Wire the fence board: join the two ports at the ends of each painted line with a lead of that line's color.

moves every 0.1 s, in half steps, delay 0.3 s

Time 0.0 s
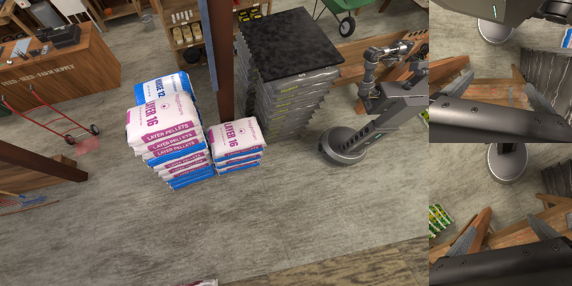C565 R918872595500600500400500502110e979808578 L843849581500600500400500502110e782789556

hold
R507502500502502497500e496492491 L500514500500496504500
R518504501506504490500e490478478 L503536499498492511500e514500515
R531508502509508480500e479462465 L504568500494486518500e529506538
R544512504511512472500e466452455 L505594499493480524500
R551514504514516467500e456450452 L507612500491476527500
R551514504514518467500e449450452 L507614500490474529500
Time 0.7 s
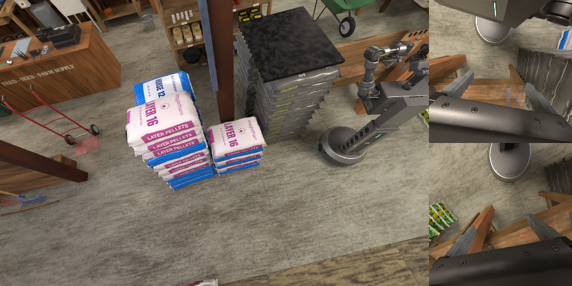C565 R920873595503600502400503503110e979806576 L843853581497600499400497499110e783789557

R552514502513518466500e438454455 L508616498488474530500
R552512502513518466500e432458458 L509614496486474529500
R553512500513520466500e425464466 L509616496485476526500
R550510501510520467500e429478487 L509614496485476526500
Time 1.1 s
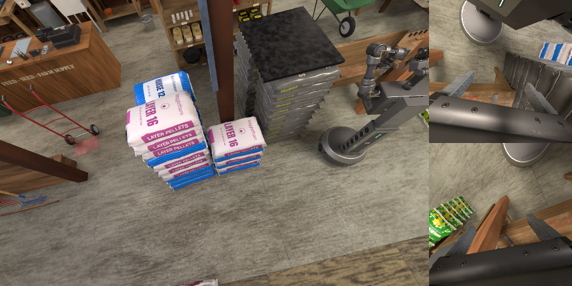C565 R929876595525596510404523515110e970796567 L844874581479597491404478484110e795793573

R548510500508520466500e433490508 L509614496483476525500
R548510500507522467500e427494506 L513612498482476524500
R542510499507520472500e431494504 L511598497484480521500
R532506497506514478500 L507576495487486515500
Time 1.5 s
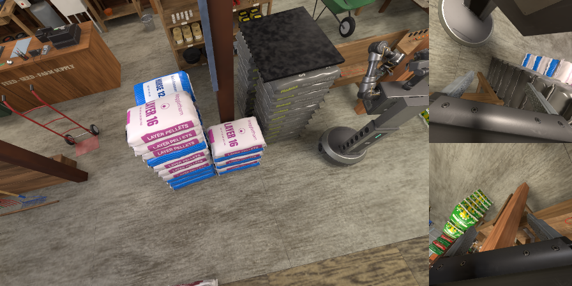C565 R941878596551585512417546532110e956789561 L846900580461588474416454470110e813806592

R518502497504508486500 L505546496493492508500
hold
R501500498501502498500
L500498500500500500500
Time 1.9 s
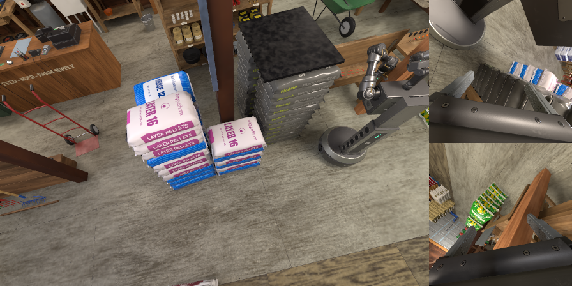C565 R949880596567574508431558544110e943788562 L848919579453578459428439467110e826824606

L500500500
hold
hold
hold
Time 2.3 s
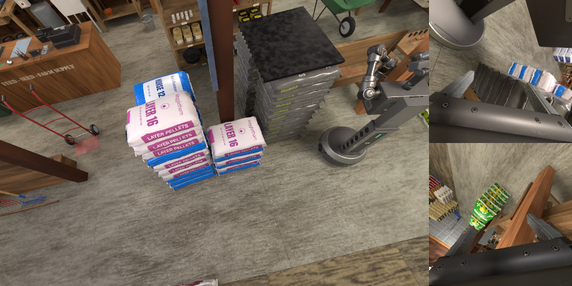C565 R950880595568572508433559545110e942789563 L848920579453578458428439466110e827827607

B501500501
B504500510
B509500526
R498500503 L497500501 B516501545
B521501558
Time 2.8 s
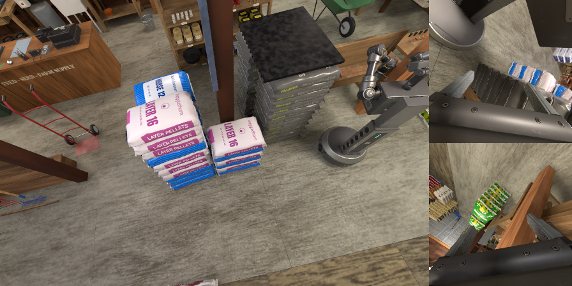C565 R950880595568573508433559545110e942789564 L848920580453578458428439466110e827827607

R494500506 B525501567
R495500504 B526502570
R500498500500498500500 B526502572
B523502564
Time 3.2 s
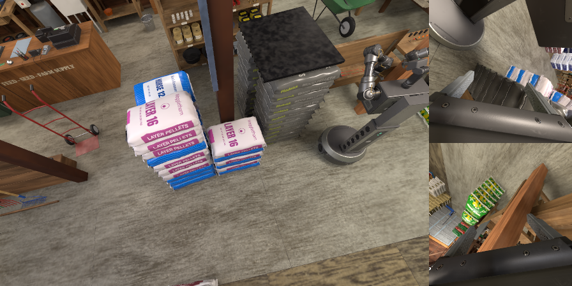C565 R942880606567573514429558539110e935789577 L843920581457578455432439460110e816827607

B519501552
R502500497 B514501538
B508500521
R505500496
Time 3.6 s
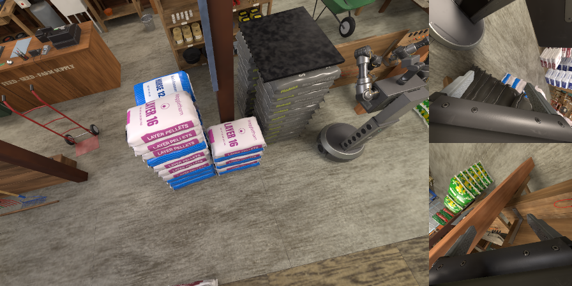C565 R920880629563573527423559523110e920789597 L827920584467578447441439447110e797827604

R506500497
hold
R501500498500502500500 L500500500
hold
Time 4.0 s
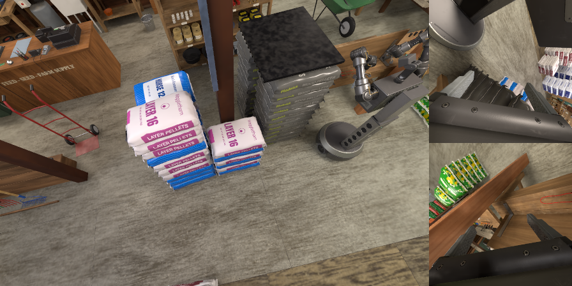C565 R908880638561572533421559516110e913789605 L820920585473578444446439442110e790827602

hold
hold
hold
R491512504496506502460
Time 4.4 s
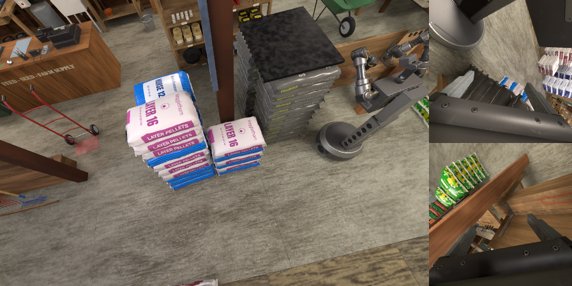C565 R909880637561573532421559516110e913789605 L820920584472578444446439442110e791827602

R479524509490512506460
R466540515485520510460
R459552520480526514460
R455556522481528517460
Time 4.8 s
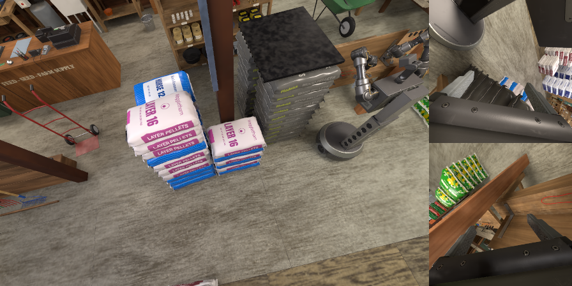C565 R909880637561573532421559517110e913789606 L821920584472578444446439442110e791827602

R453556521482528520460
R452554519484528521473
R452554519484528521500
R453552521486528520500
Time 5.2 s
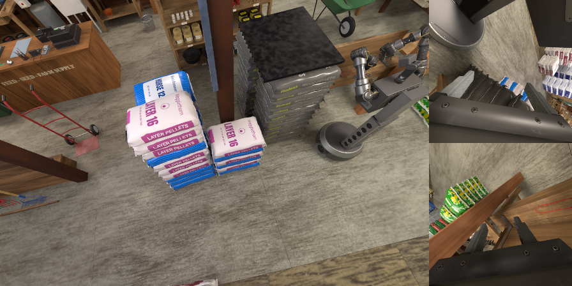C565 R900891641558581511419554523050e910797618 L820920584472578444446439442110e790827602

R453552521486530520500
R453550521487530523500
R453550521489530524500
R453548521491530523500
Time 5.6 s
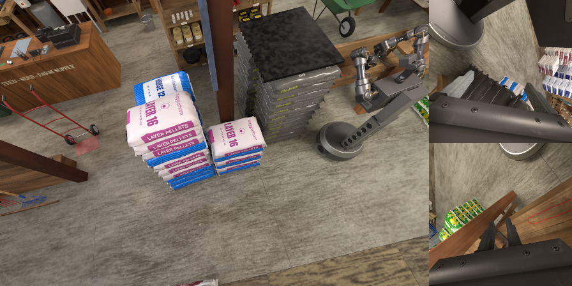C565 R892900644548588493418547533023e910807631 L820920584472578444446439442110e790827602

R453548521491530523500
R451548520493530524500e535564548
R450548522496530523500e539570548
R454546524496532523500
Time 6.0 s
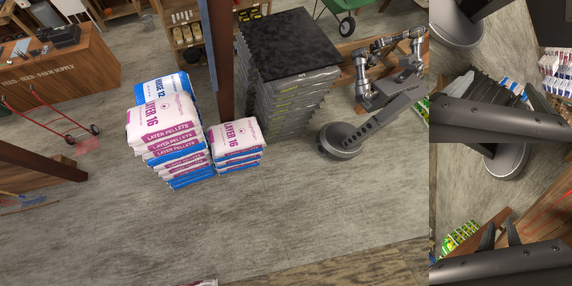C565 R881912649528593475421537548023e914818642 L821920584472578444446439442110e790827602

R454544524496532523500
R454544524498530524500
R454544524500530523500
R453544526500532523500
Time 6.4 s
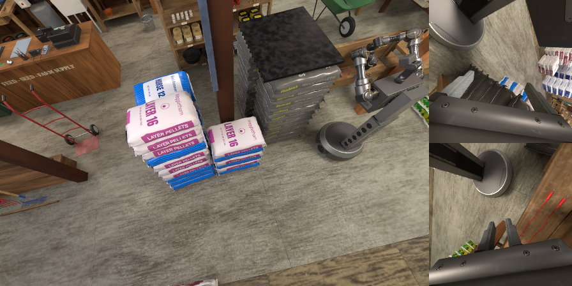C565 R871922654507594467428528564023e920831652 L820920584472578444446439442110e790827602

R453544526500532523500
R455544527503532523500
R455544527503534523500
R455544527503534523500
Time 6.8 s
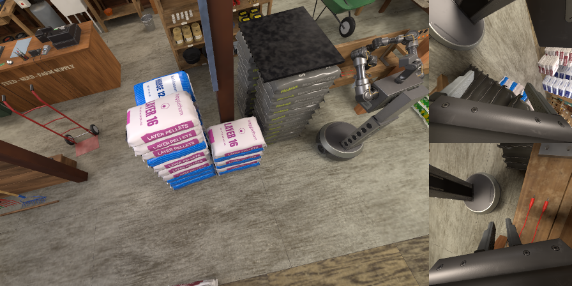C565 R861931659484593467440518578023e927844657 L820920584472578444446439442110e790827602

R456548528504532521500
R456552528506532522500
R457556526507532520500
R468558519505526515500
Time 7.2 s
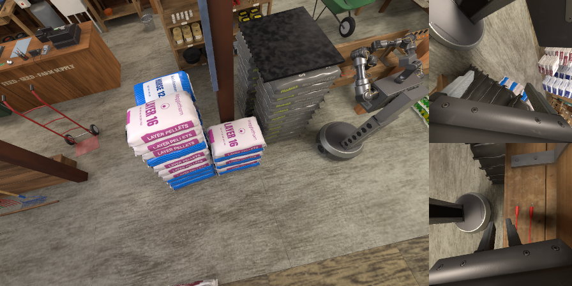C565 R852940665463589474458509590023e933856660 L820920584472578444446439442110e790827602

R479556513505518512500
R489544507
R496530502
R498514499
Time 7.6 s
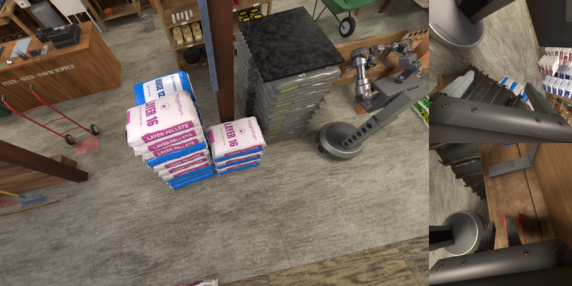C565 R844951670448584486477502597023e936870662 L821920584472578444446439442110e790827602

hold
hold
hold
R496518500
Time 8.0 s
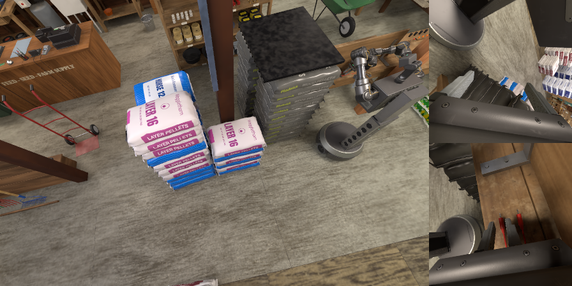C565 R842958671445583489481500598023e936875662 L821920584472578444446439442110e790827602

R492534498
R494538499
R497528501
R500520500
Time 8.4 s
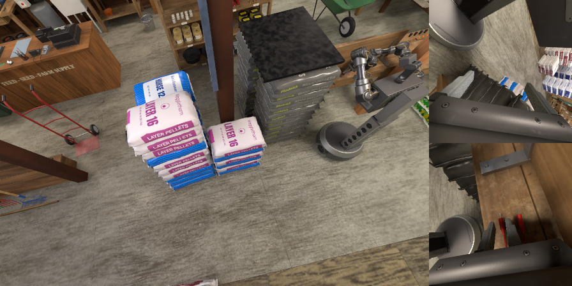C565 R842961671445583489481500598023e935876662 L821920584472578444446439442110e790827602

R499512497e496500500
R499510497
R499514497
R499516497
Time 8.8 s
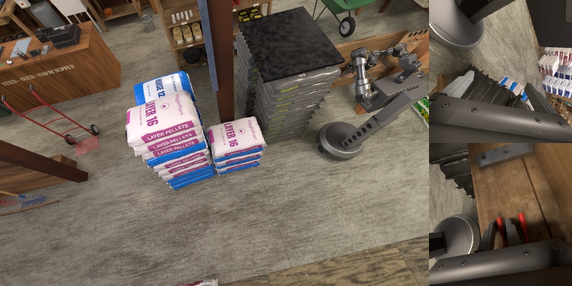C565 R841966671445583489481500598023e934880662 L821920584472578444446439442110e790827602

R499518497501500498477
hold
hold
R500518500
hold
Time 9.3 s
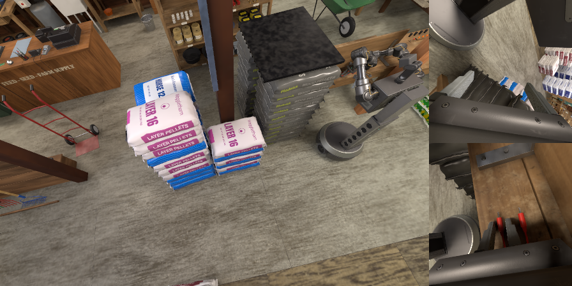C565 R841966671444582489481500598023e933880662 L821920584472578444446439442110e790827602

hold
hold
hold
R498514508 L498498503
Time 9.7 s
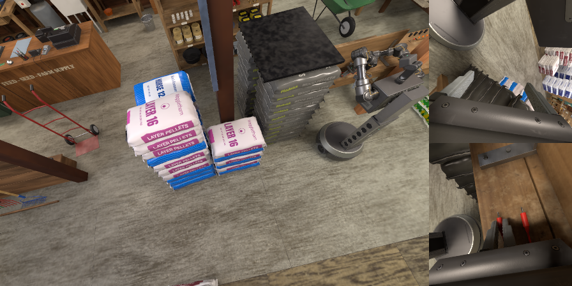C565 R841966670445583489480500598011e933880662 L821920584472578444446439442110e791827602

R498504508e496494500 L497486505e500484500
R498486508e496478500 L497470505e500468500
R498464503e497460501 L500456504e500456500
R499444497e502448501 L501446498e500448496
R502444497e502450501 L502448497e499450497
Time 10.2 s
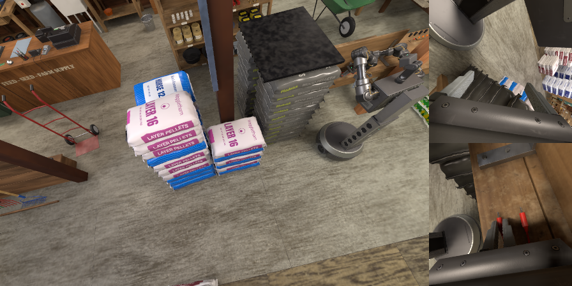C565 R841965671445583490481500598011e933879662 L820918584472578444446439442110e790826602

R500452500e500454500 L501454498e500454500
R499456502e500456500 L500456500e500456500
R499460502e500458500 L499458502e500458500
R500460500e500460500 L500460500e499460502
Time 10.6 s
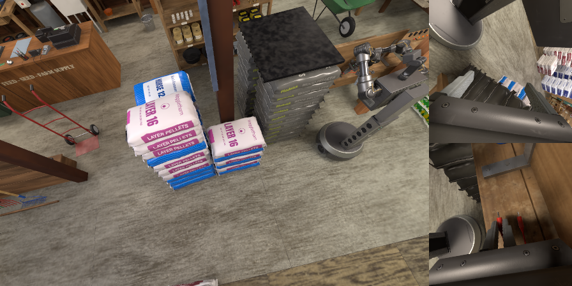C565 R841955671445583490481499598011e933870662 L821907584472578444446439442110e790816601

R501456498e500458500 L501458498e499458502
R501458498e500458500 L501460498e501460503
R500472500e498466499 L498472499e501468505
R500490500
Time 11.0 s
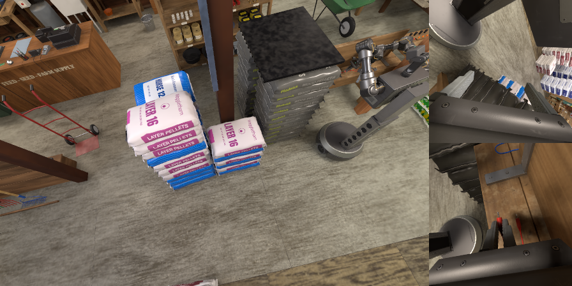C565 R841947671445583490481499598011e933861662 L821899585472578444446439442110e790807601

hold
hold
hold
hold
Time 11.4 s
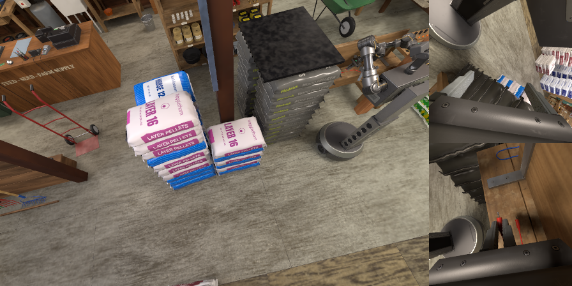C565 R841942671445583490481499598011e933855662 L820894584472578444446439442110e790801602

R498478499499500502500 L497502510505506503460
R498454499 L490506522511512504460
R500420500497502501500 L485510535519518507460
R503396499498504499500 L481512542524522507460
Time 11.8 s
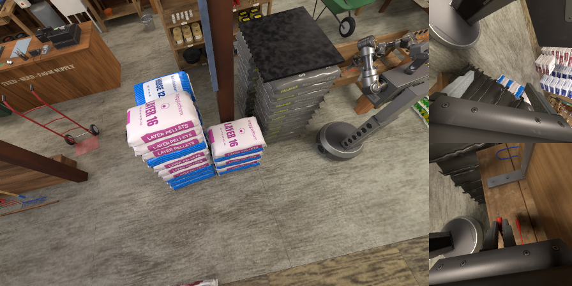C565 R841942671445583490481500598011e933855662 L820894584472578444446439442110e790801602

R499380497499512502500 L479512545527526509460
R499378497501520503500 L477512549528528507460
R499380497500528504500e530432487 L481512549528528504470
R500380500499534506500e530430485 L481512549529528503500
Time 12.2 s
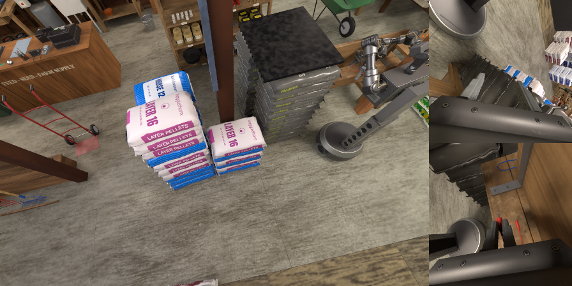C565 R841928671444582490482501598011e936847662 L818896591463582457442443441067e796798601

R500386500499538506500 L481512549529528503500
R500388500500540507500 L481512549529528503500
R501396498501540505500 L482512547528528500500
R501400498501540505500 L483510546526530499500
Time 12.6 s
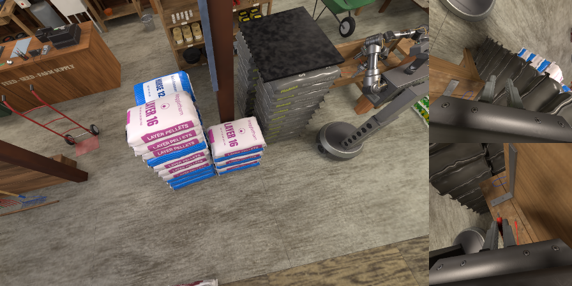C565 R841900671440580502504501600011e942833660 L813899602454587485431454444023e801795599

R501402498501540505500e495428476 L485510547526530499500
R502406497501540505500e488426472 L485510547527530497500
R503408495504540505500e483422469 L487510546526530494500
R505412491504540505500e478424466 L488508544526530494500
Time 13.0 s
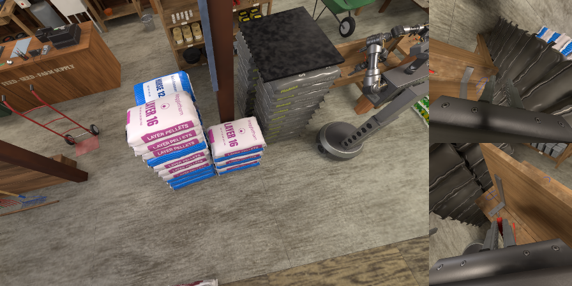C565 R842879670440577520532501595011e945820656 L809901612453588511420463452023e802794599

R507414488502540504500 L488508544525530496500
R511420485501540503500 L488508544524530495500
R514426480502542501500 L488508544523530492500
R515430474500542500500e459418444 L489508542523530492500e451522509
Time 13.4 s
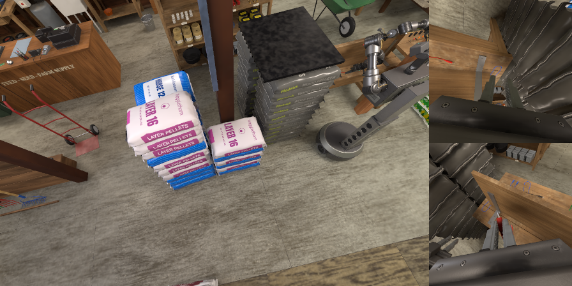C565 R843860669445574538557500582011e942805650 L807903621461584536411474464023e799796600

R516440463499542497500e459410428 L491506532520526493500e455520506
R521450455498540496500e460404410 L494504522515518495500e461518503
R529466441495540497500e463412405 L498500511508510498500e476510502
R534478432491538495500e468426408 L500498504503504499500e490504501
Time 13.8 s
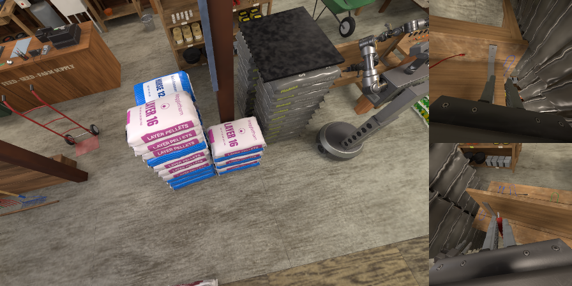C565 R845847666456574551576501565011e935789640 L805905629472580554404482478023e791800601

R531492437491532495500e473444422 Le498500499
R523498451492524498500e480464442
R516500468494516499500
R509500480497510498500
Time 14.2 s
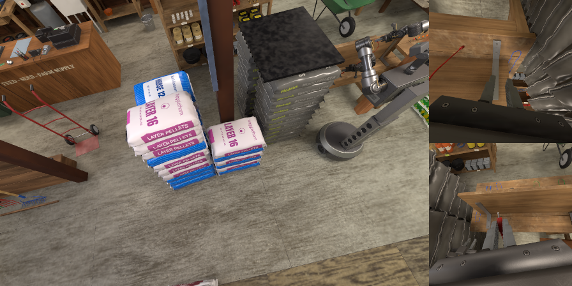C565 R852839653475577559592500539011e928772622 L804905632479576561402485486023e785802602

hold
R502500497498502499500
hold
hold
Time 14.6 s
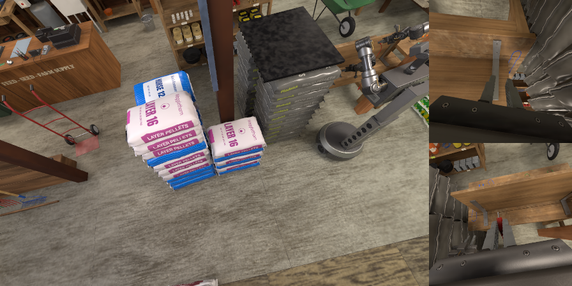C565 R855839646482579559596500528011e925766613 L804905632479576561402485486023e785802602

hold
hold
hold
hold
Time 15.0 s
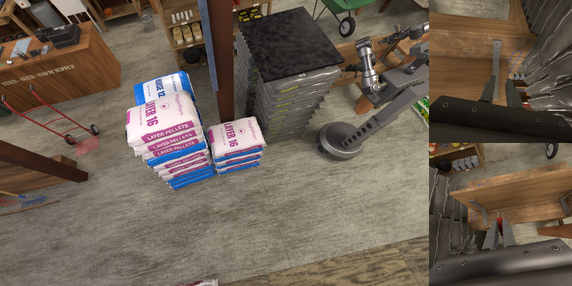C565 R855839646483579558596500528011e925766613 L804905632479576561402485486023e785802602

hold
hold
hold
hold
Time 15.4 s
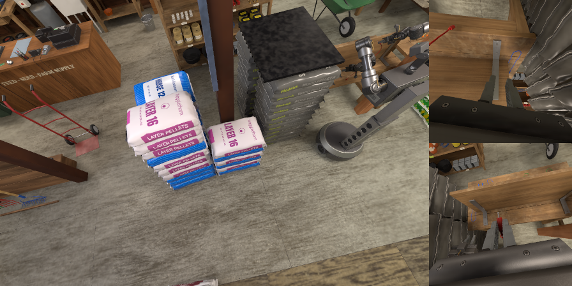C565 R855839646483579558596500528011e925766613 L804905632479576561402485486023e785802602

hold
hold
B499500500
B493500500
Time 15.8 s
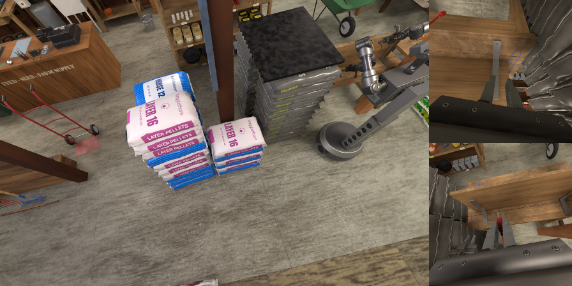C565 R855839646483579558596500528011e925766613 L804905632479576561402485486023e785802602

B484500500
B473500499
B463500498
B454500497
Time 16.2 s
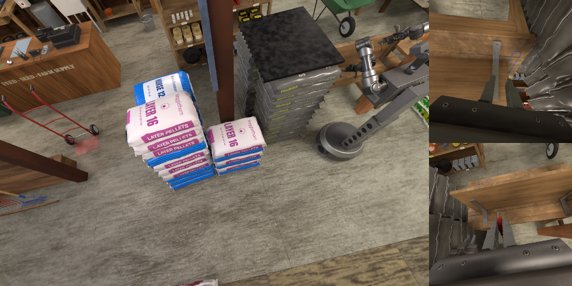C565 R855839646483579558596500528011e925766612 L804906632479576561402485485023e786802601

R502496492 B446500498
B439500498
L501500498 B434500499
B430500499
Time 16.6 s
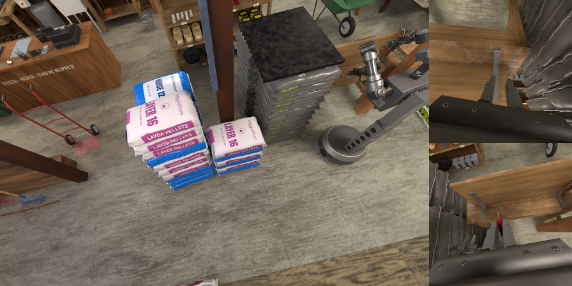C565 R861839630483579558596500528011e930766600 L810906616479576561402485485023e790802588

B427500500
B427500500
B429500500
B433500500
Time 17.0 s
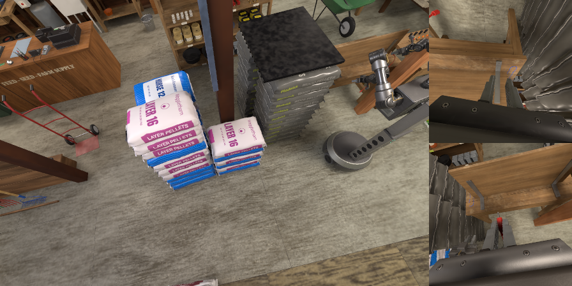C565 R869839608483579558596500528011e939766575 L818906594479576561402485485023e800802563

B437500500
B443500500
B451500500
B459500500
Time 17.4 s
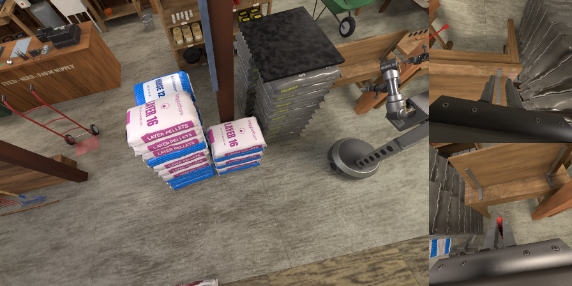C565 R881838577483579559596500528011e950766547 L830905563479576561402485485023e811802536

B468500500
B478500500
B489500500
B497500503
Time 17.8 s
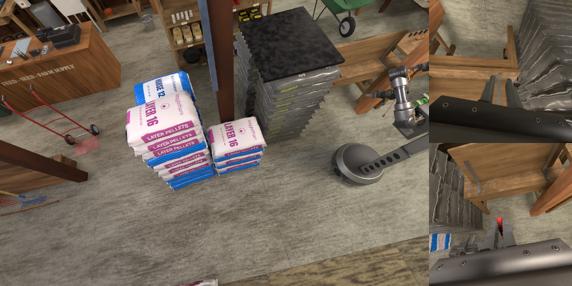C565 R888838558483579559596500528011e957766528 L837905545479576561402485485023e818802516

B502500508
B504500515
B506501521
L498498496 B507501527
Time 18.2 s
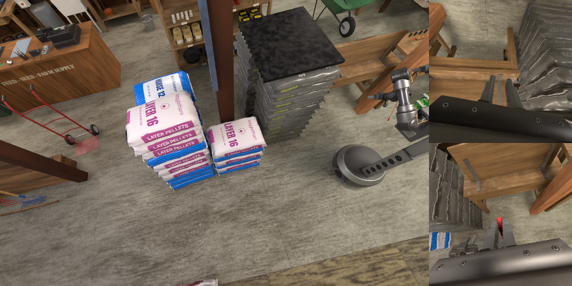C565 R890838555483579559596500528011e960766522 L839905541479576561402485486023e820802511

B508501532
R497500501 B510501536
B512501542
B513501548
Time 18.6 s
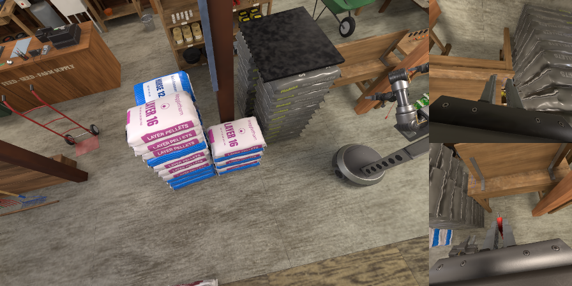C565 R881839556479579557594500534011e954766527 L831905539476576560403485480023e816802508

L497502501 B514501552
B516501557
B517501561
R498500499 L498500499 B518502567
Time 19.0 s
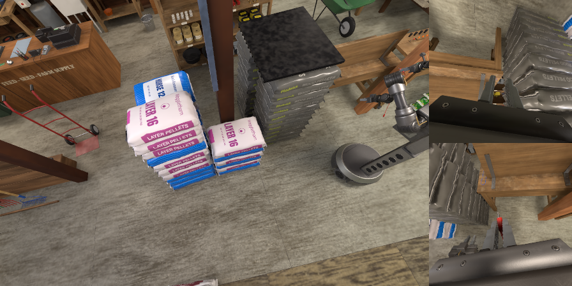C565 R865839557472579554589500545011e942766536 L817905534468576556407485468023e806802501

R498500499500498500500 B519502571
R497500498 B520502573
L499500497 B521502576
B522502580
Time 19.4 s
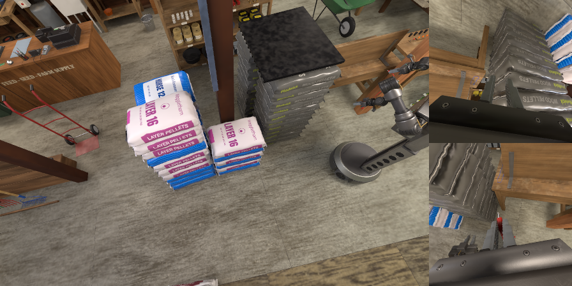C565 R840839554463579548579500561011e921766547 L798906522458576550414485451023e793802489

B523502581
B523502584
B524502587
B524503589
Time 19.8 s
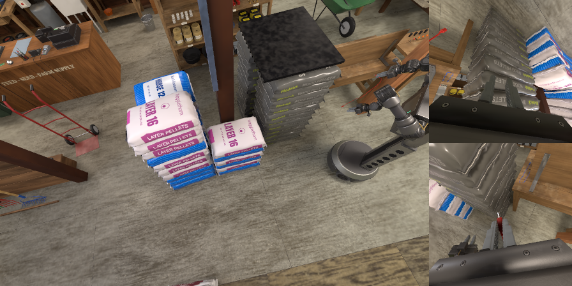C565 R812839544453579538563500578011e892766555 L777906504449576539427485433023e781802471

B524503588
B524503589
B525503588
B525503589
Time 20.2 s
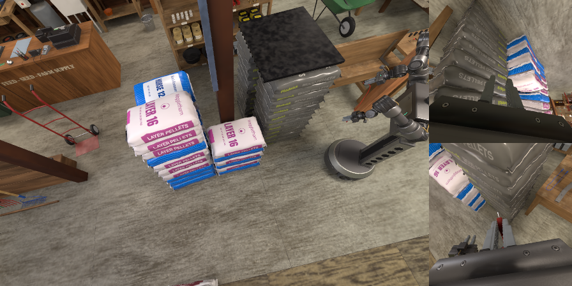C565 R783839526445579525542500591011e859766557 L760906478440576525446485417023e771802447

B524503588
B524503586
B524503586
B523503583
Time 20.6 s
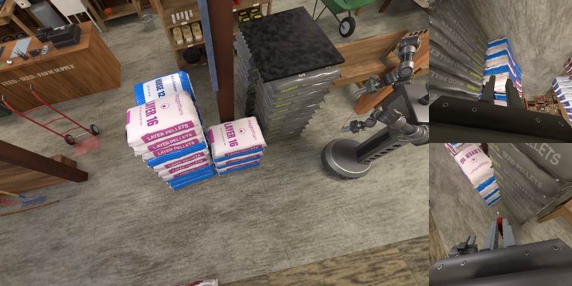C565 R759839500440579510517500599011e824766550 L750906448436576509470485406023e768802421

B522503582
B521503580
B520502575
B519502571
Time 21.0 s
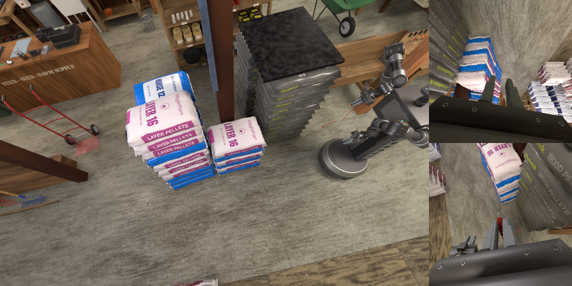C565 R745839474439579497495500600011e794766535 L747906422436576495491485402023e772802397

B519502569
B518502565
B516502560
B515502555
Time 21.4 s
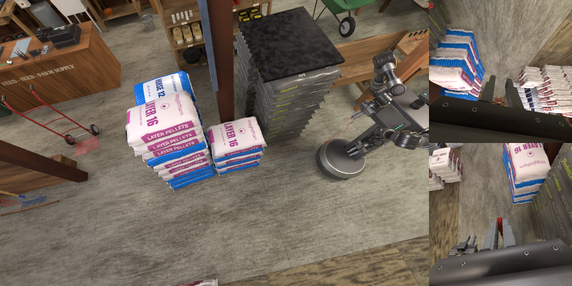C565 R737839445442579483472500596011e771766515 L750906394439576480513485402023e781802376

B513502550
R502498504 L501498503 B512502546
B511502541
B510502535
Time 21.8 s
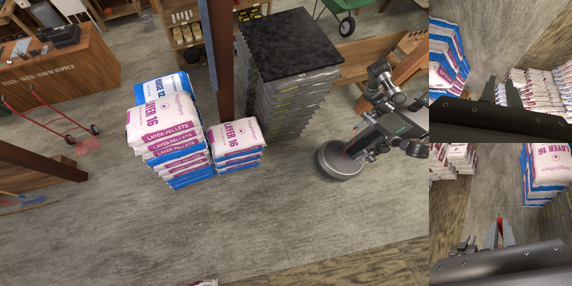C565 R735839418446579472454500589011e756766496 L758906371444576468532485407023e791802360

B508502529
L499500502 B506502524
B505502519
B503501513
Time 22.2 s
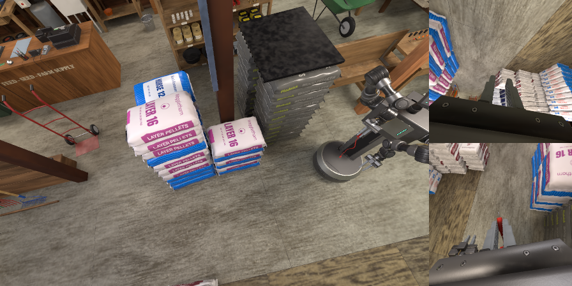C565 R737839403450579466444500583011e747766482 L765906359448576462543485411023e799802351

R500500504 B501501508
L499500502 B503501504
B512502501
R501500498500502500500 B525501496
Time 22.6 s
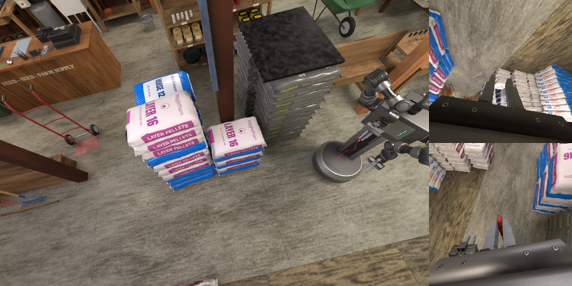C565 R737839398451579464440500580011e744766475 L768906355449576460547485413023e802803348

R496502491 B537501485
B547500478
B556499477
R494502503 B564498474
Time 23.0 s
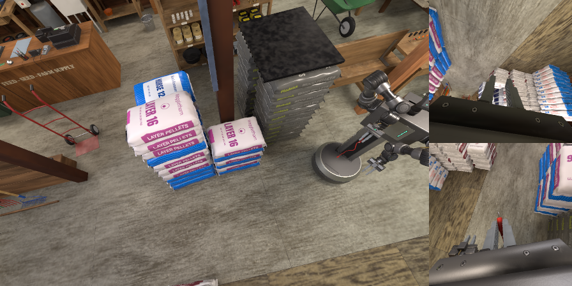C565 R735838393451579463439500580011e740766470 L766905350450576459549485414023e801803344

B567498476
B570498478
L499500497 B569497480
B566497480
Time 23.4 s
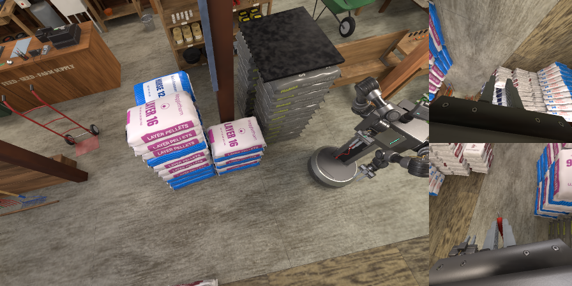C565 R717839382450579465442500582011e725766459 L746906339449576461546485412023e781803331

B560497484
B552497488
R507496504 B543498490
B532498494
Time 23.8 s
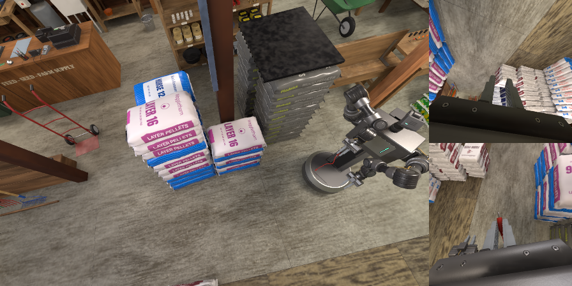C565 R689839368449579467447500585011e704766447 L716906323447577464541485410023e754802316

B519498498
hold
B502498502
hold
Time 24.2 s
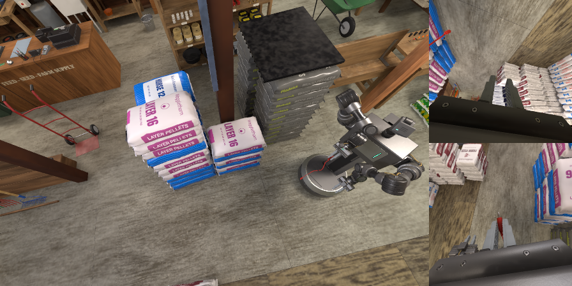C565 R674839362448579469449500586011e690766439 L700906316446577465538485409023e736802306

B502498500
B504498500
B506498500
B506498500
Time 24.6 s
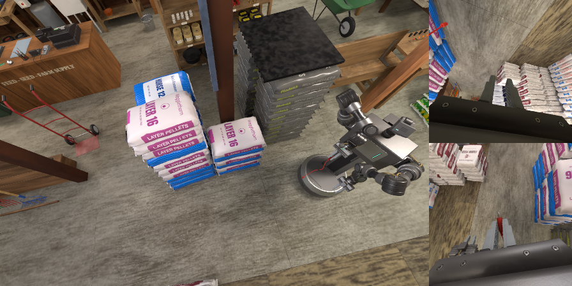C565 R675838362447579469449500586011e689766438 L700905316446576465538485409023e734802305

B507498500
B508498500
B508498500
B509498500
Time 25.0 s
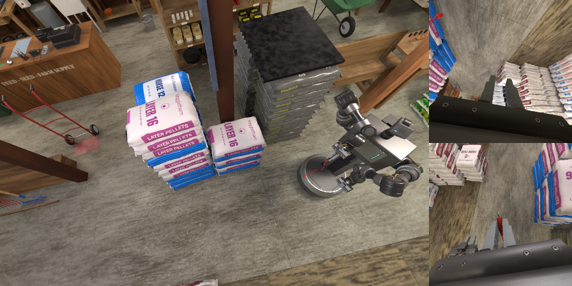C565 R672839360448579469450500586011e687766437 L697906315446576465538485409023e732802304

B510498500
B511498500
B510498501
B511498501
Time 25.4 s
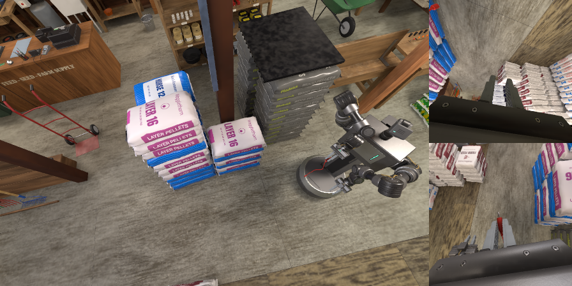C565 R669839359447579469450500587011e685766436 L694905313445576466537485408023e729802303

B511498501
B511498502
B511498502
B511498502
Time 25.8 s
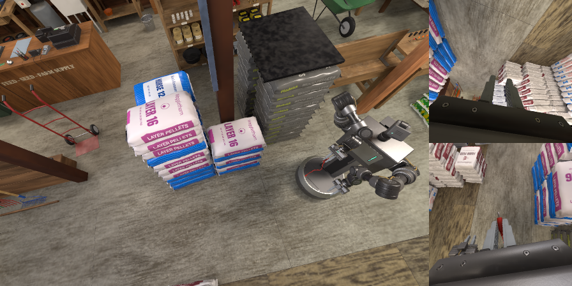C565 R665839358447579470451500587011e681766434 L690905312445576466536485408023e724802301

B511498502
B510498502
B510498502
B509498502
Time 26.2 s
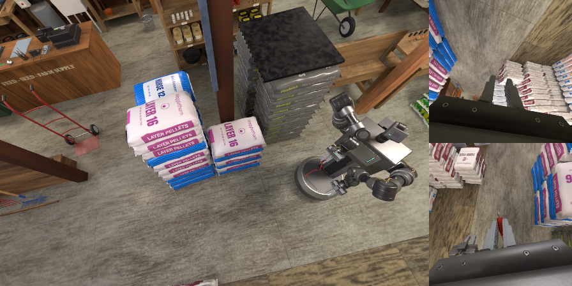C565 R661839356447579470451500587011e678766432 L685906309445576466536485408023e720802298

B508498502
B507498502
B507498501
B507498500
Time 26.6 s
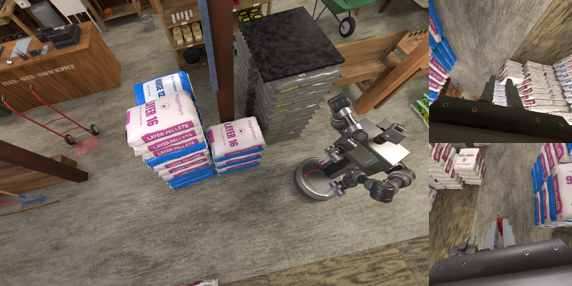C565 R657839354447579470452500588011e674766430 L682905308445576467535485408023e716802296

B505498501
B504498501
B503498500
hold
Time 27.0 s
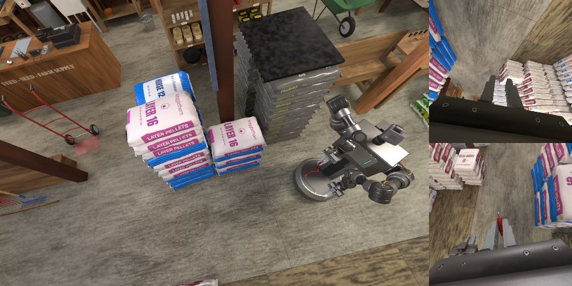C565 R654839352447579470452500588011e672766428 L679905306445576467535485408023e713802295

B501498499
hold
hold
hold
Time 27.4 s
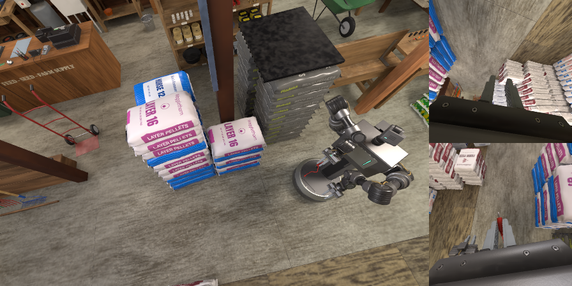C565 R654839351447579470451500587011e670766427 L678906305445576466536485408023e712802294

B500498499
B501498499
B502498499
hold
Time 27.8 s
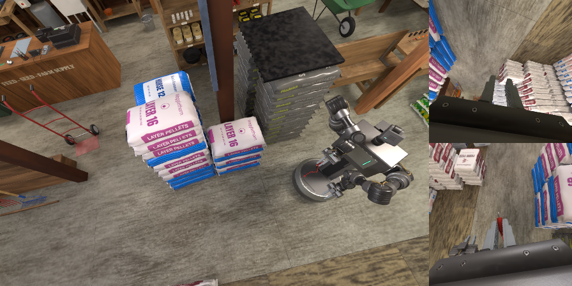C565 R653839351447579470452500588011e670766427 L678906305445576466536485408023e712802293

B502498500
B502498500
B503498500
B503498501
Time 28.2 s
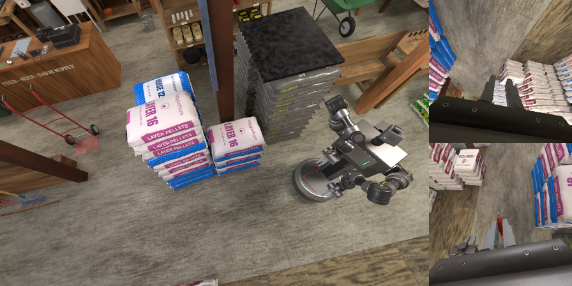C565 R652839351447579470452500588011e670766427 L677906305445576467535485408023e711802293

B504498500
B504498500
B504498500
B504498500
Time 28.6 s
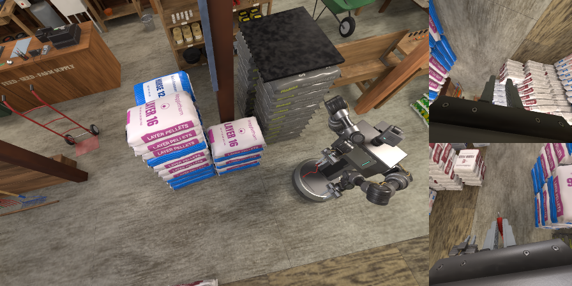C565 R651839351446579471452500588011e669766427 L675905304445576467535485408023e709802293

B504498500
B504498500
B505498499
B505498499
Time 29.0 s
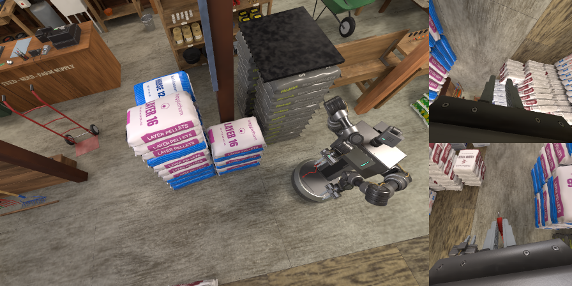C565 R649839350446579471452500588011e667766426 L674905303445576467535485407023e708802292

B505498500
B505498500
B505498499
B505498499
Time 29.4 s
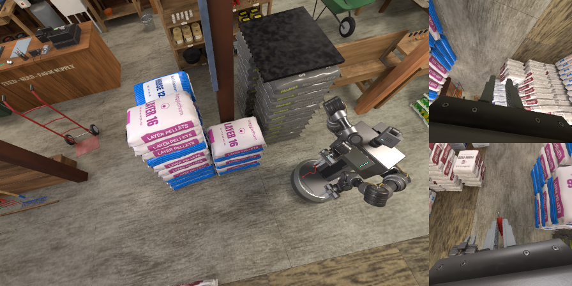C565 R647839349446579471453500588011e665766425 L671905302444576467534485407023e705802291

B505498499
B506498499
B506499500
B505499500
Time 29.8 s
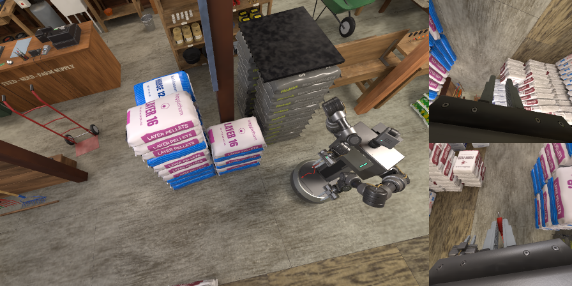C565 R646839348446579471453500588011e664766424 L669905301444576467534485407023e703802290

B505499500
B505499499
B505499499
B504499499
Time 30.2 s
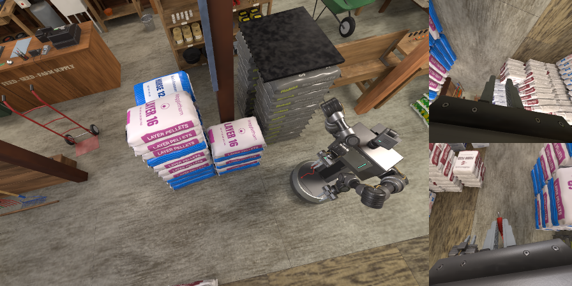C565 R643839347446579471453500588011e661766423 L667906300444576467534485407023e701802288

B505498498
B505498498
B504499500
B504499501
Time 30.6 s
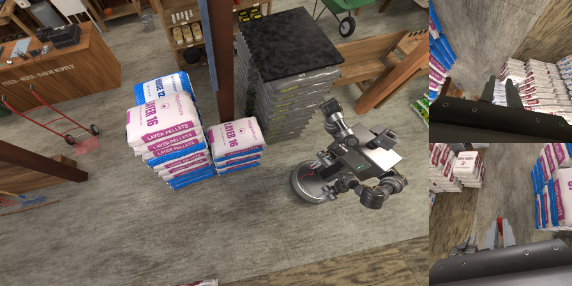C565 R641839346446579471453500588011e660766422 L665906299444576468534485407023e699802288

B504499499
B504498498
B503498499
hold
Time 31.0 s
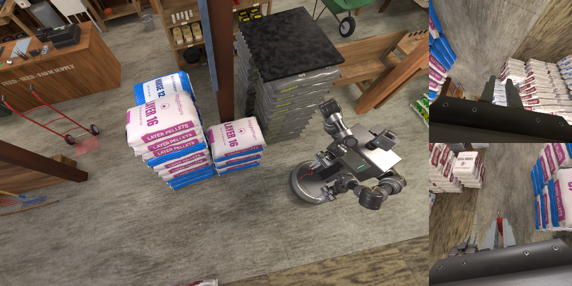C565 R640839346446579471453500588011e658766421 L663906299444576468534485407023e697802287

B502498499
B502498499
B502498499
B501498500
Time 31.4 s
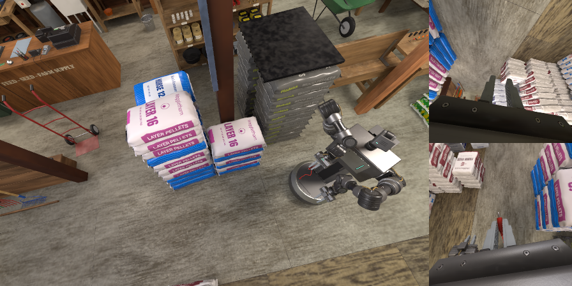C565 R638839345446579471454500589011e657766420 L662906298444576468534485407023e696802286

hold
B501498499
hold
B502498499
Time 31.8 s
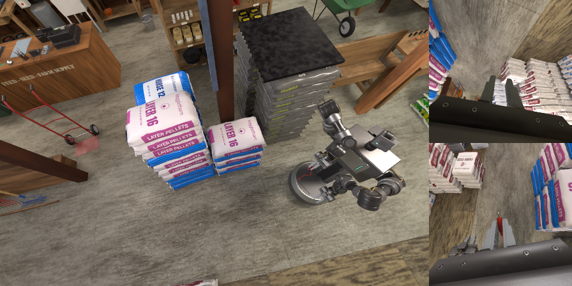C565 R638839345446579472454500589011e656766420 L661906298444576468533485407023e695802286

B509498498
B520498496
B533499499
B544499504
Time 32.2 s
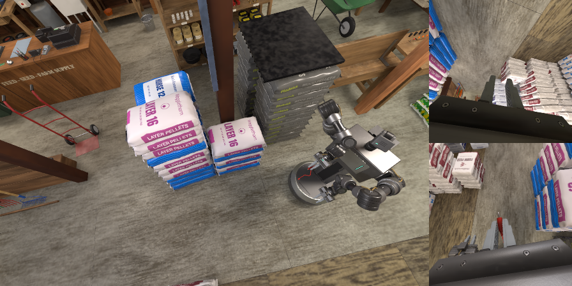C565 R637839345446579472454500589011e656766420 L660905298444576468533485407023e694802285

B553500503
B560500501
B565501500
B569501496
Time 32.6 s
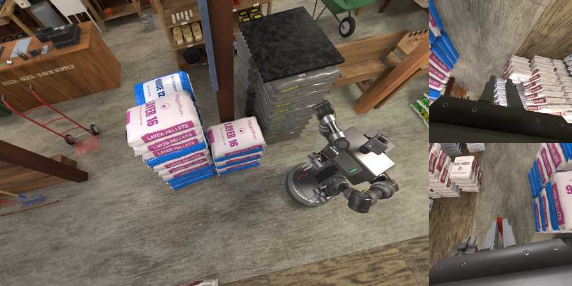C565 R623838343445579474458500591011e647766417 L644905294442576470529485406023e680802282

B569501495
B568501493
B565501493
B558501492
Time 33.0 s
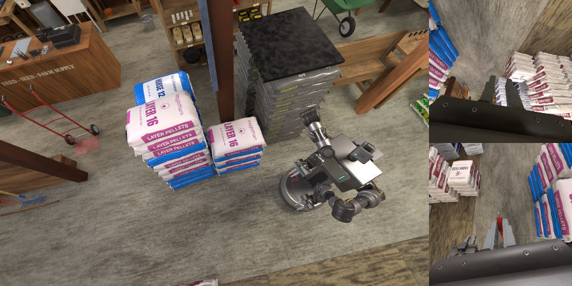C565 R602838333444579475460500591011e625766407 L622905284442576471527485405023e655802270

B551502493
B541502494
B531502494
B519502494
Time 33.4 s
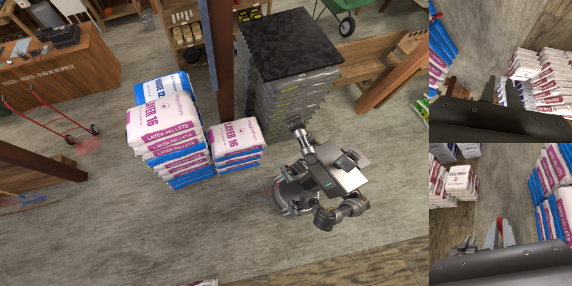C565 R574839323444579477463500593011e603766397 L593906274441577473524485404023e628802260

hold
hold
B500502497
B503502498
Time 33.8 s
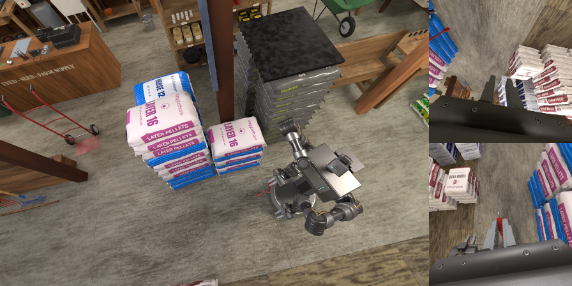C565 R563839318444579477463500593011e591766392 L582906269441577474523485404023e615802254

B504502498
B505502498
B506502498
B507502498
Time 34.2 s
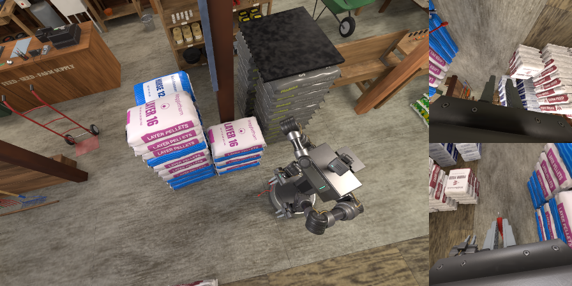C565 R565838320443579477464500593011e591766392 L583905270441576474523485404023e614802254

B508502497
B509502497
B509502496
B510502495
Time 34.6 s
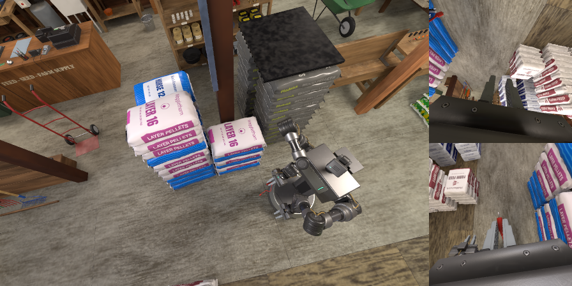C565 R562839318443579478464500593011e589766391 L580905269441576474523485404023e612802253

B510502495
B511502496
B511502495
B511502494
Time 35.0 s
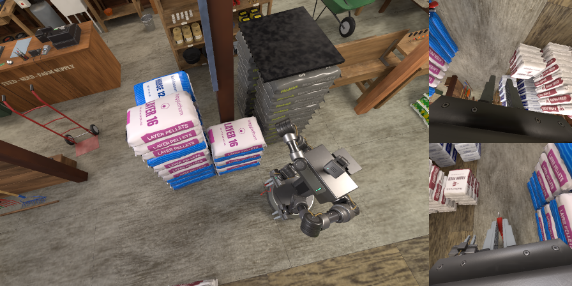C565 R558839317443579478464500593011e585766390 L576906268441576474523485404023e608802252

B511501493
B512501494
B512501495
B511501495
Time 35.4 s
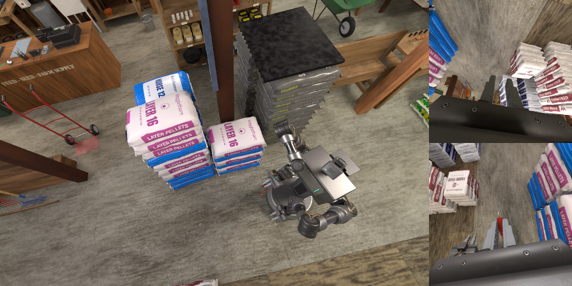C565 R554839316443579478465500594011e582766388 L571906266441576475522485404023e604802250

B511501494
B511501495
B510501495
B509501495
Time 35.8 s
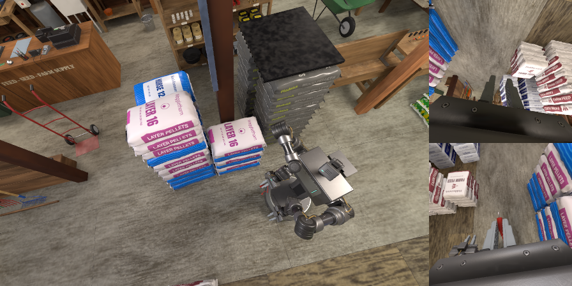C565 R549839314443579479465500594011e578766387 L567906265440576475521485403023e599802249

B508501496
B508501496
B507501497
B506501498
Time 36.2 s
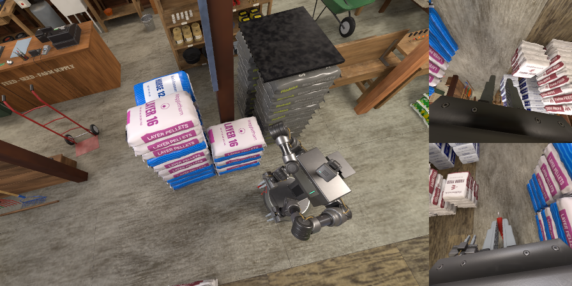C565 R546839314443579479466500594011e574766386 L562906264440576475521485403023e595802248

B504501498
B504501499
hold
hold
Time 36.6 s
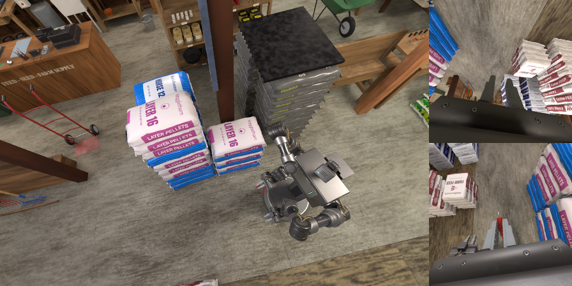C565 R543839313443579479467500594011e572766385 L559906264440576476520485403023e592802247

hold
B501501502
hold
B502501501
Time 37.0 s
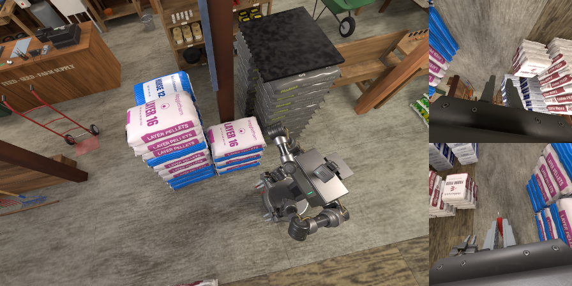C565 R542839314442579480467500594011e571766386 L558906264440576476520485403023e590802247

hold
B502501500
B502501499
B503501499
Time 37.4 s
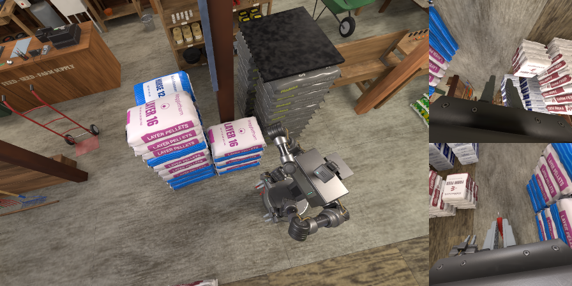C565 R542839313443579479467500594011e571766385 L558905263440576476520485403023e590802246

B503501498
B503501498
B504501499
B504501499
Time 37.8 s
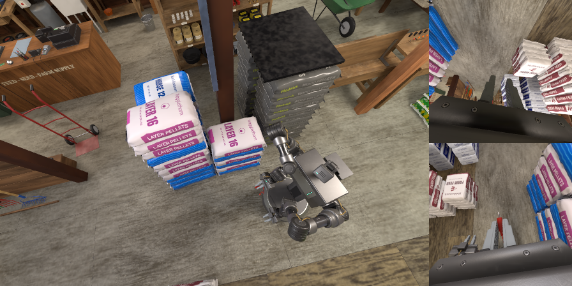C565 R541839313442579479467500594011e570766385 L558905263440576476520485403023e589802246

B504501499
B504501498
B505501499
B505501498
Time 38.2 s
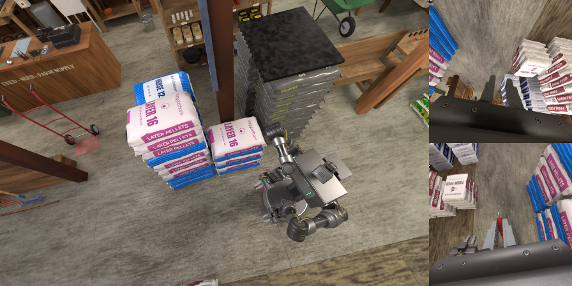C565 R540839312442579480467500594011e569766384 L556905263440576476520485403023e588802246

B505501498
B506501498
B506501499
B506501498
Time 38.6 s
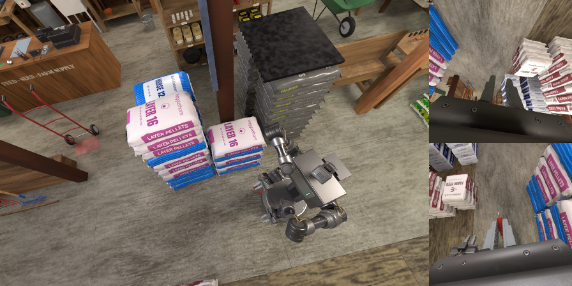C565 R538839312442579480467500594011e567766384 L554905262440576476519485403023e586802245

B505501498
B506501498
B506501499
B506501499
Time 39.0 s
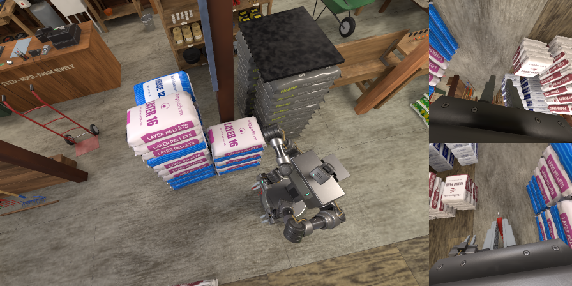C565 R536839311442579480468500595011e565766383 L552906261440576477519485403023e584802244

B506501498
B506501498
B506501498
B505501499
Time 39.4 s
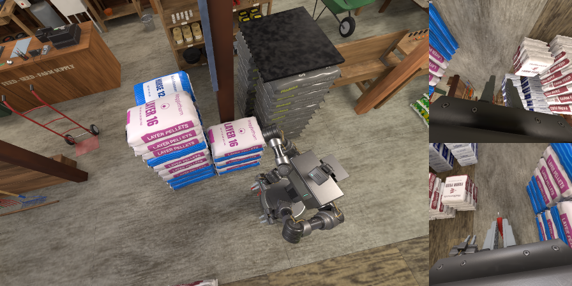C565 R533839311442579480468500595011e563766383 L549906261440576477519485403023e581802244

B506501499
B506501499
B505501499
B505501499
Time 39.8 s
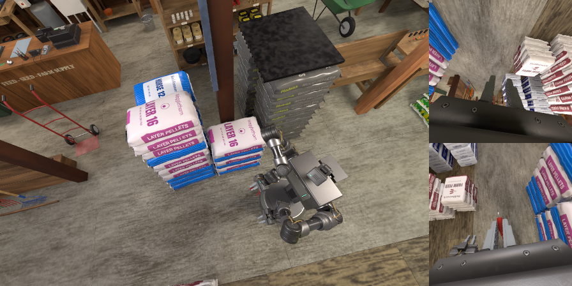C565 R531839311442579480468500595011e562766382 L547905260440576477518485403023e579802243

B505501499
B505501499
B504501499
B504501500
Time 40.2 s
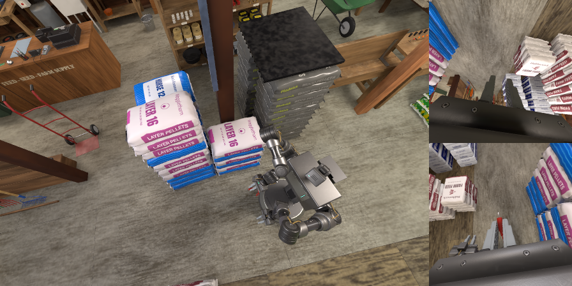C565 R529839310442579481468500595011e560766381 L545906260440576477518485403023e576802242

B504501500
B504501500
B503501499
B503501499
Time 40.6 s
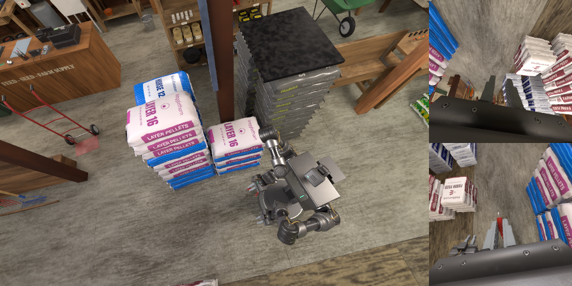C565 R528839310442579481469500595011e558766381 L543905259440576477518485403023e574802242

hold
B502501500
hold
B502501501
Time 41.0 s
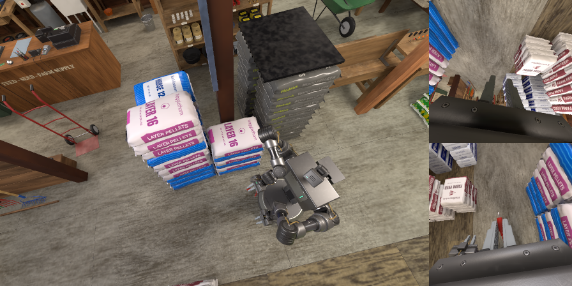C565 R526839309442579481469500595011e557766381 L542905259439576477518485403023e573802242

hold
hold
B502501500
B510501499
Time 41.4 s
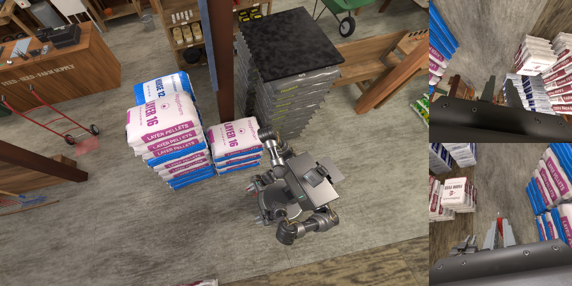C565 R526839309442579481469500595011e557766381 L541905259439576477517485403023e572802241

B521501496
B533501488
L491506495 B543500480
B553499477
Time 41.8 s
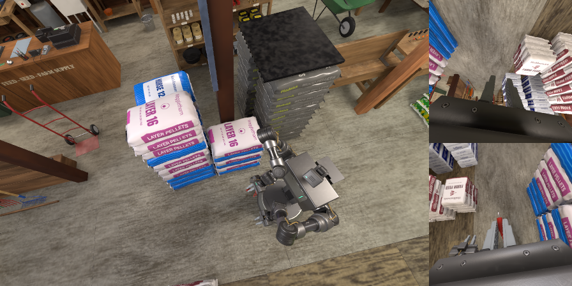C565 R525838307442579480468500595011e555766379 L540905257439576476519485403023e572802240

R494502503 B561499476
B566498478
B569498478
B569497478
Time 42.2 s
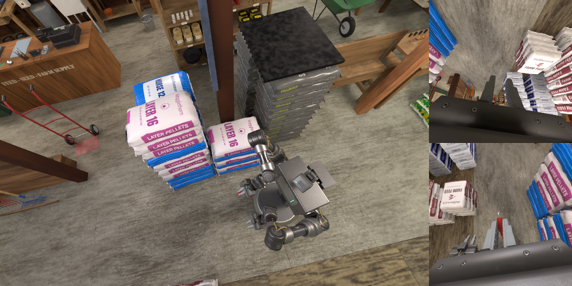C565 R506839302442579482470500595011e540766374 L521905252439576478516485402023e555802235

B569497480
B565497482
B559497487
B551498489
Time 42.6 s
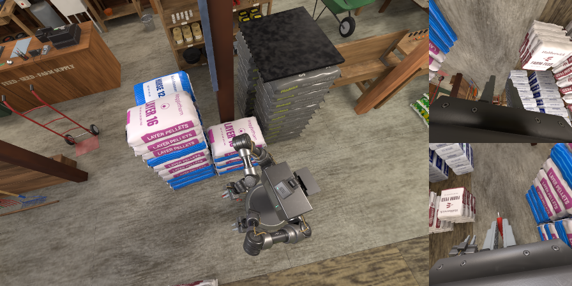C565 R479839298441579485475500597011e517766368 L491906247438576481512485402023e525802228

B542498492
B532498495
B520498497
hold
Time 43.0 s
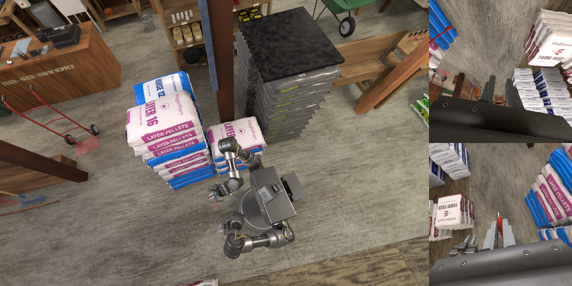C565 R456839296441579487478500598011e496766364 L466906244438577483508485401023e498802224

B502498502
hold
B502498500
B504498500
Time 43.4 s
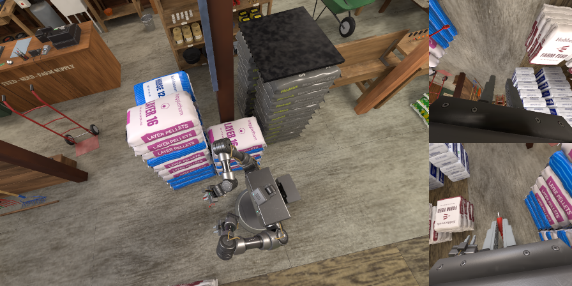C565 R448839295441579487480500598011e488766362 L458906243438577484507485401023e488802222

B506498499
B506498500
B507498500
B507498500
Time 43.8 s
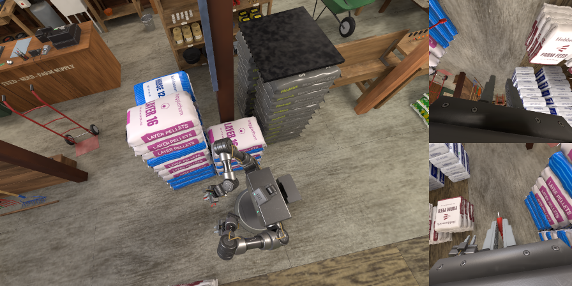C565 R449838295440579487480500598011e487766362 L459905243437576484507485401023e487802222

B508498500
B509498500
B510498500
B510498501
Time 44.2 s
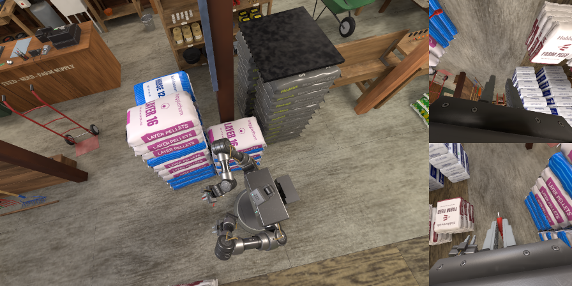C565 R446839294440579488480500598011e485766362 L455905243437576485506485401023e484802222

B511498501
B511498500
B511498501
B511498501
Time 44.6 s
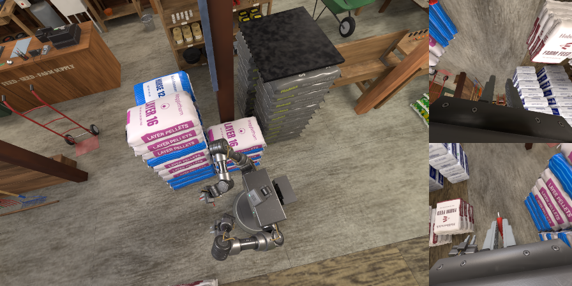C565 R442839294440579488481500598011e481766361 L451906242437576485506485401023e480802221

B511498501
B511498501
B511498501
B511498501
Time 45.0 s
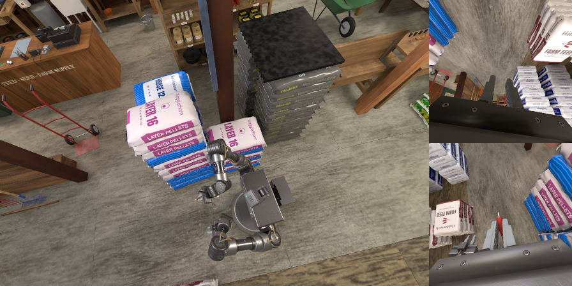C565 R437839294440579489482500598011e477766361 L446905242437576486505485401023e475802221

B510498502
B510499502
B509499501
B508499501
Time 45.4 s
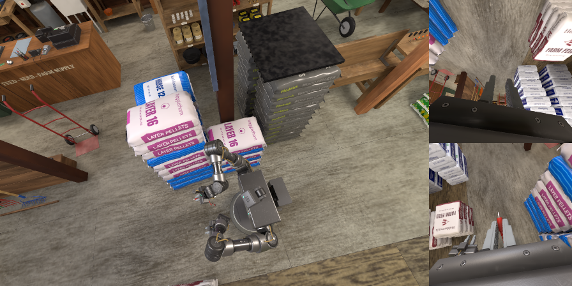C565 R433839294440579489482500598011e473766360 L442905242437576486504485401023e470802220

B507499500
B507499499
B506499499
B505499500
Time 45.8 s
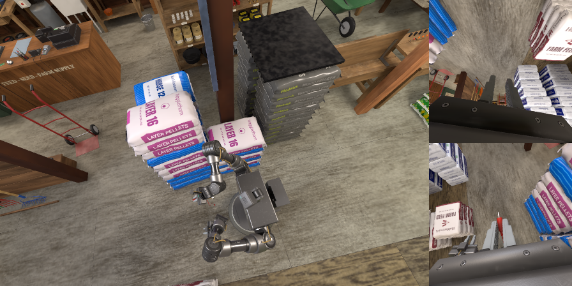C565 R430839293440579489482500598011e470766359 L438906241437576486504485401023e466802219

B504499500
hold
hold
hold
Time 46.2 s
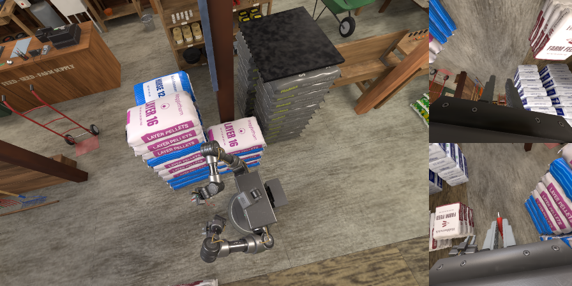C565 R427839292440579489482500598011e467766358 L435906240437576486504485401023e464802218

B501499497
hold
hold
B501499500
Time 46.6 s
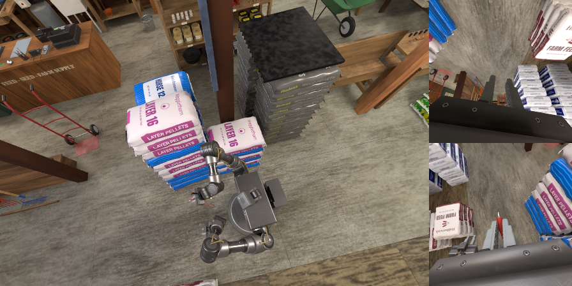C565 R427839292440579489482500598011e467766358 L435905240437576486504485401023e464802218

B502499499
B503499499
B503499500
B503499501
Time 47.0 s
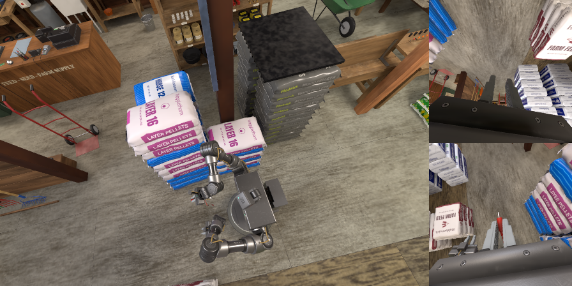C565 R426839292440579489483500598011e467766358 L434906240437576486504485401023e463802218

B503499501
B503499500
B504499499
B504499499
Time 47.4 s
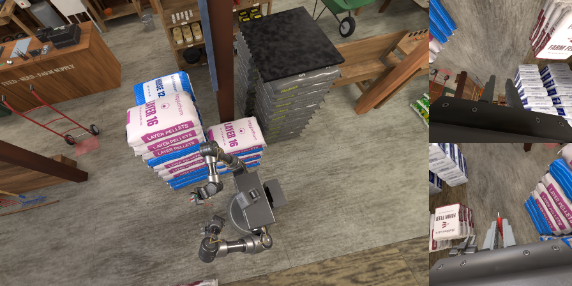C565 R425839292440579489483500599011e466766358 L433906240437576486504485401023e461802218

B504499500
B505499500
B505499500
B505499500
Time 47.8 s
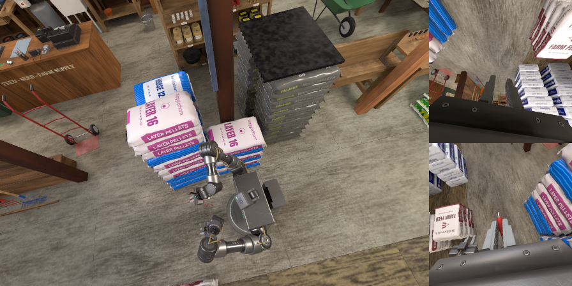C565 R424839292440579489483500599011e464766358 L431905240437576486503485401023e460802218

B505499500
B506499499
B506499499
B505499499
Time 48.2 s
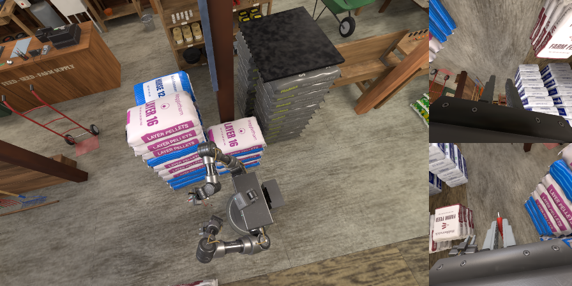C565 R422839292440579489483500599011e462766358 L430906240437576486503485401023e458802218

B505499500
B506499499
B506499499
B506499499
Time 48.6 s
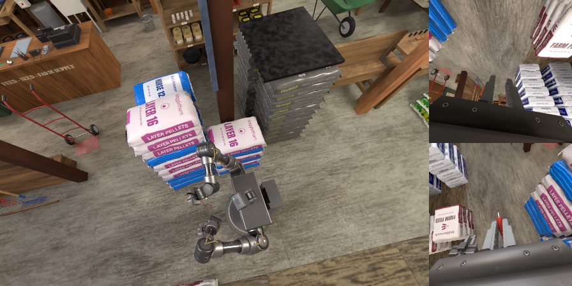C565 R419839292440579490484500599011e460766357 L427906240437576487503485401023e455802218

B506499500
B506499499
B505499500
B505499499
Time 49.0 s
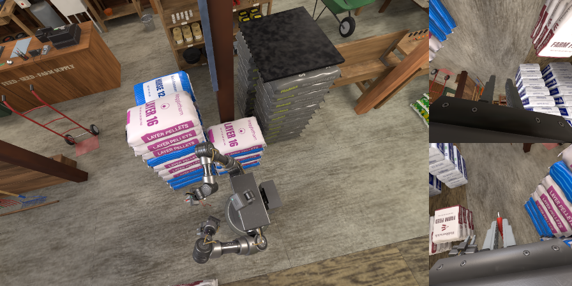C565 R417839291440579490484500599011e458766357 L425906239437576487503485401023e453802217

B505499499
B505499498
B505499499
B505499499
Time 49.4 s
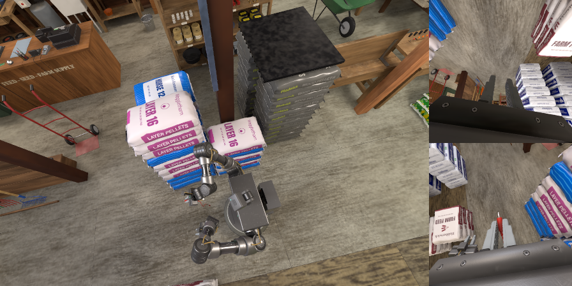C565 R415839291440579490484500599011e456766357 L422906239437576487502485401023e450802217

B505499499
B504499499
B504499499
B504499499
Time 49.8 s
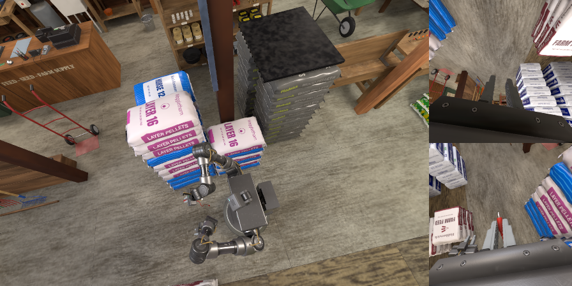C565 R413839291440579490484500599011e454766357 L420906239437576487502485401023e448802217

B504499499
B503499500
B503499500
hold
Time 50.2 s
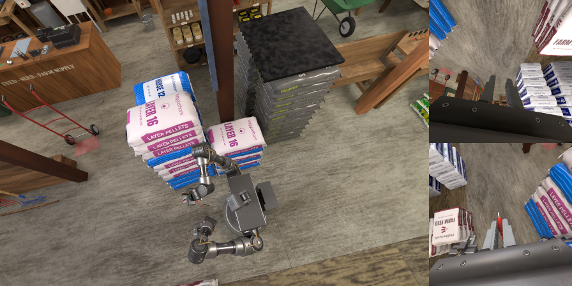C565 R411839291440579490485500599011e453766356 L418905239437576487502485401023e446802216

B502499499
hold
B502499498
hold
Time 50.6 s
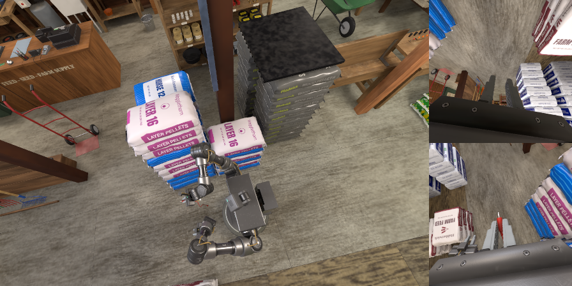C565 R410839290440579490485500599011e452766356 L417906238437576487502485401023e445802216

hold
B502499500
B511499498
B522498496
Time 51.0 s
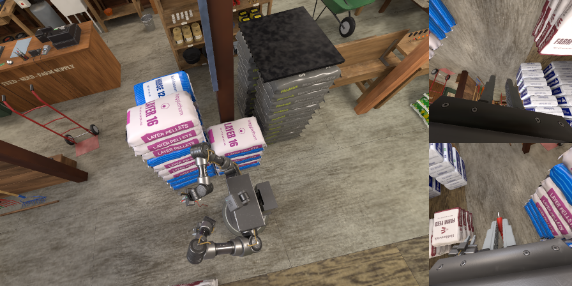C565 R409839291440579490485500599011e451766356 L416906239437576488501485401023e444802216

B525499500
B517499509
B510499511
B515499505
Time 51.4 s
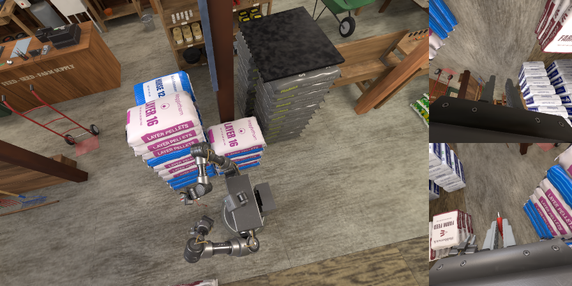C565 R407838293439579492488500599011e449766357 L412905241436576489499485401023e438802218

B527499502
B540499505
B551500510
B560501511
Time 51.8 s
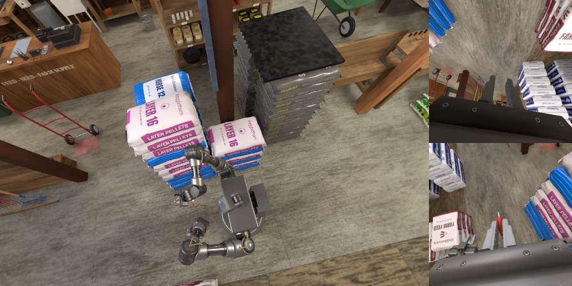C565 R399838291439579492487500599011e442766355 L405905238436576489499485401023e432803216

B566501512
B567502509
B567502508
B565502507
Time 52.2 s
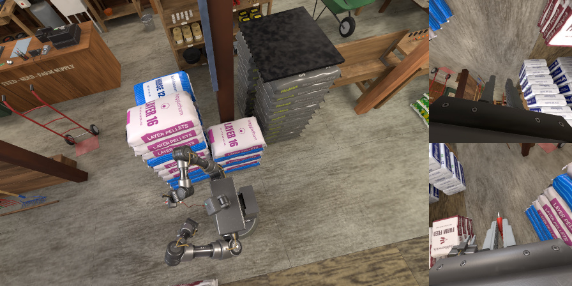C565 R379839288440579492487501599011e423766352 L385906236436576489499485401023e413802212

B560502504
B554502504
B544502502
B532502501
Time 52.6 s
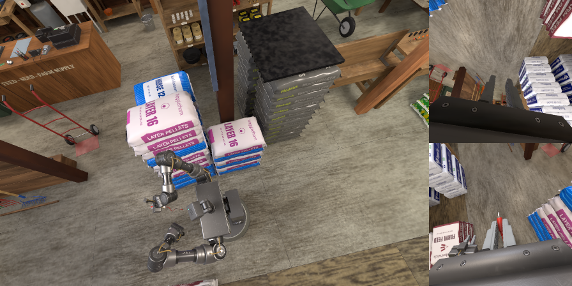C565 R350839280440579491486500599011e396766345 L356905228436576488500485401023e387802205

B519502499
hold
hold
B500502498
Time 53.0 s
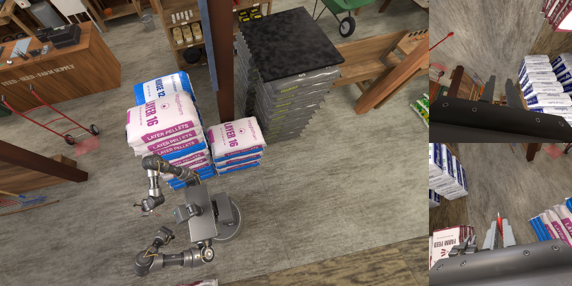C565 R333839274440580491485500599011e377766340 L340906222437577488501485401023e369802200

B503502499
B504502499
B505502499
B506502499
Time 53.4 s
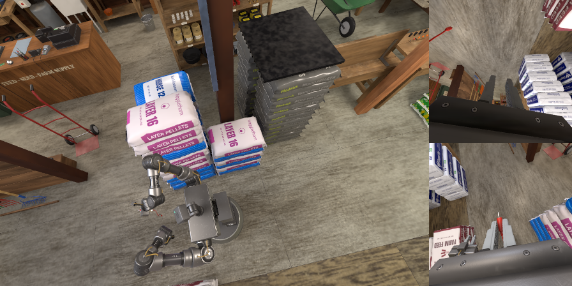C565 R333838275439579491485500599011e375766340 L340905223436576488501485401023e367802200

B507502499
B508502498
B509502498
B509502498
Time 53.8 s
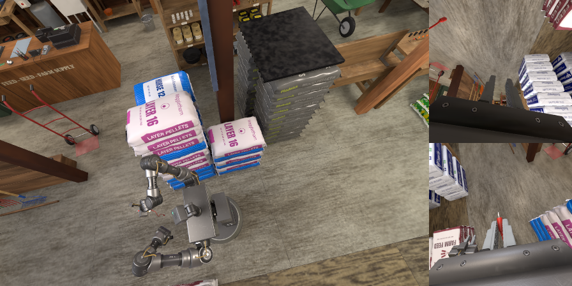C565 R330839274440579491485500599011e373766339 L337906222437576488501485401023e365802200

B510502498
B510502498
B511502497
B511502497
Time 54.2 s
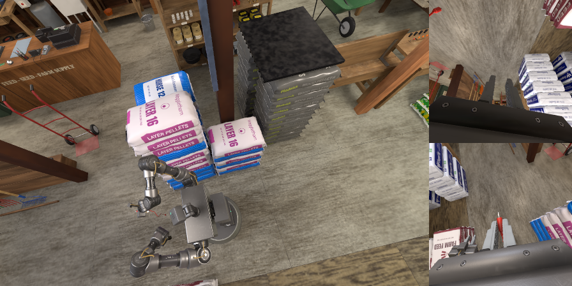C565 R327839273440579491485500599011e370766339 L334906221437576488501485401023e362802199

B512502497
R498500499 B511502496
B511501496
B511501496
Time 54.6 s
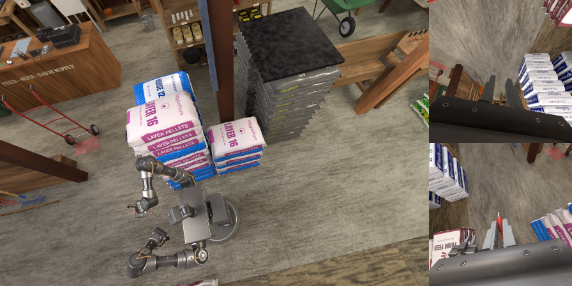C565 R323839272440579491485500599011e365766337 L330905220437576488501485401023e358802198

B511501497
B511501497
B510501498
B510501498
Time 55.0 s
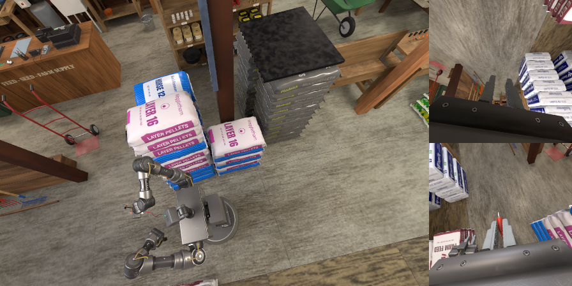C565 R319839271440579491485500599011e361766336 L325906219437576488501485401023e353802197

B509501498
B508501498
B507501498
B507501499
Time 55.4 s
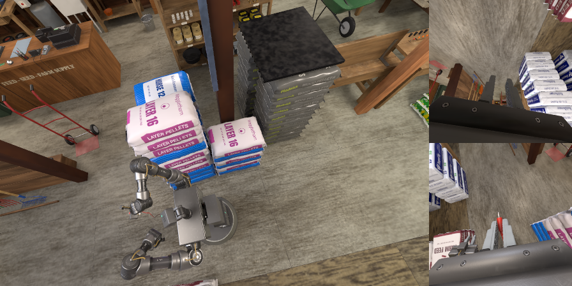C565 R314839270440579491485500599011e357766335 L321906218437576488501485401023e349802196

B506501499
B504501499
B503501500
B502501501
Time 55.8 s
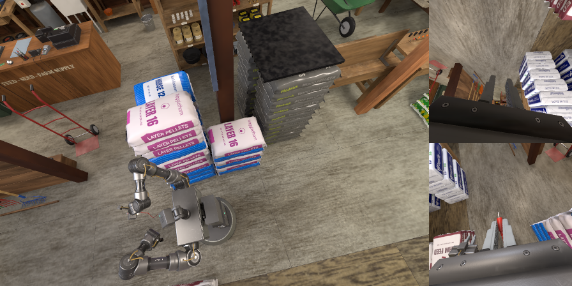C565 R311839270440579491485500599011e354766335 L318905218437576488501485401023e346802195

hold
B501501501
hold
hold
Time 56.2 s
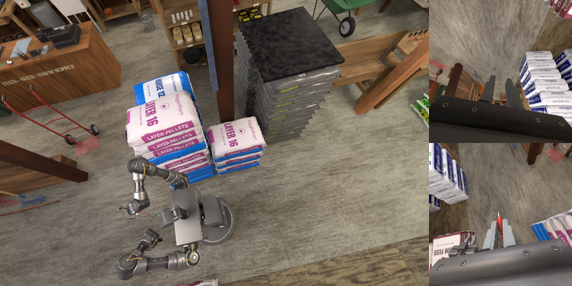C565 R310839270440579491486500599011e352766335 L316906218436576488501485401023e344802195

B501501501
hold
B502501500
B502501500
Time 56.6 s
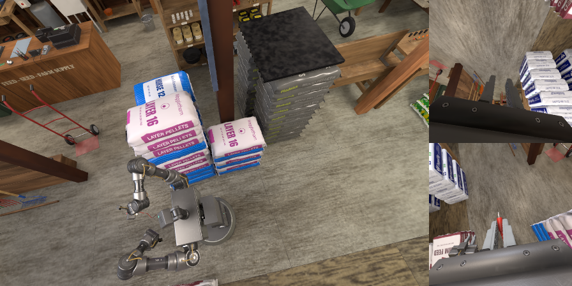C565 R310839270440579491486500599011e352766335 L316906218437576488501485401023e344802195

B503501500
B503501499
B504501499
B504501499
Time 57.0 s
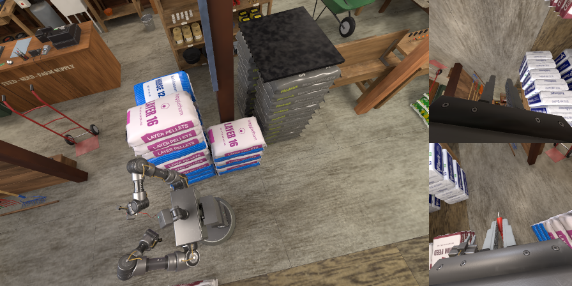C565 R309839269440579491485500599011e351766334 L316905217437576488501485401023e343802195

B504501499
B504501499
B504501500
B505501500
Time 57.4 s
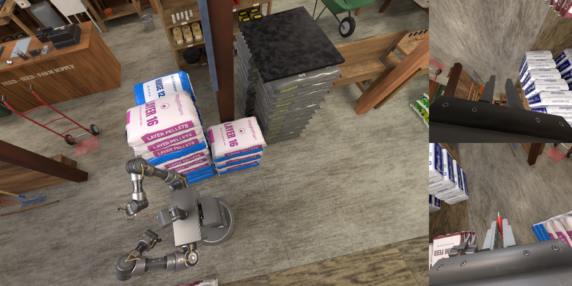C565 R307839269440579491485500599011e350766334 L314906217437576488501485401023e342802194

B505501500
B505501499
B505501499
B505501499
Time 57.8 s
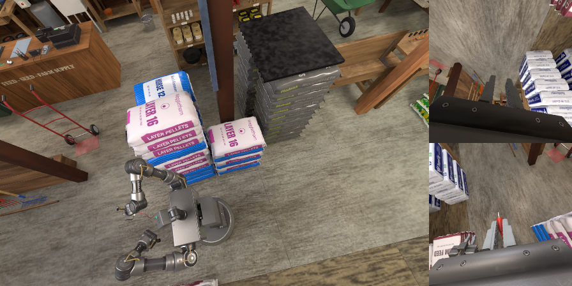C565 R306839269440579491485500599011e348766334 L312905216437576488501485401023e340802194

B506501500
B506501500
B506501500
B505501499
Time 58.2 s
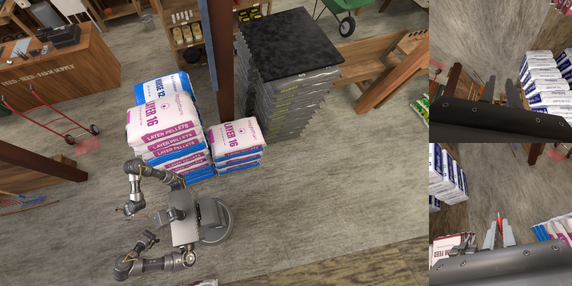C565 R304839268440579491486500599011e346766333 L310906216437576488501485401023e338802194

B506501499
B506501500
B506501500
B505501500
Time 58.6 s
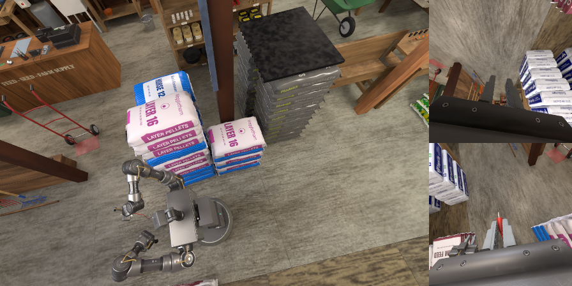C565 R301839268440579491485500599011e344766333 L308906215437576488501485401023e336802193

B506501500
B506501500
B505501500
B505501499
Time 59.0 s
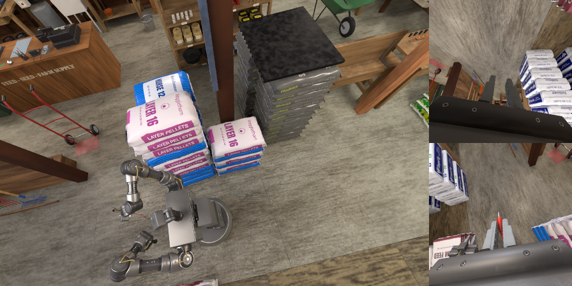C565 R299839267440579491485500599011e342766332 L306906215437576488501485401023e334802193

B505501500
B505501500
B504501500
B504501500
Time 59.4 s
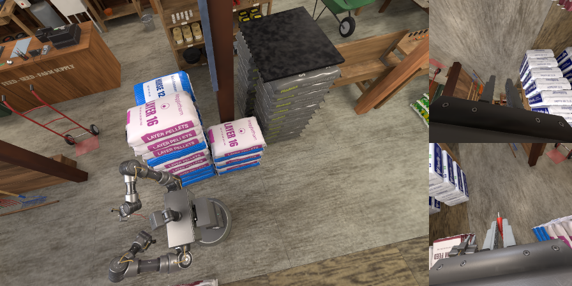C565 R297839267440579491485500599011e339766332 L304905214437576488501485401023e332802192

B504501500
B504501501
B504501500
B503501500
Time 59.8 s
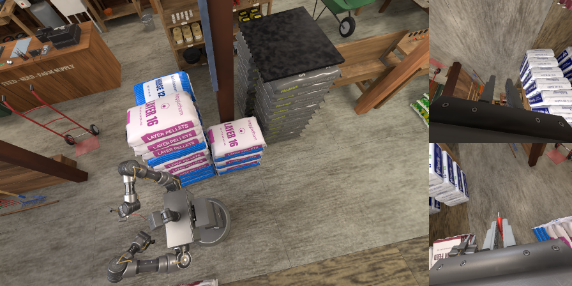C565 R295839266440579491486500599011e338766331 L302906214437576488501485401023e330802192

B503501500
hold
B502501501
hold
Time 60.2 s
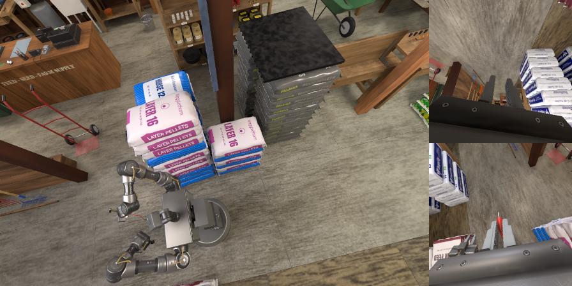C565 R294839266440579491486500599011e336766331 L300906214437576488501485401023e328802191

B502501501
hold
hold
B503501500
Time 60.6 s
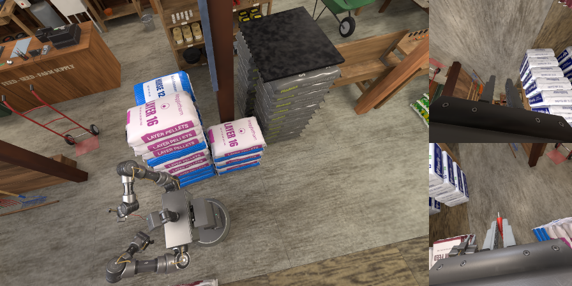C565 R293839266440579491486500599011e335766331 L300906214437576488501485401023e327802191

B515501500
B531501499
B545501493
B554500489
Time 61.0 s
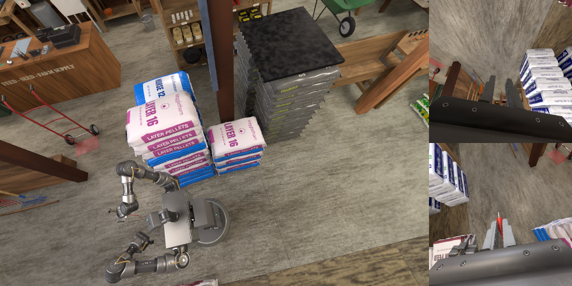C565 R293839266440579491485500599011e335766331 L299905213437576488501485401023e327802191

B559500489
B558499489
B550499491
B538499491
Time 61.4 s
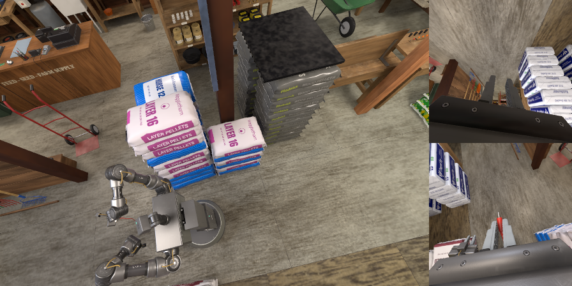C565 R273839258440579490484500599011e318766325 L281906206437576487503485401023e313802185

B522499493
hold
hold
hold
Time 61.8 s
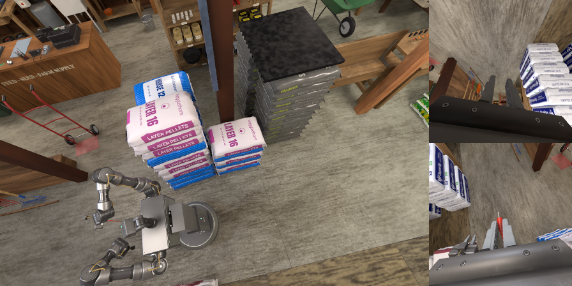C565 R254839255440580490484500599011e298766321 L261906203437577487502485401023e292802181

hold
hold
hold
hold
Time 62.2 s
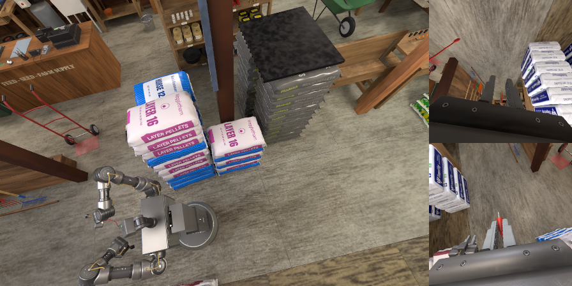C565 R255838257439579491486501599011e297766322 L262905205436576488501485401023e289802182

hold
hold
hold
B500500500
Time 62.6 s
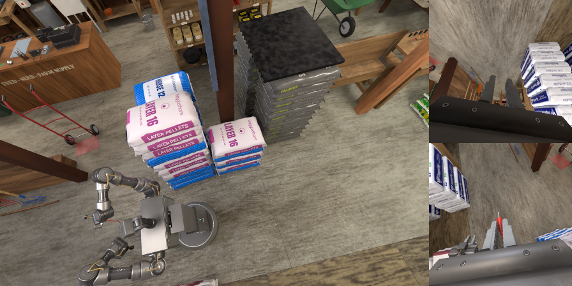C565 R254839256440579491485500599011e297766321 L261906204437576488501485401023e289802181

hold
B505500500
B516500500
B531500500
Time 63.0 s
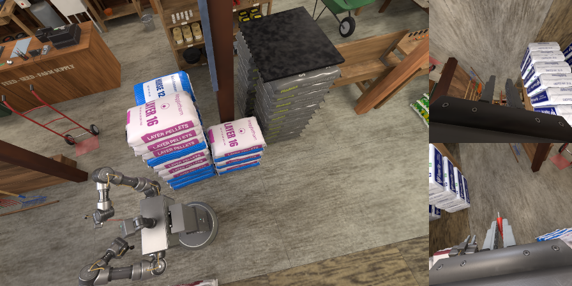C565 R254839256440579491485500599011e297766321 L261906204437576488501485401023e289802181

B544500499
B555500498
B561500498
B564500499
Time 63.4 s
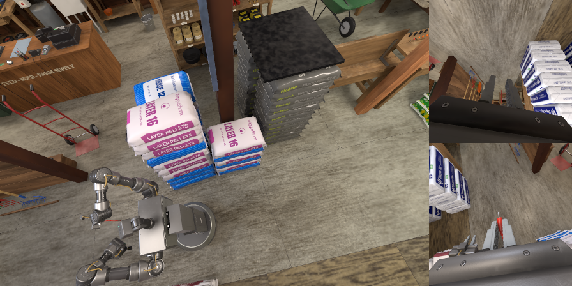C565 R251838255439579490485500599011e291766320 L257905203436576488501485401023e283802180

B561500499
B556500499
B546500500
B533500500
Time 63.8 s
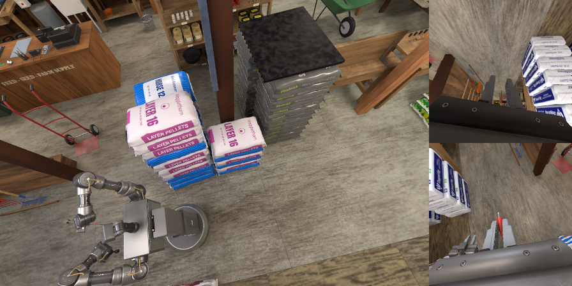C565 R225839249440579491485500599011e267766314 L232906197437576488501485401023e260802175

B519500500
hold
hold
B500500501
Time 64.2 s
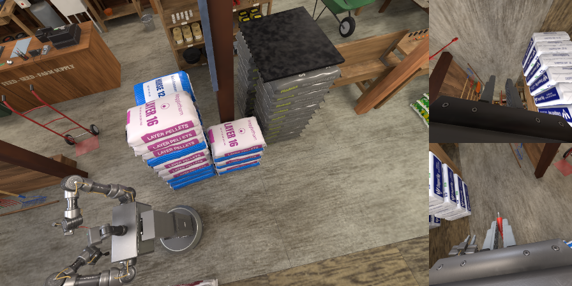C565 R204839244440580491485500599011e248766310 L211906192437577488501485401023e241802170

B503500501
B505500501
B506500501
B506500500
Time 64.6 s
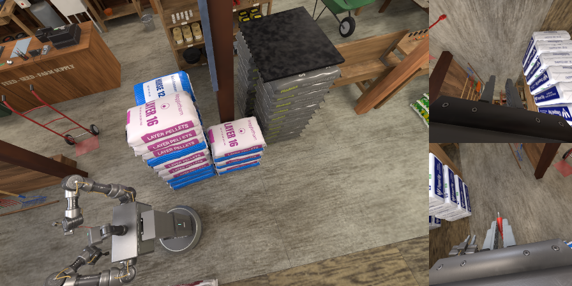C565 R205838245439579491486500599011e247766310 L212905193436576488501485401023e239802170

B507500500
B508500500
B509500500
B509500500
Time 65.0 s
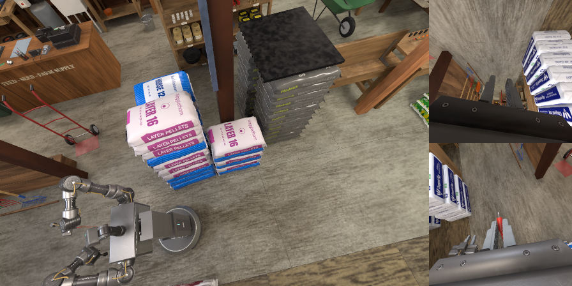C565 R202839244440579491485500599011e244766309 L208906192437576488501485401023e237802169

B510500500
B511500500
B511500500
B511500499
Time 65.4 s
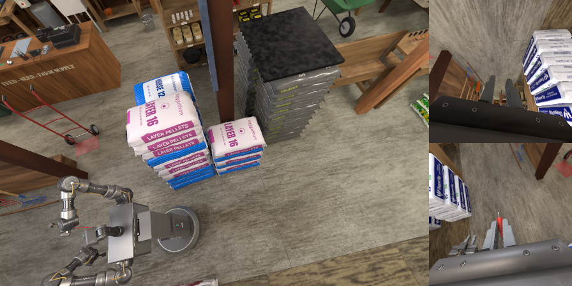C565 R199839243440579491485500599011e241766308 L206906191437576488501485401023e233802169

B511500500
B512500500
B511500500
B511500500
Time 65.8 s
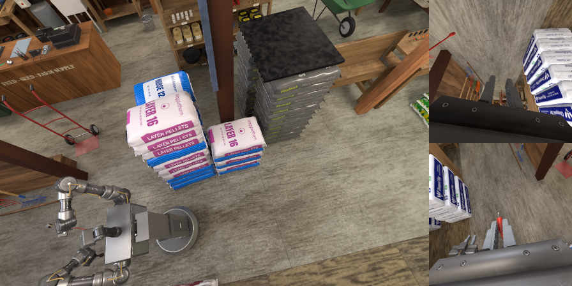C565 R195839242440579491485500599011e237766307 L201905190437576488501485401023e229802168

B511500500
B511500500
B510500500
B509500500
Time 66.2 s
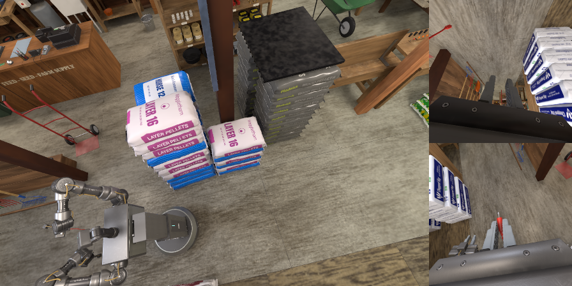C565 R189839241440579491485500599011e232766306 L196906189437576488501485401023e224802167

B509500500
B508500500
B507500500
B506500500
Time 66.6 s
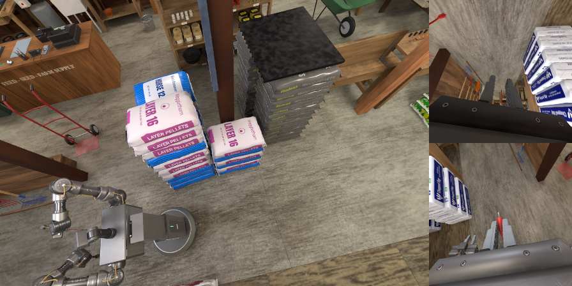C565 R185839240440579491485500599011e228766305 L192906188437576488501485401023e220802166

B506500500
B505500500
hold
B502500500
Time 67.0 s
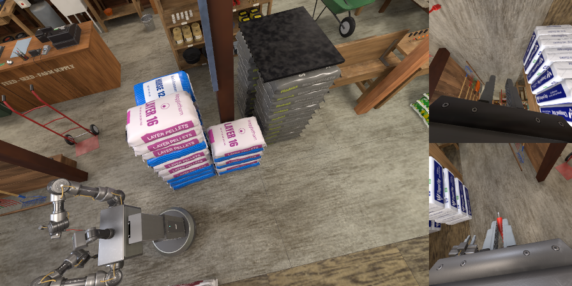C565 R183839240440579491485500599011e225766305 L189906187437576488501485401023e217802165

hold
hold
hold
hold
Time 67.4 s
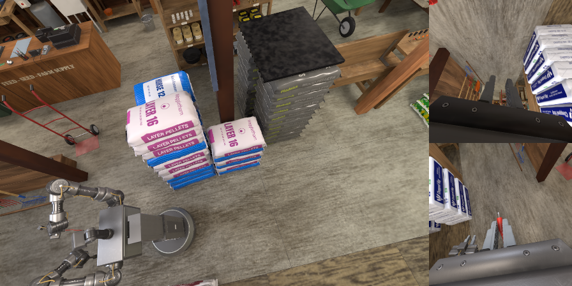C565 R181839239440579491485500599011e224766304 L188906187437576488501485401023e216802165

B501500500
B502500500
B503500500
hold
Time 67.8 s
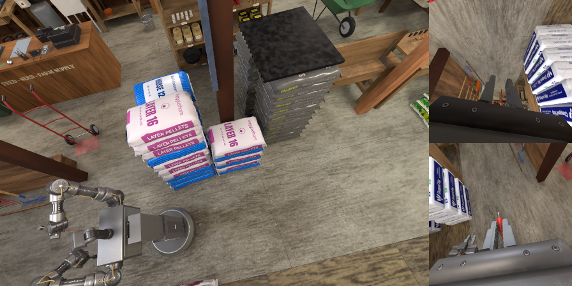C565 R181839239440579491485500599011e224766304 L188906187437576488501485401023e216802165

B503500500
B503500500
B504500500
B503500500
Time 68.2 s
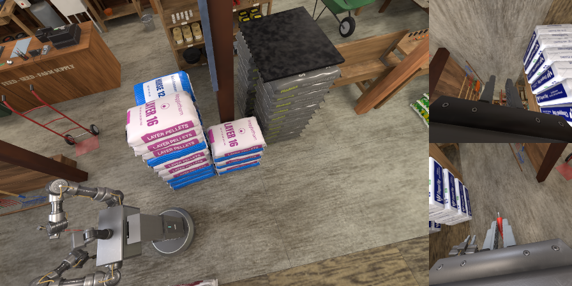C565 R180839239440579491485500599011e223766304 L187906187437576488501485401023e215802164

B504500500
B504500500
B505500500
B505500500
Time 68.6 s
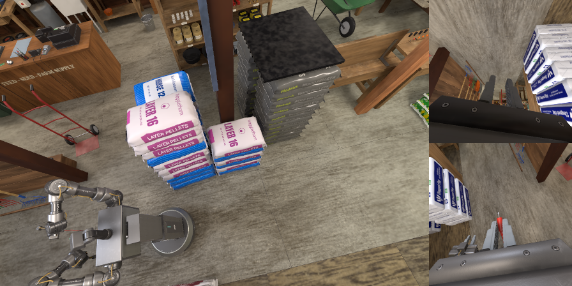C565 R179839239440579491485500599011e222766304 L186906187437576488501485401023e214802164

B505500500
B505500500
B505500500
B505500500
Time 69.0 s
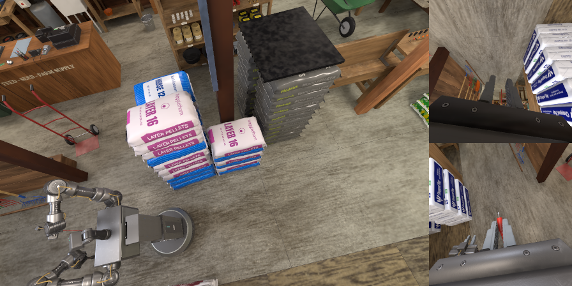C565 R177839238440579491485500599011e220766303 L184905186437576488501485401023e212802164

B506500500
B506500500
B506500500
B505500500
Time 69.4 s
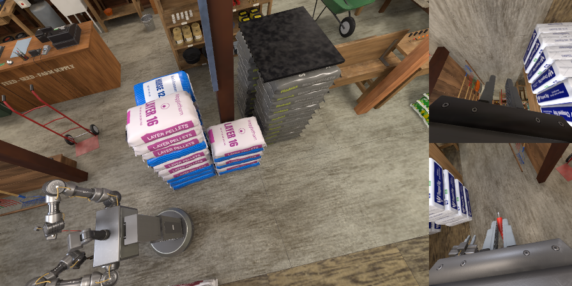C565 R175839238440579491485500599011e218766303 L182906186437576488501485401023e210802163

B506500500
B506500500
B506500500
B505500500
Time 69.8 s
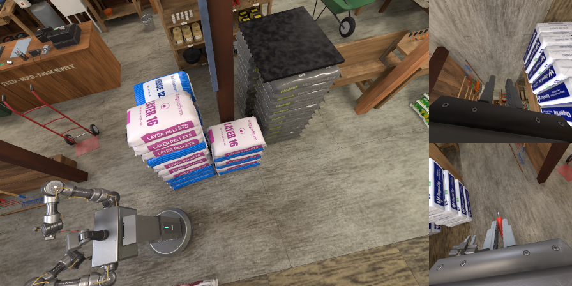C565 R173839237440579491485500599011e215766302 L179906185437576488501485401023e208802163

B506500500
B506500500
B505500500
B505500500
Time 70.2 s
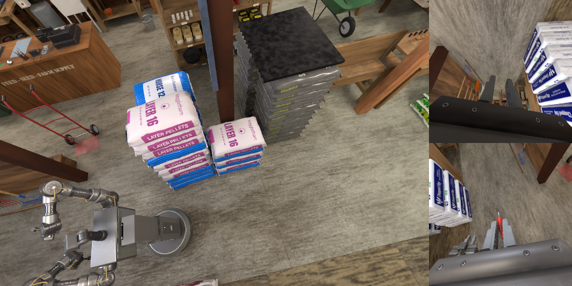C565 R170839237440579491485500599011e213766302 L177906185437576488501485401023e205802162

B505500500
B505500500
B504500500
B504500500
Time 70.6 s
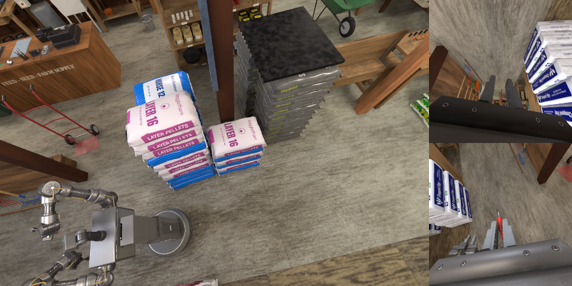C565 R168839236440579491485500599011e211766301 L175906184437576488501485401023e203802162

B504500500
B504500500
B503500500
B503500500
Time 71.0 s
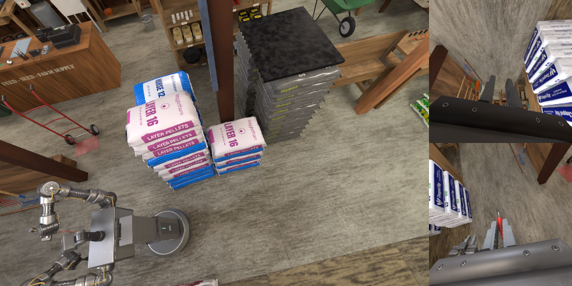C565 R167839236440579491485500599011e209766301 L173906184437576488501485401023e201802161

B503500500
hold
B502500500
hold
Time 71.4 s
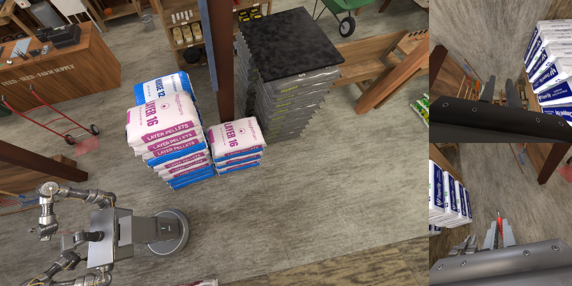C565 R165839236440579491485500599011e208766301 L172906183437576488501485401023e200802161

hold
B501500500
hold
B506500500
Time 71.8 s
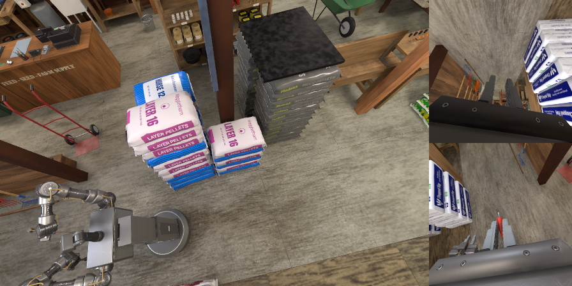C565 R165839235440579491485500599011e207766301 L171906183437576488501485401023e199802161

B515500500
B523500500
B520500499
hold
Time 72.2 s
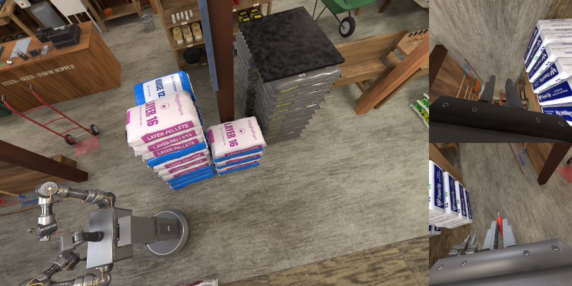C565 R164838235439579491485500599011e206766300 L170905183436576488501485401023e198802161

hold
hold
hold
hold
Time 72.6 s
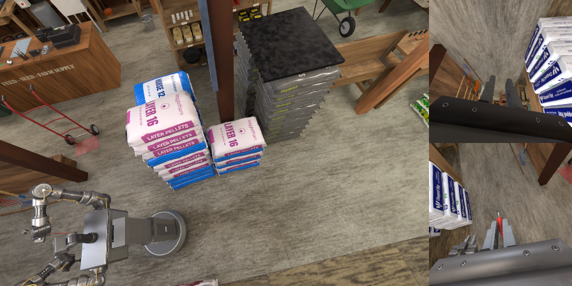C565 R154840233440580491486500599011e199766299 L162907181437577488501485401023e191803159

hold
hold
hold
hold
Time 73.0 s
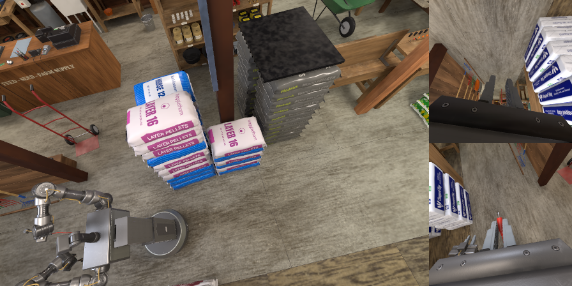C565 R158838234439579491486500599011e200766299 L165905182436576488501485401023e191802159

hold
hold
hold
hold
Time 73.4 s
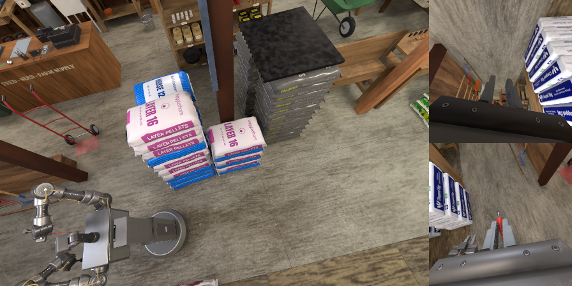C565 R157839234440579491486500599011e199766299 L164905182437576488501485401023e191802159

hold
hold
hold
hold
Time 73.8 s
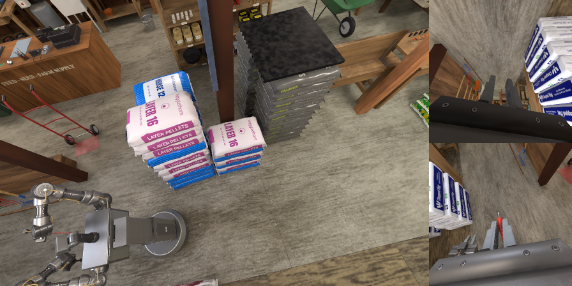C565 R157839234440579491486500599011e199766299 L163906182437576488501485401023e191802159

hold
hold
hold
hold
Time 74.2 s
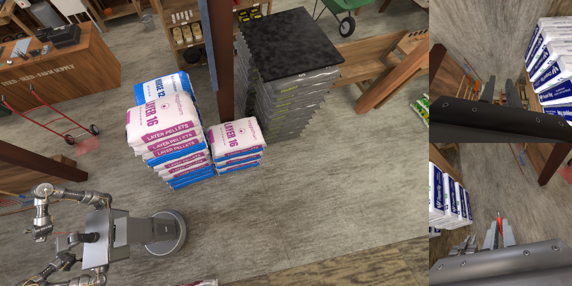C565 R157839234440579491486500599011e199766299 L164906182437576488501485401023e191802159

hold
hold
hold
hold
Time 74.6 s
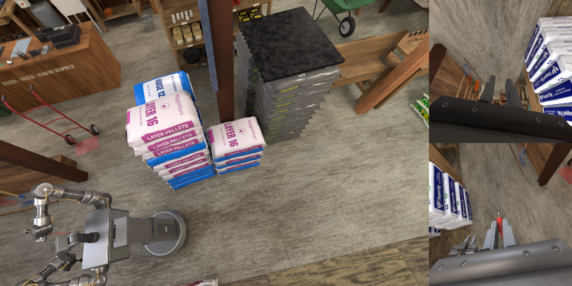C565 R157839234440579491486500599011e199766299 L164905182436576488501485401023e191802159

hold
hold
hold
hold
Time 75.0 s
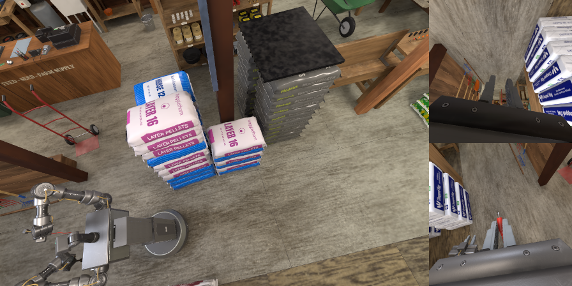C565 R157839234440579491486500599011e199766299 L164906182437576488501485401023e191802159

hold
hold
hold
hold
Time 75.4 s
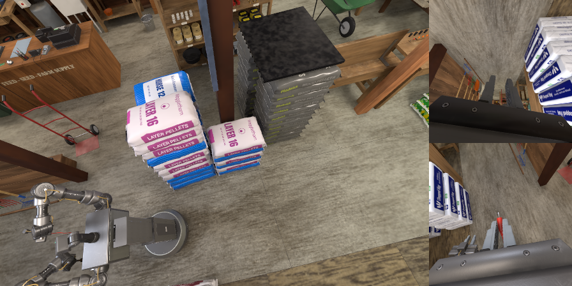C565 R157839234440579491486500599011e199766299 L164906182437576488501485401023e191802159

R499502502
R497516510500506500500
R491534523501512498500
R483562541501520498500
R478586554499528497500e464522486
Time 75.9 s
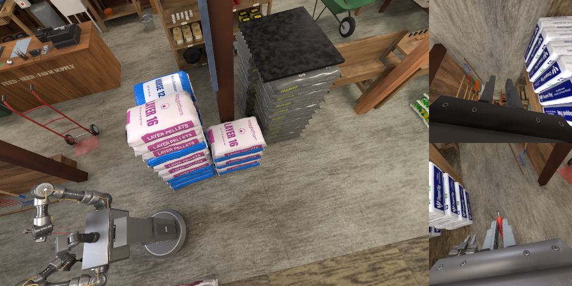C565 R157839234440579491486500599011e199766299 L164906182437576488501485401023e191802159

R476598562499532497500e475516476
R476598565501534498500e469520470
R478596566501534498500e453532473
R479596564499534497500e441544475
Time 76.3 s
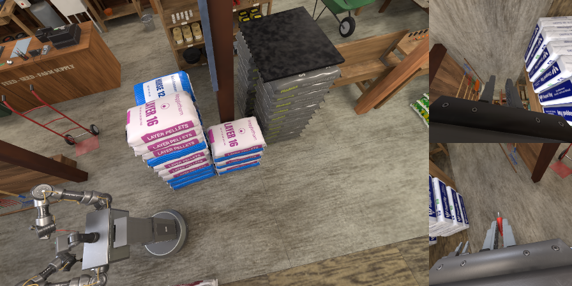C565 R154850241440580499499500600011e194769297 L164905182436576488501485401023e191802159

R476598565499534497500e437552477
R476600565499534497500e435560481
R478600566499532497500e435566485
R479598564499532497500e435572493
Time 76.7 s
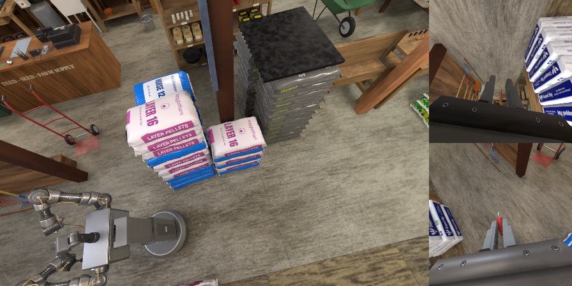C565 R149870254443581513523500597011e185776292 L164905182436576488501485401023e191802159

R480594562499534497500e439576497
R480596562499534497500e442580504
R477598563498534499500
R478594561498532499500
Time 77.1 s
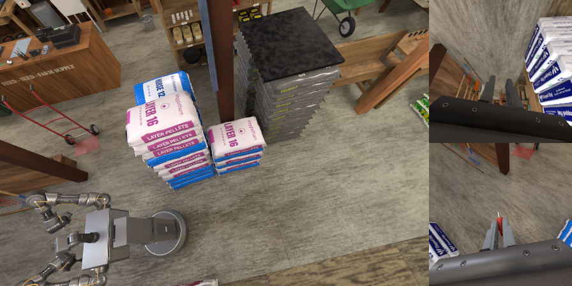C565 R144891268449582525545500589011e172789289 L164905182436576488501485401023e191802159

R484578551500526500500
R490556538500518500500
R494536522500512500500
R496522514498508499500e490526517
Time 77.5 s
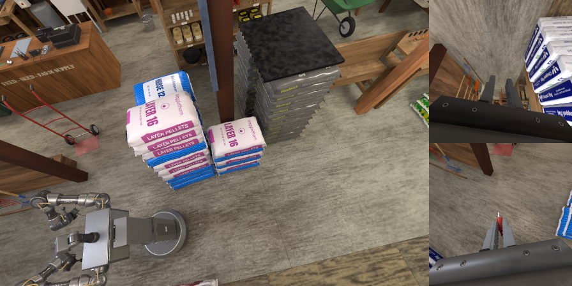C565 R140911281458583536565500576011e160806291 L164906182437576488501485401023e191802159

Re495516513
hold
R500500500500500500500
R501500498
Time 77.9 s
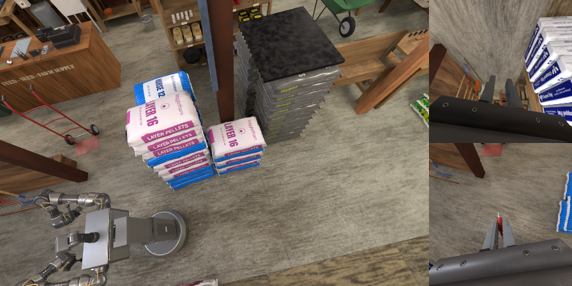C565 R138920287462583540573500569011e156815294 L164905182436576488501485401023e191802159

hold
B505500500
B515500500
B529500500
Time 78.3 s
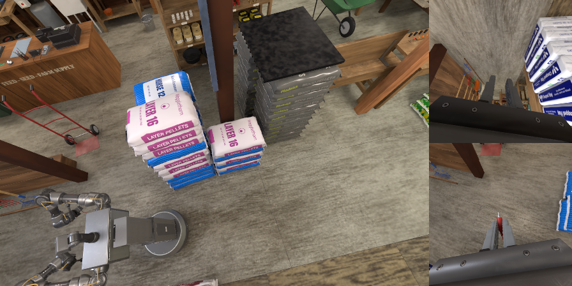C565 R138921287462584540573500568011e156815295 L164906182437576488501485401023e191802159

B541500500
B552500500
B559500500
B565500500
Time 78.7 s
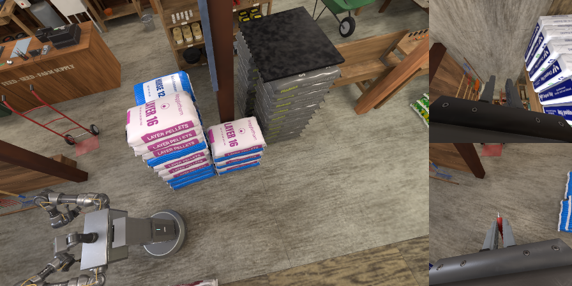C565 R134920286462583540573501568011e151815294 L160905181436576488501485401023e186802158

B567500500
B567500500
B564500500
B558500500
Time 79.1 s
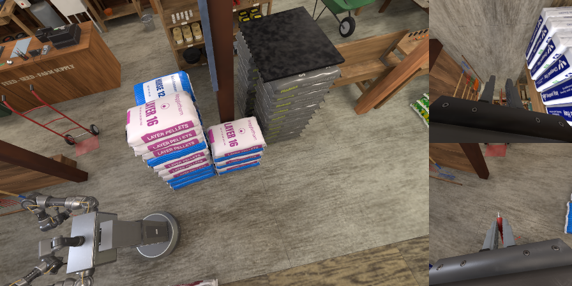C565 R110921280462583540573500568011e128815288 L135905175436576488501485401023e163802153

B549500500
B538500500
B526500500
B514500500
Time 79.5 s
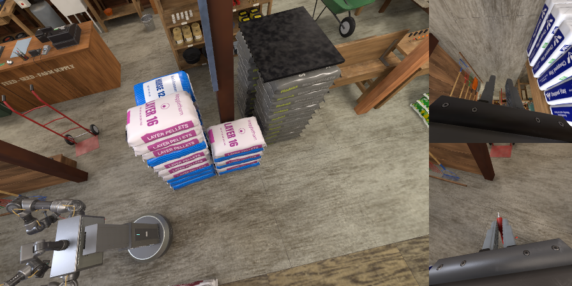C565 R083921274463584540573500568011e102815283 L109906169437577488501485401023e137802147

B505500498
B503500493
B505500485
B509500477
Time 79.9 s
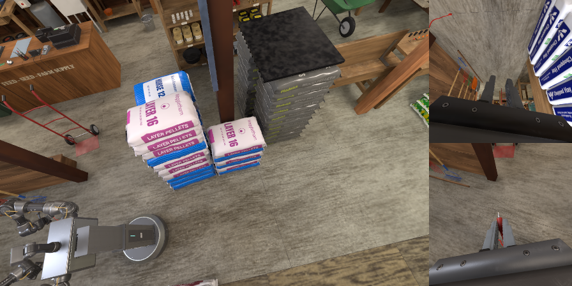C565 R072921272463584540573500568011e090815280 L098906167437577488501485401023e126802144

R496504502 B512500470
L496502502 B516500463
B519499457
R502498501 B521499450
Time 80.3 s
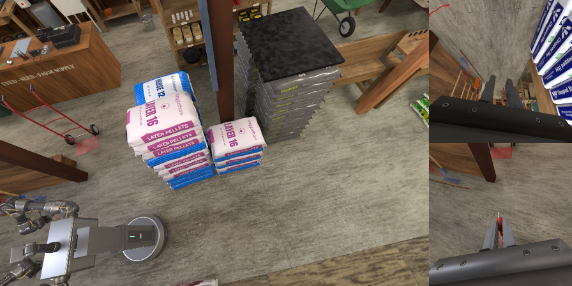C565 R073920275463583541575500566011e091815284 L096905169436576490498485401023e121802147

L499500502 B523499445
B525499440
R499500502 L499500502 B528498434
R501500503 B530498429
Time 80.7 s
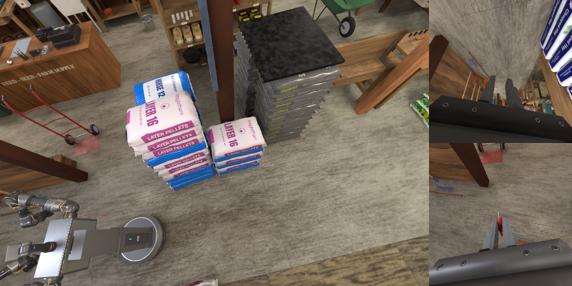C565 R073921292469583546583500556011e092815297 L082905184435576498485485402023e106802157

B532498425
B533498422
B535497417
B536497416
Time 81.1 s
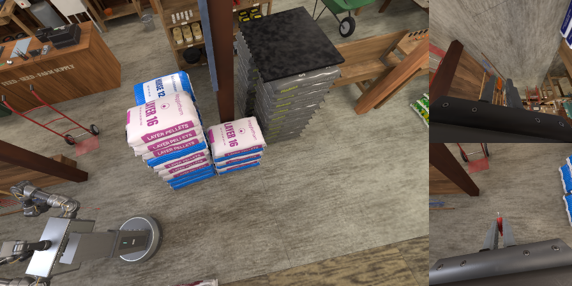C565 R078920314478583551592500540011e098815316 L067906207436576510467485407023e085803176

B537497413
L501500503 B538497412
R502500501 B538497411
B538497411
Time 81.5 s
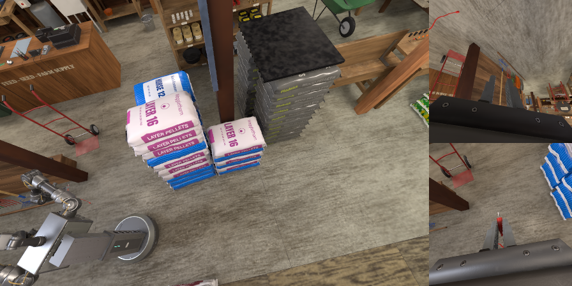C565 R090921341490583554598500518011e109815338 L054906239440576525447485417023e065803205

B537497411
B538496411
B537497414
B536497417
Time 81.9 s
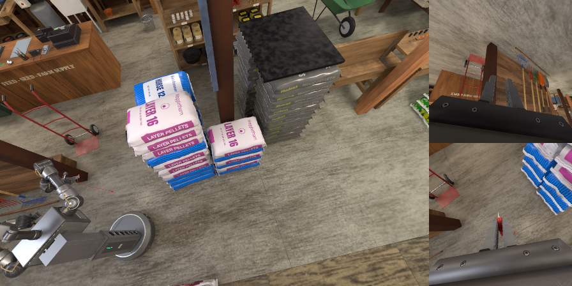C565 R109921366504584555600500492011e127815358 L048906276448576539428485433023e050803240

B534497420
B533497421
B532497426
B530497431
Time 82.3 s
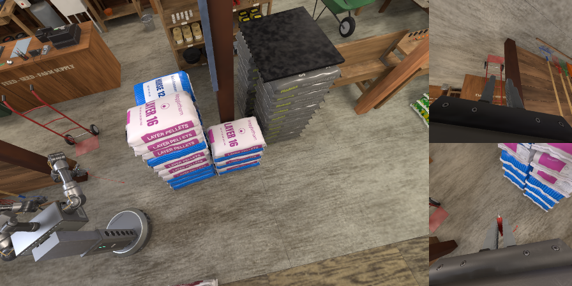C565 R134921385518584552595500468011e149815373 L053906313460576550413485453023e046803278

R500500500 B528498436
L499498497 B525498442
B523498447
R498498496 B521498451
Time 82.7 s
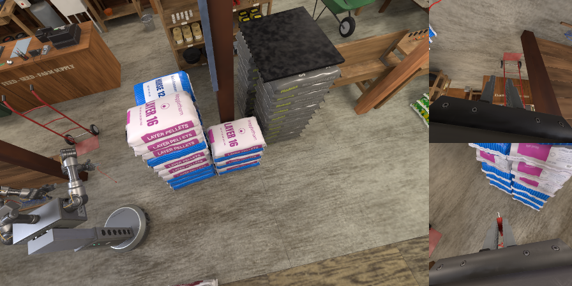C565 R159921396529584547585500448011e171815381 L064906344472576558405485473023e050803311

B518498459
B515499465
R498498499 L497500498 B512499471
B509499478
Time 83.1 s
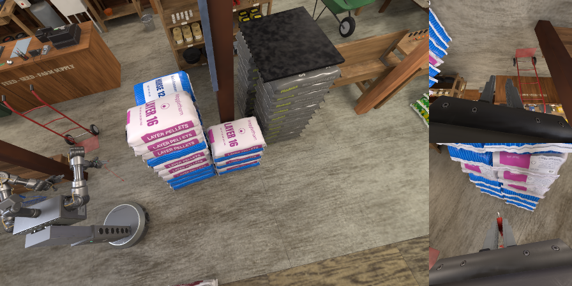C565 R178921401536584542576500435011e188815384 L076905364481576562402485488023e057802334

B506499484
R498498499 B503499491
L499500497 B502499496
B504499498
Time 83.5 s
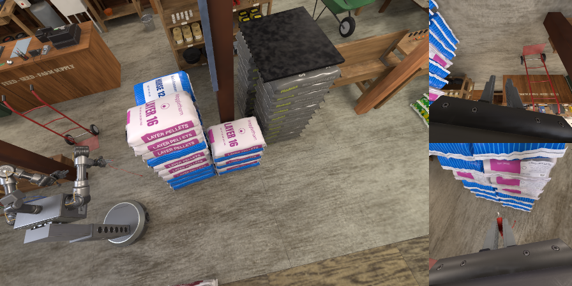C565 R187921403539584539571500429011e197815385 L083906374486576563401485496023e061803346

B507499499
B512499500
B516499502
B520499504
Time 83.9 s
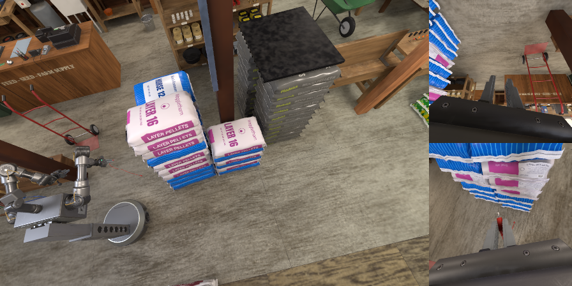C565 R190921403540583538569500428011e198815385 L085905376487576563401485498023e062803349

B523499505
B527499506
B531500507
B534500509
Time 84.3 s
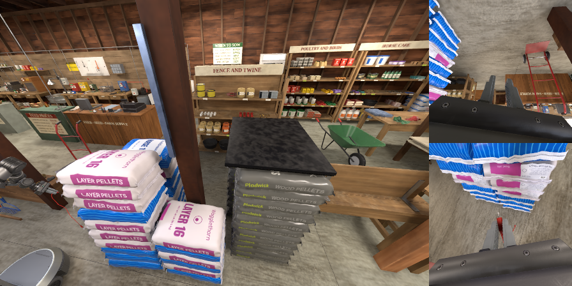C533 R110775475552583519535500406011e111670456 L003760492513576563409485537023e000657476

B538500508
B542500508
B545501508
B548501508
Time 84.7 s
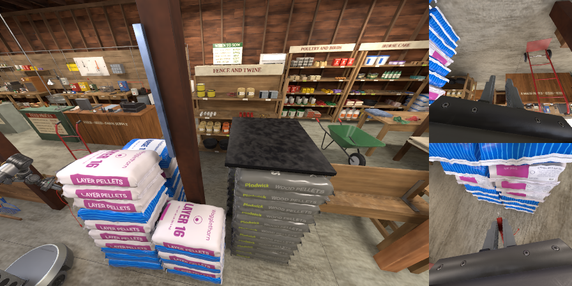C533 R113775487552583519535500406011e113670468 L006760505514576563409485538023e000657488

B551501507
B554501506
B558501505
B560502504
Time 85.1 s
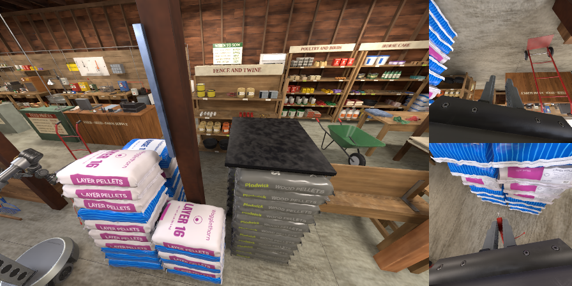C533 R115775506552583519535500406011e116670486 L008760523513576563408485537023e000657506

B563502503
B564502502
B567501499
B569501499
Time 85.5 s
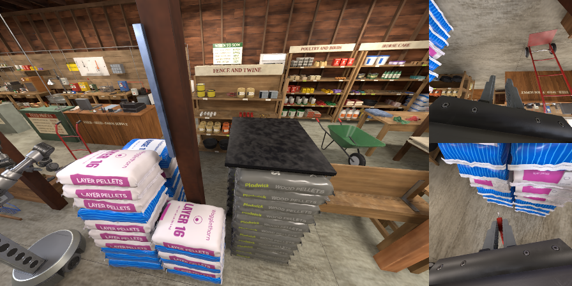C533 R119775529551583520536500407011e119670510 L011760545513576563408485537023e000657529

B572501499
B573501499
B574501498
B576501498
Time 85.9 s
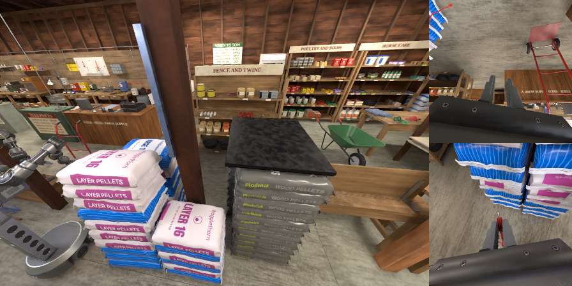C533 R122775557551583520536500407011e123670537 L015760572513576563408485536023e000657556

B577501498
B578501498
B580500498
B580500498
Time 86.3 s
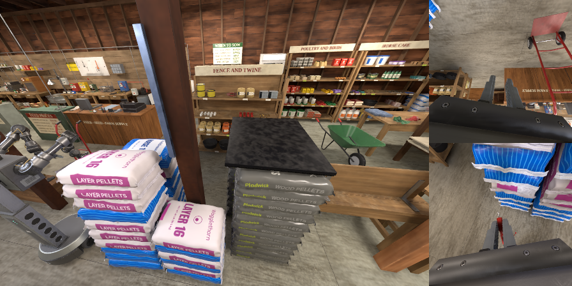C533 R126775584551584520536500407011e128670568 L019760599513576563408485536023e000657586

B581500499
B581501500
B581500500
B580500499
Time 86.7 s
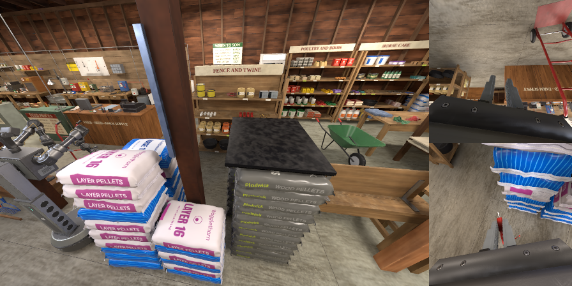C533 R132775619551583520536500407011e133670599 L025760635513576563408485537023e000657618

B581500499
B579500500
B579500500
B578500500
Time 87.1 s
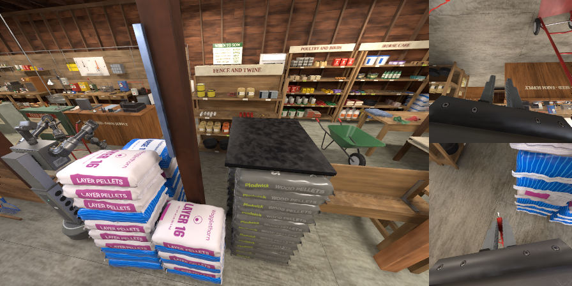C533 R138775652551583520536500407011e138670632 L030760668513576563408485536023e000657651

B577500500
B577500500
B574500500
B573500501
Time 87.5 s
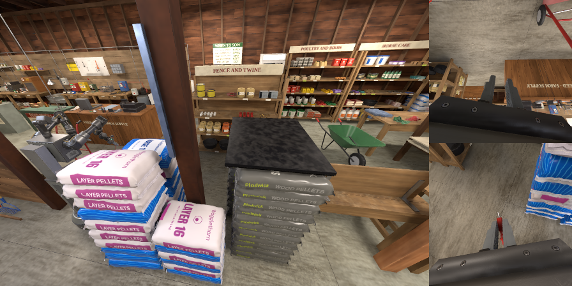C533 R143775684551584520536500407011e144670665 L036760700513576563408485536023e004657683

B570500500
B569500500
R498498498 B568500500
B566500500
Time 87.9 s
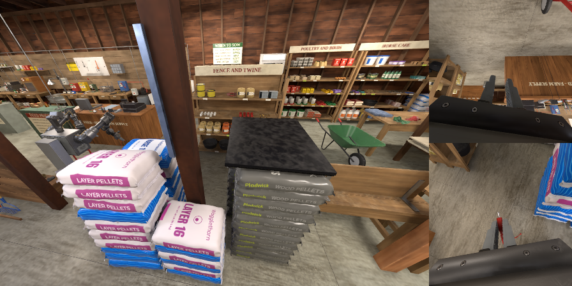C533 R148775715551584520536500407011e149670695 L041760731513576563408485536023e009657714

B562500500
B560500500
B556500501
B554500500
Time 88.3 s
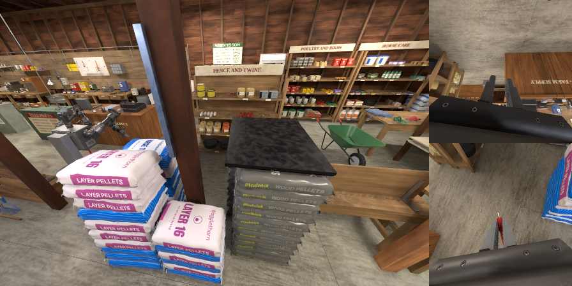C533 R152775743551584520536500407011e153670723 L045760758513576563408485536023e014657741

B552500500
B548500500
B545500500
B542500500
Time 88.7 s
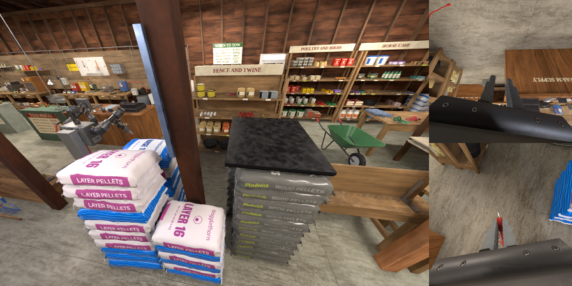C533 R156775766551584520536500407011e157670746 L049760781513576563408485536023e018657765

B538500500
B535501500
B531501500
B527500499
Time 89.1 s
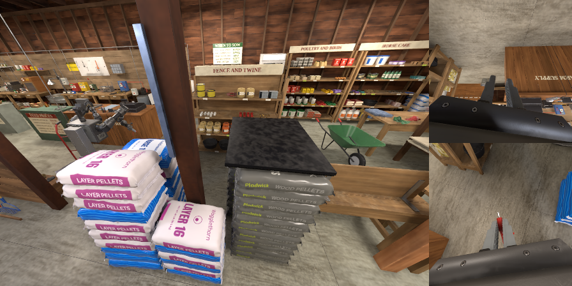C533 R159775785551584520536500407011e160670765 L052760801513576563408485536023e021657783

B523500498
B520500499
B517500501
B512500501
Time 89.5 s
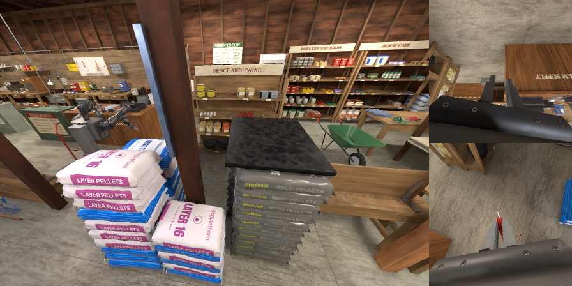C533 R161775798551584520536500407011e162670778 L053760814513576563408485536023e022657796

B508500501
hold
hold
hold
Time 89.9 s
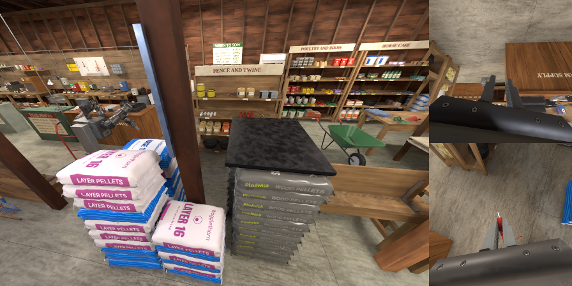C533 R162775805551584520536500407011e163670785 L055760820513576563408485536023e024657803

hold
hold
hold
hold
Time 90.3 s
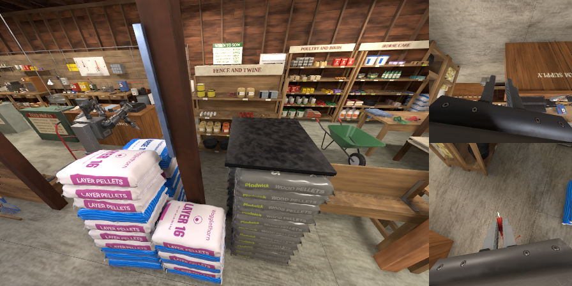C533 R162775806551584520536500407011e163670786 L055760821513576563408485536023e024657804

hold
hold
hold
B502500500
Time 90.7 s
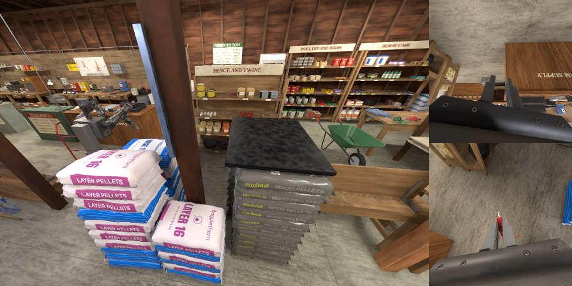C533 R162775806551584520536500407011e163670786 L055760821513576563408485536023e024657804

B508500500
B518500500
B528500499
B538500498
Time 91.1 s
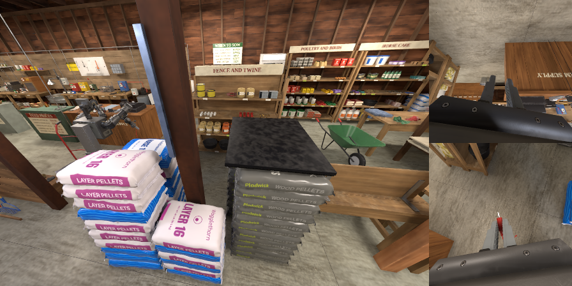C533 R162775806551583520536500407011e163670786 L055760821513576563408485536023e024657804

B546500498
B553500499
B560500499
B566500499
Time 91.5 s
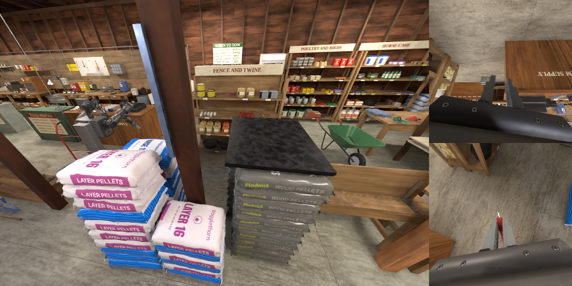C533 R163775814551583520536500407011e164670797 L056759829513576564408485536023e025657814

B570500499
B571500500
B574500500
B574500500
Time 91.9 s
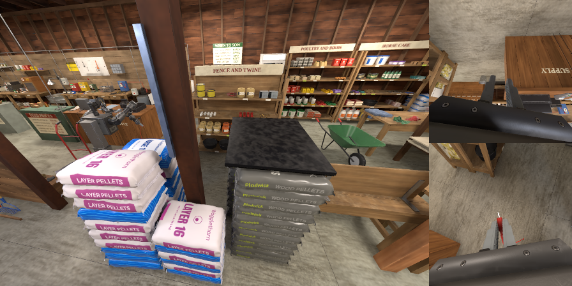C533 R168775839551583520536500407011e168670820 L060759855513576564408485536023e029657838

B572500499
B569500499
B565500500
B559500500
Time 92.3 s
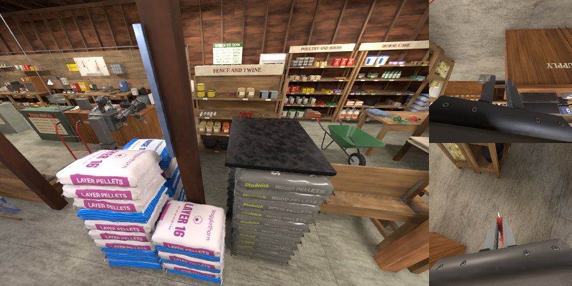C533 R172775865551584520536500407011e173670849 L065760881513576563408485536023e034657867

B553500500
B545500500
B537500500
B527500500
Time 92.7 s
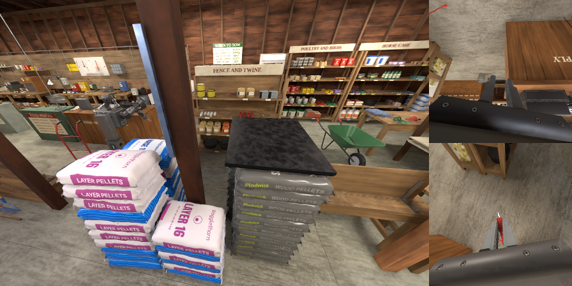C533 R177775896551584520536500407011e178670876 L070760912513577563408485536023e038657894

B519500500
hold
B503500497
B503500492
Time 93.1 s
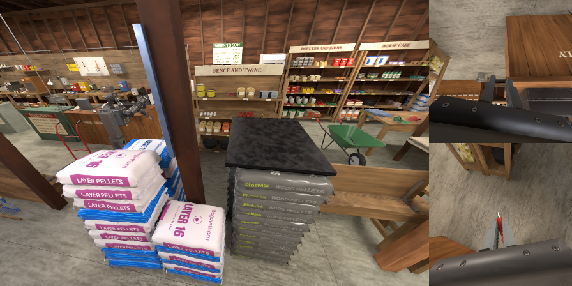C533 R180775912551584519536500407011e180670891 L072760928513577563408485537023e041657910

B507500484
B510499477
R503504504 B513499469
R504502500 L504502502 B515499463
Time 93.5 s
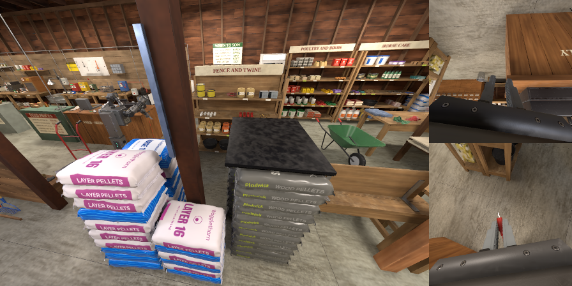C533 R181775913552583519535500406011e181670893 L074760929514576563408485537023e043657913

B518499456
B521499451
B524498444
L504500502 B526498439
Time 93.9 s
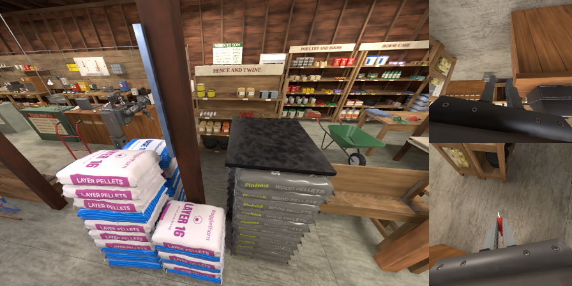C533 R191775909553584515527500404011e190670889 L085760935519576562412485545023e053657920

B528498434
R502500498 B530498431
L500500498 B531498426
B533497421
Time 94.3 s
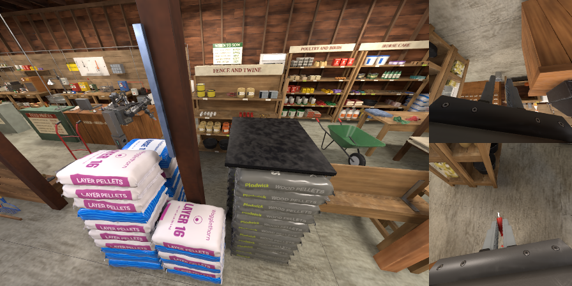C533 R205775900555583508514500401011e204670880 L104760940527576559419485556023e074657932

R500500498 B534497418
B535497416
L502500498 B536497415
R500500498 B537497413
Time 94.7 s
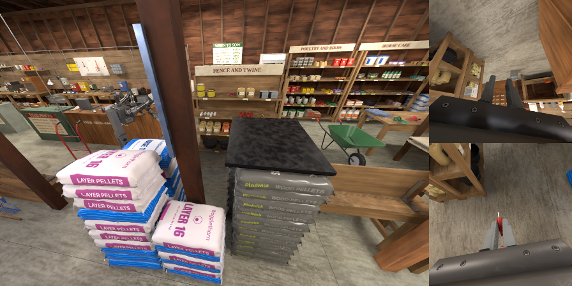C533 R225775884555583496493500400011e220670864 L135760944538576552432485572023e104657943

B537496412
B537496411
B537496412
B537497415
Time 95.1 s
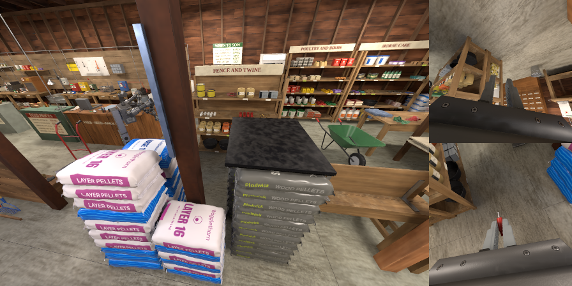C533 R246775857552584481466500406011e234670841 L176760939551576540454485588023e141657946

B537497415
B535497417
B534497419
B532497422
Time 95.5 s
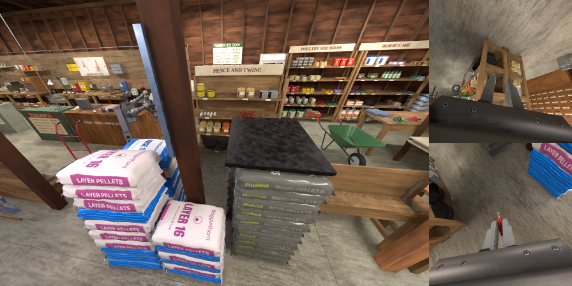C533 R258775827545584469443500418011e242670815 L211760924559576525478485596023e179657941

B531497427
B529497431
L498498502 B528497435
R500500502 B525498442
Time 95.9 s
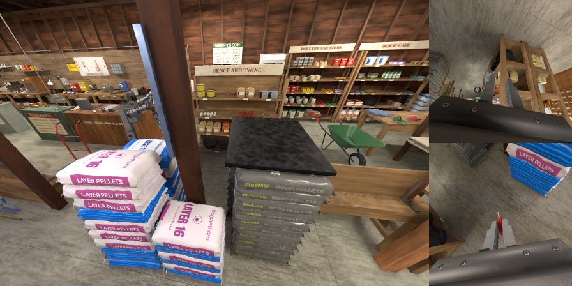C533 R262775798537584459426500433011e244670790 L239760904564576511501485599023e212657927

B522498448
B520498453
B517498458
R500498502 L498500502 B515498466
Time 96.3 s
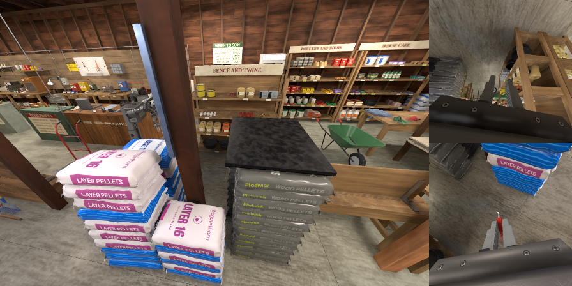C533 R261775776529584453415500447011e241670770 L257760884564576499519485597023e236657910

B512498472
B509499479
B506499486
R500498504 L498498504 B503499491
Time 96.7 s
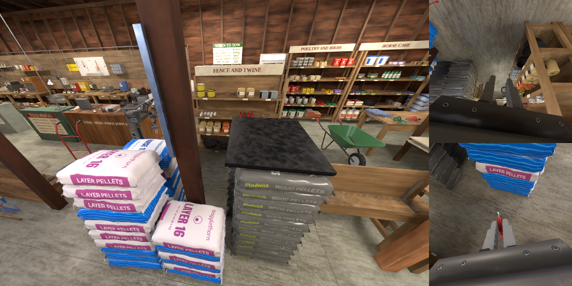C533 R257775759522584450408500460011e237670757 L268760866564576490532485593023e249657897

L498498504 B503499495
B507499498
B514499499
B522499502
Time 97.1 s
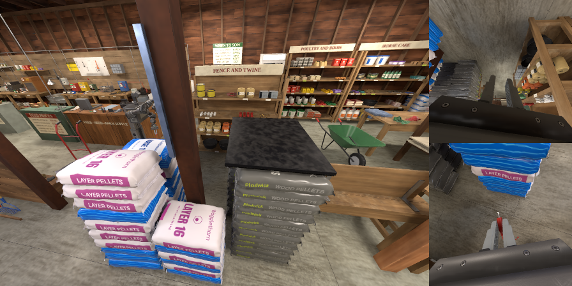C533 R256775754520584449407500464011e236670753 L271760861563576487536485592023e254657892

B531499506
R504502499 B538499509
B544500512
B551500512
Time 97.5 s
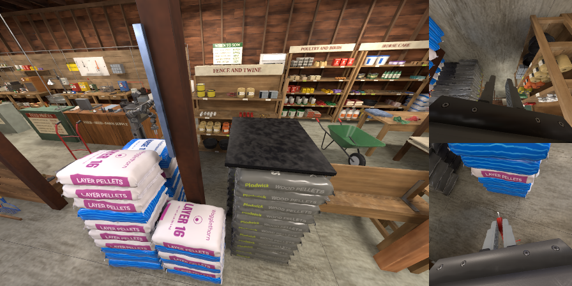C533 R258775751519583448406500466011e239670751 L276760858563576486538485591023e260657889

B557501512
B562501510
B566502509
B570502507
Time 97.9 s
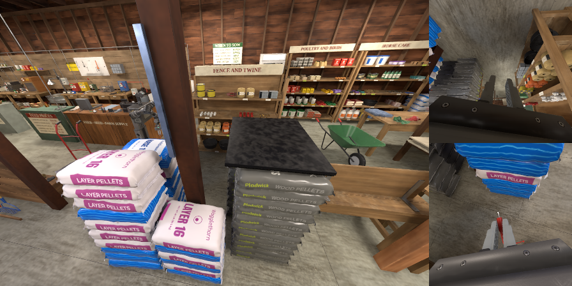C533 R273775748519584448406500466011e256670747 L291760855563576486538485591023e277657886

B572502506
B574502504
B575502504
B576502503
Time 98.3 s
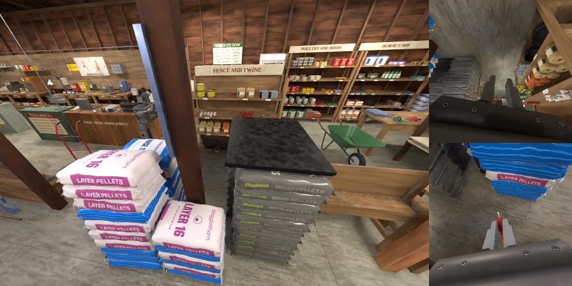C533 R303775744519584449406500465011e283670744 L320760851563576487537485592023e303657882

B576502501
B574502499
B572502498
B569501497
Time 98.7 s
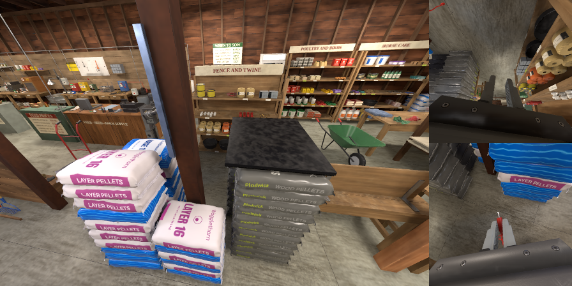C533 R335775740520584449407500464011e315670739 L350760847563576487536485592023e333657878

B567501496
B562501497
B558501498
B552501498
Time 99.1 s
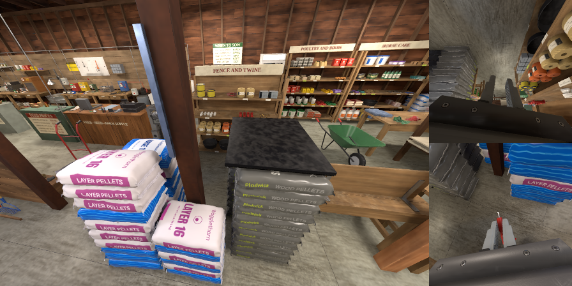C533 R365775736520584449407500464011e345670735 L380760843563576488536485592023e363657874

B545501498
B538501498
B531501498
B524501498
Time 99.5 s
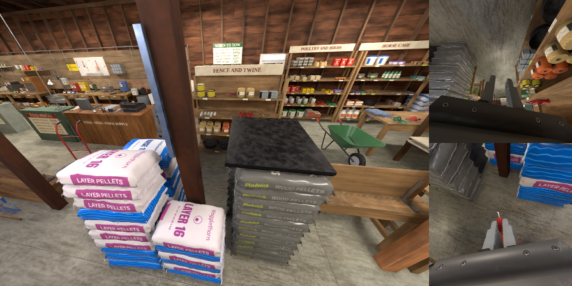C533 R389775732520584449407500464011e369670731 L404760839563576488536485592023e387657870

B517501497
B508501497
hold
hold
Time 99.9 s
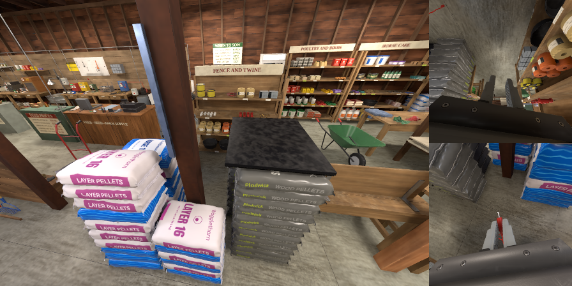C533 R402775730520584449407500464011e382670729 L417760837563576488536485592023e400657868

hold
hold
hold
hold
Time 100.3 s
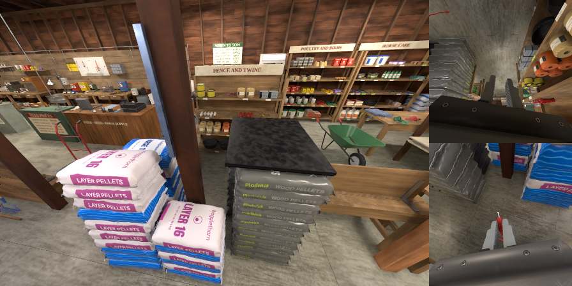C533 R403775729519584449407500464011e383670728 L419760836563576487537485592023e402657867

hold
hold
B500500500
hold
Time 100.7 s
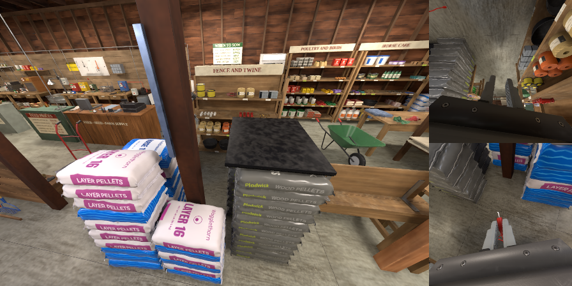C533 R404775729520584449407500464011e384670728 L419760836563576487536485592023e402657868

B502500500
B506500500
B511500499
B516500497
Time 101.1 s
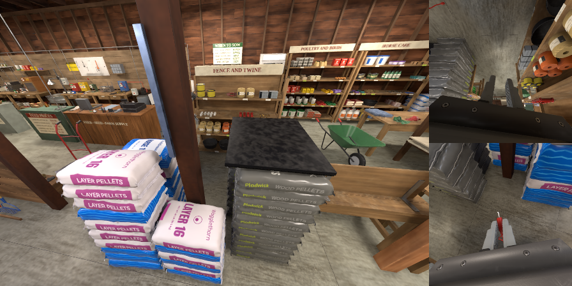C533 R404775729520583449407500464011e384670729 L419760836563576487536485592023e402657868

B520500496
B524500495
B528500495
B533499495
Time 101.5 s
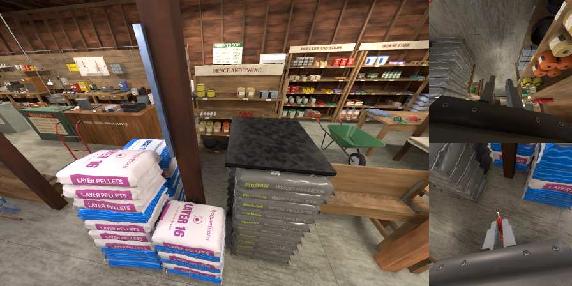C533 R408775730520583449407500463011e388670729 L423760837564576488536485592023e406657868

B536499494
B540499495
B544499496
B548499496
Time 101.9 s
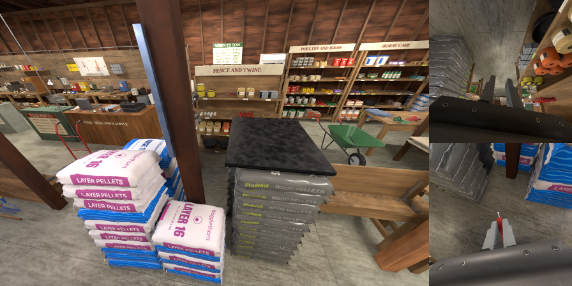C533 R419775728520583449407500463011e400670727 L434760835564576488536485592023e417657866

B551499497
B555499498
B558499498
B561499499
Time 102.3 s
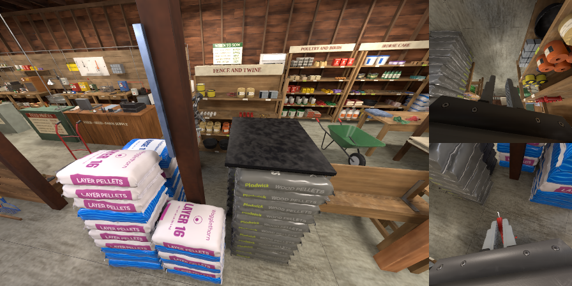C533 R436775724520583449407500464011e416670723 L451760831563576487536485592023e435657862

B564499500
B566499500
B569499500
B571499501
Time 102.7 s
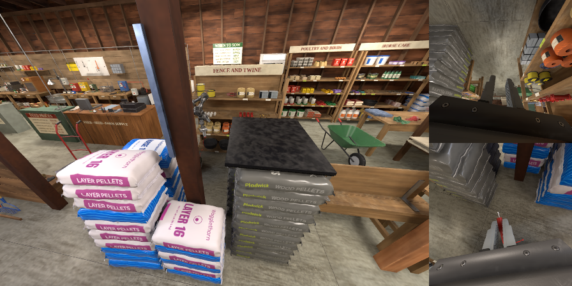C533 R459775720520583449406500465011e439670719 L475760827563576487537485592023e458657858

B574499501
B576500501
B576500501
B578500500
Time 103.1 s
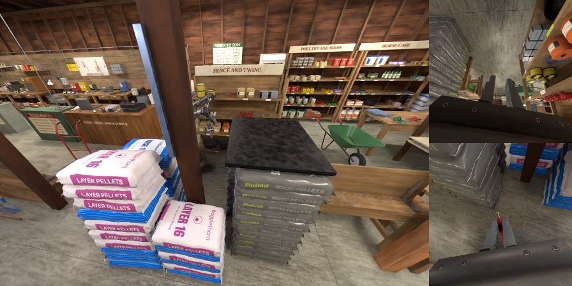C533 R482775715519583448406500465011e466670714 L499760822563576487537485592023e486657853

B579500499
B580500499
B579500499
B579500499
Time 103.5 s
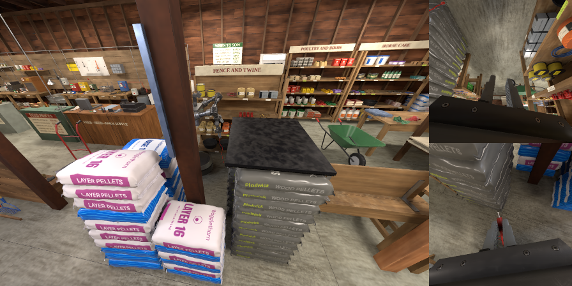C533 R517775709519584448406500465011e497670708 L533760816563576487537485592023e517657847

B580500499
B580500499
B581499499
B580499499
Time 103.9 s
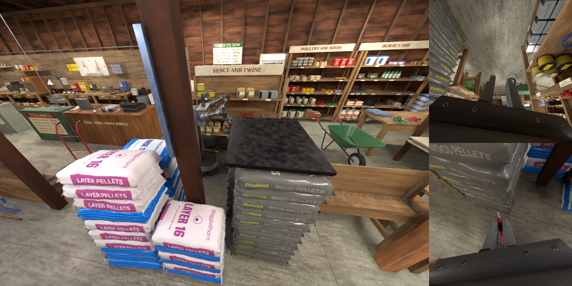C533 R549775703519584448406500465011e529670703 L566760810563576486538485591023e549657841

B577500500
B577500501
B576500499
B574500498
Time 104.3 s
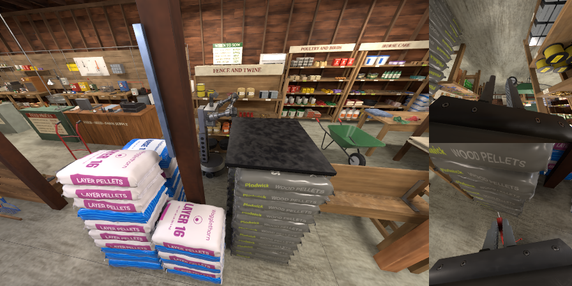C533 R581775697519584448406500466011e561670696 L599760803563576486538485591023e582657835

B571500499
B569500499
B567500499
B565500499
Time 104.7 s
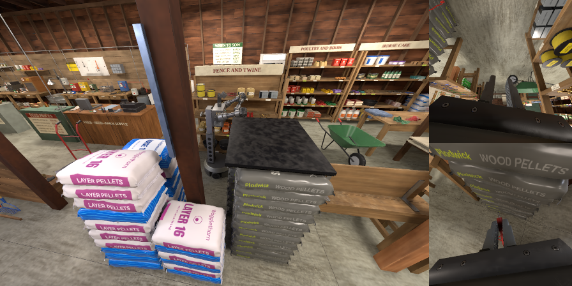C533 R611775691519583448406500466011e592670691 L629760798563576486538485591023e613657829

B562500499
B559500499
B557500500
B553500499
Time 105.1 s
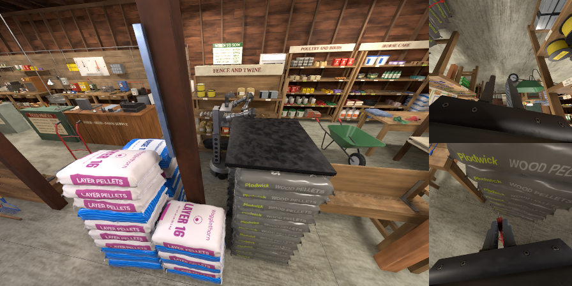C533 R638775686519584448406500466011e619670685 L656760792563576486538485591023e640657824

B549500499
B545500499
B542500500
B538500500
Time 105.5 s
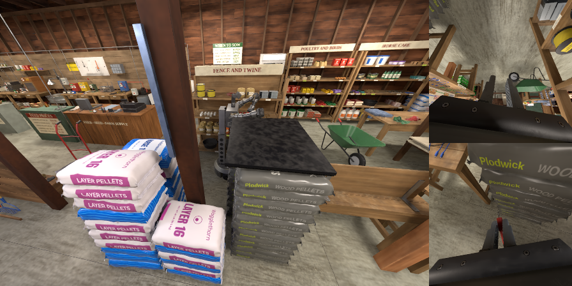C533 R659775682518584448406500466011e642670681 L677760788563576486539485591023e663657820

B534500500
B530500499
B526500499
B521500500
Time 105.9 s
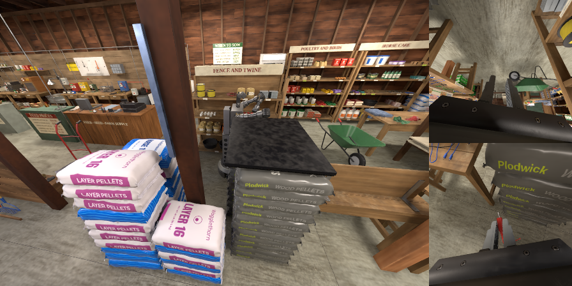C533 R677775678518584448406500466011e659670678 L695760785563576486539485591023e680657816

B516500500
B512500500
B508500500
hold
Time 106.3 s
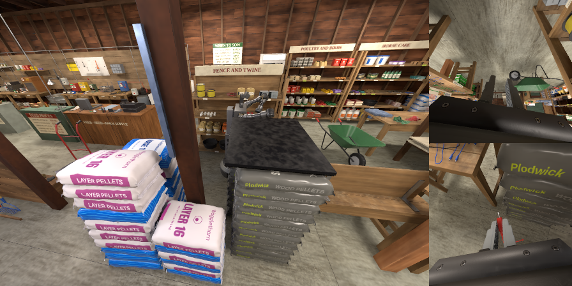C533 R689775676518584448406500467011e669670675 L708760782563576486539485591023e691657814

B503500499
B505500499
B509500500
B514500500
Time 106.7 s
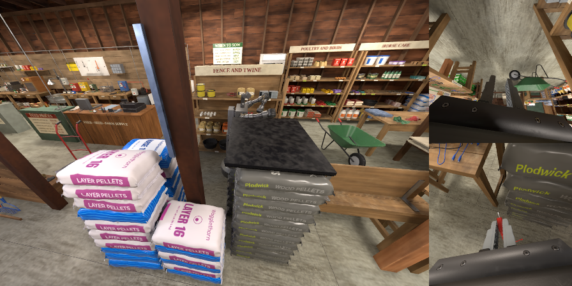C533 R693775675518584448406500467011e673670675 L711760782563576486539485591023e695657813

B519500500
B523500500
B527500500
B531500500
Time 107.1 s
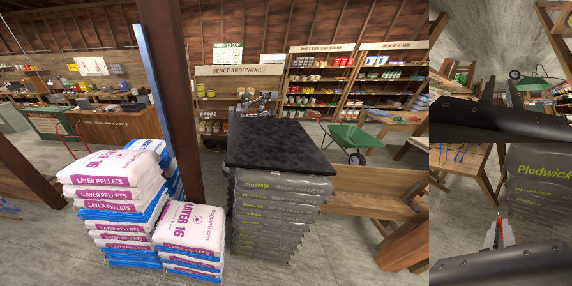C533 R696775674519583448406500467011e676670674 L714760781563576485539485591023e698657813

B535500500
B539500501
B543500501
B547500500
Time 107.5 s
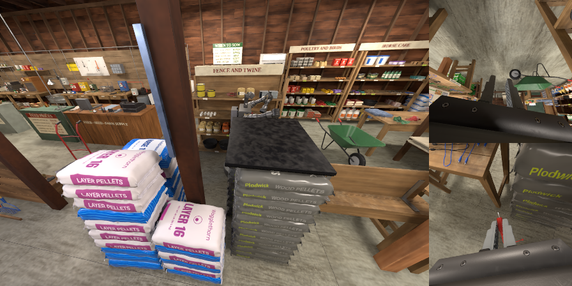C533 R705775673518583448406500467011e687670672 L723760779563576485539485591023e709657810

B550500500
B553500500
B556500500
B559500500
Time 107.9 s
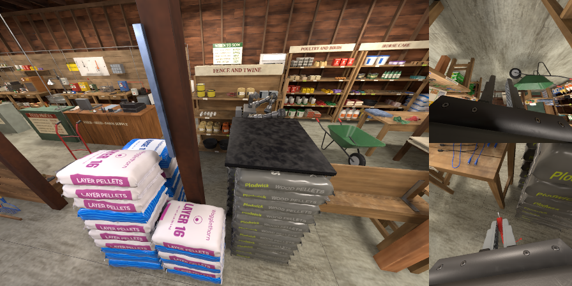C533 R723775669518583448406500467011e704670669 L742760776563576486539485591023e726657807

B562500500
B565500500
B569500500
B571500500
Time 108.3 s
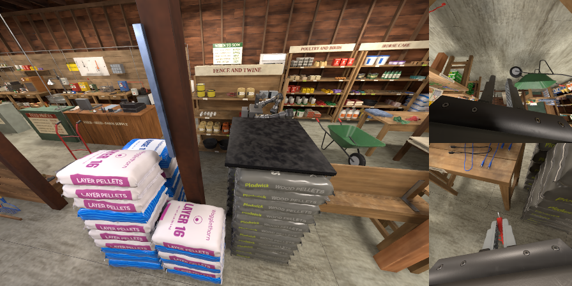C533 R746775665519583448406500467011e726670665 L764760772563576486539485591023e748657803

B572500500
B573500500
B575500500
B576500500
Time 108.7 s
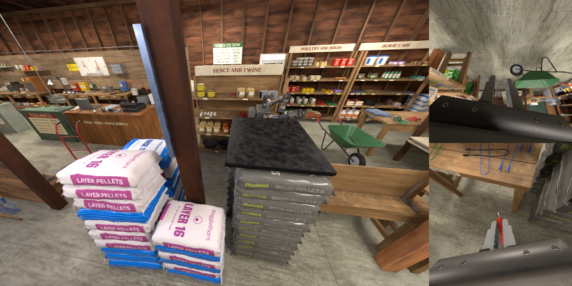C533 R773775660518584448406500467011e754670659 L792760766563576486539485591023e776657798

B578500500
B580500501
B580500501
B581500500
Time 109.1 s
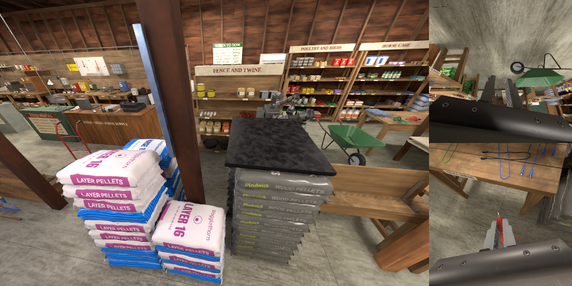C533 R803775654518583448406500467011e784670654 L822760761563576486539485591023e806657792

B579500500
B580500500
B580500500
B579500500
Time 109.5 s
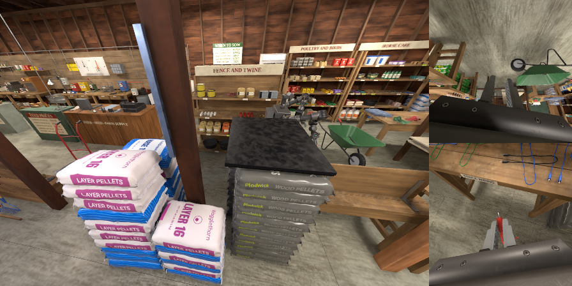C533 R836775648518584448406500466011e816670648 L854760755563576486539485591023e838657786

B579500500
B579500500
B575500500
B574500500
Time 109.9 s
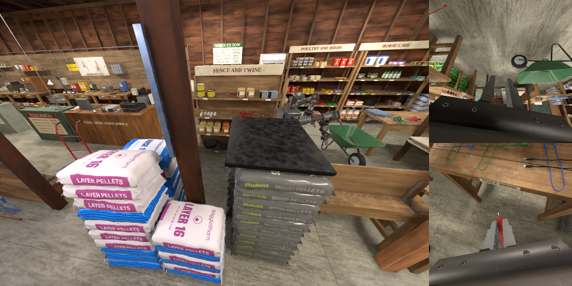C533 R864775643518584448406500466011e848670642 L882760749563576486539485591023e870657780

B572500500
B572500500
B569500500
B566500500
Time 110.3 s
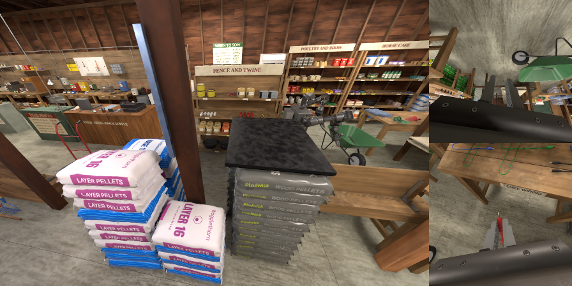C533 R899775636518584448406500466011e879670636 L918760743563576486539485591023e901657774

B563500500
B561500501
B558500501
B556500500
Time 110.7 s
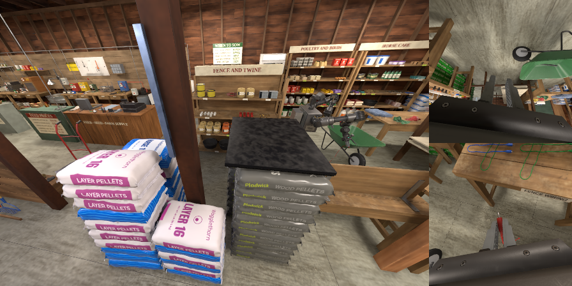C533 R928775631518584448406500466011e907670630 L946760737563576486539485591023e929657769

B552500500
B549500500
B545500500
B541500500
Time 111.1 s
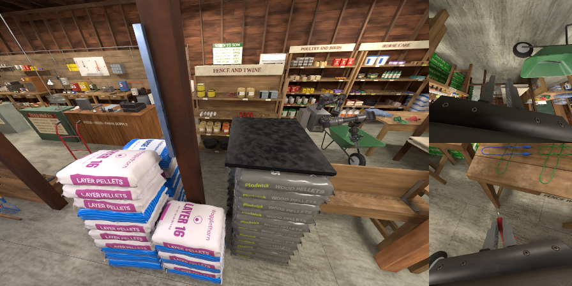C533 R951775626518584448406500466011e931670626 L969760733563576486539485591023e953657765

B537500500
B533500500
B530500500
B525500500
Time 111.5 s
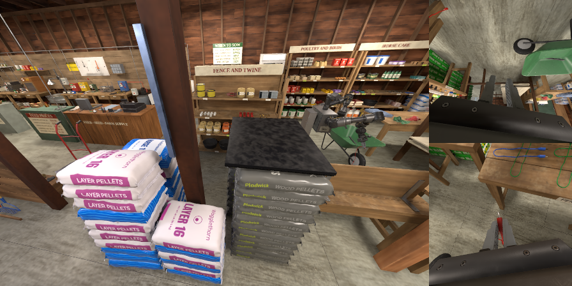C533 R970775623518584448406500466011e950670623 L988760730563576486539485591023e972657761

B521500500
B516500500
B512500500
B508500500
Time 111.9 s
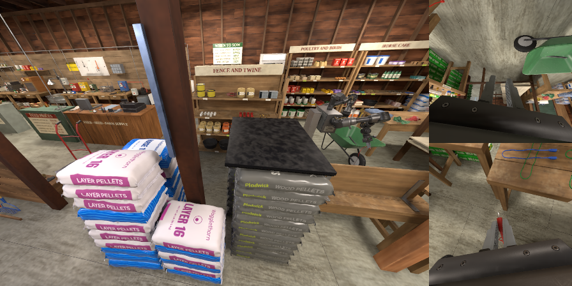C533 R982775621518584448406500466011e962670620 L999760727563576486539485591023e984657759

hold
hold
hold
hold
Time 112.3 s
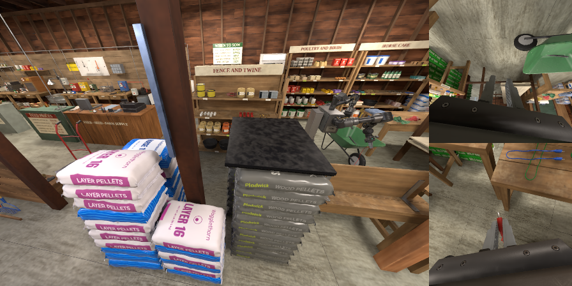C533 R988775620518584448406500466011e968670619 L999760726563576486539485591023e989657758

hold
hold
hold
hold
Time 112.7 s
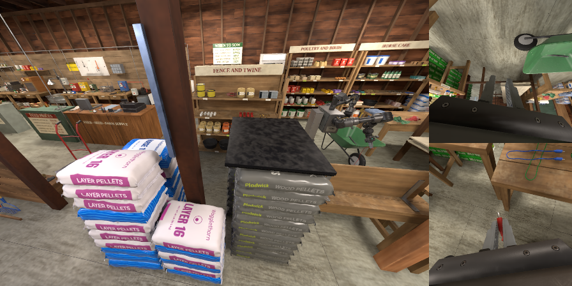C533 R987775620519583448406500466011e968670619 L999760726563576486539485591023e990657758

hold
hold
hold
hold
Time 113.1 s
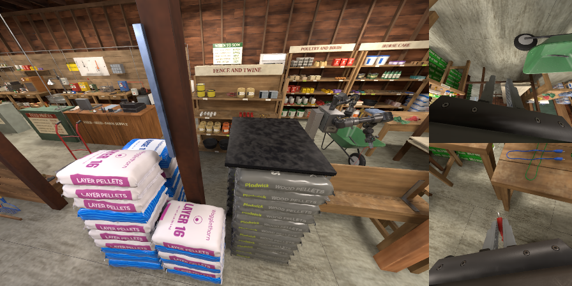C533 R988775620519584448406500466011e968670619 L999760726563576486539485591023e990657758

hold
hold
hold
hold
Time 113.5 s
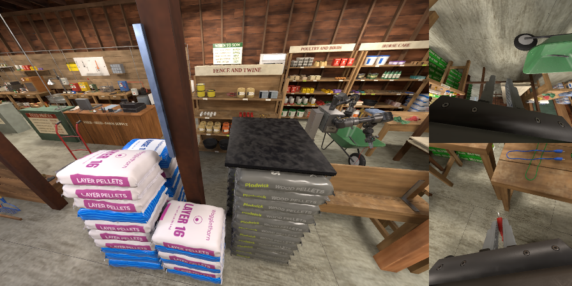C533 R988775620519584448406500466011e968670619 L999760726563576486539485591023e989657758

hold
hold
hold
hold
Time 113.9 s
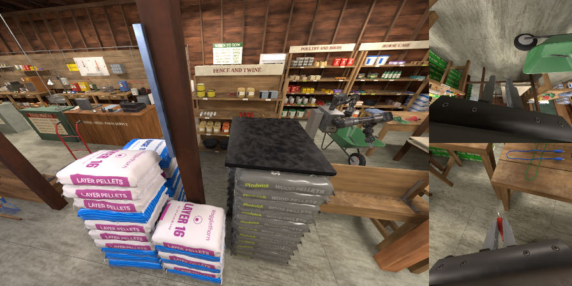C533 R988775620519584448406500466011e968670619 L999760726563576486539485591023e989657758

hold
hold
R498482502500496500500
R496460503498490500500
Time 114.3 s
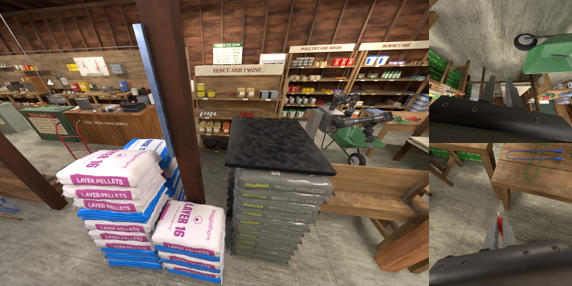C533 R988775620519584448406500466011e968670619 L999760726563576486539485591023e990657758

R493426505496480500500
R491402505496474498500
R491386507496470498500e432406483
R491386507496468498500e423408484
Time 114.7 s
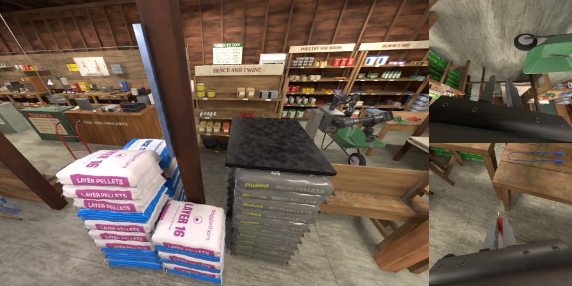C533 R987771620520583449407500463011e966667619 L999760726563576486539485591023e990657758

R491388509496470498500e414414479
R491388509496470498500e406424474
R491388509496470498500e397432469
R491386509496468498500e392442464
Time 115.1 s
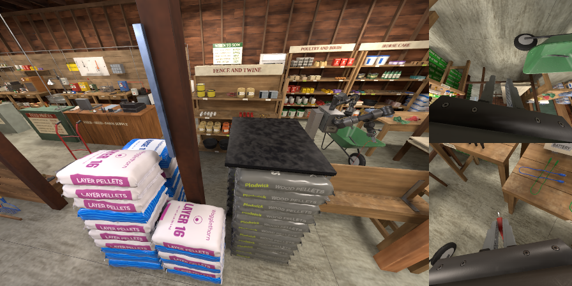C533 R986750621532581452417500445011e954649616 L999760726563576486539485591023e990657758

R491388509496470498500e390454462
R491388509496470498500e390466462
R491388509497470496500e392476464
R493392509499470496500e402486465
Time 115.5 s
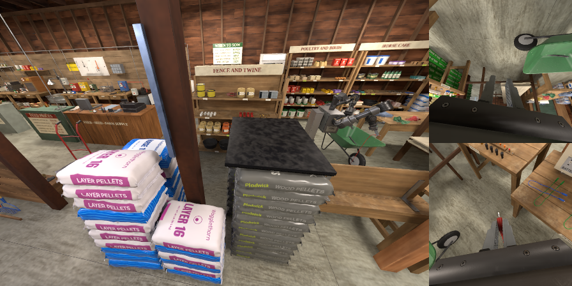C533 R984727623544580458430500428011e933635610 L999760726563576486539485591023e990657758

R493408509499474496500
R495434505498482498500
R498456504498488498500
R500472504500492500500
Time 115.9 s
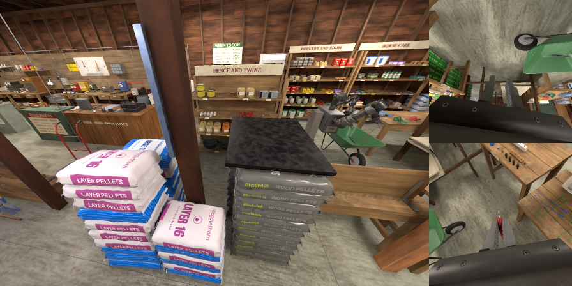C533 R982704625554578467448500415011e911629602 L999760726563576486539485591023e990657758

R500486502
hold
R500500500
hold
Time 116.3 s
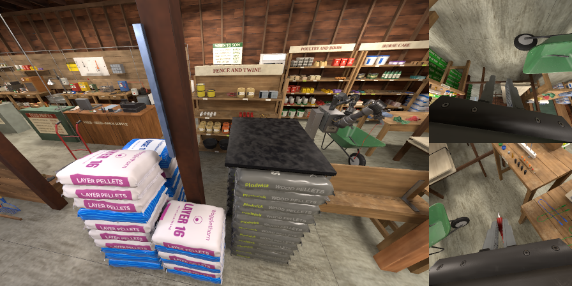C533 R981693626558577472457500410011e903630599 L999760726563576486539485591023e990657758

hold
hold
hold
R502500502
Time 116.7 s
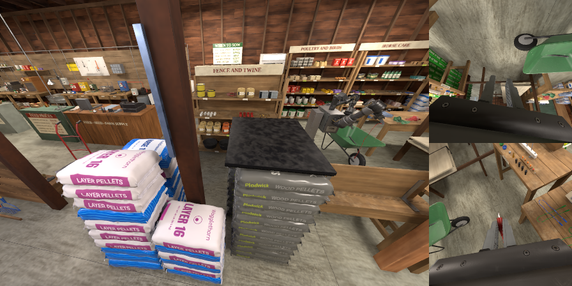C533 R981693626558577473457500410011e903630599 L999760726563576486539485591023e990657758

hold
hold
R500500500
hold
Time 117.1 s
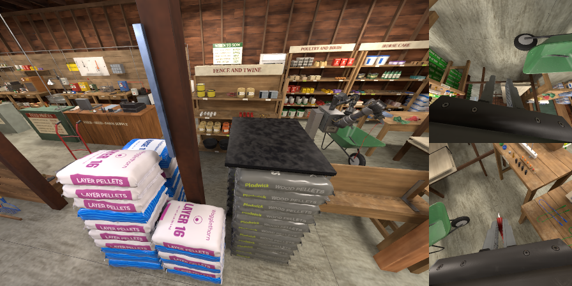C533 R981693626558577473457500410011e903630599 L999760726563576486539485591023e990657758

B501500498
B502500493
B505500485
B507500477
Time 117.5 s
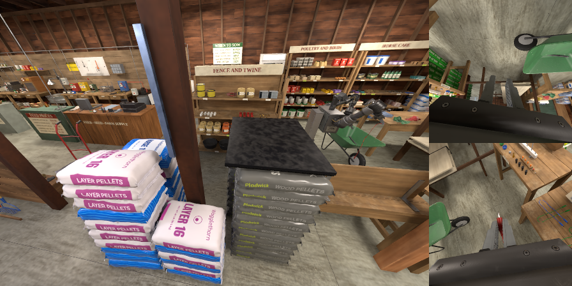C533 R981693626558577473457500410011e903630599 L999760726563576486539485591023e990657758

R500500498 B509500469
R499500496 L500500496 B511500461
B514499453
B516499446
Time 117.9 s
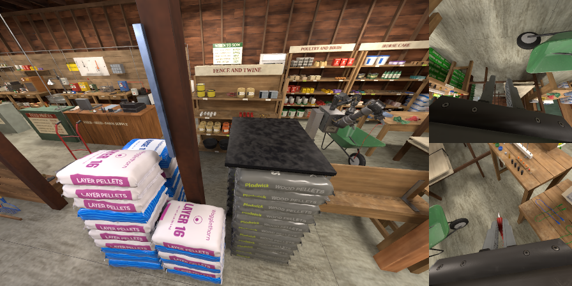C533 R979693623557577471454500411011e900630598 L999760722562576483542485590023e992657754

B518499440
B520499435
B521499429
L500500498 B522498424
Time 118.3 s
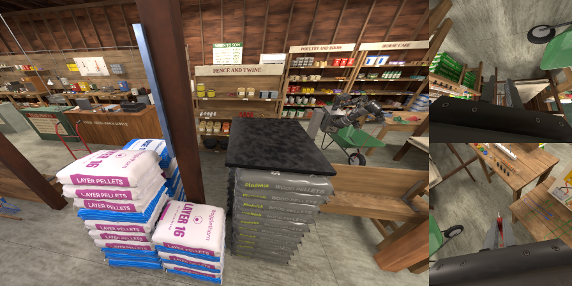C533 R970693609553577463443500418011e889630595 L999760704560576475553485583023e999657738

B523498421
R496500500 B525498419
B526498417
R500500500 B526498414
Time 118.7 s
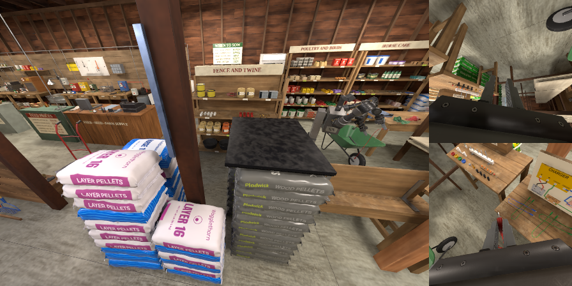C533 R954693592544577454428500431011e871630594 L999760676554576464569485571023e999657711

R500500500498502500500 B526498412
B526498412
R496498501500500500500 B526498412
B525498414
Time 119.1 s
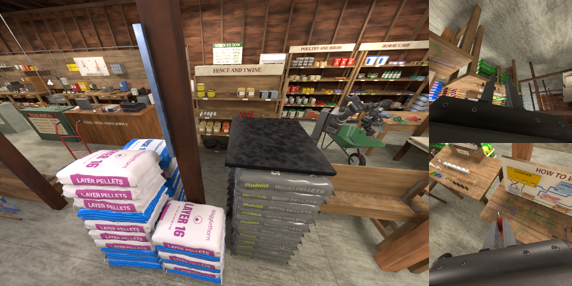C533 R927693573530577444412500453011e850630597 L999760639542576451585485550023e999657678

B525498415
B525498419
B524498423
R502500500 B522498426
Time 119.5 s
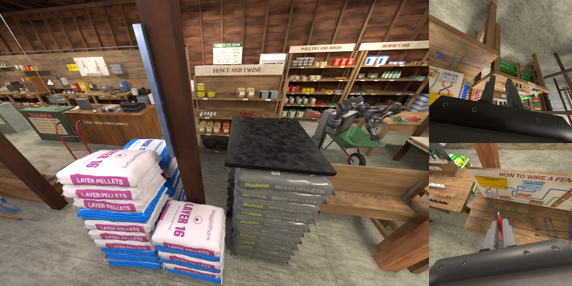C533 R902693564517577438403500474011e830630606 L994760611530576443594485530023e999657644

B520498432
B519498438
B517498444
L502500502 B515499451
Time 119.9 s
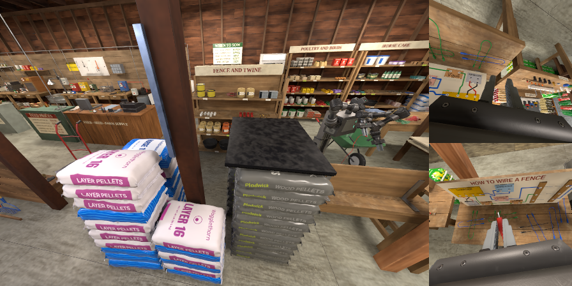C533 R872693561501577436400500499011e814630618 L972760583515576437599485506023e995657615

B513499457
B510499465
R504498500 B508499470
L502498502 B506499479
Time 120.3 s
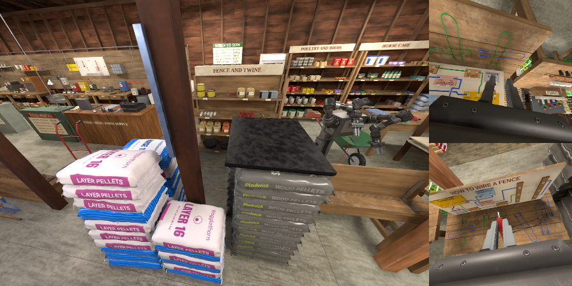C533 R853693563491577436401500515011e805630629 L956760569505576436598485490023e982657595

B504499487
R504500500 L504500500 B503499495
B512499499
B528499500
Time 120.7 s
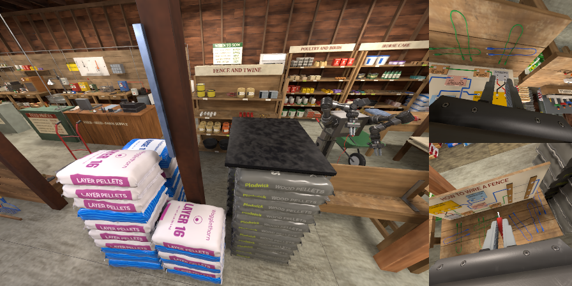C533 R845693565486577437402500522011e801630635 L948760563500576435597485483023e975657586

B543499502
B548500506
B547500506
B536500505
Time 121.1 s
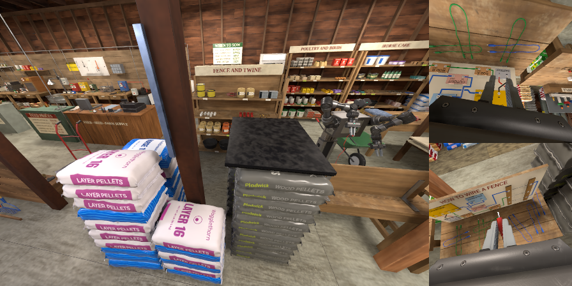C533 R843692561485576437403500524011e800629631 L946759557499576435597485481023e973657580

B519500504
hold
hold
hold
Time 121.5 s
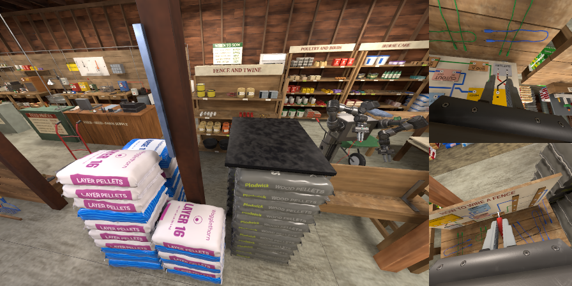C533 R844694538485577438403500523011e801629613 L947761536499577436597485482023e974657562

hold
hold
hold
R500498502
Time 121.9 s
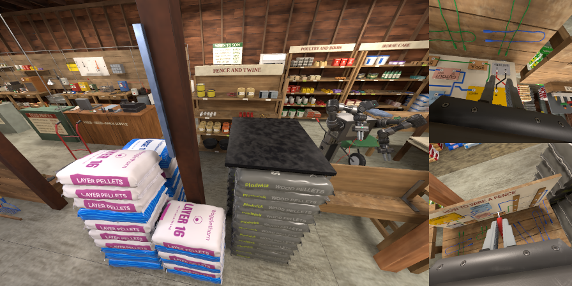C533 R845692542486576437403500522011e801629610 L948759540500576435597485483023e975657561

hold
hold
hold
hold
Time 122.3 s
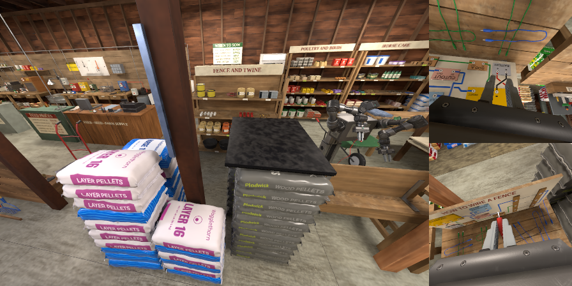C533 R844693540486577437403500523011e801629611 L948760538500576435597485482023e975657561

hold
hold
hold
hold
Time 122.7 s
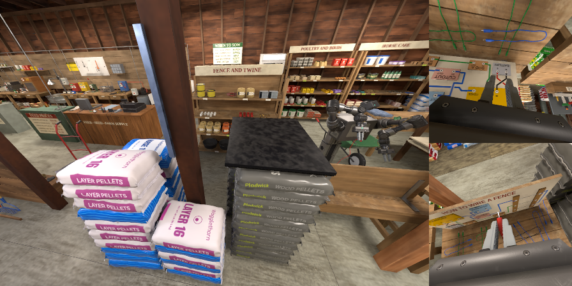C533 R844693540486577437403500523011e801629611 L948760538500576435597485482023e975657561

hold
hold
hold
hold
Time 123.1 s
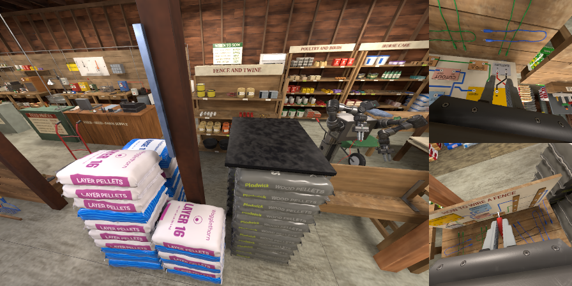C533 R844693541486577437403500523011e801629611 L948760539500576435597485482023e975657561

L500500502500466530500
L500500500501430559500
L500500500501412573500
L500500500501412575500e493492505
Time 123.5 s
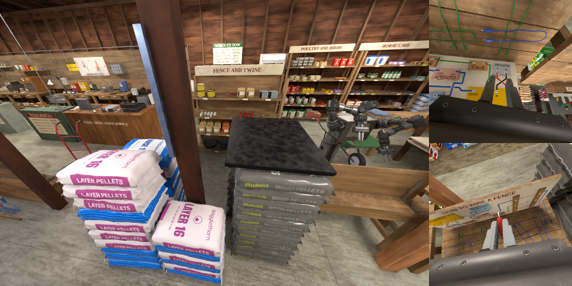C533 R844693541486577437403500523011e801629611 L948760538500576435598487484023e975657561

L500500500501412575500
L500500500500412577500
L502498500500410577500e493492505
L502500500501412575500
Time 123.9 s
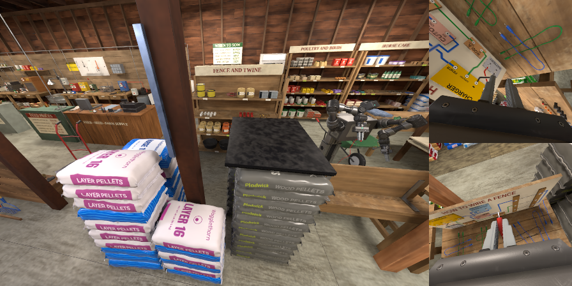C533 R844693540486577437403500523011e801630611 L948760538500576435584535541023e974656562

L500500500501412575500
L498500502500412577500
L500498500501412575500e493492507
L500502498501416571500
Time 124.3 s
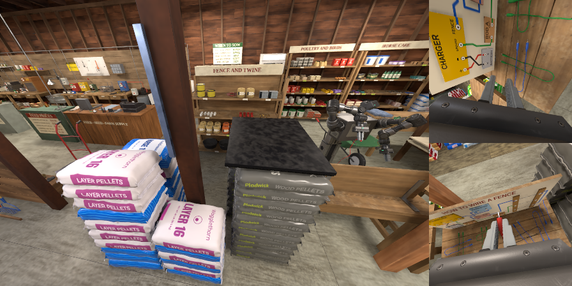C533 R845693541486577437403500523011e801629611 L948760538500576435527562573023e973655562

L498516484504440549500
L496534465507470525500e546548470
L497556441508482515500e576580453
L500572423512480518500e582594454
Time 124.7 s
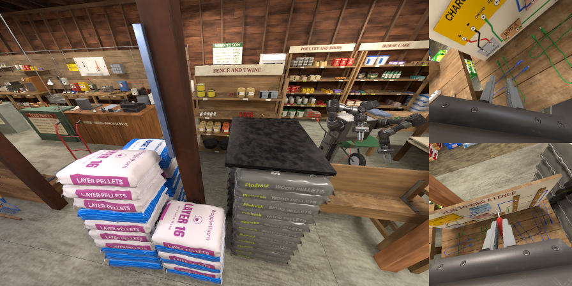C533 R844693541486577437403500523011e801629611 L947760538500577436443553563023e972654563

L497578415512478520500e582604460
L495578413511478522500e572608469
L494580417509478523500e561608477
L496576419507476525500e544594485
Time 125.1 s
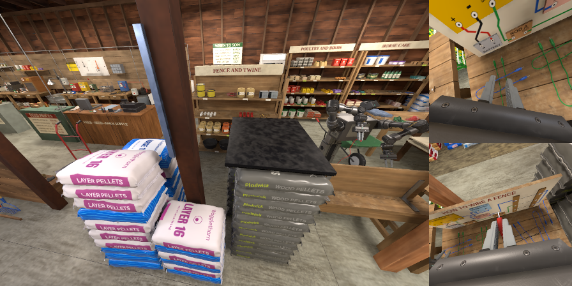C533 R845693540486577437403500523011e801630611 L947772525500581441427540556023e984668556

L497572425506474529500e535580492
L498564435504476531500
L501564444502476531500
L500564452500476528500
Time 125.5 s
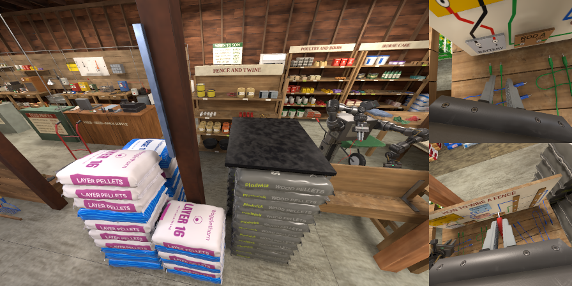C533 R844693541486577437403500523011e801629611 L946788508496584446413523544023e996689550

L500564468499482522500
L498562482498490514500
L499550492499496508500
L498530498
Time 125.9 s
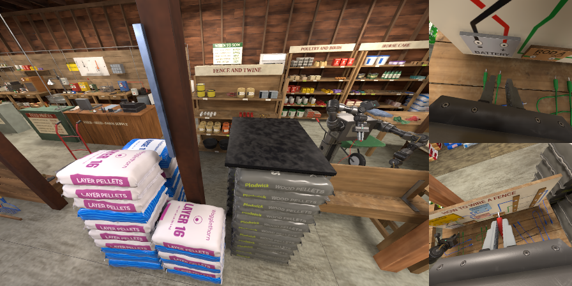C533 R845693541486577437403500523011e801629611 L946802497488584447404504528023e999704550

L500514500
L498504502498500500500
L500500500
hold
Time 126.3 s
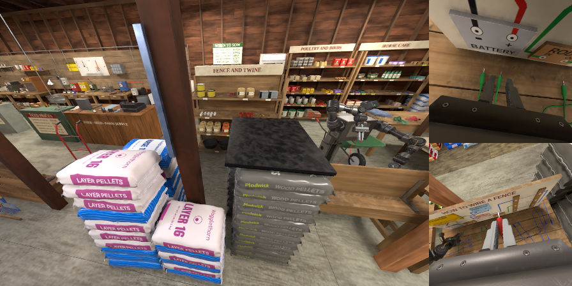C533 R844693540486577437403500523011e801629611 L946811496486583446403500525023e999713551

hold
hold
L498516500
L498532500
L498538500
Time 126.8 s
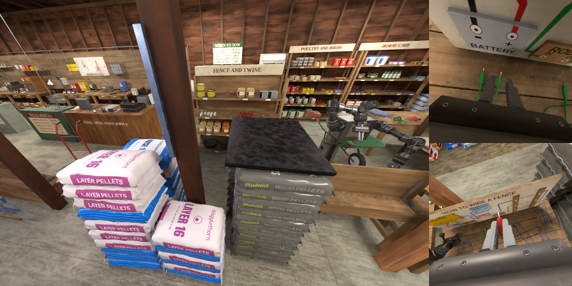C533 R844693541486577437403500523011e801629611 L946811496486583446403500525023e999714551

L498530500
L500522500e500526504
L500514502e503522504
L502508500e507518505
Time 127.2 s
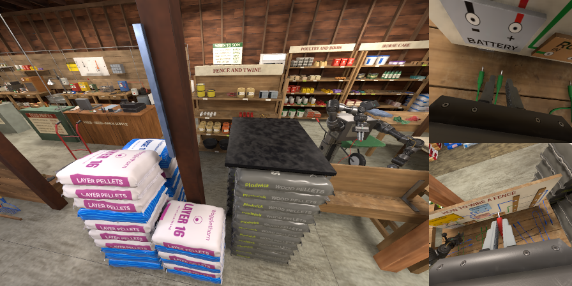C533 R844693541486577437403500523011e801629611 L946815496486583446403500525023e999718551

L500504500
hold
hold
L500500500502500500477
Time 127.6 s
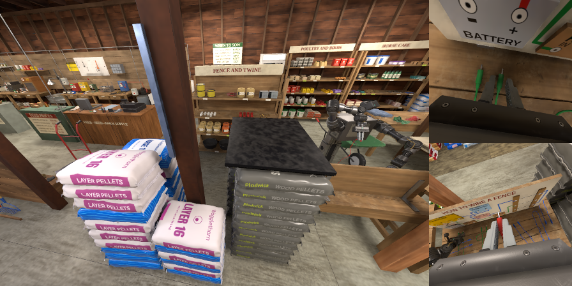C533 R844693541486577437403500523011e801629611 L946820496486583446403500525023e999722552

hold
L500500500500500500500
hold
hold
hold
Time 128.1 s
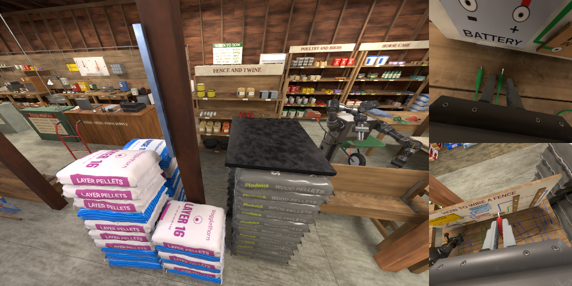C533 R844693541486577437403500523011e801629611 L946820496486583446403500525023e999722552

hold
hold
L500476500
L494454503
L468438512500496500500
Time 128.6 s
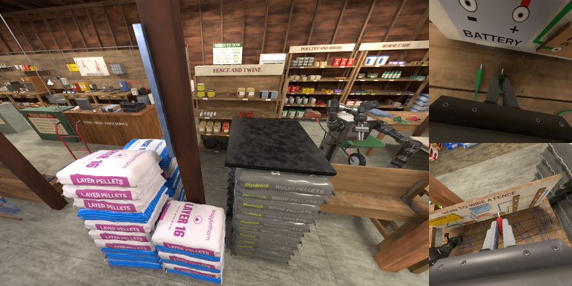C533 R844693541486577437403500523011e801629611 L946820496486583446403500525010e999722552

L437442522500492500500
L408462525500490498500
L399488518500490498500e398506491
L418502492500492500500e410510497
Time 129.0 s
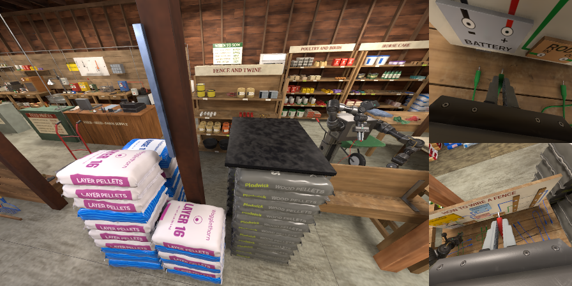C533 R845693541486577437403500523011e801629611 L942811497487583446403500523010e999718551

L452502466
L481500461
L493500475
L500500488500500500500
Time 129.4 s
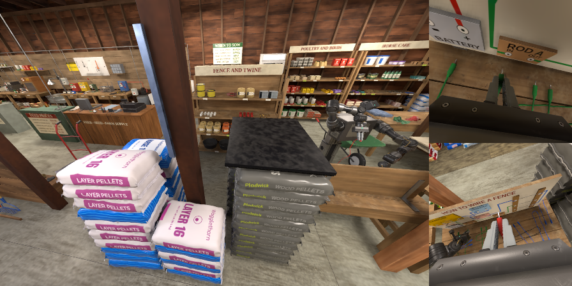C533 R844693541486577437403500523011e801629611 L925808499490583445402500518010e984717549

hold
hold
hold
hold
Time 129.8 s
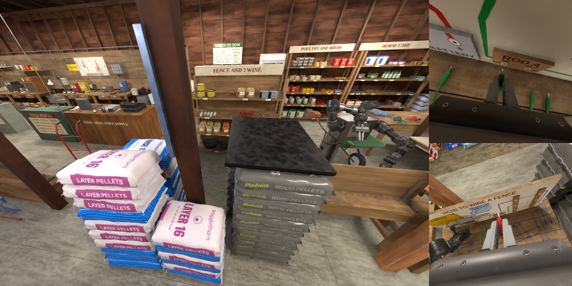C533 R845693541486577437403500523011e801629611 L923808493490583445402500517010e980718550

hold
hold
L499500492
L498500486
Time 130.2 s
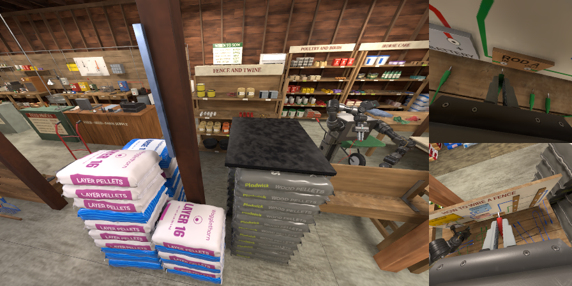C533 R844693541486577437403500523011e801629611 L923808493491583445402500517010e980718550

L498500484
L498500488500500502500
L498500488
L499500490
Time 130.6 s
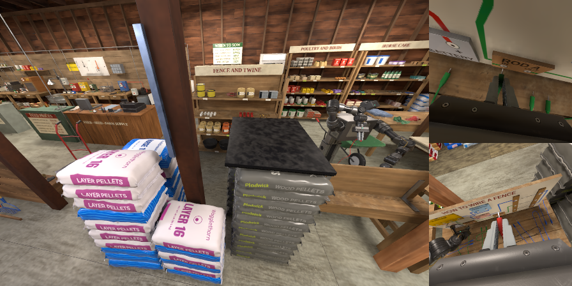C533 R844693541486577437403500523011e801629611 L923809491491583445402500517010e979718550

hold
L500498496
hold
hold
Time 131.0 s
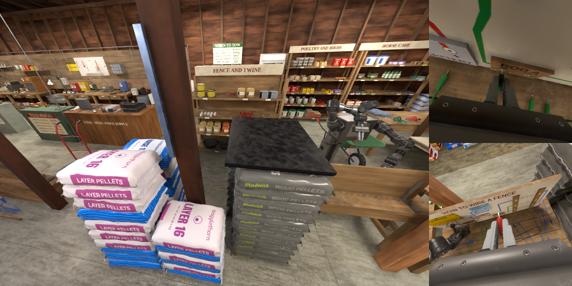C533 R844693541486577437403500523011e801629611 L922809489490583445402499518010e978719550

L499500490
L498500484
L499500480
L497500477
L497500475498498500500
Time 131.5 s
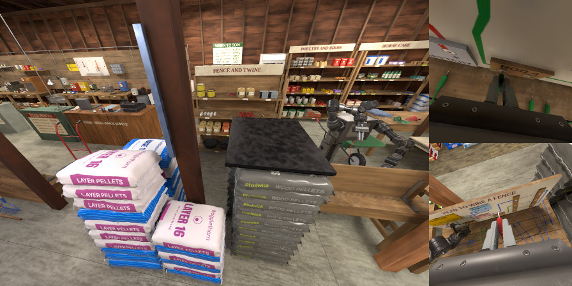C533 R844693541486577437403500523011e801629611 L922809488490583446402499517010e978719550

L497500477
L499500480
L498500482
L500500488
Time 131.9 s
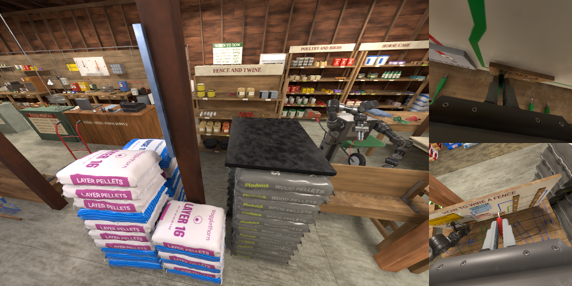C533 R845693541486576437403500523011e801629611 L922809487491584447401500517010e975719550

L502500496
L502500500
L501500504
hold
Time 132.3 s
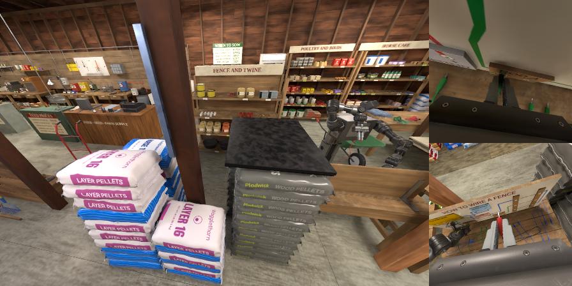C533 R845693541486577437403500523011e801629611 L922809487490584446401500517010e975719550

hold
L501500504500500500513
hold
L502498502
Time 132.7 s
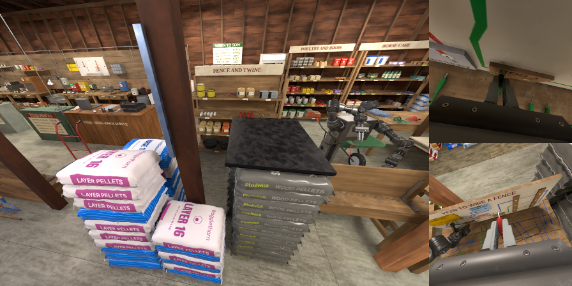C533 R844693540486577437403500523011e801629611 L922809487490583445401500517010e976719550

hold
L500498502
L502488514
L508474531
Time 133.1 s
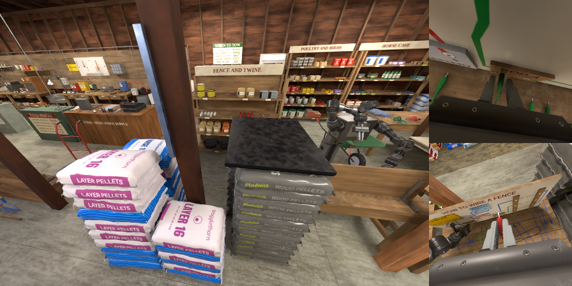C533 R844693541486577437403500523011e801629611 L922809487490583445401500517023e977719550

L523460545500502500500
L542456550500506500500
L567466527500510500500
L585486497502512500500
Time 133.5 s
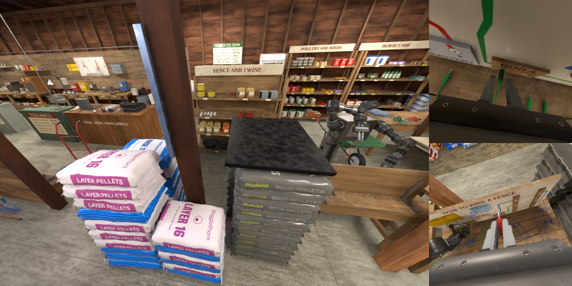C533 R844693540486577437403500523011e801629611 L922806490490583445401500517023e979717550

L594502476502512500500e588480509
L593508469500514500500e583490514
L590514471500514500500e580502518
L584524476500514500500e566512518
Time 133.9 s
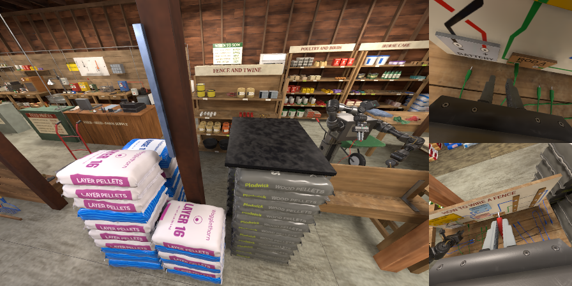C533 R844693541486577437403500523011e801629611 L934800496487583446403500523023e996711549

L559540483e539522513
L532548490500504500500
L508540497500502500500
L502526500
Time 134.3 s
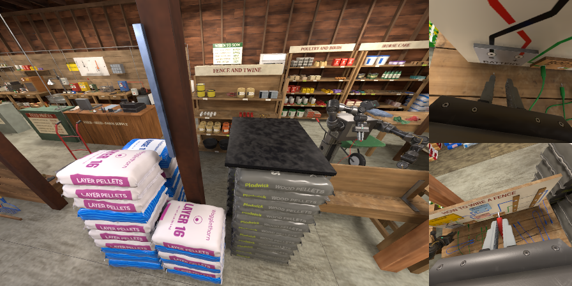C533 R844693541486577437403500523011e801629611 L953803490482583447405500532023e999710553

L498512500
L500504502
hold
hold
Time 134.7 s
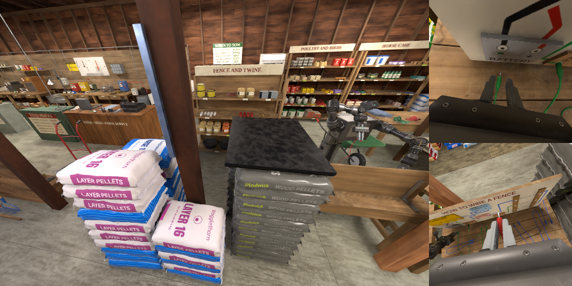C533 R844693540486577437403500523011e801629611 L957811489481583448406500534023e999715554

L500518500
L498536500
L500542500
L500532500
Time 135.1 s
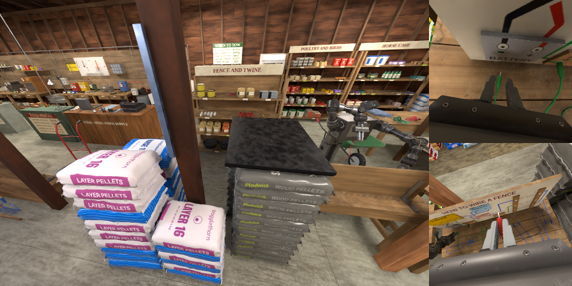C533 R845693541486577437403500523011e801629611 L957811489481583448406500534023e999716554

L502522500498500500500
L500514502
L500508500
hold
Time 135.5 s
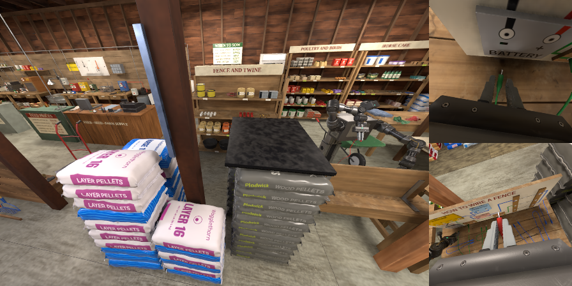C533 R844693541486577437403500523011e801629611 L957818489481583448406500534023e999721554

L500502500
hold
L500502500500500500477
hold
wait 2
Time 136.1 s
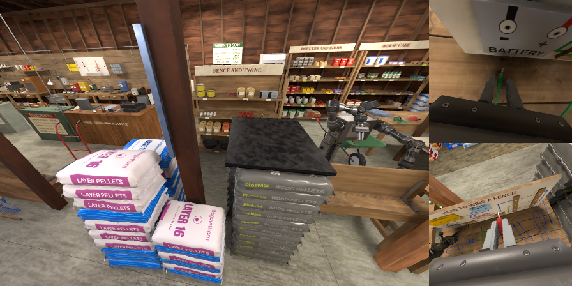C533 R844693541486577437403500523011e801629611 L957820489481583447406500534023e999723554

hold
hold
hold
hold
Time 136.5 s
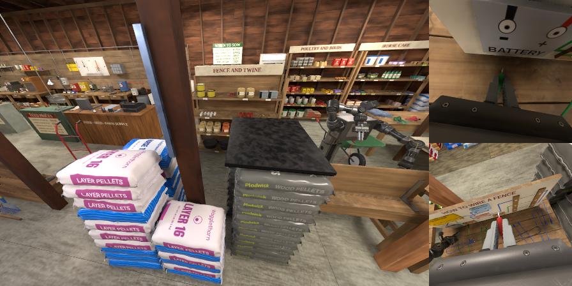C533 R844693541486577437403500523011e801629611 L956820489481583447406500534010e999723554

L502480500
L500456500
L490426503500498500500
L478412513500496500500e503436492
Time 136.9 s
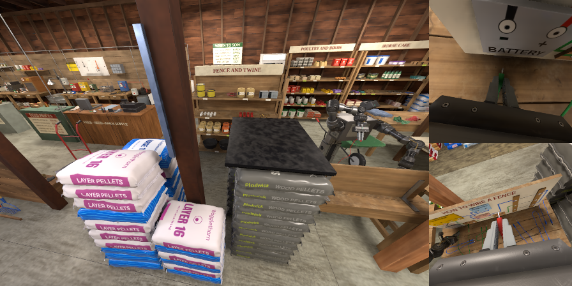C533 R844693541486577437403500523011e801629611 L957820489481583447406500534010e999723554

L465402520500492500500e493426489
L457406525500492500500
L450410526502490500500
L450410526502490500500
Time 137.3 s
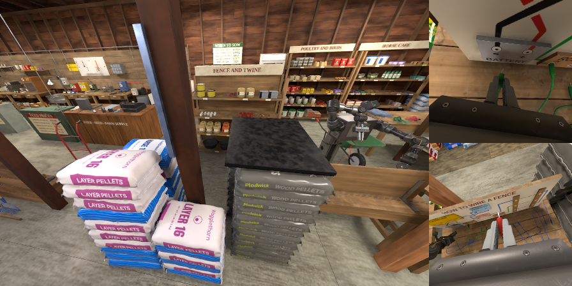C533 R845693541486577437403500523011e801629611 L954805491482582446405500532010e999714554

L448414526500490500500
L447412524500488500500
L445414517500488498500
L445418505500490498500e436436498
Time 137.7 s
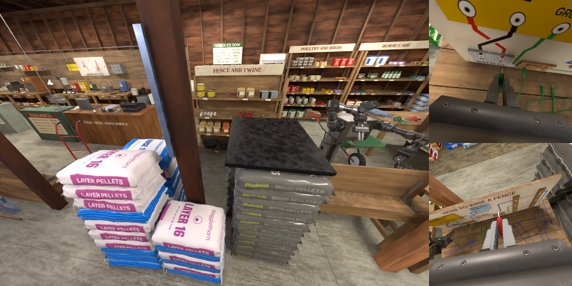C533 R844693540486577437403500523011e801630611 L944787496485583446403499526010e999701552

L456442484500494500500e448456499
L472468466500496500500e466482500
L488490466
L497496473
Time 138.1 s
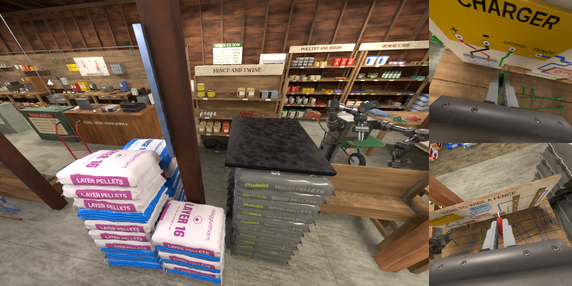C533 R844693541486577437403500523011e801630611 L933770498490582444402500519010e997689550

hold
hold
hold
hold
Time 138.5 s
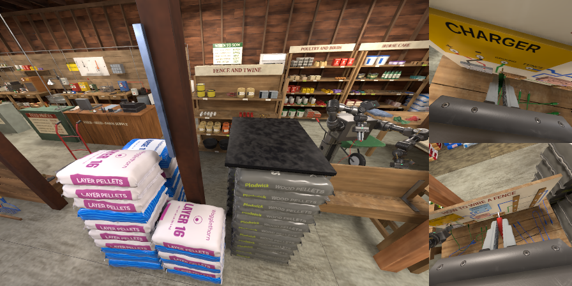C533 R844693540486577437403500523011e801630611 L931767492490583445402500517010e991687550

hold
hold
L497500492
L494500485
L494500483
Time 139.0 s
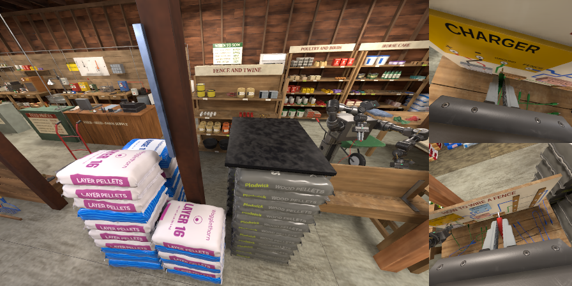C533 R844693541486577437403500523011e801630611 L931767492490583444402500517010e991687550

L498500486
L500500488
L499500490
L498500488
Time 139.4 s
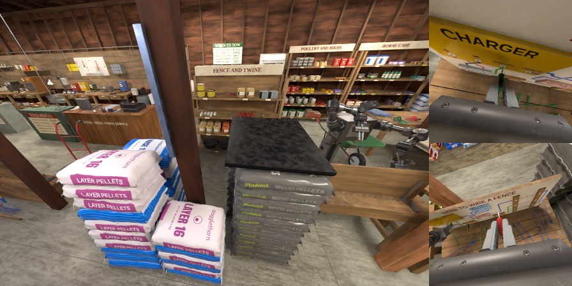C533 R844693541486577437403500523011e801630611 L930767490490583445402500518010e990688550

L496500483
L495500479
L495500479
L495500477
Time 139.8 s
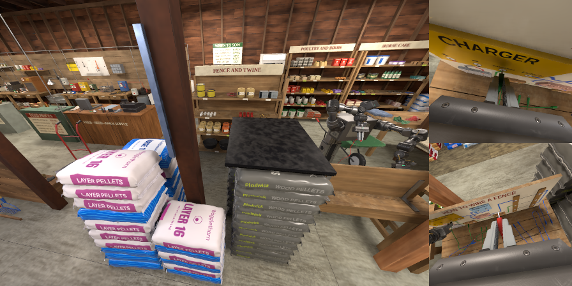C533 R845693541486577437403500523011e801630611 L930767488490583445402500518010e989688550

L496502481
L497502479
L496502481
L497500490
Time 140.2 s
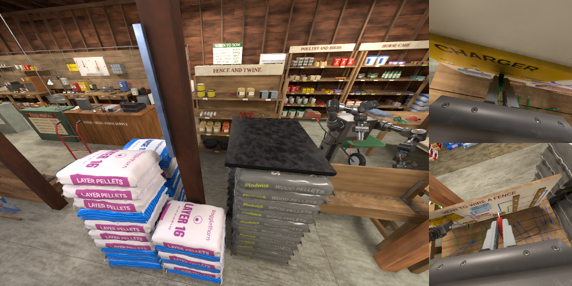C533 R845693541486576437403500523011e801630611 L930767486491583446402500518010e987689550

L498500498
L500500502
L500500504
L500500504
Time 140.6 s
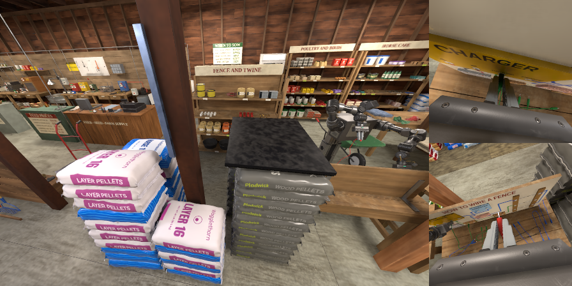C533 R845692542486576437403500523011e801630611 L930767486491584446402500518010e987689550

hold
hold
hold
L500500504502500500513
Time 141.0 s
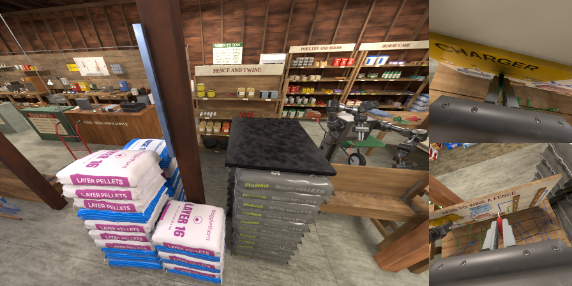C533 R844693540486577437403500523011e801630611 L930767486490582444402500517010e988689550

hold
hold
L500498504500500500500
hold
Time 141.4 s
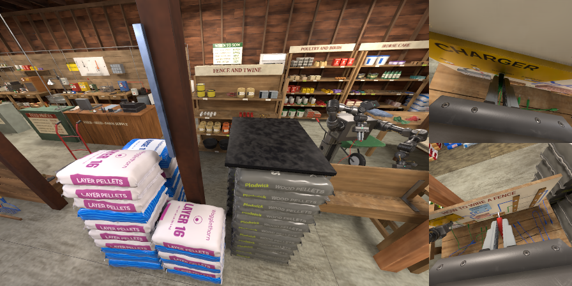C533 R844693540486577437403500523011e801630611 L930767486490582444401500517010e988689550

L502490512
L506478529
L522474553502500500500
L541482578508502499500
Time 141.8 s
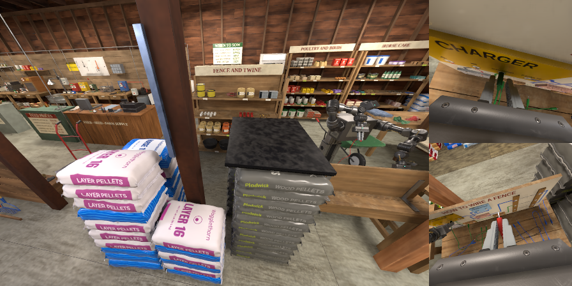C533 R844693541486577437403500523011e801630611 L929767486490583445401500517023e988689550

L558504586512504498500e565480512
L568528581515504496500e567494512
L573548574519504496500
L576556570519504496500
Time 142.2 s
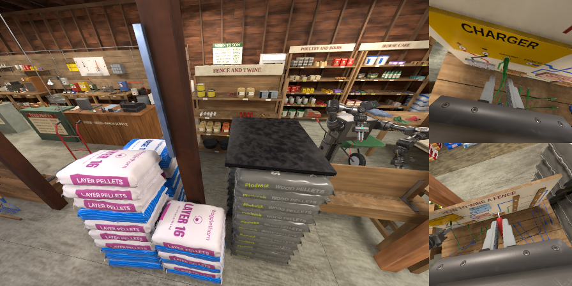C533 R844693541486577437403500523011e801630611 L935763499490584447402500518023e995684551

L576558568519504496500
L576556570519504496500
L575552574519504494500
L575548576519504494500
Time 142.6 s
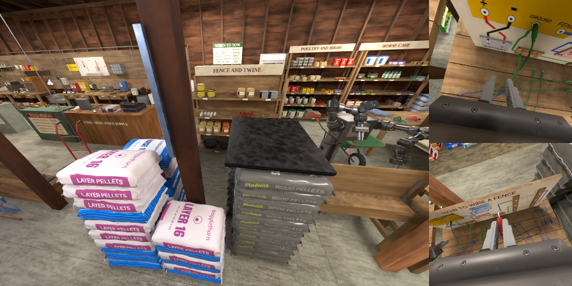C533 R844693541486577437403500523011e801630611 L948771512491589456402500521023e999686554

L573544576519504496500e559518526
L573542580517504496500e563514530
L572536582517504496500
L572534584517504496500
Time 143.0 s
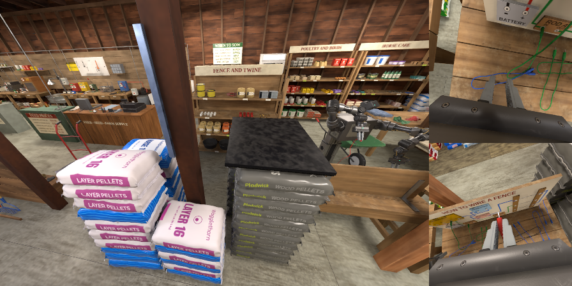C533 R844693541486577437403500523011e801630611 L965783529493595469403500524023e999691558

L572530586517504496500
L572528588517504494500
L572526588515504494500
L569524589515502496500
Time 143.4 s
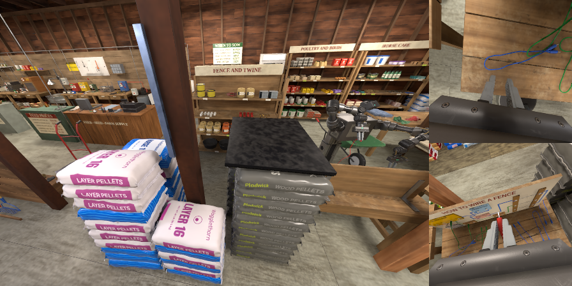C533 R844693541486577437403500523011e801630611 L978789543494598479403500526023e999695565

L568522587515502496500e556510551
L569522589517504494500
L559520576515504496500
L547516558510502497500
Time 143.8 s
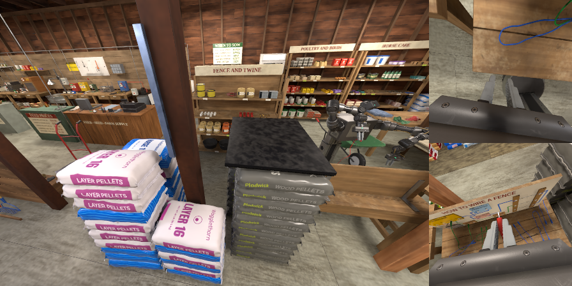C533 R844693541486577437403500523011e801630611 L994795564497600491404500528023e999699574

L528508534506502497500
hold
L500500502
hold
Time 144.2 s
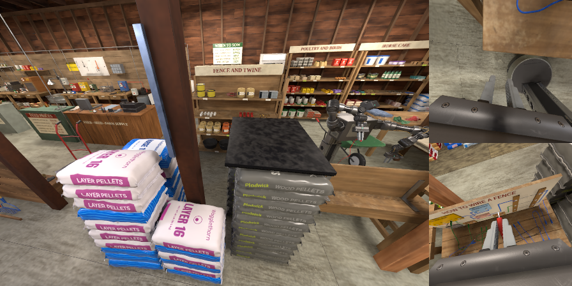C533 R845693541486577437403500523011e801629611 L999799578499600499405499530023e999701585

hold
B500500505
B500500518
L502500502 B500500537
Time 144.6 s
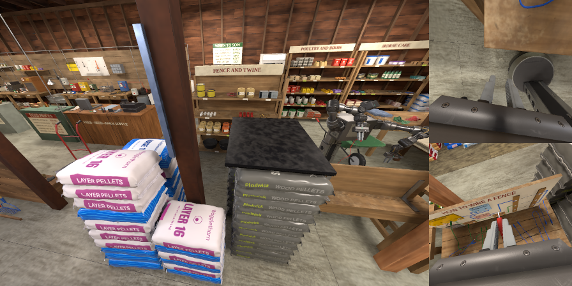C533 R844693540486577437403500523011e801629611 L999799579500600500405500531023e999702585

R504500499 B500500554
L504502502500498502500 B500500562
B500500561
B500500551
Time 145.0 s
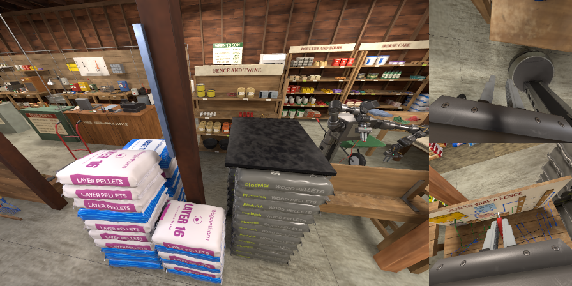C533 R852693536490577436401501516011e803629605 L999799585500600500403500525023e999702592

L498498500 B500500536
B500500517
R492500499 L497498496
hold
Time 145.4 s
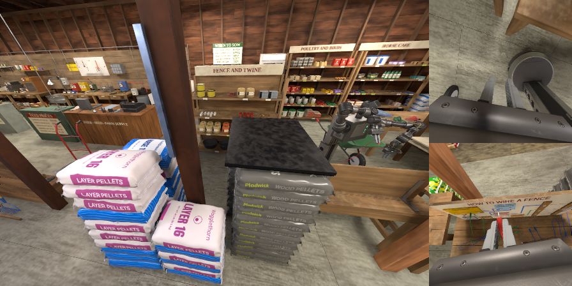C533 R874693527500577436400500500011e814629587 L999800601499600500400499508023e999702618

R498500500
L500500502
L500500502500502500500
hold
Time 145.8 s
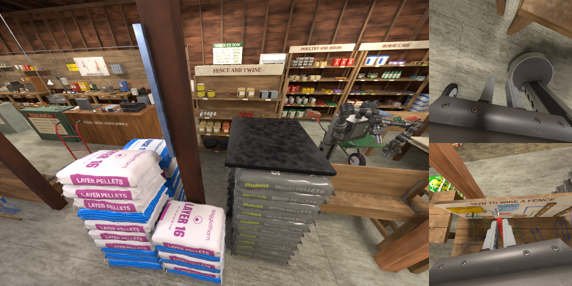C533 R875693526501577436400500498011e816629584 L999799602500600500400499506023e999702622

hold
hold
hold
hold
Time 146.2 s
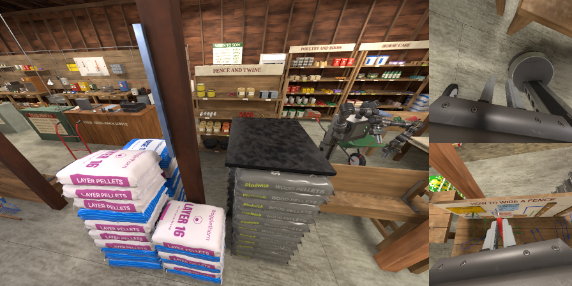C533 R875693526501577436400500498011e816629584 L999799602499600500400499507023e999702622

hold
hold
R518500504
R541500507502498500500
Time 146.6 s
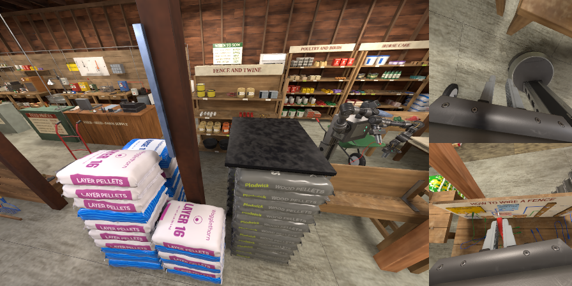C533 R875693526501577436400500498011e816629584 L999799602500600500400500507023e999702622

R577498514
R604498519504498500500e600462490
R620500523504498500500e614462492
R622500521504496499500e616470494
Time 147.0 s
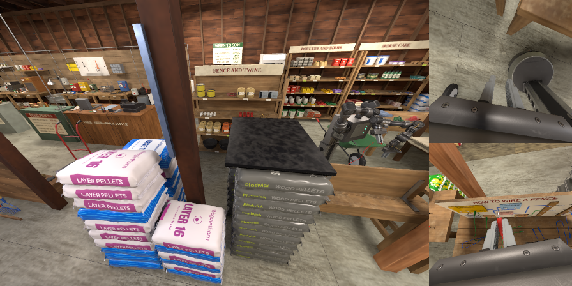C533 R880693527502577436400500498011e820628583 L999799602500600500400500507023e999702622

R618504521504496499500e612480494
R614508520504496499500e612486494
R614518522504496499500e612496494
R612530520504496500500e610504492
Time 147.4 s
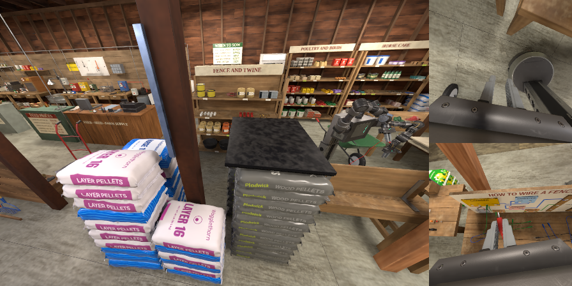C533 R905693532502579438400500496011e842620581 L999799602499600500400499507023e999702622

R593556516504498500500e599518480
R567582510502498500500e587528469
R546602502502496498500e572538455
R535610494502494498500e567548448
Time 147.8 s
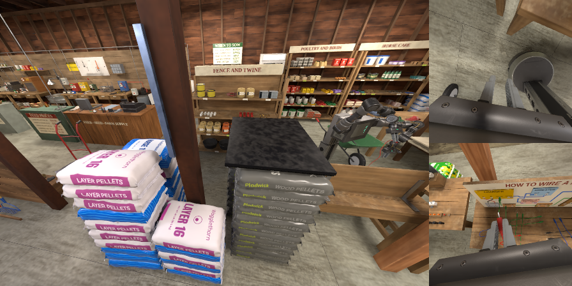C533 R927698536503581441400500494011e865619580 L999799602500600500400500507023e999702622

R538610489502492498500e567556448
R546608488500488500500e571562450
R554604487500488500500e572568455
R558604487502488500500e570572458
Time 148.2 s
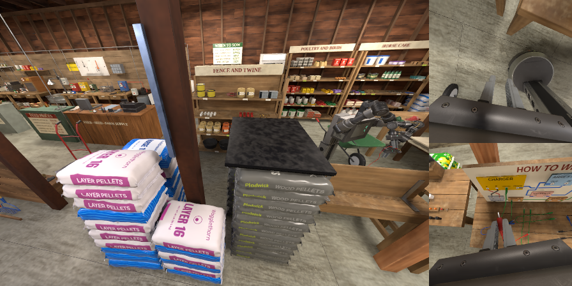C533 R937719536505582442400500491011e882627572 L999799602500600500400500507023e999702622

R557604483502488500500e567578462
R555602479500490500500e561584461
R547604476500494498500e547602449
R542606471e534618440
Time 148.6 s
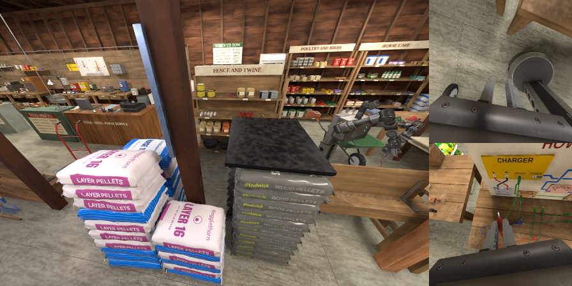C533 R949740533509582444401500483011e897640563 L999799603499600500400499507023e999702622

R527606461502504500500e523622444
R512606451500510500500e514620451
R489600440500520500500e503614458
R468590432500528500500
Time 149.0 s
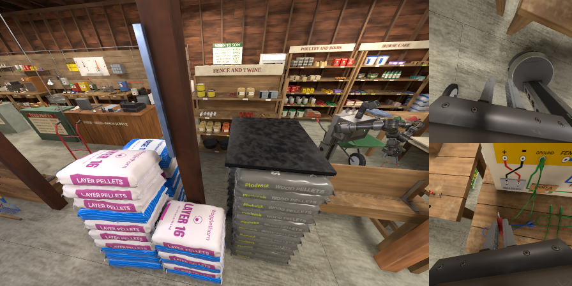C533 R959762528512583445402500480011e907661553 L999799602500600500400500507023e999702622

R451582423500536500500
R446570419498536500500e483578476
R447564411498532500500e475580475
R453556407498526500500e474570481
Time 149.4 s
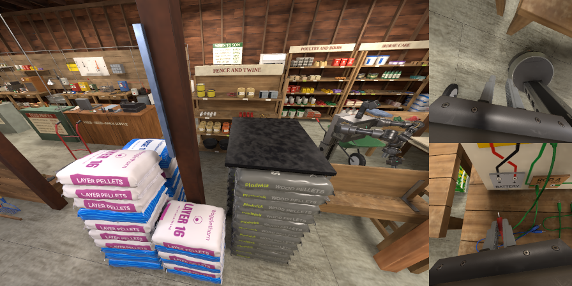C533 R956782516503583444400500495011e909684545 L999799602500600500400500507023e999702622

R466540415500516500500e476560483
R478524431e479540487
R488510452e485522492
R495504473
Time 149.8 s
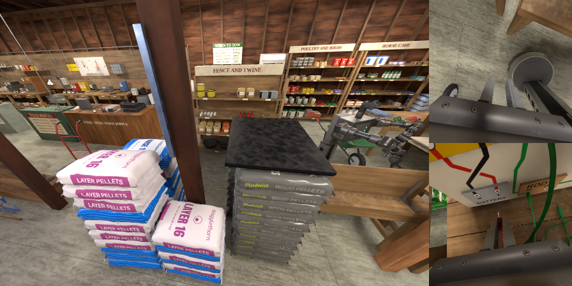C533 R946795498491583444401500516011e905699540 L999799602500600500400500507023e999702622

hold
R499500496
hold
hold
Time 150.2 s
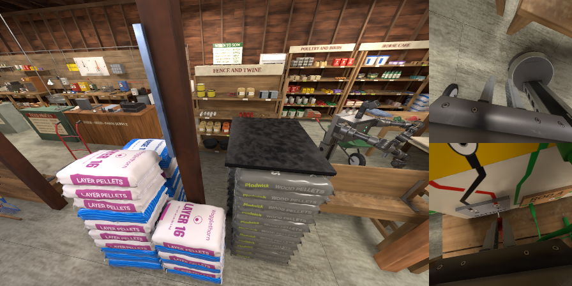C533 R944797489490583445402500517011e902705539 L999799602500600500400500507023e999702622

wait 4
R498498502
hold
hold
hold
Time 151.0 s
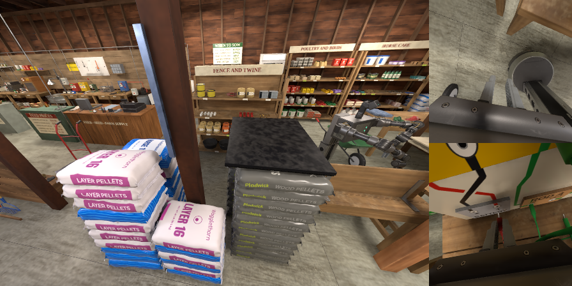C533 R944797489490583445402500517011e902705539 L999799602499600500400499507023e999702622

R499500492
R498500484
R496500481
R498500486
R498498488
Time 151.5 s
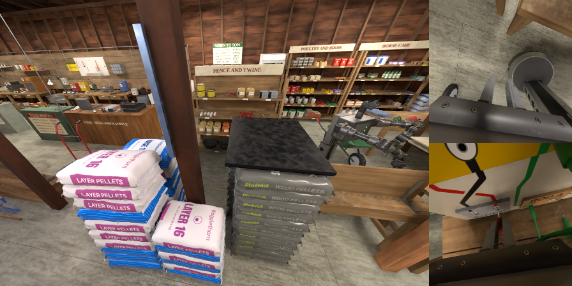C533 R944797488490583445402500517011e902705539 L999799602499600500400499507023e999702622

R497498492
R497498494
R499500496e494506497
hold
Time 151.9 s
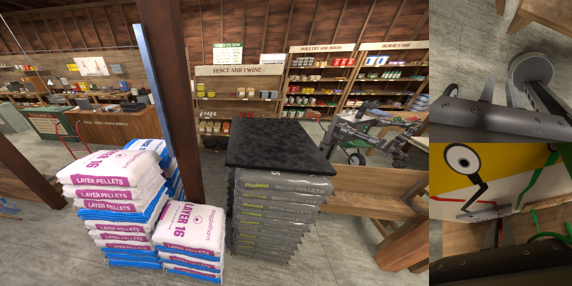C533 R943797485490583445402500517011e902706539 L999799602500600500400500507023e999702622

hold
R497500490
R496500483
R495500477498500500500
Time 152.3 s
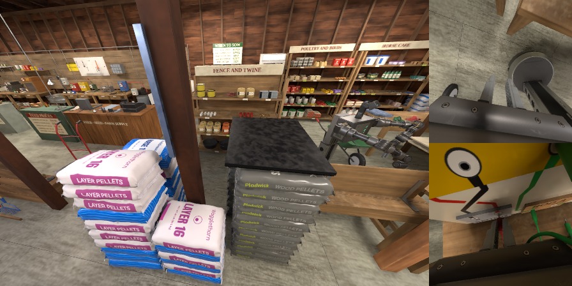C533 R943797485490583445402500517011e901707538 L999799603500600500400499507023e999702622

R495502477
R495502475
R493502473
hold
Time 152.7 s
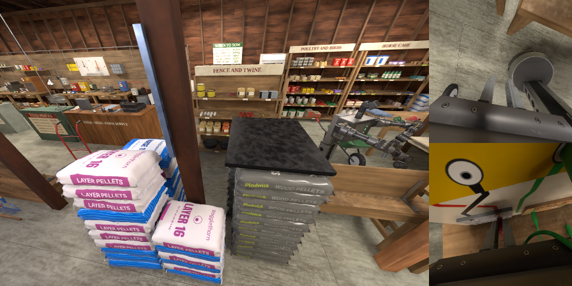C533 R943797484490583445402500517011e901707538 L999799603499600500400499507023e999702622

R495502477
R497502492
R498500498
R500500502
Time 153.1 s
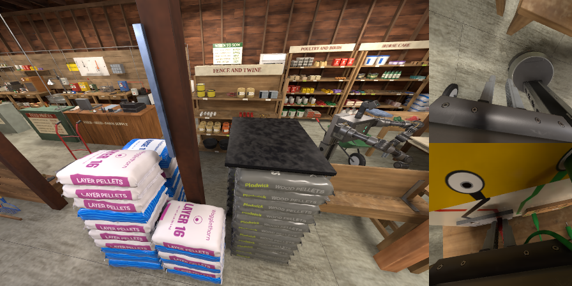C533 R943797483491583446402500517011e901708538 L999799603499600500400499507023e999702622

R499500506
hold
hold
R499500506500500500512
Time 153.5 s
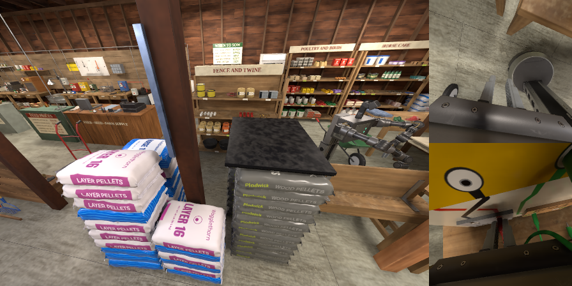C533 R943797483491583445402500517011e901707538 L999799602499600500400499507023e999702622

hold
hold
hold
R502498502
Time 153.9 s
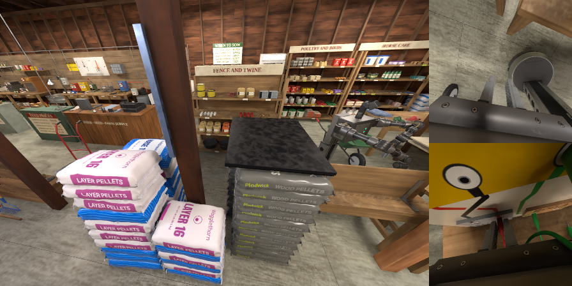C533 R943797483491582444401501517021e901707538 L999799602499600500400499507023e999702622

R504486519
R507468539
R512446562500496498500
R519430577502492496500
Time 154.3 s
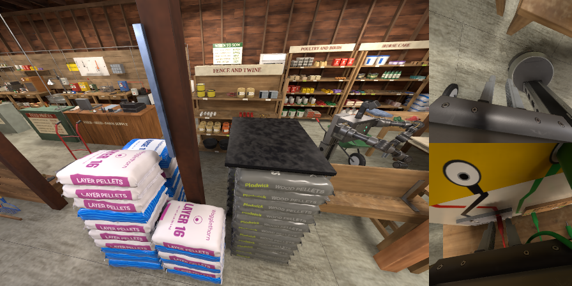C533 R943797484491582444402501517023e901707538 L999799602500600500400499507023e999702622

R522418583503488492500e482424498
R523416586503484490500e489406507
R520416585503480488500e481408508
R507422586506480487500e465420504
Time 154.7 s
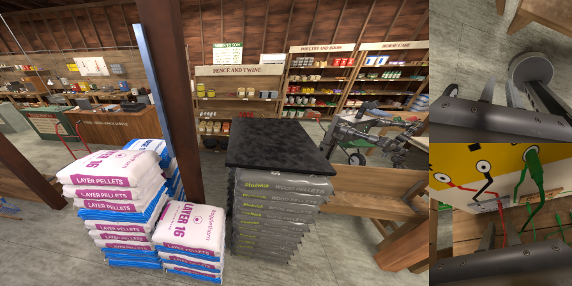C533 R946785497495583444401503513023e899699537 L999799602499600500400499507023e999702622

R471442573508484487500e440430496
R432470558509488489500e422440492
R401502536509494495500e409468485
R387526516510500497500
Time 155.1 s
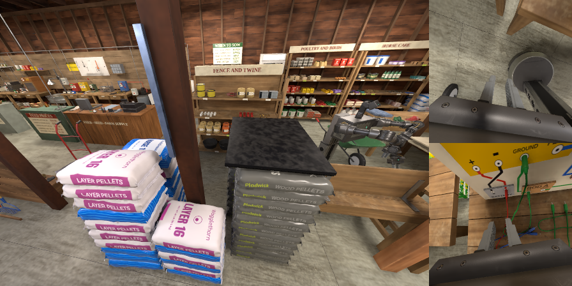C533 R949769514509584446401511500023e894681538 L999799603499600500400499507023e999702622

R385544502508506501500e395536471
R388550492508508501500e398544477
R393558487505508505500e409548483
R398564479501510506500e423548488
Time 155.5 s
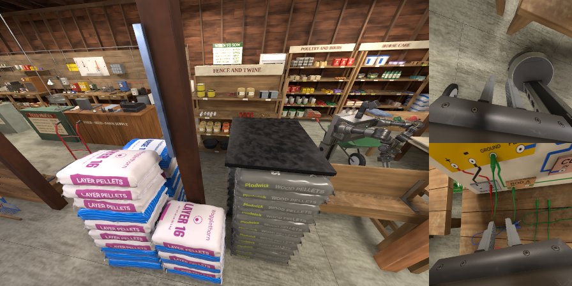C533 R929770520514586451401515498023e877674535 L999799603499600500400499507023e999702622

R415574469497514510500e459558489
R433584457494520513500
R458592448490522517500
R478598447488522519500
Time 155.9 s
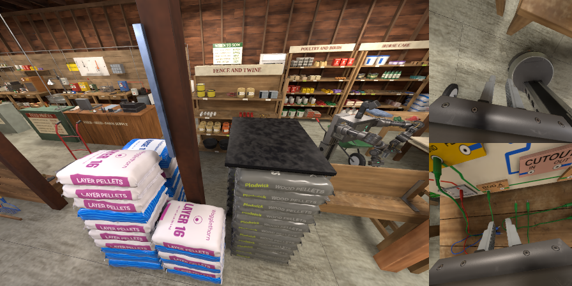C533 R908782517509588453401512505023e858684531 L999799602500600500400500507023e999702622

R493590461488516515500
R499574478
R499550492496502503500e506556501
R500530498e494540499
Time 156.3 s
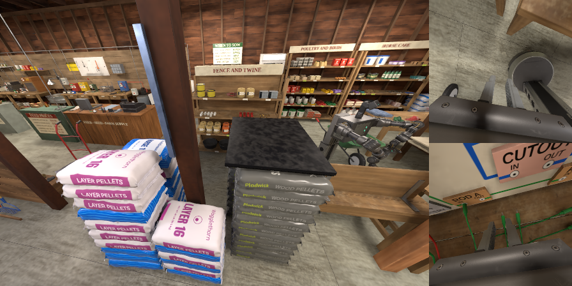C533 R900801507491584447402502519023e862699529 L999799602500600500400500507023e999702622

R500514500
hold
R502500500
hold
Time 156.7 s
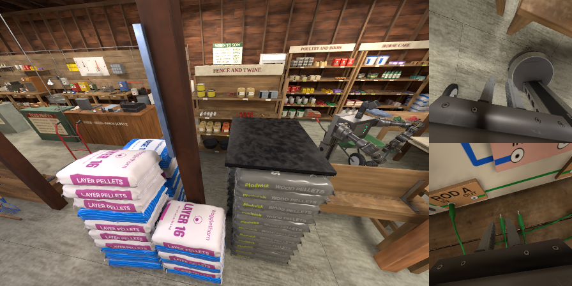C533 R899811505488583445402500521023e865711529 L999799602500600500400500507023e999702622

R500502500
R499518496500502498500
R499534494502502498500e491534505
R500538496e485542504
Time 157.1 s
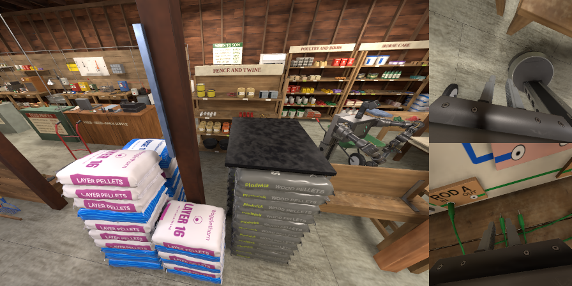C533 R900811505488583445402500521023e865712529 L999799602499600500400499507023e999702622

R500532500e489536505
R500522502e494524503
R500514500
R500508500
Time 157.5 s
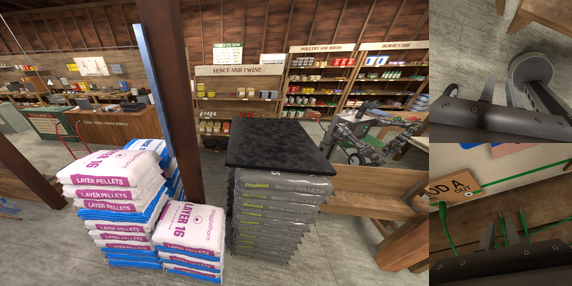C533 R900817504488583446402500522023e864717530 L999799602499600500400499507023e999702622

R500504500
R500504500500500500477
hold
hold
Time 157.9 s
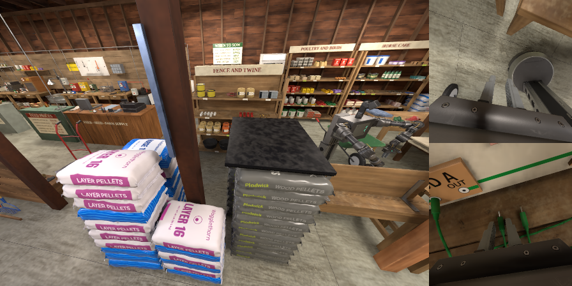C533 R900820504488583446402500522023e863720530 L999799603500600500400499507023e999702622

hold
hold
hold
hold
hold
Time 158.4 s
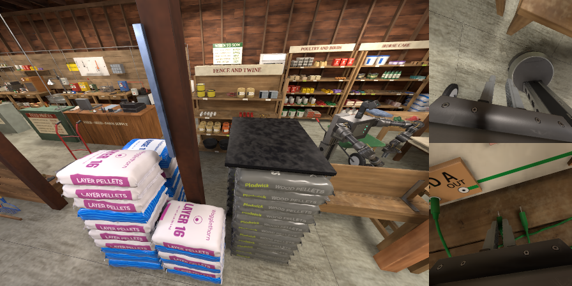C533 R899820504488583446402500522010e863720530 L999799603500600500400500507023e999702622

R500482498
R502458496
R509430479500498500500
R520424470
R542452489500496500500
R557494513500494500500
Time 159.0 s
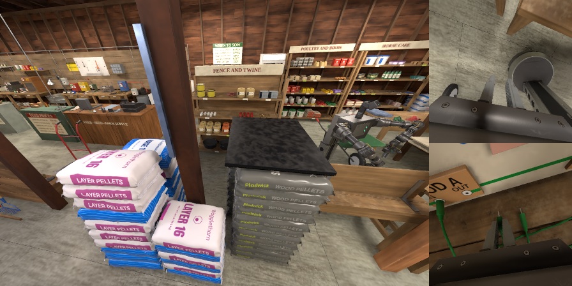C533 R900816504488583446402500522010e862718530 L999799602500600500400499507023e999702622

R544514500
R518510468e516502502
R499506462
R495502475
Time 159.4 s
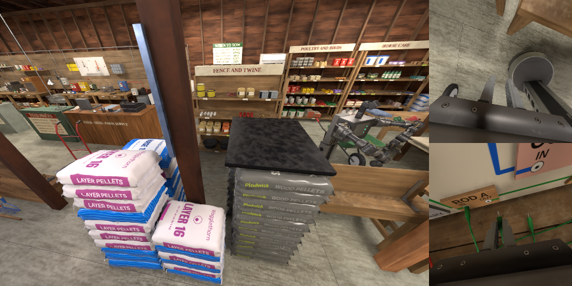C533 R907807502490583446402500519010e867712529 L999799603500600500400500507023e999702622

R497500490
hold
hold
hold
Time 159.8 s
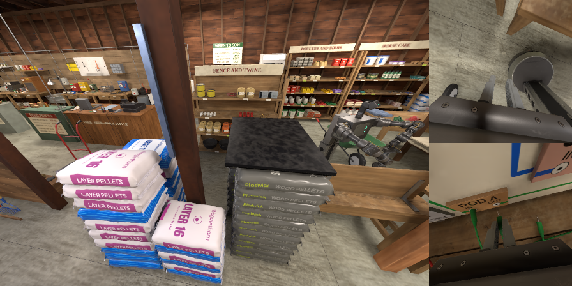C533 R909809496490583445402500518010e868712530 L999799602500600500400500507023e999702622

hold
R495500493500498500500
R496500485
R496500483
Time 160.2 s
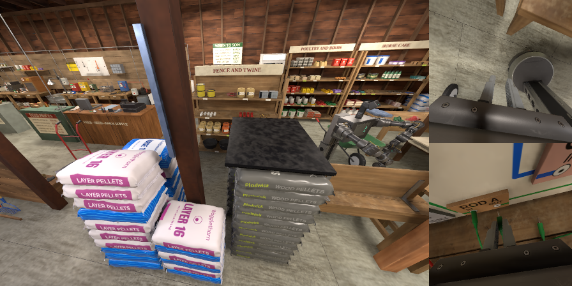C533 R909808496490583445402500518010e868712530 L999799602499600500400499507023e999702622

R498500486
R498500488
R498500488
R498500484
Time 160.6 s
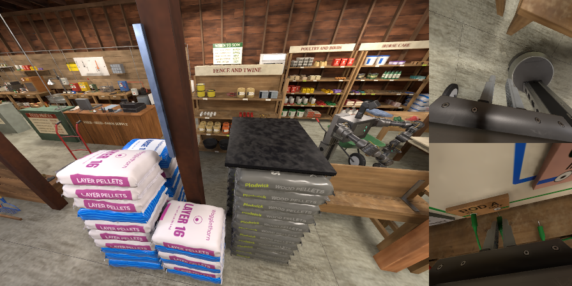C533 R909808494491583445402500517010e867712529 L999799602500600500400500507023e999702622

R497502479
R495502479
R495504477
R495504473
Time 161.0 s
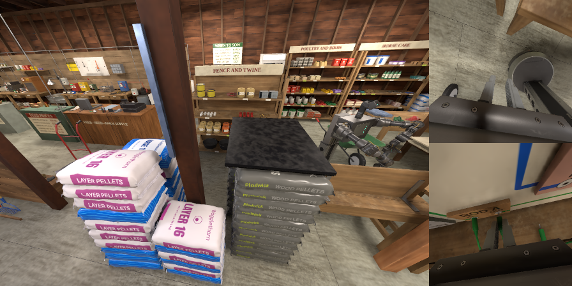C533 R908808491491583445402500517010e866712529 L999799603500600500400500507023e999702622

R493504473496500501500
hold
hold
R497502490
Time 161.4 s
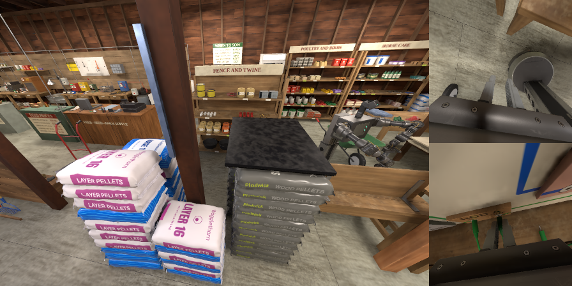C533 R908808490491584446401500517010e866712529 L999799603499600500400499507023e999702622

R498500498
R500500502
R500500504
hold
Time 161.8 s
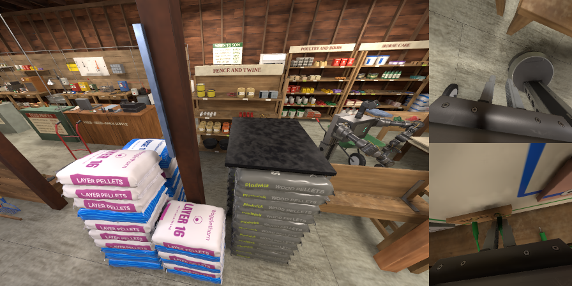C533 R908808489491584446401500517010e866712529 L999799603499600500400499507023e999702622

R500500504
hold
hold
R499500506502500500513
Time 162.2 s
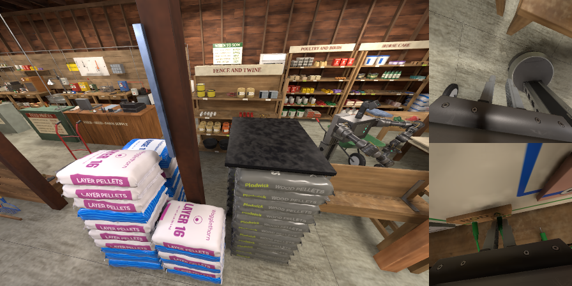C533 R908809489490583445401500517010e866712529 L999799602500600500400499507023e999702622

hold
hold
hold
R503492510
R507478527
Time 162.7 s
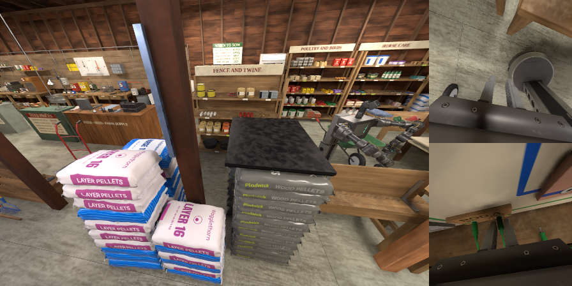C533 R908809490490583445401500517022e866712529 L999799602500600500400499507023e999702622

R493466541500506500500
R466460548498518500500e496470498
R436472540500530500512e492470499
R415492518500538500500e482482500
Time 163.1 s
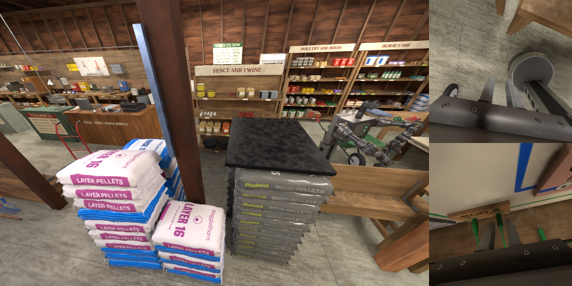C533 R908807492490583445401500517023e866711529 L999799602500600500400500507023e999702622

R403508504500542500500e478482497
R401510500500542500500e472486497
R404508506500540502500e468496498
R407506517502540502500e470494500 Le500502500
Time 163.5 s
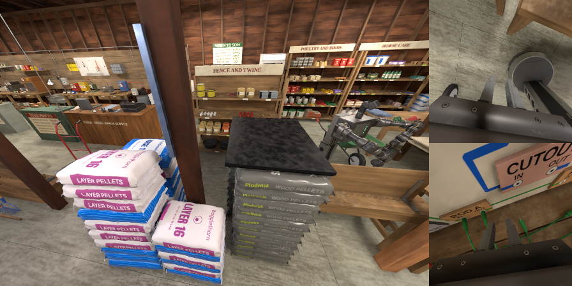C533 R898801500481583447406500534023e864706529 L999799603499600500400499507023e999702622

R410502527502540500500e472484500
R411498537500542500500e466490500
R414498546500540500500e472488500
R413502552500540502500e473488503
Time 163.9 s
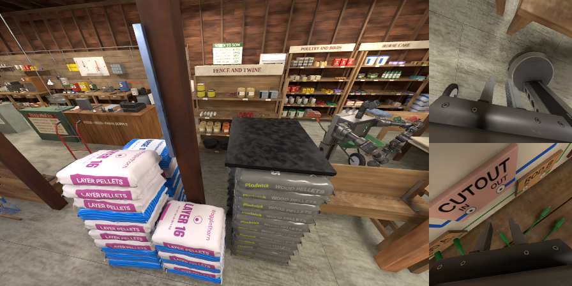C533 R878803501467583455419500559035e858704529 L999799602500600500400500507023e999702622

R426514545500534502500e475500503
R447532534500526500500e478522501
R469542520502516500500e492530501
R487536506e502526500
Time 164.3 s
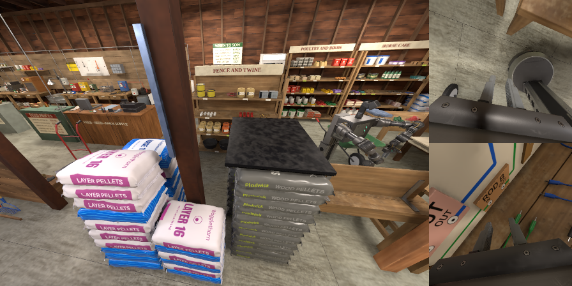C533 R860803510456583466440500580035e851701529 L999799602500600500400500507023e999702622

R500520500e502518500
R502510500e500510500
hold
hold
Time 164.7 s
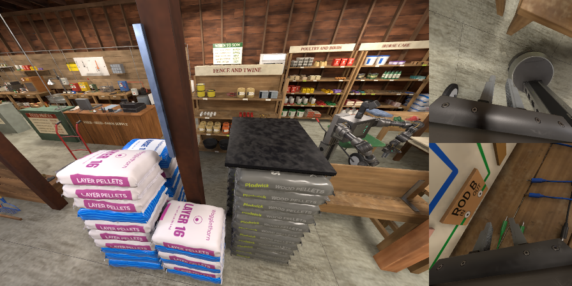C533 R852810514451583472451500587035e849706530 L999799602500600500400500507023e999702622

hold
R500516502500502500500
R500532504498504500500
R498538504
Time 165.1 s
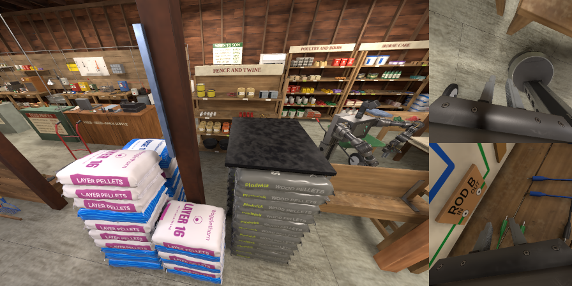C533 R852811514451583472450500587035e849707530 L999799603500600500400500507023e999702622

R498532500
R500522500
R502514500
R502508500
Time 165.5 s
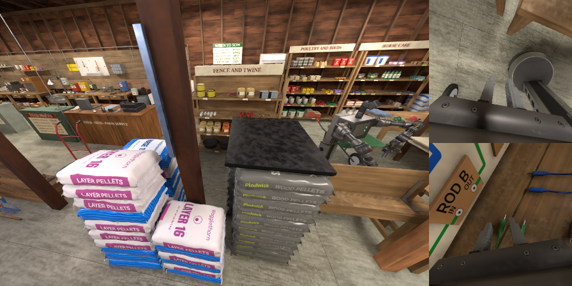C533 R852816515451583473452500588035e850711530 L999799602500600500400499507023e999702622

R500504500
hold
R500502502500500500465
hold
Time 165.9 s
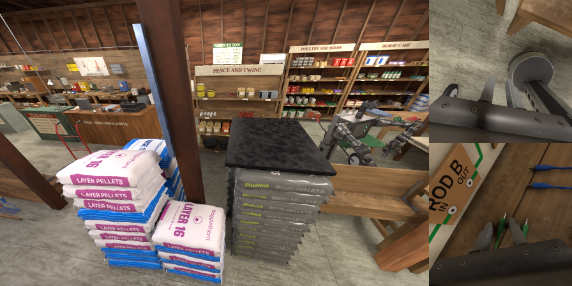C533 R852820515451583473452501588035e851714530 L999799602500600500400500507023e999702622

hold
R500502500
R500502498500500498500
hold
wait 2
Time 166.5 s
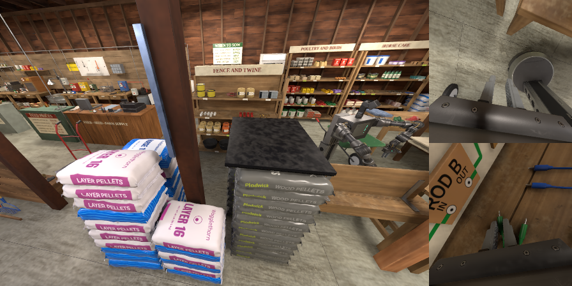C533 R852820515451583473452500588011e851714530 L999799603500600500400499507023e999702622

R498480498
R498454500500498500500
R497426506503490494500
R494410513505480491500e443416507
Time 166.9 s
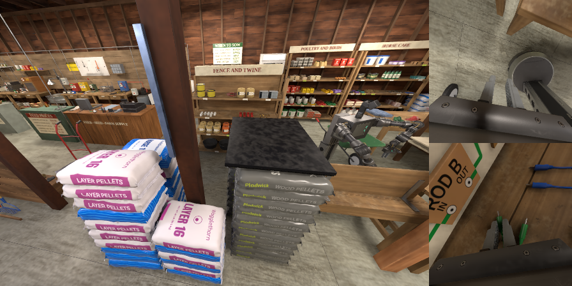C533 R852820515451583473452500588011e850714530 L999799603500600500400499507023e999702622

R492416517510472487500e428414515
R492434519512468487500e416434524
R490448519512464487500e409450531
R490460517511464489500e415464534
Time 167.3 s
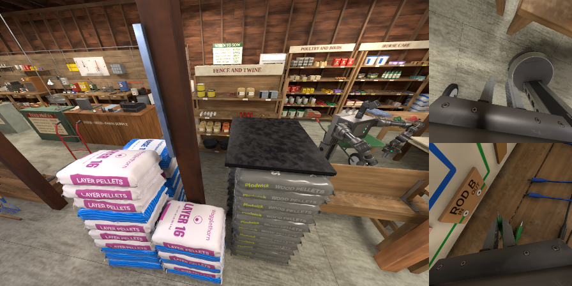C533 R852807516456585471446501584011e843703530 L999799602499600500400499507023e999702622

R488474513507462493500
R489490511502462496500e430504531
R485508506498462502500e436528528
R482524500494462503500e438552526
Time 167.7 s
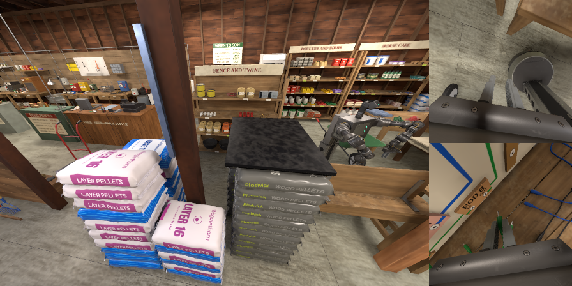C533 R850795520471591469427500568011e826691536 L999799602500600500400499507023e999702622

R483538492489464505500e440564531
R484548486485464506500e437574536
R483552478483464506500e431574550
R480548469481468504500
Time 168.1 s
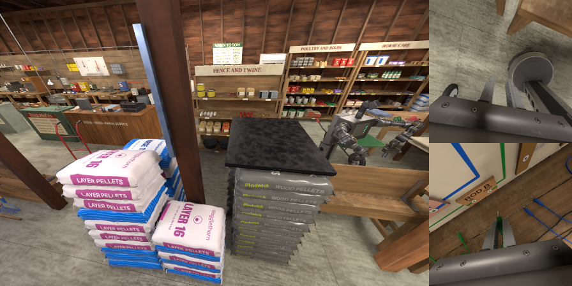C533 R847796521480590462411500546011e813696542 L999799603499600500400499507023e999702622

R479536457486476502500
R484516450490486501500
R491506457
R498500471498498500500
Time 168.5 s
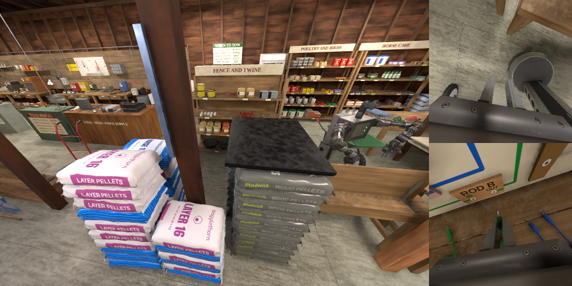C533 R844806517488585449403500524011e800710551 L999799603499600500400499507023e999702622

R500500488
R500500496
hold
hold
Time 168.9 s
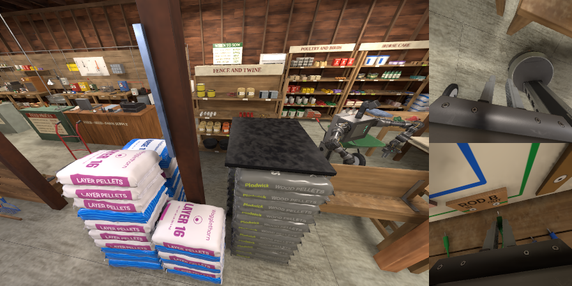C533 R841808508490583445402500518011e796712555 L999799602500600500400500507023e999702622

hold
R499500492
R498500484502500500500
R496500481
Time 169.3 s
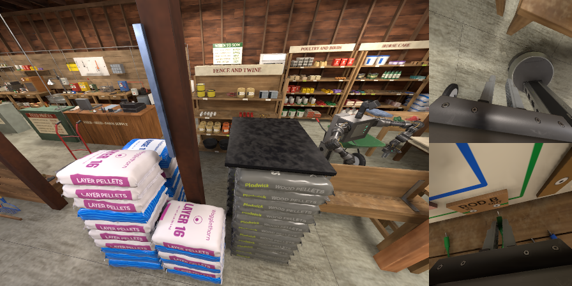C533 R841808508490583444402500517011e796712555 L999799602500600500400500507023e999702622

R498500486
R498500488
R498500488
R498500486
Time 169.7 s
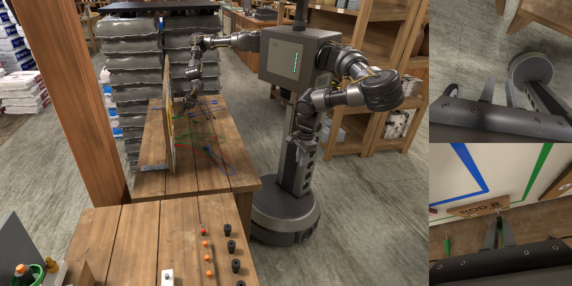C532 R445681621445583492486500599011e478584678 L594671478500600501476500597023e628574437

R481500498
R477502498
R477502498
R475502497
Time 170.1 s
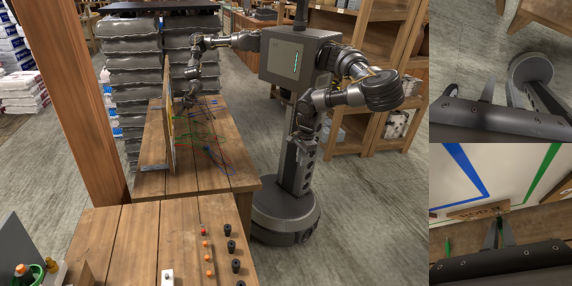C532 R443680620445583492486500599011e477583678 L594671478500600500476500597023e628574437

R473502496
R473502496
R481502498
R489500499
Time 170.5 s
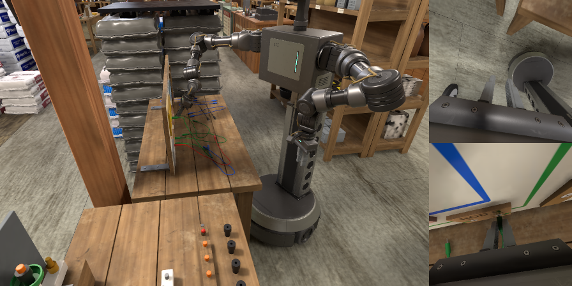C532 R441680620446584492485500599011e477583677 L594671478500600500476499597023e628574437

R497500501
R502500501
R504500500
hold
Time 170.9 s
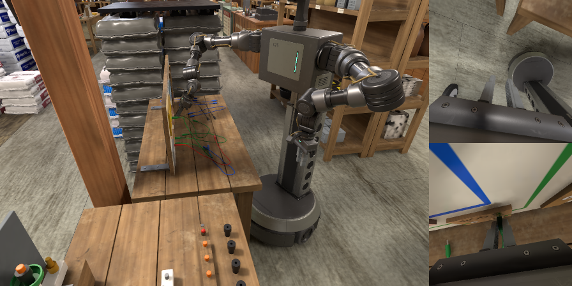C532 R441681620446584492486500599011e477583677 L594671478500600501476499597023e628574437

hold
R504500500500500500512
hold
hold
hold
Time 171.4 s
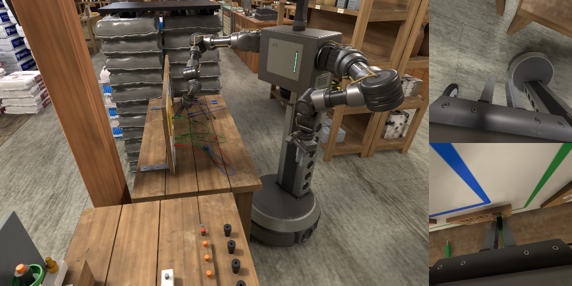C532 R441681620445583492486500599011e477584677 L593671478500600501476500597023e628574437

hold
hold
R503498499
R517486501
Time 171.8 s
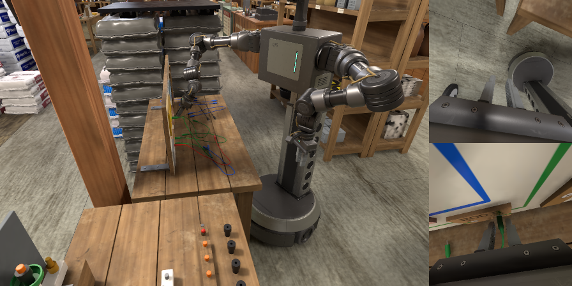C532 R442681620445583492486500599023e477584678 L594671478500600501476500597023e628574437

R533472500e500484504
R542462480500498500500e491478482
R538464452e477480445
R513484420500496500500e467488411
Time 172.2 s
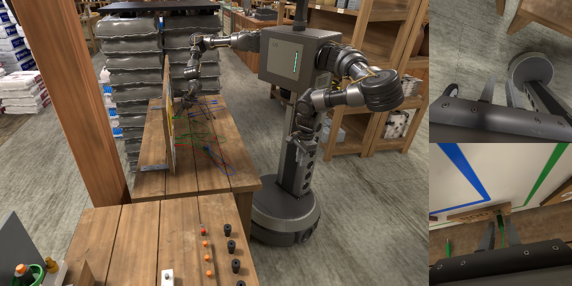C532 R443680620445583492486500599023e478583678 L593671478500600501476500597023e628574437

R490504400502496501500e464502388
R491512392502496501500
R510506394500496500500
R532502398500494500500
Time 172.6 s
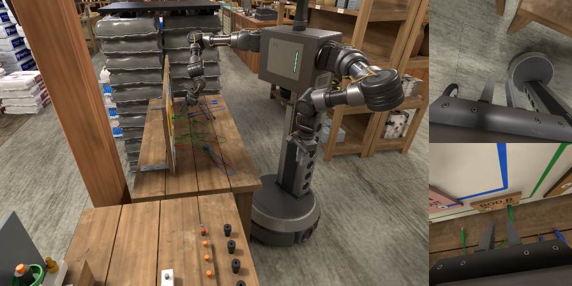C532 R450673614445583491485500599023e474580669 L594671479500600500476500597023e628574437

R544504406
R539522430500496500500e500518411
R522540462
R509542486
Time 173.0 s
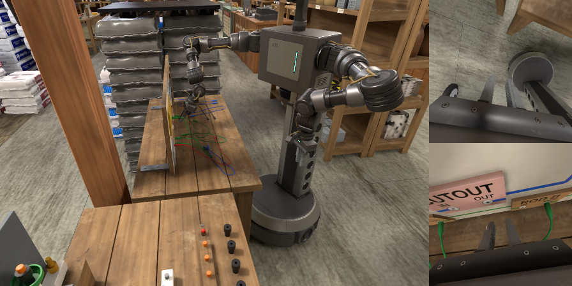C532 R451675590445583490481500598023e469582646 L593671478500600500476500597023e628574437

R503530499
hold
R500504500
hold
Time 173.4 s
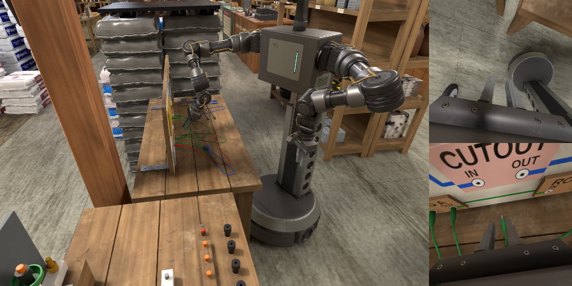C532 R456681580445583489480499598023e470587633 L594672478500600501476499597023e628574437

R500500500
R499502502
R498516504500502500500
R498532504500504500500
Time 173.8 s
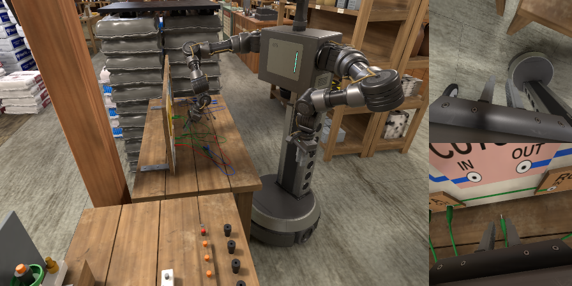C532 R456683580445583489479500598023e470588633 L594671478500600501476499597023e628574437

R502538501
R502532501
R502522501
R499514502
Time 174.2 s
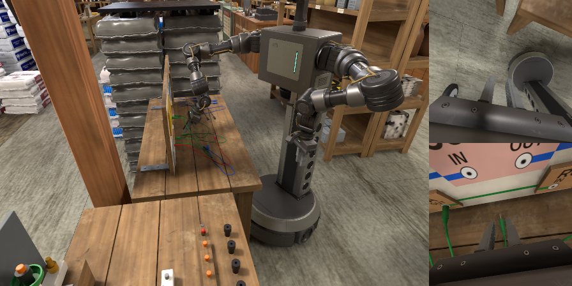C532 R456686580445583489481500598023e470590632 L594671478500600500476500597023e628574437

R500508500
R500504500
R500502500
R500502500498500499478
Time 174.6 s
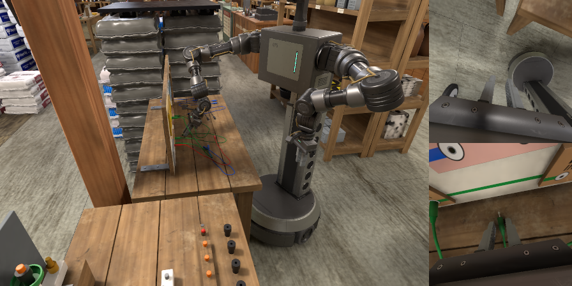C532 R456692581445583490481500598023e471594632 L594671478500600501476500597023e628574437

hold
hold
hold
hold
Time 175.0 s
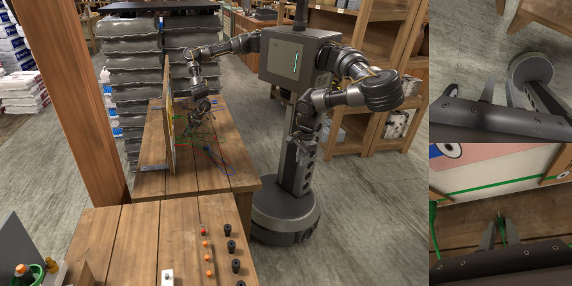C532 R456692580445583489481500598023e471594632 L594671478500600501476499597023e628574437

hold
hold
hold
R500480500
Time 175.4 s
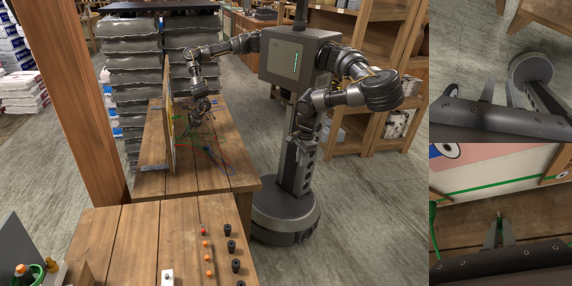C532 R456692581445583489481500598011e471594633 L594671478500600501476500597023e628574437

R498456504
R486432520500502500500e492448523
R476424542
R475444572500504500500
R484476594500506500500
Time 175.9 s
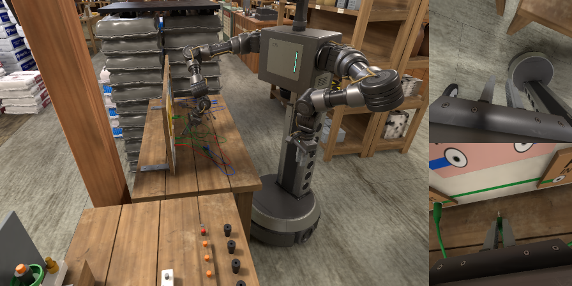C532 R456688581445583489481501598011e470592634 L593671478500600501476500597023e628574437

R510506602
R527518592500504500500
R509520562
R475510530
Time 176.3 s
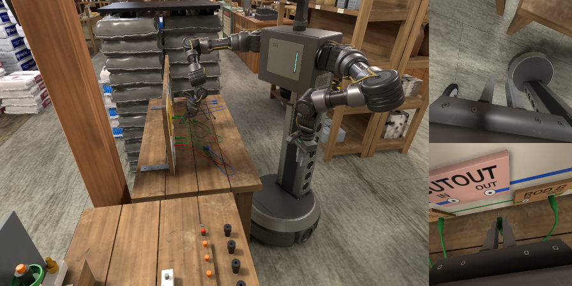C532 R452677594445583490484501599011e470583648 L594671478500600501476499597023e628574437

R463504507e504490515
R471502500e501492503
Re500496496
hold
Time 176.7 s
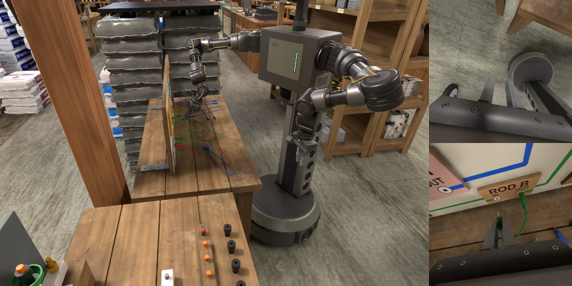C532 R453680607445583492486501599011e472585662 L594671478500600500476500597023e628574437

hold
hold
hold
R490500498502502501500
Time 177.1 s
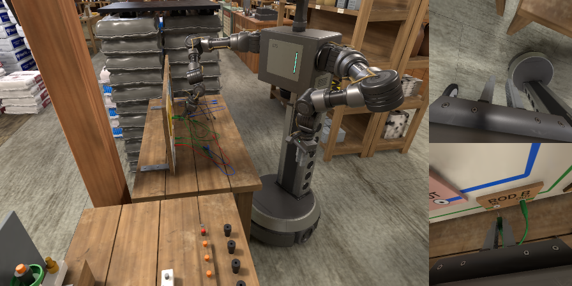C532 R449681607445583492486500599011e472584663 L593671478500600501476500597023e628574437

R484500497
R482500496
R486500498
R487500499
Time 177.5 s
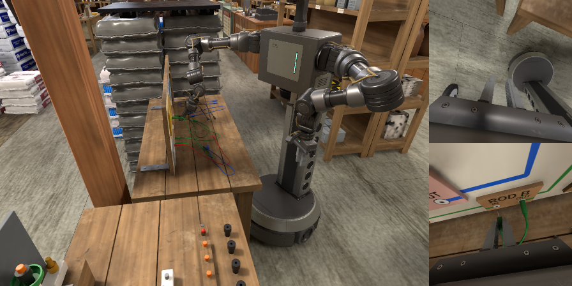C532 R449681607445583492486500599011e472584662 L594671478500600500476500597023e628574437

R487500499
R483500499
R481502498
R479502497
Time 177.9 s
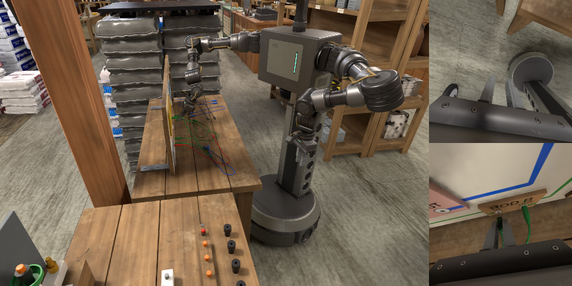C532 R446681606445583493486500599011e472584661 L594671478500600500476500597023e628574437

R477502498
R475502497
R477502498
R479502497
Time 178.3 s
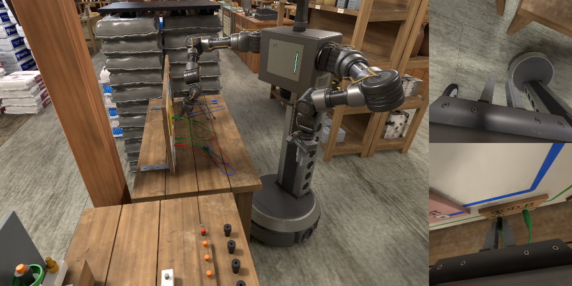C532 R444680606445583493486499599011e472584661 L594671478500600500476499597023e628574437

R481502498
R487502499
R496502500
R500502500
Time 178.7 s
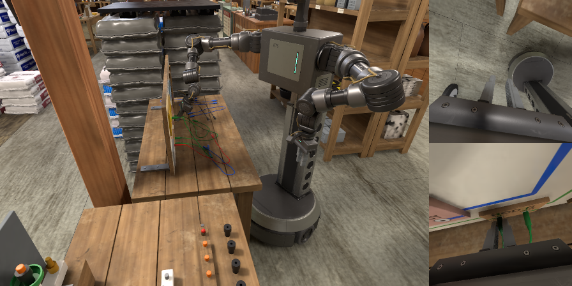C532 R443680606446584493486499599011e472584662 L594671478500600500476499597023e628574437

R504500500
hold
hold
hold
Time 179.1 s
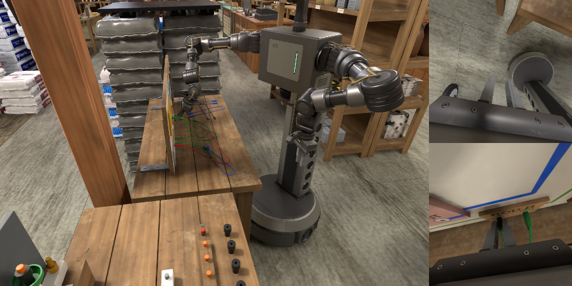C532 R443681606445583493486500599011e472584662 L594671478500600501476500597023e628574437

R504500500501500498512
hold
hold
R500500500
R508492502
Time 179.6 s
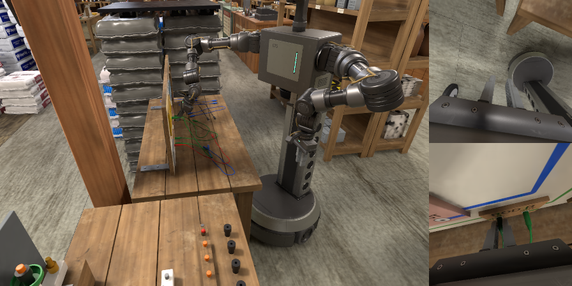C532 R443681606444583493487499599013e472584661 L593671478500600500476500597023e628574437

R527478504
R543468516498506499500
R554464536500518496500
R545472554501528494500
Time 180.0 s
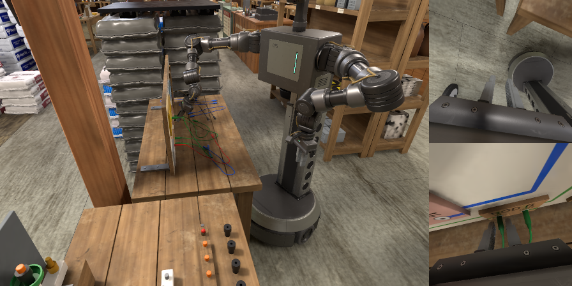C532 R444680606445583493487499599023e472584661 L594671478500600501476500597023e628574437

R528484562502534492500
R514500564501538489500
R507506565501540489500e502490514
R505508564500540491500e504490515
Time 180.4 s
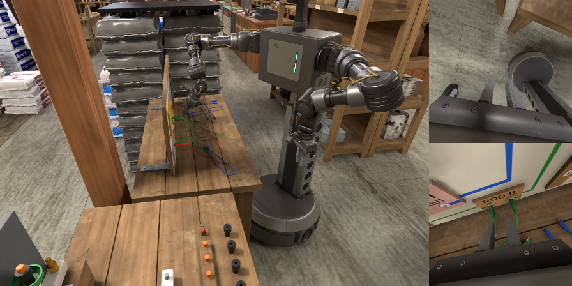C532 R452674611446584497494500600023e472580662 L594671478500600501476500597023e628574437

R506508562497540492500
R508508563497538492500
R512506563498538490500
R517506563496538489500
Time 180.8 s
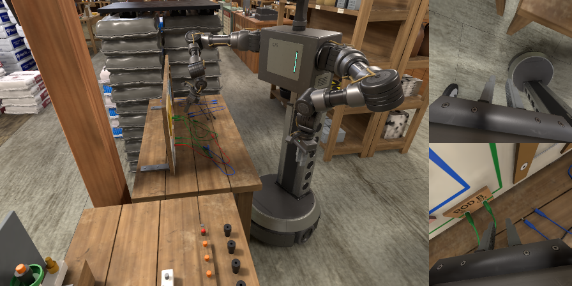C532 R455674626454588512524500597023e473578666 L593671478500600501476500597023e628574437

R519504562495538491500
R524502562494538493500
R528500562494538493500
R532498564494540493500
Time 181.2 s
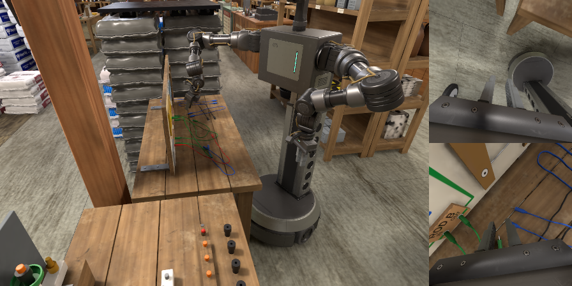C532 R457676639464591521549500587023e475578673 L594671478500600501476500597023e628574437

R534498565494538493500
R536498564492538494500
R539498563492538494500
R540500561492538494500
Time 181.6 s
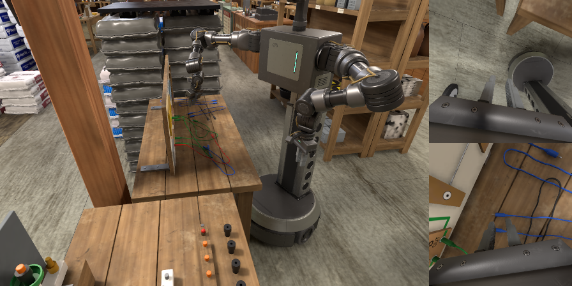C532 R463676651475594525571500570023e480578684 L594671478500600501476499597023e628574437

R540506561493538497500
R534518554493534497500
R525534541495524497500
R515538525496514498500
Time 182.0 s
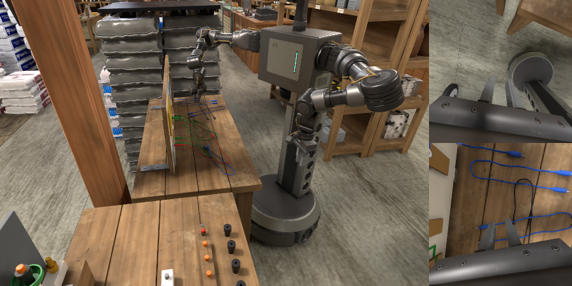C532 R471675664486596525587500549023e489578697 L594671478500600501476499597023e628574437

R506532510
R502520501500502500500
hold
hold
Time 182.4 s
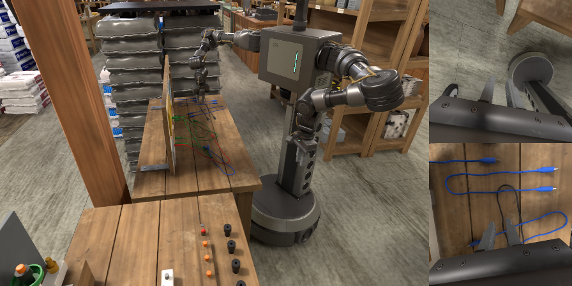C532 R476681673492597523595500532023e495580705 L594671479500600500476500597023e628574437

hold
R498500499
R497500496 B500500498
L497500501 B500500497
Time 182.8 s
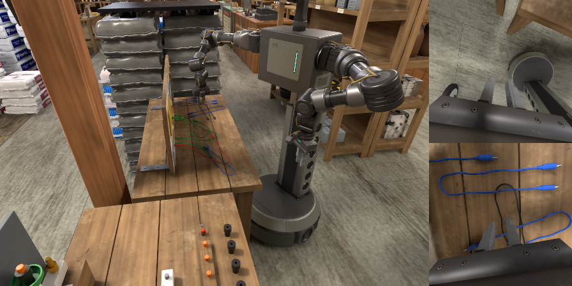C532 R476684673492597523595500531023e495581704 L594671478500600501476500597023e628574437

R497500496 L495500502500502500500 B500500495
R496500494500498500500e491494491 L493500501 B500500493
R495500491 L493500501500502500500 B500500490
R494500489500498500500 L493500501 B500500489
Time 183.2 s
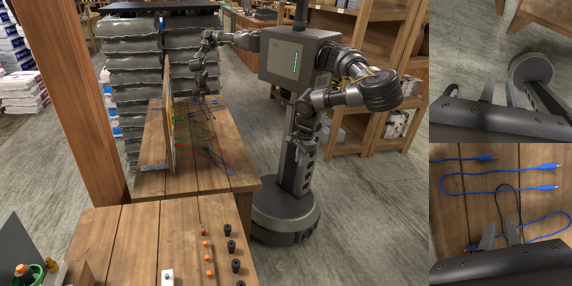C532 R476684673493597523595500530023e495581704 L593671479500600501476499597023e627574437

R493500486500496500500 L493500501500502500500 B500500488
R489500481 L493500501 B500500486
R488500479500496500500 L495500502 B500500485
R485500475500494500500 L495500502500502500500 B500500483
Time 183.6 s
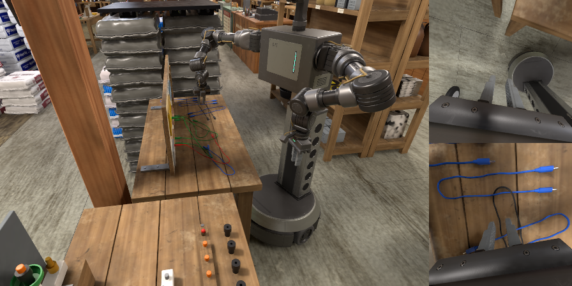C532 R477684675493597523596500529023e496580705 L588671480500600501480499598023e622574437

R484500473500494500500 L495500502 B500500482
R483500470500494500500 L495500502 B500500481
R480500466500494500500 L495500502 B500500480
R479498466500492500500 B500500479
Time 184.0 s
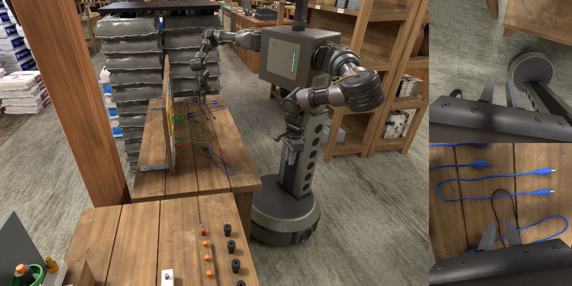C532 R478684677493597523596500529023e497580706 L582671481500600500486500599023e614574437

R478498463500492500500 L496498500500502500500 B500500477
R477500460500492500500 L495498502 B500500476
R476500458500492500500 B500500475
R474500457500490500500 L497500501 B500500475
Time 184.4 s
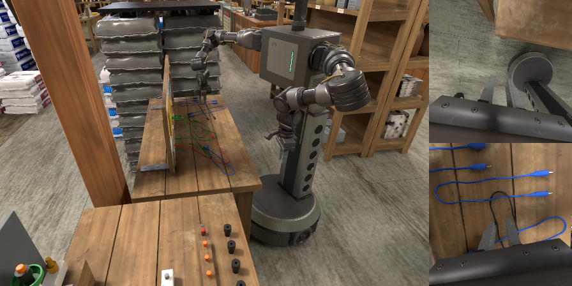C532 R479684678493597524596500527023e498580707 L574671484500600500492500600023e603574437

R475500455500490500500 L497500501 B500500475
R473500454500490500500e467496458 B500500475
R471500453500490500500e466496455 B500500475
R472500451500490500500e469500459 L500500500500502500500 B500500474
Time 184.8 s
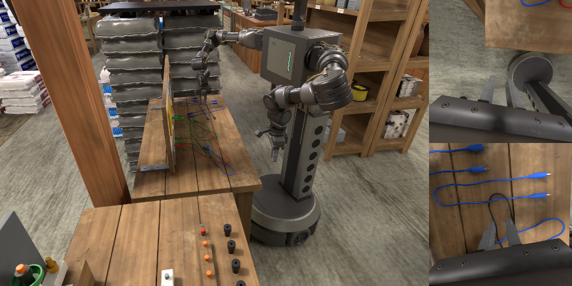C532 R479684679494597524596500527023e500581708 L566671487500600500500500600023e592574439

R471500453500490500500e470500460 B500500474
R471498453500490500500 B500500474
R471500453500490500500 B500500475
R472500451500490500500 B500500475
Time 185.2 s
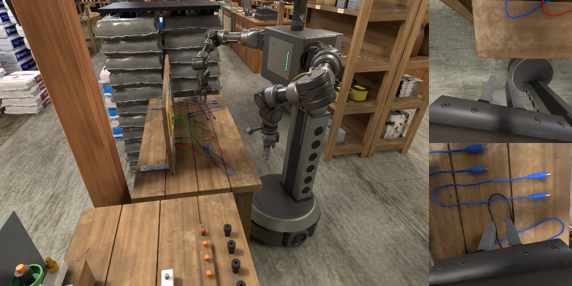C532 R480684679494597524596500526023e501581708 L558671491500600500508500600023e580574441

R472500451499490502500 B500500475
R472500451499490502500 B500500476
R473500454500490500500 L503500499 B500500477
R472500456498490499500 L503500499500498500500 B500500478
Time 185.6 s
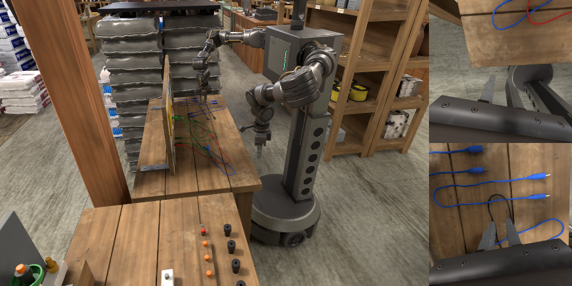C532 R480684679494597524596500526023e503581707 L550671496500600500516500599023e569574444

R474498457500490500500 L504500497 B500500478
R476498458500492500500 B500500479
R477500460500492500500 L504500497 B500500481
R476500462500492500500 L504500497 B500500483
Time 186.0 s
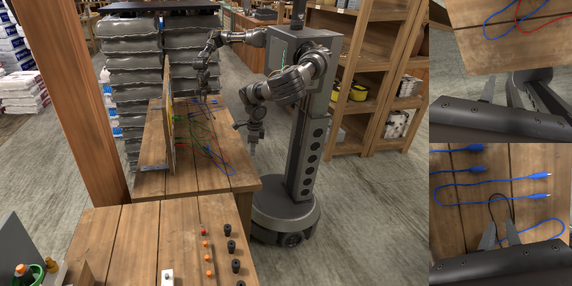C532 R479684679494597523596500527023e506581707 L544671500500600500521500598023e559574447

R478500463500492500500e480496466 L506500496500498500500 B500500484
R480498466500492500500e480494466 L506500496 B500500485
R481498469500494500500 L506500496 B500500486
R483500470500494500500 L504500497500498500500 B500500488
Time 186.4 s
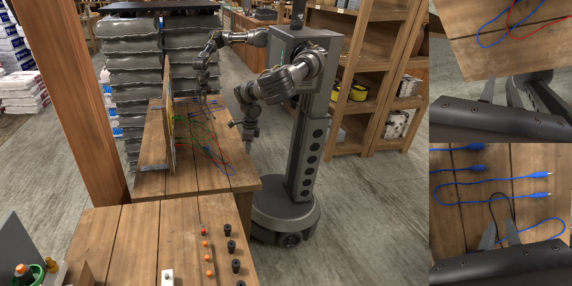C532 R479684678494597524596500527023e507582705 L540671503500600500526500596023e551574450

R486500473499494502500 L504498497 B500500490
R487500476 L504500495500498500500 B500500492
R489500481500496500500 L507500494 B500500494
R491500482 L507500494500498500500 B500500495
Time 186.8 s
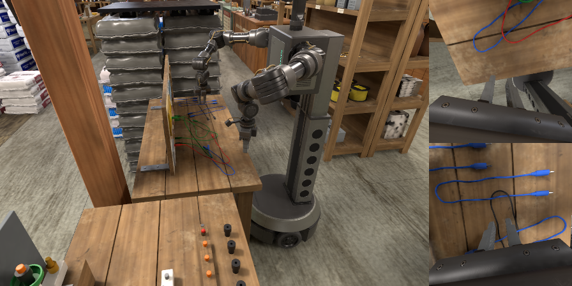C532 R478684677494597524596500528023e508581703 L537671505500600500528500596023e547574452

R493500486500496500500 L505500494
R494500490 L504500495500498500500
R494500493 L506500496
R496500494
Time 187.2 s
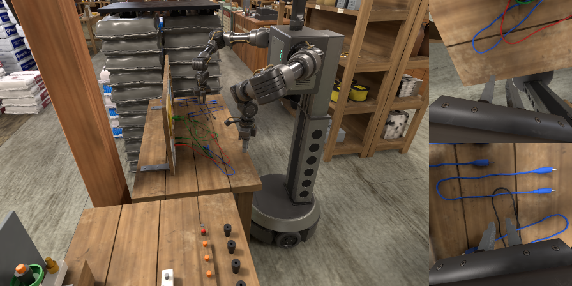C532 R478684676493597523596500529023e508582701 L537671506500600500529500596023e545574452

R498500495 L504500497
hold
hold
hold
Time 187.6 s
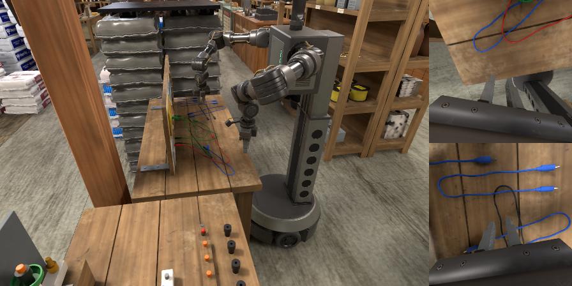C532 R477684674493597523595500530023e508582700 L538671505500600500528500596023e546575452

R511502514500500500492
R521504530
R535508547500498500500
R542512557
R535520547
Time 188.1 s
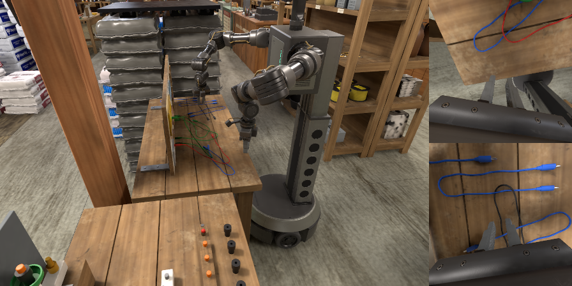C532 R477684674493597523595500530023e508582701 L538671505500600500528500596023e547575451

R519524526
R506526510
R502526501
R498522499
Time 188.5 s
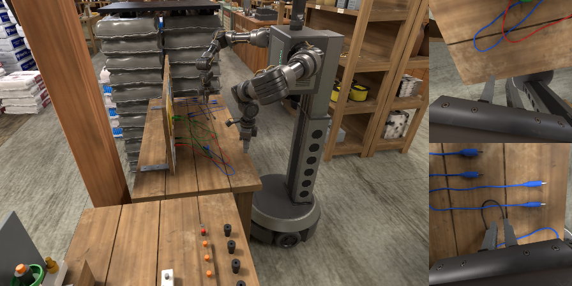C532 R484687685492597523595500531015e514583710 L538671505500600500528500596023e547575451

R500516500
R500508500
R500504500
hold
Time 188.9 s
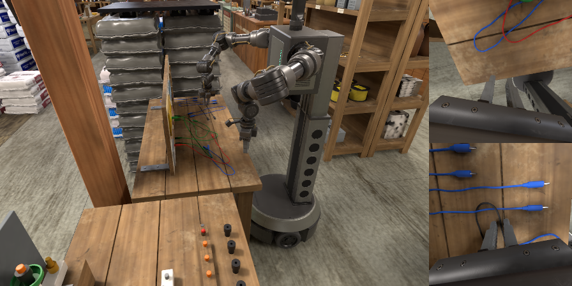C532 R485692686493597523595500531015e514587710 L538671505500600500528500596023e547575451

R500502500
R500502500500498500486
hold
hold
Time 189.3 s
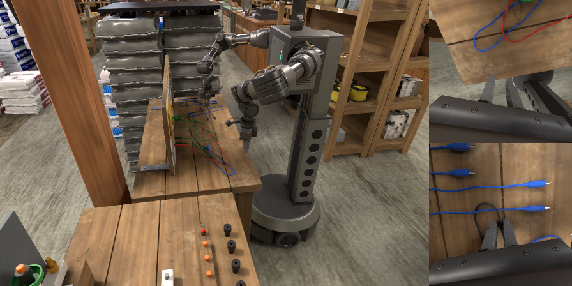C532 R485693686492597523595500531014e514587710 L538671505500600500528500596023e547575451

hold
hold
hold
R497496512502500501500
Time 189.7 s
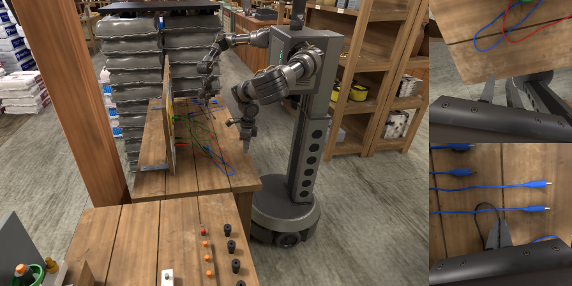C532 R485693686492597523595500532003e514587710 L538671505500600500528500596023e547575451

R494490526505500503500
R491482542512502503500
R488474554517500506500e500478504
R482458567522500506500
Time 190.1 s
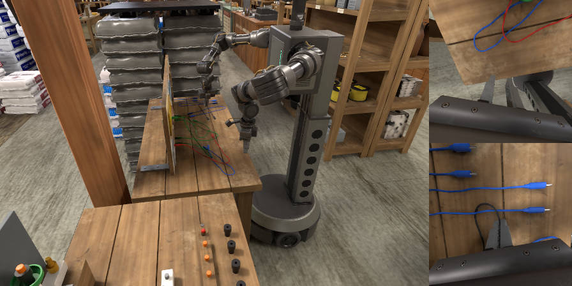C532 R484692687492597524595500532003e514587711 L538671505500600500528500596023e547575451

R478442576525500507500
R476430575523500507500
R477422567521498508500
R479412554519496507500
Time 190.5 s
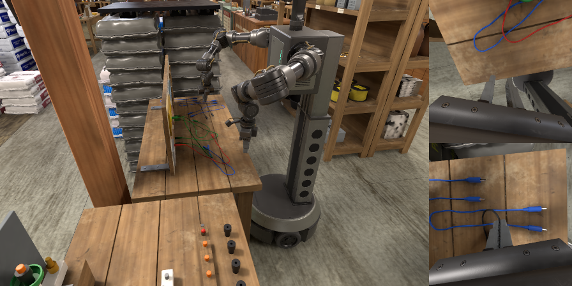C532 R481686699488593536595500531003e515583712 L538671505500600500528500596023e547575451

R482406542515494505500e510442511
R485404533512492503500e509424504
R486400524510490502500e514424507
R490400517505488503500e521422508
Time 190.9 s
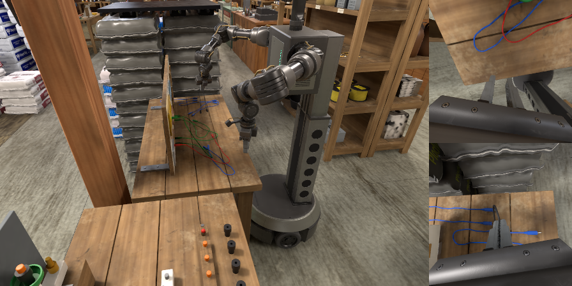C532 R477672711484587547594500533003e517575716 L538671505500600500528500596023e547575451

R492400512504486502500e528422511
R495398506502486501500e532424511
R497398501502484501500e535420505
R498398495500484500500e538424504
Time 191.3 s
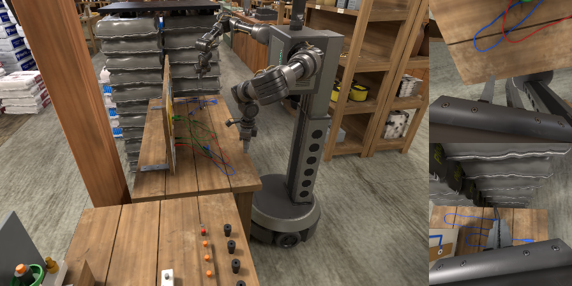C532 R474649716477583551591500541003e520559718 L538671505500600500528500596023e547575451

R501400489501484498500e538434504
R503400484499486497500e538432498
R506402483499486497500e543432498
R505402480496484498500e544436496
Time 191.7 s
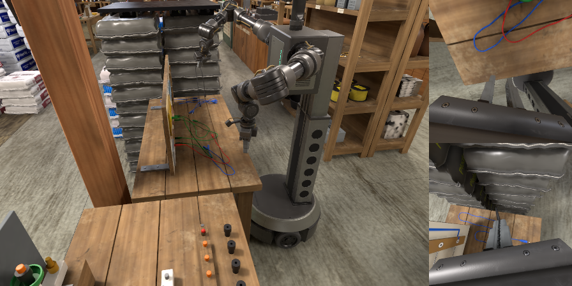C532 R474631716472582549587500549003e528543720 L538671505500600500528500596023e547575451

R506404478496484498500e546434491
R507422481496488498500e536444488
R507442486499492497500e527462490
R502462490499494497500
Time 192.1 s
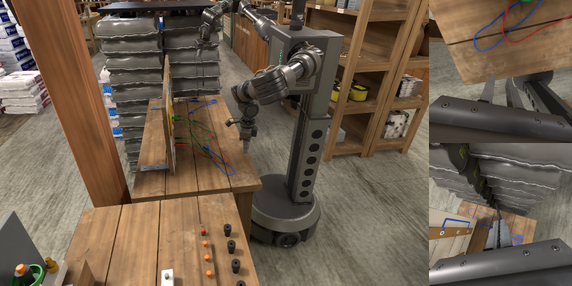C532 R475608712467584544580500560003e537530720 L538671505500600500528500596023e547575451

R500476496
R499488497500498500500
hold
hold
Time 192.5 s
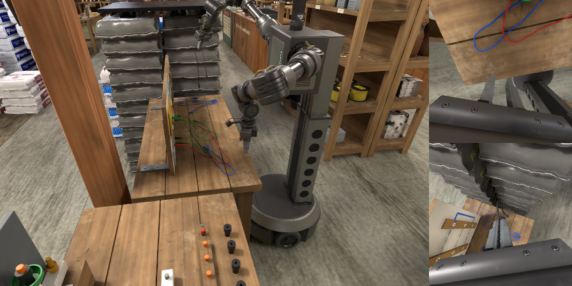C532 R476597709466585541576500565003e543521718 L538671505500600500528500596023e547575451

hold
hold
hold
hold
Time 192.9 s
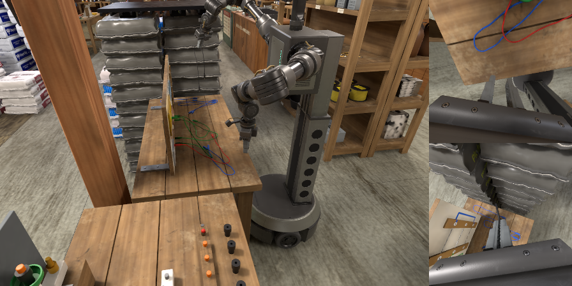C532 R476596709465584541576500565003e543521718 L538671505500600500528500596023e547575451

hold
hold
hold
hold
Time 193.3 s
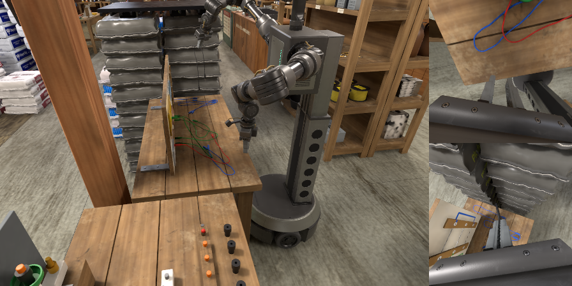C532 R476596709465585541576500565003e543521718 L538671505500600500528500596023e547575451

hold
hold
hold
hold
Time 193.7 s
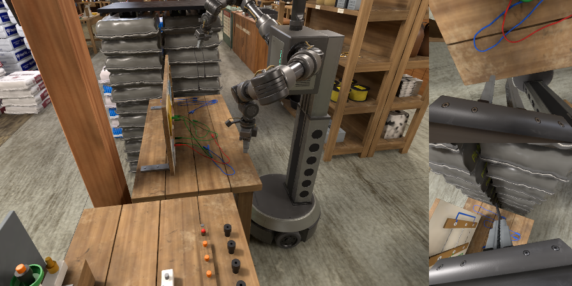C532 R476596709465585541576500565003e543521718 L538671505500600500528500596023e547575451

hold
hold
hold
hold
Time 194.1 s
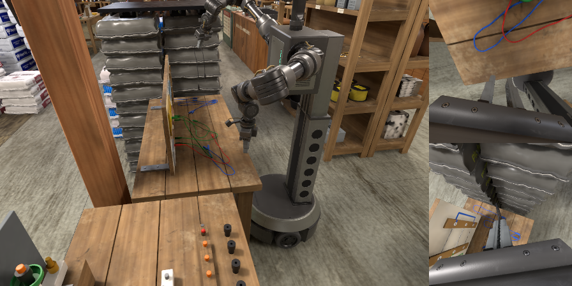C532 R476596709465585541576500565003e543521718 L538671505500600500528500596023e547575451

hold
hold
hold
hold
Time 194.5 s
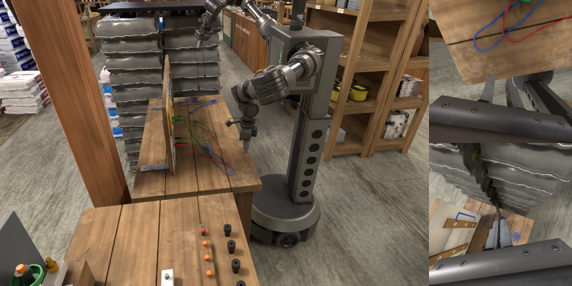C532 R476596709465585541576500565003e543521718 L538671505500600500528500596023e547575451

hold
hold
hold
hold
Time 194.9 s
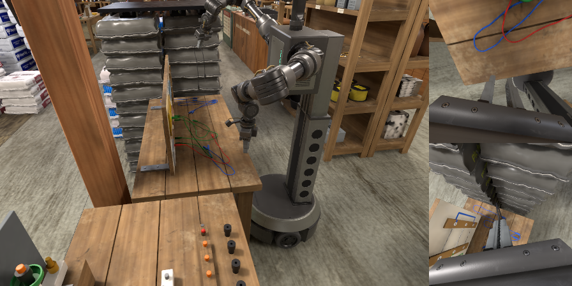C532 R476596709465585541576500565003e543521718 L538671505500600500528500596023e547575451

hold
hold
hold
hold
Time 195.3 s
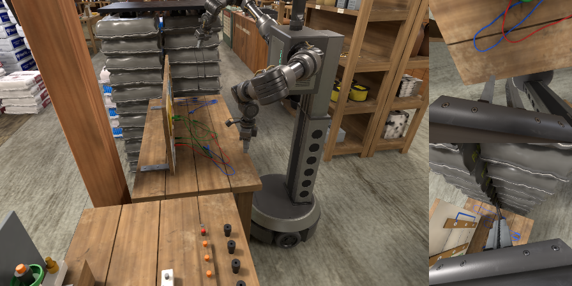C532 R476596709465584541576500565003e543521718 L538671505500600500528500596023e547575451

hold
R509500482498494499500
R519500460496484498500
R530500432495474496500
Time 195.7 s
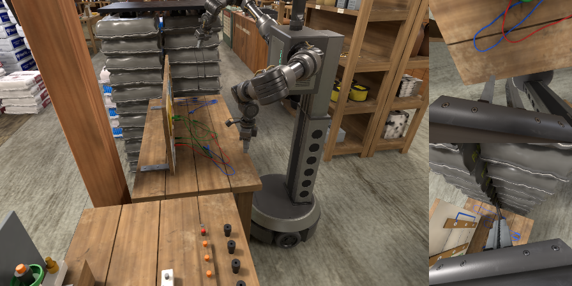C532 R476596709465584541576500565003e543521718 L538671505500600500528500596023e547575451

R538500414494468493500
R541500404493466492500e508480488
R541500404493466492500e507478486
R541502404494464490500e504480482
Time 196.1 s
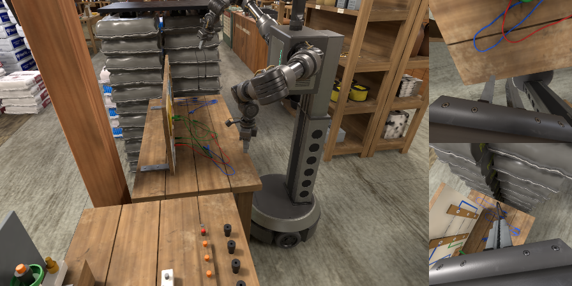C532 R479596702463586536569500572003e545520718 L538671505500600500528500596023e547575451

R542506405494464490500e499484479
R542508405494462490500e493486477
R542512405494462489500e488484474
R542518407495462487500e481488469
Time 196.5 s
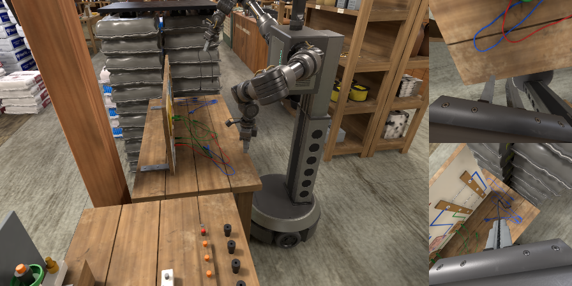C532 R487596683460589523550500587003e546516715 L538671505500600500528500596023e547575451

R538526410497462488500e474494466
R536540415497462488500e463504465
R532552422498462486500e453512464
R525568437498468486500e441528466
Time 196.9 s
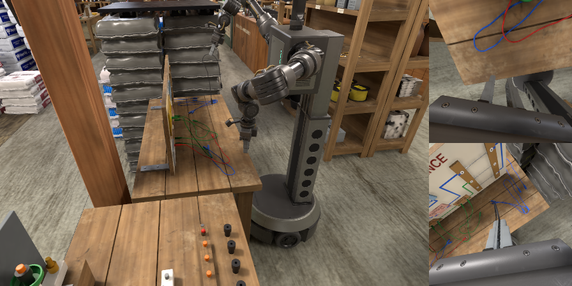C532 R497599661463593508522500598003e543512709 L538671505500600500528500596023e547575451

R518582449498474486500e435540465
R513588449498480486500e430544452
R510582445499486488500
R512576437500490491500
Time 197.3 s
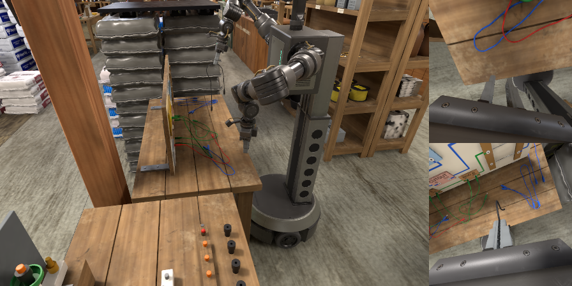C532 R503611647471596500498500600003e534515701 L538671505500600500528500596023e547574451

R513572431501492494500
R514570429501494494500
R512566428501496494500
R513564426500498496500
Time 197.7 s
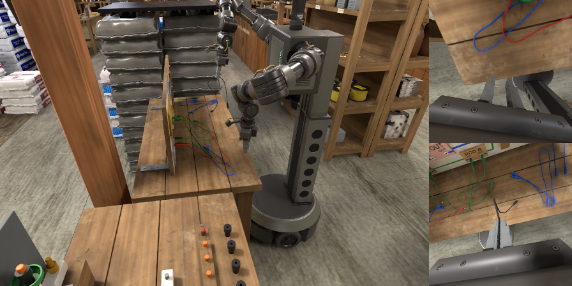C532 R505628635479598497488501599003e520524690 L538671505500600500528500596023e547575451

R513562426500498496500e466546404
R513562425500500496500
R513560425500500496500
R514560423500500496500
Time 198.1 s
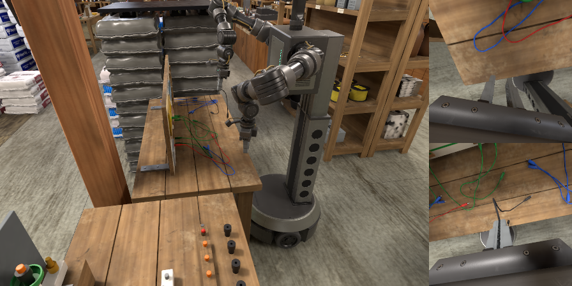C532 R508641620483599497485500599003e508534671 L538671505500600500528500596023e547575451

R512562424500500496500
R512562424500500496500
R513562425500500496500e498560420
R513564425500500496500e504558422
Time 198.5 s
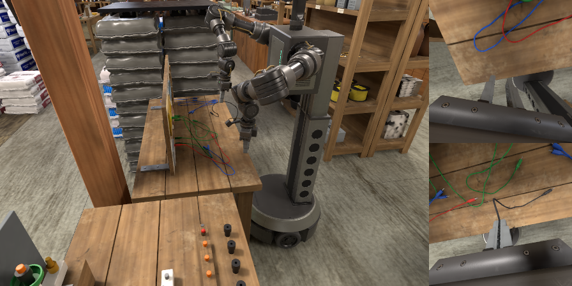C532 R511654604487599498485500599003e503545652 L538671505500600500528500596023e547575451

R512564428500500496500e503570437
R514566429500500496500e502592448
R513568431501500494500e502602459
R512572433499500493500e510608460
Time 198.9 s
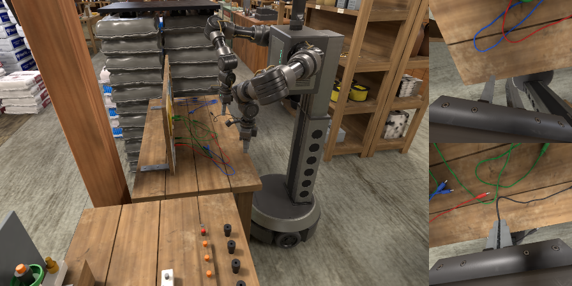C532 R513667589490600499485500599003e503557635 L538671505500600500528500596023e546574451

R511572439499500493500e516602461
R510566450501502494500e520590467
R507552461501502494500e519574478
R505536476500500496500
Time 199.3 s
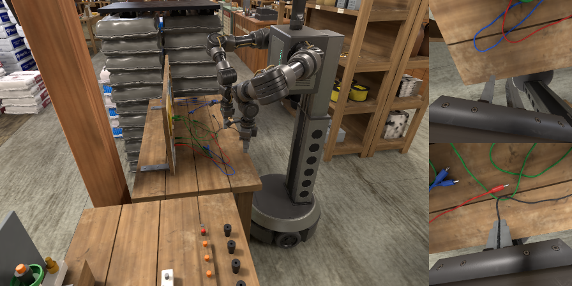C532 R516682575495600499485500599003e504577625 L538671505500600500528500596023e547574451

R503522488499500497539
R501510494
hold
hold
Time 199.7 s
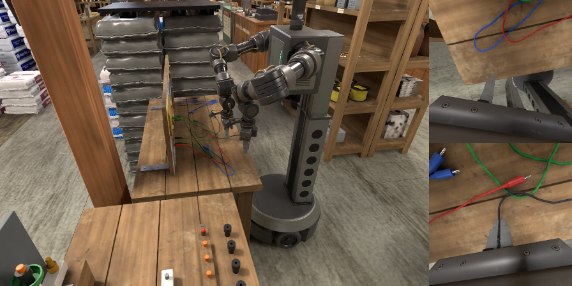C532 R517692567499600500486500599003e508592620 L538671505500600500528500596023e547574451

hold
hold
hold
hold
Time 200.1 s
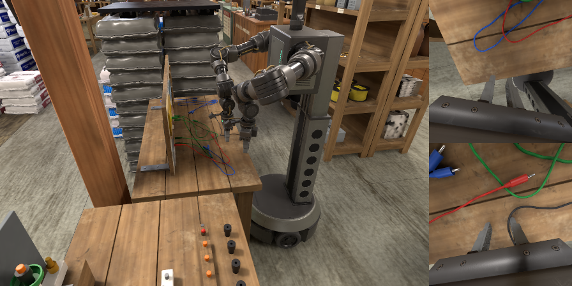C532 R517692567500600500486500599042e508593619 L538671505500600500528500596023e547575451

hold
R502492501
R502482501
R499462502
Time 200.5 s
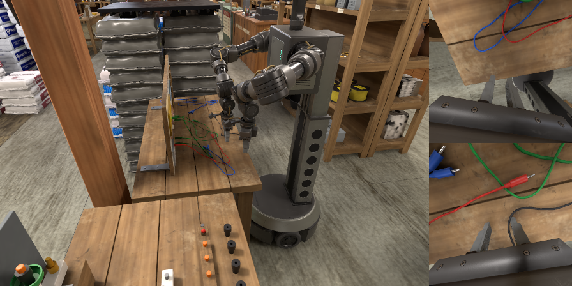C532 R517692567500600499486501599042e508593619 L538671505500600500528500596023e547574451

R499442502
R500422500
R502414501
R500424500
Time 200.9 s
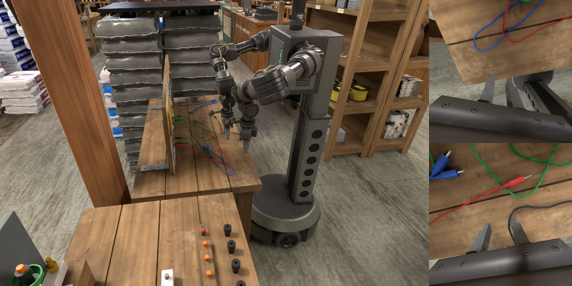C532 R517687567500600499486501599042e508591620 L538671505500600500528500596023e547574451

R499442502
R500470500
R500490500
hold
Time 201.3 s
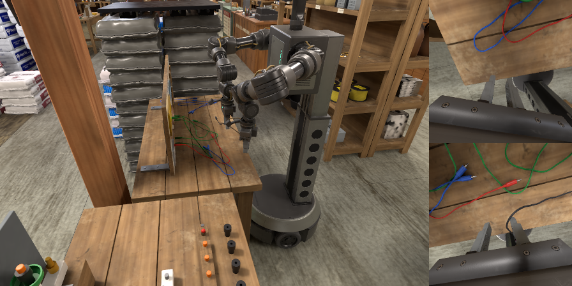C532 R517671567499600499486501599042e505579622 L538671505500600500528500596023e547574451

hold
hold
hold
hold
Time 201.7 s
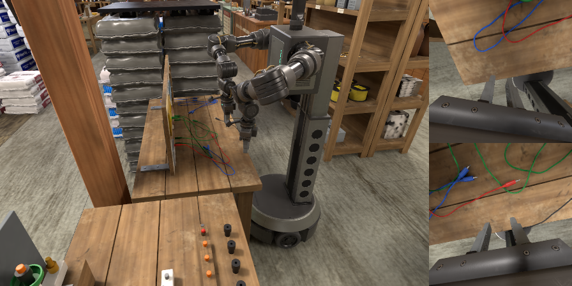C532 R517669567500600499486501599042e505577622 L538671505500600500528500596023e547575451

hold
hold
hold
hold
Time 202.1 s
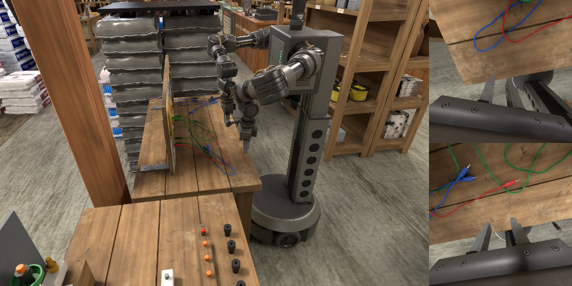C532 R517669567500600499486501599042e505577622 L538671505500600500528500596023e547574451

hold
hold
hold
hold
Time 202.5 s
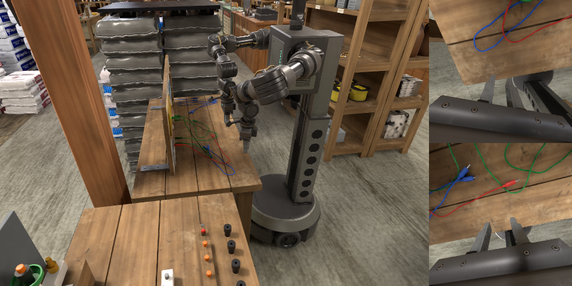C532 R517669567500600499486501599042e505577622 L538671505500600500528500596023e547574451

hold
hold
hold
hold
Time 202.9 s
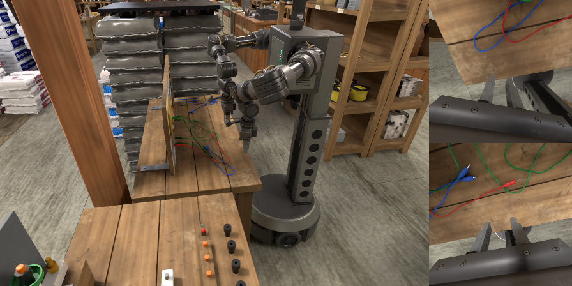C532 R517669567500600499486501599042e505577622 L538671505500600500528500596023e547574451

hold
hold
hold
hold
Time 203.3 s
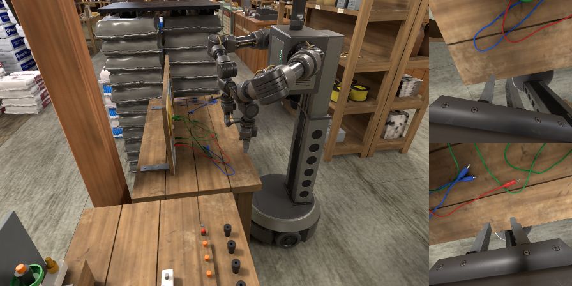C532 R517669567500600499486501599042e505577622 L538671505500600500528500596023e547574451

B496500500
B485500500
B471500500
B458500500
B448500500
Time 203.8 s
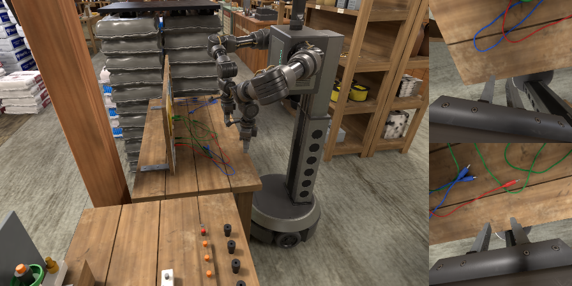C532 R517669567500600499486501599042e506577622 L538672505500600500528500596023e547574451

B440500499
B435500499
B434500499
B437500500
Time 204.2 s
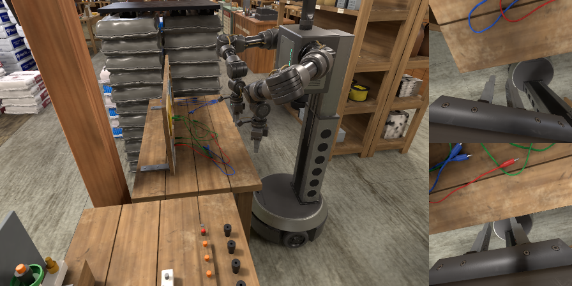C532 R533669568500600499486501599042e521577623 L553671506501600500528499596023e562574453

B441500500
B449500500
B460500500
B473500500
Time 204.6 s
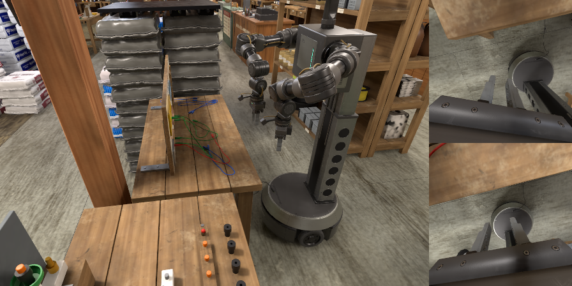C532 R560669570500600499486500599042e548577625 L580671508500600500529500596023e588574454

B487500500
hold
hold
hold
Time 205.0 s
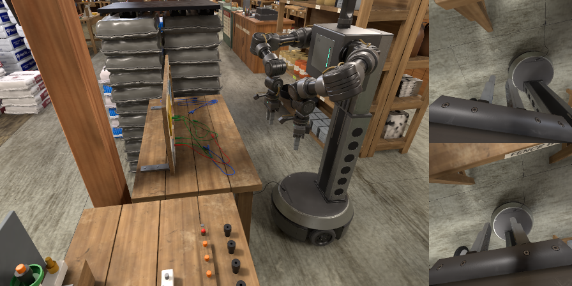C532 R578668571499600499486500599042e565577626 L598671509500600500529500596023e606575455

hold
hold
hold
hold
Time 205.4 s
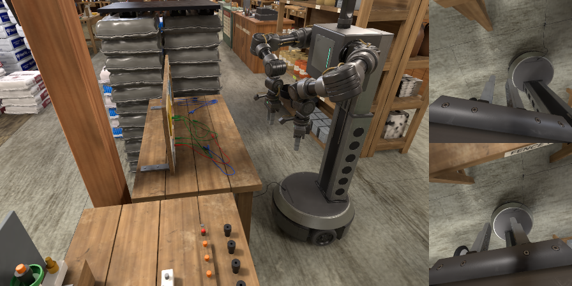C532 R577669571500600499486501599042e566577626 L597672509501600500529499596023e606575456

R492510521499500502481
R488518545499500506500
R482528576499500511500
R478536594498500514500
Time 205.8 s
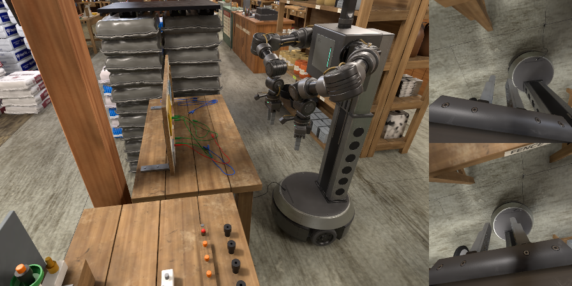C532 R578669571500600499486501599042e566577626 L598671509500600500529500596023e607574456

R473542604498500514500
R473542604498500514500
R474542603499500515500
R474540603499500515500
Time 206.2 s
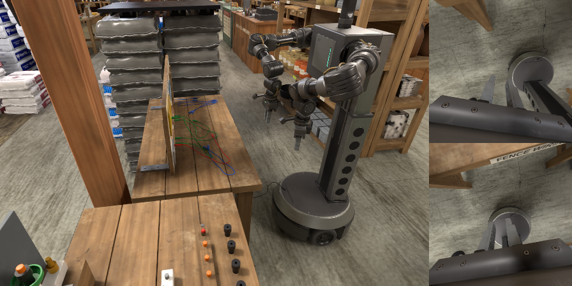C532 R575673582494600499486500599023e562580637 L598671509500600500529499596023e607575456

R476540603499500515500e497522591
R476540603498500514500e503522597
R473542604497500516500e509524604
R473542604499500517500e515530609
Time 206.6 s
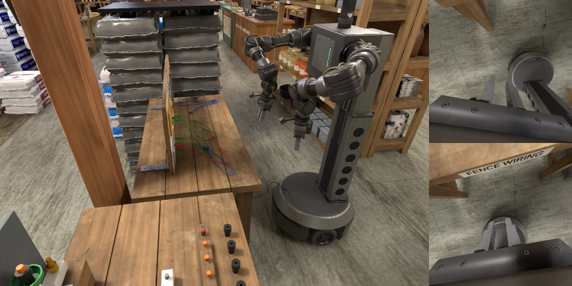C532 R568683606482598497486500599023e559585656 L598671509500600500529499596023e607575455

R475540605499500515500
R476540603498500514500
R476540603498500514500e557546642
R475540601498500514500
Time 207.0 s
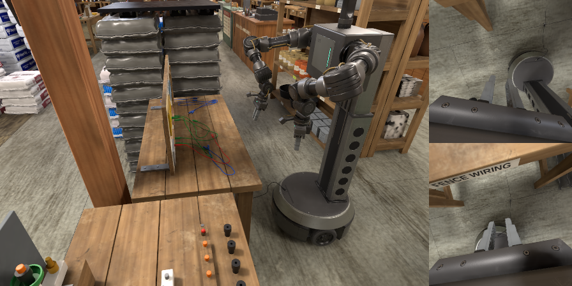C532 R563691627472596496486500599023e561590677 L598671509500600500529500596023e607575455

R479532583499500513500
R484522561499500511500
R493510530
R498504510
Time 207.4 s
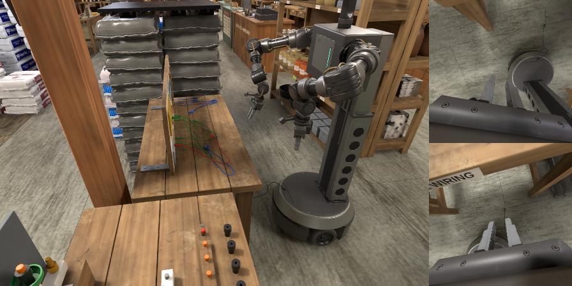C532 R559698645464593495486500599023e571599704 L598671509500600500529499596023e607575455

hold
hold
hold
R501502498 L500502500
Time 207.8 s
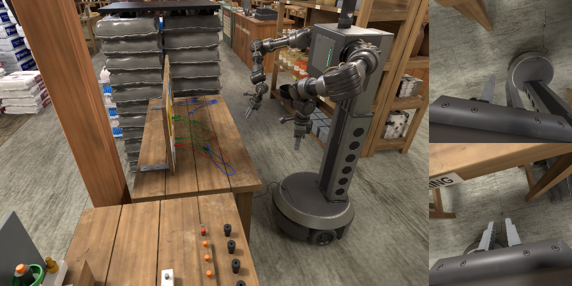C532 R556702656458591495486500599023e577600713 L598671509500600500529500596023e607575456

R499508497e502510501 L500510500e500510500
R499516497e501518503 L500518500e500518500
R500524500e501524503 L500524500e500524500
R502530501e499528502 L500528500e500530500
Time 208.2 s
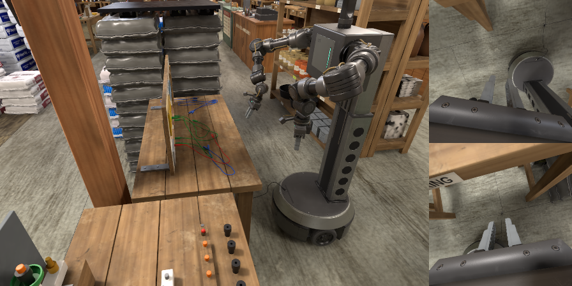C532 R556703656458591494486500599023e577601713 L598671509500600500529500596023e607575456

R499536502e499534502 L500534500e500534500
R500542500e500542500 L500542500e500542500
R500548500e502544501 L500548500e500546500
R500544500e502540501 L500544500e500542500
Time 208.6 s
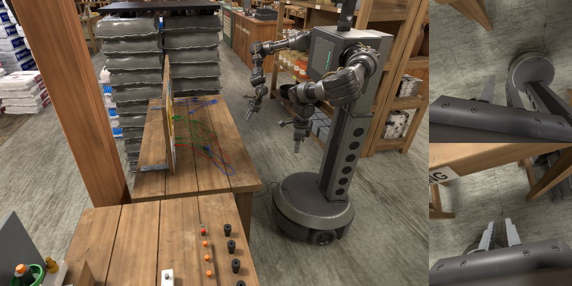C532 R556707656458591494486500599023e577605713 L598676509500600500529500596023e606579456

R500536500e499534502 L500536500e500534500
R500536500e499536502 L500536500e500536500
R500538500e499540502 L502540501e500540500
R500540500e499540502 L500540500e500542500
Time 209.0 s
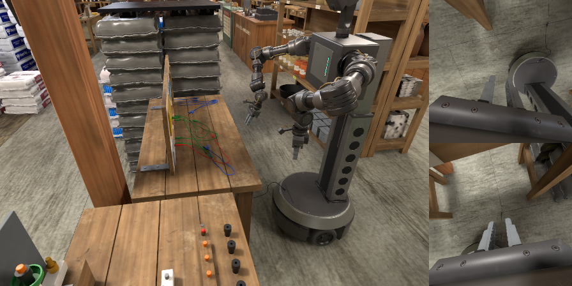C532 R556717656458591494486500599023e577614713 L598685509500600500529500596023e606588456

R500540500e499540502 L500540500e500542500
R500542500e500542500 L500542500e500542500
R500540500e500540500 L500540500e500540500
R500540500e500540500 L500540500e500540500
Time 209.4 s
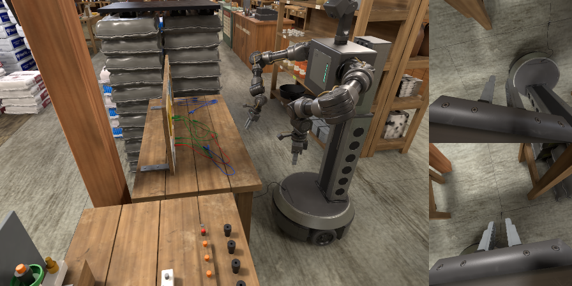C532 R556723656458591494486500599023e577622713 L598692509500600500529500596023e606596456

R500538500e499538502 L500538500e500538500
R500542500e499542502 L500542500e500542500
R500546500e501546503 L500544500e500546500
R500546500e501546503 L500546500e500548500
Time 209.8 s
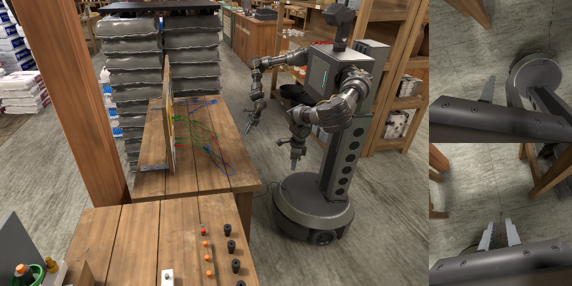C532 R555733656458591494486500599023e577630713 L598702509500600500529500596023e606604456

R502542501e500542500 L500544500e500544500
R500540500e500538500 L500540500e500540500
R500538500e500536500 L500536500e500536500
R501534498e500534500 L500534500e500534500
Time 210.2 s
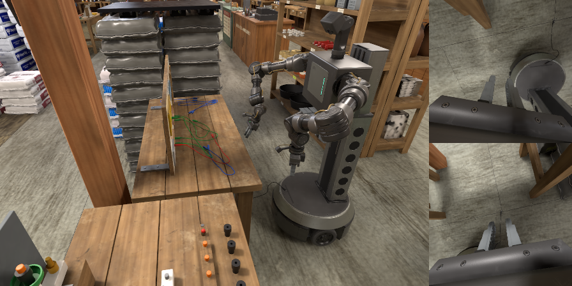C532 R555742656458591494486500599023e577640713 L598711509500600500529500596023e606614456

R501530498e499530502 L500530500e500530500
R500530500e499530502 L502530501e500530500
R500532500e499532502 L502532501e500532500
R502532501e499534502 L500534500e500534500
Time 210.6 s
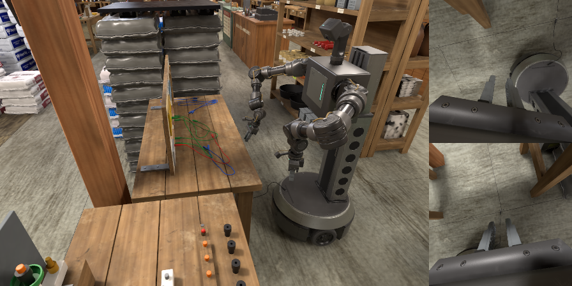C532 R556750656458591494486500599023e577647713 L598719509500600500529500596023e606621456

R500540500e499540502 L500540500e500540500
R500544500e499542502 L500542500e500544500
R500544500e500542500 L500542500e500544500
R500538500e499538502 L500538500e500538500
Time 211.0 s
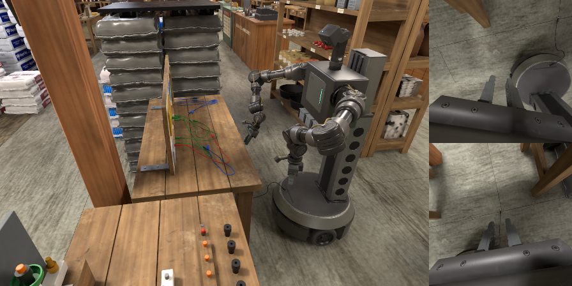C532 R556756656458591494486500599023e577654713 L598725509500600500529500596023e606628456

R500540500e499540502 L500540500e500540500
R500540500e499540502 L500542500e500542500
R500544500e501544503 L500544500e500546500
R500542500e499540502 L500542500e500542500
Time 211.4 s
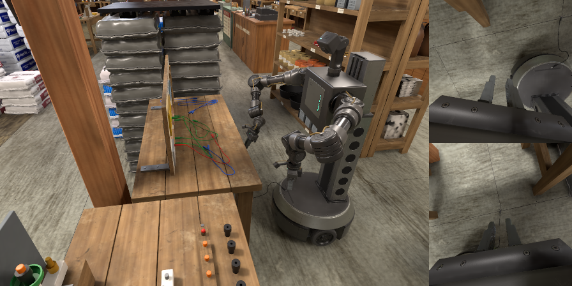C532 R556765656458591494486500599023e577663713 L598734509500600500529500596023e606636456

R500542500e500540500 L500542500e500542500
R500536500e499536502 L500536500e500536500
R500536500e499538502 L500536500e500538500
R500542500e499542502 L500542500e500542500
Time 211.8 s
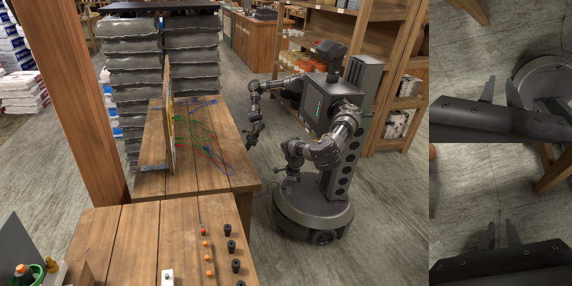C532 R556773656458591494486500599023e577671713 L598742509500600500529500596023e606645456

R500546500e500544500 L500546500e500546500
R500542500e500542500 L500542500e500542500
R500540500e499540502 L500540500e500540500
R500540500e499540502 L502540501e500540500
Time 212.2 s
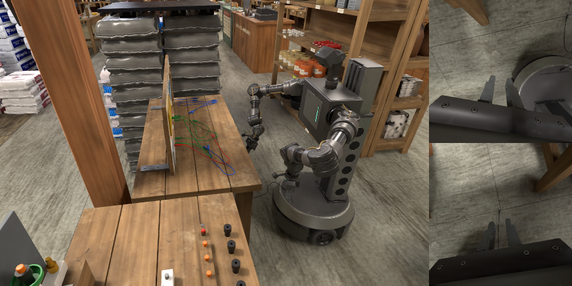C532 R556782656458591494486500599023e577679713 L598751509500600500529500596023e606654456

R500542500e499540502 L500542500e500542500
R500542500e501540503 L500542500e500542500
R500536500e501536503 L500536500e501538498
R500534500e499534502 L500534500e501534498
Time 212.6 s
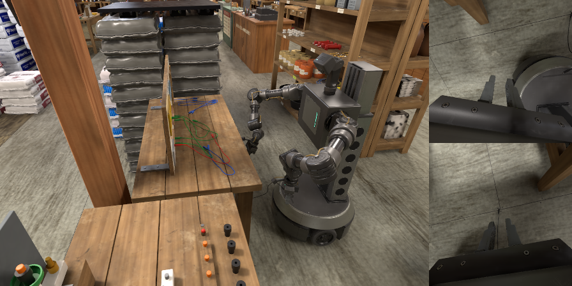C532 R556790656458591494486500599023e577688713 L598759509500600500529500596023e606662456

R500530500e497532501 L500530500e501532498
R502526501e497528501 L500526500e501528498
R500518500e499520502 L500518500e501520498
R500512500e499512502 L501510498e500512500
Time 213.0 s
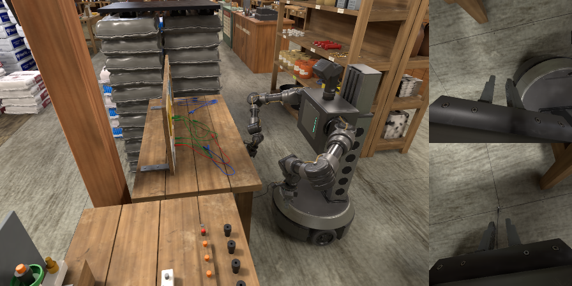C532 R555798656458591494486500599023e577696713 L598767509500600500529500596023e606670456

Re499506502 L500504500
hold
hold
hold
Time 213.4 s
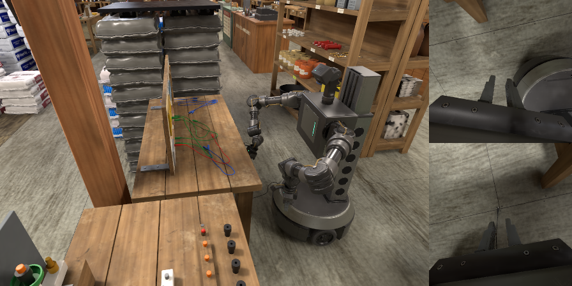C532 R555802656458591494486500599023e577700713 L598771509500600500529500596023e607674456

R501504498 L502506501
R501514498e500514500 L500516500e500514500
R500528500e501528503 L500528500e500528500
R501542503e501540503 L501540498e500540500
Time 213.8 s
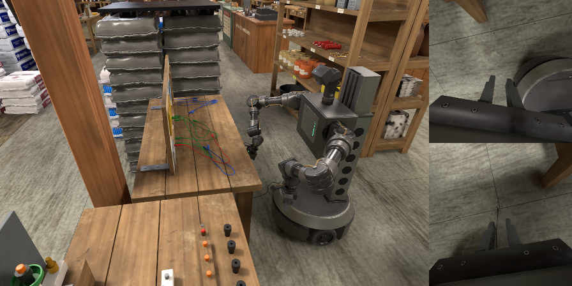C532 R555802656458591494486500599023e577701713 L598771509500600500529500596023e607675456

R500550500e502546501 L500550500e500548500
R500548500e503544499 L500548500e500546500
R500538500e500536500 L500538500e500536500
R500536500e499534502 L500534500e500534500
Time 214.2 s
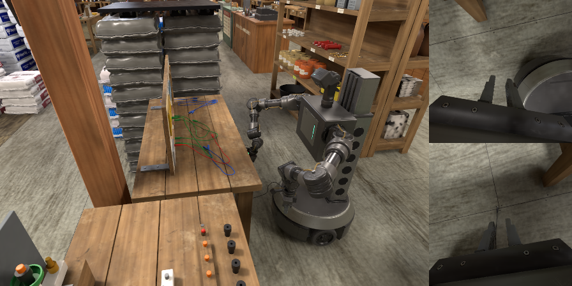C532 R556809656458591494486500599023e577706713 L598778509500600500529500596023e606680456

R500536500e499536502 L500536500e500536500
R500538500e499538502 L500538500e500538500
R500540500e499540502 L500540500e500542500
R500542500e500542500 L500544500e500544500
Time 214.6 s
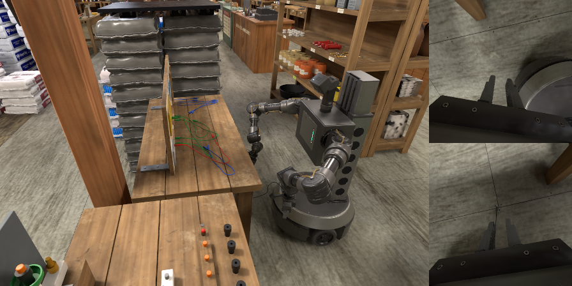C532 R556818656458591494486500599023e577714713 L598786509500600500529500596023e606688456

R500540500e500540500 L500542500e500542500
R500536500e499538502 L500538500e500538500
R500540500e499540502 L500538500e500540500
R500544500e500544500 L500542500e500544500
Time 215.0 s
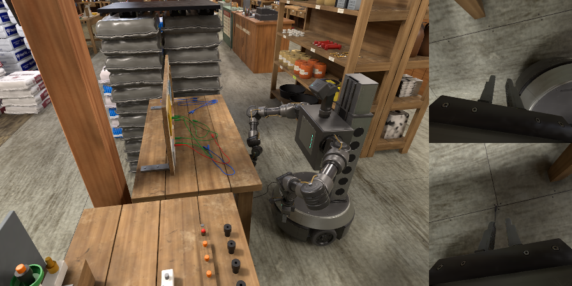C532 R556826656458591494486500599023e577722713 L598795509500600500529500596023e606696456

R500544500e500542500 L500542500e500542500
R500540500e499540502 L500540500e500540500
R500538500e499538502 L500538500e500540500
R500534500e499536502 L502534501e500536500
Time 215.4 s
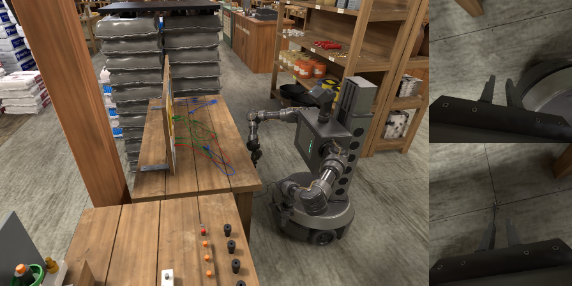C532 R556834656458591494486500599023e577731713 L598803509500600500529500596023e606705456

R500524500e499526502 L500524500e500528500
Re499512502 Le500512500
L500504500
hold
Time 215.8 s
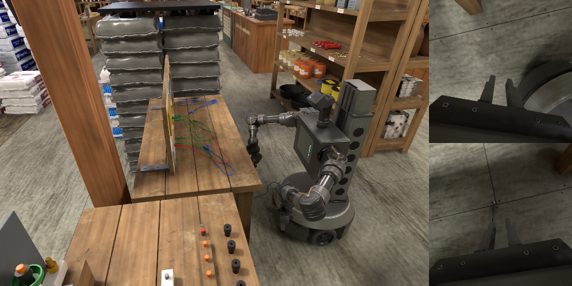C532 R556842656458591494486500599023e577739713 L598811509500600500529500596023e606713456

hold
hold
R490516493498504504500
R476532484499510506500
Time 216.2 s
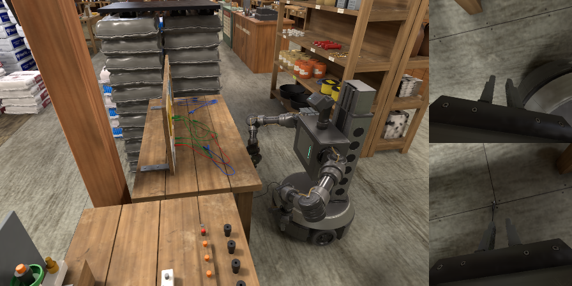C532 R556842656458591494486500599023e577740713 L598811509500600500529500596023e607714456

R463552476500516509500 L500500500
R454564472499520513500
R451574468499522513500
R450576470500524513500e495568427
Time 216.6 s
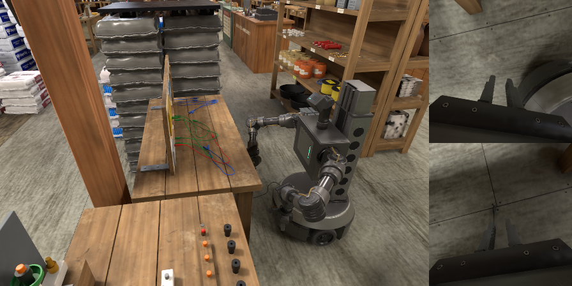C532 R552847654456589496491500600023e577743711 L598811509500600500529500596023e606715456

R455578470500522513500e497566421
R461578475501518512500
R475570484501512507500
R486560491500506504500
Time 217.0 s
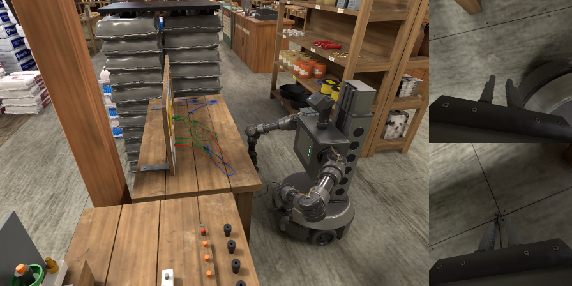C532 R544860648449586502504500600023e575756698 L598811509500600500529500596023e607715456

R496542498
R498526499
hold
R500504500
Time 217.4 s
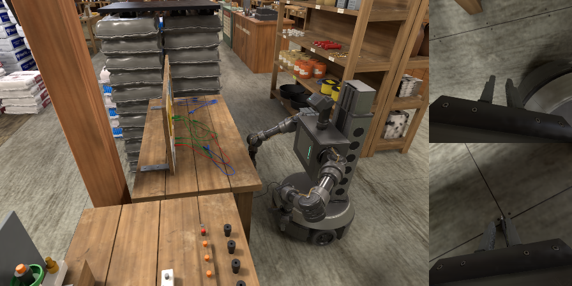C532 R538875645444583508514500599023e577767686 L598811509500600500529500596023e607715456

hold
hold
R501520503500504500500
R503538504
R504542502501504498500
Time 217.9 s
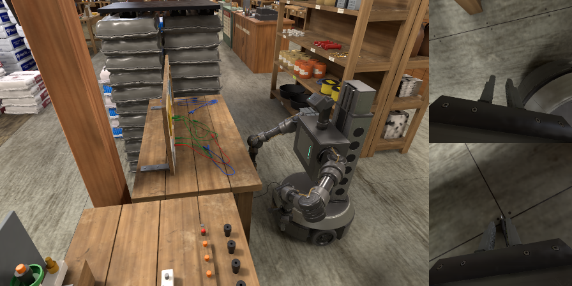C532 R538878644444583508514500599023e578769684 L598811509500600500529500596023e607715456

R501530503
R500518500
R500512500
R500508500
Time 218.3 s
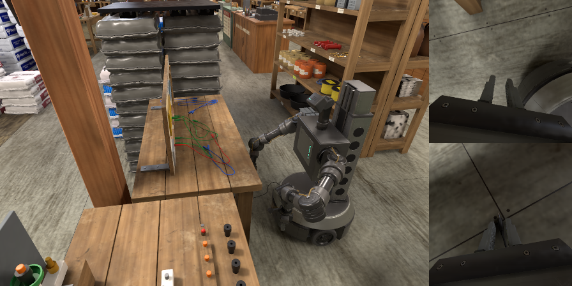C532 R538884645445583509516500599023e580773681 L598811509500600500529500596023e607715456

R502508501
R500506500
R500504500
hold
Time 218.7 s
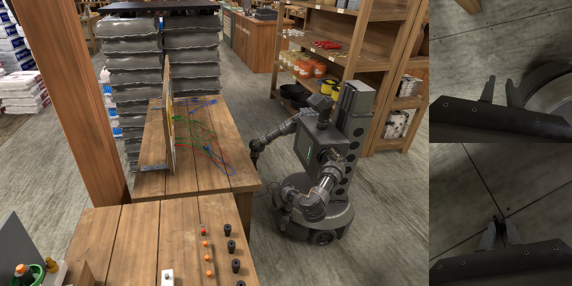C532 R538887645445583510517500599023e582776679 L598811509500600500529500596023e607715456

R500504500500500500478
hold
hold
hold
hold
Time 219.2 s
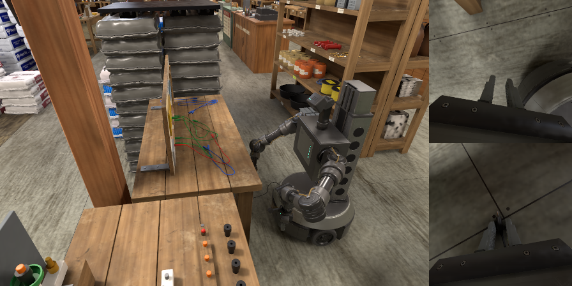C532 R538887645445583509517500599019e582776678 L598811509500600500529500596023e607715456

hold
R507486503
R514466504
R518438504498498499500
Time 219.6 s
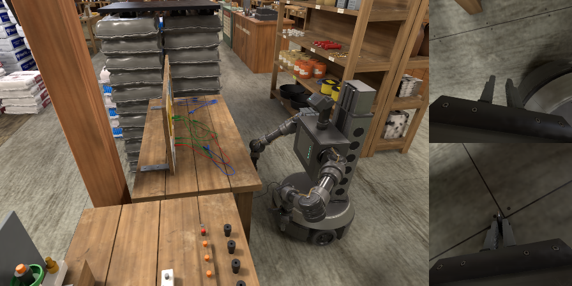C532 R538887645445583509516500599010e582776678 L598811509500600500529500596023e607715456

R522420504497494496500
R525404503496488494500e474430565
R524392500494482490500e474418570
R523386502493478488500e481412573
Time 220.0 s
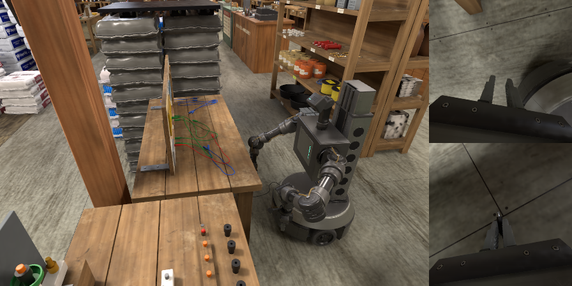C532 R541878646445583508515500599010e580772684 L598811509500600500529500596023e607715456

R522386501492476485500e488410572
R522386501491474482500e492406565
R520386500491472481500e494404559
R521384503493472481500e499404555
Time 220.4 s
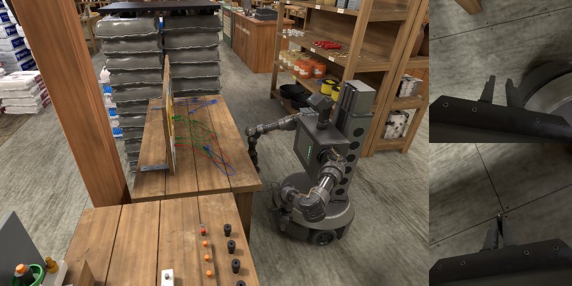C532 R546857646451587498503504600010e575756698 L598811509500600500529500596023e607715456

R521384503494472484500e502404547
R522386506496474485500e505404542
R523386508497474488500e512406535
R524384509498476490500
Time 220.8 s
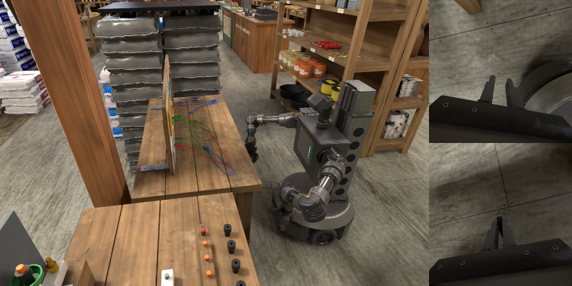C532 R551833646463592485484510598010e574737710 L598811509500600500529500596023e607715456

R524384509500478491500
R524386511501480494500
R525386512502480496500
R527384513501480498500e535414525
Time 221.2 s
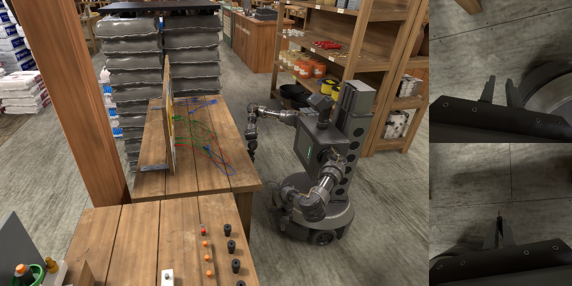C532 R555813648472593477470514594010e577719719 L598811509500600500529500596023e607715456

R526386515503482499500e537414520
R524386514503482499500e543420522
R526384515504482502500e548426525
R526386515503484504500e553430523
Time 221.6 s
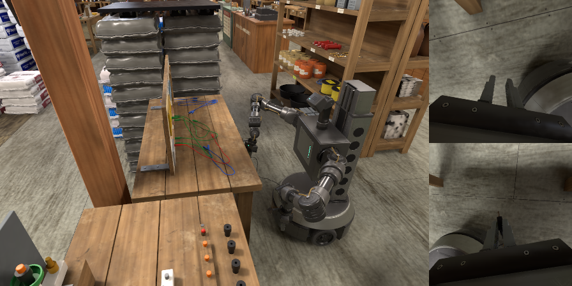C532 R561787650478594474456514589010e582702724 L598811509500600500529500596023e607715456

R526386515502484505500e560434524
R526386515502484505500
R527384517502484505500
R528384515501486507500
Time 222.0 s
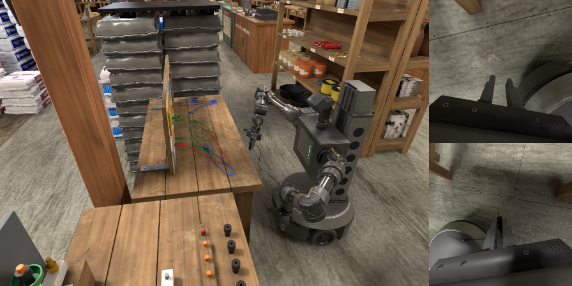C532 R566764654479594474446511583010e592687729 L598812509500600500529500596023e607715456

R528386515501486507500
R528386515501486507500e564458515
R525386516501486507500e561460511
R526384515500486509500e557464507
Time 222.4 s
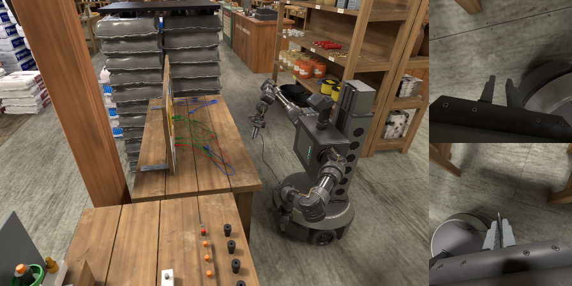C532 R572740657477593472437507577010e605676734 L598811509500600500529500596023e607715456

R526386515500486509500e549468503
R523402513499488506500e540472499
R520422509500490504500
R514444507
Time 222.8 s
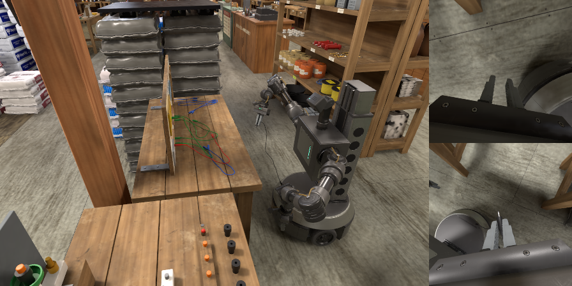C532 R577717660474592470429503570010e618669737 L598811509500600500529500596023e607715456

R509460504501496503500
R504478502
R502492501
hold
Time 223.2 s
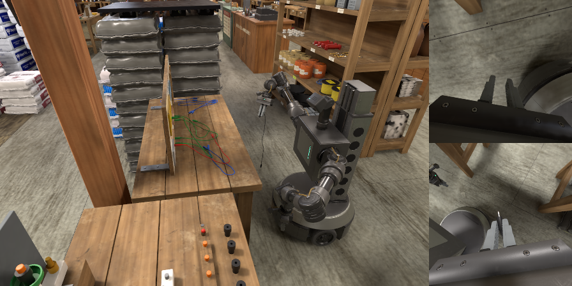C532 R581703662473591468425501566010e624664737 L598811509500600500529500596023e607715456

hold
hold
R500498500 L500498500
R500492500e502492501 L500492500e500490500
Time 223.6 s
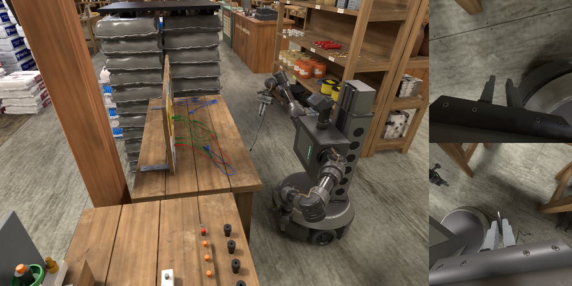C532 R581701663473591468425500566010e625663737 L598811509500600500529500596023e607715456

R500484500e502484501 L500484500e500484500
R500476500e502478501 L500478500e500476500
R500472500e502472501 L500472500e500472500
R500466500e501466503 L500464500e500464500
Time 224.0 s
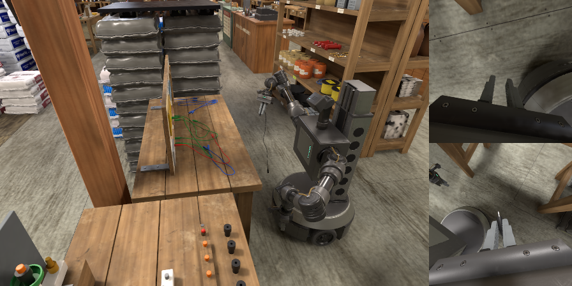C532 R581700663473591468425500566010e625662737 L598810509500600500529500596023e607714456

R500458500e499460502 L500458500e500458500
R500452500e500456500 L500454500e500454500
R500446500e501452498 L500446500e501450498
R500450500e501454498 L500450500e501452498
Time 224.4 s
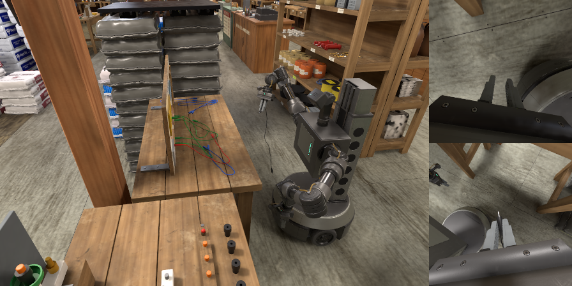C532 R581693663473591468425500566010e626656736 L598804509500600500529500596023e607708456

R500454500e503456499 L500454500e501456498
R500460500e502460501 L500462500e500462500
R500460500e499460502 L500460500e500460500
R500458500e499460502 L500458500e500458500
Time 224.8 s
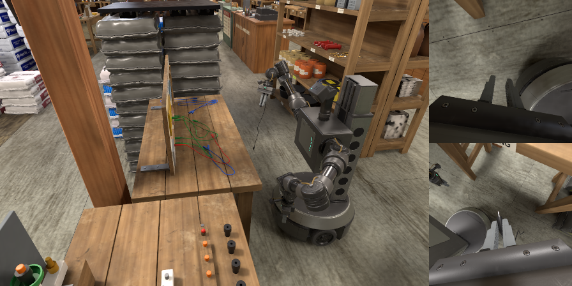C532 R581683663473591468425500566010e625647736 L598794509500600500529500596023e607698455

R500456500e500458500 L500456500e500456500
R500458500e502460501 L500458500e500458500
R500460500e501460503 L500460500e500460500
R500458500e501460503 L500458500e500460500
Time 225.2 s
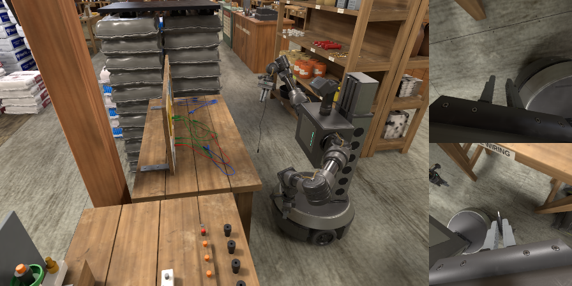C532 R581674663473591468425500566010e625638736 L598785509500600500529500596023e607690455

R500456500e499458502 L500458500e500458500
R501458498e499460502 L500460500e500458500
R500460500e501460503 L500460500e500460500
R500460500e501460503 L500458500e500458500
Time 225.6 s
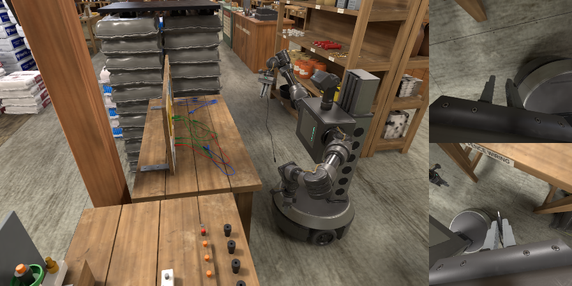C532 R581666663473591468425500566010e626630736 L598776509500600500529500596023e607681455

R500458500e501458503 L502458501e500458500
R500456500e502456501 L500456500e500456500
R500454500e502458501 L500456500e500456500
R500460500e499462502 L500460500e500460500
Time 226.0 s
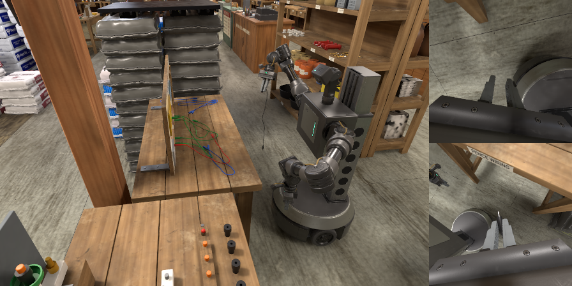C532 R581657662473591468425500566010e626621736 L598768509500600500529500596023e607673455

R500460500e499462502 L500460500e500460500
R500460500e501460503 L500460500e500460500
R500458500e501458503 L500458500e500458500
R502454501e502456501 L500454500e500454500
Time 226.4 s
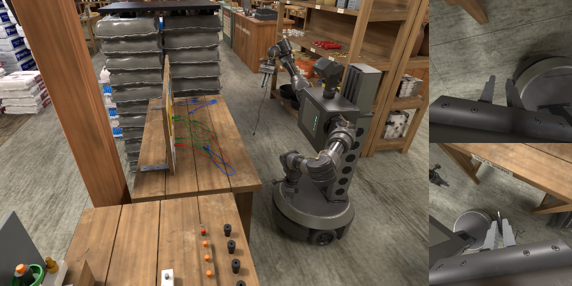C532 R581649662473591468425500566010e626613736 L598760509500600500529500596023e607664455

R502456501e500458500 L500456500e500456500
R500458500e500460500 L500458500e500458500
R501460498e500460500 L500460500e500460500
R501460498e502460501 L500460500e500460500
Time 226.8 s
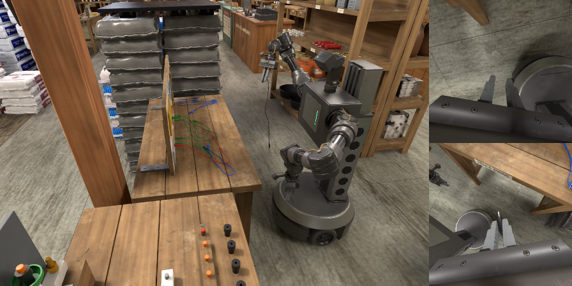C532 R581640663473591468425500566010e626604736 L598750509500600500529500596023e607655455

R500460500e501462503 L500462500e500462500
R500462500e499462502 L500462500e500462500
R500460500e499460502 L500460500e500460500
R500458500e501458503 L500458500e500458500
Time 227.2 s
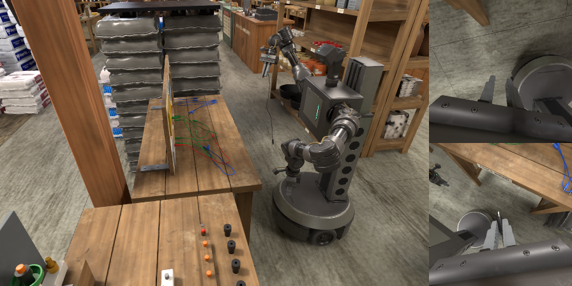C532 R581631662473591468425500566010e626595736 L598742509500600500529500596023e607647455

R500456500e501458503 L500458500e500456500
R500456500e502458501 L500456500e500456500
R500458500e500460500 L500458500e500458500
R500460500e499462502 L502460501e500462500
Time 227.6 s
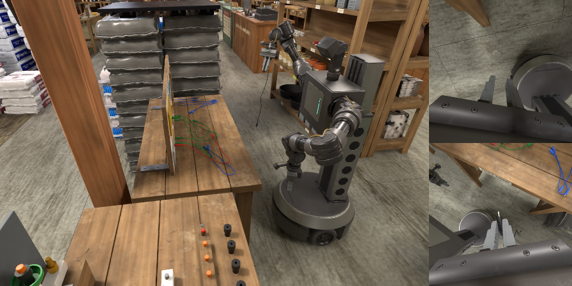C532 R581623662473591468425500566010e626587736 L598734509500600500529500596023e607638455

R500460500e499460502 L500460500e500460500
R500458500e501458503 L500458500e500458500
R500458500e501458503 L500458500e500456500
R500458500e501458503 L502458501e500458500
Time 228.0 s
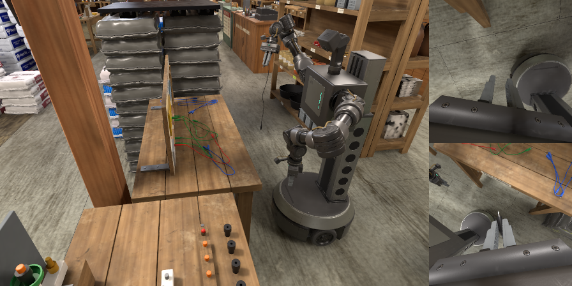C532 R581615662473591468425500566010e625579736 L598725509500600500529500596023e607630455

R500462500e501460503 L500462500e500460500
R500466500e500464504 L500466500e500464500
R500472500e500470504 L500474500e500470500
R500480500e499480502 L500480500e500478500
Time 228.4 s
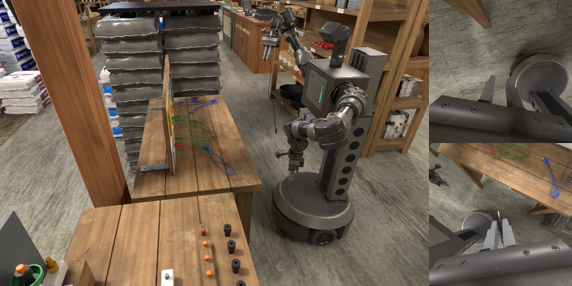C532 R581606662473591468425500566010e626570736 L598717509500600500529500596023e607621455

R500488500e499488502 L501488498
hold
hold
hold
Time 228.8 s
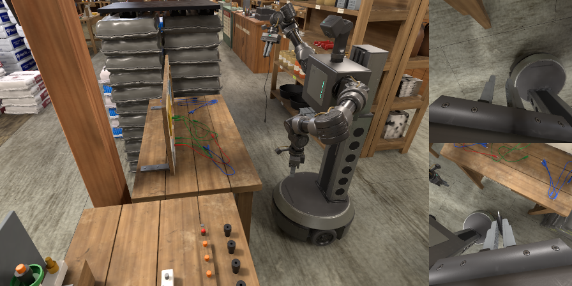C532 R581601663473591468425500566010e625564737 L598712509500600500529499596023e606615456

hold
hold
R501494498 L500494500
R501484498e502486501 L500484500e500484500
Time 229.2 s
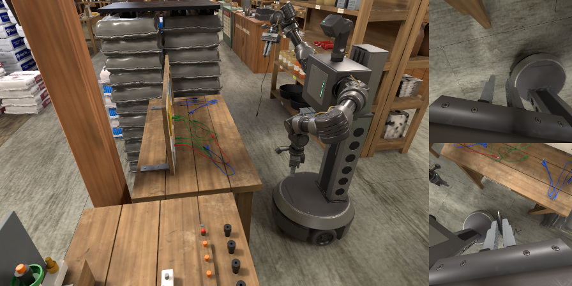C532 R581601663473591468425500566010e625563737 L598712509500600500529500596023e607615456

R500470500e502472501 L500470500e500470500
R502456501e502460501 L500456500e500460500
R502446501e501454498 L502448501e500454500
R500450500e501456498 L502452501e500454500
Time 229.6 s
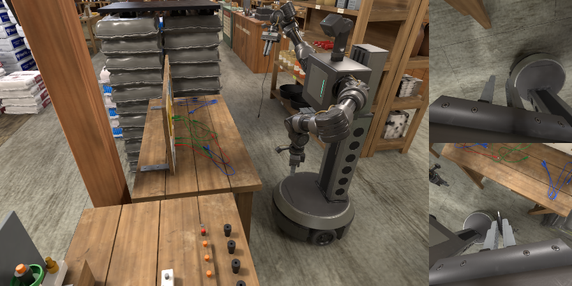C532 R581599662473591468425500566010e625562736 L598709509500600500529500596023e607613455

R500456500e500460500 L500458500e500458500
R500462500e501462503 L500462500e500462500
R500460500e501460503 L500460500e500460500
R500458500e502458501 L500456500e500458500
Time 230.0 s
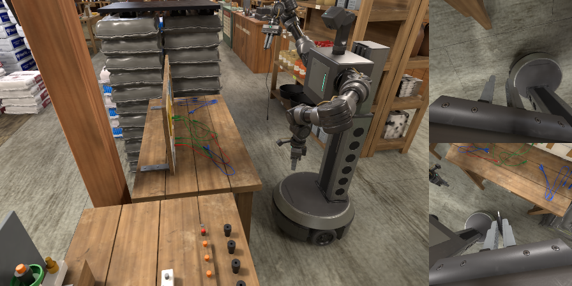C532 R581590662473591468425500566010e626553736 L598701509500600500529500596023e607604455

R500458500e501460503 L500458500e500458500
R500458500e499460502 L500458500e500458500
R500458500e499460502 L500458500e500458500
R500458500e502460501 L500458500e500458500
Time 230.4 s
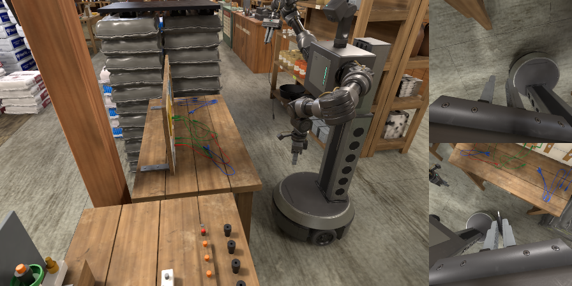C532 R581581662473591468425500566010e626545736 L598691509500600500529500596023e607596455

R500462500e501462503 L500462500e500462500
R500460500e501460503 L500462500e500462500
R500458500e501458503 L500458500e500458500
R500456500e502456501 L500456500e500456500
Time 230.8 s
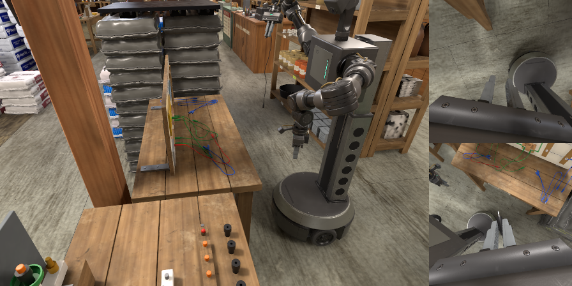C532 R581572662473591468425500566010e626536736 L598683509500600500529500596023e607587455

R502462501e499462502 L500462500e499460502
R500472500e497468505 L500472500e497468501
R500486500e499480506 L500486500
hold
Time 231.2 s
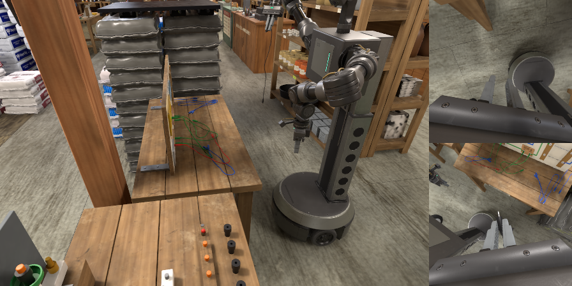C532 R581564662473591468425500566010e626527736 L598674509500600500529500596023e607579455

hold
L500498500
hold
hold
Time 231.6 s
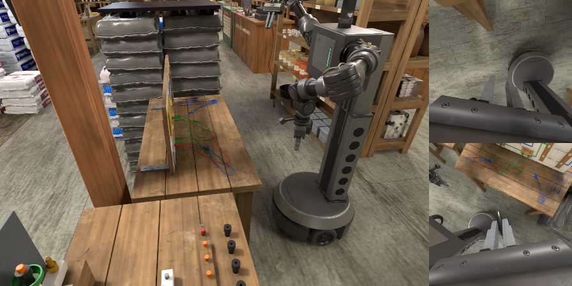C532 R581561663473591468425500566010e625523737 L598672509500600500529500596023e606575456

hold
R500498500
hold
hold
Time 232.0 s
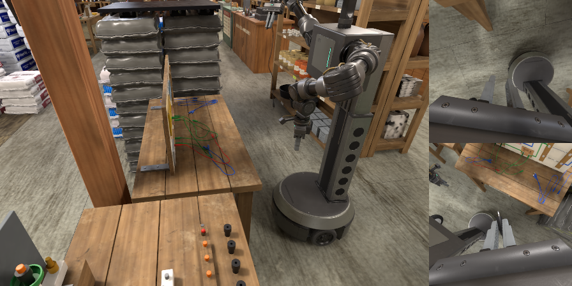C532 R581561663473591468425500566010e625523737 L598672509500600500529500596023e606575456

hold
hold
hold
hold
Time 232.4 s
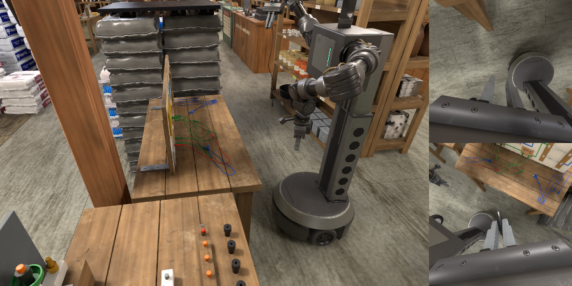C532 R581561662473591468425500566010e625523737 L598672509500600500529500596023e607575456

hold
hold
hold
hold
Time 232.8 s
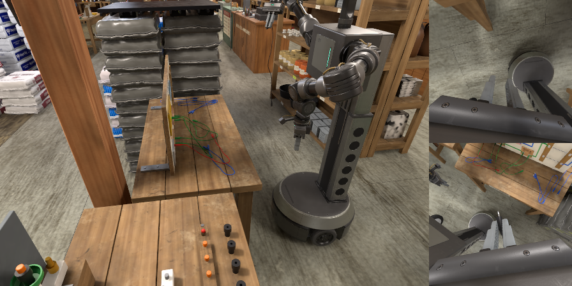C532 R581561663473591468425500566010e625523737 L598672509500600500529500596023e607575456

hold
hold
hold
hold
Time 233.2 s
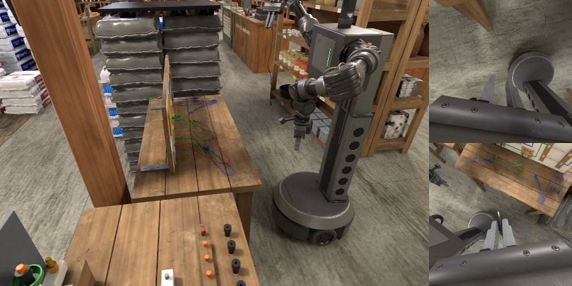C532 R581561662473591468425500566010e625523737 L598672509500600500529500596023e607575456

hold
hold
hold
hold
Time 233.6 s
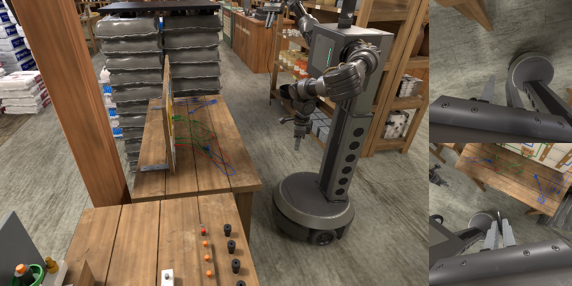C532 R581561662473591468425500566010e625523737 L598672509500600500529500596023e607575456

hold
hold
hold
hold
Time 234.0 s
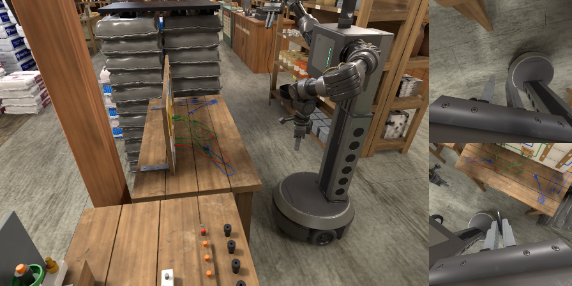C532 R581561663473591468425500566010e625523737 L598672509500600500529500596023e607575456

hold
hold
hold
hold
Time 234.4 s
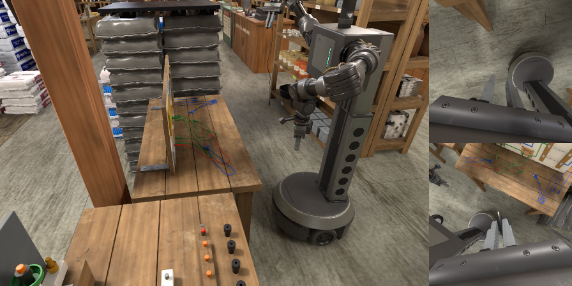C532 R581561662473591468425500566010e625523737 L598672509500600500529500596023e607575456

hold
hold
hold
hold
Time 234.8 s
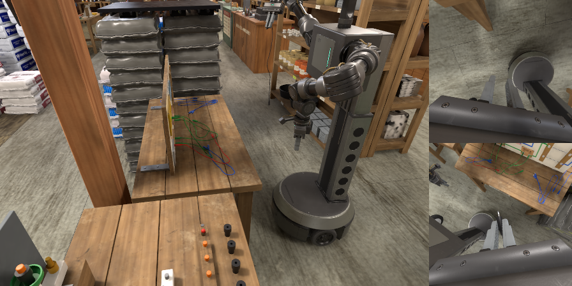C532 R581561662473591468425500566010e625523737 L598672509500600500529500596023e607575456

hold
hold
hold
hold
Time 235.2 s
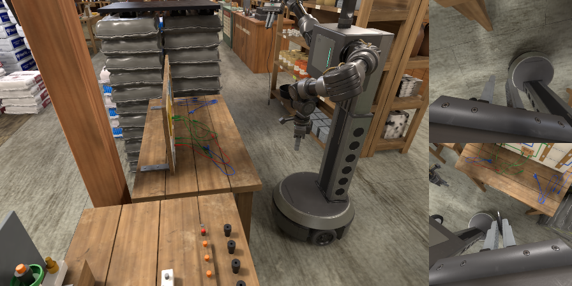C532 R581561662473591468425500566010e625523737 L598672509500600500529500596023e607575456

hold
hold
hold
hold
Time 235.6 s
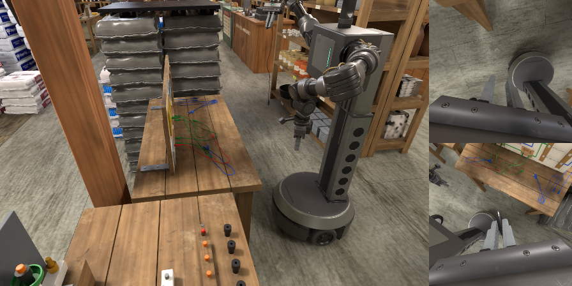C532 R581561663473591468425500566010e625523737 L598672509500600500529500596023e607575456

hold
B504500500
B514500500
B527500500
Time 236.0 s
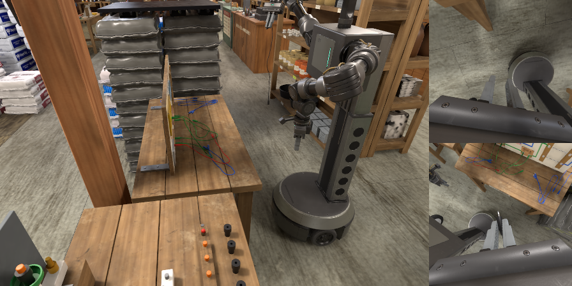C532 R581561662473591468425500566010e625523737 L598672509500600500529500596023e607575456

B541500500
B552500500
B561500500
B564500500
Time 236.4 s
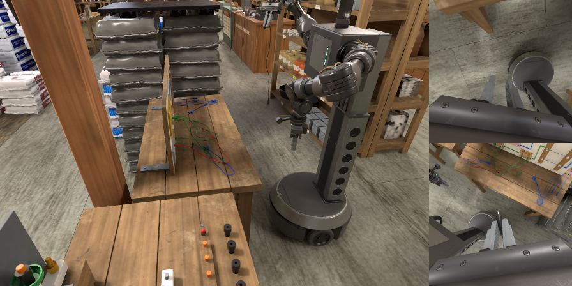C532 R575560662472591468425500566010e620523736 L592671509500600500529500596023e601575455

B566500500
B563500500
B558500500
B549500500
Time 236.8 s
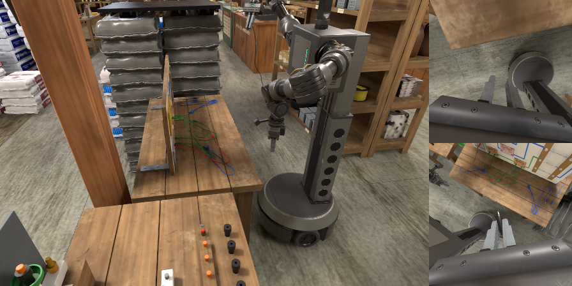C532 R549561660473591468425500566010e597523735 L566672507500600500529500596023e578575454

B538500500
B525500501
R511496501499500502500
B502500508
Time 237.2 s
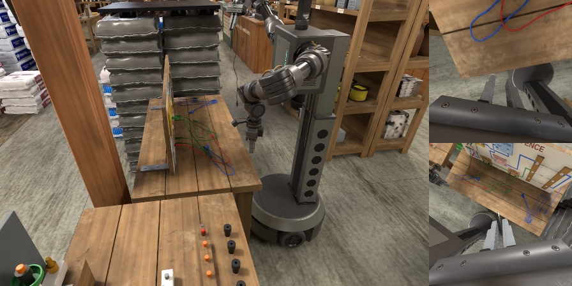C532 R525561659473591468425500566010e573523733 L543672505501600500529499596023e554575452

B499500520
R505498498 L504498500 B500500537
L499502497 B501500550
B501500562
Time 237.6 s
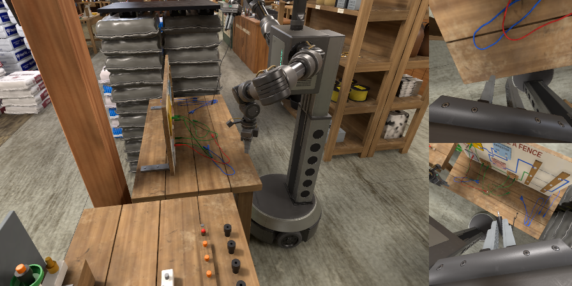C532 R521561658473591468424500565010e566523733 L540672504500600500527500596023e548575451

L500502496 B501500570
R503498499 B501500576
R504498500 B501500577
B501500575
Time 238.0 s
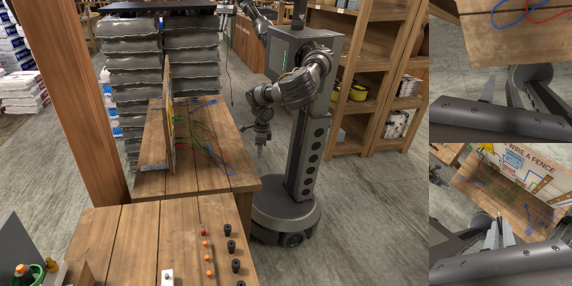C532 R512561642478591464415500553010e548523725 L554672494501600500513500599023e568575444

R498500499500498500500 L500500500 B501500571
B501500565
R502500501500500500500 B500500554
B500500541
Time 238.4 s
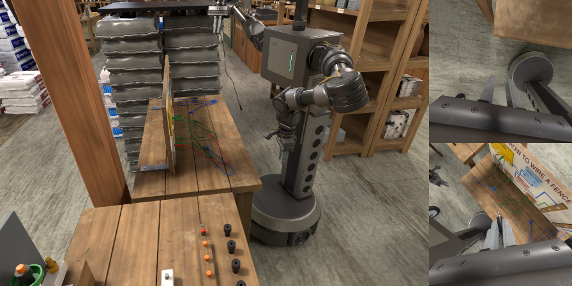C532 R505561619486591460406500533010e521523707 L578672483500600500491500600023e602575437

L499498502 B500500526
R497500505 L496498503 B500500511
R496500505
R498500504
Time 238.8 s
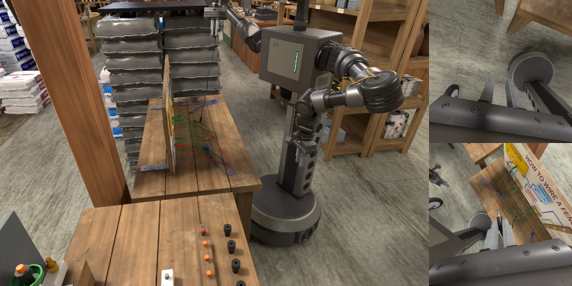C532 R503561602492591459402500518010e504523690 L594672478500600501477499597023e627575436

hold
hold
hold
R500500500
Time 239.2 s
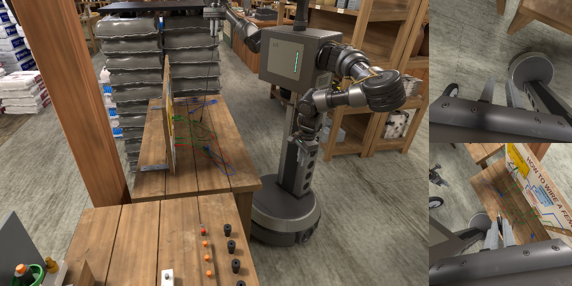C532 R502561602493591459402500517010e502523688 L595671478500600500476500597023e630575437

hold
hold
hold
L500500500
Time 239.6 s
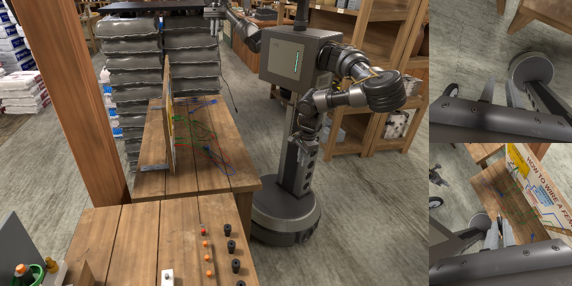C532 R502561602493591459402500518010e502523688 L595672478500600500476500597023e630575437

hold
L500500500
hold
hold
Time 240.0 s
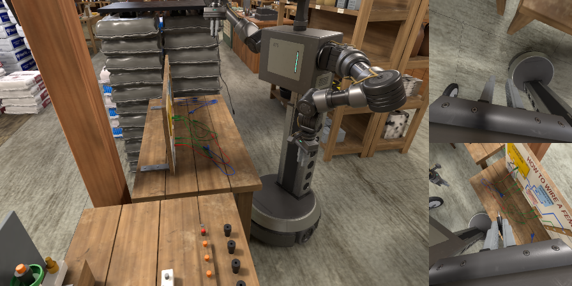C532 R502561602493591459402500518010e502523688 L595672478500600500476500597023e630575437

hold
hold
hold
hold
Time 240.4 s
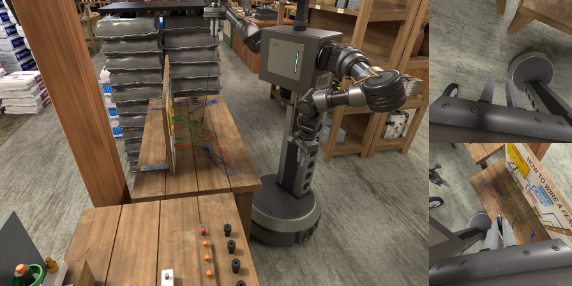C532 R502561602493591459402500518010e502523688 L595672478500600500476500597023e630575437

hold
hold
hold
hold
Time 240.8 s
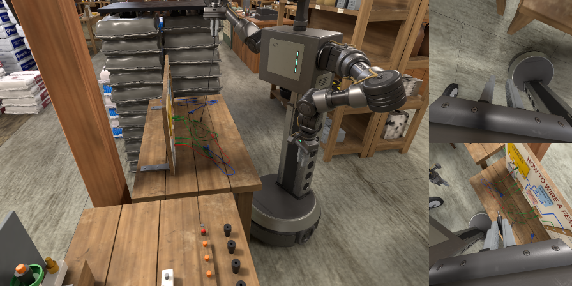C532 R502561602493591459402500518010e502523688 L595672478500600500476500597023e630575437

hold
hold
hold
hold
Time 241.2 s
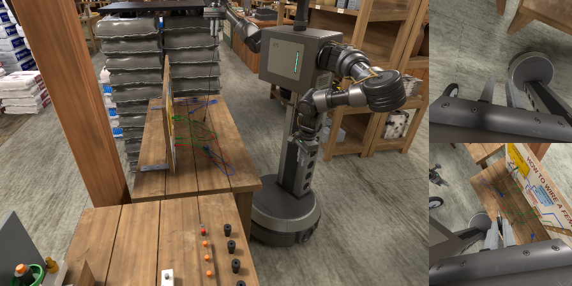C532 R502561602493591459402500518010e502523688 L595672478500600500476500597023e630575437

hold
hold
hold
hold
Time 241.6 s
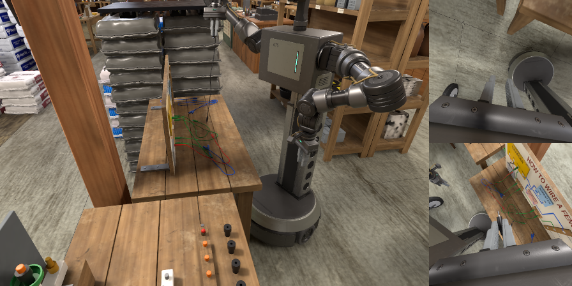C532 R502561602493591459402500518010e502523688 L595672478500600500476500597023e630575437

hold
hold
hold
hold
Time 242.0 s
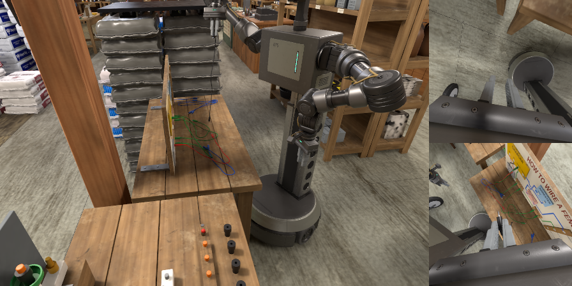C532 R502561602493591459402500518010e502523688 L595672478500600500476500597023e630575437

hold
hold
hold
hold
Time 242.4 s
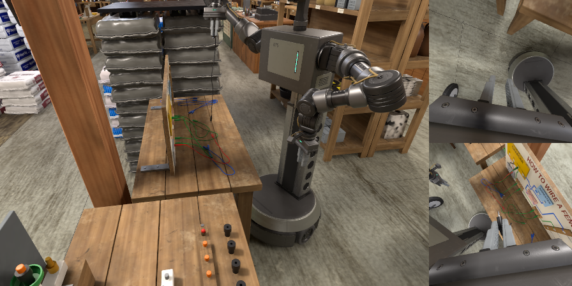C532 R502561602493591459402500518010e502523688 L595672478500600500476500597023e630575437

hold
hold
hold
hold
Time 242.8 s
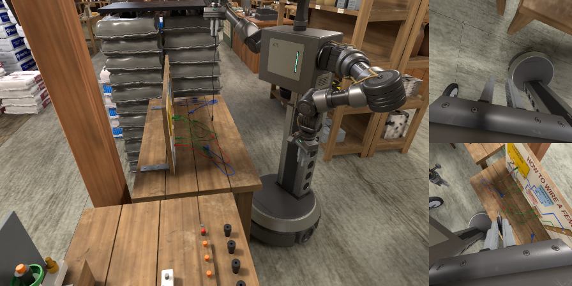C532 R502561602493591459402500518010e502523688 L595672478500600500476500597023e630575437

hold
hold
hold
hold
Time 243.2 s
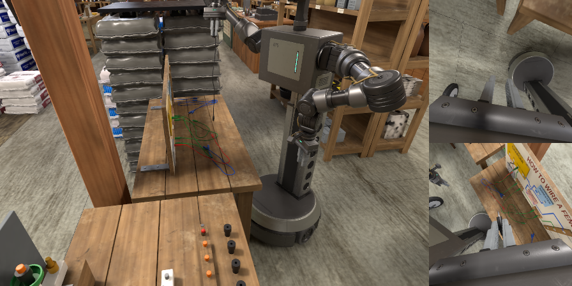C532 R502561602493591459402500518010e502523688 L595672478500600500476500597023e630575437

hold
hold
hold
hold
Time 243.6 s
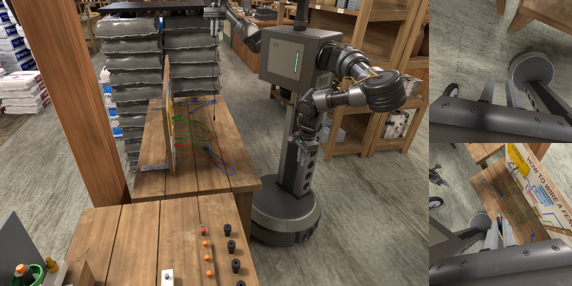C532 R502561602493591459402500518010e502523688 L595672478500600500476500597023e630575437

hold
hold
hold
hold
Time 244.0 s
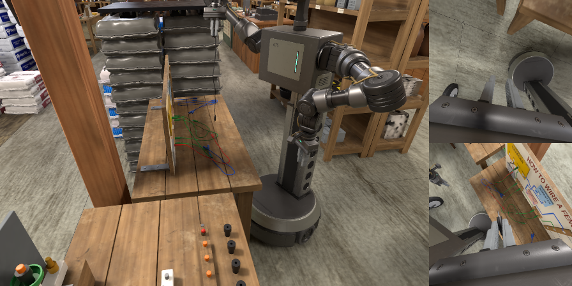C532 R502561602493591459402500518010e502523688 L595672478500600500476500597023e630575437

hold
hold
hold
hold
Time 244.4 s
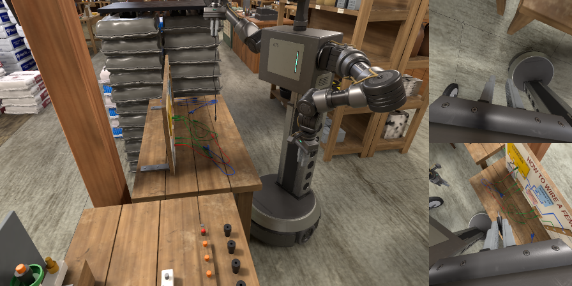C532 R502561602493591459402500518010e502523688 L595672478500600500476500597023e630575437

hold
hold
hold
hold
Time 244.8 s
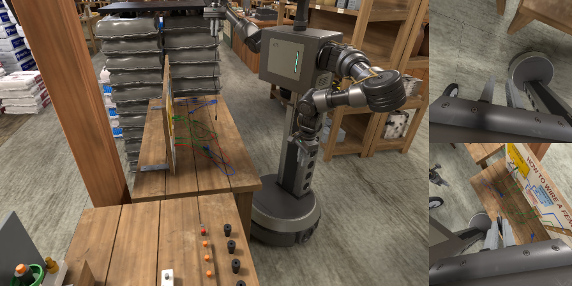C532 R502561602493591459402500518010e502523688 L595672478500600500476500597023e630575437

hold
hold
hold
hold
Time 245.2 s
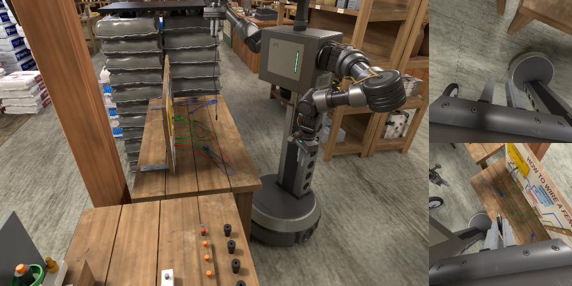C532 R502561602493591459402500518010e502523688 L595672478500600500476500597023e630575437

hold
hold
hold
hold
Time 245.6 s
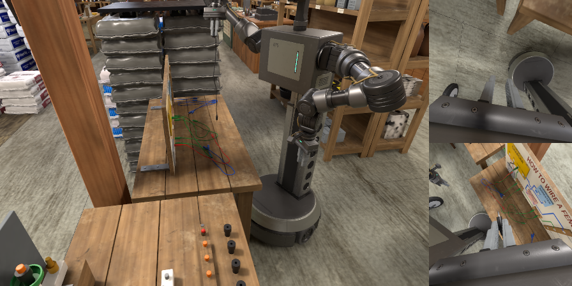C532 R502561602493591459402500518010e502523688 L595672478500600500476500597023e630575437

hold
R499512502503502499500
R497526501507504499500
R496538503510506498500
R495540502512508499500
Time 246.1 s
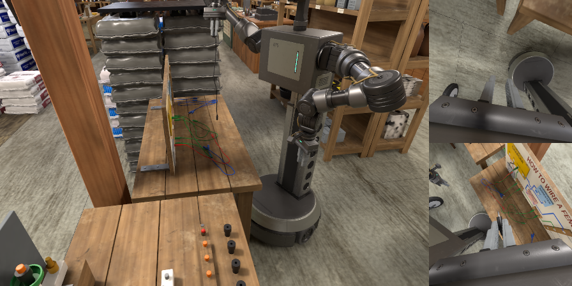C532 R502561602493591459402500518010e502523688 L595672478500600500476500597023e630575437

R496540503512508499500
R497540501511508496500
R496540503511506496500
R496538503510506498500e499492488
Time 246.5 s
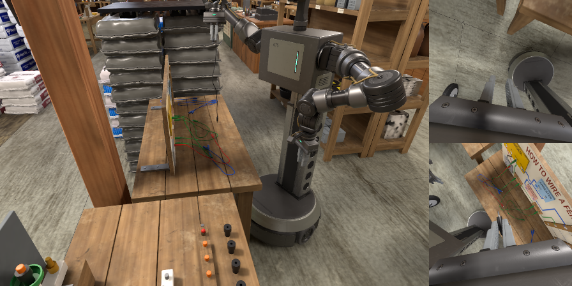C532 R501568602492593464402500521010e501523686 L595672478500600500476500597023e630575437

R496538503510506498500e504486491
R498538504510508498500e500490487
R498540504511508496500e491496482
R498542499511508496500
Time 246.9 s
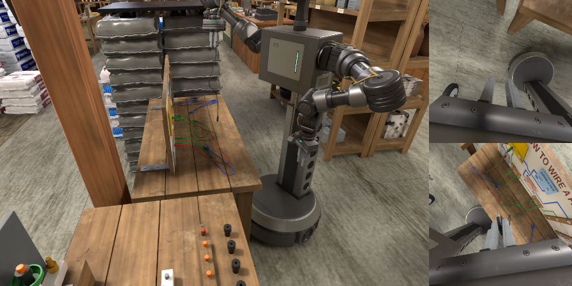C532 R501576602493596472403500526010e499523683 L595672478500600500476500597023e630575437

R502544477505514498500
R507548452500520500500
R514558429497528501500
R516568415495532502500
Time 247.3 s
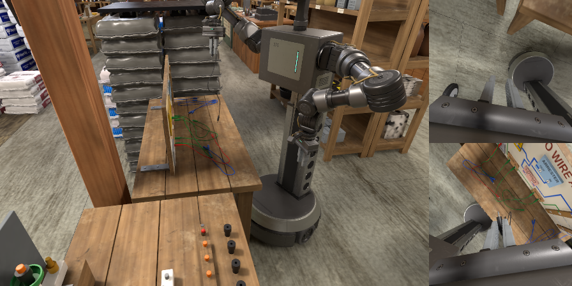C532 R500584603493598480405500531010e497521679 L595671478500600500476500597023e630575437

R517574408495536502500e471488369
R517574408495536502500e479492357
R514574409496536505500
R514574409496536505500
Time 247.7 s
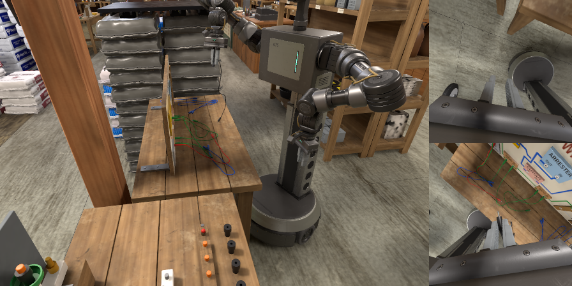C532 R502596590489598481412500548010e491519662 L595671478500600500476500597023e630575437

R512574408494536504500
R510574408493536506500
R506574408494534508500
R502572406494534508500e527546362
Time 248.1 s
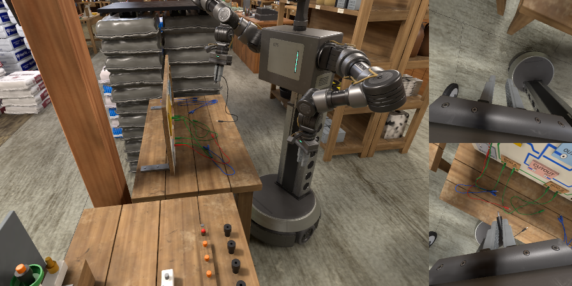C532 R505610574483597482425499566010e488519631 L595672478500600500476500597023e630575437

R498572406493534510500e535550373
R491570405492532512500
R484568406493530514500
R474564406494528517500
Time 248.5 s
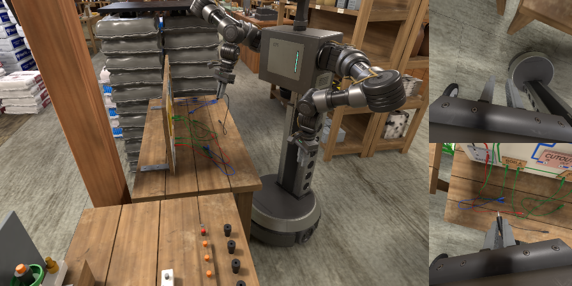C532 R507627553475595484446500584010e490528602 L595672478500600500476500597023e630575437

R460562406492526521500
R449558407491524524500
R439554414493520525500
R428552418494516526500
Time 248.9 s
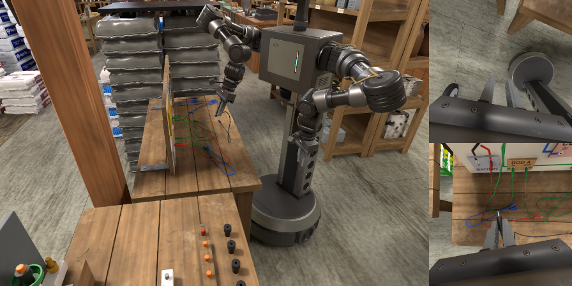C532 R505641534463592487466499594010e499541579 L595672478500600500476500597023e630575437

R420552427495514524500e536588453
R412552434494510522500e519600469
R404552455496506514500e494598493
R398552472498504508500e482594509
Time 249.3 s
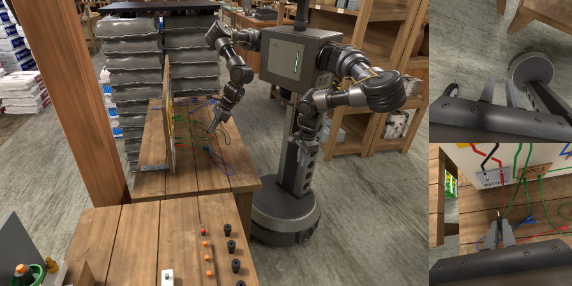C532 R493653516447584490480499598010e509556564 L595672478500600500476500597023e630575437

R407544487e479582517
R426534494e483562516
R453518498e487538514
R471510500e490524511
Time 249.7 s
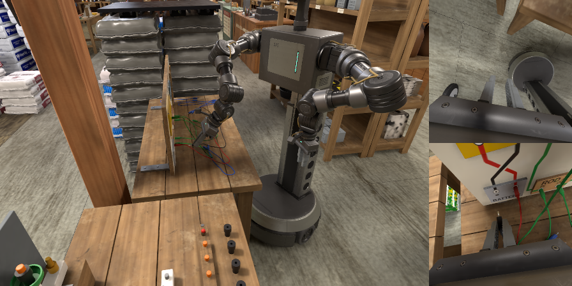C532 R476664505439578491486500599010e510576561 L595672478500600501476500597023e630575437

R487504500
hold
hold
hold
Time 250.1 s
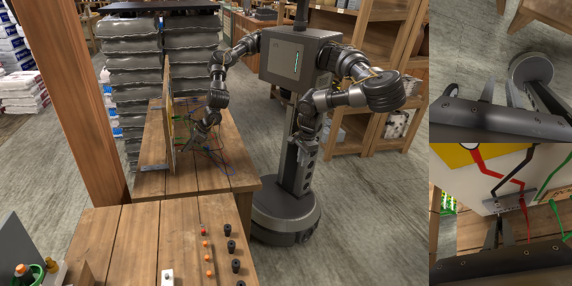C532 R465669504438578491486500599010e508586563 L595672478500600500476500597023e630575437

hold
R491498500
R481498498
R481500498
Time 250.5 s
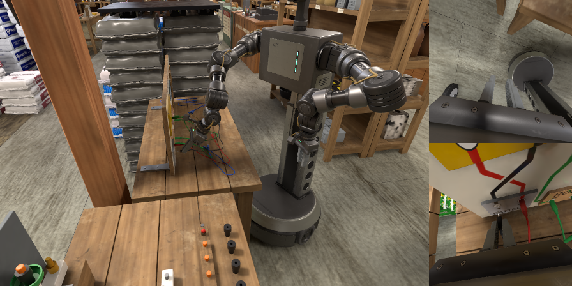C532 R464670504438578491486500599010e508587563 L595672478500600501476500597023e630575437

R486500498
R489500499
R489500499e494508508
hold
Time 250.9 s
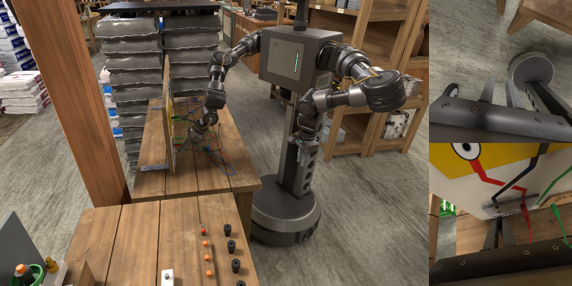C532 R462669503438578491486500599010e508587563 L595672478500600500476500597023e630575437

hold
hold
R487500499
R481498498
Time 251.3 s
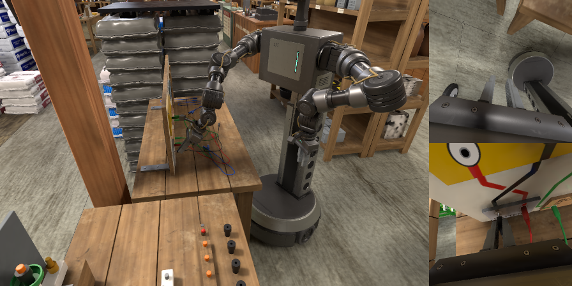C532 R460670503438578491486500599010e507588564 L595672478500600500476500597023e630575437

R481498498
R483496499
R481500498
R479502497
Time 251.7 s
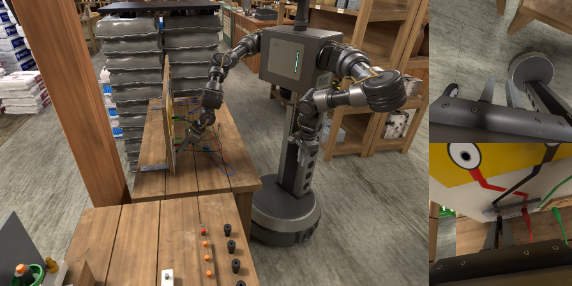C532 R459670503438578492486500599010e508589563 L595671478500600500476500597023e630575437

R479500497
R478498496
R477500498
R475504497
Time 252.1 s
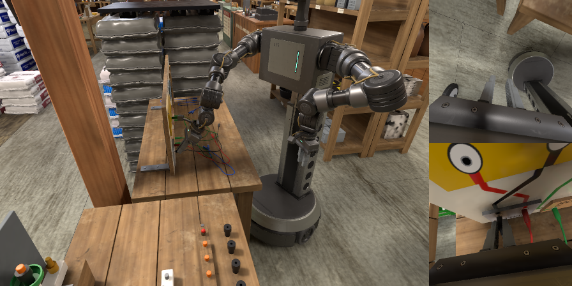C532 R459669503439579492486499599010e509589563 L596671478500600500476500597023e630575437

R473502496
R473502496
hold
R481500498
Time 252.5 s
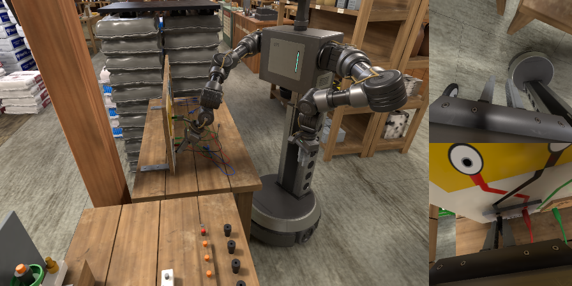C532 R458669503439579492486499599010e509589563 L596671478500600500476500597023e630575437

R487500499
R496500500
R500500500
R504500502
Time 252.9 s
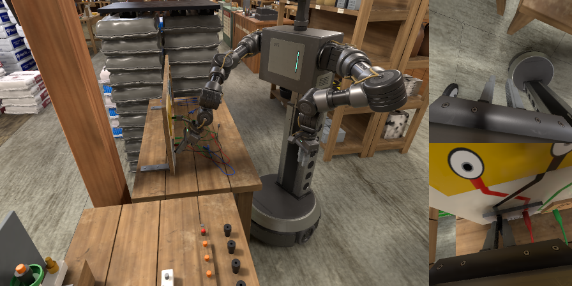C532 R457669503439579492486499599010e509590563 L595671478500600500476500597023e630575437

hold
hold
R504498502500500500513
hold
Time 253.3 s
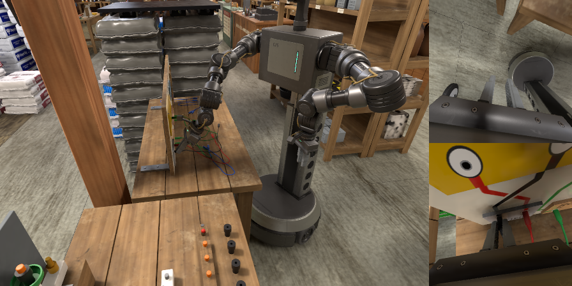C532 R457670503438578491486500599010e508589564 L595672478500600501476500597023e630575437

hold
hold
R502498501 L498500504
R517486501 L484502515499508502500
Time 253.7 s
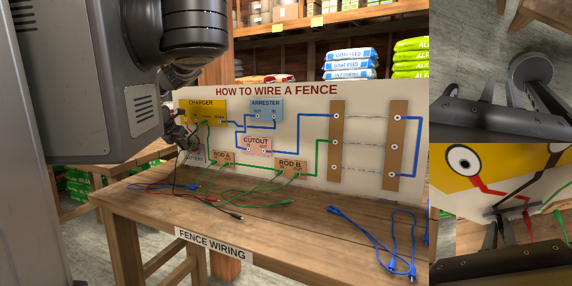C514 R465576528535578552583500443021e477495450 L354578444500600500588500452023e300481446

R482472468 L545502503505516496500
R483464438497494503500 L574504502509524495500
R491462411493486504500 L595506502510530493500
R503464396490480507500e586432507 L608506504510534493500
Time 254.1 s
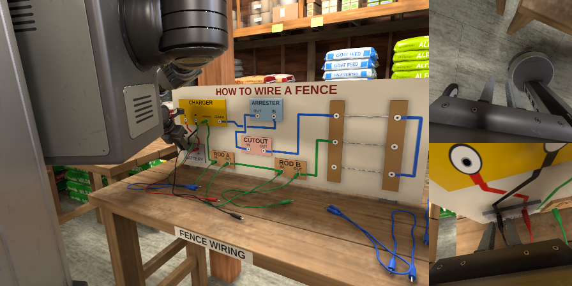C514 R464575527536578552582500443023e477494450 L356578444500600500587500451023e302481447

R514474391486478509500e578414501 L608506504510536491500
R523484386483476507500e566412496 L608506504511536488500
R526488383483474505500e570430491 L606506503509536489500
R531492384481474506500e574452487 L605504501509536489500
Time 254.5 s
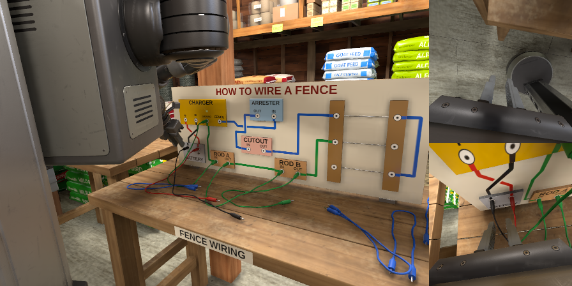C514 R462567511529580552587501451023e490484453 L373579445505600506575500434023e317485459

R534492387481474506500e579470486 L605504501508536487500e577516520
R538494387480472504500 L607504500507534487500
R541494389482470503500 L604504499507534487500
R546496391482470503500 L603504495506536486500
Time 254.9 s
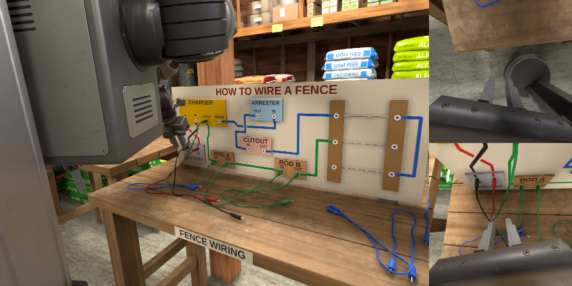C514 R466564491518586548594500465023e505469451 L392580445513599509559500419023e336489467

R553496395482470502500 L601502494506536486500
R561496401484468501500 L603502493504536486500
R569498407485466500500e606500450 L600502492502534487500
R579502412485466498500e618512436 L601500489502534485500
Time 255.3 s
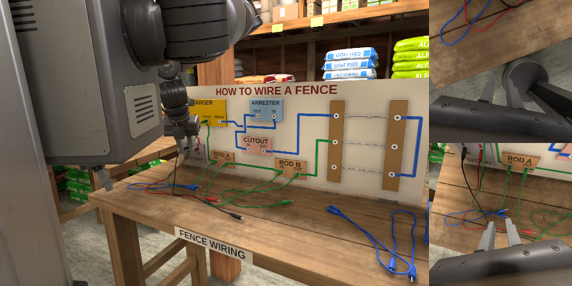C514 R474563468506591540599500484023e522466447 L414581445524597510537500407023e350493469

R586502419487466498500e629522418 L599498488502534485500
R591504428489466497500e634526399 L596500485500536485500
R596502438491464499500e629522378 L596498485500536485500
R600504446491466499500 L595498481500536485500
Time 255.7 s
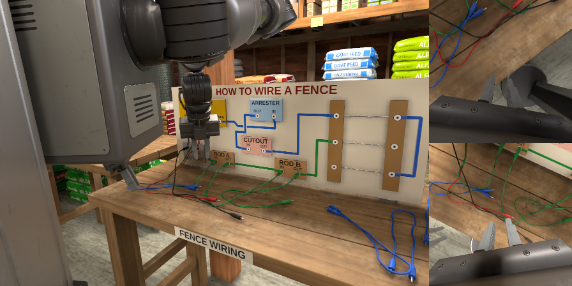C514 R489562447497595530600500510023e543466437 L437582444537593503509500400023e360498470

R605504453493466498500 L592498480498534486500
R607504460495466497500 L591494478495534485500e558510490
R608506464495466497500 L590494478495534485500e562506489
R609506466495466497500 L587496477496536487500
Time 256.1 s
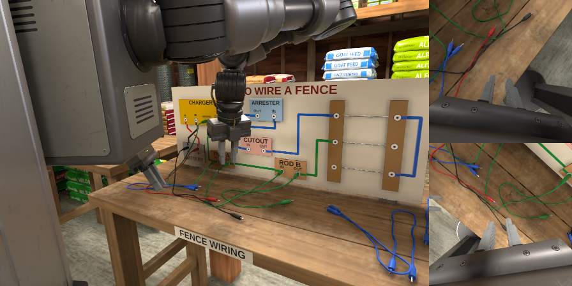C514 R508563434492597522594500534023e570471413 L457582440545589493484500401023e371503469

R604506470497468497500 L586498475494536487500
R586504475497474497500 L588498474494536487500
R565504482497480497500 L588500474494534487500
R534502489 L586504475492534488500
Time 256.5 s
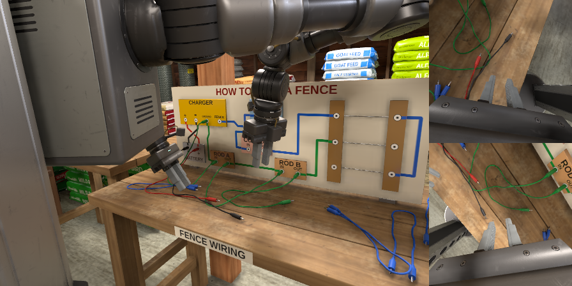C514 R530564426489598516584501555023e585477381 L476581436550584478460500408023e384504467

R511500496499496498500 L581512477490534488500
L564524482493526492500
L542534487496518495500
L521532493499508496500
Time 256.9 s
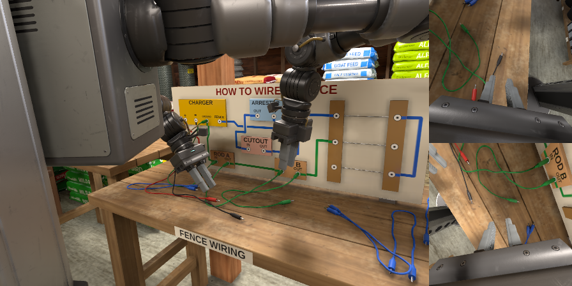C514 R544565422488598513575501566023e588480367 L494581431549578461438500421023e401505461

L506524498
L499514503
hold
L500500500
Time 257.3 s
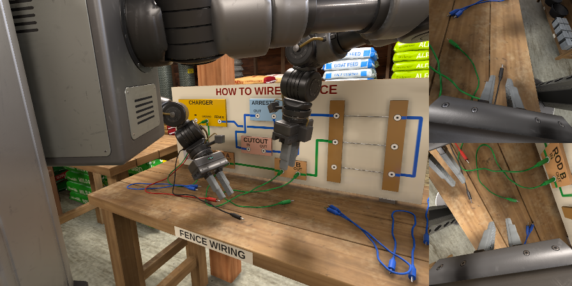C514 R545565422488598513575500566023e588480367 L504587428546574451427500431023e414509453

hold
R500500500 L503502495
L516508478
L531514459
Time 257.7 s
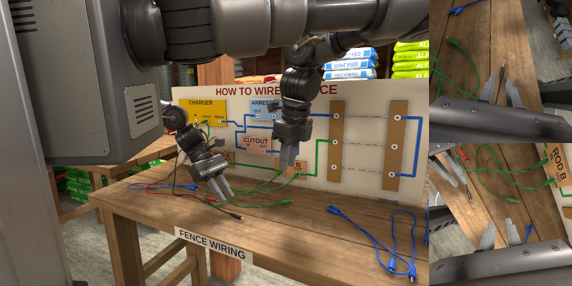C514 R544565422488599513575500566023e588480367 L504589428546574452427500431023e414510452

L527514464501498502500
L512510484
hold
hold
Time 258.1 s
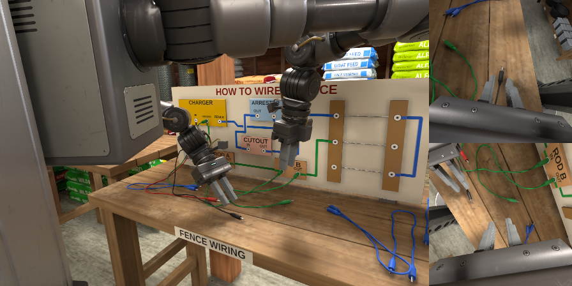C514 R544565422488599513575500566023e588480367 L506590425546574452427500431023e418511449

hold
hold
hold
R499500503 B500500499
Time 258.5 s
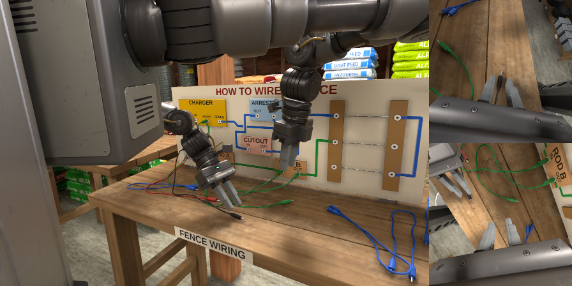C514 R545565422488599513575500566023e588480367 L509592422546575452428500430023e419512448

L498500501 B500500498
R497500505500498500500 L497500503 B500500496
R497500505 L497500503 B500500493
R495498506 L497500503500498500500 B500500491
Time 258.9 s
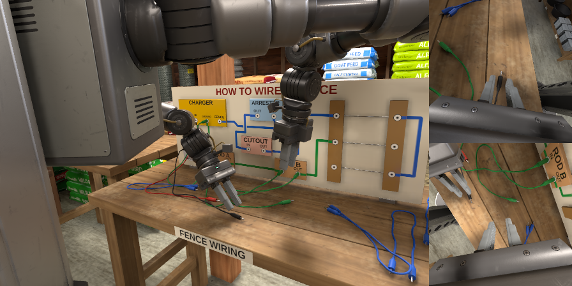C514 R545565422488599513575500566023e588480367 L509592422546575452428500430023e419512448

R494498508500498500500 L495500506 B500500490
R491500511500496500500 L492500509500496500500 B500500489
R490500516500496500500 L489498512 B500500487
R489500518500496500500 L487500512500496500500 B500500485
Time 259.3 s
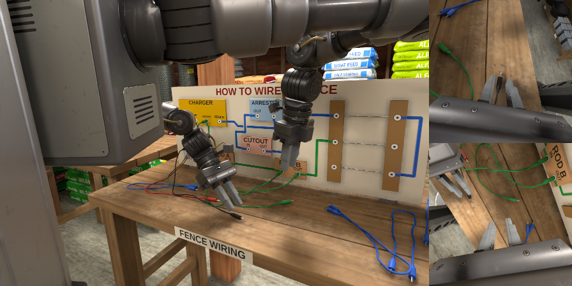C514 R545565421488599513575500566023e588479366 L509592421546575452427500431023e420512448

R488498521502496499500 L488500514500496500500 B500500484
R486498523502494499500e494488533 L486500517500494500500 B500500482
R483500526500494500500 L485498517499494498500 B500500481
R482500529500492500500 L483498518499492498500 B500500480
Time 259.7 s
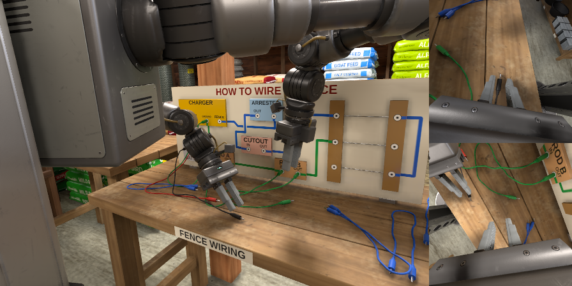C514 R546565420489599513576500565023e588479364 L510592420545575451426500432023e421512450

R480500531500492500500 L480500523498492501500 B500500479
R481498533500492500500 L480500523498492501500 B500500478
R479500534500492500500 L478500524500492500500 B500500477
R480500536500492500500 L479500526500492500500 B500500476
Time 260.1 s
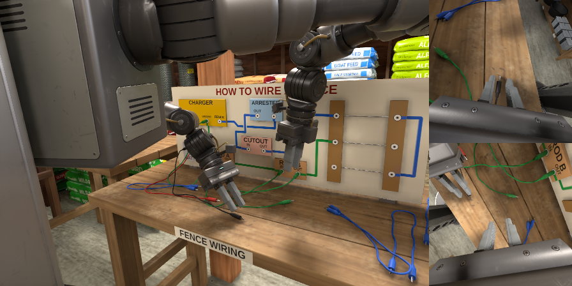C514 R547565419489598513576500564023e588477363 L511592419545574451426500433023e422513454

R476500537500492500500 L477500528500492500500 B500500475
R477498539500490500500 L477500528500490500500 B500500475
R475500541500490500500 L475500529500490500500 B500500475
R475498541500490500500 L475500527500490500500 B500500474
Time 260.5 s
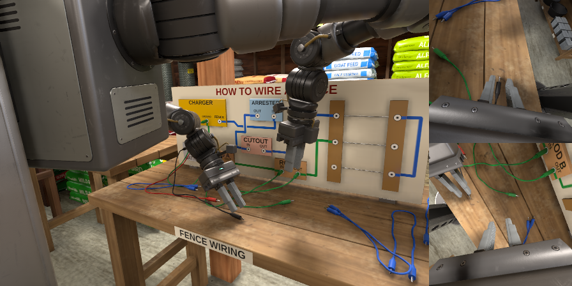C514 R547565418489599513577500564023e587475362 L511592419545574450426500433023e423513459

R475500541500490500500e487490552 L474500529500490500500 B500500474
R475500541500490500500 L474500529500490500500 B500500474
R476500543502490499500 L474500531500490500500 B500500474
R474498544502490499500 L476500531500490500500 B500500475
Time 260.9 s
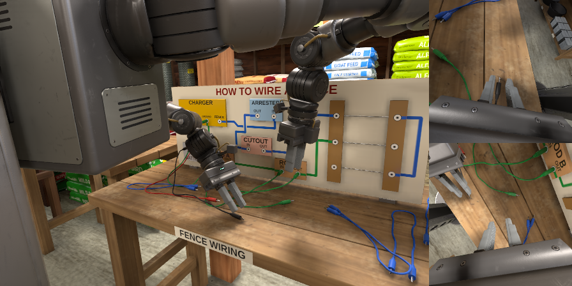C514 R547565418489599513577500564023e586475361 L511592419544574450425500434023e424514463

R474498544500490500500 L475500529500490500500 B500500475
R473500542500490500500 L475500529500490500500 B500500476
R475500541500490500500 L475500529500490500500 B500500476
R477500541500490500500 L475500529500490500500 B500500477
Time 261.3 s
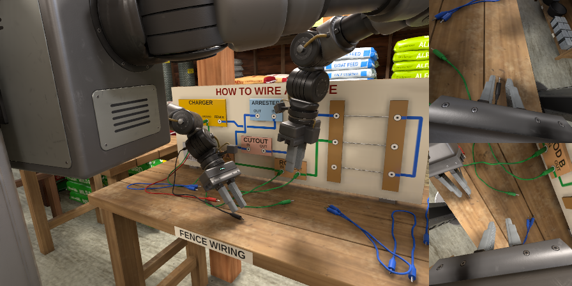C514 R548565417489599513577500563023e584473360 L511592419544574450425500434023e425515468

R477498541500490500500 L475500529500490500500 B500500477
R477500539500490500500 L477500526500490500500 B500500478
R478500536500492500500 L477500526500492500500 B500500479
R479500534500492500500 L479500526500492500500 B500500481
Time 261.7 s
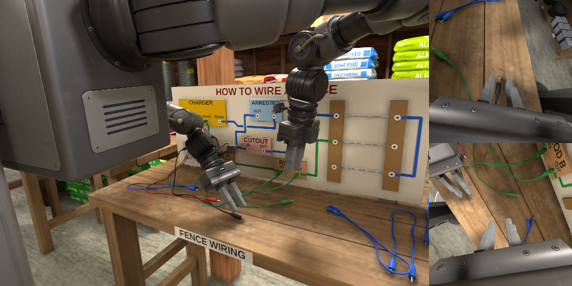C514 R547565418489599513577500564023e582473359 L511592419545574450426500433023e426515473

R479500534500492500500e487494538 L478500524500492500500 B500500483
R479500534501492502500e485494538 L480500523500492500500 B500500484
R480498531502492499500 L482500522500492500500 B500500485
R484498528502494499500 L485498519500494500500 B500500487
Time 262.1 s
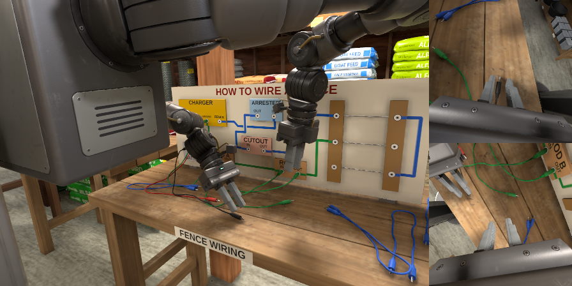C514 R547565418489599513577500564023e579473359 L511592419545574450426500433023e427515477

R486500523500494500500 L486500517500494500500 B500500489
R486500521500494500500 L486500515500494500500 B500500490
R488500521500494500500 L488500514 B500500491
R489500518 L489498512500496500500 B500500493
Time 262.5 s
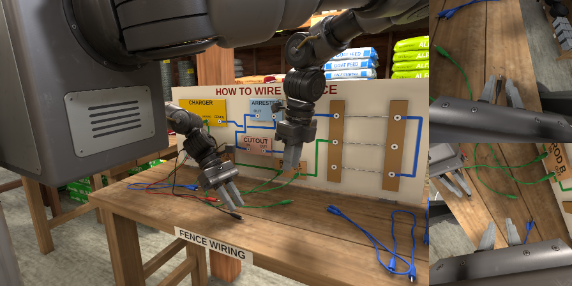C514 R546565419489599513576500565023e577472359 L510592420545574451427500432023e427516480

R492500513500498500500 L491498511 B500500496
R493500511500498500500 L492500509500498500500 B500500498
R495498510500498500500 L494500506500498500500
R494500508500498500500 L495500504
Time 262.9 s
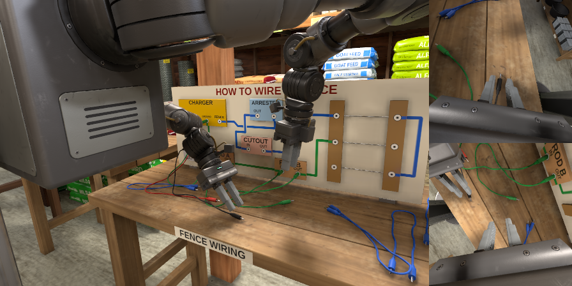C514 R545565421488598513575500566023e576472360 L510592421546574451427500432023e427516482

R497500505
R497500503 L499500503
hold
hold
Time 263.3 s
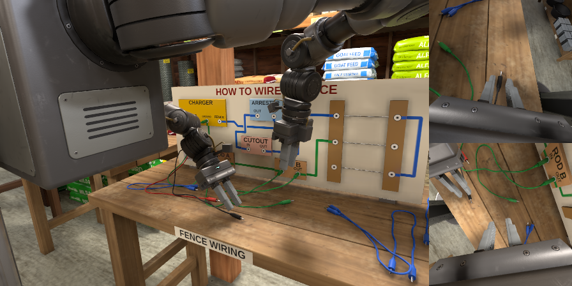C514 R545565422488599513575500566023e575472362 L509592422546575452428500431023e426516483

hold
L503508495500500500477
L506516492
L504524492
L501526497
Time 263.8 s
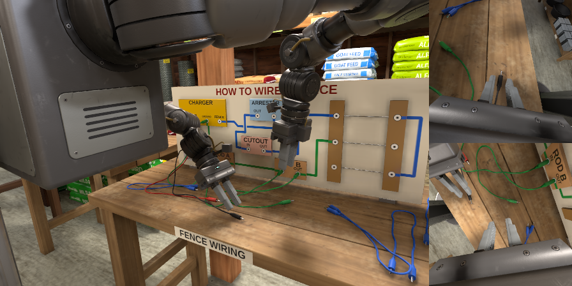C514 R544565423488599513575500567023e574472362 L508592422546575452428500431023e425516483

L499522498
L497520499500500500500
L497522499
hold
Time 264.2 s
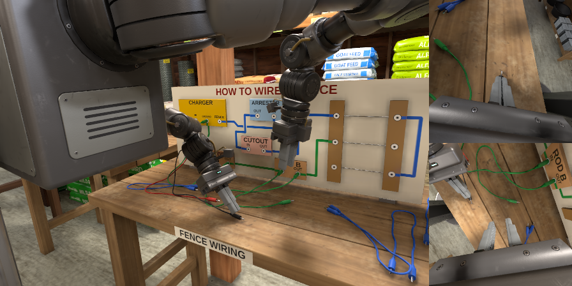C514 R544565423488598513575500567023e574472362 L509595421546575452428500431001e426518481

L497524499
hold
hold
hold
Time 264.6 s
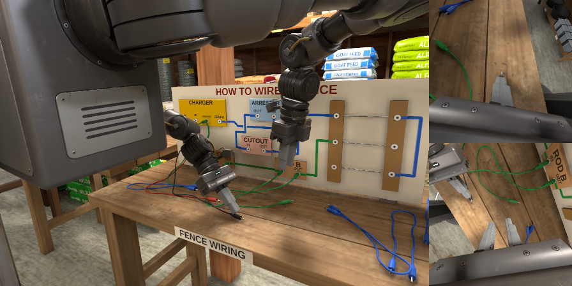C514 R544565423489599513575500567023e574472362 L509595421548573451428501431000e426519481

L497506499501500504523
L497488499
L501470502
L502458499
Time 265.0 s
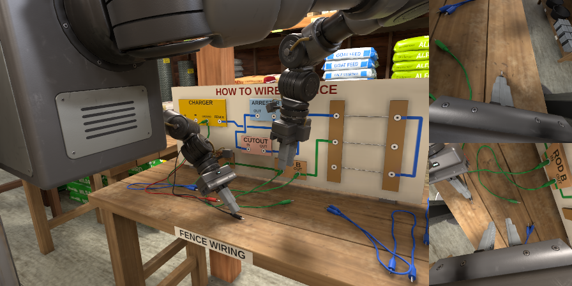C514 R544565423489599513575500567023e574472362 L509595421548573451428501431000e426519481

L497472499
L497488499
hold
hold
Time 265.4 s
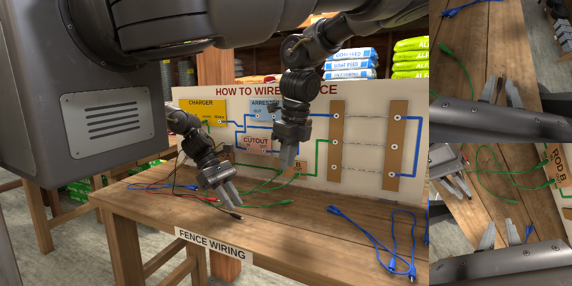C514 R544565423488598513575500567023e574472362 L509591421547574452428500431023e426516483

hold
hold
L499518498
L500534500
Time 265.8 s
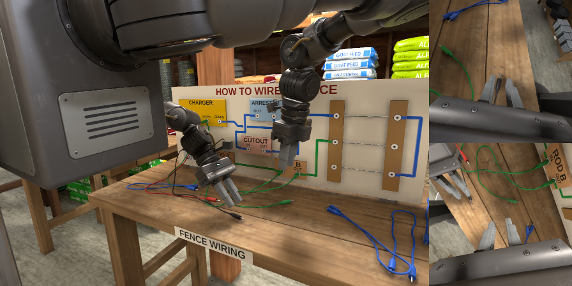C514 R544565423488598513575500567023e574472362 L509589421547574452428500431023e426515483

L500540500503500501500
L500530500
L499522498
L498514501
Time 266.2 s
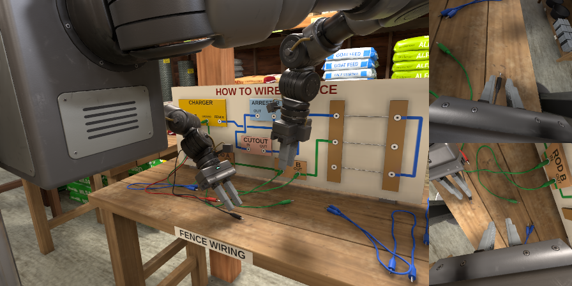C514 R544565423488598513575500567023e574472362 L509592421546574452428500431023e426517482

L501508502
L500506500
L500504500
hold
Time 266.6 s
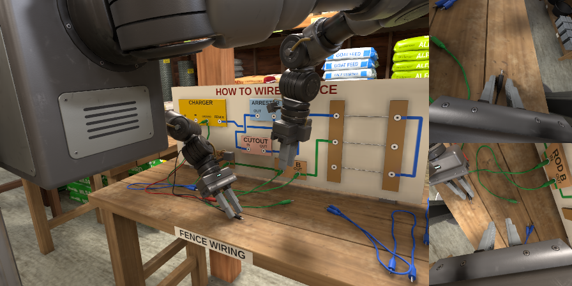C514 R544565423488598513575500567023e574472362 L509598421546575452428500431023e426520480

L500502500500500500477
hold
hold
hold
hold
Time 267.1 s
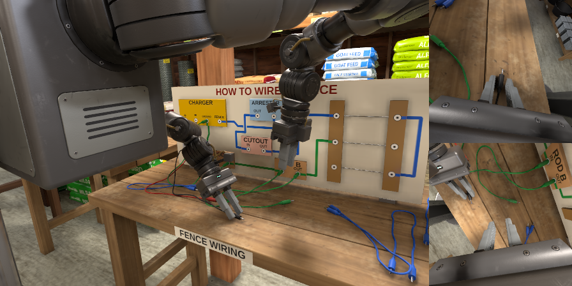C514 R544565423488598513575500567023e574472362 L509598421546575452428500431023e426520480

hold
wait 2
L500478500
L497454503500496500500
L485430513500486500500
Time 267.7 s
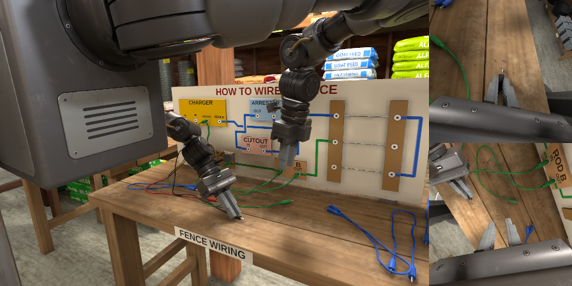C514 R544565423488598513575500567023e574472362 L509598421546575452428500431010e426520480

L469420522500474500500
L457424530499466498500
L452436534499464498500
L452448534498462501500
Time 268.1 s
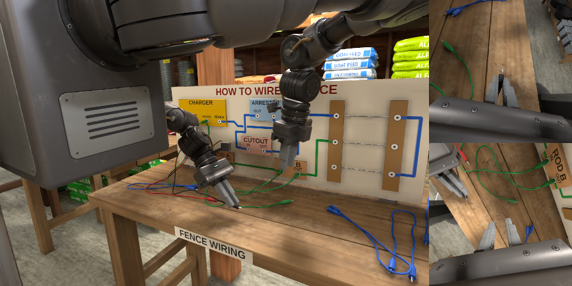C514 R544565423488598513575500567023e574472362 L507588423549575455433500426010e424516483

L454452535498462501500e449470524
L454456535500462500500
L453460536500462500500
L454460540500462500500
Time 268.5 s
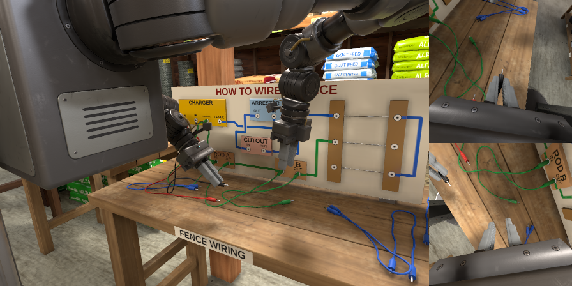C514 R544565423488598513575500567023e574472362 L499577429558574467451500413010e411510490

L455460543500462500500
L458458547501462502500
L461460548501462502500
L462460552501462502500
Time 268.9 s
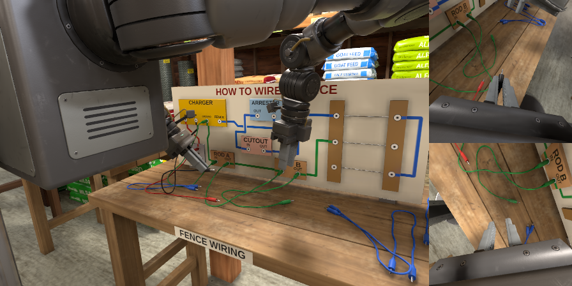C514 R544565423488598513575500567023e575472362 L488567437566574486480500402010e402505494

L463458556500460500500
L464460559500460500500e515408502
L467460563501462502500e521404500
L468460566501462502500e524400497
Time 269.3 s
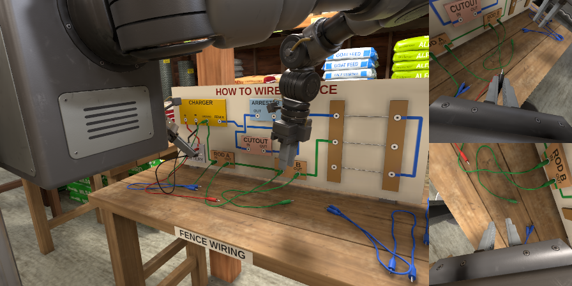C514 R544565423488598513575500567023e574472362 L479558448567574504507500400010e398494497

L472460570501460502500
L473460574501460502500
L475460579501460502500
L475460581501460502500
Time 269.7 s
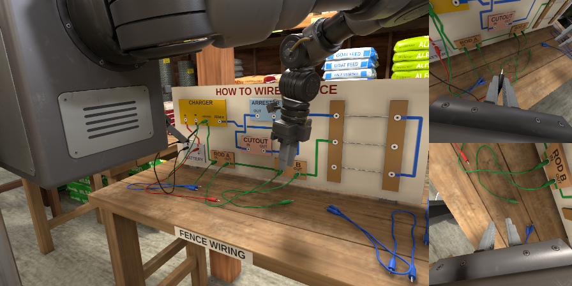C514 R544565423488599513575500567023e574472362 L473550460563574522533499406010e400476497

L476462583501462502500
L479462586501462502500
L481468588501462502500
L488474596500462500500e481474493
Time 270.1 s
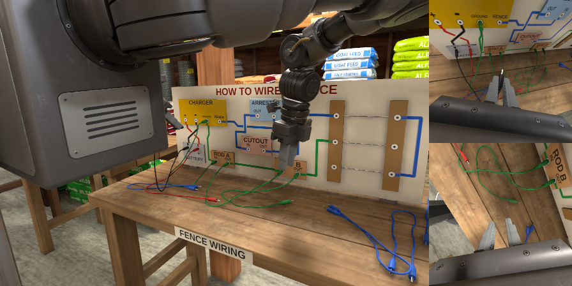C514 R544565423488599513575500567023e574472362 L467541476555574539558500419010e400460495

L498488601500464500500e487492498
L520514598502476499500e494524508
L538540587502488499500e502548514
L540546569
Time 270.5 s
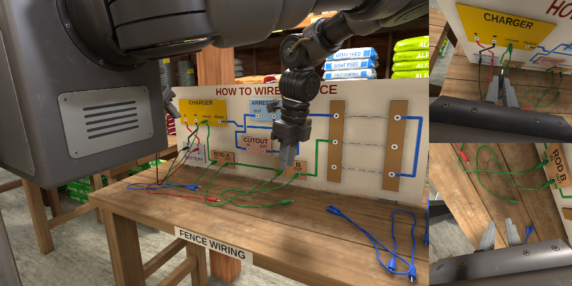C514 R544565423488598513575500567023e574472362 L464536492544575550575500434010e395452493

L533538551
L522524531
L513514515
L506506505
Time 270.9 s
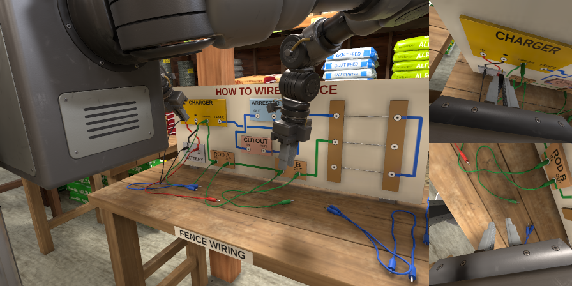C514 R544565423488599513575500567023e574472362 L471542511537575555583500444010e395459495

L503502501
hold
hold
hold
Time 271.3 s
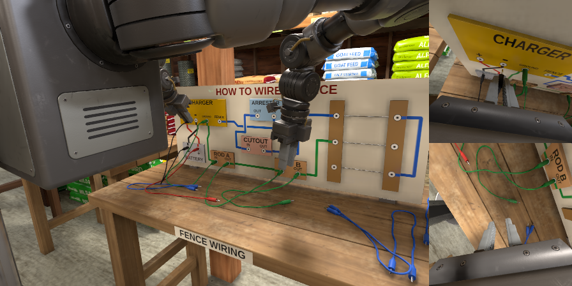C514 R544565423488598513575500567023e574472362 L473545515538574555583500444010e396463496

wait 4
L506500506498500501500
L511502513
L511502513
L508502512
L507500510
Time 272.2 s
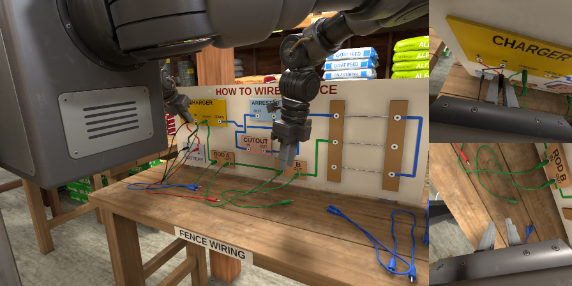C514 R544565423488598513575500567023e574472362 L474545516538575555583500444010e396463496

L507500510
L509498510500502500500
L512498513
L514500517
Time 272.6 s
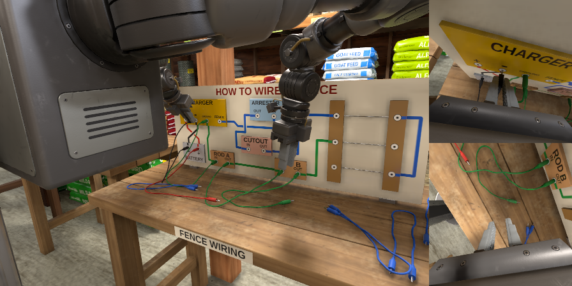C514 R544565423488599513575500567023e574472362 L475546518537575555583500444010e397464496

L514500519
L517500520
L519500519
L516500518
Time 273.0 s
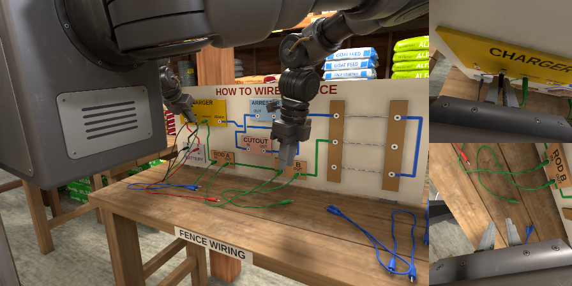C514 R544564422488598513575500567023e574472362 L476546519537576554582500443010e397465496

L512500513
L509500508
L504500501
L501498497
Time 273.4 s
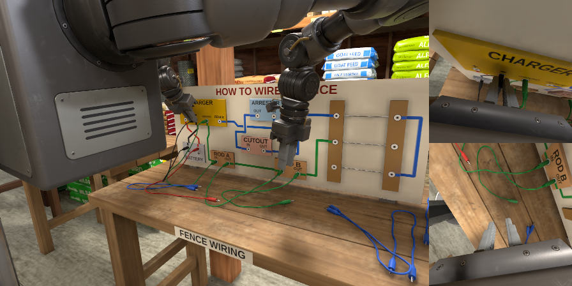C514 R544564422489598513575500567023e574472362 L477546520536576553582500443010e398465496

L499498496
L500498494
hold
hold
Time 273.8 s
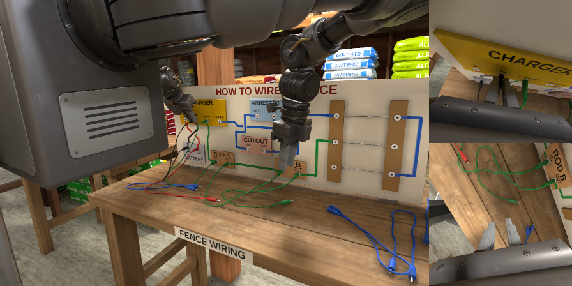C514 R544565423488599513575500567023e575472362 L477546520537575554582500443010e397465496

R505500477500504500500 L500498494500500500512
R514500450500510500500 L498496492
R524498417500518500500 L490482480
R531498398500522500500 L480470462500504500500e486470496
R532500389500524500500 L473472433498512501500
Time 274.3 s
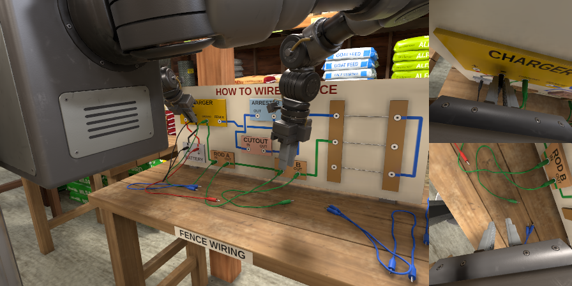C514 R544565422489599513575500566023e575472361 L477546520537575555583500444013e397465496

R532500387500524500500 L471484408498524501500
R530500388500524500500 L481504399499532503500
R532500389500524500500 L492522402497538503500
R534500389500524500500 L500536406497540503500
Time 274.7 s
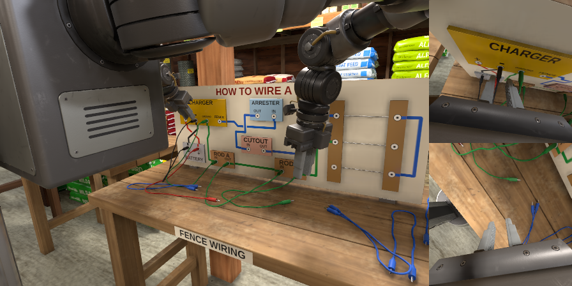C514 R550565403491598514584500554023e581473342 L473541513539575553580500441022e395460496

R534500389498524501500e487506372 L504540411497540503500e488536508
R532500387498524501500e478508371 L505542415497540503500e492540507
R529500392500522500500 L507542420497540503500e487544506
R524500409500520500500 L510542426497542503500
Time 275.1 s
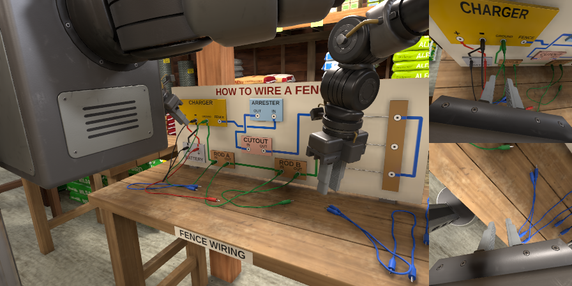C514 R556565383493598516591500541023e583475316 L471543495548576543566500425022e391463497

R518500436498514501500 L514542431499540503500
R511502467498508501500 L518544438499540503500
L520544443499540503500
L524542449497542503500
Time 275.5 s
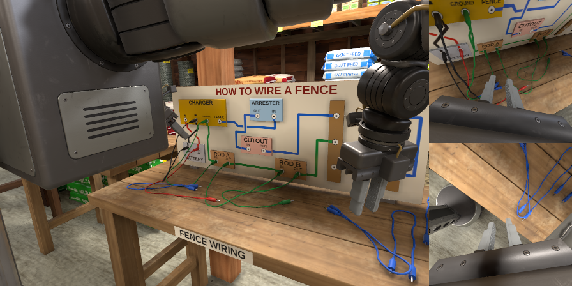C514 R563565360495598517597500526023e577478290 L472552478557578526542500409022e390472498

L527542452499542504500
L531542457499540504500e529532497
L534540462499540503500e530526497
L535542466499540503500
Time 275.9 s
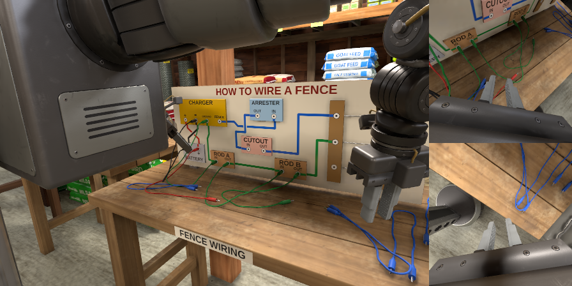C514 R565565354496598517598500521023e575479285 L476561465560580509515500401022e391482498

R500498500 L534546468501540504500
L535552470501540504500
L535556470501540502500
L526560477501530502500
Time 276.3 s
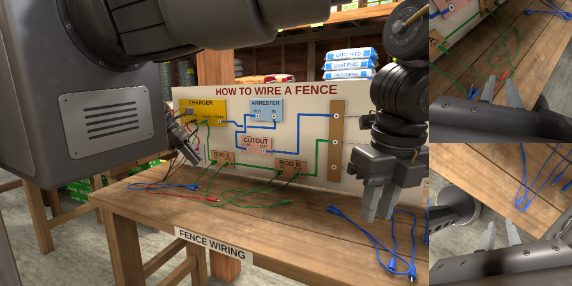C514 R565565354496598517598500521023e575479285 L484571456557581489482499402022e397489497

L517558486501520502500
L506546494
L501530497
L497516499
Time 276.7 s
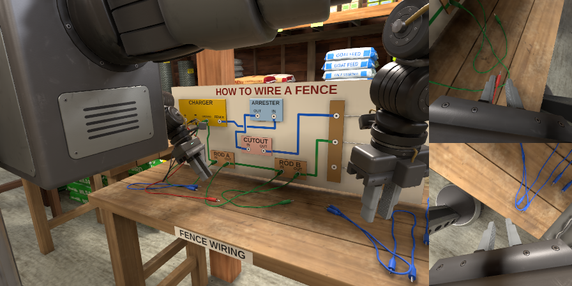C514 R565565354496598517598500521023e575479285 L490580450551583476459499409022e407496495

hold
L500500500
hold
L502502499
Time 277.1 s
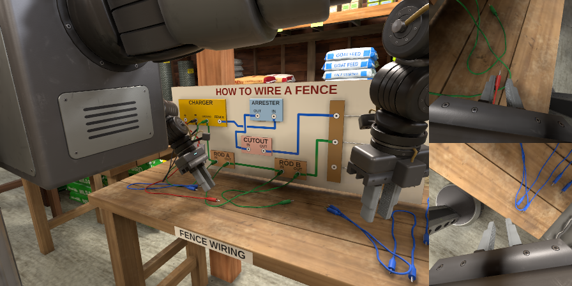C514 R565565354496598517598500521023e575479285 L491589449549583473454499411022e409501494

L504518501502500499500
L508536500
L506540498
L504532499
L500522500
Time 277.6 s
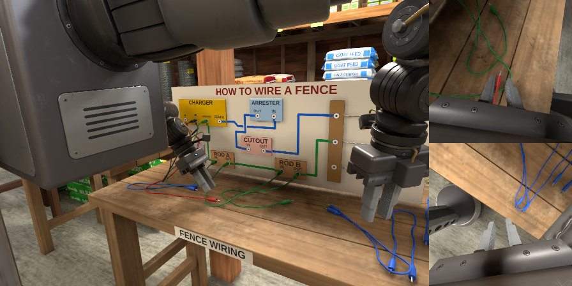C514 R565565354496598517598500521023e575479285 L492590449549583474454499411022e410502493

L500514500
L500508500
L500504500
hold
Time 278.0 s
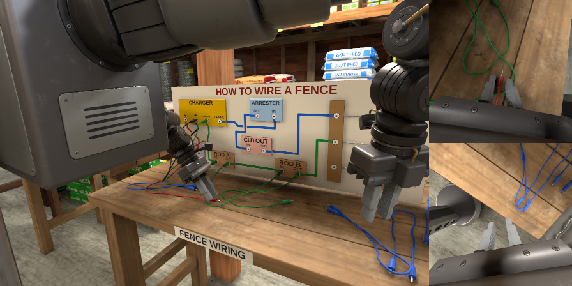C514 R565565354496598517598500521023e575479285 L493597449549583474454500411022e411507492

hold
L500500500500500500477
hold
hold
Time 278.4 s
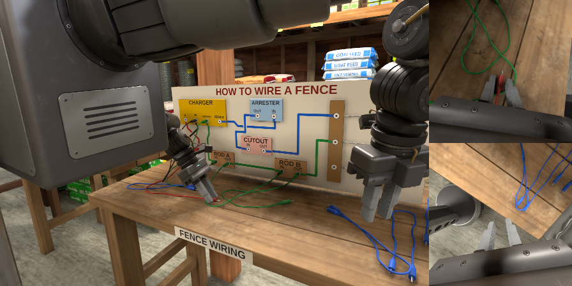C514 R565565354496598517598500521023e575479285 L493599449549583474454500411022e411508491

hold
hold
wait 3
L500478500e500478506
L495454497502498499500e499460511
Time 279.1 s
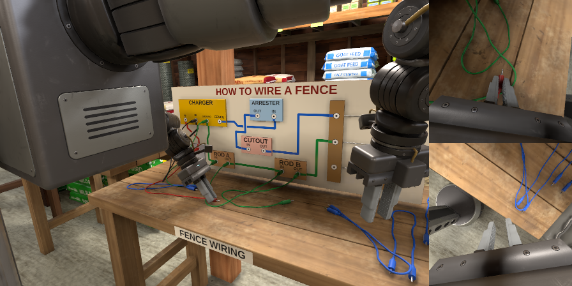C514 R565565354496598517598500521023e575479285 L493599449549583474454500411010e411508491

L474440483504492507500e500448513
L449444466508484518500
L435462453510476524500
L429480449510474526500
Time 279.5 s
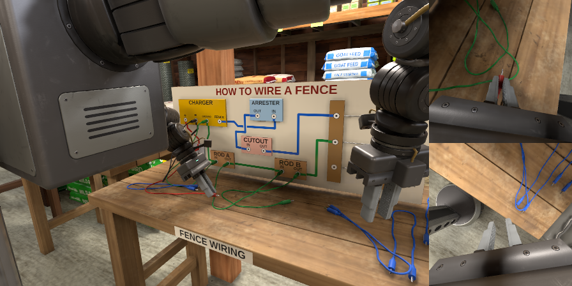C514 R565565354496598517598500521023e575479285 L492593448550583476455501411010e411504492

L425494448508472527500
L423498455506470527500
L422498466506468525500e575468472
L424494478505466522500
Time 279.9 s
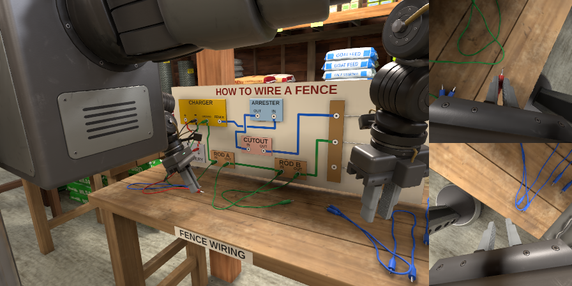C514 R565565354496598517598500521023e575479285 L479586439539592488470500405010e416495493

L427490494501464516500
L432486509500462513500
L437480528500462506500
L445474545501460502500
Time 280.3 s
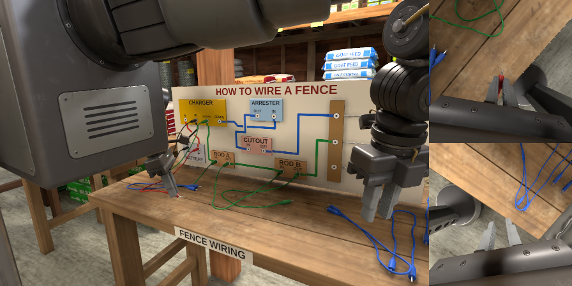C514 R565565354496598517598500521023e575479285 L464585433525597498492500400010e429489488

L458462561501460496500
L469450575502462493500e426440532
L480440584503464489500e413432529
L487434592505464488500
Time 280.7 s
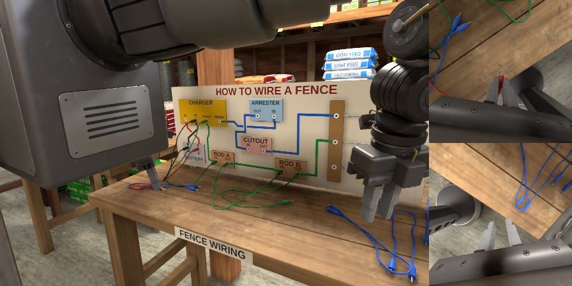C514 R565565354496598517598500521023e575479285 L453581438522598504516500401010e427484489

L494430596506466486500
L498430595508468487500
L503426596510470486500
L505426597510470486500
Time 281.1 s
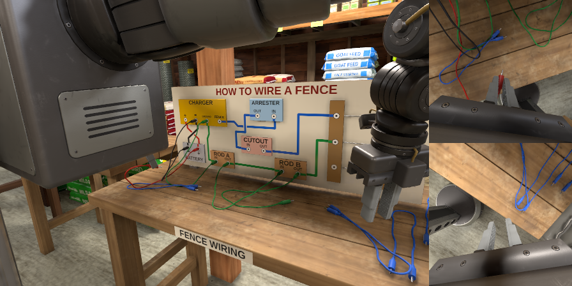C514 R565565354496598517598500521023e575479285 L448568457527595513544500410010e409471495

L507428596510470486500e430452490
L508430598511472488500e442458489
L511432601511472488500e452464488
L514436605512474490500e463470489
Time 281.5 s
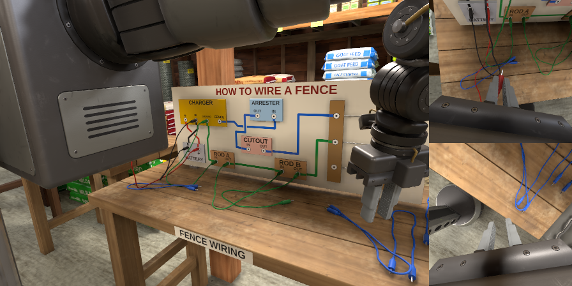C514 R565565354496598517598500521023e575479285 L448553476532591526563500422010e390459496

L517448608512474490500
L525464607512478492500
L535500600508484493500
L545530591505492496500
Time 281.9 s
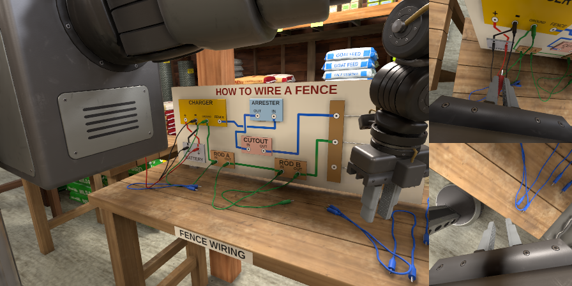C514 R564565354496598517598500521023e575479285 L450539497533586539576500435010e379452493

L544544572e535536512
L537540551
L524526530
L513514515
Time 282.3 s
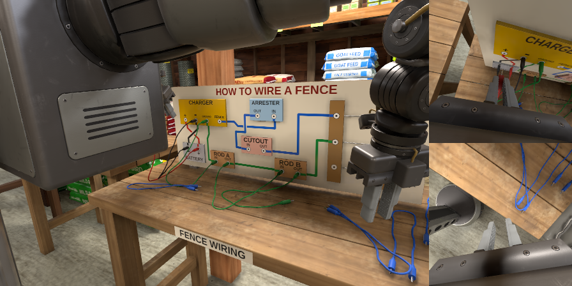C514 R565565354496598517598500521023e575479285 L458540517532583546583500444010e380455494

L506506506
hold
hold
hold
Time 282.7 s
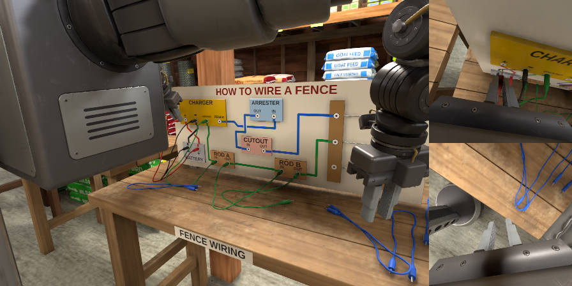C514 R565565354496598517598500521023e575479285 L462545523532583546582500443010e385459496

hold
L502500506501500502500
L506502513
L509502514
L508502512
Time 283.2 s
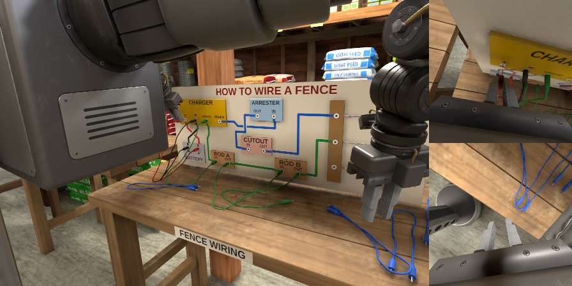C514 R565565354496598517598500521023e575479285 L462545523532583546582500443011e385460496

L507500508
L507500508
L508500512
L511500515
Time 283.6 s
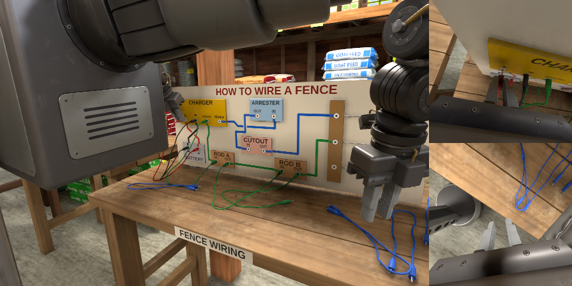C514 R565565354496598517598500521023e575479285 L464546526531583546582500443011e387460496

L512500519
L512500519
L515500521
L515500522
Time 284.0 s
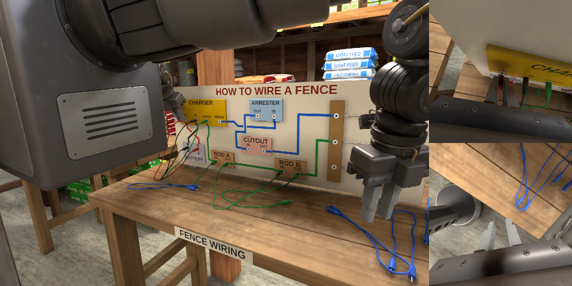C514 R564565354496598517598500521023e575479285 L465546527531583546582501443011e388461496

L517500522
L515500521
R503502503 L510500512
L503498501
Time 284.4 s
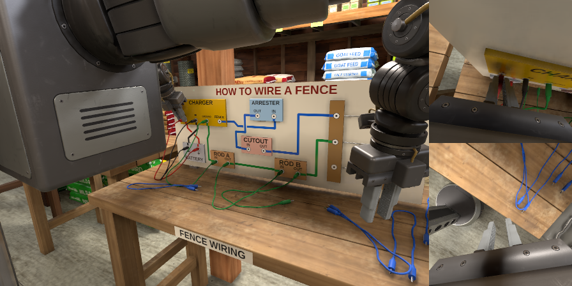C514 R564564353496598517598500521023e575479285 L465546528530584544582501443011e389461496

L499498498
L499498496
R500500500 L499498496
hold
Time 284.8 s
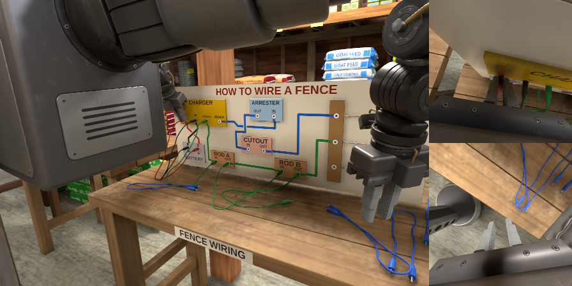C514 R564565354496598517598500521023e575479285 L466546529530584545582501443011e389461496

L499498496
hold
L499498496500500500512
hold
hold
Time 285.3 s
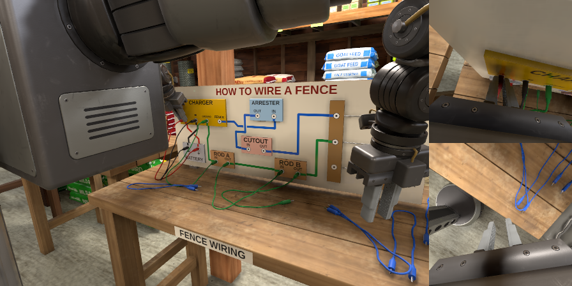C514 R565565354496598517598500521023e575479285 L466546529531583546582501443011e388461496

hold
R497500503500498500500 L497498497
R478504511504492501500 L489486485
R459508523506486500500 L475472468
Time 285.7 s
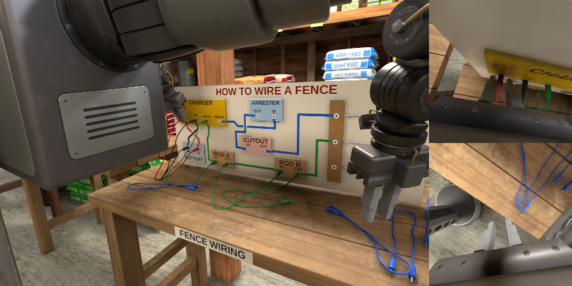C514 R565565354496598517598500521023e575479285 L466546528531583546582501443023e388461496

R447516552509480501500 L454464445496504501500e457464490
R450520581509476503492 L432468429493508504500
R473524603507478502500 L417482423490512507500
R500526613504482501500e528494617 L407500422487514511500
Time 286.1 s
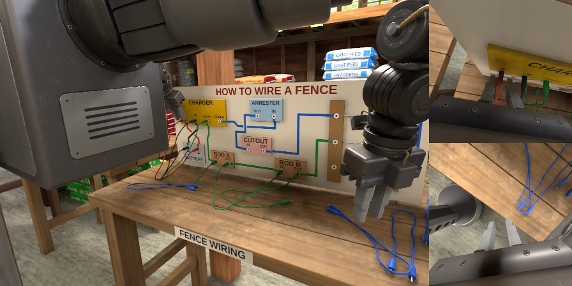C514 R561566356495598519597500526023e576480287 L463543525531583546582501443023e386459496

R521524613503486501500 L403512425485516513500
R530522610503488501500 L401516426485518513500
R536522608500490500500 L399520427484522516500
R538522608500490500500 L397522434483524518500e412534479
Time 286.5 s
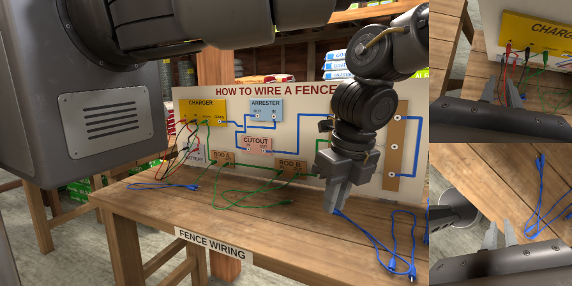C514 R555570376491597522592500540015e582479308 L448539510531587539578500437023e371454493

R538522610500492500500 L398526448481526521500
R540526609501492497500 L400528462480526523500
R541530604501492497500e482514602 L407528477481528525500
R539536597499492498500 L419526488483528526500
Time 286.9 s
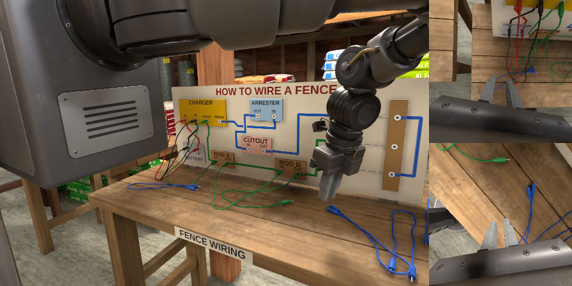C514 R560575395488597521589500546015e583480330 L430542497527592527569501428023e353458490

R530544576499494498500 L436520497488524521500
R520548550 L456514501490516516500
R511540522 L477508501495508510500
R506528505502500499500 L491502499
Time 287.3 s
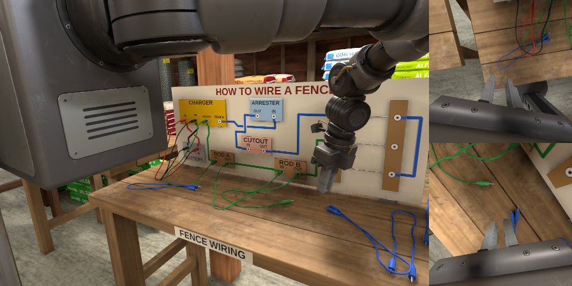C514 R569581420487597520585500552015e579484351 L409548489514599509552500415023e341464485

R501514497
hold
hold
R500500500
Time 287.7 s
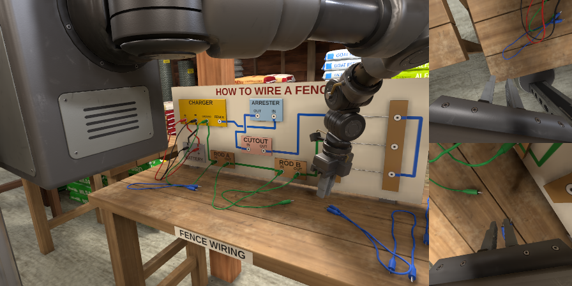C514 R571590427487597520584500554015e576489359 L403550490507600504546500411023e340465485

hold
hold
R501500497
hold
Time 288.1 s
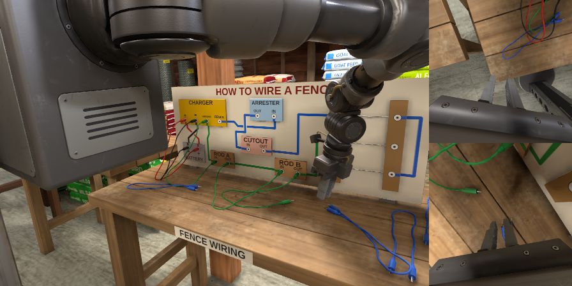C514 R572590426487597521584500554015e576490359 L403550490507600504546500411023e340465485

hold
R500500500
hold
hold
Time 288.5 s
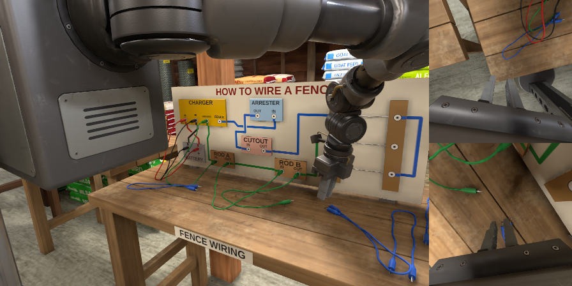C514 R572590426487597521584500554015e576490359 L403550490507600504546500411023e340465485

R499518503500508500500
R495536506498514501500
R495540504
R501530502500504500500
R502522499
R499516498
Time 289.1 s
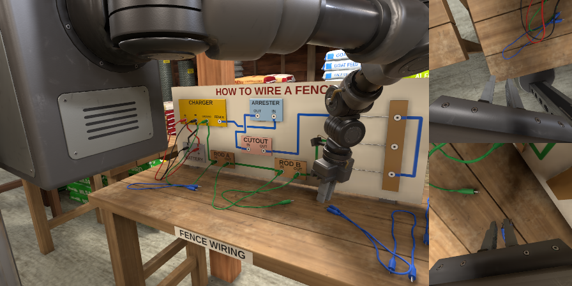C514 R571594427488597521587500549015e575493360 L403550490507600504546501411023e340465485

hold
R500504500
hold
R500502500500500500485
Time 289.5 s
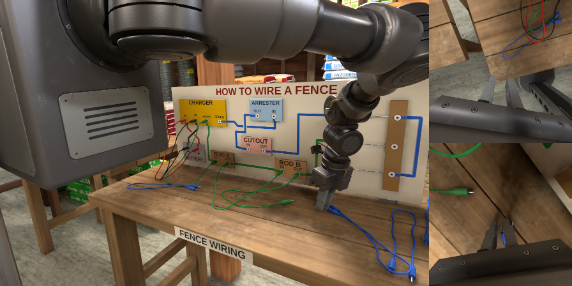C514 R571599427488597521588500548015e574496361 L403550490507600504546500411023e340465485

hold
hold
hold
hold
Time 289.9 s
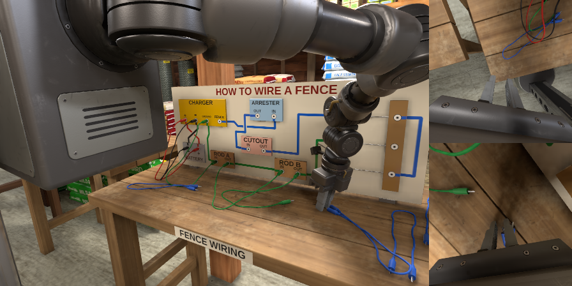C514 R571599427489597521588500548014e574496361 L403550490507600504546500411023e340465485

hold
hold
hold
R493490511
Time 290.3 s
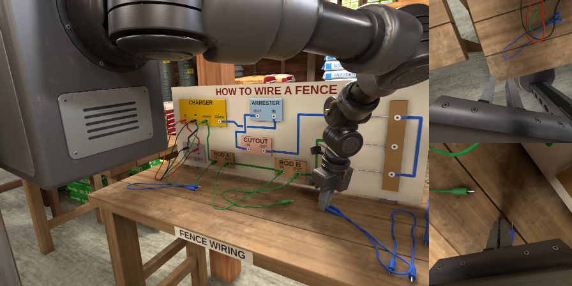C514 R571599427489597521588500548002e574496361 L403550490507600504546500411023e340465485

R481480519
R459468509500496500500
R441468485500492500500
R432472465500490500500
R429482453500488500500
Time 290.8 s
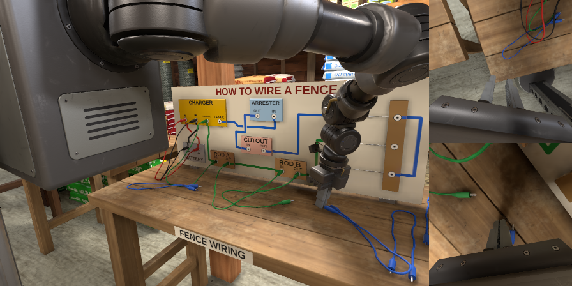C514 R570598428488597521588500548002e574495362 L403550490507600504546501411023e340465485

R429492447500488500500
R428498451501488502500
R426508456499488503500e502504493
R425516463498490501500
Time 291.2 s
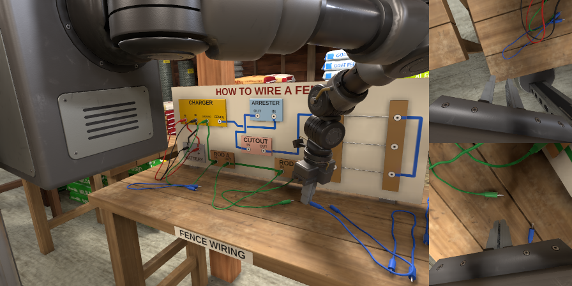C514 R557592423488597520584500554002e576492358 L403550490507600504546500411023e340465485

R439524471500492500500
R459530482500494500500
R481528491
R492522496500498500521
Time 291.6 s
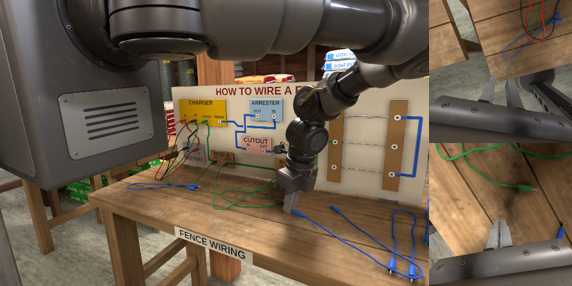C514 R542593414486597519580500560002e577493355 L403550490507600504546500411023e340465485

R500512500
hold
hold
R499498498
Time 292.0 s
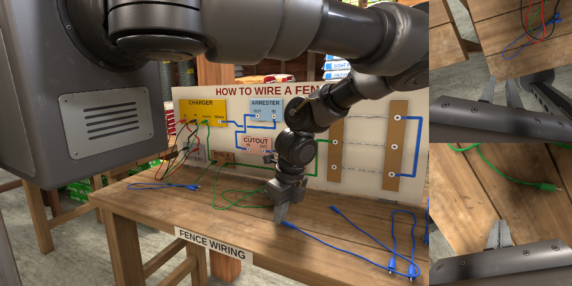C514 R536598411485597519578500562002e576497356 L403550490507600504546500411023e340465485

R500486500
R502470499
R500448500
R500436500
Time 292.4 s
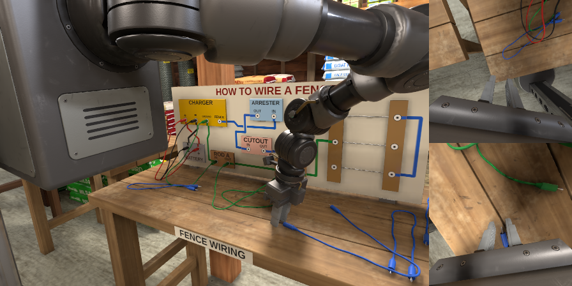C514 R536599411485597519578500563023e576497356 L403550490507600504546500411023e340465485

R500446500
R500466500
R500486500
hold
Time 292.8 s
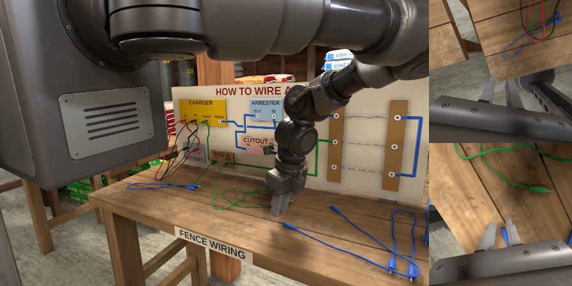C514 R536592411485597519578500563023e577491355 L403550490507600504546500411023e340465485

hold
hold
R494496495500508500500
R491494492500516500500
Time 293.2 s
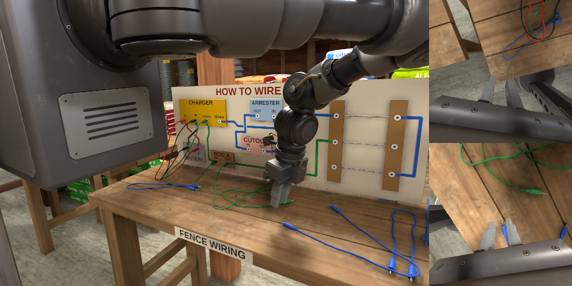C514 R536585411485597519578500563023e578488354 L403550490507600504546500411023e340465485

R485492486501526502500
R482492483501534502500e501498496
R479490481500538500500e501494502
R479490481502538499500
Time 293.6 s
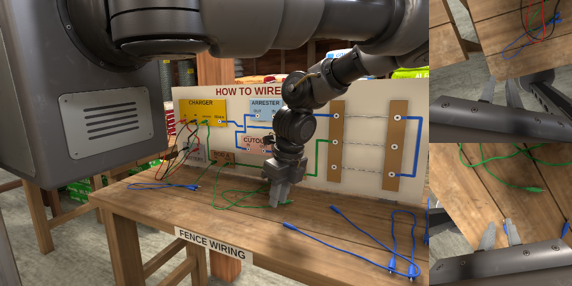C514 R535585410487597520582500557023e578488354 L403550490507600504546500411023e340465485

R481492481500538500500
R482492483500538500500
R483490486502538499500
R486490488503538501500
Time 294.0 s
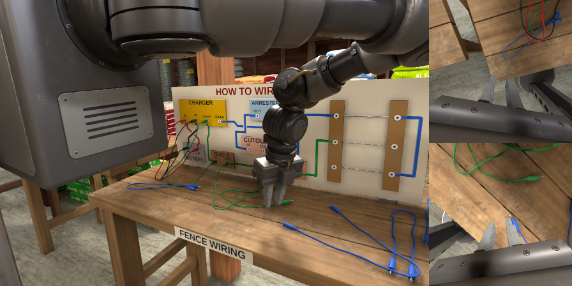C514 R531583406492597523594500533023e578488353 L403550490507600504546500411023e340465485

R489492491503538501500
R492494494502538499500
R493494498504538499500
R497494503504540499500e487488540
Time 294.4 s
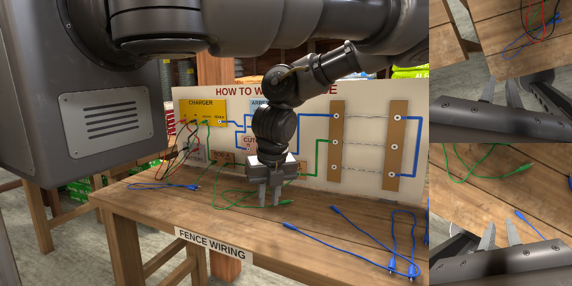C514 R528581404498597526600500506023e577488356 L403550490507600504546500411023e340465485

R500494508504538499500
R504496513506538498500
R507496517506538498500
R510498520506538498500
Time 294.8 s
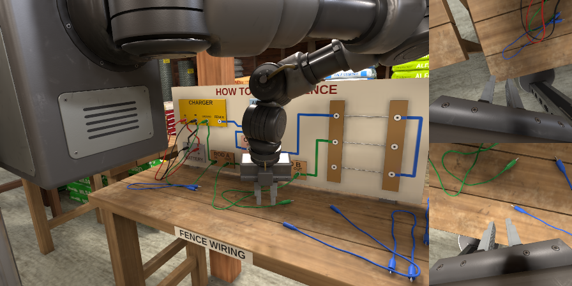C514 R527580403505596528598500483023e575487362 L403550490507600504546500411023e340465485

R515498527507538496500
R518498530507538496500
R521498535508536493500
R525500540508536493500e470488545
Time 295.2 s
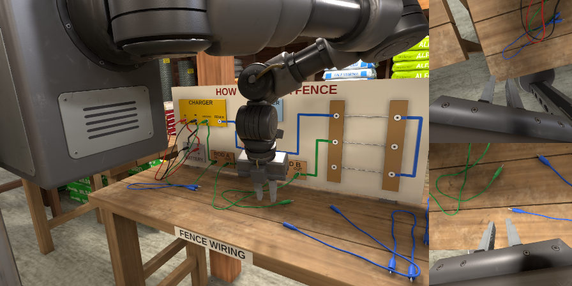C514 R528579407513595529590500457023e571485370 L403550490507600504546501411023e340465485

R528502544508536493500
R531502547508538491500e462482552
R532502549507536489500e452476555
R533502552507536489500
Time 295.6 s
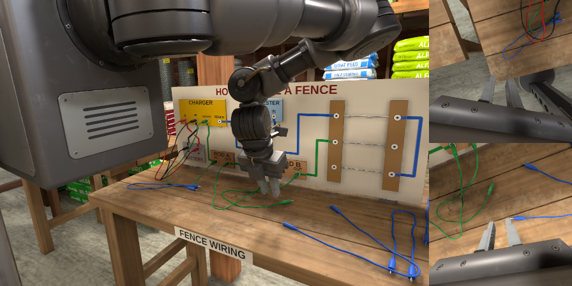C514 R533579415526592529574500433023e566484379 L403550490507600504546501411023e340465485

R535504552507536489500
R534508548505536490500
R534512548505536488500e448504550
R531518547505534488500e443504551
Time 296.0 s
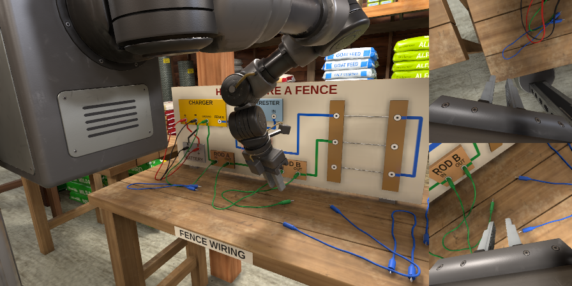C514 R540580425539588525554500416023e557480389 L403550490507600504546500411023e340465485

R525528538503528491500e455522537
R516538524503520495500e471534522
R510536512e481530512
R505526503501502497500e493522504
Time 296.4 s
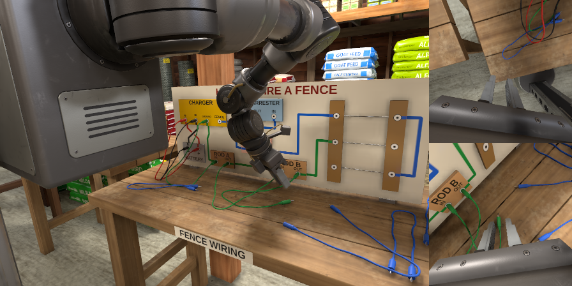C514 R547583435551584517531500405023e548482398 L403550490507600504546501411023e340465485

hold
hold
R500502500
hold
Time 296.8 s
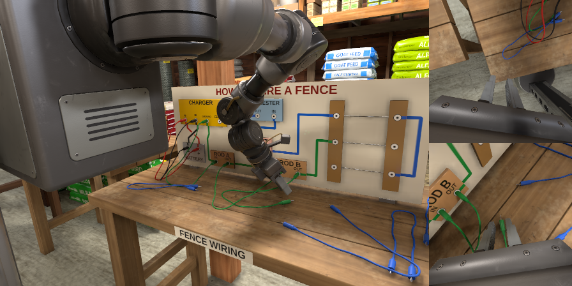C514 R548589438554583514525500403023e543488401 L403550490507600504546500411023e340465485

hold
R497518499
R497534499
R497540499
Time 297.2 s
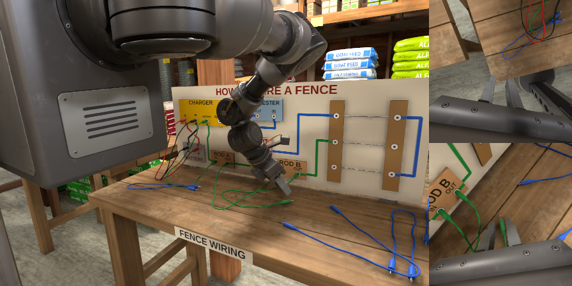C514 R548590438554583514525500403023e543489401 L403550490507600504546500411023e340465485

R500530500
R500522500
R500514500
R498508501
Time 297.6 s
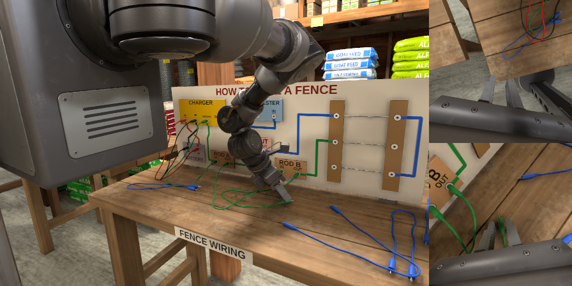C514 R548596437554583514525500403023e542493401 L403550490507600504546500411023e340465485

R498506501
R500502500
hold
R500502500501500502477
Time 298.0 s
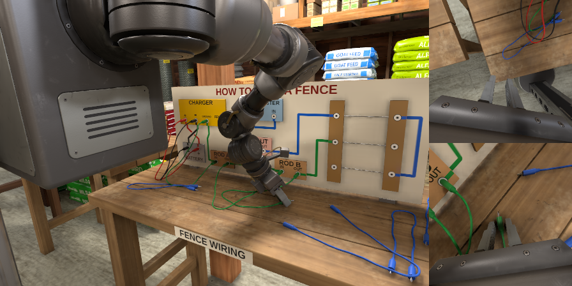C514 R548598437554583514525500403023e542496401 L403550490507600504546500411023e340465485

hold
hold
R501502502500500500500
hold
hold
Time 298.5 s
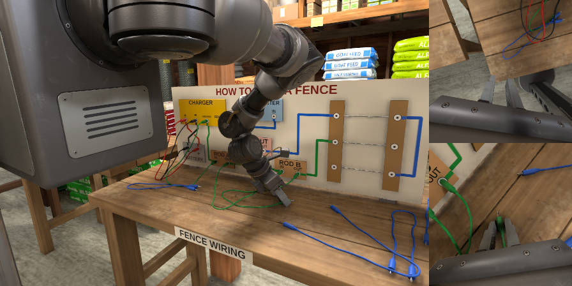C514 R548598437554583514525500403020e542496400 L403550490507600504546500411023e340465485

R500478500
R504454501500498500500
R527430506500488500500
R550424512500476500500
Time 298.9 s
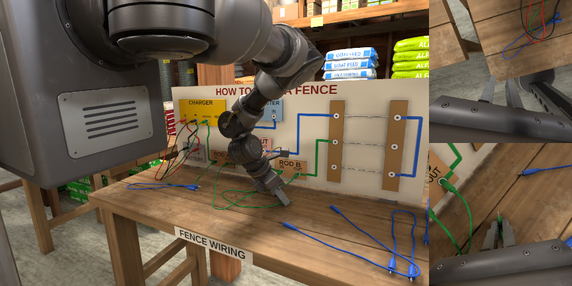C514 R548598437554583514525500403011e542496401 L403550490507600504546500411023e340465485

R567432515500466500500e574440441
R573452513501462502500e586468421
R571458505501460502500e588480405
R565452499502460499500
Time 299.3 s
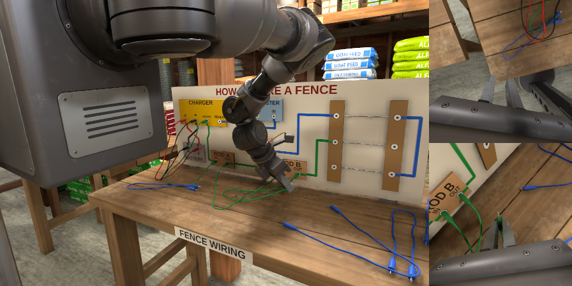C514 R552586439553583519533500406011e548486397 L403550490507600504546500411023e340465485

R556438485502460499500
R544432472500460500500e565462387
R542420468500458500500e562464376
R544422474500460500500
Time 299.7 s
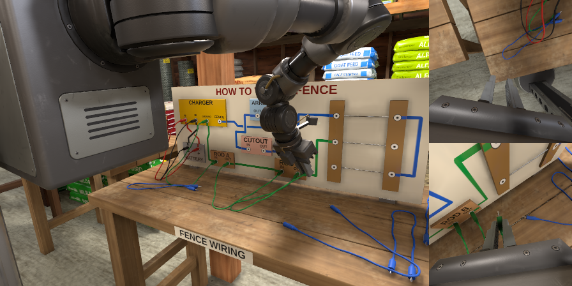C514 R567576440545583532558500418011e565479380 L403549490507600504546500411023e340465485

R546440500500472500500
R541468523500484500500
R529488533
R516496524
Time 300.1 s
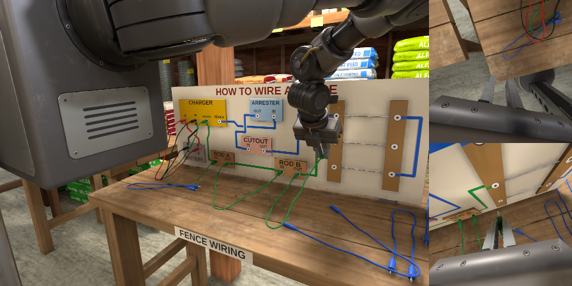C514 R575563435536583543576500435011e576471357 L403550490507600504546500411023e340465485

R507500510
R503500501500500500500
hold
hold
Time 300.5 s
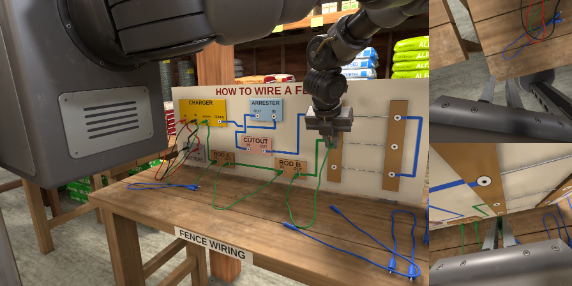C514 R582557440531583546582500443011e577469355 L403550490507600504546500411023e340465485

hold
hold
R499500498
hold
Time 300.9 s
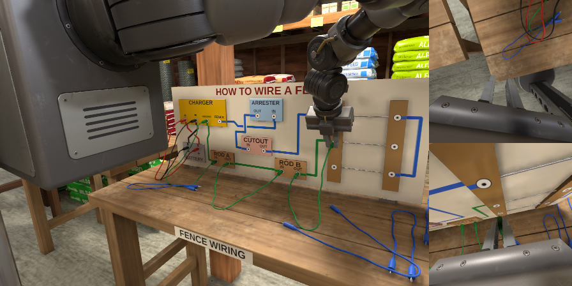C514 R583557440531583546582500443011e577469355 L403549489507600504546501411023e340465485

hold
hold
hold
R504500505
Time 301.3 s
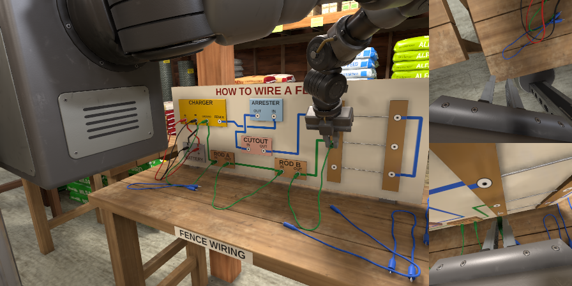C514 R582557440531583546582500443011e577469355 L403550490507600504546500411023e340465485

R508500512
R509500514
R508500512
R507500510
R507500510
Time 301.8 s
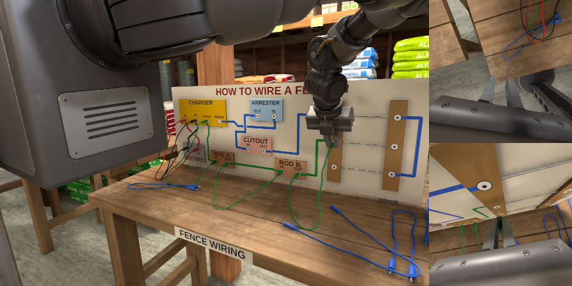C514 R583557440531583546582500443011e577470356 L403550490507600504546500411023e340465485

R508500512
R511500513
R511502515
R514502517
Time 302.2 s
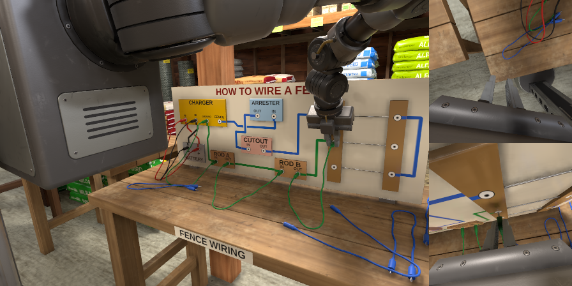C514 R584557443531583546582500443011e576470358 L403550490507600504546500411023e340465485

R514502517
R513502515
hold
hold
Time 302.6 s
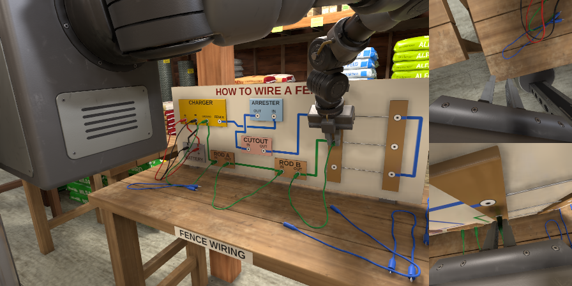C514 R586557445531583546583500444011e575471359 L403549489507600504546501411023e340465485

R506502506
R502500499
R499500496
R496500495
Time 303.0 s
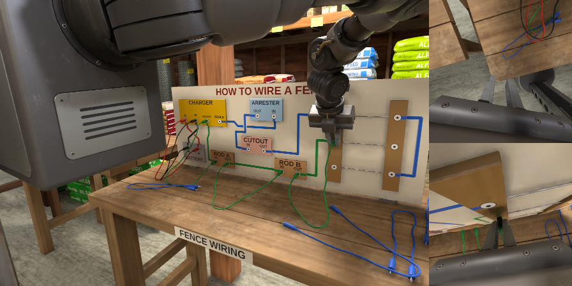C514 R586557445531584545583500444011e575471360 L402549489507600504546501411023e340465485

hold
hold
R498500494498500501512
hold
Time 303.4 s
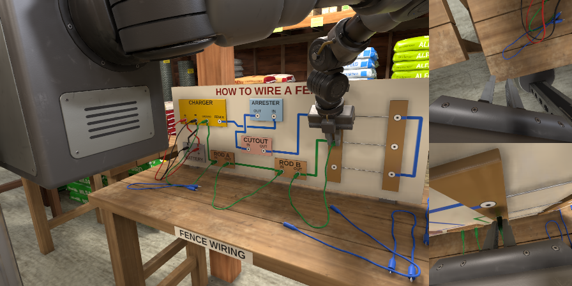C514 R586557445531583546582500443011e576471359 L403550490507600504546500411023e340465485

hold
hold
R497496499
R491486486e501484491
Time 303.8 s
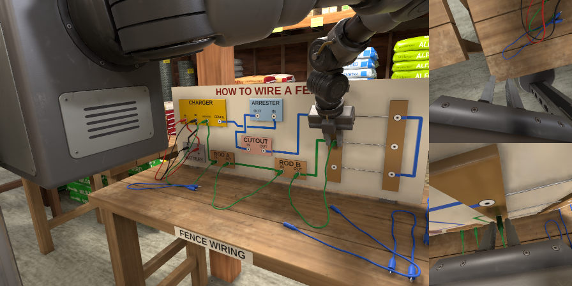C514 R586557445531583546582500443023e576471359 L403550490507600504546500411023e340465485

R485476465500496500500e508472466
R489482430500486500500
R497498404500478500506
R506534406500468500500
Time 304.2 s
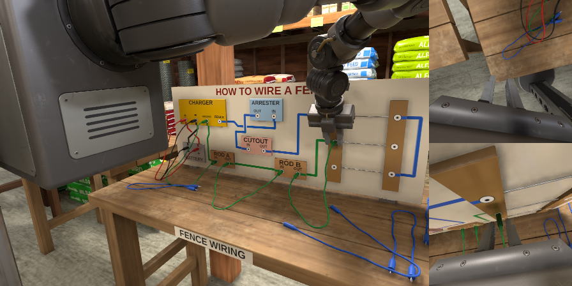C514 R585555443531583546582500443023e576469358 L403550490507600504546500411023e340465485

R506566427501462502500e523558400
R497588457501460502500e515578428
R488594481500460500500e508572466
R478600496500460500500e501562497
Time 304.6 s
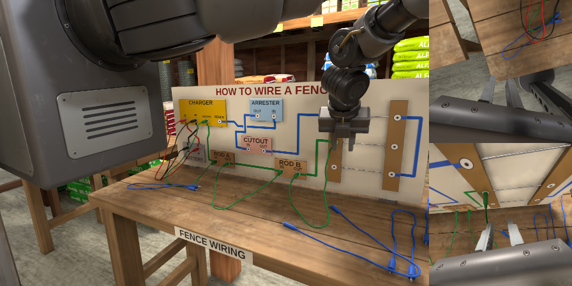C514 R584558425523583550591500459029e581469340 L403549489507600504546500411023e340465485

R476604503500464500500e497560518
R478590505500474500500e495554525
R485566507502484499500e495540523
R491536505502492499500
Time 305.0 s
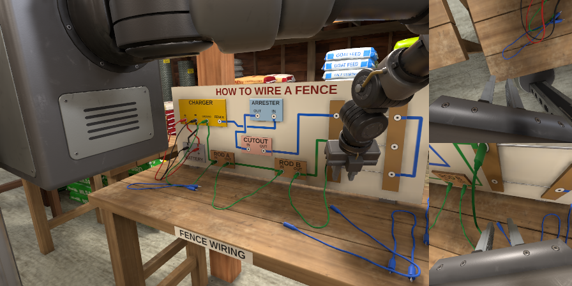C514 R581578422508583555599500486029e583483331 L403550490507600504546500411023e340465485

R496512501
R498500501500500500500
hold
hold
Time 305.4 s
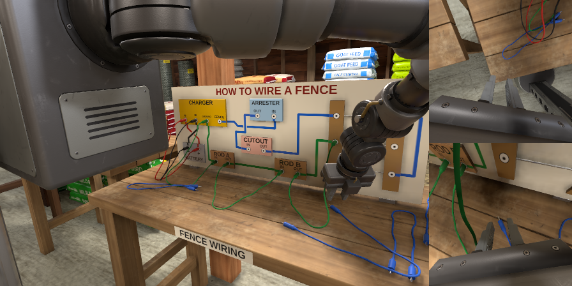C514 R579589423502583556600500496029e582492336 L403550490507600504546500411023e340465485

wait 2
R500498500
hold
R501498502
hold
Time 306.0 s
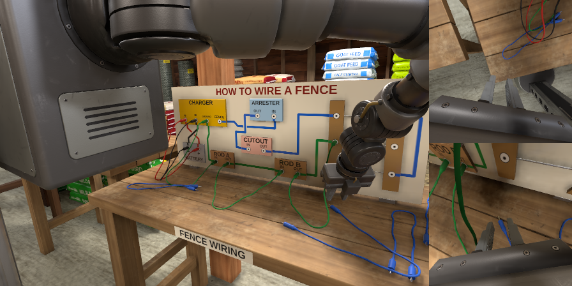C514 R579590423502583556600500496029e582492336 L403550490507600504546500411023e340465485

hold
hold
R502520499500502500500
R502538499
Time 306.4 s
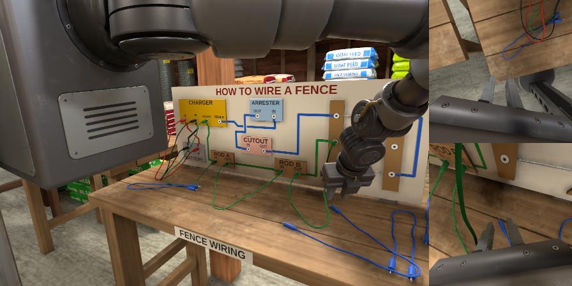C514 R579589423502583556600500496029e582492336 L403550490507600504546500411023e340465485

R501542497
R502532499
R500522500
R498514501
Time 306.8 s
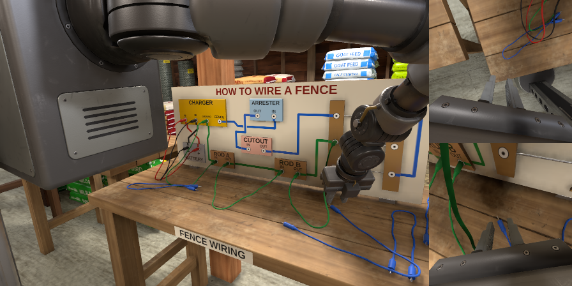C514 R579592423503583556600500495029e581494337 L403550490507600504546500411023e340465485

R500508500
R500504500
hold
R502502499500502500471
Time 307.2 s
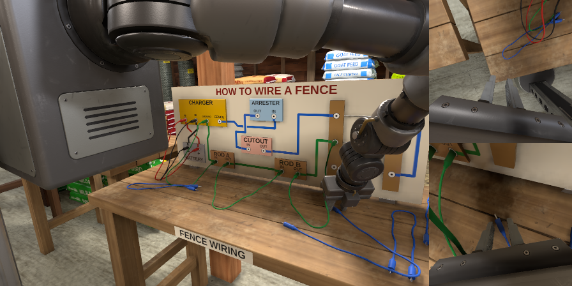C514 R579598423503583556600500495029e581498338 L403550490507600504546500411023e340465485

hold
R502502499500500500500
hold
hold
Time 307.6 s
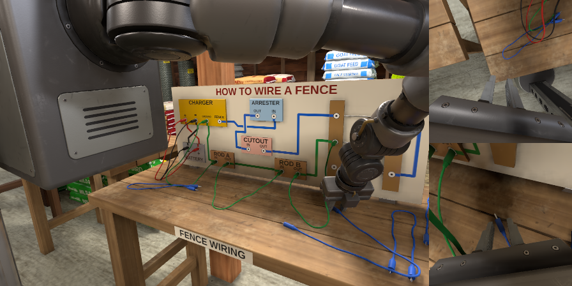C514 R579598423503583556600500495028e581498338 L403550490507600504546500411023e340465485

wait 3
R500480500
R497454499
R493420490
R481406474
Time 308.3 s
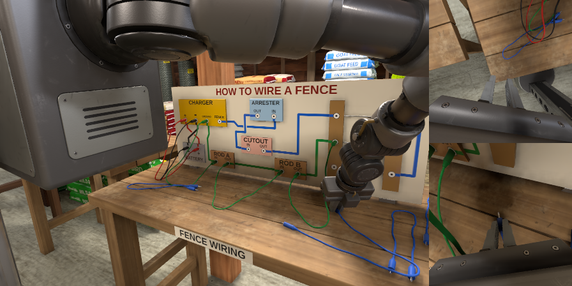C514 R579598423503583556600500495010e581498338 L403550490507600504546500411023e340465485

R465418448500502500500e508446439
R458440433500506500500e504466427
R488444468499518503500e501484456
R526432521499530503500e502476506
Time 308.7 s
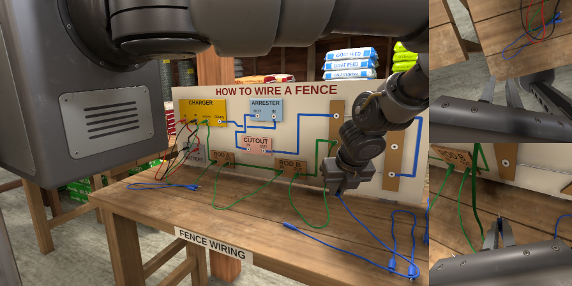C514 R578585421503583556600500495010e583490332 L403550490507600504546500411023e340465485

R538414555498536501500e501454550
R526406563499538498500e496442562
R509398556499538498500e492436568
R498392549500538500500e486426569
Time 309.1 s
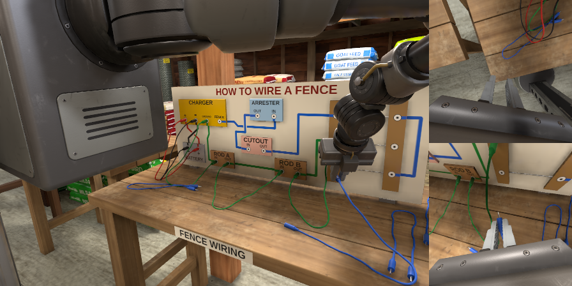C514 R577569416511583555598501480010e583484323 L403549489507600504546501411023e340465485

R498396549500536500500e478424578
R505404557499532498500
R516436558497522499500
R523466554500512500500
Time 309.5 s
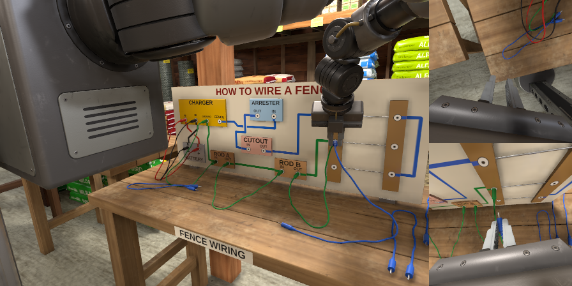C514 R578552426523583551591501458010e582471336 L403550490507600504546500411023e340465485

R522490537
R515496521
R509500508500500500500
hold
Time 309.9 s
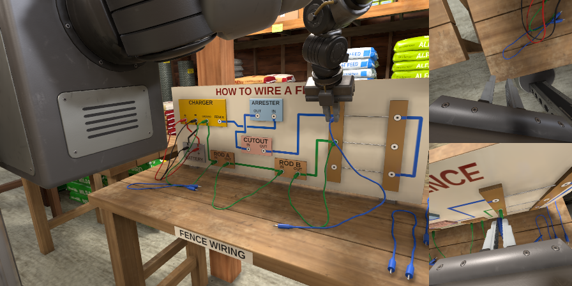C514 R581537439531583546582500443010e577461350 L403550490507600504546500411023e340465485

hold
R498500501
hold
hold
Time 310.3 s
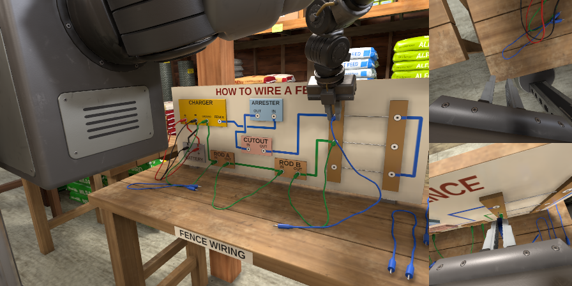C514 R583537440531583546582500443010e577461352 L403550490507600504546501411023e340465485

hold
hold
R504498507
R508498512
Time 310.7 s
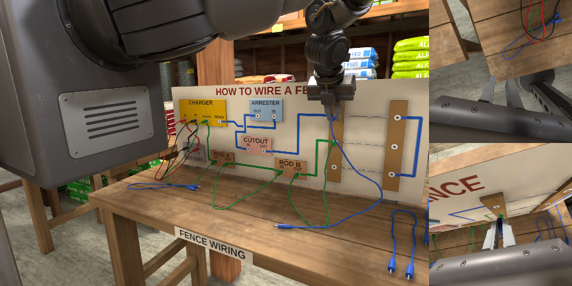C514 R583537440531583546582500443010e577461352 L403550490507600504546500411023e340465485

R509498514
R508500512
R507500510
R507500508
R507500510501500497500
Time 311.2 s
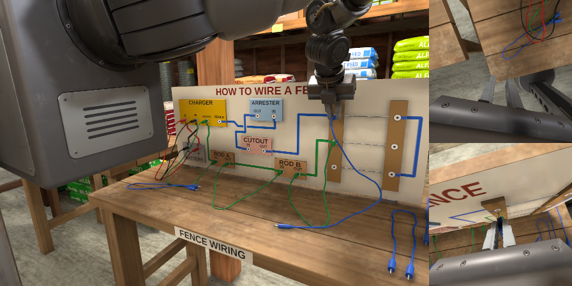C514 R584537442531583546582500443010e576461353 L403550490507600504546500411023e340465485

R511500513
R511500515
R514500517
R514500517
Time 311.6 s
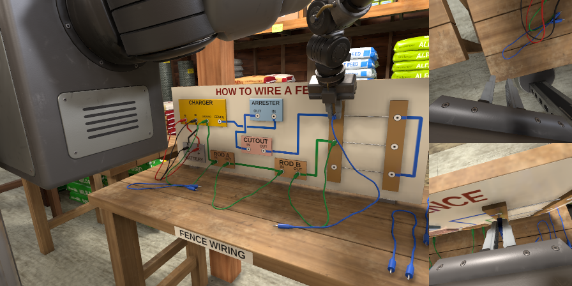C514 R585537444531583546583500444010e576462355 L403550490507600504546500411023e340465485

R513500515
hold
hold
R507500508
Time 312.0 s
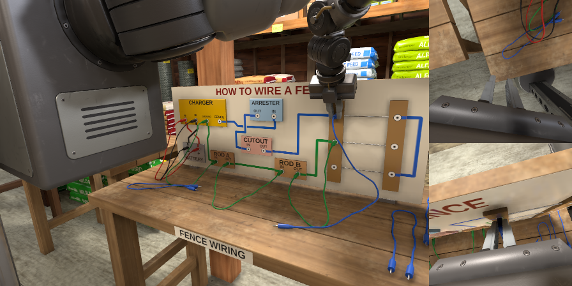C514 R586537446531583545583500444010e575462357 L402549489507600504546501411023e340465485

R503500501
R499500498
R498500494
hold
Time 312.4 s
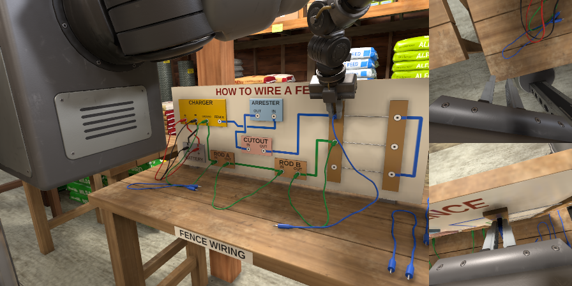C514 R586537446531584545583500444010e575462357 L402549489507600504546501411023e340465485

hold
R498500494498500501513
hold
hold
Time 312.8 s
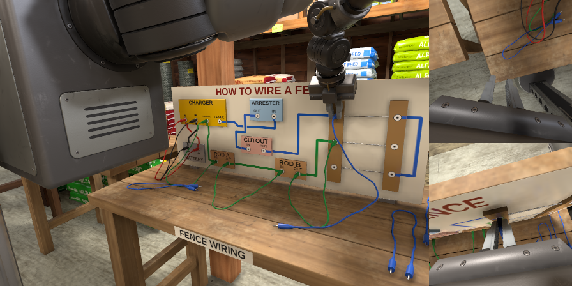C514 R586537446532582547582500443010e576462355 L403550490507600504546500411023e340465485

hold
R499496496
R489486487
R477472474500498500500
R461464456499488503500e507470454
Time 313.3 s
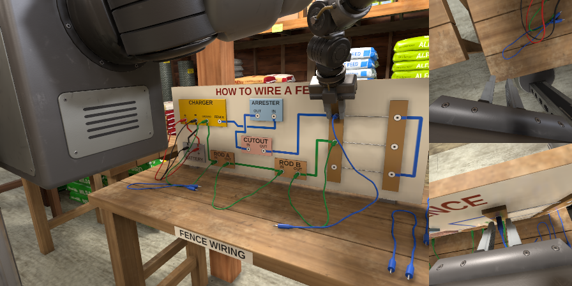C514 R586537445532583546582500443023e576462355 L403550490507600504546500411023e340465485

R451466444495476504500
R450480447493468504500
R455494457491464505500
R463502468491462505500
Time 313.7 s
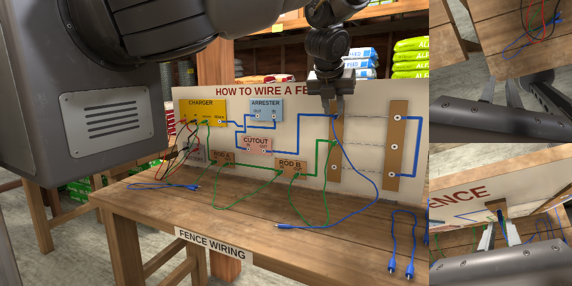C514 R583533441531583546583500445023e576459350 L403550490507600504546500411023e340465485

R464504472490460503500
R466508473490462503500
R466510471490462503500
R468512472490462501500
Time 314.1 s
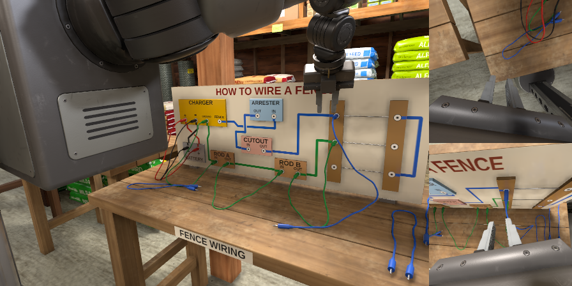C514 R574530431518586548594500465023e578457340 L403549489507600504546500411023e340465485

R469514474492462500500
R470518478492462500500e501500491
R469522476494460500500e501502491
R470526478496460499500
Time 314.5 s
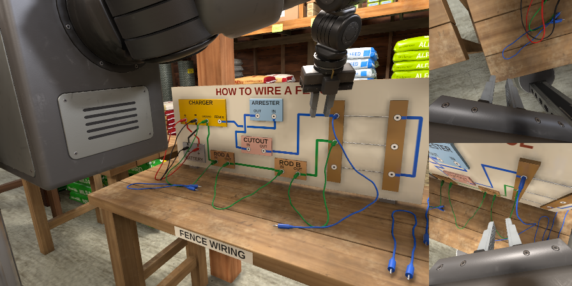C514 R566532425503589545600499495023e579458336 L403550490507600504546500411023e340465485

R472530477498462501500
R472534477498462501500
R474536479500462500500
R473540479501460502500
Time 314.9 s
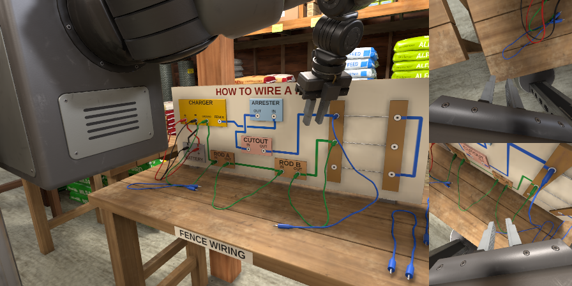C514 R560536420492591540597499522023e580459334 L403550490507600504546500411023e340465485

R473544481503460503500
R473548481503462503500
R476552482505462503500
R476556484506462505500e504528505
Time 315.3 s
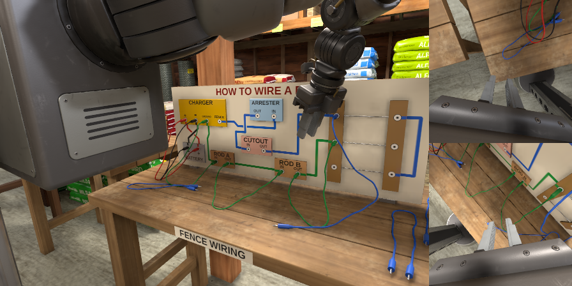C514 R554543416481591536588500548023e581463333 L403550490507600504546500411023e340465485

R476560484506462506500
R474562485506462506500
R476564482504462507500
R476564484505462509500
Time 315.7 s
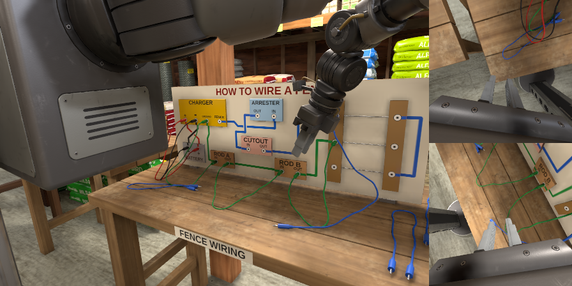C514 R549554412469590532571500570023e582470333 L403550490507600504546500411023e340465485

R476566482505462509500
R476572482505462509500
R478576484503464510500
R484574488502472508500
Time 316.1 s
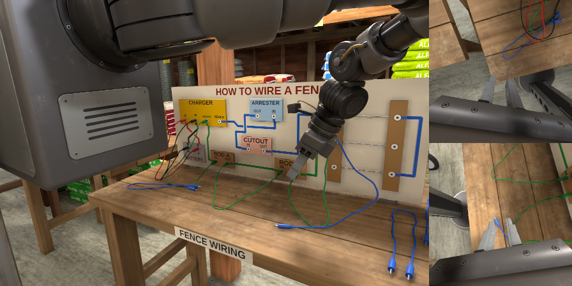C514 R545565409459587526553500585023e582477336 L403550490507600504546500411023e340465485

R489566491501482504500
R494548494
R499530496
R502514499
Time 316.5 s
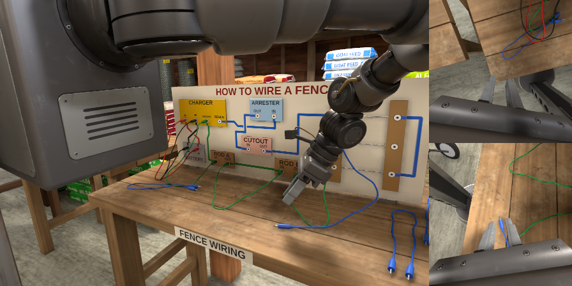C514 R540582406447583515527500596023e581486344 L403550490507600504546500411023e340465485

hold
hold
hold
R498516501500496500500
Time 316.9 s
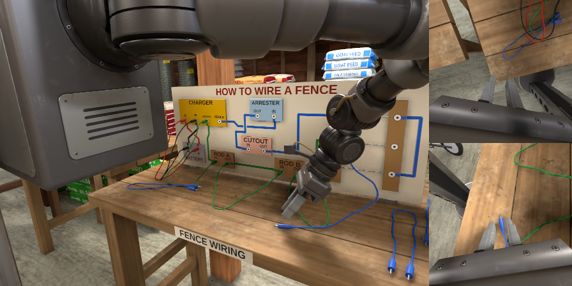C514 R539590405446583513524500597023e580491346 L403550490507600504546500411023e340465485

R496534499500494500500
R496540499
R497532499
R500522500
R499514498e497506505
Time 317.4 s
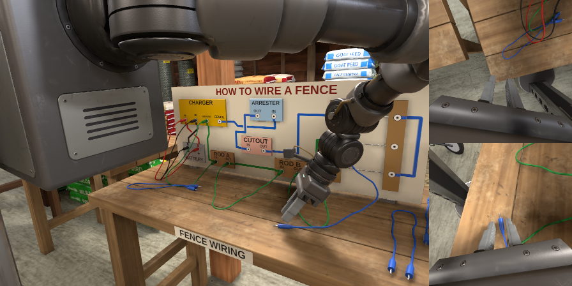C514 R539593405446583512522500598023e579493348 L403550489507600504546500411023e340465485

R500508500e498502507
R500504500e499498503
R500502500
hold
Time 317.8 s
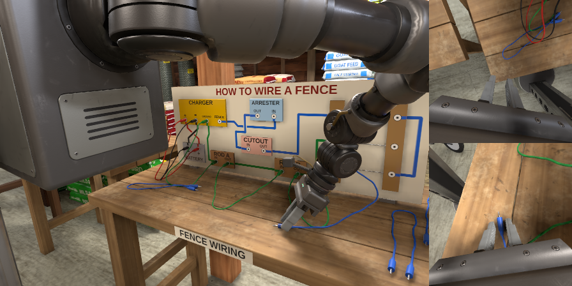C514 R538598405445583512521500598023e578496350 L403550490507600504546500411023e340465485

R500502500500500500477
hold
hold
hold
hold
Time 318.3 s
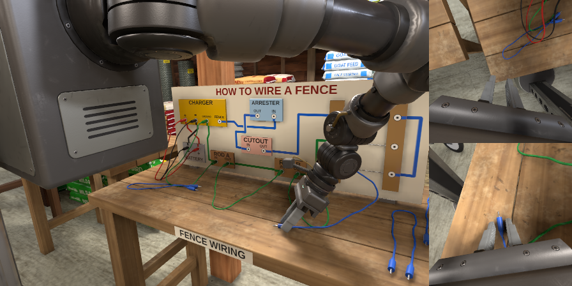C514 R538598405445583512521500598023e578496350 L403550490507600504546500411023e340465485

hold
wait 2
R500478500
R499454503500502500500
R496430514501514496500
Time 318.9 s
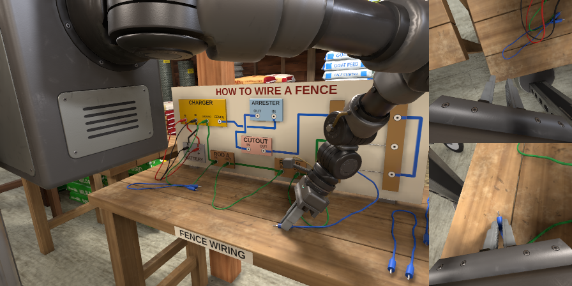C514 R538598405445583512521500598010e578496350 L403550490507600504546500411023e340465485

R491424524498526494500
R489430533498534492500
R489442537496538493500
R489452537496538493500
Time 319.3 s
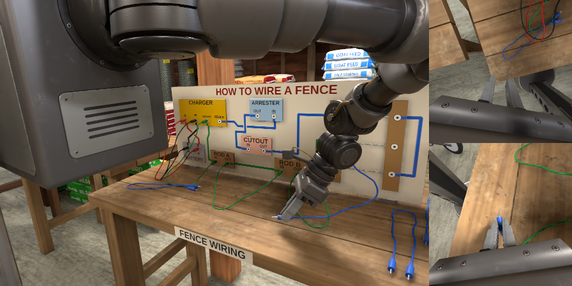C514 R538591406447584514525500597010e580491347 L403550490507600504546500411023e340465485

R489456537496538493500
R489460537495538491500
R488462535495538491500
R489466537494538494500e493474532
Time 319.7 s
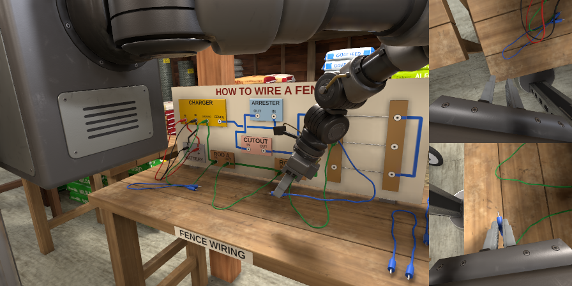C514 R536579412455586523546500589010e581485344 L403550490507600504546500411023e340465485

R490468537494540495500e490474535
R491472538494540495500e486476542
R490476537497538497500
R491480538497538499500
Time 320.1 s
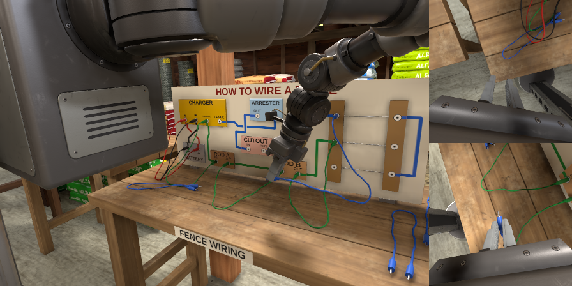C514 R533570421469590531570500571010e580481349 L403550490507600504546500411023e340465485

R492480540497540499500
R492486540499540498500
R492490542500540500500
R492494542503540501500
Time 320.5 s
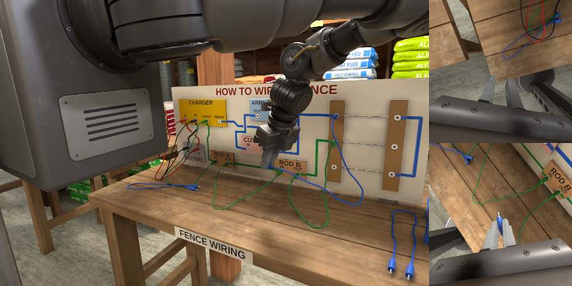C514 R532565427479591535585500552010e577477356 L403550490507600504546500411023e340465485

R494498542504540501500
R495502544506540500500
R495506544506538500500
R495510545506538500500
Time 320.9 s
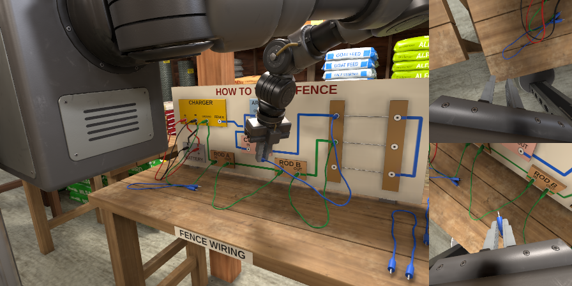C514 R530563437491591539597500523010e573476366 L403550490507600504546500411023e340465485

R496512547508538500500e467508554
R498512547510538497500
R500514546510538497500
R500516546510538497500
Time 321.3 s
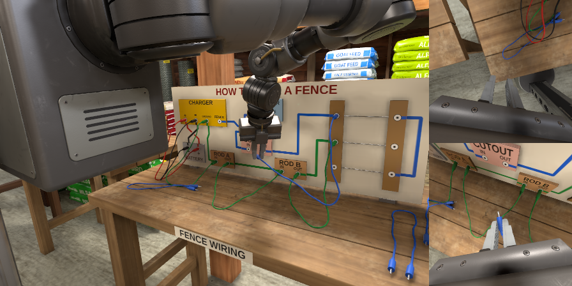C514 R529563445500590544600500499010e568478375 L403550490507600504546501411023e340465485

R501514550510538497500
R505514555509538495500
R510514558509536495500
R518508557507528496500
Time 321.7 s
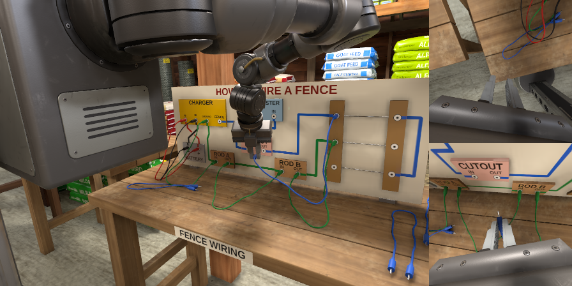C514 R528566455514587547596500472010e560481386 L403550490507600504546500411023e340465485

R522506552504518499500
R522502537
R515500522
R507498510
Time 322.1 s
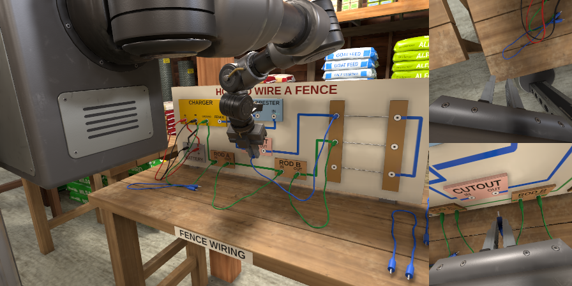C514 R530569468530583547584500446010e550485396 L403550490507600504546500411023e340465485

hold
hold
hold
hold
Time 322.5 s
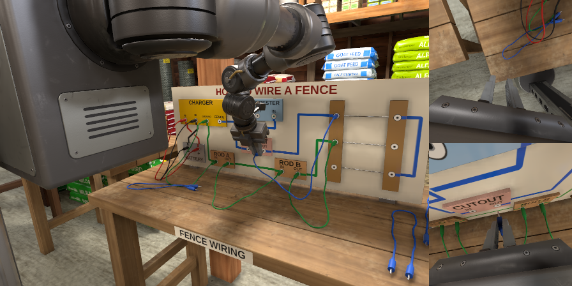C514 R534570473531583546583501444010e547486398 L403550490507600504546501411023e340465485

R508500504
R512502511499502498500
R512502513
R508500512
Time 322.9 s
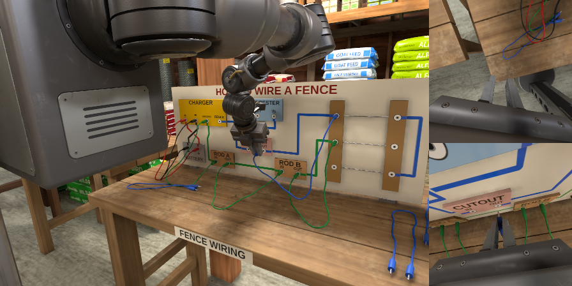C514 R534570473531583546583500444010e547486398 L403550490507600504546500411023e340465485

R507500510
R507500510
R509500510
R511502513
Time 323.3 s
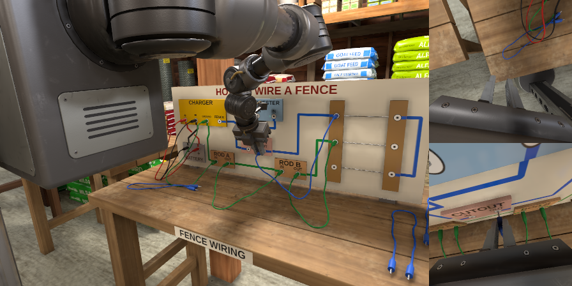C514 R536570476532583546582500443010e546486399 L403550490507600504546500411023e340465485

R514502519
R514502519
R515500521
R517500522
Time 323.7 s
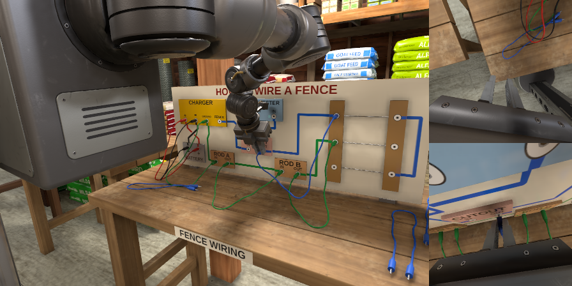C514 R537570477532583545582500443010e546486399 L403549489507600504546501411023e340465485

hold
hold
R507500508
R503500501
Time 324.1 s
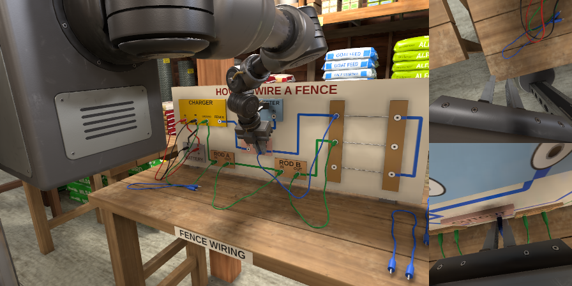C514 R538570479531584545582499443010e544487400 L402549489507600504546501411023e340465485

R499500498
R498500494
hold
hold
R497500497498500501513
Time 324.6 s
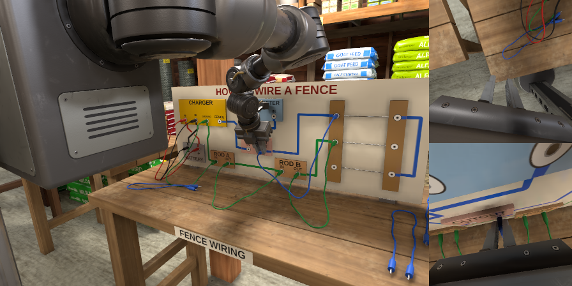C514 R538570479532583546582500443010e545486399 L403550490507600504546500411023e340465485

hold
hold
R499500496500500500500
R498496494
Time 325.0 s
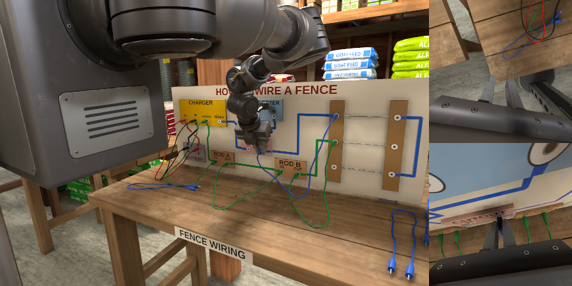C514 R538570479532583546582500443010e546487399 L403550490507600504546500411023e340465485

R491484484e508482498
R482470468500502500500e511472495
R484454448500514500500e510464493
R492444435503526501500e508456493
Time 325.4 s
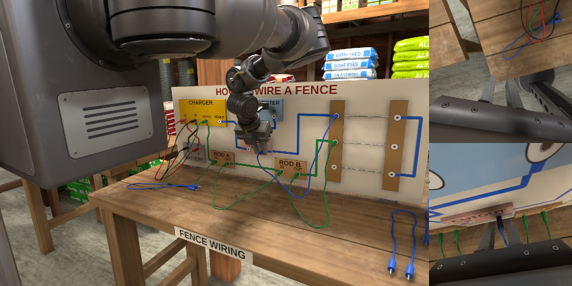C514 R537570478532583546582500443023e546486399 L403550490507600504546500411023e340465485

R507446435504536501500e499448498
R519460442503540501500e489442504
R525460452503540501500e478428509
R529466451502542499500e473430508
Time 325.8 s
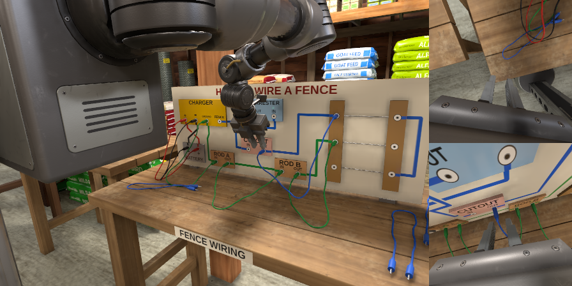C514 R534561469536582544577501436023e548479397 L403549490507600504546500411023e340464485

R529468453502542499500e473434506
R530470455502542499500e470436505
R532472454503542501500e470438503
R529476453503542501500e471442501
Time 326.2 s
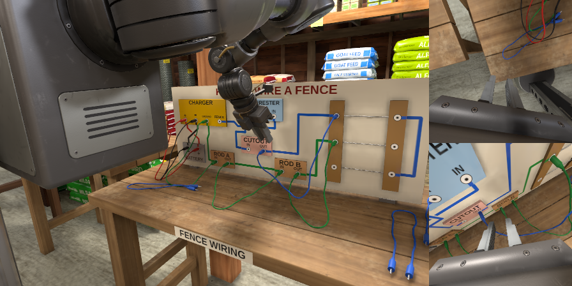C514 R539554458546582535557503418023e545466398 L403550490507600504546500411023e340465485

R527478452503540501500e473450500
R526482450501540502500e484464497
R524488444501540504500e501478489
R523494440504540505500e506478486
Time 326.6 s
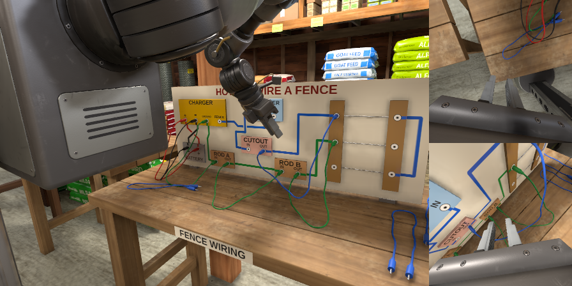C514 R545548448554581522530506405023e539454399 L403550490507600504546500411023e340465485

R520498435504540505500e508478485
R515504433504540507500e519484479
R511514427505540511500
R509522422506538513500
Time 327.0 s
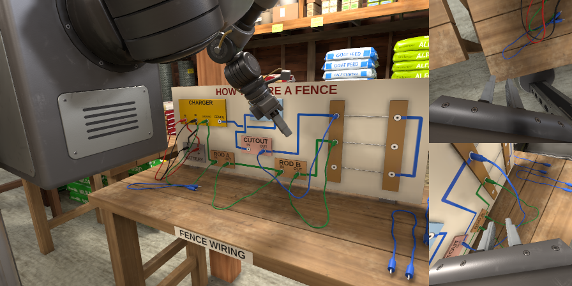C514 R550545437556582508502508400023e538448397 L403550490507600504546500411023e340465485

R505532417509536514500
R502540413511534515500
R500544414511536515500
R501546416511536513500
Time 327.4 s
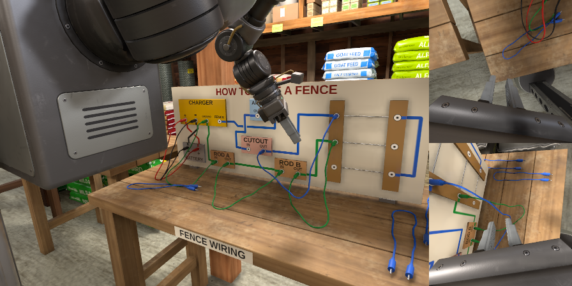C514 R553548423551586496474511404023e545447391 L403550490507600504546500411023e340465485

R507542422509538510500e549526455
R511540429507540508500e540524460
R517534440504540505500e535524464
R518532444501540504500e540538460
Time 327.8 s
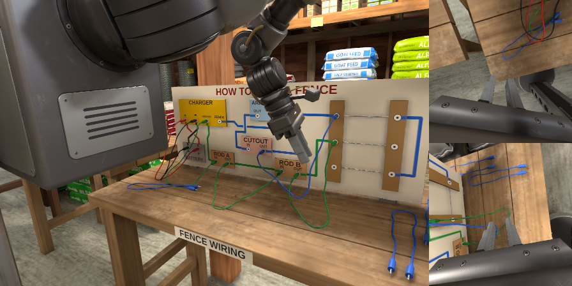C514 R553555408542591492453514413023e557452382 L403550490507600504546500411023e340465485

R522526449499540503500e536536461
R524524455496540501500e526528471
R525524459496540501500e519522475
R526522463496540501500
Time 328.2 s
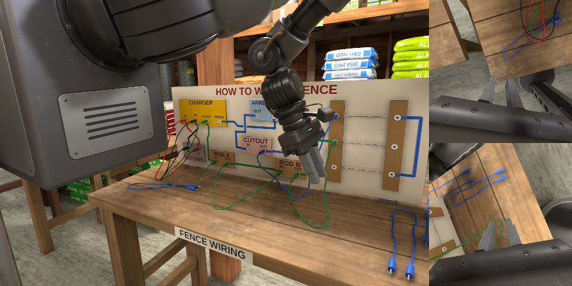C514 R556564392533593485427515433023e565458373 L403550490507600504546500411023e340465485

R527518464494540502500
R527516466492540500500
R526516469492538500500
R527516473490538503500
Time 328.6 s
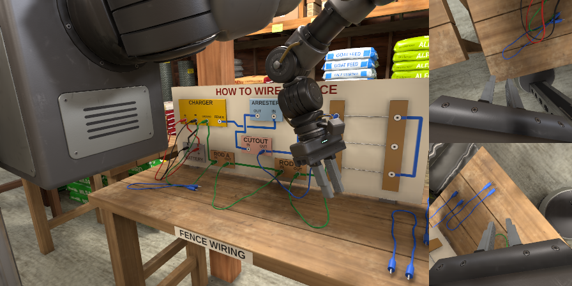C514 R561569384526593474411513456023e570463367 L403550490507600504546500411023e340465485

R528514475491540505500
R528514476491540505500
R526514475490538503500
R526516475491538505500
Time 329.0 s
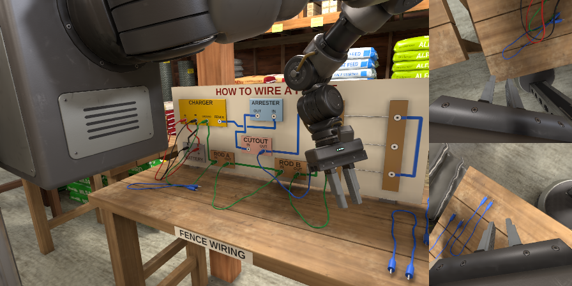C514 R567572377516591462402510481023e573467363 L403550490507600504546500411023e340465485

R526516477491538505500e506520492
R525516480492538507500e505522494
R526516481494538506500e505522494
R525520480494540506500e506530492
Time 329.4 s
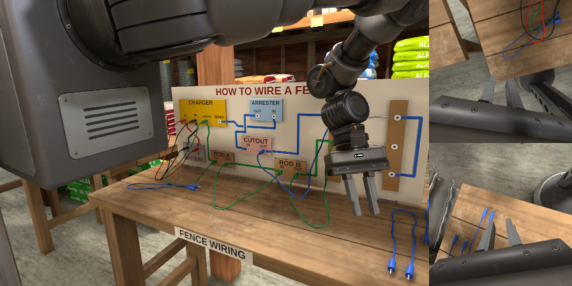C514 R572575373503589455400507505023e575472360 L403550490507600504546500411023e340465485

R525524480494540506500
R523528480494538506500
R521534485495530506500
R515540489497520505500
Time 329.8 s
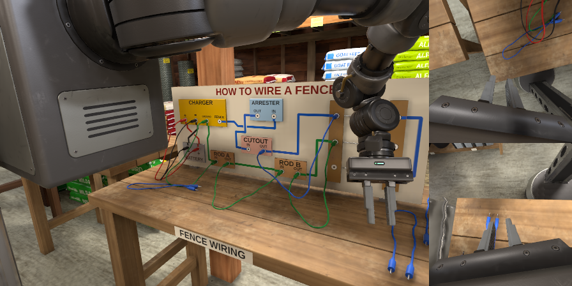C514 R578579368484586451407503536023e576477359 L403550490507600504546500411023e340465485

R506538494499510503500
R502528499
hold
R500504500
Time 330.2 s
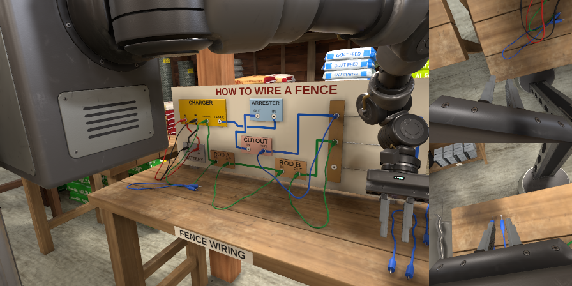C514 R582586365469583454417500555023e576486360 L403550490507600504546500411023e340465485

hold
hold
R497518499500504500500
R497536499500508500500
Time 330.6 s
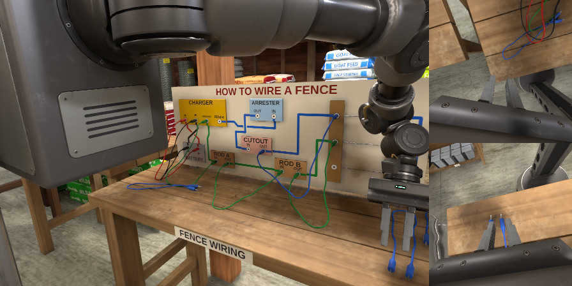C514 R582589365468583454418500557023e575490361 L403550490507600504546500411023e340465485

R497542499
R500534500
R500522500
R500514500
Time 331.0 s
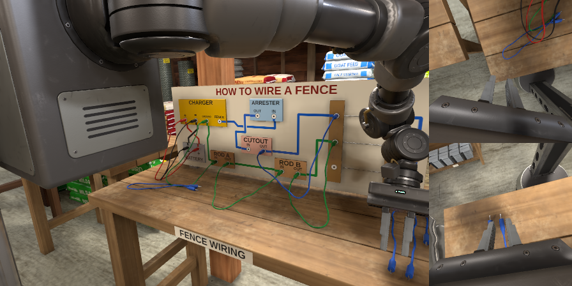C514 R582593365467583455419500559023e575493361 L403550490507600504546500411023e340465485

R500508500
hold
R500502500
R500502500500500500477
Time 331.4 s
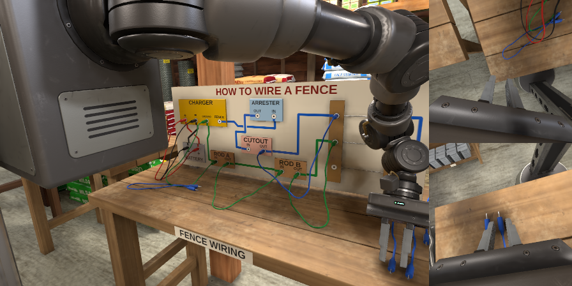C514 R582598365467583455420500560023e573497362 L403550490507600504546500411023e340465485

hold
hold
hold
hold
hold
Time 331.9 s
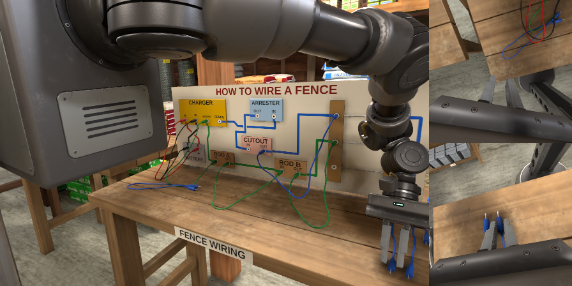C514 R582598365467583455420500559011e573498363 L403550490507600504546500411023e340465485

R501478497
R498456501502496499500
R487442511504484499500
R472444519505470496500e510434493
R465452528505462496500e500438508
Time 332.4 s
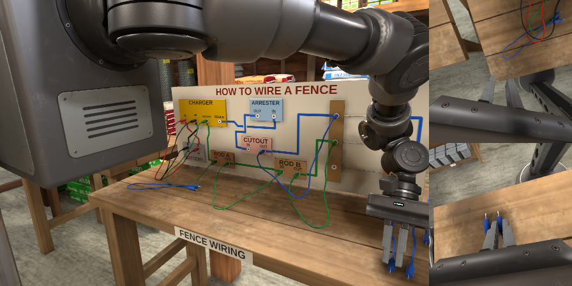C514 R582597365467583455420500559010e574497362 L403550490507600504546500411023e340465485

R463464528507460496500
R463474530508462498500
R465478530508460498500
R465480530508460500500
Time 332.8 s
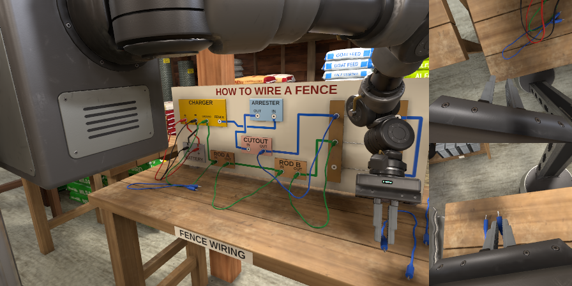C514 R577586368477585453410500544010e576484360 L403550489507600504546501411023e340465485

R463482530508460500500
R463482530508462500500
R461484531506462500500
R464484532507460502500
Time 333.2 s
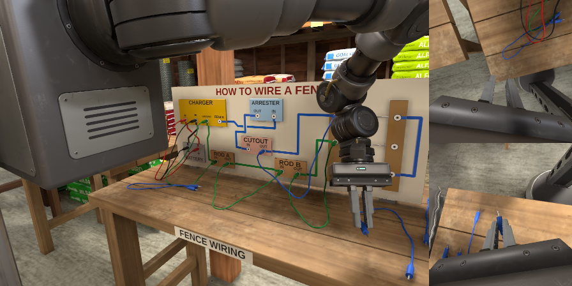C514 R570582374492588453401500517010e575478363 L403550490507600504546501411023e340465485

R464486532507460502500
R464486532509460501500e479476532
R462486533507462502500e479476532
R463484535507460502500
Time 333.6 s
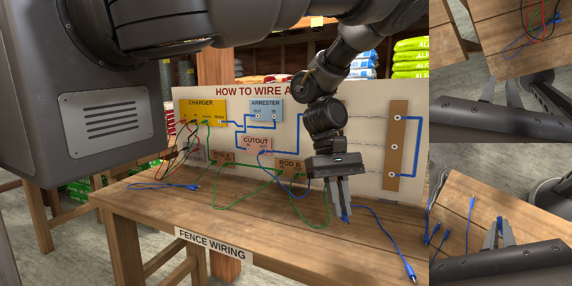C514 R563579380503590457400500493010e572474368 L403550490507600504546500411023e340465485

R463486535505460503500
R465486536505460503500
R466486538503460503500
R466486540503460503500
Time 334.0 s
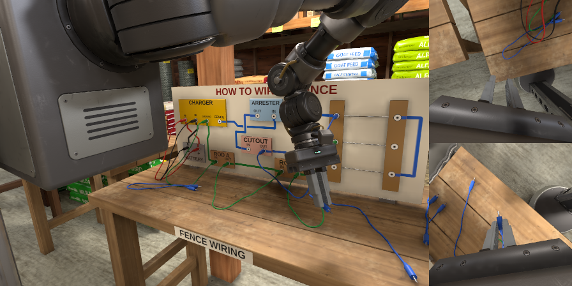C514 R555575387515593465408500462010e568469374 L403550490507600504546500411023e340465485

R464486540503460501500
R466486540503460501500
R467486542500460500500
R468486544500460500500e458484540
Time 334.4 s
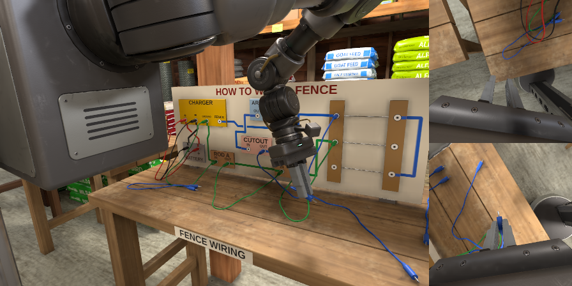C514 R548572395522594473422500437010e562466381 L403550490507600504546501411023e340465485

R468486544500460500500e458484538
R470486545500460500500e460484533
R468488546499458498500
R471488547499460498500
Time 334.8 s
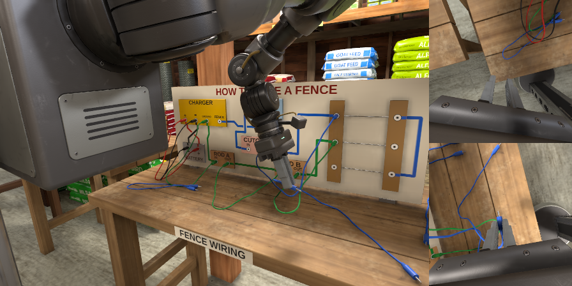C514 R541570404528594481443500418011e555464389 L403550490507600504546501411023e340465485

R471488547499460498500
R472486551501460496500
R472486551500460494500
R474488550500460494500
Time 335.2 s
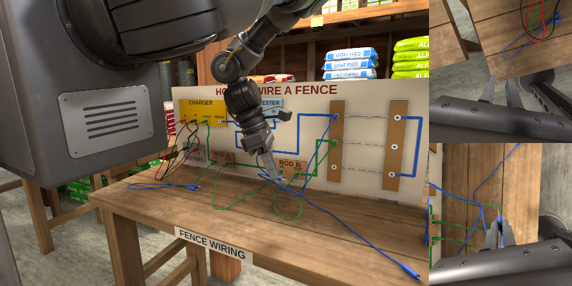C514 R534567413534594489469500405011e547461395 L403550490507600504546500411023e340465485

R472488553500460494500
R475488554500460494500
R475488554502460493500e458486519
R475488554502460493500
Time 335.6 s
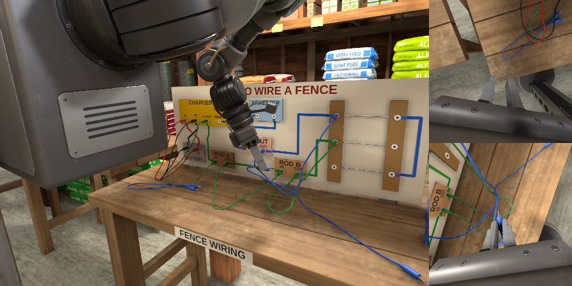C514 R529564423539592499497500400011e538459401 L403550490507600504546500411023e340465485

R475488554504460492500
R476488556504460492500
R476490558504460492500
R477492560504460492500
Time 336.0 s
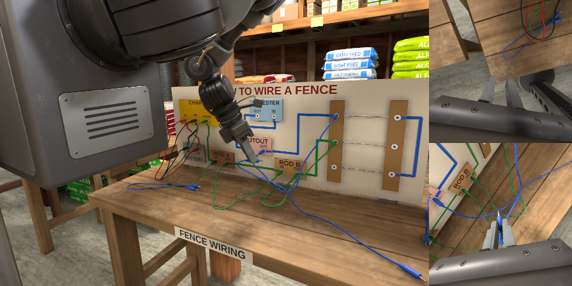C514 R523562435542590511526500403011e530456405 L403550490507600504546500411023e340465485

R475492562506460492500e496518508
R478494563506462494500
R480496565506462494500e513522500
R484500570506460494500e516528499
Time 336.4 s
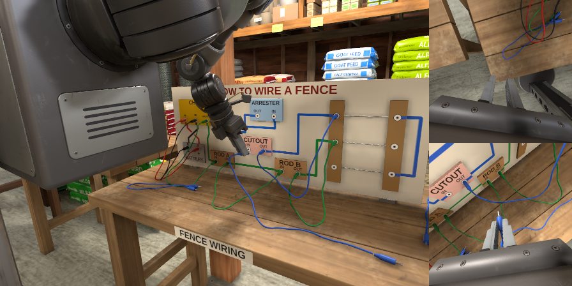C514 R519560445542588523549500413011e525456407 L403550490507600504546500411023e340465485

R490508576507462496500
R511528582505472496500e523550499
R531544587504482499500e520570504
R539550572
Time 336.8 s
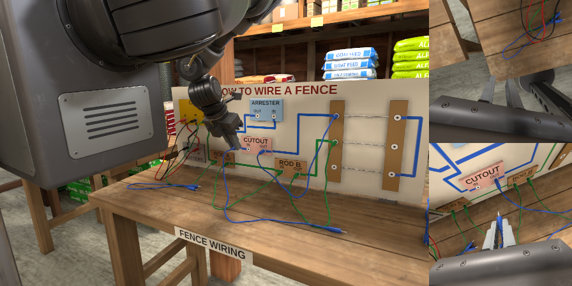C514 R514559460537584539573500432011e527461408 L403550490507600504546500411023e340465485

R538540553
R525526532
R512514517e501526504
R504506507e506518498
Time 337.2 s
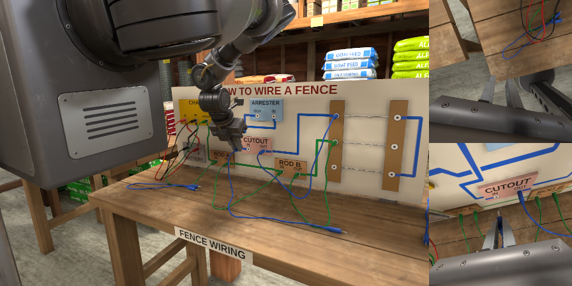C514 R518566477532583546582500443011e530472408 L403550490507600504546500411023e340465485

hold
hold
hold
hold
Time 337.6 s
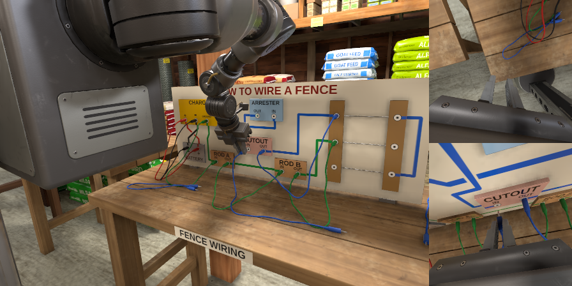C514 R521570482532583546582500443011e530478409 L403550490507600504546500411023e340465485

hold
R506498506499500498500
R510498512
R511498513
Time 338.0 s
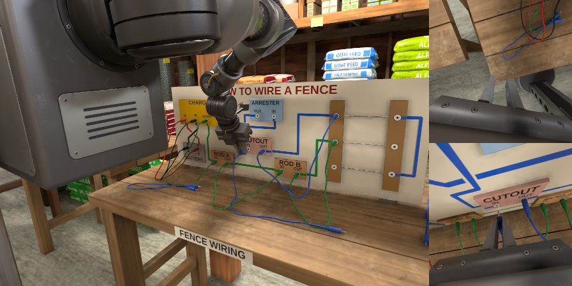C514 R522570482532583546582500443011e530478409 L403550490507600504546500411023e340465485

R508498512
R507498510
R507500508
R510498512
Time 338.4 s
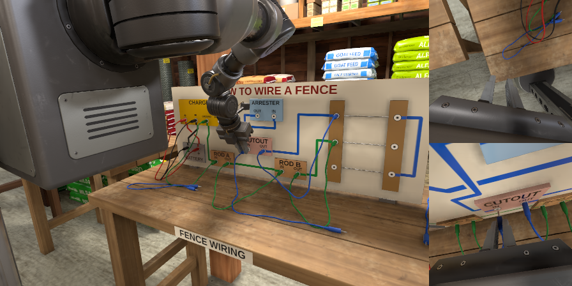C514 R523570483532583546582499443011e529478409 L403550490507600504546500411023e340465485

R511500513e500512500
R514500517e504516499 Le500504500
R514500517e502514499
R514500519e498508501
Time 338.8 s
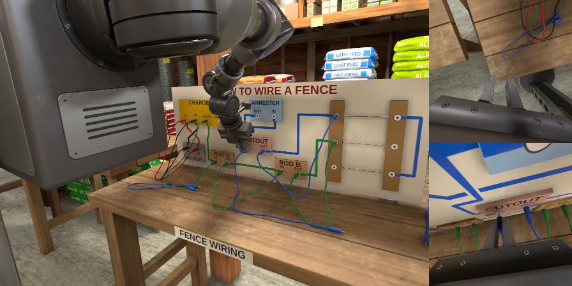C514 R524570485532583546583499444011e529479409 L403550490507600504546500411023e340465485

R514500517e498506501
R513500515
R511500513
R507500508
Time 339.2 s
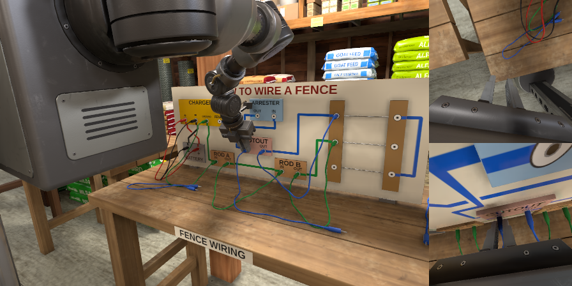C514 R525570487532583545583499444011e529481409 L403549489507600504546501411023e340465485

R503500501
R499500498
R499498496
R498498494
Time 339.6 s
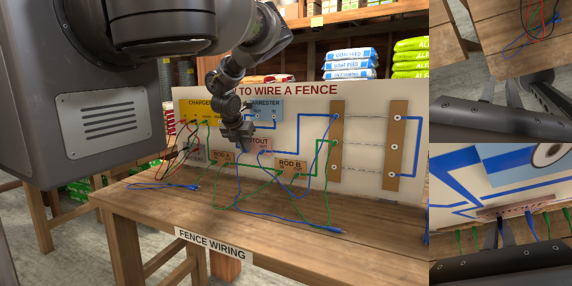C514 R525570487532584545583499444011e529481409 L402549489507600504546501411023e340466485

hold
hold
R499498496500500500512
hold
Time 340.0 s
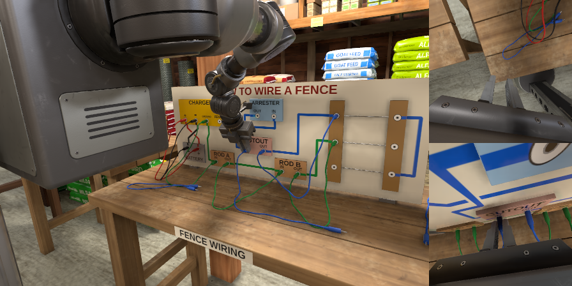C514 R525570487532583546583500444011e530481409 L403550490507600504546500411023e340466485

hold
hold
R497498497
R489486485
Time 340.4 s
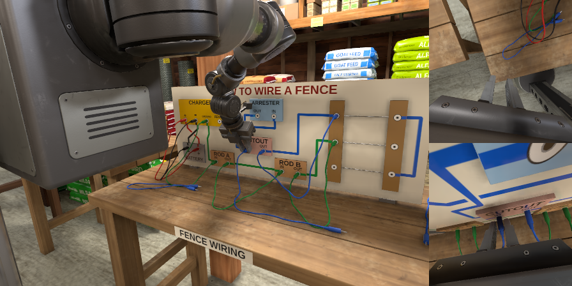C514 R525570487532582547583500444017e530481409 L403550490507600504546500411023e340466485

R481472466498502501500
R477464434497508503500
R480468403493516504500
R491478383492524507500
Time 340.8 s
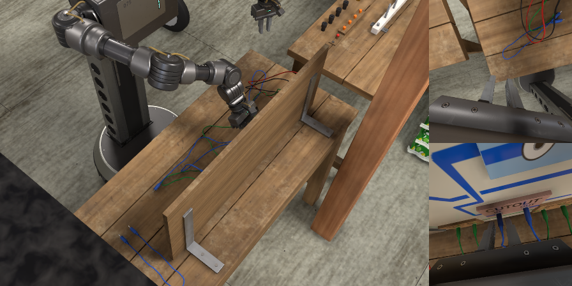C556 R541868507544583464437500422023e465780506 L556850627504600493408500461023e555766690

R379490509511530511500e480464478
R376500502513534510500e483456485
R376504498513534512500e482450488
R373508495513536512500e477462481
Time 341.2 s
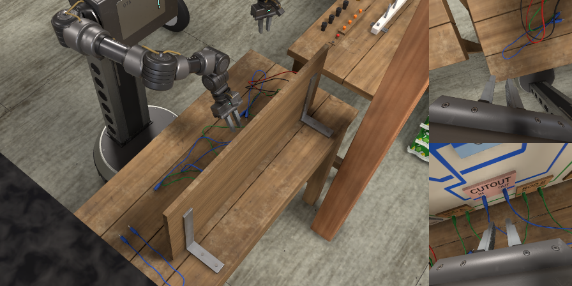C556 R522863511536586463428500430023e461774500 L555850627504600492408500461023e555766690

R373510490513538510500e475462480
R376514485512540508500e469474471
R384514479511540506500e464488463
R392516472509540505500
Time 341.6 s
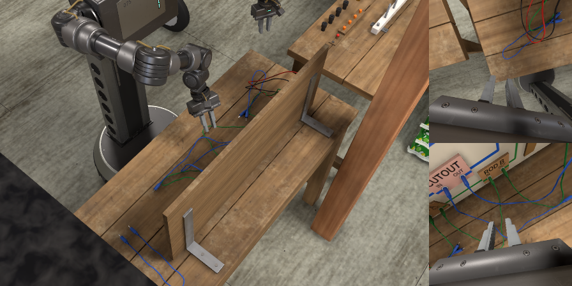C556 R497863511522591464414500449023e457765496 L555850627504600492408500461023e555765690

R399518463506540504500
R411520454501540502500
R421520443498540501500
R434520436494540500500
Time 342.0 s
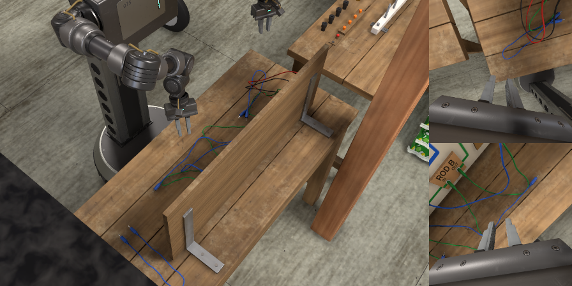C556 R474866506509594466403500475023e450762489 L555850627504600492408500461023e555766690

R443522428492540501500e467514472
R454524423488538503500
R463524418486538503500
R466524415484536504500
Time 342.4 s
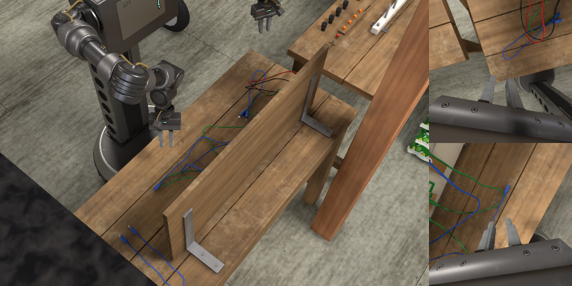C556 R459870494499593463400500503023e441765480 L555850627504600492408500461023e555766690

R470526415483536505500
R468532414483536505500
R470538419485534506500
R477546436487526505500
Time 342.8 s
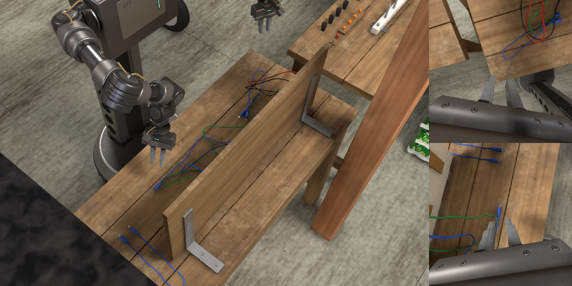C556 R452875479488589457403500526023e436769476 L555850627504600492408500461023e555766690

R486548458491518504500
R493542481
R498528494
R501514502
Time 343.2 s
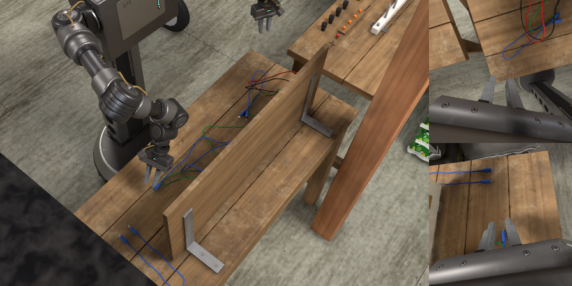C556 R446884462473583452413500549023e434778474 L555850627504600493408501461023e555766690

hold
hold
R500500500
R504502505500502500500
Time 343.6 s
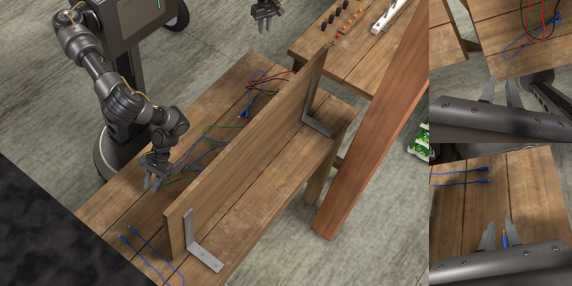C556 R446889461471583452414500551023e435784475 L555850627504600492408500461023e555766690

R519510527500508500500
R533518551500512500500
R531524546500510500500
R517526528500506500500
R506528509
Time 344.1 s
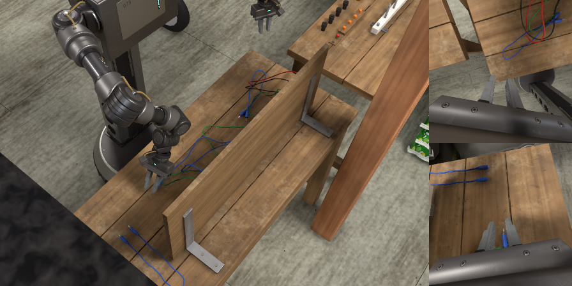C556 R447890463470583452415500553023e437785476 L555850627504600493408501461023e555766690

R501528502
R497524499
R499514498
R500508500
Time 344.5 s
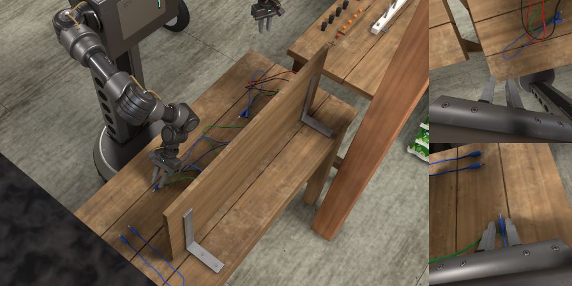C556 R452895469468583454418500557023e443791481 L556850627504600492408500461023e555766690

R500504500
hold
R500502500500500500477
hold
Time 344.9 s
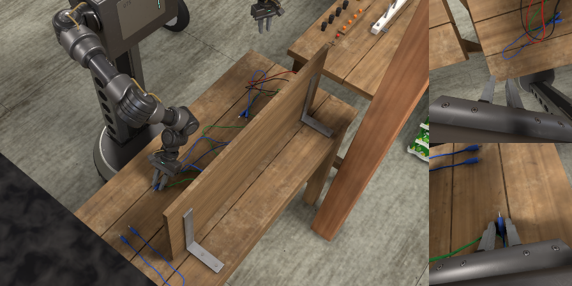C556 R451898469468583454418500557023e443794481 L555850627504600493408500461023e555766690

hold
hold
hold
hold
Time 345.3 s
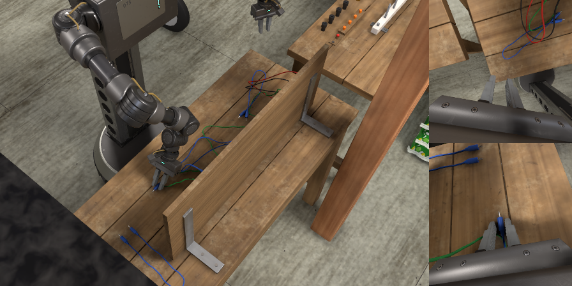C556 R451898469468583454418500557013e443794481 L555850627504600492408500461023e555766690

R499480498
R497458503502498499500
R486442525509492494500
R471444550516484491500
R460458568521476487500
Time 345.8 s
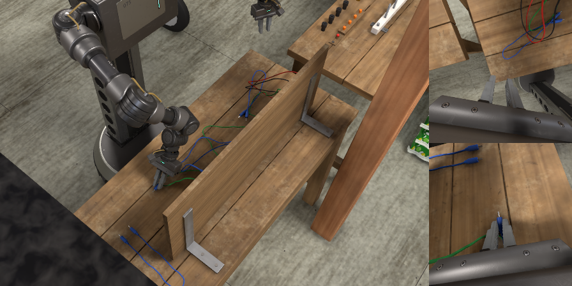C556 R451897469468583454418500557011e443793481 L555850627504600493408500461023e555766690

R457478575523474489500e455472468
R458494579526474490500e460484475
R463498579524472490500
R471498578523470493500
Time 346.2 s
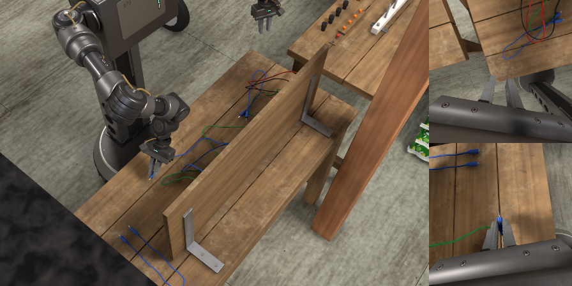C556 R447887478477588458412500548011e435783475 L555850627504600492408500461023e555766690

R482494578521468494500
R497492574516466498500
R511488571513464499500
R529484566508464499500
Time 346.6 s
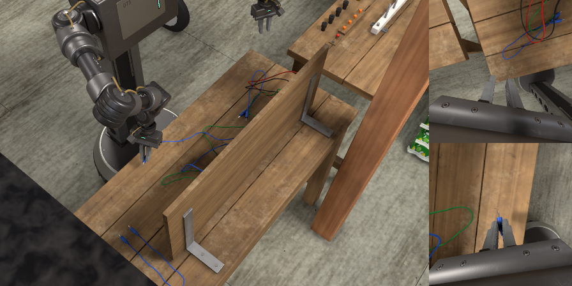C556 R439886494491595471404500530011e429781471 L555850627504600493408500461023e555766690

R543480558504462499500
R561474545498462501500
R573464533494462500500e566460551
R587456519490464497500e561434555
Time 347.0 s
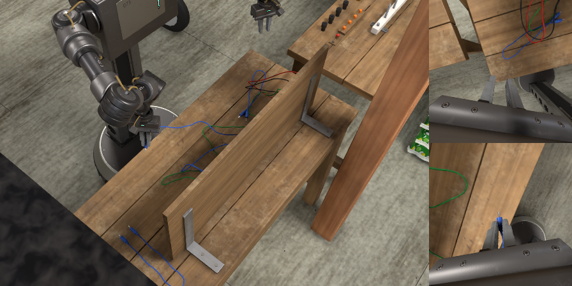C556 R441883508499598479400500505011e434782474 L555850627504600493408501461023e555765690

R596452509490466496500e550424555
R599448499488466496500e533430545
R601446494487468494500e524442538
R601444490487470494500
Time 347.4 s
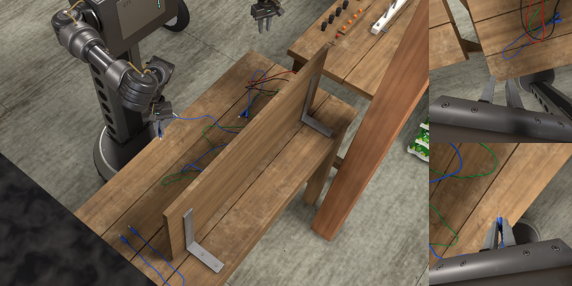C556 R455876516505597476402500478011e447774484 L555850627504600493408501461023e556765690

R602444485486472493500
R603444483488472492500
R603444483487472490500
R602446481487474490500
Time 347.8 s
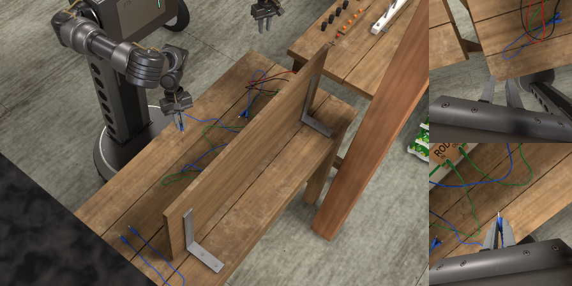C556 R476866515514594469410500457011e453761492 L555850627504600493408500461023e556765690

R600446482487474490500
R602446481489474489500
R601446479489474489500
R602450475489476489500
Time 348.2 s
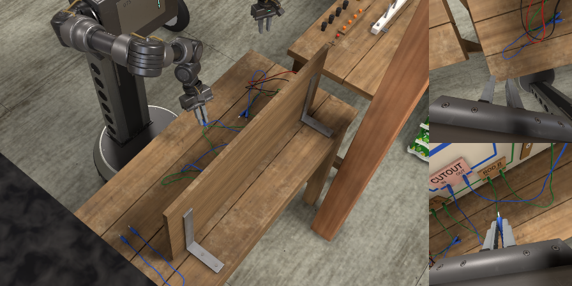C556 R494856512525591466419500442011e453754496 L555850627504600493408500461023e556765690

R598456472491480488500
R584468469494486491500
R561482469498492494500
R538494476499496498500
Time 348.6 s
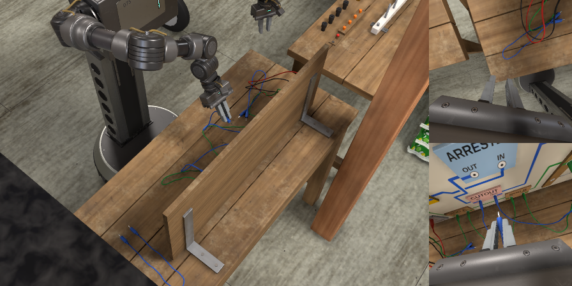C556 R518844508538585464432499427011e454751498 L555850627504600493408500461023e556765690

R520500486
R508500493
hold
hold
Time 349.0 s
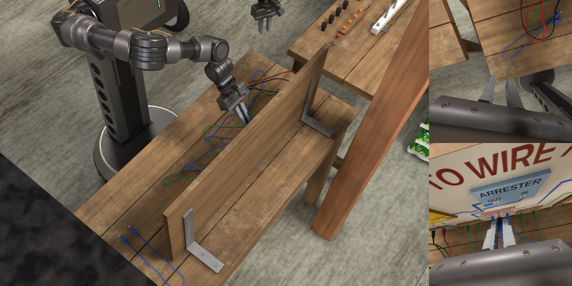C556 R531839502544583465437500422011e455752499 L555850627504600493408500461023e556765690

hold
hold
R505500496
R512500491499500498500
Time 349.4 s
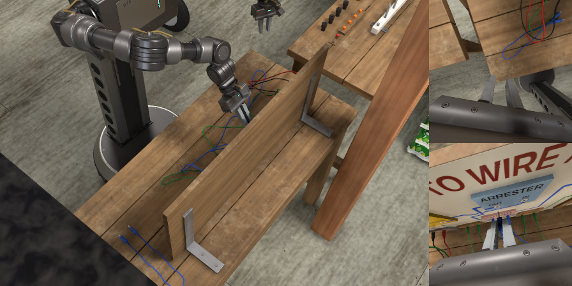C556 R533839501544583465437500422011e455753499 L555850627504600493408500461023e556765690

R513500490
R510500492
R507500491
R507500491
R511500489
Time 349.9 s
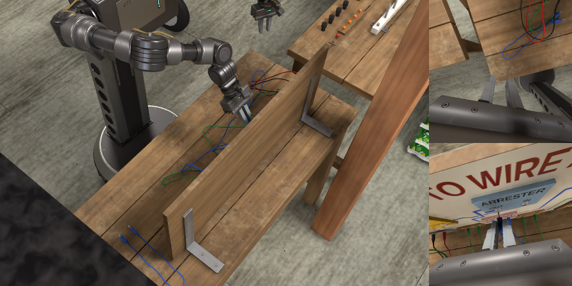C556 R534839500544582465437500422011e455754499 L555850627504600493408500461023e556765690

R515500488
R517502484
R517502484
R519502484
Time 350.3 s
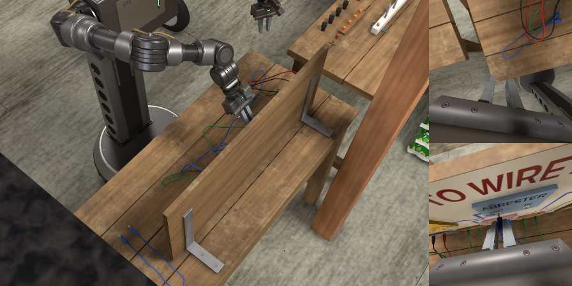C556 R536839498544582465437500422011e456754499 L555850627504600492408501461023e556765690

R520502481
R519502482497500497500
R515502488
R508502493
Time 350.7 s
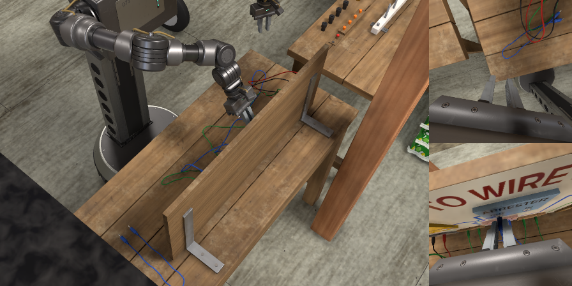C556 R537839498543583465437500422011e457755500 L555849627504600492408501461023e556765690

R501502497
R498500501
R497500503
R497500503
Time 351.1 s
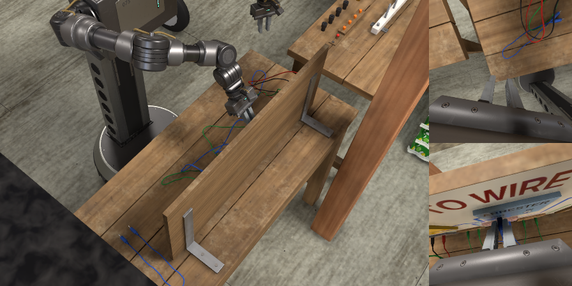C556 R538839497543583465438500422011e457755500 L555849627504600492408501461023e556765690

hold
hold
R497500503500500500512
hold
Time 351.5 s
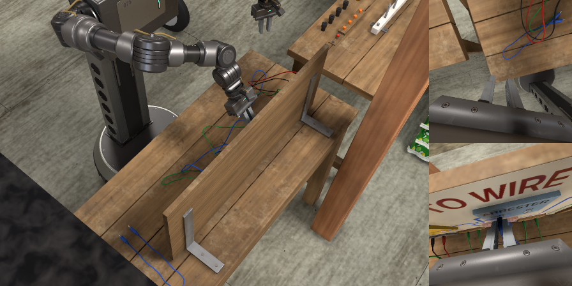C556 R537839497544582464437500422011e456755500 L556850627504600493408500461023e556765690

hold
hold
hold
R499500498
R491492506
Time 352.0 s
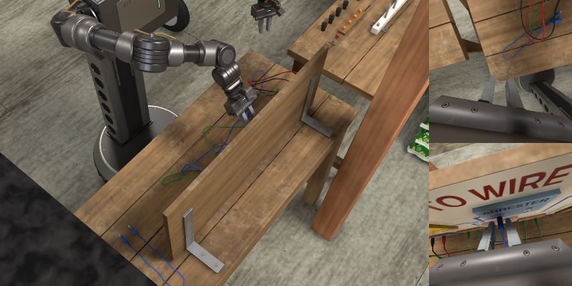C556 R537839497544582464437500422023e456755500 L555850627504600493408500461023e556765690

R478478515
R456470520501508502500
R434472513503520503500e482464498
R423486501506532504500e485472500
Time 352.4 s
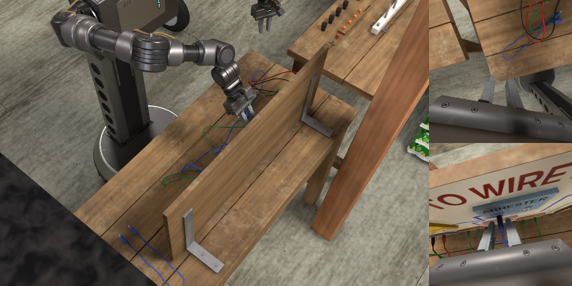C556 R537839498544582464437500422023e456754500 L555850627504600493408500461023e555765690

R426500488507538506500
R434510479507540508500
R438514475507540506500
R440518474509540505500e493488499
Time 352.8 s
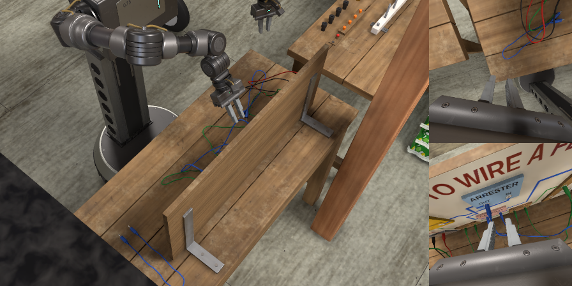C556 R523834500537584460426501433023e453748499 L555850627504600492408500461023e555766690

R441518476509538505500e494486500
R440516474508538503500e491494493
R442518474508540503500e490496491
R444520473508540503500e490494491
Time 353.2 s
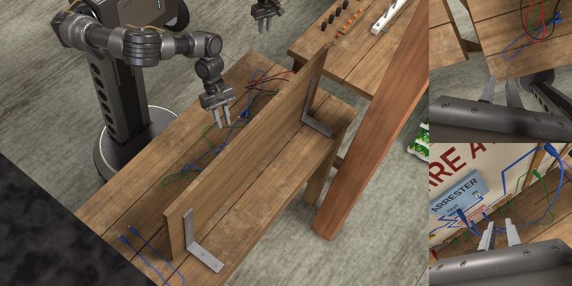C556 R511837495522587457410501456023e451747497 L555850627504600493408500461023e555766690

R444520473508540503500e488500485
R445522475509538501500
R447520474509538501500
R448520471509538501500e482500481
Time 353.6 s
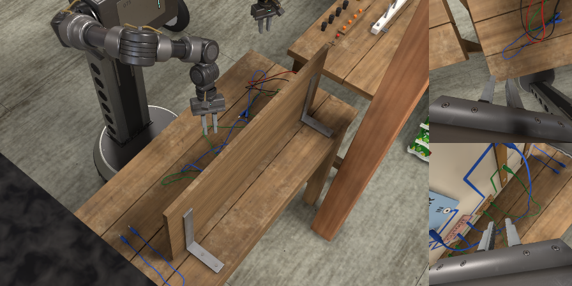C556 R500840490510590457402500479023e449745496 L555850627504600492408500461023e555766690

R450522472509538501500e481496484
R450520472508540499500
R450520472508540499500
R452520472507538497500
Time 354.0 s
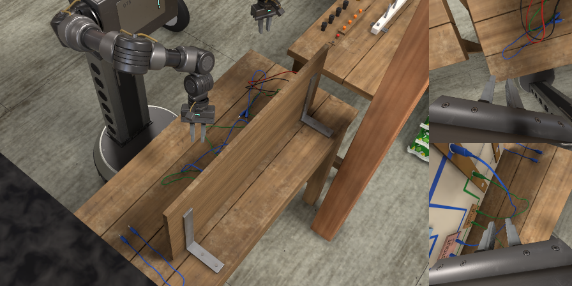C556 R488845484497593462400500509023e445747491 L555850627504600493408500461023e555765690

R453522469507538497500
R455522468507538497500
R458522469507540497500
R458522469505540496500
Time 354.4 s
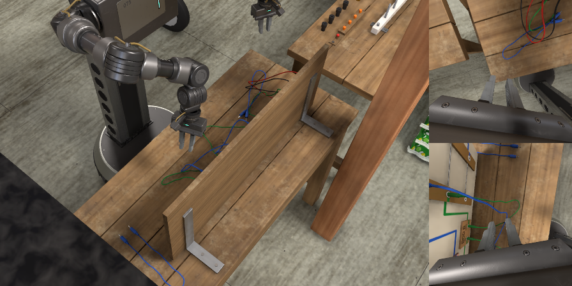C556 R478849478489595470407501537023e439749485 L555850627504600492408500461023e555766690

R459522467505538496500
R461522466507538495500
R461524466507540495500e461520472
R463524465504538494500e460516475
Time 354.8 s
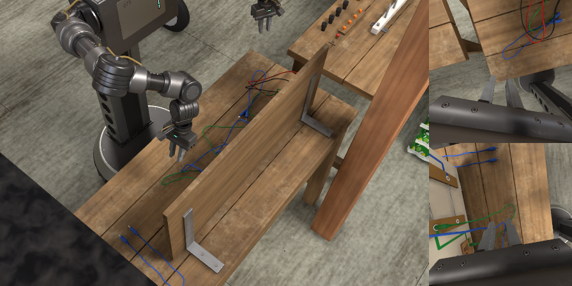C556 R470854472484596478421501561023e432754477 L555850627504600492408500461023e555766690

R463522465504538494500
R464522465504538494500
R466522462504540494500e455532475
R467524461501538493500
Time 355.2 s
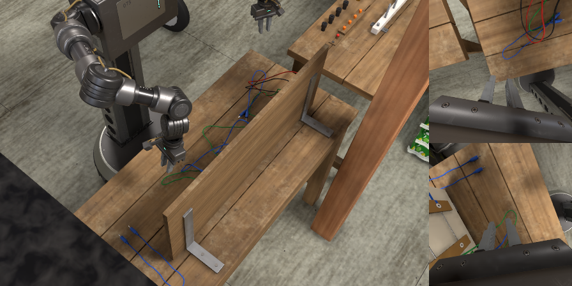C556 R462859465483598487440500580023e423758471 L555850627504600493408500461023e555766690

R468524459501538493500
R470524458501538493500
R471524460501540493500
R471524460501540493500
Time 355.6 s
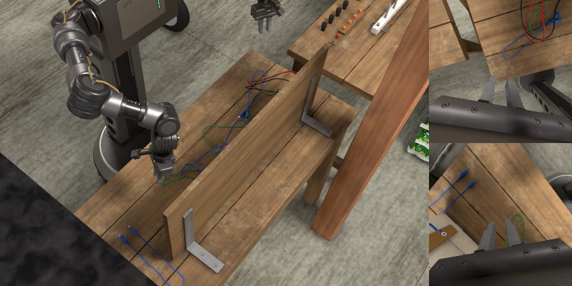C556 R455864457484599494465500594023e414764466 L555850627504600492408500461023e555766690

R470524458500540494500
R472524457500538494500
R472526457500538494500
R472526457500538494500
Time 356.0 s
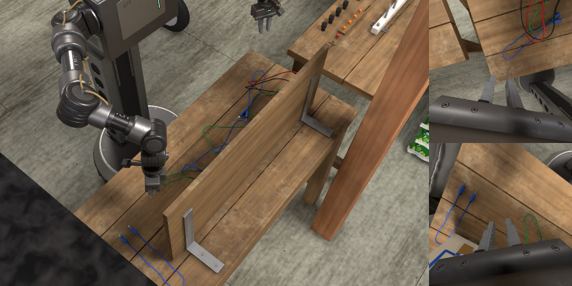C556 R449868448488599499493500600023e406769463 L555850627504600492408500461023e555766690

R472526457497538493500
R471528455497538493500
R471530455497540493500
R473534455498540494500
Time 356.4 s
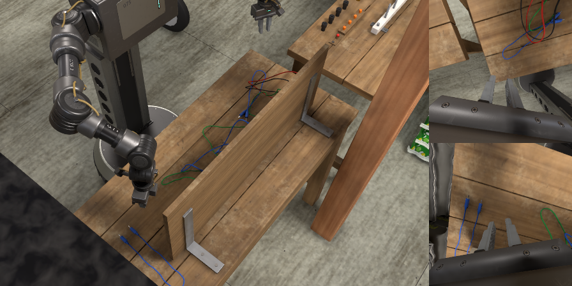C556 R443874439493600502520500598023e400775461 L555850627504600492408500461023e555766690

R473536455498540494500e488526498
R476540460496534495500 Le500496500
R482546471496526495500
R489544483497516497500
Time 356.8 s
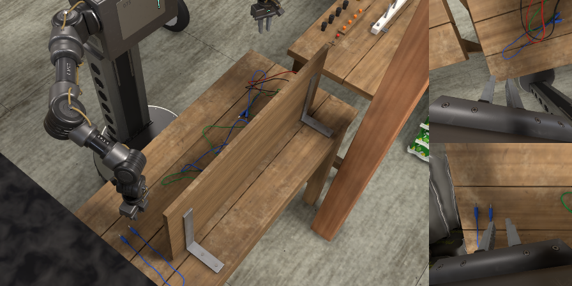C556 R438879431497600501543500590023e395781460 L555850627504600492408500461023e555766690

R495534493
R501520497
hold
hold
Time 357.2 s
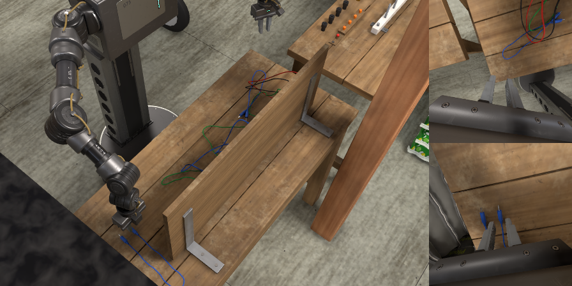C556 R434888425500600500560500580023e394787460 L555850627504600493408501461023e555765690

hold
hold
R498518501502506499500
R497534503502510499500
R497540503
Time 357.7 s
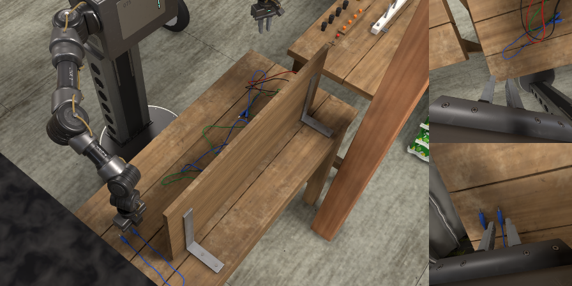C556 R434891425500600499561500580023e395789460 L555850627504600493408500461023e555765690

R500532500500504500500
R500522500
R501514502500500500500
R501508502
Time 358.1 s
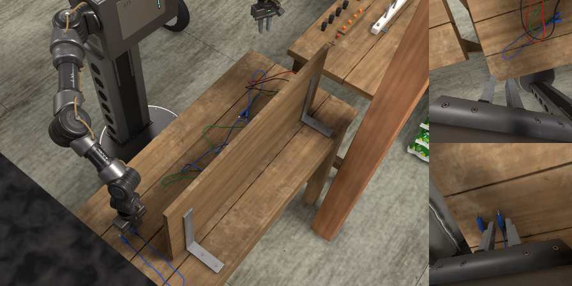C556 R434895425500600500564500577023e396793461 L555850627504600493408500461023e555765690

R500504500
R499502498500500500477
hold
hold
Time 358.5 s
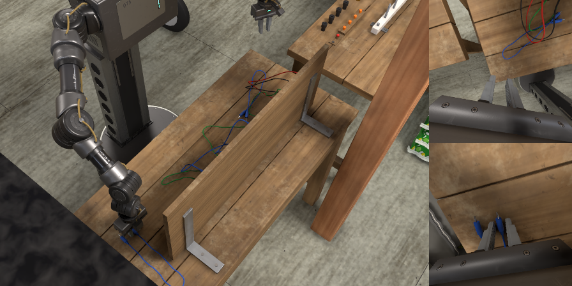C556 R434900425500600500565500576023e397796461 L555850627504600493408500461023e555765690

hold
hold
hold
R501478502
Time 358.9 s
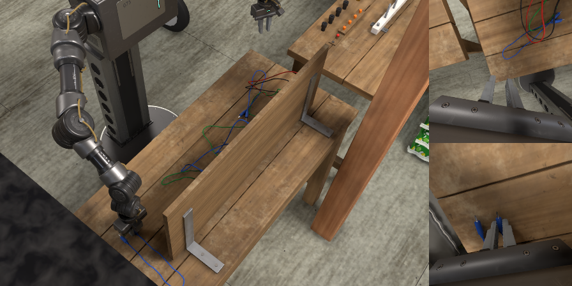C556 R434900425500600500565500576011e398796461 L555850627504600493408500461023e555765690

R503454507500498500500
R511434532500488500500
R520432565500476500500e467442492
R526442591500466500500e473446491
R530460602500462500500
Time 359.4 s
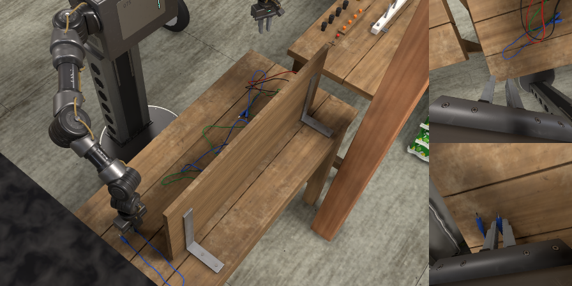C556 R435894426500600500564500577010e396793461 L555850627504600493408500461023e555765690

R533474610503460501500
R533480610503462501500
R533488610502460499500
R534492611502460499500e534490504
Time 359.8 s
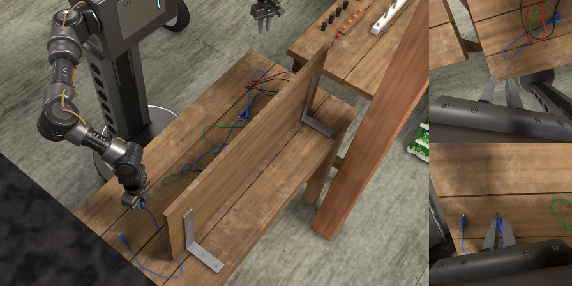C556 R440883444500600499543501590010e390783459 L555850627504600493408500461023e555765690

R534498611502460499500e548492507
R534502611500460500500 Le500500500
R533510610500460500500
R535514609500460500500
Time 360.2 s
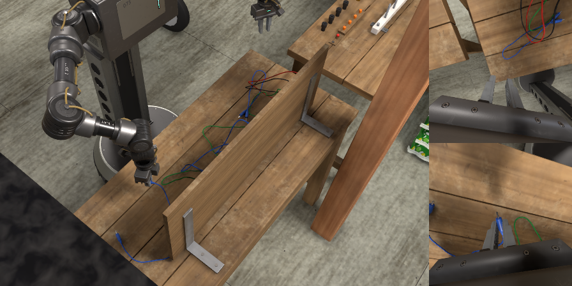C556 R447881467500600500517500599010e393780460 L555849627504600493408501461023e555765690

R532522608501460502500
R532528608502462499500
R531544600502464499500
R525558585502470499500
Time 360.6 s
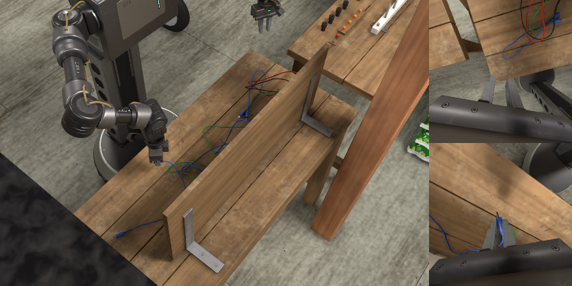C556 R452883487500600500492500600010e407781462 L555850627504600493408500461023e555765690

R514560552500480500500
R506550519e524536516
R501532502
R499518498500500500510
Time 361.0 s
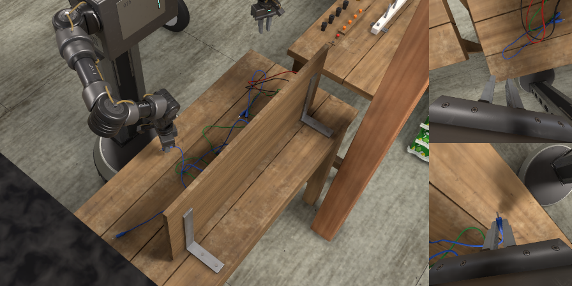C556 R459893509500600501465499594010e424790469 L555850627504600493408500461023e555765690

R497506499500500500505
R500502500
hold
hold
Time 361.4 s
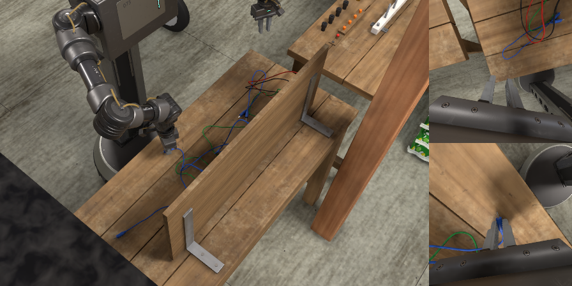C556 R459899509500600500463500593010e427795471 L555850627504600493408501461023e555765690

hold
hold
hold
R500498500499500503500
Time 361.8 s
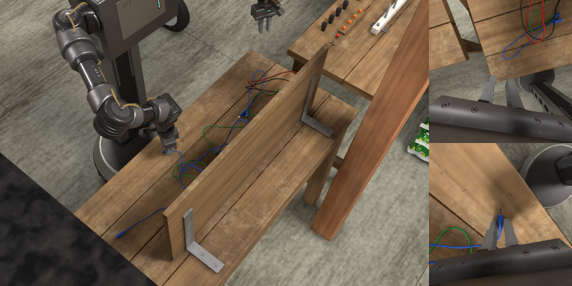C556 R459899509500600500464500593016e427796471 L555850627504600493408500461023e555765690

R500498500496500512500
R500498500492500523500
R500498500488500529500
R500496500487500531500
R500496500487500533500
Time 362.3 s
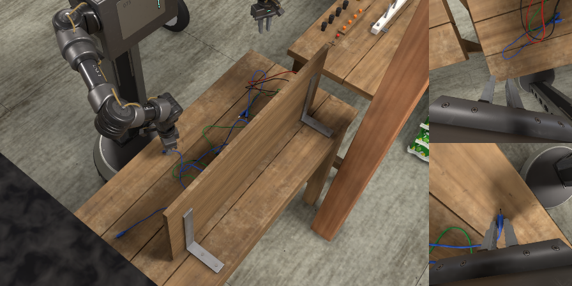C556 R459899509497600499464500593016e429795472 L555850627504600493408501461023e555765690

R498496501489500532500
R498498501488500530500e568496561
R498498501487500531500e569490570
R500496500487500531500e572494579
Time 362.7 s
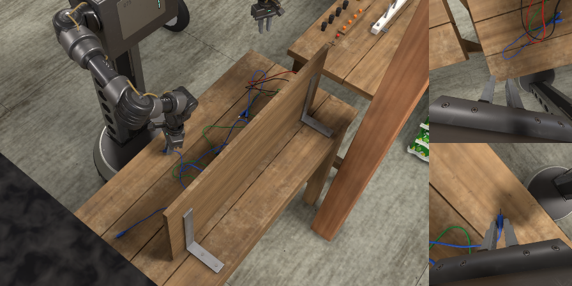C556 R459899509476597491464500593016e443795481 L555850627504600493408500461023e555765690

R500496500488500530500e561500577
R502500499492500518500
hold
R497504499
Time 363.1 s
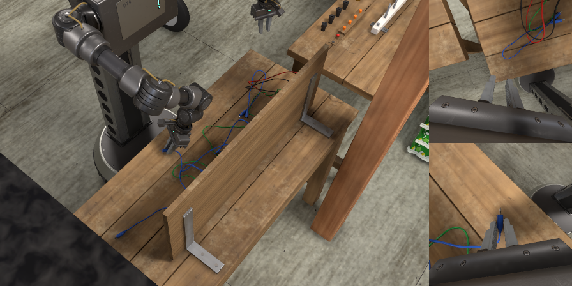C556 R459898509455588483464500593016e457794495 L555850627504600493408501461023e555765690

hold
R500500500500500500492
R501500502500500500492
R501500502500500500492
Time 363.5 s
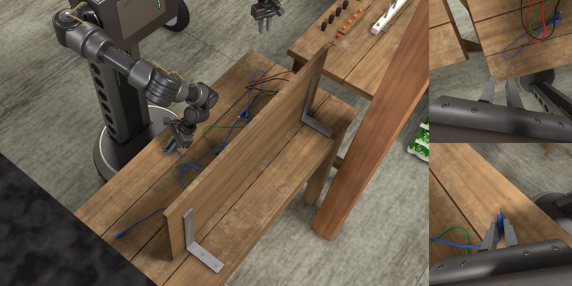C556 R459898509448583480464500593016e461795502 L555850627504600493408500461023e555765690

R500500500500500500494
R499500498500500500495
R499500498500498500495
hold
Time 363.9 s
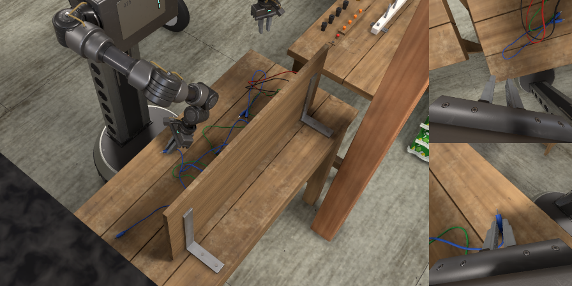C556 R459898509448583480464500593011e461795502 L555850627504600492408500461023e555765690

R500500500500500500500
hold
R498500501
hold
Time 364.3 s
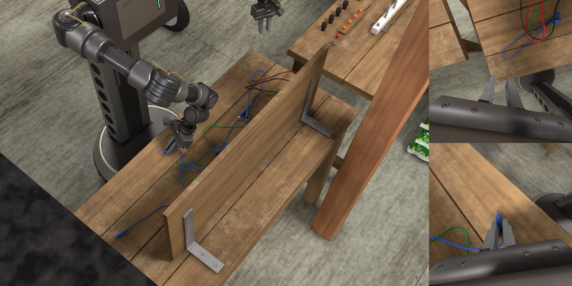C556 R459898509448583480463500593011e461795502 L555850627504600493408500461023e555765690

hold
hold
R500476500
R497452497502496499500
R487438490502484495500
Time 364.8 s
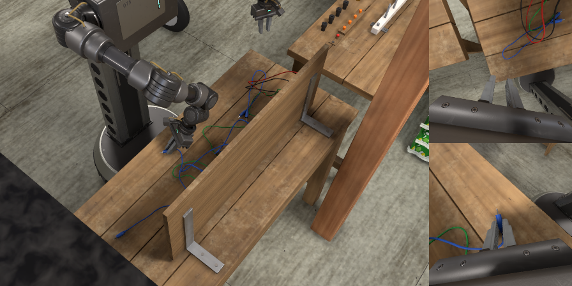C556 R459898509448583480464500593011e461795502 L555850627504600493408500461023e555765690

R474440483503472492500e483426468
R467452477505466491500e480426471
R465464473507464491500
R466474475507464491500
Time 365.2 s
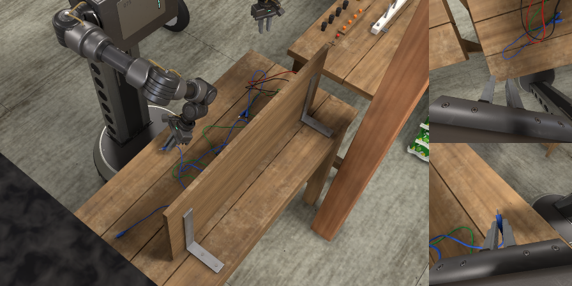C556 R458891509450584478460500591011e460788498 L555850627504600493408500461023e555765690

R466478475507462491500
R465482477508462493500
R465484477510462492500
R467484477508462493500
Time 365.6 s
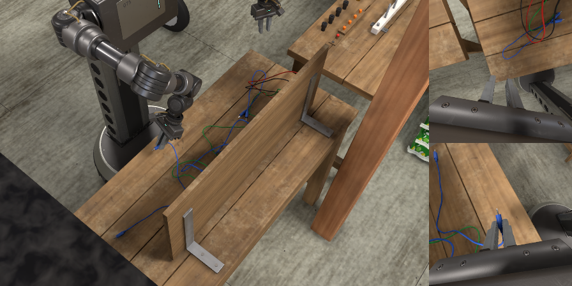C556 R451883504463588471438500579011e454776491 L555850627504600492408500461023e555765690

R470486473509462494500
R475488469507462497500
R478490466507460497500
R483490462505460496500
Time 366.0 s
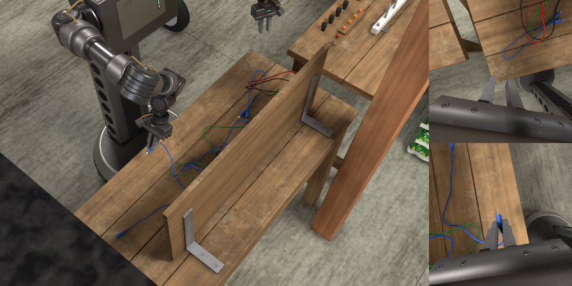C556 R444879499477592468419500559011e446771484 L555850627504600492408500461023e555765690

R487490458503460497500e428498455
R492492454502462499500e415512450
R495496450500460500500e412518453
R499496444498460501500e418504462
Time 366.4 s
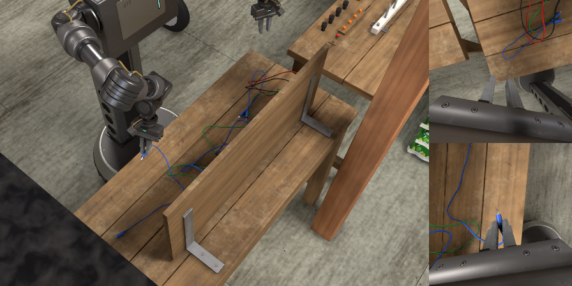C556 R440877492488594467406500534011e434768475 L555850627504600492408500461023e555765690

R505496442497460499500e418510468
R512496439496460500500e410518469
R515500436494460500500e417522475
R519500430493460499500e416526479
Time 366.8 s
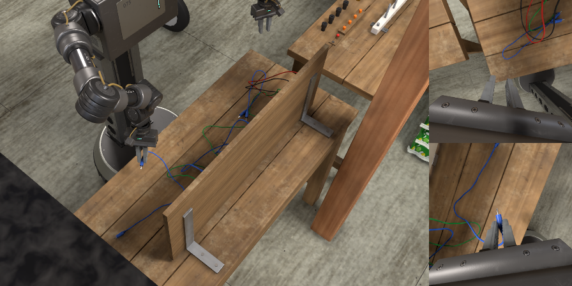C556 R439876482498594466400500507011e418770467 L555850627504600493408500461023e555765690

R525500428492460497500e415532482
R529504426490462496500e416542488
R532504425489462494500e425536491
R535504421489460494500
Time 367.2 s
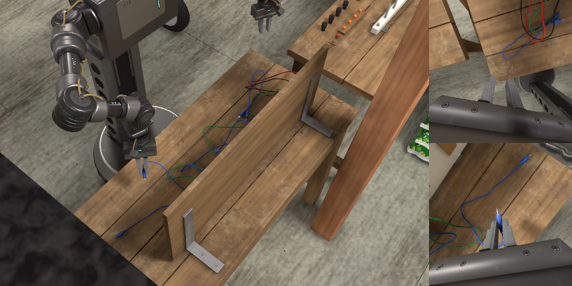C556 R442875470506593464402500482011e401774461 L555849627504600492408500461023e555765690

R537502421489460494500
R541502419488460492500
R544504420490462491500
R548502416490462491500
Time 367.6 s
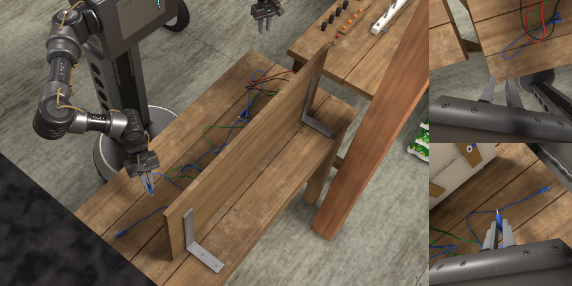C556 R449876453521590461412500453011e386780459 L555849627504600492408500461023e555765690

R553502417492462490500e502510499 Le500500500
R552502430494472491500
R550500448496484495500
R538498470
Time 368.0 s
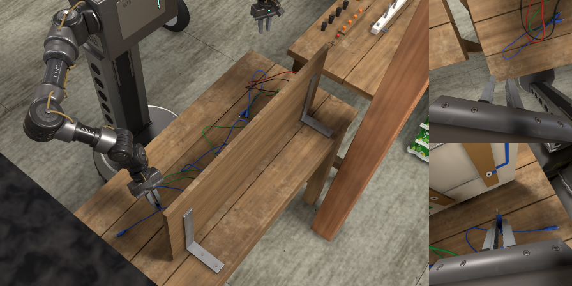C556 R457877436535586462427500431011e379784459 L555850627504600492408500461023e555765690

R524498484
R510500494
hold
hold
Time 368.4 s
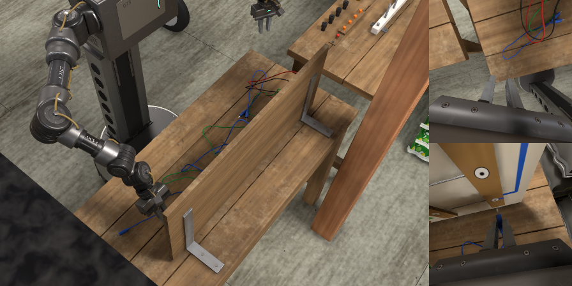C556 R466877424543583465437500422010e384785459 L555850627504600493408501461023e555765690

hold
hold
R478506500
R451514500
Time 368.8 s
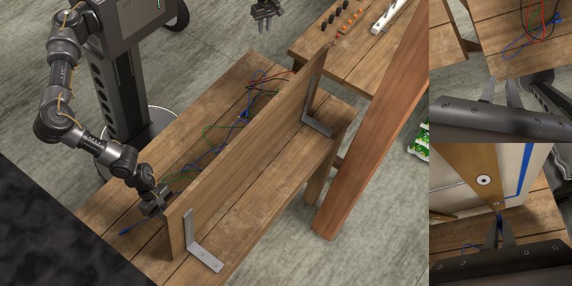C556 R468877423543583465437500422010e386786459 L555850627504600493408501461023e555765690

R417524503
R395526507501498497500
R384524516
R386520526
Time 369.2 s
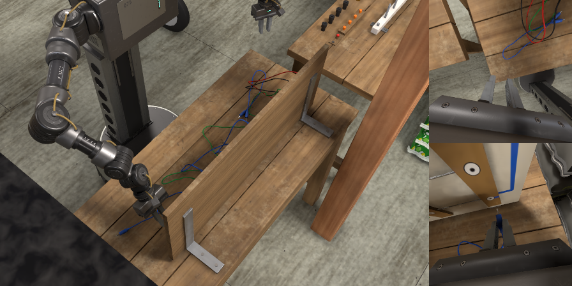C556 R462879423543583465437500422010e382786459 L556850627504600493408500461023e555765690

R387518534
R392520537
R399538538
R414554532
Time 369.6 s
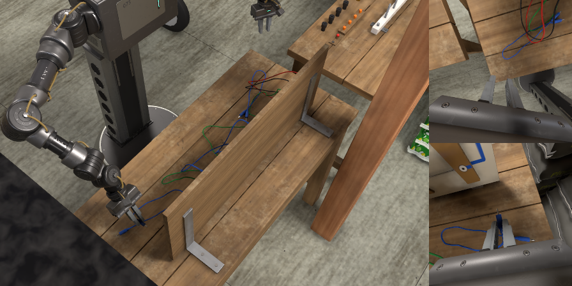C556 R438884427544583466438501422010e361788462 L555850627504600493408500461023e555765690

R447558519
R479550506e498530505
R498536501e508524499
R501520502500500500510
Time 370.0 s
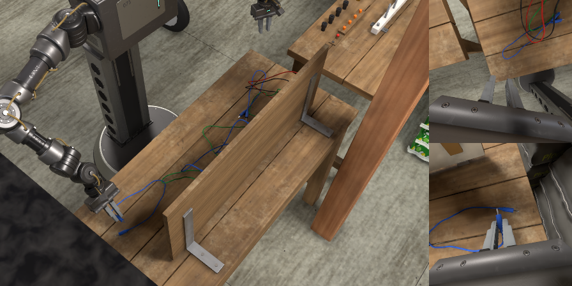C556 R419892434544583466438501422010e344790468 L555849627504600492408500461023e555765690

R503506501500500500505
hold
hold
hold
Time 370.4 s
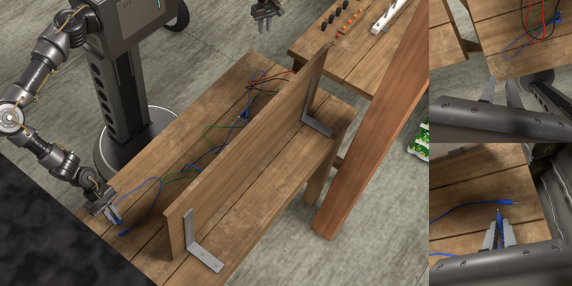C556 R418898434544583466438501422013e345795468 L555850627504600493408500461023e555765690

hold
R500500500
hold
hold
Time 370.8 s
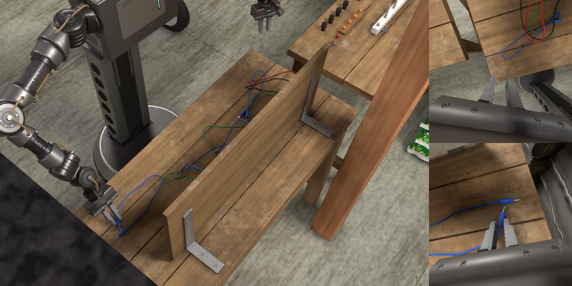C556 R418898434544583466438501422016e345795468 L555850627504600493408500461023e555765690

R505500496
R508500493
R507502495
R504504499
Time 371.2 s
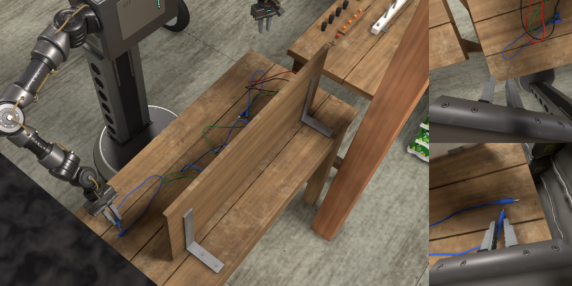C556 R418898434544583466438501422016e345795468 L555850627504600493408500461023e555765690

R500504500
hold
hold
R500504500500500500484
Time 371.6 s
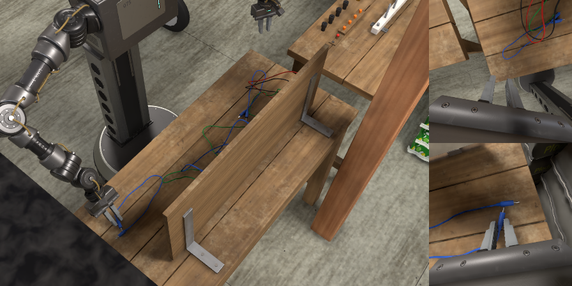C556 R419898433544583466438501422016e346795468 L555850627504600492408500461023e555765690

hold
hold
hold
hold
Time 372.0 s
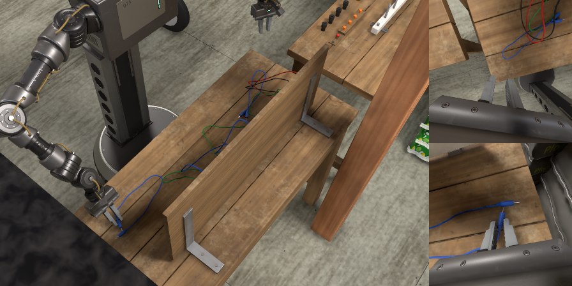C556 R419898433544583465438500422012e346795468 L555850627504600492408500461023e555765690

hold
R500504500501500502517
hold
hold
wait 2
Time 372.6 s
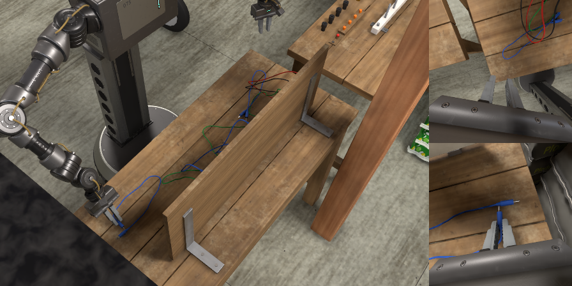C556 R419898433544583465438500422010e346795468 L555850627504600492408500461023e555765690

hold
R499498496
R499484496
R499466498
R498452501
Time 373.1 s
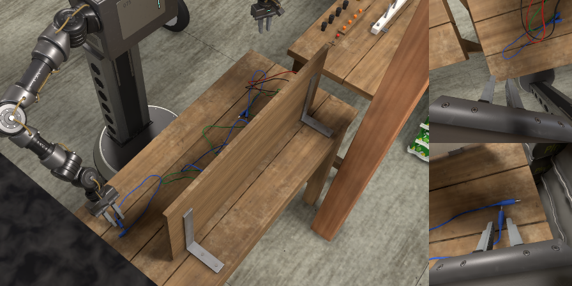C556 R419898434544583466438501422027e346795468 L555850627504600492408500461023e555765690

R500458500
R500476500
R500496500
hold
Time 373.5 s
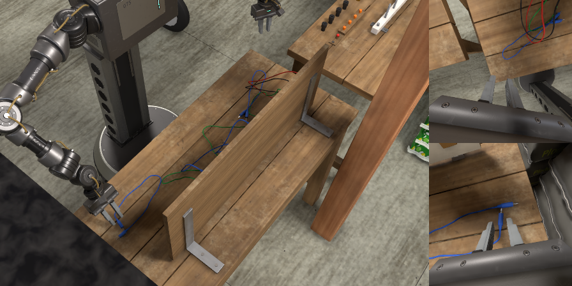C556 R419894433544583466438500422027e343792469 L555850627504600493408501461023e555765690

hold
hold
R505506496499514498500
R510514492499528498500
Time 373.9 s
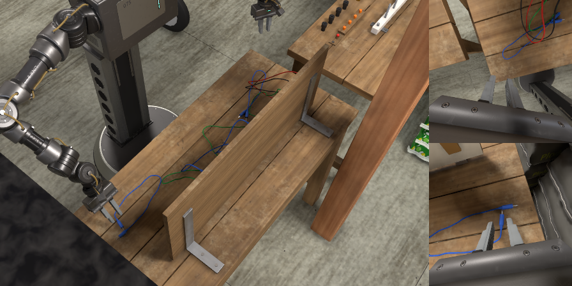C556 R419890433544583466438500422027e342791469 L555850627504600493408500461023e555765690

R513520490500534500500
R511522489500532500500
R506524493498522501500
R501526497
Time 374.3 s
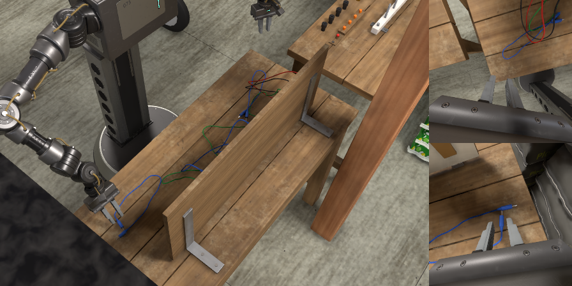C556 R420891432541583462431501428027e344792468 L555850627504600492408501461023e555765690

R500520500500502500500
R498516501
R498508501
R500504500
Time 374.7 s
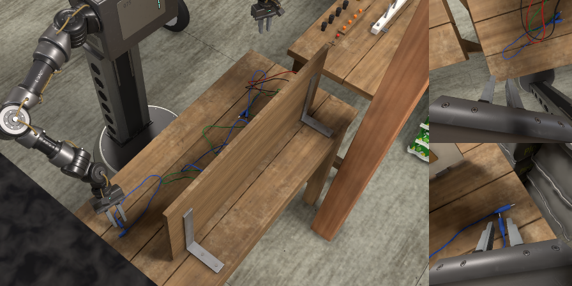C556 R422896431534583455420500440027e350796466 L555850627504600493408500461023e555765690

hold
R500502500500500500473
hold
hold
hold
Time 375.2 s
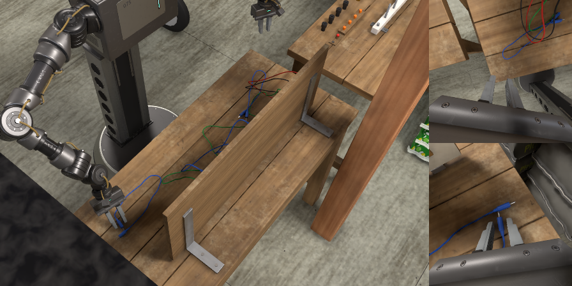C556 R421898431534583455420500440027e351797466 L555850627504600492408500461023e555765690

hold
hold
hold
hold
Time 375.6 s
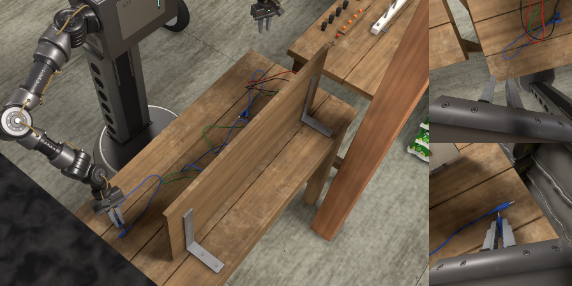C556 R421898431534583455420500440010e351797466 L555850627504600493408501461023e555765690

R502478499
R506454500
R525428497499496498500e491466499
R549418498497490499500e508462493
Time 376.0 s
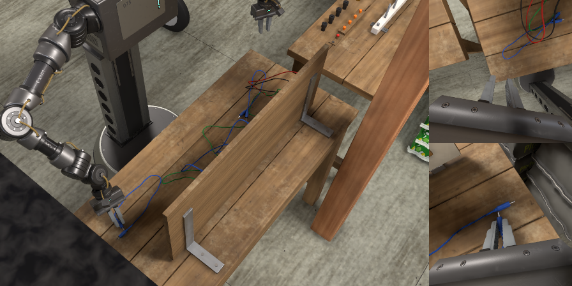C556 R421898431534583455420500440010e351797466 L555850627504600493408500461023e555765690

R578426495497486499500e531476486
R598450493497482499500e556490480
R613468492497480497500e570496476
R615478491496480495500e580498479
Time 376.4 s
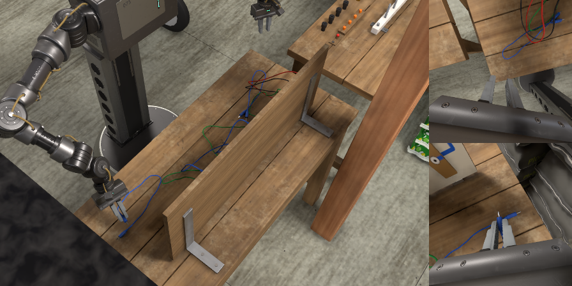C556 R428884431537582456423500436010e349791466 L555849627504600492408501461023e555765690

R613486487496482495500e588504482
R608492480496484495500e589504486
R588496473497490497500e576508491
R564498470e561504495
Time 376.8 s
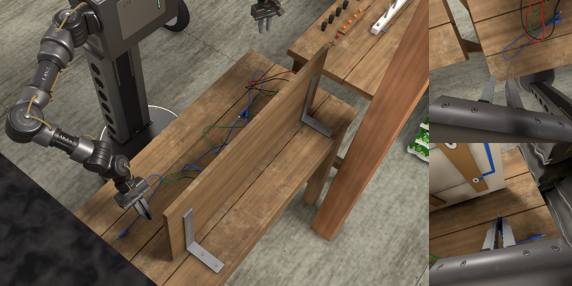C556 R451878429544580460432501426010e363789462 L555850627504600493408501461023e555765690

R535500475500498500500e538502498
R519498484e523502499
R506498493
R501498497
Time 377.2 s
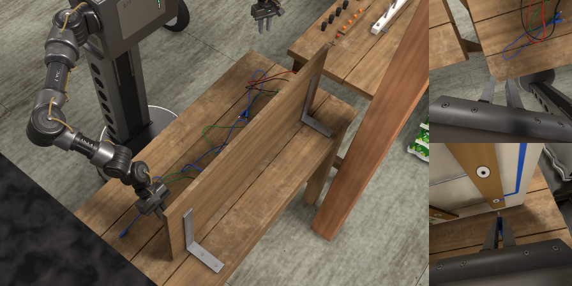C556 R467877424548579461437500422010e379791460 L555850627504600493408500461023e555765690

hold
hold
hold
R507502495501500504500
R513502489504500505500
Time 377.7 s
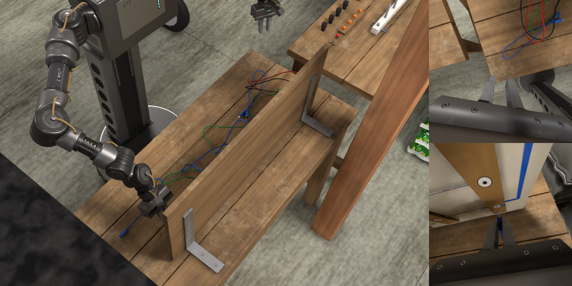C556 R469877422548579462437500422010e382791460 L555850627504600493408500461023e555765690

R517500489504500505500
R512500491
R509500494
R506500493
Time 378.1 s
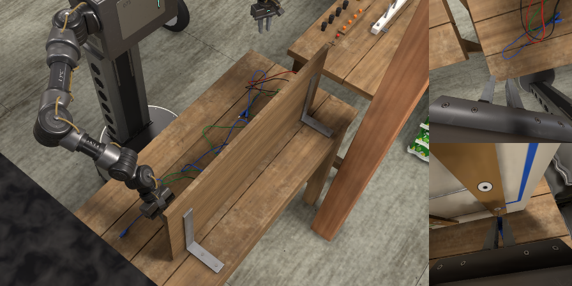C556 R470877421546581463437500422010e384791460 L555850627504600493408501461023e555765690

hold
hold
hold
R507500491
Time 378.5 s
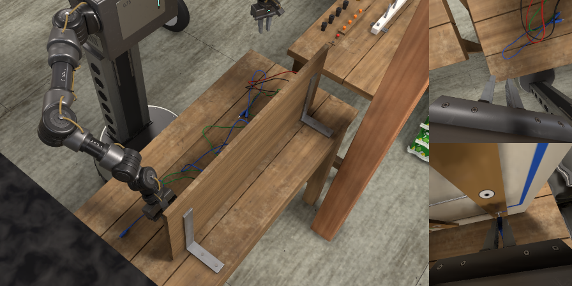C556 R472877420546581464438500422010e387791460 L555850627504600492408501461023e555765690

R512500487
R514498486
R513498489
R512500487
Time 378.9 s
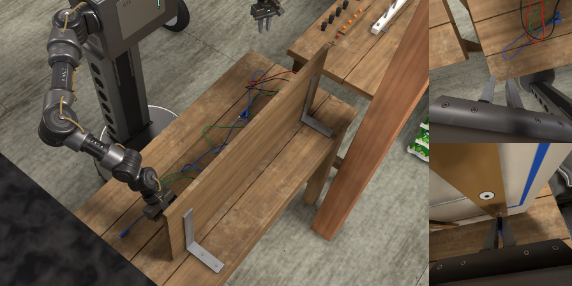C556 R472877419546581464438500422010e388791460 L555850627504600492408500461023e555765690

R514504486
R514502486
R516498485
R517500483
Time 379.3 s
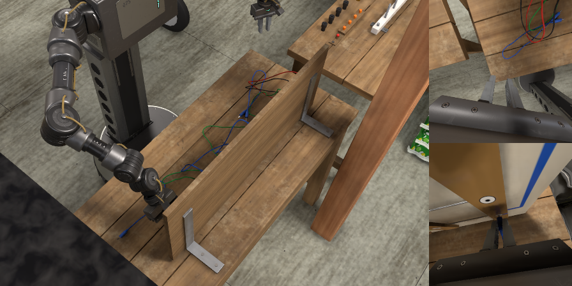C556 R473877419545582464438500422010e390791460 L555849627504600492408501461023e555765690

R519504482
hold
R516502485
hold
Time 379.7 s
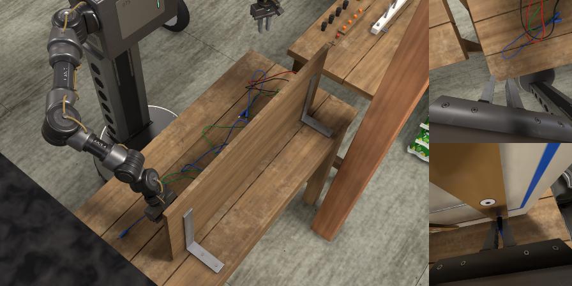C556 R474877418545582465438500422010e390791460 L555849627504600492408501461023e555765690

R514502486
R509500490
R503500497
R499500498
R498500501
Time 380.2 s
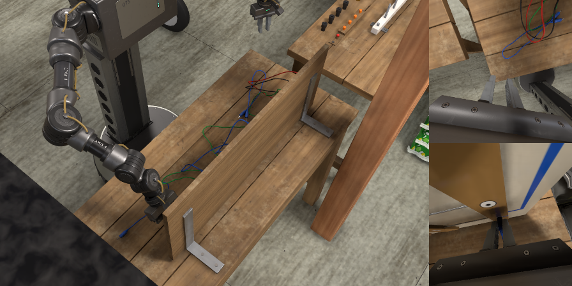C556 R474877418545582465438500422010e391791460 L555849627504600492408501461023e555765690

hold
R498500501 L500500500
R496500501
L499500498
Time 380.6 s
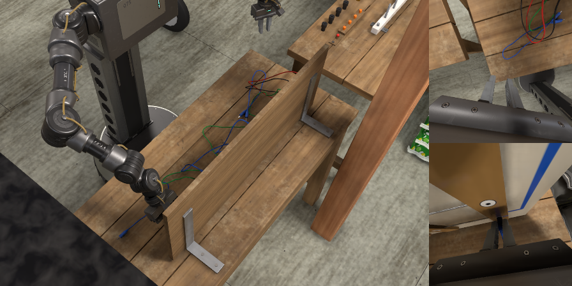C556 R474877418545581464438500422010e390791460 L555850627504600493408500461023e555765690

hold
R497500499
R501500497
R509500490
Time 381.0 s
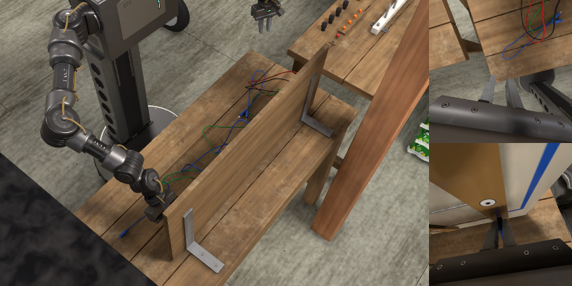C556 R474877418546581464437500422010e389791460 L556850627504600493408500461023e555765690

R517500484 L501500502
R520500481
R522502478497502497500 L503502497
hold
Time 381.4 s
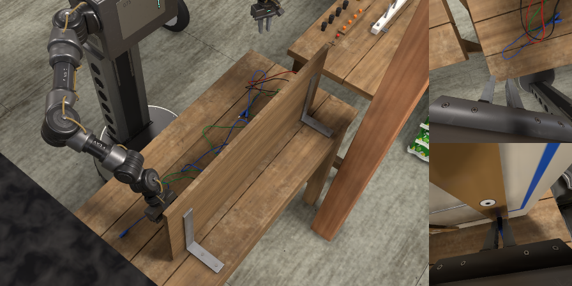C556 R474877418546581464438500422010e390791460 L555850627504600492408500461023e556765690

R520502481 L504502494
R513502489
R504500494 L505502496
R505500496
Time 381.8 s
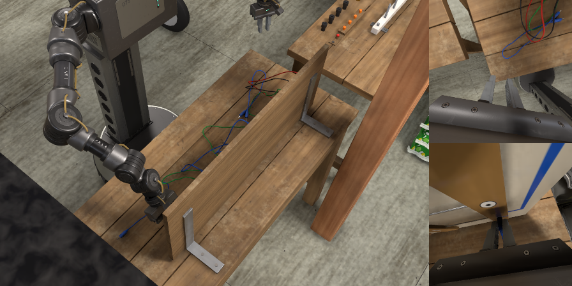C556 R474877418544582465438500422010e391791460 L555849627504600492408501461023e556765690

R504500494 L501500497
hold
R507500495
R505500496 L501502497
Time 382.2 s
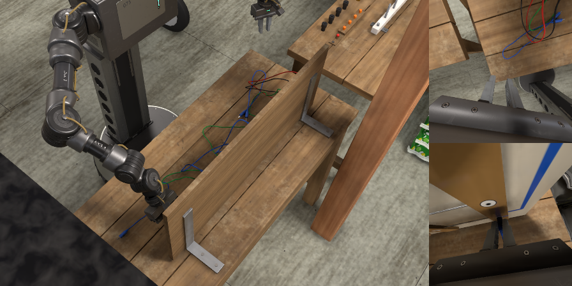C556 R474877418545582464437500422010e390791460 L555850627504600493408500461023e555765690

R501500497
R496500501
hold
hold
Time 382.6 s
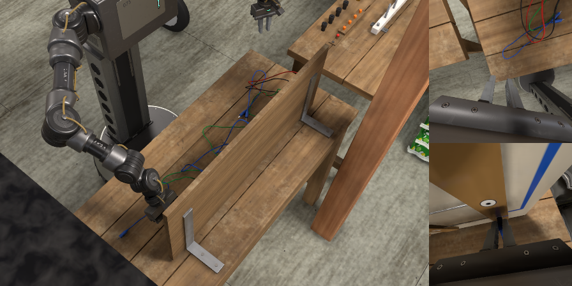C556 R474877418545581464437500422010e390791460 L555849627504600492408501461023e555765690

hold
R496500501500500500513
hold
hold
R498498501
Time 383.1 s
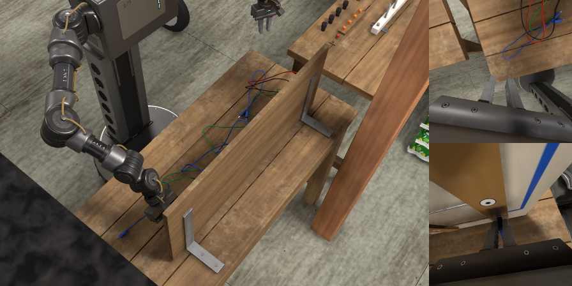C556 R474877418546581463437500422010e389791460 L555850627504600493408500461023e555765690

R494490507
R483478517
R463464526501506502500
R444450531504516505500
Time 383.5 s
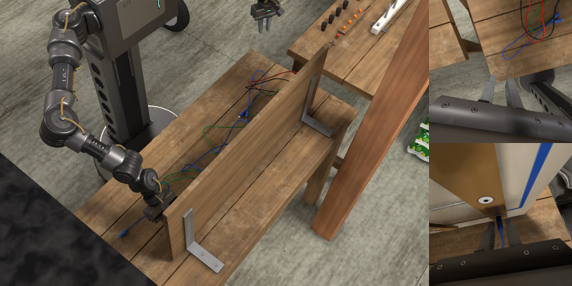C556 R473877418546581463437500422023e388791460 L555850627504600493408501461023e555765690

R436448530507526506500e461458500
R442458521509534507500
R451470511510536509500
R458474504510536509500
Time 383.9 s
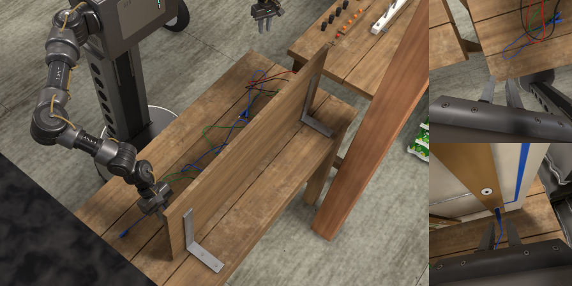C556 R468872422544581462435500424023e381787459 L555850627504600493408500461023e555765690

R460476503510538509500
R460480503512538508500
R463482504511538506500
R464486501510538504500
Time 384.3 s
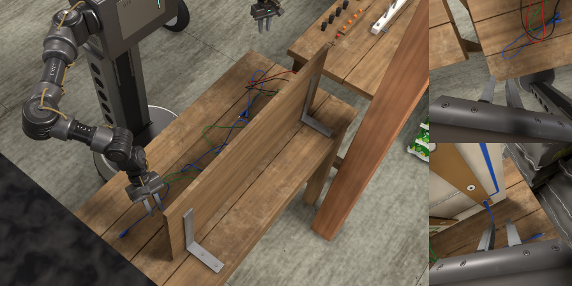C556 R456863426529586458418500443023e378781459 L555850627504600493408500461023e555765690

R466494501508538503500
R465500499505538502500
R467502498503538501500
R467506498503538501500e517492500
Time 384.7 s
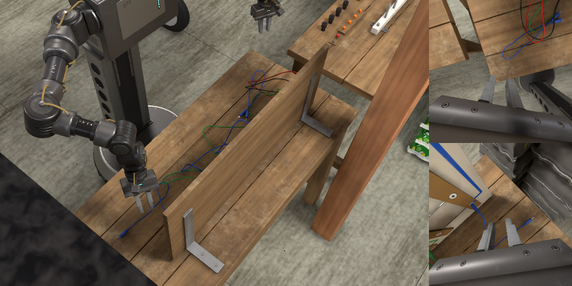C556 R448859426515590459406501467023e380778459 L555850627504600493408500461023e555765690

R469512497501538502500e520488501
R473518496498538501500e524486501
R473526496496538500500e530490501
R474530493494538500500e530500501
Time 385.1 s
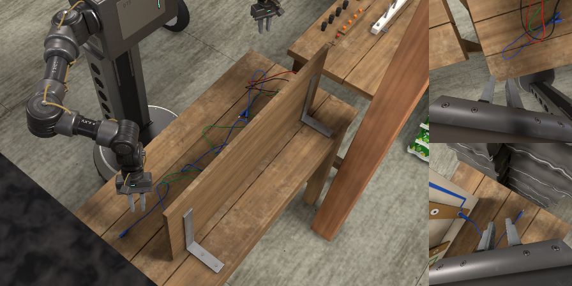C556 R441860426503591459400500493023e382777459 L555850627504600493408501461023e555765690

R473532491493538503500
R473536491491538504500
R474540493489536504500
R474544493489536504500
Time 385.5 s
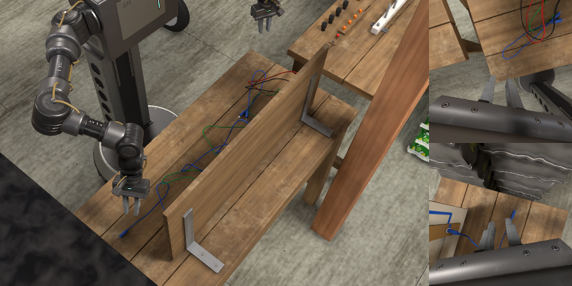C556 R436864425493591458401501517023e388775460 L555850627504600493408500461023e555765690

R475548493490536506500
R475552493491536506500
R479558496491532506500
R483560496493524505500
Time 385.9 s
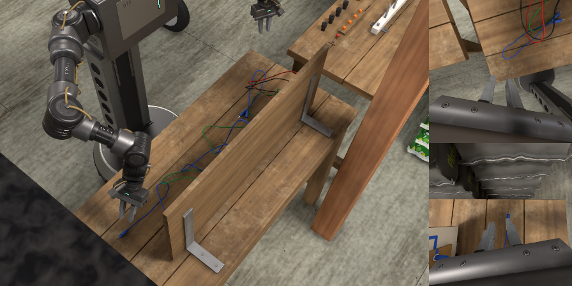C556 R431871424480587456409500542023e395781460 L555850627504600493408500461023e555765690

R491552499497512503500
R496536500
R498520501
R500508500
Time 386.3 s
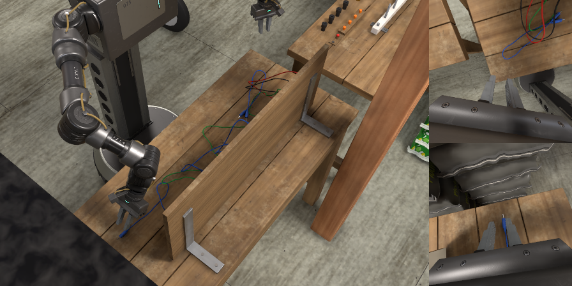C556 R426884422465583457423500564023e404791462 L555850627504600493408500461023e555765690

hold
hold
hold
R498518501500504500500
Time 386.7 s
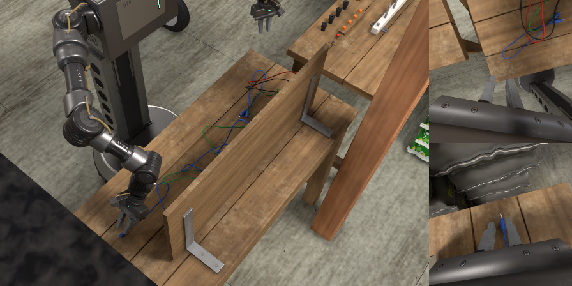C556 R425889422463583458424500565023e405794463 L555850627504600493408500461023e555765690

R496534500500506500500
R496540501
R498532501
R500522500
R500514500
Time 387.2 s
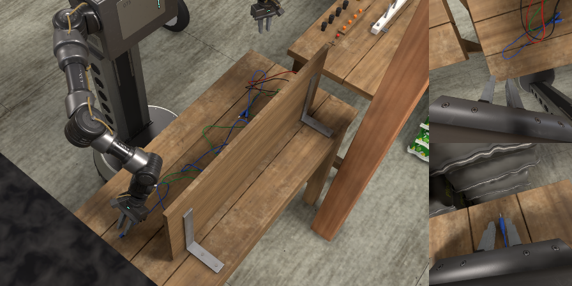C556 R425893422463583458426500567023e407797463 L555850627504600492408500461023e555765690

R500508500
R500506500
hold
hold
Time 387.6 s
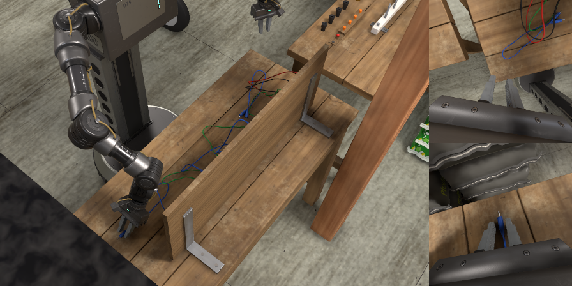C556 R425898422462583459426500567023e408801464 L555850627504600493408500461023e555765690

R500502500500500500477
hold
hold
hold
hold
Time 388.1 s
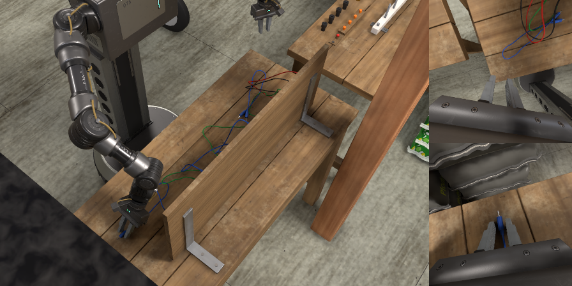C556 R425898422462583458426500567023e408801465 L555850627504600492408500461023e555765690

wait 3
R500478500
R502452499500496500500e487460490
R516430496500484500500e484442487
R530426494500472500500
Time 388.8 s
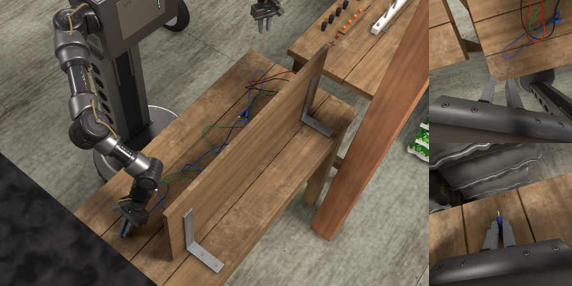C556 R425898422462583458426500567010e408801465 L555850627504600492408500461023e555765690

R538436493500464500500
R544448491500460500500
R542462492500460500500
R544466491500460500500
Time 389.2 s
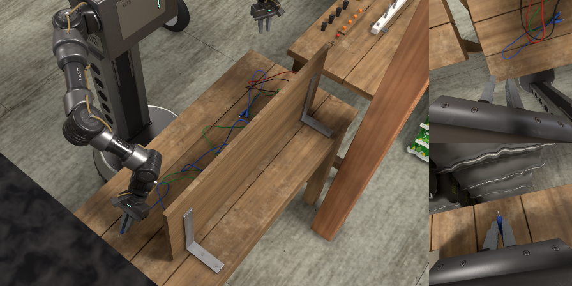C556 R428887421467583455419500559010e405791462 L555850627504600493408500461023e556765690

R543468494500460500500
R543468496500460500500
R540466497500460500500
R538464498499458498500
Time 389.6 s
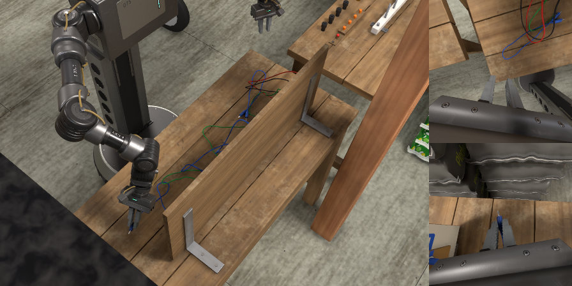C556 R437878420481583447406500534010e402784461 L555850627504600493408500461023e555765690

R535462501499460498500e467466498
R532460504500460500500
R531456507500460500500
R530454510502460499500
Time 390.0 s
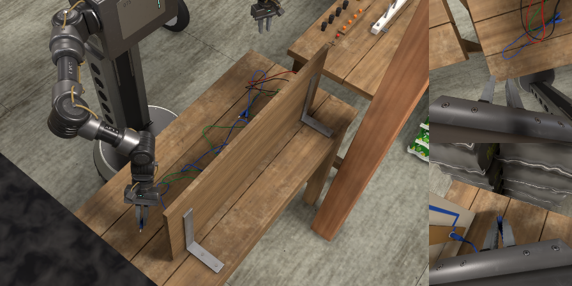C556 R445871419497583444400500506010e397779460 L555850627504600493408500461023e555765690

R526452511502460499500
R523450515500458500500
R519448516500458500500
R519446516500460500500
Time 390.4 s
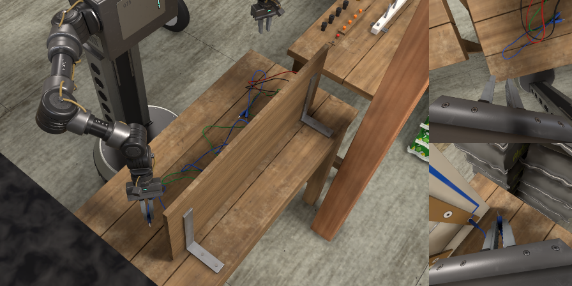C556 R452862420513583445403500477010e390773460 L555850627504600493408500461023e555765690

R520444518500460500500
R522444517500460500500
R527444513500458500500e473474507
R533448506502460499500
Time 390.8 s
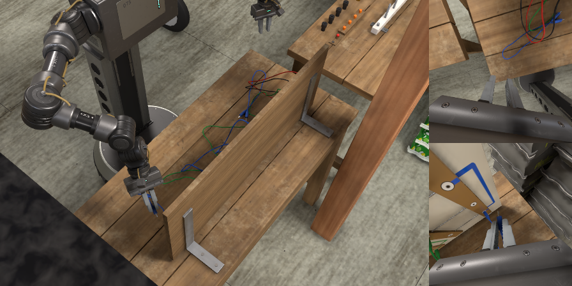C556 R456851423528583451413500450010e381768460 L555850627504600493408500461023e555765690

R538460492502472499500
R542476481500484500500
R535490480500492500500
R522498485
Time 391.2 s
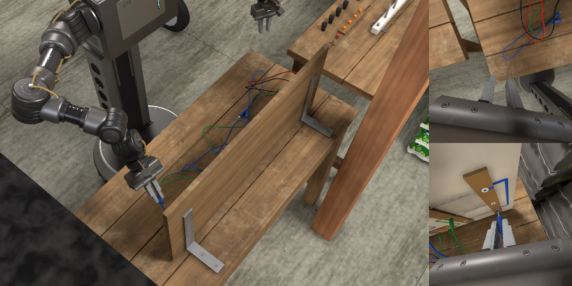C556 R460841426539583460429499430010e375763461 L555850627504600493408500461023e555765690

R510500492499500498500
hold
hold
hold
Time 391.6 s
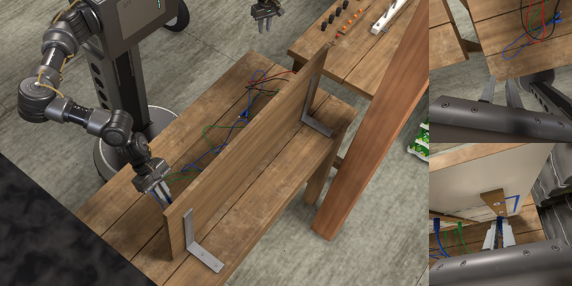C556 R468837423543583465437500422010e380762461 L555850627504600493408500461023e555765690

R500500500
hold
hold
hold
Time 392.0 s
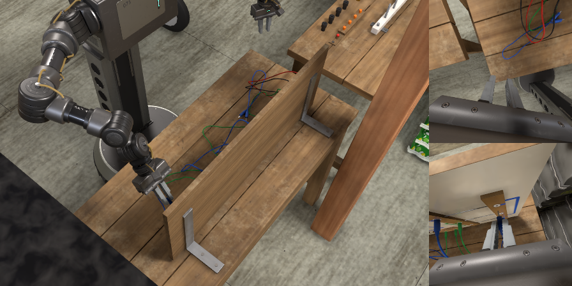C556 R469837422544582464437500422010e380762461 L555850627504600493408501461023e555765690

R504500494501500502500
R511500489501498502500
R513500490
R512500491
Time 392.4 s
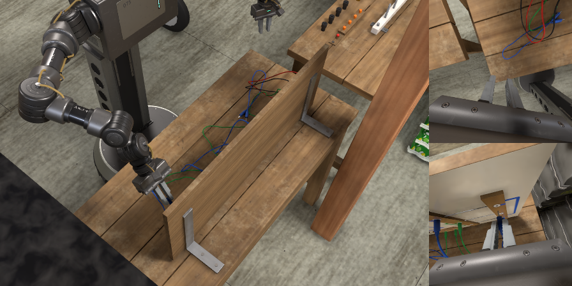C556 R469837422544582464437500422010e380762461 L555850627504600493408500461023e555765690

R510498492
R508498493
R510500492
R515500488
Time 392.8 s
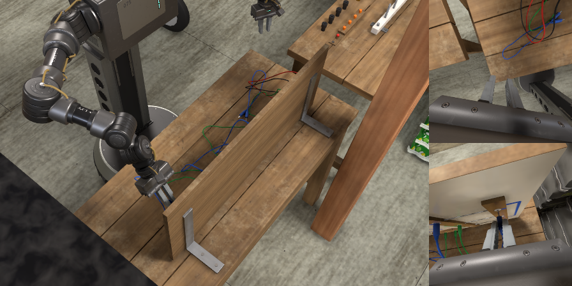C556 R471837420544583465438500422010e383762461 L555850627504600493408500461023e555765690

R517500484
R517500484
R519500484
R519502482497502497500
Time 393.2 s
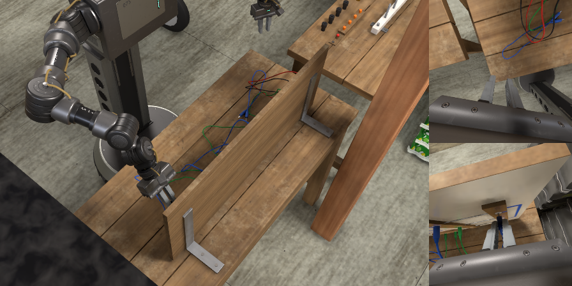C556 R472837419543583466438500422010e386762461 L555850627504600492408501461023e555765690

R519502482
R512502487
R506500493
R501500497
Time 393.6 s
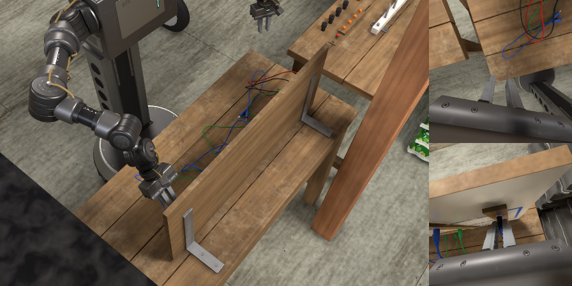C556 R473837418543584466438500422010e388763461 L555849627504600492408501461023e555765690

R498500501
R496500501
hold
R496500501 L500500500
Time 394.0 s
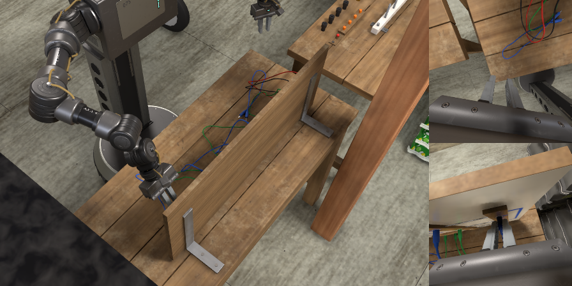C556 R474837418543584465437500422010e388762461 L555850627504600492408501461023e555765690

hold
R494500502
hold
R494500502501500502513
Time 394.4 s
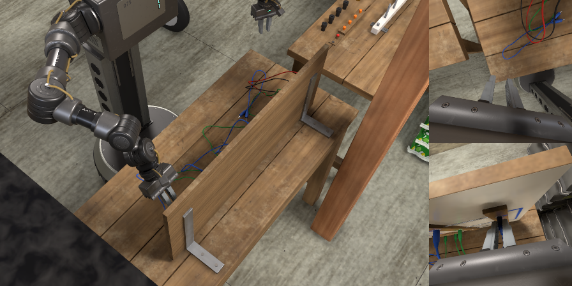C556 R474837418544583465437500422010e386763461 L555850627504600493408500461023e555765690

L498498501
hold
R498498501
R501496502 L497502499
R489486511 L488510485498504501500
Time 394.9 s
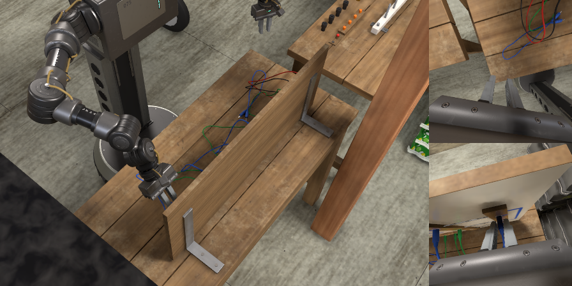C556 R473837418543583465438500422021e386763461 L555850627504600493408500461023e555765690

R473474524e465478505 L473518465497510499500
R450462542501496502500 L454530443495516498500
R432458557504488505500 L440538425495520498492e531494406
R421468566507482508500 L438542415493520499500e530500391
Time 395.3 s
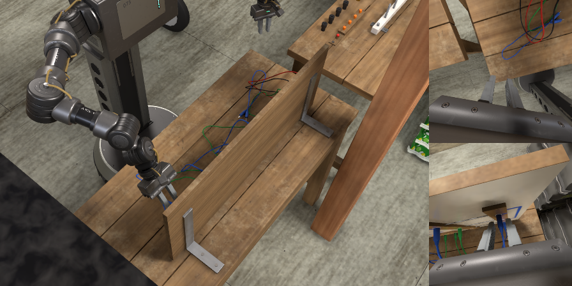C556 R472836419543583465437500422023e385762461 L554850626503600492408500462023e556765689

R419480571509476512500 L442542409493520499500e527508384
R416490576510472515500 L451544405493520499500e521520386
R417496578511470517500 L463542401493522499500e514524383
R416510576509468518500 L472540397492520501500e505528395
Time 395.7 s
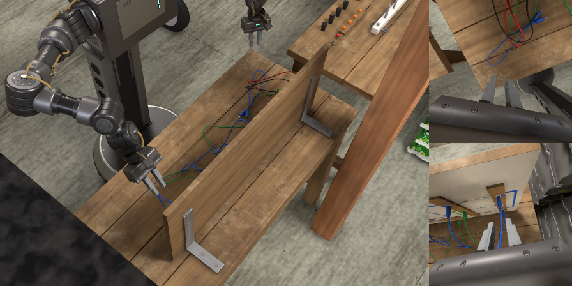C556 R460828430543585469443499418023e371757463 L544858612504599488403501474015e562764671

R417522574507468519500 L481538393492520501500e499528399
R419540571507468519500 L491538392494518500500e493532408
R424550569507468517500 L499534390493516499500e490530416
R426564564507468517500 L506536390494516500500
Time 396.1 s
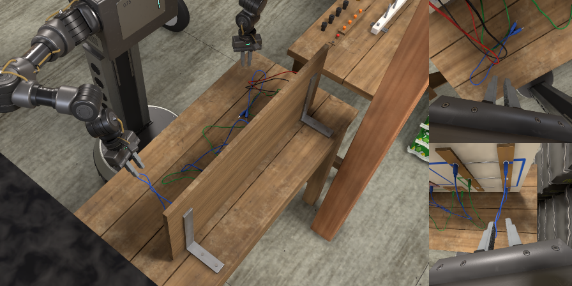C556 R445827443539590481458500409023e356757466 L536865594503599484401501487015e565769647

R433568559504470516500 L508534391494516500500
R438578555503472514500 L510540395494516500500
R441582552501472513500 L511546403493514499500
R443584551501472513500 L509552425496510500500
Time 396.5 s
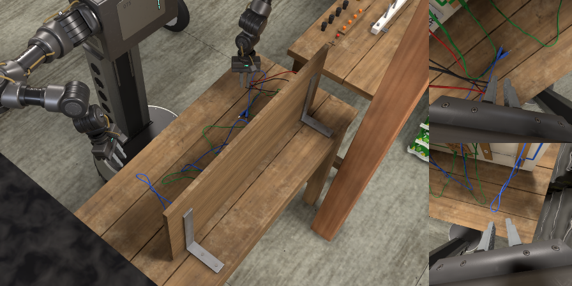C556 R427837459530595494482499402023e346764469 L535874569500598480400500501015e563775629

R448580547501474513500e486540501 L506550455497506499500
R457566539502480510500 L503542481
R468548528500486506500 L502528495
R483524516499492503500 L503514503
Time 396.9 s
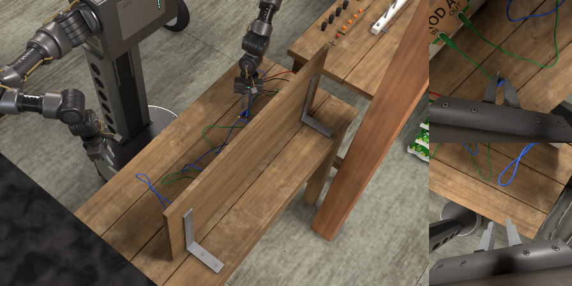C556 R415854469522598500502499400023e340772470 L536884550497597477401500510015e559784615

R494508507
hold
L500500500
hold
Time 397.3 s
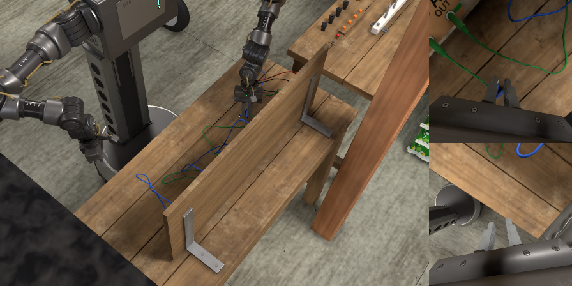C556 R408864475517599502513500401023e339777471 L537890547497597476401500512015e557788612

hold
L501518497
L503536497501498502500
L501542497
L500532500
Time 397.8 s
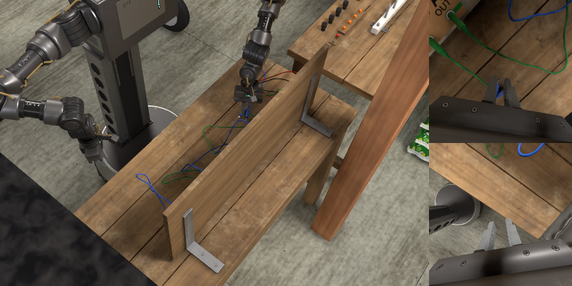C556 R408864476517599502513500401023e339777470 L537890548498597476401500511015e557788612

L500522500
L500514500
L500508500
L500504500
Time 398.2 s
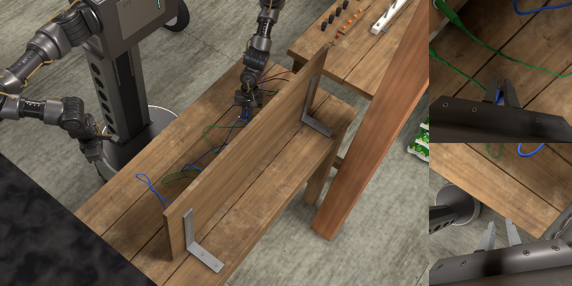C556 R408864476517599502513500401023e339777470 L537897547497597476401499511015e556794611

hold
hold
L500500500500500500485
hold
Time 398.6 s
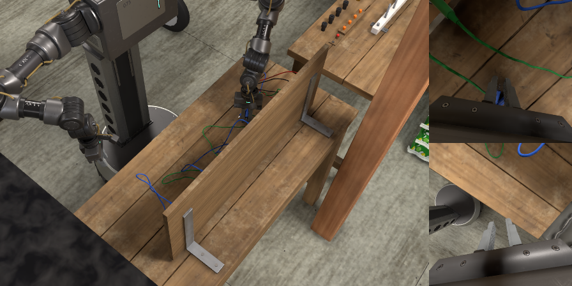C556 R408864476517599502513500401023e339777470 L537899547497597476401499511015e556795611

hold
hold
hold
hold
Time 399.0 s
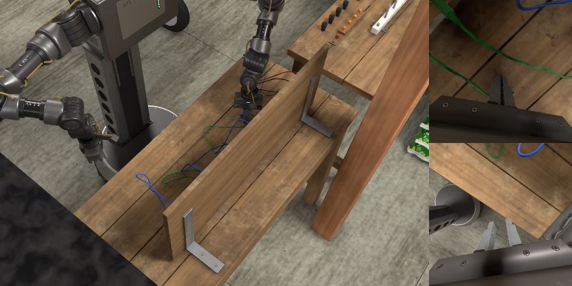C556 R408864476517599502513500401023e339777470 L537899547497597476401499511002e556795611

L499482496
L493464492500502500500
L474450495500512500500
L451450502500524500500e501456493
L435460511500532500500
L428476514500534500500
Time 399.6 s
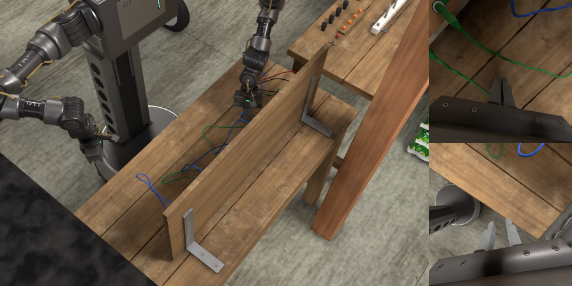C556 R408864476517599502513500401023e339777470 L537896546497597476401500511002e556793610

L425488511500536500500
L421494506500536500500
L418500498500536500500
L415504493500536500500
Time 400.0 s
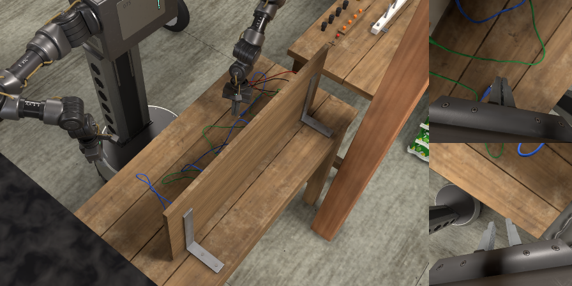C556 R408864476517599502513500401023e339778471 L525888548493597477405500530002e556787608

L413508487501536502500
L412512484501534502500
L415518480500532500500
L416522478500532500500e447516437
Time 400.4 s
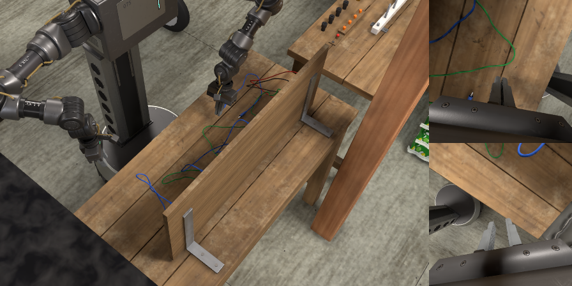C556 R408864476517599502513500401023e339778471 L506888547486597480418500557002e552787601

L418528472500530500500
L423530468498524501500
L435532472498518501500
L454526475500514500500
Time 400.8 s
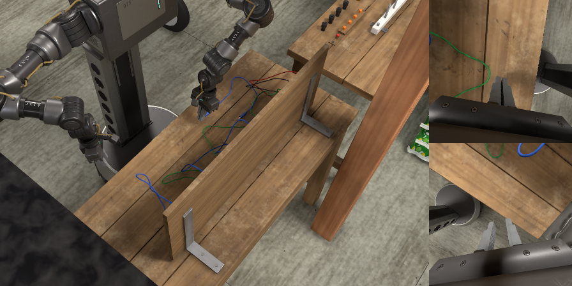C556 R408864476517599502513500401023e339778471 L488892543482597484433499574002e542790589

L470518484500510500500
L483510490500506500521
L491504495
L497502499
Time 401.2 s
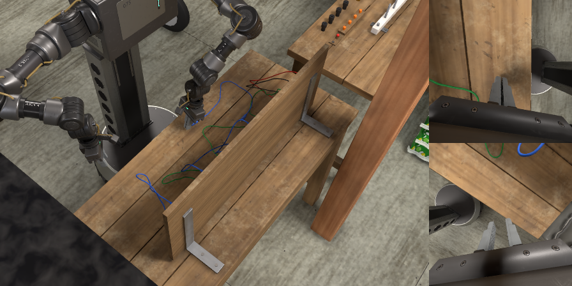C556 R408864476517599502513500401023e339777470 L476898537480597486443499582002e532796579

hold
hold
hold
L500498500
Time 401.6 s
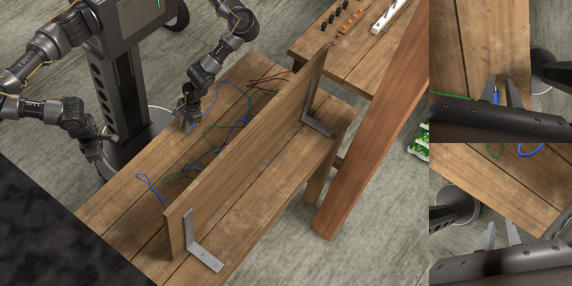C556 R408864476517599502513500401023e339777470 L475899536479597487444500583023e529797577

L500486500
L500470500
L501448502
L501436502
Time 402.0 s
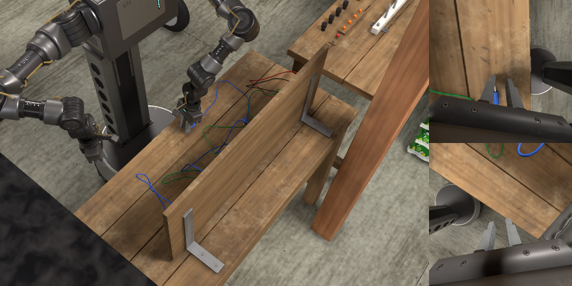C556 R408864476517599502513500401023e339777470 L475898536479597487444500583023e529797577

L500446500
L500466500
L500484500
hold
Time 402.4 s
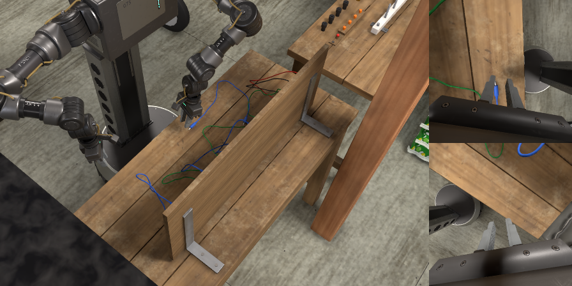C556 R408864476517599502513500401023e339777471 L475888536480597486444500583023e531790578

hold
L514496514497494503500
L530490531494486507500
L552484548491474510500
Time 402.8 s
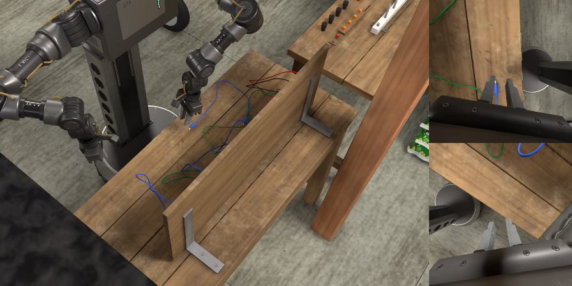C556 R408864476517599502513500401023e339777471 L475885536479597487444500583023e532787578

L567480560488468513500e589498600
L585480557486466514500e594500622
L596482548486466514500e588502635
L607490531485466512500
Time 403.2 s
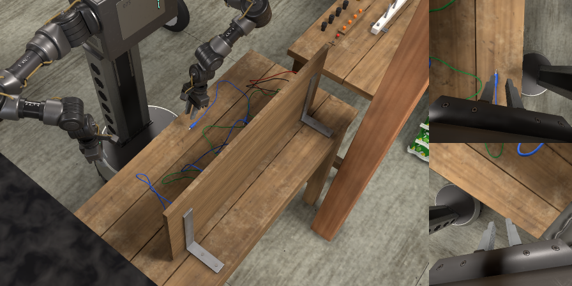C556 R408864475517599502513500401023e339777471 L482883543477595479434500575023e540787586

L616496516487468510500
L619500502487472510500
L621502495488476507500
L618510489488476507500
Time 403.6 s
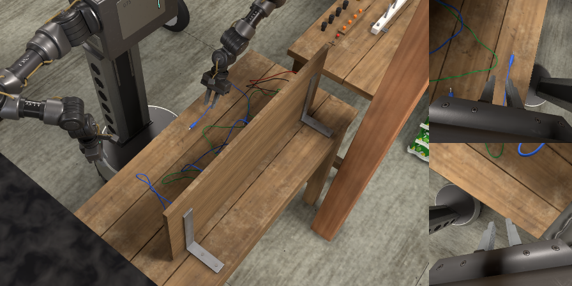C556 R408864476517599502513500401023e339777470 L502879551475590464418500557023e557788612

L611518488489478504500e510516558
L587532491491484504500e503526535
L556542495494490502500e499530520
L525540499496494501500e497526503
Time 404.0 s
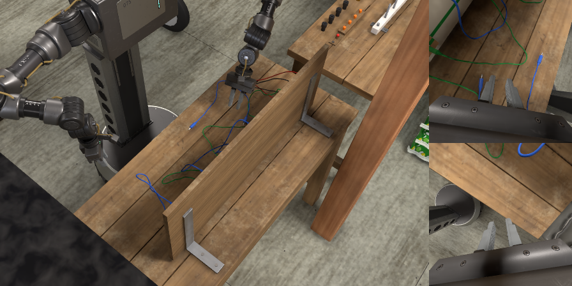C556 R408864476517599502513500401023e339777470 L526881550478585452409500542023e564791632

L508528499e497518497
L499514498e498510494
Le499504498
hold
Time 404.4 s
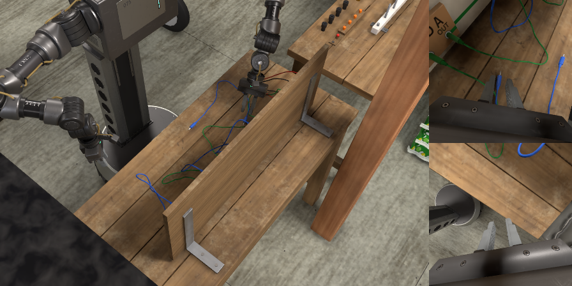C556 R408864476517599502513500401023e339777470 L537888550480583447406500535023e564796637

hold
L497518499502498499500
L496536495502496499500
L496540495
L499532498
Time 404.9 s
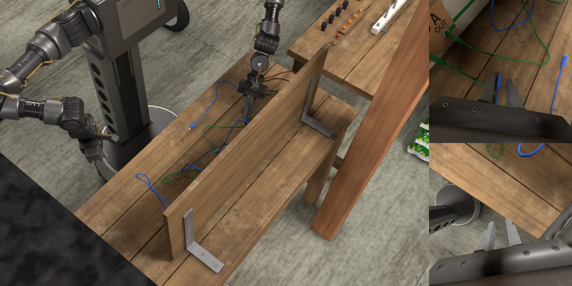C556 R408864476517599502513500401023e339777470 L537889549480583447406500535023e563797637

L498522501
L500514500
L500508500
hold
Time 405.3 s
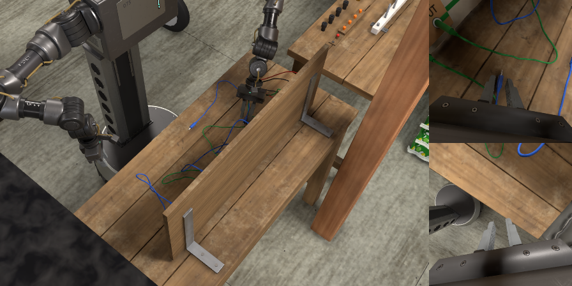C556 R408864476517599502513500401023e339777470 L536896548481583448406500534023e562802634

hold
L500500500500498500477
hold
L500500500500500500500
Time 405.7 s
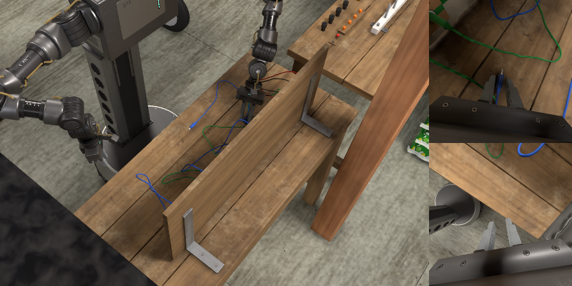C556 R408864476517599502513500401023e339777470 L536899549481583448406500534023e562803634

hold
hold
hold
L485488512
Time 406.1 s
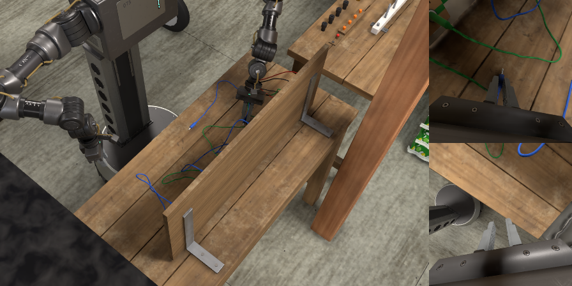C556 R408864476517599502513500401023e339777470 L536899549482583448406500533011e562804634

L466478529
L440478550
L419484567
L409486573
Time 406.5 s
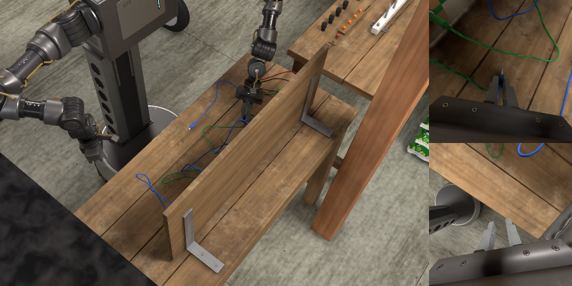C556 R408864475517599502513500401023e339777470 L534897550482583448406500533011e562803635

L412480570e501506534
L429460554500496500500e503488518
L454444529500488500500
L492456486500476500500
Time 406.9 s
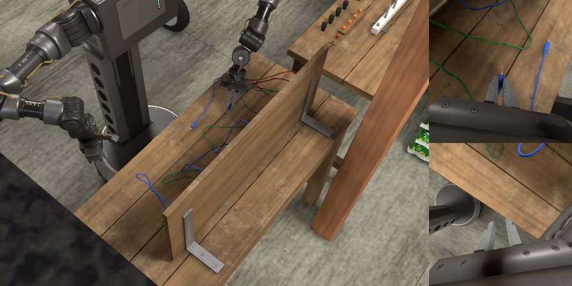C556 R408864476517599502513500401023e339777470 L518893563482583447406500533011e563803643

L525478449500466500500
L546492432500462500500
L553492434500460500500
L553482444500458500500e493472440
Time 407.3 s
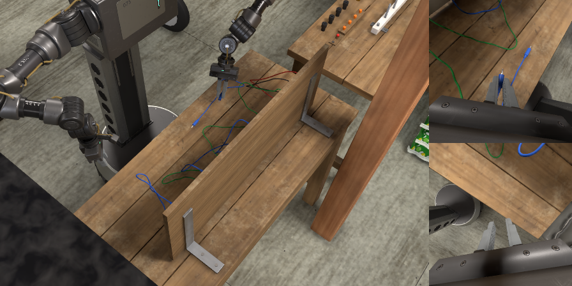C556 R408864476517599502513500401023e339777470 L510885567487583446403501525011e564800644

L549468455500458500500
L548456459500460500500
L546450464500460500500
L548444470500458500500
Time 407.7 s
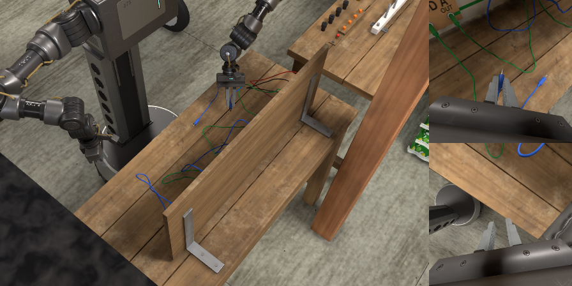C556 R408864476517599502513500401023e339777470 L522882553504583444400500493011e563797633

L548440474502458499500
L547436477502460499500
L545432478500458500500
L548432479500458500500e476426456
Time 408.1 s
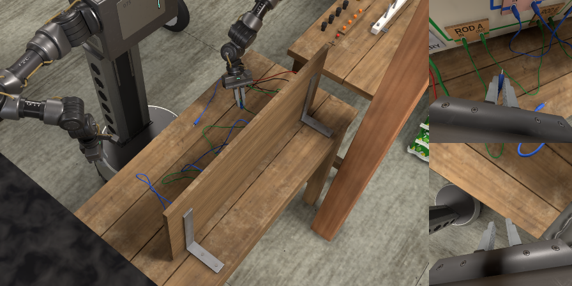C556 R408864476517599502513500401023e339777470 L530873547517583447405500469011e561787622

L549432478500460500500e475432458
L556430473502458499500
L558434468502460499500
L558452466500472500500
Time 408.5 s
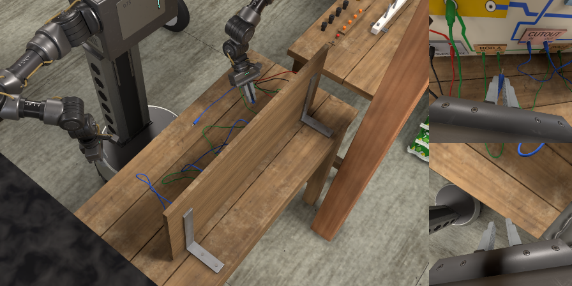C556 R408864476517599502513500401023e339777470 L540860542531583454418500443011e558773613

L551472467499484498500
L537490474
L521498483
L510500492
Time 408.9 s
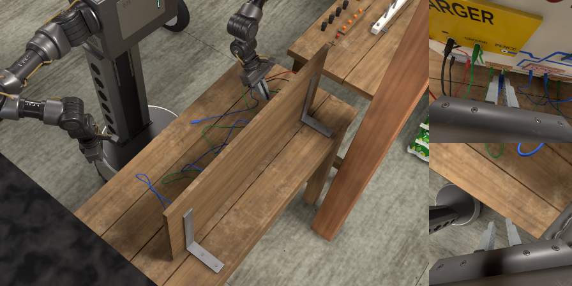C556 R408864475517599502513500401023e339777470 L553846535543583465436500423011e553763606

hold
hold
hold
hold
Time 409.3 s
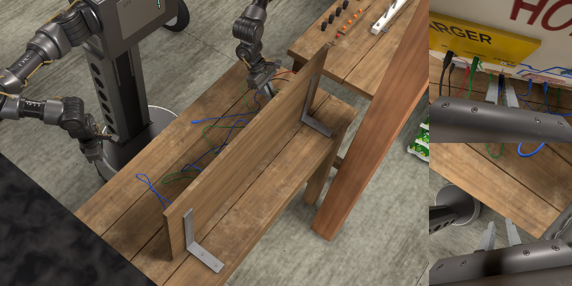C556 R408864476517599502513500401023e339777470 L557846532544583466437501422011e552764605

hold
L507500497499500503500
L512500493
L514500492
L512502491
L510500492
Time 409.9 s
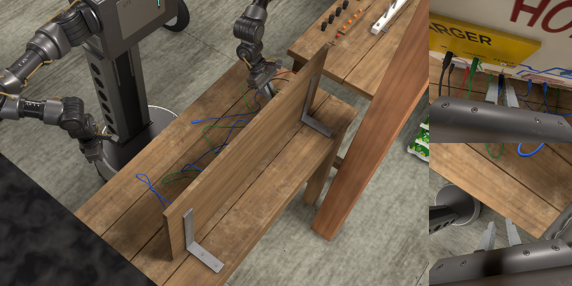C556 R408864476517599502513500401023e339777470 L558846532543583465437500422011e553764606

L508500493
hold
hold
hold
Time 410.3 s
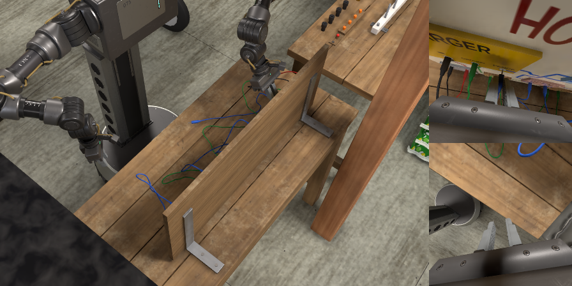C556 R408864476517599502513500401023e339777470 L560846530543583465437500422011e553765606

L507500495
L513500490
L516500487
L516500487
L516500487
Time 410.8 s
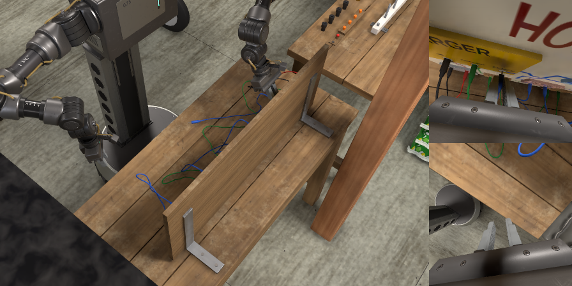C556 R408864476517599502513500401023e339777470 L561846529543583465437500422011e553765606

L515500490
L515500490
hold
L509500494
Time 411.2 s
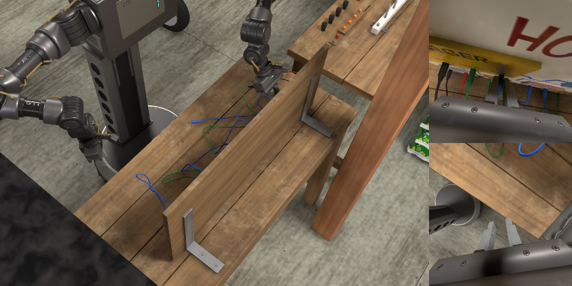C556 R407864476517599502513500401023e339777470 L563846528542584466437500422011e552765605

L502500499
L499500503
L497498503
L495498504
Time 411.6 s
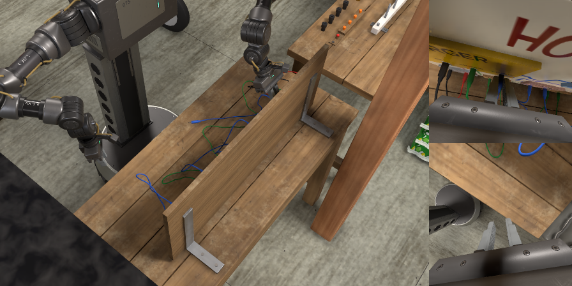C556 R408864476517599502513500401023e339777470 L562846528542584466437500422011e552765605

hold
hold
L497498503500500500512
hold
hold
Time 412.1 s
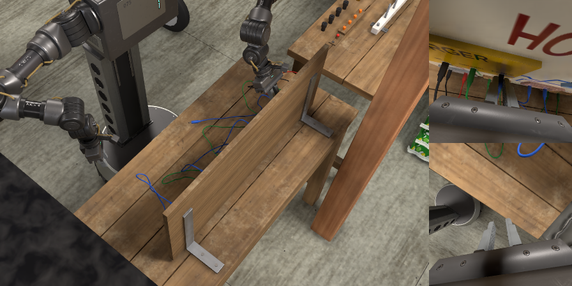C556 R408864475517599502513500401023e339777470 L562846528543583465437500422011e553765605

hold
L497498503
L485486512
L468474523500502500500e497468508
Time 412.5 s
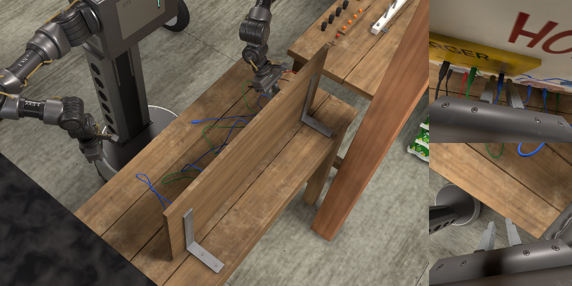C556 R408864476517599502513500401023e339777470 L562846529543583465437500422023e553765605

L441472534500512500500e501464519
L418480543500524500500
L414498539500534500500
L419514530500538500500
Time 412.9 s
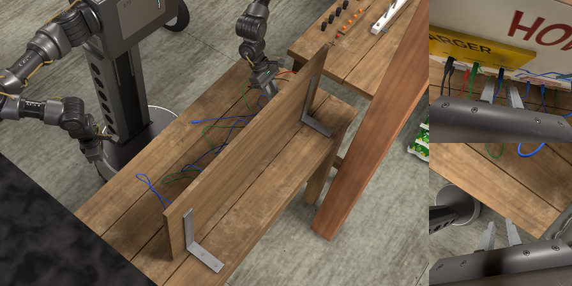C556 R408864476517599502513500401023e339777470 L558842532543583464436500423023e553762606

L423526524501540502500
L426528521501540502500
L428530520500540500500
L430530519500540500500
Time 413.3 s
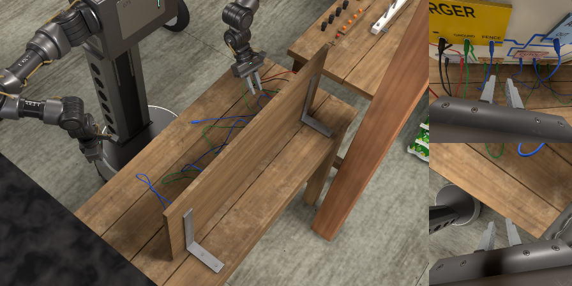C556 R408864476517599502513500401023e339777471 L540843539533583455420500440023e554760611

L432532518500540500500
L433532516500542500500
L439534514500540500500e511540517
L442532512501540502500
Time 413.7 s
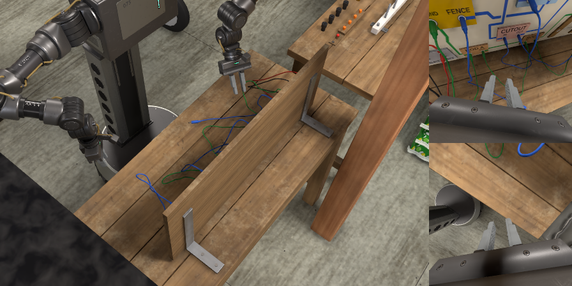C556 R408864476517599502513500401023e339777470 L526848543519583448406500465023e557766614

L444532510501540502500
L447530506500540500500
L452532504498540501500
L454532503498540501500
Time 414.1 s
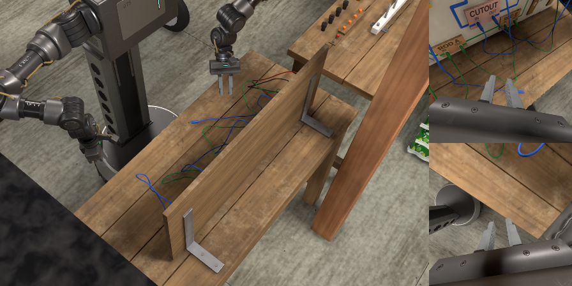C556 R408864476517599502513500401023e339778471 L515855545506583445401500489023e559774616

L458532502500540500500
L460532501500540500500
L462532496500540500500
L465532494500540500500e499526496
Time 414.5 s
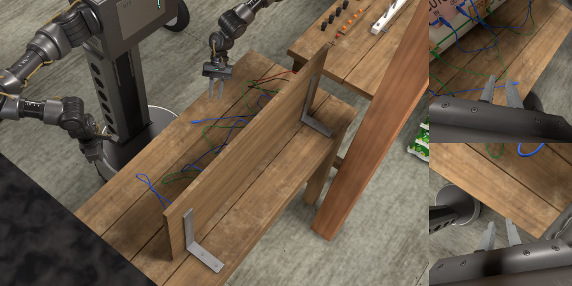C556 R408864476517599502513500401023e339778471 L503862546488583445402500521023e560784619

L469532493500540500500e494522490
L470532495500540500500e492520486
L470534495498540501500e489526483
L471536492498540501500e486522475
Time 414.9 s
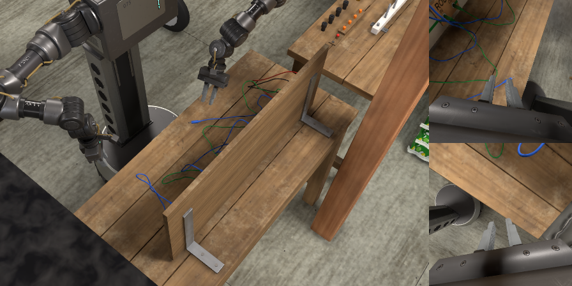C556 R408864476517599502513500401023e339778471 L496868545473583451412500548023e560792619

L471542492501540502500
L474546493500538500500
L479552496500530500500
L486554497500522500500
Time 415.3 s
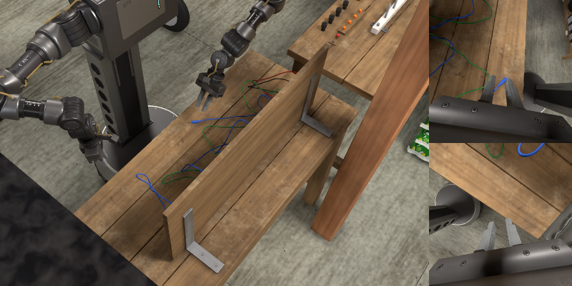C556 R408864476517599502513500401023e339777470 L490876544460583460429500571023e558796615

L494544500
L498530501
L501514502
hold
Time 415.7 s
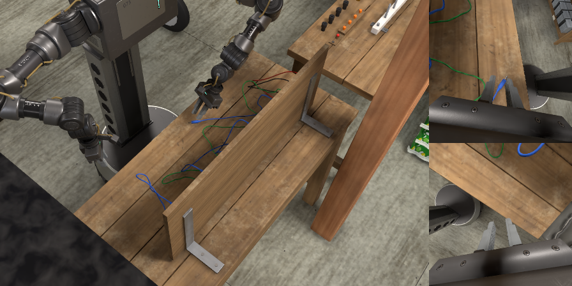C556 R408864476517599502513500401023e339777470 L486887543453583469445500583023e554802609

hold
hold
L497508503500516500500
L495518509499532498500
L496524512499540498500
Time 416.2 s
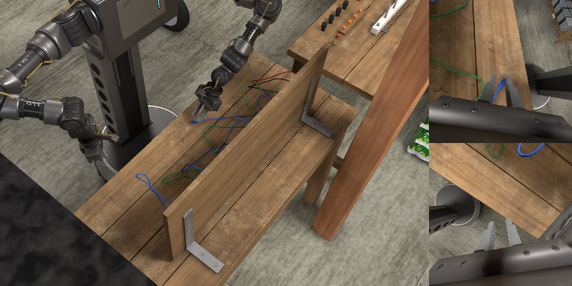C556 R408864476517599502513500401023e339777470 L486889543453583469445500583023e553805609

L496524512500538500500
L499526509500524500500
L499526503
L499522503
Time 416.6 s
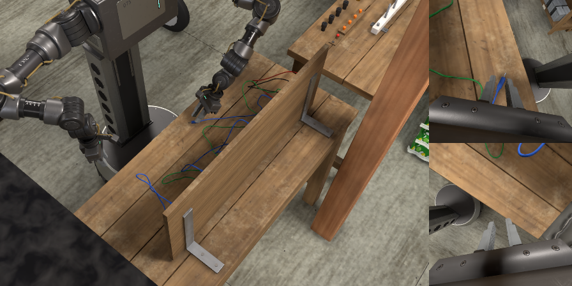C556 R408864476517599502513500401023e339777470 L485892544449583476457500590023e551804606

L500514500
L500510500
L500506500
hold
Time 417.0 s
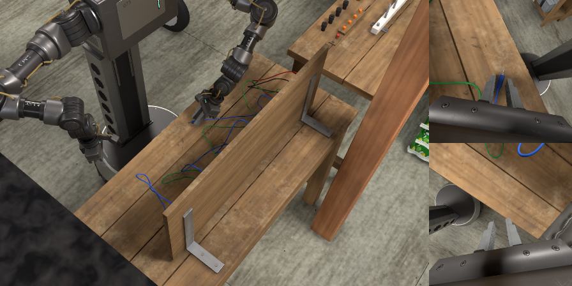C556 R408864476517599502513500401023e339777470 L485897546446583483471500596023e549807603

L500500500500500500477
hold
hold
hold
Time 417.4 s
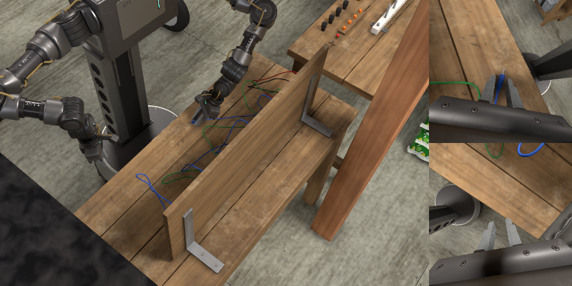C556 R408864476517599502513500401023e339777470 L485899546447583483471500596023e549807603

hold
hold
L500478500
L500452500500496500500
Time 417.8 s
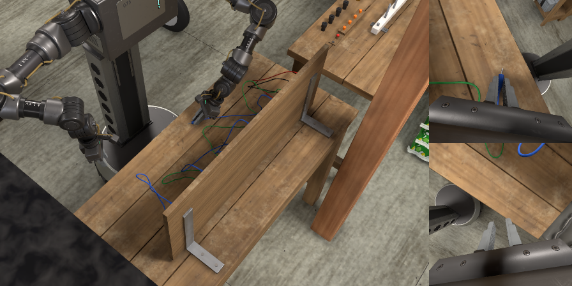C556 R408864476517599502513500401023e339777470 L485899546446583483471500596011e549807603

L498428494500484500500
L496420489500472500500
L493426483500464500500
L493440483500460500500
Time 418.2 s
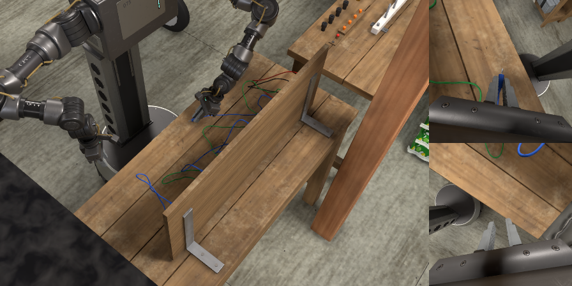C556 R408864476517599502513500401023e339777470 L485893545447583482469500595011e550805603

L493450481500460500500e506480504
L493454483500460500500e504476499
L493456483501460502500
L496458484498460501500
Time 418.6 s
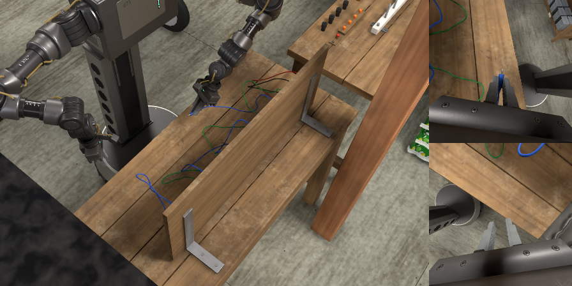C556 R408864476517599502513500401023e339777470 L484880543452583471449500586011e554798607

L498460484498460501500
L498460484500460500500
L499460481500460500500
L500460478500460500500
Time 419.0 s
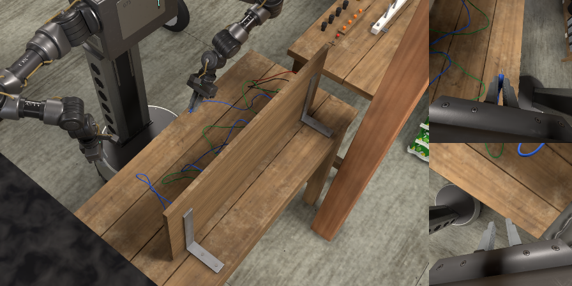C556 R408864476517599502513500401023e339777470 L482870539464583457424501565011e554794606

L504462477500460500500
L507460475500460500500
L511460474500460500500e468442452
L513460473500460500500e462434453
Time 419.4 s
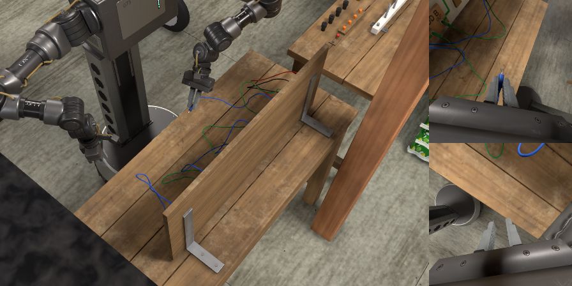C556 R408864476517599502513500401023e339777470 L482861535477583449409500541011e552788601

L515460473500460500500e457436452
L517458472500458500500
L520458468500458500500
L522462468500460500500
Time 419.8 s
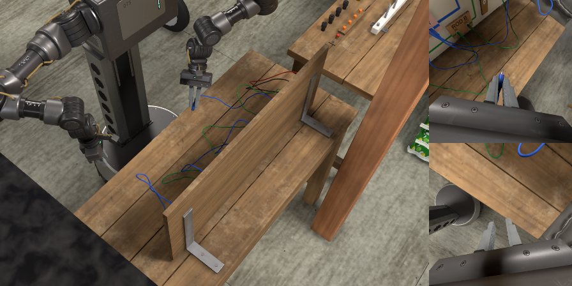C556 R408864476517599502513500401023e339778470 L485854529492583444401500514011e546777592

L525462466500460500500
L527460465500460500500
L529460465500458500500e447436474
L530460462500460500500e444434477
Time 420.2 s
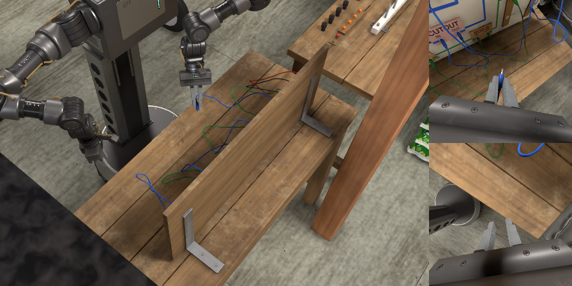C556 R408864476517599502513500401023e339777470 L488846524506583444401500489011e537766584

L532462461500460500500e444444479
L534464461500460500500e443450482
L538464459500460500500e445460481
L541466456500460500500
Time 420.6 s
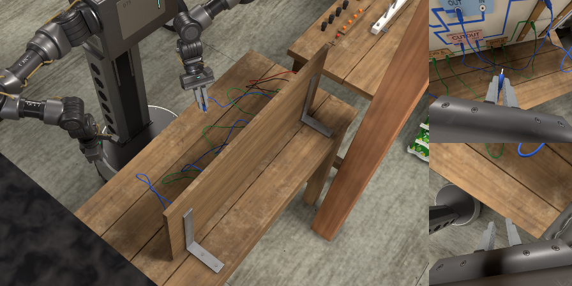C556 R408864476517599502513500401023e339777470 L495837515524583449409500458011e527754579

L547474451500460500500
R500500500 L556486445499464498500
L566512439499474498500
L572536437500486500500
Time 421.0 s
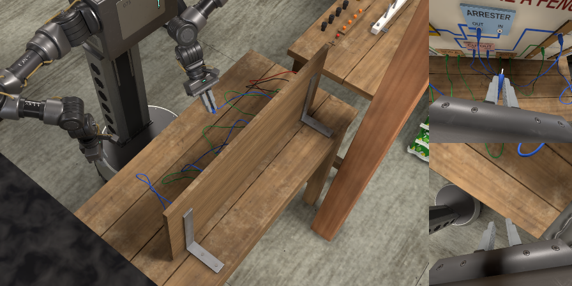C556 R408864476517599502513500401023e339777470 L503830506537583458425500434011e516746575

L565546446
L553540460497500499500
L533528476
L518514486
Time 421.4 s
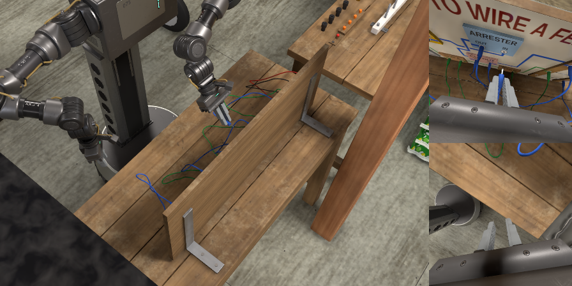C556 R408864475517599502513500401023e339777471 L516834494543583465437500422011e511752569

L507506495500500500500
L502502499
hold
hold
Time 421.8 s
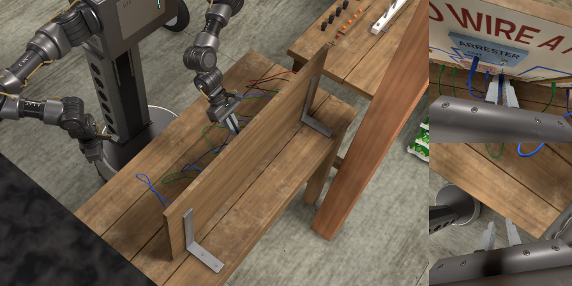C556 R408864476517599502513500401023e339777471 L523838489544583464437500422011e511759567

hold
L507500497
L512502493
L513502490
L512502491
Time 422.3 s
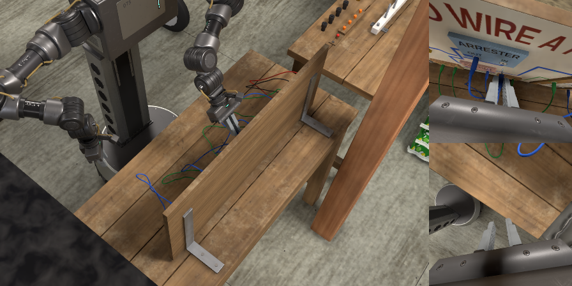C556 R408864476517599502513500401023e339777471 L523839489544583465437500422011e511759567

L510500494
L510498494
L512498491
L515498488
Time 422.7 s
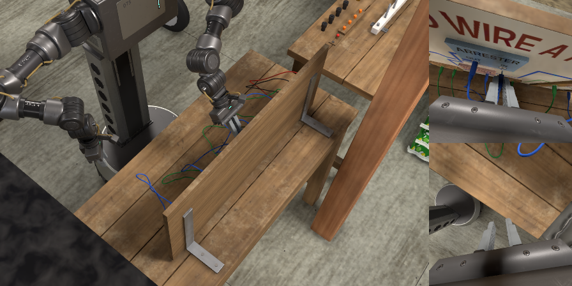C556 R408864475517599502513500401023e339777471 L525839488544583465437500422011e511761567

L516500487
L518500486
L520500486
L521500483
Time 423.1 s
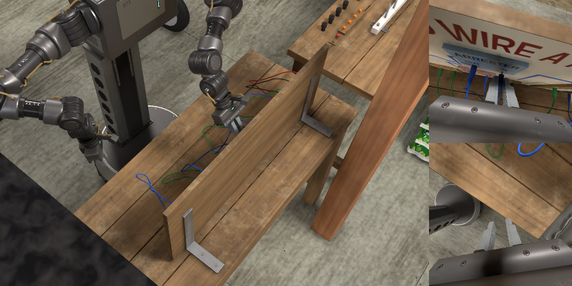C556 R408864476517599502513500401023e339777471 L527839487543583465437500422011e510762566

hold
L513500490
L509500494
L502498499
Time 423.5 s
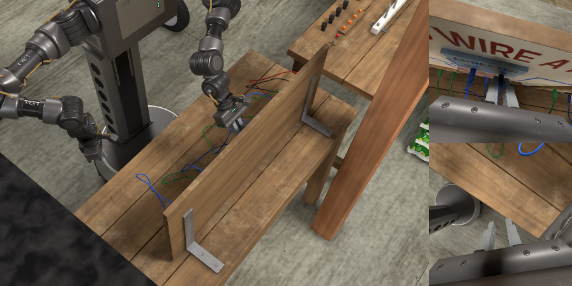C556 R407864476517599502513500401023e339777471 L528839486543584466437500422011e509763566

L499498503
L497498503
L495498504
hold
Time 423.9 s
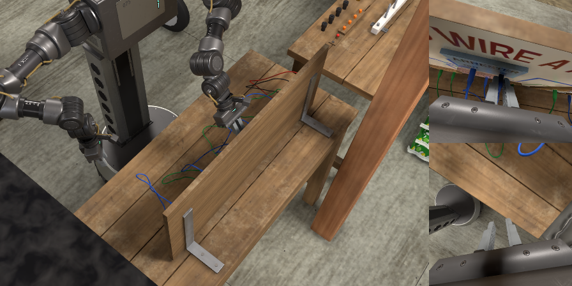C556 R408864476517599502513500401023e339777471 L528839485543583465437500422011e510762566

hold
L495498504500500500512
hold
hold
hold
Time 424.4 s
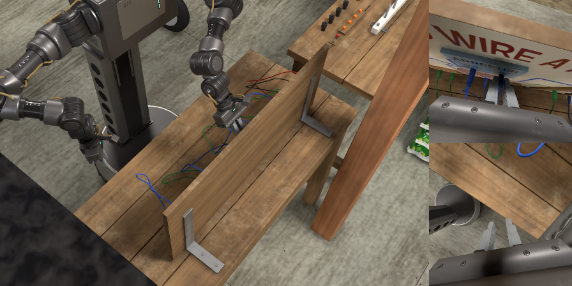C556 R408864475517599502513500401023e339777470 L528839485544583465437500422011e510762566

L499496503
L487486511
L472472526
L454460553503500503500
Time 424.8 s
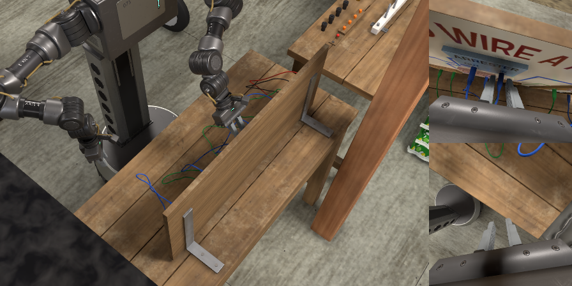C556 R408864476517599502513500401023e339777471 L527839486544583464437500422023e510762566

L444460576505500507500
L441466595508500510500e527440536
L446476603509500512500e516426541
L451486610511498513500e513426542
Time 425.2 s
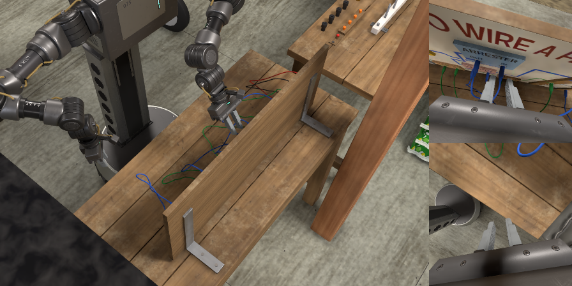C556 R408864475517599502513500401023e339777471 L522834491543583465437500422023e512756569

L453492614512498515500e513434544
L453494614514500514500e513442544
L456496610514500514500e516456541
L462496593511500513500
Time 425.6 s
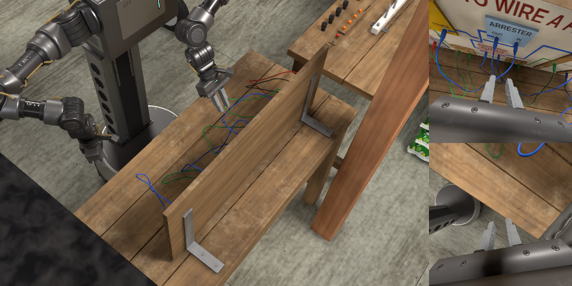C556 R408864476517599502513500401023e339777471 L511829511537588469437499422023e517742577

L474498569509500512500
L484500536
hold
hold
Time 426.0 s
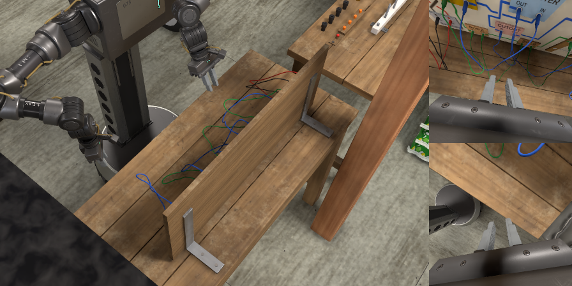C556 R408864476517599502513500401023e339777471 L503828530530592475437500422023e520733585

L500500500
hold
hold
hold
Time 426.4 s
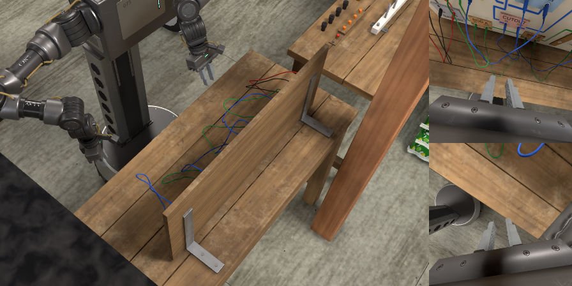C556 R408864476517599502513500401023e339777471 L500827537527594478437499422023e521733587

hold
hold
hold
hold
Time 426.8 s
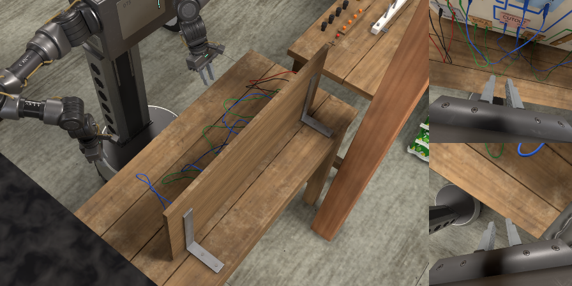C556 R408864476517599502513500401023e339777471 L500827537527594478437500422023e521733587

hold
hold
hold
hold
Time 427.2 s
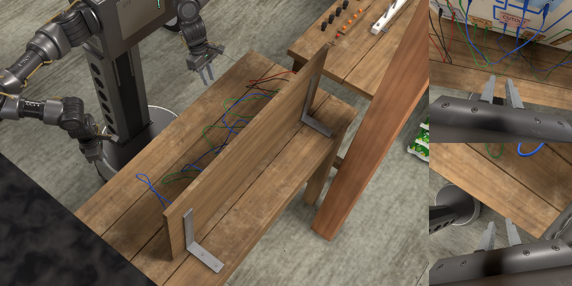C556 R408864475517599502513500401023e339777471 L500827537527594478437500422023e521733587

hold
hold
hold
hold
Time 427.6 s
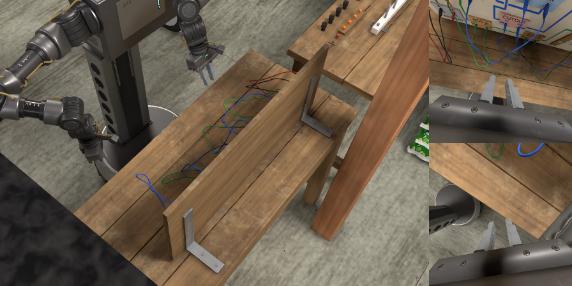C556 R408864476517599502513500401023e339777471 L500827537527594478437500422023e521733587

done
